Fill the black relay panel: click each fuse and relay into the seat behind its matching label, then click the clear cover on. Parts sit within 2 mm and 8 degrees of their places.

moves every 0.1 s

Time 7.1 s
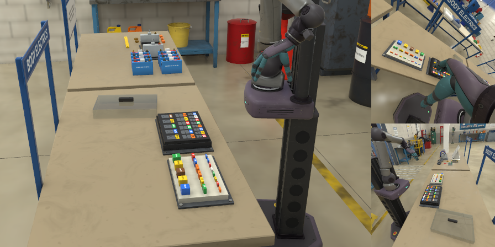C525 R578626610500600500400500507096t515488623i521606624m504606625r487607622l472604602e588556696

R500500501
hold
R500499501i501500500r500489501l500498501
Ri502500500m501500500r500458494l502476507
Ri502500500m502500500r502437467l506446496
Rm502500500r503449447l507439468
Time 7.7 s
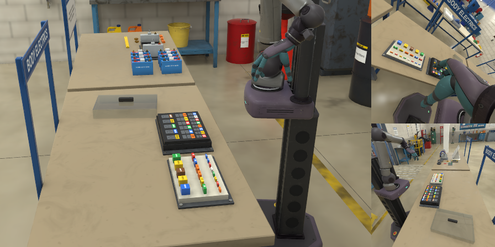C525 R578625610500600500400500507096t515488623i523605624m505606625r488563614l474577609e588556696

Rr502476456l505461455
Rr501496479l501489465
Rl500501483
Rr500500498
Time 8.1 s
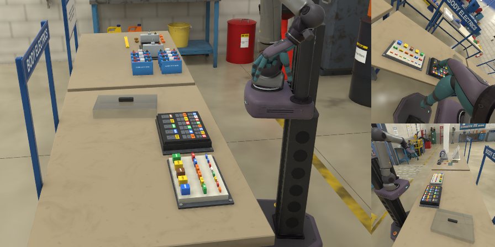C525 R578625610500600500400500507096t515488623i523606624m506606625r490539570l478539563e588556696

Rr500501496l501500497 B498504500
B493514500
Rr500500498 B486528500
Rr500500499 B480540499
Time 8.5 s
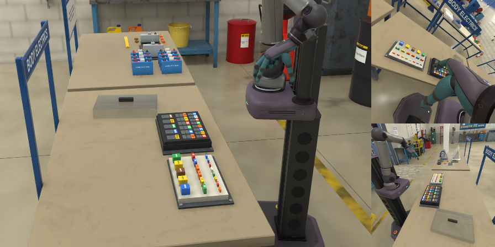C525 R580625605500600500400500507096t515488623i523606624m506606625r490540567l479539560e591556690

B476548499
B474551500
B475550500
B477545499
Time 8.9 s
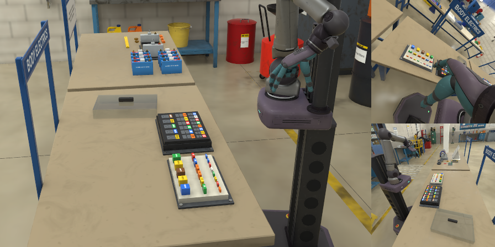C525 R590626581500600500400500507096t515488623i523606624m506606625r490540566l479539560e600556668

B482537499
B488525500
B494511500
hold
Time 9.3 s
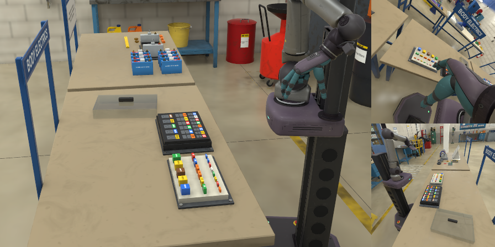C525 R595626569500600500400500507096t515488623i523606624m506606625r490540566l479539560e605556656

hold
hold
hold
hold
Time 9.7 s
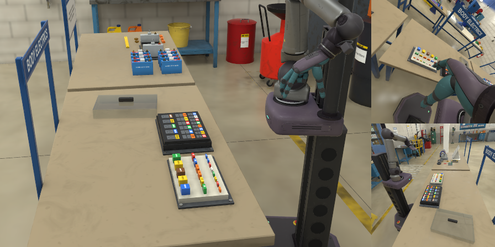C525 R594625571500600500400500507096t515488623i523606624m506606625r490540566l479539560e605556656

hold
hold
hold
R500499501
R500495501e499496499
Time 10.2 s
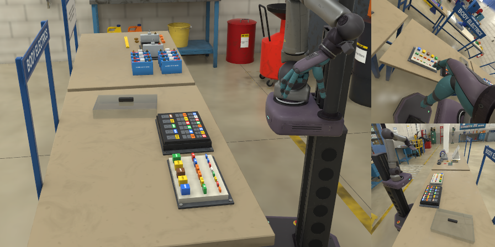C525 R595625570500600500400500507096t515488623i523606624m506606625r490540566l479539560e605556656

R500488501e499489499
R500481501e500481499
R500474501e500476499
R500468501e500473500
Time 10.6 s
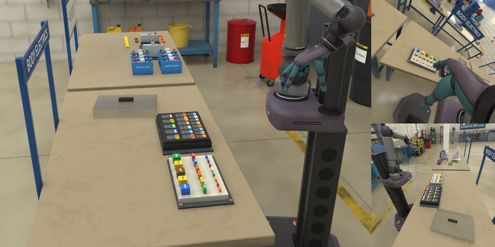C525 R595620570500600500400500507096t515488623i523606624m506606625r490540566l479539560e605551656

R500466501e500472500
R500468502e500472500
R500471502e500472499
R500472502e500472499
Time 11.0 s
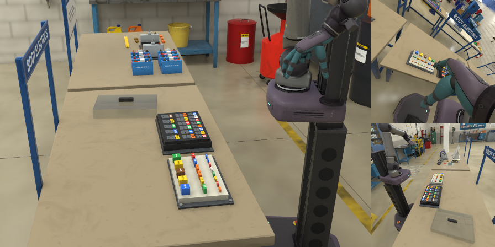C525 R595608570500600500400500507096t515488623i523606624m506606625r490540566l479539560e605542656

R500472501e499472499
R500472501e499472499
R500473501e499472498
R500472501e500472499
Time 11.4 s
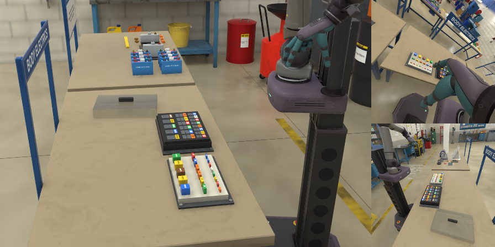C525 R595599570500600500400500507096t515488623i523606624m506606625r490540566l479539560e605533656

R500472501e500472499
R500471501e500472499
R500472502e499472499
R500473502e499472499
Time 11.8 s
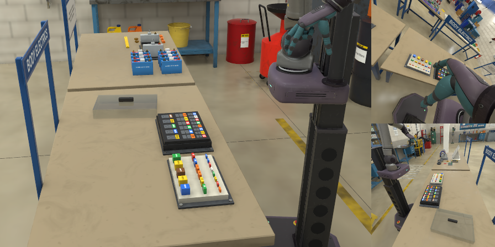C525 R595590570500600500400500507096t515488623i523606624m506606625r490540566l479539560e605523656

R500477502e499472498
R500484501e499478497
hold
hold
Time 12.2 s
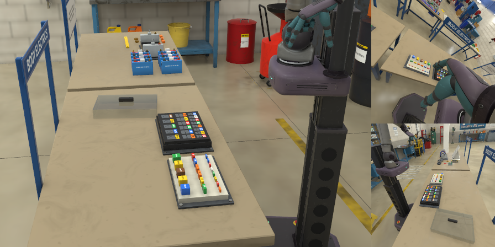C525 R595585570500600500400500507096t515488623i523606624m506606625r490540566l479539560e605516656

hold
hold
R494504502t500508501i500489501m500492500
R487511503500499500500t500512501i500485501m500488500
R475523504t500513501i501487500m500488500
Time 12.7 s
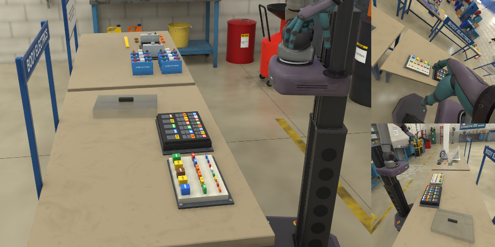C525 R593587570500600500400500507087t515495624i523595626m506599625r490540566l479539560e605515656

R466533504500498500500t500512500i501489500m500488500
R457542505500497501500t500513500i500488500m500488500
R452547505500497501500t500513500i500487500m500488500
R450550506499496501500t500511500i500495500m500488500
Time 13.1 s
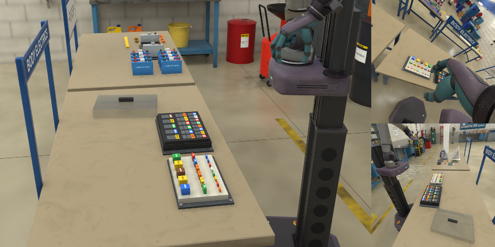C525 R581599571499600501400499504057t515510624i524580625m506584625r490540566l479539560e603516655

R449551506t500504500i500496500m500495500
R449550506499497500500t500503500m500496500
R449550506500497500500t500502500i500497500
R449550506500496501500t501515498i499492499m500491498r500501498l500500498
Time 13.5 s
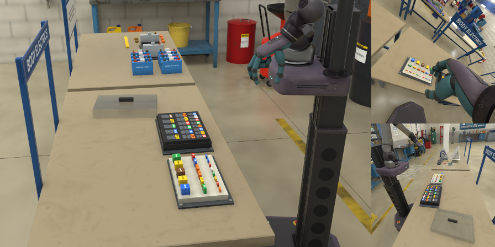C525 R563616572499600500400499500046t515516624i524576625m506577625r490540566l479539560e597517650

R449551506500496501500t500505499i500497499m500497499r500500499l500500499
R450551506499496501500t500498500i500502500m500501500r500500501
R449551506499497501500r500500501l500500501
R449551506499497501500
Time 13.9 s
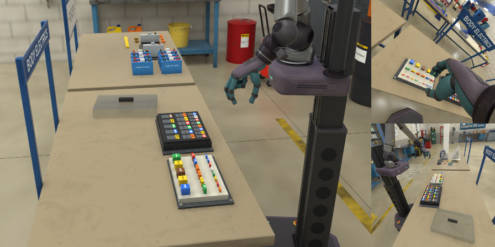C525 R549631574499600500400499496039t515520624i524574625m506575625r490540566l479539559e588522642

R449550505500497501500
R449550505500497501500
R450550505500497501500
R449550505499497501500
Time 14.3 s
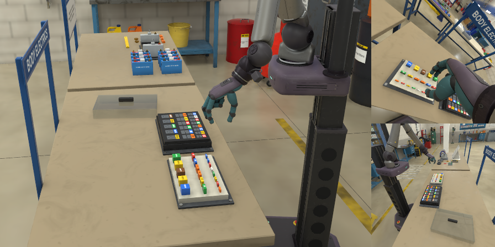C525 R530650575499600500400499492044t515518624i524576625m506576625r490540566l479539560e577530632

R449550505499497502500
R449550505499497502500e462539477
R450551505499497502500
R453551505499497501500
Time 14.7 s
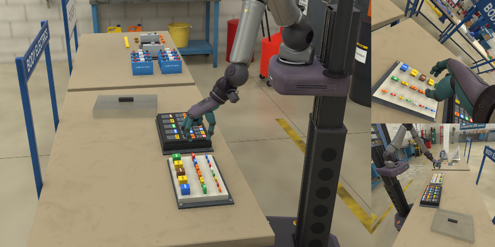C525 R513667577498600500401498489044t515518624i524576625m506576625r490540566l479539560e565541625

R458552504499497501500
R468551503
R478549502
R488541501
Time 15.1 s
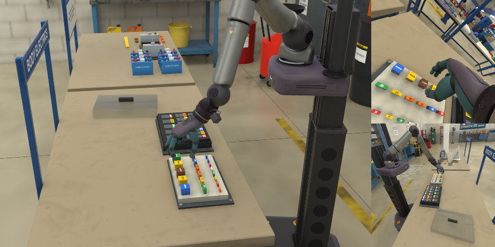C525 R501684578497600500401497486044t515518624i524576625m506576625r490540566l479539560e555556619

R495532501
R499519501
hold
R501502500
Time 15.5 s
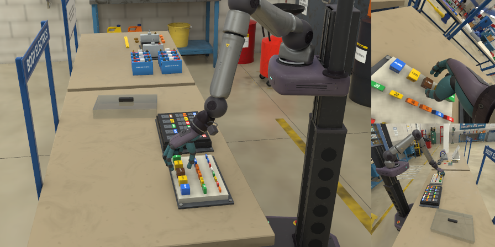C525 R499693578497600499401497486044t515518624i524576625m506576625r490540566l479539560e551563617

hold
hold
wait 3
R502498502
hold
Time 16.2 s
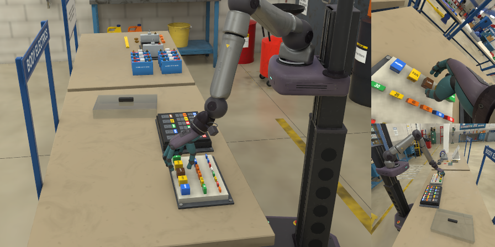C525 R499693578497600499401497486044t515518624i524576625m506576625r490540566l479539560e551563617

hold
hold
R501504501500499500500t500506500i500494500m500495500
R501508500t500502500i500499500m500499500
R501511500t500507500i500498500m500498500r500500499l500500499
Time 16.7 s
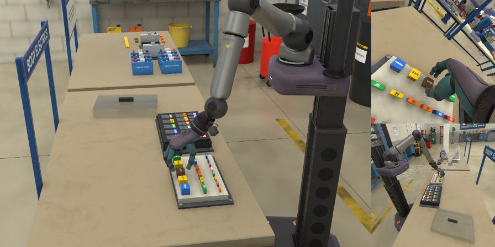C525 R499693578497600499401497486039t515520624i524573625m506574625r490540566l479539560e551564617

R501510500t500504500i500495500m500496500r499500500l501500500
Ri500495500r500499500
Rt500503500i500495500m500495500r500500501l500500501
Rt500503500i500495500m500495500
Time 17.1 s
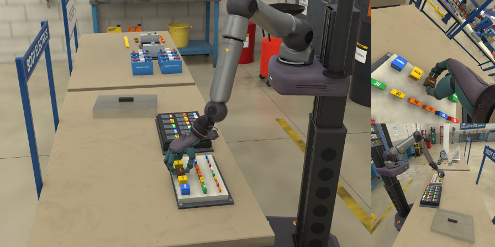C525 R499697578497600499401497485029t515525624i524569625m506569625r490540566l479539560e550566616

Rt500503500
Ri500499500m500499500r500500499l500500499
Rt500507498i500498499m500499499r500500497l501500498
Rt501511497i499496498m500497498l501500497
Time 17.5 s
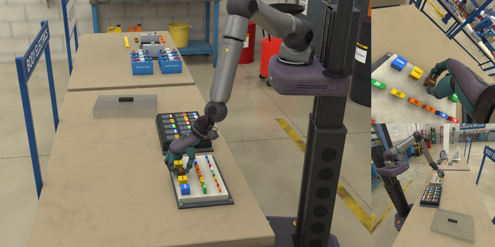C525 R499697578497600499401497485025t515527624i524567625m506567625r490540565l479539559e550566616

Rm500496498r500500497
R501495501i499494499m500494499r500500497l501500497
R501488501r500500497
R500475504m500495499r500500497l501501498
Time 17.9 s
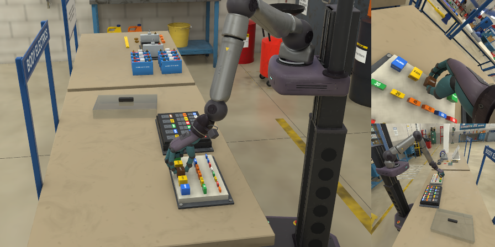C525 R499695578497600499401497485024t515527624i523566625m506566625r490540561l479539555e550565617

R499461510t500510498r500500497l500500498
R497457524
R495465543r500501497l500500498
R493479558
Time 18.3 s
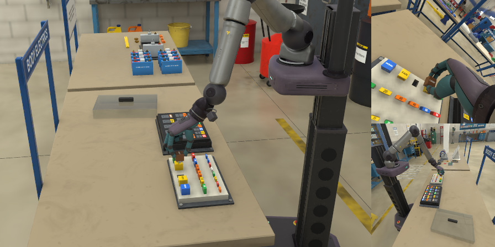C525 R498683586497600499401496485024t515527624i523566625m506566625r490540558l479540553e553554623

R491490567
R491496570t501510498r500501499l500501499e483488546
R492498572e479492555
R492499572e476496569
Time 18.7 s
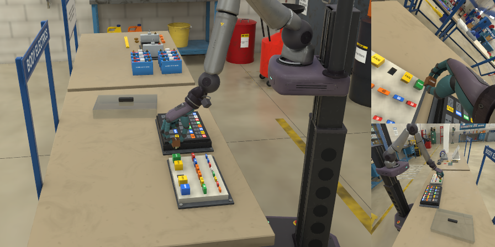C525 R495681606497600499401497485024t515527624i523566625m506566625r490541557l479541552e547549639

R492499572r499501499l500501499e475501583
R491500571500500500500e479505591
R490499571e487507590
R491499571e496509589
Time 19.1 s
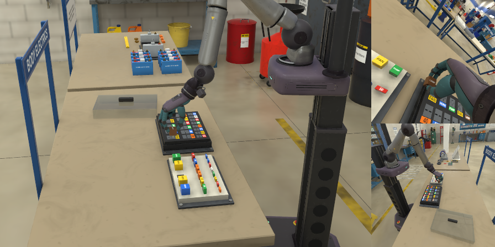C525 R492681632497600500401497485024t515527624i523566625m506566625r490542556l478542551e540550666

R491499571e504511589
R491499572e511514589
R490499572e518516587
R490499572e524518583
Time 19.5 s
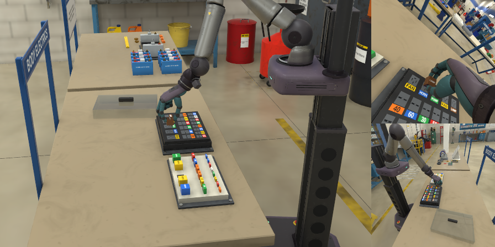C525 R488681656497600500401497485024t515527624i523566625m506566625r490542556l478542551e543554695

R490499572e530519576
R490499572e533519569
R491499572e535518560
R491501569e533519551
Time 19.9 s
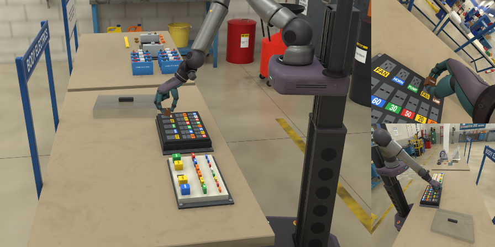C525 R485681676497600500401497485024t515527624i523566625m506566625r490542556l478542551e553560719

R492506564e530521544
R494512550e522526536
R496517532e513528527
R499517516
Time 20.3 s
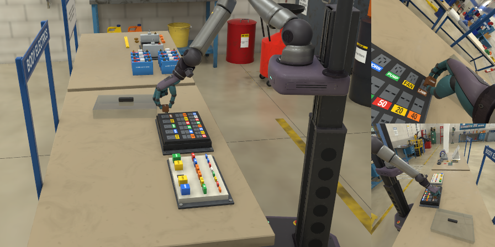C525 R483685695497600499401497485024t515527624i523566625m506566625r490542556l478542551e561567731

R500511506
hold
hold
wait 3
R501500498
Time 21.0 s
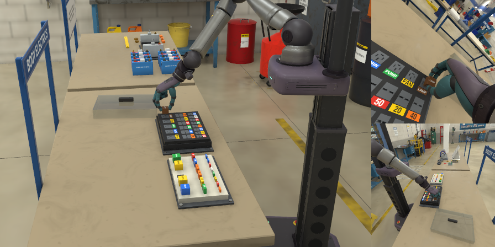C525 R483687696497600500401497486024t515527624i523566625m506566625r490542556l478542551e562571734

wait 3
R501499499
hold
hold
R500500499500501500500
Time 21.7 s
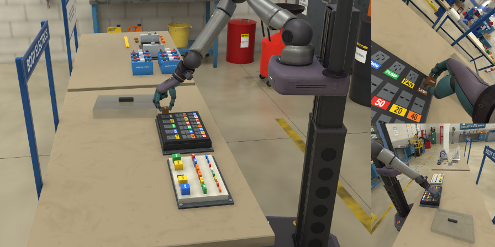C525 R483688695497600499401497486024t515527624i523566625m506566625r490542556l478542551e562571734

R500502499500502500500
R500503499
R501504500
R501504500
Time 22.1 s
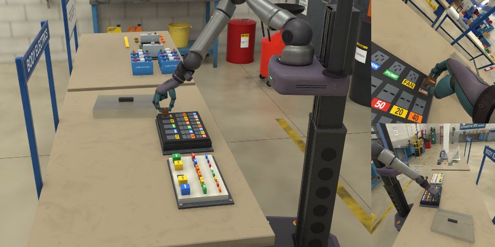C525 R482689695497600499401497487024t515527624i523566625m506566625r490542556l478542551e561573734

R501503500
R501502500
hold
hold
R501501500t503515496i499493498m499493497r500501500
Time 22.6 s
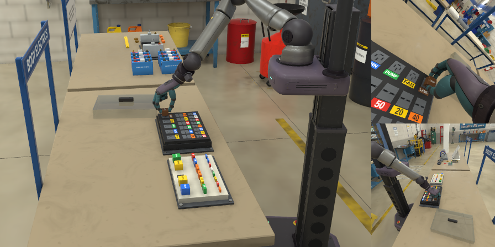C525 R482690695497600500401497487024t515527624i523566625m506566625r490542556l478542551e561574734

R501503500t504532487i498484495m499485493r500500501l501500501
R502507500t507548473i497475490m499477488
R503512499t507550470i497473489m499475487
R504516499t507550470i496472488m499474487r500501499
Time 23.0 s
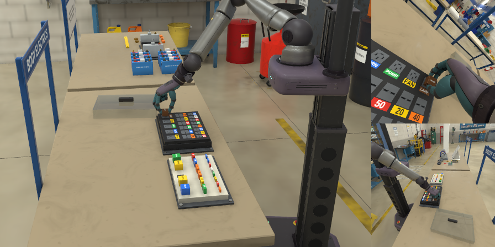C525 R483691695497600500401497487021t516529624i527565625m507566624r490542557l479542552e561575735

R504518499t507550469m498473486l500500499
R505518498i489475489m495475488
hold
R504512498500499499500
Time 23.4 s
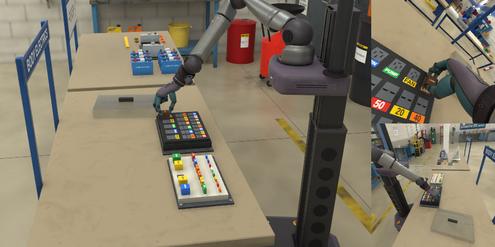C525 R483692696496600500401496488021t516529624i531564625m508566624r490543556l478542551e562578736

hold
hold
R501510501t509546471i490485493m498471487
R499507501t504526490i494492497m499484495
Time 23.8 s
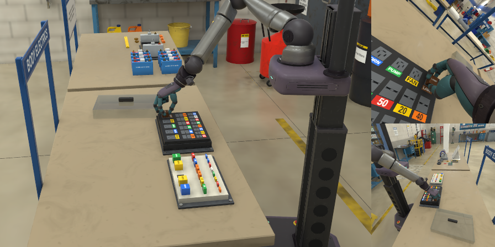C525 R484693695496600500401496487014t512533622i529556623m507569625r490543556l478542551e562579736

R497502502t501499500i501500500m500499500
R495499504t503497501i504501500m501501500
R496499503t502496500i503504499m501503499
R498494503t502490501i503515501m500510500r500499502l500499501
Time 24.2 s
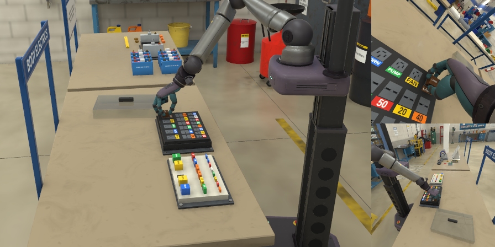C525 R483693695497600499401497487021t513528623i531557623m507571625r490543556l478542551e561578736

R499486502t502487501i499521502r500498504l501497503
R501479495t502487501i494521502m499503500r500499503l500498505
R504474480t501495501i492510501r500499506l500499503
R507477463i494501501l500500502
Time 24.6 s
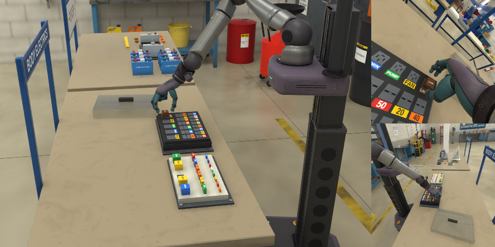C525 R483689695497600500401497487048t515516624i528579625m506578625r490541560l478539555e561573734

R508485448t500502500i498497500m500499500r500499505l501500502
R510493437i499497500r500500502e479504484
R511497433i500498500r500500502
R512499431l500500502
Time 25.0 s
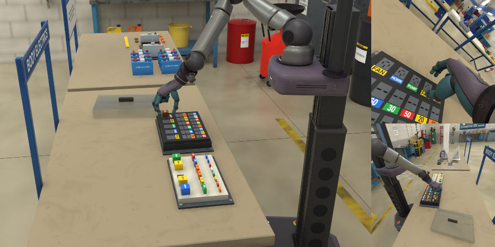C525 R485684675497600500401497487045t515517624i524577625m506577625r490540565l479539557e556572729

R512499431
R512499431l500500502
R511499431500499500500
R512500431e466512462
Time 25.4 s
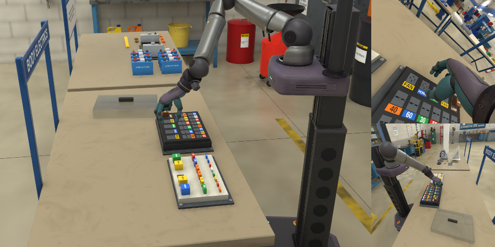C525 R488684655497600500401497487044t515517624i524576625m506576625r490540566l479539559e546577721

R512500431e466512456
R512500431
R512499431
R512499431
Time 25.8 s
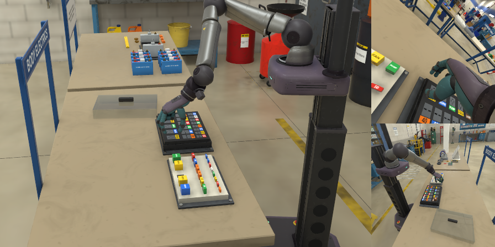C525 R491684632497600500401497486044t515517624i524576625m506576625r490540566l479539559e535581706

R511499432
R512499431
R511499432e482516444
R511505437
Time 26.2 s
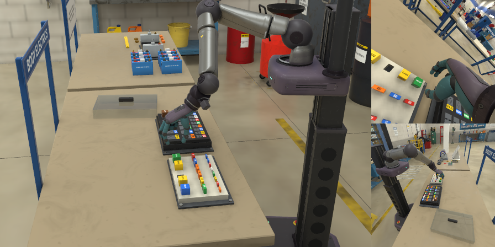C525 R495684609497600500401497486044t515517624i524576625m506576625r490540566l479539559e527585688

R510515446
R508523461
R505525477
R503520490
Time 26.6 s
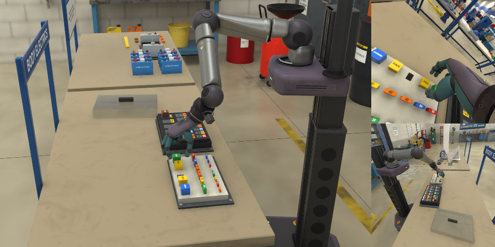C525 R497689592497600500401497486044t515517624i524576625m506576625r490540566l479539559e524593673

hold
hold
R501501501
hold
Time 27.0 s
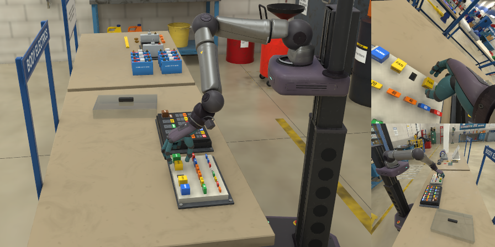C525 R498693590497600500401497486044t515517624i524576625m506576625r490540566l479539559e524595672

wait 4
R501499502
hold
hold
hold
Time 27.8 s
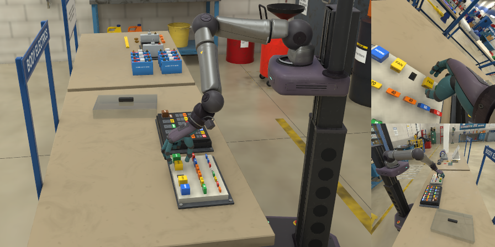C525 R497693591497600500401497486044t515517624i524576625m506576625r490540566l479539559e524595672

R501503501499499501500t500505500i500494500m500494500
R501506501t500501500i500499500m500499500
R501509501t501506500i499498500m500498500r500500499l500500499
R501508501t500508500i500496500m500495500r500499500l501500500
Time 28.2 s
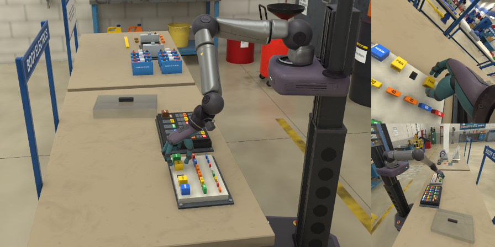C525 R497696591496600499401496485037t515521624i524573625m506574625r490540566l478539559e524596672

R501505500t500509500i500496500m500495500r500499500
Rt500503500i500496500m500495500r500500501l500500501
Rt500502500i500496500m500495500
Ri500496500
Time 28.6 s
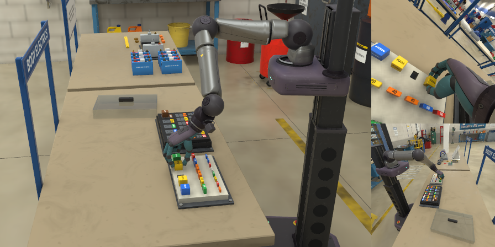C525 R497697591496600499401496485027t515527624i524569625m506568625r490540566l479539560e523597672

Ri500499500m500500499r500500499
Rt501507498i499499499m500499499r500500497l501500498
Rt501512497i499497499m500497498
Rt501510498r500500497l501500497
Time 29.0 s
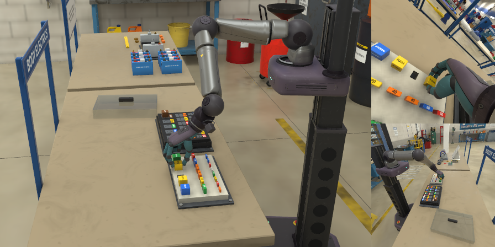C525 R497697591496600499401496485024t515529624i523568625m506568625r490540564l479539558e523597672

R501495501i500495499m500495499r500500497l501500497
R501488501r500500497
R500476504t500509498i500494499m500494499r500500497l500500498e501487510
R499462509t500510497r500500497l500500498
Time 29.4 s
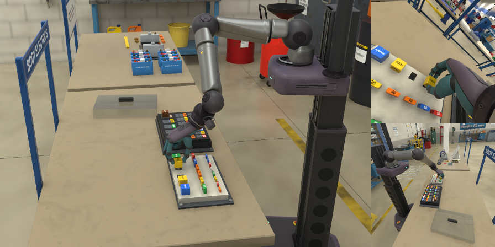C525 R497692591496600499401496485024t515528624i524567625m506567625r490540560l479539555e524595673

R498458523
R495465541i499495499r500501497l500501498
R493478556
R492489565e517482555
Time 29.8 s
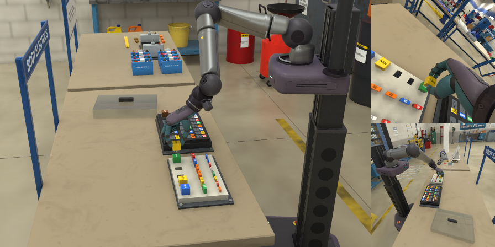C525 R495682604496600499401496485024t515528624i524567625m507567625r490541558l479540553e526585684

R491495569t501510498r499501499l500501499e521485559
R491498570e524487557
R491499570e526487553
R491499570r500501499l500501499e529486551
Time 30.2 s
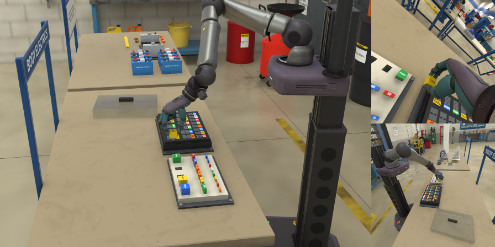C525 R492681624496600499401496485024t515528624i524567625m507567625r490541557l478541552e534580703

R491500570e531486548
R491500570e533486545
R491499570e534487541
R491499570501501499500
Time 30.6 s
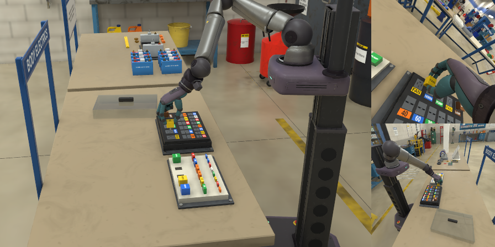C525 R489681647496600499401496485024t515528624i524567625m507567625r490542556l478542551e544576718

R491499570
R491499570
R491503567
R492508562
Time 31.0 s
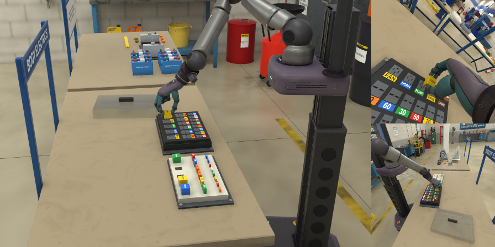C525 R486681670497600500401497486024t515528624i524567625m507567625r490542556l478542551e555571728

R494514548
R497518530
R499516514
R500511505500500501500
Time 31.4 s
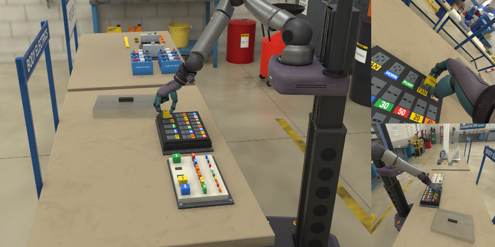C525 R484687682497600500401497486024t515528624i524567625m507567625r490542556l478542551e559574733

hold
hold
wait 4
R501499499
hold
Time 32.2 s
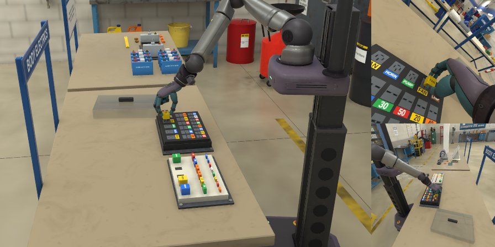C525 R484688683496600500401496486024t515528624i524567625m507567625r490542556l478542551e559577734

hold
R502500499500499500500
R502501499
R502502499
R501503499500499500500
R501503500e497500497
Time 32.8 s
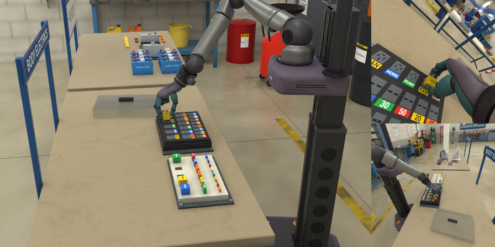C525 R484689682496600499401496485024t515528624i524567625m507567625r490542556l478542551e559577734

R501503500e497502498
R501502500
hold
hold
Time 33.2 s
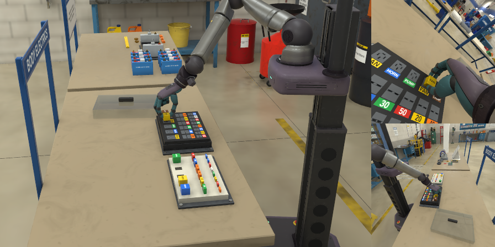C525 R484690682496600499401496484024t515528624i524567625m507567625r490542556l478542551e559578734

hold
R501501500t503524492i499489497m499488495r500501501l501500501
R501502501499500500500t506541480i497480493m499479490l501499501
R502507501t508550469i496473489m499474486
R503512501r500500499
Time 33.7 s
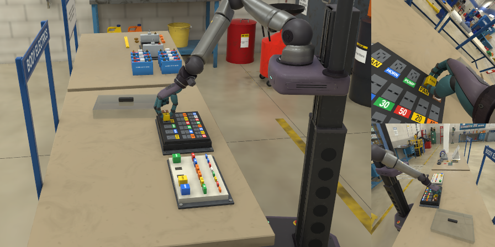C525 R485690682496600499401496484021t515530624i522567625m506566625r490543557l479541552e559578735

R504516500t508549470i498471488m499473486l500501499
R504519501500501500500
R504518501t509549469i500471488r500501499
hold
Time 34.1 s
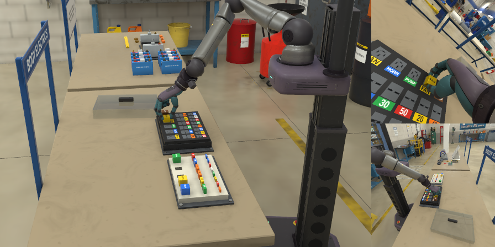C525 R485692683495600499401495485021t516531624i526566625m508567625r490543556l478542551e560582736

hold
hold
R502506499t505540480i494480493m497479491
R500501499t501515496i498493499m499492498
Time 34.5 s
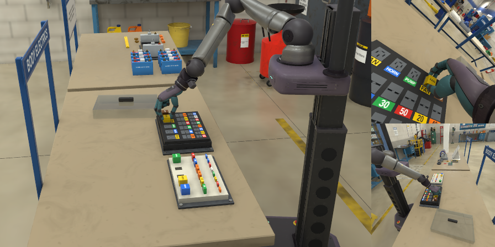C525 R485692683495600498401495485021t516530624i525566625m509567625r490543556l478542551e560582736

R500500499t500499500i501501500m500501500
R500498499t500497500i502503500m500503500
R501493499t500496500i501505500m500505500
R501485497t500487500i500512500m499512500r500498504l501498502
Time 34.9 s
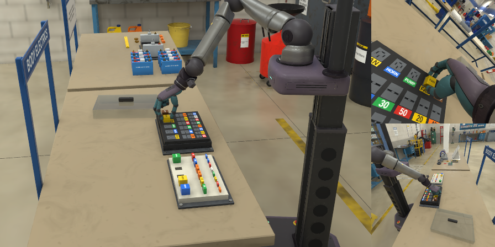C525 R484691683496600498401496485030t516526624i527571625m509571625r490543556l478542551e559581736

R503477487t500487500i498507500m498508500r500499503l500499502e497476489
R505474474t500492500i497504500m498503500r500498507l501498506
R507480457t499499500r500500504l500499504
R509489444r500500504
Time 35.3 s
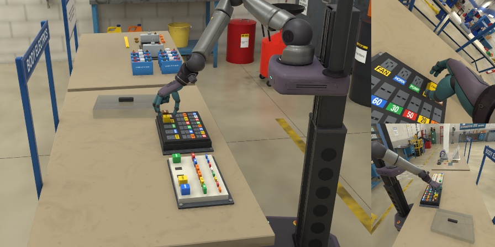C525 R486684674496600498401496485046t515516624i524577625m507576625r490541562l479540556e558574732

R510495436r500500502l500500502
R511498433t500501500e467512471
R511499433r500500502l500500502
R511499432r500500502
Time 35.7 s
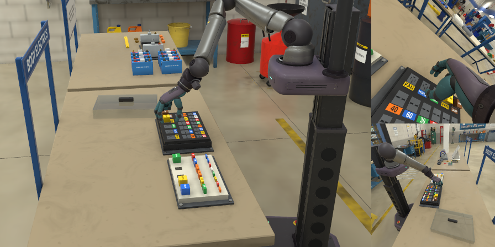C525 R489683652496600498401496485045t515517624i524577625m507576625r490541565l478540558e548577724

R512500432501501500500r500499501
R512500433r500499501l501500501
R511500433
R511499433
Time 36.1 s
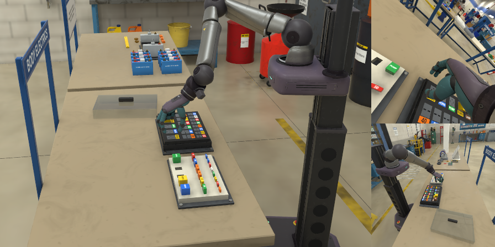C525 R491684632496600499401496486045t515517624i524577625m507576625r490540566l479539559e537582710

R511500433
R511502435
R510511444
R508521455
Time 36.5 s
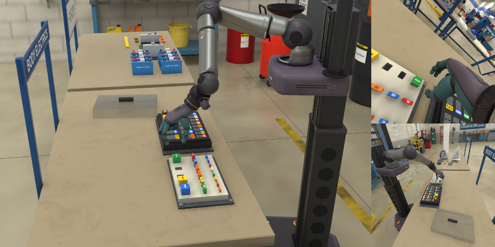C525 R495685609497600499401496486045t515517624i524577625m507576625r490540566l479540560e528587693

R506526472
R504524486
R502515495
hold
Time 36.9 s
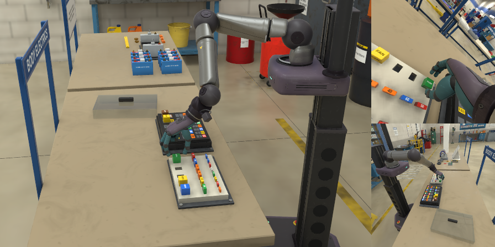C525 R496692603497600500401497486045t515517624i524577625m507576625r490540566l479540560e525594685

R501502501
hold
hold
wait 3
R501499502
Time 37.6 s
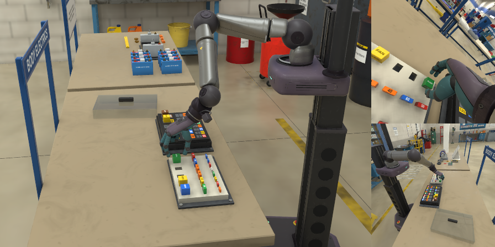C525 R496693603496600499401496486045t515517624i524577625m507576625r490540566l479540560e525594685

hold
hold
hold
hold
R501503500t500512500i500488500m500489500
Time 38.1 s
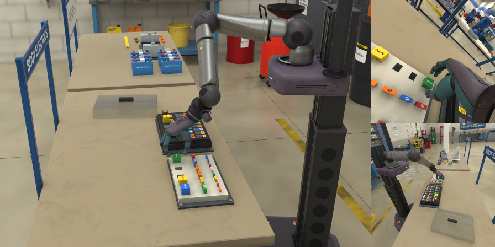C525 R496693604496600499401496486045t515517624i524577625m507576625r490540566l479540560e525594685

R501507500t500504500i499498500m500499500
R501509500t500503500i499496500m500497500
R501509501t500503500i500495500m500495500
Ri500494500m500495500
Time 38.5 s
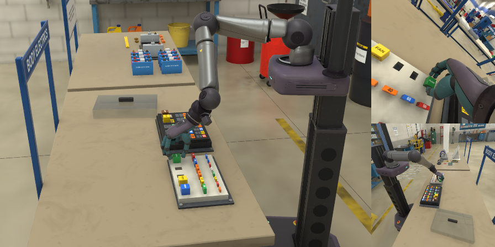C525 R496696603497600499401497486029t515524624i524568626m507569625r490540566l479540560e525596684

Ri500495500m500495500
Rt500501500m500499500
Rt501505499i500496499m499497499r500500499l500500499
Rt501510497i499495498m499496498r500500497l500500497
Rt501511497i499494498m500495498
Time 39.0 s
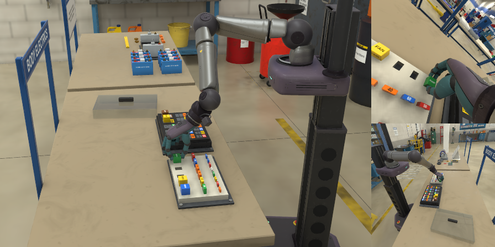C525 R496697604497600499401496486024t515527624i524566625m506566625r490540564l479540558e525596684

Rt501511498r500500497
Rr500500497l500500498
R501495501l501500498
R500489501r500500497l501501498e501495503
R500477503r499500497l500501498e503487508
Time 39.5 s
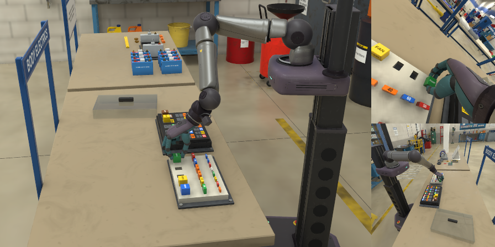C525 R496696604497600499401496486024t515527624i523565625m507566625r491540561l479540555e525596684

R499463507e505476512
R498459520r500501497l500500498e510467524
R496464537e515467536
R494477553r500501498l500501498e520473547
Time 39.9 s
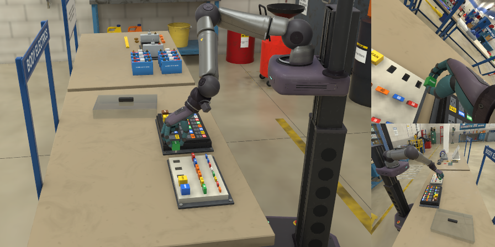C525 R495684609496600499401496486024t515527624i524565625m507566625r490541557l479540552e528587691

R492487563e524479553
R491494566e526484552
R491498568t500511497r500502499
R492499568
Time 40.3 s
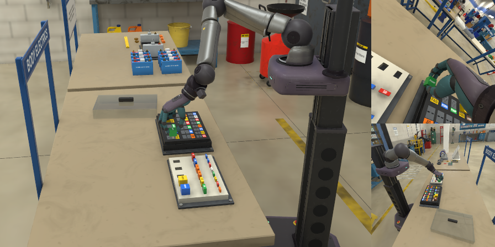C525 R492681630496600499401496486024t515527624i524565625m507566625r490542556l478542551e536581708

R492500568
R492500568
R491500568
R491503565
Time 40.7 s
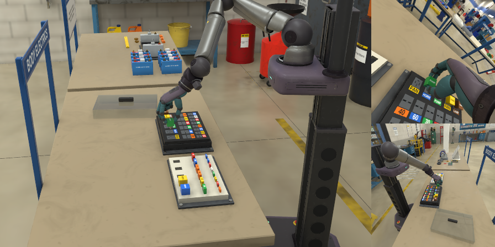C525 R489681649496600499401496486024t514527624i524565625m507566625r490543556l478542551e547576722

R492508559
R495514545
R497518528
R499516513
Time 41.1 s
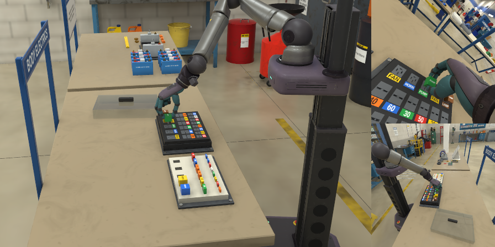C525 R486685668496600499401496486024t514527624i524565625m507566625r490543556l478542551e554577730

R500511504
hold
hold
hold
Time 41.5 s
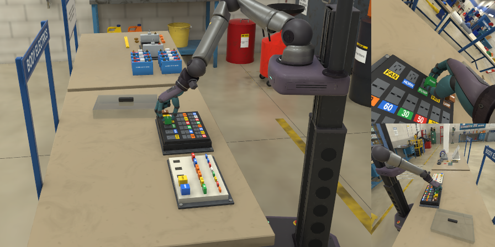C525 R486688669496600499401496486024t514527624i524565625m507566625r490543556l478542551e554580731

R501499500
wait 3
R501499499
hold
hold
R501500499500502499500
R501501499500503498500
R501502500
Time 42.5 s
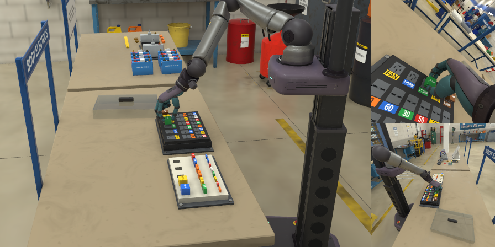C525 R486688669497600499401497487024t514527624i524565625m507566625r490543556l478542551e554580731

R501503500
R501503500
R501503500
R501502500
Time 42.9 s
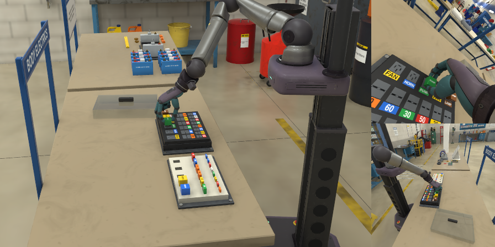C525 R486689669498600499401498488024t514527624i524565625m507566625r490543556l478542551e553580730

hold
Rt502511497m499495499
hold
hold
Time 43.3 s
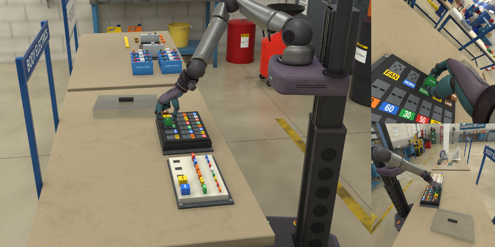C525 R486690669498600499401498488024t515527624i524566625m506566625r490543556l478542551e553581730

hold
hold
R501501500
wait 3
R502501500500500501500t503524492i499488497m500489496r499500501l500500501
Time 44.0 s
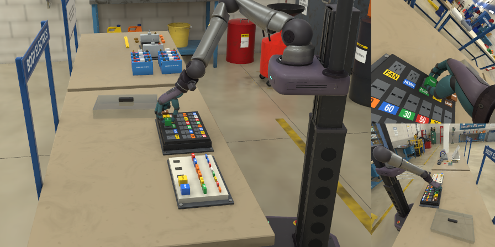C525 R486690669498600499401498488024t515527624i523566625m506566625r490543556l478542551e553581730

R502502500t505540481i497479492m499480491r499500502
R503507500500499501500t508550470i496472488m499474486r500500501
R504513500l501500500
R505517500t508549470i496471487m500474486r500500499l501500499
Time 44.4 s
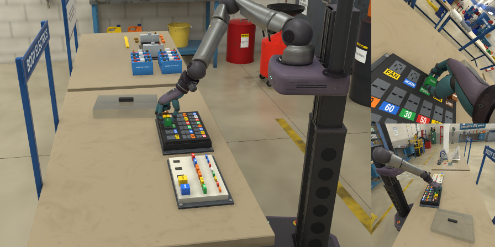C525 R486691669497600499401497488021t515529623i525565625m505565624r490543557l478542552e553583731

R505518500
R505517501t508549470l500500499
hold
hold
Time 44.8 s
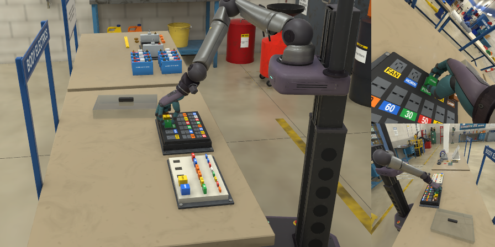C525 R486692669496600499401496487021t515530623i523566625m504565624r490543556l478542551e553585732

R504513500
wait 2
R502507500t503528489i498484495m501486495
R501501501t501500500i500499500m500499500
R500499501t500498500i500502500m500502500
R501497500t500496500i500504500m499504500
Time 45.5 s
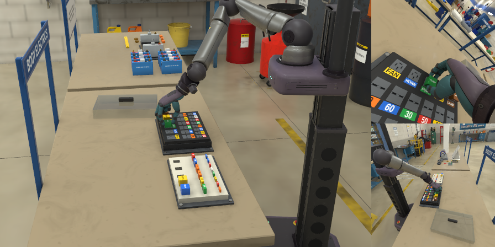C525 R486692669497600499401497487025t515527624i524567625m504567625r490543556l478542551e553585732

R501491500t500489500i500510500m500510500r500499502l500499501
R501483498t500488500i500511500m501512500r500499504l501497503
R503477486t500492501i500506500m502506501l501498505
R505475471t500498501i500501500r500499506l500499503e491480484
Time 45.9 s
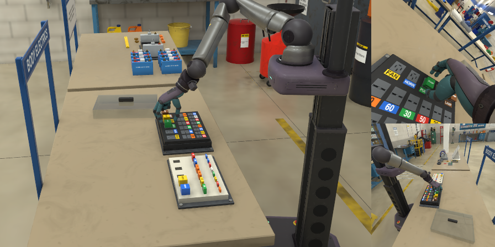C525 R486688668497600499401497488047t515516624i523578625m505578625r490541560l479539554e554581731

R508481454r500499505l500500502e481490477
R510489441r500499505l500500502e473500472
R511495434r500500502e467510466
R511499431r500500501l501500502e465514462
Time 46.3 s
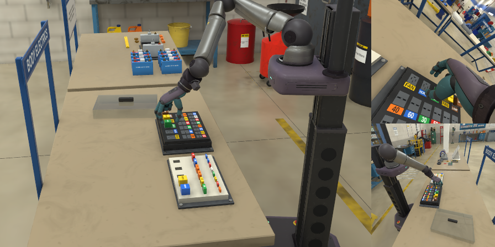C525 R489684651497600499401497488045t515517625i523577625m506577626r490540565l478539557e546579722

R511499430r500500501e465515456
R512500430l500500502
R512499430l500500502
R512499431500499501500
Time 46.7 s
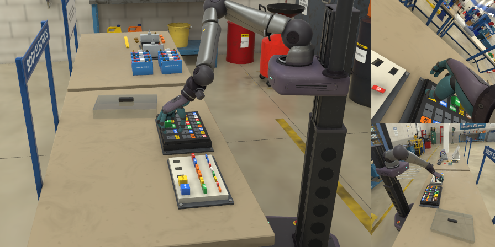C525 R492684628497600499401497487045t515517625i523577625m506577626r490540566l478539559e535584707

R512499431
R512500431
R511499431e481516441
R512499430e485515439
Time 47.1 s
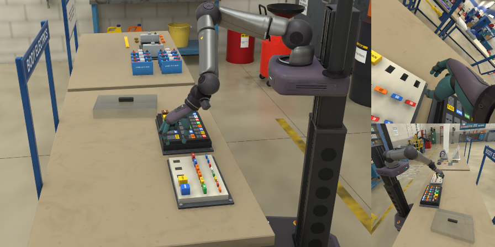C525 R495684605497600499401497487045t515517625i523577625m506577626r490540566l479539560e527588688

R512499431e489515438
R512499431e493515438
R512499431e497514438
R512499431500499500500e501515436
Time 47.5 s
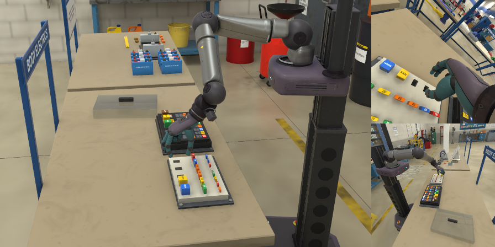C525 R498683582497600500401497487045t515517625i523577625m506577626r490540566l479539560e524593668

R512500432e505514436
R511501433e508517440
R510511442
R509521453
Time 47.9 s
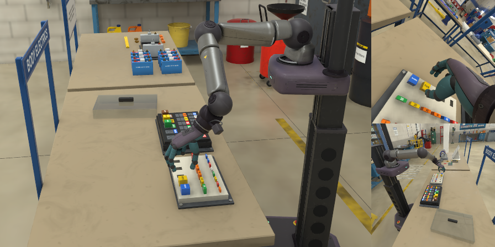C525 R502684560497600500401497486045t515517625i523577625m506577626r490540566l479539560e526598648

R506527471
R504525485
R502516495
hold
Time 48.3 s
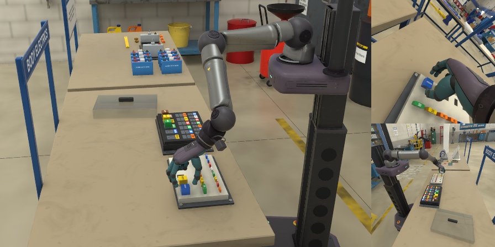C525 R503693552497600500401497486045t515517625i523577625m506577626r490540566l479539560e528604639

hold
hold
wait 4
R501498502
hold
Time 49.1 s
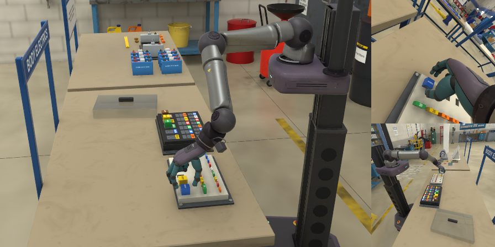C525 R503693552497600500401497486045t515517625i523577625m506577626r490540566l479539560e528605639

hold
hold
hold
R501503501t500512500i500489500m501488500
R501507501500500501500t501505499i500498499m501497499r500500499
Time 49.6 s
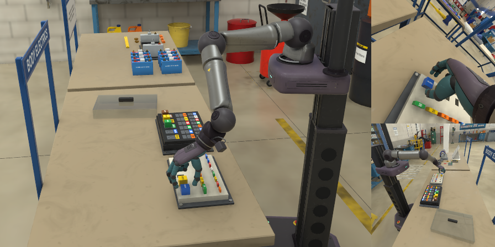C525 R503693552497600500401497486041t515519625i524574626m506574626r490540566l479539560e528604639

R501509501t500504500i500496500m500496500r500500499
R501508501t500504500i500495500m500495500r500500499
Rt500503500i500496500m500495500r500500501
Rt500504500i500495500m500495500r500500501
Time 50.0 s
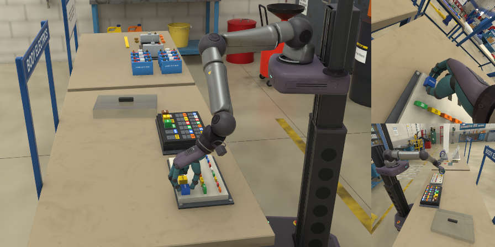C525 R503696552496600500401496486027t515526625i524567625m507567626r490540566l479539560e529606638

Rt500503499i500499500m500498499
Rt500508498i500497499m500496498r500500498l500500498
Rt501512497i499495499m500495498r500500497l501500497
hold
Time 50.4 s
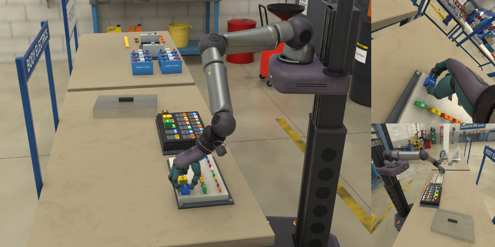C525 R503697552496600500401496486024t515527624i524566625m507566625r490540565l479539558e529606638

Ri499495499r500500497l501501497
Rm499494498r500500497
R501496501l500500498
R501488501r500500497l500500498
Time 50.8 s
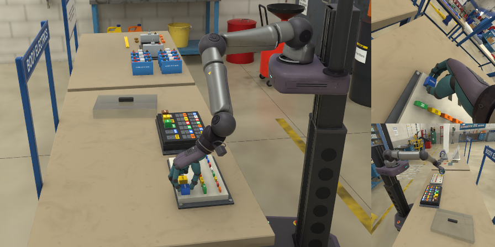C525 R503696552496600500401496486024t515527624i523566625m506566625r490540561l479540555e529606638

R500475504e496489508
R499461509r500501497l500501498
R498458523
R495464541e490471541
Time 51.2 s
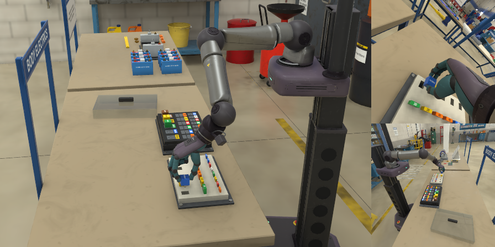C525 R502686555496600499401496486024t515527624i523566625m506566625r490541558l479540553e527600643

R493478557r500501498l500501498e489478555
R491489566e491483560
R491496569e494487562
R491498570t500510498r499501499
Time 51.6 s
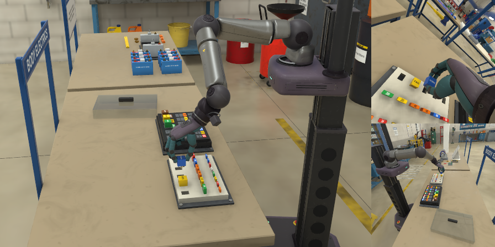C525 R499681574496600499401496486024t515527624i523566625m506566625r490542556l478541551e524593662

R491499571
R491499571e506487563
R492499571
R491499571
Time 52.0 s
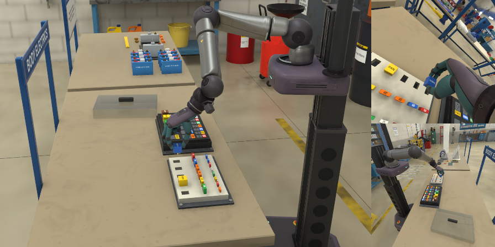C525 R496681597496600499401496486024t515527624i523566625m506566625r490542556l478541551e525588682

R491500571500500499500
R491499571
R492500571e526488558
R491499571
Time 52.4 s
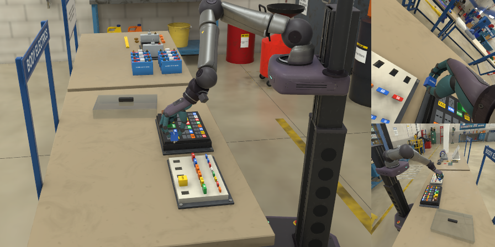C525 R493681620496600499401496486024t515527624i523566625m506566625r490542556l478541551e532583702

R491499570
R491499570
R492502567
R492508563
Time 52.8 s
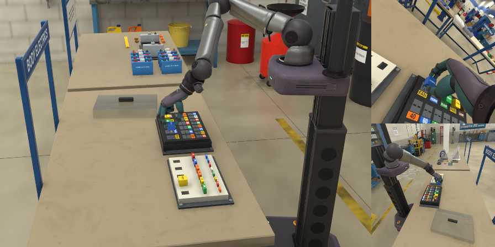C525 R490681641497600499401497486024t515527624i523566625m506566625r490542556l478541551e543579718

R494514550
R497518531m500495499r500501500
R499517515
R500511505
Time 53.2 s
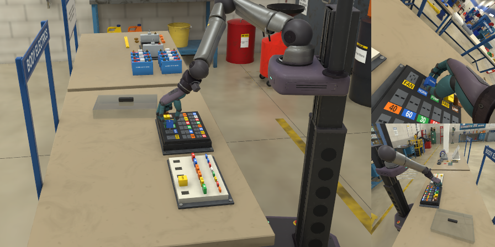C525 R488686656497600499401497486024t515527624i523566625m506566626r490543556l478542551e548581726

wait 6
R501499499
hold
hold
R501500500501499501500
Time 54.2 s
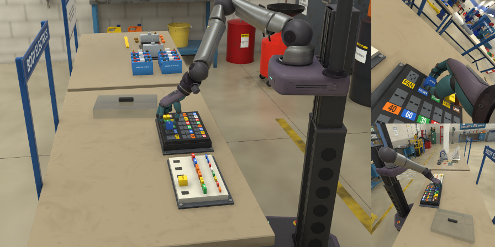C525 R488688656497600500401497486024t515527624i523566625m506566626r490543556l478542551e548583726

R501502500
R501503500
R501503500
R501503500501500500500
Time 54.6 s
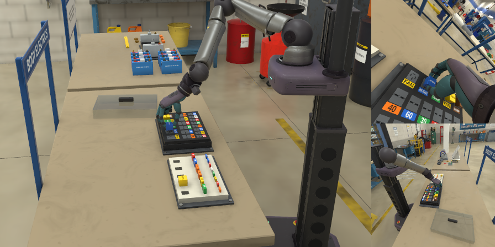C525 R488689656496600500401496485024t515527624i523566625m506566626r490543556l478542551e548584726

R501503500
hold
R501501500
hold
hold
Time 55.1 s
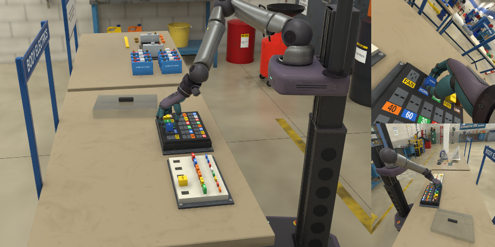C525 R488689656496600501401496485024t515527624i523566625m506566626r490543556l478542551e547584726

R501501500t501523492i499488496m500489495r500500501l500500501
R501503500t504540481i498479492m499480490
R502508500t507550470i497473488m499474486
R503512500t508550470
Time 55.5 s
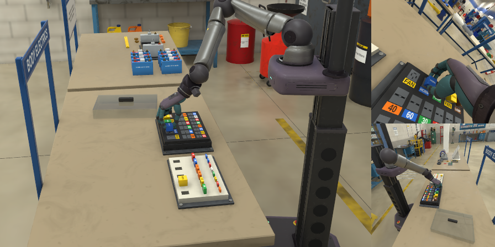C525 R488690656496600501401496485021t514529624i522565625m504565625r490543557l478542552e547585726

R504516501t508550470i496472488m499473486r500500499l501500499
R504518501500500500500i498471487
R504518501t509550469i497472488
hold
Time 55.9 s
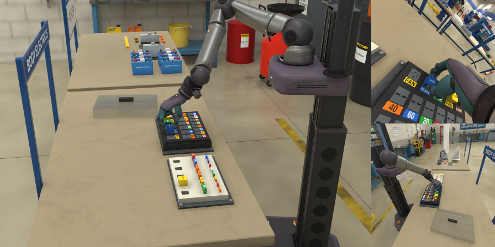C525 R488692657495600501401495485021t515530624i524565625m508566625r490543556l478542551e547587726

hold
hold
hold
R502506500t503529489i498486496m498485495
R500500500t500499500i500499500m500499500
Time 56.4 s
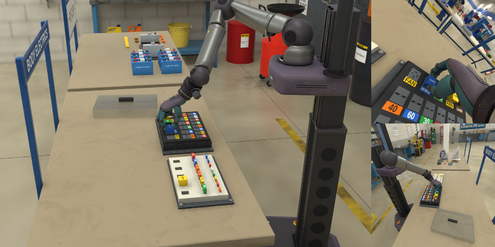C525 R488692657495600501401495485022t515529624i524566625m508566625r490543556l478541551e547588726

R500499500t500498500i500502500m500502500
R500497500t500496500i500504500m501504500
R501491500t500490500i500511500m500510500r500499502l500499501
R501483498t501488500i500511500m499511500r500499504l501497503
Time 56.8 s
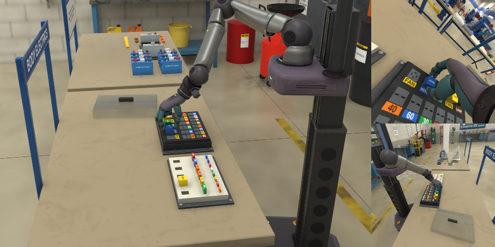C525 R488691657496600501401496485037t515521624i524573625m509573625r490542557l478541551e547586726

R503477487t500492500i500506500m498506500l500498505
R505474473t500498500r500499506
R507481456m499499500r500499505l500500502
R509489443r500499505l501500502
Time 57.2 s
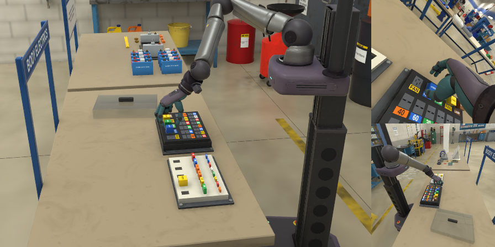C525 R489684650496600501401496485045t515516624i524577625m507577625r490541563l478539556e545581722

R511496435499500500500r500500502
R511498432r500500502l500500502
R511499432l500500502
R511499432
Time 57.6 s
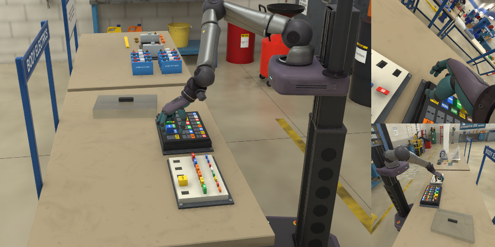C525 R492683625496600500401496485045t515517624i524577625m507577625r490540566l479539558e535585708

R512500432l500500502
R512499432
R512499432
R511499433499501500500e485516441
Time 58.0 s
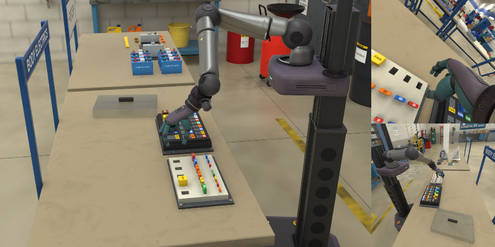C525 R495683605496600500401496485045t515517624i524577625m507577625r490540566l478539560e527589689

R511499433e489515440
R512500433e492517441
R511500433e496516440
R512502435e500516439
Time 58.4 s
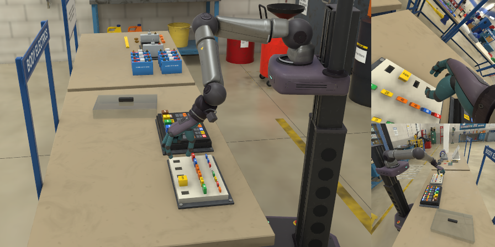C525 R498683580496600500401496486045t515517624i524577625m507577625r490540566l478539560e524594669

R510511443e503518444
R509521455
R505525472
R503524486
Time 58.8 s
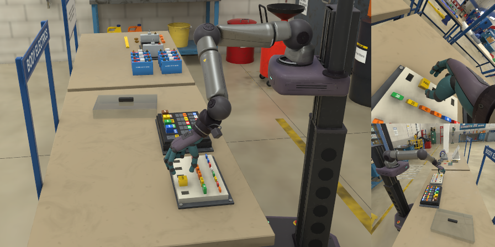C525 R501690565496600500401496486045t515517624i524577625m507577625r490540566l478539560e525600653

R501516496
hold
hold
hold
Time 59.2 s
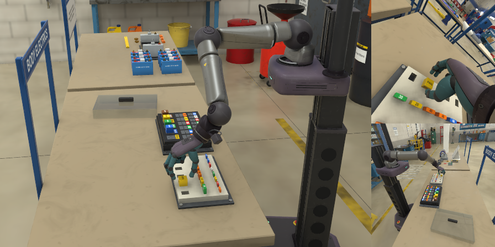C525 R501693565496600500401496486045t515517624i524577625m507577625r490540566l478539560e525603651

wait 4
R502499502
hold
hold
hold
R501503501t500506500i500495500m500494500
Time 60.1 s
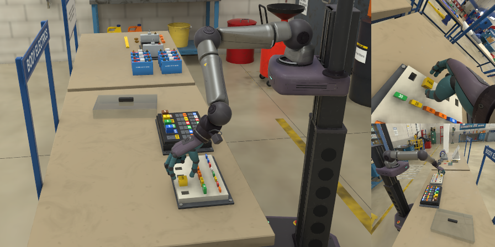C525 R501693565496600500401496486045t515517624i524577625m507577625r490540566l478539560e525603651

R501506501500500499500t500502500i500497500m500497500e500509501
R501509501t501505500i499498500r500500499l501500499e500511500
R501508501t500503500i500496500m500496500l501500500e501509499
R501505501t500505500
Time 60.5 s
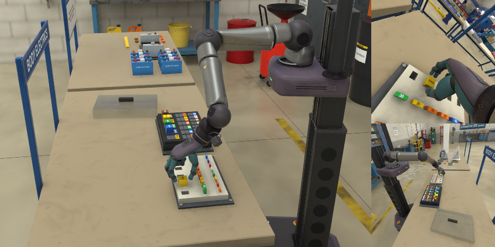C525 R501696565497600500401497486036t515522624i524573625m507573625r490540566l479539559e525605651

Ri500496500m500495500
Rt500503500i500496500m500495500
Rt500503500i500496500
Rt500503500i500496500
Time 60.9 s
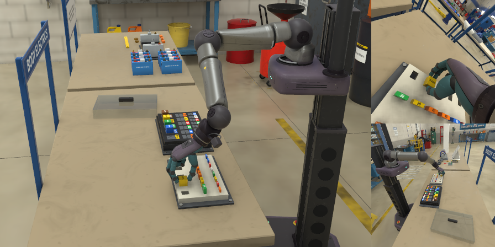C525 R501697565497600500401497486027t515525624i524567625m507566625r490540566l479539560e525605651

Rt500501500i500501500m500499500
Rt500505499i499499500m500498499r500500499l500500499
Rt501509498i499497499m500496498r500500497l500500497
R501495501t501510498i499495499m499495498
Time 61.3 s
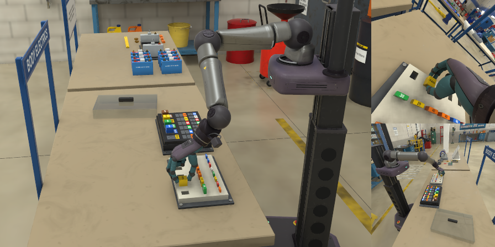C525 R501697565497600500401497486026t515526624i524567625m507566625r490540565l479539559e525605651

R501488501t501510498i500495499m499494498r500500497l501500497
R501476503t500510498r500500497l501501497
R500463508i500495499
R498458521r500500497l500500498e497472524
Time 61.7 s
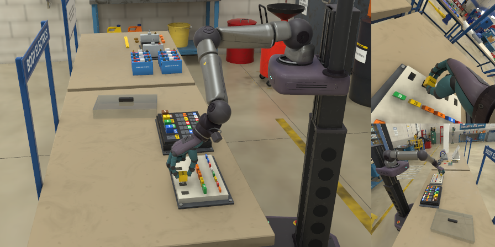C525 R501692565497600500401497486024t515527624i524566625m506565625r490540561l479540555e525601653

R495464539i499495499r500500497l500500498e496474541
R493477555e497480554
R492487564
R492495568r500501498l500501499
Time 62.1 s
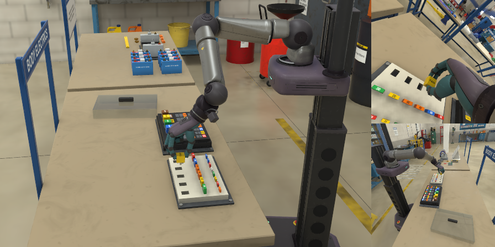C525 R499681581497600499401497486024t515527624i523566625m506565625r490540558l479540553e524593668

R491498569
R491500569e510488561
R491499569r499501499l500501499e514490560
R491499569
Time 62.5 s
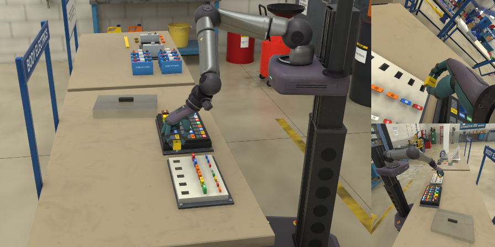C525 R495681603497600499401497486024t515527624i523566625m506565625r490541557l479541552e527589688

R491499569
R491499569r500502499
R492499569
R492503567
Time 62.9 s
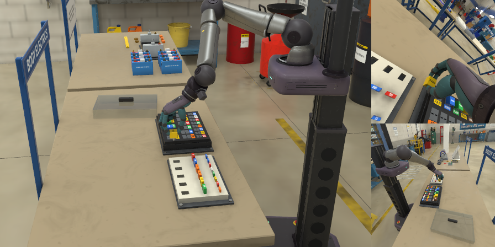C525 R492681626497600500401497486024t515527624i523566625m506565625r490543556l478542551e534584707

R493509561
R494515547
R497519529
R499517514
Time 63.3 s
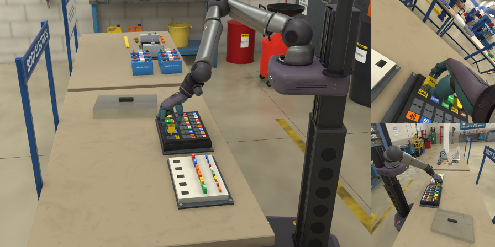C525 R490685642497600500401497486024t515527624i523566625m506565625r490543556l478542551e541583718

hold
hold
R501501501
hold
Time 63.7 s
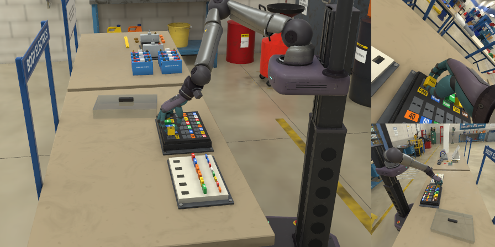C525 R490688644497600500401497486024t515527624i523566625m506565625r490543556l478542551e541586719

hold
hold
R501499500500500501500
R501500500499499500500
R500501501498498499500
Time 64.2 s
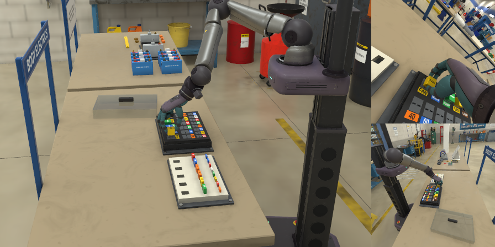C525 R490688644497600499401497486024t515527624i523566625m506565625r490543556l478542551e542586719

R499502501497497498500
R500503501
R501503501
R501503500
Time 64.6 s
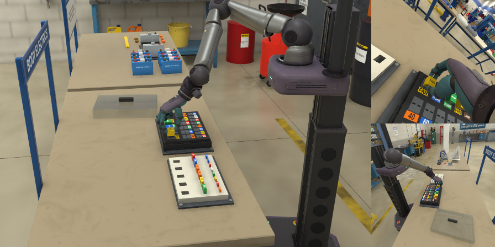C525 R489689644499600497401498483024t515527624i523566625m506565625r490543556l478542551e542586720

R501503500
hold
Rt499511497m500495499
hold
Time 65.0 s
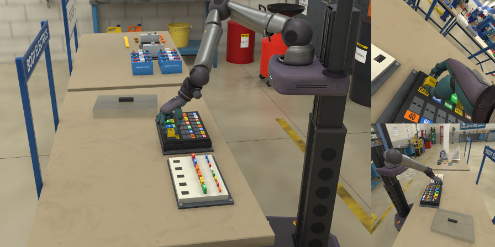C525 R489690644499600497401498483024t515527624i523566625m506565625r490543556l478542551e542587720

hold
R501501501t502523492i499489496m500488495r500499502l500500501
R501503501500501500500t505540481i497479492m499480491
R502508501t507550470i497473488m499474486
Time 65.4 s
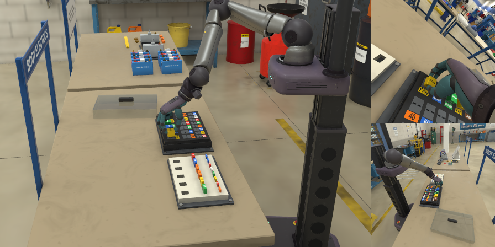C525 R489690644499600497401498483022t514528624i523565625m506565625r490542557l478542552e542587720

R503513501r500500499
R504516501t508549470i500472488m500473486l500500499
R504519502500500500500r500501499
R504518502t509549470
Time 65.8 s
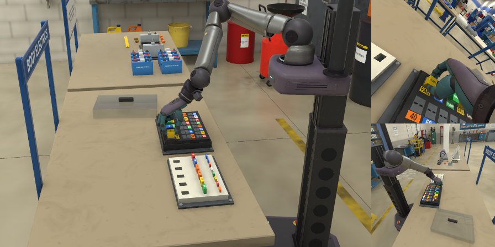C525 R490692644498600497401497483021t515529623i520565625m505565625r490543556l478542551e542590721

hold
hold
hold
R501506501t505540480i499479492m499479490
R500501501t501515496i500493498m500492498
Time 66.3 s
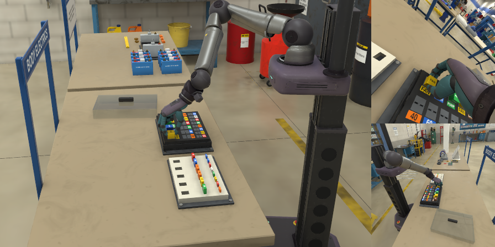C525 R490692644497600496401497483021t515529623i522565625m506565624r490543556l478542551e542590721

R499500501t500499500i500501500m500501500
Rt500497500i499503500m500503500
Rt500496499i499505500m500505500
Rt499491500i501511500m500510500r500498503l501498502
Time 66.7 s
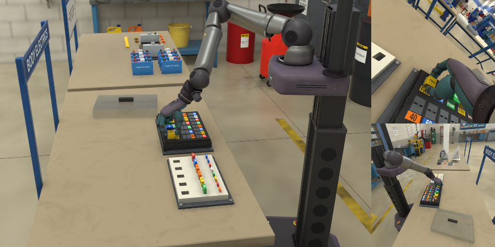C525 R489693644499600496401498483028t516525623i521568625m506568625r490543556l478542551e542590721

R501499500t499491500i502507500m500507500r500499503l501497503
Rt500495501i502503500r500498507l500499504
Rt500499501m500501501l500500503
Rt500501501r500500504l501500502
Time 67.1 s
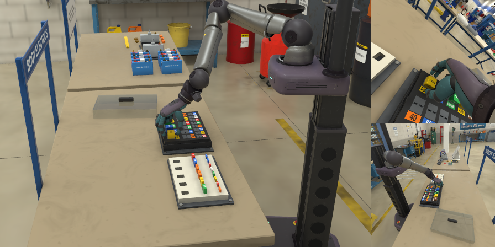C525 R489693644498600496401498483043t515517624i523575625m506575625r490541563l478540555e542590721

R501500499r500500502l501500502
Rt500501500r500500502
Rl500500502
R501499500
Rr500499501l500500502
hold
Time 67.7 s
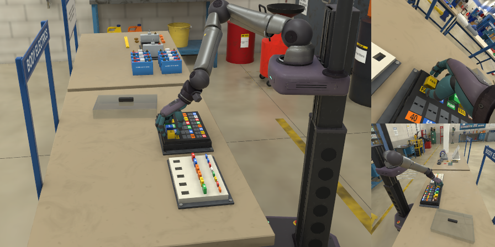C525 R489693644498600496401498483041t515519624i523575625m506575626r490541565l479539558e542590720

hold
R501492500t500505500i500497501m500494500
R502484498
R507477486t500505500i500496500m500494500
R513475472500501501500t500504500i500494500m500496500
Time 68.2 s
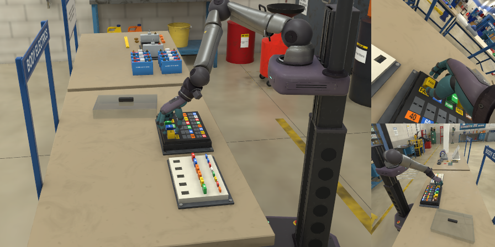C525 R490689643498600496401498484033t515523624i523572626m506570626r490540566l479539559e542587720

R520481454t500504499i500496499m500497499
R525489443501501501500t502519494i499490497m500490496r500501498l500500499
R528496436t500506499i500496499m500496499r500500499l501500500
R529499434501500501500t501515496i500492499m500492498r500500498l500500498
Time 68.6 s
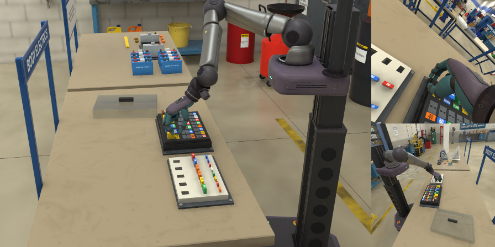C525 R497684626497600497401497485011t516536621i523563624m506562623r490540565l479539559e535587709

R530500434501500502500t499497502i501502501m500502501r500500501l500500501e473521443
R530499434501501502500t499491503i501504502m500505502
R530499434t499488503i501506501m500507502
R529501435501501501500
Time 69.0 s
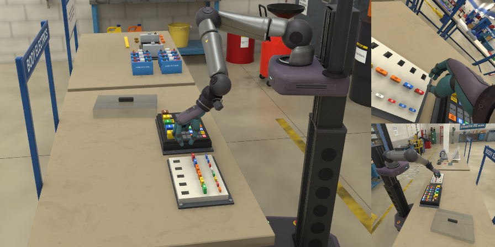C525 R506684604496600498401496485021t515530624i524566625m506565625r490540566l478539559e526593690

R527510442i500501500
R522520452e493525445
R515525469500500501500e496526462
R509524484
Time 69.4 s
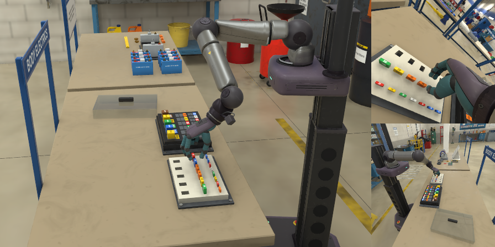C525 R513689587495600499401495486025t515527624i524567625m506567625r490540566l478539560e523600671

R504516495
hold
hold
hold
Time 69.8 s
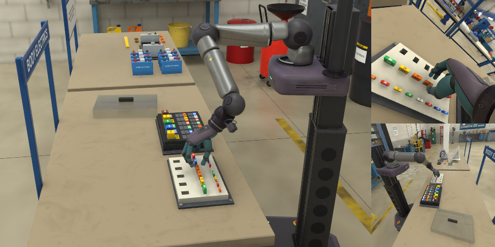C525 R514693585495600499401495486025t515527624i524567625m506567625r490540566l478539560e523603669

R501500501
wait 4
R501499502
hold
hold
hold
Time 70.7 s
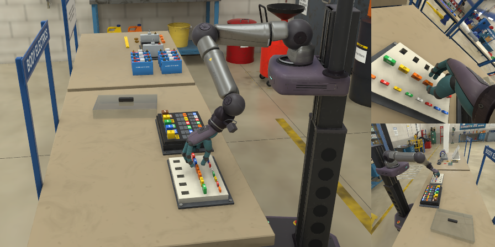C525 R514694586495600499401495486025t515527624i524567625m506567625r490540566l478539560e523603669

R501503501t500505500i500495500m500495500
R501507501501501500500
R501510500i500494500m500495500
R501509500t500504500i500494500m500495500
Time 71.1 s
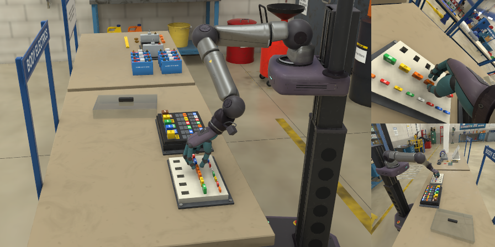C525 R514696585495600500401495486014t515532624i524561626m506562625r490540566l478539560e523604668

R501506501500500500500t500503500i500494500m500495500
Rt500503500m500495500
Rt500504500
R501499501t500501499i499498499m500499499
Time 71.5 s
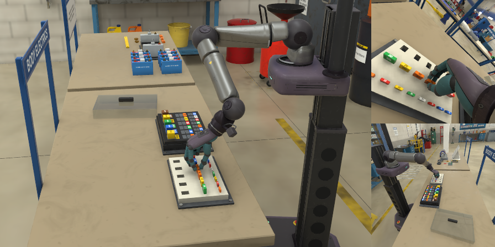C525 R514697585495600500401495486007t515535624i524557626m506557626r490540566l478539560e523605668

Rt500505498i499496498m500498498r500500498l500500498
Rt501507497i499495498m500497498r500500497l501500497
Ri499497499
Rt501507498r500500497l501501497
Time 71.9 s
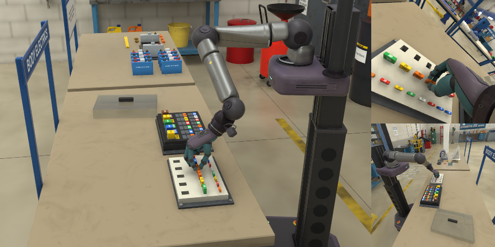C525 R514697585495600500401495486005t515536623i524556625m506556624r490540563l479539557e523605668

R501495501r500500497
R501488501i500496499l500500498
R500477504r500500497l500500498e499488508
R500464509
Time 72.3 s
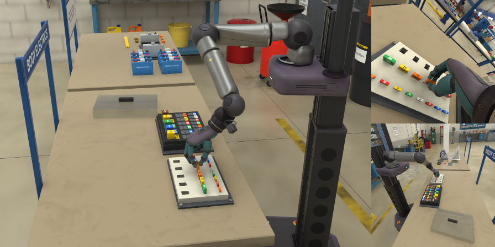C525 R514693586495600500401495486005t515536623i524556625m506557625r491540560l479540554e523603668

R498461522r500501497l500501498
R495467539
R493480555e508476557
R492490564r499501498l500501498e513483562
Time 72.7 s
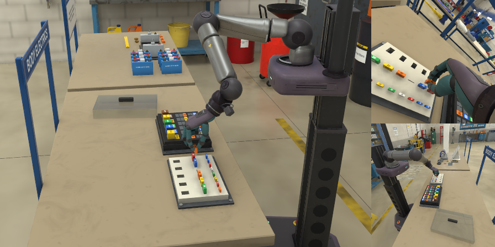C525 R512683599495600499401495486005t515536623i524555625m506557625r491541557l479541552e524594680

R492496567e517485565
R491498568e522485565
R491499568e526483563
R491499569
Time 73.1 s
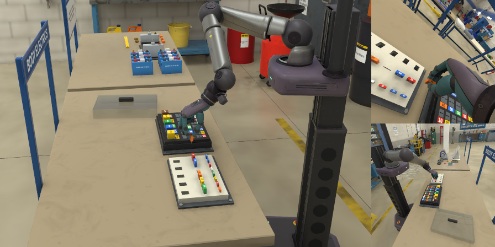C525 R509682618495600500401495486005t515536623i524555625m506557625r490542556l478542551e531589702

R492500569
R492500569
R492500569
R491499568
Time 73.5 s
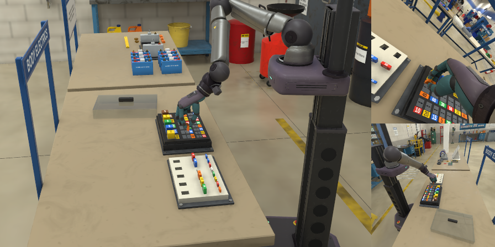C525 R505683643495600500401495486005t515536623i524555625m506557625r490542556l478542551e543583720

R491499568
R491499568
R491500569
R491500568
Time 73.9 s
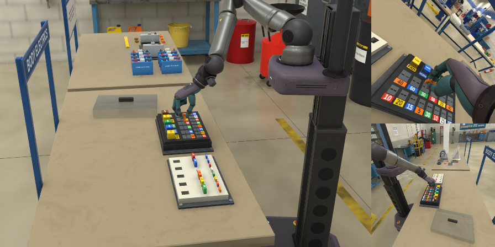C525 R502683666495600500401495486005t515536623i524555625m506557625r490542556l478542551e558577733

R491500568
R491499568e542489522
R492501566e540497521
R492505561e535505520
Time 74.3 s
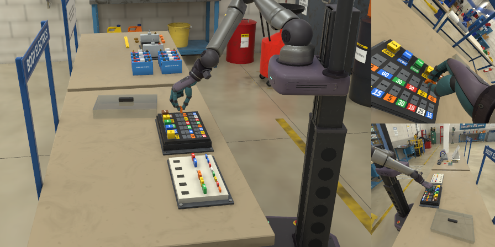C525 R499683688495600500401495486005t515536623i524555625m506557625r490542556l478542551e572573741

R494510548e526512517
R496515531e517522515
R499515515e510523512
R500510505
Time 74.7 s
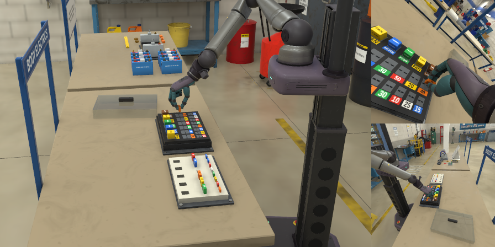C525 R498687698495600499401495486005t515536623i524555625m506557625r490542556l478542551e579578746

hold
hold
hold
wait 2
R501499498
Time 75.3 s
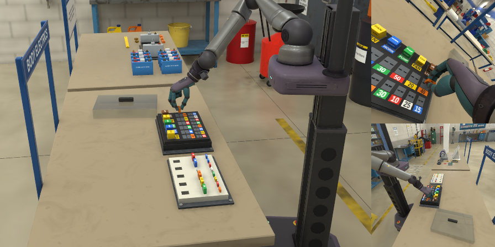C525 R498688699495600500401495486005t515536623i524555625m506557625r490542556l478542551e580580747

R501499497
hold
hold
hold
R501500501498502500500
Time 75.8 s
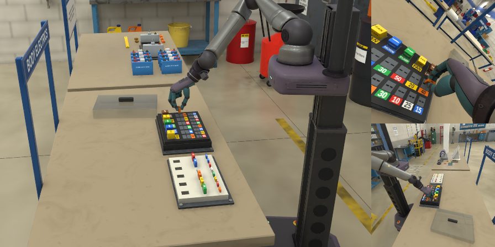C525 R498688698495600500401495486005t515536623i524555625m506557625r490542556l478542551e579580747

R501502502497504500500
R501503502497504501500
R501504501
R501504500
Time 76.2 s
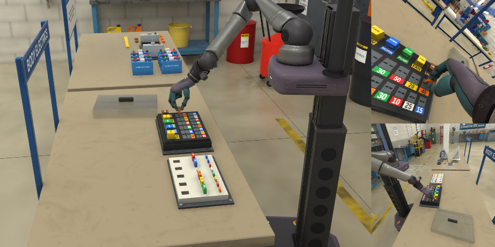C525 R498689698494600497401494490005t515536623i524555625m506557625r490542556l478542551e581583748

R501503500
R501502499
hold
hold
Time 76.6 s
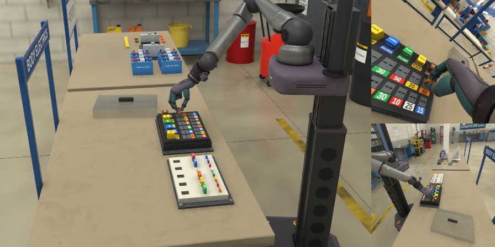C525 R498690698494600497401494490005t515536623i524555625m506557625r490542556l478542551e581585749

R501501500t502511497i498493497m499495498r500501501l500500501
R501503500t504527488i496485493m499487494r500501502l500499502
R502508500t507543474i494477488m498479488
R502513500t508547467i494474485m498477485r500501500l501500500
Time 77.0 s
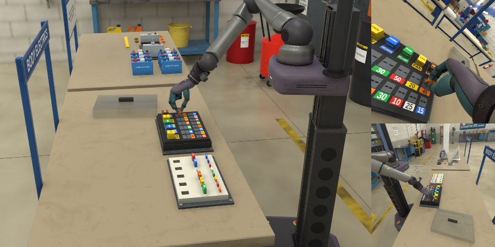C525 R498691698494600497401494490003t515537623i523555625m507555624r490543558l478541552e581586749

R503516500i494473485m498477485
R504517500t508546468m497476485r500500498e505524505
R504516500t508546468i493474486l500500499
hold
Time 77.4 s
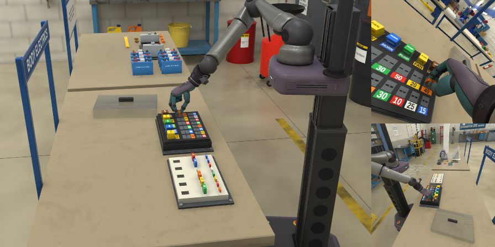C525 R498693698493600497401493490002t515539622i524555625m507556624r490543556l478542551e583590750

R503512500500501499500
hold
hold
hold
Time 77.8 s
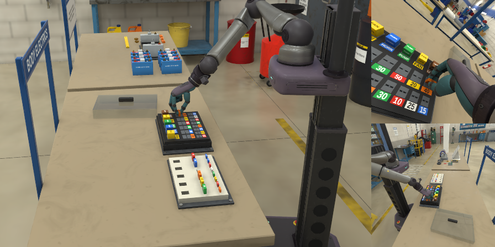C525 R498693698493600497401492491002t515539622i524555625m507556624r490543556l478541551e583591750

R501505500t503526488i496486494m498487494
R500500500t501500500i500499500m500499500
R500498500t500498500i500502500m501502500
R500497500t501496500i501504500m501504500
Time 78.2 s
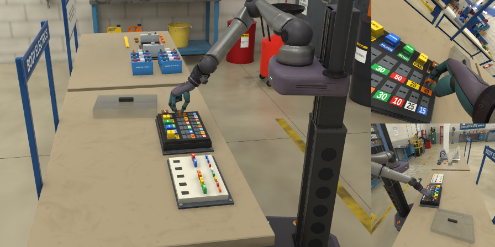C525 R498693699494600497401494491007t515536623i524557625m507558625r490543556l478541551e583590750

R500490500t500491500i500510500m501510500r500499502l500499501
R501482497t500490501i500511500m500510500r500497503l501497503
R503476484t500493501i500507500m500506500r500498506l501498505
R506475468t500498501r500499504
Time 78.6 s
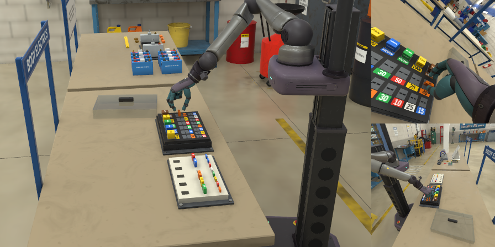C525 R498688696494600497401494491026t515526624i524567625m507567625r490540560l479539555e583586749

R508481450500499500500m499500501r500500503l500500502e482497493
R510489438r500500502l500501503e472511490
R512496430r500500502
R512499428501499500500r500500502
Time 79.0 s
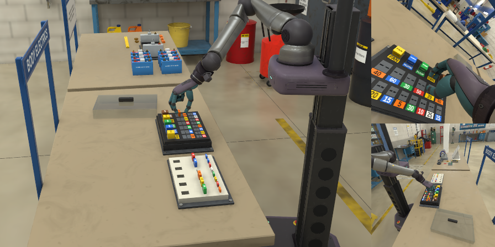C525 R501684676494600497401494490025t515527624i524567625m506567626r490540563l478540558e575587747

R512499427r500500502l500500501
R512499427r500500502
R512499427r500500502l500499501
R513500428500499500500
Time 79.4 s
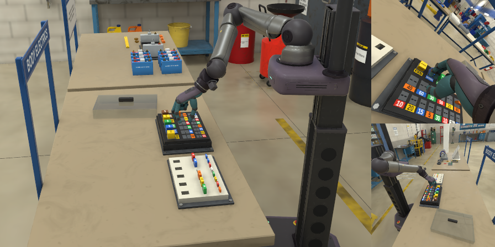C525 R503684655494600497401494489025t515527624i524567625m506567626r490540565l478539559e559597739

R512500428
R512500428501499500500
R512500428l501500500
R513499428501499500500
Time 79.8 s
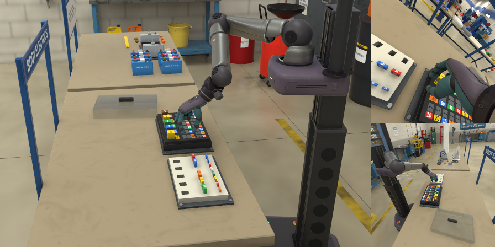C525 R507684629494600498401494488025t515527624i524567625m506567626r490540566l479539559e542604722

R513499428
R512499428e466519430
R512500428500499500500e472519429
R512500428e477515428
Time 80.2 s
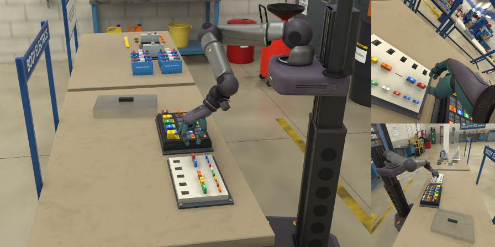C525 R510684608495600498401494488025t515527624i524567625m506567626r490540566l479539559e529610699

R513499429500499500500e483514427
R513499429e488511426
R513499429e493510427
R512501430500499500500e498509429
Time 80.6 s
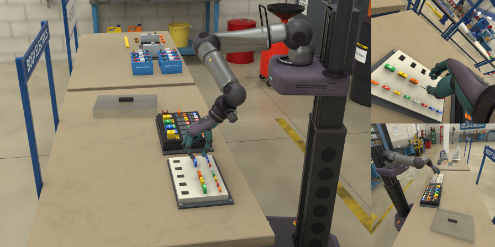C525 R514684581495600499401495487025t515527624i524567625m506567626r490540566l479539559e524614675

R511510438e503512436
R509519449e507516445
R506525467e507516463
R504524482e506515479
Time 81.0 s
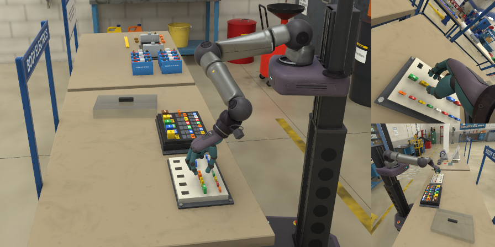C525 R517690565495600499401495486025t515527624i524567625m506567626r490540566l479539559e526618656

R502516494
R502508499
hold
hold
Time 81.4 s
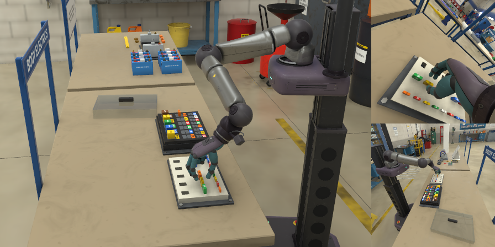C525 R517694564495600499401495486025t515527624i524567625m506567626r490540566l479539559e526621654

hold
hold
hold
R501499502
hold
R500499502
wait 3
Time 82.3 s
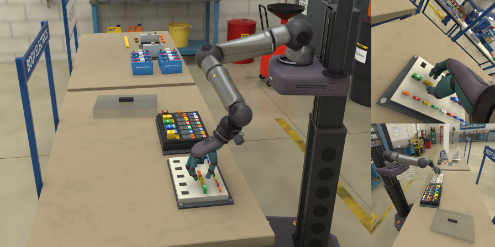C525 R517694564495600499401495486025t515527624i524567625m506567626r490540566l479539559e526621655

R501503502501500501500t500504500i500495500m500495500
R502507502
R502509502t500504500i499495500m500494500
R501508501t500504500i499495500m500494500
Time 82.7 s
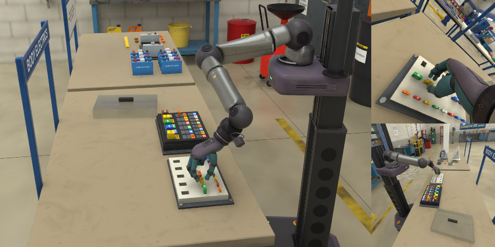C525 R517695564494600500401494486017t515531624i524562625m506562626r490540566l479539559e527621654

R501505501i500495500m500494500
Rt500504500i500495500
Rt500504500
Rt499504500
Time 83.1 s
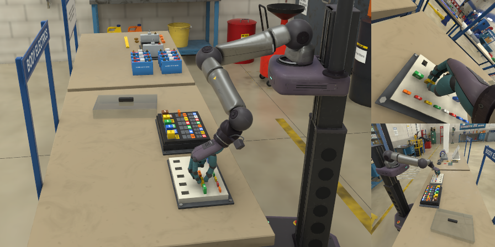C525 R517697564494600500401494486008t516534624i524557626m506557626r490540566l479539559e527622654

Rt500503499i500498499m500497499r500500499
Rt500506497i499496498m500495497r500500497l500500498
Rt501507497
Rt501508498i499496499m500495498r500500497l501500497
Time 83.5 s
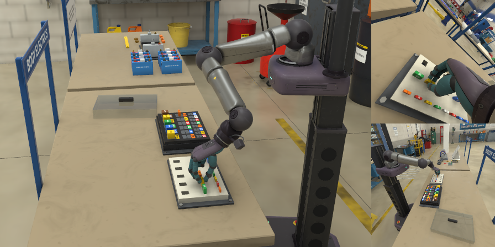C525 R517697564494600500401494486005t515535624i523556625m506555625r490540564l479539558e527622654

R501495501r500500497
R501487501r500500497l501501497
R500474505r500500497e496488508
R499461513e494482516
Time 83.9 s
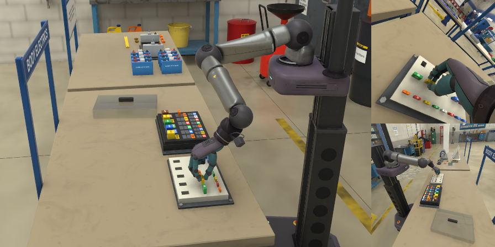C525 R517694564494600500401494486005t515535624i523556625m506555625r490540560l479540555e526620654

R497459528r500501497l500500498e493481530
R494469546e493482548
R492483562e496486562
R491492570r499501498l500501498e500487570
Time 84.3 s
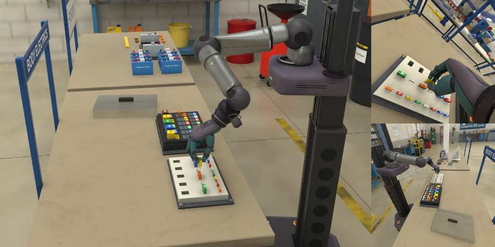C525 R515683577494600499401494486005t516535624i523556625m506555625r491541558l479540553e524614668

R491497573e506490572
R491499574e511488575
R491500574r500502499l500501499e517488575
R490499574e523486575
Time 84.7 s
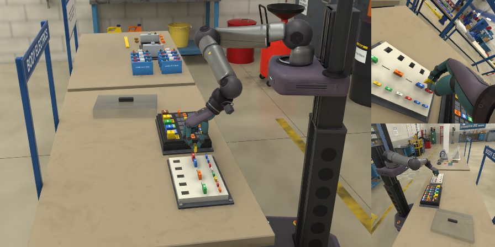C525 R511682601494600499401494486005t516535624i523556625m506555625r490542556l478541551e527610692

R491499574e529485573
R491499573500500499500e535483572
R491500574
R490500574
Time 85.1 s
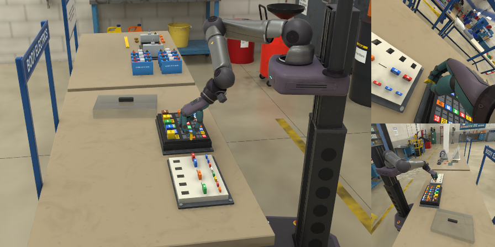C525 R508682625495600499401495486005t516535624i523556625m506555625r490543556l478542551e538605716

R490500574
R491499573
R491499573
R491499573
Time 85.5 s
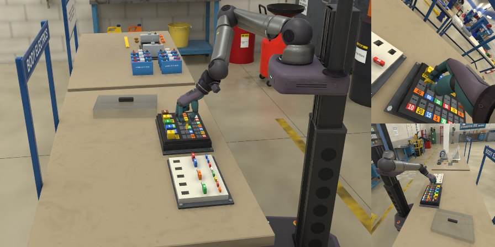C525 R505683646495600499401495486005t516535624i523556625m506555625r490543556l478542551e554597735

R490500574
R490500574
R490501571
R491503567
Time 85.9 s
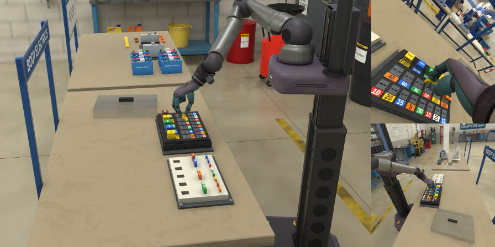C525 R502683670495600499401495486005t516535624i523556625m506555625r490543556l478542551e571588745

R493508555
R496515536
R499516519
hold
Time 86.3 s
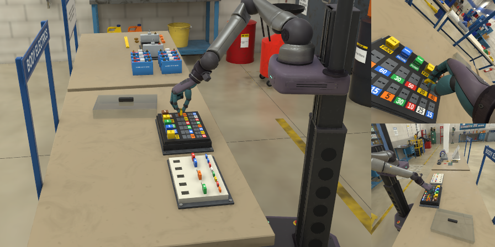C525 R499687688495600499401495486005t516535624i523556625m506555625r490543556l478542551e579587748

hold
R501501500
hold
hold
hold
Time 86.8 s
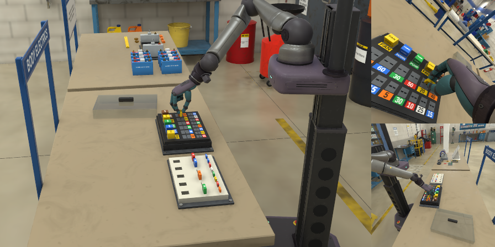C525 R499688688495600500401495486005t516535624i523556625m506555625r490543556l478542551e579588748

hold
R501499498
hold
R501500498
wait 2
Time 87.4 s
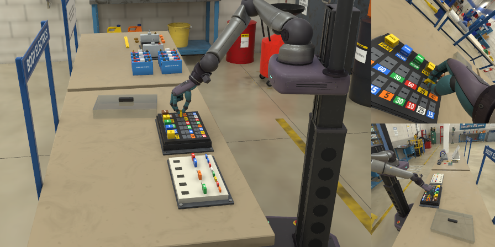C525 R499688688495600500401495486005t516535624i523556625m506555625r490543556l478542551e579588748

hold
R500500500500498499500
R499500500500496497500
R499501500
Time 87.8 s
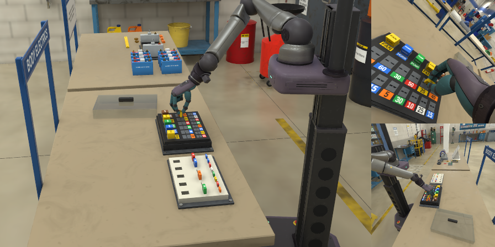C525 R499688688496600499401496484005t516535624i523556625m506555625r490543556l478542551e578587748

R499502499
R500503499499499500500t500508497m500497499
R501503500
R501502500
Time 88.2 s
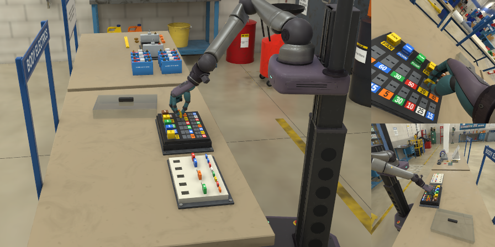C525 R499689688497600499402497482005t515536624i523556625m507556626r490543556l478542551e577586747

hold
hold
hold
R502501499502500502500t502521492i498490496m499490495r500499502l500499502
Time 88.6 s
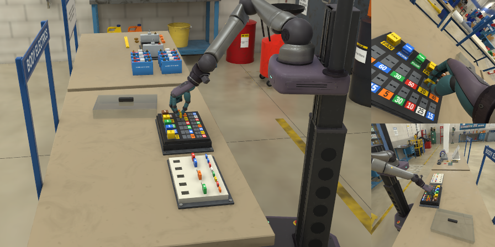C525 R499690688497600499402497482005t515536624i523556625m507556626r490543556l478542551e577586747

R503503499502500504500t505537480i496481491m498481489
R504508499502501504500t508548466i494474486m498474483
R503512500t508548466r500501499l501501500
R503516499l501501499
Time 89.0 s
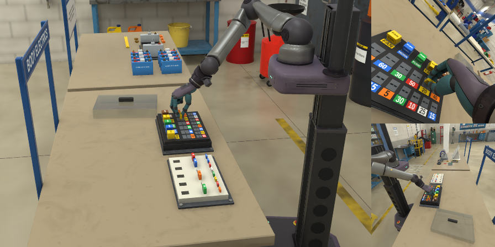C525 R499692688493600501402493483002t516538623i525555625m506555625r490543557l478541552e579592749

R503517500m498474483l500501499
R504515500t508546467i493473485
hold
hold
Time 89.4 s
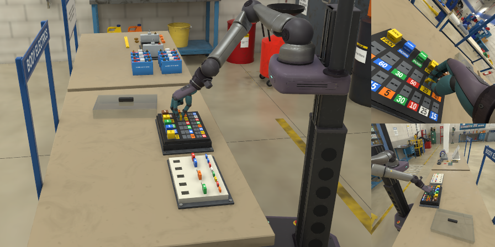C525 R499693688492600501402492483002t515539623i523556625m506555625r490543556l478542551e580595750

hold
R501505500t506537478i496479490m498479488
R500500500t502514495i499492498m500492497
R500499500t500499500i500501500m500501500
R500497500t500497500i501503500m499503500
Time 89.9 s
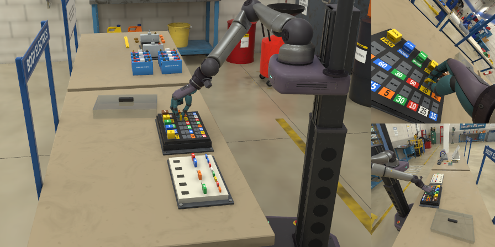C525 R499693688493600501402493483004t516537623i524557626m507556626r490543556l478542551e580594749

R500492499t500496499i500505499m499505499
R501484497t500490500i500511499m500511499r500499502l501498502
R502476486t499490501i500508500m500509500r500497504l500499503
R505474473t499494502r500498506l501498505
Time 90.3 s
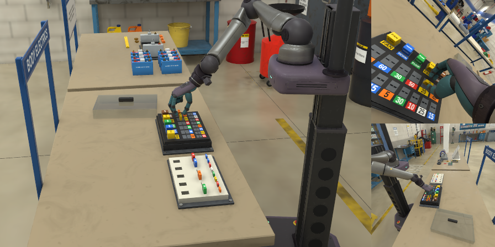C525 R499690688493600501402494483019t516530623i524564625m506564625r490542558l478541552e579590749

R508481455r500499503l500499503e478497489
R510489443r500500502l500500502
R511496434500501500500r500500502l500500502
R511498432m500499500
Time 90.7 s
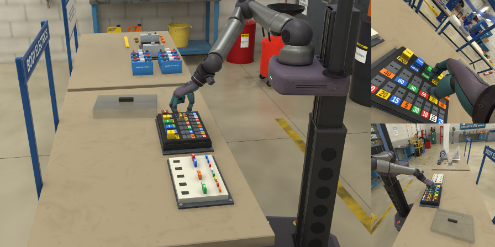C525 R502684670494600501402494483026t515526625i524567625m506567625r490540562l478540557e570592745

R511499431499501500500r500500502
R512499431r500500502l500500502
R512499431r500500502
R512500431500501499500
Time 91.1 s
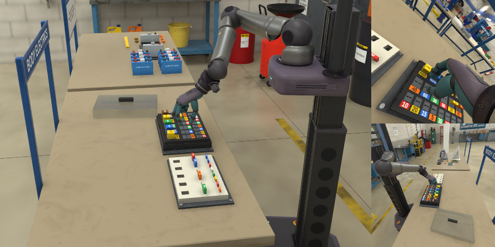C525 R505684648494600500401494484025t515526625i524567625m506566625r490540565l478540559e554601735

R512500431l501499501
R512500431
R512500431499501500500
R512502433e464522438
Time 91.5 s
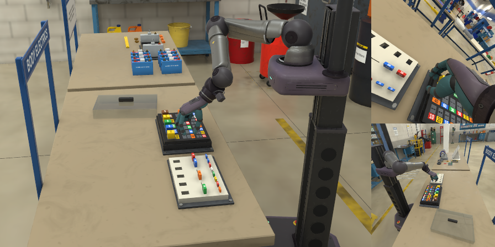C525 R508684625495600500401495485025t515527625i524567625m506566625r490540566l479539560e538607716

R510511442e473526443
R509521454
R506526471
R504524485
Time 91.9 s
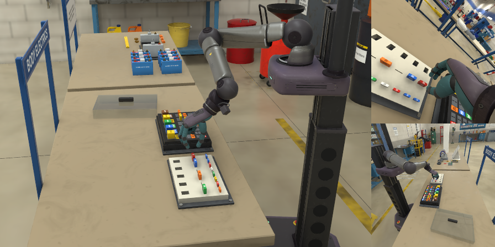C525 R511689608495600500401495486025t515527625i524567625m506566625r490540566l479539560e530615700

R502516495
hold
R501502500
hold
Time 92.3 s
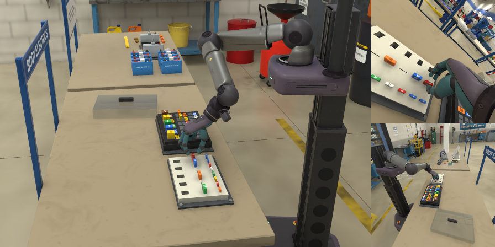C525 R511693607495600499401495486025t515527625i524567625m506566625r490540566l479539560e530618698

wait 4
R501499502
R501499503
hold
hold
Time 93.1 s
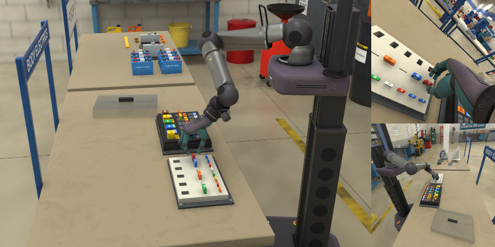C525 R511693607495600499401495486025t515527625i524567625m506566625r490540566l479539560e530618698

hold
hold
R501504500t500506500i500496500m500495500
R501508500
R501510500t500506500i500496500m500495500
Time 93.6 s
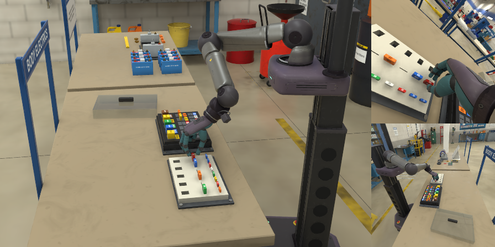C525 R511695607495600499401495486017t515531625i524564625m506562625r490540566l479539560e530618698

R501509500t500506500i500496500m500495500
Rt500505500i500496500m500495500
R501503500t500504500i500495500m500496500
Ri500495500
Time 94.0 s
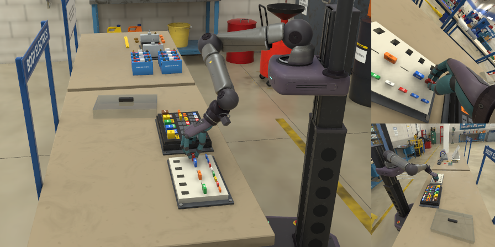C525 R511697607495600499401495486007t515536625i524559625m506558626r490540566l479539560e530620697

R501500501t501504498i500500499m500499499l500500499
Rt501508497i499499499m500497498r500500498l500500498
Rt501509497i499499499r500500497l501500497
Ri499497499m500496498
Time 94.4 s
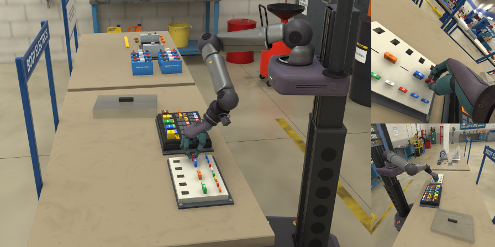C525 R511697607495600499401495486006t515538624i523559625m506558625r490540564l479539558e530620697

Rr500500497l501501497
R501495501r500500497
R501488501l500500498
R500476504r500500497l500500498
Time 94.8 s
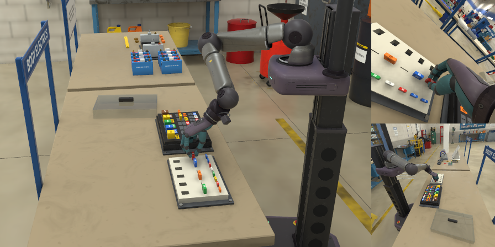C525 R511695607495600499401495486005t515538624i523559625m506558625r491540561l479539555e530619697

R499462509e502481515
R497460523500501500500t500507498r499501497l500501498
R495468542
R493481557
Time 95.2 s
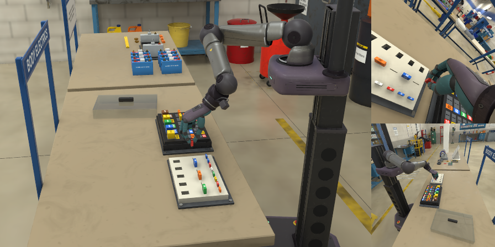C525 R509684615495600499401495486005t515538624i523559625m506558625r490541558l479540553e532612705

R491491566r500501498l500501499e535478563
R491496569e542481563
R491499570
R491499571r500502499l500501499
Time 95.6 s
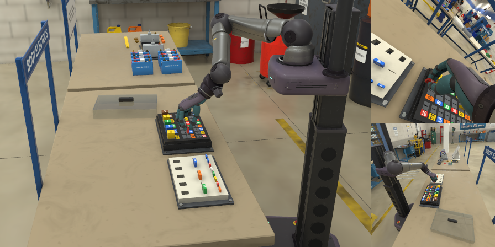C525 R506683635495600499401495487005t515538624i523559625m506558625r490542556l478541552e545605725

R491500570
R491499570
R491499570
R491501568
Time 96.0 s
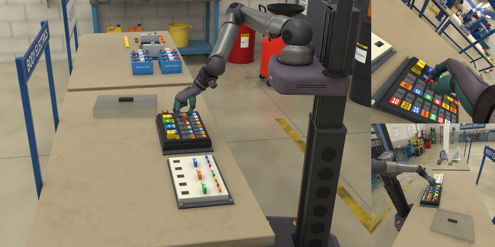C525 R503683661495600499401495486005t515538624i523559625m506558625r490543556l478542551e562597740

R492504564
R494509551
R496514533
R498515516
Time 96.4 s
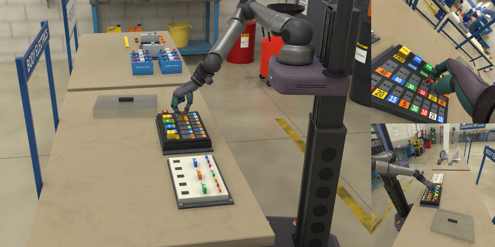C525 R501686677495600499401495486005t515538624i523559625m506558625r490543556l478542551e574592747

hold
R501505501
hold
hold
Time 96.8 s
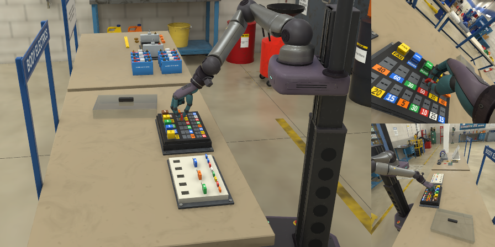C525 R501688677495600499401495487005t515538624i523559625m506558625r490543556l478542551e575594747

hold
hold
hold
R501499499
R501499498
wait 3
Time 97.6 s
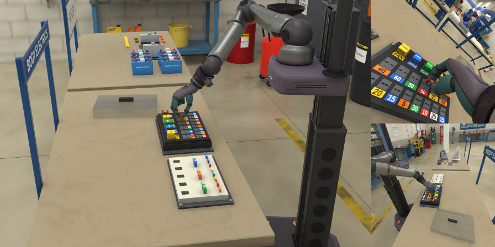C525 R501688677495600499401495487005t515538624i523559625m506558625r490543556l478542551e574594747

R502501500500496501500t499506498i500498500
R503503501500494502500
R503504501500494502500
R502504500
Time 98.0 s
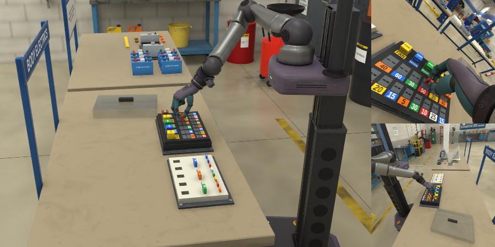C525 R501689677493600499402493481005t515538624i523559625m506558625r490543556l478542551e576595748

R501504500
hold
R501502500
R501501500
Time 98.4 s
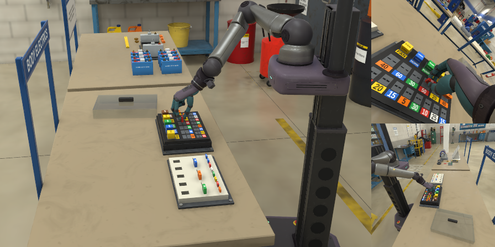C525 R501690677493600499402493480005t515538624i523559625m506558625r490543556l478542551e576596748

hold
hold
hold
R501501500t500511496i500495498m499494497r500500501l501499501
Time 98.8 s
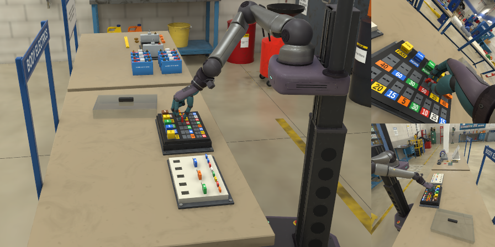C525 R501690677493600499402493481005t515538624i523559625m506557625r490543556l478542551e576596748

R501503501499501501500t503528487i498487494m499486493r500499502l501499502
R502508501t506543473i496479489m498478487
R503513501t508547467i495476488m498475485l500501500
R503516500m498475484r499501499
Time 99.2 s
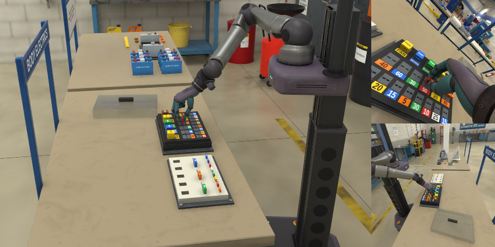C525 R501692677492600498402492481002t515540623i525557624m507557624r490542558l478542552e577599749

R503517499
R503516500t508546466i494476488m498475485l500500499
Rr500500499
hold
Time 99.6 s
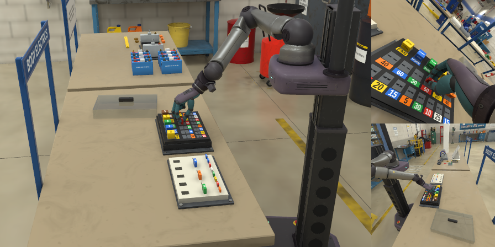C525 R501693677491600498402491481002t515541623i525558625m506557624r490543556l478542551e578602749

hold
R501505500t506537477i495481491m499481489
R500500500t502514495i498493498m500493497
R499499500t500499500i501501500m500501500
R499497500t500497500i503503500m500502500
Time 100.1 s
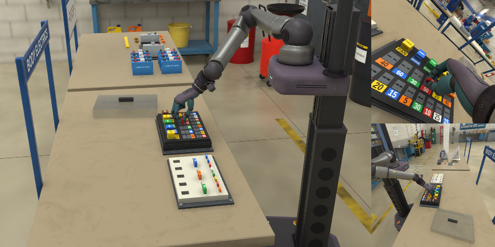C525 R501693677492600498402492481006t515539623i523560625m506559624r490543556l478542551e577601749

R500490500t500496500i502505500m499504500
R501482497t500488500i501510500m500509500r500498504l501498502
R503476484t500487501i501506501m500507501r500499504l500499502
R506475468t500491501i500502500r500498507l501498505
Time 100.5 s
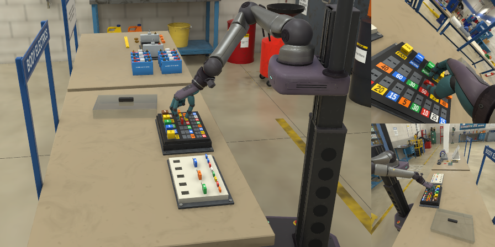C525 R501688675492600498402492481026t515527624i524568625m506567625r490541559l478541553e577597749

R508482448t500498501
R510490437500501500500r500500503
R511496430r500500502l500500502
R512498427500501499500r500500502
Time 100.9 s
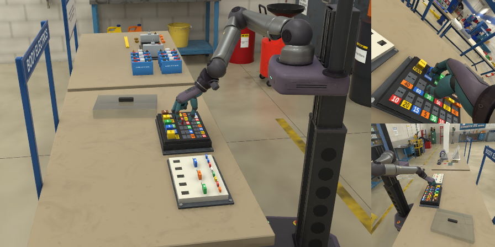C525 R504684658492600498402492482025t515527624i524567625m506567625r490541564l479539557e565601743

R512499427l500500502
R512499427r500500502
R512500427500501500500
R512500427l501500501
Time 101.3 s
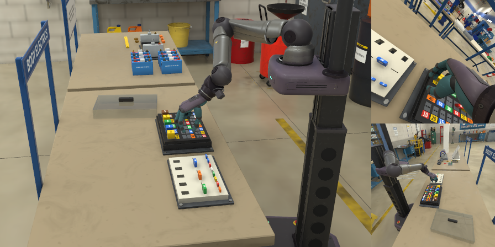C525 R507684631493600498402493483025t515527624i524567625m506567625r490541566l478539559e546610727

R512500427500501500500
R512499427501501500500
R512499428e466518426
R512499428500501500500
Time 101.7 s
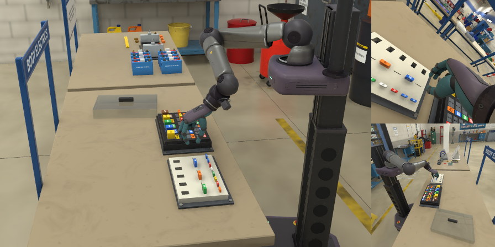C525 R511684607493600499402493484025t515527624i524567625m506567625r490541566l479539559e532616704

R512499428500501499500
R512499428e485513423
R512499428e490510424
R512499428500501500500e496510425
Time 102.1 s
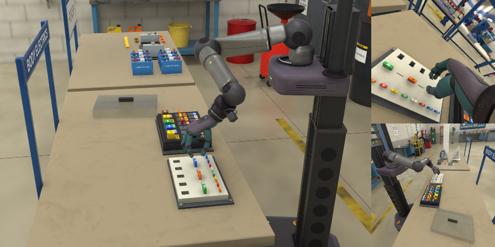C525 R514684583495600499401494485025t515527624i524567625m506567625r490541566l479539559e526620679

R513500428e501507425
R512501430e506505427
R511510437e510507435
R509519448
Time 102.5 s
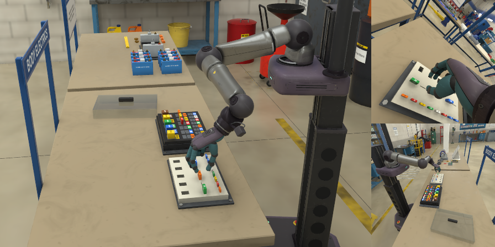C525 R517686560495600500401495486025t515527624i524567625m506567625r490541566l479539559e527622654

R507525466e510506462
R504524482e506499476
R502516494e502495487
hold
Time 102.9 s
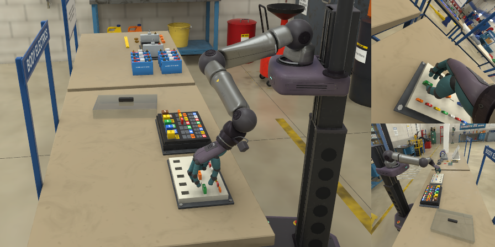C525 R518693553495600500401495486025t515527624i524567625m506567625r490541566l479539559e529623644

hold
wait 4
R501499502
hold
R501499502
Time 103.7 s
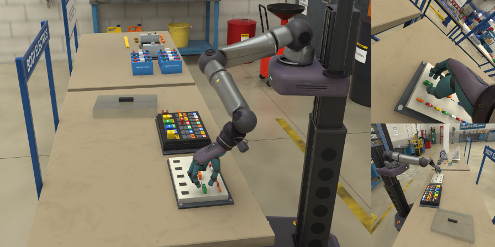C525 R518694553494600499401494486025t515527624i524567625m506567625r490541566l479539559e529622644

R501499502
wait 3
R502503501500501499500t500505500i499496500m500495500
R502507501
R502509501t500505500i500496500m500495500
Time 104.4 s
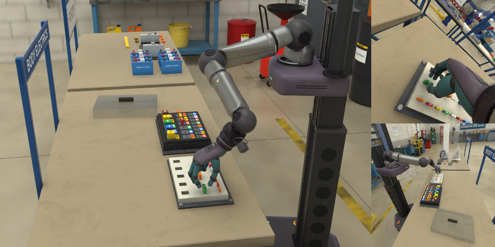C525 R518695554495600499401495486019t515530625i524564625m506564625r490541566l479539559e529623644

R501508501t500505500i500496500m500495500
Rt500504500i500496500m500495500
Rt500505500i500496500m500495500
Ri500496500
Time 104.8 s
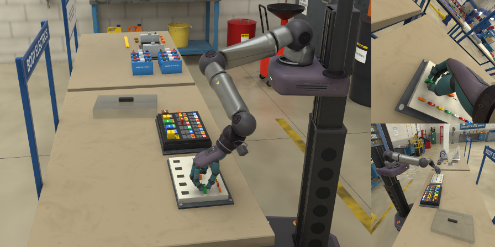C525 R518697554495600500401495487008t515535625i524559625m506558625r490541566l479539559e529624644

Rt500502499i500499500m500499499
Rt500506497i499499499m500497498r500500498l500500499
Rt501508497i499498499r500500497l500500497
hold
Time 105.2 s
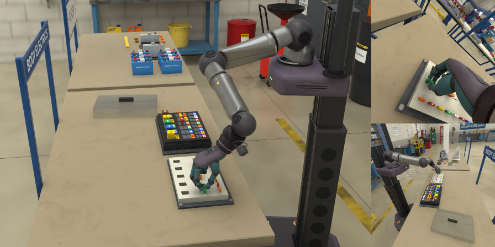C525 R518697554495600500401495487006t515537624i523558625m506557625r490541566l479539559e529624644

Ri500497499m500496499r500500497l501500497
R501496501r500500497l501501498
R501489501t500506498l501501498
R501477504r500500497l500500498
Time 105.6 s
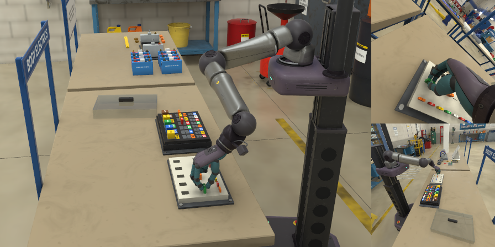C525 R518696554495600500401495486005t515537624i524558625m506557625r490541562l479540555e529623644

R500463509e494484509
R498460522r500501497l500500498e491484522
R495467539e489486539
R492480555e489489553
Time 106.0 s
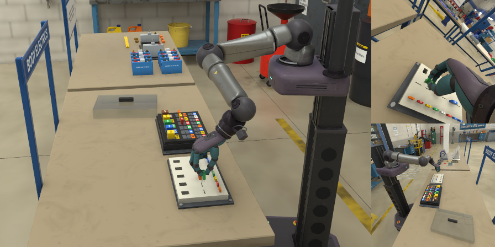C525 R518686557495600499401495487005t515537624i524558625m506557625r490541559l479540553e526618651

R491490565r500501498l500501499e491491563
R491496568e495493566
R492499569e500494567
R492499569r499501499l500501499e504491569
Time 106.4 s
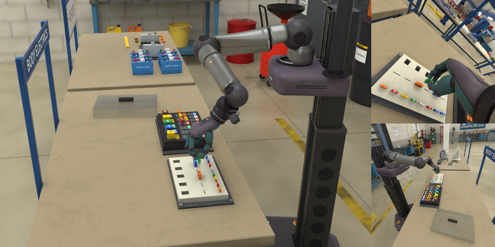C525 R514682581495600499401495486005t515537624i524558625m506557625r490542557l478541552e524615672

R491499569e509491569
R491500569e513488570
R491499568e518487569
R491499569e524488568
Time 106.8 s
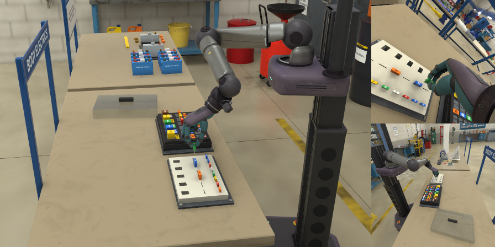C525 R511683600495600499401495486005t515537624i524558625m506557625r489543556l478542551e528612695

R492499569
R491500569
R491500569
R491500568
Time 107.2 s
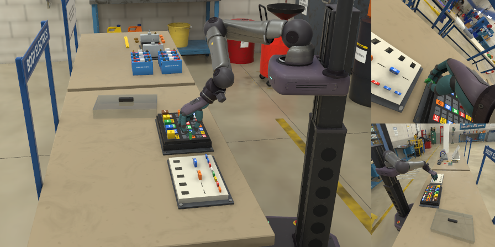C525 R508683623495600499401495486005t515537624i524558625m506557625r489543556l478542551e538606717

R492499568e547479557
R491499568e550481553
R491499569e552479547
R491501566
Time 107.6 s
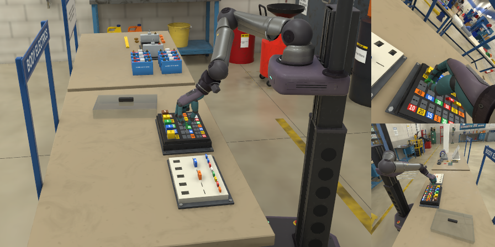C525 R505682648495600499401495486005t515537624i524558625m506557625r489543556l478542551e554600735

R492505562
R494510549
R496515532
R499515515
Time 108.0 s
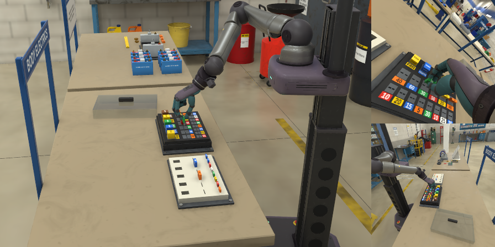C525 R502685665495600499401495486005t515537624i524558625m506557625r489543556l478542551e567596743

hold
R501504501500500501500
hold
hold
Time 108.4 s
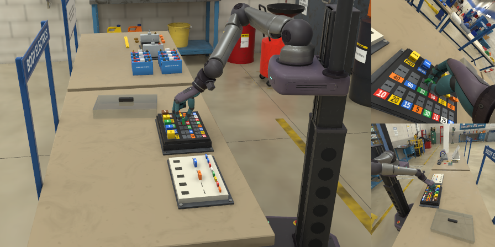C525 R502688667495600499401495486005t515537624i524558625m506557625r489543556l478542551e568598744

hold
R501501499501497501500
R502502499501494503500
R502503499
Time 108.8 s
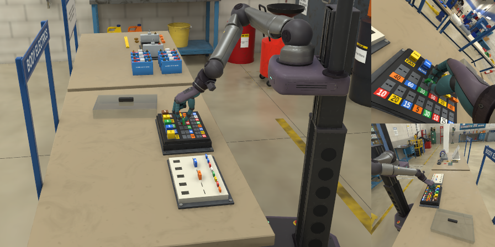C525 R502688667494600500402494484005t515537624i524558625m506557625r489543556l478542551e568598744

R502504500
R501504500
R501504500
hold
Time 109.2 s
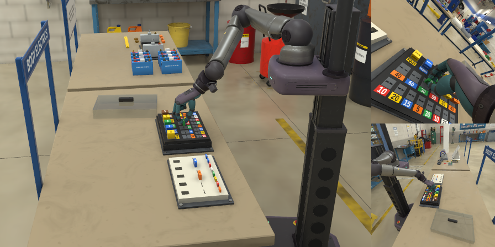C525 R502690667492600500402492481005t515537624i524558625m506557625r489543556l478542551e569600745

Rt500506499m500496498
hold
hold
R501501500t502519492i498492497m499490494r500500501l501499501
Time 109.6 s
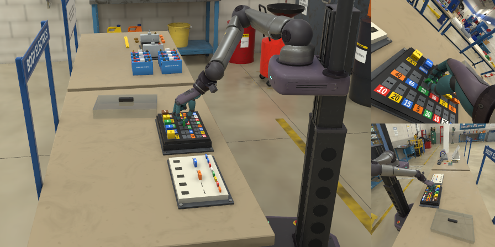C525 R502690667492600500402492481005t515537624i524558625m506557625r489543556l478542551e569600745

R501503500500500501500t505536480i497483492m498482489l501499502
R501508500t508548466i495476487m498475483l500500501
R502513500t508546467
R503517500t507546468i494476488r500500499l500501499
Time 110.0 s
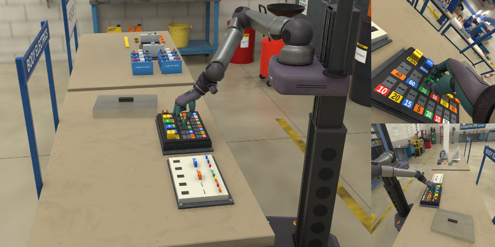C525 R503691667491600500402491481002t516540623i525557624m506556624r490543557l478542552e569602745

R503517500m498474483
R503516500500501499500t508546466m498476485r500501499
R502513500
hold
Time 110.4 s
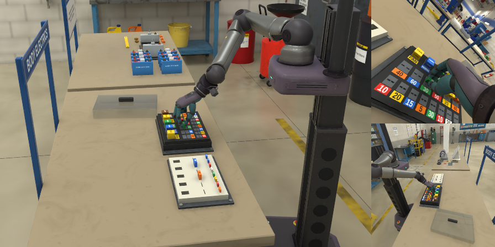C525 R503693667490600500402491481002t516540623i525557624m506557624r490543556l478542551e570605745

hold
R501506500t505537477i495481491m498481489
R500500500t501514495i498493498m499493497
R499499500t500499500i501501500m500501500
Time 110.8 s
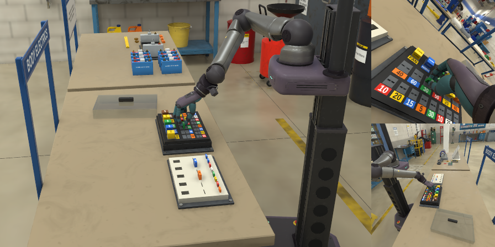C525 R503693667491600500402491482003t515539623i522558625m506558624r490543556l478542551e570604745

R499497500t501497500i503503500m500502500
R500491500t500496500i502505500m500504500
R501484498t500489500i501510500m500510500r500498504l501498503
R503477487t499488501i500506501m500507501r500499504l500499503
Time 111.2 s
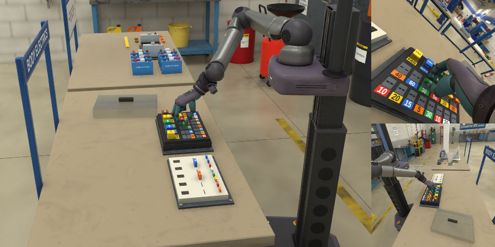C525 R502690667492600500402492482019t516531623i525566625m507565624r490542558l478541553e569602745

R505475472t499492501r500498506l501498505
R507481455500501500500t500498501r500500504l500499503
R509489442500501499500i499499500
R511495435500501499500t500501500i499500500r500500502l500500502
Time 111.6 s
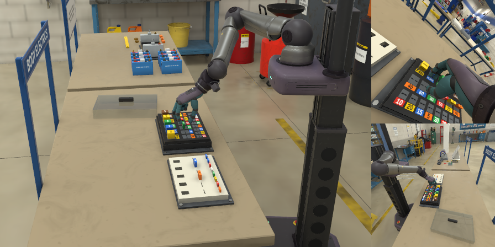C525 R504684652492600500402492483025t515526624i524567626m507567625r490542563l478540557e561601740

R512498431500501499500r500500502
R512499431
R512500431500501499500r500499501l501500501
R511500431500502499500r500499501
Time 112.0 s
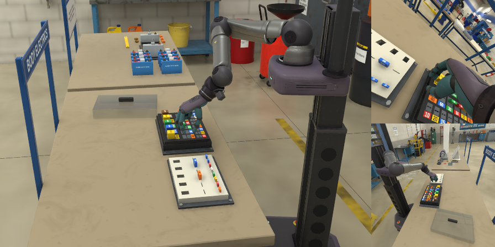C525 R507684629493600500402493484025t515527624i524567626m507567625r490541565l478540558e544608724

R512500431l501500501
R512500431e465520433
R512501433499501499500
R511510441
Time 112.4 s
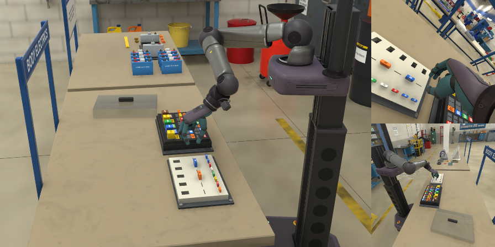C525 R511684607495600499401495485025t515527624i524567626m507567625r490540566l479540559e531614702

R509520452
R506525470
R504524485
R502516495
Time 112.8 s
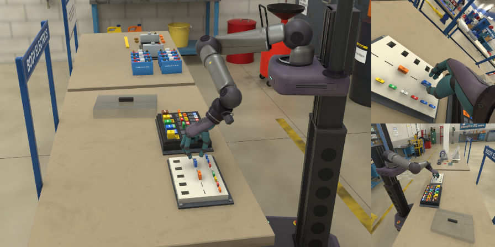C525 R512692596495600499401495486025t515527624i524567626m507567625r490540566l479540559e528620688

hold
hold
hold
hold
R500503501500501500500t500505500i500494500m500495500e501505499
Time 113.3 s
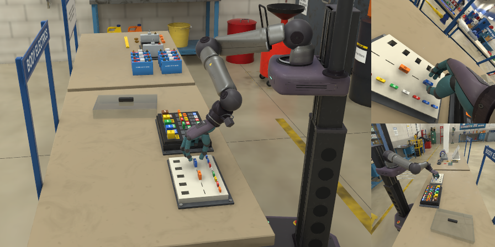C525 R513694596495600499401495486025t515527624i524567626m507567625r490540566l479540559e528621688

R500507501e502508498
R500509500i500494500m500495500
R501509500t500504500i500494500m500495500
Rt500504500i500495500m500495500
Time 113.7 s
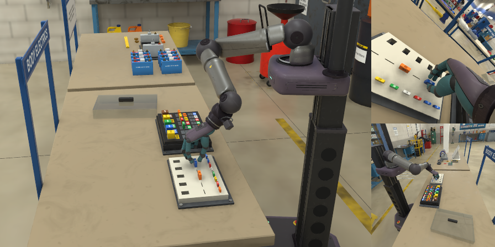C525 R512696596495600499401495487013t515532624i524560626m507561625r490540566l479540559e528623687

R501503501t500504500m500495500
Rt500504500
Rt500503499i500496499m499498499
Rt500507497i499494498m499497498r500500497l500500498
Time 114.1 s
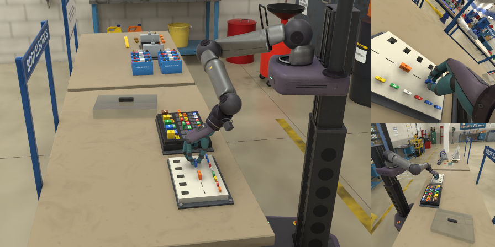C525 R512697596495600499401495486007t515535625i524556626m507557626r490540566l479540559e528624687

Rt501507497
R501499501t501509497m500496498r500500497l501500497
Rt501508498m500496499r500500497
R501495501l501501498
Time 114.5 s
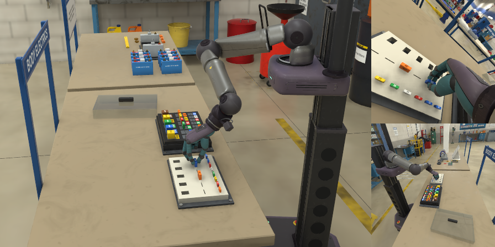C525 R512697596495600499401495487005t515535624i524555625m506556625r490540562l479540556e528624687

R501488501r500500497l500500498
R500475504
R499462510r500501497l500500498e499481513
R497459524e503477528
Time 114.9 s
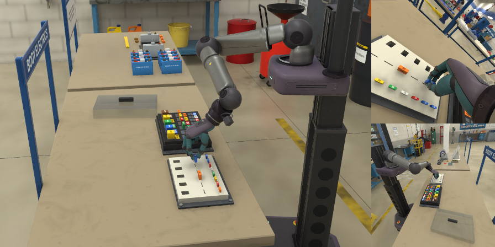C525 R512691597495600499401495486005t515535624i524555625m506556625r490540559l479540554e528620689

R495468543e511479546
R493481558r500501498l500501498e519480560
R492491567e527482566
R491497570e534483569
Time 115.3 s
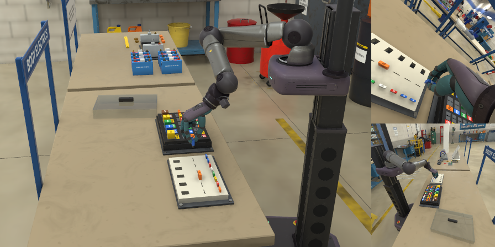C525 R510683613495600499401495487005t515535624i524555625m506556625r490542557l478541552e533613706

R491499571r499501499l500501499e539481565
R491499571e544479563
R491500571e548478559
R491502569e550481553
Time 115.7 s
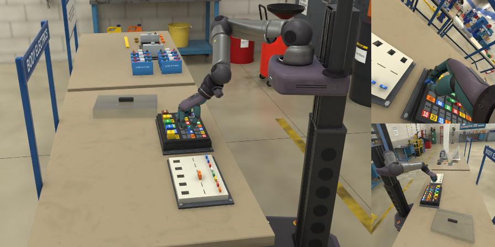C525 R506682636495600499401495486005t515535624i524555625m506556625r490543556l478542551e547607727

R492505564
R494510551
R496515533
R498515517
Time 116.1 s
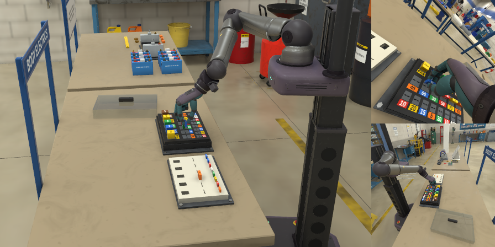C525 R504685654495600499401495486005t515535624i524555625m506556625r490543556l478542551e560603739

R500511506
hold
hold
hold
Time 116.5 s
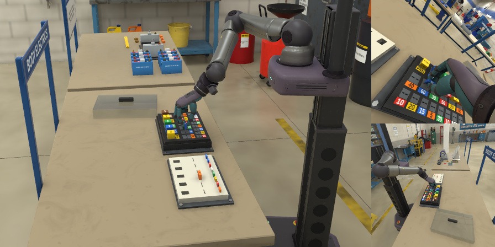C525 R504688656495600499401495486005t515535624i524555625m506556625r490543556l478542551e561605740

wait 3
R501499499
hold
hold
R500500499501500501500
R500501499501501501500
R500502499
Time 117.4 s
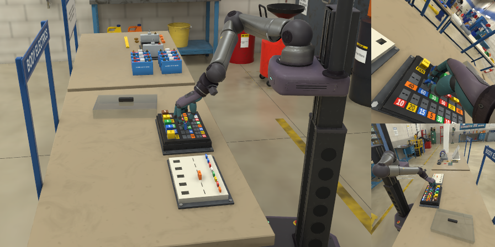C525 R503688655494600500401494487005t515535624i524555625m506556625r490543556l478542551e560605740

R500503500501501500500
R501504500
R501504500
hold
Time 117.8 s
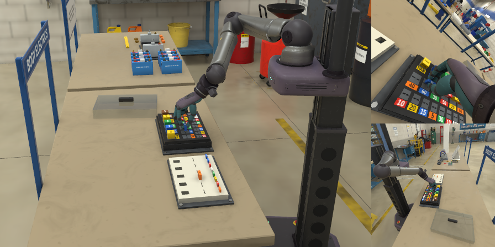C525 R503690655495600501401495488005t515535624i524555625m506556625r490543556l478542551e560606739

hold
hold
R501501500499500502500t501513496i499493498m500494497r500500501l501500501
R502502501499501503500t503529487i497484493m499486492r500500502l501499502
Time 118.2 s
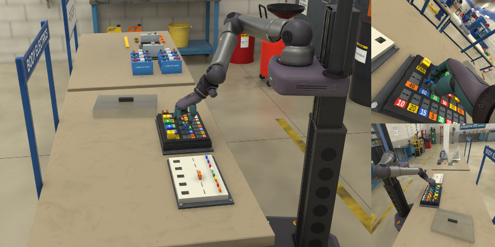C525 R503690655494600500401494488004t515536624i524555626m506555625r490542556l478542551e560607739

R503508501t507545473i494476488m498478486
R503513501t508549466i493473485m498476484r500501500l500499500
R503516500t508549466i492473485m498475484l500500499
R504516500i492472484r500501498l500501499
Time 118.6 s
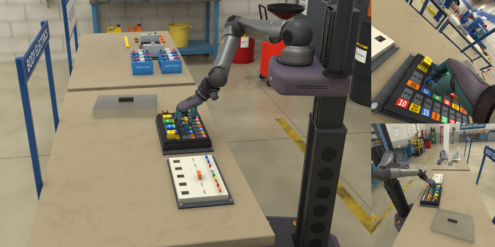C525 R504692655492600500401492488002t515538623i524555625m506555625r490543557l478541552e561610740

R503514501m498474483l500501499
hold
R503512500500500499500
hold
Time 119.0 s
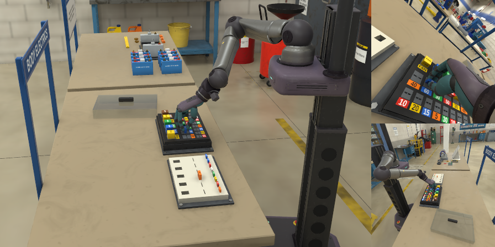C525 R504693656490600500401490488002t515538623i524555625m506555625r490543556l478542551e561611740

hold
hold
R501505500t504527487i496485494m499486493
R500500500t500499500i500499500m500499500
R500499500t500498500i500502500m500502500
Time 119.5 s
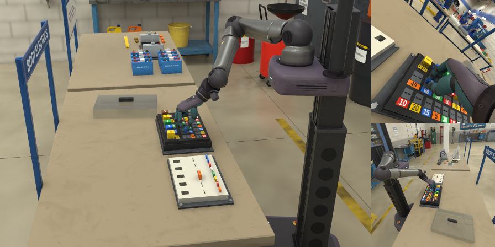C525 R504693655491600500401491488005t515536623i523556626m506556625r490543556l478542551e561611740

R500497500t500496500i501504500m500504500
R500491500t500491500i500511499m500510500r500499502l500499501
R501483498t500490500i500511499m500511500r500498506l500500503
R503477487t501493501i500507500m500506500r500499504l501499503
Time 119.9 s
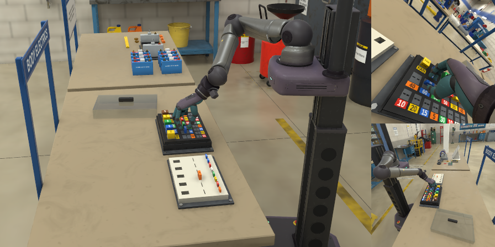C525 R503691655492600500401492488021t514529623i524565625m506565625r490542558l478541552e561609740

R505475473t501498501r500497504l501498506
R507481456500499499500r500498504
R509489443t500501500r500499505l500500503
R511496435l500500502e454521452
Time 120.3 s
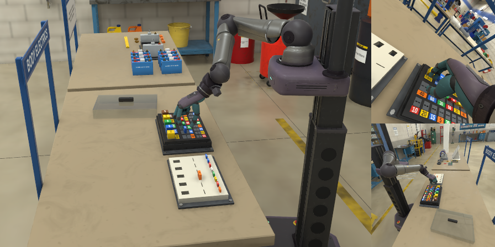C525 R505684641492600500401492488025t515527624i524567626m506567625r490540565l478540558e552608733

R512498432
R512500432
R512500432500499499500
R511500432l501500501e466518435
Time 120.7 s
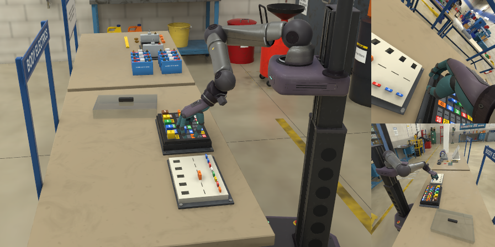C525 R509684618493600500401493487025t515527624i524567626m506567625r490540566l478539559e537614714

R512499431
R512499432
R512499432e480512430
R512500433e485510431
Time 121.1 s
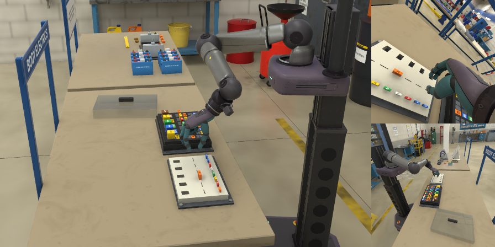C525 R512684596494600500401494487025t515527624i524567626m506567625r490540566l479539560e528619691

R512502434499499499500e491511433
R510511442e496512442
R508520454
R506525471e501507466
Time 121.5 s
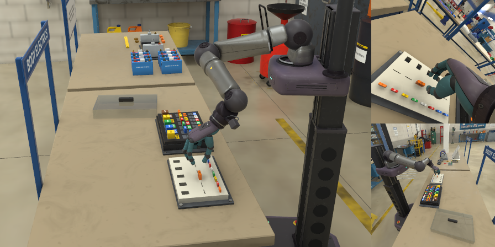C525 R515688577495600499401495486025t515527624i524567626m506567625r490540566l479539560e526623671

R504524485500500500500e500499477
R502516495e499494488
hold
hold
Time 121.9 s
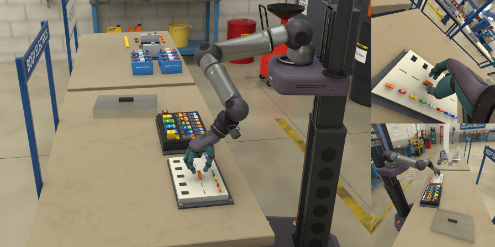C525 R515693574495600500401495486025t515527624i524567626m506567625r490540566l479539560e526622665

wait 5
R501499502
hold
hold
hold
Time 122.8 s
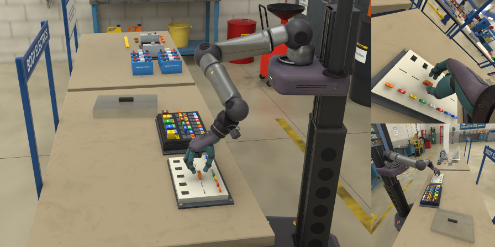C525 R515694575495600499401495486025t515527624i524567626m506567625r490540566l479539560e526622665

hold
R501503501t500504500i500494499m500496500
R502507501i500494499
R502509501t500504500i500495500m500496500
R502508501t500504500i500496500m500496500
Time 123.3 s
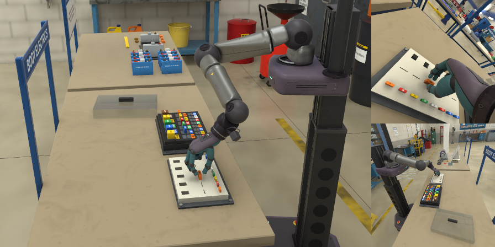C525 R515696575495600500401495486016t515531624i524561625m506562625r490540566l479539560e526623665

R501505501i500496500m500496500
Rt500503500i500495500m500496500
Rt500504500m500496500
hold
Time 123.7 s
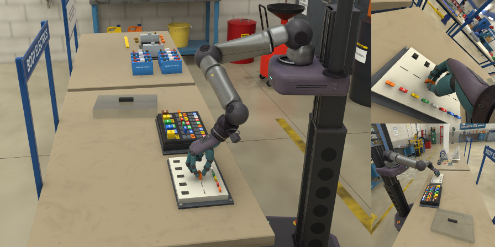C525 R515697575495600499401495486008t515535624i524557625m506558625r490540566l479539560e526623665

Rt500501500m501500500
Rt500504499i499497499m500499499r500500499l500500499
Rt500507497i499496498m500497498r500500497l500500497
hold
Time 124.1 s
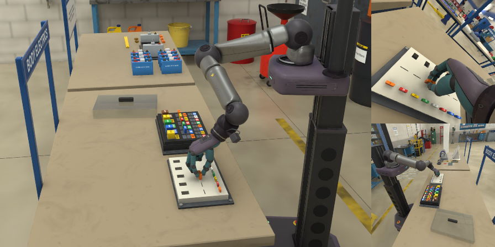C525 R515697575495600499401495486006t515536624i524556625m506557625r490540564l479539558e526623665

R501495501t501507498i499495499m500496499r500500497l501500497
R501488501r500500497l501501498
R500475504l501501498
R499462510r500500497l500500498e496483512
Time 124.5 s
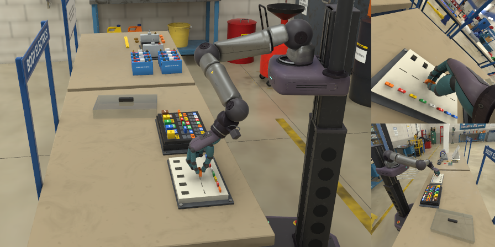C525 R515692575495600499401495486005t515535624i524555626m507556625r490540561l479540555e526622666

R497460524e496480527
R495468542t501508498r500501497l500500498e499483544
R493481557e503486558
R492491566e508488567
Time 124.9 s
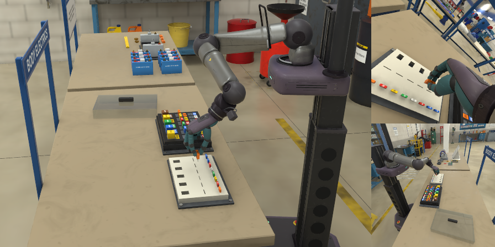C525 R513683589495600499401495486005t515536624i524555626m507556625r490541558l479540553e525616678

R491496569r500501498l500501498e513487570
R491498570e519488572
R491499570
R491499570r499501499l500501499
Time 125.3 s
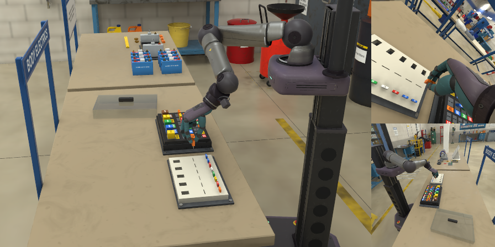C525 R510682611495600499401495486005t515536624i524555626m507556625r490542556l478541551e530612701

R491500570
R491500571e540482565
R491502568e543485560
R492505564
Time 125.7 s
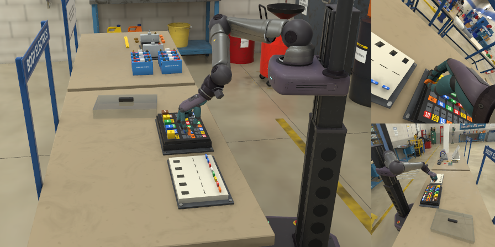C525 R507683632495600499401495486005t515536624i524555626m507556625r490542556l478542551e543606723

R494510551
R497516533
R498515516
R500511506
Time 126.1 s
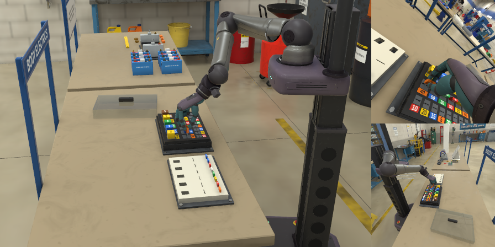C525 R505687645495600499401495486005t515536624i524555626m507556625r489542556l478542551e552605733

hold
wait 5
R501499499
hold
hold
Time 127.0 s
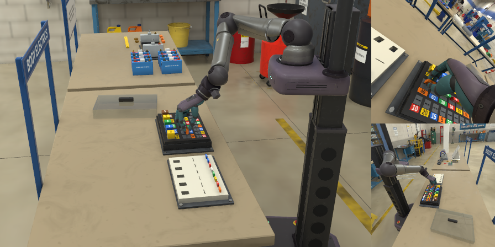C525 R505688645495600499401495486005t515536624i524555626m507556625r489542556l478542551e552605733

R501500499
hold
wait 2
R500500501499503500500
R500501502498505499500
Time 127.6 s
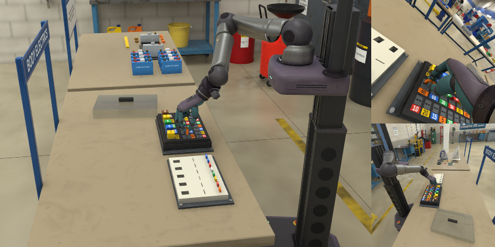C525 R505688645495600499401495488005t515536624i524555626m507556625r489542556l478542551e552606733

R500502502
R500503501
R500504501
R501504500
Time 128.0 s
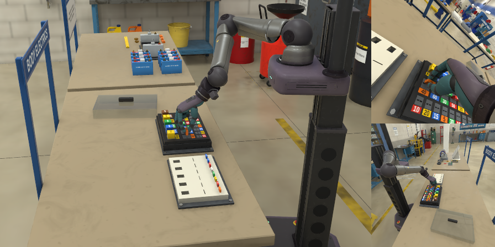C525 R505689645496600498401496491005t515536624i524555626m507556625r489542556l478542551e552607733

R501502500
hold
hold
R501502501499500502500t503520492i498490496m499491495r500500501l501499502
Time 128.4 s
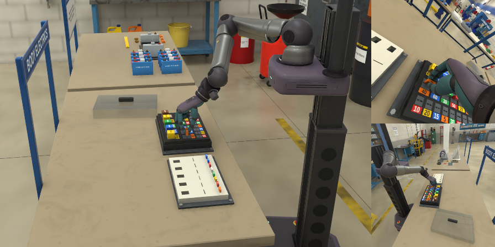C525 R505690645496600498401496491005t515536624i524555626m507556625r489542556l478542551e552608733

R502503501499500503500t506537480i496481491m498482490r500500502
R503508501t509548466i494474485m498475484r500500501
R503513501500501502500l500500499
R504517500t508547467i494473485m498475484r500501499
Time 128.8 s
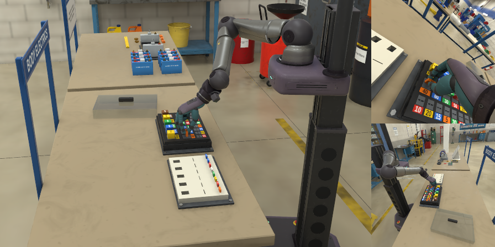C525 R505691645493600497401493491002t516539623i524555625m506556624r490542557l478541552e553610733

R504518500
R504516501t508547467r500501499
hold
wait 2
R501506501t504527487i497485494m500486493
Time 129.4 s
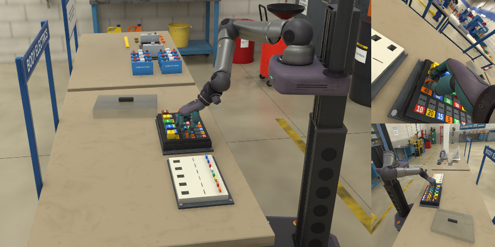C525 R505693645491600497401491491002t515539623i524555625m506556624r490543556l478541551e553612733

R500501501t501500500i500499500m500499500
R500500501t500498500i500502500m499502500
R500498500t499496500i500504500m499504500
R500494500t499491500i500511499m499510500r500499502l500500501
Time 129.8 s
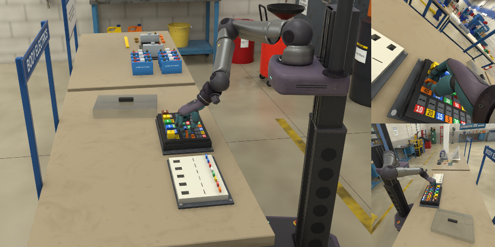C525 R505693645493600497401493491008t515535623i524558626m506559625r490543556l478541551e553611733

R501488500t500483500i499517499m500516500r500500504l501497503
R501480500t500486501i499513500m500511501r500498506l501498505
R501475501t500493500i500506500r500499503l501499503
R501475501t500499500r500497504l500500502
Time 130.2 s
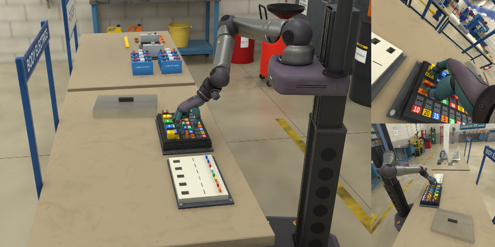C525 R505688646493600497401493491037t515520624i523573625m506572625r490541562l479539555e553608733

R501480500t500501500r500498503l500500502
R501488500r500499503
Rr500500502
Rl501500502
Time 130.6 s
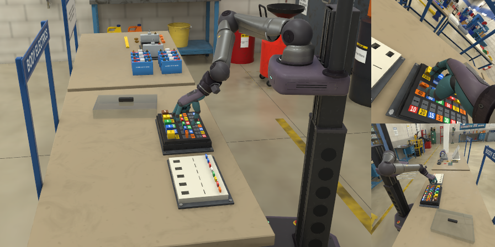C525 R505683646493600497401493491036t515521624i524572625m506572626r490540565l478539557e553604734

hold
hold
Rt500499501i500502501m500499499l500500501
Rt500492502i498510502m499491495
Rt500481502i495522502m499475477
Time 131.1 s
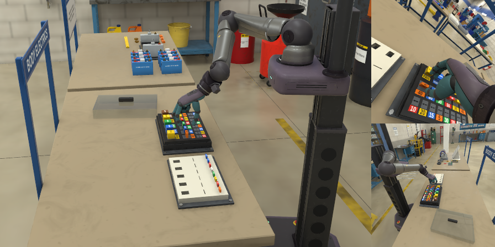C525 R505683646493600497401493491041t515517625i523579627m505566622r490540566l479539559e553604734

Rt500472499i495528498m500475462
Rt500475497i493522496m501484461
Rm501495476
Rm500498490
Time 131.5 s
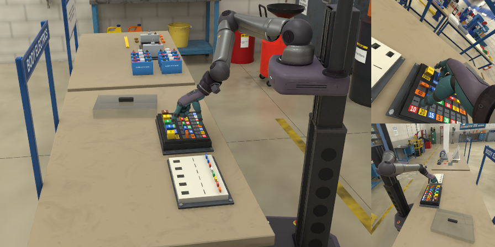C525 R505683646493600497401493491070t515489623i516605624m506544580r490540566l478539559e553604734

Rm500499494
Rm500500495
hold
R502499497t500515502i500484502
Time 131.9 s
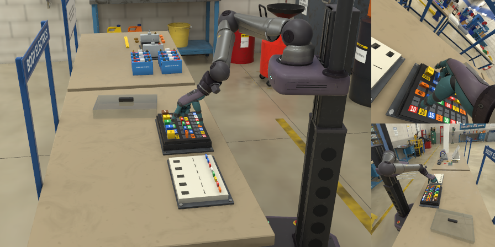C525 R505683646493600497401493491071t515489623i515605624m506544574r490540566l478539559e553604734

R505499492t500516502i500483502
R508499486t500514501i500485501
R510499481t500509500i500489500
R512499478t500509499i500490499
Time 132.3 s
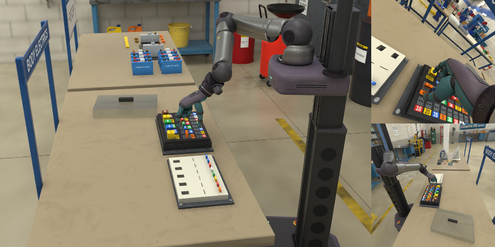C525 R507683642493600497401493491045t515505625i515586626m506544574r490540566l478539559e550605731

R512500478t500510500i500489500
R513500477t500510500i500488500
R513500477t500510500i500488500
R513499477501500500500t500509500i500489500e484512481
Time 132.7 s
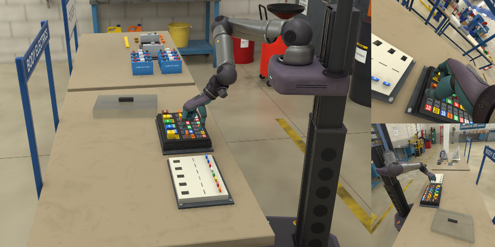C525 R511683633493600497401493492023t515519625i515570625m506544574r490540566l478539559e545608726

R512499477t500509500i500495500e484512479
R513499477t500503499i500495499r500501500
R512499478t502520494i503478493m500500498r500501498l500501499
R513499478t500504499i500496499m500500501r500501500l501500500
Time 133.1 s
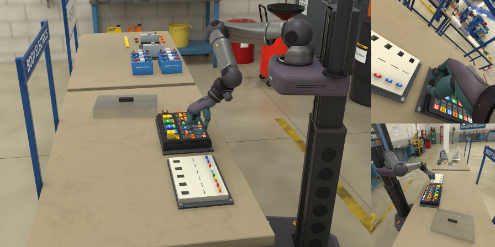C525 R514683627493600498401493491009t515528623i516560624m506544573r490540565l478539559e540611718

R513500478t501518495i502485495m500500499r500500499l501500499
R513500477t499494503i498512504m500500501r500500501l500500501
R512501478l500500501
R512503478501499500500i498512503r500500501
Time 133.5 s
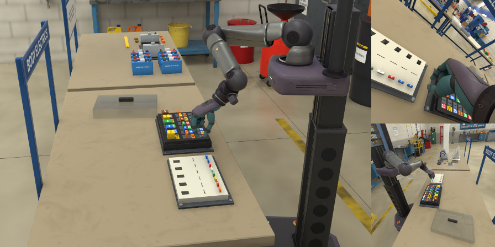C525 R519683618493600498401493491007t515531624i515562625m506544574r490540566l479539560e535614710

R512506479
R511509480t500499500
R510513483
R508518487e496516482
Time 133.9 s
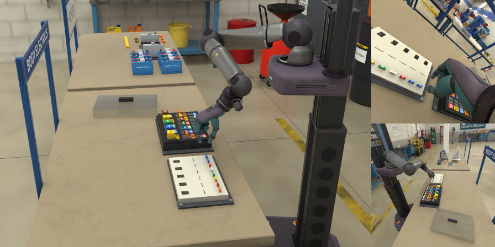C525 R521685612493600499401493491010t515529624i515564625m506544574r490540566l479539560e532617702

R506521490e499519487
R504522494e499512489
R503522497e496500488
R502518499e494492489
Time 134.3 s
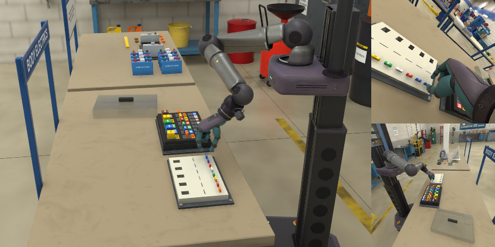C525 R523694610493600499401493491010t515529624i515564625m506544574r490540566l479539560e531621698

hold
R501504501
hold
hold
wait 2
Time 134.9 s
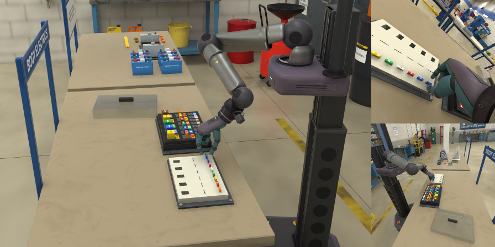C525 R523696610493600499401493490010t515529624i515564625m506544574r490540566l479539560e530619696

hold
hold
R501499501
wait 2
R501503502500501500500t500505500i500496500
R501507503
R501509503t500505500i500496500
R501508502500501500500t500505500i501495500
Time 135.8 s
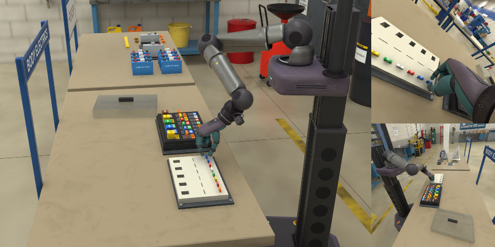C525 R523698610493600499401493491003t515534624i516560625m506544574r490540566l479539560e530620696

Rt500504500
Rt500505500i501495500
Rt500505500i500495500
Rt500505500
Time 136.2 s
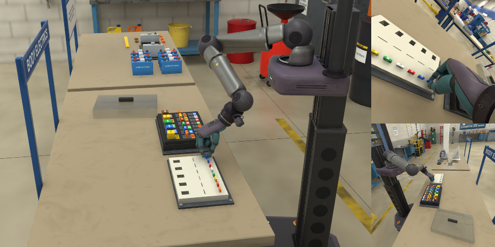C525 R523699610493600499401493492000t515538625i516556626m506544574r490540566l479539560e530621696

Rt500503499i500497499
Rt501508496i502492496m500500498r500500498l500500498
Rt501513494i502487494m500500497r500500497l501500497
Rt501514494i502487494m500500497
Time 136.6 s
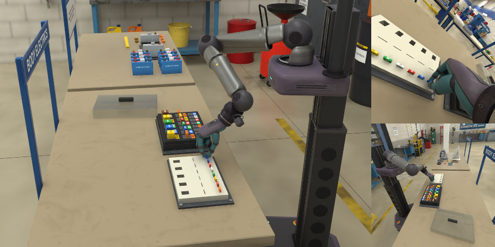C525 R523699610493600499401493492000t515539624i516555625m506544572r490540564l479539558e530621696

Rt501513495m500500497r500500497l501501497
Rm500500497r500500497
R501495501m500500497l500500498
R501487501m500500497r500500497l500500498
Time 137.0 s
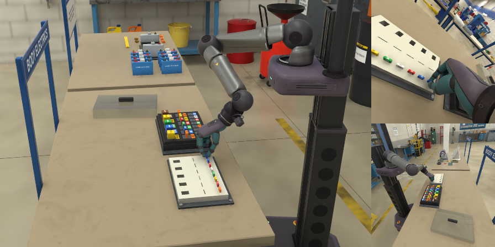C525 R523698610493600499401493492000t515539624i516555625m506544568r490540561l479540555e530621696

R500477507
R498467519t502513496m500500497r500501497l500501498
R495468536
R493477554m500500497r500501498l500501498e524470559
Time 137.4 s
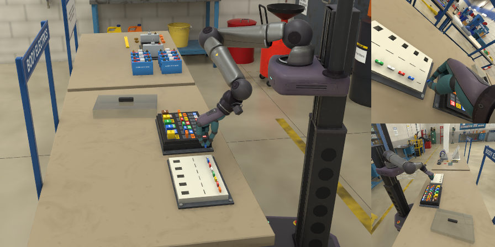C525 R522690615493600499401493492000t515539624i516555625m506544566r490541558l479541553e531614702

R491489566e535472569
R491496572
R490499573t502513495m500501498r499501499l500501499
R491500574
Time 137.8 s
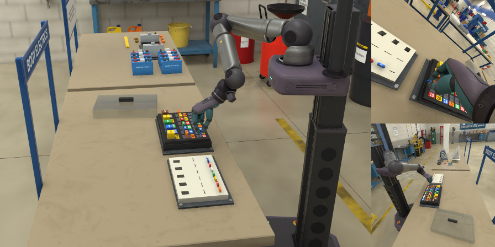C525 R519687637493600499401493492000t515540624i516555625m506544564r490541557l478541551e544604724

R490500574500499500500
R490500574
R490499574
R490500574
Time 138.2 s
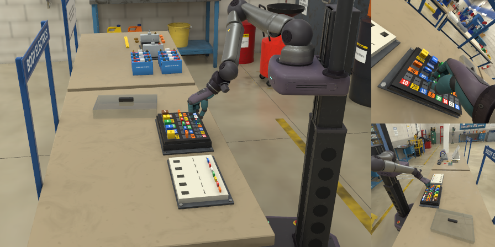C525 R515687664493600499401493491000t515540624i516555625m506545562r490542556l478542551e564593741

R490500574e562475528
R491500573e565489526
R491500572e566500524
R491500568e560506519
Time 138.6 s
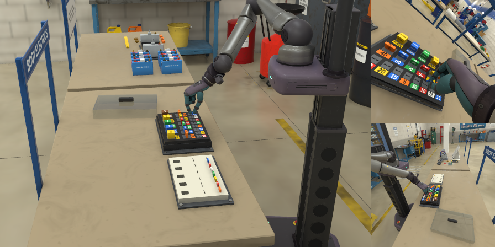C525 R511688689493600499401493491000t515540624i516555625m506545562r490542556l478542551e584587750

R492504556e545509513
R495511538e530517509
R497513521e517519506
Re508516503
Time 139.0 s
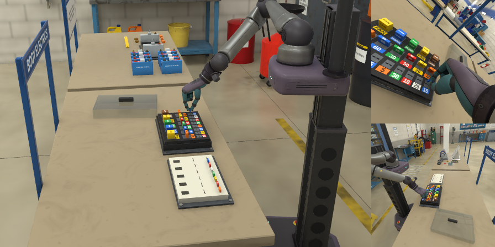C525 R510691701493600499401493491000t515540624i516555625m506545562r490542556l478542551e597591754

hold
hold
hold
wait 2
R501500499
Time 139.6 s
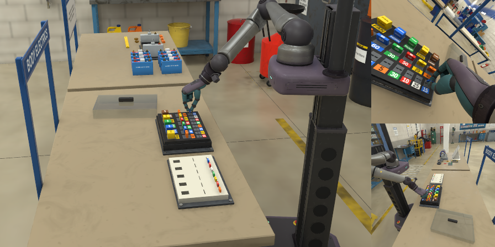C525 R509692702493600499401493491000t515540624i516555625m506545562r490542556l478542551e597593754

R501500498
hold
hold
hold
R501500500500503500500
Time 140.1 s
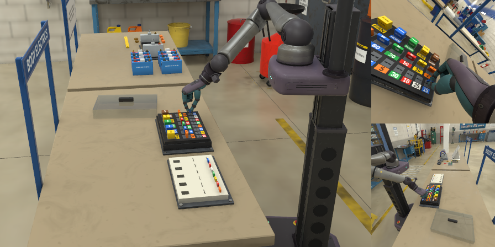C525 R510692701493600499401493491000t515540624i516555625m506545562r490542556l478542551e597594754

R502500501500505499500
R502502501500505499500
R502504500
R502505499
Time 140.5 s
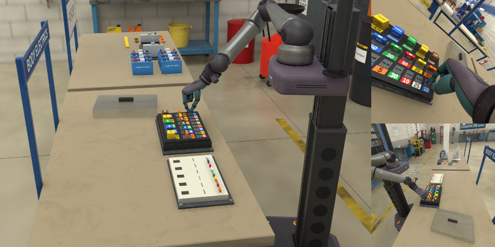C525 R510692702494600499400494495000t515540624i516555625m506545562r490542556l478542551e598595754

R502505500
R501504500
hold
hold
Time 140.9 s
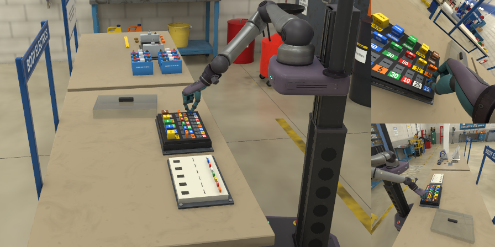C525 R510693702494600499400494496000t515540624i516555625m506545562r490542556l478542551e598597754

R503504499500500504500t502516494i503484494m500500501r500501500
R505504499499500507500t504527487i505473486l501499501
R505504499t505533482i507467481e530536503
R504505499499500504500e522529501
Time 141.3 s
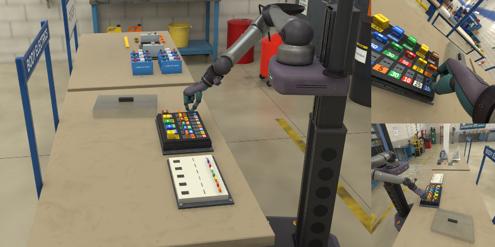C525 R511693702489599499401489496000t515541623i517555625m506545563r490543556l478541551e604603755

Ri507466480e514521500
Rm500500499l500501499
Rt506531483i507466480
hold
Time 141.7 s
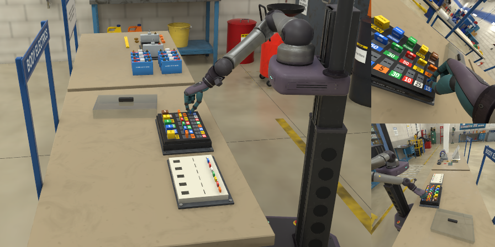C525 R511694702487599498401487496000t514542623i516555625m506545563r490543556l478542551e607607755

hold
R502507500
R502509500e504513499
R503511500e506518498
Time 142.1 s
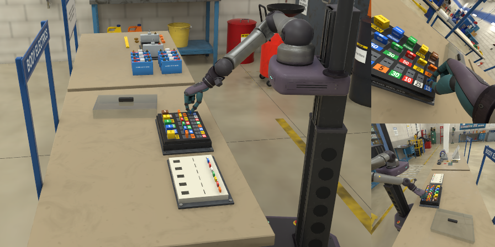C525 R511694702486599498401486496000t514542623i516555625m506545562r490543556l478542551e608608755

R503512499e507520498
R503512499e507519498
R503512500e506516498
R502510500e505514498
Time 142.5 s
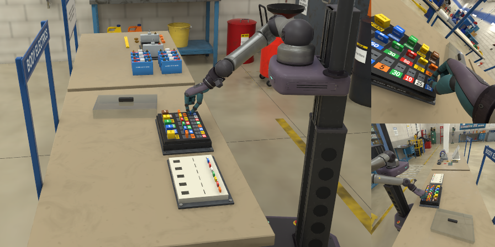C525 R511695702486599498401486496000t514543622i516556625m506545562r490543556l478542551e610613755

Re501510498
hold
hold
R500504500t502516493i503481492
R499498500t500499500i500499500
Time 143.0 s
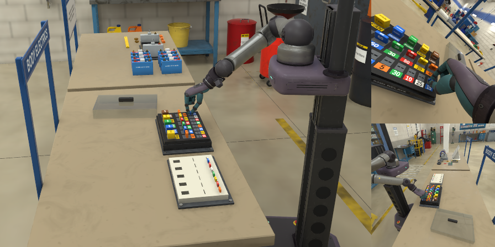C525 R511695702486599498401486496000t514543622i516557625m506545562r490543556l478542551e611613755

R499497500t500498500i500502500
R499495500t500496500i500504500
R500490500t500491500i499508499m500500502r500499502l500499501
R501483497t501488501i499508499m500497504r500498504l501497503
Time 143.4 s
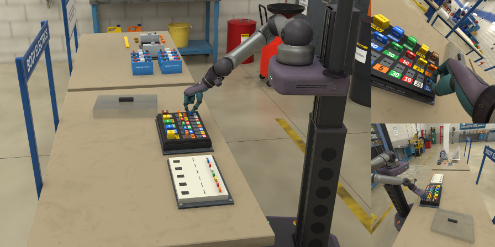C525 R511693702487599498401487496000t514538623i516561625m506545563r490543556l478542551e610611755

R503477486i499504500m500499505r500499503l500499504
R505475472t501495501m500499508r500499506l500499503
R507481455501499499500l501499505
R508489442t500500501m500500505r500499505
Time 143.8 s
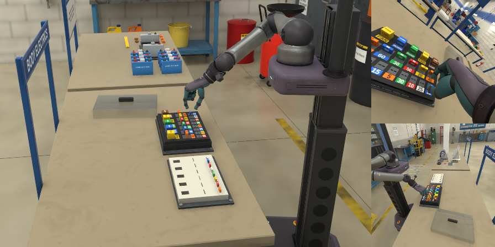C525 R512686695487599498401487496011t515529624i515566625m506543571r490541563l478540556e607609755

R509496434r500500502l501499504
R510498431500499499500m500500502r500500502
R511499430
R511499431500499499500
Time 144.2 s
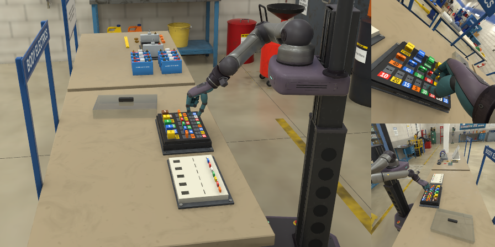C525 R514685673489599499401489495011t515529625i515566625m507543574r490540566l479539559e593621752

R511500431
R511500431500499499500e435532463
R511500431e424515456
R511500431500499499500e417498449
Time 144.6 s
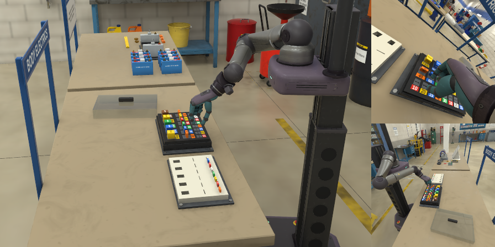C525 R517685653490599499401490494011t515529625i515566625m507543574r490540566l479539560e572631741

R511499431500499499500e420496441
R511499431500499499500e424491432
R512499430500499499500e427482425
R511499431501499499500e431470418
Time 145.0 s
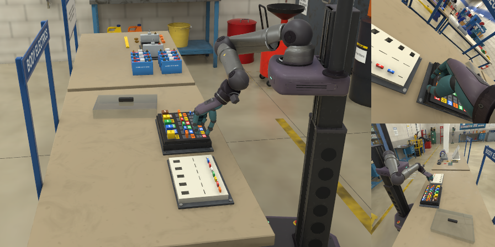C525 R521685627491600499401491493011t515529625i515565625m507543574r490540566l479539560e546628720

R511499431e440466412
R511499431500499499500e453469412
R512499431500498499500e466477415
R511501433
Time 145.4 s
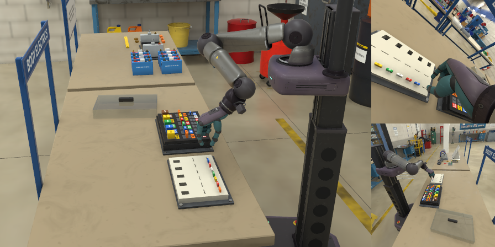C525 R524686605492600499401492492011t515529625i515565625m507543574r490540566l479539560e528618692

R510511442e488500432
R509522454e493500443
R506526471e497501461
R503524485e499503478
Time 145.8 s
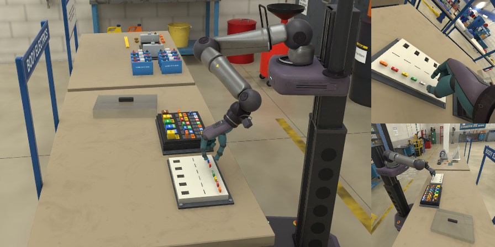C525 R526691588493600500401493491011t515529625i515565625m507543574r490540566l479539560e525618672

R501516495
hold
hold
hold
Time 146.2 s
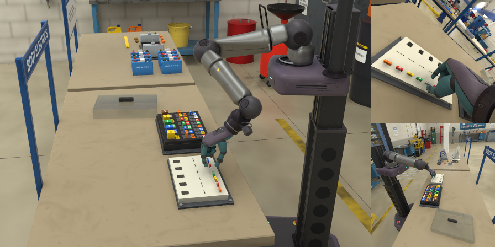C525 R526695586493600499401493491011t515529625i515565625m507543574r490540566l479539560e525619669

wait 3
R502499502
R502499503
hold
hold
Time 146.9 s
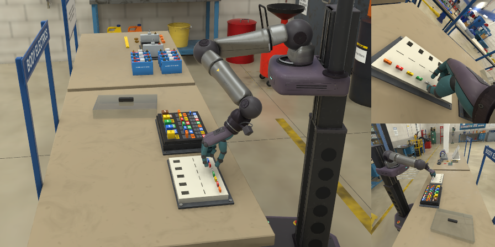C525 R526695586493600499401493491011t515529625i515565625m507543574r490540566l479539560e525619670

hold
hold
R500503500t500506500i500495500
R500507500
R501510500t500506500i501494500
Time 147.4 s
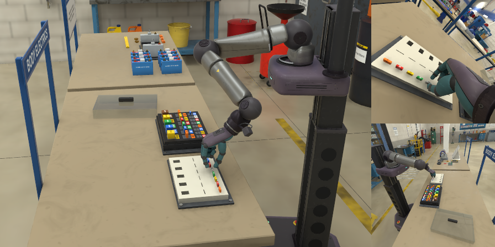C525 R526697586493600499401493491004t515534625i515561626m507543574r490540566l479539560e525619670

R501509500t500505500i501494500
Rt500505500i501494500
R501502500t500505500i500494500
Rt500505500i500494500
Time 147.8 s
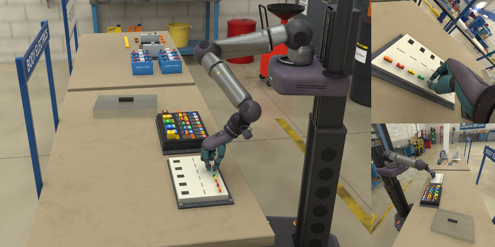C525 R526699586493600499401493491000t515538625i516556626m507543574r490540566l479539560e525620669

Rt500504499i500496499
Rt501509496i502491496m500500498r500500498l500501498
Rt502514494i503487494m500500497r500500497l501500497
Rt502515494i503486494m500500497l501500497
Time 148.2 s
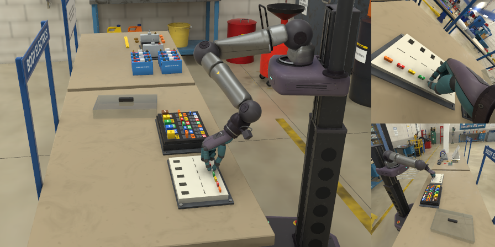C525 R526699586493600499401493491000t515539624i517554625m507543572r490540564l479539557e525621669

Rm500500497r500500497l501500497
Rm500500497r500500497
Rm500500497l500500498
R501495501m500500497r500500497l500500498
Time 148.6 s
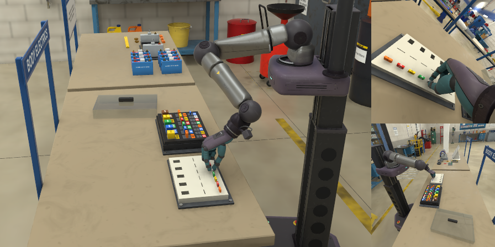C525 R526699586493600499401493491000t515539624i518554625m507543568r490540561l479539555e525621669

R501488501
R500478506m500500497r500501497l500501498
R499467515e497482520
R496467531e499480535
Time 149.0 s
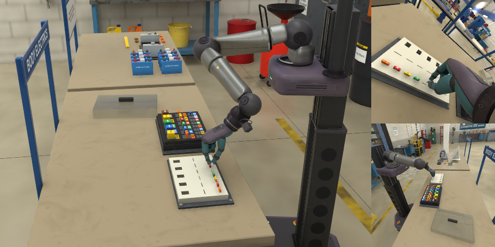C525 R526692589493600499401493491000t515540624i518554625m507543565r490541558l479540552e525617671

R494476549t503514495i501486494m500501498r500501498l500501499e503481552
R492488561
R491496567
R491499569m500501499r499501499l500501499
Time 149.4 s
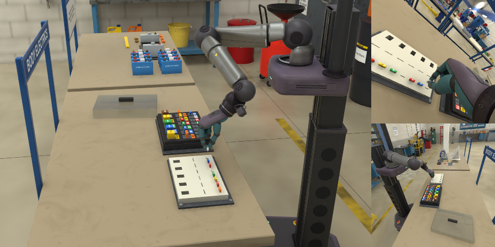C525 R523687608493600499401493491000t515539624i517554625m507544563r490542556l478541551e526610690

R491500570e525477572
R492500570
R492499570
R492499570e543473566
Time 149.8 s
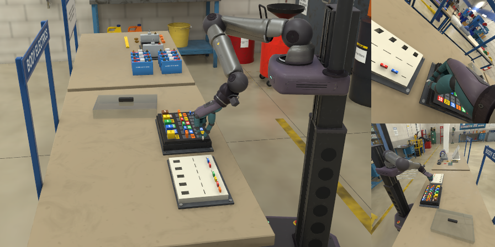C525 R520687631493600499401493491000t515539624i517554625m507545563r489542556l478542551e536602713

R491499570e549472564
R491500570
R491499570
R491500570
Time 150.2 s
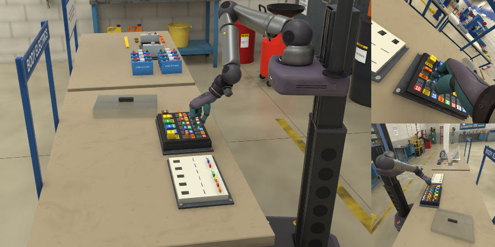C525 R517687654493600499401493491000t515539624i517554625m507545563r489542556l478542551e552593733

R491500570
R491500569
R491500569e560481530
R492500567e565497530
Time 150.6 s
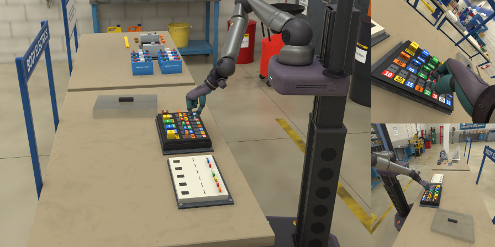C525 R514688674493600499401493491000t515539624i517554625m507545563r489542556l478542551e571584744

R492500565e566509528
R494503553e554517521
R495509536e538524515
R498511519e524525510
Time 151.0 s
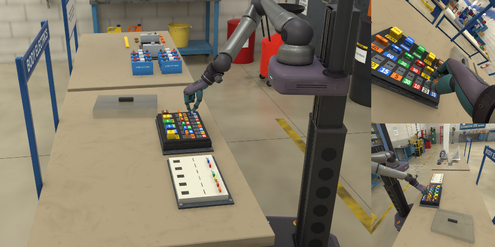C525 R511689693493600499401493491000t515539624i517554625m507545563r489542556l478542551e590588752

Re512519505
R500504502
hold
hold
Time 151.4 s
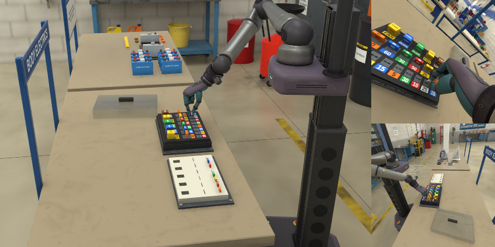C525 R511691694493600499401493491000t515539624i517554625m507545563r489542556l478542551e593593753

hold
hold
hold
R501499498
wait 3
R501501499500504501500
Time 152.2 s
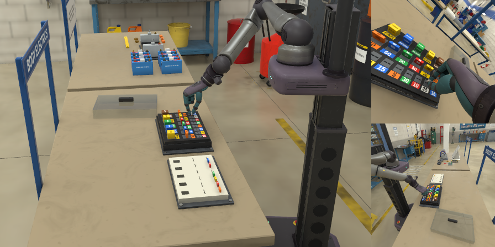C525 R511691694493600499401493491000t515539624i517554625m507545563r489542556l478542551e593593753

R502503499500508502500
R502505499500508502500
R502506499
R501506499
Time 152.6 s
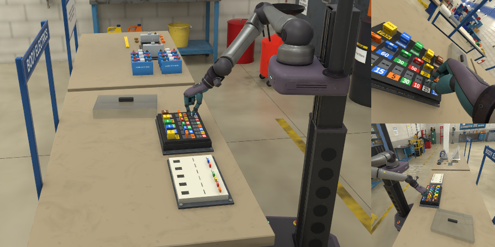C525 R511692694491600500400491498000t515539624i517554625m507545563r489542556l478542551e595599754

R501505500
hold
R502504500
hold
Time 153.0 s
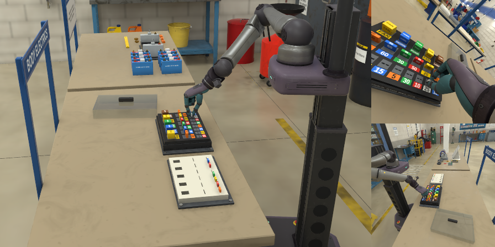C525 R511693694491600500400491499000t515540624i517554625m507545563r489542556l478542551e595600754

hold
hold
R501503499501500498500t505523490i504477489m500500501r500500501l501500501
R501504499501500497500t507534482i507467481
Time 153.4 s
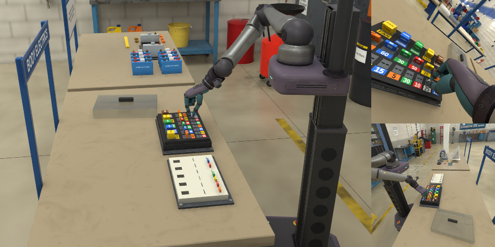C525 R511693694491600500400491499000t515540624i517554625m507545563r490542556l478542551e595600754

R501505499t506535481i507466479
R502506499i507465479r500501499
Rm500500499l500500499
Rt507533482
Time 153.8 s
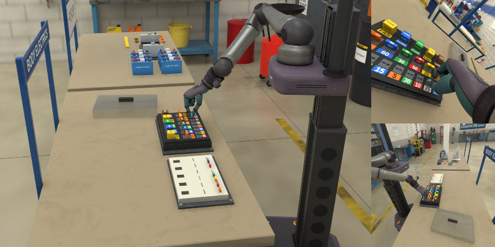C525 R511693694493600501400493499000t515541623i517555625m507545563r490543556l478542551e593599754

R502505500500500499500
hold
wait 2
R503507500
R504509500500500500500
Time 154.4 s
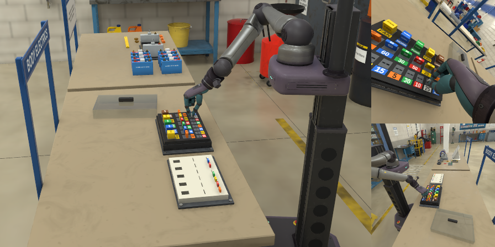C525 R511693694493600501400493499000t515541623i517555625m507545563r490543556l478542551e593599754

R504511500
R504512500t505533482
R504513501
hold
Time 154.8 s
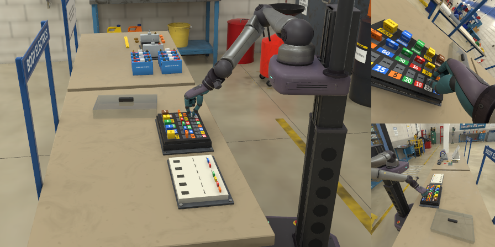C525 R512694694492600501400492499000t513543623i516556626m507545563r490543556l478542551e594601754

R503511501
hold
hold
R503506501t503517493i503480492
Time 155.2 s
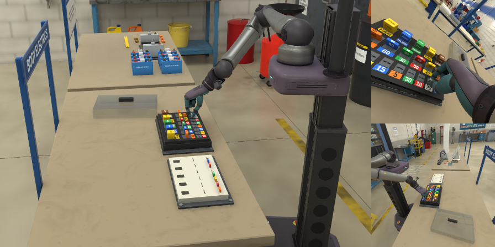C525 R512695694491600500400491499000t513543623i517556626m507545563r490543556l478542551e594602754

R503503501t501500500i500499500
Rt500498500i499502500
R502503499t499495500i497503499
Rt500492500i498506499m500499503r500499502l500499501
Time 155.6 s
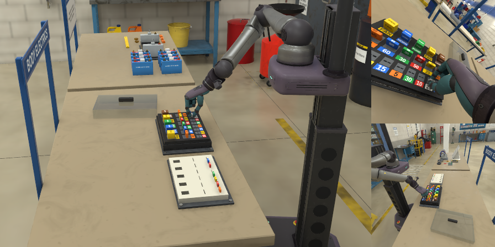C525 R512695694492600500400492499000t513540623i517559626m507545563r490543556l478542551e594601754

Rt501490501i498506499m500497504r500497504l501497503
R501501501t502488502i498506500m500500505r500499505l501498505
R501499500t502488503i498504500m500500503r500499503
R502492500t501488503i499500500m500500502r500500502l500500502
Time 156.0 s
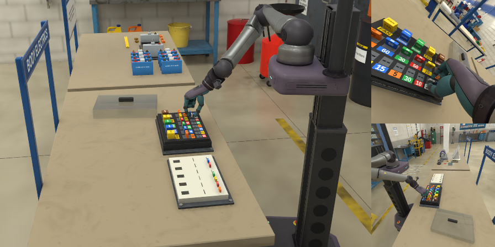C525 R512694694493600501400493499007t515532623i515565625m507544568r490541561l478539555e594601754

R501485499t501490502i500498500m499501504r500500502l500501503
R499485499500495500500t500495501i500497500r500500502
R496490498499492500500t500503500m500501504r500500502e499484499
R496496499499492500500t499506499r500500502l500500501e501491500
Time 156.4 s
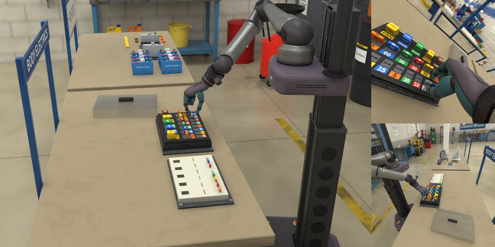C525 R512691694493600500400493494012t515527625i515563625m506544572r490541563l478540558e594595754

Rr500500502e501497500
Rm500500501r500500502l501499501
Rt500501500m500499501
Rr500499501
Rm500499501l500500501
R502502500500500502500t500504500i500495500
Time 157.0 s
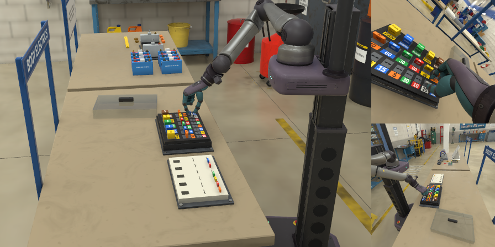C525 R511691694493600499401493491007t515531624i515563625m507544574r490540566l479539559e594594754

R504505501499500507500t500505500
R505507501499500509500i501495500e539548506
R504506501t500504500i501495500e535547503
R502504500t500504500i501495500e522531501
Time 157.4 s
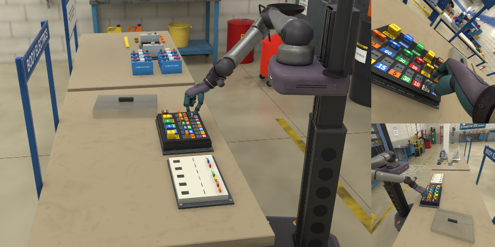C525 R512692694486599498401486491000t515536624i516557626m507543574r490540566l478539560e603606755

Rt500504500i500495500e509516499
Rt500501500i500498500
Rt501513495i502486494m500500499r500500499l501500499e505507500
R501501499t503527487i505473485m500500497r500500497l501500497
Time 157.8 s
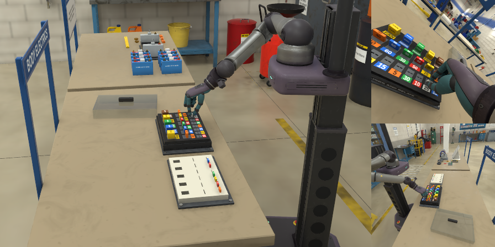C525 R512693694485599498402485491000t515538624i516554626m507543574r490540566l479539560e606610755

R501502499t505536480i508465478e507513499
R501502499t505534481m500500497r500500497l501500497e506511499
R501502499t505533482m500500497r500500497l501500497e505510499
Rm500500497e502506499
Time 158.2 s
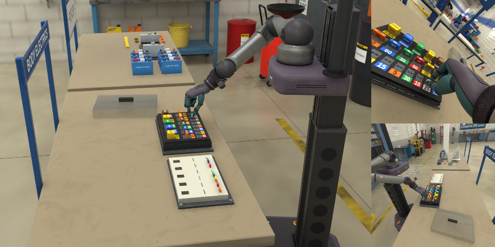C525 R512693694485599498402485491000t515540623i516554625m507543571r490540562l479539556e608613755

Rm500500497r500500497l500500498
Rm500500497r500501497l500500498
hold
R501502499500500499500m500500497r500501498l500501498
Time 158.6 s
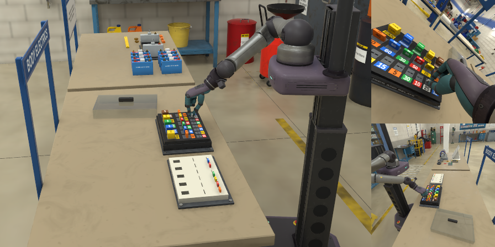C525 R512693694485599498402484491000t515540623i516553625m507543566r490540558l479539553e608614755

R500505499501500493500
R499507499502500488500
R499509499502500489500m500501498r500501499l500501499
R500511500
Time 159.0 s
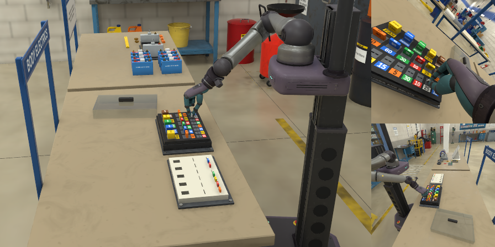C525 R511694694493600500401493491000t515541623i516554625m507544564r490541557l479541552e601607755

R502511500
R502512500m500501499r499501499l500501499
hold
R502510499
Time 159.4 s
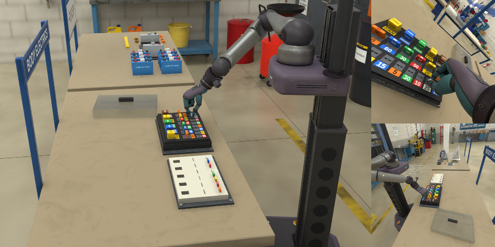C525 R511695694495600500401495491000t514541623i516554625m507545563r490542556l478542551e599607755

hold
hold
R504509499500500502500
R505509498499500505500
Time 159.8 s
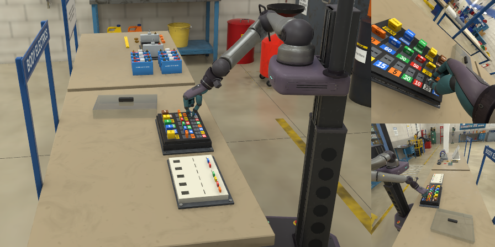C525 R511695694493600500401493491000t513541623i516554625m507545563r490542556l478542551e599607755

hold
R505510497
R504510496
hold
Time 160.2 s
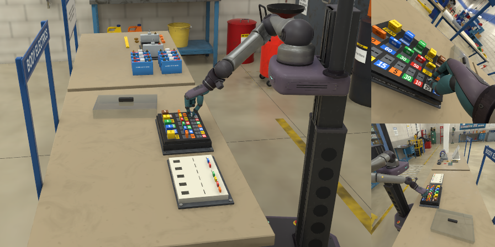C525 R512695694489599499401489491000t513542622i516555626m507545563r490542556l478542551e604612755

R503510495
hold
R503510495
hold
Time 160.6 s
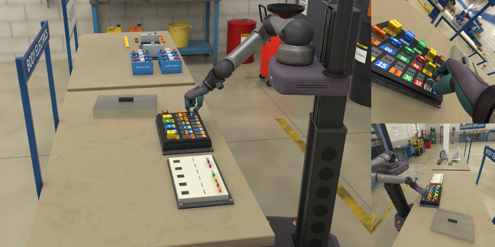C525 R512695694489599500401489492000t513542622i516555626m507545563r490542556l478542551e604612755

hold
R503507495t504516493i504480491
R503503495t501500500i500499500
Rt500498500i500502500
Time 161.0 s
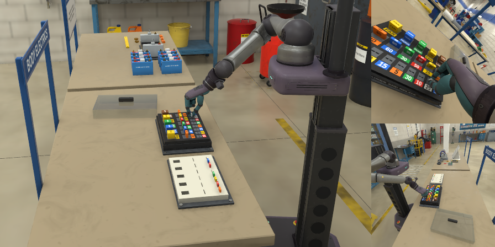C525 R512695694489599500401489492000t512542622i516557626m507545563r490542556l478542551e604612755

Rt500496500i499503499
R502503497t501492501i499506499m500500502r500499502l500499501
Rt502489502i499506499m500498506r501497503l501497503
R501501498t504487503m500499505r500499506l500499504
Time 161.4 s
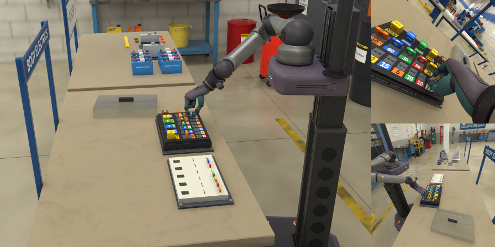C525 R512695693490599499401490491000t512539622i515562625m507545565r490541558l478541552e604612755

R501499499t505486503i500501500m499499507r500499504l500499503
R502492499t504486503m499501504r500500503l501499506
R501486500t502499501i501498500m500500506r500500505
R498486501500500499500t501515496i502488496m500500501r500501502l501500502
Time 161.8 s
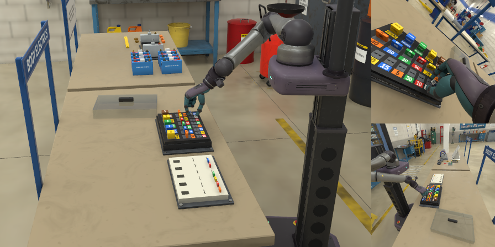C525 R512692693490600499401490491009t516529624i516563625m506544573r490540564l479539559e603610755

R496491502500500497500t501528491i503479492m500500497r500501498l500501498e488479500
R496496501t499498501i499503501m500500501r500500502l500500501e487484499
Rt499499501i500501501m500500501r500500501l500500501e490488499
Rt499489503i499509503m500499503r500500502l500500502
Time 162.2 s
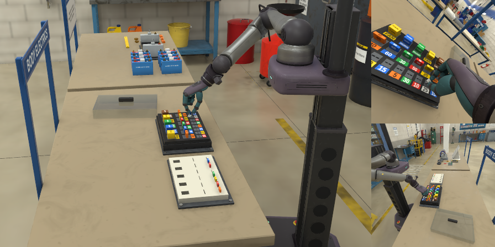C525 R511691693493600499401493491000t516538623i516557624m506544573r490540565l479539559e600604755

Ri499505502m500500502r500500501
hold
hold
R501493500t500497500i500503500
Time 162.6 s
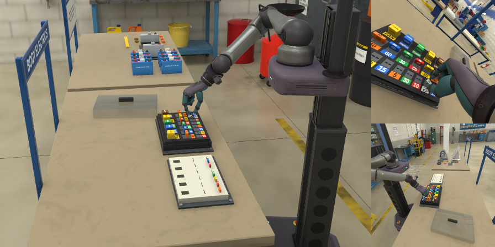C525 R511691694493600499401493491007t515531624i515562626m506544574r490540566l478539559e599603755

R501485497
R503479486
R505478471
R507483454
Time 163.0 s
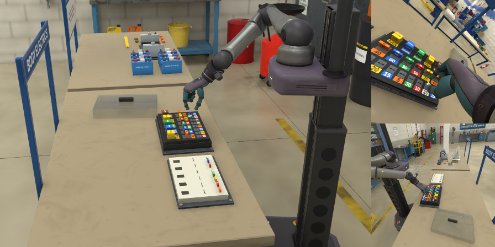C525 R512684688493600499401493491011t515529624i516565626m506544575r490540566l478539559e598600755

R509491442
R510496435
R511499432
R511499431
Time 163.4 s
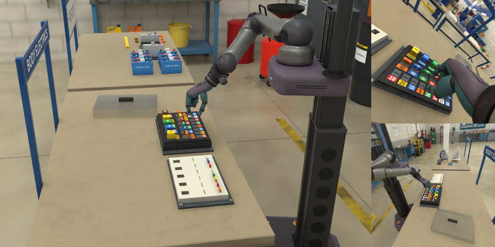C525 R515683667493600499401493491011t515529624i516565626m506544575r490540566l478539559e585609751

R511499431
R512499431e437536461
R512499432e438536453
R512500432e440534447
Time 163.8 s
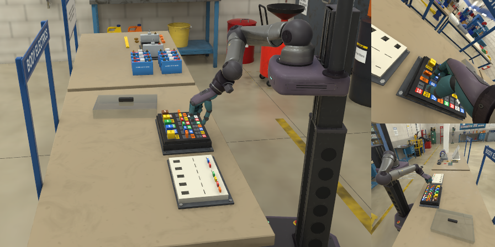C525 R518683645493600499401493491011t515529624i516565626m506544575r490540566l478539559e564621740

R512500432e443532440
R512500432e445525433
R512500432e443506429
R512500432e441484422
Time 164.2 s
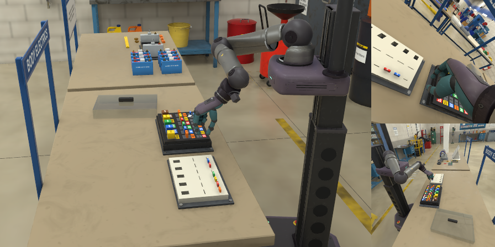C525 R521683625493600499401493491011t515529624i516565626m506544575r490540566l478539559e545629719

R511500432e444469417
R511502434e453464415
R511507438e465469418
R509518450e477478432
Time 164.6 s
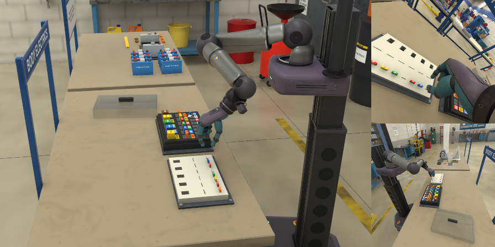C525 R524684603493600499401493491011t515529624i516565626m506544575r490540566l478539559e528619692

R507528465e489496451
R504530481
R503526492
R502517498
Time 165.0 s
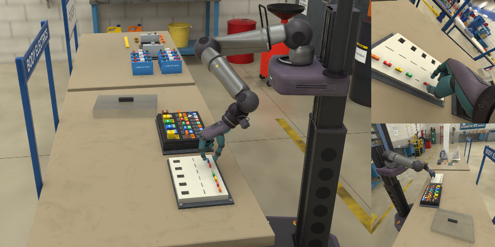C525 R525694594493600499401493491011t515529624i516565626m506544575r490540566l478539559e526619679

hold
hold
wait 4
R500499502
hold
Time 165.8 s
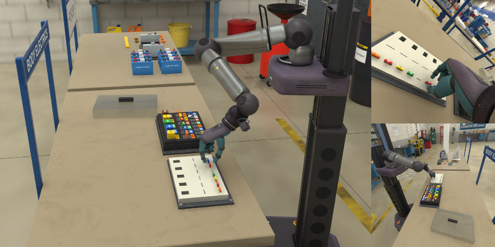C525 R525695594493600499401493491011t515529624i516565626m506544575r490540566l478539559e526620678

hold
R501499502
hold
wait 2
R502503500t500505500i500495500
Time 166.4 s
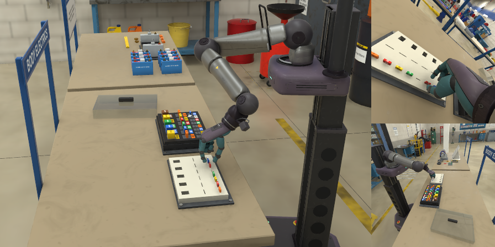C525 R525695594493600499401493491011t515529624i516565626m506544575r490540566l478539559e526620679

R502507500e498495494
R502509500i500494500e498494491
R501508501t500504500i501494500e498492491
R501505501i501494500e498493495
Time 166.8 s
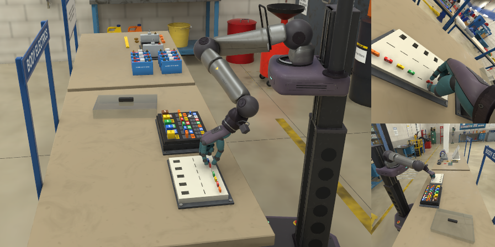C525 R525698594493600499401493491003t515533624i516559626m506544575r490540566l478539559e525619677

Rt500503500i501494500
Rt500504500i501494499
Ri500496499
Rt500503499i500495498
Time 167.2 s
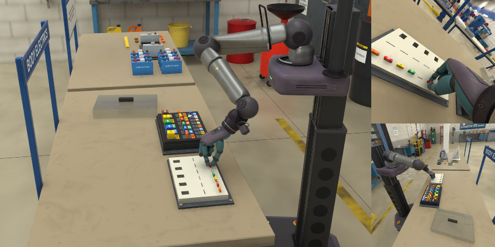C525 R525699594493600499401493491000t515536625i517554626m506544575r490540566l478539559e525617676

Rt500508497i501490497m500500497r500500498l501500498
Rt501513495i503485494r500500497
Ri503485494m500500497l501500497
Rt502514495i503484494m500500497r500500497
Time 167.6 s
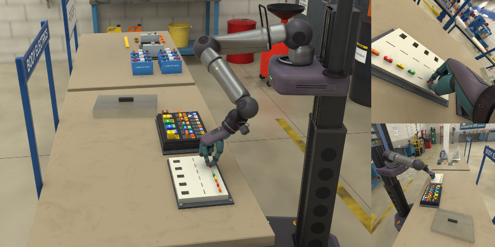C525 R525699594493600499401493491000t515537624i518553626m506544572r490540563l479539557e525617676

Rt501514495m500500497r500500497l500500498
R502495501m500500497l500500498
R502487500m500500497r500500497l500500498
R501477507
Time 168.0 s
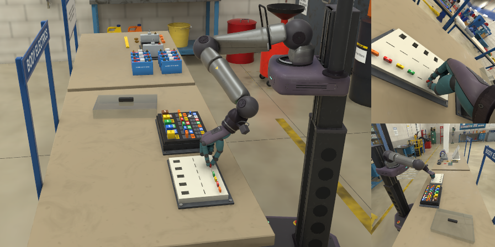C525 R525698594493600499401493491000t516538624i520553626m506544568r490540560l479540555e525617676

R498466519t501513495i499484493m500500497r500501497l500501498
R495467537e503473543
R492477554t505513496m500500497l500501498e510476558
R491490566e517478568
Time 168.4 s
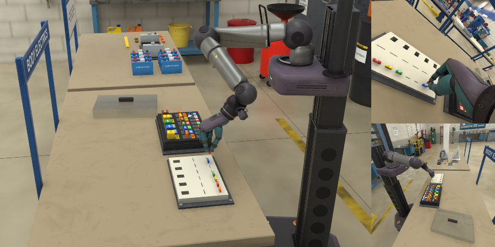C525 R524688604493600499401493491000t514537624i516552626m506544565r490541557l479541552e526609687

R491497572i502486494m500501498r499501499l500501499e524477572
R491499574e531474575
R491499574e538474571
R491499574r500502499l500500499
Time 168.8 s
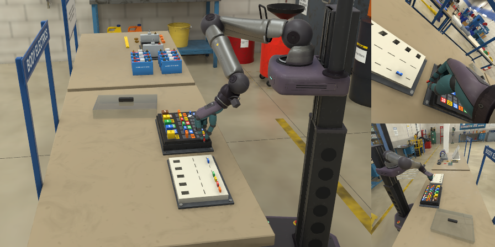C525 R520687627493600499401493491000t515537624i516552626m506545563r490542557l478542552e535601712

R491500574
R490500574
R490500574
R490499574
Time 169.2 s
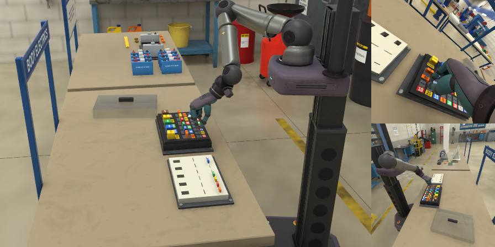C525 R517687651493600499401493491000t515537624i516552626m506545563r490543556l478541551e552591732

R491499574
R491500573
R491500570e556480526
R493504558e548494523
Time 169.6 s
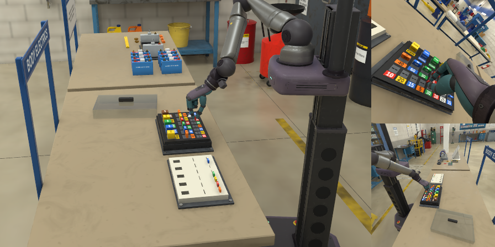C525 R514688673493600499401493491000t516537624i516552626m506545563r490543556l478541551e572581743

R495510540e537513520
R498512522e523521514
Re512517508
hold
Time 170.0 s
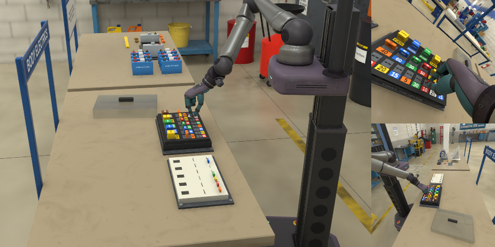C525 R512691686493600499401493491000t516537624i516552626m506545563r490543556l478541551e581585749

hold
R501500499
hold
hold
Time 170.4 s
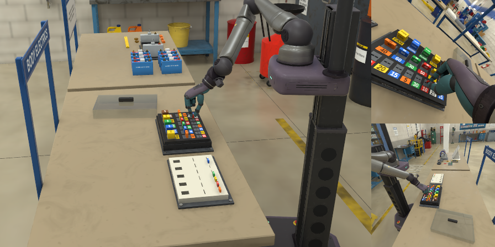C525 R512691686493600499401493491000t516537624i516552626m506545563r490543556l478541551e582586749

R499501499500501498500
R498503499499502497500e494501498
R498504499499502497500e497506500
R499505499e502512503
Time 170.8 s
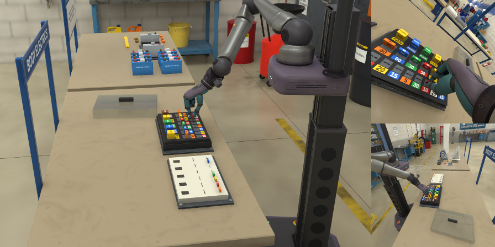C525 R512692686495600499400495492000t516537624i516552626m506545563r490543556l478541551e580586749

R501505500e505514504
R502505500e506515504
R502505500e506513504
R501504500e503509502
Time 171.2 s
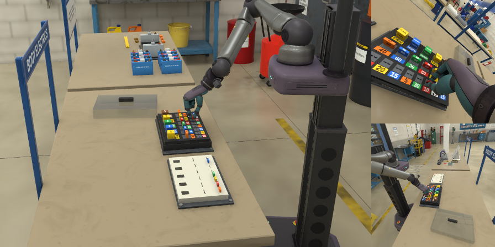C525 R512693686496600498400496493000t516537624i516552625m506545563r490543556l478541551e582590750

Re501505501
hold
hold
R504504500500500504500t504524490i505478490m500500501r500499501l501500501e521526510
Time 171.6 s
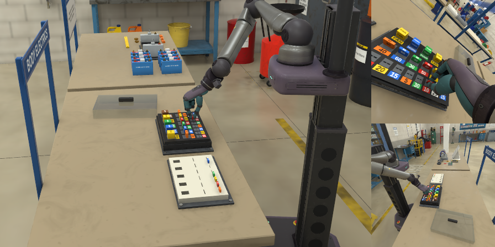C525 R512693686496600498400496493000t516537624i516552625m506545563r490543556l478541551e582591750

R507505500499500507500t505535482i507467481
R507505500499500507500t506536481i508466480e549562514
R505506500i508464478m500500499r500501499e538551509
Rt506533482
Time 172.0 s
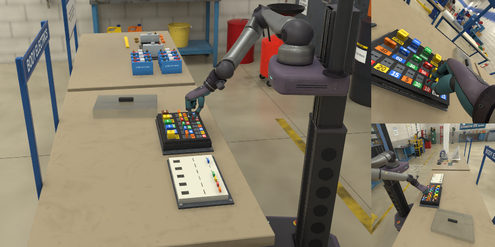C525 R512693686490599497401490493000t515540623i516553626m506545564r490542557l479541551e594605754

Rl500500499
R502505500
hold
hold
R502507500501500498500
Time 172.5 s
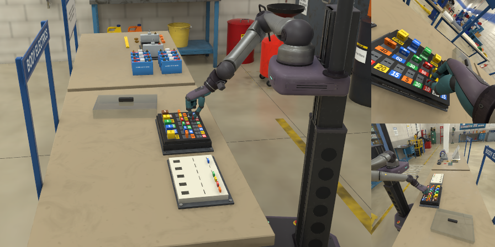C525 R512693686489599497401488493000t515540623i516553626m506545563r490543556l478541551e596608754

R503509500501500496500
R503511500
R503512500
R504512501t504532482i508462477
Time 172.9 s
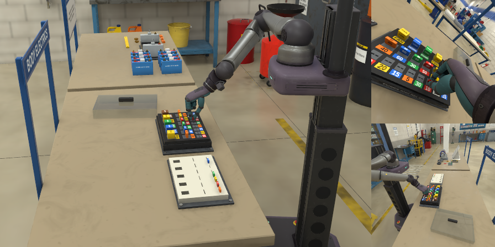C525 R513694686491600498401491493000t515541623i516554626m506545563r490543556l478541551e594607754

R504512501500501498500
hold
hold
Rt505528485
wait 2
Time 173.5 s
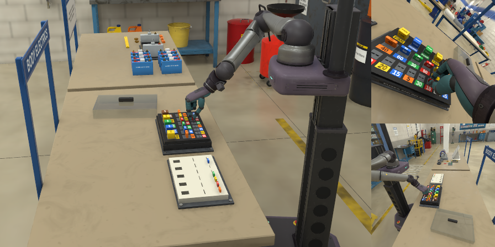C525 R513695686491600497401491493000t514544621i516556627m506545563r490543556l478541551e594607754

R504510501500500502500e517525500
R506511500499500505500e549564496
R507511499499500508500e578601483
R506509500499500507500e572596475
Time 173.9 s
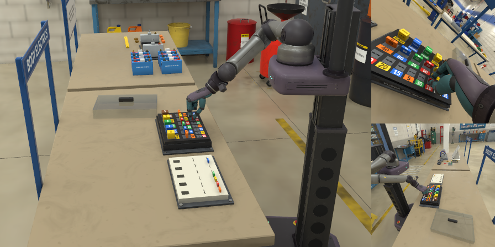C525 R513695686485599497401485493000t514546621i516558627m506545563r490543556l478541551e606622753

hold
hold
R501509501
R501509503
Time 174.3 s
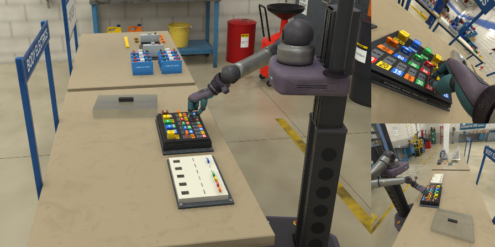C525 R514695686481598496402481493000t514547621i516559627m506545563r490543556l478541551e618637748

R501509505
R501509507
R500509507
hold
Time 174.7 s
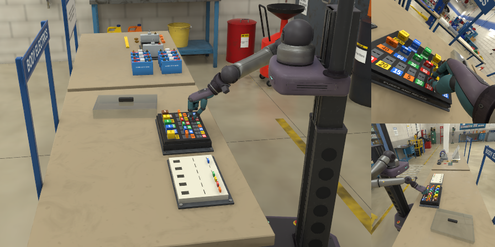C525 R514695686481598496402480492000t515546621i516559627m506545563r490543556l478541551e618636748

R501510506501501499500
hold
hold
hold
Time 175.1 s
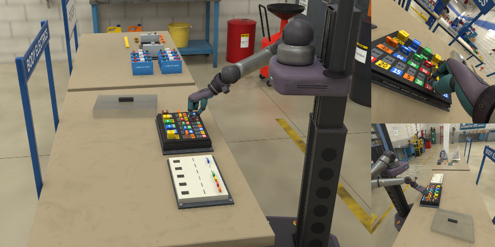C525 R514695686480598495402480493000t515546621i516559627m506545563r490543556l478541551e619636748

hold
R501509503
R501509500
hold
R501509500
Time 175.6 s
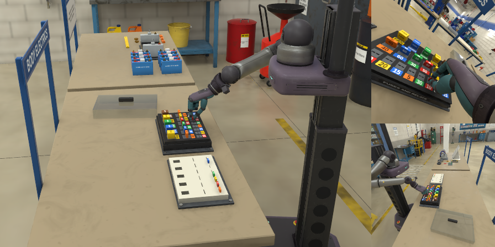C525 R514695686480598496402480493000t515546621i516559627m506545563r490543556l478541551e619637748

hold
hold
R501507501t503519490i506466484
R501505501t501507497i502488496
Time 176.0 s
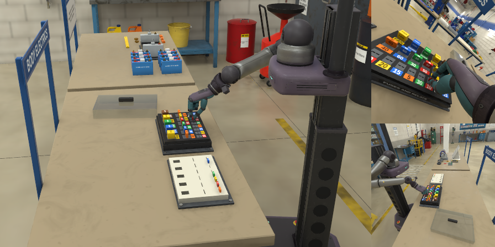C525 R514695686480598496402480493000t514546621i516559627m506545563r490543556l478541551e619637748

R501504501t500499500i500501500
Rt500497500i500503500
Rt500495500i499504499
Rt501488502i499507498m500499505r500498504l500500503
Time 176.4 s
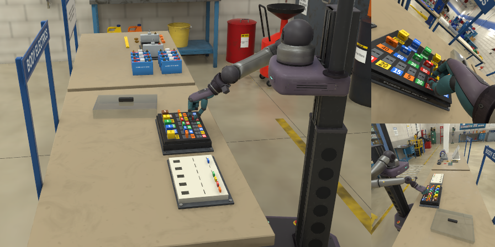C525 R514695686481598496402481493000t514543620i516562627m506545563r490543556l478541551e618637748

R500503501t501484504i499505498m500499504r500499503l500499503
R501500500t501481504i499503498m500499507r500498507l501498506
R501492500t501479505i500498500m500500504r500499504l500499503
R501485499500500499500t500477505m500501504r500500504
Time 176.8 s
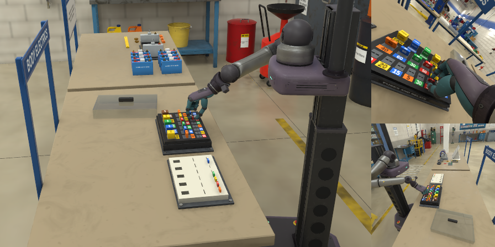C525 R514694686481598496402481493010t516529624i515565625m507544570r490541562l478540556e618636748

R498486500501500495500t500481504i500497501m500501503r500500502l500500502
R495490499502499492500t499498501i500498500r500500502
R493496498503498489500t500510499m500500502r500500502
R493499498503498488500t500513499r500500502l500500502
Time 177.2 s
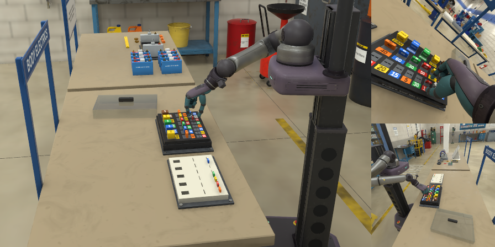C525 R513691686489599498401489492017t515522626i515563625m507545572r490541565l478540558e611629751

R495499499503499491500t500509499r500499501
Rm500499501r500499501l501500501
R500499499
hold
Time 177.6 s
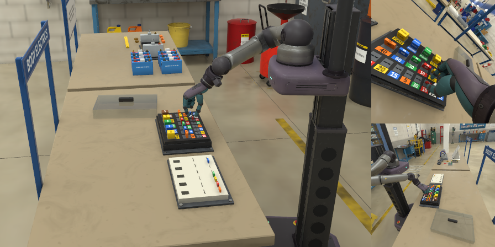C525 R512691686497600500400497491008t515531625i515563625m507544574r490540566l479540559e603625752

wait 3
R501500499
R501501498
hold
hold
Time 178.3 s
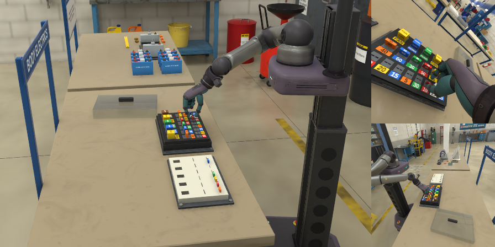C525 R512691686497600500400497491007t515531625i515563625m507544574r490540566l479540559e603625752

hold
R502502502499500503500t499505500i500495500
R504503504499500506500
R504504503t500506500i501495500
R503504501t500506500i500495500
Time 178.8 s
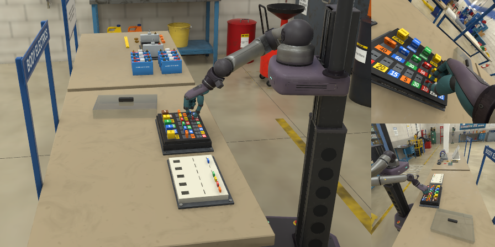C525 R512692687492600499401492491000t515535625i516558626m507544574r490540566l479540559e607627752

Rt500505500i500495500
Rt500506500i501494500
Rt501508497i501492497
R501501500t503521491i504479490m500500498r500500497l500500498
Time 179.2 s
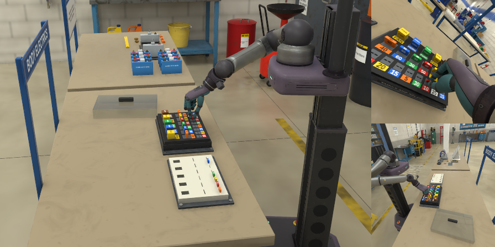C525 R512693687491600499401491491000t515539625i516556627m507544574r490540566l479540559e608628751

R501502500t505533482i507467480m500500497
R501502500t505535480i508465478m500500497r500500497l500500497
Rt505535480i507465478m500500497r500500497
Rm500500497r500500497l501501498
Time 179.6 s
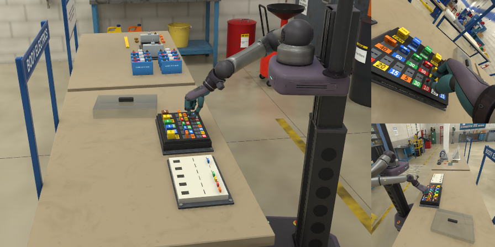C525 R512693687491600499401491491000t515541624i516554625m507544570r490540562l479540556e608629751

Rm500500497r500500497l501501498
Rt505534481i507465479m500500497r500500497l500501498
hold
Rm500500497r500501497l500500498
R501503499
R502506499500500498500m500500497l500501498
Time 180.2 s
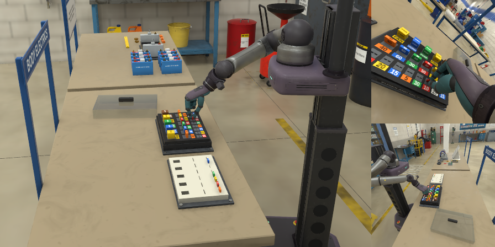C525 R512693687491600499401491491000t515541624i517555626m507544565r491541557l479541553e608629751

R503508498500500497500
R503510498t506534481m500501498r499501499
R503512498
R503512499
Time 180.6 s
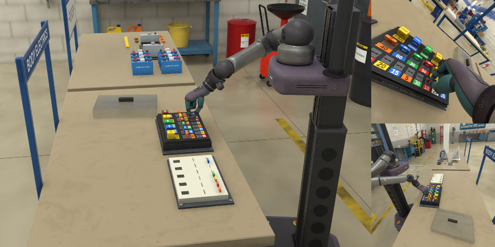C525 R513694687493600499401493491000t514542623i516555626m507545563r490542556l478542551e607628751

R503511498t506534481i508464478r500502499l500500499
R503509500
hold
hold
R501504500t503518493i504480492
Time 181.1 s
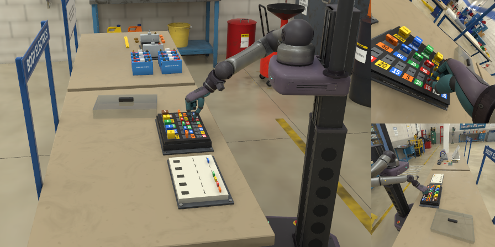C525 R513695686493600499401492491000t514543623i516556626m507545563r490543556l478542551e608629751

R499499500t500499500i500499500
R499497500t500497500i500502500
R499496500t500496500i500503500
R499490500t500490500i499509499m500500502r500498502l500499501
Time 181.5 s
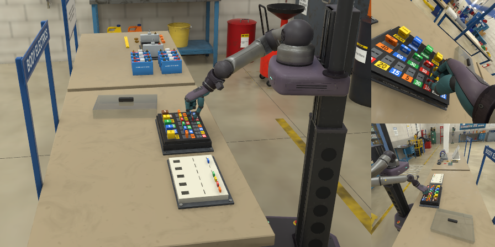C525 R513694686494600499401494491000t514539623i516559626m507545563r490543556l478542551e607628752

R500483497t501488500m500497504r500499503l500499503
R502477485t501491501i499505500m500499507r500498507l501498506
R504475469500499499500i500501500m500500504r500499504
R506481451m500500503r500497504l500499502
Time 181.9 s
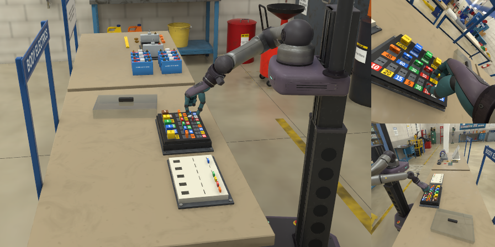C525 R513688683494600499401494491011t515529624i515566626m507543569r490541561l478540556e603626752

R508489439m499500502r500498503l500500502e454527482
R510496432r500499503e446533475
R511499429m500500502e432518473
R512499429m500500502r500501501l501500502e420501467
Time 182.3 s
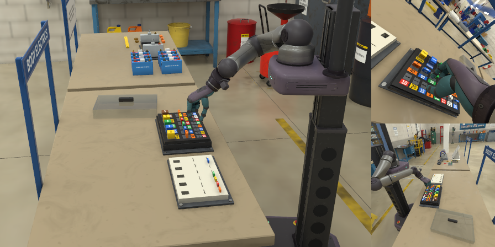C525 R516685659495600499401495491011t515528624i515566626m506543571r490539565l478540558e586633746

R512500429m500500502r500501501e413490461
R512500429500500499500m500500502r500501501e410483450
R511500429m500500502e416487441
R511499429
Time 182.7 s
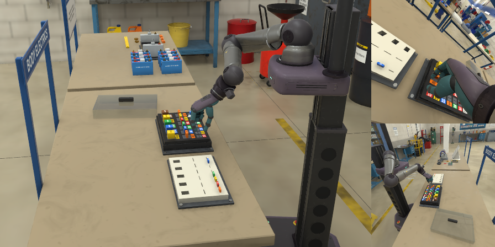C525 R519685638496600499401496491011t515528624i515566626m506543573r490540566l479539559e558629732

R511499428m500501502e436501426
R512499428500500500500m500501501e439490421
R512499428e442475415
R512499429e451470411
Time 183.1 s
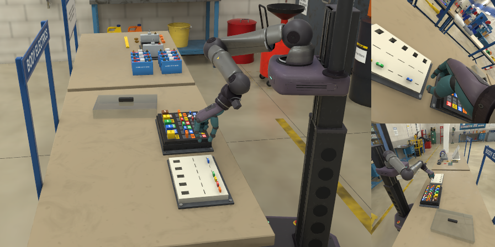C525 R522685615496600500400496491011t515528624i515566626m506543574r490540566l479540559e536627707

R512499429500500500500e461470411
R512499429e474482414
R512501431
R511511440
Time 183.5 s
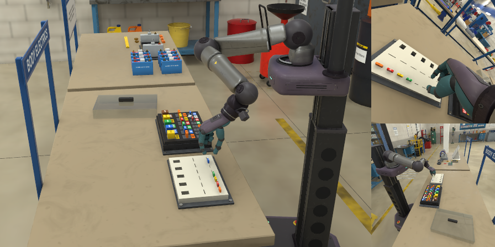C525 R525686588496600500400496491011t515528624i515566626m506544574r490540566l479540559e526620679

R510522453e499507447
R507527470e500501462
R504525485e501500476
R502517494
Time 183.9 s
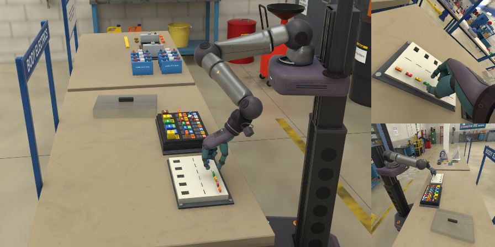C525 R527694578496600500400496491011t515528624i515566626m506544574r490540566l479540559e525621664

hold
hold
R501500501
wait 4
R501499502
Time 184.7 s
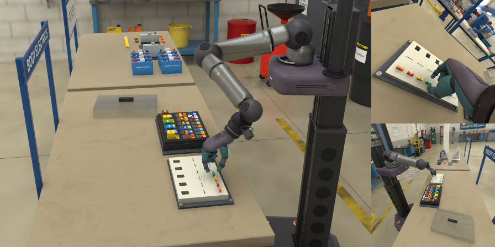C525 R527696578496600500400496491011t515528624i515566626m506544574r490540566l479540559e526621663

R501498503
hold
hold
hold
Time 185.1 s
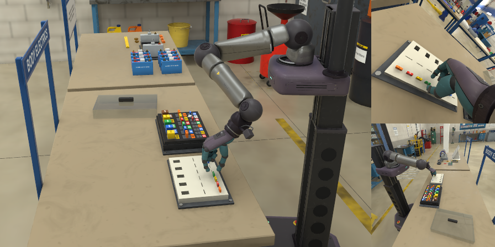C525 R527695579496600500400496491011t515528624i515566626m506544574r490540566l479540559e525621663

hold
R502503500500500501500t500505500i500494500
R503507500499500503500
R504510500t500505500i500494500
R503509501t500505500i501494500e500498493
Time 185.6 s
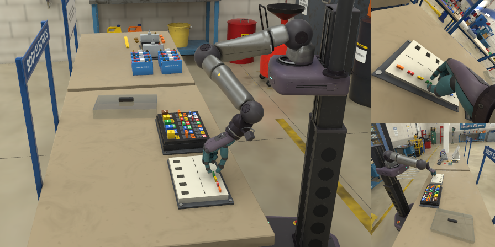C525 R528697578494600499401494491004t515533624i515560626m506544574r490540566l479540559e526622662

R502506501t500505500i501494500
Rt500505500i501494500
Rt500505500i501494500
Rt500501499i500497499
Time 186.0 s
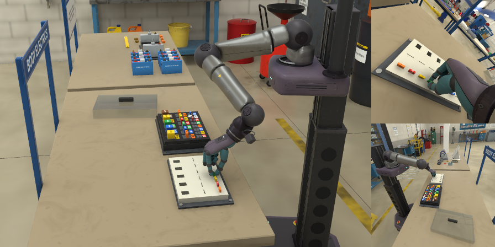C525 R528699578494600499401494491000t515538625i516555627m506544574r490540566l479540559e526621661

Rt501506498i501492497m500500499r500500499
Rt501512496i502488495m500500497r500500497l500500497
Rt502517494i503487494
Ri502488495m500500497r500500497
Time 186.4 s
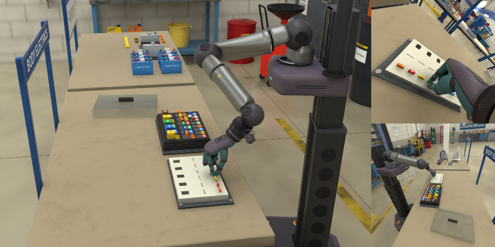C525 R528699578494600499401493491000t515536625i517552626m506544572r490540563l479540557e526621661

Ri502489495m500500497r500500497l501501498
Rt502515495i501489495m500500497l501501498
R502495501i502489495m500500497r500500497l500501498
R501488501
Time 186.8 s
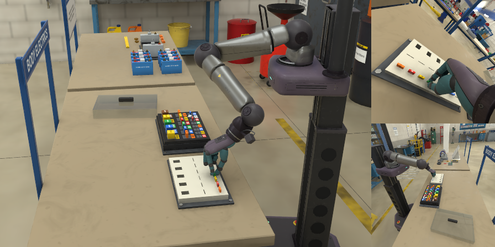C525 R528699578494600499401493491000t515537625i517552626m506544568r490540560l479541555e526621661

R500477506i501489495m500500497r500501497l500500498
R498467517
R495467533t502516494i501490495m500500497r499501498l500501498e496478534
R492477551e498480553
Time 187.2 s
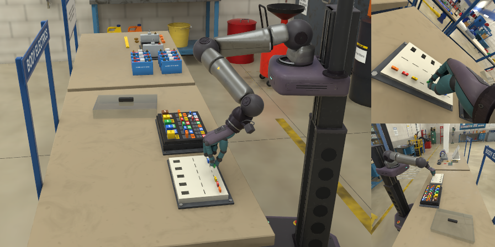C525 R527690583494600499401493491000t515536625i517551625m507544565r490541558l479541552e524615666

R490488563e503484563
R490496570501500499500i502490495m500501498r500501499l500500499e508485570
R490499571e513484574
R491500571
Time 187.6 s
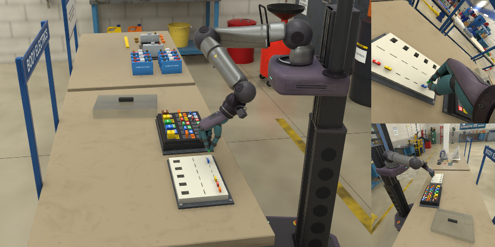C525 R523687604494600499401494491000t514536625i517551625m507545563r490542556l478542551e526610689

R491500572500500499500
R491500572
R491499572
R491499572
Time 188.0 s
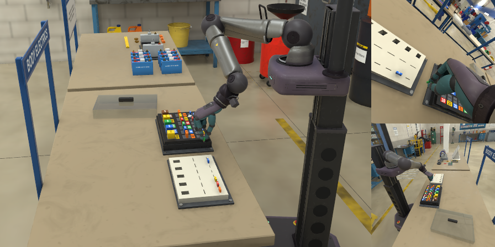C525 R520688627495600499401495491000t514536625i517551625m507545562r490542556l478542551e535602712

R491499572501500499500e548470562
R490500571
R490500571t504517494i502491495r500501499
R490500571500500499500
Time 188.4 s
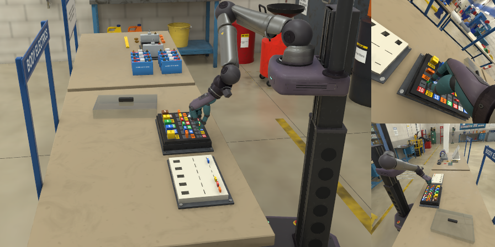C525 R517688648496600500401496491000t514536625i517551625m507545562r490542556l478542551e552592732

R491500570
R491500567t503514495i501486494
R493504555
R496510538
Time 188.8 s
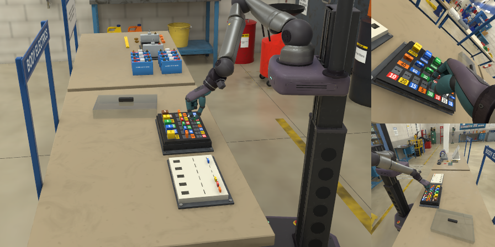C525 R514688671496600500400496491000t515540624i516555626m507545562r490543556l478542551e569583743

R499512520
R500509508
hold
hold
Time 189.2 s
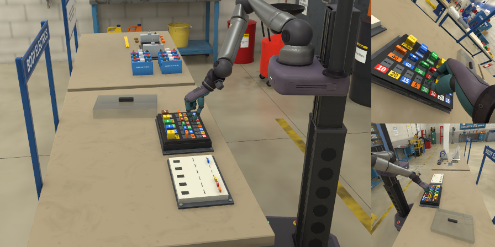C525 R513691678497600500400496491000t515540624i516555626m507545562r490543556l478542551e573585745

hold
Rt503512496i503485494
hold
hold
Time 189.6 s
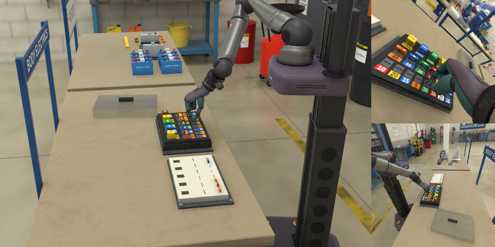C525 R513691678496600500400496491000t516539624i517555626m507545562r490543556l478542551e572585745

hold
R501499498
hold
hold
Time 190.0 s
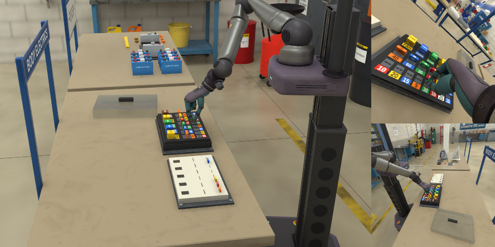C525 R513691678496600500400496491000t516540624i517555626m507545562r490543556l478542551e572585745

hold
hold
R503502501501502502500
R504504502501505504500e510526509
R504505502e513529511
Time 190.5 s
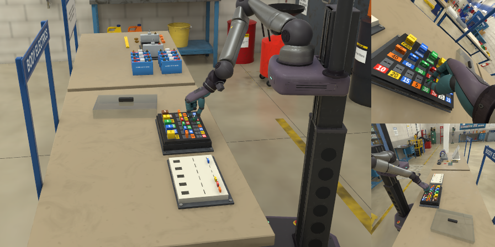C525 R513692678494600501400494494000t516540624i517555626m507545562r490543556l478542551e573588746

R503505501e513527510
R502505501e512522508
R502506500e510521506
Re508517504
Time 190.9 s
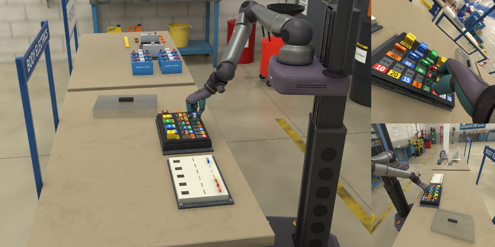C525 R514693678493600501400493495000t516540624i517555626m507545562r490543556l478542551e577596749

hold
hold
hold
hold
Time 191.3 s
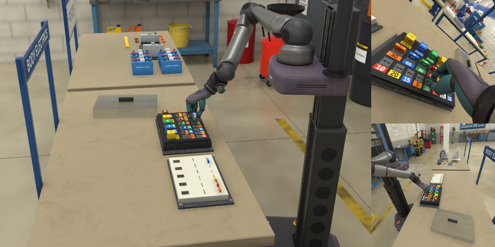C525 R514693678493600501400493495000t516540624i517554626m507545562r490543556l478542551e578598749

R502503500500500498500t503521491i503476489m500500501r500500501
R502504499501500497500t505532483i506465479
R502505499t506533482i507464478
R503506499
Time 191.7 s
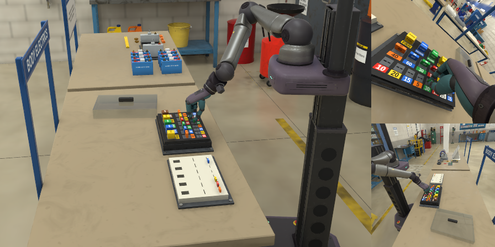C525 R514694678494600501400495495000t515541623i517554626m507545563r490543557l478542551e577597749

R503506500r500500499
Rm500500499
hold
hold
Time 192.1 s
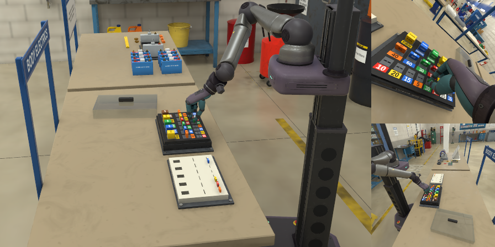C525 R514694678494600502400494495000t515541623i516554626m507545563r490543556l478542551e577597749

R508511498499499500500e531547511
R509512498499499503500e565592513
R507509501498500505500t505532482e587619504
R505508502499501504500e573601493
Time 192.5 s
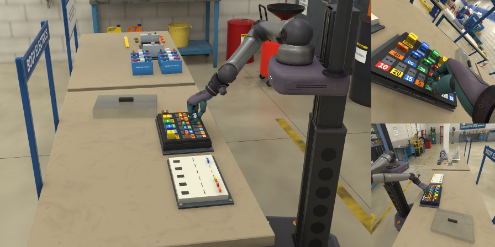C525 R514695677490599500401490494000t515543622i516556626m507545562r490543556l478542551e592618752

R503509502e549570487
Re528542488
R503510502
hold
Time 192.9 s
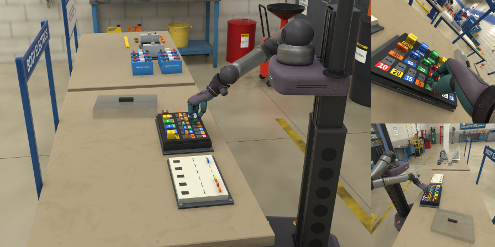C525 R514695678488599500401488495000t514543622i516556626m507545562r490543556l478542551e605636749

hold
hold
R502510502501501495500
R501510503502501492500e488498500
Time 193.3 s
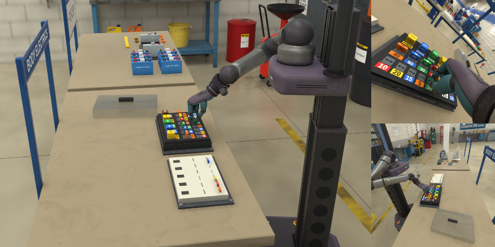C525 R514695678488599500401488495000t514543622i516556626m507545562r490543556l478542551e605636748

R501511503e487497500
R501511504e493499500
R502512505
hold
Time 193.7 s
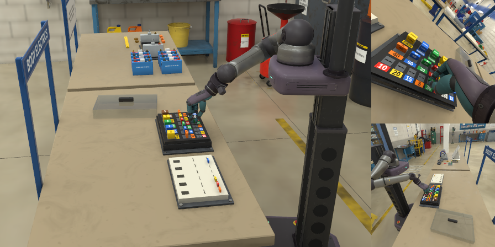C525 R514695678492600501400492495000t515542623i516555626m507545562r490543556l478542551e602635749

R503513506
hold
hold
R502513506
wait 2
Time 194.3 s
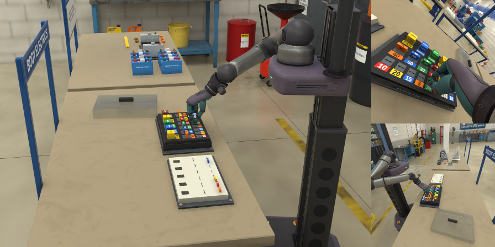C525 R514695678492600500400492495000t515542623i516555626m507545562r490543556l478542551e603635749

R503509505496501502500
R503505505492501506500
R503503504493501507500
R502501503
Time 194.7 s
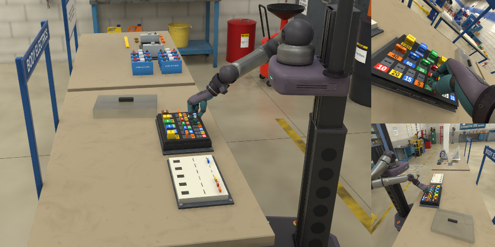C525 R514695678488599495401488496000t515542622i516556626m507545562r490543556l478542551e610637748

R501501503
R501501504
R501502504
R501504504
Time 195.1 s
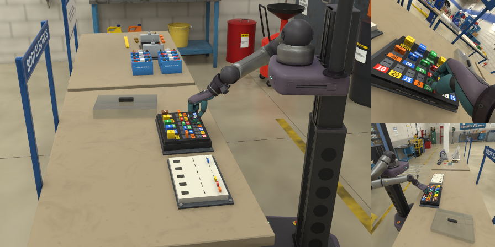C525 R514695678485599493401485496000t515542623i516555626m507545562r490543556l478542551e611637748

R502505503
R502506503
hold
R501506503500500499500
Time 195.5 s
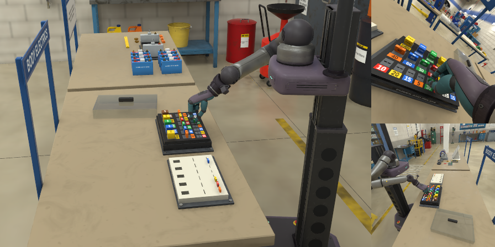C525 R514695678485599493401484496000t515543622i516556626m507545562r490543556l478542551e612637748

hold
hold
hold
R500502501t504527485i507465480
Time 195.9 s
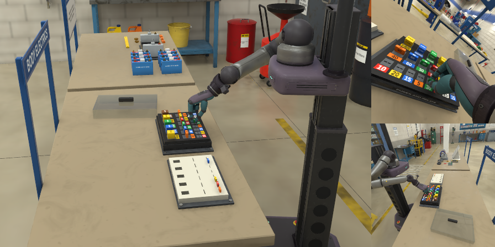C525 R514695678485599492401484496000t515543622i516556626m507545562r490543556l478542551e612637748

R500499500t503521491i506472486
R499498499t502516493i504476489
R500497499t502513495i504480492
R500495500t502512496i503483494
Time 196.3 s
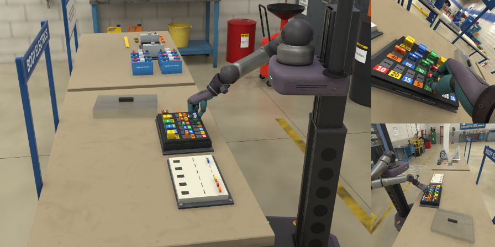C525 R514694678486599493401485496000t515540623i516555626m507545562r490543556l478542551e611637748

R501493500t502511497i503486495
R501493500t501510496i502487495
R501496500t502509497i502489496
hold
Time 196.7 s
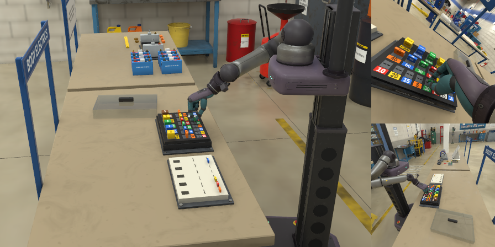C525 R514693678486599493401485496000t514539624i517555626m507545562r490543556l478542551e610636749

Rt502509497i502490496
hold
Rt501508498i500491497
R500496499
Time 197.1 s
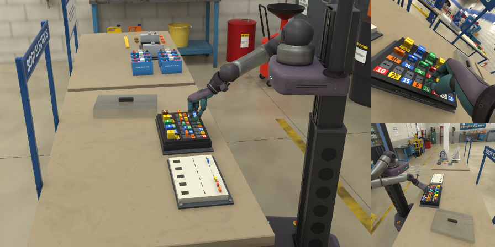C525 R514693678486599493401485496000t514539624i516555626m507545562r490543556l478542551e610636749

R500489499i501491497
R500478494t502508497
R502468484
R504469468501500499500
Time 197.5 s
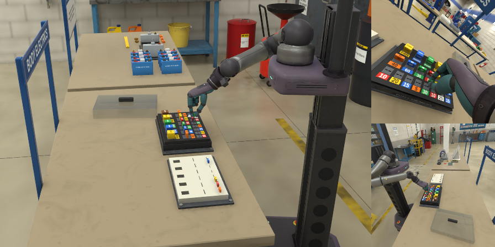C525 R514685676486599493401485496000t515539624i516555626m507545562r490543556l478542551e608634750

R507478451501499498500e448504491
R509489438502499498500e430506485
R510496432502499498500e414498478
R510499430502499498500e403487469
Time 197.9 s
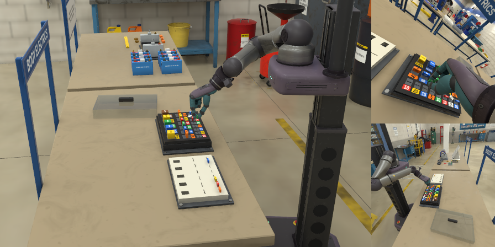C525 R516681656488599494401488495000t515539624i516555626m507545562r490543556l478542551e588635746

R510500430502499498500e400481459
R510499430501499498500e404480447
R511499429501499498500e413487437
R512499429501499498500e426497430
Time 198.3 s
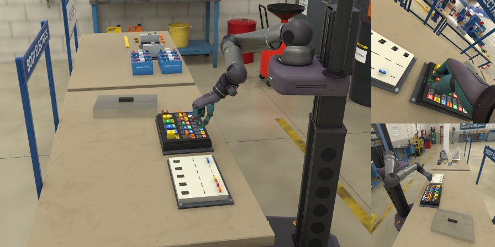C525 R519682633491599496401491494000t515539624i516555626m507545562r490543556l478542551e556629731

R512499429502499498500e431491423
R512499429502499498500e436478417
R511499429501499498500e443467413
R511499429501499498500e454466412
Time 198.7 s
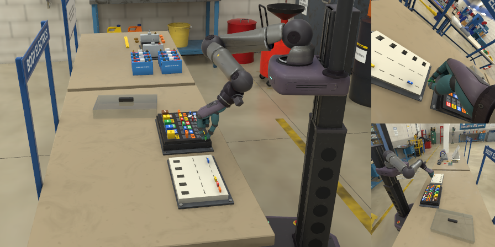C525 R522682610493600498400493493000t515539624i516555626m507545562r490543556l478542551e534623705

R511499429501499498500e466472413
R511499431501499498500e479486418
R511502433501499498500e489498424
R510509443501499498500e496507439
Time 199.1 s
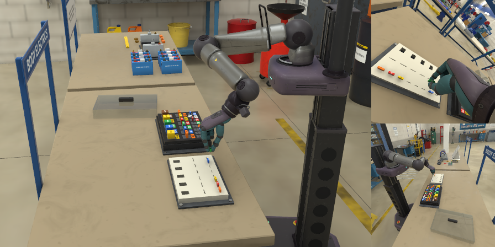C525 R525682587496600499400496492000t515539624i516555626m507545562r490543556l478542551e525617677

R509521459e501514455
R506527476e504518472
R504528489
R503521496
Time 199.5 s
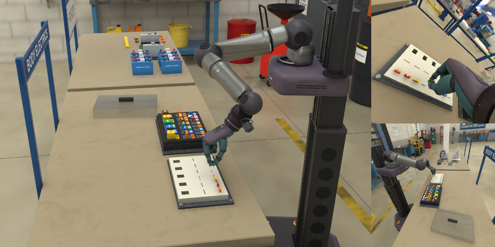C525 R527690578497600500400497491000t515539624i516555626m507545562r490543556l478542551e526622665

R502512500
hold
hold
hold
Ri501492497
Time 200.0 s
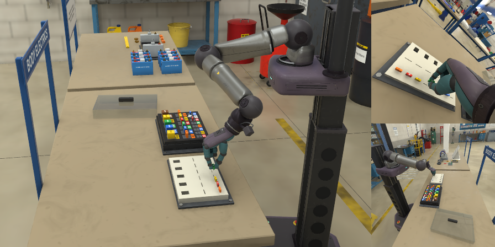C525 R527693578497600500400497491000t515539624i516555626m507545562r490543556l478542551e526623665

hold
hold
R501499502
hold
hold
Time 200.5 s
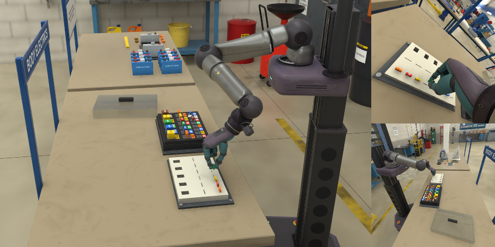C525 R527693578497600500400497491000t515540624i516555626m507545562r490543556l478542551e526623665

hold
R501503502497501501500e500500503
R502506502493502501500e500500505
R503509502491503501500e500501507
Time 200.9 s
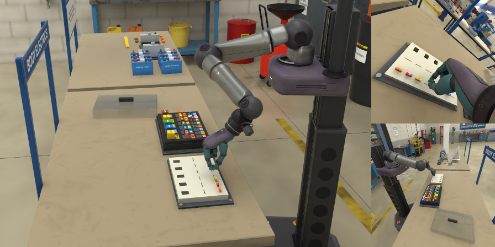C525 R527694579496600495400496493000t515540624i516555626m507545562r490543556l478542551e526623666

R503510502490504501500e500500506
hold
hold
hold
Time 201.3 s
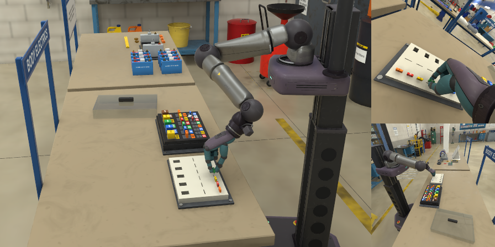C525 R528696578495599488400495496000t515540624i516555626m507545562r490543556l478542551e526623667

R501500501
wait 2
R501503501499500500500e499497498
R501506501e499496497
Re499496497
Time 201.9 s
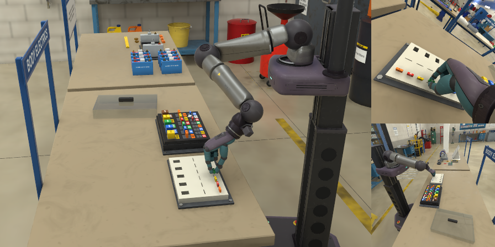C525 R528697579495599488400495496000t515540624i516555626m507545562r490543556l478542551e526623667

hold
hold
R501500501
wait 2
R501500501
R501501500
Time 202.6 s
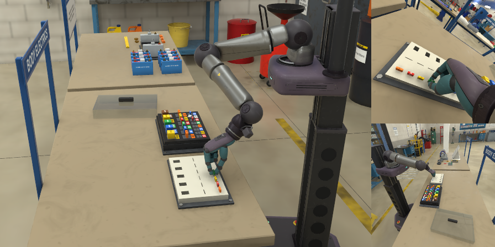C525 R528698578495599488400495496000t515540624i516555626m507545562r490543556l478542551e526622666

R501502500
R501503500
hold
R501502501
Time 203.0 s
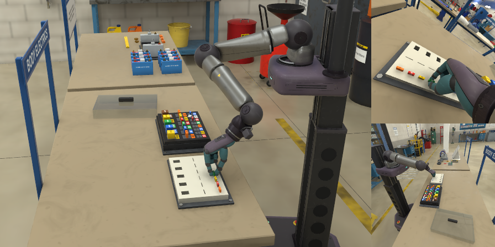C525 R528699578495599488400495496000t515540624i516555626m507545562r490543556l478542551e526623666

hold
hold
Rt501506498i501494498
Rt500502499i500498499
Rt500499500i500501500
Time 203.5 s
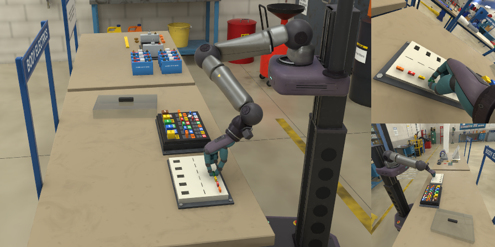C525 R528699578495599487400495496000t515540623i516556626m507545562r490543556l478542551e526623666

Rt500496500i500503500
Rt500495500i499505500
Rt501488500i499510499m500499505r500500503l500499504
Rt501487501i499511499m500499504r500499504l500499503
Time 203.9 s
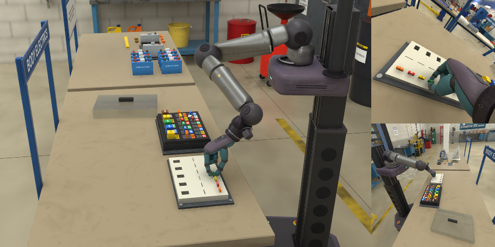C525 R528700578495599487400495496002t515536623i515561626m507544563r490543556l478541552e526623666

Rt500487501i499507499m500499507r500498507l501498506
Rt500489501i500501500m500500504r500499504l501500503
Rt500491502i500498501r499501503l500500503
Rm500500502r500500502l500500502
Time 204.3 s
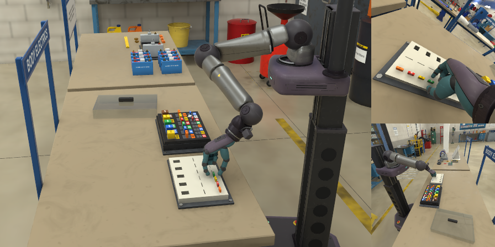C525 R528699578495599488400495496014t515527623i515567625m507543569r490541562l479540557e526623666

Ri500498500m500500502r500500502
R501501501500500500500t500501501
R501500501t500502500i500498500m499500504r500499502l501499501
Rt500508499i501494499m499500502r500499501
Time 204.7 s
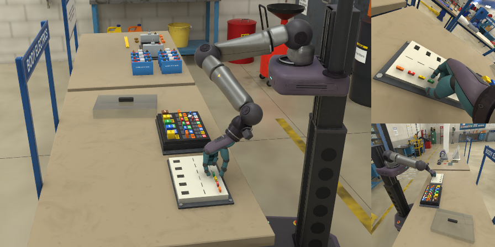C525 R528700578495599488400495496017t515522625i515566625m507543572r490541565l478539559e526623666

Rt500512497i501490497m500500498r500500497l501500497
Rt500512497r500500497l501500497
Rt500502500i499505501m500500502r500500502l500500501
Rm500500502r500499503l500500502
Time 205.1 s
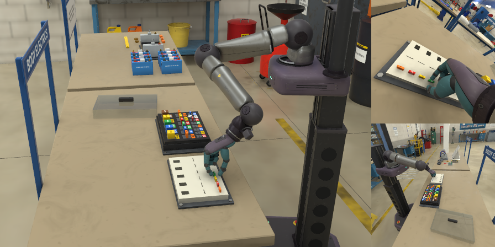C525 R528700578496599488400495496007t515528624i516558623m506543571r490540563l479539557e526623666

Ri499507502m500500502r500500502l500500502
R500497501m500500501r500500501l500500501
R500491501
R500481501t499502500
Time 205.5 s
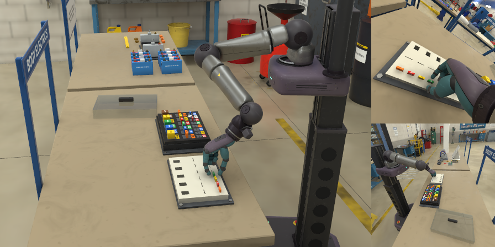C525 R528698578496599488400495496011t515528624i515565625m506543574r490540566l479539559e526622666

R500469500
R500465500
R500468500t500499500
R500477501
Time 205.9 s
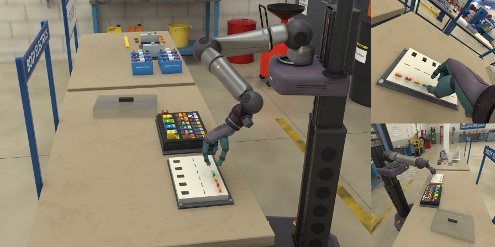C525 R527688578495599488400495496010t515529624i515565625m506543574r490540566l479539559e524617667

hold
hold
hold
hold
R501493501e500500502
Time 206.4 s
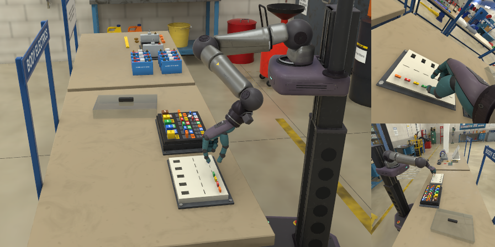C525 R527686578495599488400495496011t515528624i515565625m506543574r490540566l479539559e524615667

R501488501501500500500e499497502
R501488500504498500500
R500493499508497500500
R500502498510496499500
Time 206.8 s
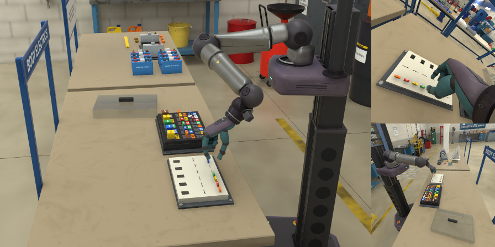C525 R527683578496599490400495495011t515528624i515565625m506543574r490540566l479539559e524613666

R501512499509496499500
R502522500
R502528501e503515493
R502528501
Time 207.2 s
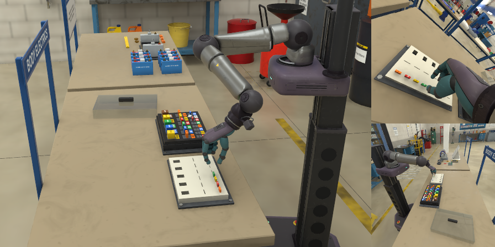C525 R527689578497600499400497491011t515528624i515565625m506543574r490540566l479539559e524614663

R502523502
R502514501
hold
hold
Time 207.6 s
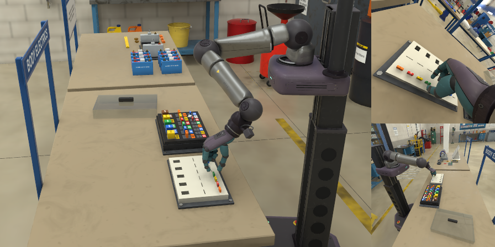C525 R528695578497600499400497491011t515528624i515565625m506543574r490540566l479539559e525617662

hold
hold
R501503501500500503500t500505500i500495500
R501507502500500504500
R501509502500500504500t500505500i500495500
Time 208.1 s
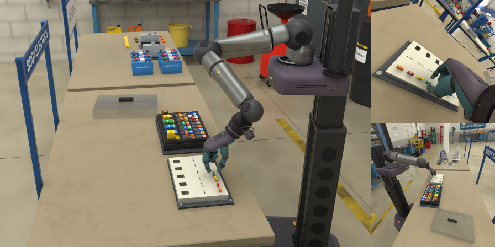C525 R528696578495600499401495491006t515531624i515562626m506543574r490540566l479539559e525618661

R501508501t500505500i500495500
R501505501t500505500i500495500
Rt500505500i501494500
Rt500505500i501494500
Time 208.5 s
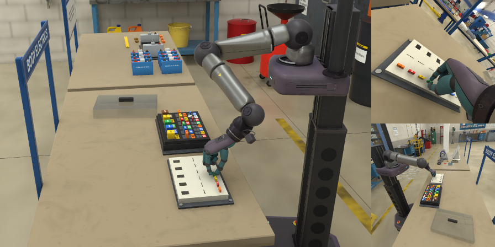C525 R528699578493600499401493491000t515536625i516557626m506543574r490540566l479539559e525619660

Rt500505500i501494500
Rt501505498i501494497r500500499
Rt501510496i501489495m500500497r500500497l500501498
Rt502514494i503486494l501500497
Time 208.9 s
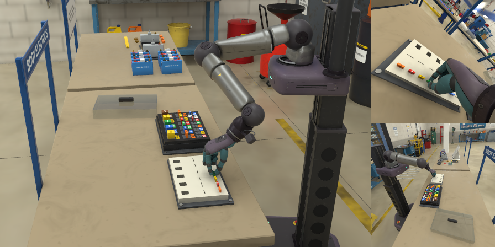C525 R528699578493600499401493491000t515538625i516554625m506543573r490540565l479539559e525619660

Rm500500497r500500497l501501497
Rt502514495m500500497r500500497l501501497
Ri501485494m500500497r500500497
R501495500m500500497r500500497l500500498
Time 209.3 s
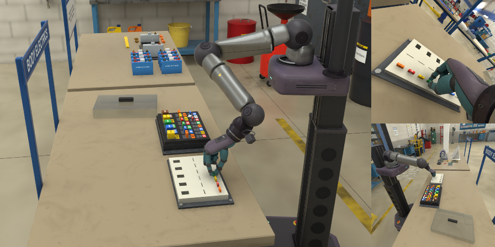C525 R528699578493600499401493491000t515539624i518554626m506543569r490540561l479540555e525619660

R501488500m500500497r500500497l500500498
R500477506e497489509
R497467517m500500497r500501497l500501498e496483520
R495467534e496480536
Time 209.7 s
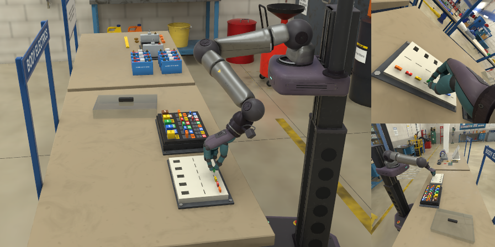C525 R527693580493600499401493491000t515539624i517554626m506543566r491540558l479540553e525616663

R492477551e498481553
R491489564500500499500m500501498r499501499l500501499e502481565
R491496570e508484570
R491498571e513483573
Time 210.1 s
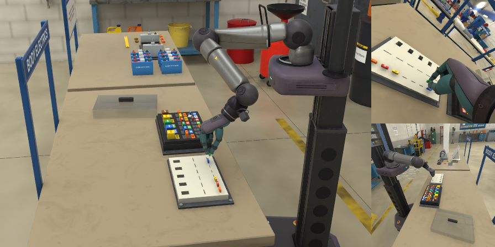C525 R524687598493600499401493491000t515539624i517554626m506544563r490542556l478542551e525610682

R491499572501500499500t503513495m500501499r500502499
R491500572
R491500572
R491500572500500499500
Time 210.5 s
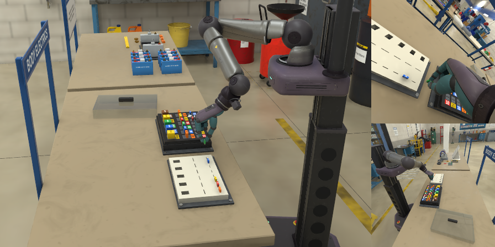C525 R521687622494600500401494491000t515539624i517554625m506545563r490543556l478542551e532602706

R491500572e544474569
R491499572
R491499572500500499500
R491499571
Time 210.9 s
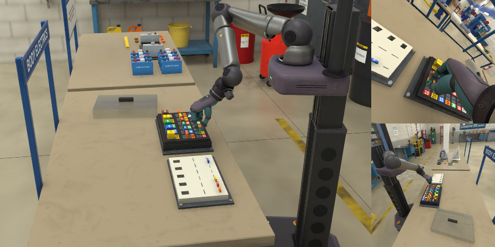C525 R517687645495600499401495491000t515539624i517554625m506545563r490543556l478542551e547593727

R491500571
R491500570500500499500
R491500567
R494504555
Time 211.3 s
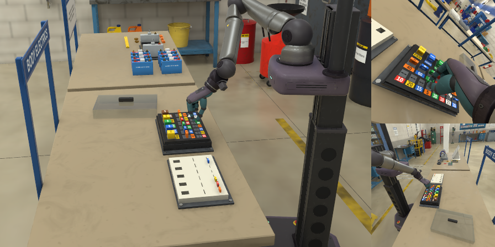C525 R514688668496600499401496490000t515539624i517554625m506545563r490543556l478542551e565583741

R496509538
R499512521
hold
hold
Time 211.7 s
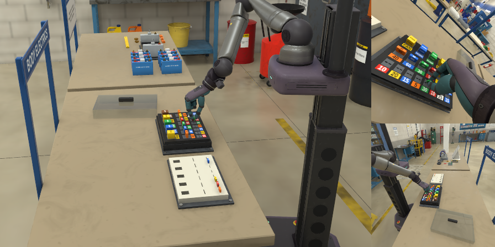C525 R513691678496600499401496490000t515539624i517554625m506545563r490543556l478542551e572583744

hold
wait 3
R501500499
R501500498
hold
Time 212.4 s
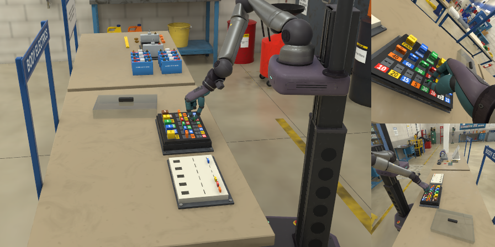C525 R513691678496600499401496490000t515539624i517554625m506545563r490543556l478542551e572584745

hold
hold
R501501500501504502500
R501502501501507503500
R502504501500507503500e507524508
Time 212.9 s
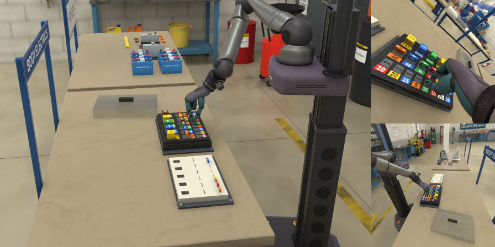C525 R513691678495600500400495494000t515539624i517554625m506545563r490543556l478542551e572586745

R502505501e510524509
R502505500e511524508
R501505500e510521507
Re507516504
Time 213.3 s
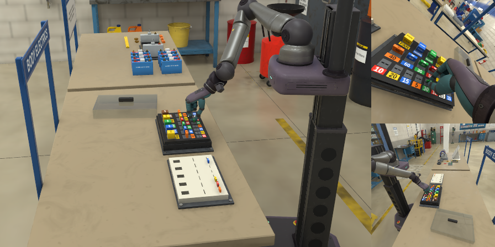C525 R513693678493600500400493497000t515539624i517554625m506545563r490543556l478542551e576593748

hold
hold
hold
hold
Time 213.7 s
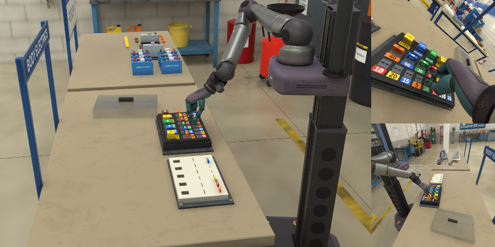C525 R513693678493600500400493498000t515539624i517554625m506545563r490543556l478542551e577595748

R505505497500499502500t505523490i504476488m500500501r500499501
R505505497500500503500t506535481i507465478e555583515
R505504498500500503500t507538478i508462475e561589513
R503504500i509461474r500501500e547568505
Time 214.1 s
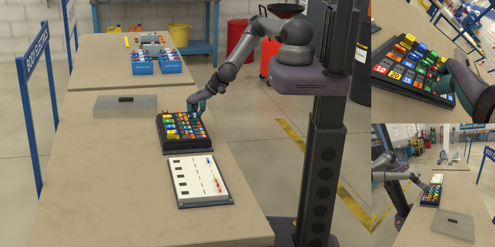C525 R514693678490600500401490497000t515541623i516554625m506545563r490542557l478542551e588612752

hold
Ri509461474m500500499
R502504500
hold
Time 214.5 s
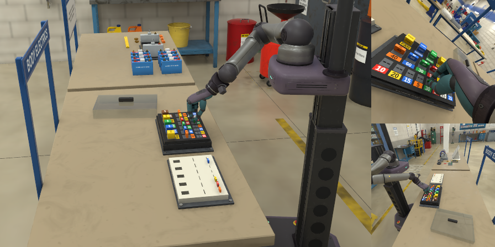C525 R514693678489599500401489497000t515541623i516554625m506545563r490543556l478542551e594620752

hold
R504507500500500500500e523534495
R504508500e540559488
Re540559486
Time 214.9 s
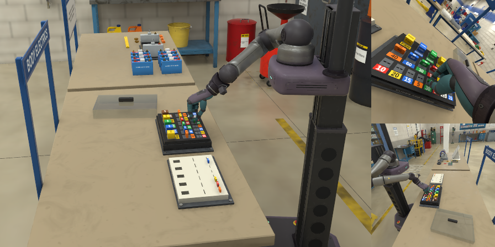C525 R514694678488599500401488497000t515542623i516555626m506545563r490543556l478542551e599628751

R503507500500500500500
Rt508534480r499500499
hold
hold
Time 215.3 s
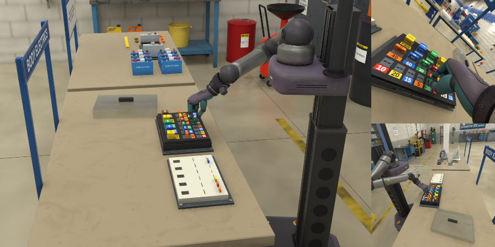C525 R514694678487599500401487497000t515542623i516555626m506545563r489543556l478542551e606637748

hold
R502508501500501497500
R502509502500501495500
R502511502
R502512501501500496500
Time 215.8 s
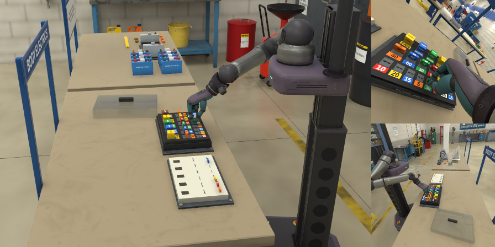C525 R514694678490599500401490498000t515542623i516556626m506545563r489543556l478542551e604636748

R503513501t506535479
R503513501
R503513501
hold
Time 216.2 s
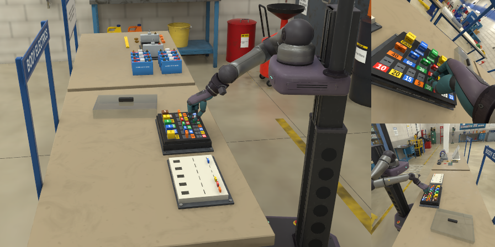C525 R514695678491600500400491497000t514546621i516558626m506545563r489543556l478542551e604636748

hold
R502508501t505525487i507465482
R502504501t501509497i502487496
R502503501t500499500i500501500
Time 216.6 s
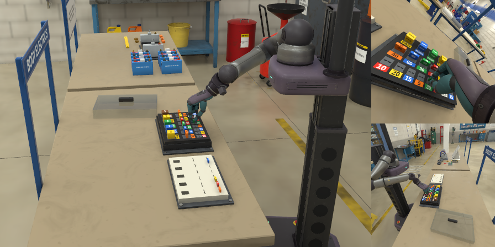C525 R514695678491600500400491497000t514545621i516559627m506545563r489543556l478542551e604636748

Rt500497500i500503500
R501503501t500495500i499504499
Rt501490501i499504499m500499505r500498503l501498502
R500501501t501489502i499504499m500499504r501497504l500499503
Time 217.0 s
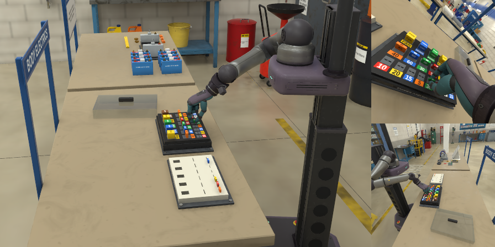C525 R515695678492600500400492497000t514540622i516562626m507545564r489543556l478541551e604636748

R500499501t501492502m500499508r500499504l501498506
R500492500t501493503i500501500m500500504r500499507
R500485499t500493502i500499500m500501504l500500503
R497485499500496497500t500496501i500498500m500500502l500500502
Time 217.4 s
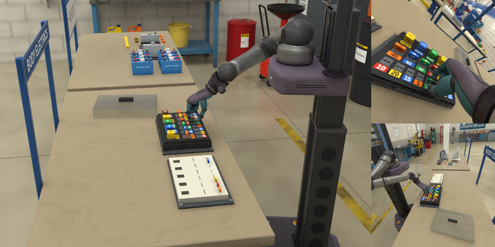C525 R515693678492600501400492497009t515531624i515565625m507544570r490540564l479540557e603634749

R495491498500493495500t500499500i500498500m500500502r500500502l500500502
R495496498t500501500m500500502
hold
Rm499500502
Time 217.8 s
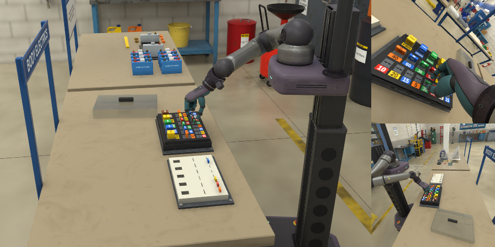C525 R513691678497600500400497492008t515530625i515563625m507544573r490540566l478540559e599629750

R501500500500499500500t500501500
R501500500
hold
hold
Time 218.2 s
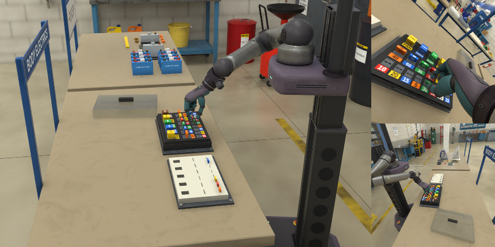C525 R513691678497600500400497491007t515531625i515563625m506544574r490540566l478540559e598628751

R502503501499500503500t500505500i501495500
R503506502499500506500
R503507501t500505500i501495500
R502505501t500505500i500495500
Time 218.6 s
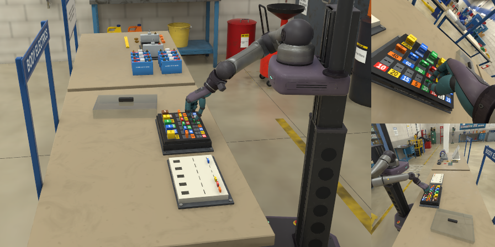C525 R514692678492600499401492491000t515536625i516558626m506544574r490540566l478540559e602631750

Rt500505500i500495500
Rt500505500i500495500
R501501500t500507497i501492497
Rt502523490i504477489m501500498r500500498l501500498
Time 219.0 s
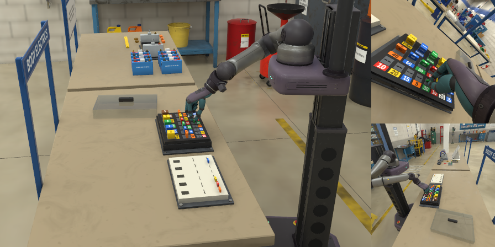C525 R514693679492600499401492491000t515539625i516555626m506544574r490540566l478540559e603631750

R501502499t505536480i508464478m501500497r500500497
R501503499t506539476i509461474l501500497
Rt505539477m500500497r500500497
Rt506538477m500500497r500500497l501500498
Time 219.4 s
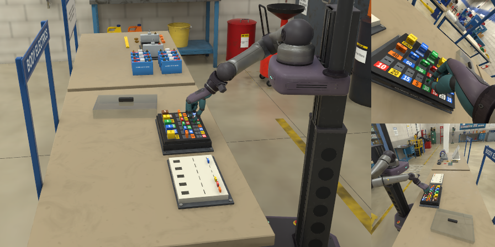C525 R514693678491600499401491491000t515541624i516555625m507544570r490540562l479540556e603632750

Rm500500497l500500498
Rm500500497r500500497l500500498
hold
Rm500500497r500501497l500501498
R502503500500500501500
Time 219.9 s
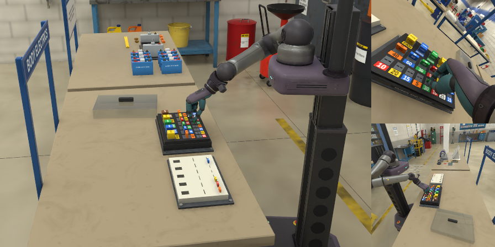C525 R514693678491600499401491491000t515542623i516555626m507544566r490540559l479540553e603632750

R503506500499500502500t506537478m500500497r500501498l500501498
R504508500499500503500
R504510500
R504511500m500501499r500501499l500501499
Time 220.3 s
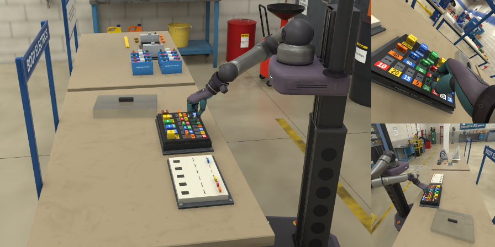C525 R514694679488599498401488491000t515543623i516556626m507544564r490541557l478541552e606633749

R503512500
hold
Rr499501499
Rt506530481i510455472
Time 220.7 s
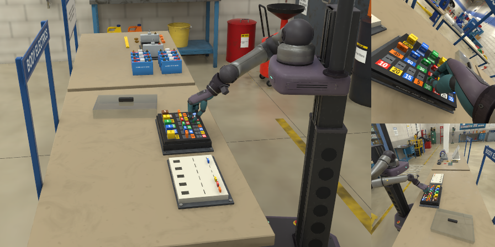C525 R514695678487599498401487491000t514548621i515560627m507545563r490542556l478542551e607634749

R501508500
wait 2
R500505500t503515493i504474490
R500503500t500499500i500499500
Rt500498500i499502500
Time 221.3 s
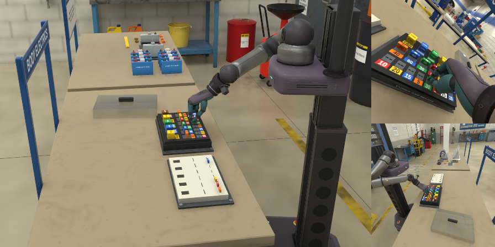C525 R515695679487599498401487491000t515549620i519561627m507545563r490542556l478542551e608634749

Rt499496500i497504499
Rt500491501i498505498m500500502r500499502l500499501
Rt501487503i498503499m500498506r500498506l501497503
R500501500t501486503i498502499m500499504r500500505l500499504
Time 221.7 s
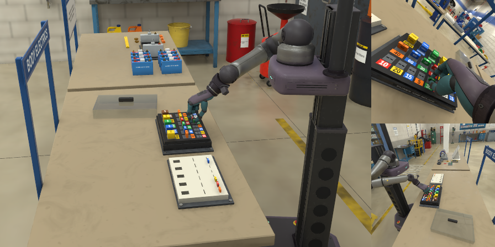C525 R515695678488599498401488491000t514542621i515565625m507545565r490541558l478541552e607634749

R500498500t501486504m500498505r500499503l501499503
R501492500t501485504i500497500m500498504r500500502l500501504
R500486499501500499500t501486503r500500502l501499504
R497486498501500495500t501490502m500500502r500500502l501499504
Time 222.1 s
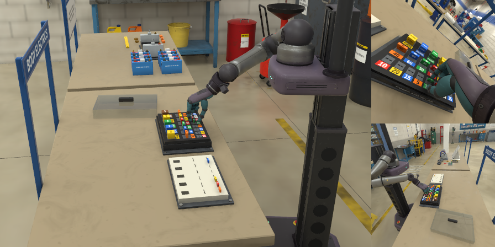C525 R515693679489599498401489491011t515527625i515564626m507542571r490541562l478540557e606633750

R494490497502500492500t500502500m499501502r500500502
R495496498501500492500t499506499i500499500r500500502
Rt499507499r500500502
Rm500501502
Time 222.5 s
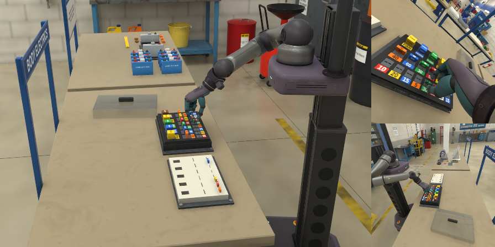C525 R513691678496600500400496491009t515528625i515563626m506542572r490541565l479539559e599628751

hold
hold
R500492499e499499500
R500482499e497493501
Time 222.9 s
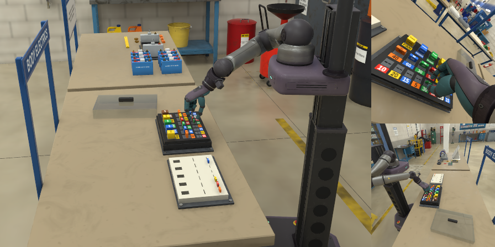C525 R513690678497600500400497491007t515531625i515563626m506543574r490540565l479539559e599628751

R499466499e494481504
R498453500e492471506
R497444500e491466506
R497442500e491464505
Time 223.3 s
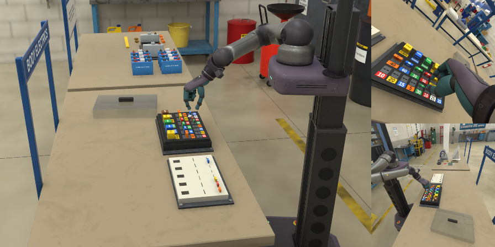C525 R512677678497600500400497491007t515531625i515563626m506543574r490540565l479539559e597620752

R498451500e492467503
R499463499e495477502
R500478499
hold
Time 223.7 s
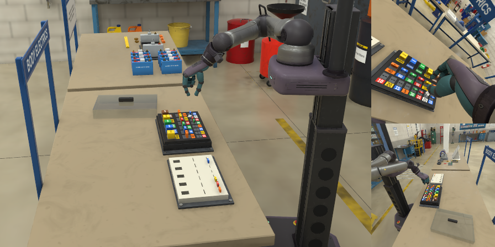C525 R511664678497600500400497491007t515531625i515563626m506543574r490540565l479539559e595612754

hold
hold
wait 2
R501500499501499499500
R502502498502497498500
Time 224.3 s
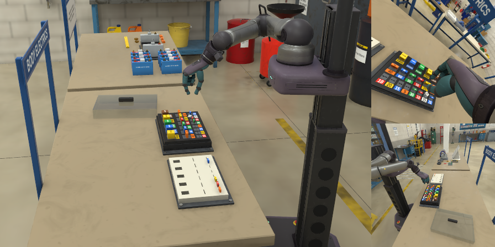C525 R511663678497600500400497491007t515531625i515563626m506543574r490540565l479539559e595611754

R504505496503493497500
R507509494505490495500
R509511492506485494500
R511513491507481492500
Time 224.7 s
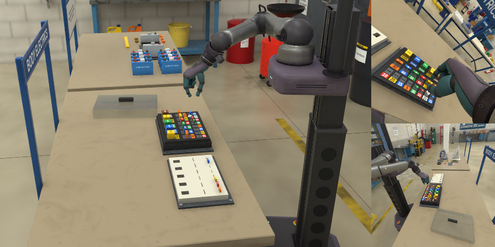C525 R513665677502600504402503481007t515531625i515563626m506543574r490540565l479539559e592608753

R513515490508477491500
R514516490509474489500
R515516490509471489500e476469492
R514515490509469489500e474463491
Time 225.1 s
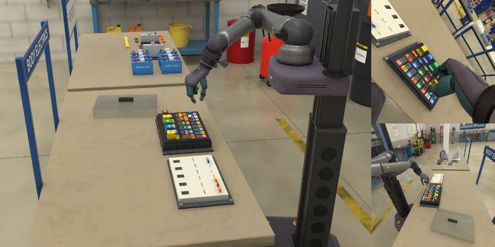C525 R518671674511598516412517455007t515531625i515563626m506543574r490540565l479539559e586600752

R514513491508467489500e473461488
R512511492507466490500e472461484
R509508493506465491500e472459481
R506505494505465493500e472457477
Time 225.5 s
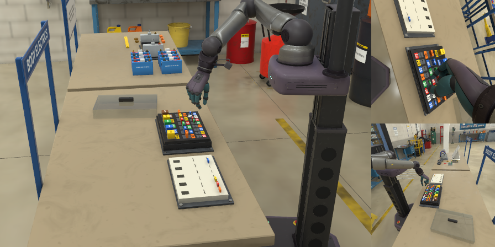C525 R522675672513595529438531428007t515531625i515563626m506543574r490540565l479539559e576587747

R503502492503465494500e472455474
R501500489500467495500e473451469
R497497487498470498500e474448463
R501496480494482498500e478447460
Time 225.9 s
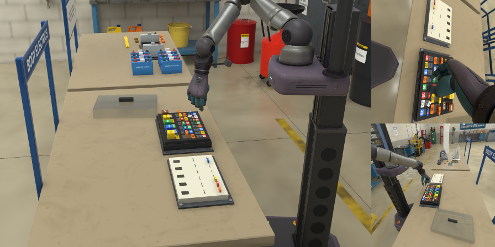C525 R522675669507593535471536411007t515531625i515563626m506543574r490540565l479539559e567571737

R512498473488502497500e484448458
R519500471485521495500e490450458
R518499477484534495500e496452459
R509496487486541498500e500456459
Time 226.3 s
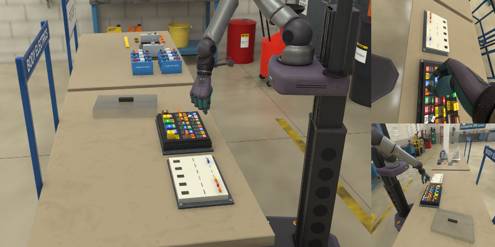C525 R526675659514597520462524411007t515531625i515563626m506543574r490540565l479539559e563554723

R498493498489544501500e503459461
R489490509493544505500e506463462
R483488519495543508500e508467464
R479486528498541510500
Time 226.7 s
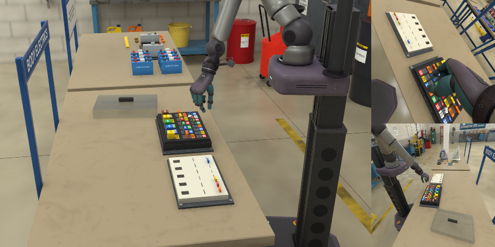C525 R524673660516599502423514437007t515531625i515563626m506543574r490540565l479539559e564541711

R479483532499538512500
R480481534500533512500
R483481533501529512500
R486483531502524511500
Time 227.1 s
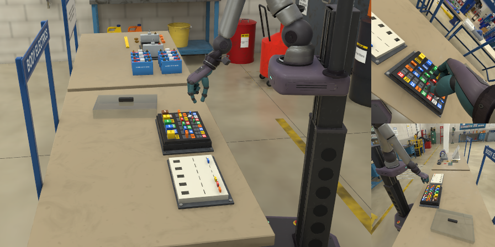C525 R517667670503600497404502472007t515531625i515563626m506543574r490540565l479539559e568533701

R490485526502519509500
R494488519501513507500
R497492512501508504500
hold
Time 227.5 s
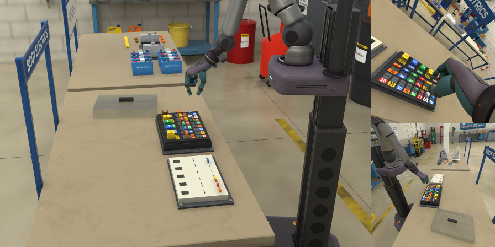C525 R513663677494600499401494489007t515531625i515563626m506543574r490540565l479539559e570530697

hold
hold
hold
R502507500
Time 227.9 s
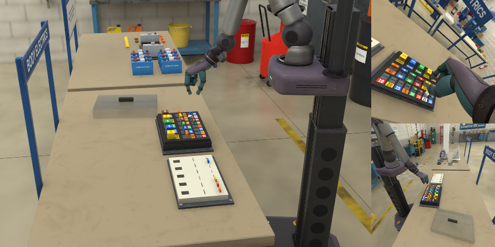C525 R513663678493600500401493491007t515531625i515563626m506543574r490540565l479539559e570530696

R502517500
R501533501
R501547501
R501556501
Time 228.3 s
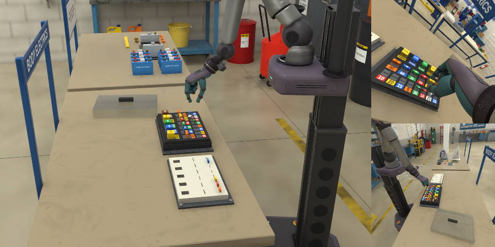C525 R513674678493600499401493491007t515531625i515563626m506543574r490540565l479539559e561537700

R501558500500500501500
R502549500e464551519
R502536500e476539514
R502520500
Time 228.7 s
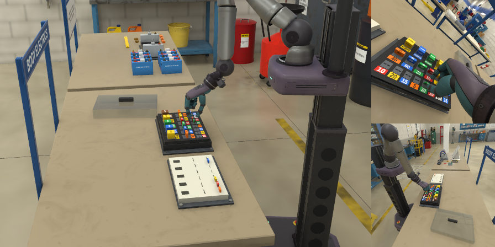C525 R513689678493600499401493491007t515531625i515563626m506543574r490540566l479539559e548554706

hold
R501503500
hold
hold
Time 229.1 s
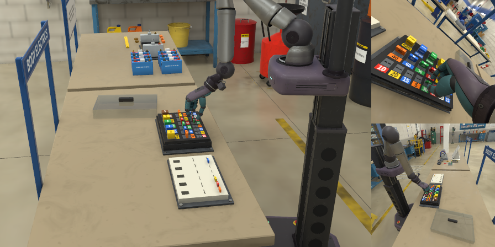C525 R513691678493600500401493491007t515531625i515563626m506543574r490540566l479539559e547557707

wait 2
R500502502500499499500t500505500i501494500
R500504503
R500505503t500505500i501494500
R501505502t500505500i500494500
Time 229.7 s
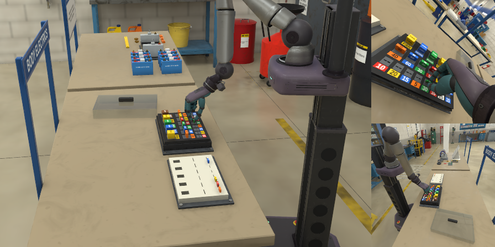C525 R513692679494600499401494490000t515536625i516557626m506543574r490540566l479539559e546558707

R501503501t500505500i500494500
Rt500505500i501494499
Rt501507498i502490497
R501501500t502521491i504478490m500500497r500500498l500501498
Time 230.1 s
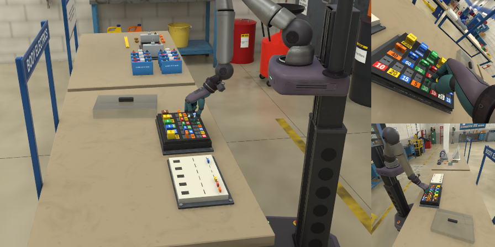C525 R513693679493600499401493490000t515537625i517553626m506543574r490540565l479539559e546558708

R501502500t505534482i507467481r500500497l501500497
R501503500t505538479i507464478m500500497l501500497
Ri508463478m500500497r500500497l501500497
Ri508463477m500500497r500500497
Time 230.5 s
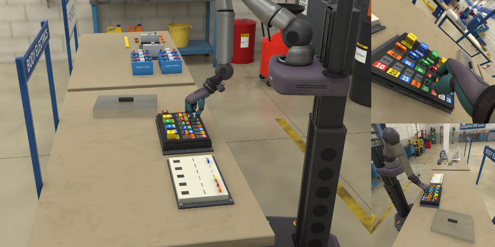C525 R513693679493600499401493490000t515540624i516553626m506544570r490540562l479539556e546559708

R501502500i508462477m500500497l500500498
Rt505535481m500500497r500501497l500500498
hold
Rm500500497r500501497l500501498
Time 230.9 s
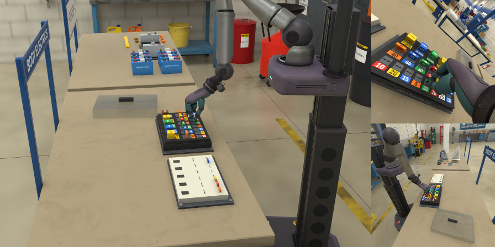C525 R513693679493600499401493490000t515540624i516553626m506544567r490541559l479539554e546559708

R503503500500500502500
R506506499499500507500t506535481m500500497r500501498l500501498
R508508499498500509500
R508510499
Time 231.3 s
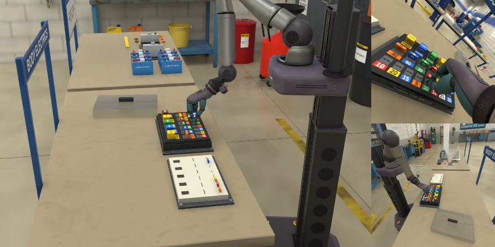C525 R514694679486599499401486491000t514541624i516554626m506544563r490542556l478541551e545562710

R506511498499500503500m500501499r499501499l500501499
hold
R504509498
hold
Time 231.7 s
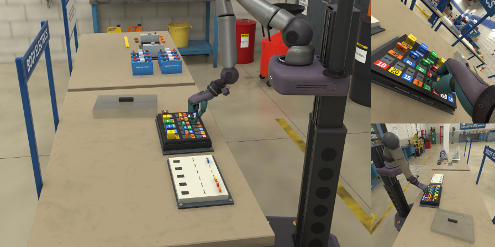C525 R514695678484599498402484491000t514543623i516556627m506545563r489543556l478542551e545565712

hold
hold
R501502500t503517493i504477491
R500497500t500499500i500499500
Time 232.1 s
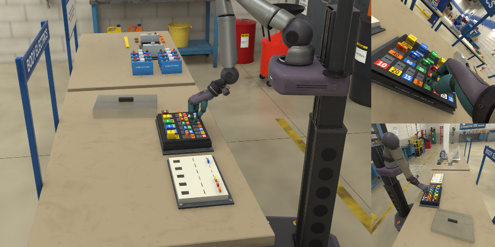C525 R514695678484599498402484491000t514543623i516557627m506545563r489543556l478542551e545565712

R500496500t500497500i500502500
R499494500t500496500i500503500
R500488500t501490500i499510498m500500502r500499502l500499501
R501481497t501486501i499512497m500499506r501497503l501498505
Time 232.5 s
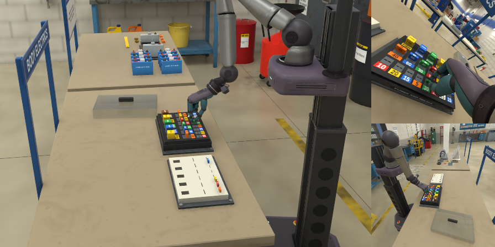C525 R514692678485599498402485491002t514535623i516561627m506545564r490542557l478541551e546563711

R504476484t501489501i499509497m500499504r500498506l501499504
R506476467500500499500t501496501i500503499m500499507r500499504l501498504
R507482449i500498501m500500505r500500503l501499504
R509490437m500500505r500500502l500499504
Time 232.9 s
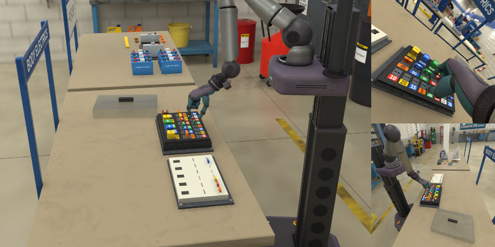C525 R515685667486599498401486491012t515528624i515567625m506543571r490540562l479539557e546555703

R511496430500500499500r500500502l500501503e474504445
R512499428501500499500m500500502r500500502l500500502e475508443
R512500427501500498500r500500502
R513500427r500500502
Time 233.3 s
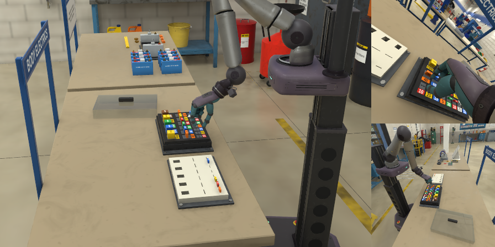C525 R518685644487599499401487491011t515528624i515565626m506543574r490540564l478539560e538557685

R512500427r500500502
R512499427500500499500
R512499428e495510444
R512499428500500498500e498510447
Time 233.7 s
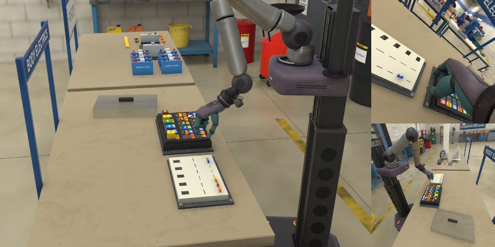C525 R522685619488599499401488491011t515528624i515565626m506543574r490540566l478539560e534560665

R512499428e500512449
R512499427
R512500427500500499500
R511499427500500499500
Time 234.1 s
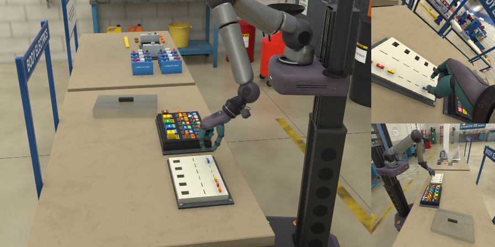C525 R525685595490599499401490491011t515528624i515565626m506543574r490540566l478539560e535564648

R512499428500500498500
R512499428e509518457
R512500428e509522459
R511502430499500499500
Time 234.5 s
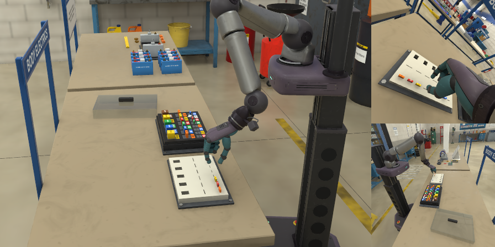C525 R528685574491600500401491491011t515528624i515565626m506543574r490540566l478539560e538569633

R510512439
R508523451500500499500
R506528469
R503526484
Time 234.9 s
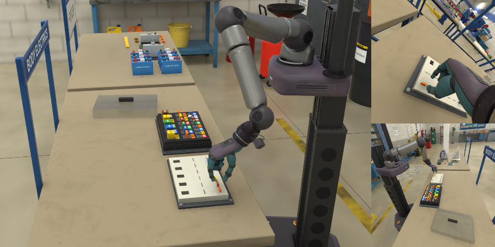C525 R531692555493600500401493491011t515528624i515565626m506543574r490540566l478539560e541579621

R502517495
R501509500
hold
hold
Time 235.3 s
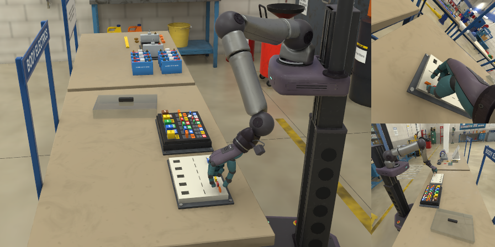C525 R531696555493600500401493491011t515528624i515565626m506543574r490540566l478539560e541583618

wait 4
R501498502
hold
hold
hold
R502503500499500500500t500505500i500495500
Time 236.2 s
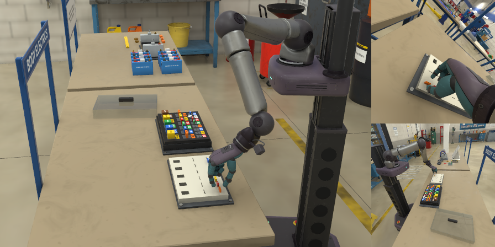C525 R531696555493600500401493491011t515528624i515565626m506543574r490540566l478539560e541583619

R502506500
R502508500i500494500
R502508500t500504500i501494500
Rt500504500i501494500
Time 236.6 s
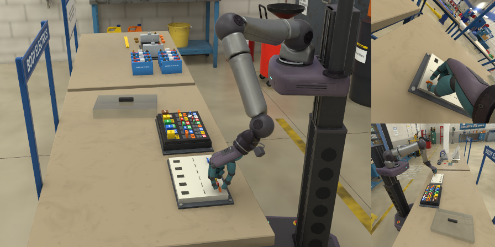C525 R531697554493600499401493491003t515533624i516560626m506543574r490540566l478539560e541585618

Rt500504500i501494500
Rt500504500i501494500
Rt500504500
Rt500503499i501495498
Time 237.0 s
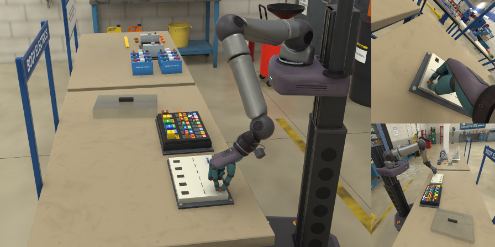C525 R531699554493600499401493491000t515537625i517554626m506543574r490540566l478539560e541585618

Rt500509497i501490496m500500498r500501498l501501498
Rt501514495i502485494m500500497r500500497
Rt501514494i502486494m500500497l501501497
Rt502515494i503485494m500500497r500500497
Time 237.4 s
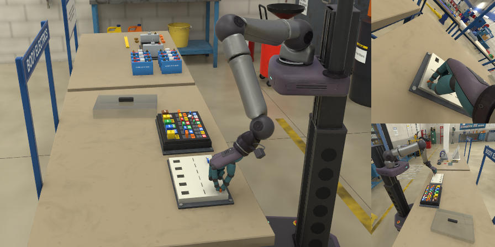C525 R531699554493600499401493491000t515538624i516553626m506543572r490540564l479540558e541585618

Rt502514495m500500497r500500497l500500498
R501495501m500500497r500500497l500500498
R501487501
R500476508m500500497r500500497l500501498
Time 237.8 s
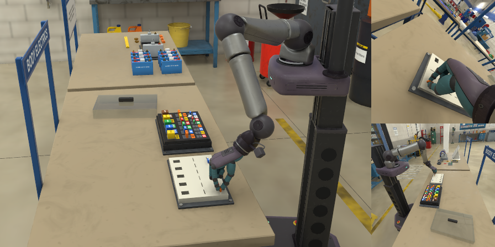C525 R531698554493600499401493491000t516538624i518553626m506543568r490540560l479540555e541584618

R498466520
R496467537m500500497r500501497l500501498
R493477554
R491489566t502514495m500501498l500501498e486475543
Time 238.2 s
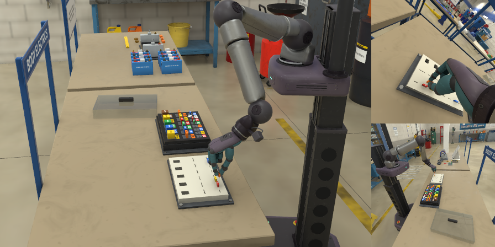C525 R530689561493600498401493491000t515538624i518553626m506543565r490541558l478541553e539574626

R490496572r500501499e486480545
R490499574e487482546
R491500574e490483546
R491500574t503514495m500501499r499501499e492484547
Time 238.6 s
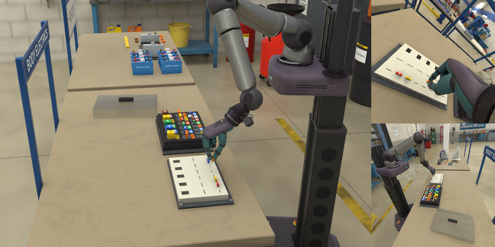C525 R526687585493600498401493491000t515538624i518553626m506544563r490542556l478542551e535567641

R491499574e494485549
R491499574e496486551
R490499574501500500500e498487553
R491500574
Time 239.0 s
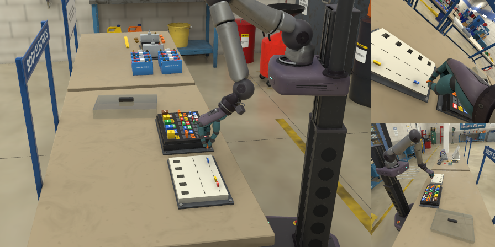C525 R523687612493600499401493491000t516538624i518553626m506545562r490542556l478542551e533562658

R491499574
R491499575
R491499575
R491500575e514491562
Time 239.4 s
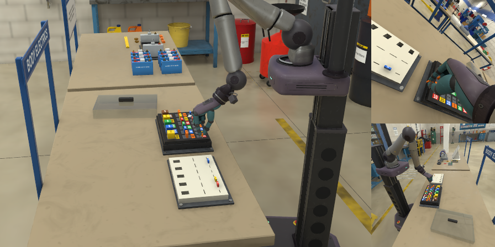C525 R519687636493600499401493491000t516538624i518553626m506545562r490542556l478542551e535558676

R491500574e518492563
R491500573t504514495r500501500
R491500570
R493504558
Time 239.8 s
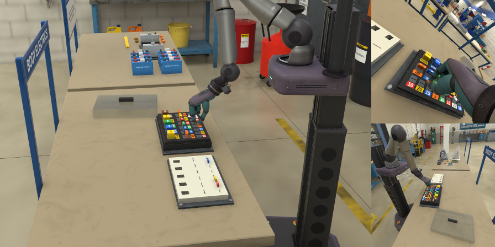C525 R516687657493600499401493491000t516538624i518553626m506545562r490543556l478542551e542556696

R496511540
R498513522
R500510509
hold
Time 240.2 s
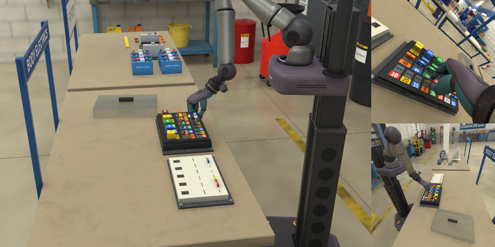C525 R514691670493600499401493491000t516538624i518553626m506545562r490543556l478542551e544558705

hold
hold
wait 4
R500500499
hold
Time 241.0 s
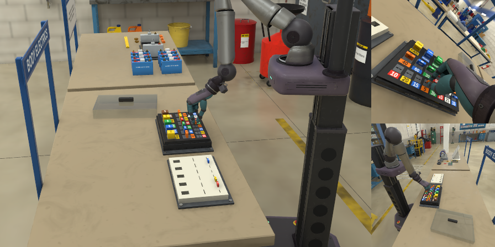C525 R514691670493600499401493491000t516538624i518553626m506545562r490543556l478542551e544559705

hold
hold
Rt505514495
R501499501500501500500
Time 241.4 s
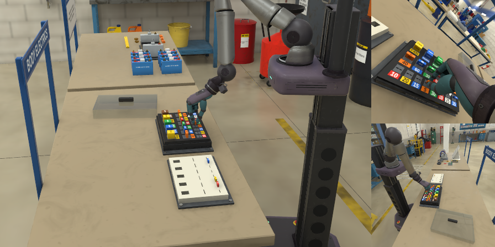C525 R514691670493600499401493491000t517538624i518553626m506545562r490543556l478542551e544559705

R501500501501507501500
R502502501501513502500
R502504500501513502500
R502505500
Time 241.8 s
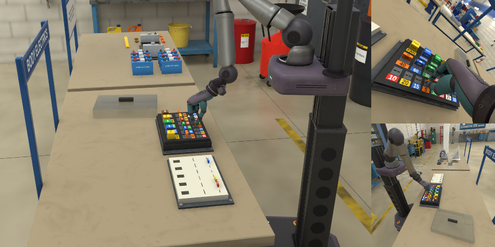C525 R514692670491600501400491502000t518538624i518553626m506545562r490543556l478542551e542560702

R502505500
R502505500
hold
R501504501t502514495
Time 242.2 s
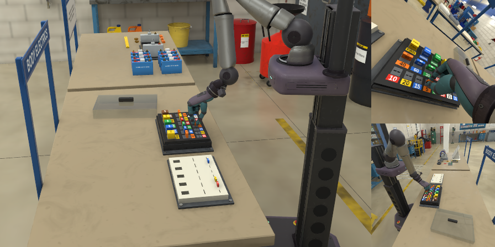C525 R514693670491600501401491504000t519538624i518553626m506545562r490543556l478542551e540562701

R501503501
hold
hold
R501498501
R501494501
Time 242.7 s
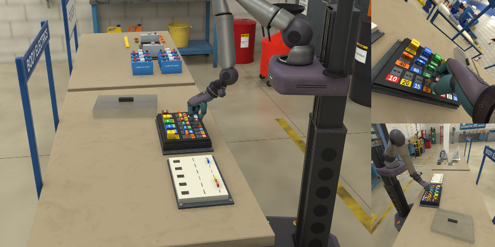C525 R514693670491600501401491504000t519538624i518553626m506545562r490543556l478542551e540562701

R501494501
hold
hold
hold
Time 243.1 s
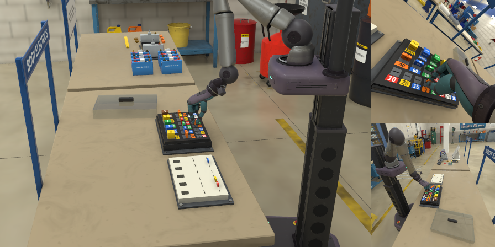C525 R514691670491600502400491504000t518538624i518553626m506545562r490543556l478542551e541560701

hold
R501500500500495501500
R501500500500489501500t501514495e506501512
R501500501500485501500
R500500502501484501500
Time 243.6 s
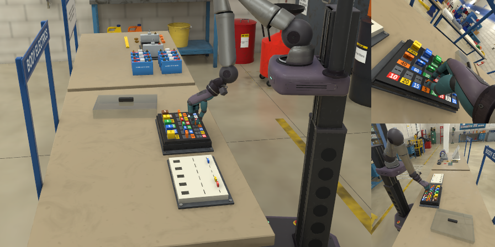C525 R514692670490600501401490495000t518538624i518553626m506545562r490543556l478542551e543560704

hold
R500500501500494500500
hold
hold
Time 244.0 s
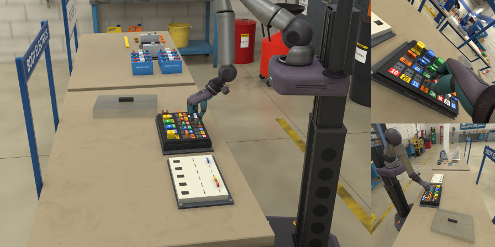C525 R514692670490599500402490485000t518538624i518553626m506545562r490543556l478542551e544560706

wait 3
R501500499499501500500
R501502499
R501504500
R502505500500501500500
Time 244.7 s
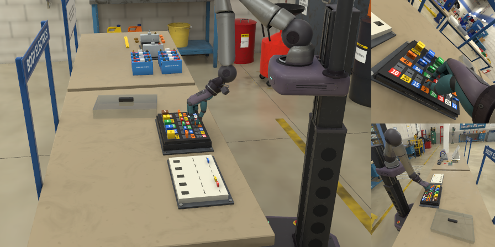C525 R514692670490599499402490486000t518538624i518553626m506545562r490543556l478542551e544561706

R502505501
hold
hold
hold
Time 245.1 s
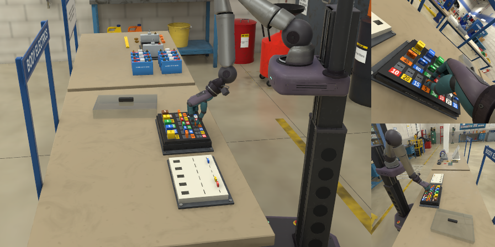C525 R514693670490599500401490486000t518538624i518553626m506545562r490543556l478542551e543562706

R503503500500500501500t502523490i503475488m500499501r500500501
R504504499499500503500t504535481i506464477
Rt505538479i508461475m500500501
R504505500r500500499
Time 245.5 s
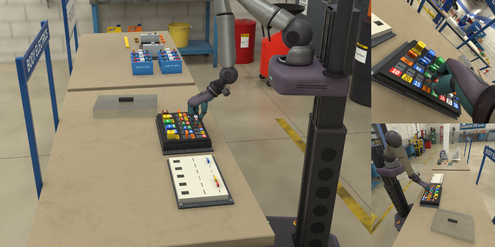C525 R514693670487599499402487486000t517539623i516553626m506545563r490543557l478542551e543563708

Rm500501499
Ri509460474m500500499
hold
hold
R504507501500500501500
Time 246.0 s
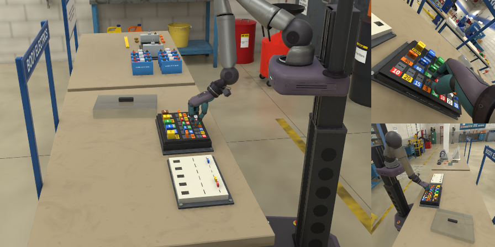C525 R515693670487599499402487486000t517541623i516554626m506545563r490543556l478542551e543564708

R505509502500500503500
R505511502t505535480i509460474
R505511502
R504511501t504535479
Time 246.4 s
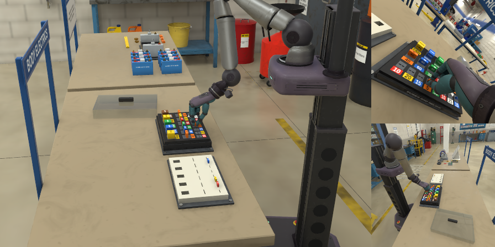C525 R515694670483599499402483486000t517542623i516555626m506545563r490543556l478542551e542567709

R503511501
hold
Rt504529482i510455472
hold
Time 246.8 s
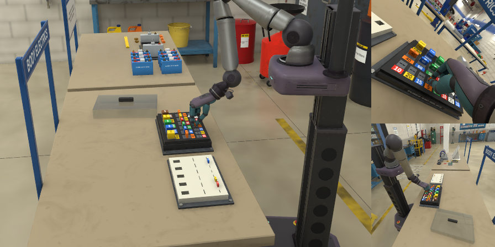C525 R516695670483598498402483486000t516547621i516559627m506545563r490543556l478542551e542568710

hold
R502505501t502515493i505475490
R502502501t501500500i500499500
R502501501t500498500i500502500
Rt500496500i500504499
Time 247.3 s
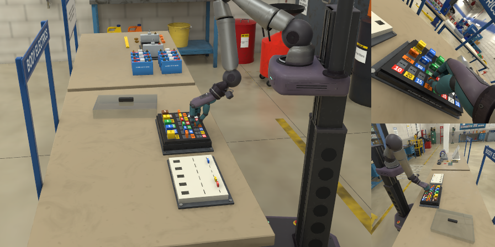C525 R516695670484599499402483486000t516546621i515560627m506545563r490543556l478542551e542567710

Rt500491501i500506498m500500502r500499502l500499501
Rt499487502i499504498m500497504r500497503l500500503
R501499500t499487503m500500505r500498506l500499503
R501497500t499485504i500499500m500498506r500499504l501498506
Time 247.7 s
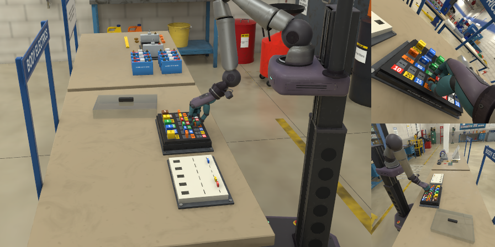C525 R516695670484599499402484486001t516538621i515566625m507543566r490540559l478541554e542567709

R502491500t498485504i500497500m500500507r500500503
R501486500t498486503r500500502l500500503
R498487500500503495500t499490502i500498500m500501504r500500502l500500502
R494491499500505491500t500503500r500500502
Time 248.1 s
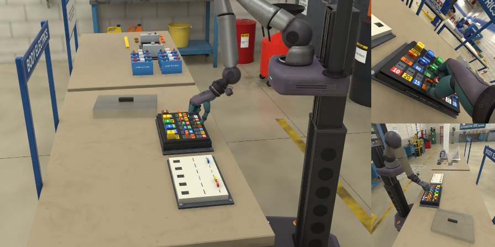C525 R516692670485599499402485487015t514523625i515563625m507543573r490540563l478540558e544563708

R494495498500504491500t501508499r500500502
R497498499r500500502
hold
Rt500502500r500500501
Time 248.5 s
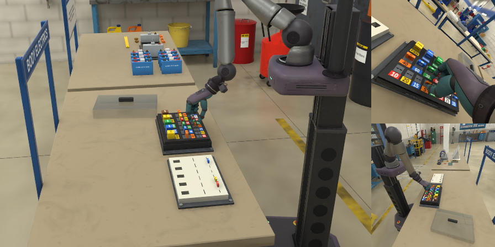C525 R514691670493600499401493491008t515530624i515563625m507543574r490540565l478539559e544558704

hold
hold
R501503501500501500500t500505500i501495500
R501505502
R501507502t500505500i501495500
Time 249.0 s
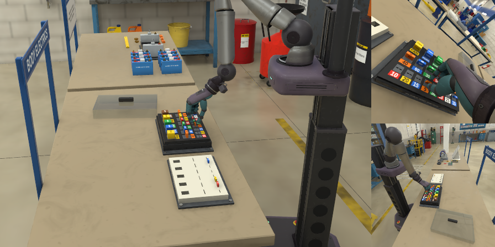C525 R514691670493600499401493491004t515533624i516561626m507543574r490540566l478539559e544559704

R501506501t500505500i500495500e497508506
Rt500504500i500495500
Rt500505500i501495500
Rt500506498i501493498
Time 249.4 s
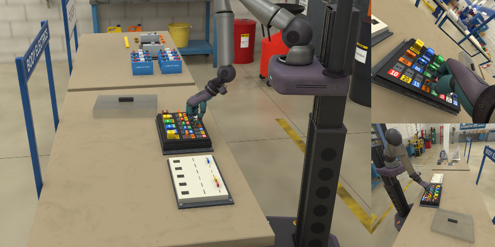C525 R514693670493600499401493491000t515538625i516556626m507543574r490540566l478539559e543561706

R501501500t502520492i504480491m500500498r500500498l501500498
R501502500t504532483i506468481m500500497r500500497
R501503500t505535480i508466478m500500497l501501497
Rt505535481i508465479m500500497r500500497
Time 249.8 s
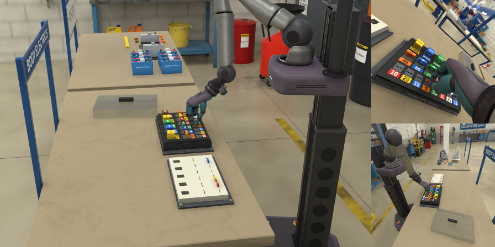C525 R514693670493600499401493492000t515540624i516554625m507544571r490540563l479540557e543561706

Rm500500497r500500497l500500498
Rm500500497l500500498
Rm500500497r500500497l500500498
hold
Rm500500497r500501497l500501498
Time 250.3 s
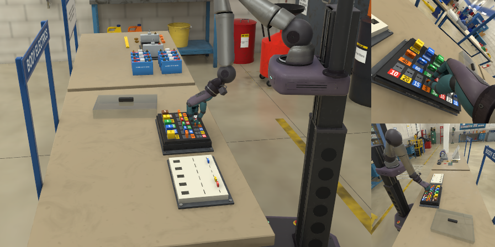C525 R514693670493600499401493491000t515540624i516554625m507544567r490540560l479540554e543561706

R503503500500500503500
R505506500499500507500m500500497r500501498l500501498
R507508500499500508500
R506510500499500506500
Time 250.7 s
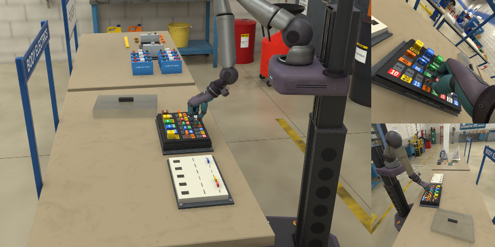C525 R515694670487599499401487492000t515541624i516554625m507544564r490541557l478541552e542564708

R505511500m500501499r499501499
R504511500
hold
hold
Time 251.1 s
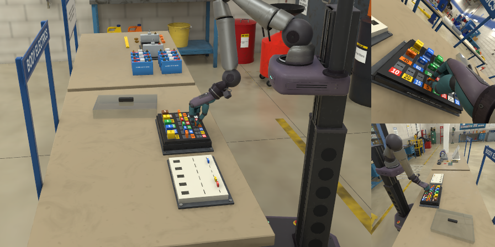C525 R515695670484599498402484492000t513543623i516556626m507545563r490542556l478541551e542567709

Ri508463478r500501499
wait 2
R503505500t503517493i504480492
R503502500t499500500i500499500r500499500
Rt500498500i500502500
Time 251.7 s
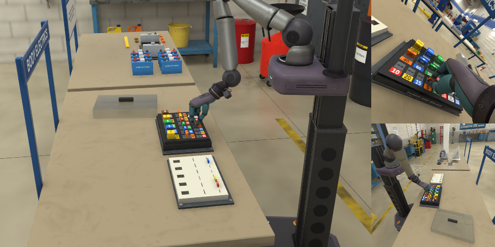C525 R515695670484599498402484492000t513543623i516557627m507545563r490542556l478541551e542567709

Rt500495500i500503499
Rt501489501i500505499m500500502r500499502l500499501
R501501500t502486502i500504498m500499505r500499504l500499504
R502500500t502485503m500499504r500499507l500499503
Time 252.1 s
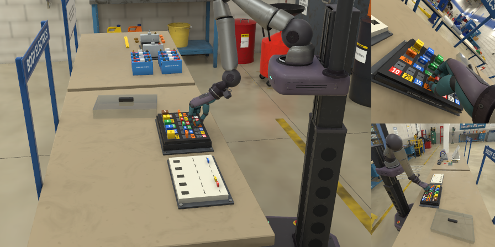C525 R515695671485599498402485492000t514538622i516563625m507544566r490540559l478540554e542567709

R502498500t502484504i500501500m499499506l501499505
R502492500t502485503i500499500m499501504r500499503l501499504
R501486500500500499500t501486503m500501504r500500502l501499504
R498487499500500496500m500500502r500500502l500500502
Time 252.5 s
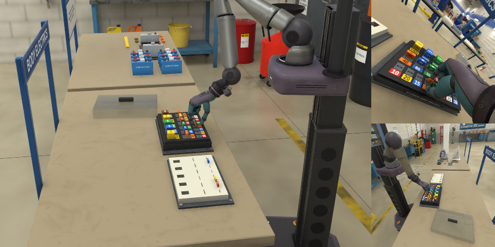C525 R515692671486599498401485492016t516523625i516563625m506544571r490540564l479539558e543565709

R495491498501499492500t499504500m500500502
R496496498501499492500t499508499m500500502r500500502l500500501
Rt499508499i499500501m500500502
hold
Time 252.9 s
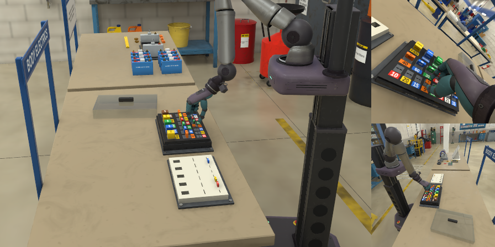C525 R514691670493600499401493491010t515529625i516563625m506544573r490540566l478539560e544558705

R500499500
Rt500501500
hold
R501496500t500498500i500502500
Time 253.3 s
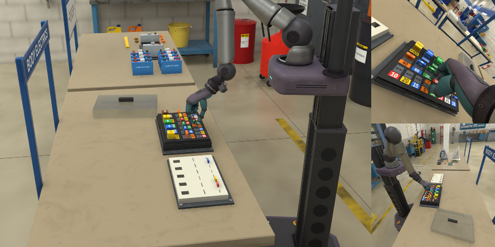C525 R514691670493600499401493491008t515530625i515563626m506544574r490540566l478539560e544558705

R501489500
R503482493
R504478480
R507480463
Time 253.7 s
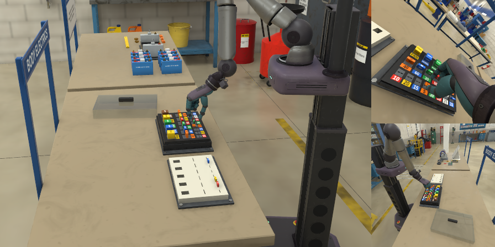C525 R515685666493600499401493491011t515528625i515564626m506544574r490540566l478539560e546553702

R509487448e489492457
R510494439e482500451
R511498434e481506447
R511500433
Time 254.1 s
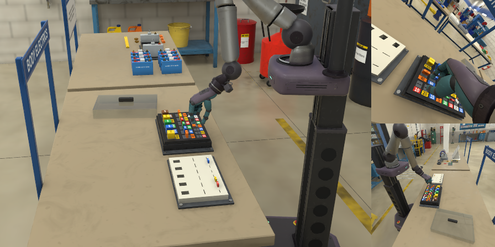C525 R517683649493600499401493491011t515528625i515565626m506544574r490540566l478539560e542551687

R512500432
R512500432
R512499432e492509445
R512499433e495510448
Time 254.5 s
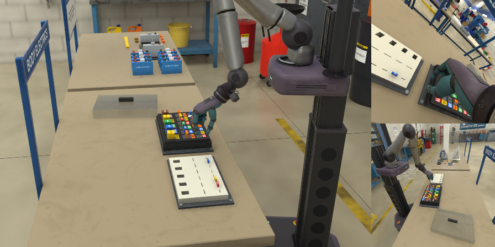C525 R521683624493600499401493491011t515528625i515565626m506544574r490540566l478539560e538554668

R512499433e498511450
R512499433e501512450
R512499433e503512452
R512500433e504514453
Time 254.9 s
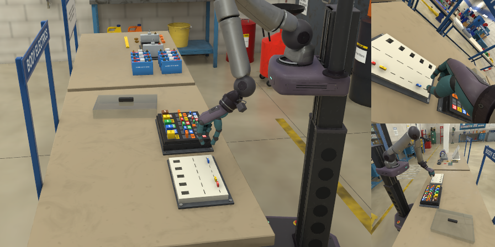C525 R524683602493600499401493491011t515528625i515565626m506544574r490540566l478539560e537558651

R512499433e505515455
R511501434e506518456
R511503435e507521457
R510512444
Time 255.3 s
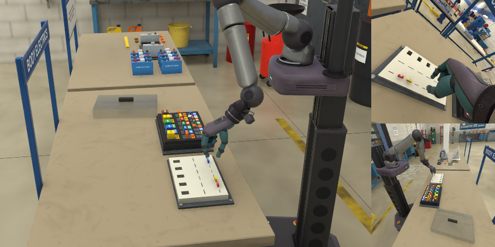C525 R527684580493600499401493491011t515528625i515565626m506544574r490540566l478539560e539563637

R508523457
R505530474
R503530487
R502522495
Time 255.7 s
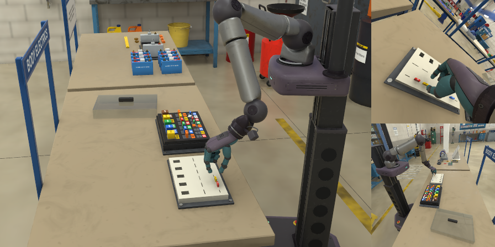C525 R528693570494600499401494491011t515528625i515565626m506544574r490540566l478539560e539573627

R502512499
R501505501
hold
hold
hold
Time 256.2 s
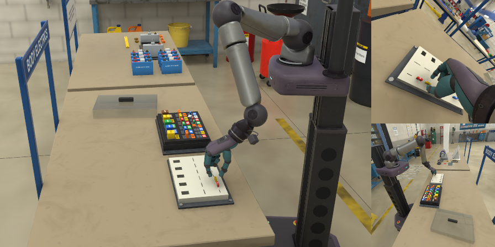C525 R529695570493600499401493491011t515528625i515565626m506544574r490540566l478539560e539575625

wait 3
R501498502
hold
hold
R501499501
hold
hold
R502504501500500501500t500506500i501493500
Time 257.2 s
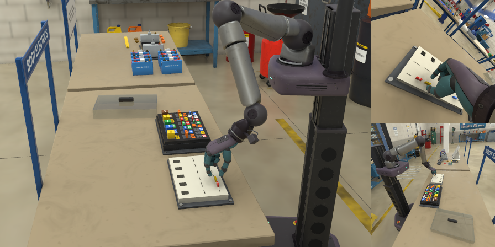C525 R529695570493600499401493491011t515528625i515565626m506544574r490540566l478539560e539575626

R502508501
R502510501t500506500i501493500
R501509500t500505500i501493500
Rt500505500i501493500
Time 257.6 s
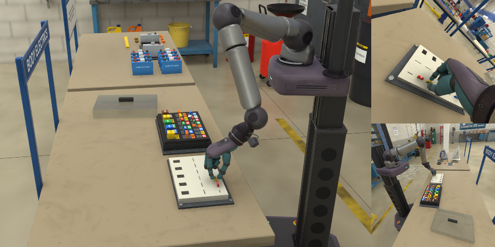C525 R529698570493600499401493491000t515535625i516557626m506544574r490540566l478539560e539578624

Rt500505500i500494499
Rt500502499
Rt501507497i501491497m500500499r500500499l500500499
Rt501512495i502486495m500500497r500500497l501500497
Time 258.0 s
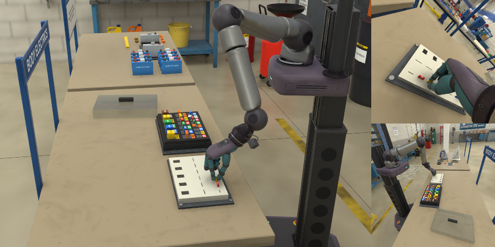C525 R529699570493600499401493491000t515537625i516553626m506544574r490540566l478539560e539578624

Rt502516494i503484493
Ri503485494m500500497r500500497
Rt502515495m500500497r500500497l501500497
Rm500500497
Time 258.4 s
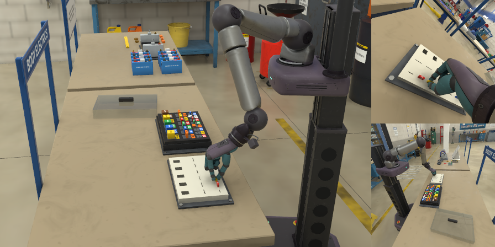C525 R529699570493600499401493491000t515538624i518553626m506544570r490540562l479539556e539578624

Rm500500497r500500497
R502495501t502513495i501484493m500500497r500501497l500500498
R502489501
R501478506m500500497r500501498l500501498
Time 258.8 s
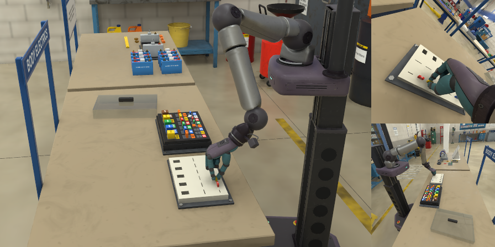C525 R529698570493600499401493491000t515538624i519553626m506544566r490540559l479539553e539577624

R499467515
R496467530t502514495i500485494m500500497r500501498e497468529
R493476548
R492488561m500501499l500501499
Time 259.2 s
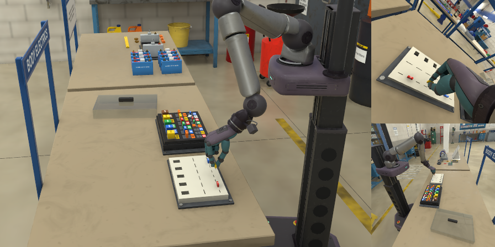C525 R528688578493600499401493491000t515538624i516552626m506544563r490541557l479540552e539568632

R491495567r499501499
R491498569
R491499569e492487545
R491500570e493489547
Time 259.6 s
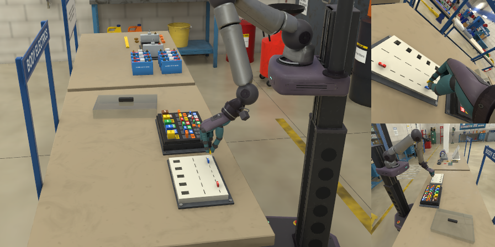C525 R524687600493600499401492491000t515538624i516552626m506545563r490542556l478541551e536562646

R491500570e495490549
R492500569e497491550
R491499569e500491552
R491499569e502491555
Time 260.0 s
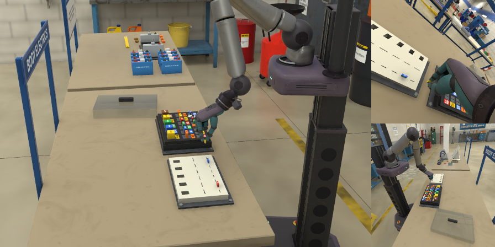C525 R521687623493600499401492491000t515538624i516552626m506545563r490542556l478541551e535559663

R491499570
R492500568
R492501565
R494504553
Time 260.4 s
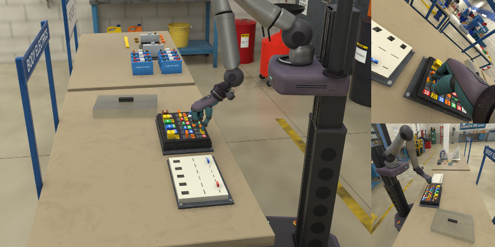C525 R518687645493600499401493491000t515538624i516552626m506545563r490542556l478541551e537556680

R496510536
R499511519
R500509508
hold
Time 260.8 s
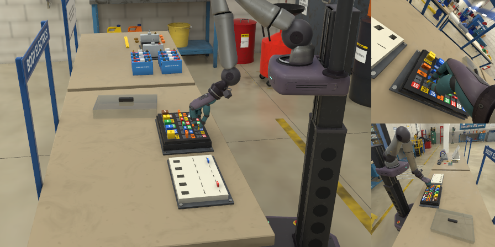C525 R517691654493600499401493491000t515538624i516552626m506545563r490542556l478541551e537558688

R501501501
hold
hold
R500502501498504500500
R500504501497508500500
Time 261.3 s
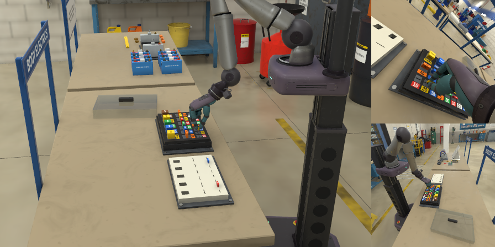C525 R517691654493600499401493492000t515538624i516552626m506545563r490542556l478541551e537559688

R500506500497508500500
R500506500
R501505500
R501505501
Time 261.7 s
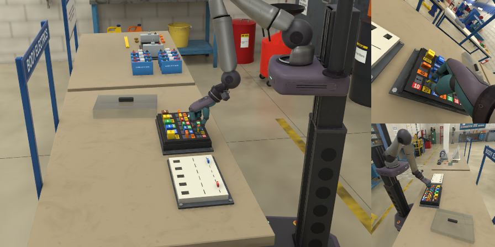C525 R516693654492600497400492499000t514538624i516552626m506545563r490542556l478541551e536562689

R502504501
hold
hold
R503503500500500502500t504518493i503481492r500501500
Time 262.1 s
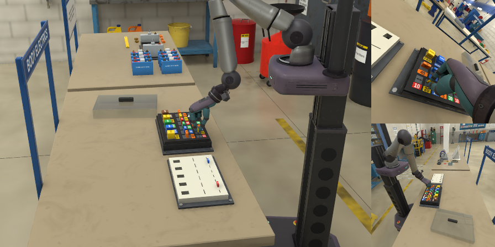C525 R516693654492600497400492499000t515538624i516552626m506545563r490542556l478541551e535563689

R505504500499500505500t506530486i506469484m500500501e494515507
R506505500t507538479i508461475e494516507
R505505499i507460473e495514505
R504505500m500500499
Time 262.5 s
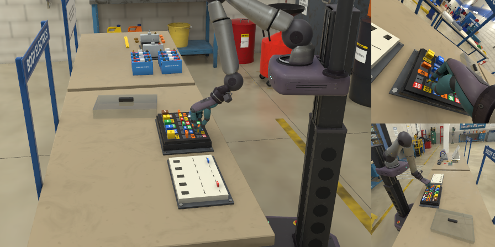C525 R517694654488599496401488499000t515540623i517553626m506545564r490543556l478541551e534566690

hold
hold
R505506501500500502500
R506507501500500503500
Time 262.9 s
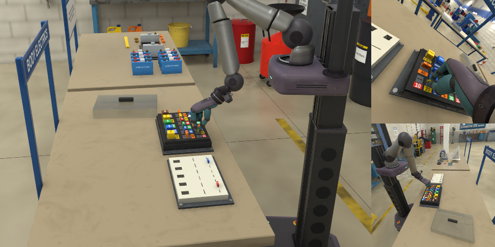C525 R517694654486599496401486499000t514541623i517553626m506545563r490543556l478541551e534567691

R507508501500500503500
R506508500
R505508500t508533481i509458473r500501499
hold
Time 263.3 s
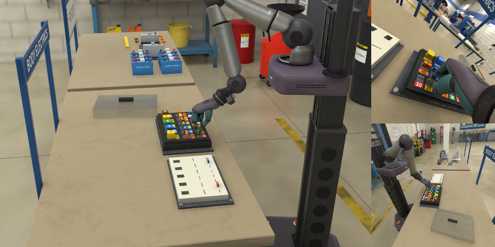C525 R518695654483598496401483499000t514544622i516556627m506545563r490543556l478541551e533570691

Rt508529483
hold
hold
R503504501t504515494i504475490
R503503501t500500501i500499500
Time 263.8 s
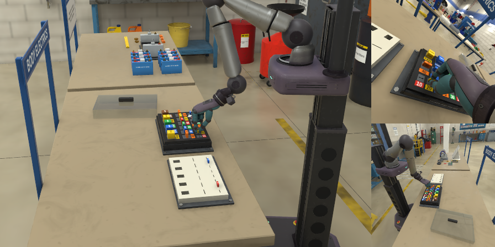C525 R518695654483598496401483499000t514544621i516557627m506545563r490543556l478541551e532570691

Rt500498500i500502500
Rt500496500i499503500
Rt500490500i499507498m500499503r500499502l500499502
R502501501t501486502i499507497m500499507r500496503l501497503
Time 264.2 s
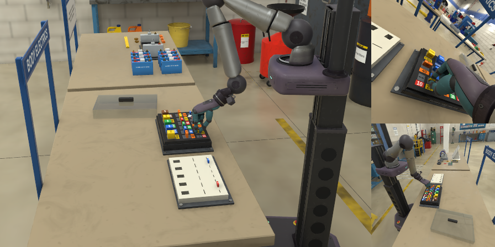C525 R518695654484599496401483499000t514542621i516560628m506545563r490543556l478541552e532570691

Rt501484503i499506495r500499505l500498505
R502498501t501483504i500503498m500500503r500499503
R502492500t501483504i500499501m500500502r500501505l501500503
R502486500500499499500t500483504i500497502m500500502l501500502
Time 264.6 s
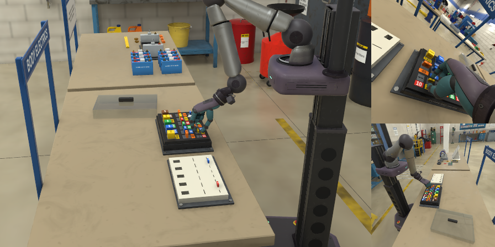C525 R518694654484599496401484499010t516530624i515566624m506544569r490541561l478539556e533569691

R498486500502496495500
R495490500504492491500t499504500m500500502r500500502l500500502
R495495500504492492500t500510499m500500502
Rt500511499m500500502
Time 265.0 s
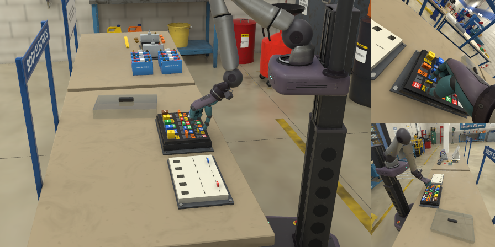C525 R517691654491600498401491492014t515525625i515563625m507544572r490541565l479539559e537560689

R499499501501498498500m500500502r500499501
hold
hold
hold
R502502500t500506500i501495500
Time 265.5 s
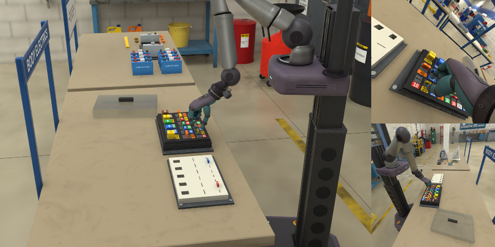C525 R517691654493600499401493491007t515531625i515563625m507544574r490540566l479539559e537559688

R502505500500501501500
R502507500t499506500i500495500
R501506500t499506500i500495500
Rt499506500i500495500
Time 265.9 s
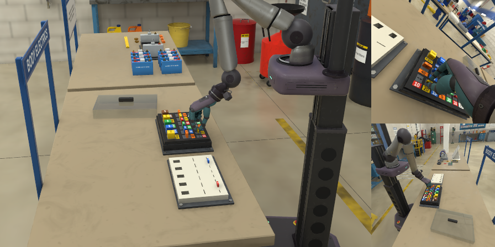C525 R517693654492600499401492491000t515537625i516557626m507544574r490540566l479539559e536561688

Rt500506500i501494500
Rt501510497i501491497
R501501500t503524489i504477489m500500497r500500498l500501498
R501503500t506537479i508465478r500500497l501500497
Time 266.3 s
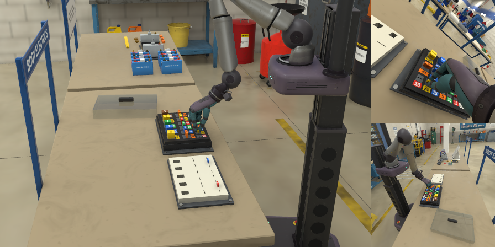C525 R517693654492600499401492492000t514540625i516555626m507544573r490540565l479539559e536562688

R501503500t506539477i508463476m500500497l501501497
Rt506539477i508462475m500500497r500500497l501501497
Rt506538478m500500497r500500497
Ri508462476m500500497l500500498
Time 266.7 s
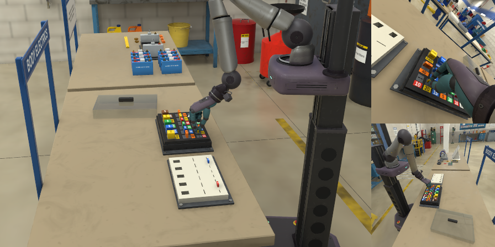C525 R517693654492600499401492492000t514542624i516555626m507544569r490540561l479540555e535562688

Rt507538478m500500497r500500497l500500498
hold
Rm500500497r500501497l500501498
R502503501500500501500
R504505501500500503500
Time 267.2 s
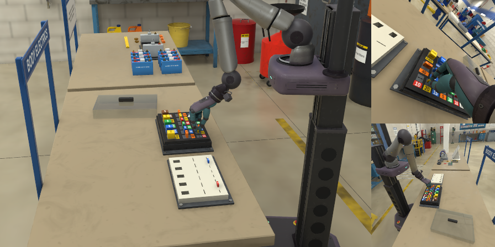C525 R517693654492600499401492492000t514542624i516555626m507544565r490541558l479541552e535562688

R505507501500500504500m500501498r499501499l500501499
R505508501
R504509501
R504509501t506538478r500501499
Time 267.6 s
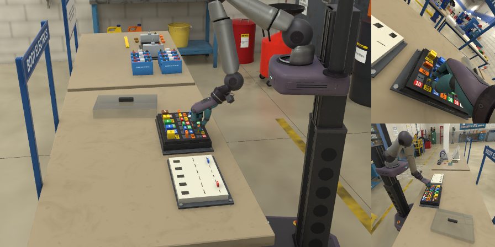C525 R518694654488599499401488492000t514543624i516556626m507545563r490542557l478542551e534565689

hold
R503507501
hold
hold
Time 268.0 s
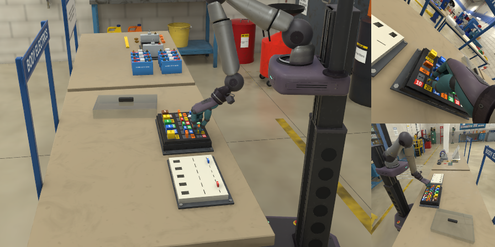C525 R518694654487599499401487492000t514543624i516556626m507545563r490542556l478542551e534566689

R501501501t503520491i504478490
R500497501t500499500i500499500
R500496501t500498500i500502500
R500495501t500496500i500504500
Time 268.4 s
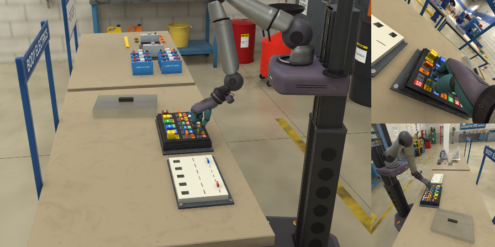C525 R517694654488599499401488492000t514540624i516558626m507545563r490542556l478542551e534565689

R501489501t500489499i499510499m500500502r500499502l500499501
R501483499t501487499i499510499m500500504r500497503l500499503
R503477488t501490500i499505499m500499507r500498506l500499503
R505475473t501496501m500499504r500499504l501499506e509476480
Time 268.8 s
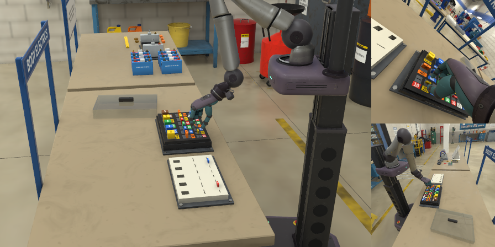C525 R517689653488599499401488492012t515529623i515567625m507544567r490540560l478541553e536560687

R508481455500499499500i500498500m500498505r500500503l501499505
R509489443m499500505r500500502
R510496436500500499500t500501500r500500502l500499502
R510499433500500499500m500500502r500500502
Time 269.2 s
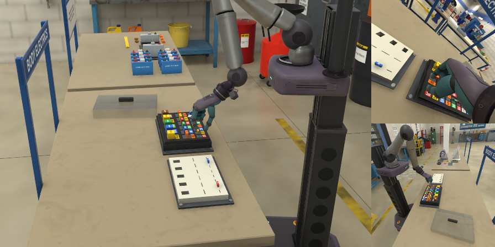C525 R519685637489599499401489491011t515528624i515566625m506543573r490540563l479539558e536556674

R511500432m500500501r500500502
R512499431500500499500r500500502e498509449
R512499432
R512499432500500499500
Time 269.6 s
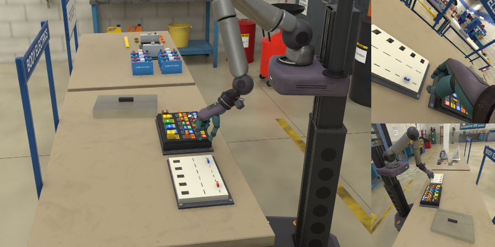C525 R522685617490600499401490491011t515528624i515565625m506543574r490540565l478539559e535559657

R511500433
R511499432
R512499432500500499500e506514458
R512499432
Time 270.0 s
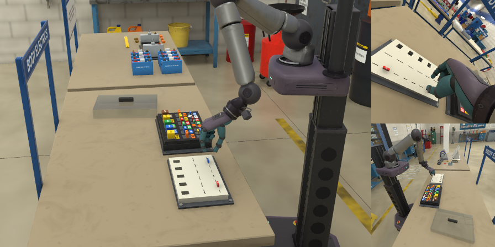C525 R525685594491600499401491491011t515528624i515565625m506543574r490540566l478539559e537563641

R511500433500500499500
R511503435499499499500
R509513444
R508523457
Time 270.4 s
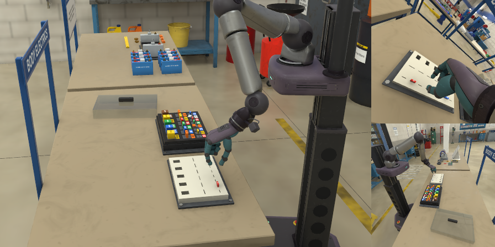C525 R529686570493600499401493491011t515528624i515565625m506543574r490540566l478539559e540569628

R505528473500500500500
R503525487
R502516496
R501508500
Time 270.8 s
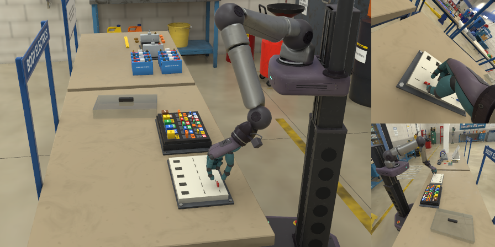C525 R530695563493600500401493491011t515528624i515565625m506543574r490540566l478539559e541577621

hold
hold
hold
R501503501t500505500i500496500
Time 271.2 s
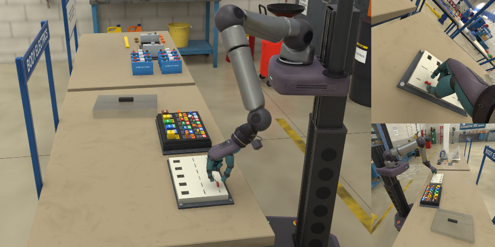C525 R530695562493600499401493491011t515529624i515565625m506543574r490540566l478539559e541578621

R501506501499500499500
R501508501t500505500i500496500
R501508501t500504500i500496500
R501505501500500500500t500504500i500496500
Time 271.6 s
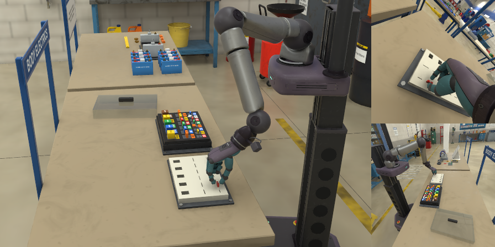C525 R530698562494600499401494491002t515535624i516560625m506543574r490540566l478539559e540580621

Rt500504500i501495500
Rt500504500i501495500
Rt500504500i501495500
Rt500505500i500495500
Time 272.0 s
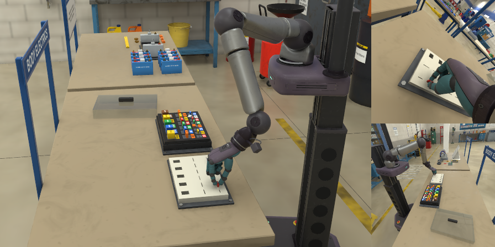C525 R530699562493600499401493491000t515538625i516556626m506543574r490540566l478539559e540580620

Rt500505498i500496498
Rt501510496i502491496m500500497r500501498l501501498
Rt502514494i503486494r500500497
Rm500500497l501501497
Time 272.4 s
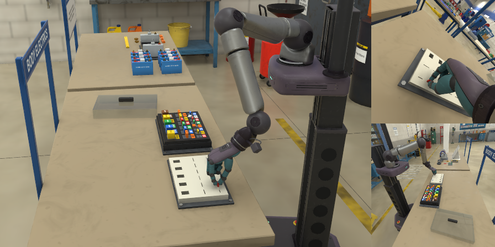C525 R530699562494600499401493491000t515540624i517555625m506543571r490540564l479540557e540580620

Rm500500497r500500497
R501495501m500500497r500500497l500500498
R501488501m500500497r500500497l500500498
R500478506
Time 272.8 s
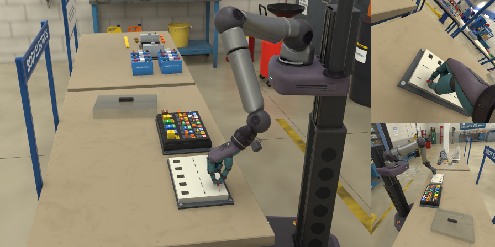C525 R530697562493600499401493491000t515540624i518555625m506543568r490540560l479540555e541580621

R498467515m500500497r500501497l500501498e498475518
R496467530
R494476547
R492488560m500501497r500501498l500501498
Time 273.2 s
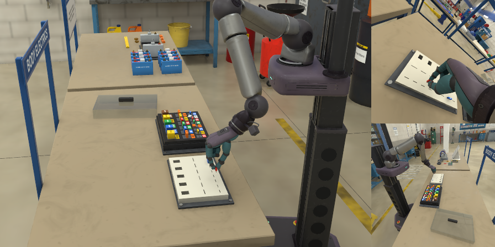C525 R529688570493600499401493491000t515540624i518555625m506544566r490541558l479541553e539570629

R491496567
R491499569e490484542
R491499569m500501499r499501499e491486543
R492499570e492487545
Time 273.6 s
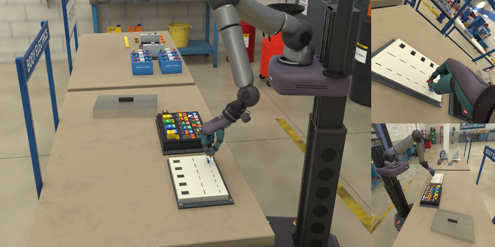C525 R525687595493600499401493491000t515540624i518555625m506545563r490542556l478542551e536564642

R492499569e494488546
R492499570e496489547
R491499569e498490549
R491500570e500491551
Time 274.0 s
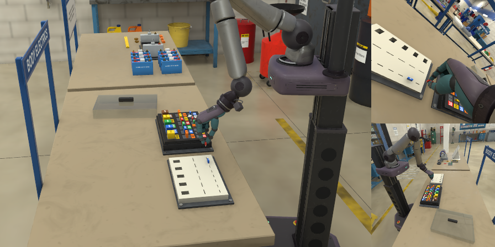C525 R522687618493600499401493491000t515540624i518555625m506545563r490542556l478542551e535560658

R491500570e503491552
R492500567e505493553
R493501564
R494505552
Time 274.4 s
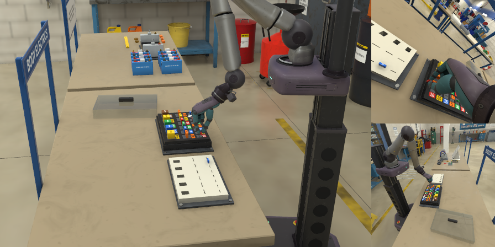C525 R519687639493600499401493491000t515540624i518555625m506545563r490542556l478542551e536557675

R496510536t503512495i501486494r500501499
R498512519
hold
R501504503
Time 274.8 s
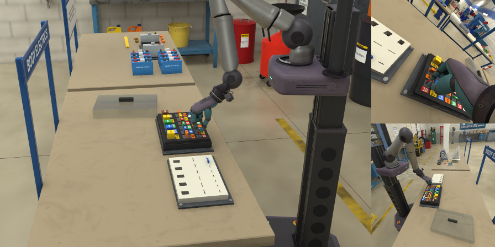C525 R518691646494600499401493491000t516539624i516554625m506545563r490543556l478542551e536560683

hold
hold
R501502501500501502500
R502503501500502503500
R502505501
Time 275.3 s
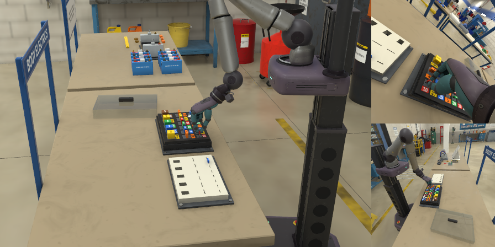C525 R518691646492600499401492491000t516539624i516554625m506545563r490543556l478542551e535561683

R502505501
R501505501
R501505501
hold
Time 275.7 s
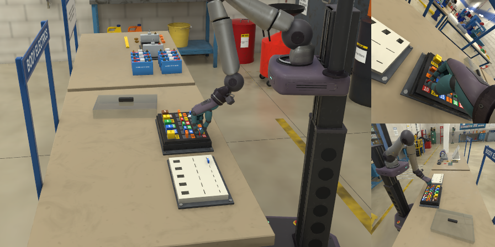C525 R518693646491600499401491493000t516539624i516554625m506545563r490543556l478542551e533564683

R501504501
hold
hold
hold
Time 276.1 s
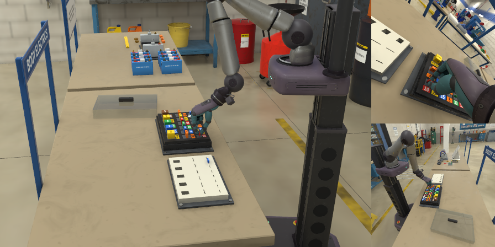C525 R518693646490600499401490493000t516539623i516554625m506545563r490543556l478542551e533564683

R503503500500500501500t503523491i504478490m500499501r500500501
R504503500500500503500t505535482i507467480
R505505500t506537479i508464477
Ri508463476
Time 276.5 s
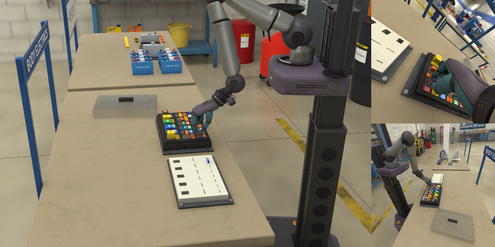C525 R518693646488599499401488493000t515541623i517555625m506544563r490543556l478542551e532565683

R503505501m500501499r500500499
Rt506535480
hold
hold
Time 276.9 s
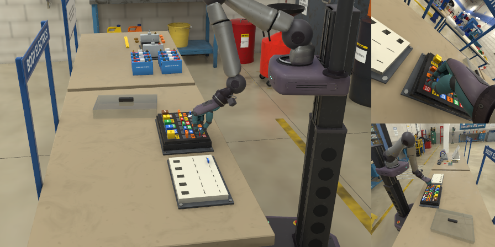C525 R518693646487599499401487492000t515542623i516555625m506545563r490543556l478542551e532566683

R504507501
R505508500
R505509500
R504510500t505536479r500501500
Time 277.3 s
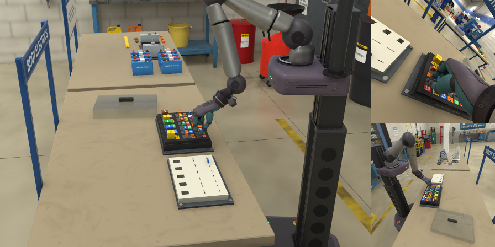C525 R519694646487599499401487493000t515542623i516555625m506545563r490543556l478542551e532567682

R504509501
hold
hold
hold
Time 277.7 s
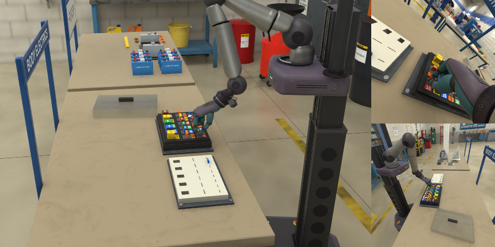C525 R519694646487599499401487492000t514545622i516558626m506545563r490543556l478542551e531568682

hold
Rt506529482i509457474
R504506502499500502500t506527484
R506506503498500508500
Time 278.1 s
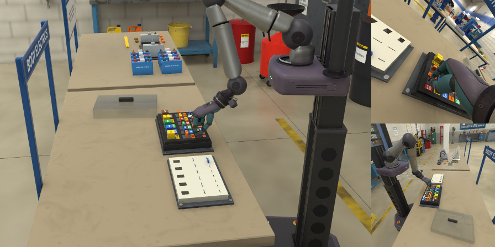C525 R519695646487599499401487492000t514548620i516560626m506545563r490543556l478542551e531569682

R507507503498500510500
R507508502
R505508502
R504508501500500501500t505524485i509455473
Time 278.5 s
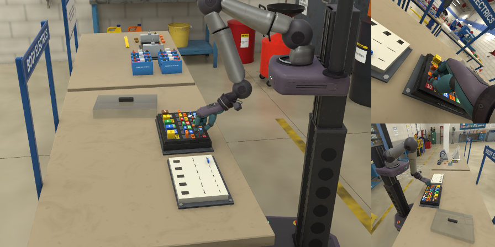C525 R520695646477597497403477493000t515551620i516562626m506545563r490543556l478542551e529575683

hold
R503508501t505522487
hold
Rt505524485i509454474
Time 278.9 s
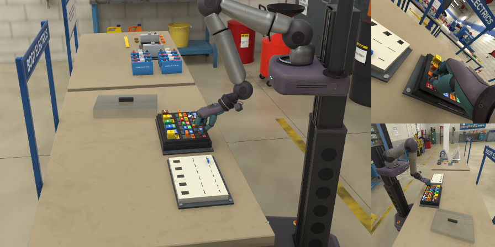C525 R520696646475597497403475493000t515552619i516563627m506545563r490543556l478542551e528576683

hold
hold
R499505501501500495500t503513494i504474491
R497502501501500493500t501500500i500499500
R497502501t500498500i499502500
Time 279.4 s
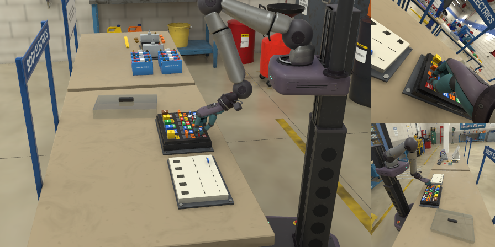C525 R520695646478598497403478493000t515551619i517563627m506545562r490543556l478542551e529574683

R497502500t499496500i498504499
Rt500496500i499504499
hold
R500501501t500499500i499505501
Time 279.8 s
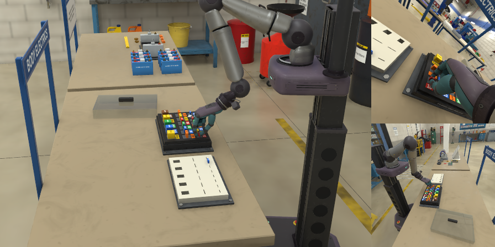C525 R519696646481598498402481492000t514546620i516565626m506545562r490543556l478542551e530573683

R500498501
R500490501i499504501
R500483501500500499500i500502500
R497483501501499493500i500498500
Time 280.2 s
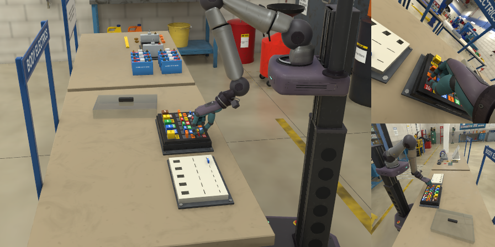C525 R519693646481598498402481493000t514545620i515570627m506545562r490543556l478542551e531570683

R495489500502498488500e517465501
R495495500501498489500t500495502i500496500m500499503r500498502l500499502
Rt500491503i500496499m500497504r500498504l501498503
R499499500500500497500t500489504i500496499m500499505r500498507l501498505
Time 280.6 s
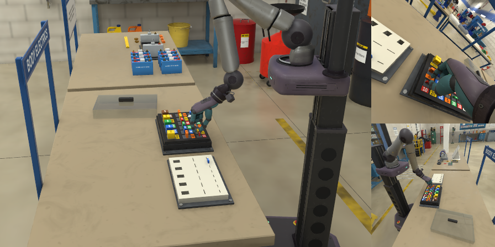C525 R518691646492600499401492491000t514541621i515567627m506544565r490542558l478541553e535561684

R501499500t500491503i500496499m500498505l500500504
Rt501494502m500501507l500499503
Rr500500502l500500502
Rr500500502l500500502
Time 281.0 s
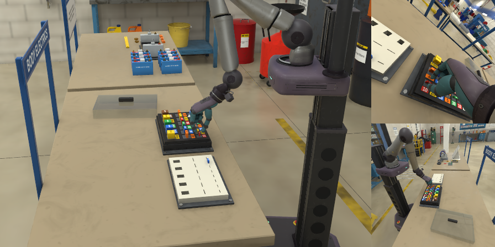C525 R518691646493600499401493491006t515532624i515563626m506543572r490541564l478539557e535560683

R501501501t500505500i501494500m500500502r500499503l501500502
R501504501500500499500
R501506501t500505500i501494500r500500501
R501506501t500505500i501494500
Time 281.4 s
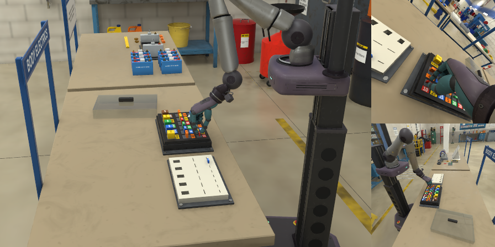C525 R518692646494600499401494491000t515537624i516558626m506543574r490540566l479539559e535561683

R501504501t500504500i501494500
Rt500502500
Rt501514494i502484493m500500499r500500499l500500499
R501501501t503528486i505471484m500500497r500500497l500500497
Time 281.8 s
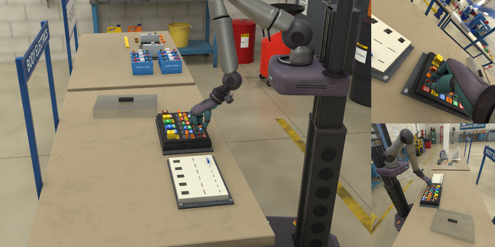C525 R518693646494600499401494491000t515538625i516554626m506543574r490540566l479539559e535562683

R500502501t505538478i508464476
R501502501i508465477m500500497r500500497
R501502501t506536480i508464477m500500497r500500497l501501498
Rm500500497r500500497l501501498
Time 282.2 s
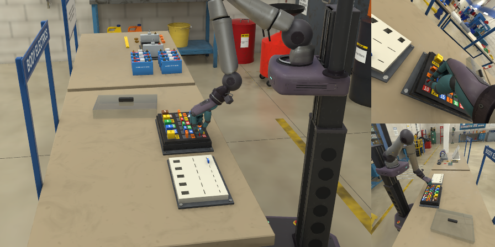C525 R518693646494600499401494491000t515541623i516554625m507543570r490540562l479540556e534562683

Rm500500497r500500497l500501498
R501502501
Rt506535480m500500497r500500497l500500498
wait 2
R504504501500500504500m500501498r499501498l500501498
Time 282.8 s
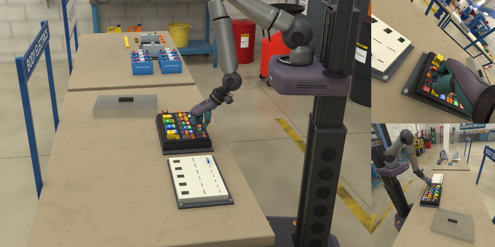C525 R518693646494600499401494491000t515541623i516554625m507544565r491540558l479540553e534562683

R507506501499500508500
R507508501499500508500
R506509501t506534481m500501499r500502499
hold
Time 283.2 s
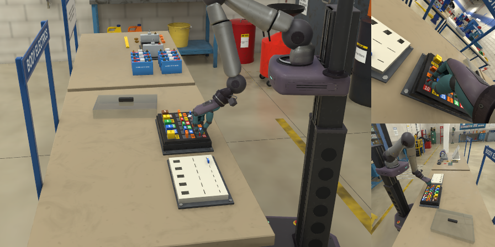C525 R518693646487599498401486491000t515542623i516555626m507545564r490541556l478541551e532567684

R504509500
hold
hold
R503508501
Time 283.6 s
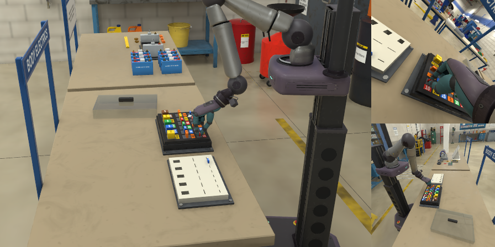C525 R519694646485599498402485491000t515542623i516555626m507545563r490543556l478541551e532568684

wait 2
R503508502
hold
R503509502
hold
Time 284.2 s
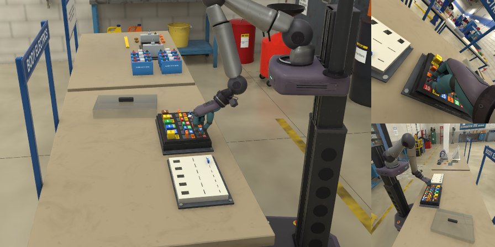C525 R519694646485599498402485491000t515542623i516555626m507545563r490543556l478541551e532568684

R503509500
R503509498
R504509497
R504509497
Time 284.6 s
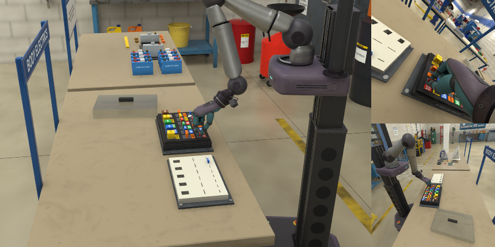C525 R519694646485599498402485491000t514543623i516556626m507545563r490543556l478541551e531569683

R504509498
R503509501
hold
hold
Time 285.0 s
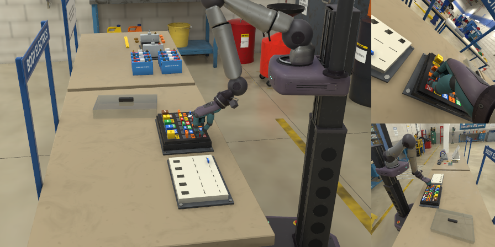C525 R519695646485599498402485491000t514544622i516556626m507545563r490543556l478541551e531569683

hold
R502504501t503517493i504478491
R502501501t500499500i500499500
R502501501t500498500i500502500
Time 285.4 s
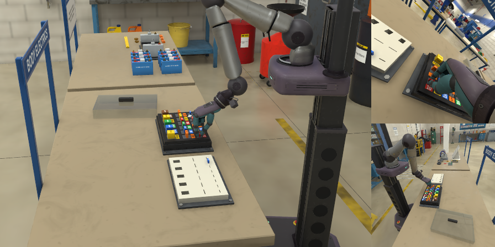C525 R519695646485599498401485491000t514543622i516558626m507545563r490543556l478541551e531569683

Rt500496500i499503499
Rt500491501i499505499m500500502r500499502l500499501
Rt500488502i499505499m500497504r500497503l501497503
R502500501t501486503i500503500m500499504r500498506l500498505
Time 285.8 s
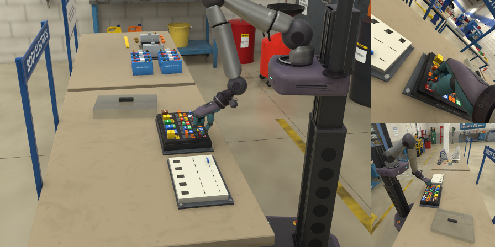C525 R519695646486599498401486491000t515540622i515562626m507545564r490542557l478541551e531569683

R502498501t500486503m500499507r500499504
R503492500t500486503i500499500r500500503l500500502
R502487500500500499500t500487503m499500505r500500502l501500502
R498488501500500496500t500493502r500500502
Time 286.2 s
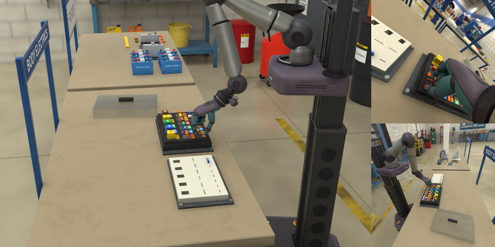C525 R519693646487599498401486491013t515525625i515563626m507543572r490540562l478539556e532566683

R495492502501500493500t500504500m500500502r500500502
R495496502t500508499r500500502l500500502
Rm500500501r500500502
Rr500500502l500500502
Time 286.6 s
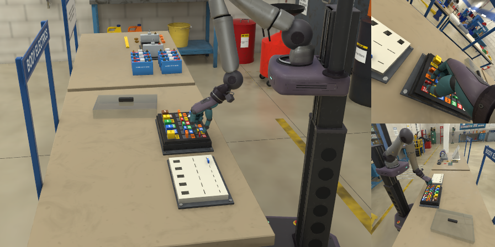C525 R518691646493600499401492491009t515529625i515563626m506543574r490540565l479539558e535560683

hold
hold
R500503500500500496500t500506500i501494500
R500506500501500493500
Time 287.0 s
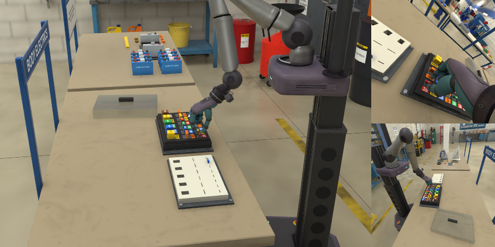C525 R518691646494600499401494491006t515532625i515562626m506543574r490540566l479539560e535560683

R499507500t500506500i501494500
R500505500500500496500t500506500i501494500
R501503500t499506500i500495500
Rt500501499i501494499
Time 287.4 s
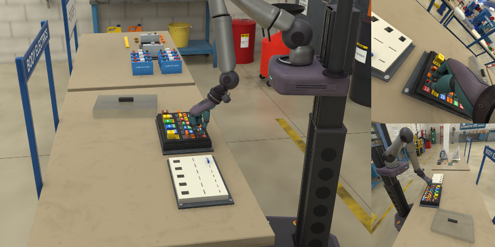C525 R518693646500600499400500491000t515538625i516556626m506543574r490540566l479539560e535560682

Rt501515494i502485494m500500499r500500499l500500499
R501501501t504528486i506472485m500500497r500500497l501500497
R501502501t506539478i508465477
R501503501t506537479m500500497r500500497l501501497
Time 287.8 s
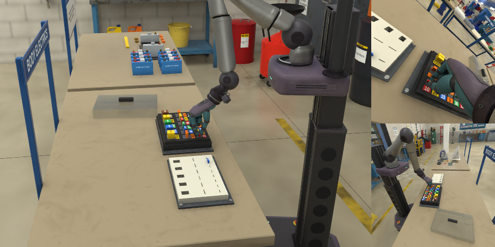C525 R518693646500600499400500491000t515540624i516553625m506544572r490540563l479539557e535560682

Ri508465478m500500497r500500497l501501497
Rm500500497
Rm500500497r500500497l500500498
hold
Rm500500497r500501497l500500498
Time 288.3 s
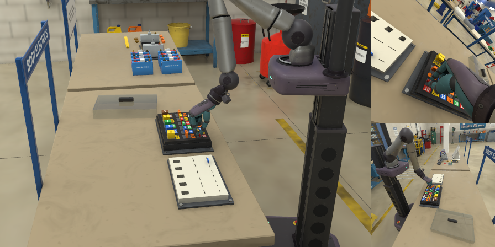C525 R518694646500600499400500491000t515540624i516554625m506544568r490540560l479540554e535560682

hold
R502503502500500502500m500500497l500501498
R504505503500500505500r499501499
R504506504499500506500
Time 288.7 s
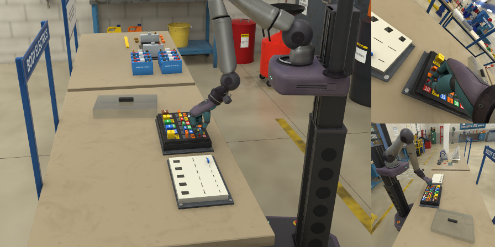C525 R518694646498600499400497491000t515540624i516554625m506544564r490541557l479541552e535561682

R504507505t505536480m500501498r499501499l500501499
R503508506
R503509507
R502509507r500502499
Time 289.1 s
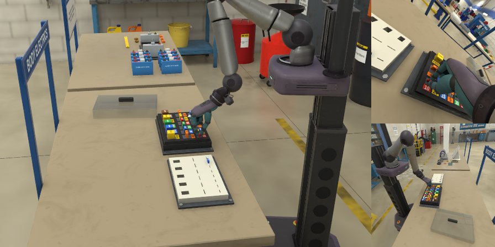C525 R518695647493600498401493491000t515541624i516554625m506545563r490542556l478542551e533564684

R502508506
R502507507
hold
hold
hold
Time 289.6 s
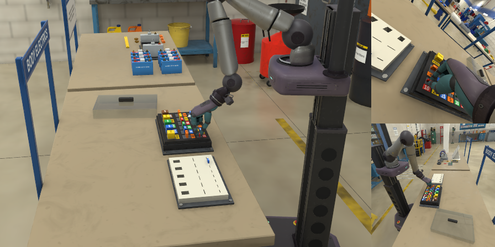C525 R518695647493600498401493490000t516541624i517554625m506545563r490543556l478542551e534564685

R501502502t502519492i504480491e499502500
R501497499t499500500i500499500e501497497
R501496498t500498500i500502500e501496496
R501495499t500496500i500504500e502495497
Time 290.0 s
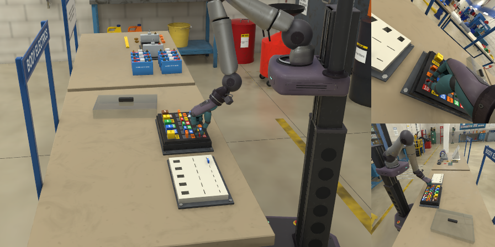C525 R518694647494600498401494491000t516538624i516556626m506545563r490543556l478542551e534564684

R501492499t500491499i499510499m500500502r500499502l500499501e504492498
R501487500t500485500i499515499m500497504r500498505l501498505e507487499
R501480500t500488500i499511500m500500505r500499504l500499504e511479499
R501474501t500494500m500500504r500498506l501498504e516472498
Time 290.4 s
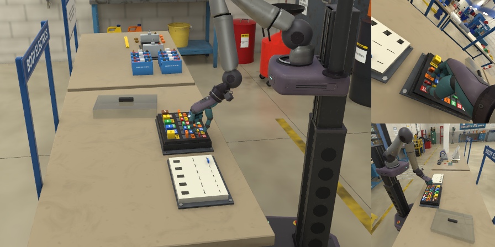C525 R518690647494600499401494491017t515524624i515570625m506544567r490542560l478540555e536560684

R501475501t500499500m500500506r500499505l500499504e516473498
R501479500i500499500m500500506l501499504e515478498
R501487500i500499500m500500505r500500502e509487499
Rr500500502e505494500
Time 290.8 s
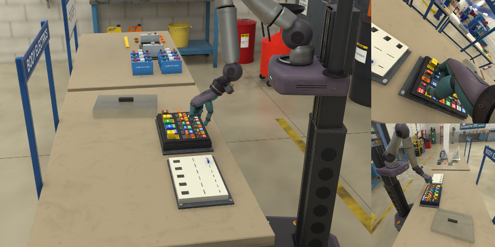C525 R518684646494600499401494491017t515524624i515570625m506543573r490541565l479539559e541552683

hold
Rm500500501
hold
Rl500500501
Rt504502501i500504500m500500501
Rt528515498i500524499m499502517r500498505l500500502
Rt547534485i503549491m497527544r498509534l500500514
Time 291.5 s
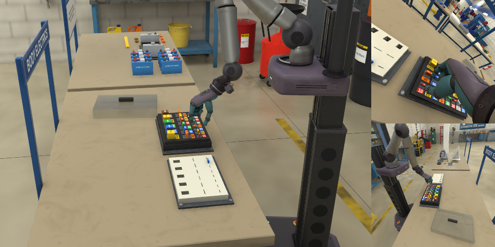C525 R518683646494600499401494491017t524527625i515576626m506543578r490540567l479539560e541551683

Rt546552468i508561477m496578544r494551553l492523540
Rt520560457i509544478m499606509r493595531l483565536
Rt496549461i508522484r494589502l481577513
Rt486528479i505509492r499552482l487558488
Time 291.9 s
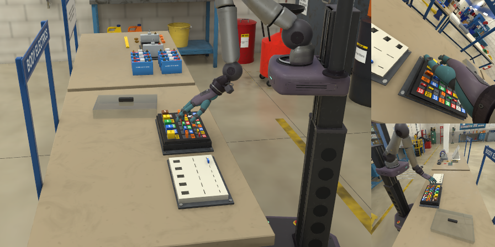C525 R518683646494600499401494491035t571584588i523635605m503634619r483609620l467579605e541551683

Rt491509494i501501500m501506493l496523487
Rt496493506i494479517m500478514r501494504l499505496
Rt493478513i491445528m499427518r502456517l502480511
Rt483465512i492421521m501401484r505413497l511443510
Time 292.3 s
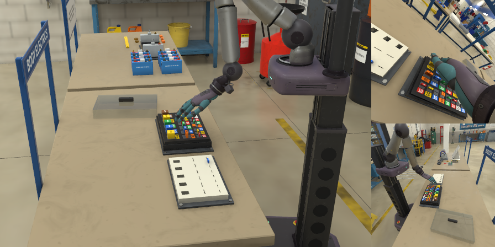C525 R518683646494600499401494491011t556594583i520618619m504623622r484625613l460613594e541551683

Rt471456501i498431506m502421456r506415460l517425479
Rt472465495i500460497m503464454r505450446l514445462
Rt481477493i501486497m501493478l509478465
Rt490489498i500496499m500499492l504498483
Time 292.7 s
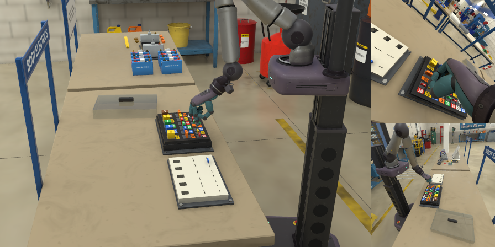C525 R518683646494600499401494491000t526548584i516552626m506544577r490541569l477539567e541551683

Rt496497497i501496499l501500493
R500499504t498498498l500500496
R499499511501500499500l500500498
R496499523501499498500
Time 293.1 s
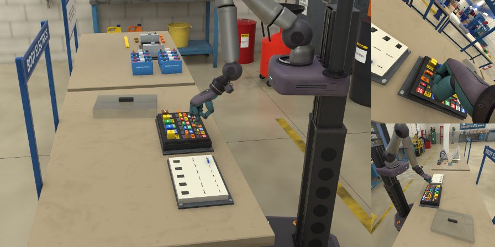C525 R518683647494600499401494491000t521545581i517549625m506544574r490540566l477539560e541551684

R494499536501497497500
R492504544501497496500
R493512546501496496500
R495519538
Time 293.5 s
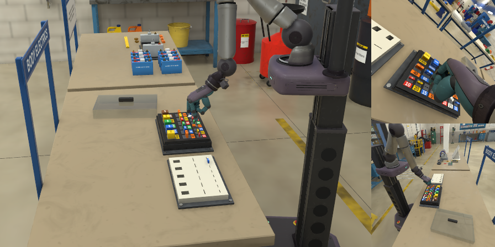C525 R515684660498600500401498488000t521544581i517548625m506544574r490540566l478539560e545549693

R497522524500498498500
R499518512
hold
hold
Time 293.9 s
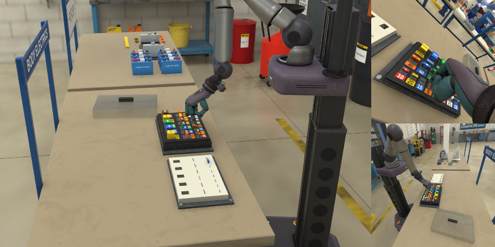C525 R514691666500600500401500486000t521544581i517548625m506544574r490540566l478539560e544555699

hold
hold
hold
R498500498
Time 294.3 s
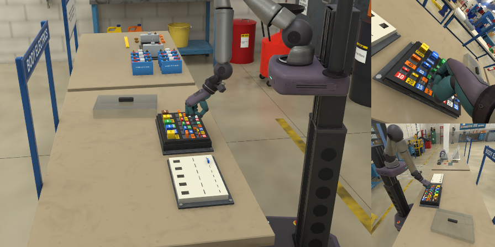C525 R514691666500600500401500486000t521544581i517548625m506544574r490540566l478539560e544555699

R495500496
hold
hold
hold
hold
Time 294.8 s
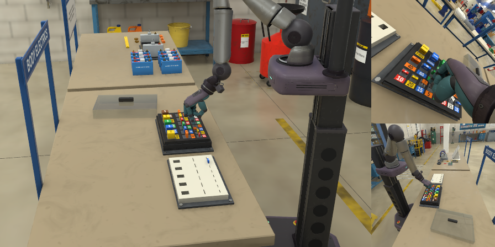C525 R513691665500600500401500486000t521544581i517548625m506544574r490540566l478539560e543555698

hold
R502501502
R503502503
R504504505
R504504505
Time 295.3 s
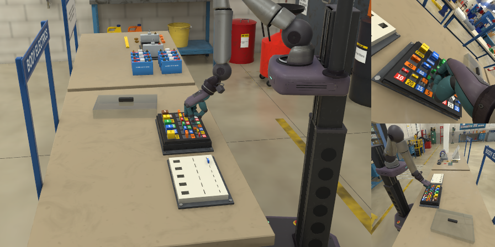C525 R513692666500600500401500486000t521544581i517548625m506544574r490540566l478539560e543556699

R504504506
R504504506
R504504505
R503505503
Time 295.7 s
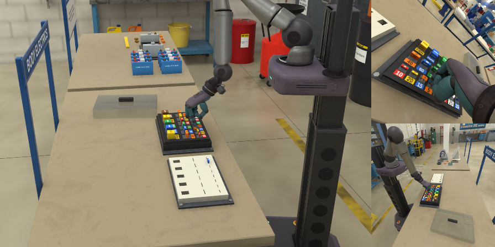C525 R514693668500600500401500486000t521544581i517548625m506544574r490540566l478539560e543558701

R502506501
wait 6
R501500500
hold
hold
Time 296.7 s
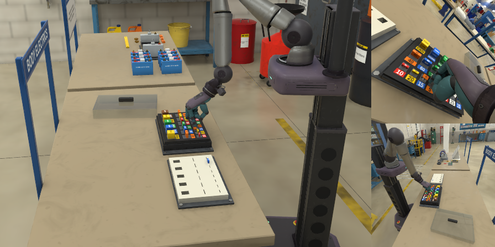C525 R515695668500600500401500486000t521544581i517548625m506544574r490540566l478539560e542560701

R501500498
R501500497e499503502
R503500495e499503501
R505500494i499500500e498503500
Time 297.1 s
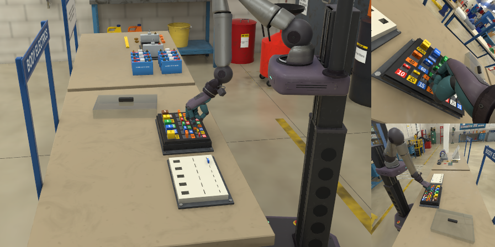C525 R515695667500600500401500486000t521544581i517548625m506544574r490540566l478539560e542560702

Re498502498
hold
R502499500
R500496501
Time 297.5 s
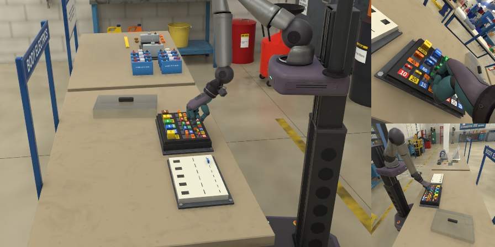C525 R516695666500600500401500486000t521544581i517548625m506544574r490540566l478539560e541560701

R500490501i500499500
R499483504
R495480516
R490481532
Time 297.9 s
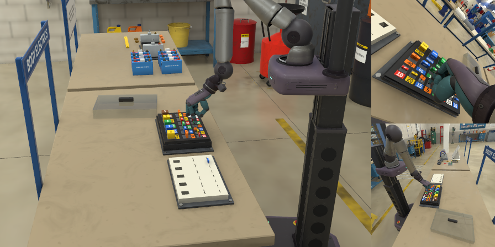C525 R515690668500600500401500486000t521544581i517547624m506544574r490540566l478539560e544556701

R485487549
R482493559
R482497562
R482500559
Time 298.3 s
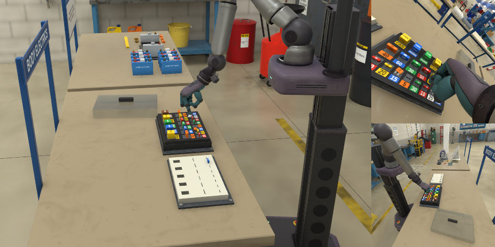C525 R509688687500600500401500486000t521544581i517547624m506544574r490540566l478539560e554552713

R487506544
R493511527
R497511512
hold
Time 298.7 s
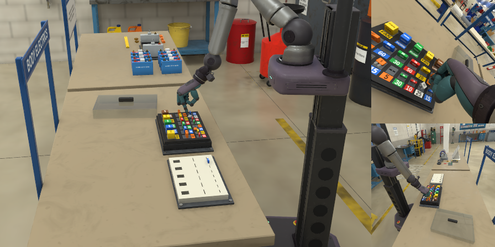C525 R506691696500600500401500486000t521544581i517547624m506544574r490540566l478539560e558556721

hold
R501500500
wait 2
R501501500
R501503500
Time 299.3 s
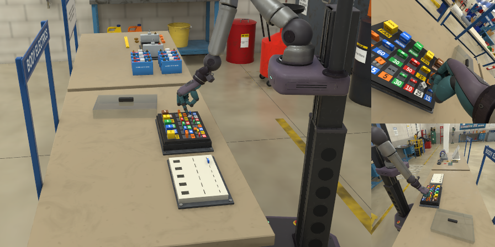C525 R506691696500600500401500486000t521544581i517547624m506544574r490540566l478539560e558557722

R501505500500500501500
R501506500
R501507500
R501507500
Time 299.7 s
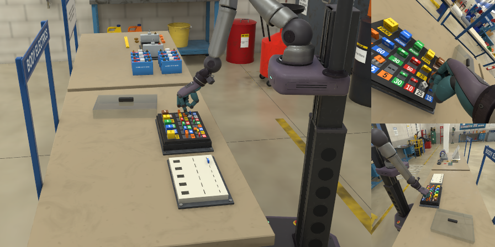C525 R506693696499600500401499486000t521544581i517547624m506544574r490540566l478539560e557559723

R501506500
R501504500
hold
hold
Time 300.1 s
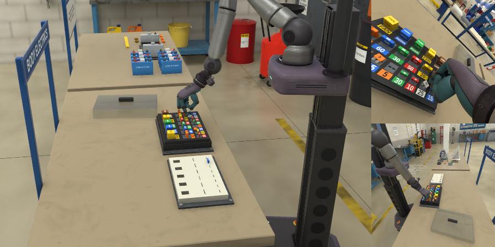C525 R506695696499600500401499486000t521544581i517547624m506544574r490540566l478539560e556561723

hold
R504500498
R506500497
R508500497
R507500497
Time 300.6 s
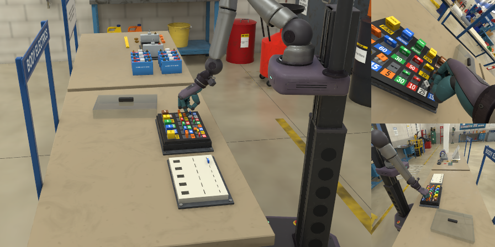C525 R507695696499600500401499486000t521544581i517547624m506544574r490540566l478539560e556561723

hold
hold
R501498500
R499496501
R499491501i500501500
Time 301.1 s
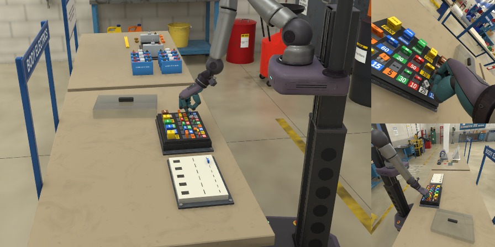C525 R508695695499600500401499486000t521544581i517547624m506544574r490540566l478539560e557560723

R499485500
R500475500
R501468500i500499500
R501468500i500498499
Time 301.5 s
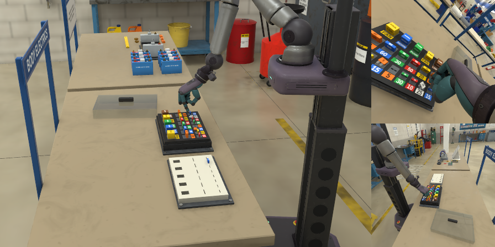C525 R507688696499600500401499486000t521544581i517548624m506544574r490540566l478539560e560554721

R502474500i500499500
R501484499i500501500
R501492499
hold
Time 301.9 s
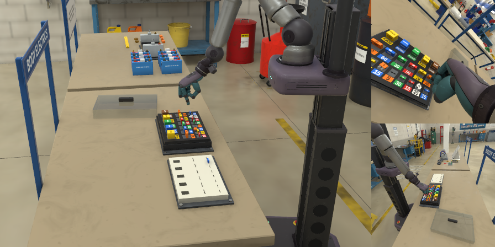C525 R507681695499600500401499486000t521544580i518546624m506544574r490540566l478539560e564549719

hold
Ri500502501
hold
Rt500501502i499505502
Rt499498517i498518504
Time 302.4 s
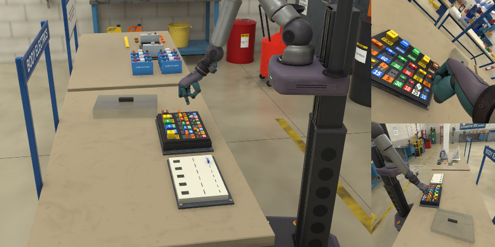C525 R507681695499600500401499486000t521544581i518548625m506544574r490540566l478539560e564548719

Rt497481538i497538504
Rt495458541i498550500l501500500
Rt495448525i499542496
Ri500524495
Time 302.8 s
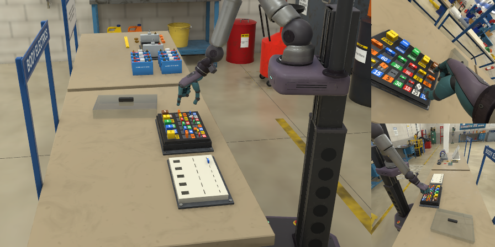C525 R507681695499600500401499486047t516508626i515596626m506544574r490540566l478539560e564548719

Rt499480497
Rt500493498
hold
R501495500t500514501i500489502
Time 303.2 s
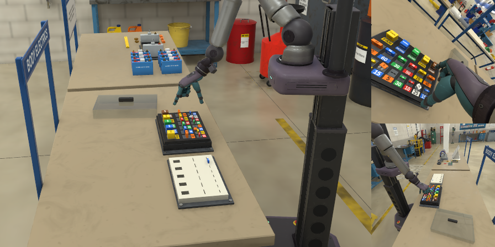C525 R507681695499600500401499486071t515488623i515605624m506544574r490540566l478539560e564548719

R501488500t500517500
R501482500501502499500t500515497i500487500
R502481498502507498500t500510492i500490493
R503484497503512496500t501511484i500490488
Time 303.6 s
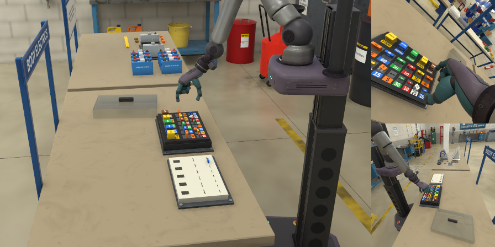C525 R508677696500600501401500488044t515507621i515589624m506544574r490540566l478539560e565544715

R502490497504518495500t501509486i501489483
R501494498505521494500t501511490i502490488
R501497499505522493500t501510496i502489494
R501498499505523493500t500502499i500499499
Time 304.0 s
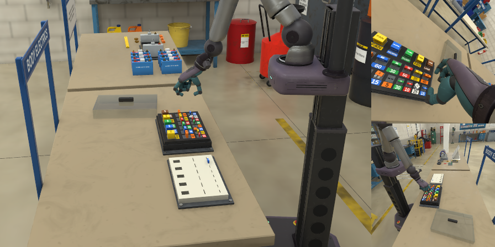C525 R508675695508600504401507510024t517520607i517575608m506544574r490540566l478539560e559537696

R501498499506523493500t500508498i501492497m501500498r500500498l501501498
R501498499506523493500t500501500i500497500m501500500r501500500l501500500
R500498499506523493500m500500501
R500498499506523493500t500499501r500500501l500500501
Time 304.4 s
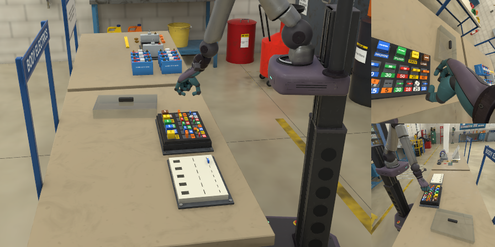C525 R509675695518598507408514536018t517524606i517570607m507544574r491540566l479539559e553537671

R500498499506523494500t500505499i501493498m500500499r499500499l500501499
R500498499506522494500t500501499i500497499m500500499r499500500l500501500
R499497499506522494500t500499500i500501500m500500501
R498497499506522494500t500498501m500500501l500500501
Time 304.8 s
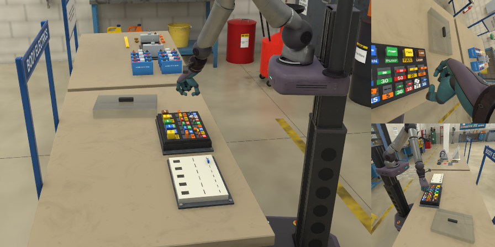C525 R510675694526596506420518557014t517526606i518566606m506544573r490540566l479540559e550548636

R498497499506523494500
R500497500506523494500
R501498501506523493500e504562454
R502499501506523493500
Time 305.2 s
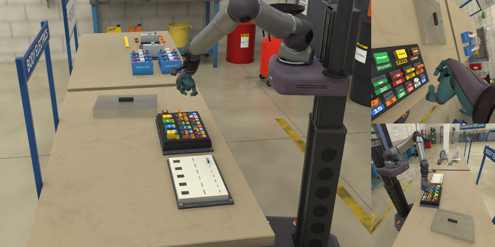C525 R509674694535594504441519578017t517525607i517569607m506544574r490540566l478539560e551568613

R502500501506523492500
R502500500505523493500
R502500501505523493500
R502500501505524493500
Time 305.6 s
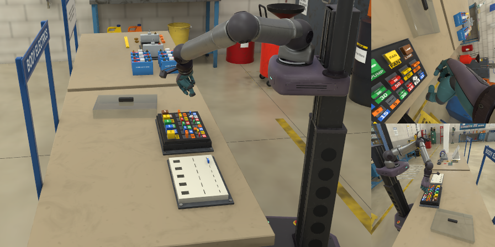C525 R510674693543590499465518592017t517525607i517569607m506544574r490540566l478539560e550583608

R502501501505524493500
R502501501505523493500
R502501501505523492500e485527511
R502500502505523492500
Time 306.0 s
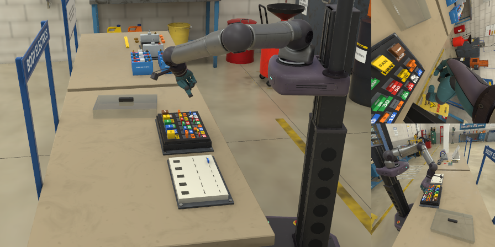C525 R510674693549587492492514599017t517525607i517569607m506544574r490540566l478539560e546592610

R502501502505523493500
R503501502505523493500
R503501501505523493500
R503501501504523493500
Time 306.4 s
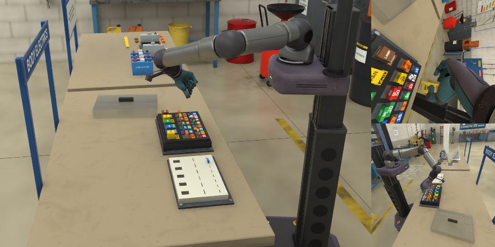C525 R511674693553583483519507598017t517525607i517569607m506544574r490540566l478539560e541598616

R502502501504524493500
R502505502504522494500
R503511501504517495500
R503519501502512496500e492520515
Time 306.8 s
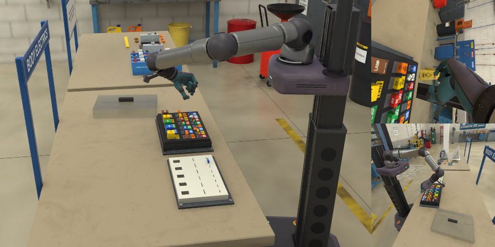C525 R511676693554580474543500590017t517525607i517569607m506544574r490540566l478539560e535602623

R503526500
R502531501500503499500
R501533501
R501533501
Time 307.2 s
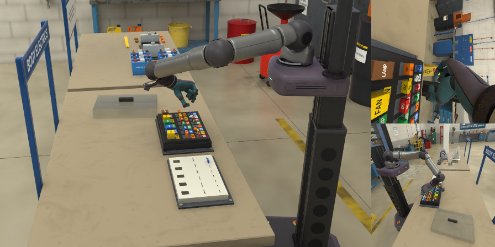C525 R512685693554579472548498588017t517525607i517569607m506544574r490540566l478539560e534609627

R501529501
R501522501
R501513501
hold
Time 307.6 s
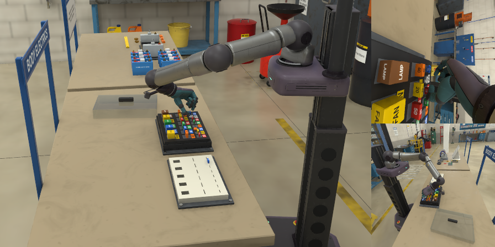C525 R512693693554579472548498588017t517525607i517569607m506544574r490540566l478539560e533613629

hold
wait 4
R501499502
hold
hold
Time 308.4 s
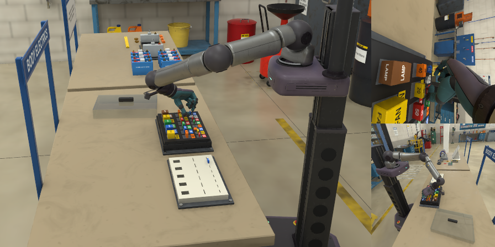C525 R512694693554580472548498588017t517525607i517569607m506544574r490540566l478539560e533613629

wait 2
R502501500
R502503500500501500500
R502505500
R502506501501502501500
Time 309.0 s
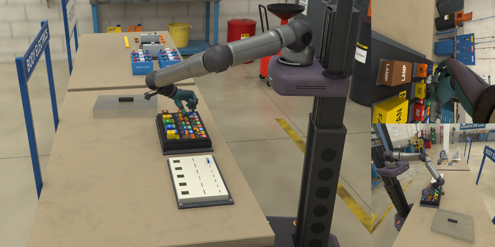C525 R512695693554580472549498587017t517525607i517569607m506544574r490540566l478539560e533614629

R502507501
R501507501
R501506500
R501506500
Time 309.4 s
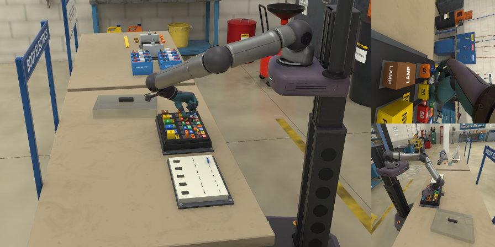C525 R512697693553580472550498587017t517525607i517569607m506544574r490540566l478539560e533615630

R501506500
R501505501
Re501506501
R501499501e500500500
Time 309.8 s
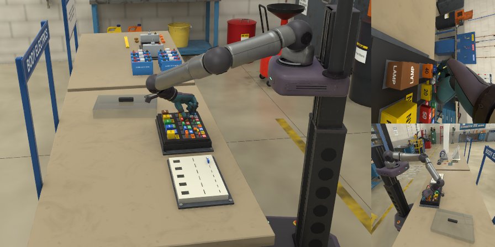C525 R512699693552580472550498587017t516525606i517569607m506544574r490540566l478539560e533616630

Ri500500501
Rt502499501
hold
Rt502499500
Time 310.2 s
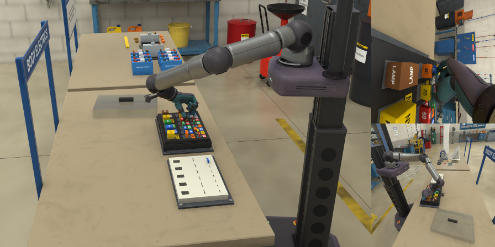C525 R512698693552580472550498587017t517524606i517569608m506544574r490540566l478539560e533616630

hold
Rt501505500i500495500
hold
Ri501495500
Ri501495500
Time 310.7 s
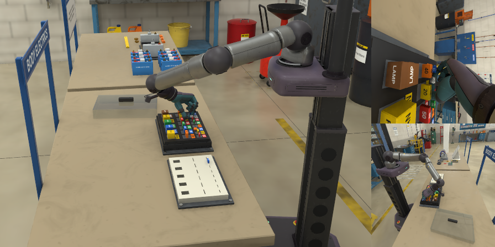C525 R512698693552580472550498587010t517529606i518564608m506543574r490540566l478539560e533616630

Ri501495500
Rt500502500i500495500
R501501501t500503500i500495500
Rt500502500i500499500
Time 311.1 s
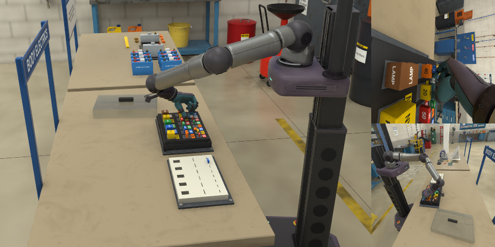C525 R512698693552580472550498587007t517530607i518561608m506543574r490540566l478539560e533616630

Rt501501499i501497498m500500499r500500499l501500499
R501501500t501503498i501496497m500500497r500500497l501500497
R501500500
Rt501503499i501495498m500500497r500500497
R501500501m500500497r500500497l500500498
hold
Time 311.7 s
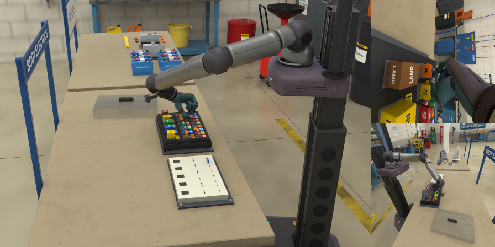C525 R512698693552580472550498587006t518531606i518561608m506544570r490540562l479540556e533616630

Rm500500497r500500497l500501498
hold
Rm500500497r500501497l501501498
hold
Rm500501498l500501498
hold
Rm500501499r500501499
hold
R501499501t500503498i501493497r500501499
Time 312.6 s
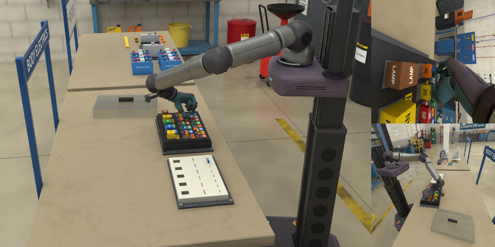C525 R512698693552580472550498587007t518531607i518561608m506545565r490542558l478542552e533615630

R501497501t500505497i501492496m500500499
R501495501r500501499l500500499
R501492501t500503498i501494497m500500498
R502490501t500501499i501496498m500500499
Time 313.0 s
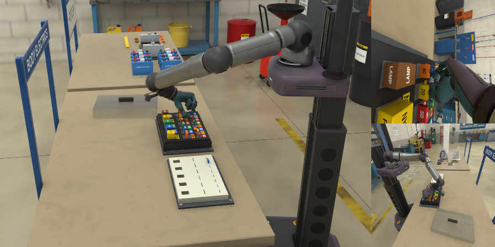C525 R512697693552580472550498587006t518532606i518560608m506545564r490543557l478542552e533615630

R501488501t500501499m500500501r500500501l501499501
R501488501t500502500i500498501m500500503
R501490501t500502501i500499502m500499511r500498509l501498508
Rt500504501i500497502r500498509
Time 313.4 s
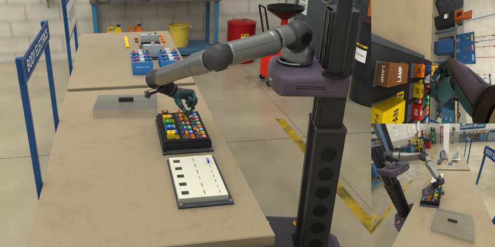C525 R512693693552580472550498587000t518534606i519555607m506544567r490542559l479540554e533612629

Rt500504501i500496501
Rt500504500
Rt500494500i499510499
R501500501t499486501i498517499
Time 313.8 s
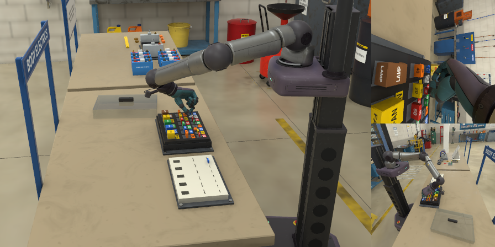C525 R512693693553580472550498587001t518535606i518557608m506544574r490540566l479539559e533612629

R501501501
hold
Rt500498499
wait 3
R501500501
R501501501
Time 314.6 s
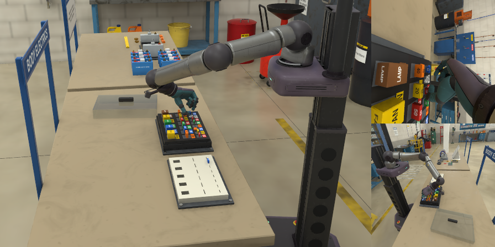C525 R512693693553580472550498587017t517525606i517569607m506544574r490541566l479539559e533612629

hold
R501501501
R501501501
hold
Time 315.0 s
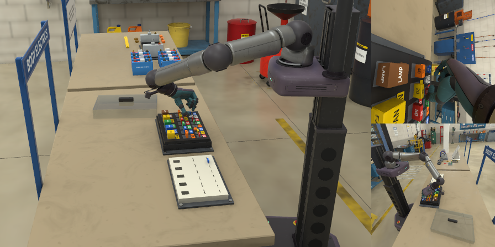C525 R512694693552580472550498587017t517525606i517569607m506544574r490541566l479539559e533613629

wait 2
R501500500
R501502501
R501505501
R501506501
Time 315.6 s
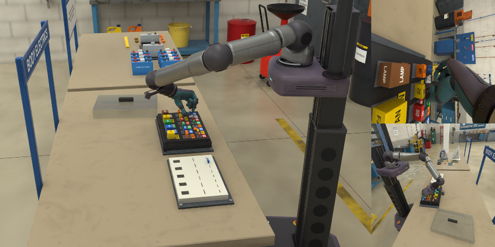C525 R512695693553580472550498587017t517525606i517569607m506544574r490541566l479539559e533613629

R501507501500501500500
R501507501
R501507501
R500506501
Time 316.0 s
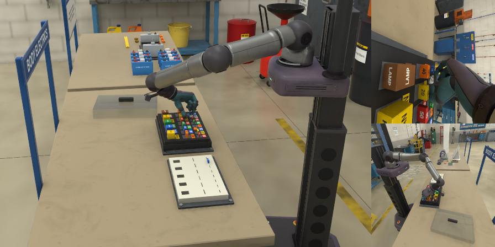C525 R512697693552580471551498586017t517525606i517569607m506544574r490541566l479539559e533614630

R500506501
R501505501
R501499501
hold
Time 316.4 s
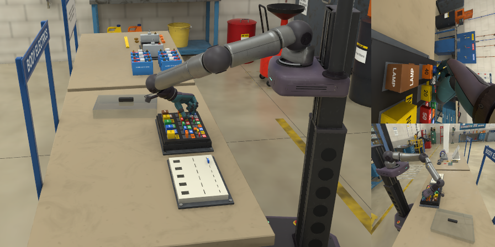C525 R512698693552580471551498586016t516525606i517569607m506544574r490541566l479539559e532615631

Rt502499500
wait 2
Rt501499501
Rt501501501i500498501
Rt501504500i501495500
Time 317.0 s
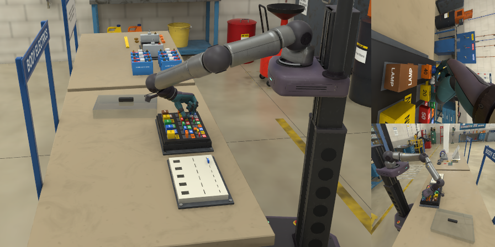C525 R512698693552580471550498586017t517525607i517569608m506544574r490541566l479539559e533615631

Rt501505500
Ri500495500
Ri500495500
R501500501t500502500i501495500
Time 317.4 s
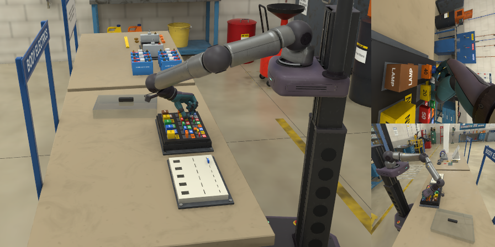C525 R512698693552580471551498586010t518529607i518564608m506544574r490541566l479539559e532615631

Rt500497500i501495500
Rt499496500i500495500
Rt500500499i500499499
R501501501t500505499i500497498m500500498r500500498l500500499
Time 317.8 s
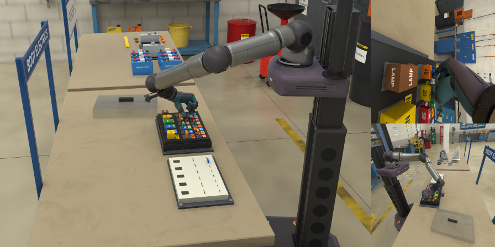C525 R512698693552580471551498586009t517527607i518559608m506544574r490541566l479539559e532615631

Ri501497498m500500497r500500497l500500497
R501502501t501504499m500500497
Rt501504498i501495497m500500497r500500497l501500497
Rt501505498i501494497m500500497r500500497l501501498
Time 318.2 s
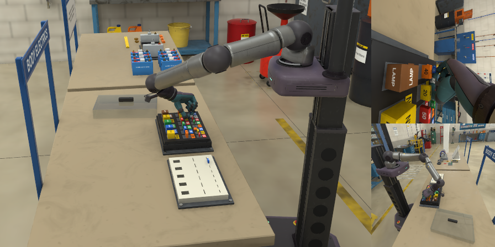C525 R512698693552580471551498586006t517531607i518560608m507544571r490540563l479539557e532615631

Rt500505497i501492496m500500497l501501498
Rt501506497i502491496m500500497r500500497l500500498
R501501501i502491495m500500497l500500498
Rt501507496m500500497r500500497l500500498
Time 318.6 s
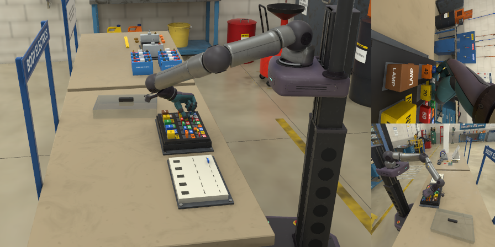C525 R512698693552580471551498586006t517531607i518561608m507544566r490540559l479540553e532615631

Rm500500497l500501498
Rm500500497r500501498
Rm500501498l500501499
hold
Rr499501499l500501499
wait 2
R501499501r500501499
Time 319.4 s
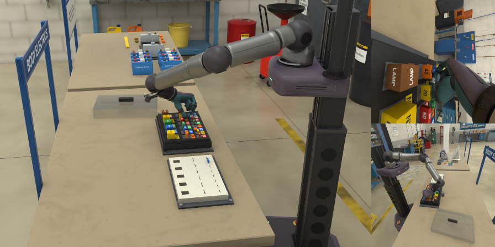C525 R512698693552580471551498586007t517531607i518561608m507545563r490542556l478542551e532615631

R501498501
R501495501
R501493501
R501491501t500504498i501492497r500501500
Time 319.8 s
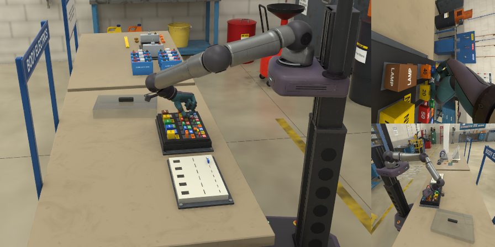C525 R512697693552580471551498586006t518532606i518560608m507545563r490543556l478542551e532614631

R501489501499500501500t500501499i501495498
R501488501t500501500i500498500
R502488501t500503500i500498500
R502491501t500503501i500498502m500499511r500497510l501497509
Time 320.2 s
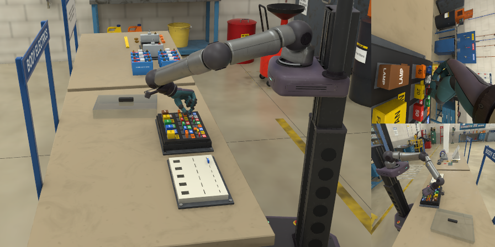C525 R512694693552580471551499586000t518535605i519554606m507545563r490543556l478542551e532611630

Rt500503502i500498502
Rt500503502
Rt500504501
R501500501500500501500t500493500i499511500
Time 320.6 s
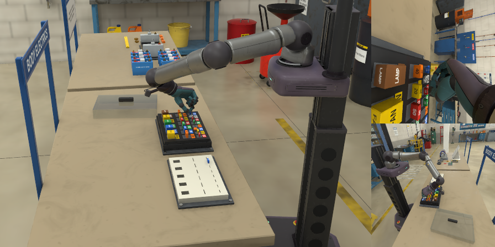C525 R512692693552580471551499586000t518539607i519552608m507544574r490540566l479539560e533611629

R501501501502501503500t499485501i498517500
R501501501504502506500
R501502501505502508500
R501502502505502508500t500497499
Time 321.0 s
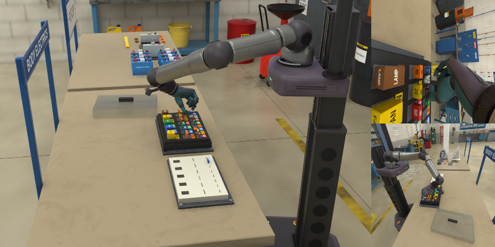C525 R512693693548583472552499586015t517526608i517568608m507544574r490540566l479539560e534610627

R501502502505502508500
R501502502506502508500
R501502502506503509500
R501502501505502508500
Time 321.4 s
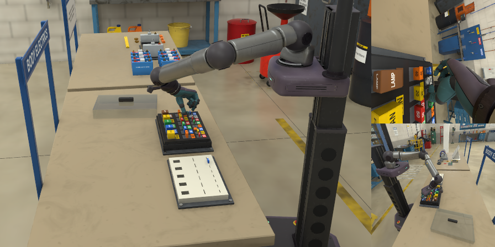C525 R511694694538589477554498584017t517524607i517569608m507544574r490540566l479539560e535609624

R501501501
R501500501502501503500
hold
hold
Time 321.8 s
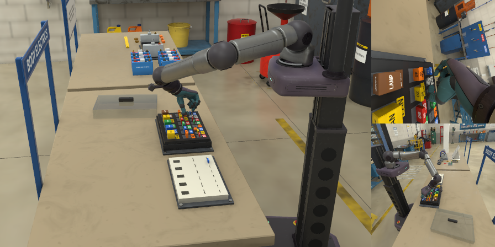C525 R511695694534592479556498583017t517524607i517569608m507544574r490540566l479539560e537609622

hold
R501500501
hold
R501501501
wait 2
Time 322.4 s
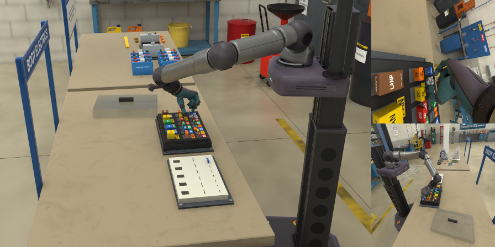C525 R511695694534592480556498583017t517524607i517569608m507544574r490540566l479539560e537609622

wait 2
R501501501
R501504501
R501506501
R501507500500499500500
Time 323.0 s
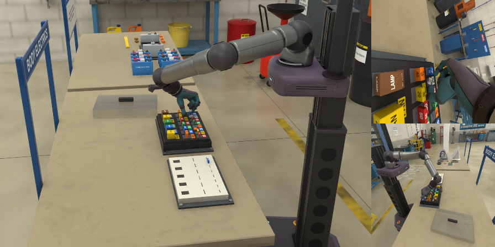C525 R511696694534592480556498583017t517524607i517569608m507544574r490540566l479539560e536610622

R501507500
R501506500
R501506501
R501506501
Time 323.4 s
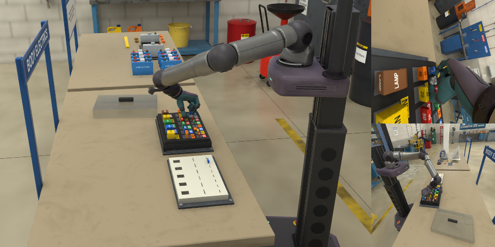C525 R511698694534592480555498584017t517524607i517569608m507544574r490540566l479539560e536611622

hold
hold
R501499501
Ri500501500
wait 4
Rt501505500i501495500
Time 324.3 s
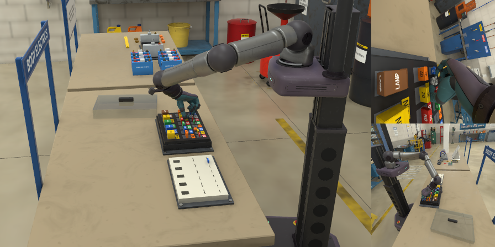C525 R511699694534592480555498584018t517524606i517570608m507544574r490540566l479539560e536611623

hold
Ri500495500
Ri500501500
R501500500
R501501500t500501500
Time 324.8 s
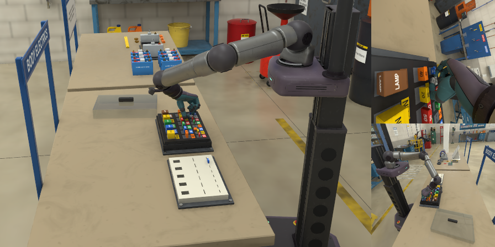C525 R511699694534592480555498583011t518530606i518567608m507544574r490540566l479539560e536611623

Rt500502500
R501501501t500503500
Rt500503500
hold
R501501501
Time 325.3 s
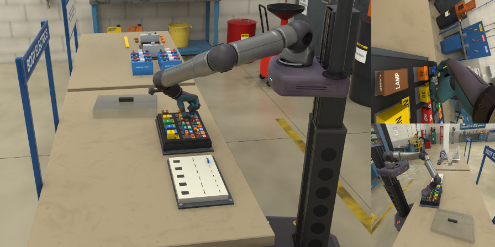C525 R511699694534592480555498583008t517533606i518568608m507544574r490540566l479539560e536611623

hold
Rt500498500i500498500
Rt500500499i500496499m500500498r500500498l500500498
Rt500501499i500495499m500500497r500500497
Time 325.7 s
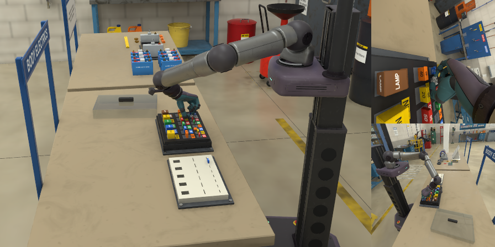C525 R511699694534592480555498583007t517533606i517566607m507544573r490540565l479539559e536612623

Rt501502499m500500497l501500497
Rt501502499i501496499m500500497r500500497l501501497
Rm500500497r500500497
Rt500501500m500500497r500500497l500500498
Rt500502499m500500497r500500497l500500498
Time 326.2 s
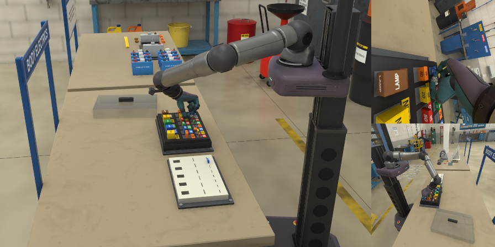C525 R511699694534592480555498583005t518534605i518564607m507544568r490540561l479540555e536612623

Ri500496499m500500497l500500498
Rt500503499m500500497r500501497l500501498
Rm500500497l500501498
hold
Rm500501498r499501499l500501499
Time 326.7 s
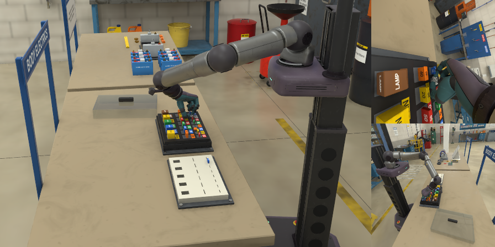C525 R511699694534592480555498583005t518534605i518564607m507544564r490541557l479541552e536612623

Rl500501499
Rr500501499
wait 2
R501499501i501495499r500501499
Rt500504499
R501498501
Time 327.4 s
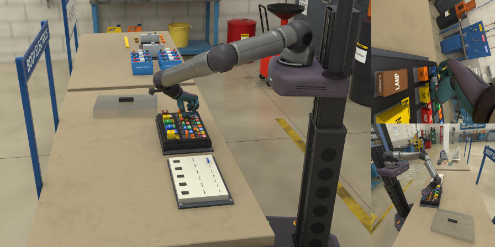C525 R511699694534592480555498583006t518534606i518564608m507545563r490543556l478542551e536611623

R501497500i501495498
R501495500
R501493501t500502499i500497498m500500501r499500501
R501491501t500501499i500498499m500499502r500500502l500499502
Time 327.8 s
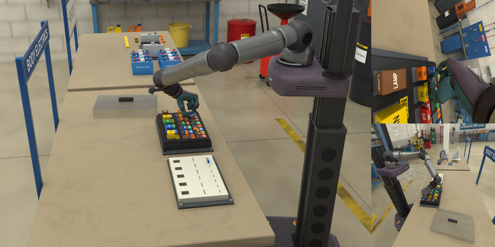C525 R511697694534592480555498583006t517534606i518564607m507545563r490543556l478542551e536611622

R501489501m500499503r500499503
R501489501m500499503r500499503l501499502
R501489501l501500502
hold
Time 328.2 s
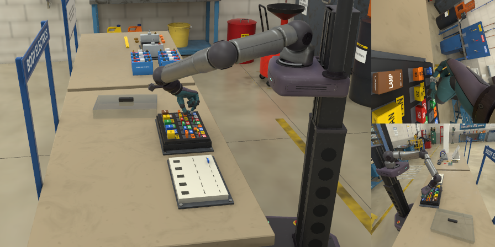C525 R511694694534592480555498583005t517533606i518563607m507544566r490542559l479540554e537608622

hold
hold
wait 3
R501491501
R501482500
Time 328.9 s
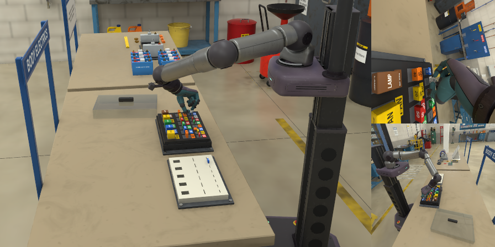C525 R511693694534592480555498583005t517533606i518563607m507544567r490542560l479541554e537608622

R502470493
R504463485499498500500e511480483
R504469483499492502500e518479476
R504480484498484503500e522483472
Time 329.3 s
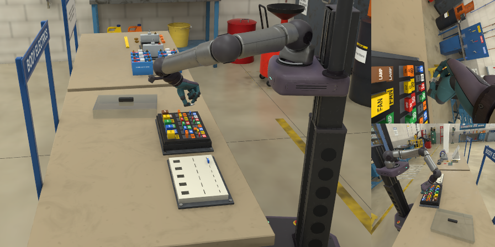C525 R512683690534592480553499585005t517533606i518563607m507544567r490542560l479541554e540601617

R504491485498479504500e525486471
R504495483498476505500e528488469
R505498479498476505500
R506499476498476505500
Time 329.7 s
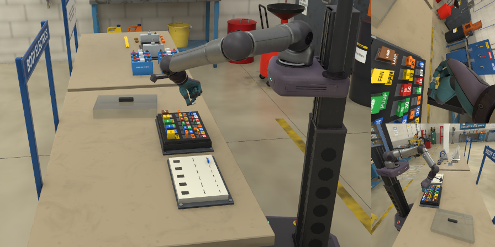C525 R513681684533593487530503595005t517533606i518563607m507544567r490542560l479541554e549596607

R507500474498476505500
R507499473498475505500
R506498473497475505500
R506499473497476505500
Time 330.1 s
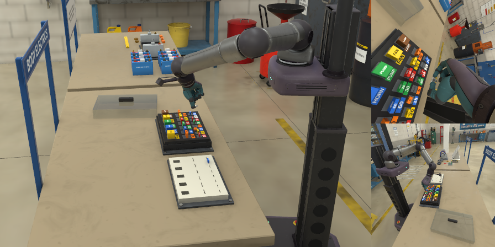C525 R514681677531595492506506600005t517533606i518563607m507544567r490542560l479541554e560591598

R507499473497476506500e538485480
R507499473498476506500e538485482
R507499473498476506500e537483485
R507499473498476505500e535479488
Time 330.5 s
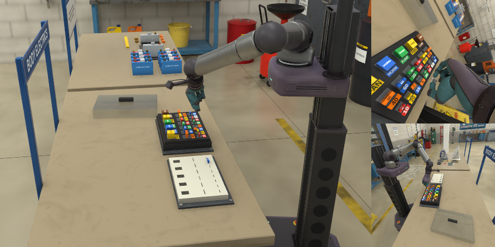C525 R516680667526597498474509596005t517533606i518563607m507544567r490542560l479541554e572585591

R507499473498476505500e532479492
R507499473498476505500e530477494
R507499473497476505500e527475497
R507499473497476506500e524471501
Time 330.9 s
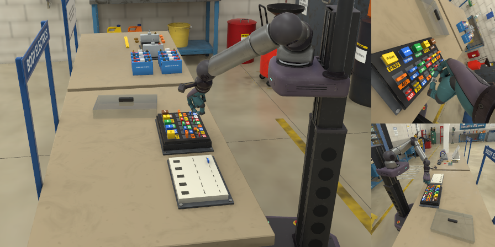C525 R518680658520598502449509585005t517533606i518563607m507544567r490542560l479541554e582578589

R507499474497476506500
R507499474498476506500
R507499474498476505500
R507499474498476505500
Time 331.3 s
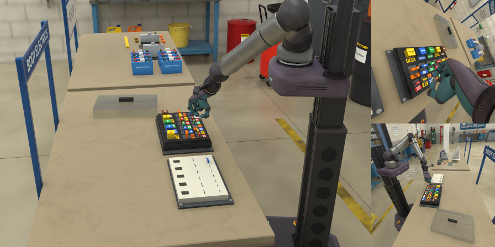C525 R519680649513599504427507568005t517533606i518563607m507544567r490542560l479541554e587567592

R507499474497476505500
R507499475497476505500
R507499474497476505500
R506499474497475506500
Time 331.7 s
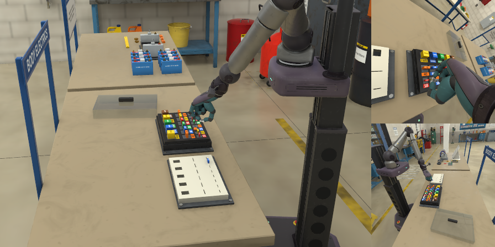C525 R521681640507600504411504545005t517533606i518563607m507544567r490542560l479541554e582553602

R506499473497475506500
R506499473497475506500
R506499472497476506500
R507499472497476505500
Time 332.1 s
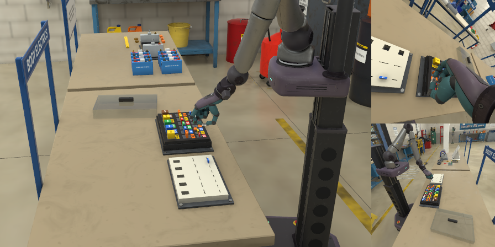C525 R522680631499600503402499518005t517533606i518563607m507544567r490542560l479541554e575546612

R507499472497476505500
R507500469497476504500
R509500458499476503500
R511501445501476501500
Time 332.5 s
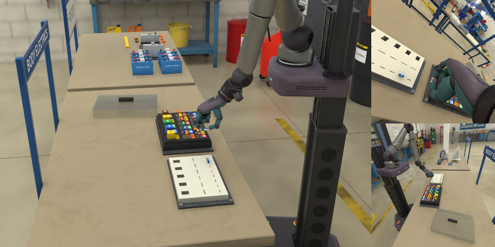C525 R524681620494600500401494491005t517533606i518563607m507544567r490542560l479541554e572545615

R514502435502476500500
R514502430503476500500
R514503430504475499500
R514502430504475499500e522507482
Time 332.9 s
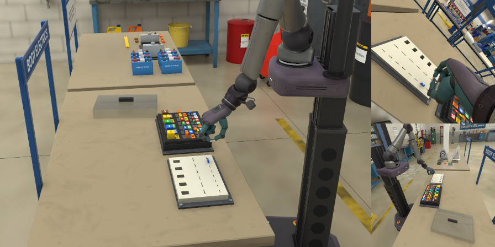C525 R528681598494600501407495464005t517533606i518563607m507544567r490542560l479541554e579546610

R514502430503476499500e519508483
R514502429503476500500t501502499m500500501e515509485
R514502429503476500500e510510487
R514503431503476500500
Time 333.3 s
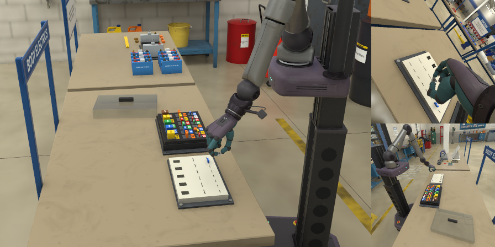C525 R532683574494600504420498439005t518533606i518563607m507544567r490542560l479541554e584549604

R513504437503476499500
R511507445503477499500
R508516457502483499500t500503499
R506526469i500497499m500500499r500500499l500500499
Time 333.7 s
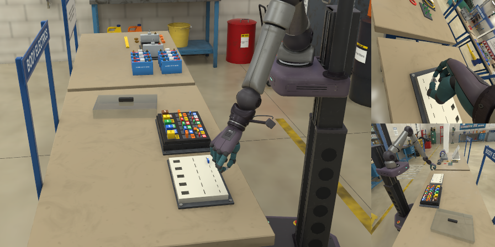C525 R536685555494600507438501421005t518533606i518564607m507544567r490542560l479541554e582554602

R504533482t500504499m500501498r500501498l500500498
R504535491t500503499m500500497
R502531498t500502499i500498499m500500499
R501526500m500500501r500500501l501500501
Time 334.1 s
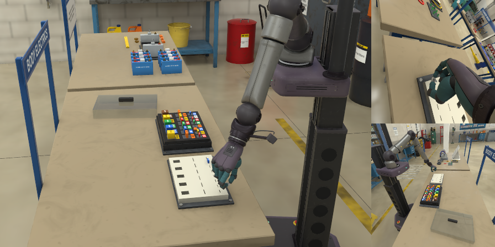C525 R537696550494600507441502419005t518534606i518564608m507544565r490542558l478541553e580564596

R500517501
R501509501500500501500m500500502r500499502
hold
hold
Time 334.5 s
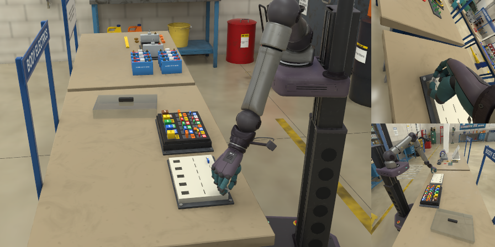C525 R536701550493600506441501419005t518534606i518564607m507544567r490542560l479541554e579568594

hold
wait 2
R500498501
hold
hold
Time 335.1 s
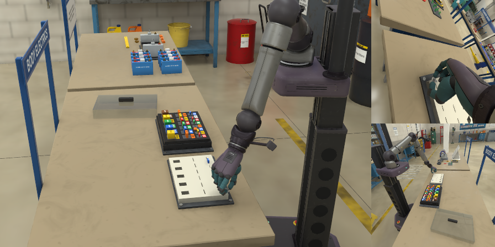C525 R536701550493600507441501419005t518534606i518564607m507544567r490541560l479541554e580567594

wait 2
R502501501501499499500
R502503502502499498500
R502504502
R501504501501499499500
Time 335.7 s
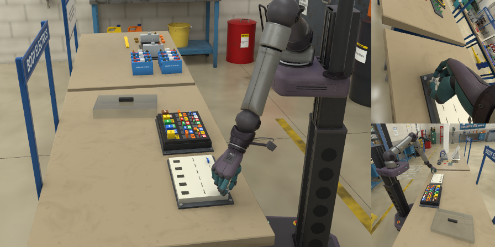C525 R537702550494600508442503419005t518534606i518564607m507544567r490541560l479541554e579568595

R501504501
R501503501
hold
hold
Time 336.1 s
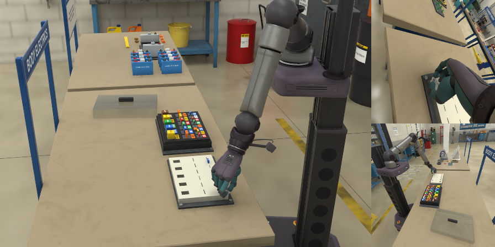C525 R537703550495600509442504418005t518534606i518564607m507544567r490541560l479541554e578569595

R501500501
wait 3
Rt500501500i500499500
hold
Rt500498500i500502500
Rt500496500i500504500
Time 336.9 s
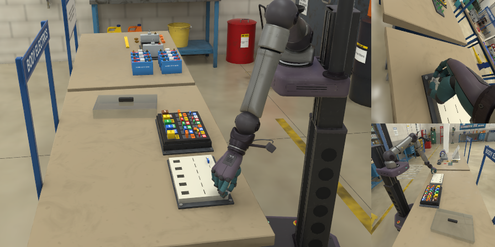C525 R537703550495600508442504418006t518533606i518564608m507544567r490541560l479541554e578569594

Rt499492500i499506500m500500501r500500501l500500501
Rm500500504r500500502
Rt499495500m500500505r500500503l500500503
Rm500500505r500500503l500500503
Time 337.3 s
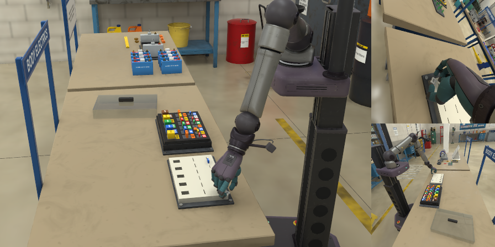C525 R537703550495600509442504418016t517525606i517570608m507544572r490541562l479541556e578569594

Rl500500502
Rr500500502l500500502
hold
Rm500500501l500499501
Rr500499501
R501497501l500499501
R501495501r500499501
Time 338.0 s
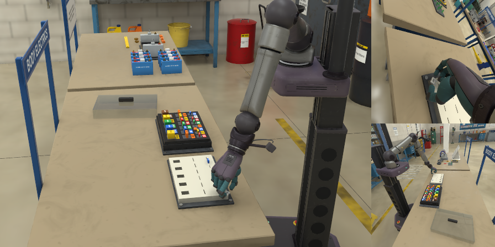C525 R537703550495600508442504418017t517525606i517570608m507544574r490541565l478539559e578569594

R501490501
R501486501
R501480501l501500500
R501480501
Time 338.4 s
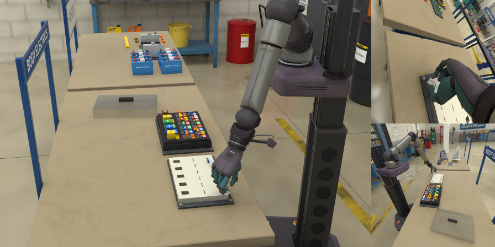C525 R537698551495600508442504418017t517525606i517570608m507544574r490540566l479539559e579566596

R500485501
R500492501
hold
hold
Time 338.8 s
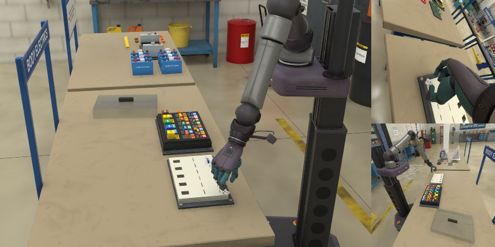C525 R537696551495600508442504418017t517525606i517570608m507544574r490540566l479539559e579563597

hold
Rt500499501i500500501
Rt501496506i499505507
Rt501486515i498517515
Rt500473517i498529515
Rt501469511i500528508
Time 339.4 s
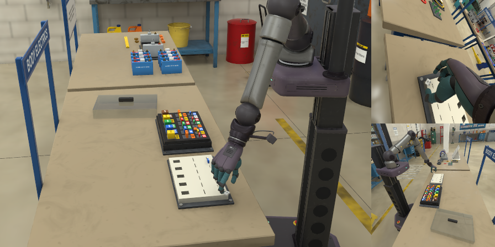C525 R537696550495600508442504418040t518511621i514588623m507544574r490540566l479539559e579563597

Rt499478503i501517501
Rt498489498i501506499
hold
hold
Ri500501500
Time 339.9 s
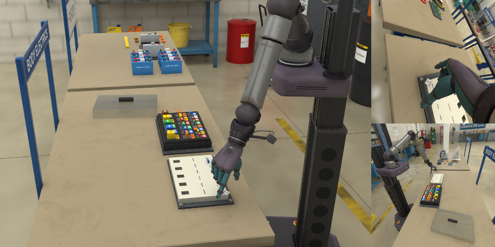C525 R537696550495600509442504418072t516488623i515605624m507544574r490540566l479539559e579563597

Re496500502
Re490500505
R501499501e485499508
Re482499510
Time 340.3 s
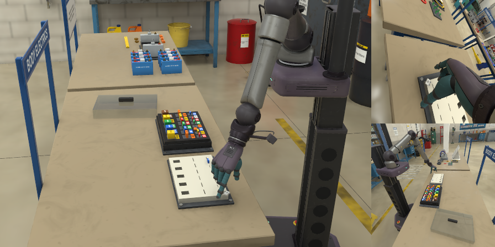C525 R537696550495599508442504418071t516488623i515604624m507544574r490540566l479539559e577562598

Re480500511
Re478500512
Re475501514
Re472503516
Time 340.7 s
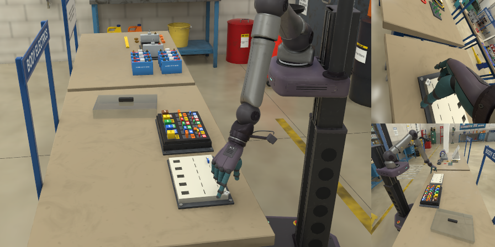C525 R537695550495600508442504418071t516488623i515604624m507544574r490540566l479539559e570562603

Rt500507502i500497501e471504518
R502500501502500502500t500516502i500488501e484504509
R502500500503500505500e503503496
R503500499505500507500i500489500
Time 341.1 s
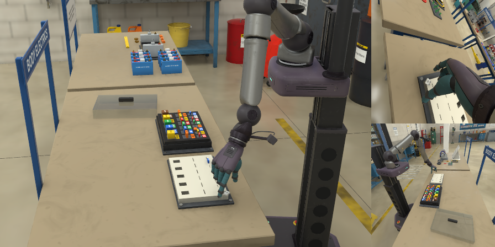C525 R537696551493599510442504419054t515500625i515593626m507544574r490540566l479539559e563563606

R504500498506500509500t500504500i500490500
R504500498507501511500i500488500
R504500498507501512500t499501498i499489500
R505501498508501513500t499507499i499489500
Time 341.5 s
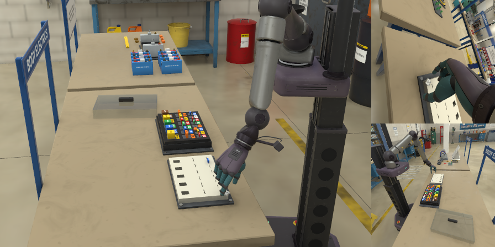C525 R537696550484597516441504419044t516504625i515582626m507544574r490540566l479539559e575564599

R505501497509500514500t500509500i500489500
R505502497510500515500t500510500i500494500
R505502497510500515500t500510500i500496500
R505502497511501516500t500510500
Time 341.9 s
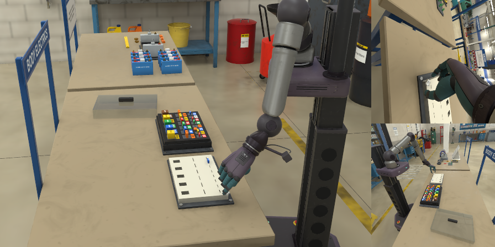C525 R538696549467590527440503420027t515516625i515571626m507544574r490540566l479539559e587567592

R505503498511501516500t500500499i500496499
R505503498511501516500t501504499i501492498m500500498r500500498l500500499
R505503498511501516500t500501500i500499500m499500500r499500500l500499500
R506503498510501516500t500506500i500498500m500500499l500500499
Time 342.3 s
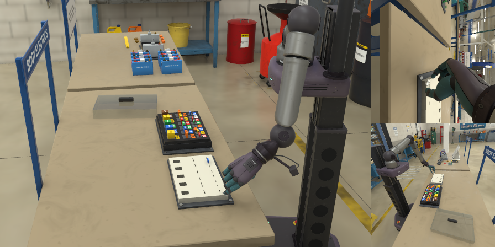C525 R539697548452579539439502421019t515521624i516565625m506544573r490540565l479539559e594574587

R505503498510501515500t501509499i501495499m500500497r500501498l500500498
R505503498509500514500t500502500i500503500m500500501r500500501l500500501
R504503498509500513500
R503503498508500513500m500500502
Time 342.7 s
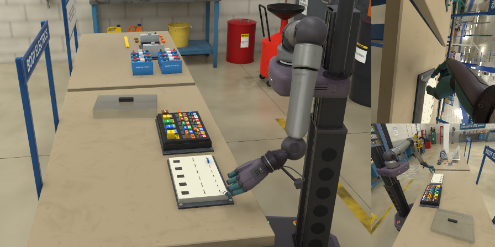C525 R540698548441566547438501421015t515525624i516568625m506544574r490540566l478539559e599582584

R503502499508501512500
R503502499507501510500
R503502500506500509500e504520496
R502501500504500506500
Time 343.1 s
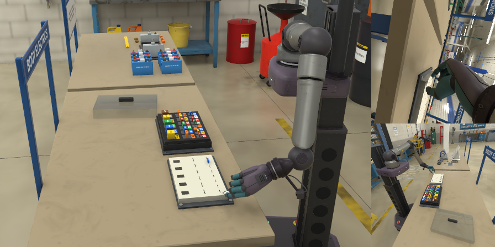C525 R540698547435555552438500422018t515524624i515570625m506544574r490540566l478539560e602589582

hold
hold
hold
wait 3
R500500500
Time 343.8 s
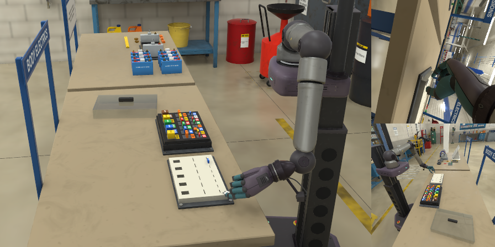C525 R541698547432551554438500422018t515524624i515570625m506544574r490540566l478539560e602591582

R499500500
hold
hold
hold
R498502504t500502500i500498500
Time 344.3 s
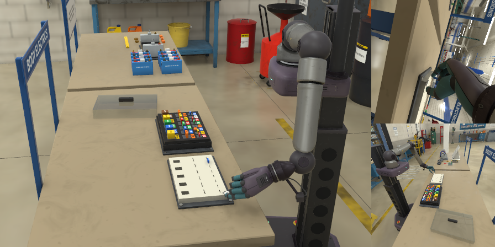C525 R540699547433551554438500422018t515524624i515570625m506544574r490540566l478539560e602591582

R495504506499499500500t500504500i500497500r500500499l501500499
R494506507t500501500i500498500l501500500
R494505506t500504499i500497499l500500499
R496504505t500499500i499500500l500500501
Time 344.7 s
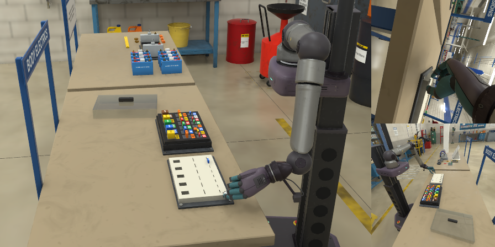C525 R539700548432551553438499421014t515527624i516567625m506544574r490540566l479539559e601592582

R497503504500500499500
hold
hold
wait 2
Rt500504500i501496500l500500499
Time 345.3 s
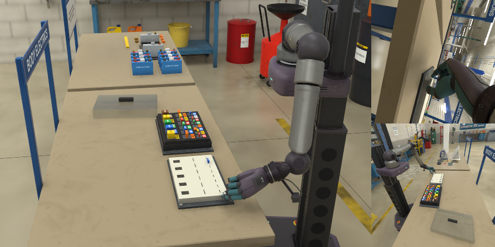C525 R538701549433552553438500421015t515526624i515568625m506544574r490540566l479539560e601592582

hold
Rt499504500i500496500
Rt500504500i500496500r500500501
Rt500504500i500496500
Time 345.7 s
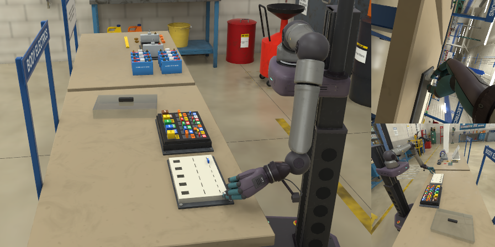C525 R538701549433552553438500421008t515530624i515563625m506544574r490540566l478539559e601592582

Rt500504500i500495500
Rt500503499i500496499
Rt501508497i502491497m500500498r500501498l501501498
Rt501513495i502487495m500500497r500500497
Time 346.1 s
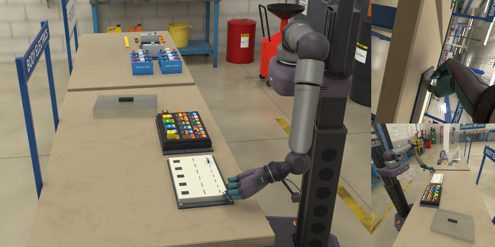C525 R538701549433552553438500421006t515531624i516561625m507544573r490540565l479539558e601592582

Rt501514496m500500497l501501497
Ri502487496m500500497r500500497
Rm500500497r500500497l501500498
Rt502514496m500500497r500500497l500500498
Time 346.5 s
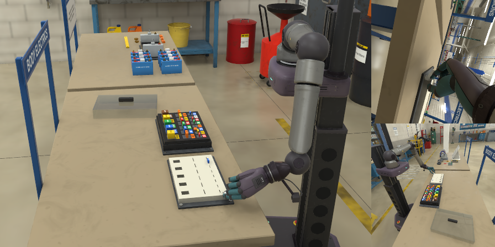C525 R538701549433552553438500421005t515532624i516561625m507544570r490540562l479540556e601592582

hold
Rm500500497r500500497l500500498
hold
Rm500500497r500501497l500501498
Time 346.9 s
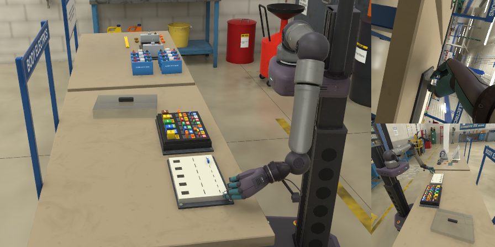C525 R538701549433552553438500421005t515532624i516561625m507544566r490540559l479540553e601592582

hold
Rm500500497l500501498
hold
R500499501m500501498r500501499l500501499
R500498501
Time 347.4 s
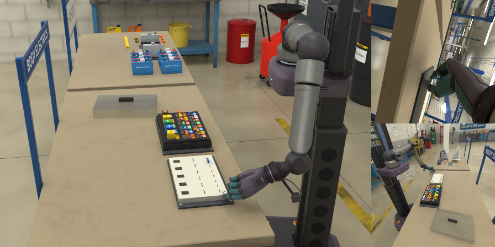C525 R538701549433552553438500421005t515532624i516561625m507544563r490541557l478541551e601592582

R500496501
R500493501r500501499
R500490501
R500487501
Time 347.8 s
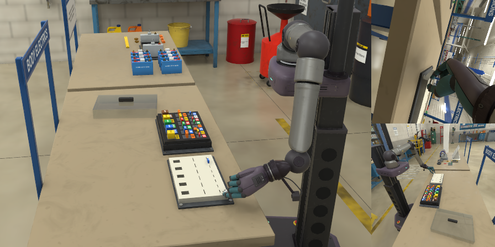C525 R538700549433552553438500421006t515532624i516561625m507545562r490542556l478542551e600591582

R501485501
R501488501
hold
hold
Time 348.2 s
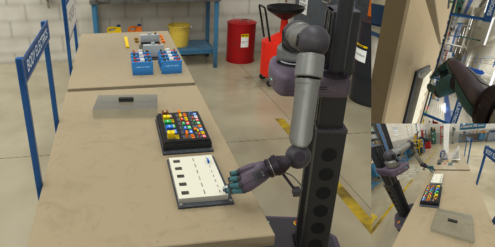C525 R538696549433552553438500421006t515532624i516561625m507545562r490542556l478542551e600587583

hold
R500499501
hold
R500495501
R500488501
R499480505498501501500
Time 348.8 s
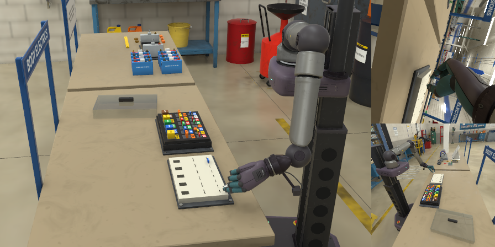C525 R538695549433552553438500421006t515532624i516561625m507545562r490542556l478542551e600586583

R497476511496503501500
R496478515493507502500
R496485513489511503500
R497492509485515504500
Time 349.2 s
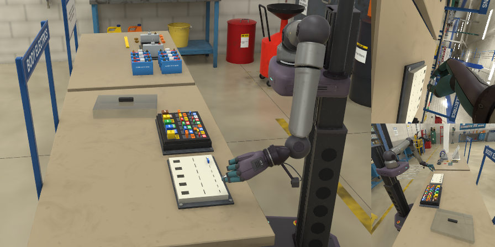C525 R537688552434554553435495424006t515532624i516561625m507545562r490542556l478542551e600580584

R497496507483516505500
R498497507482517505500e502507498
R497498509483517505500e501508498
R497498510483517505500e501506499
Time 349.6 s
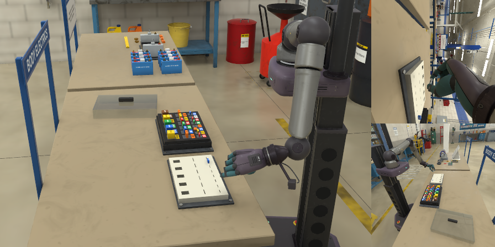C525 R536687555442561553422476442006t515532624i516561625m507545562r490542556l478542551e601581584

R496499512483517505500
R496499513482517505500
R496499514482517505500
R496499514482517504500
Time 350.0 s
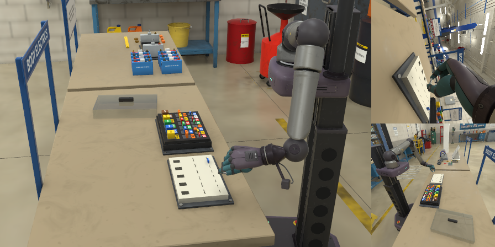C525 R535687558448569551415462465006t515532624i516561625m507545562r490542556l478542551e600582584

R496499514483517504500
R496500514483517505500
R496500514483517505500
R496500514483517505500
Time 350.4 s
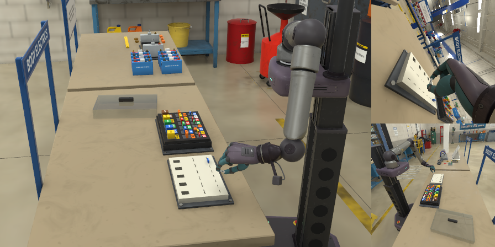C525 R534688563454576546412453490006t515532624i516561625m507545562r490542556l478542551e598583584

R496500514482517505500e495499501
R497499515482517505500t503514496r499501500e497498501
R497499515482517504500
R497500515483517504500
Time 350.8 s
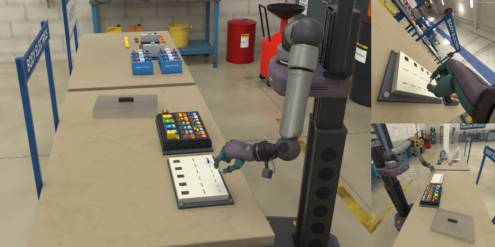C525 R533688567458582538416449517006t516532624i516561625m507545562r490543556l478542551e596582584

R496500514483517504500
R496500514483517505500
R496500514482517505500
R497500515482517505500
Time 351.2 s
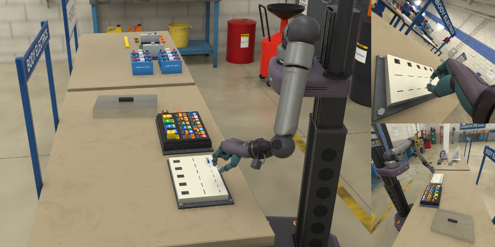C525 R531689571460587529424451543006t516532624i516561625m507545562r490543556l478542551e593580585

R497500515482517504500
R497500515483517504500
R497500515483517504500e494492504
R497500515483517505500
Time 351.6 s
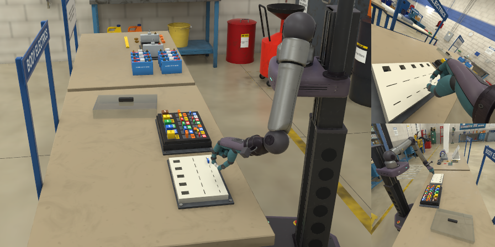C525 R530689575460590519437458565006t516532624i516561625m507545562r490543556l478542551e590578587

R497500515482517505500
R498501515482517505500
R498500514482517504500t501513496
R498500513482517504500
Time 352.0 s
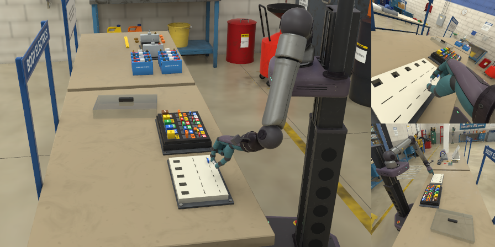C525 R529689579458590509454470583006t516532624i516561625m507545562r490543556l478542551e588575589

R498501512482517504500
R499501510483517505500
R500501509483517505500
R499504510484516504500e496496503
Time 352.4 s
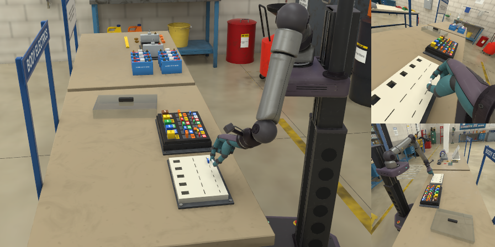C525 R528690582454589500470484594006t516532624i516561625m507545562r490543556l478542551e585572591

R498508513485514503500
R498513513489511503500
R498518511
R499517508
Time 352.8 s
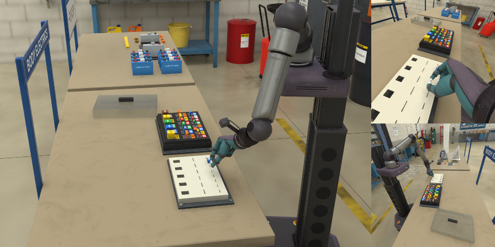C525 R527694585450586494486499599006t516532624i516561625m507545562r489543556l478542551e584572591

R500511504
hold
Rt500513496i502486495
R501500501
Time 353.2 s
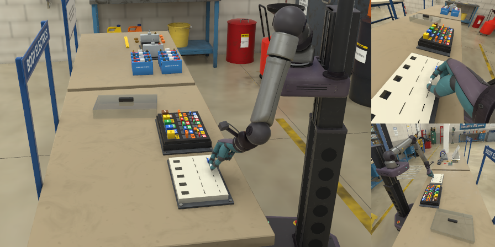C525 R527697586450586494487499599006t516532624i516561625m507545562r490543556l478542551e583574590

hold
hold
hold
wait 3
R502500501500499499500
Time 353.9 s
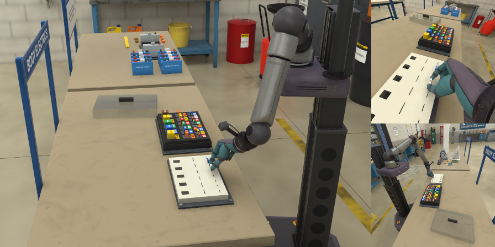C525 R527697586450586494487499599006t515532624i516561625m507545562r490543556l478542551e583574590

R502502502500498499500
R503502502
R502503502
R501502501
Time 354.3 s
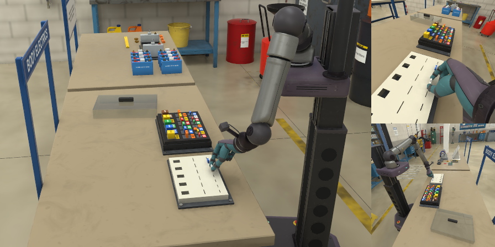C525 R528697586451587493485499599006t515532624i516561625m507545562r490543556l478542551e583574590

R501503501
R501503501
R501504501
hold
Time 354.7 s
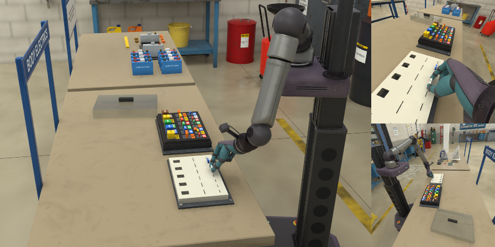C525 R528699586450587493485499599006t516532624i516561625m507545562r489543556l478542551e583575590

R501499501
hold
hold
hold
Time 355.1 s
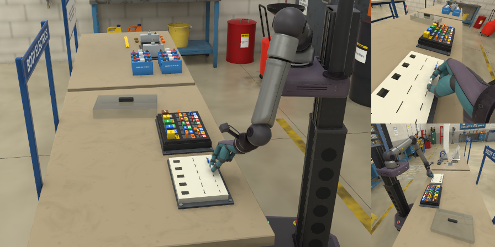C525 R528698586451587493485499599006t516532624i516561625m507545562r490543556l478542551e583575590

hold
hold
hold
R500499500
R499499500
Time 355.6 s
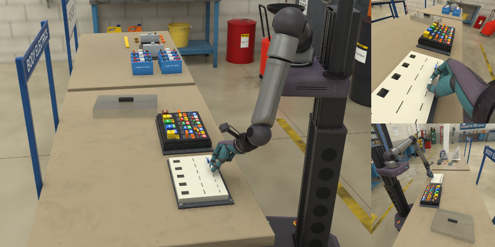C525 R528698586451587493485499599006t516532624i516561625m507545562r490543556l478542551e583575590

hold
hold
R500500501
R500501501
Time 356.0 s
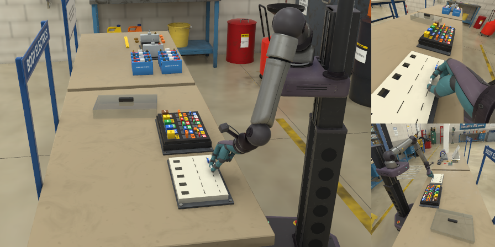C525 R528698586451587493485499599006t515532624i516561625m507545562r489543556l478542551e583575590

R501503501
R501503501
R501502501
hold
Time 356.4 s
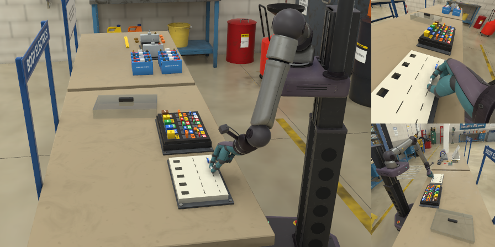C525 R528699586451587493485499599006t515532624i516561625m507545562r490543556l478542551e583576590

hold
Rt500510497i501490497
R500500501t500503499i500497499
Rt500499500i500501500
Rt500497500i500503500
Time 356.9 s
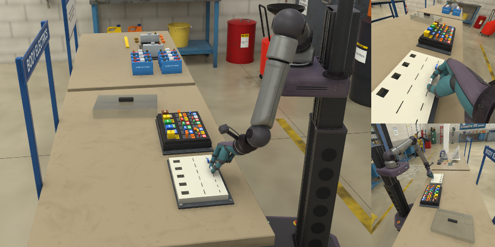C525 R528699586451587493485499599008t515531624i515563625m507545562r490543556l478542551e583576590

Rt500495500i500504500
Rt500493500i500506500m500499505r500498503l501498503
R501500500t499492500m500499506r501497504l500499503
Rm499500507r500498507l500499504
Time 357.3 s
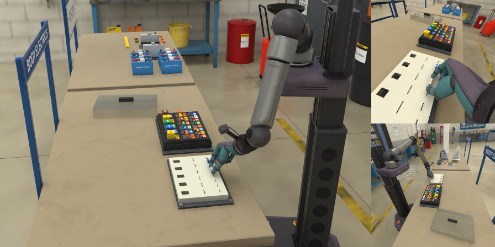C525 R527700586451587493485499599016t516525624i515569625m507544567r490541559l478541554e583576590

Rt499495501m499500506l500499502
Rm500500502r500499503l501498504
Rm500500502r500500502
Rm500500502r500500502l501499503
Rt498498500r500500502
R500498501m500500502
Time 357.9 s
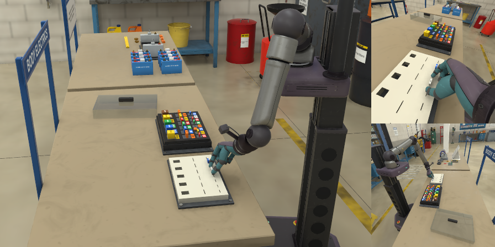C525 R528699586451587493485499599018t516524624i515570626m506544572r490540565l479539559e583576590

R500495501m500500502r500500501l500501501
R500488501t498499500
R501481501t500501500
R501473501t501502500
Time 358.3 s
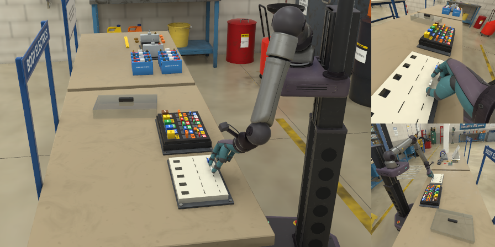C525 R527697586451587493485499599019t514522624i515570626m506544574r490540566l479539559e583573591

R501469502t501502500
R501475501
Rt500501500
hold
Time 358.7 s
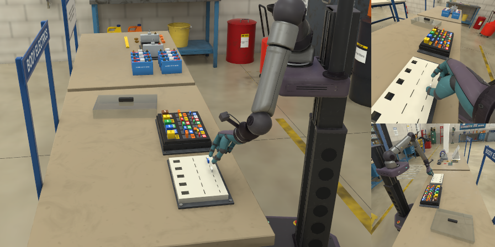C525 R528689586451587493485499599018t515524624i515570626m506544574r490540566l479539559e583567593

hold
hold
Rt500499500i499501500
Rt500492502i499510502
Rt500479502i499523501
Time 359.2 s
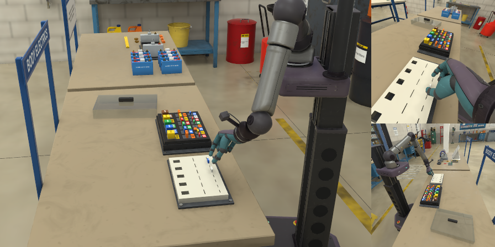C525 R528688586451587493485499599025t515520626i515576627m506544574r490540566l479539559e583566593

Rt500469499i500531498
Rt501472497i501525497
Ri501514497
Rt500492498
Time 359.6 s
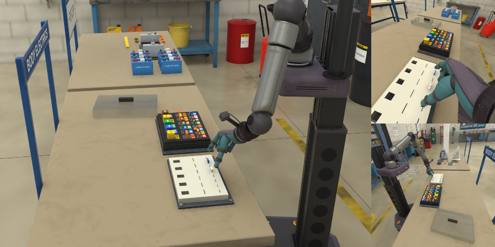C525 R528688586451587493485499599070t515489623i515605624m506544574r490540566l479539559e583566593

hold
hold
R500492502t500511501i500488501e503495501
R500485504500500499500e503488505
R498481513500501496500t500513501i500488500
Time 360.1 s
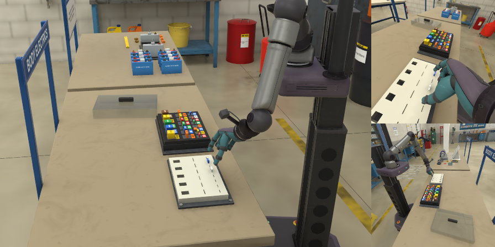C525 R528686587451587493485499599056t515498624i515593625m506544574r490540566l479539559e584565594

R496483524500502492500t500510497i500488489
R493488536500503488500t500511490i500487483
R491493544501504485500t501513483i501489484
R490497548501504484500i501491492
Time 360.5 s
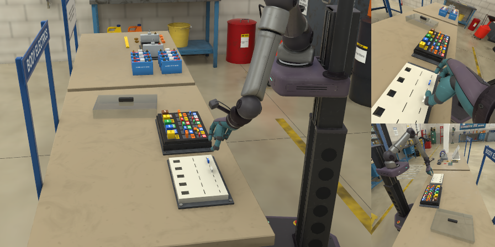C525 R526682598463593495488501599032t516513612i516577608m506544574r490540566l479539559e577557601

R490498550501504483500t500511491i501491498e467485531
R490499550501504483500t500505498i500500499e468487532
R491499550501504483500t500504498i500498499m500500499r500500499l500500499e468490533
R490499550501504483500t500503499i500497500m500499500r500501500l500499500e467492535
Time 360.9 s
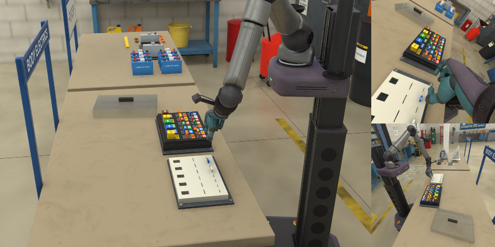C525 R523682614481598497493502600023t516520607i517573607m506544574r490540566l478539559e567553612

R490499550501505483500m500500501r500501500e467494536
R490499550501505483500t500502500m500500501r500500501l501500501e468496536
R490499550500505483500e470499536
R491499550500504483500t501503499i501496498m500500498r500500499l500501499
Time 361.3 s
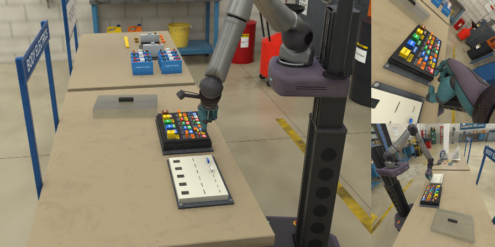C525 R520682631501600498499502600018t516523606i517569608m506544575r490540566l479539560e556551624

R491500550501504483500t501500500i500498500m500500499r500500499l500500499e468504542
R491500550501504483500t501503499i501496499m500500498r500500498l500500499e467507546
R490500551501504483500t500500501i499502501m500500501r500500501l500500501e469510544
R490500549501505482500r500500501e473513539
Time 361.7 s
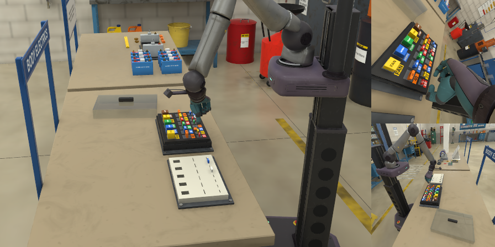C525 R518682645518598499503501600014t517525606i518566607m506543573r490540565l479539559e546553638

R491502546501505482500
R493509540501504485500i500501500
R495516532500502490500
R497522522500501495500e482523515
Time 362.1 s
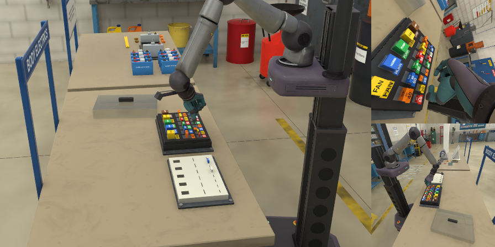C525 R515686659536593498508499600016t517525607i517569608m506543574r490540566l478539560e538558648

R499525512e483524513
R500525506
R501522502
R501514501
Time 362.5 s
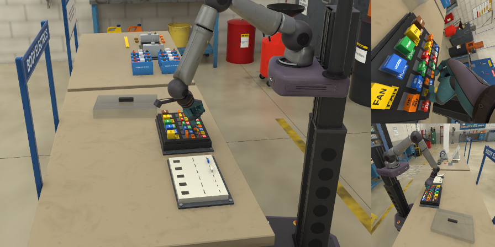C525 R515694661537593498508499600017t517525607i517569608m506543574r490540566l478539560e534565651

R501507501
R501502501
hold
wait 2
R501501501
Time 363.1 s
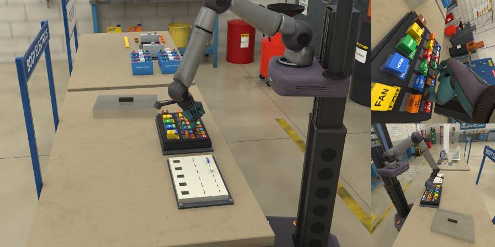C525 R515695661536593498508499600017t517525607i517569608m506543574r490540566l478539560e533567651

R501503500500501499500
R501505500
R502506500500501499500
R501507501500501499500
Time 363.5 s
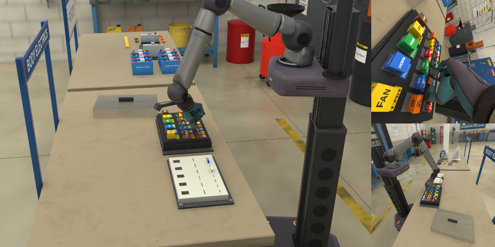C525 R515696661537593498509499600017t517525607i517569608m506543574r490540566l478539560e532569651

R501507501
R501507501
R501507501
R501505501
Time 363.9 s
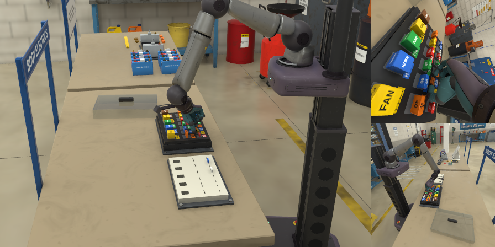C525 R515699661538592498509499600016t517525607i517569607m506543574r490540566l478539560e531571651

hold
R501499501
hold
Rt501500500
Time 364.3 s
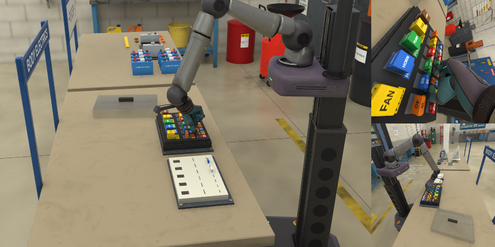C525 R515699661538593498509499600016t517525606i517569607m506543574r490540566l478539560e531571651

Ri500501501
hold
hold
Rt500505500i500495500
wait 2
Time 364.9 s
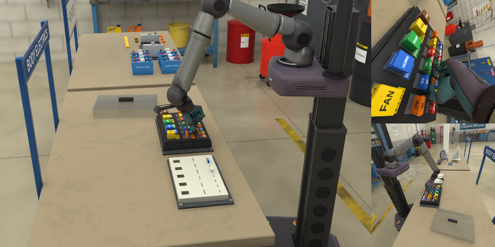C525 R515699661538593498509499600011t517529606i517565608m506543574r490540566l478539560e531571651

Rt500502500i500495500
Ri500495500
Rt500497500i501495500
R501500500t500499500i500499500
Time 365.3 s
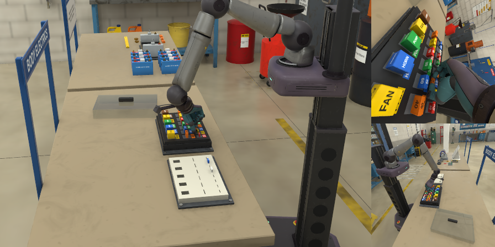C525 R515699661538593498509499600009t517528606i518560608m506543574r490540566l478539560e531571651

Rt500502499i500498499m500500498r500500498l501500498
Rt500505498i500497498m500500497r500500497
Rt501505498m500500497l501500497
R501500501i501496498m500500497r500500497
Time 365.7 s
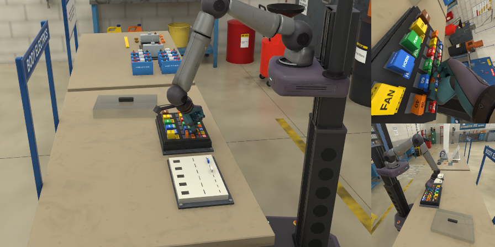C525 R515699661538593498509499600007t518531606i518561607m506544572r490540564l479539558e531571651

Rt500501500i501497499m500500497r500500497l500500498
R501501501t500501500i501496499m500500497r500500497l500500498
Rt500502499i501495498m500500497r500500497l500500498
R501500501m500500497l500501498
Rt500503499m500500497r500501498l500501498
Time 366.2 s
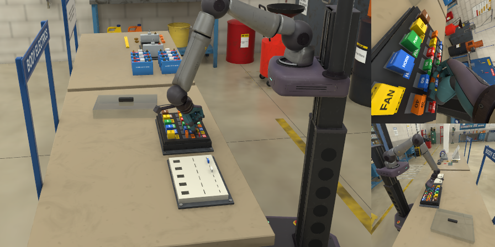C525 R515699661538593498509499600006t518531606i518561608m506544567r490540560l479540554e531571651

Rm500500497r500501498l500501498
R501501501m500501498r500501498l500501498
hold
R501500501
Rm500501499r500501499l500501499
hold
hold
Rr499501499
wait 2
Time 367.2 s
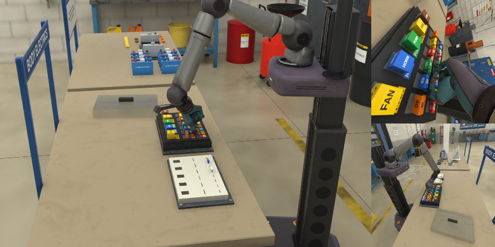C525 R515699661538593498509499600007t518531606i518561608m506545563r490543556l478542551e531571651

R501499501i501493497
R501498501t500503498
R501497501
R501496501t499502499i500495498
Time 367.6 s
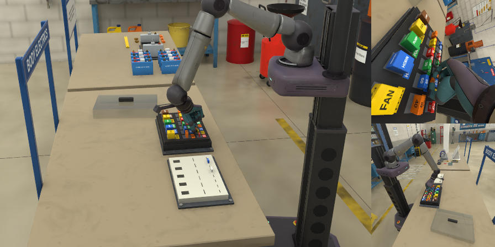C525 R515698661538593498509499600007t518531607i518561608m506545563r490543556l478542551e531571651

R502495501t499500499i500497499m500499501r500500501l501499501
R502493501m500499503r500499502l501499502
R501491501r500499503l501499502
R501490501m500500503l500499502
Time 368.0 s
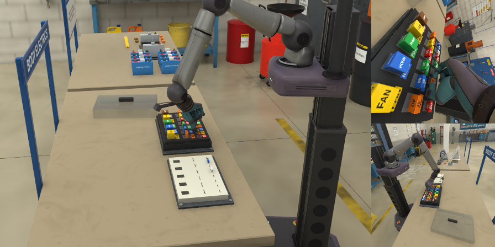C525 R515696661538593498509499600007t517530606i518560608m506544565r490542558l478541553e532569652

R501489501
R501489501
hold
hold
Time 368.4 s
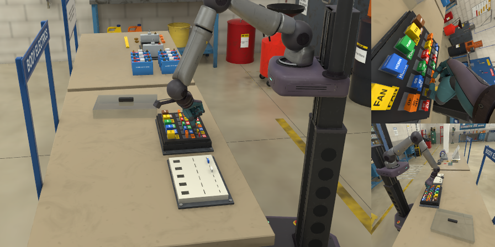C525 R515693661538593498509499600007t517530606i518560608m506544567r490541559l478541554e533566652

hold
hold
R501491501
R501482499
R503470493500499501500
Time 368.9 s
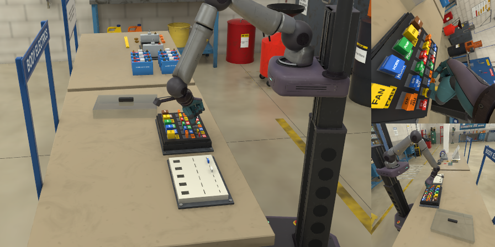C525 R515691661538593498509499600007t517530606i518560608m506544567r490541559l478541554e534565653

R504464485499497501500
R505470482498490502500e518473491
R505481484497483503500
R505491484497478504500
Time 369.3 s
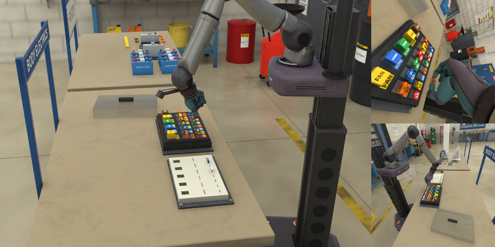C525 R516681656535594500497501600007t517530606i518560608m506544567r490541559l478541554e539556651

R505496482496476505500
R506498478496476505500
R506498475496476505500
R507499474496476505500
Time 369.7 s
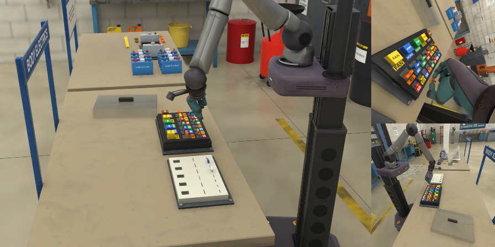C525 R517681650530595505473504596007t517530606i518560608m506544567r490541559l478541554e544551646

R507499473496475506500
R508499473496475506500e517490480
R507499473496476506500e518490480
R508499474496476505500e517491481
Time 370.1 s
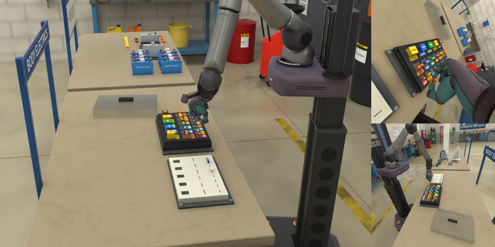C525 R519680639521597508444505583007t517530606i518560608m506544567r490541559l478541554e549547640

R507499474496476505500
R508499474496476505500
R508499474496476505500
R508499474496475505500
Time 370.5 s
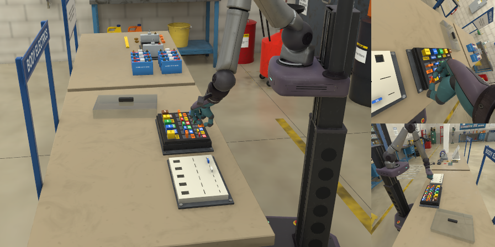C525 R521680630513599509423504564007t517530606i518560608m506544567r490541559l478541554e554545635

R507499474496475505500
R508499474496475505500
R508499474496476505500
R507499474496476505500
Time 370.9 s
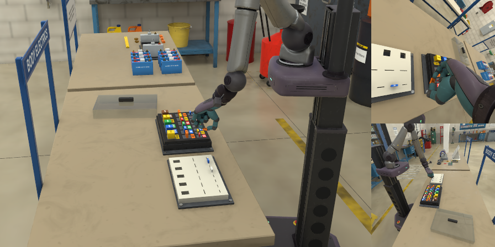C525 R523680622505600508408502540007t517530606i518560608m506544567r490541559l478541554e559543630

R507499474495476505500
R508500474495476505500
R508500475496476505500
R508500475496475505500
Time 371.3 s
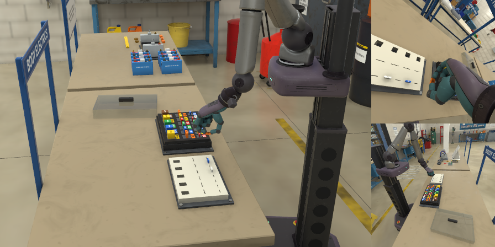C525 R524680613498600504401498514007t517530606i518560608m506544567r490541559l478541554e562543627

R507500473496475505500
R508500467497475504500
R509501459499475503500
R511502451501475502500
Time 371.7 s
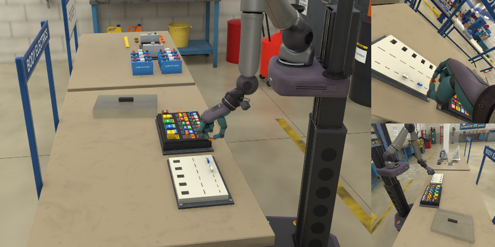C525 R526681601494600500401494485007t517530606i518560608m506544567r490541559l478541554e561545626

R512502446503475502500
R512502444503475501500
R512502443504475501500
R512503443504475501500
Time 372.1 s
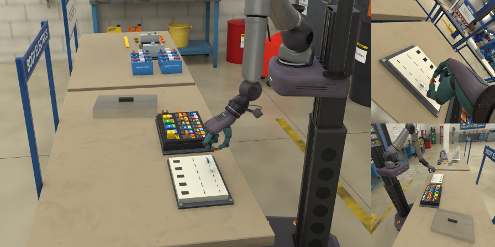C525 R529682585492600502408494461007t517530606i518560608m506544567r490541559l478541554e564547620

R512503443504475501500
R513503443503475501500
R512503444503475501500i501497498r500500501
R511504448503475501500i501496498
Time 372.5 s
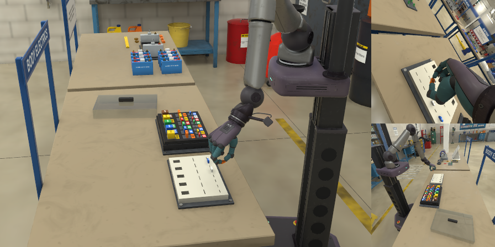C525 R533683563490599504425495433007t517530606i518560608m506544567r490541560l478540554e567550613

R510507455504477501500t500502499l501500500
R508516464503483500500m500500499r500500499
R507526473501490500500r500501498l501500499
R504533483500495500500t499501499i500497498r500500499
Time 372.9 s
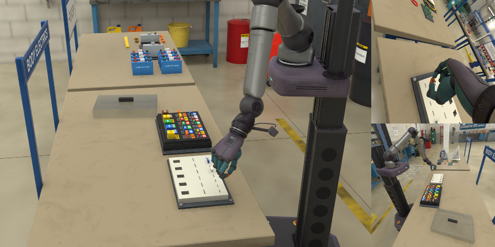C525 R535688552489599506438498421007t518531607i518560608m506544566r490542559l479541554e568556607

R503535492m500500501l501500500
R501531498r500500501l500500501
R501526500
R501517501
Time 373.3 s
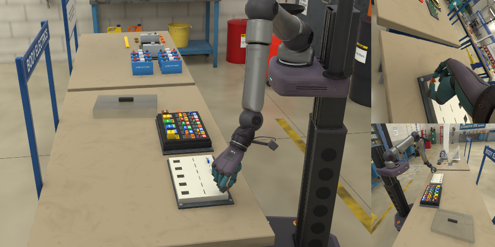C525 R536700550489599506440498420007t517530607i518560607m506544567r490542560l478541554e564566604

hold
hold
hold
hold
R501500501502501499500
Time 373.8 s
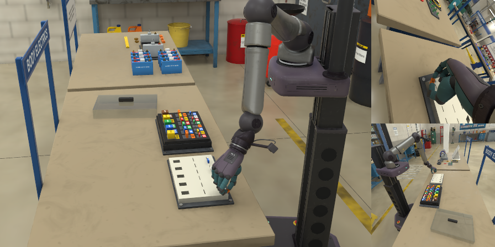C525 R536701550489599506440498420007t517530607i518560607m506544567r490542560l478541554e563568604

R501502501505504496500
R501502500506504495500
R501502499
R501502500502502498500
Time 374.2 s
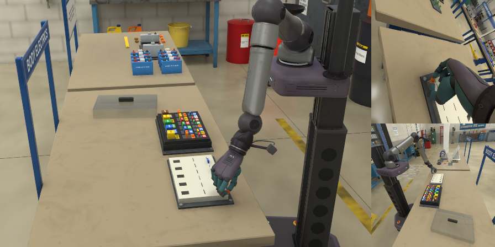C525 R536702550494599511437505422007t517530607i518560607m506544567r490542560l478541554e569568600

R501502501
R501502501
R501501501
hold
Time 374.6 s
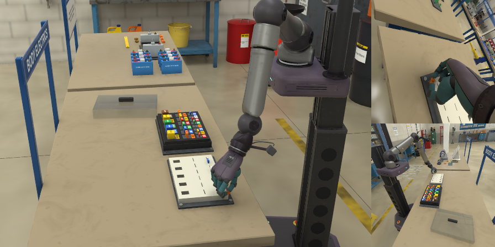C525 R536703550494599512436506423007t517530607i518560607m506544567r490542560l478541554e570569599

hold
Rt500501499i500498500
Ri500499500
Rt500499500i500501500
Rt500496500i500503499
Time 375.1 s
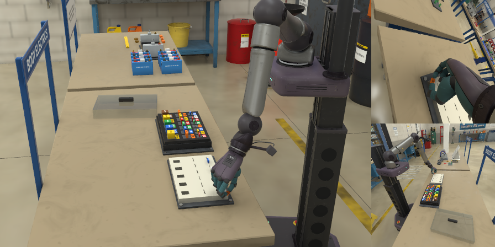C525 R536703550494599512436505423007t517530607i518561608m506544567r490542560l478541554e570569599

Rt499494500i499505499
Rt500495500i499508500m500499503r500500502l500500502
Rm500499505
Rm500499505
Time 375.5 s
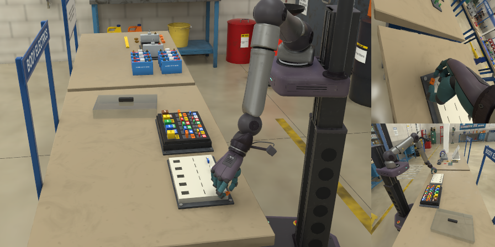C525 R536703550494599512436505423016t517525607i517567607m506544569r490542561l478540555e570569599

Rm500500504r500500502l500500502
hold
Rr500500502
Rr500500502l501500501
hold
R501498501r500499501
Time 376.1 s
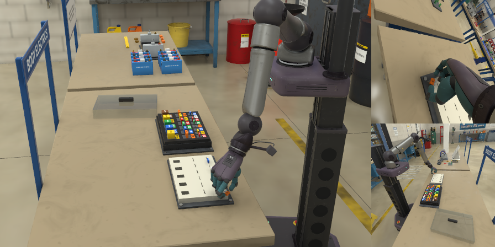C525 R536703550494599512436505423017t517524607i517569607m506543574r490542565l479540558e570569599

R501496501r500499501l500499501
R501491501
R501487501r500499501
R501481501
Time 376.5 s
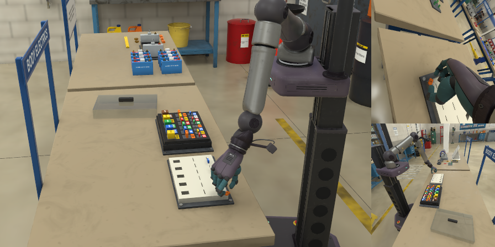C525 R536700550494599512436505423017t517524607i517569607m506543574r490540566l478539559e571567599

R501479501l501500501
R501484501
R501491501
hold
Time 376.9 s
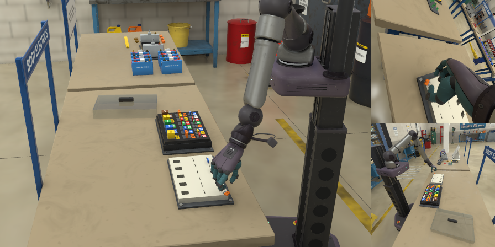C525 R536696550494599512436505423017t517524607i517569607m506543574r490540566l479539560e574563600

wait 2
Ri500500501
Rt500498504i499504506
Rt501489513i498515515
Rt502475517i498528516
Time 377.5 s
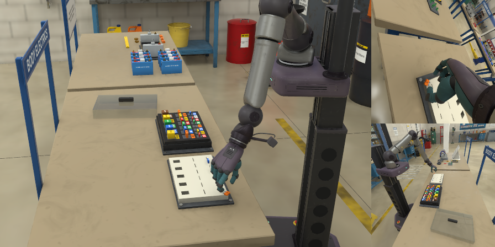C525 R536696550494599512436505423029t518518616i515580619m506543574r490540566l479539560e574563600

Rt500468512i499530509
Rt498475503
Rt497487499i501508499
hold
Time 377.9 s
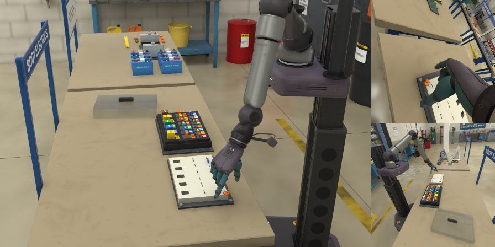C525 R536696550494599512436505423071t516488623i515606624m506543574r490540566l479539560e574563600

hold
R502500501502499502500t500510501i500495501
R502500500503499505500t499516501i499488501
R504501500505499507500t499515501i499488501
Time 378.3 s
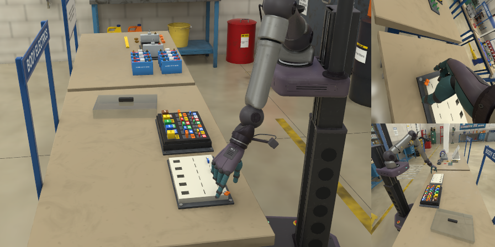C525 R536696550492599513437506423059t515497624i515598626m506543574r490540566l479539560e576563598

R504500499506500509500t500512500i500492499
R505500499507499510500t500513500i500492499e556514475
R505499498507499512500t500513500i500490500e560518476
R505500497508499513500t500512500i500488500e552519481
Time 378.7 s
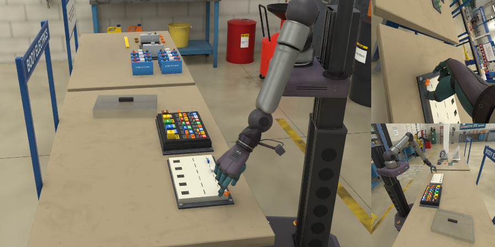C525 R537696549480596522437504423033t515515625i515583625m506543574r490540566l479539560e592567591

R505500497509499514500t500510500i500488500e536516487
R505501498510499514500t500507500i500489500
R505502500510499515500t500501500i500496500l500500499
R505503500510499515500t500501500i500496500l500499500
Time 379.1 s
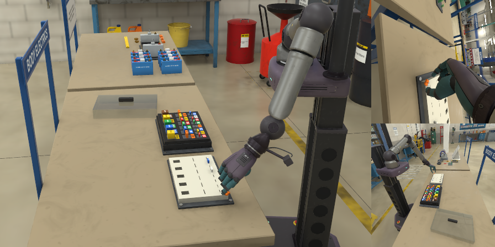C525 R538696549465588531437503422021t515522625i515573625m506543574r490540566l479539559e602571587

R506503499510499515500t500502499i500496499
R506503498511499515500t501507499i501491499m500500498r500501498l500500498
R505502498511499515500t500502500i500498500m500500501r500501500l500501500
R506502498510499514500t500505499i500495499m500500499r500500499l500501499
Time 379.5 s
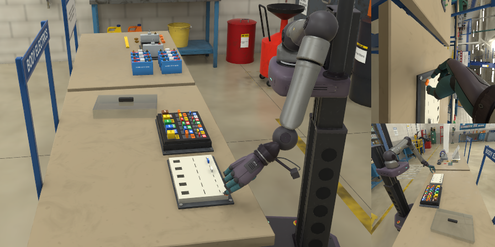C525 R539697548452578540438502422014t516526624i515566625m506543573r490541565l479539558e606577585

R505502499510499514500t500497501i500503501m500500501r500500501l500500501
R505503499509499513500m500500501
R504503499509499513500t500497501r500500501
R503502499508499512500
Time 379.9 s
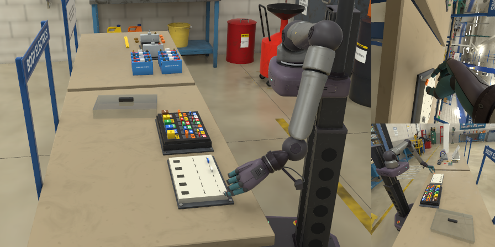C525 R540698548440564548438501421017t515524625i516569626m506543574r490540566l478539559e609583583

R503502499507499511500e513522496
R503501499506499509500
R503501499505500508500
hold
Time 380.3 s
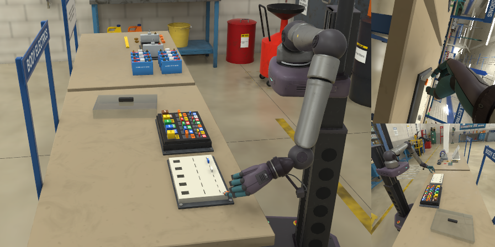C525 R541698547433554552439500421017t515524625i516569626m506543574r490540566l478539559e613590582

R501500500502500503500
hold
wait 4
R499499501
hold
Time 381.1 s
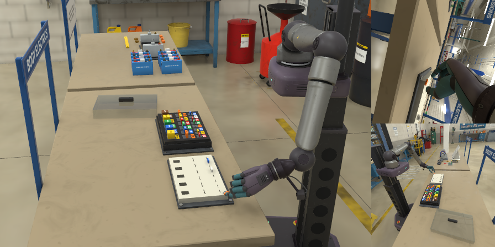C525 R541698547432552552439500421017t515524625i516569626m506543574r490540566l478539559e614591581

hold
R496503503499500500500t500502500i500498500
R494507505
R492509506
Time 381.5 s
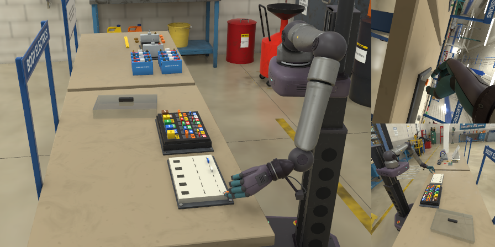C525 R540699548432552552439500421015t515525625i516568626m506543574r490540566l478539559e613592581

R493508505499499500500
R495506504
R497504504
hold
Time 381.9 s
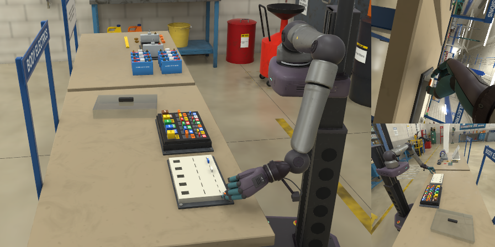C525 R537701549432553551440499420015t515526625i516568626m506543574r490540566l478539559e612594581

hold
hold
Rt500506500i500494500
hold
Rt500506500i500493500
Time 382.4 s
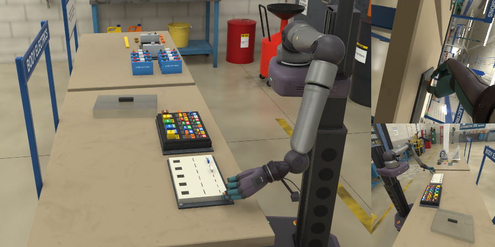C525 R537701549432553551440499420008t516530625i516564626m506543574r490540566l478539559e612594581

Rt499505500i500493500
Rt500504499i500495499
Rt500509497i501491497m500500498r500500498l501500499
Rt502515495i503486494m500500497r500500497l501500497
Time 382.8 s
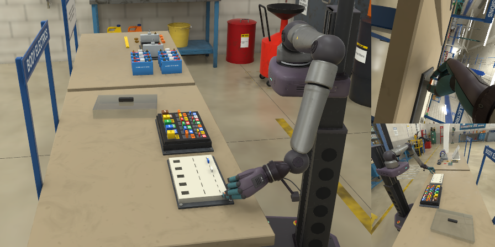C525 R537701549432553551440499420006t515531625i515561626m506543574r490540566l479539559e612594581

Rt502516495i503486495
Rt502517495i503485495m500500497r500500497l501500497
Ri502485495m500500497r500500497l501500498
Rt502516495m500500497l501500498
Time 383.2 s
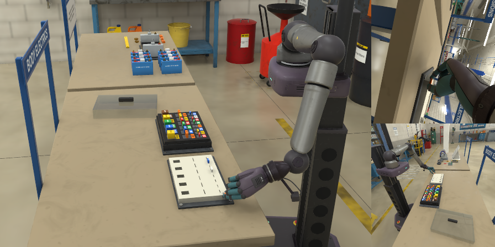C525 R537701549432553551440499420005t515532625i517561626m507544570r490540562l479539556e612594581

Rm500500497r500500497l500500498
hold
Rm500500497r500501497l500500498
hold
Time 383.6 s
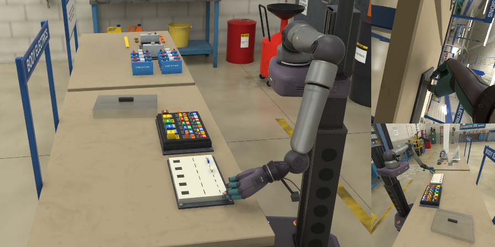C525 R537701549432553551440499420005t515532624i516561626m507544567r491540559l479539553e612594581

Rm500500497l500501498
Rr499501498
hold
Rm500501498r499501499l500501499
R500499501
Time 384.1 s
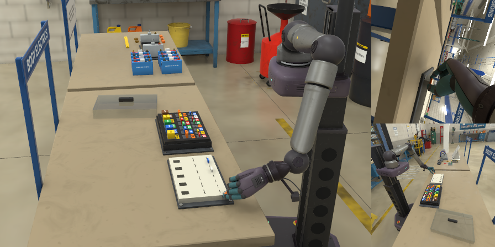C525 R537701549432553551440499420005t515532624i516561626m507544563r490542556l478541551e612594581

R500497501
R500495501
R500492501
R501489501
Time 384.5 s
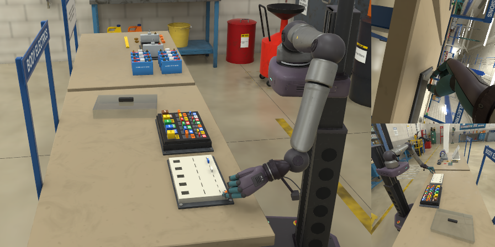C525 R537700549432553551440499420005t515532624i516561626m507545563r490542556l478541551e612593581

R501485501
R501486501
R500490501
hold
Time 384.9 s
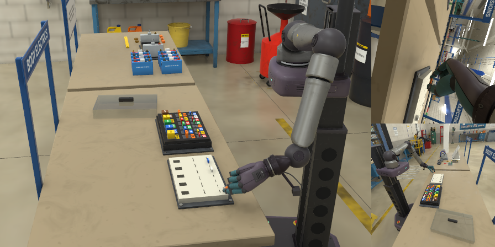C525 R537696549432553551440499420005t515532624i516561626m507545563r490542556l478541551e613589582

hold
hold
Rt503515495r500501499l500501500
R500498501
R500492501
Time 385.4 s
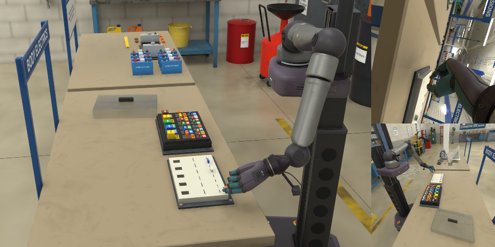C525 R537696549432553551440499420005t516532624i516561626m507545563r490542556l478542551e612589582

R500484502e503488502
R498478507497503500500e504483503
R497477511494506501500
R496482511490510502500
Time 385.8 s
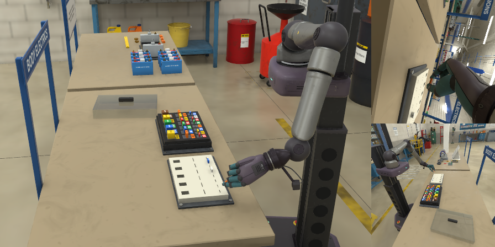C525 R537690550433554551438497422005t516532624i516561626m507545563r490543556l478542551e614584583

R496489508486514503500
R497494506484516504500
R497497505483517505500
R498498505483517505500
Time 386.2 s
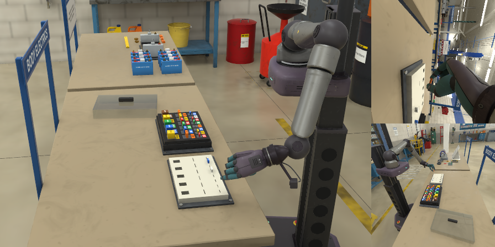C525 R536688552439560552426482435005t516532624i516561626m507545563r490543556l478542551e613583583

R498498505483517505500
R498497506483517504500e499506499
R497498506482517504500
R497498507482517504500
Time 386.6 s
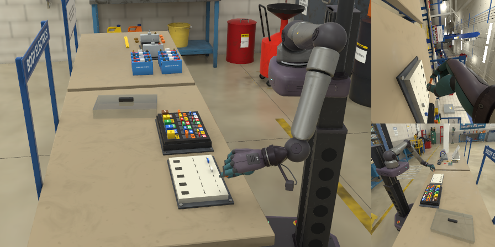C525 R535687554446567551417467455005t516532624i516561626m507545563r490543556l478542551e613585582

R497499507483517505500
R497499507483517505500
R497500508483517504500
R497499509482517504500
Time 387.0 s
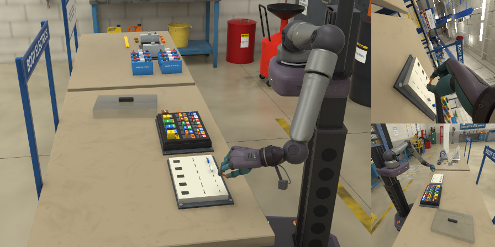C525 R535688556452574547412456480005t516532624i516561626m507545563r490543556l478542551e611587582

R497499509482518504500e495504499
R497499509483518504500
R497500509483517505500
R497500509483517505500
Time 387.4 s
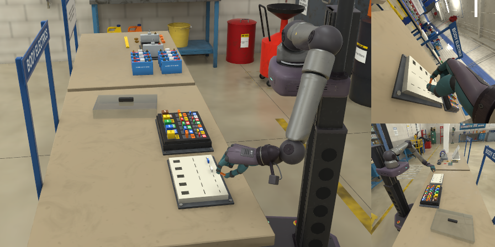C525 R534688558457581540413451507005t516532624i516561626m507545563r490543556l478542551e609587582

R497500510483517504500
R497500510483517504500
R498500509482517504500
R498500509482517504500
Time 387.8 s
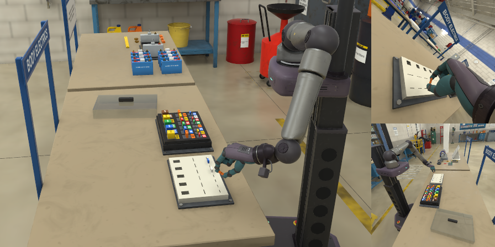C525 R533688561460586532420450533005t516532624i516561626m507545563r490543556l478542551e607587582

R498500509482517504500e496498501
R497500510483517504500
R497500510483517505500e489496502
R498500509483518505500e482492504
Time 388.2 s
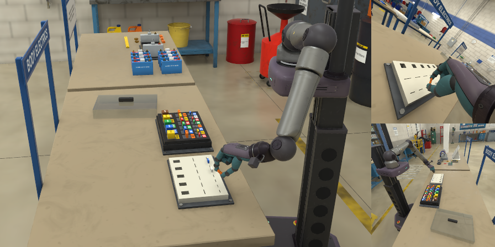C525 R532689563460589521431456557005t516532624i516561626m507545563r490543556l478542551e605585583

R498500509482518504500
R498500509482517504500
R499500508482517504500e485491504
R499501508483517504500e482491505
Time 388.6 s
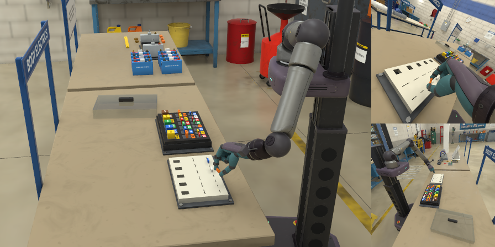C525 R531689565459591511446466578005t516532624i516561626m507545563r490543556l478542551e600582584

R499501507483517504500e482492505
R499501506482517504500e479491506
R500501506482517505500e480490507
R500501506482518505500e481491507
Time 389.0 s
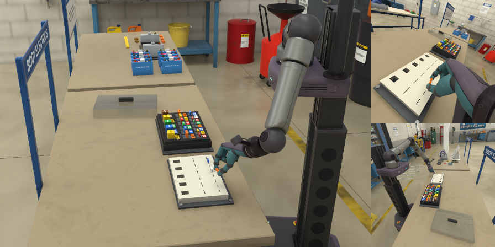C525 R531690567456590501465481592005t516532624i516561626m507545563r490543556l478542551e593579586

R500502506483517504500e480492507
R499507508485515503500e482495506
R497512511488512503500
R498518511492508502500
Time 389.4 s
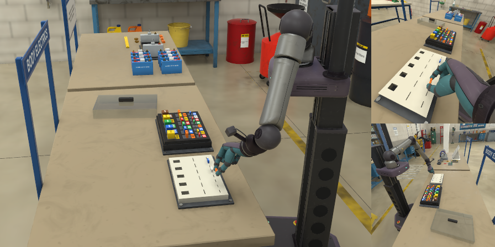C525 R530691568452587494480495598005t516532624i516561626m507545563r490543556l478542551e588576588

R498519509
R500515505
hold
hold
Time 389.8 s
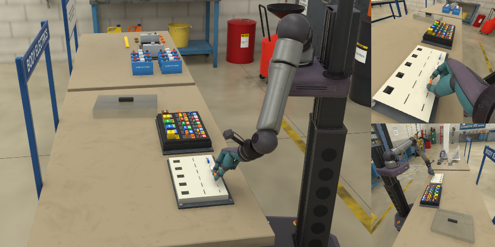C525 R529697570450586493486500599005t516532624i516561626m507545563r490543556l478542551e586580587

hold
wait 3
Rt501515495i502484494
R501499501
hold
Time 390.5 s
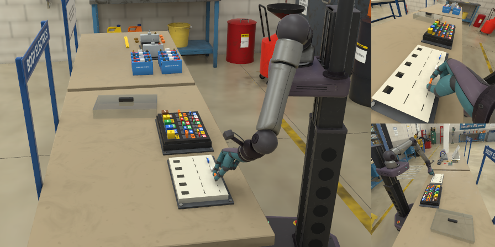C525 R530697570450586493486500599006t516532624i516560626m507545563r490543556l478542551e586580587

hold
R501501501
R501502501
R501503501
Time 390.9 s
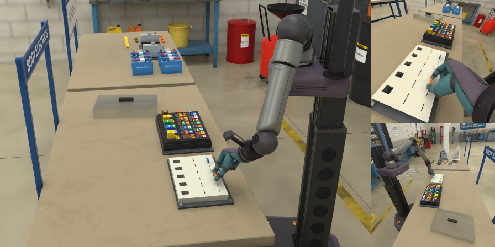C525 R530698570450586493486500599006t516532624i516560625m507545563r490543556l478542551e586580587

R501502501
R501501501
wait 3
R501500501
hold
R501501501
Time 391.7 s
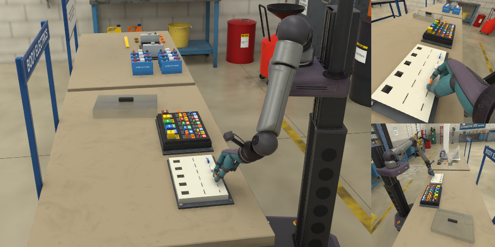C525 R530698571450586493486500599006t516532624i516560625m507545563r490543556l478542551e586581587

R501501501
R501503501
R501504501
hold
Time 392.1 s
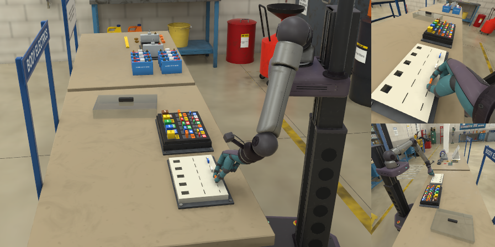C525 R530699571450586493486500599006t516532624i516560625m507545563r490543556l478542551e586582587

hold
R501499501
Rt500515496
hold
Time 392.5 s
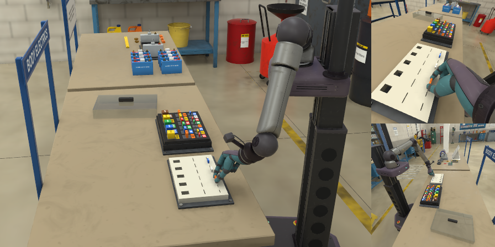C525 R530700571450586493486500599006t516532624i516560625m507545563r490543556l478542551e586582587

hold
hold
hold
Rt500511497i501489497
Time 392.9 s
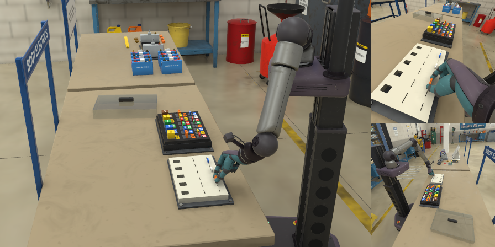C525 R530699571450586493486500599006t516532625i516560625m507545563r490543556l478542551e586582587

R500500500t500503499i500497499
Rt500499500i500501500
Rt500496500i500503500
Rt500495500i500505500m500500501r500500501
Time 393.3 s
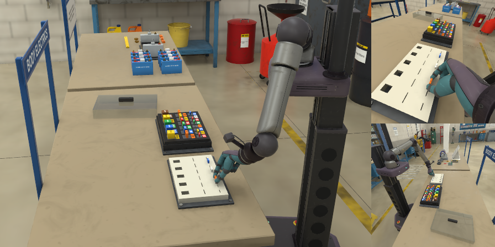C525 R530699570450586493486500599008t516531625i516562626m507545562r490543556l478542551e586582587

Rt499492500i500508500m500500502r500499502l500499501
Ri500508500m500499507r500498506l501498505
R500499501t498494499i499506499r500499504l500499504
Ri499504499m500500506r500499506l501498506
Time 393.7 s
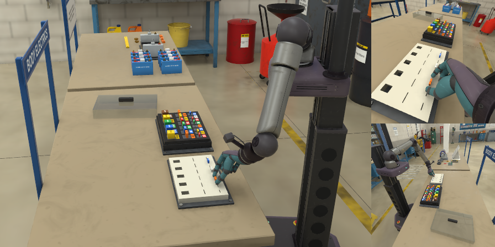C525 R530700570450586493486500599018t516523624i516570625m507544568r490541560l478540555e586582587

Ri499502500m499500505r500499505
Rt500506500i501496500l501499504
Rt501513499i502489499m499500500r500500499l501500500
Rt501515498i501487498m500500497r500500497l501501497
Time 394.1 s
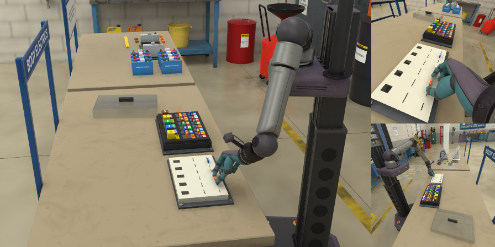C525 R530699570450586493486500599013t515527624i516568625m506543572r490540565l479539559e586582587

Rt501512497i501489497l501500497
Rt499492501i498506501m500500502r500500502l500500502
Rt499490502i499507502m500500502r500500502
Rt499489502i498508502m500500502r500500502
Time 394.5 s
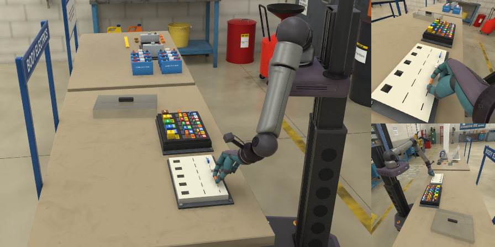C525 R530699570450586493486500599013t515527624i515567625m506543572r490540564l479539559e586582587

Rt500496501i500502501m500500502r500500502
hold
Ri500499500m500500502
Ri500499499
R500498501t500501499
R500495501
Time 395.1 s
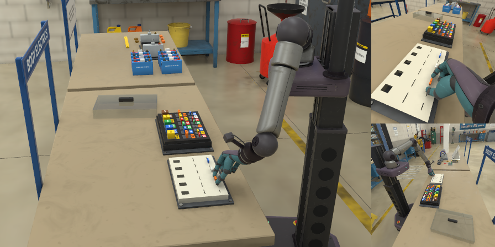C525 R530699570450586492486500599018t515523625i515569626m506543574r490540566l479539559e586581587

R500488501
R501481501
R501474501
R501474502
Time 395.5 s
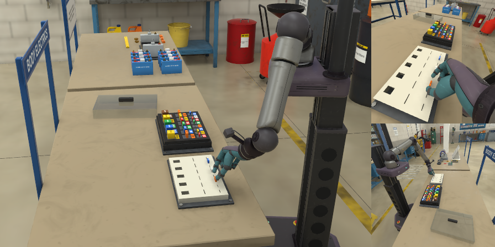C525 R530694570450586492486500599017t515524624i515569625m506543574r490540566l479539559e586577588

R500480501
hold
hold
hold
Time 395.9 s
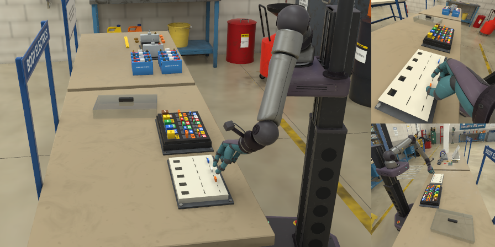C525 R530690570450586493486500599017t515524624i515569625m506543574r490540566l479539559e586573590

R501497501
R501491501t500503500i500496500
R501484502500499500500
R500482504501495499500e505484505
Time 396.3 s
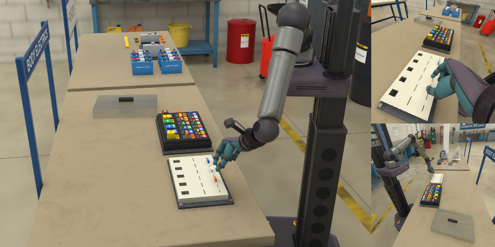C525 R530687570450586492485500599013t515527624i515566625m506543574r490540566l479539559e586571590

R499484507503490498500t499500500
R498489508505484497500t500505499i500494498m500500498r500500499l500500499
R499493508507480496500t500501500i500498500m500501500r500501500l501500500
R498496509508477495500t501506499i501494499m500500499r500500498l500500499
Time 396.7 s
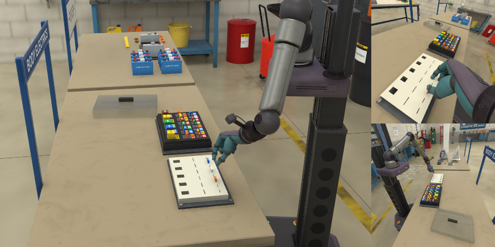C525 R529683573455589489467495594009t515529623i516563625m506544573r490540566l479539559e588566592

R498498509508477495500t501509498i502491498m500500497r500500497l500500497
R498499510508477496500t500500501i499500500m500500501r500500501l500500501e506490504
R498499510508477496500t499496502i498506502r500500502e507491503
R498499510508476496500t499494502i498508502l500500502e507490503
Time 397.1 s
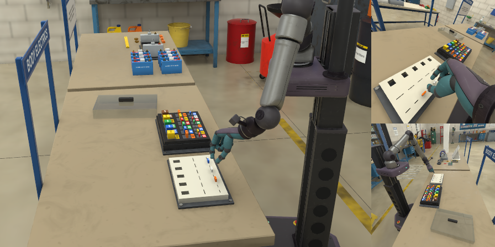C525 R529683575463592486443490582008t515530624i515563625m506544574r490540566l479539560e589562594

R498499510508476495500e505490504
R498499510508477495500
R498498509508477495500
R498499509508477496500
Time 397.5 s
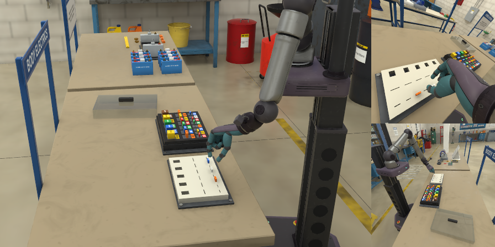C525 R528683578473595486423487562010t515529625i515564625m506544575r490540566l478539560e591559595

R498499509508477496500
R498500508508476496500
R498500508508476495500
R498501508508476495500e504496502
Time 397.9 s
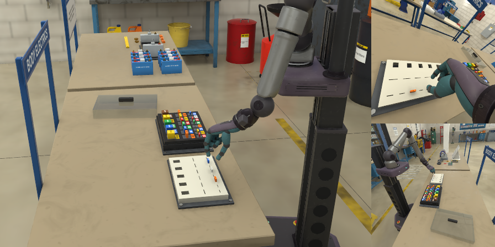C525 R527683581481598489408486538010t515529625i515564625m506544575r490540566l478539560e591556597

R498501507508477495500
R499501506508477495500
R499501506508477496500
R499502506508477496500
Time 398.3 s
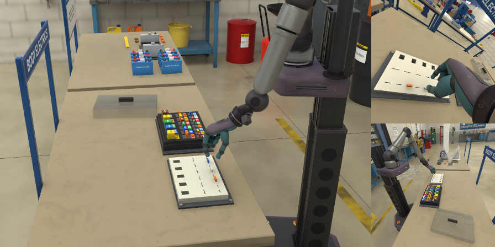C525 R527684582489599494401489511010t515529625i515564625m506544575r490540566l478539560e592555597

R499504506507478496500
R499514508505483496500
R498525510503489497500
R499530509
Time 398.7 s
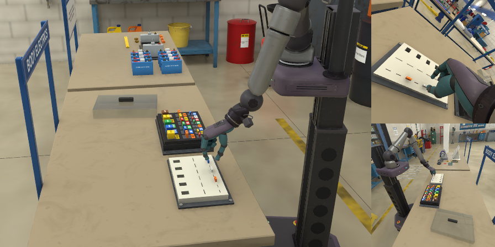C525 R526689585493600499401493493010t515529625i515564625m506544575r490540566l478539560e587556598

R499528505
R500518503500499500500
hold
hold
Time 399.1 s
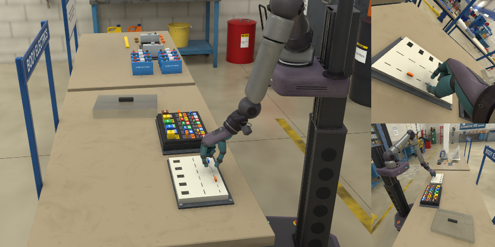C525 R526695586494600499401494491010t515529625i515564625m506544575r490540566l478539560e582561597

R501500501
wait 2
R501503501500500501500t500506500i501495500
R501507502
R502509502t500506500i500495500
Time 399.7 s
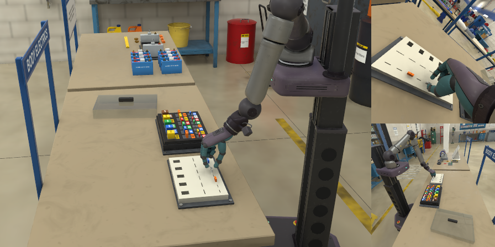C525 R526696586493600499401493491006t515531625i516562626m506544575r490540566l478539560e581562596

R501508502t500505500i500495500
R501505502t500505500i500495500
Rt500505500i501495500
Rt500505500i501494500
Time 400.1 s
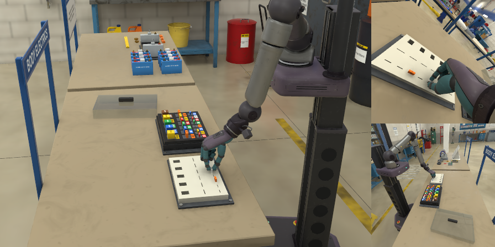C525 R526699586493600499401493491000t515538625i516556626m506544574r490540566l478539560e580564596

Rt500504499i501496499
Rt501509496i502491496m500500497r500500498l501500498
Rt501514494i502486493r500500497
Rt502515494m500500497l501500497
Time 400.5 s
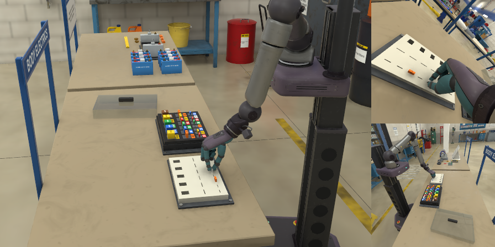C525 R526699586493600499401493491000t515539624i517554626m506544572r490540564l479539558e580564596

Rt501516494i502485494m500500497r500500497
Rt502515495m500500497r500500497l501500497
Rm500500497r500500497
R500495501m500500497r500500497l500500498
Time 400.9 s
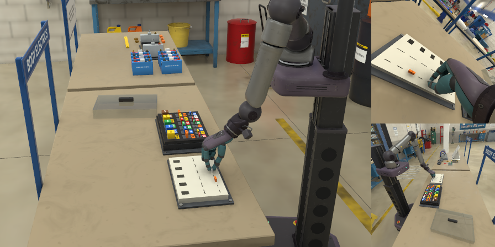C525 R526699586493600499401493491000t515540624i516555626m506544569r490540561l479539555e580564596

R500488501m500500497r500500497l500500498
R500478506
R499467515m500500497r500501498l500501498
R497468531
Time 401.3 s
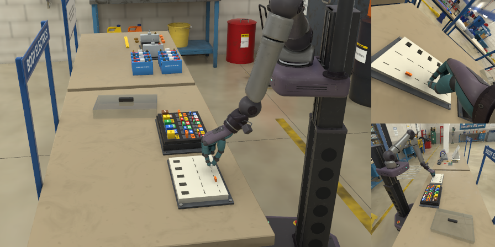C525 R526693588493600499401493491000t515540624i516555626m506544566r490540558l479540553e581559598

R493477548
R491489561501500500500m500501498r499501499l500501499
R491496567
R491499569
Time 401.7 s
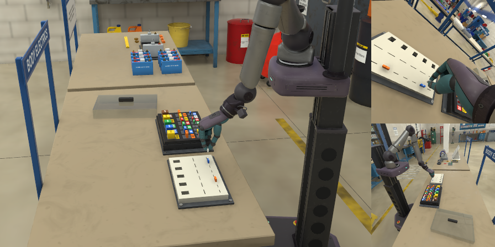C525 R523687605493600500401493491000t515540624i516555626m506545563r490541557l478541551e572552609

R492500570r500501499l500501499
R492500570
R492500570
R491500570499500500500
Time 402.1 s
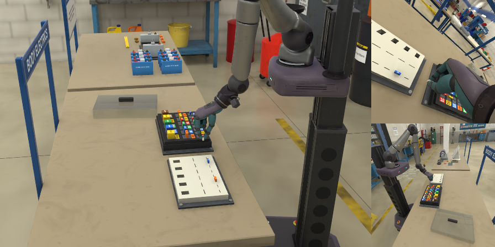C525 R520688628493600500401493491000t515540624i516555626m506545563r490542556l478542551e557552622

R491500570e463503548
R491499570
R492499570
R492500570
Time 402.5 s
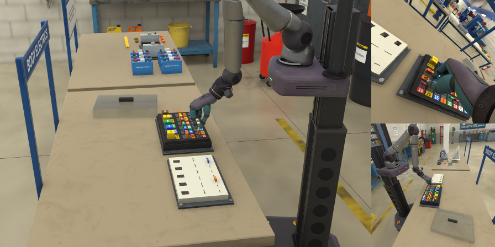C525 R517688651493600499401493491000t515540624i516555626m506545563r490542556l478542551e545553639

R492500570
R491500570
R491499570
R491500568e491504552
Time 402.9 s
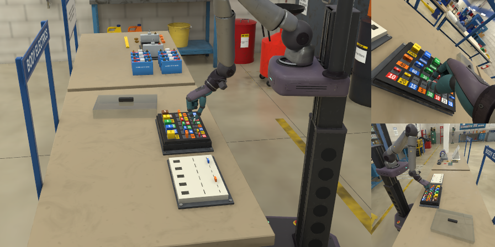C525 R513688673493600499401493491000t515540624i516555626m506545563r490542556l478542551e539554658

R492501565e493506547
R494506553
R496511536
R498513519
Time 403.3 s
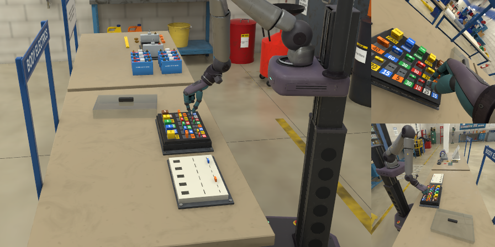C525 R511689692493600499401493491000t515540624i516555626m506545563r490542556l478542551e536557672

R500509508500500500500
hold
hold
hold
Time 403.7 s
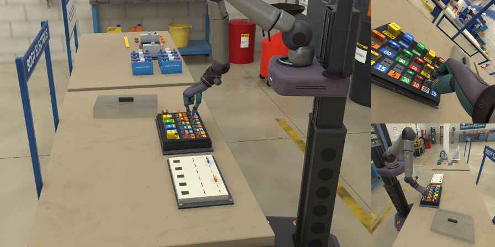C525 R511692694493600499401493491000t515540624i516555626m506545563r490542556l478542551e535559674

hold
hold
hold
R501500499
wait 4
R501500501501501500500
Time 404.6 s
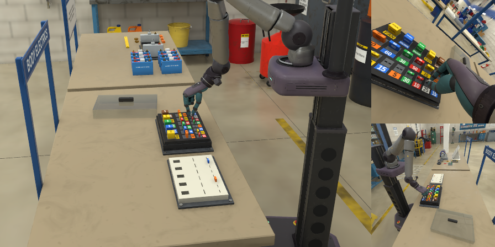C525 R511692693493600499401493491000t515540624i516555626m506545563r490542556l478542551e535559673

R501501501501503501500
R501502501
R501504500
R502505501
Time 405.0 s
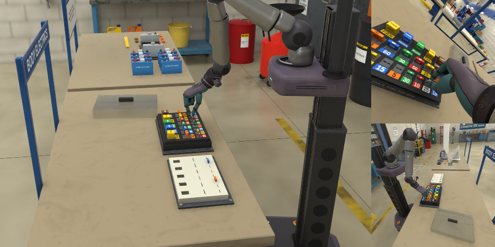C525 R511693694492600500401492494000t515540624i516555626m506545563r490542556l478542551e534560673

R502505500
R501505501
R501504500
hold
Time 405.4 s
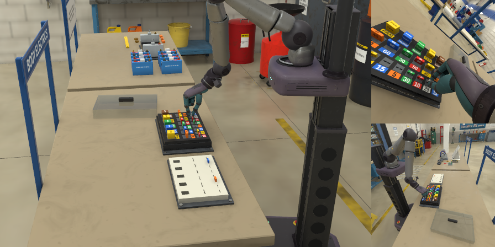C525 R511693694492600500401492494000t515540624i516555626m506545563r490542556l478542551e534561673

hold
R504504500499500505500t504524490i505475488m500500501r500501501l501500501
R507505501499500510500t506536481i508463478
R507506501499500509500t507539478i509461475r500501500
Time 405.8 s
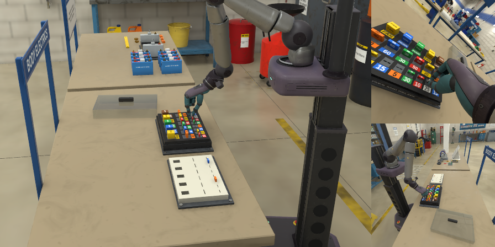C525 R511693694486599499401486494000t515541624i516555626m506545564r490543557l479542552e533563674

R505507501i509461474
Rt506536478i509460473m500500499l500500499
R503506500t506536479i509460474
hold
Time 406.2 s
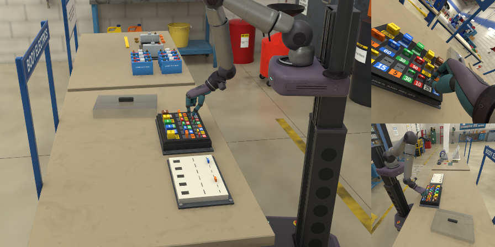C525 R512694694482598499402482494000t515543623i516556626m506545563r490543556l478542551e532566675

hold
R503506500500500500500t506534481
R504508500
R504509500499500500500
hold
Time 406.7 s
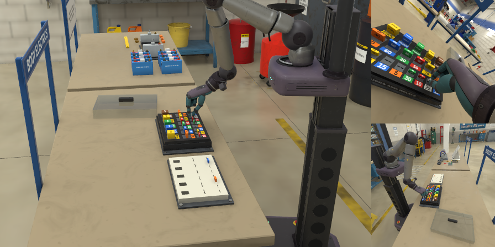C525 R512694694481598499402481494000t515544623i516557626m506545563r490543556l478542551e531567675

Rt506535479
hold
hold
R502507501t506531481
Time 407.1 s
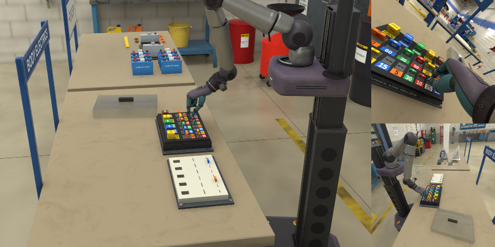C525 R512695693481598498402481494000t514548622i516560627m506545563r490543556l478542551e531567676

hold
hold
R504505501500500504500
R506505501499500508500t506529482i510454472
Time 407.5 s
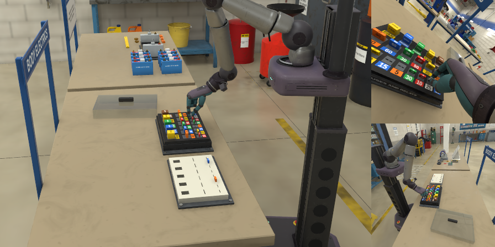C525 R513695693481598498402481494000t514548621i516560627m506545563r490543556l478542551e531568676

R506505501499500508500
R505506501
R504507501
R503508500
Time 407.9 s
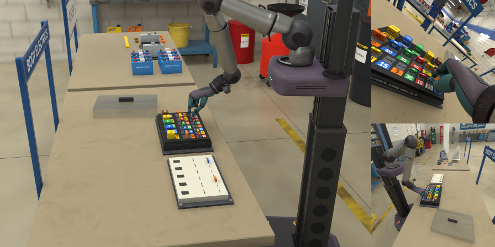C525 R513695694473596498404472494000t514549621i516561627m506545563r490543556l478542551e530572679

R503509500
Rt506527484
hold
R502508501t506527483i510453473
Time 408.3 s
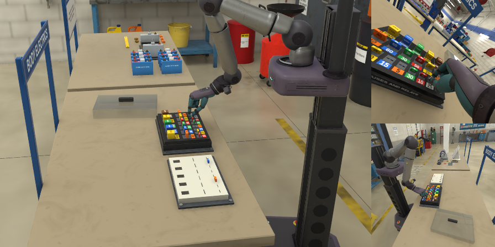C525 R513695693472596498404472494000t514551620i515563627m506545563r490543556l478542551e529573679

hold
hold
hold
R501506500500500495500
R500504500501500492500
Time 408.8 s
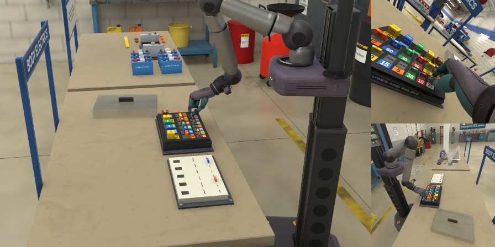C525 R514696693473596497404473494000t514552619i515563627m506545563r490543556l478542551e529573679

R499503500501500489500
R500502500502500489500
R500502500
R501503500501499495500
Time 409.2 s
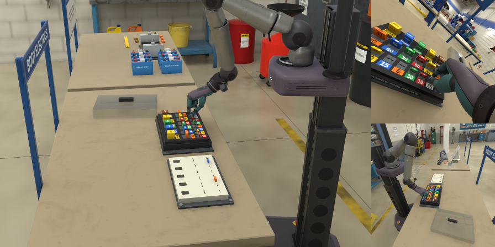C525 R513695693483598499402483494000t514552620i515563627m506545563r490543556l478542551e531567676

hold
hold
hold
R502503500t506524486i509454476
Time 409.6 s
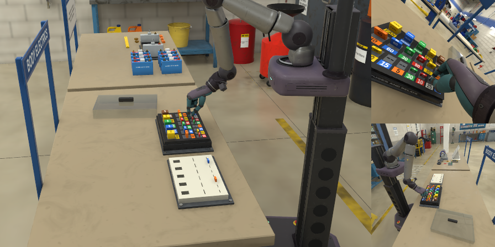C525 R513695693484599499402484493000t514552620i515563627m506545563r490543556l478542551e531566675

Rt505519490i508459481
Rt504515493i507463484
R502502500t504513494i506466486
Rt504512494i506469487
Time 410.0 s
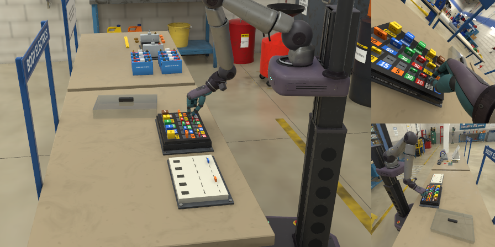C525 R513695693484599499401484493000t514549621i515562627m506545563r490543556l478542551e532566675

Rt503512494i505472489
Rt503511495i505473490
Ri504474490
Rt503510496i504475491
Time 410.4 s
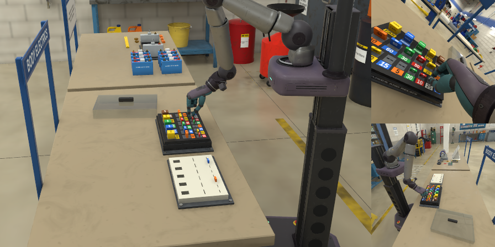C525 R513695693484599499401484493000t514549621i523560627m506545563r490543556l478542551e532566675

hold
R503502500t505508497i496479491
hold
Rt509507498i500483493
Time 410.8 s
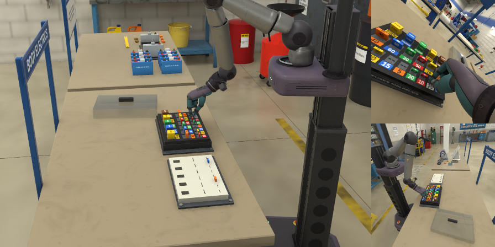C525 R513695693485599499401484493000t505547621i516554626m506545563r490543556l478542551e532566675

R502501503i503485494
R502500503t511508499i502487495
R502499503t511507498i502488495
R502498502
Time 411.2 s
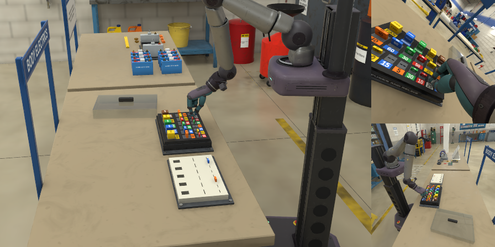C525 R514695693485599499401485493000t504544622i517552625m506545563r490543556l478542551e532566675

Rt512508498i502489496
R501497500
R501497500
R501496500t511509498
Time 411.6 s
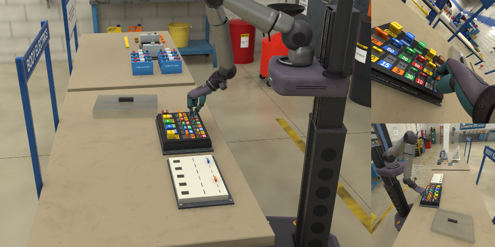C525 R514694693485599499401485493000t505544622i518551625m506545563r490543556l478542551e532565675

R501495500
hold
R501497500
hold
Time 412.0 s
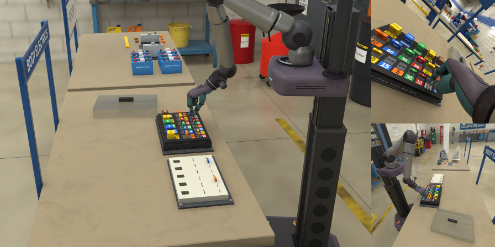C525 R514693693485599499401485493000t505544622i518550625m506545563r490543556l478542551e533564675

hold
hold
R501493500
R501486497e506486490
R502481483501500500500e510479479
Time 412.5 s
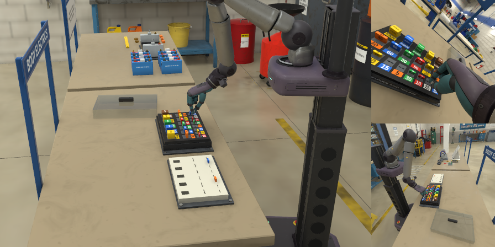C525 R514690693485599499401485493000t505544622i518550625m506545563r490543556l478542551e534562674

R504481466503500499500e513478465
R505487449504500499500e513481451
R506493438504500498500
R507497432505500498500
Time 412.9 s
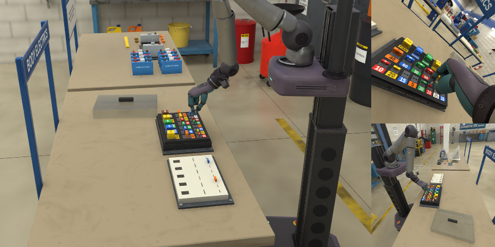C525 R515687679486599503401486493000t505544622i518550625m506545563r490543556l478542551e538556660

R507498430505500499500
R508499430505500499500
R508499430505500499500
R508499431505500498500
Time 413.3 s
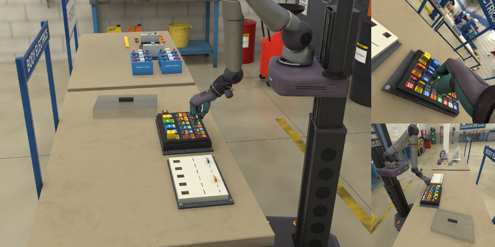C525 R516686656488599508401488492000t505544622i518550625m506545563r490543556l478542551e545553639

R508500431505500498500
R507500431505500498500
R507499431505500498500
R507499430504500499500
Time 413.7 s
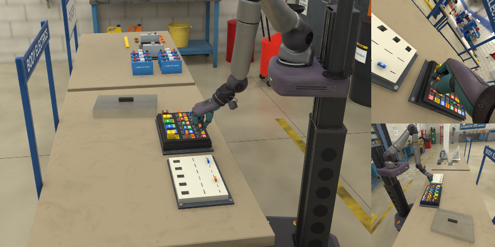C525 R518686631490598515401492491000t505544622i518550625m506545563r490543556l478542551e560551620

R508499430504501499500e562506446
R508499432504501499500e567511447
R507499432505500499500e568515452
R507498432504500499500e549512468
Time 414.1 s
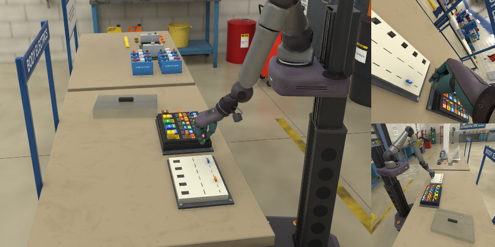C525 R520686611492598520401493491000t505544622i518550625m506545563r490543556l478542551e580554603

R507499433503500499500e524508485
R507499434504500498500e501504496
R508500434505500498500e488506501
R508500433505500497500e483510500
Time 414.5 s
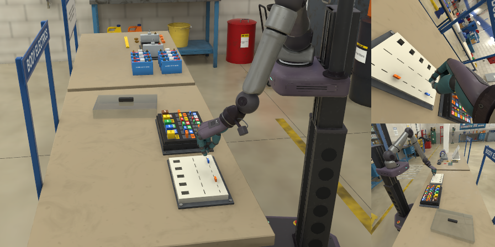C525 R522686586493597525401495491000t505544622i518550625m506545563r490543556l478542551e584556599

R509500432505500497500e483517496
R508503435505500497500e485523492
R507508438504500498500e488531487
R506517452503500499500e491536485
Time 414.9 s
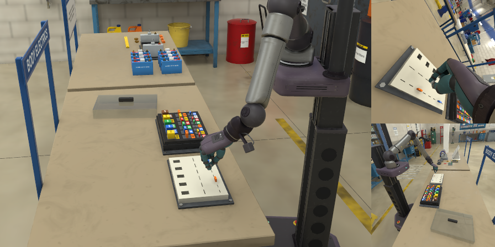C525 R524688564495595530400498491000t505544622i518550625m506545563r490543556l478542551e580562597

R504526468e494537484
R503530484e497534486
R502527494500500500500e498528489
R501519499e499519493
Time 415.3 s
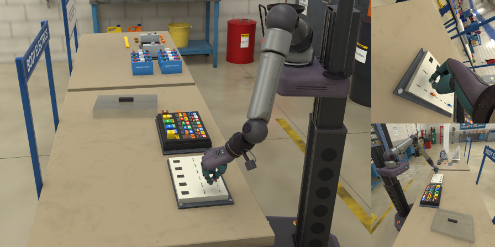C525 R525697558496595532400499491000t505544622i518550625m506545563r490543556l478542551e578573592

Re499511496
hold
hold
R501500501
hold
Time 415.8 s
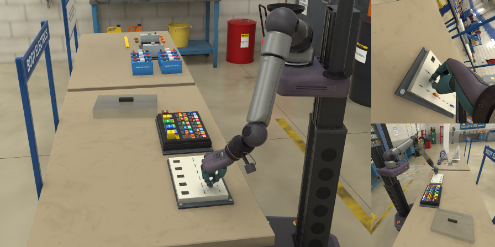C525 R525699558496595531400499491000t505544622i518550625m506545563r490543556l478542551e578576592

hold
R501501501
R501502501
R500503501
hold
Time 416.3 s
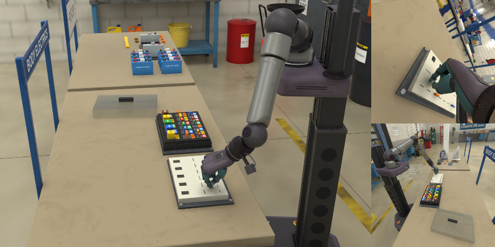C525 R525699558496595531400499491000t505544622i518550625m506545563r490543556l478542551e578576591

hold
R501501501
R501499501
hold
hold
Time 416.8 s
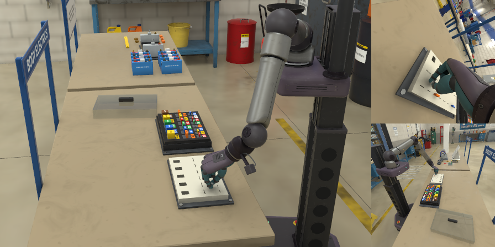C525 R525699558496595531400499491000t505543622i518550625m506545563r490543556l478542551e578576591

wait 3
Rt511509498
Rt511503500i500498499m500499502r500500501l500499501
Rt510489502i498512501m500499506r500499502l501498503
Rt510478502i497523501m500499507r500496506l501498507
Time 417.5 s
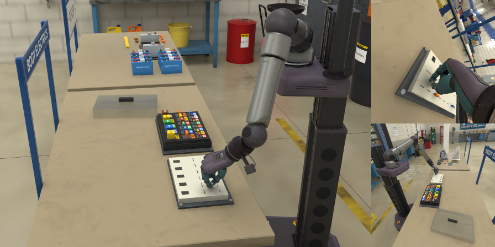C525 R525699558496595531400499491000t505542622i517551625m506544564r490543557l478541551e578576592

Rt508478501i498523500r500498508l501498507
Ri499519499
Ri500508499m500500502l500500502
Rt500497500i500501500m500500504r500500502l500500501
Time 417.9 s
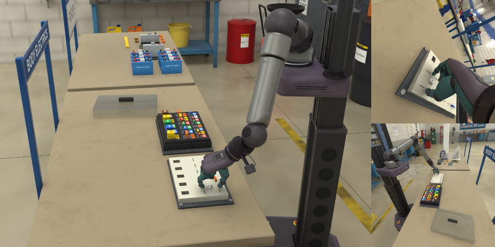C525 R525699558496595531400499491027t515519624i515577625m506544570r490540565l479539559e578576592

Rt500498500m500500504
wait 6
Rt500500501
hold
hold
hold
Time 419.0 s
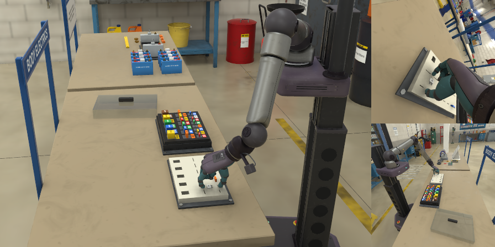C525 R525699558496595531400499491027t515518625i515576625m506544574r490540566l479539559e578576592

R501498501
R501496501t500500499
R501490501
R501485501
R501480501
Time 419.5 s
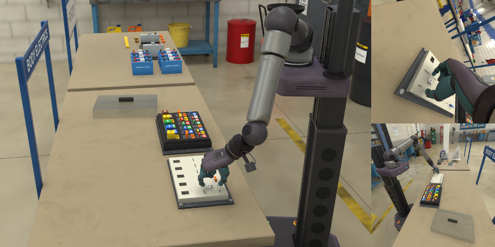C525 R525697558496595531400499491027t515518624i515576625m506544574r490540566l479539559e578574592

R501480501
R501484501
R501490501
hold
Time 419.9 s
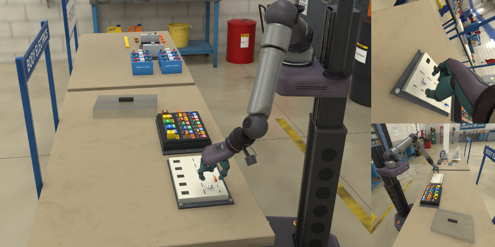C525 R525692558496595531400499491027t515518624i515576625m506544574r490540566l479539559e578570594

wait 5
R501499502
hold
hold
hold
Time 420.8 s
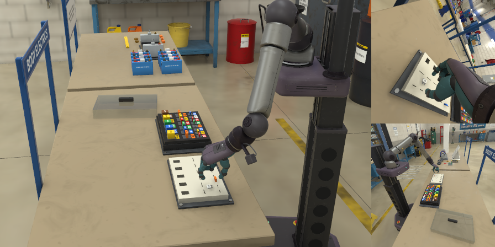C525 R525691558496595531400499491027t515518624i515576625m506544574r490540566l479539559e578570594

R501493501t500509500i500491500
R501485502t500502500i500498500
R502478506497500500500t501507499i501494499m500500498r500500498l500500499
R504476513492500501500t500503500i500496500m499500500r499500500l500500501e510471511
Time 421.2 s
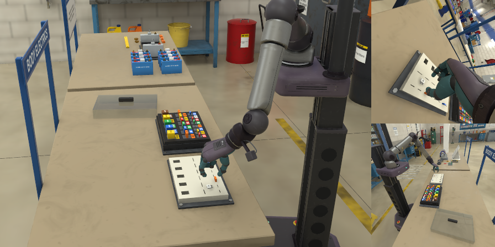C525 R525688559496595531400499491020t515523624i515571625m506544574r490540566l479539559e578566596

R506481520486500501500i500497500m500500501e517468511
R509488526481500502500i499498501m500500501r500500501l500500501
R510497528479499502500t500503500i500497500
R510505527479499501500t500501500i500498500e551497486
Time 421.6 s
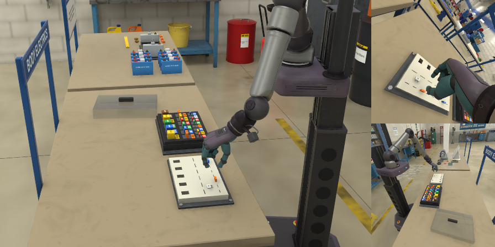C525 R527683565493599513401494491015t515526624i515567626m506544574r490540566l478539560e585557598

R509518523485500500500t500506499i500493498m500500498r500500498l501500498
R507528517t500501500i500498500m500499500r500500499l501500499
R504531511t500504499i500495499m500500499
R502526506t500497501i500503501m500500501r500500501l500500501
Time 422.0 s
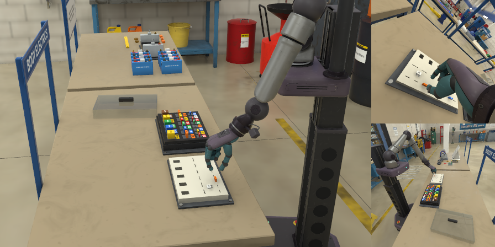C525 R529691570493600500401493491009t515529624i515563625m506543573r490540565l479539559e598563591

R501516503499500500500t500502500i500498500
R501508502t500497501i500502501
Rt500500501
Rt500499500
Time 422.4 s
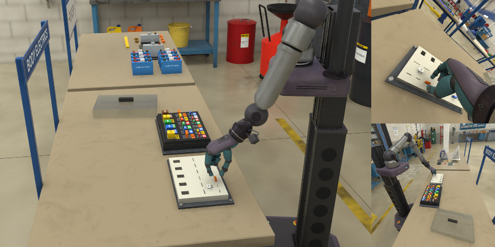C525 R529695571493600499401493491011t515528624i516564626m506543574r490540566l479539560e598567589

hold
hold
R500503501t500505500i500494500
R499507501e502510496
R499510501i500494500
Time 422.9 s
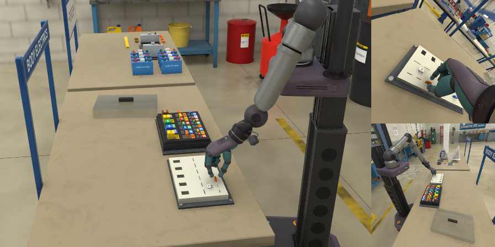C525 R529697571493600499401493491004t515532624i516559626m506543574r490540566l479539560e598568589

R500509501t500504500i501494500
Rt500504500i501494500
Rt500504500i501494499
Rt499504500i500495499
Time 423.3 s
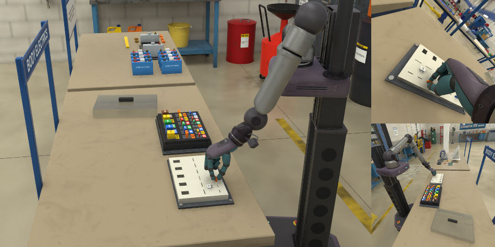C525 R529699571493600499401493491000t515536624i516554626m506543574r490540566l479539560e599571588

Rt499502499
R500500501t500507497i501492497m500500499r500500499l500500499
Rt501512496i502486495m500500497r500500497l501500497
Rt502514495i503485494
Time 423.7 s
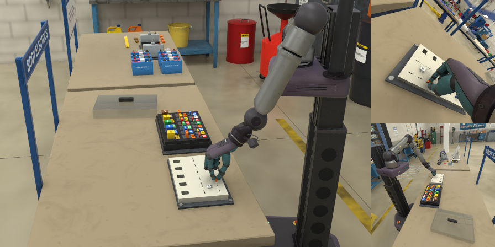C525 R529699570493600499401493491000t515537624i516552626m506544572r490540564l479539558e598571588

Rm500500497r500500497l501501497
Rm500500497r500500497l501500497
Rm500500497l500500498
R501495501m500500497r500500497l500500498
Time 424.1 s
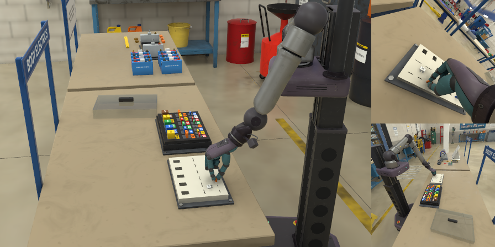C525 R529699570493600499401493491000t516537624i518552626m506544569r490540561l479539555e598571588

R501488501
R501477507m500500497r500501497l500501498
R499467518
R496467534m500500497l500501498e490465519
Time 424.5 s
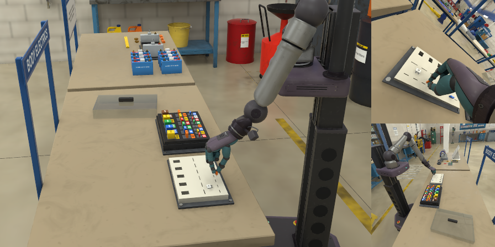C525 R529691573493600499401493491000t515537624i518552626m506544565r490541558l479540553e599565590

R493478551m500501498r500501498e470467524
R491490562e452472529
R491497568e443479532
R491499569t503513495m500501499r499502499l500501499e442484534
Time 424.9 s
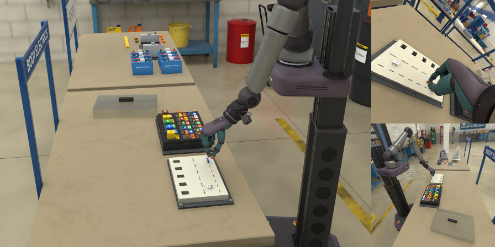C525 R525687593493600500401493491000t515537624i518552626m506545563r490541556l478541551e586555599

R491499570e444488536
R492499570e446492538
R492499571
R492499571
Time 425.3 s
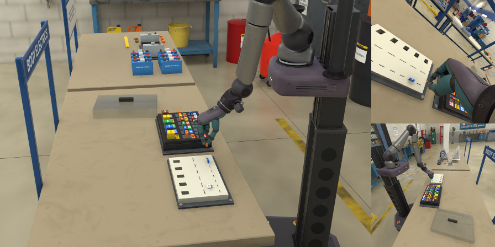C525 R522687616493600499401493491000t516537624i518552626m506545563r490543556l478542551e568552611

R492500571e451499548
R492500571e453501551
R492500571
R491499571
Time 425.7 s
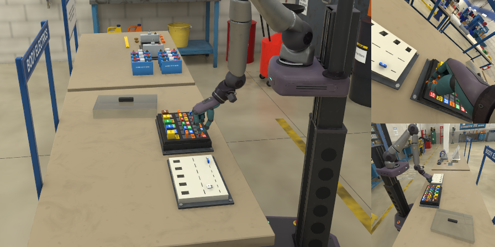C525 R519687639493600499401493491000t516537624i518552626m506545563r490543556l478542551e552552628

R492499572
R492499571t504513496
R493500568
R494503557
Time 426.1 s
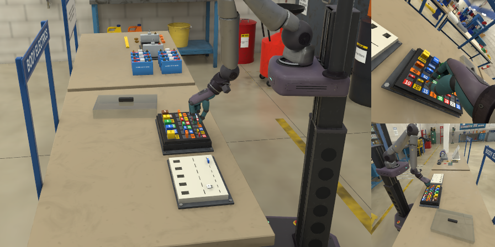C525 R516687659493600499401493491000t516537624i518552626m506545563r490543556l478542551e542553646

R496508541
R498510524
R499508512
hold
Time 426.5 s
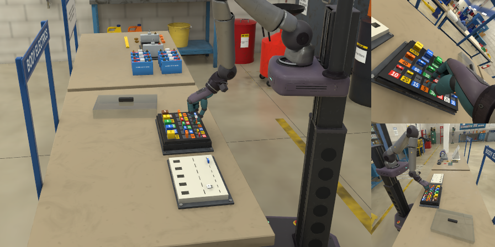C525 R515690670493600499401493491000t517537624i518552626m506545563r490543556l478542551e538556655

hold
hold
R500501500500503500500
R499502500501506501500
R499503500501509501500
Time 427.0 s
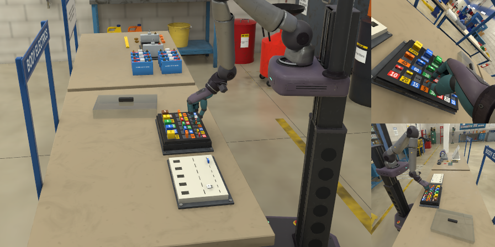C525 R515691670493600499400493494000t517537624i518552626m506545563r490543556l478542551e538557654

R499503500501509501500
R499502501500507501500
hold
hold
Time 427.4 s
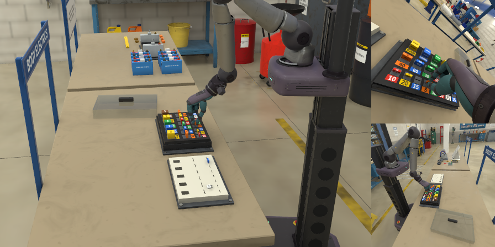C525 R514692670492600501400492501000t517537624i518552626m506545563r490543556l478542551e537558652

hold
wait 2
R501500501501499500500
R501502501t504514495
R501504501
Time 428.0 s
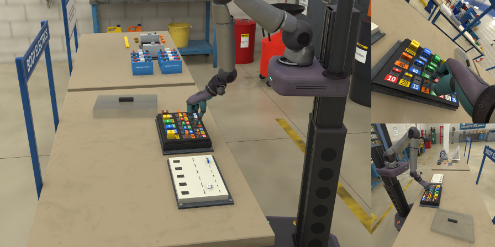C525 R514692670492600501400492502000t517537624i518552626m506545563r490543556l478542551e537558651

R501505501
R501505501
hold
R502504501
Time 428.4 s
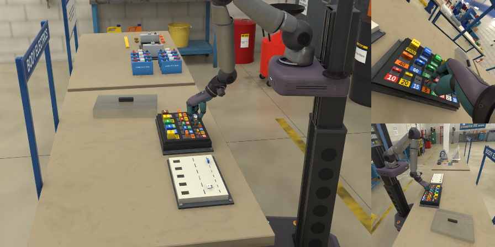C525 R514693670492600501400492501000t517538624i518552626m506545563r490543556l478542551e537560651

hold
hold
hold
R506504500499500508500t505521491i503476488m500499501r500500501l501500501e491520495
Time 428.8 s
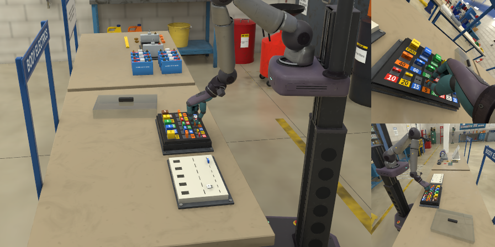C525 R514693670492600501400492501000t517538623i518553626m506545563r490543556l478542551e536560651

R509504499498500515500t506532483i506466479e484535495
R510505500498500515500t507533482i507465478e483535496
R507506500
Rt508532483i508465479m500501499r500500499l500500499
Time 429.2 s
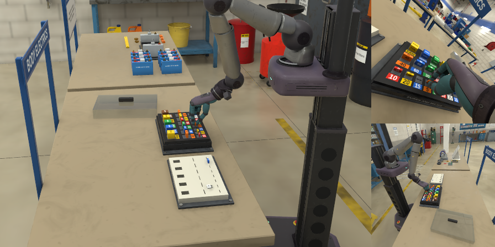C525 R515693670477597500403477502000t516540623i516553626m506544563r490543557l479542552e532568650

hold
hold
R503505501
hold
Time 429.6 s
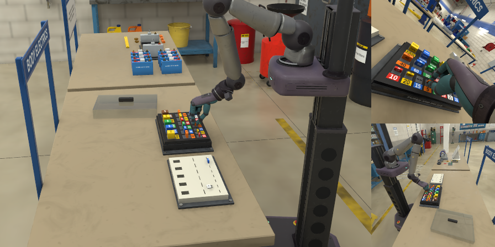C525 R515693670476597499403476502000t516540623i516553626m506545563r490543556l478542551e532569650

hold
R504506501500500500500
R505507501
R505508501499500500500
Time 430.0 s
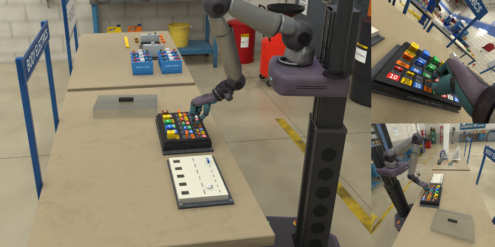C525 R515693670475597499403475501000t516540623i516553626m506545563r490543556l478542551e532570650

R504509501
Rt508530484i509464478
R503508501500500499500t504531483i508463477
hold
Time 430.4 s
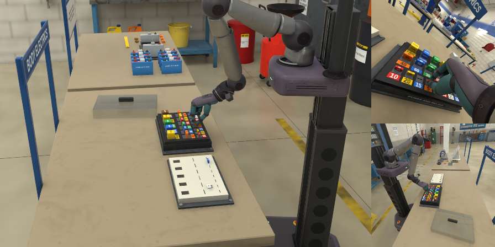C525 R515694670475597499403475502000t515541622i516554626m506545563r490543556l478542551e531571650

R503507501
hold
hold
R502504501500498496500t502516494i503479491
R501502501501497493500t500499500i500499500
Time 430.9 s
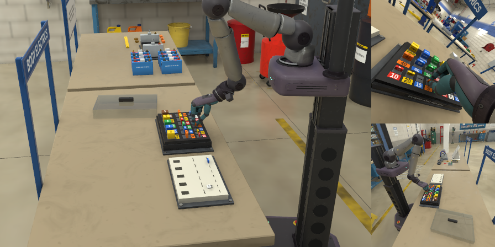C525 R515694670475597499403475501000t515542622i517555626m506545563r490543556l478542551e531571650

R501501501501497493500t500497500i499502500
Rt500495500i498503499
Rt500491501i498507499m500499503r500499502l500499501
Rt500490502i498507498m500497504r500497503l501498505
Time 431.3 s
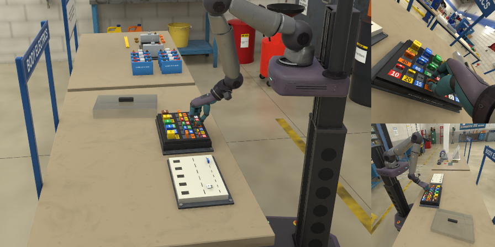C525 R516695670481598499402481499000t515538622i516558626m506545563r490543556l478542551e533568651

Rt500494502i499505499m500499504r500498506l500499504
R501497500t500495502i500501500m500498505r500499504l501498504
R501492500t500495502m500500507l501499504
R501488500500499499500t500495502i500498500r500500502l501499504
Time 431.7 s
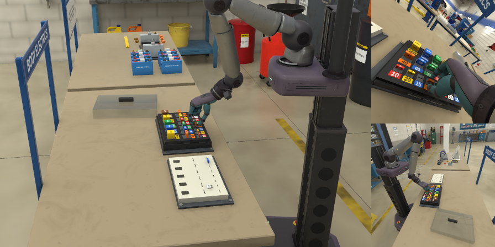C525 R516694670481598499402481499008t515531624i515564626m507542570r490540561l479539556e533566651

R498489500500496493500t500499501r500500502
R494492500501493488500t500502500m500501502r500500502
R494496501501494489500r500500502l500500501
R497498501501496493500r500500502
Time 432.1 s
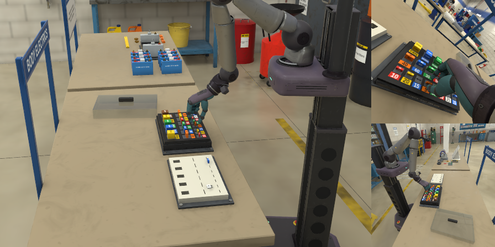C525 R514691670491600499401491493008t515530625i515563625m507543574r490540564l479539559e537558652

R500499501r500500502
hold
hold
hold
R503503502499500505500t500507499i500496500
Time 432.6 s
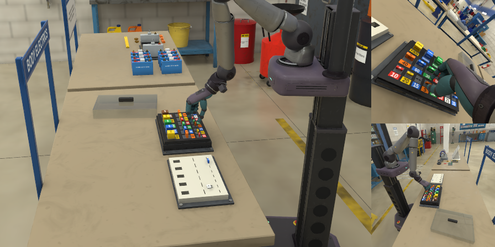C525 R514691670494600499401494491007t515531625i515563625m507544574r490540566l479539560e538557653

R505505502499500508500
R505507502499500508500t500506500i500495500
R503505502t500504500i500495500
R502503501t500504500i500495500
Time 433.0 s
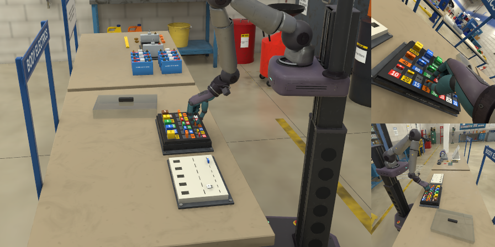C525 R515692670487599498401487491000t515537624i516558625m507544574r490540566l479539560e534563653

Rt500505500i501495500
Rt501506498i501493498
R501501501t503520491i504480490m500500497r500500498l500501498
R501503501t505532483i507468481r500500497l501500497
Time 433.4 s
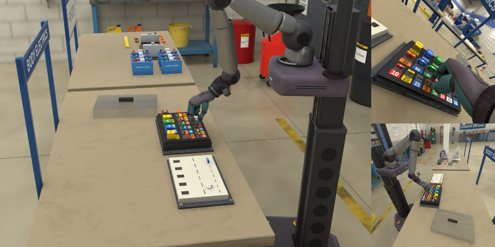C525 R515693670486599498401485491000t515539625i516556626m507544574r490540566l479539559e534563653

R501503501t505535480i507466479m500500497l501501497
Rt505534481m500500497r500500497l501501497
Rm500500497r500500497
Rm500500497l500500498
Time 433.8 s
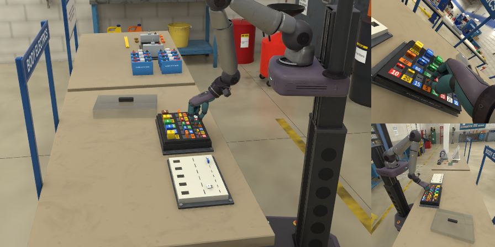C525 R515693670485599498401485491000t515541623i517555625m507544569r490540561l479540555e534564653

Rm500500497r500500497l500500498
hold
Rm500500497r500501497l500501498
R501503500500499497500
R500505500501499491500m500500497l500501498
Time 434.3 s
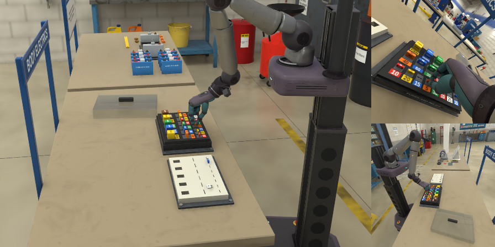C525 R515693670486599498401486491000t515541623i517555625m507544565r490541558l479541552e534564653

R500506500502500489500m500501498r499501499
R501507500
R503508500501500495500
R503509500t505532482r500501499
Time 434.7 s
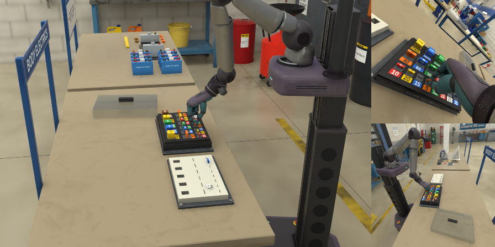C525 R515694670495600500401494491000t515542623i517555625m507545563r490542557l478541551e536560653

hold
hold
hold
R504508502
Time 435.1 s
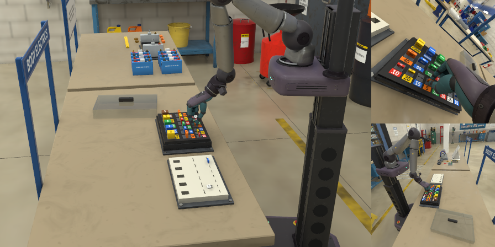C525 R515694670495600500401495491000t515543623i517556625m507545563r490542556l478541551e536560653

hold
R504509503
R504509502
R504509500
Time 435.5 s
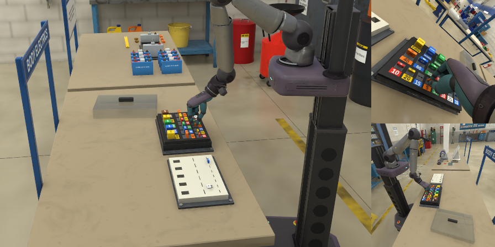C525 R515694670495600499401495491000t515543623i517556625m507545563r490542556l478541551e535561653

R504507498
R504507497
hold
R504508498
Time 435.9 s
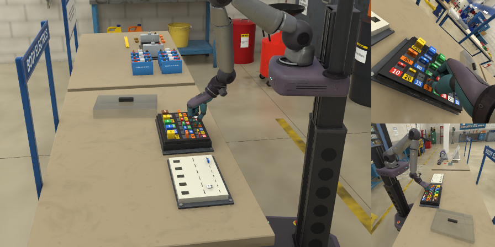C525 R515695670495600500401495492000t514543623i516556625m507545563r490542556l478541551e535561653

R504508499
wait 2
R503502500t502517493i503480492
R501497501t499500500i500499500
R501496501t500498500i499502500e503495499
R500494500t499496500i496503499
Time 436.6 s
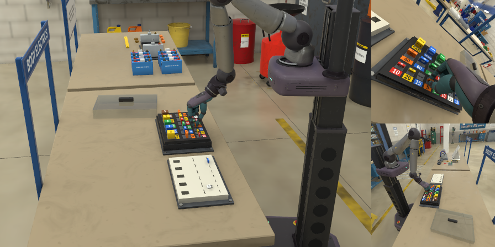C525 R515694670496600500400496491000t514541623i518559626m507545563r490542556l478541551e536560653

R501489501t500489500i498508499m500499503r500499502l500499501
R501483499t501487501i498508499m500500502r500497503l501497503
R503477489t501490501i498505500m500499507r500499506l501498505
R504475474t501496501i499500500m500500505r500499504l500499503
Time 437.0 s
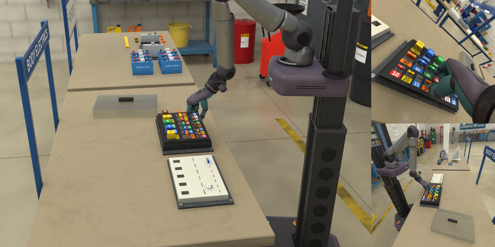C525 R515690669496600500400496491011t515529624i515566625m507544566r490540560l479539554e539555652

R507481457r500500503l500500502
R509489444500500501500m499500502r500500502l500500502
R510496436m499500502r500500502
R511499434r500500502l501500502e530498445
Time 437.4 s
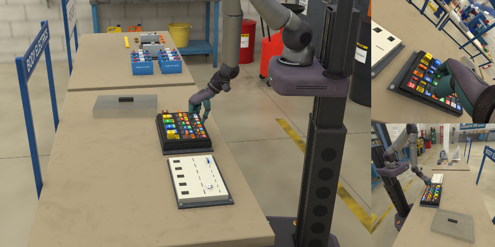C525 R517685653495600500401495491011t515529624i515565625m506544571r490540563l478539557e547549640

R511499433499500501500m500500502r500500502l501500502e534499445
R511499433m500500502r500500502e538500448
R511499433m500500502r500500502e540500451
R511500433500500501500m500500502l500500501e543501454
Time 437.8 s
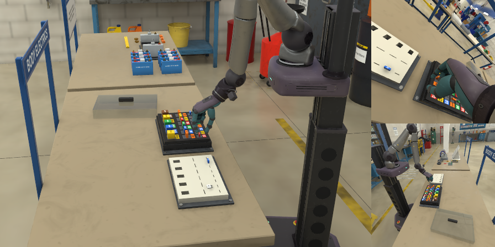C525 R520685633495600499401495491011t515529624i515565625m506544573r490540565l479539559e559549622

R511501433
R511504435500500501500
R510513445
R508523457
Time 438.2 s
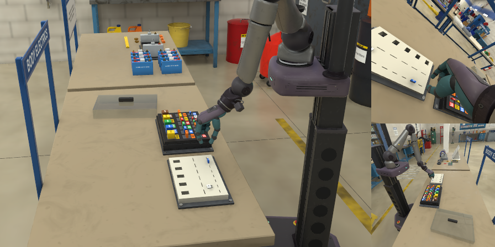C525 R523686609494600500401494491011t515529624i515565625m506543574r490540566l479539560e573551609

R505528474
R503526487
R502517496
hold
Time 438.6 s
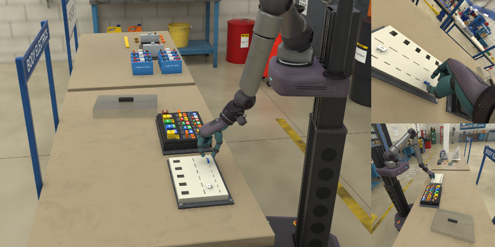C525 R524694602494600500401494491011t515529624i515565625m506543574r490540566l479539560e574559602

hold
hold
hold
R500503500499500501500t500505500i500495500
R500507500
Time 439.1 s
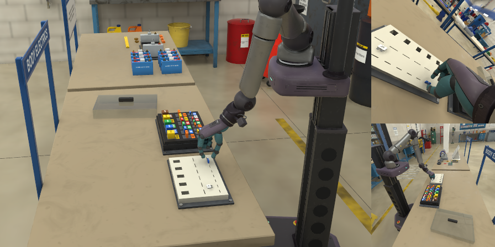C525 R524696602494600499401494491009t515530624i515564625m506543574r490540566l479539560e573560601

R500509501i501495500
R501508501t500504500i501495500
R501505501t500504500i501495500
Rt500504500i500495500
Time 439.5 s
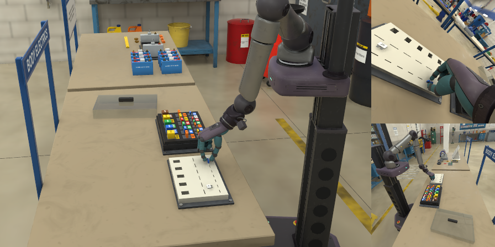C525 R524699602493600499401493491000t515535624i516557626m506544574r490540566l479539560e572563601

Rt500504500i500495500
Rt500504500i501495500
Rt500503499i501496499
Rt501508497i502491496m500500498r500500498l500501498
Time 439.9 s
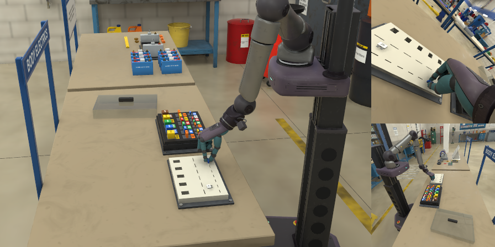C525 R524699602493600499401493491000t515537625i516555627m506544574r490540566l479539560e572563600

Rt501513495i502486494m500500497r500500497l501500497
Rt502515494i502489494m500500497l501500497
Rt502516494m500500497r500500497l501501497
Rm500500497r500500497l501500497
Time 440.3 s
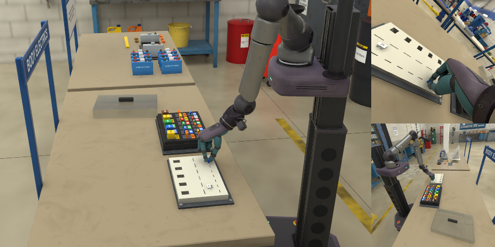C525 R524699602493600499401493491000t515538624i517553626m506544571r490540563l479539557e572563600

R501495501t502512495i502487494m500500497r500500497l500500498
R501489501t501511496m500500497r500500497l500500498
R500478506
R499468514m500500497r500501497l500501498
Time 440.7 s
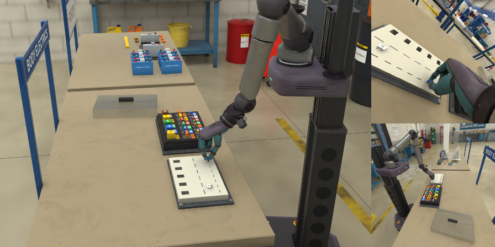C525 R524697602493600499401493491000t515539623i517554625m506544567r490540560l479540554e572561602

R497467529
R494476546t502511496m500500497l500501498
R492488559m500501498r499501499l500501499
R491496566
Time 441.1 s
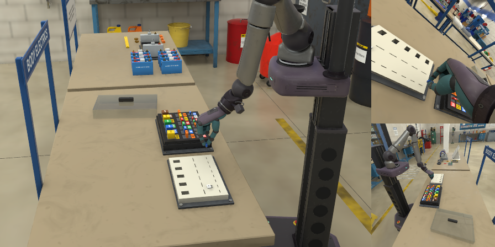C525 R522687615493600499401493491000t515539623i518554625m506544564r490541557l478541551e568552611

R491499568
R491499568m500501499r500501499e460502540
R492499568e463503542
R492500568
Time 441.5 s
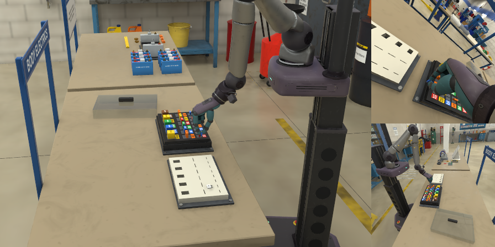C525 R519687634493600499401493491000t515539623i518554625m506545563r490542557l478541551e554552625

R492501567
R492502563
R495505552t503511496r500501499
R497510535
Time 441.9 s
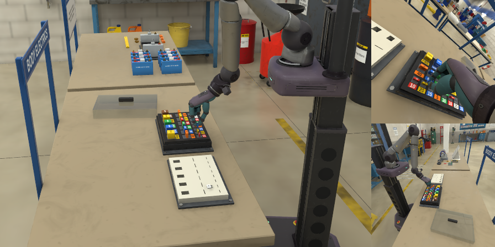C525 R516688657493600499401493491000t515539623i518554625m506546563r490542556l478541551e543554641

R499511519
R500509508
hold
R501501501
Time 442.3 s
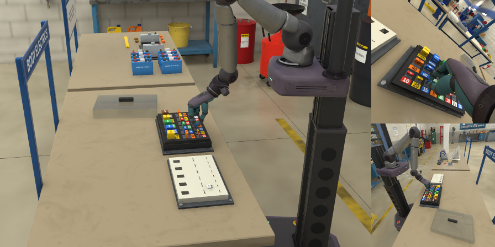C525 R516691662493600499401493491000t516539623i518554625m506546563r490543556l478541551e540558644

hold
hold
R501500501502505501500
R502502502503509501500
R502504501503509501500
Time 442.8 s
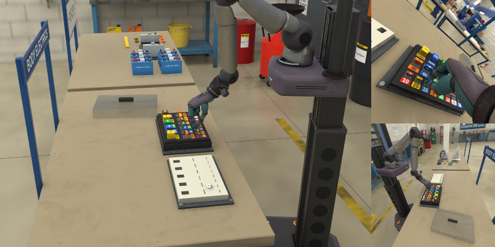C525 R515691662493600500400493494000t516539623i518554625m506546563r490543556l478541551e540559642

R502505501
R501505501
R502505501
R502504501
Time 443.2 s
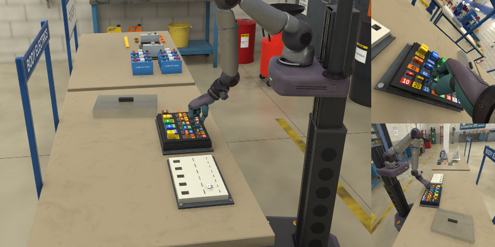C525 R516693662492600502400492500000t516539623i518554625m506546563r490543556l478541551e540560639

hold
hold
Rt503510497
hold
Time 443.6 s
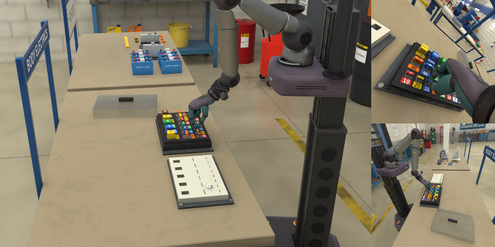C525 R516693662492600502400492500000t516539623i518554625m506546563r490543556l478541551e540561639

hold
R503502501500500502500t504520492i503478489m500499501r500500501
R504503500499500503500t506531484i506467481
R504504500t506533483i506466480
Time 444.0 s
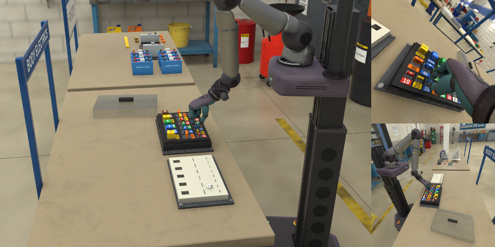C525 R516693662490599502400490500000t516540623i517554625m506545563r490543556l478541551e539562638

R504505500
Rt507532483m500500499r500500499
Ri507466479
R503504501
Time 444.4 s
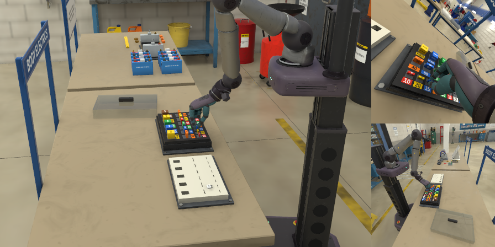C525 R516694662489599502401489500000t515541623i517554625m506545563r490543556l478541551e539563638

hold
hold
R503505501500500498500
R504507501
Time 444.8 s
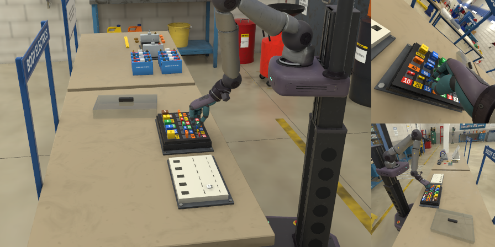C525 R516694662489599502401489500000t515541623i517554625m506545563r490543556l478541551e539563638

R504508501
R504508501501500498500
R504508501
Rt505531483
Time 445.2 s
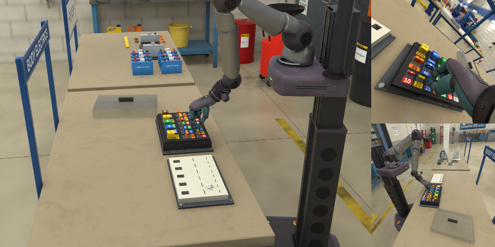C525 R516694662489599502401489500000t515541623i517554625m506545563r490543556l478541551e539563638

hold
hold
R504504502t502517493i503481492
R503502502t501500500i500499500
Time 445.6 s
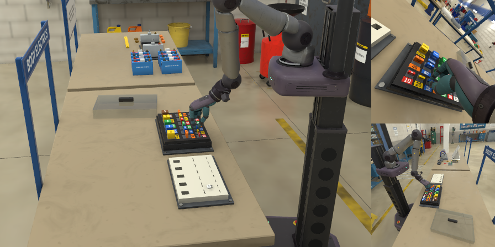C525 R516694662490599503401490500000t515541623i518555626m506545563r490543556l478541551e539563638

R503502501t500497500i499502500
Rt500495500i499503499
R502500501t500493501i499505499m500500502r500499502l500499502
Rt500491501i499506499m500497504r500497503l500499504
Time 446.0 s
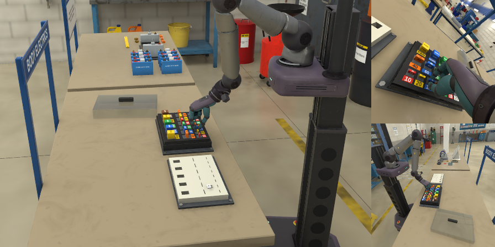C525 R517695662491600503400491500001t515537623i516560625m506544564r490542557l478541552e539563638

Rt501490502m500499507r500498506l500499503
R501497501t500491501i499502500m500500504r500499504l501499505
R501491501t501493502m500500503r500500503l501499504
R501486501499499500500t500495501m500500502r500500502l501499504
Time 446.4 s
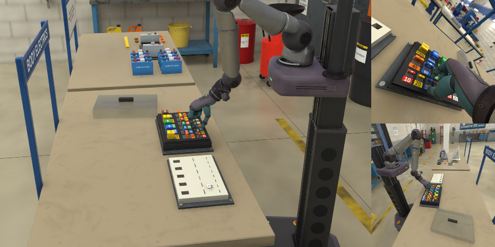C525 R517693662491600503400491500012t515527625i515564625m506543569r490540562l479539558e539562638

R498487500498495499500t500502500i500499500m500500502r500500502l500500502
R496492501497491497500t500505499m500500502r500500502
R496497501498491497500m500500502r500500502l500500501
Rm500500502r500500502
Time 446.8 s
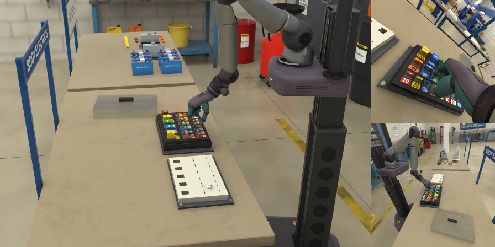C525 R516691662493600500401493492008t515530624i515563625m507543571r490540565l479539559e540557643

Rt500501500m500500502
hold
Rm500501502
hold
R501502502499500501500t499504500i500496500e497506497
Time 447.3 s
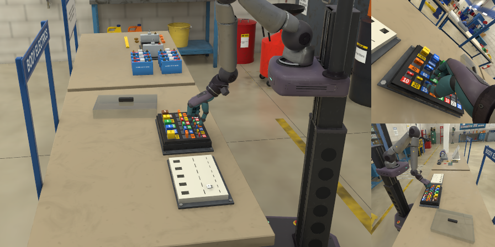C525 R515691662494600499401494491007t515531624i515563625m507543574r490540566l479539560e540557644

R503505502499501503500e493513496
R503507503499500504500t500504500i501496500e491516497
R503506502499500504500t500504500i500496500
R502504502i500496500
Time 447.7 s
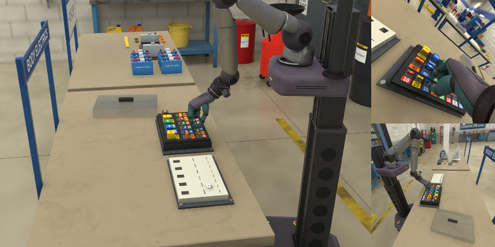C525 R516692662491600499401491491001t515535624i516559625m507544574r490540566l479539560e538561643

R501502501t500504500i500496500
Rt500504500i500495500
Rt500502500i500499500
R501501501t501512496i502487495m500500499r500500499l500500499
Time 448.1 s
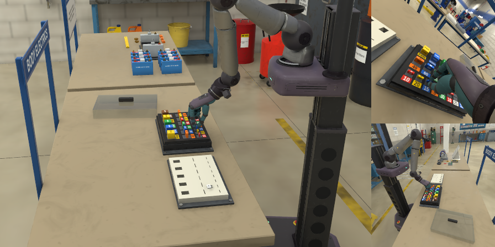C525 R516693662489599498401489491000t515538625i516556626m507544574r490540566l479539560e537562643

R501503501t503525488i505474486m500500497r500500497l501500497
Rt505535481i507466479
Rt505533481m500500497r500500497
Rt505533482i507466480m500500497r500500497l501500497
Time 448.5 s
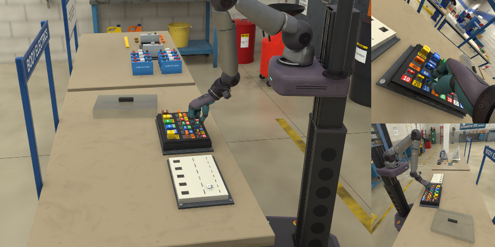C525 R516693662489599498401489491000t515540624i517554625m507544572r490540563l479539557e537563643

Rm500500497
Rm500500497r500500497
Ri507466479m500500497r500500497l500500498
R502502500
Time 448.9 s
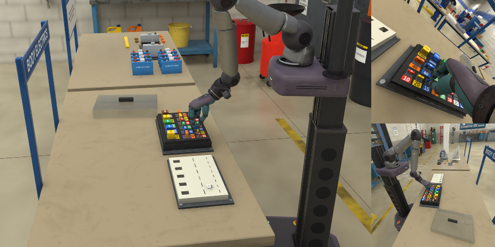C525 R516693662489599498401489491000t515541623i516554625m507544567r491540559l479539554e537563643

R503503500500500499500m500500497r500501498l500501498
R504505500500500498500
R505507500
R505508500500500498500m500501498r499501499l500501499
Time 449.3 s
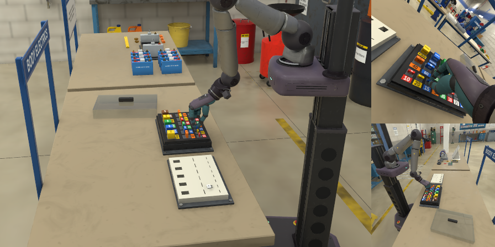C525 R516694662490599498401490492000t515541623i517554625m507544565r491541558l479540552e537563643

R505509500
hold
Rr500501499l500501499
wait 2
R504508501
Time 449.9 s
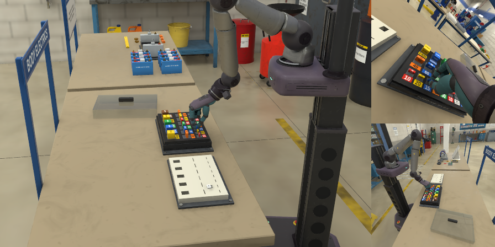C525 R516694662490599498401490492000t514542623i516555625m507545563r490542556l478542551e537563643

R503509502
hold
R504509501
R504509499
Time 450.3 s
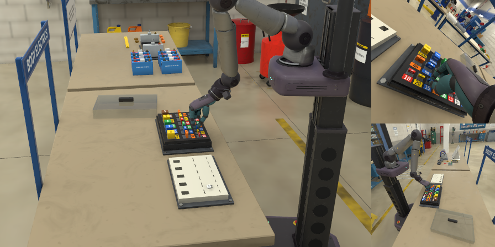C525 R516694662490599498401490492000t514542622i516555626m507545563r490542556l478542551e537563643

R504509498
R504509497
R505509496
R504509497
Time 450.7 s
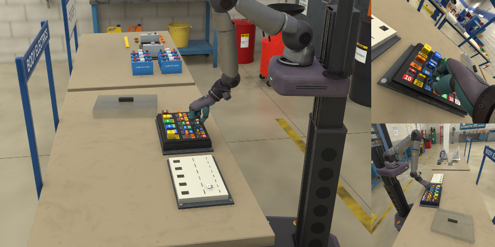C525 R516695662490599498401490492000t514543622i516556626m507545563r490542556l478542551e537564643

R504508499
R504508500
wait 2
R503505500t503516493i504480492
R503502500t499500500i500499500
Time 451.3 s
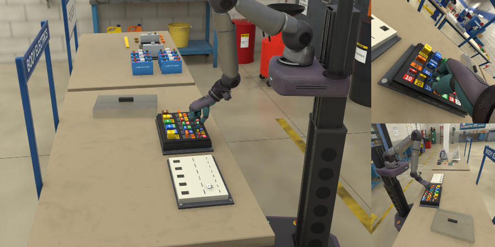C525 R516695662490599498401490492000t514542622i516556626m507545563r490542556l478542551e537564643

R502502500t500498500i500502500
R502502500t500496500i500503499
Rt501493500i500506499m500500502r500499502l500499501
R502501500t502490501m500500504r500499506l501497503
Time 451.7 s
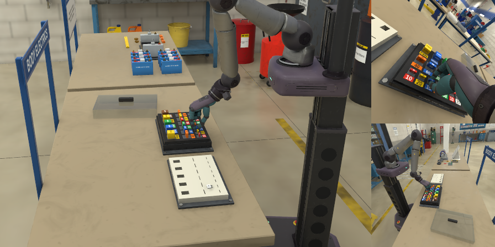C525 R517695662491600498401491492000t513540622i516559625m507545563r490542556l478541551e537563643

R502500500t502488503i499505500m500499504r500500505l500498505
R502498500t502488503m499499507r500499503l500499503
R502492500t502488503i499500500r500500502l500500502
R501486501i500499500m500501504r500500502l500500502
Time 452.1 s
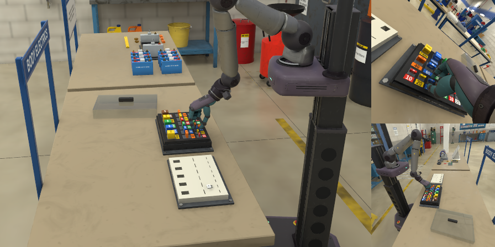C525 R517694661492600498401491492009t516529624i515564625m506544571r490540562l478539555e537562643

R498487502500500499500t500496501m500500502r500500502
R496491503501500498500t499504500m500500502r500500502
R496496503t499506499r500500502l501500502
Rm500500502r500500502
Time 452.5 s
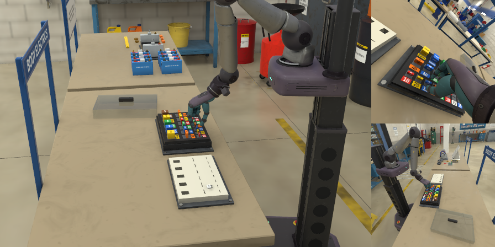C525 R516691662493600499401493492011t516527625i515563625m506544573r490541564l478539557e540558644

hold
Rl500500501
R501500501l500500501
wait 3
R501501500
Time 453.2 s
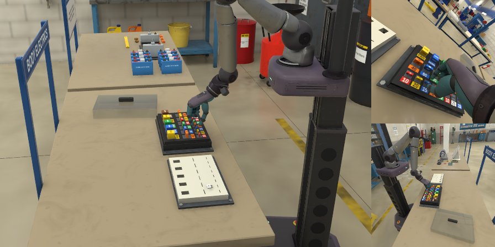C525 R515691662493600499401493491007t515531624i515563625m506544574r490541566l479539559e540557644

hold
hold
hold
hold
R502502501499499501500t499504500i500496500
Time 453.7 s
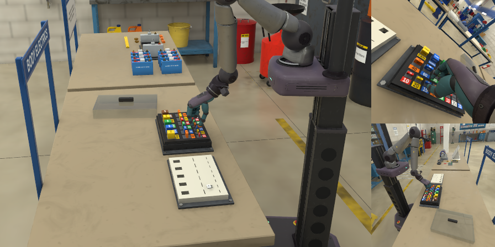C525 R515691662493600499401493491007t515531624i515563625m506544574r490541566l479539559e540558644

R503504501499499502500
R503506501t500504500i500496500
R503505501500500502500t500504500i500496500
R502504500i500496500
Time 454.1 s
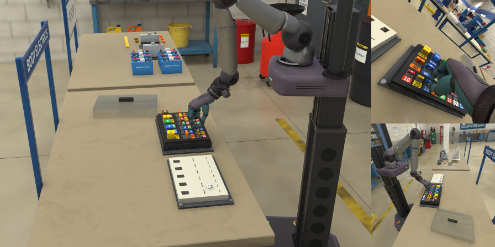C525 R516693662491600499401491491000t515536624i516558625m506544574r490541566l479539559e538561644

Rt500503500i500496500
Rt500504500i500495500
Ri500501500
R501501501t501505498i501493497
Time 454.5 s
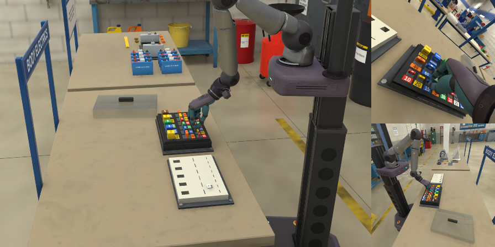C525 R516693662491600499401491491000t515538625i516556626m506544574r490541566l479539559e538561643

R501503501t503518492i504480491m500500497r500500498l500500498
Rt504530484i507468482r500500497
Rt505533482i508466480m500500497l501500497
Ri507466480m500500497r500500497
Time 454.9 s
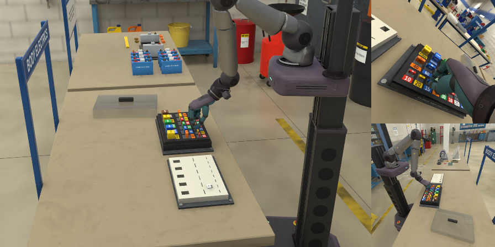C525 R516694662491600499401491491000t515541623i516554625m506544571r490541563l479539557e537562643

Rm500500497r500500497l501501498
Rm500500497l501501498
Rm500500497r500500497l500500498
R502502501500500499500m500500497l500500498
R502504502500500498500
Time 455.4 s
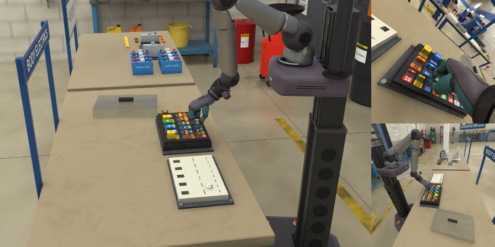C525 R516694662491600499401491491000t515541623i517554625m506544567r491540559l479540554e537562643

R502506503500500497500m500500497r499501498l500501498
R502507504
R502508505
R503508506m500501498r500501499l500501499
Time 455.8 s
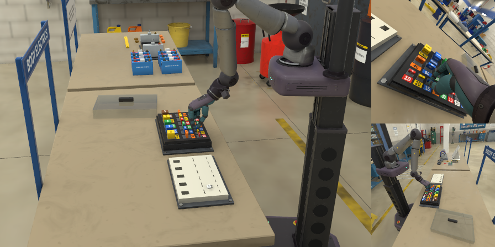C525 R516694662493600498401493491000t515541623i517555625m506544564r490541557l479541552e537562644

R503508507
R503507506
Rr500501499
hold
R502507505
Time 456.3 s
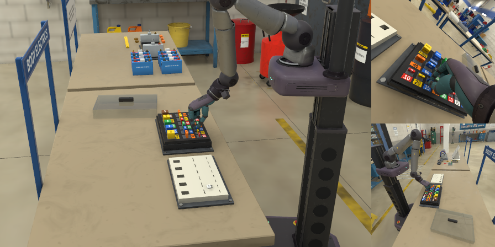C525 R516695663493600498401492490000t516542623i517555625m506545563r490543556l478542551e536563645

hold
hold
R501501502t502517493i503481492
R500497499t499500500i500499500e505496493
R500496499t500498500i500502500
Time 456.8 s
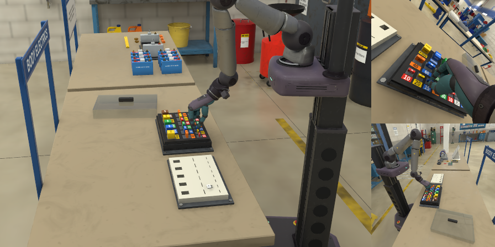C525 R516694662493600498401493491000t516540623i516556626m507545563r490543556l478542551e537562645

R500495500t500496500i500504500
R501492500t500490500i499510499m500500502r500499502l500499501
R501487500t500482500i499516499m500497504r500497503l500499504
R501480500t499485501i499513500m500500505r500498506l500499503
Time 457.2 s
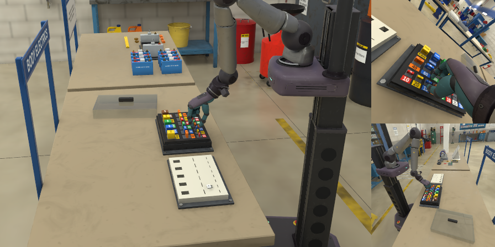C525 R516692662494600499401493491014t516526624i516568625m507543566r490540559l478541554e539559644

R501475501t499491501m500498505r500499504l501498504
R501476501m500500506l501499504
R501481501m500500506r500500502l501499504
R501488501r500500502l500500502
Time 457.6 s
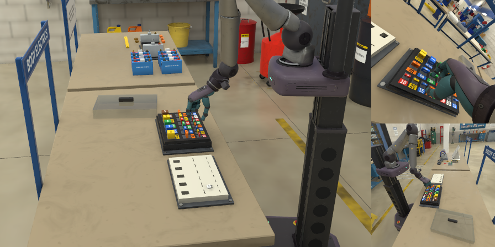C525 R516685662494600499401493491022t515521625i515573625m507543573r490540563l479539558e544551645

Rr500500502l500500502
Rr500500502
Rr500500502
Rr500500502
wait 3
R501499501
hold
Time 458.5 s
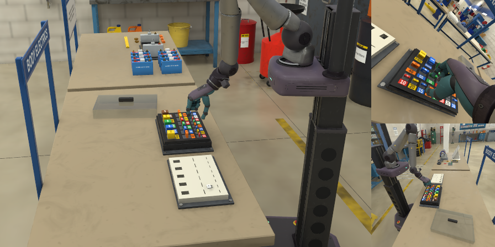C525 R516684662494600499401494491022t515521625i515573625m507544574r490540566l479539560e545550646

hold
R501499501t500499500i500501500
Rt500492501i499510502
Rt500481501i499521501
Rt500472499i500528498
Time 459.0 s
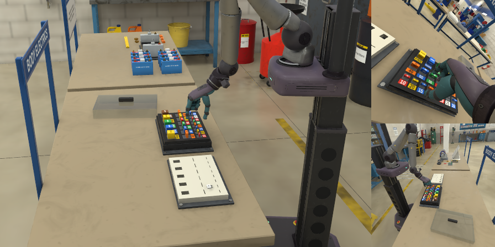C525 R516683662494600499401494491035t515513626i514583627m507544574r490540566l479539560e545549646

Rt500475498i501522497
Rt500484497i501513497
hold
hold
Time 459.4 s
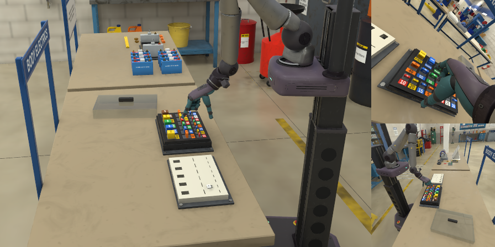C525 R516683662494600499401494491070t515488623i515603625m507544574r490540566l479539560e545549646

hold
hold
R501499493t500511502i500494501
R502499483t501516500i500488500
R503499466t500516498i500490500
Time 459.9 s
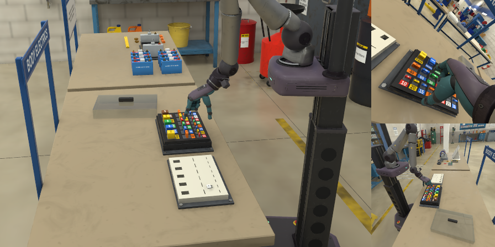C525 R516683661494600499401493491062t515493624i515597626m507544574r490540566l479539560e546549644

R505499452t500512492i500495498
R505499443500502500500t501513485i500492488
R505500442501505500500t501510486i501489482e534499447
R505500447501512499500t501511490i501490484e541501443
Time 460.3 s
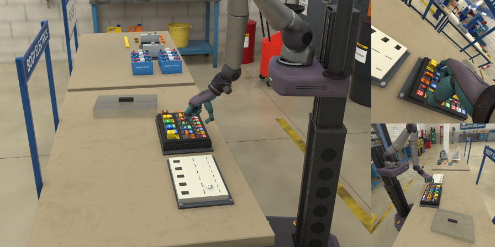C525 R516683643494600499400494493033t516514611i516581615m507544574r490540566l479539560e553548631

R505501454502518498500t501510496i501491492
R505501457502523498500t501507498i501491498
R505501458502524498500i500495500
R505501461501522498500i501496500
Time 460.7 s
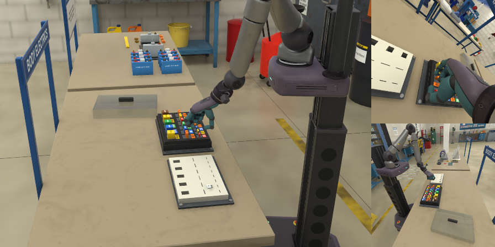C525 R518684629496600503401496515019t517523606i517571608m507544574r490540566l479539560e571550611

R505501468501518498500i500498500
R504502473501515498500
R502500471500514499500t499501500i500497499
R501498463500516500500t499500500i500500501
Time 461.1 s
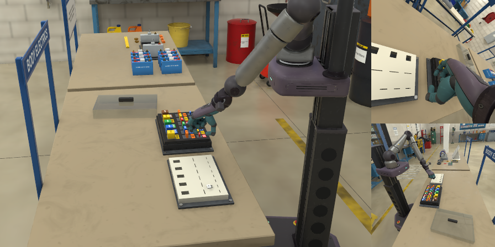C525 R519685621500600505405498533017t517524606i517569607m507544574r490540566l479539560e598566589

R502496456500518500500t500501500i500501500
R504497454501522499500
R504498455502524498500
R504500456503525498500
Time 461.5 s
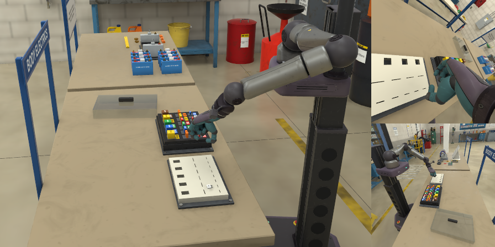C525 R519685606502600505414499552016t517525606i517569607m507544574r490540566l479539560e623597582

R504501456503526498500
R504502456503526497500
R504501456502526497500
R503501456502525497500e470515498
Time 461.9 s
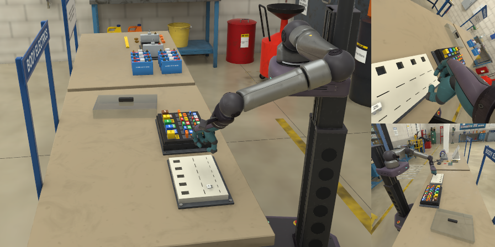C525 R521685589507600507435499576016t517525606i517569607m507544574r490540566l479539560e620606581

R503501456502525497500e465513499
R504501456502525497500
R504501456502525497500
R503501459502525497500
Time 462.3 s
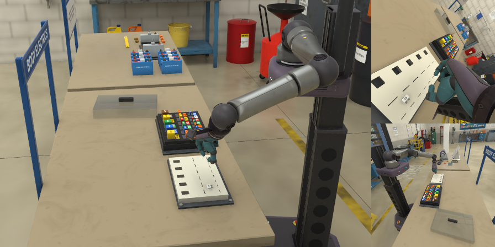C525 R522686574512599507459499591016t517525606i517569607m507544574r490540566l479539560e608610581

R503503463501524497500
R502510469501520498500
R503517474500515498500
R502524482
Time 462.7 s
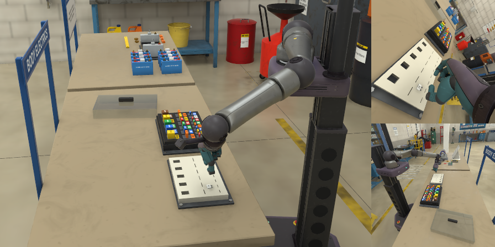C525 R522689563515599506482497598016t517525606i517569607m507544574r490540566l479539560e591613583

R502528490
R502527496
R502524500
R501515501
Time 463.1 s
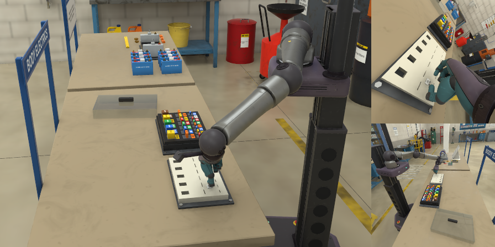C525 R523697560517598505485498599016t517525606i517569607m507544574r490540566l479539560e584618586

R501508502500500500500
R501502501
hold
hold
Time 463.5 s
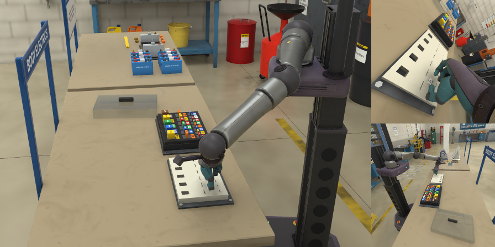C525 R523700560517598505485497599016t517525606i517569607m507544574r490540566l479539560e583620587

hold
R501500502
R502502502
R503504502
R503505502
R503506502
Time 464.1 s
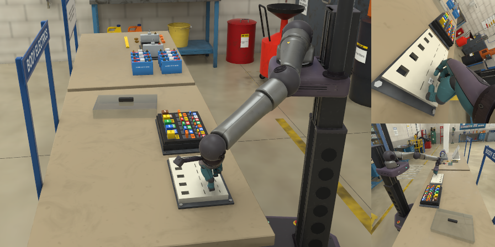C525 R523701560517598505485497599016t517525606i517569607m507544574r490540566l479539560e583620587

R502507502
R501507502
R501507502499500500500
R501505502
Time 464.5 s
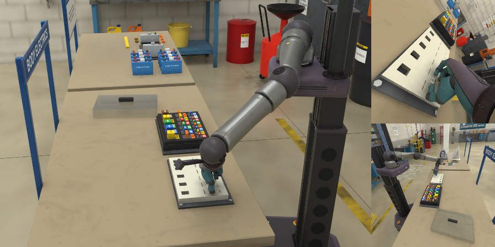C525 R523704560517598505485498599016t517525606i517569607m507544574r490540566l479539560e582622587

hold
R501499501500500500500i500500501
Rt500499501
hold
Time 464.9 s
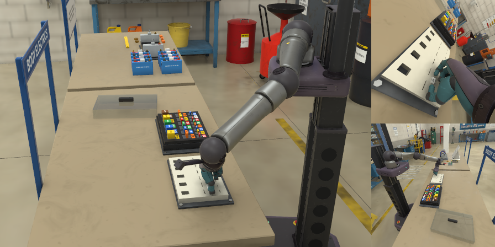C525 R523704560517599505485498599016t517525606i517569607m507544574r490540566l479539560e582622587

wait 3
Rt500505500i500495500
hold
hold
Ri501495500
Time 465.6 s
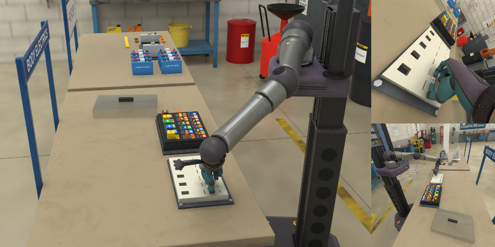C525 R523704560517598505485498599011t517529606i518565607m507544574r490540566l479539560e582622588

hold
Rt500502500i500496500
R501500502t500503500i500496501
Rt501500500i500499500
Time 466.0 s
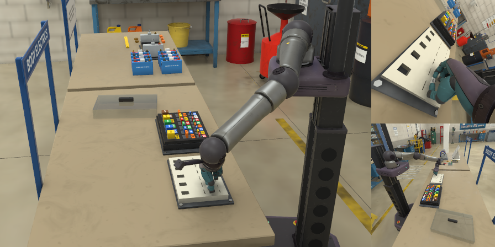C525 R523704560517599505485498599007t517530607i518561608m507544574r490540566l479539560e582622587

Rt501502498i501497498m500500498r500500498l500500498
Rt501503498m500500497r500500497l501500497
R501500501t500504498i500495498m500500497
R501500501m500500497r500500497l501501497
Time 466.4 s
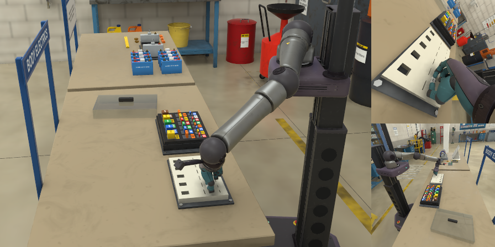C525 R523704560517599505485498599006t518531606i518561607m507544571r490540563l479539557e582622587

Ri501494499m500500497r500500497
Rm500500497l500500498
Rm500500497r500500497l500500498
hold
Rm500500497r500501497l500501498
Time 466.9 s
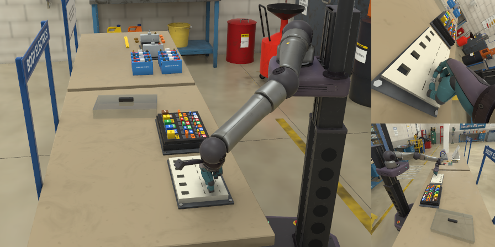C525 R523704560517599505485498599006t518531606i518561608m507544566r490540559l479540554e582622588

hold
R501500501m500500497l500501498
Ri501494498m500501498r499501498
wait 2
R501499501t500504498i501494497r500502499l500501499
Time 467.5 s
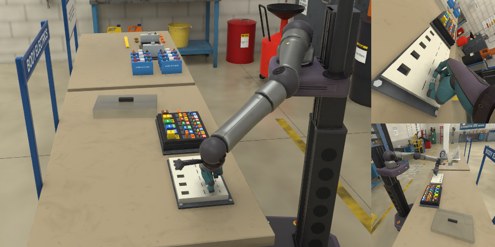C525 R523704560517599505485498599007t518531606i518561608m507545563r490541556l478541551e582622588

R501498501
R501497501
R501495501
R501493502t499502499i500495498
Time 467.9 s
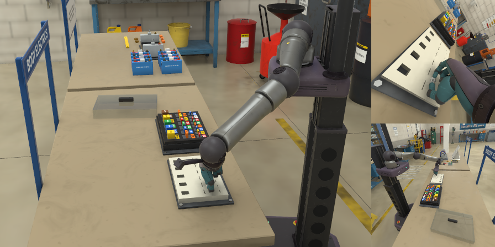C525 R523703560517598505485498599007t518531607i518561608m507545563r490543556l478542551e583621587

R501492502t499501499i500496498m500500501r500499502l501499501
R501491501m500499503r500499503l501499502
R502490501r500499503l501499503
R502489501m500499503
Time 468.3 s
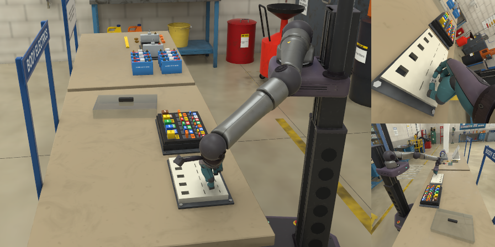C525 R523700560517598505485498599006t517531607i518561608m507544566r490542559l479541553e584620586

R502489501
R501492501
R501495502
hold
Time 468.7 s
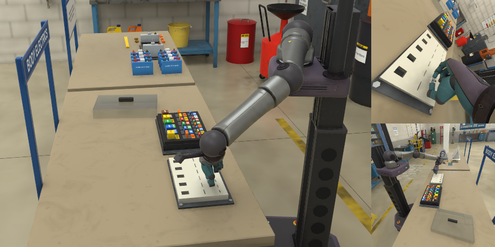C525 R523698560517598505485498599006t517531607i518561608m507544567r490542559l479541554e585618586

hold
R501499501
hold
R501499501500498500500
R502499501500495500500
R503499500499491501500
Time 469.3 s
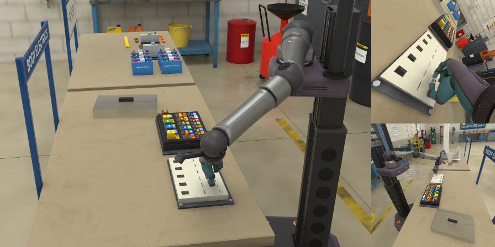C525 R523698560517598505482498598006t517531607i518561608m507544567r490542559l479541554e586618586

R504498498499485501500
R505498498499481500500
R506498497499477500500
R506499497499476500500
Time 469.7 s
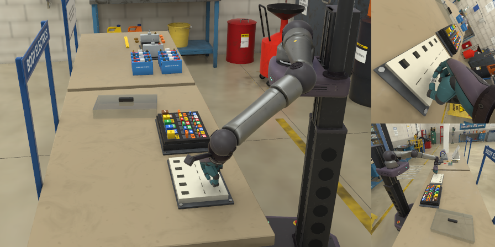C525 R524698560516599507465499594006t517531607i518561608m507544567r490542559l479541554e594616583

R506498497499475500500e536500495
R506499497499475500500
R506499497499474500500
R506498496499474501500
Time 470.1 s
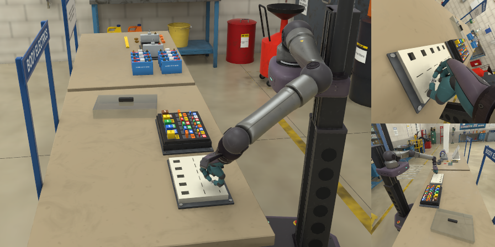C525 R526698558513599510437501577006t517531607i518561608m507544567r490542559l479541554e606616582

R506498496499474501500
R506498497499475500500
R505499497499475500500
R505499497499475500500e527495502
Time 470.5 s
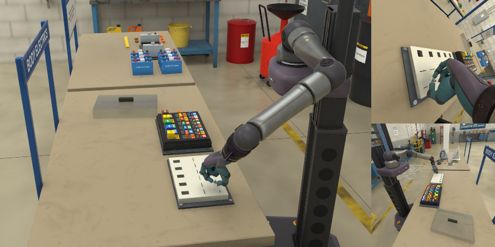C525 R528698557510599512419501559006t517531607i518561608m507544567r490542559l479541554e616613581

R506499497499475500500e525495502
R506499497499474500500e525493503
R506498497499474500500e521489502
R505499498499475500500e514478501
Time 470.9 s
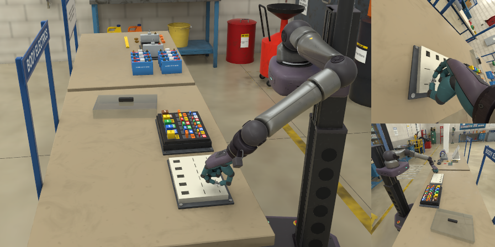C525 R529698555507599514404502529006t517531607i518561608m507544567r490542559l479541554e624611582

R505499497498475500500e508471500
R505499497498475500500i501497499m500500501r500500501l500499501
R506499497499474500500e498466500
R506499497499475501500
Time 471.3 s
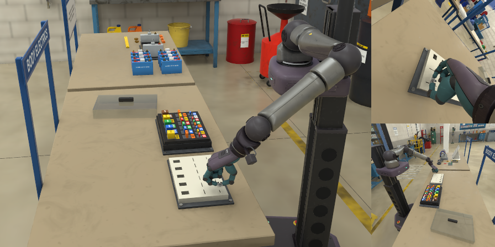C525 R531698554503599513400503505006t517531607i518561608m507544568r490542560l478540554e626601582

R506498497499475500500
R506499498498475500500
R505499498498475500500
R505499498499475500500
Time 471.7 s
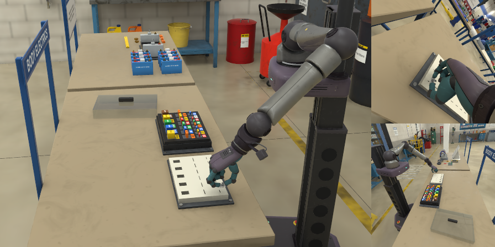C525 R532698553499599512404502472006t517531607i519561608m507544568r490542560l478540555e622589582

R505499498499474500500
R505499498499474500500
R505499498498474500500
R505499498498475500500
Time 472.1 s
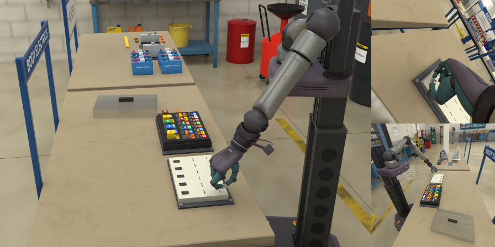C525 R534698552496599511414502449006t517531607i519561608m507544568r490542560l478540555e607575585

R504499498498475499500
R504499498498475499500
R503499498499475499500i500496498m500500499
R504502498498479500500t499503498m500501498r500500499l500501499
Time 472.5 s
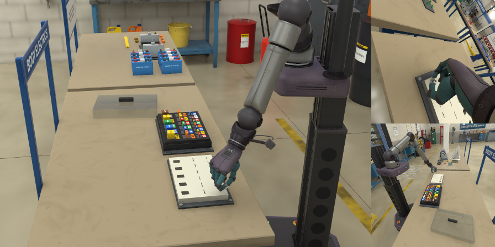C525 R535698551494599508432502427006t517531607i518561608m507544568r490542560l478540555e587567592

R504509497499487500500t500503498i501495498r500501498l500501498
R505512497m500501498r500501497
R504510498t500501499i501497499m500500499r500500499
Ri500497498m500500501r500499501l501500501
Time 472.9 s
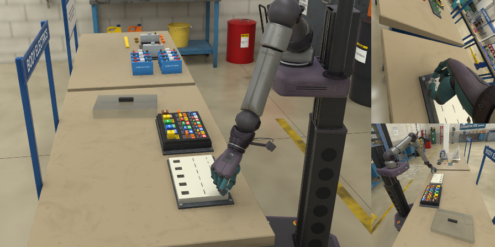C525 R536701550493599507441501419006t517531607i519561608m507545565r490542558l478541553e580568594

hold
hold
R500500502495501496500
R500501503490502491500
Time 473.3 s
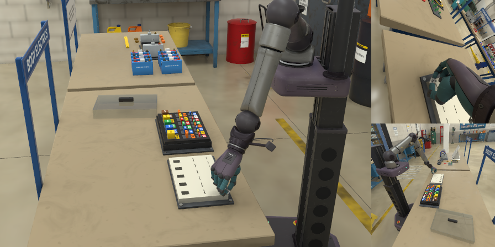C525 R536702550495600504441501420007t517531607i518561608m507545567r490542559l479541554e578568595

R498500504487502488500
R498499504486502488500t500502498i501496498m500499501
R499498502489502491500m500499500
Rt500503498i501495498m500500499r500501499l500500499
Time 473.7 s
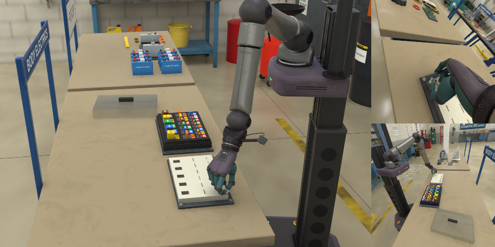C525 R536702550507599491438497421006t517531607i518561608m507544567r490542559l479541554e560569606

Rt500502498m500501498
Rt500501499i500497499
Rm500500501r500499501l500500501
hold
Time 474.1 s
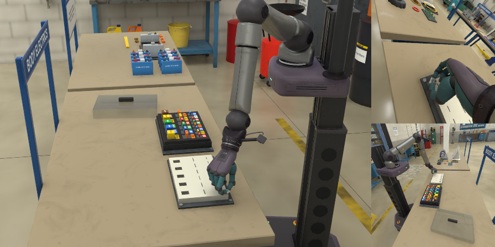C525 R536702550508599489438496422007t517531607i518561608m507544566r490542559l478541553e557569608

R500501501502501498500
R500502501505502494500
R500503501506502493500
R500503501504502495500
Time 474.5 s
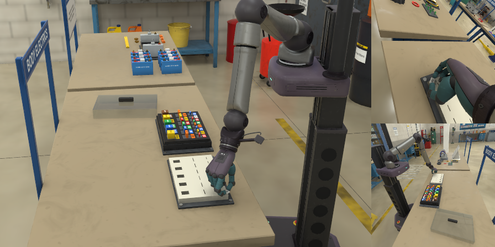C525 R536703550513599494437504423007t517531607i518561608m507544567r490541560l478541554e556569608

R501502501
hold
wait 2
Rm500500501
Rt500500499i500499500m500500501
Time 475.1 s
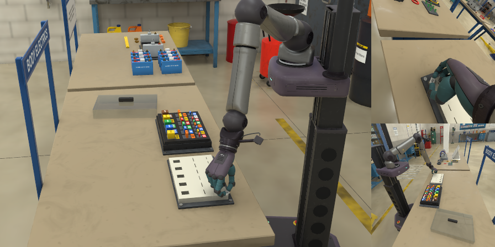C525 R536703550514599495436505423006t517531607i518561608m507544567r490541560l478541554e556570608

Rt500499500i500501500m500500499
Rt500496500i500503500m500500499
Rt499494501i499506500
Rt500494500i499508500m500499504r500500502l500499502
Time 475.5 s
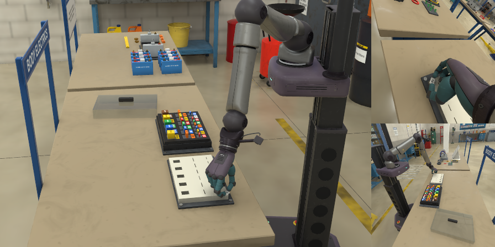C525 R536703550514599495436505423012t517527607i518564608m507544567r490541560l478541554e556570608

Rm500499505r500500503l500499504
Rm500500506r500500503
Rl501499503
Rr500500502l501500501
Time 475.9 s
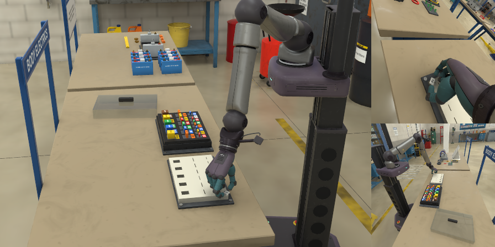C525 R536703550514599495436505423018t517524607i517570608m507544572r490541563l478540558e556570608

Rm500500501l500500501
Rr500500502l500500501
hold
R501498501r500499501
R501496501r500499501
R501491501
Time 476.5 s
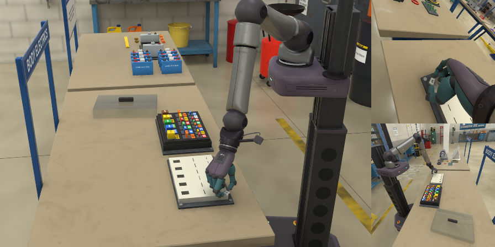C525 R536703550514599494436505423018t517524607i517570608m507544574r490540566l479539559e556569608

R501487501
R501481501
R501479501
R501483501
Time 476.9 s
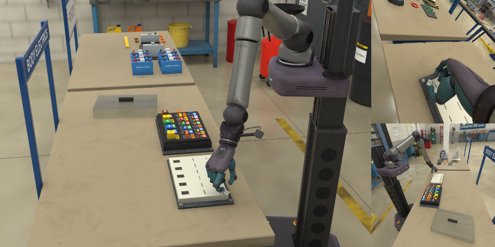C525 R536697550514599494436505423018t517524607i517570608m507544574r490540566l479539559e558565610

hold
hold
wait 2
Rt500500501i500501502
Rt500495508i498508510
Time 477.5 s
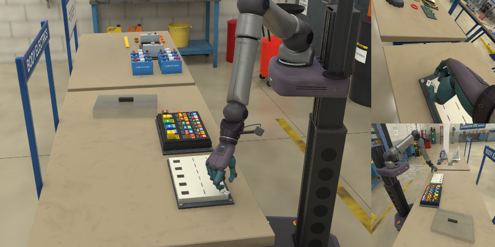C525 R536696550514599495436505423019t517524607i517571610m507544574r490540566l479539559e558563610

Rt500482516i497521516
Rt500471515i499528513
Rt501471508i501523505
Rt499481501i501515499
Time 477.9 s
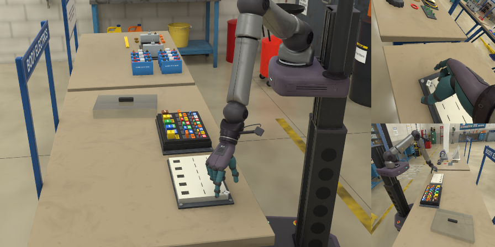C525 R536696550514599495436505423064t518493624i515601625m507544574r490540566l479539559e558563610

Rt498491499
hold
hold
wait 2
Re492502506
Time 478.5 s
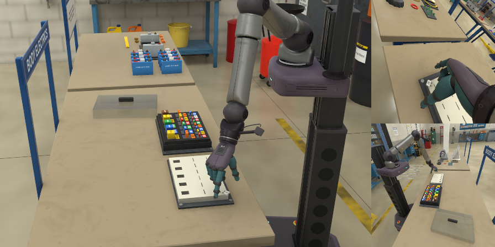C525 R536696550514599495436505423072t515487623i515606623m507544574r490540566l479539559e558563610

Re487503510
Re483505513
Re483505513
Re483506514
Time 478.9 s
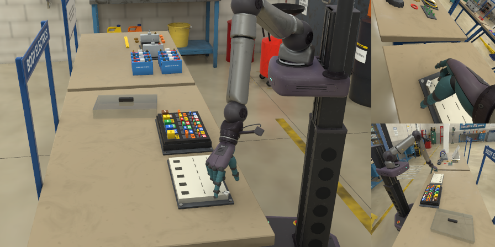C525 R536696550514599495436505423072t515487623i515606623m507544574r490540566l479539559e553564614

Re483507514
Re482508516
Re481509517
R501500501501500501500t500508501i500485502e484509514
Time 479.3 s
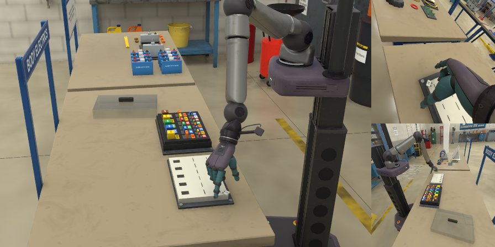C525 R536696550514599495436505423072t515488623i515606623m507544574r490540566l479539559e548567620

R502500500503499503500t500512501i500481502e498503500
R504500499505499506500t500515501i500484501
R504499498507499510500t500513500i500487500
R505499498508499512500t500513500i500487500
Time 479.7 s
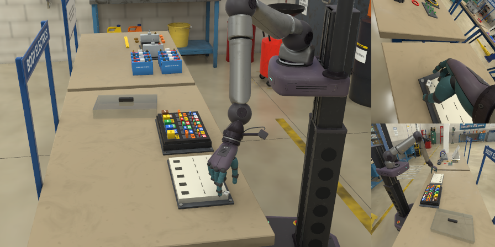C525 R536696550507600501436505423044t515505624i515583625m507544574r490540566l479539559e549566617

R505500498509499513500t500513500i500487500
R505500498510499515500t500512500i500489500
R505500497512499516500t500510500i500495500
R506500497513499518500t500509500i500496500
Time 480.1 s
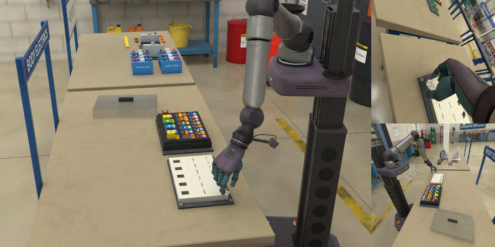C525 R537697550491599513437504423024t515519624i515571625m507544574r490540566l479539559e564564605

R506500496513499518500t500501500i500496500
R506500497513499519500t500499500i500499500
R506501497514499519500t500501500i500498500
R507502497514499520500t500507499i500495499m500500499r500500499l500500499
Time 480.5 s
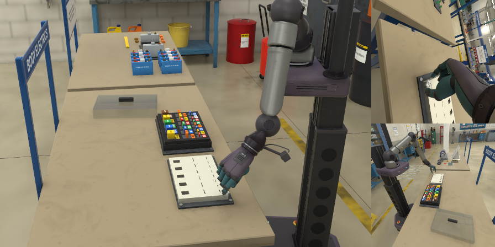C525 R538697549471592527437502422021t515521624i515569625m507544574r490540566l479539559e581567594

R507503498514499520500t500501500i499500500m500500501r499500500l501500500
R507503498514499519500t500502500i500502500
R506503498514499519500r500500501l500500501
R506503498513499518500
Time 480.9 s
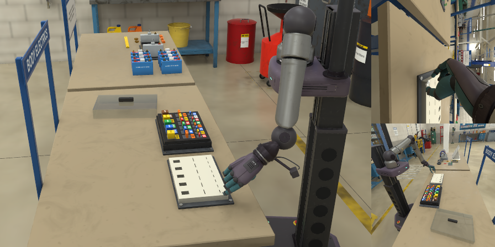C525 R539697548452578540437501422018t515524624i515570625m507544575r490540566l479539560e590574588

R506503498513499517500
R505502499512499516500
R504502499511499515500
R504502499509499513500
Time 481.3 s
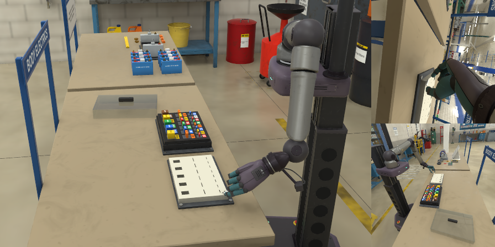C525 R540698548439562549438501421018t515524624i515570625m507544575r490540566l478539560e596583584

R503502499508500512500
R503502499507500510500
hold
hold
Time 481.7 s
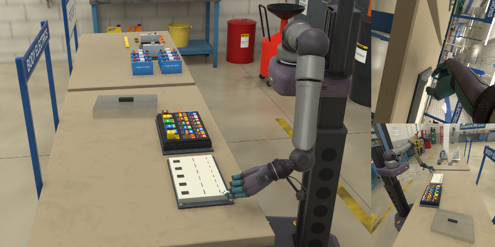C525 R541698547433552553438500421018t515524624i515570625m507544575r490540566l478539560e600589582

hold
hold
R497503503499499500500t500501500e503504499
R495506505t500506499i500495499m500500498r500500499l501500499
R493508507t500502500i500498500m499500500r499500500l501500500
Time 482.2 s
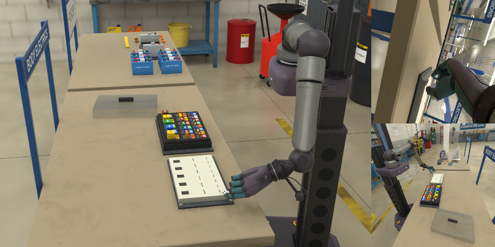C525 R540699548432552553439500421016t515525624i515569625m507544574r490540566l479539560e601590582

R494507506499499500500t500503500i500497500m500500499r500500499l500500499
R495506505t500498501i500502501m500500501r500500501l500500501
Ri500501500
R498501502
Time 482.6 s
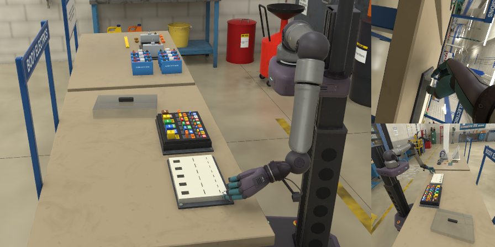C525 R538701549432552552439499421015t515526625i516568625m507544574r490540566l479539560e601592582

hold
Rr500500499l500500499
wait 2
Rt500506499i500496500
hold
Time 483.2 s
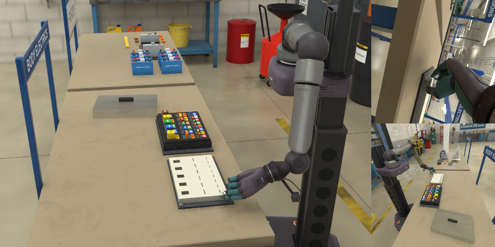C525 R538701549432552552439499421015t515526625i516568625m507544574r490540566l479539559e600592582

Rt500506500
Ri500496500
Rt500503500i500496500
Rt500505500i500496500
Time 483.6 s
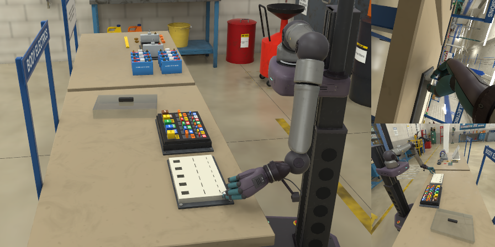C525 R538701549432552552439499421007t515531625i516563625m507544574r490540566l479539559e600592582

Rt500504499i500497499
Rt501509497i501492497m500500497r500501498l500500498
Rt501514495i502487495r500500497l501500497
Rm500500497r500500497
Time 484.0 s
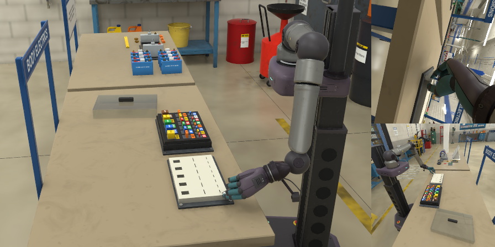C525 R538701549432552552439499421005t515533624i515562625m507544572r490541564l479539558e600592582

Ri502487496m500500497r500500497l501501497
Rm500500497r500500497
Rm500500497r500500497l500500498
Rm500500497r500500497l500500498
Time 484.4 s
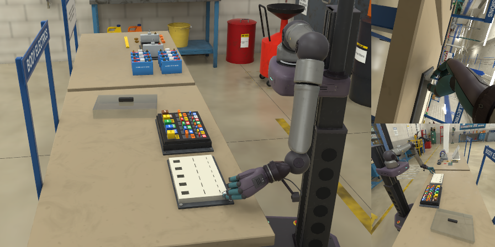C525 R538701549432552552439499421005t515534624i515562625m507544569r490540561l479540555e600592582

hold
Rm500500497r500501497l500501498
hold
Rm500500497l500501498
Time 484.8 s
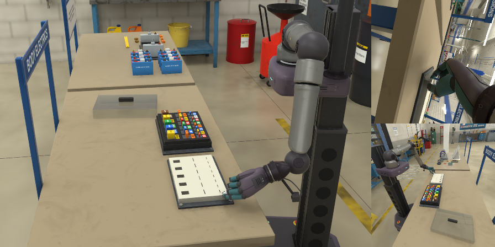C525 R538701549432552552439499421005t515534624i515562625m507544566r490541557l479541552e600592582

Rr499501499
hold
Rm500501499r499502499l500501500
R500498501
R500496501
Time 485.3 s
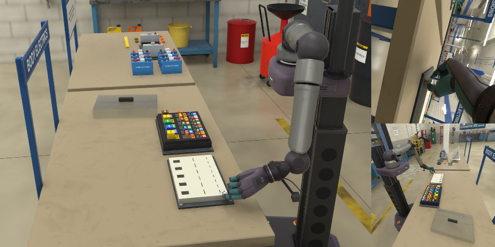C525 R538701549432552552439499421005t515534624i515562625m507545563r490543556l478542551e600592582

R500493501
R501491501
R501487501
R501486502
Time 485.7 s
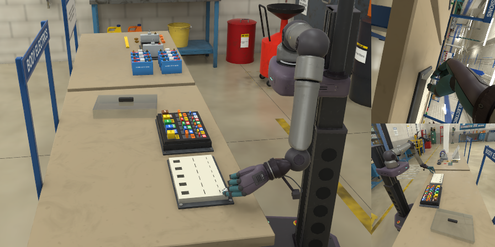C525 R538699549432552551439499421005t515534624i515562625m507545563r489543556l478542551e600589582

R500488502
hold
R500497501
hold
hold
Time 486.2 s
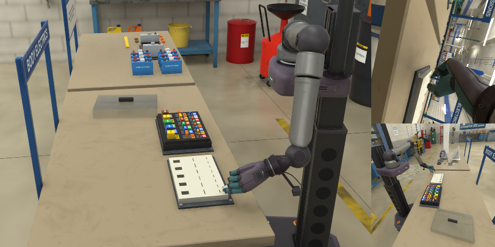C525 R538696549432552551439499421005t515534624i515562625m507545563r489543556l478542551e600587583

R500491501
R500483503
R498477508498502501500
R497476513495505502500
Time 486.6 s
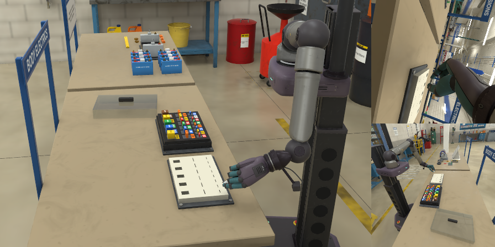C525 R537691550432552552439498421005t515534624i515562625m507545563r489543556l478542551e600583583

R496481514490509503500
R496488511486513504500e503496501
R497494508484516504500e504503499
R497496507483517504500e502507498
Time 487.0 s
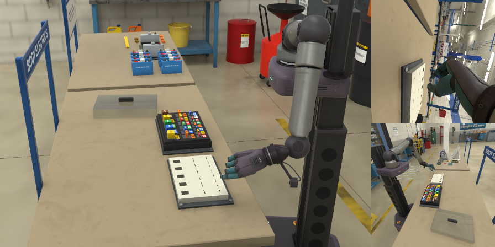C525 R536687554438558553428484432005t515534624i515562625m507545563r489543556l478542551e601580584

R497498508483517504500
R497498510483517505500
R497499511483517505500
R497499512483517505500
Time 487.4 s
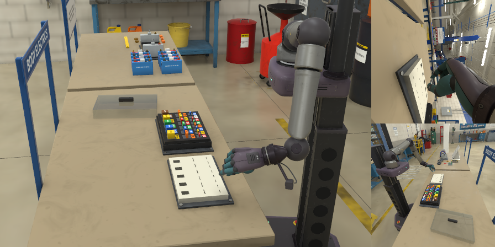C525 R536687556444564552419471449005t515534624i515562625m507545563r489543556l478542551e601582584

R496499513482517505500
R496499514482517504500
R496500514483517504500
R496499514483518504500
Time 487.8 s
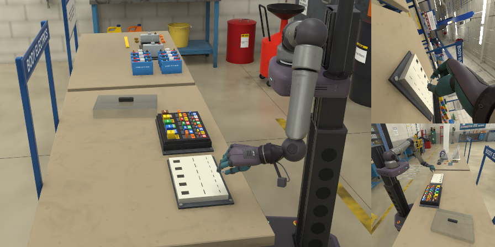C525 R534688561451573548413457476005t515534624i515562625m507545563r489543556l478542551e599582584

R496500514483518504500
R496499514483518505500
R496500514482517505500
R497500514482517505500e496499501
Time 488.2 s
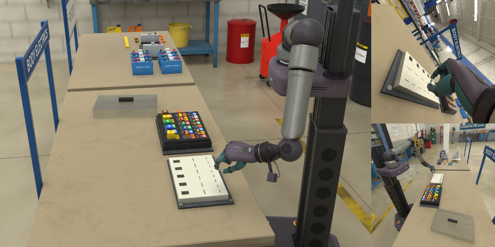C525 R533688565456579542413450503005t515534624i515562625m507545563r489543556l478542551e596582584

R497500514482517504500e496498501
R496499514483517504500
R496499515483517504500
R496500515483517504500
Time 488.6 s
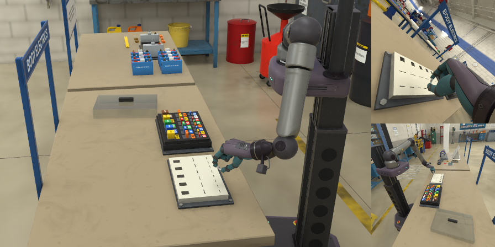C525 R532688569460585534419450529005t515534624i515562625m507545563r489543556l478542551e594581585

R497500515483517504500
R497500514483517505500
R497500515482518505500
R497500515482518504500
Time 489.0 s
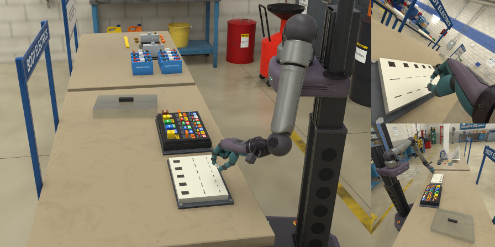C525 R531689573461589525430454554005t515534624i515562625m507545563r489543556l478542551e591579586

R497500515482517504500
R497500514482517504500
R497500514483517505500e494493504
R497501514483517504500e495493504
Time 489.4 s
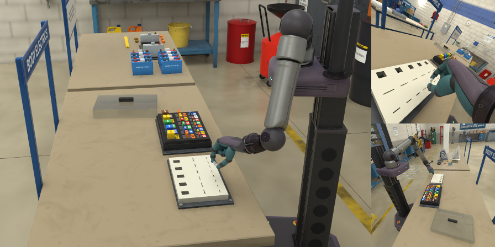C525 R530689577460591514445464575005t515534624i515562625m507545563r489543556l478542551e588576588

R497500515483517504500
R498500514482517504500
R498501513482517504500
R499501511482517505500
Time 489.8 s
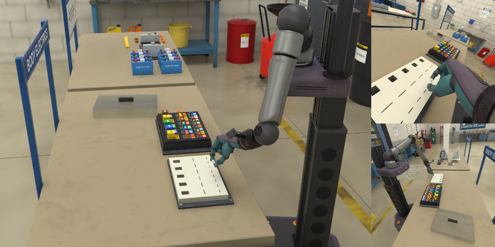C525 R529690581457590504462479590005t515534624i515562625m507545563r489543556l478542551e586573590

R499501509483518505500
R500502509483517504500
R499506512485515503500
R498511514487512503500
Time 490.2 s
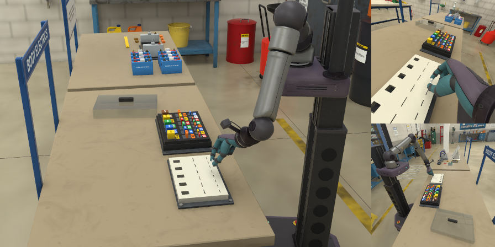C525 R528691583453588495481495598005t515534624i515562625m507545563r489543556l478542551e584570591

R498516513492508502500
R499519509
R500515505
hold
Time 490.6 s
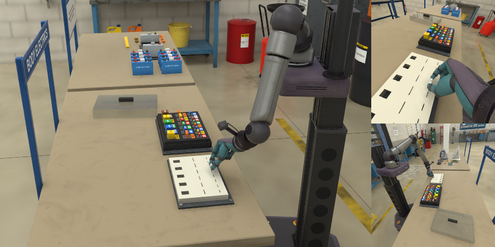C525 R527697586451587494486499599005t515534624i515562625m507545563r489543556l478542551e582573591

hold
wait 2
R501500501e503502498
R500501501
R501502501
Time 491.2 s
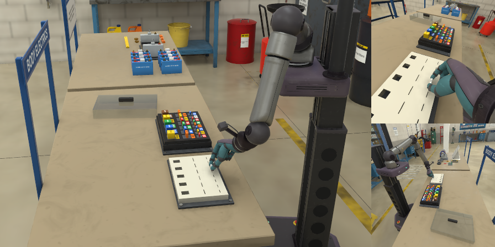C525 R527697586451587494486499599005t515534624i515562625m507545563r489543556l478542551e582574591

hold
R501501501
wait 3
R500500501
R500501501
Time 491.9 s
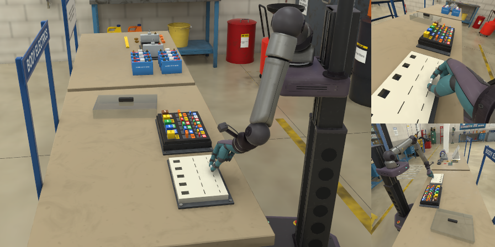C525 R527698586451587494486499599005t515534624i515562625m507545563r489543556l478542551e582575590

R501502501
R501502501
R501502501
R500502501
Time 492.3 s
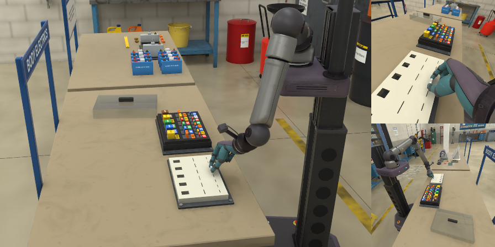C525 R527699586451587494486499599005t515533624i515562625m507545563r489543556l478542551e582575590

R500502501
hold
hold
hold
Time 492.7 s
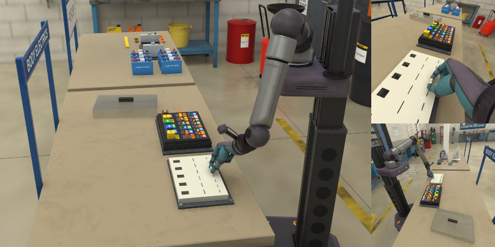C525 R527699586451587494486499599005t515533624i515562625m507545563r489543556l478542551e582576590

Rt501510497i501490497
Rt500503499i500497499
Rt500499500i500501500
Rt500497500i500503500
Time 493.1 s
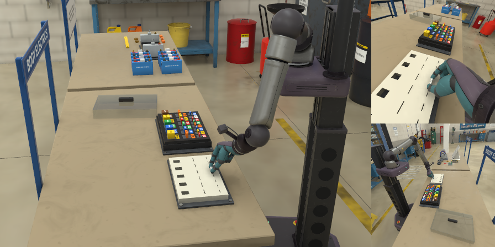C525 R527699586451587494486499599007t515532624i515564625m507545563r489543556l478542551e582576590

Rt500495500i500505500
R501500501t500493500i500506500m500498503r500498503l501498503
Rt500492500i500503500m500498507r500498506l500499503
Rt500493500m499499509r500499504l500499504
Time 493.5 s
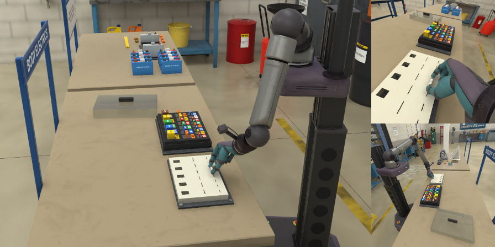C525 R527699586451587494486499599016t516525624i515569625m507543568r490541560l478541554e582576590

Rt499495500r500500502l500499502
Rt499498500m500500502r500500502l501498504
R501499501t500502500m500500502
Rm500500502r500500502l501499503
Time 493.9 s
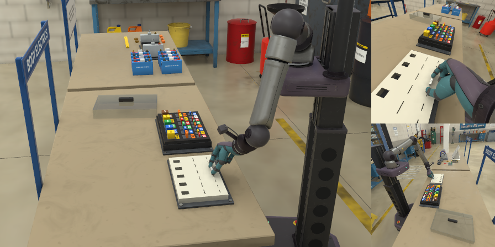C525 R527700586451587494486499599018t515523624i515569625m506543572r490541563l478539558e582576590

Rt500503500r500500502
R501497501r500500502l500500501
R501494501r500500502
R501488501
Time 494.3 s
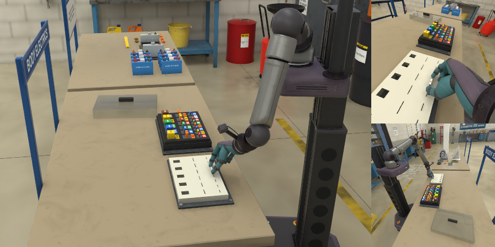C525 R527699586451587494486499599016t515525624i515569625m506543574r490541565l478539559e582576590

R500481501r500499501
R500473501
R500469501e505475509
R501476501
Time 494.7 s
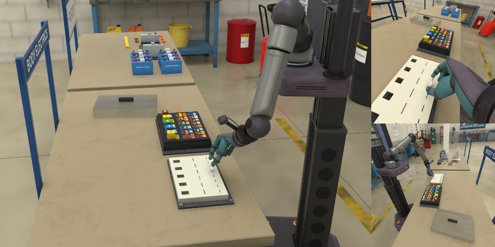C525 R527690586451587493486500599016t515525624i515569625m506543574r490540566l478539559e582569592

R501486501
hold
hold
hold
R501491501t500504500i500497500
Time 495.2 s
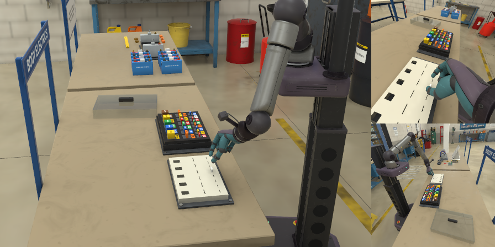C525 R527688586451587494486499599016t515525624i515569625m506543574r490540566l478539559e583566593

R501484501500499500500
R500483501501494499500i500497500
R500488501504488498500t500503500i500498500
R500493501506482496500t499500500
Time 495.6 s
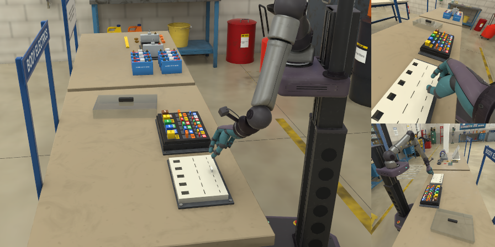C525 R527684586453588492480498598010t515529624i516566625m506543574r490540566l478539559e584562595

R500496501507479496500t500504499i500496499
R499498501508477495500t500499500i500501500
R499498501508477495500t500504499i500496499e508494501
R499498501508476495500t501509498i501492498m500500497r500500497l501501498
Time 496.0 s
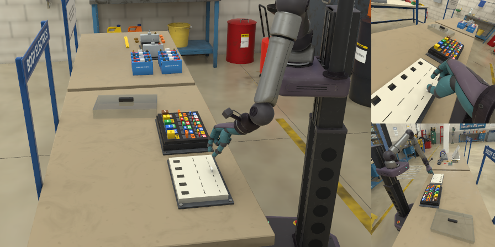C525 R527683586460591489456492590008t515531624i516565625m506543574r490540566l478539559e586560596

R499499501507476496500t501513497i501488497l501501497
R500499501507476496500t500495501i499504501m500500501r500500501l501500501
R499499501508477496500r500500502l500500502
R499499501508476495500
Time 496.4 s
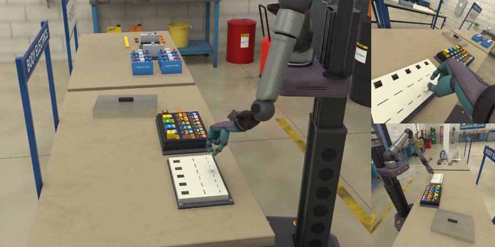C525 R527683586468594487433488574005t516533623i515562624m506543573r490540565l479539559e588558597

R499499501508476495500r500500501l500500501
R499499501508476495500e506494502
R499498501508477496500
R500499501507477496500
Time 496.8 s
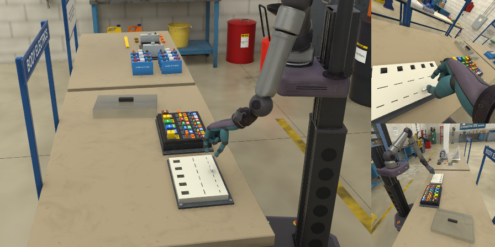C525 R526683586477597488415486552010t515529624i515565625m506543574r490540566l479539560e589556598

R500499501508476496500
R499499500508476495500
R499499501508476495500
R499499500507476495500
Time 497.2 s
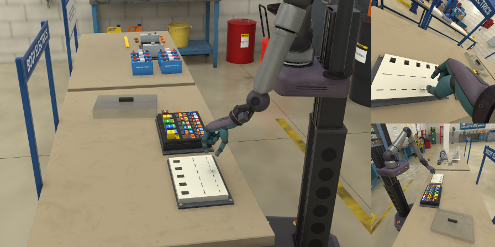C525 R526683586484598492405487529011t515528624i515565625m506543574r490540566l479539560e590554599

R499500501507477495500
R500501500507477495500
R500504501507479496500
R500516501505484497500
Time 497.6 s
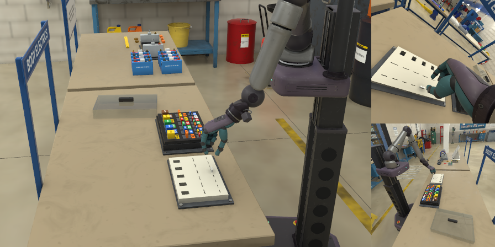C525 R526684586492600497400492499011t515528624i515565625m506543574r490540566l479539560e588552600

R500528501
R501533500
R501529500
R501519501
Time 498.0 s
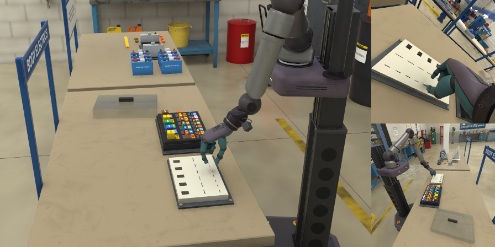C525 R526693586494600499401494491011t515528624i515565625m506543574r490540566l479539560e582559598

hold
hold
hold
hold
R501503501t499505500i500497500
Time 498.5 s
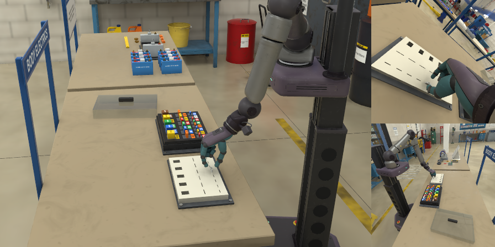C525 R526695586494600499401493491011t515528624i515565625m506543574r490540566l479539560e580561598

R502506502
R502509502i500496500
R501508502500501501500t500504500i500496500
Rt500504500i500496500
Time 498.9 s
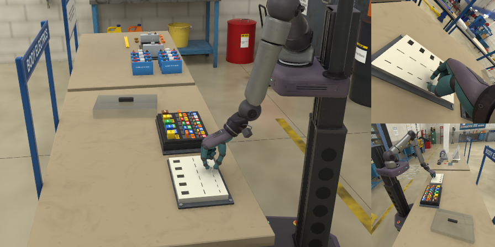C525 R526698586493600499401493491003t515534624i515561625m506543574r490540566l479539560e579563597

R501502501i500496500
R501500501500500500500t500504500i500496500
R501500501t500504500i500496500
Rt500504500i500496500
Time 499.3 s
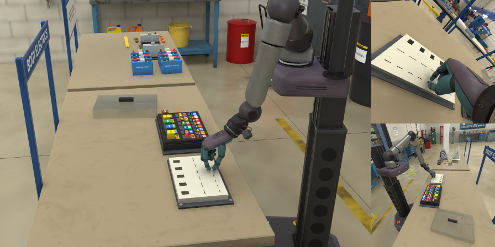C525 R526699586493600499401493491000t515537624i516557625m506543574r490540566l479539560e579564596

Rt500501500i500499500
Rt501506498i501494498m500500499r500500499l500500499
Rt502511496i502489496m500500497r500500497l501500497
Rt502514494i503487494
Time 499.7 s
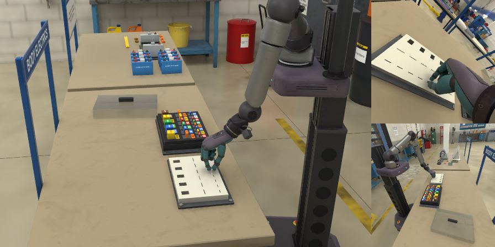C525 R526699586493600499401493491000t515539624i516556626m506543574r490540566l478539559e579564596

Rm500500497r500500497l501501497
R501495501t501514495i502486495m500500497r500500497l501501497
R501488501m500500497
R500478506m500500497r500500497l500500498
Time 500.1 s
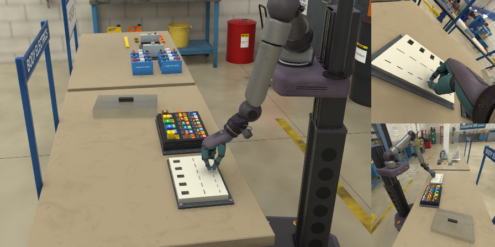C525 R526698586493600499401493491000t515540624i517555625m506543569r490540561l479540555e580563597

R498468516
R495467532t502514495m500500497r500501497l500500498
R493477549
R492488561
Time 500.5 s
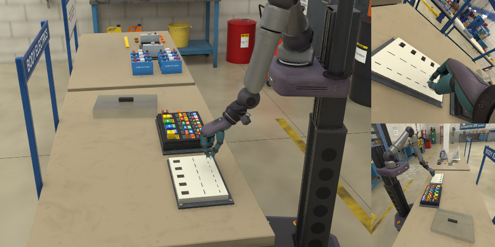C525 R525688594493600499401493491000t514540624i516555625m506543566r490540558l479540553e578554604

R491496567m500501498r500501498l500501499
R491498568
R491499569
R491499569t503514495m500501498r499501499l500501499
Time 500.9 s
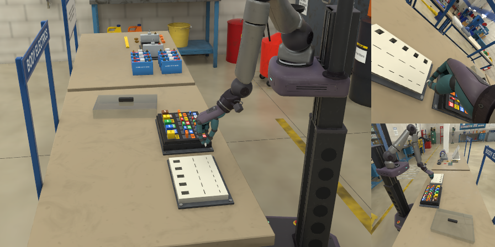C525 R522687616493600499401493491000t514540624i516555625m506544564r490541557l478541552e563551616

R491500569e460501542
R491500569e463502545
R492500570e465503548
R492499570e468503552
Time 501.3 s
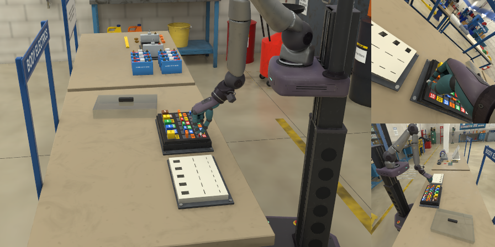C525 R518687639493600499401493491000t515539624i516555625m506545562r490542556l478542551e550551631

R491499570e471503554
R491499569e476503556
R491500570e480503557
R491500570e484503558
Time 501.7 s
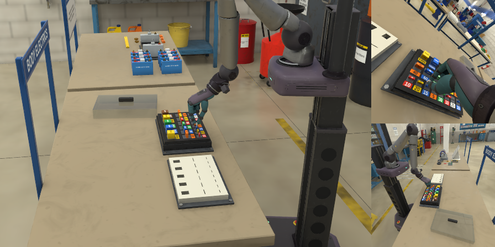C525 R515687662493600499401493491000t515539624i516555625m506545562r490542556l478542551e542552649

R491499570e488503557
R492500568e491503553
R492501565
R494505553500499499500
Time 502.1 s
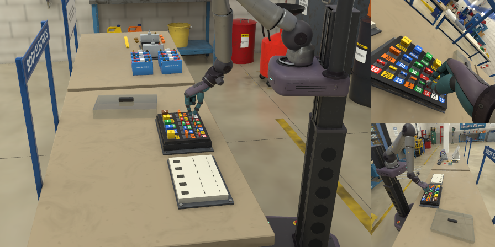C525 R512687684493600499401493491000t515539624i516555625m506545562r490542556l478542551e538554667

R496510536
R498512519
R500509508
hold
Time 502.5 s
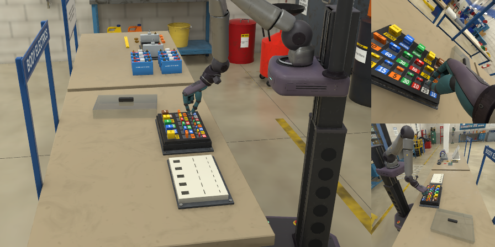C525 R511690693494600499401494490000t515539624i516555625m506545562r490542556l478542551e536557675

hold
hold
R502501501499504504500
R504503502498507508500
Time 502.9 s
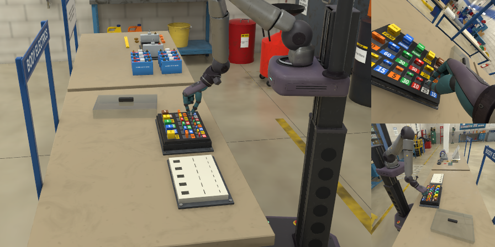C525 R511691693492600499401492492000t515539624i516555625m506545562r490542556l478542551e536558675

R504505502
R503505502499504505500
R502505501
R502506500
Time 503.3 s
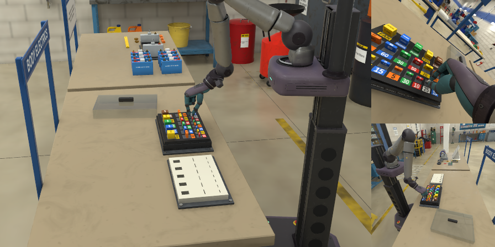C525 R511693694486599498401486497000t515540624i516555625m506545562r490542556l478542551e534562676

hold
hold
hold
R503504500499500502500t503517494i503483493m500500501r500501500
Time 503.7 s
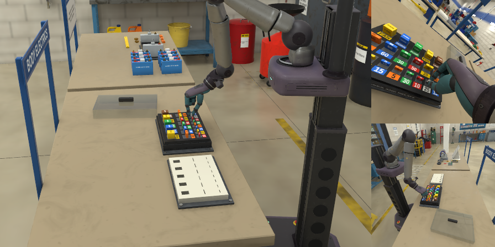C525 R511693694486599498401486497000t515540624i516555626m506545562r490542556l478542551e534563677

R505505500499500505500t505528487i506472485r500501501l501500501
R505506500499500505500t506534482i507466479r500501500
R504506500
R503506500i508465479l500500499
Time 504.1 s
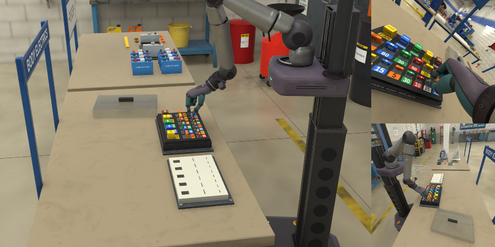C525 R512693694481598497402481498000t515541623i516555625m506545563r490543557l478542552e532565678

Rm500500499
hold
hold
R502506500500500496500
R502507500501500494500
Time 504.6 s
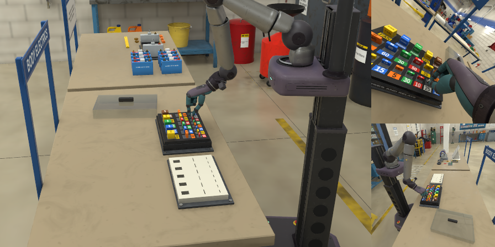C525 R512693694480598497402480498000t515542623i516555625m506545563r490543556l478542551e532565678

R502508500501500494500
hold
R503508500t506533482
hold
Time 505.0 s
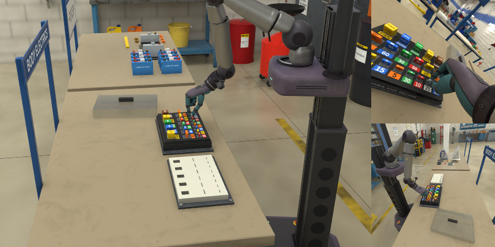C525 R512694694484599498401484498000t514542623i516555626m506545563r490543556l478542551e533564677

hold
R503508500
R503508499
hold
R503508499
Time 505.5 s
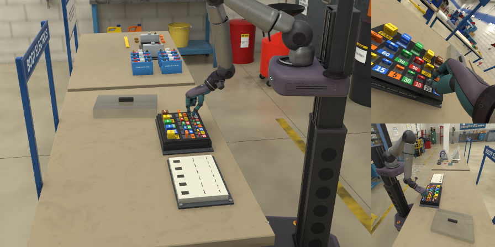C525 R512694694484599498401484498000t514543623i516556626m506545563r490543556l478542551e533564677

R503509499
R503509500
hold
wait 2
R504509501
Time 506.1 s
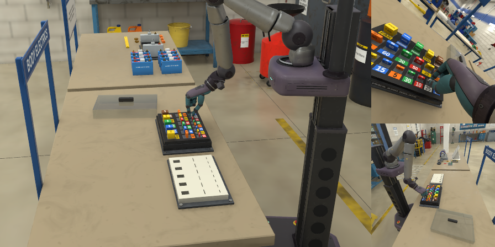C525 R512694693484599498401484498000t514543623i516556626m506545563r490543556l478542551e533564677

hold
hold
R503509501
hold
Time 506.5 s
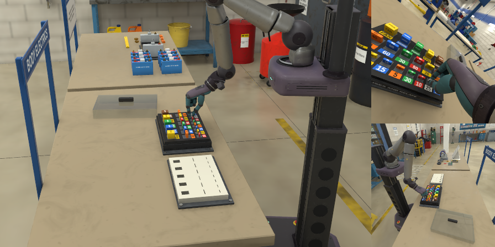C525 R512694693484599498401484498000t514543623i516556626m506545563r490543556l478542551e533564677

R503509501
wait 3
R503509502
hold
R503509503
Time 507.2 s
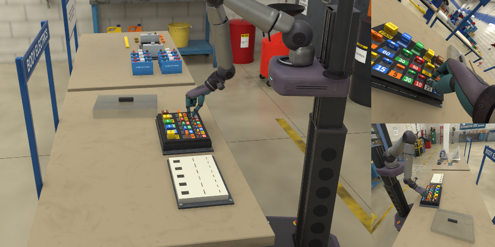C525 R512694694484599498401484497000t514543623i516556626m506545563r490543556l478542551e533565677

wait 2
R503508501
R503508500
R504508499
R504508498
R504508498
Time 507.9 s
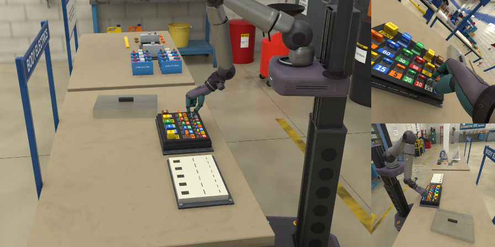C525 R512694693484599498401484498000t513544622i516556626m506545563r490543556l478542551e533565677

R504508498
R503508498
hold
hold
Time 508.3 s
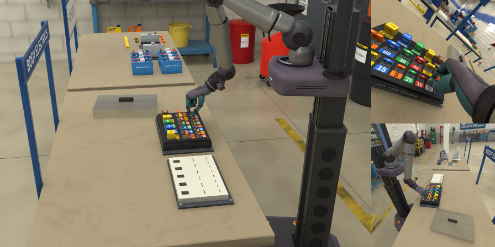C525 R512695693484599498401484498000t513544622i516557626m506545563r490543556l478542551e532565677

R504508500
R504508502
R504508503
R503508504
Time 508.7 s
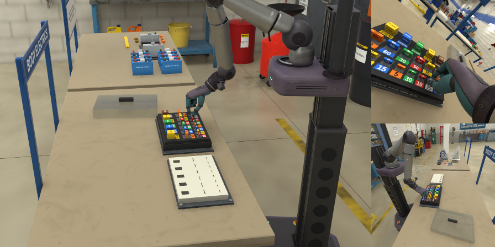C525 R512695693484599498401484497000t514544622i516557626m506545563r490543556l478542551e532565677

hold
R503508504
hold
R503508503
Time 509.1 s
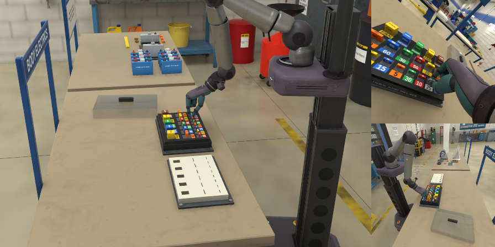C525 R512695694484599498401484497000t514544622i516557626m506545563r490543556l478542551e532565677

R503508501
R504508500
hold
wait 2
R502505500t503516493i504479492
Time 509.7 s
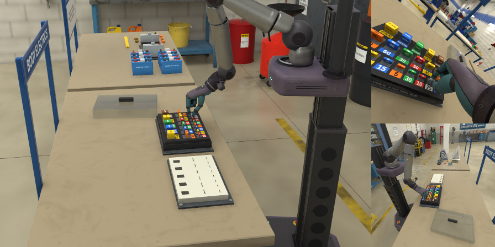C525 R512695693484599498401484497000t514544622i516557626m506545563r490543556l478542551e532565677

R501502500t500499500i500499500
Rt500498500i500502500
Rt500495500i500503499
Rt501491501i500505499m500500502r500499502l500499501
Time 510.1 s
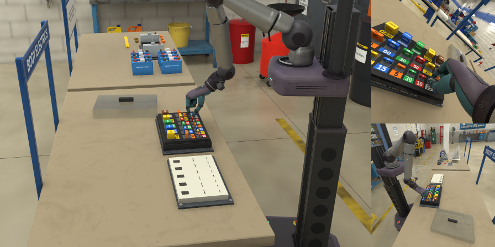C525 R512695693485599498401485498000t513543622i516560626m506545562r490543556l478542551e533565677

R501501500t501488502i499504499m500497504r500498504l501497503
R501500500t502486503m500499505r500499503l500499504
R502498500t502485503i499500500m500499508r500499506l501499503
R502492500t502486503i500499500l500501504
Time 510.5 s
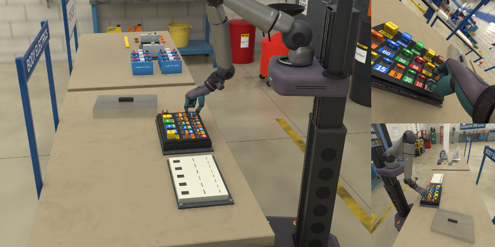C525 R512694693485599498401485498004t515535623i515564626m507543568r490541560l478540555e533564677

R501486500500499499500t501488502m500500505r500499505l501499504
R498487501501496496500t500494501r500500502l501499504e509482493
R495491501502493493500t499504500i500499500m500500502r500500502
R495496501502494493500t499507500
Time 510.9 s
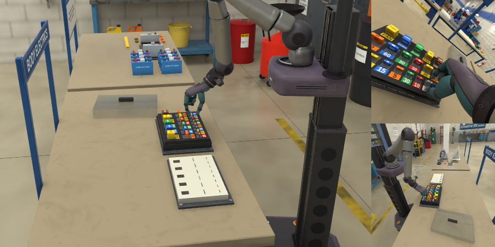C525 R512691693488599498401488495015t516524625i515563626m507543573r490540565l479539559e535559676

hold
hold
hold
hold
R502503501t500507499i501494500
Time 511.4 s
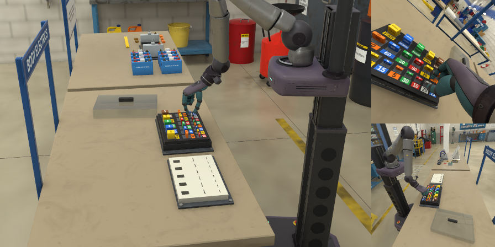C525 R511691694493600499401493491008t515530625i515563626m507543574r490540566l479539559e536557675

R503506501500500501500
R503507501i501494500
R502506501t500504500i501494500
Rt500503500i501494500
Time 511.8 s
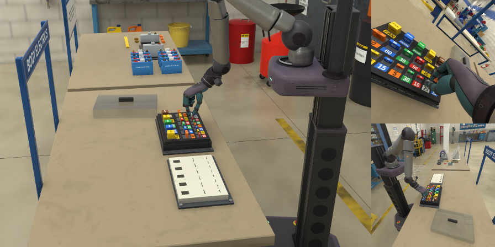C525 R511693694493600499401493491000t515537624i516556626m507543574r490540566l479539559e535560675

Rt499500500i500496499
Rt501513495i502485494m500500499r500500499l500500499
R501501500t503526488i505473486m500500497r500500497l500500498
R501502500t505538479i507468479l501500497
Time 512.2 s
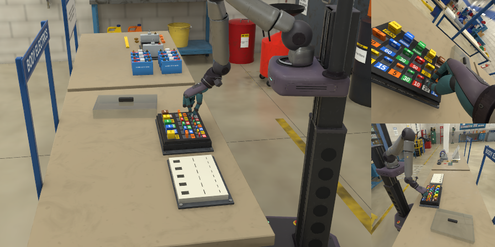C525 R511693694492600499401492491000t515537624i517551626m507543573r490540565l479539559e535560675

R502503500m500500497r500500497
Rt506537480i508465478m500500497r500500497l501501497
Rt506534482i508463478m500500497
Rm500500497r500500497l500500498
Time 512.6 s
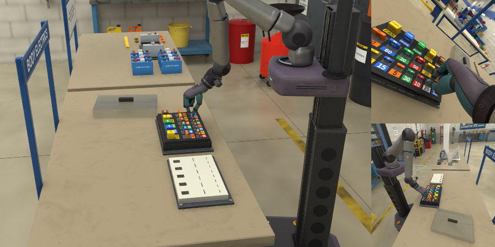C525 R511693694492600499401492491000t515541623i516555626m507543569r490540561l479540555e535561675

Rt505532483i508461477m500500497r500501497l500500498
hold
Rt505530484i509459475m500500497r500501497l500501498
R502502501500500502500
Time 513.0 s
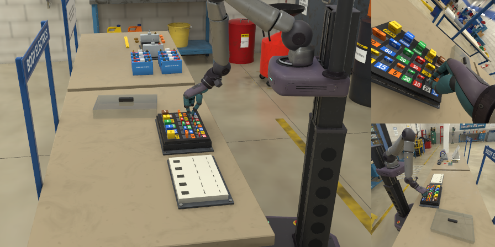C525 R511693694492600499401492491000t515543622i516556627m507543566r490541558l479540553e534561675

R504502501499500506500
R507502501499500510500m500501498r500501499l500501499
R508502501498500512500
R508502501498500511500
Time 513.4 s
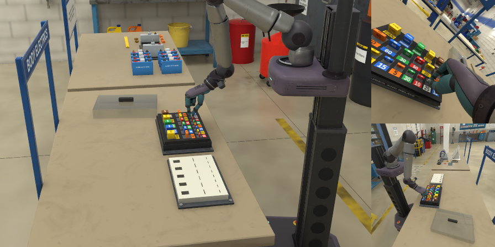C525 R512693694483599498402483491000t514543622i516556627m507544563r490542557l478541551e533564678

R506503501
hold
Rt506529485i509459476r499501499l500501500
hold
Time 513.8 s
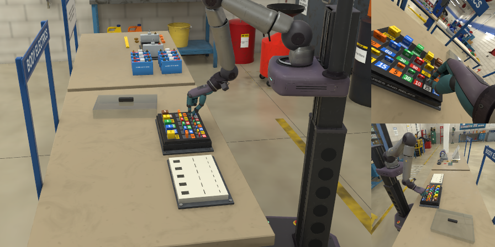C525 R512693694477597497403477491000t514543622i516556627m507545563r490542556l478541551e532567680

hold
R504504500500500501500
R504506500500500502500
R504508500500500502500
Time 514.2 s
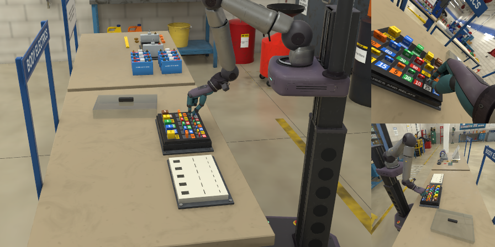C525 R512694694475597497404475491000t515544623i516557627m507545563r489543556l478542551e531568681

R504509499
Rt506527485i509458475
R503509500
R503508500t505529483i509458476
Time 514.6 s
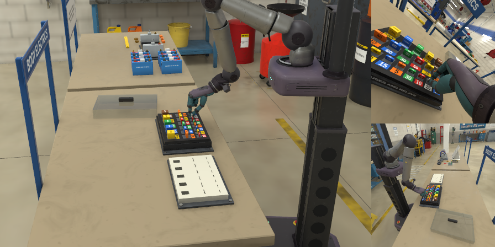C525 R513694694473596497404473492000t515545622i516558627m507545563r489543556l478542551e531570681

hold
hold
hold
R499504499500500495500t504520490i506466484
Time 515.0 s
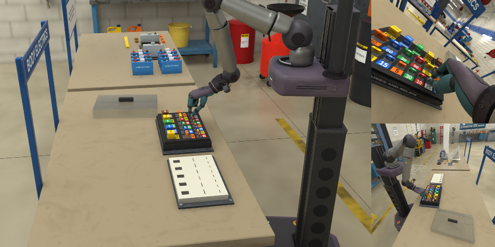C525 R513695694474596497404473492000t514547621i516559627m507545563r489543556l478542551e531570681

R498502499501500492500t501507497i502487496
R498502499t500499500i500501500
Rt500497500i499503500
Rt500495500i499504499
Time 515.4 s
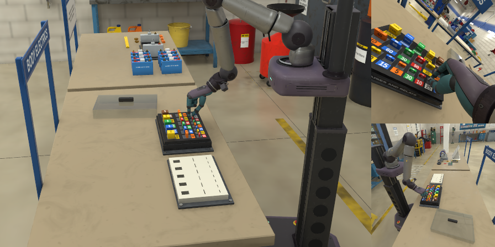C525 R512695694480598498402480492000t514545621i515562628m507545563r489543556l478542551e532567679

R500500500t501488502i499505498m500501503r500498504l501498503
Rt502484503i500503498m500499504r500499504l500499503
R501497500t502482503i500500499m500499508r500498507l500499504
R502491500t501483503m499500505r500500504
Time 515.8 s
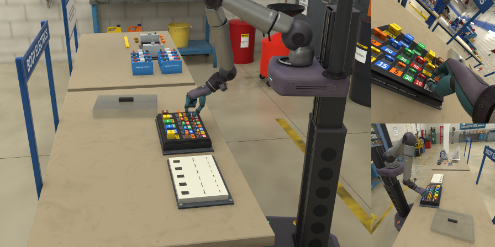C525 R512694694480598498402480491004t515535622i515565625m507544567r490541560l478541554e532567679

R501486500500500498500t501485503i500498500m499501504r500500504l501498504
R497487500501500493500t500490502m500500502r500500502
R494491501502500487500t499504500m500500502r500500502l501499503
R494495501502500488500t499509499i500499500m500500502
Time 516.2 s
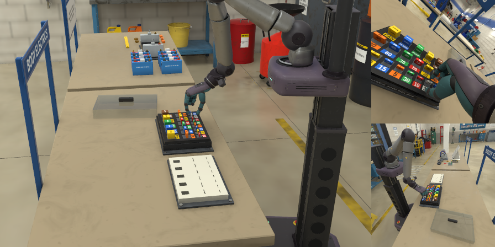C525 R512691694485599498402485491018t516521625i515563625m506544571r490541564l478539558e535560677

Rt499509499m500500502r500500501
Rr500499501
Rm500500501l500500501
Rt500501500m500500501
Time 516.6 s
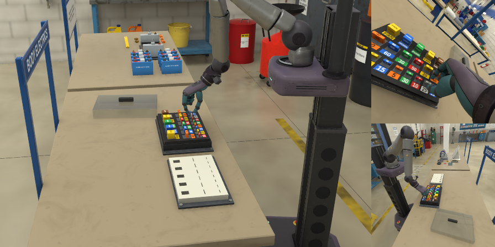C525 R511691694494600500401494491008t515530624i515563625m506544574r490540566l478539560e537557675

hold
R502502500
R503504500
R503506500499499501500
R502506501
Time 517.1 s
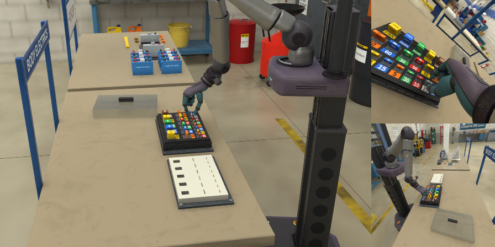C525 R511692694493600499401493491008t515531624i515563625m506544574r490540566l478539560e536558675

hold
R501502500500500500500
hold
hold
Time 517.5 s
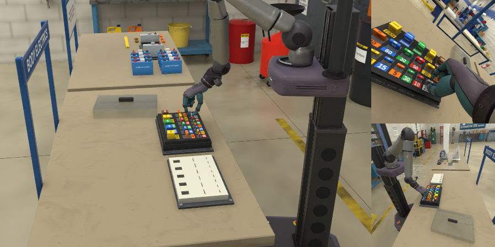C525 R511693694493600499401493491008t515531624i515563625m506544574r490540566l478539560e535560676

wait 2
Rt500504500i500495500
hold
Rt500504500i501495500
R501500501t500504500i501494500
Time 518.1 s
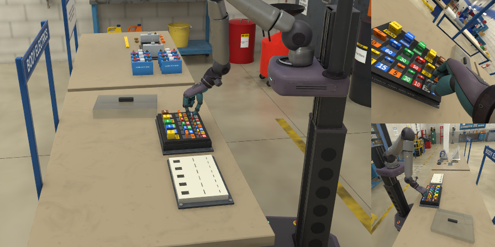C525 R511693694493600499401493491002t515534624i516558626m506544574r490540566l478539560e535560676

Rt500504500i501495500
Rt500504500i501494500
R501500500t500501500i500498500
R501501500t501513495i502485494m500500499r500500499l501500499
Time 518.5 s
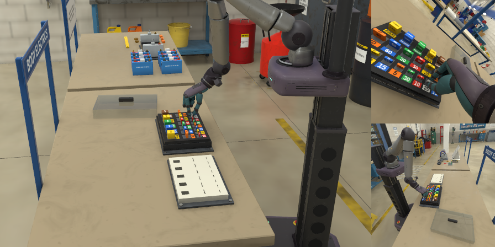C525 R511693694493600499401493491000t515537625i517555626m506544574r490540566l478539560e535560676

R501502500t503526488i505473486m500500497r500500497l501500497
R501503500t505536481i508465478
Rt505534481m500500497r500500497l501500497
Rt505534481i508465478m500500497r500500497l501500497
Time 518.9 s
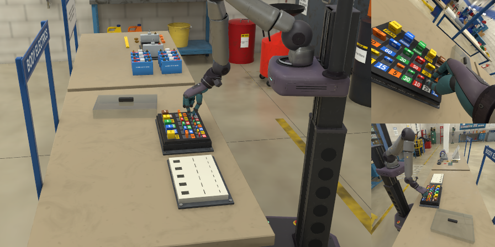C525 R511693694493600499401493491000t515539624i516552625m506544571r490540563l479539557e535560676

Rt505534482m500500497
Rm500500497r500500497l500500498
Rm500500497r500501497l500500498
hold
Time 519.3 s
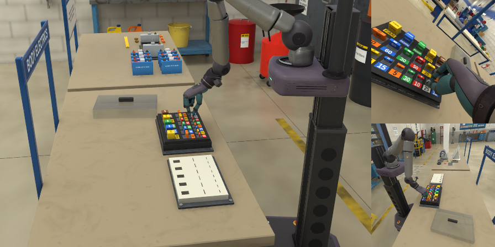C525 R511693694493600499401493491000t515539623i516553625m507544567r490540559l479539554e535560676

R502503500500500501500m500500497r500501498l500501498
R504505500500500502500e494509498
R505506501500500503500
R504508500m500501498r500501499l500501499
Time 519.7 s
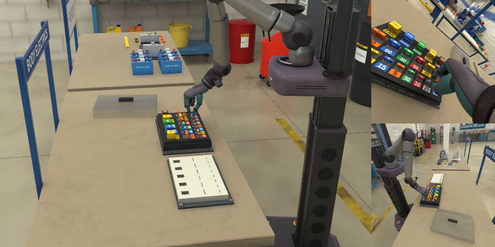C525 R511693694490600499401490491000t515539623i516553625m507544564r490541558l478540552e534561676

R504509500
hold
R504509500r500501499l500501499
hold
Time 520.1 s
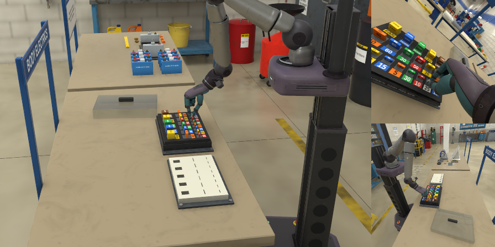C525 R511694694489599499401489491000t515539623i516553625m507545563r490542556l478542551e533563676

hold
hold
R503508500
R503508499
R503509498
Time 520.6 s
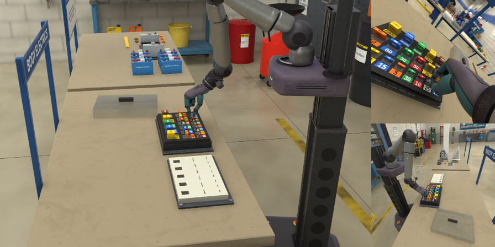C525 R511694694489599499401489491000t514540623i516553625m507545563r490542556l478542551e533563676

hold
hold
hold
R503508498
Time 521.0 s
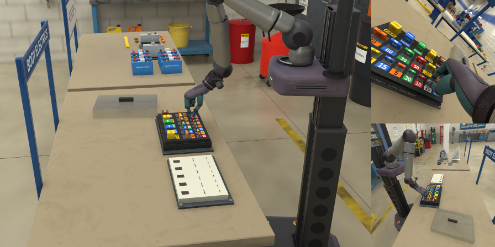C525 R511694693489599499401489491000t514540623i516553625m507545563r490542556l478542551e533563676

hold
R503508497
hold
hold
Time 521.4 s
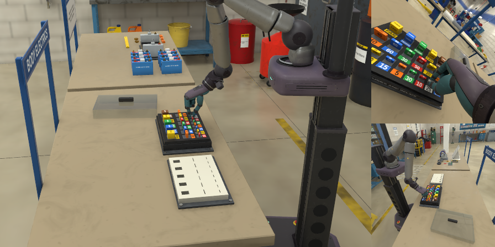C525 R511695693489599499401489491000t514540623i516553625m507545563r490542556l478542551e533563675

R503507499
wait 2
R503507500
R503507502
hold
R503507503
hold
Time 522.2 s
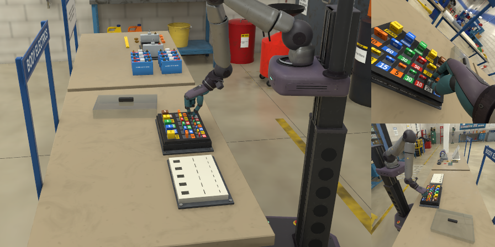C525 R511695693489599499401489491000t514540623i516553625m507545563r490542556l478542551e533563675

hold
R503504502t504526488i506472485
R503502502t501509497i502490496
Rt500499500i500501500
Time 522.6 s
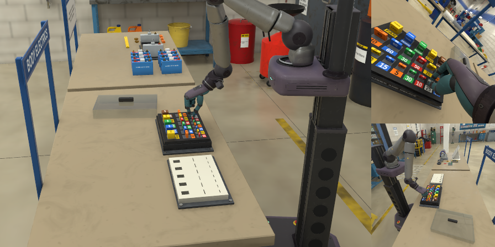C525 R511695693489599499401489491000t514539623i516553626m507545563r490542556l478542551e533563676

Rt500497500i500503500
Rt500495500i499504499
Rt500490501i499507499m500498503r500500503l501498504
R501500501t500488502i499507499m500499504r500499504l500499503
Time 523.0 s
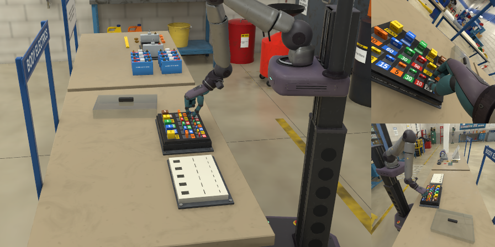C525 R512695693490599499401490491000t515538622i516559625m507545564r490542557l478541551e533563676

R501498501t500486502i499505500m500499508r500498507l501498506
R502492501t500487502i500501500l500499503
R502487501t500489502m500500503r500500504l500500502
R499487501500500498500t500498501m500500502r500500502l500500502
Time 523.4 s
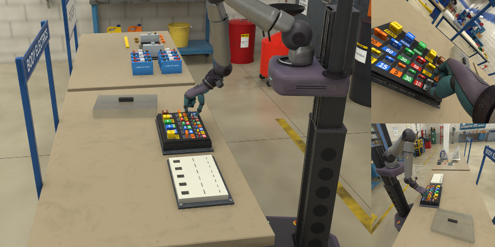C525 R512694693490599499401490491013t515526624i515564625m507543571r490540563l478539556e534561676

R497492502501500497500t500505500m500500502r500500502
R497496502501500497500t500508499
Rm499500502r500500501l500500502
Rt500503500
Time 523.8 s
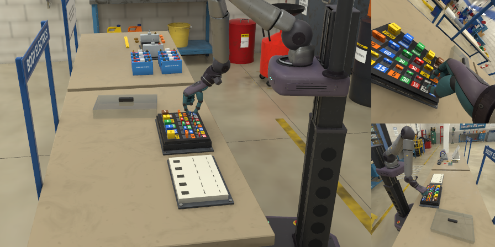C525 R511691694493600500401493491008t515530624i516563625m507543573r490540565l478539558e536558675

hold
R501500500m500500501l501500500
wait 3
R501500499
hold
hold
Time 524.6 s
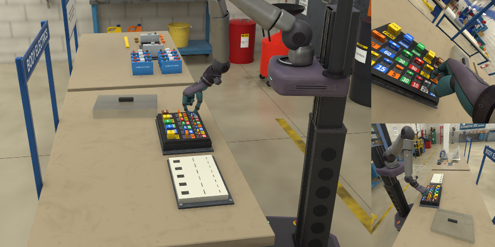C525 R511691694493600500401493491007t515531625i516563625m506543574r490540566l479539559e536558675

R501500500
hold
R501500500
hold
R502501500499500501500
R503503501499500503500
R503505501
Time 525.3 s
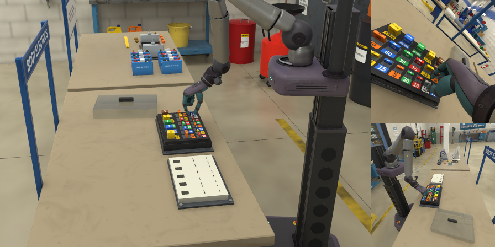C525 R511691693493600500401493491007t515531625i516563625m506543574r490540566l479539559e535559675

R503505501499501502500
R502504500
hold
hold
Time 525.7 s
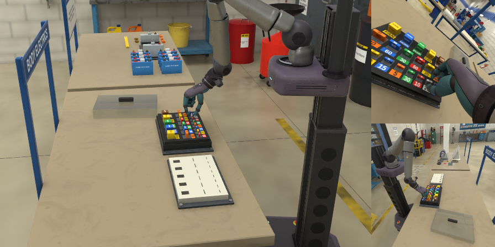C525 R511693694491600499401490492007t515531625i516563625m506543574r490540566l479539559e534561676

hold
hold
hold
R501499501
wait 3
R500500500500499501500t500506500i500497501
hold
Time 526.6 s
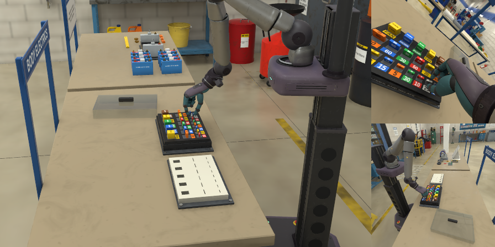C525 R511693694490600499401490491006t515532625i516563625m506543574r490540566l479539559e534561676

Rt500506500i500495500
Rt500505500i501493500
R501500501t500505500i501493500
Rt500506500i501494500
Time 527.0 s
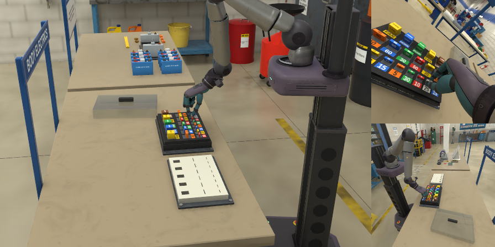C525 R511693694490599499401490491000t515538625i516557626m506543574r490540566l479539559e534561676

Rt500508497i501491497
R501501500t502521491i504478490m500500497r500500498l500500498
R501502500t504533482i507466480r500500497
R501503500t505537479i508464478m500500497l500500497
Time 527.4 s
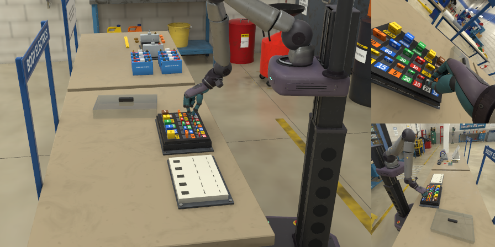C525 R511693694490599499401490491000t515540624i516554626m506543572r490540563l479540557e534561676

Rm500500497r500500497
Ri508464478m500500497r500500497l501501498
Rm500500497l501501498
Rm500500497r500500497l500501498
hold
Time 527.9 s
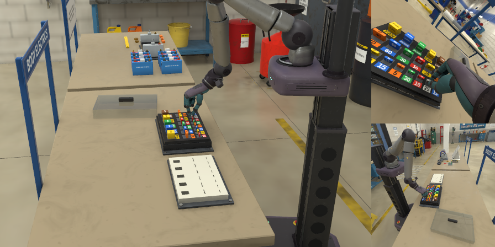C525 R511693694490599499401489491000t515541624i516554626m506543567r491540559l479541554e534562677

Rm500500497r499501497l500500498
R501503501500500499500
R502505501501500497500m500500497l500501498
R502506502
R503508503m500501498r500501499
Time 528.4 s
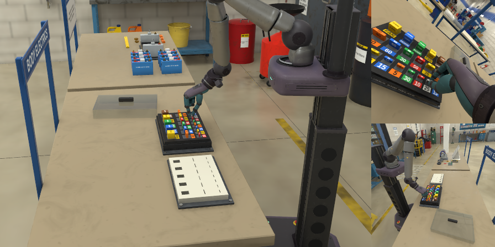C525 R511694694491600499401491491000t515541624i516554626m506544564r490541557l478541552e534561676

R503509504
R503509504
R502509505r500501499l500500499
hold
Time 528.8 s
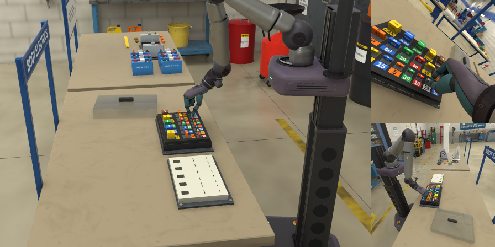C525 R511694694491600499401491491000t515542624i516555626m506545563r490542556l478542551e534562677

hold
R502506503
R502506503500500499500
hold
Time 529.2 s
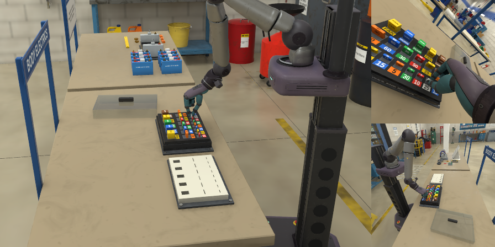C525 R511695695492600499401492490000t515542624i516555626m506545563r490543556l478542551e534562677

hold
hold
R501501501t504527487i506471485
R500497500t501510497i502489497
R500496500t500499500i500501500
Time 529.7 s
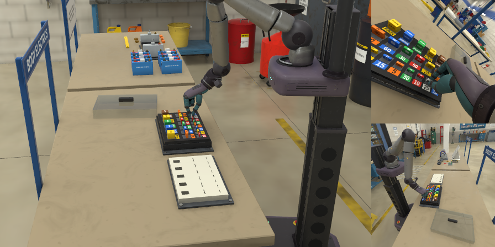C525 R511694695492600499401492491000t515540624i516555626m506545563r490543556l478542551e534562677

R500495500t500497500i500503500
R501492501t500496499i499505499
R501487500t500485499i499515498m500501504r500500503l501498504
R501480500t500484499i499513499m500499504r500499504l500499503
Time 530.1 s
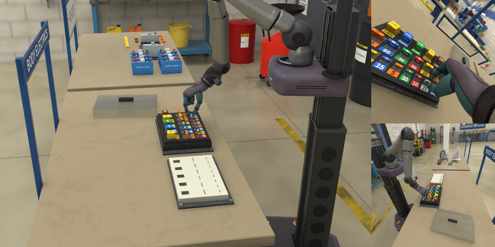C525 R511692695493600499401492491009t515531624i516565625m506545565r490542557l478540553e535559677

R501475500t500489500i499509500m500499508r500498507l501498506e515476494
R501475501t500497501i500502501m500500505r500499504
R502480500m500500506r500500504l500500503
R501487500i500499500m500499503r500500502l500500502
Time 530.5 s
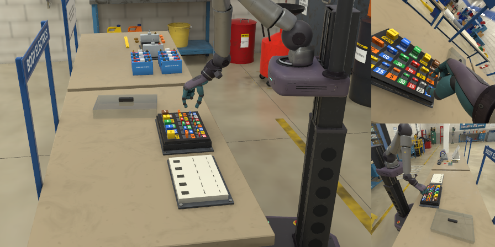C525 R511685695492600499401492491018t515524624i515570626m506544571r490541563l479539557e540552675

Rm500500503r500500502
Rr500500502
Rr500500502l501500501
Rr500499501
Rr500499501
Rt500499500i500501500m500500501
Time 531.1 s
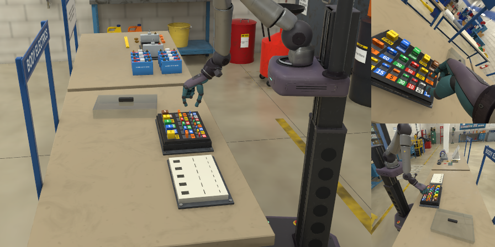C525 R511683695493600499401492491018t515524625i515570625m506544574r490540566l479539559e541550675

Rt500491502i501510502m499501512
Rt500479502i503523502m498510532
Rt500470499i507530499m498538546
Rt500473497i506524497m500560538
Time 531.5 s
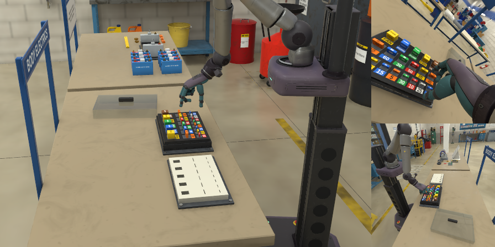C525 R511683695493600499401492491066t515500626i520597627m504565617r490540566l479539559e541550675

Ri505514497m502548519
Rt500492498m502529502
hold
hold
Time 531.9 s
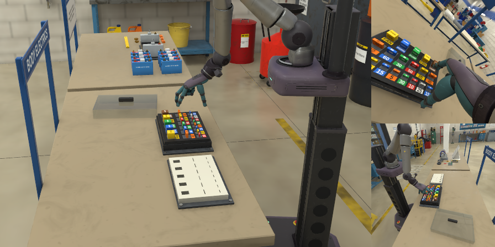C525 R511683695493600499401492491096t515488623i523605624m506605625r490540566l479539559e541550675

hold
B501496500
B504486500
B509472500
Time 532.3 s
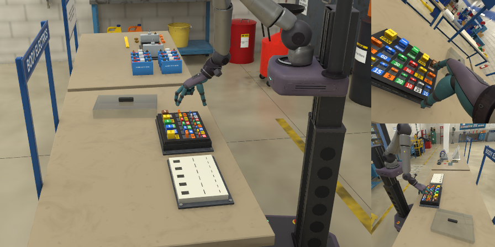C525 R510683698492600499401492490096t515488623i523605624m506606625r490540566l479539559e541550677

B514458500
B517449499
B517446499
B516448500
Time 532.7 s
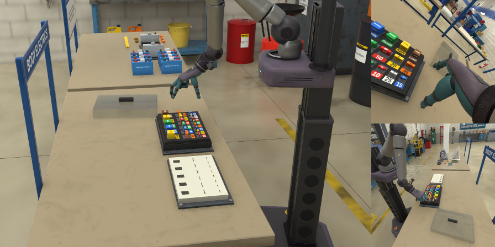C525 R504683722493600499401493491096t515488623i523605624m506606625r490540566l479539559e535551699

B515454500
B512465500
B507479500
hold
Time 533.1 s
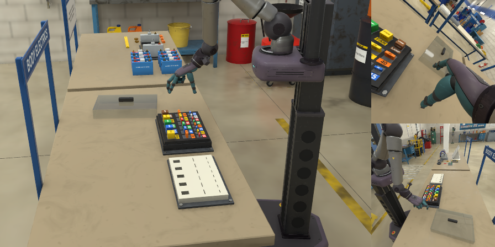C525 R501683736493600499401493491096t515488623i523605624m506606625r490540566l479539559e531550715

hold
hold
hold
hold
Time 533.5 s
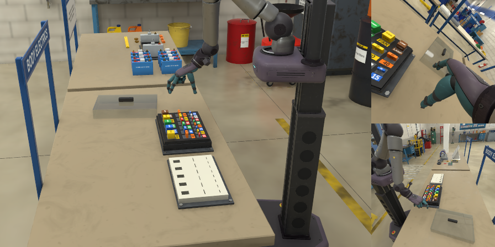C525 R501683734492600499401492491096t515488623i523605624m506606625r490540566l479539559e532550714

hold
hold
hold
R497499500500503500500t500502501i500497501m500497501
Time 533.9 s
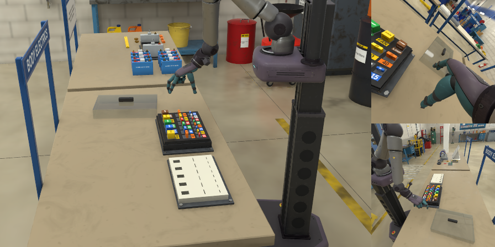C525 R501683734493600499401492491096t515488623i523605624m506606625r490540566l479539559e531550714

R493499501500506500500t500511501i500488501m500487500
R485499502500511500500t500511501i500488500
R478499502499516500500t500513501i501490500m500488500
R472498502499520499500i501491499m500488500
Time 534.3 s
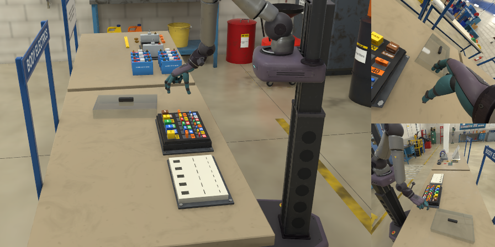C525 R497683735493600500400493501079t515499626i523592625m506593625r490540566l479539559e531550712

R468498502499523499500i500488500m500488500
R467498502500524499500t500503498i500489500m500488500
R467498502500524499500t500508499m500494500
R467498502500524499500t500510500i500495500m500495500
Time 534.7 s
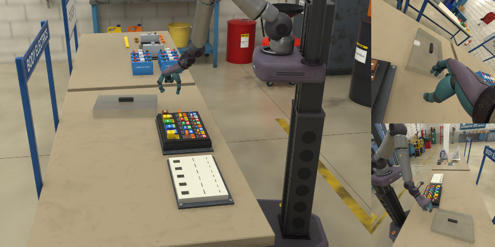C525 R485683736494600501405495531056t515509624i524579625m506579625r490540566l479539559e531551705

R467498503499524500500t500511500i500496500m500496500
R467498502499524500500t500503500
R467498503499525500500t501515498i499490499m500490498r500500498l500500498
R466498502500524499500t500503500i500498500m500498500r499500500l500500501
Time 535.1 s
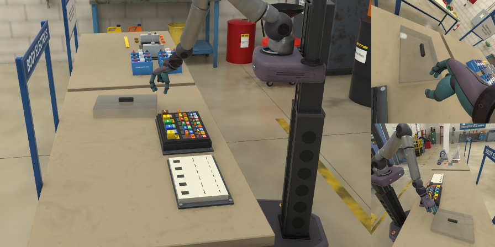C525 R475683737495600501415496553042t515517624i524574625m506574625r490540566l479539559e530554694

R466498502500524499500t501517497i499493498m500493498r500501498l500500499
R466498502500524499500t499496500i500504500m500505501r500500501l500500501
R466497502499524500500t499495501
R466497502499524500500i501505501
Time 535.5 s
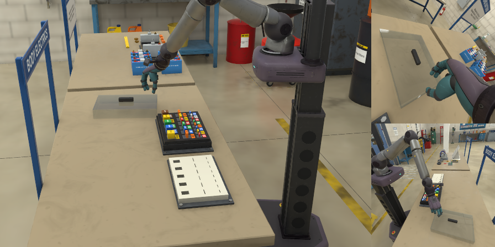C525 R464682738497600501433497574036t515522624i523573625m506574625r490540566l479539559e528564679

R466497502499524500500
R466498503500524499500
R467498503500524499500
R467498503500525499500
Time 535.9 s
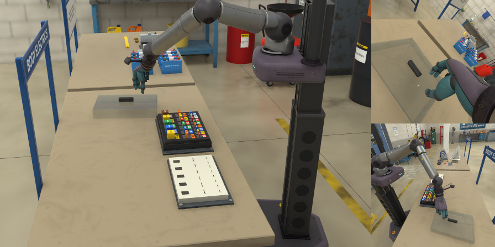C525 R451682739498600501459499591042t514518625i524575625m506575625r490540566l479539559e525579671

R468498502499525499500
R471499502499524499500
R474500503499523499500
R476505503500520499500
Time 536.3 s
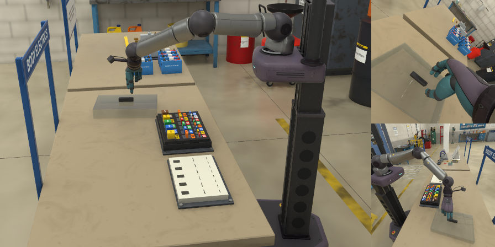C525 R442681739499600500482500598042t514518625i524575625m506575625r490540566l479539559e521592674

R478511503500517499500
R485517502
R491519502
R497514501
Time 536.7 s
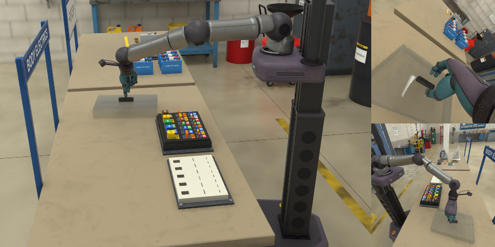C525 R435687740501600500497500600042t514518625i524575625m506575625r490540566l479539559e517603682

hold
hold
hold
hold
R501508502499501501500t501508499i500494500m500494500
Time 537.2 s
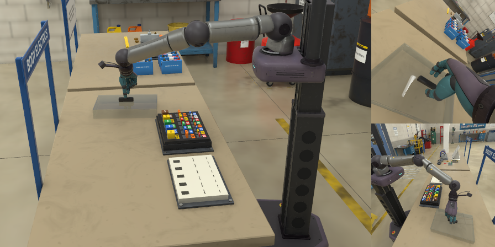C525 R435688739500600500497500600042t514518625i524575625m506575625r490540566l479539559e517604683

R501515503t501514499i500488500m500488500
R501517503t500513500i500488500m500488500
R501512502499500500500t500510500i500489500m500488500
Rt500505499i499497499m500497499
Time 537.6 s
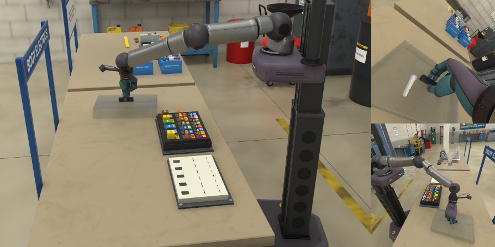C525 R435693740500600499498501600014t515532625i524561625m506561625r490540566l479539559e517607685

Rt503524490i498488495m500489494r500501498l500500498
Rt506540478i496480491m499482489r500500497
R501500501t507546470i496475488m499477487l501500497
Rt508548465i496473486m499475485r500500497
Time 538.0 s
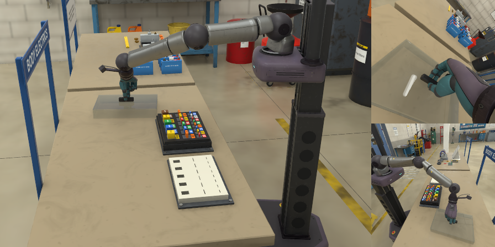C525 R435693740500600499498501600009t515536623i522560624m505560624r490540563l479539557e517608685

Rt509548466i497471486m500473485r500500497l501501498
Rt508546469i496472487m500475486r500500497l501501498
Rt507542473i496474488m499477487r500500497l500500498
Rt506538478i497478491m500480490l500500498
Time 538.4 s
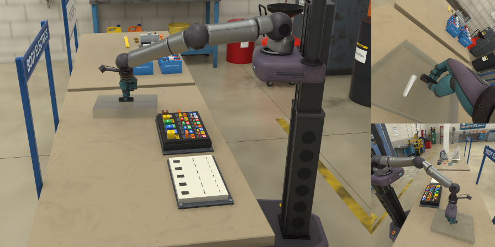C525 R435693740500600499498501600009t516535623i524560625m506560624r490540560l479540554e516608685

Rt504532484i497482493m499484493r500501497l500500498
Rt502527488i497485494m500487494l500501498
Rt503523490i499487495m503489495l500501498
Rt502521492i499489496m501490496r499501498
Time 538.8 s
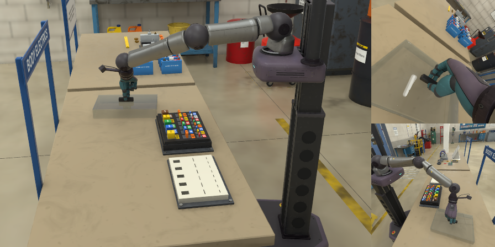C525 R435693740500600499498501600010t515535623i523560625m506560624r490541557l479541552e516608685

Rt501519493m500491496l500501499
R501496501t501520492r500501499
R502489501t501522491m499490495r500502499
R503475500t502525490i497487495m499489495
R504458498t502527489m499487494
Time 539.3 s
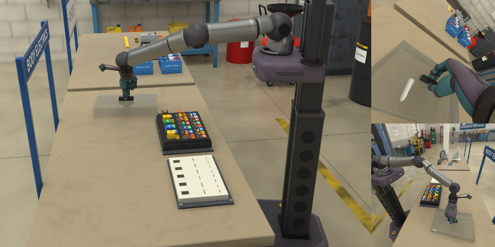C525 R435691740500600499498501600010t515534623i524559625m506560625r490543556l478542551e517606685

R510448491500499500500t503528487i497486494
R518447483500498500500t503529487i498484494m499485493
R523457479500493500500
R522471479500487500500
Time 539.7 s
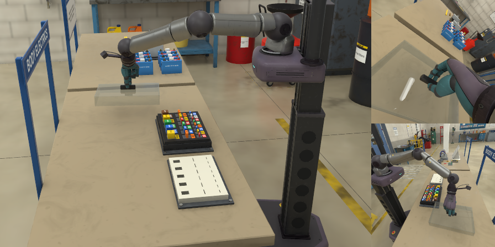C525 R439675735500600499495501600010t514534623i523559625m505560625r490543556l478542551e520591675

R521483481500481500500
R521491482501477500500t503528488i497485494
R524494478501476500500t503527489i498486495m500487494
R529497473500476500500t503526489
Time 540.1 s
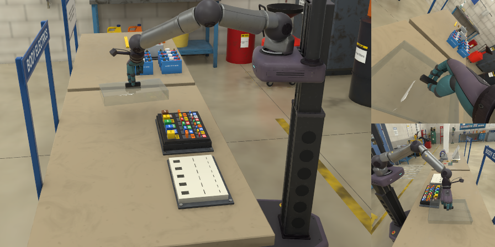C525 R446671729500600499472500596010t514534624i523559625m505560625r490543556l478542551e528580666

R532497469500476500500t503525490
R534498467500475500500t502524491i497488495m500488495
R534499467500475500500t502522492
R535499467500476500500t502521492i498489496m500489495
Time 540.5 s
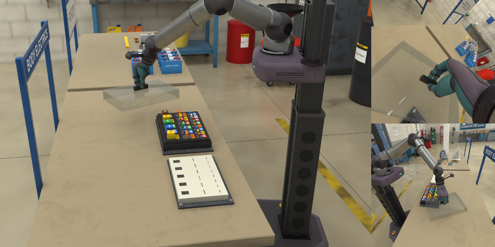C525 R456670718500600500446500584010t514534624i523559625m506560625r490543556l478542551e536568660

R535499467500476500500t502520492i499490496m500490495
R535499466500476500500t502520493m500491496
R535499467500475500500i498491497
R534499466500475500500m499490496
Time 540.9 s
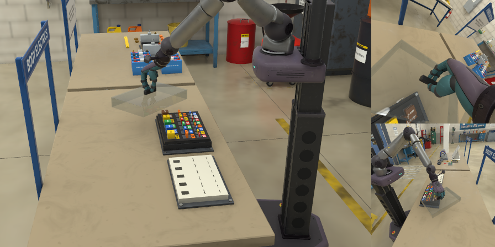C525 R467671707500600500425500566011t514533624i524558625m507560625r490543556l478542551e544556660

R534498467500475500500t503521492m499490495
R534498466500476500500
R535498467500476500500t503519493i498490496
R535499467499476500500
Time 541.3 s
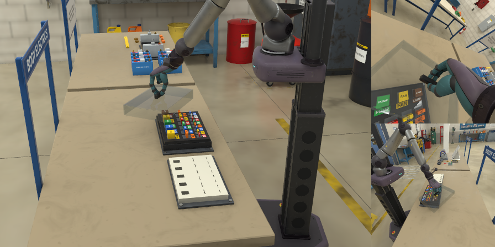C525 R478671695500600500410500543011t515534624i524559625m506560625r490543556l478542551e551547663

R535499467499476499500
R534499467499476500500t502521492i498489496
R534499467500475500500
R534499466500475500500t502522492m499489495
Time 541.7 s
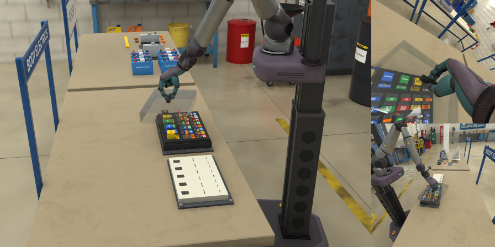C525 R489671684500600500401500517011t515534624i523559625m506560625r490543556l478542551e555541667

R532498469500476500500
R529499473500477500500
R523502479499482500500
R517508485499489500500
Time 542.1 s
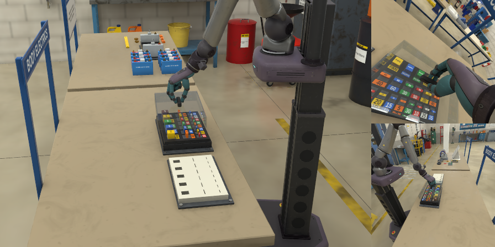C525 R498671674500600500400500490011t515534624i523559625m506560625r490543556l478542551e557538669

R511509491
R507507495500498500500
hold
hold
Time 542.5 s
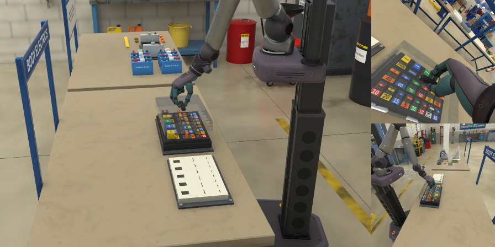C525 R501674672500600500401500486011t515534624i523559625m506560625r490543556l478542551e556539668

hold
hold
hold
R503500500500500501500
R505501499501501503500
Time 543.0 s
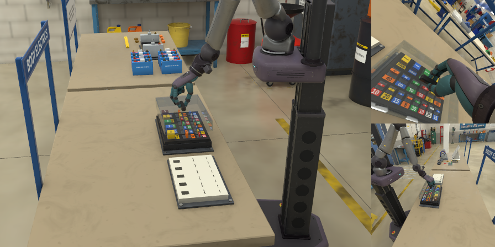C525 R501674672499600500401499486011t515534624i523559625m506560625r490543556l478542551e556540667

R508503498501501506500
R510505497502502507500
R510505497502502508500
R509506497502502508500
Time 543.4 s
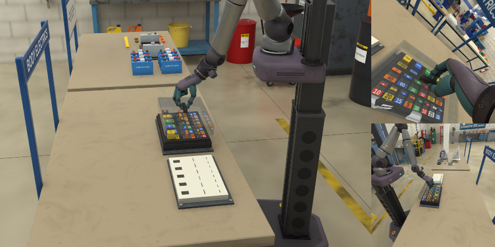C525 R503675670493600502401493488011t515534624i523559625m506560625r490543556l478542551e559543659

R507508499502501506500
R505510500
R501509503
R498506505500500501500
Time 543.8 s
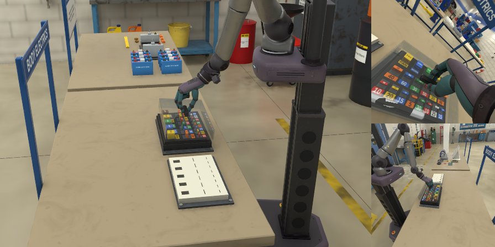C525 R505679670488599504401488488011t515534624i523559625m506560625r490543556l478542551e560549653

R496504505
R495503505
R495503503499500500500
R496504503498500500500
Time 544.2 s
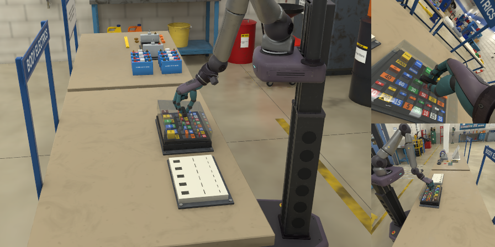C525 R503681671487599503401488488011t515534624i523559625m506560625r490543556l478542551e557550653

R497504502498500499500
R497504503498500498500
R497504502499500496500
R496504501499500494500
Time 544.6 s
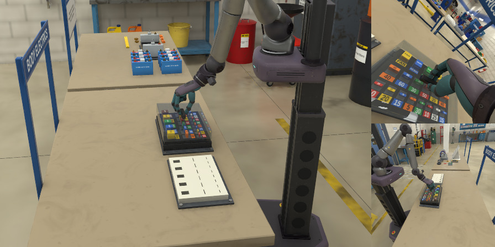C525 R502683672490600502401491489011t515534624i523559625m506560625r490543556l478542551e554551655

R496502501499500493500
R497501501499500493500
R499500501499500495500
R500499501
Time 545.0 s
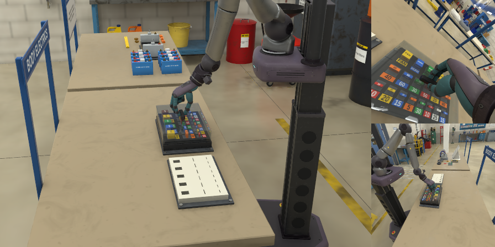C525 R501684672497600501401497489011t515534624i523559625m506560625r490543556l478542551e551549660

hold
hold
hold
R502500501t504536483i497481492m499482491r500500501l500500501
R502503500t509551465i495472485m499474483
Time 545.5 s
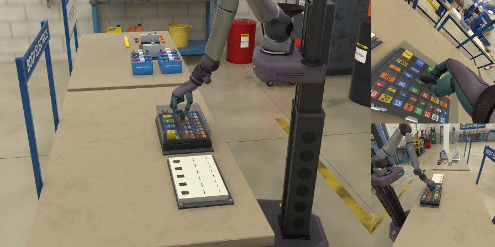C525 R501684672498600500401498489010t514534624i524558625m503559625r490543556l478542551e550549661

R502506501t510553461i494470483m500472482
R502509501t511554460i494470483m501472482l501500500
R502511501r500500499
R503515501m499471482l500500499
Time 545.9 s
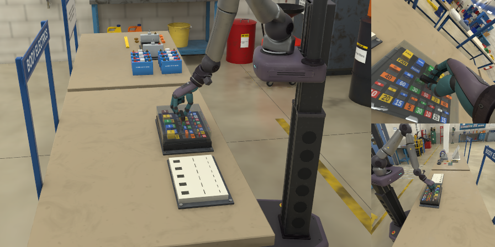C525 R501685672497600500401497489009t515535624i524558625m506559624r490543556l478542552e550550660

R503515501t510554459
hold
R502514501
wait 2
R501507501t504532485i497484493m500485492
R501500501t500501500i500500501m500499500
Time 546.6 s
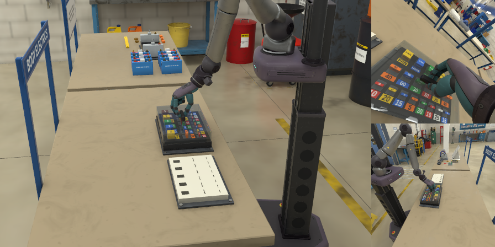C525 R501685672497600500401497489009t515535623i524558625m506559624r490543556l478542551e549551660

R500498501t500498500i500502500m499502500
R501497501t500497500i500504500m499504500e503497499
R501492501t500491499i500511499m500510500r500499502l500499501e505494501
R502485501t500479500i500521500m500520501r500497503l501497503e509487504
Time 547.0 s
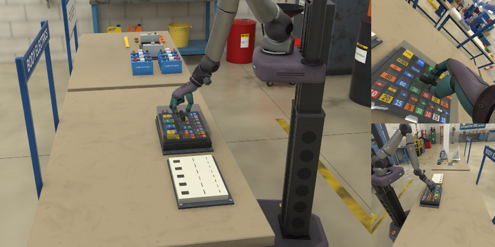C525 R501684671498600500401498489019t515529623i524563625m506564624r490543556l478542551e550550660

R503473502t500482500i500516500m500516500r500498506l500499504e517476511
R507462502t500490501m500509500r500499504l501499503
R516455503t500499501i500502500l500501504
R526452504r500501504l501499504
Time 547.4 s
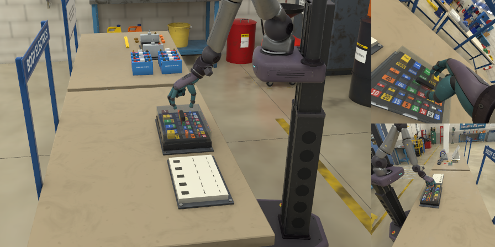C525 R502675672498600500401498489051t514513624i524579625m506579625r490541561l478540555e558540665

R533455505l501499504
R535461506r500500502
R530471505r500500502
R522480504r500499501
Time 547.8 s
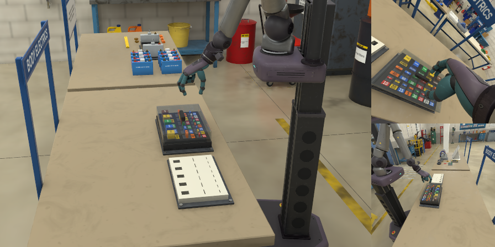C525 R513660673498600500401498489050t514514625i524579625m506579625r490541565l479539559e574528672

R513488503
hold
hold
hold
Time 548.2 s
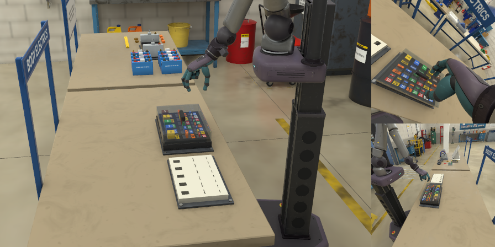C525 R516657674498600500401498489050t514514625i524579625m506579625r490540566l479539559e578525674

hold
hold
hold
hold
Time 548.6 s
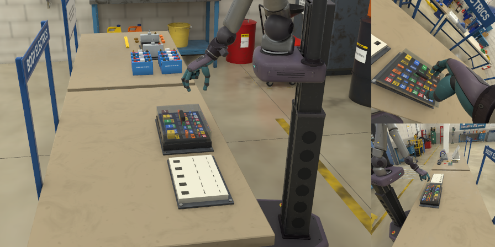C525 R516657674498600500401498489050t514514625i524579625m506579625r490540566l479539559e578525674

hold
hold
hold
hold
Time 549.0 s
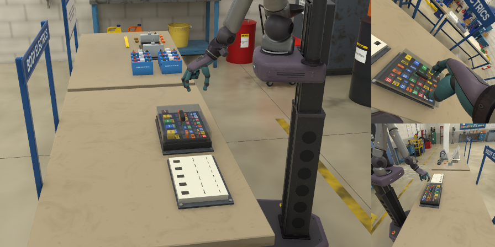C525 R516657674498600500401498489050t514514625i524579625m506579625r490540566l479539559e578525674

done
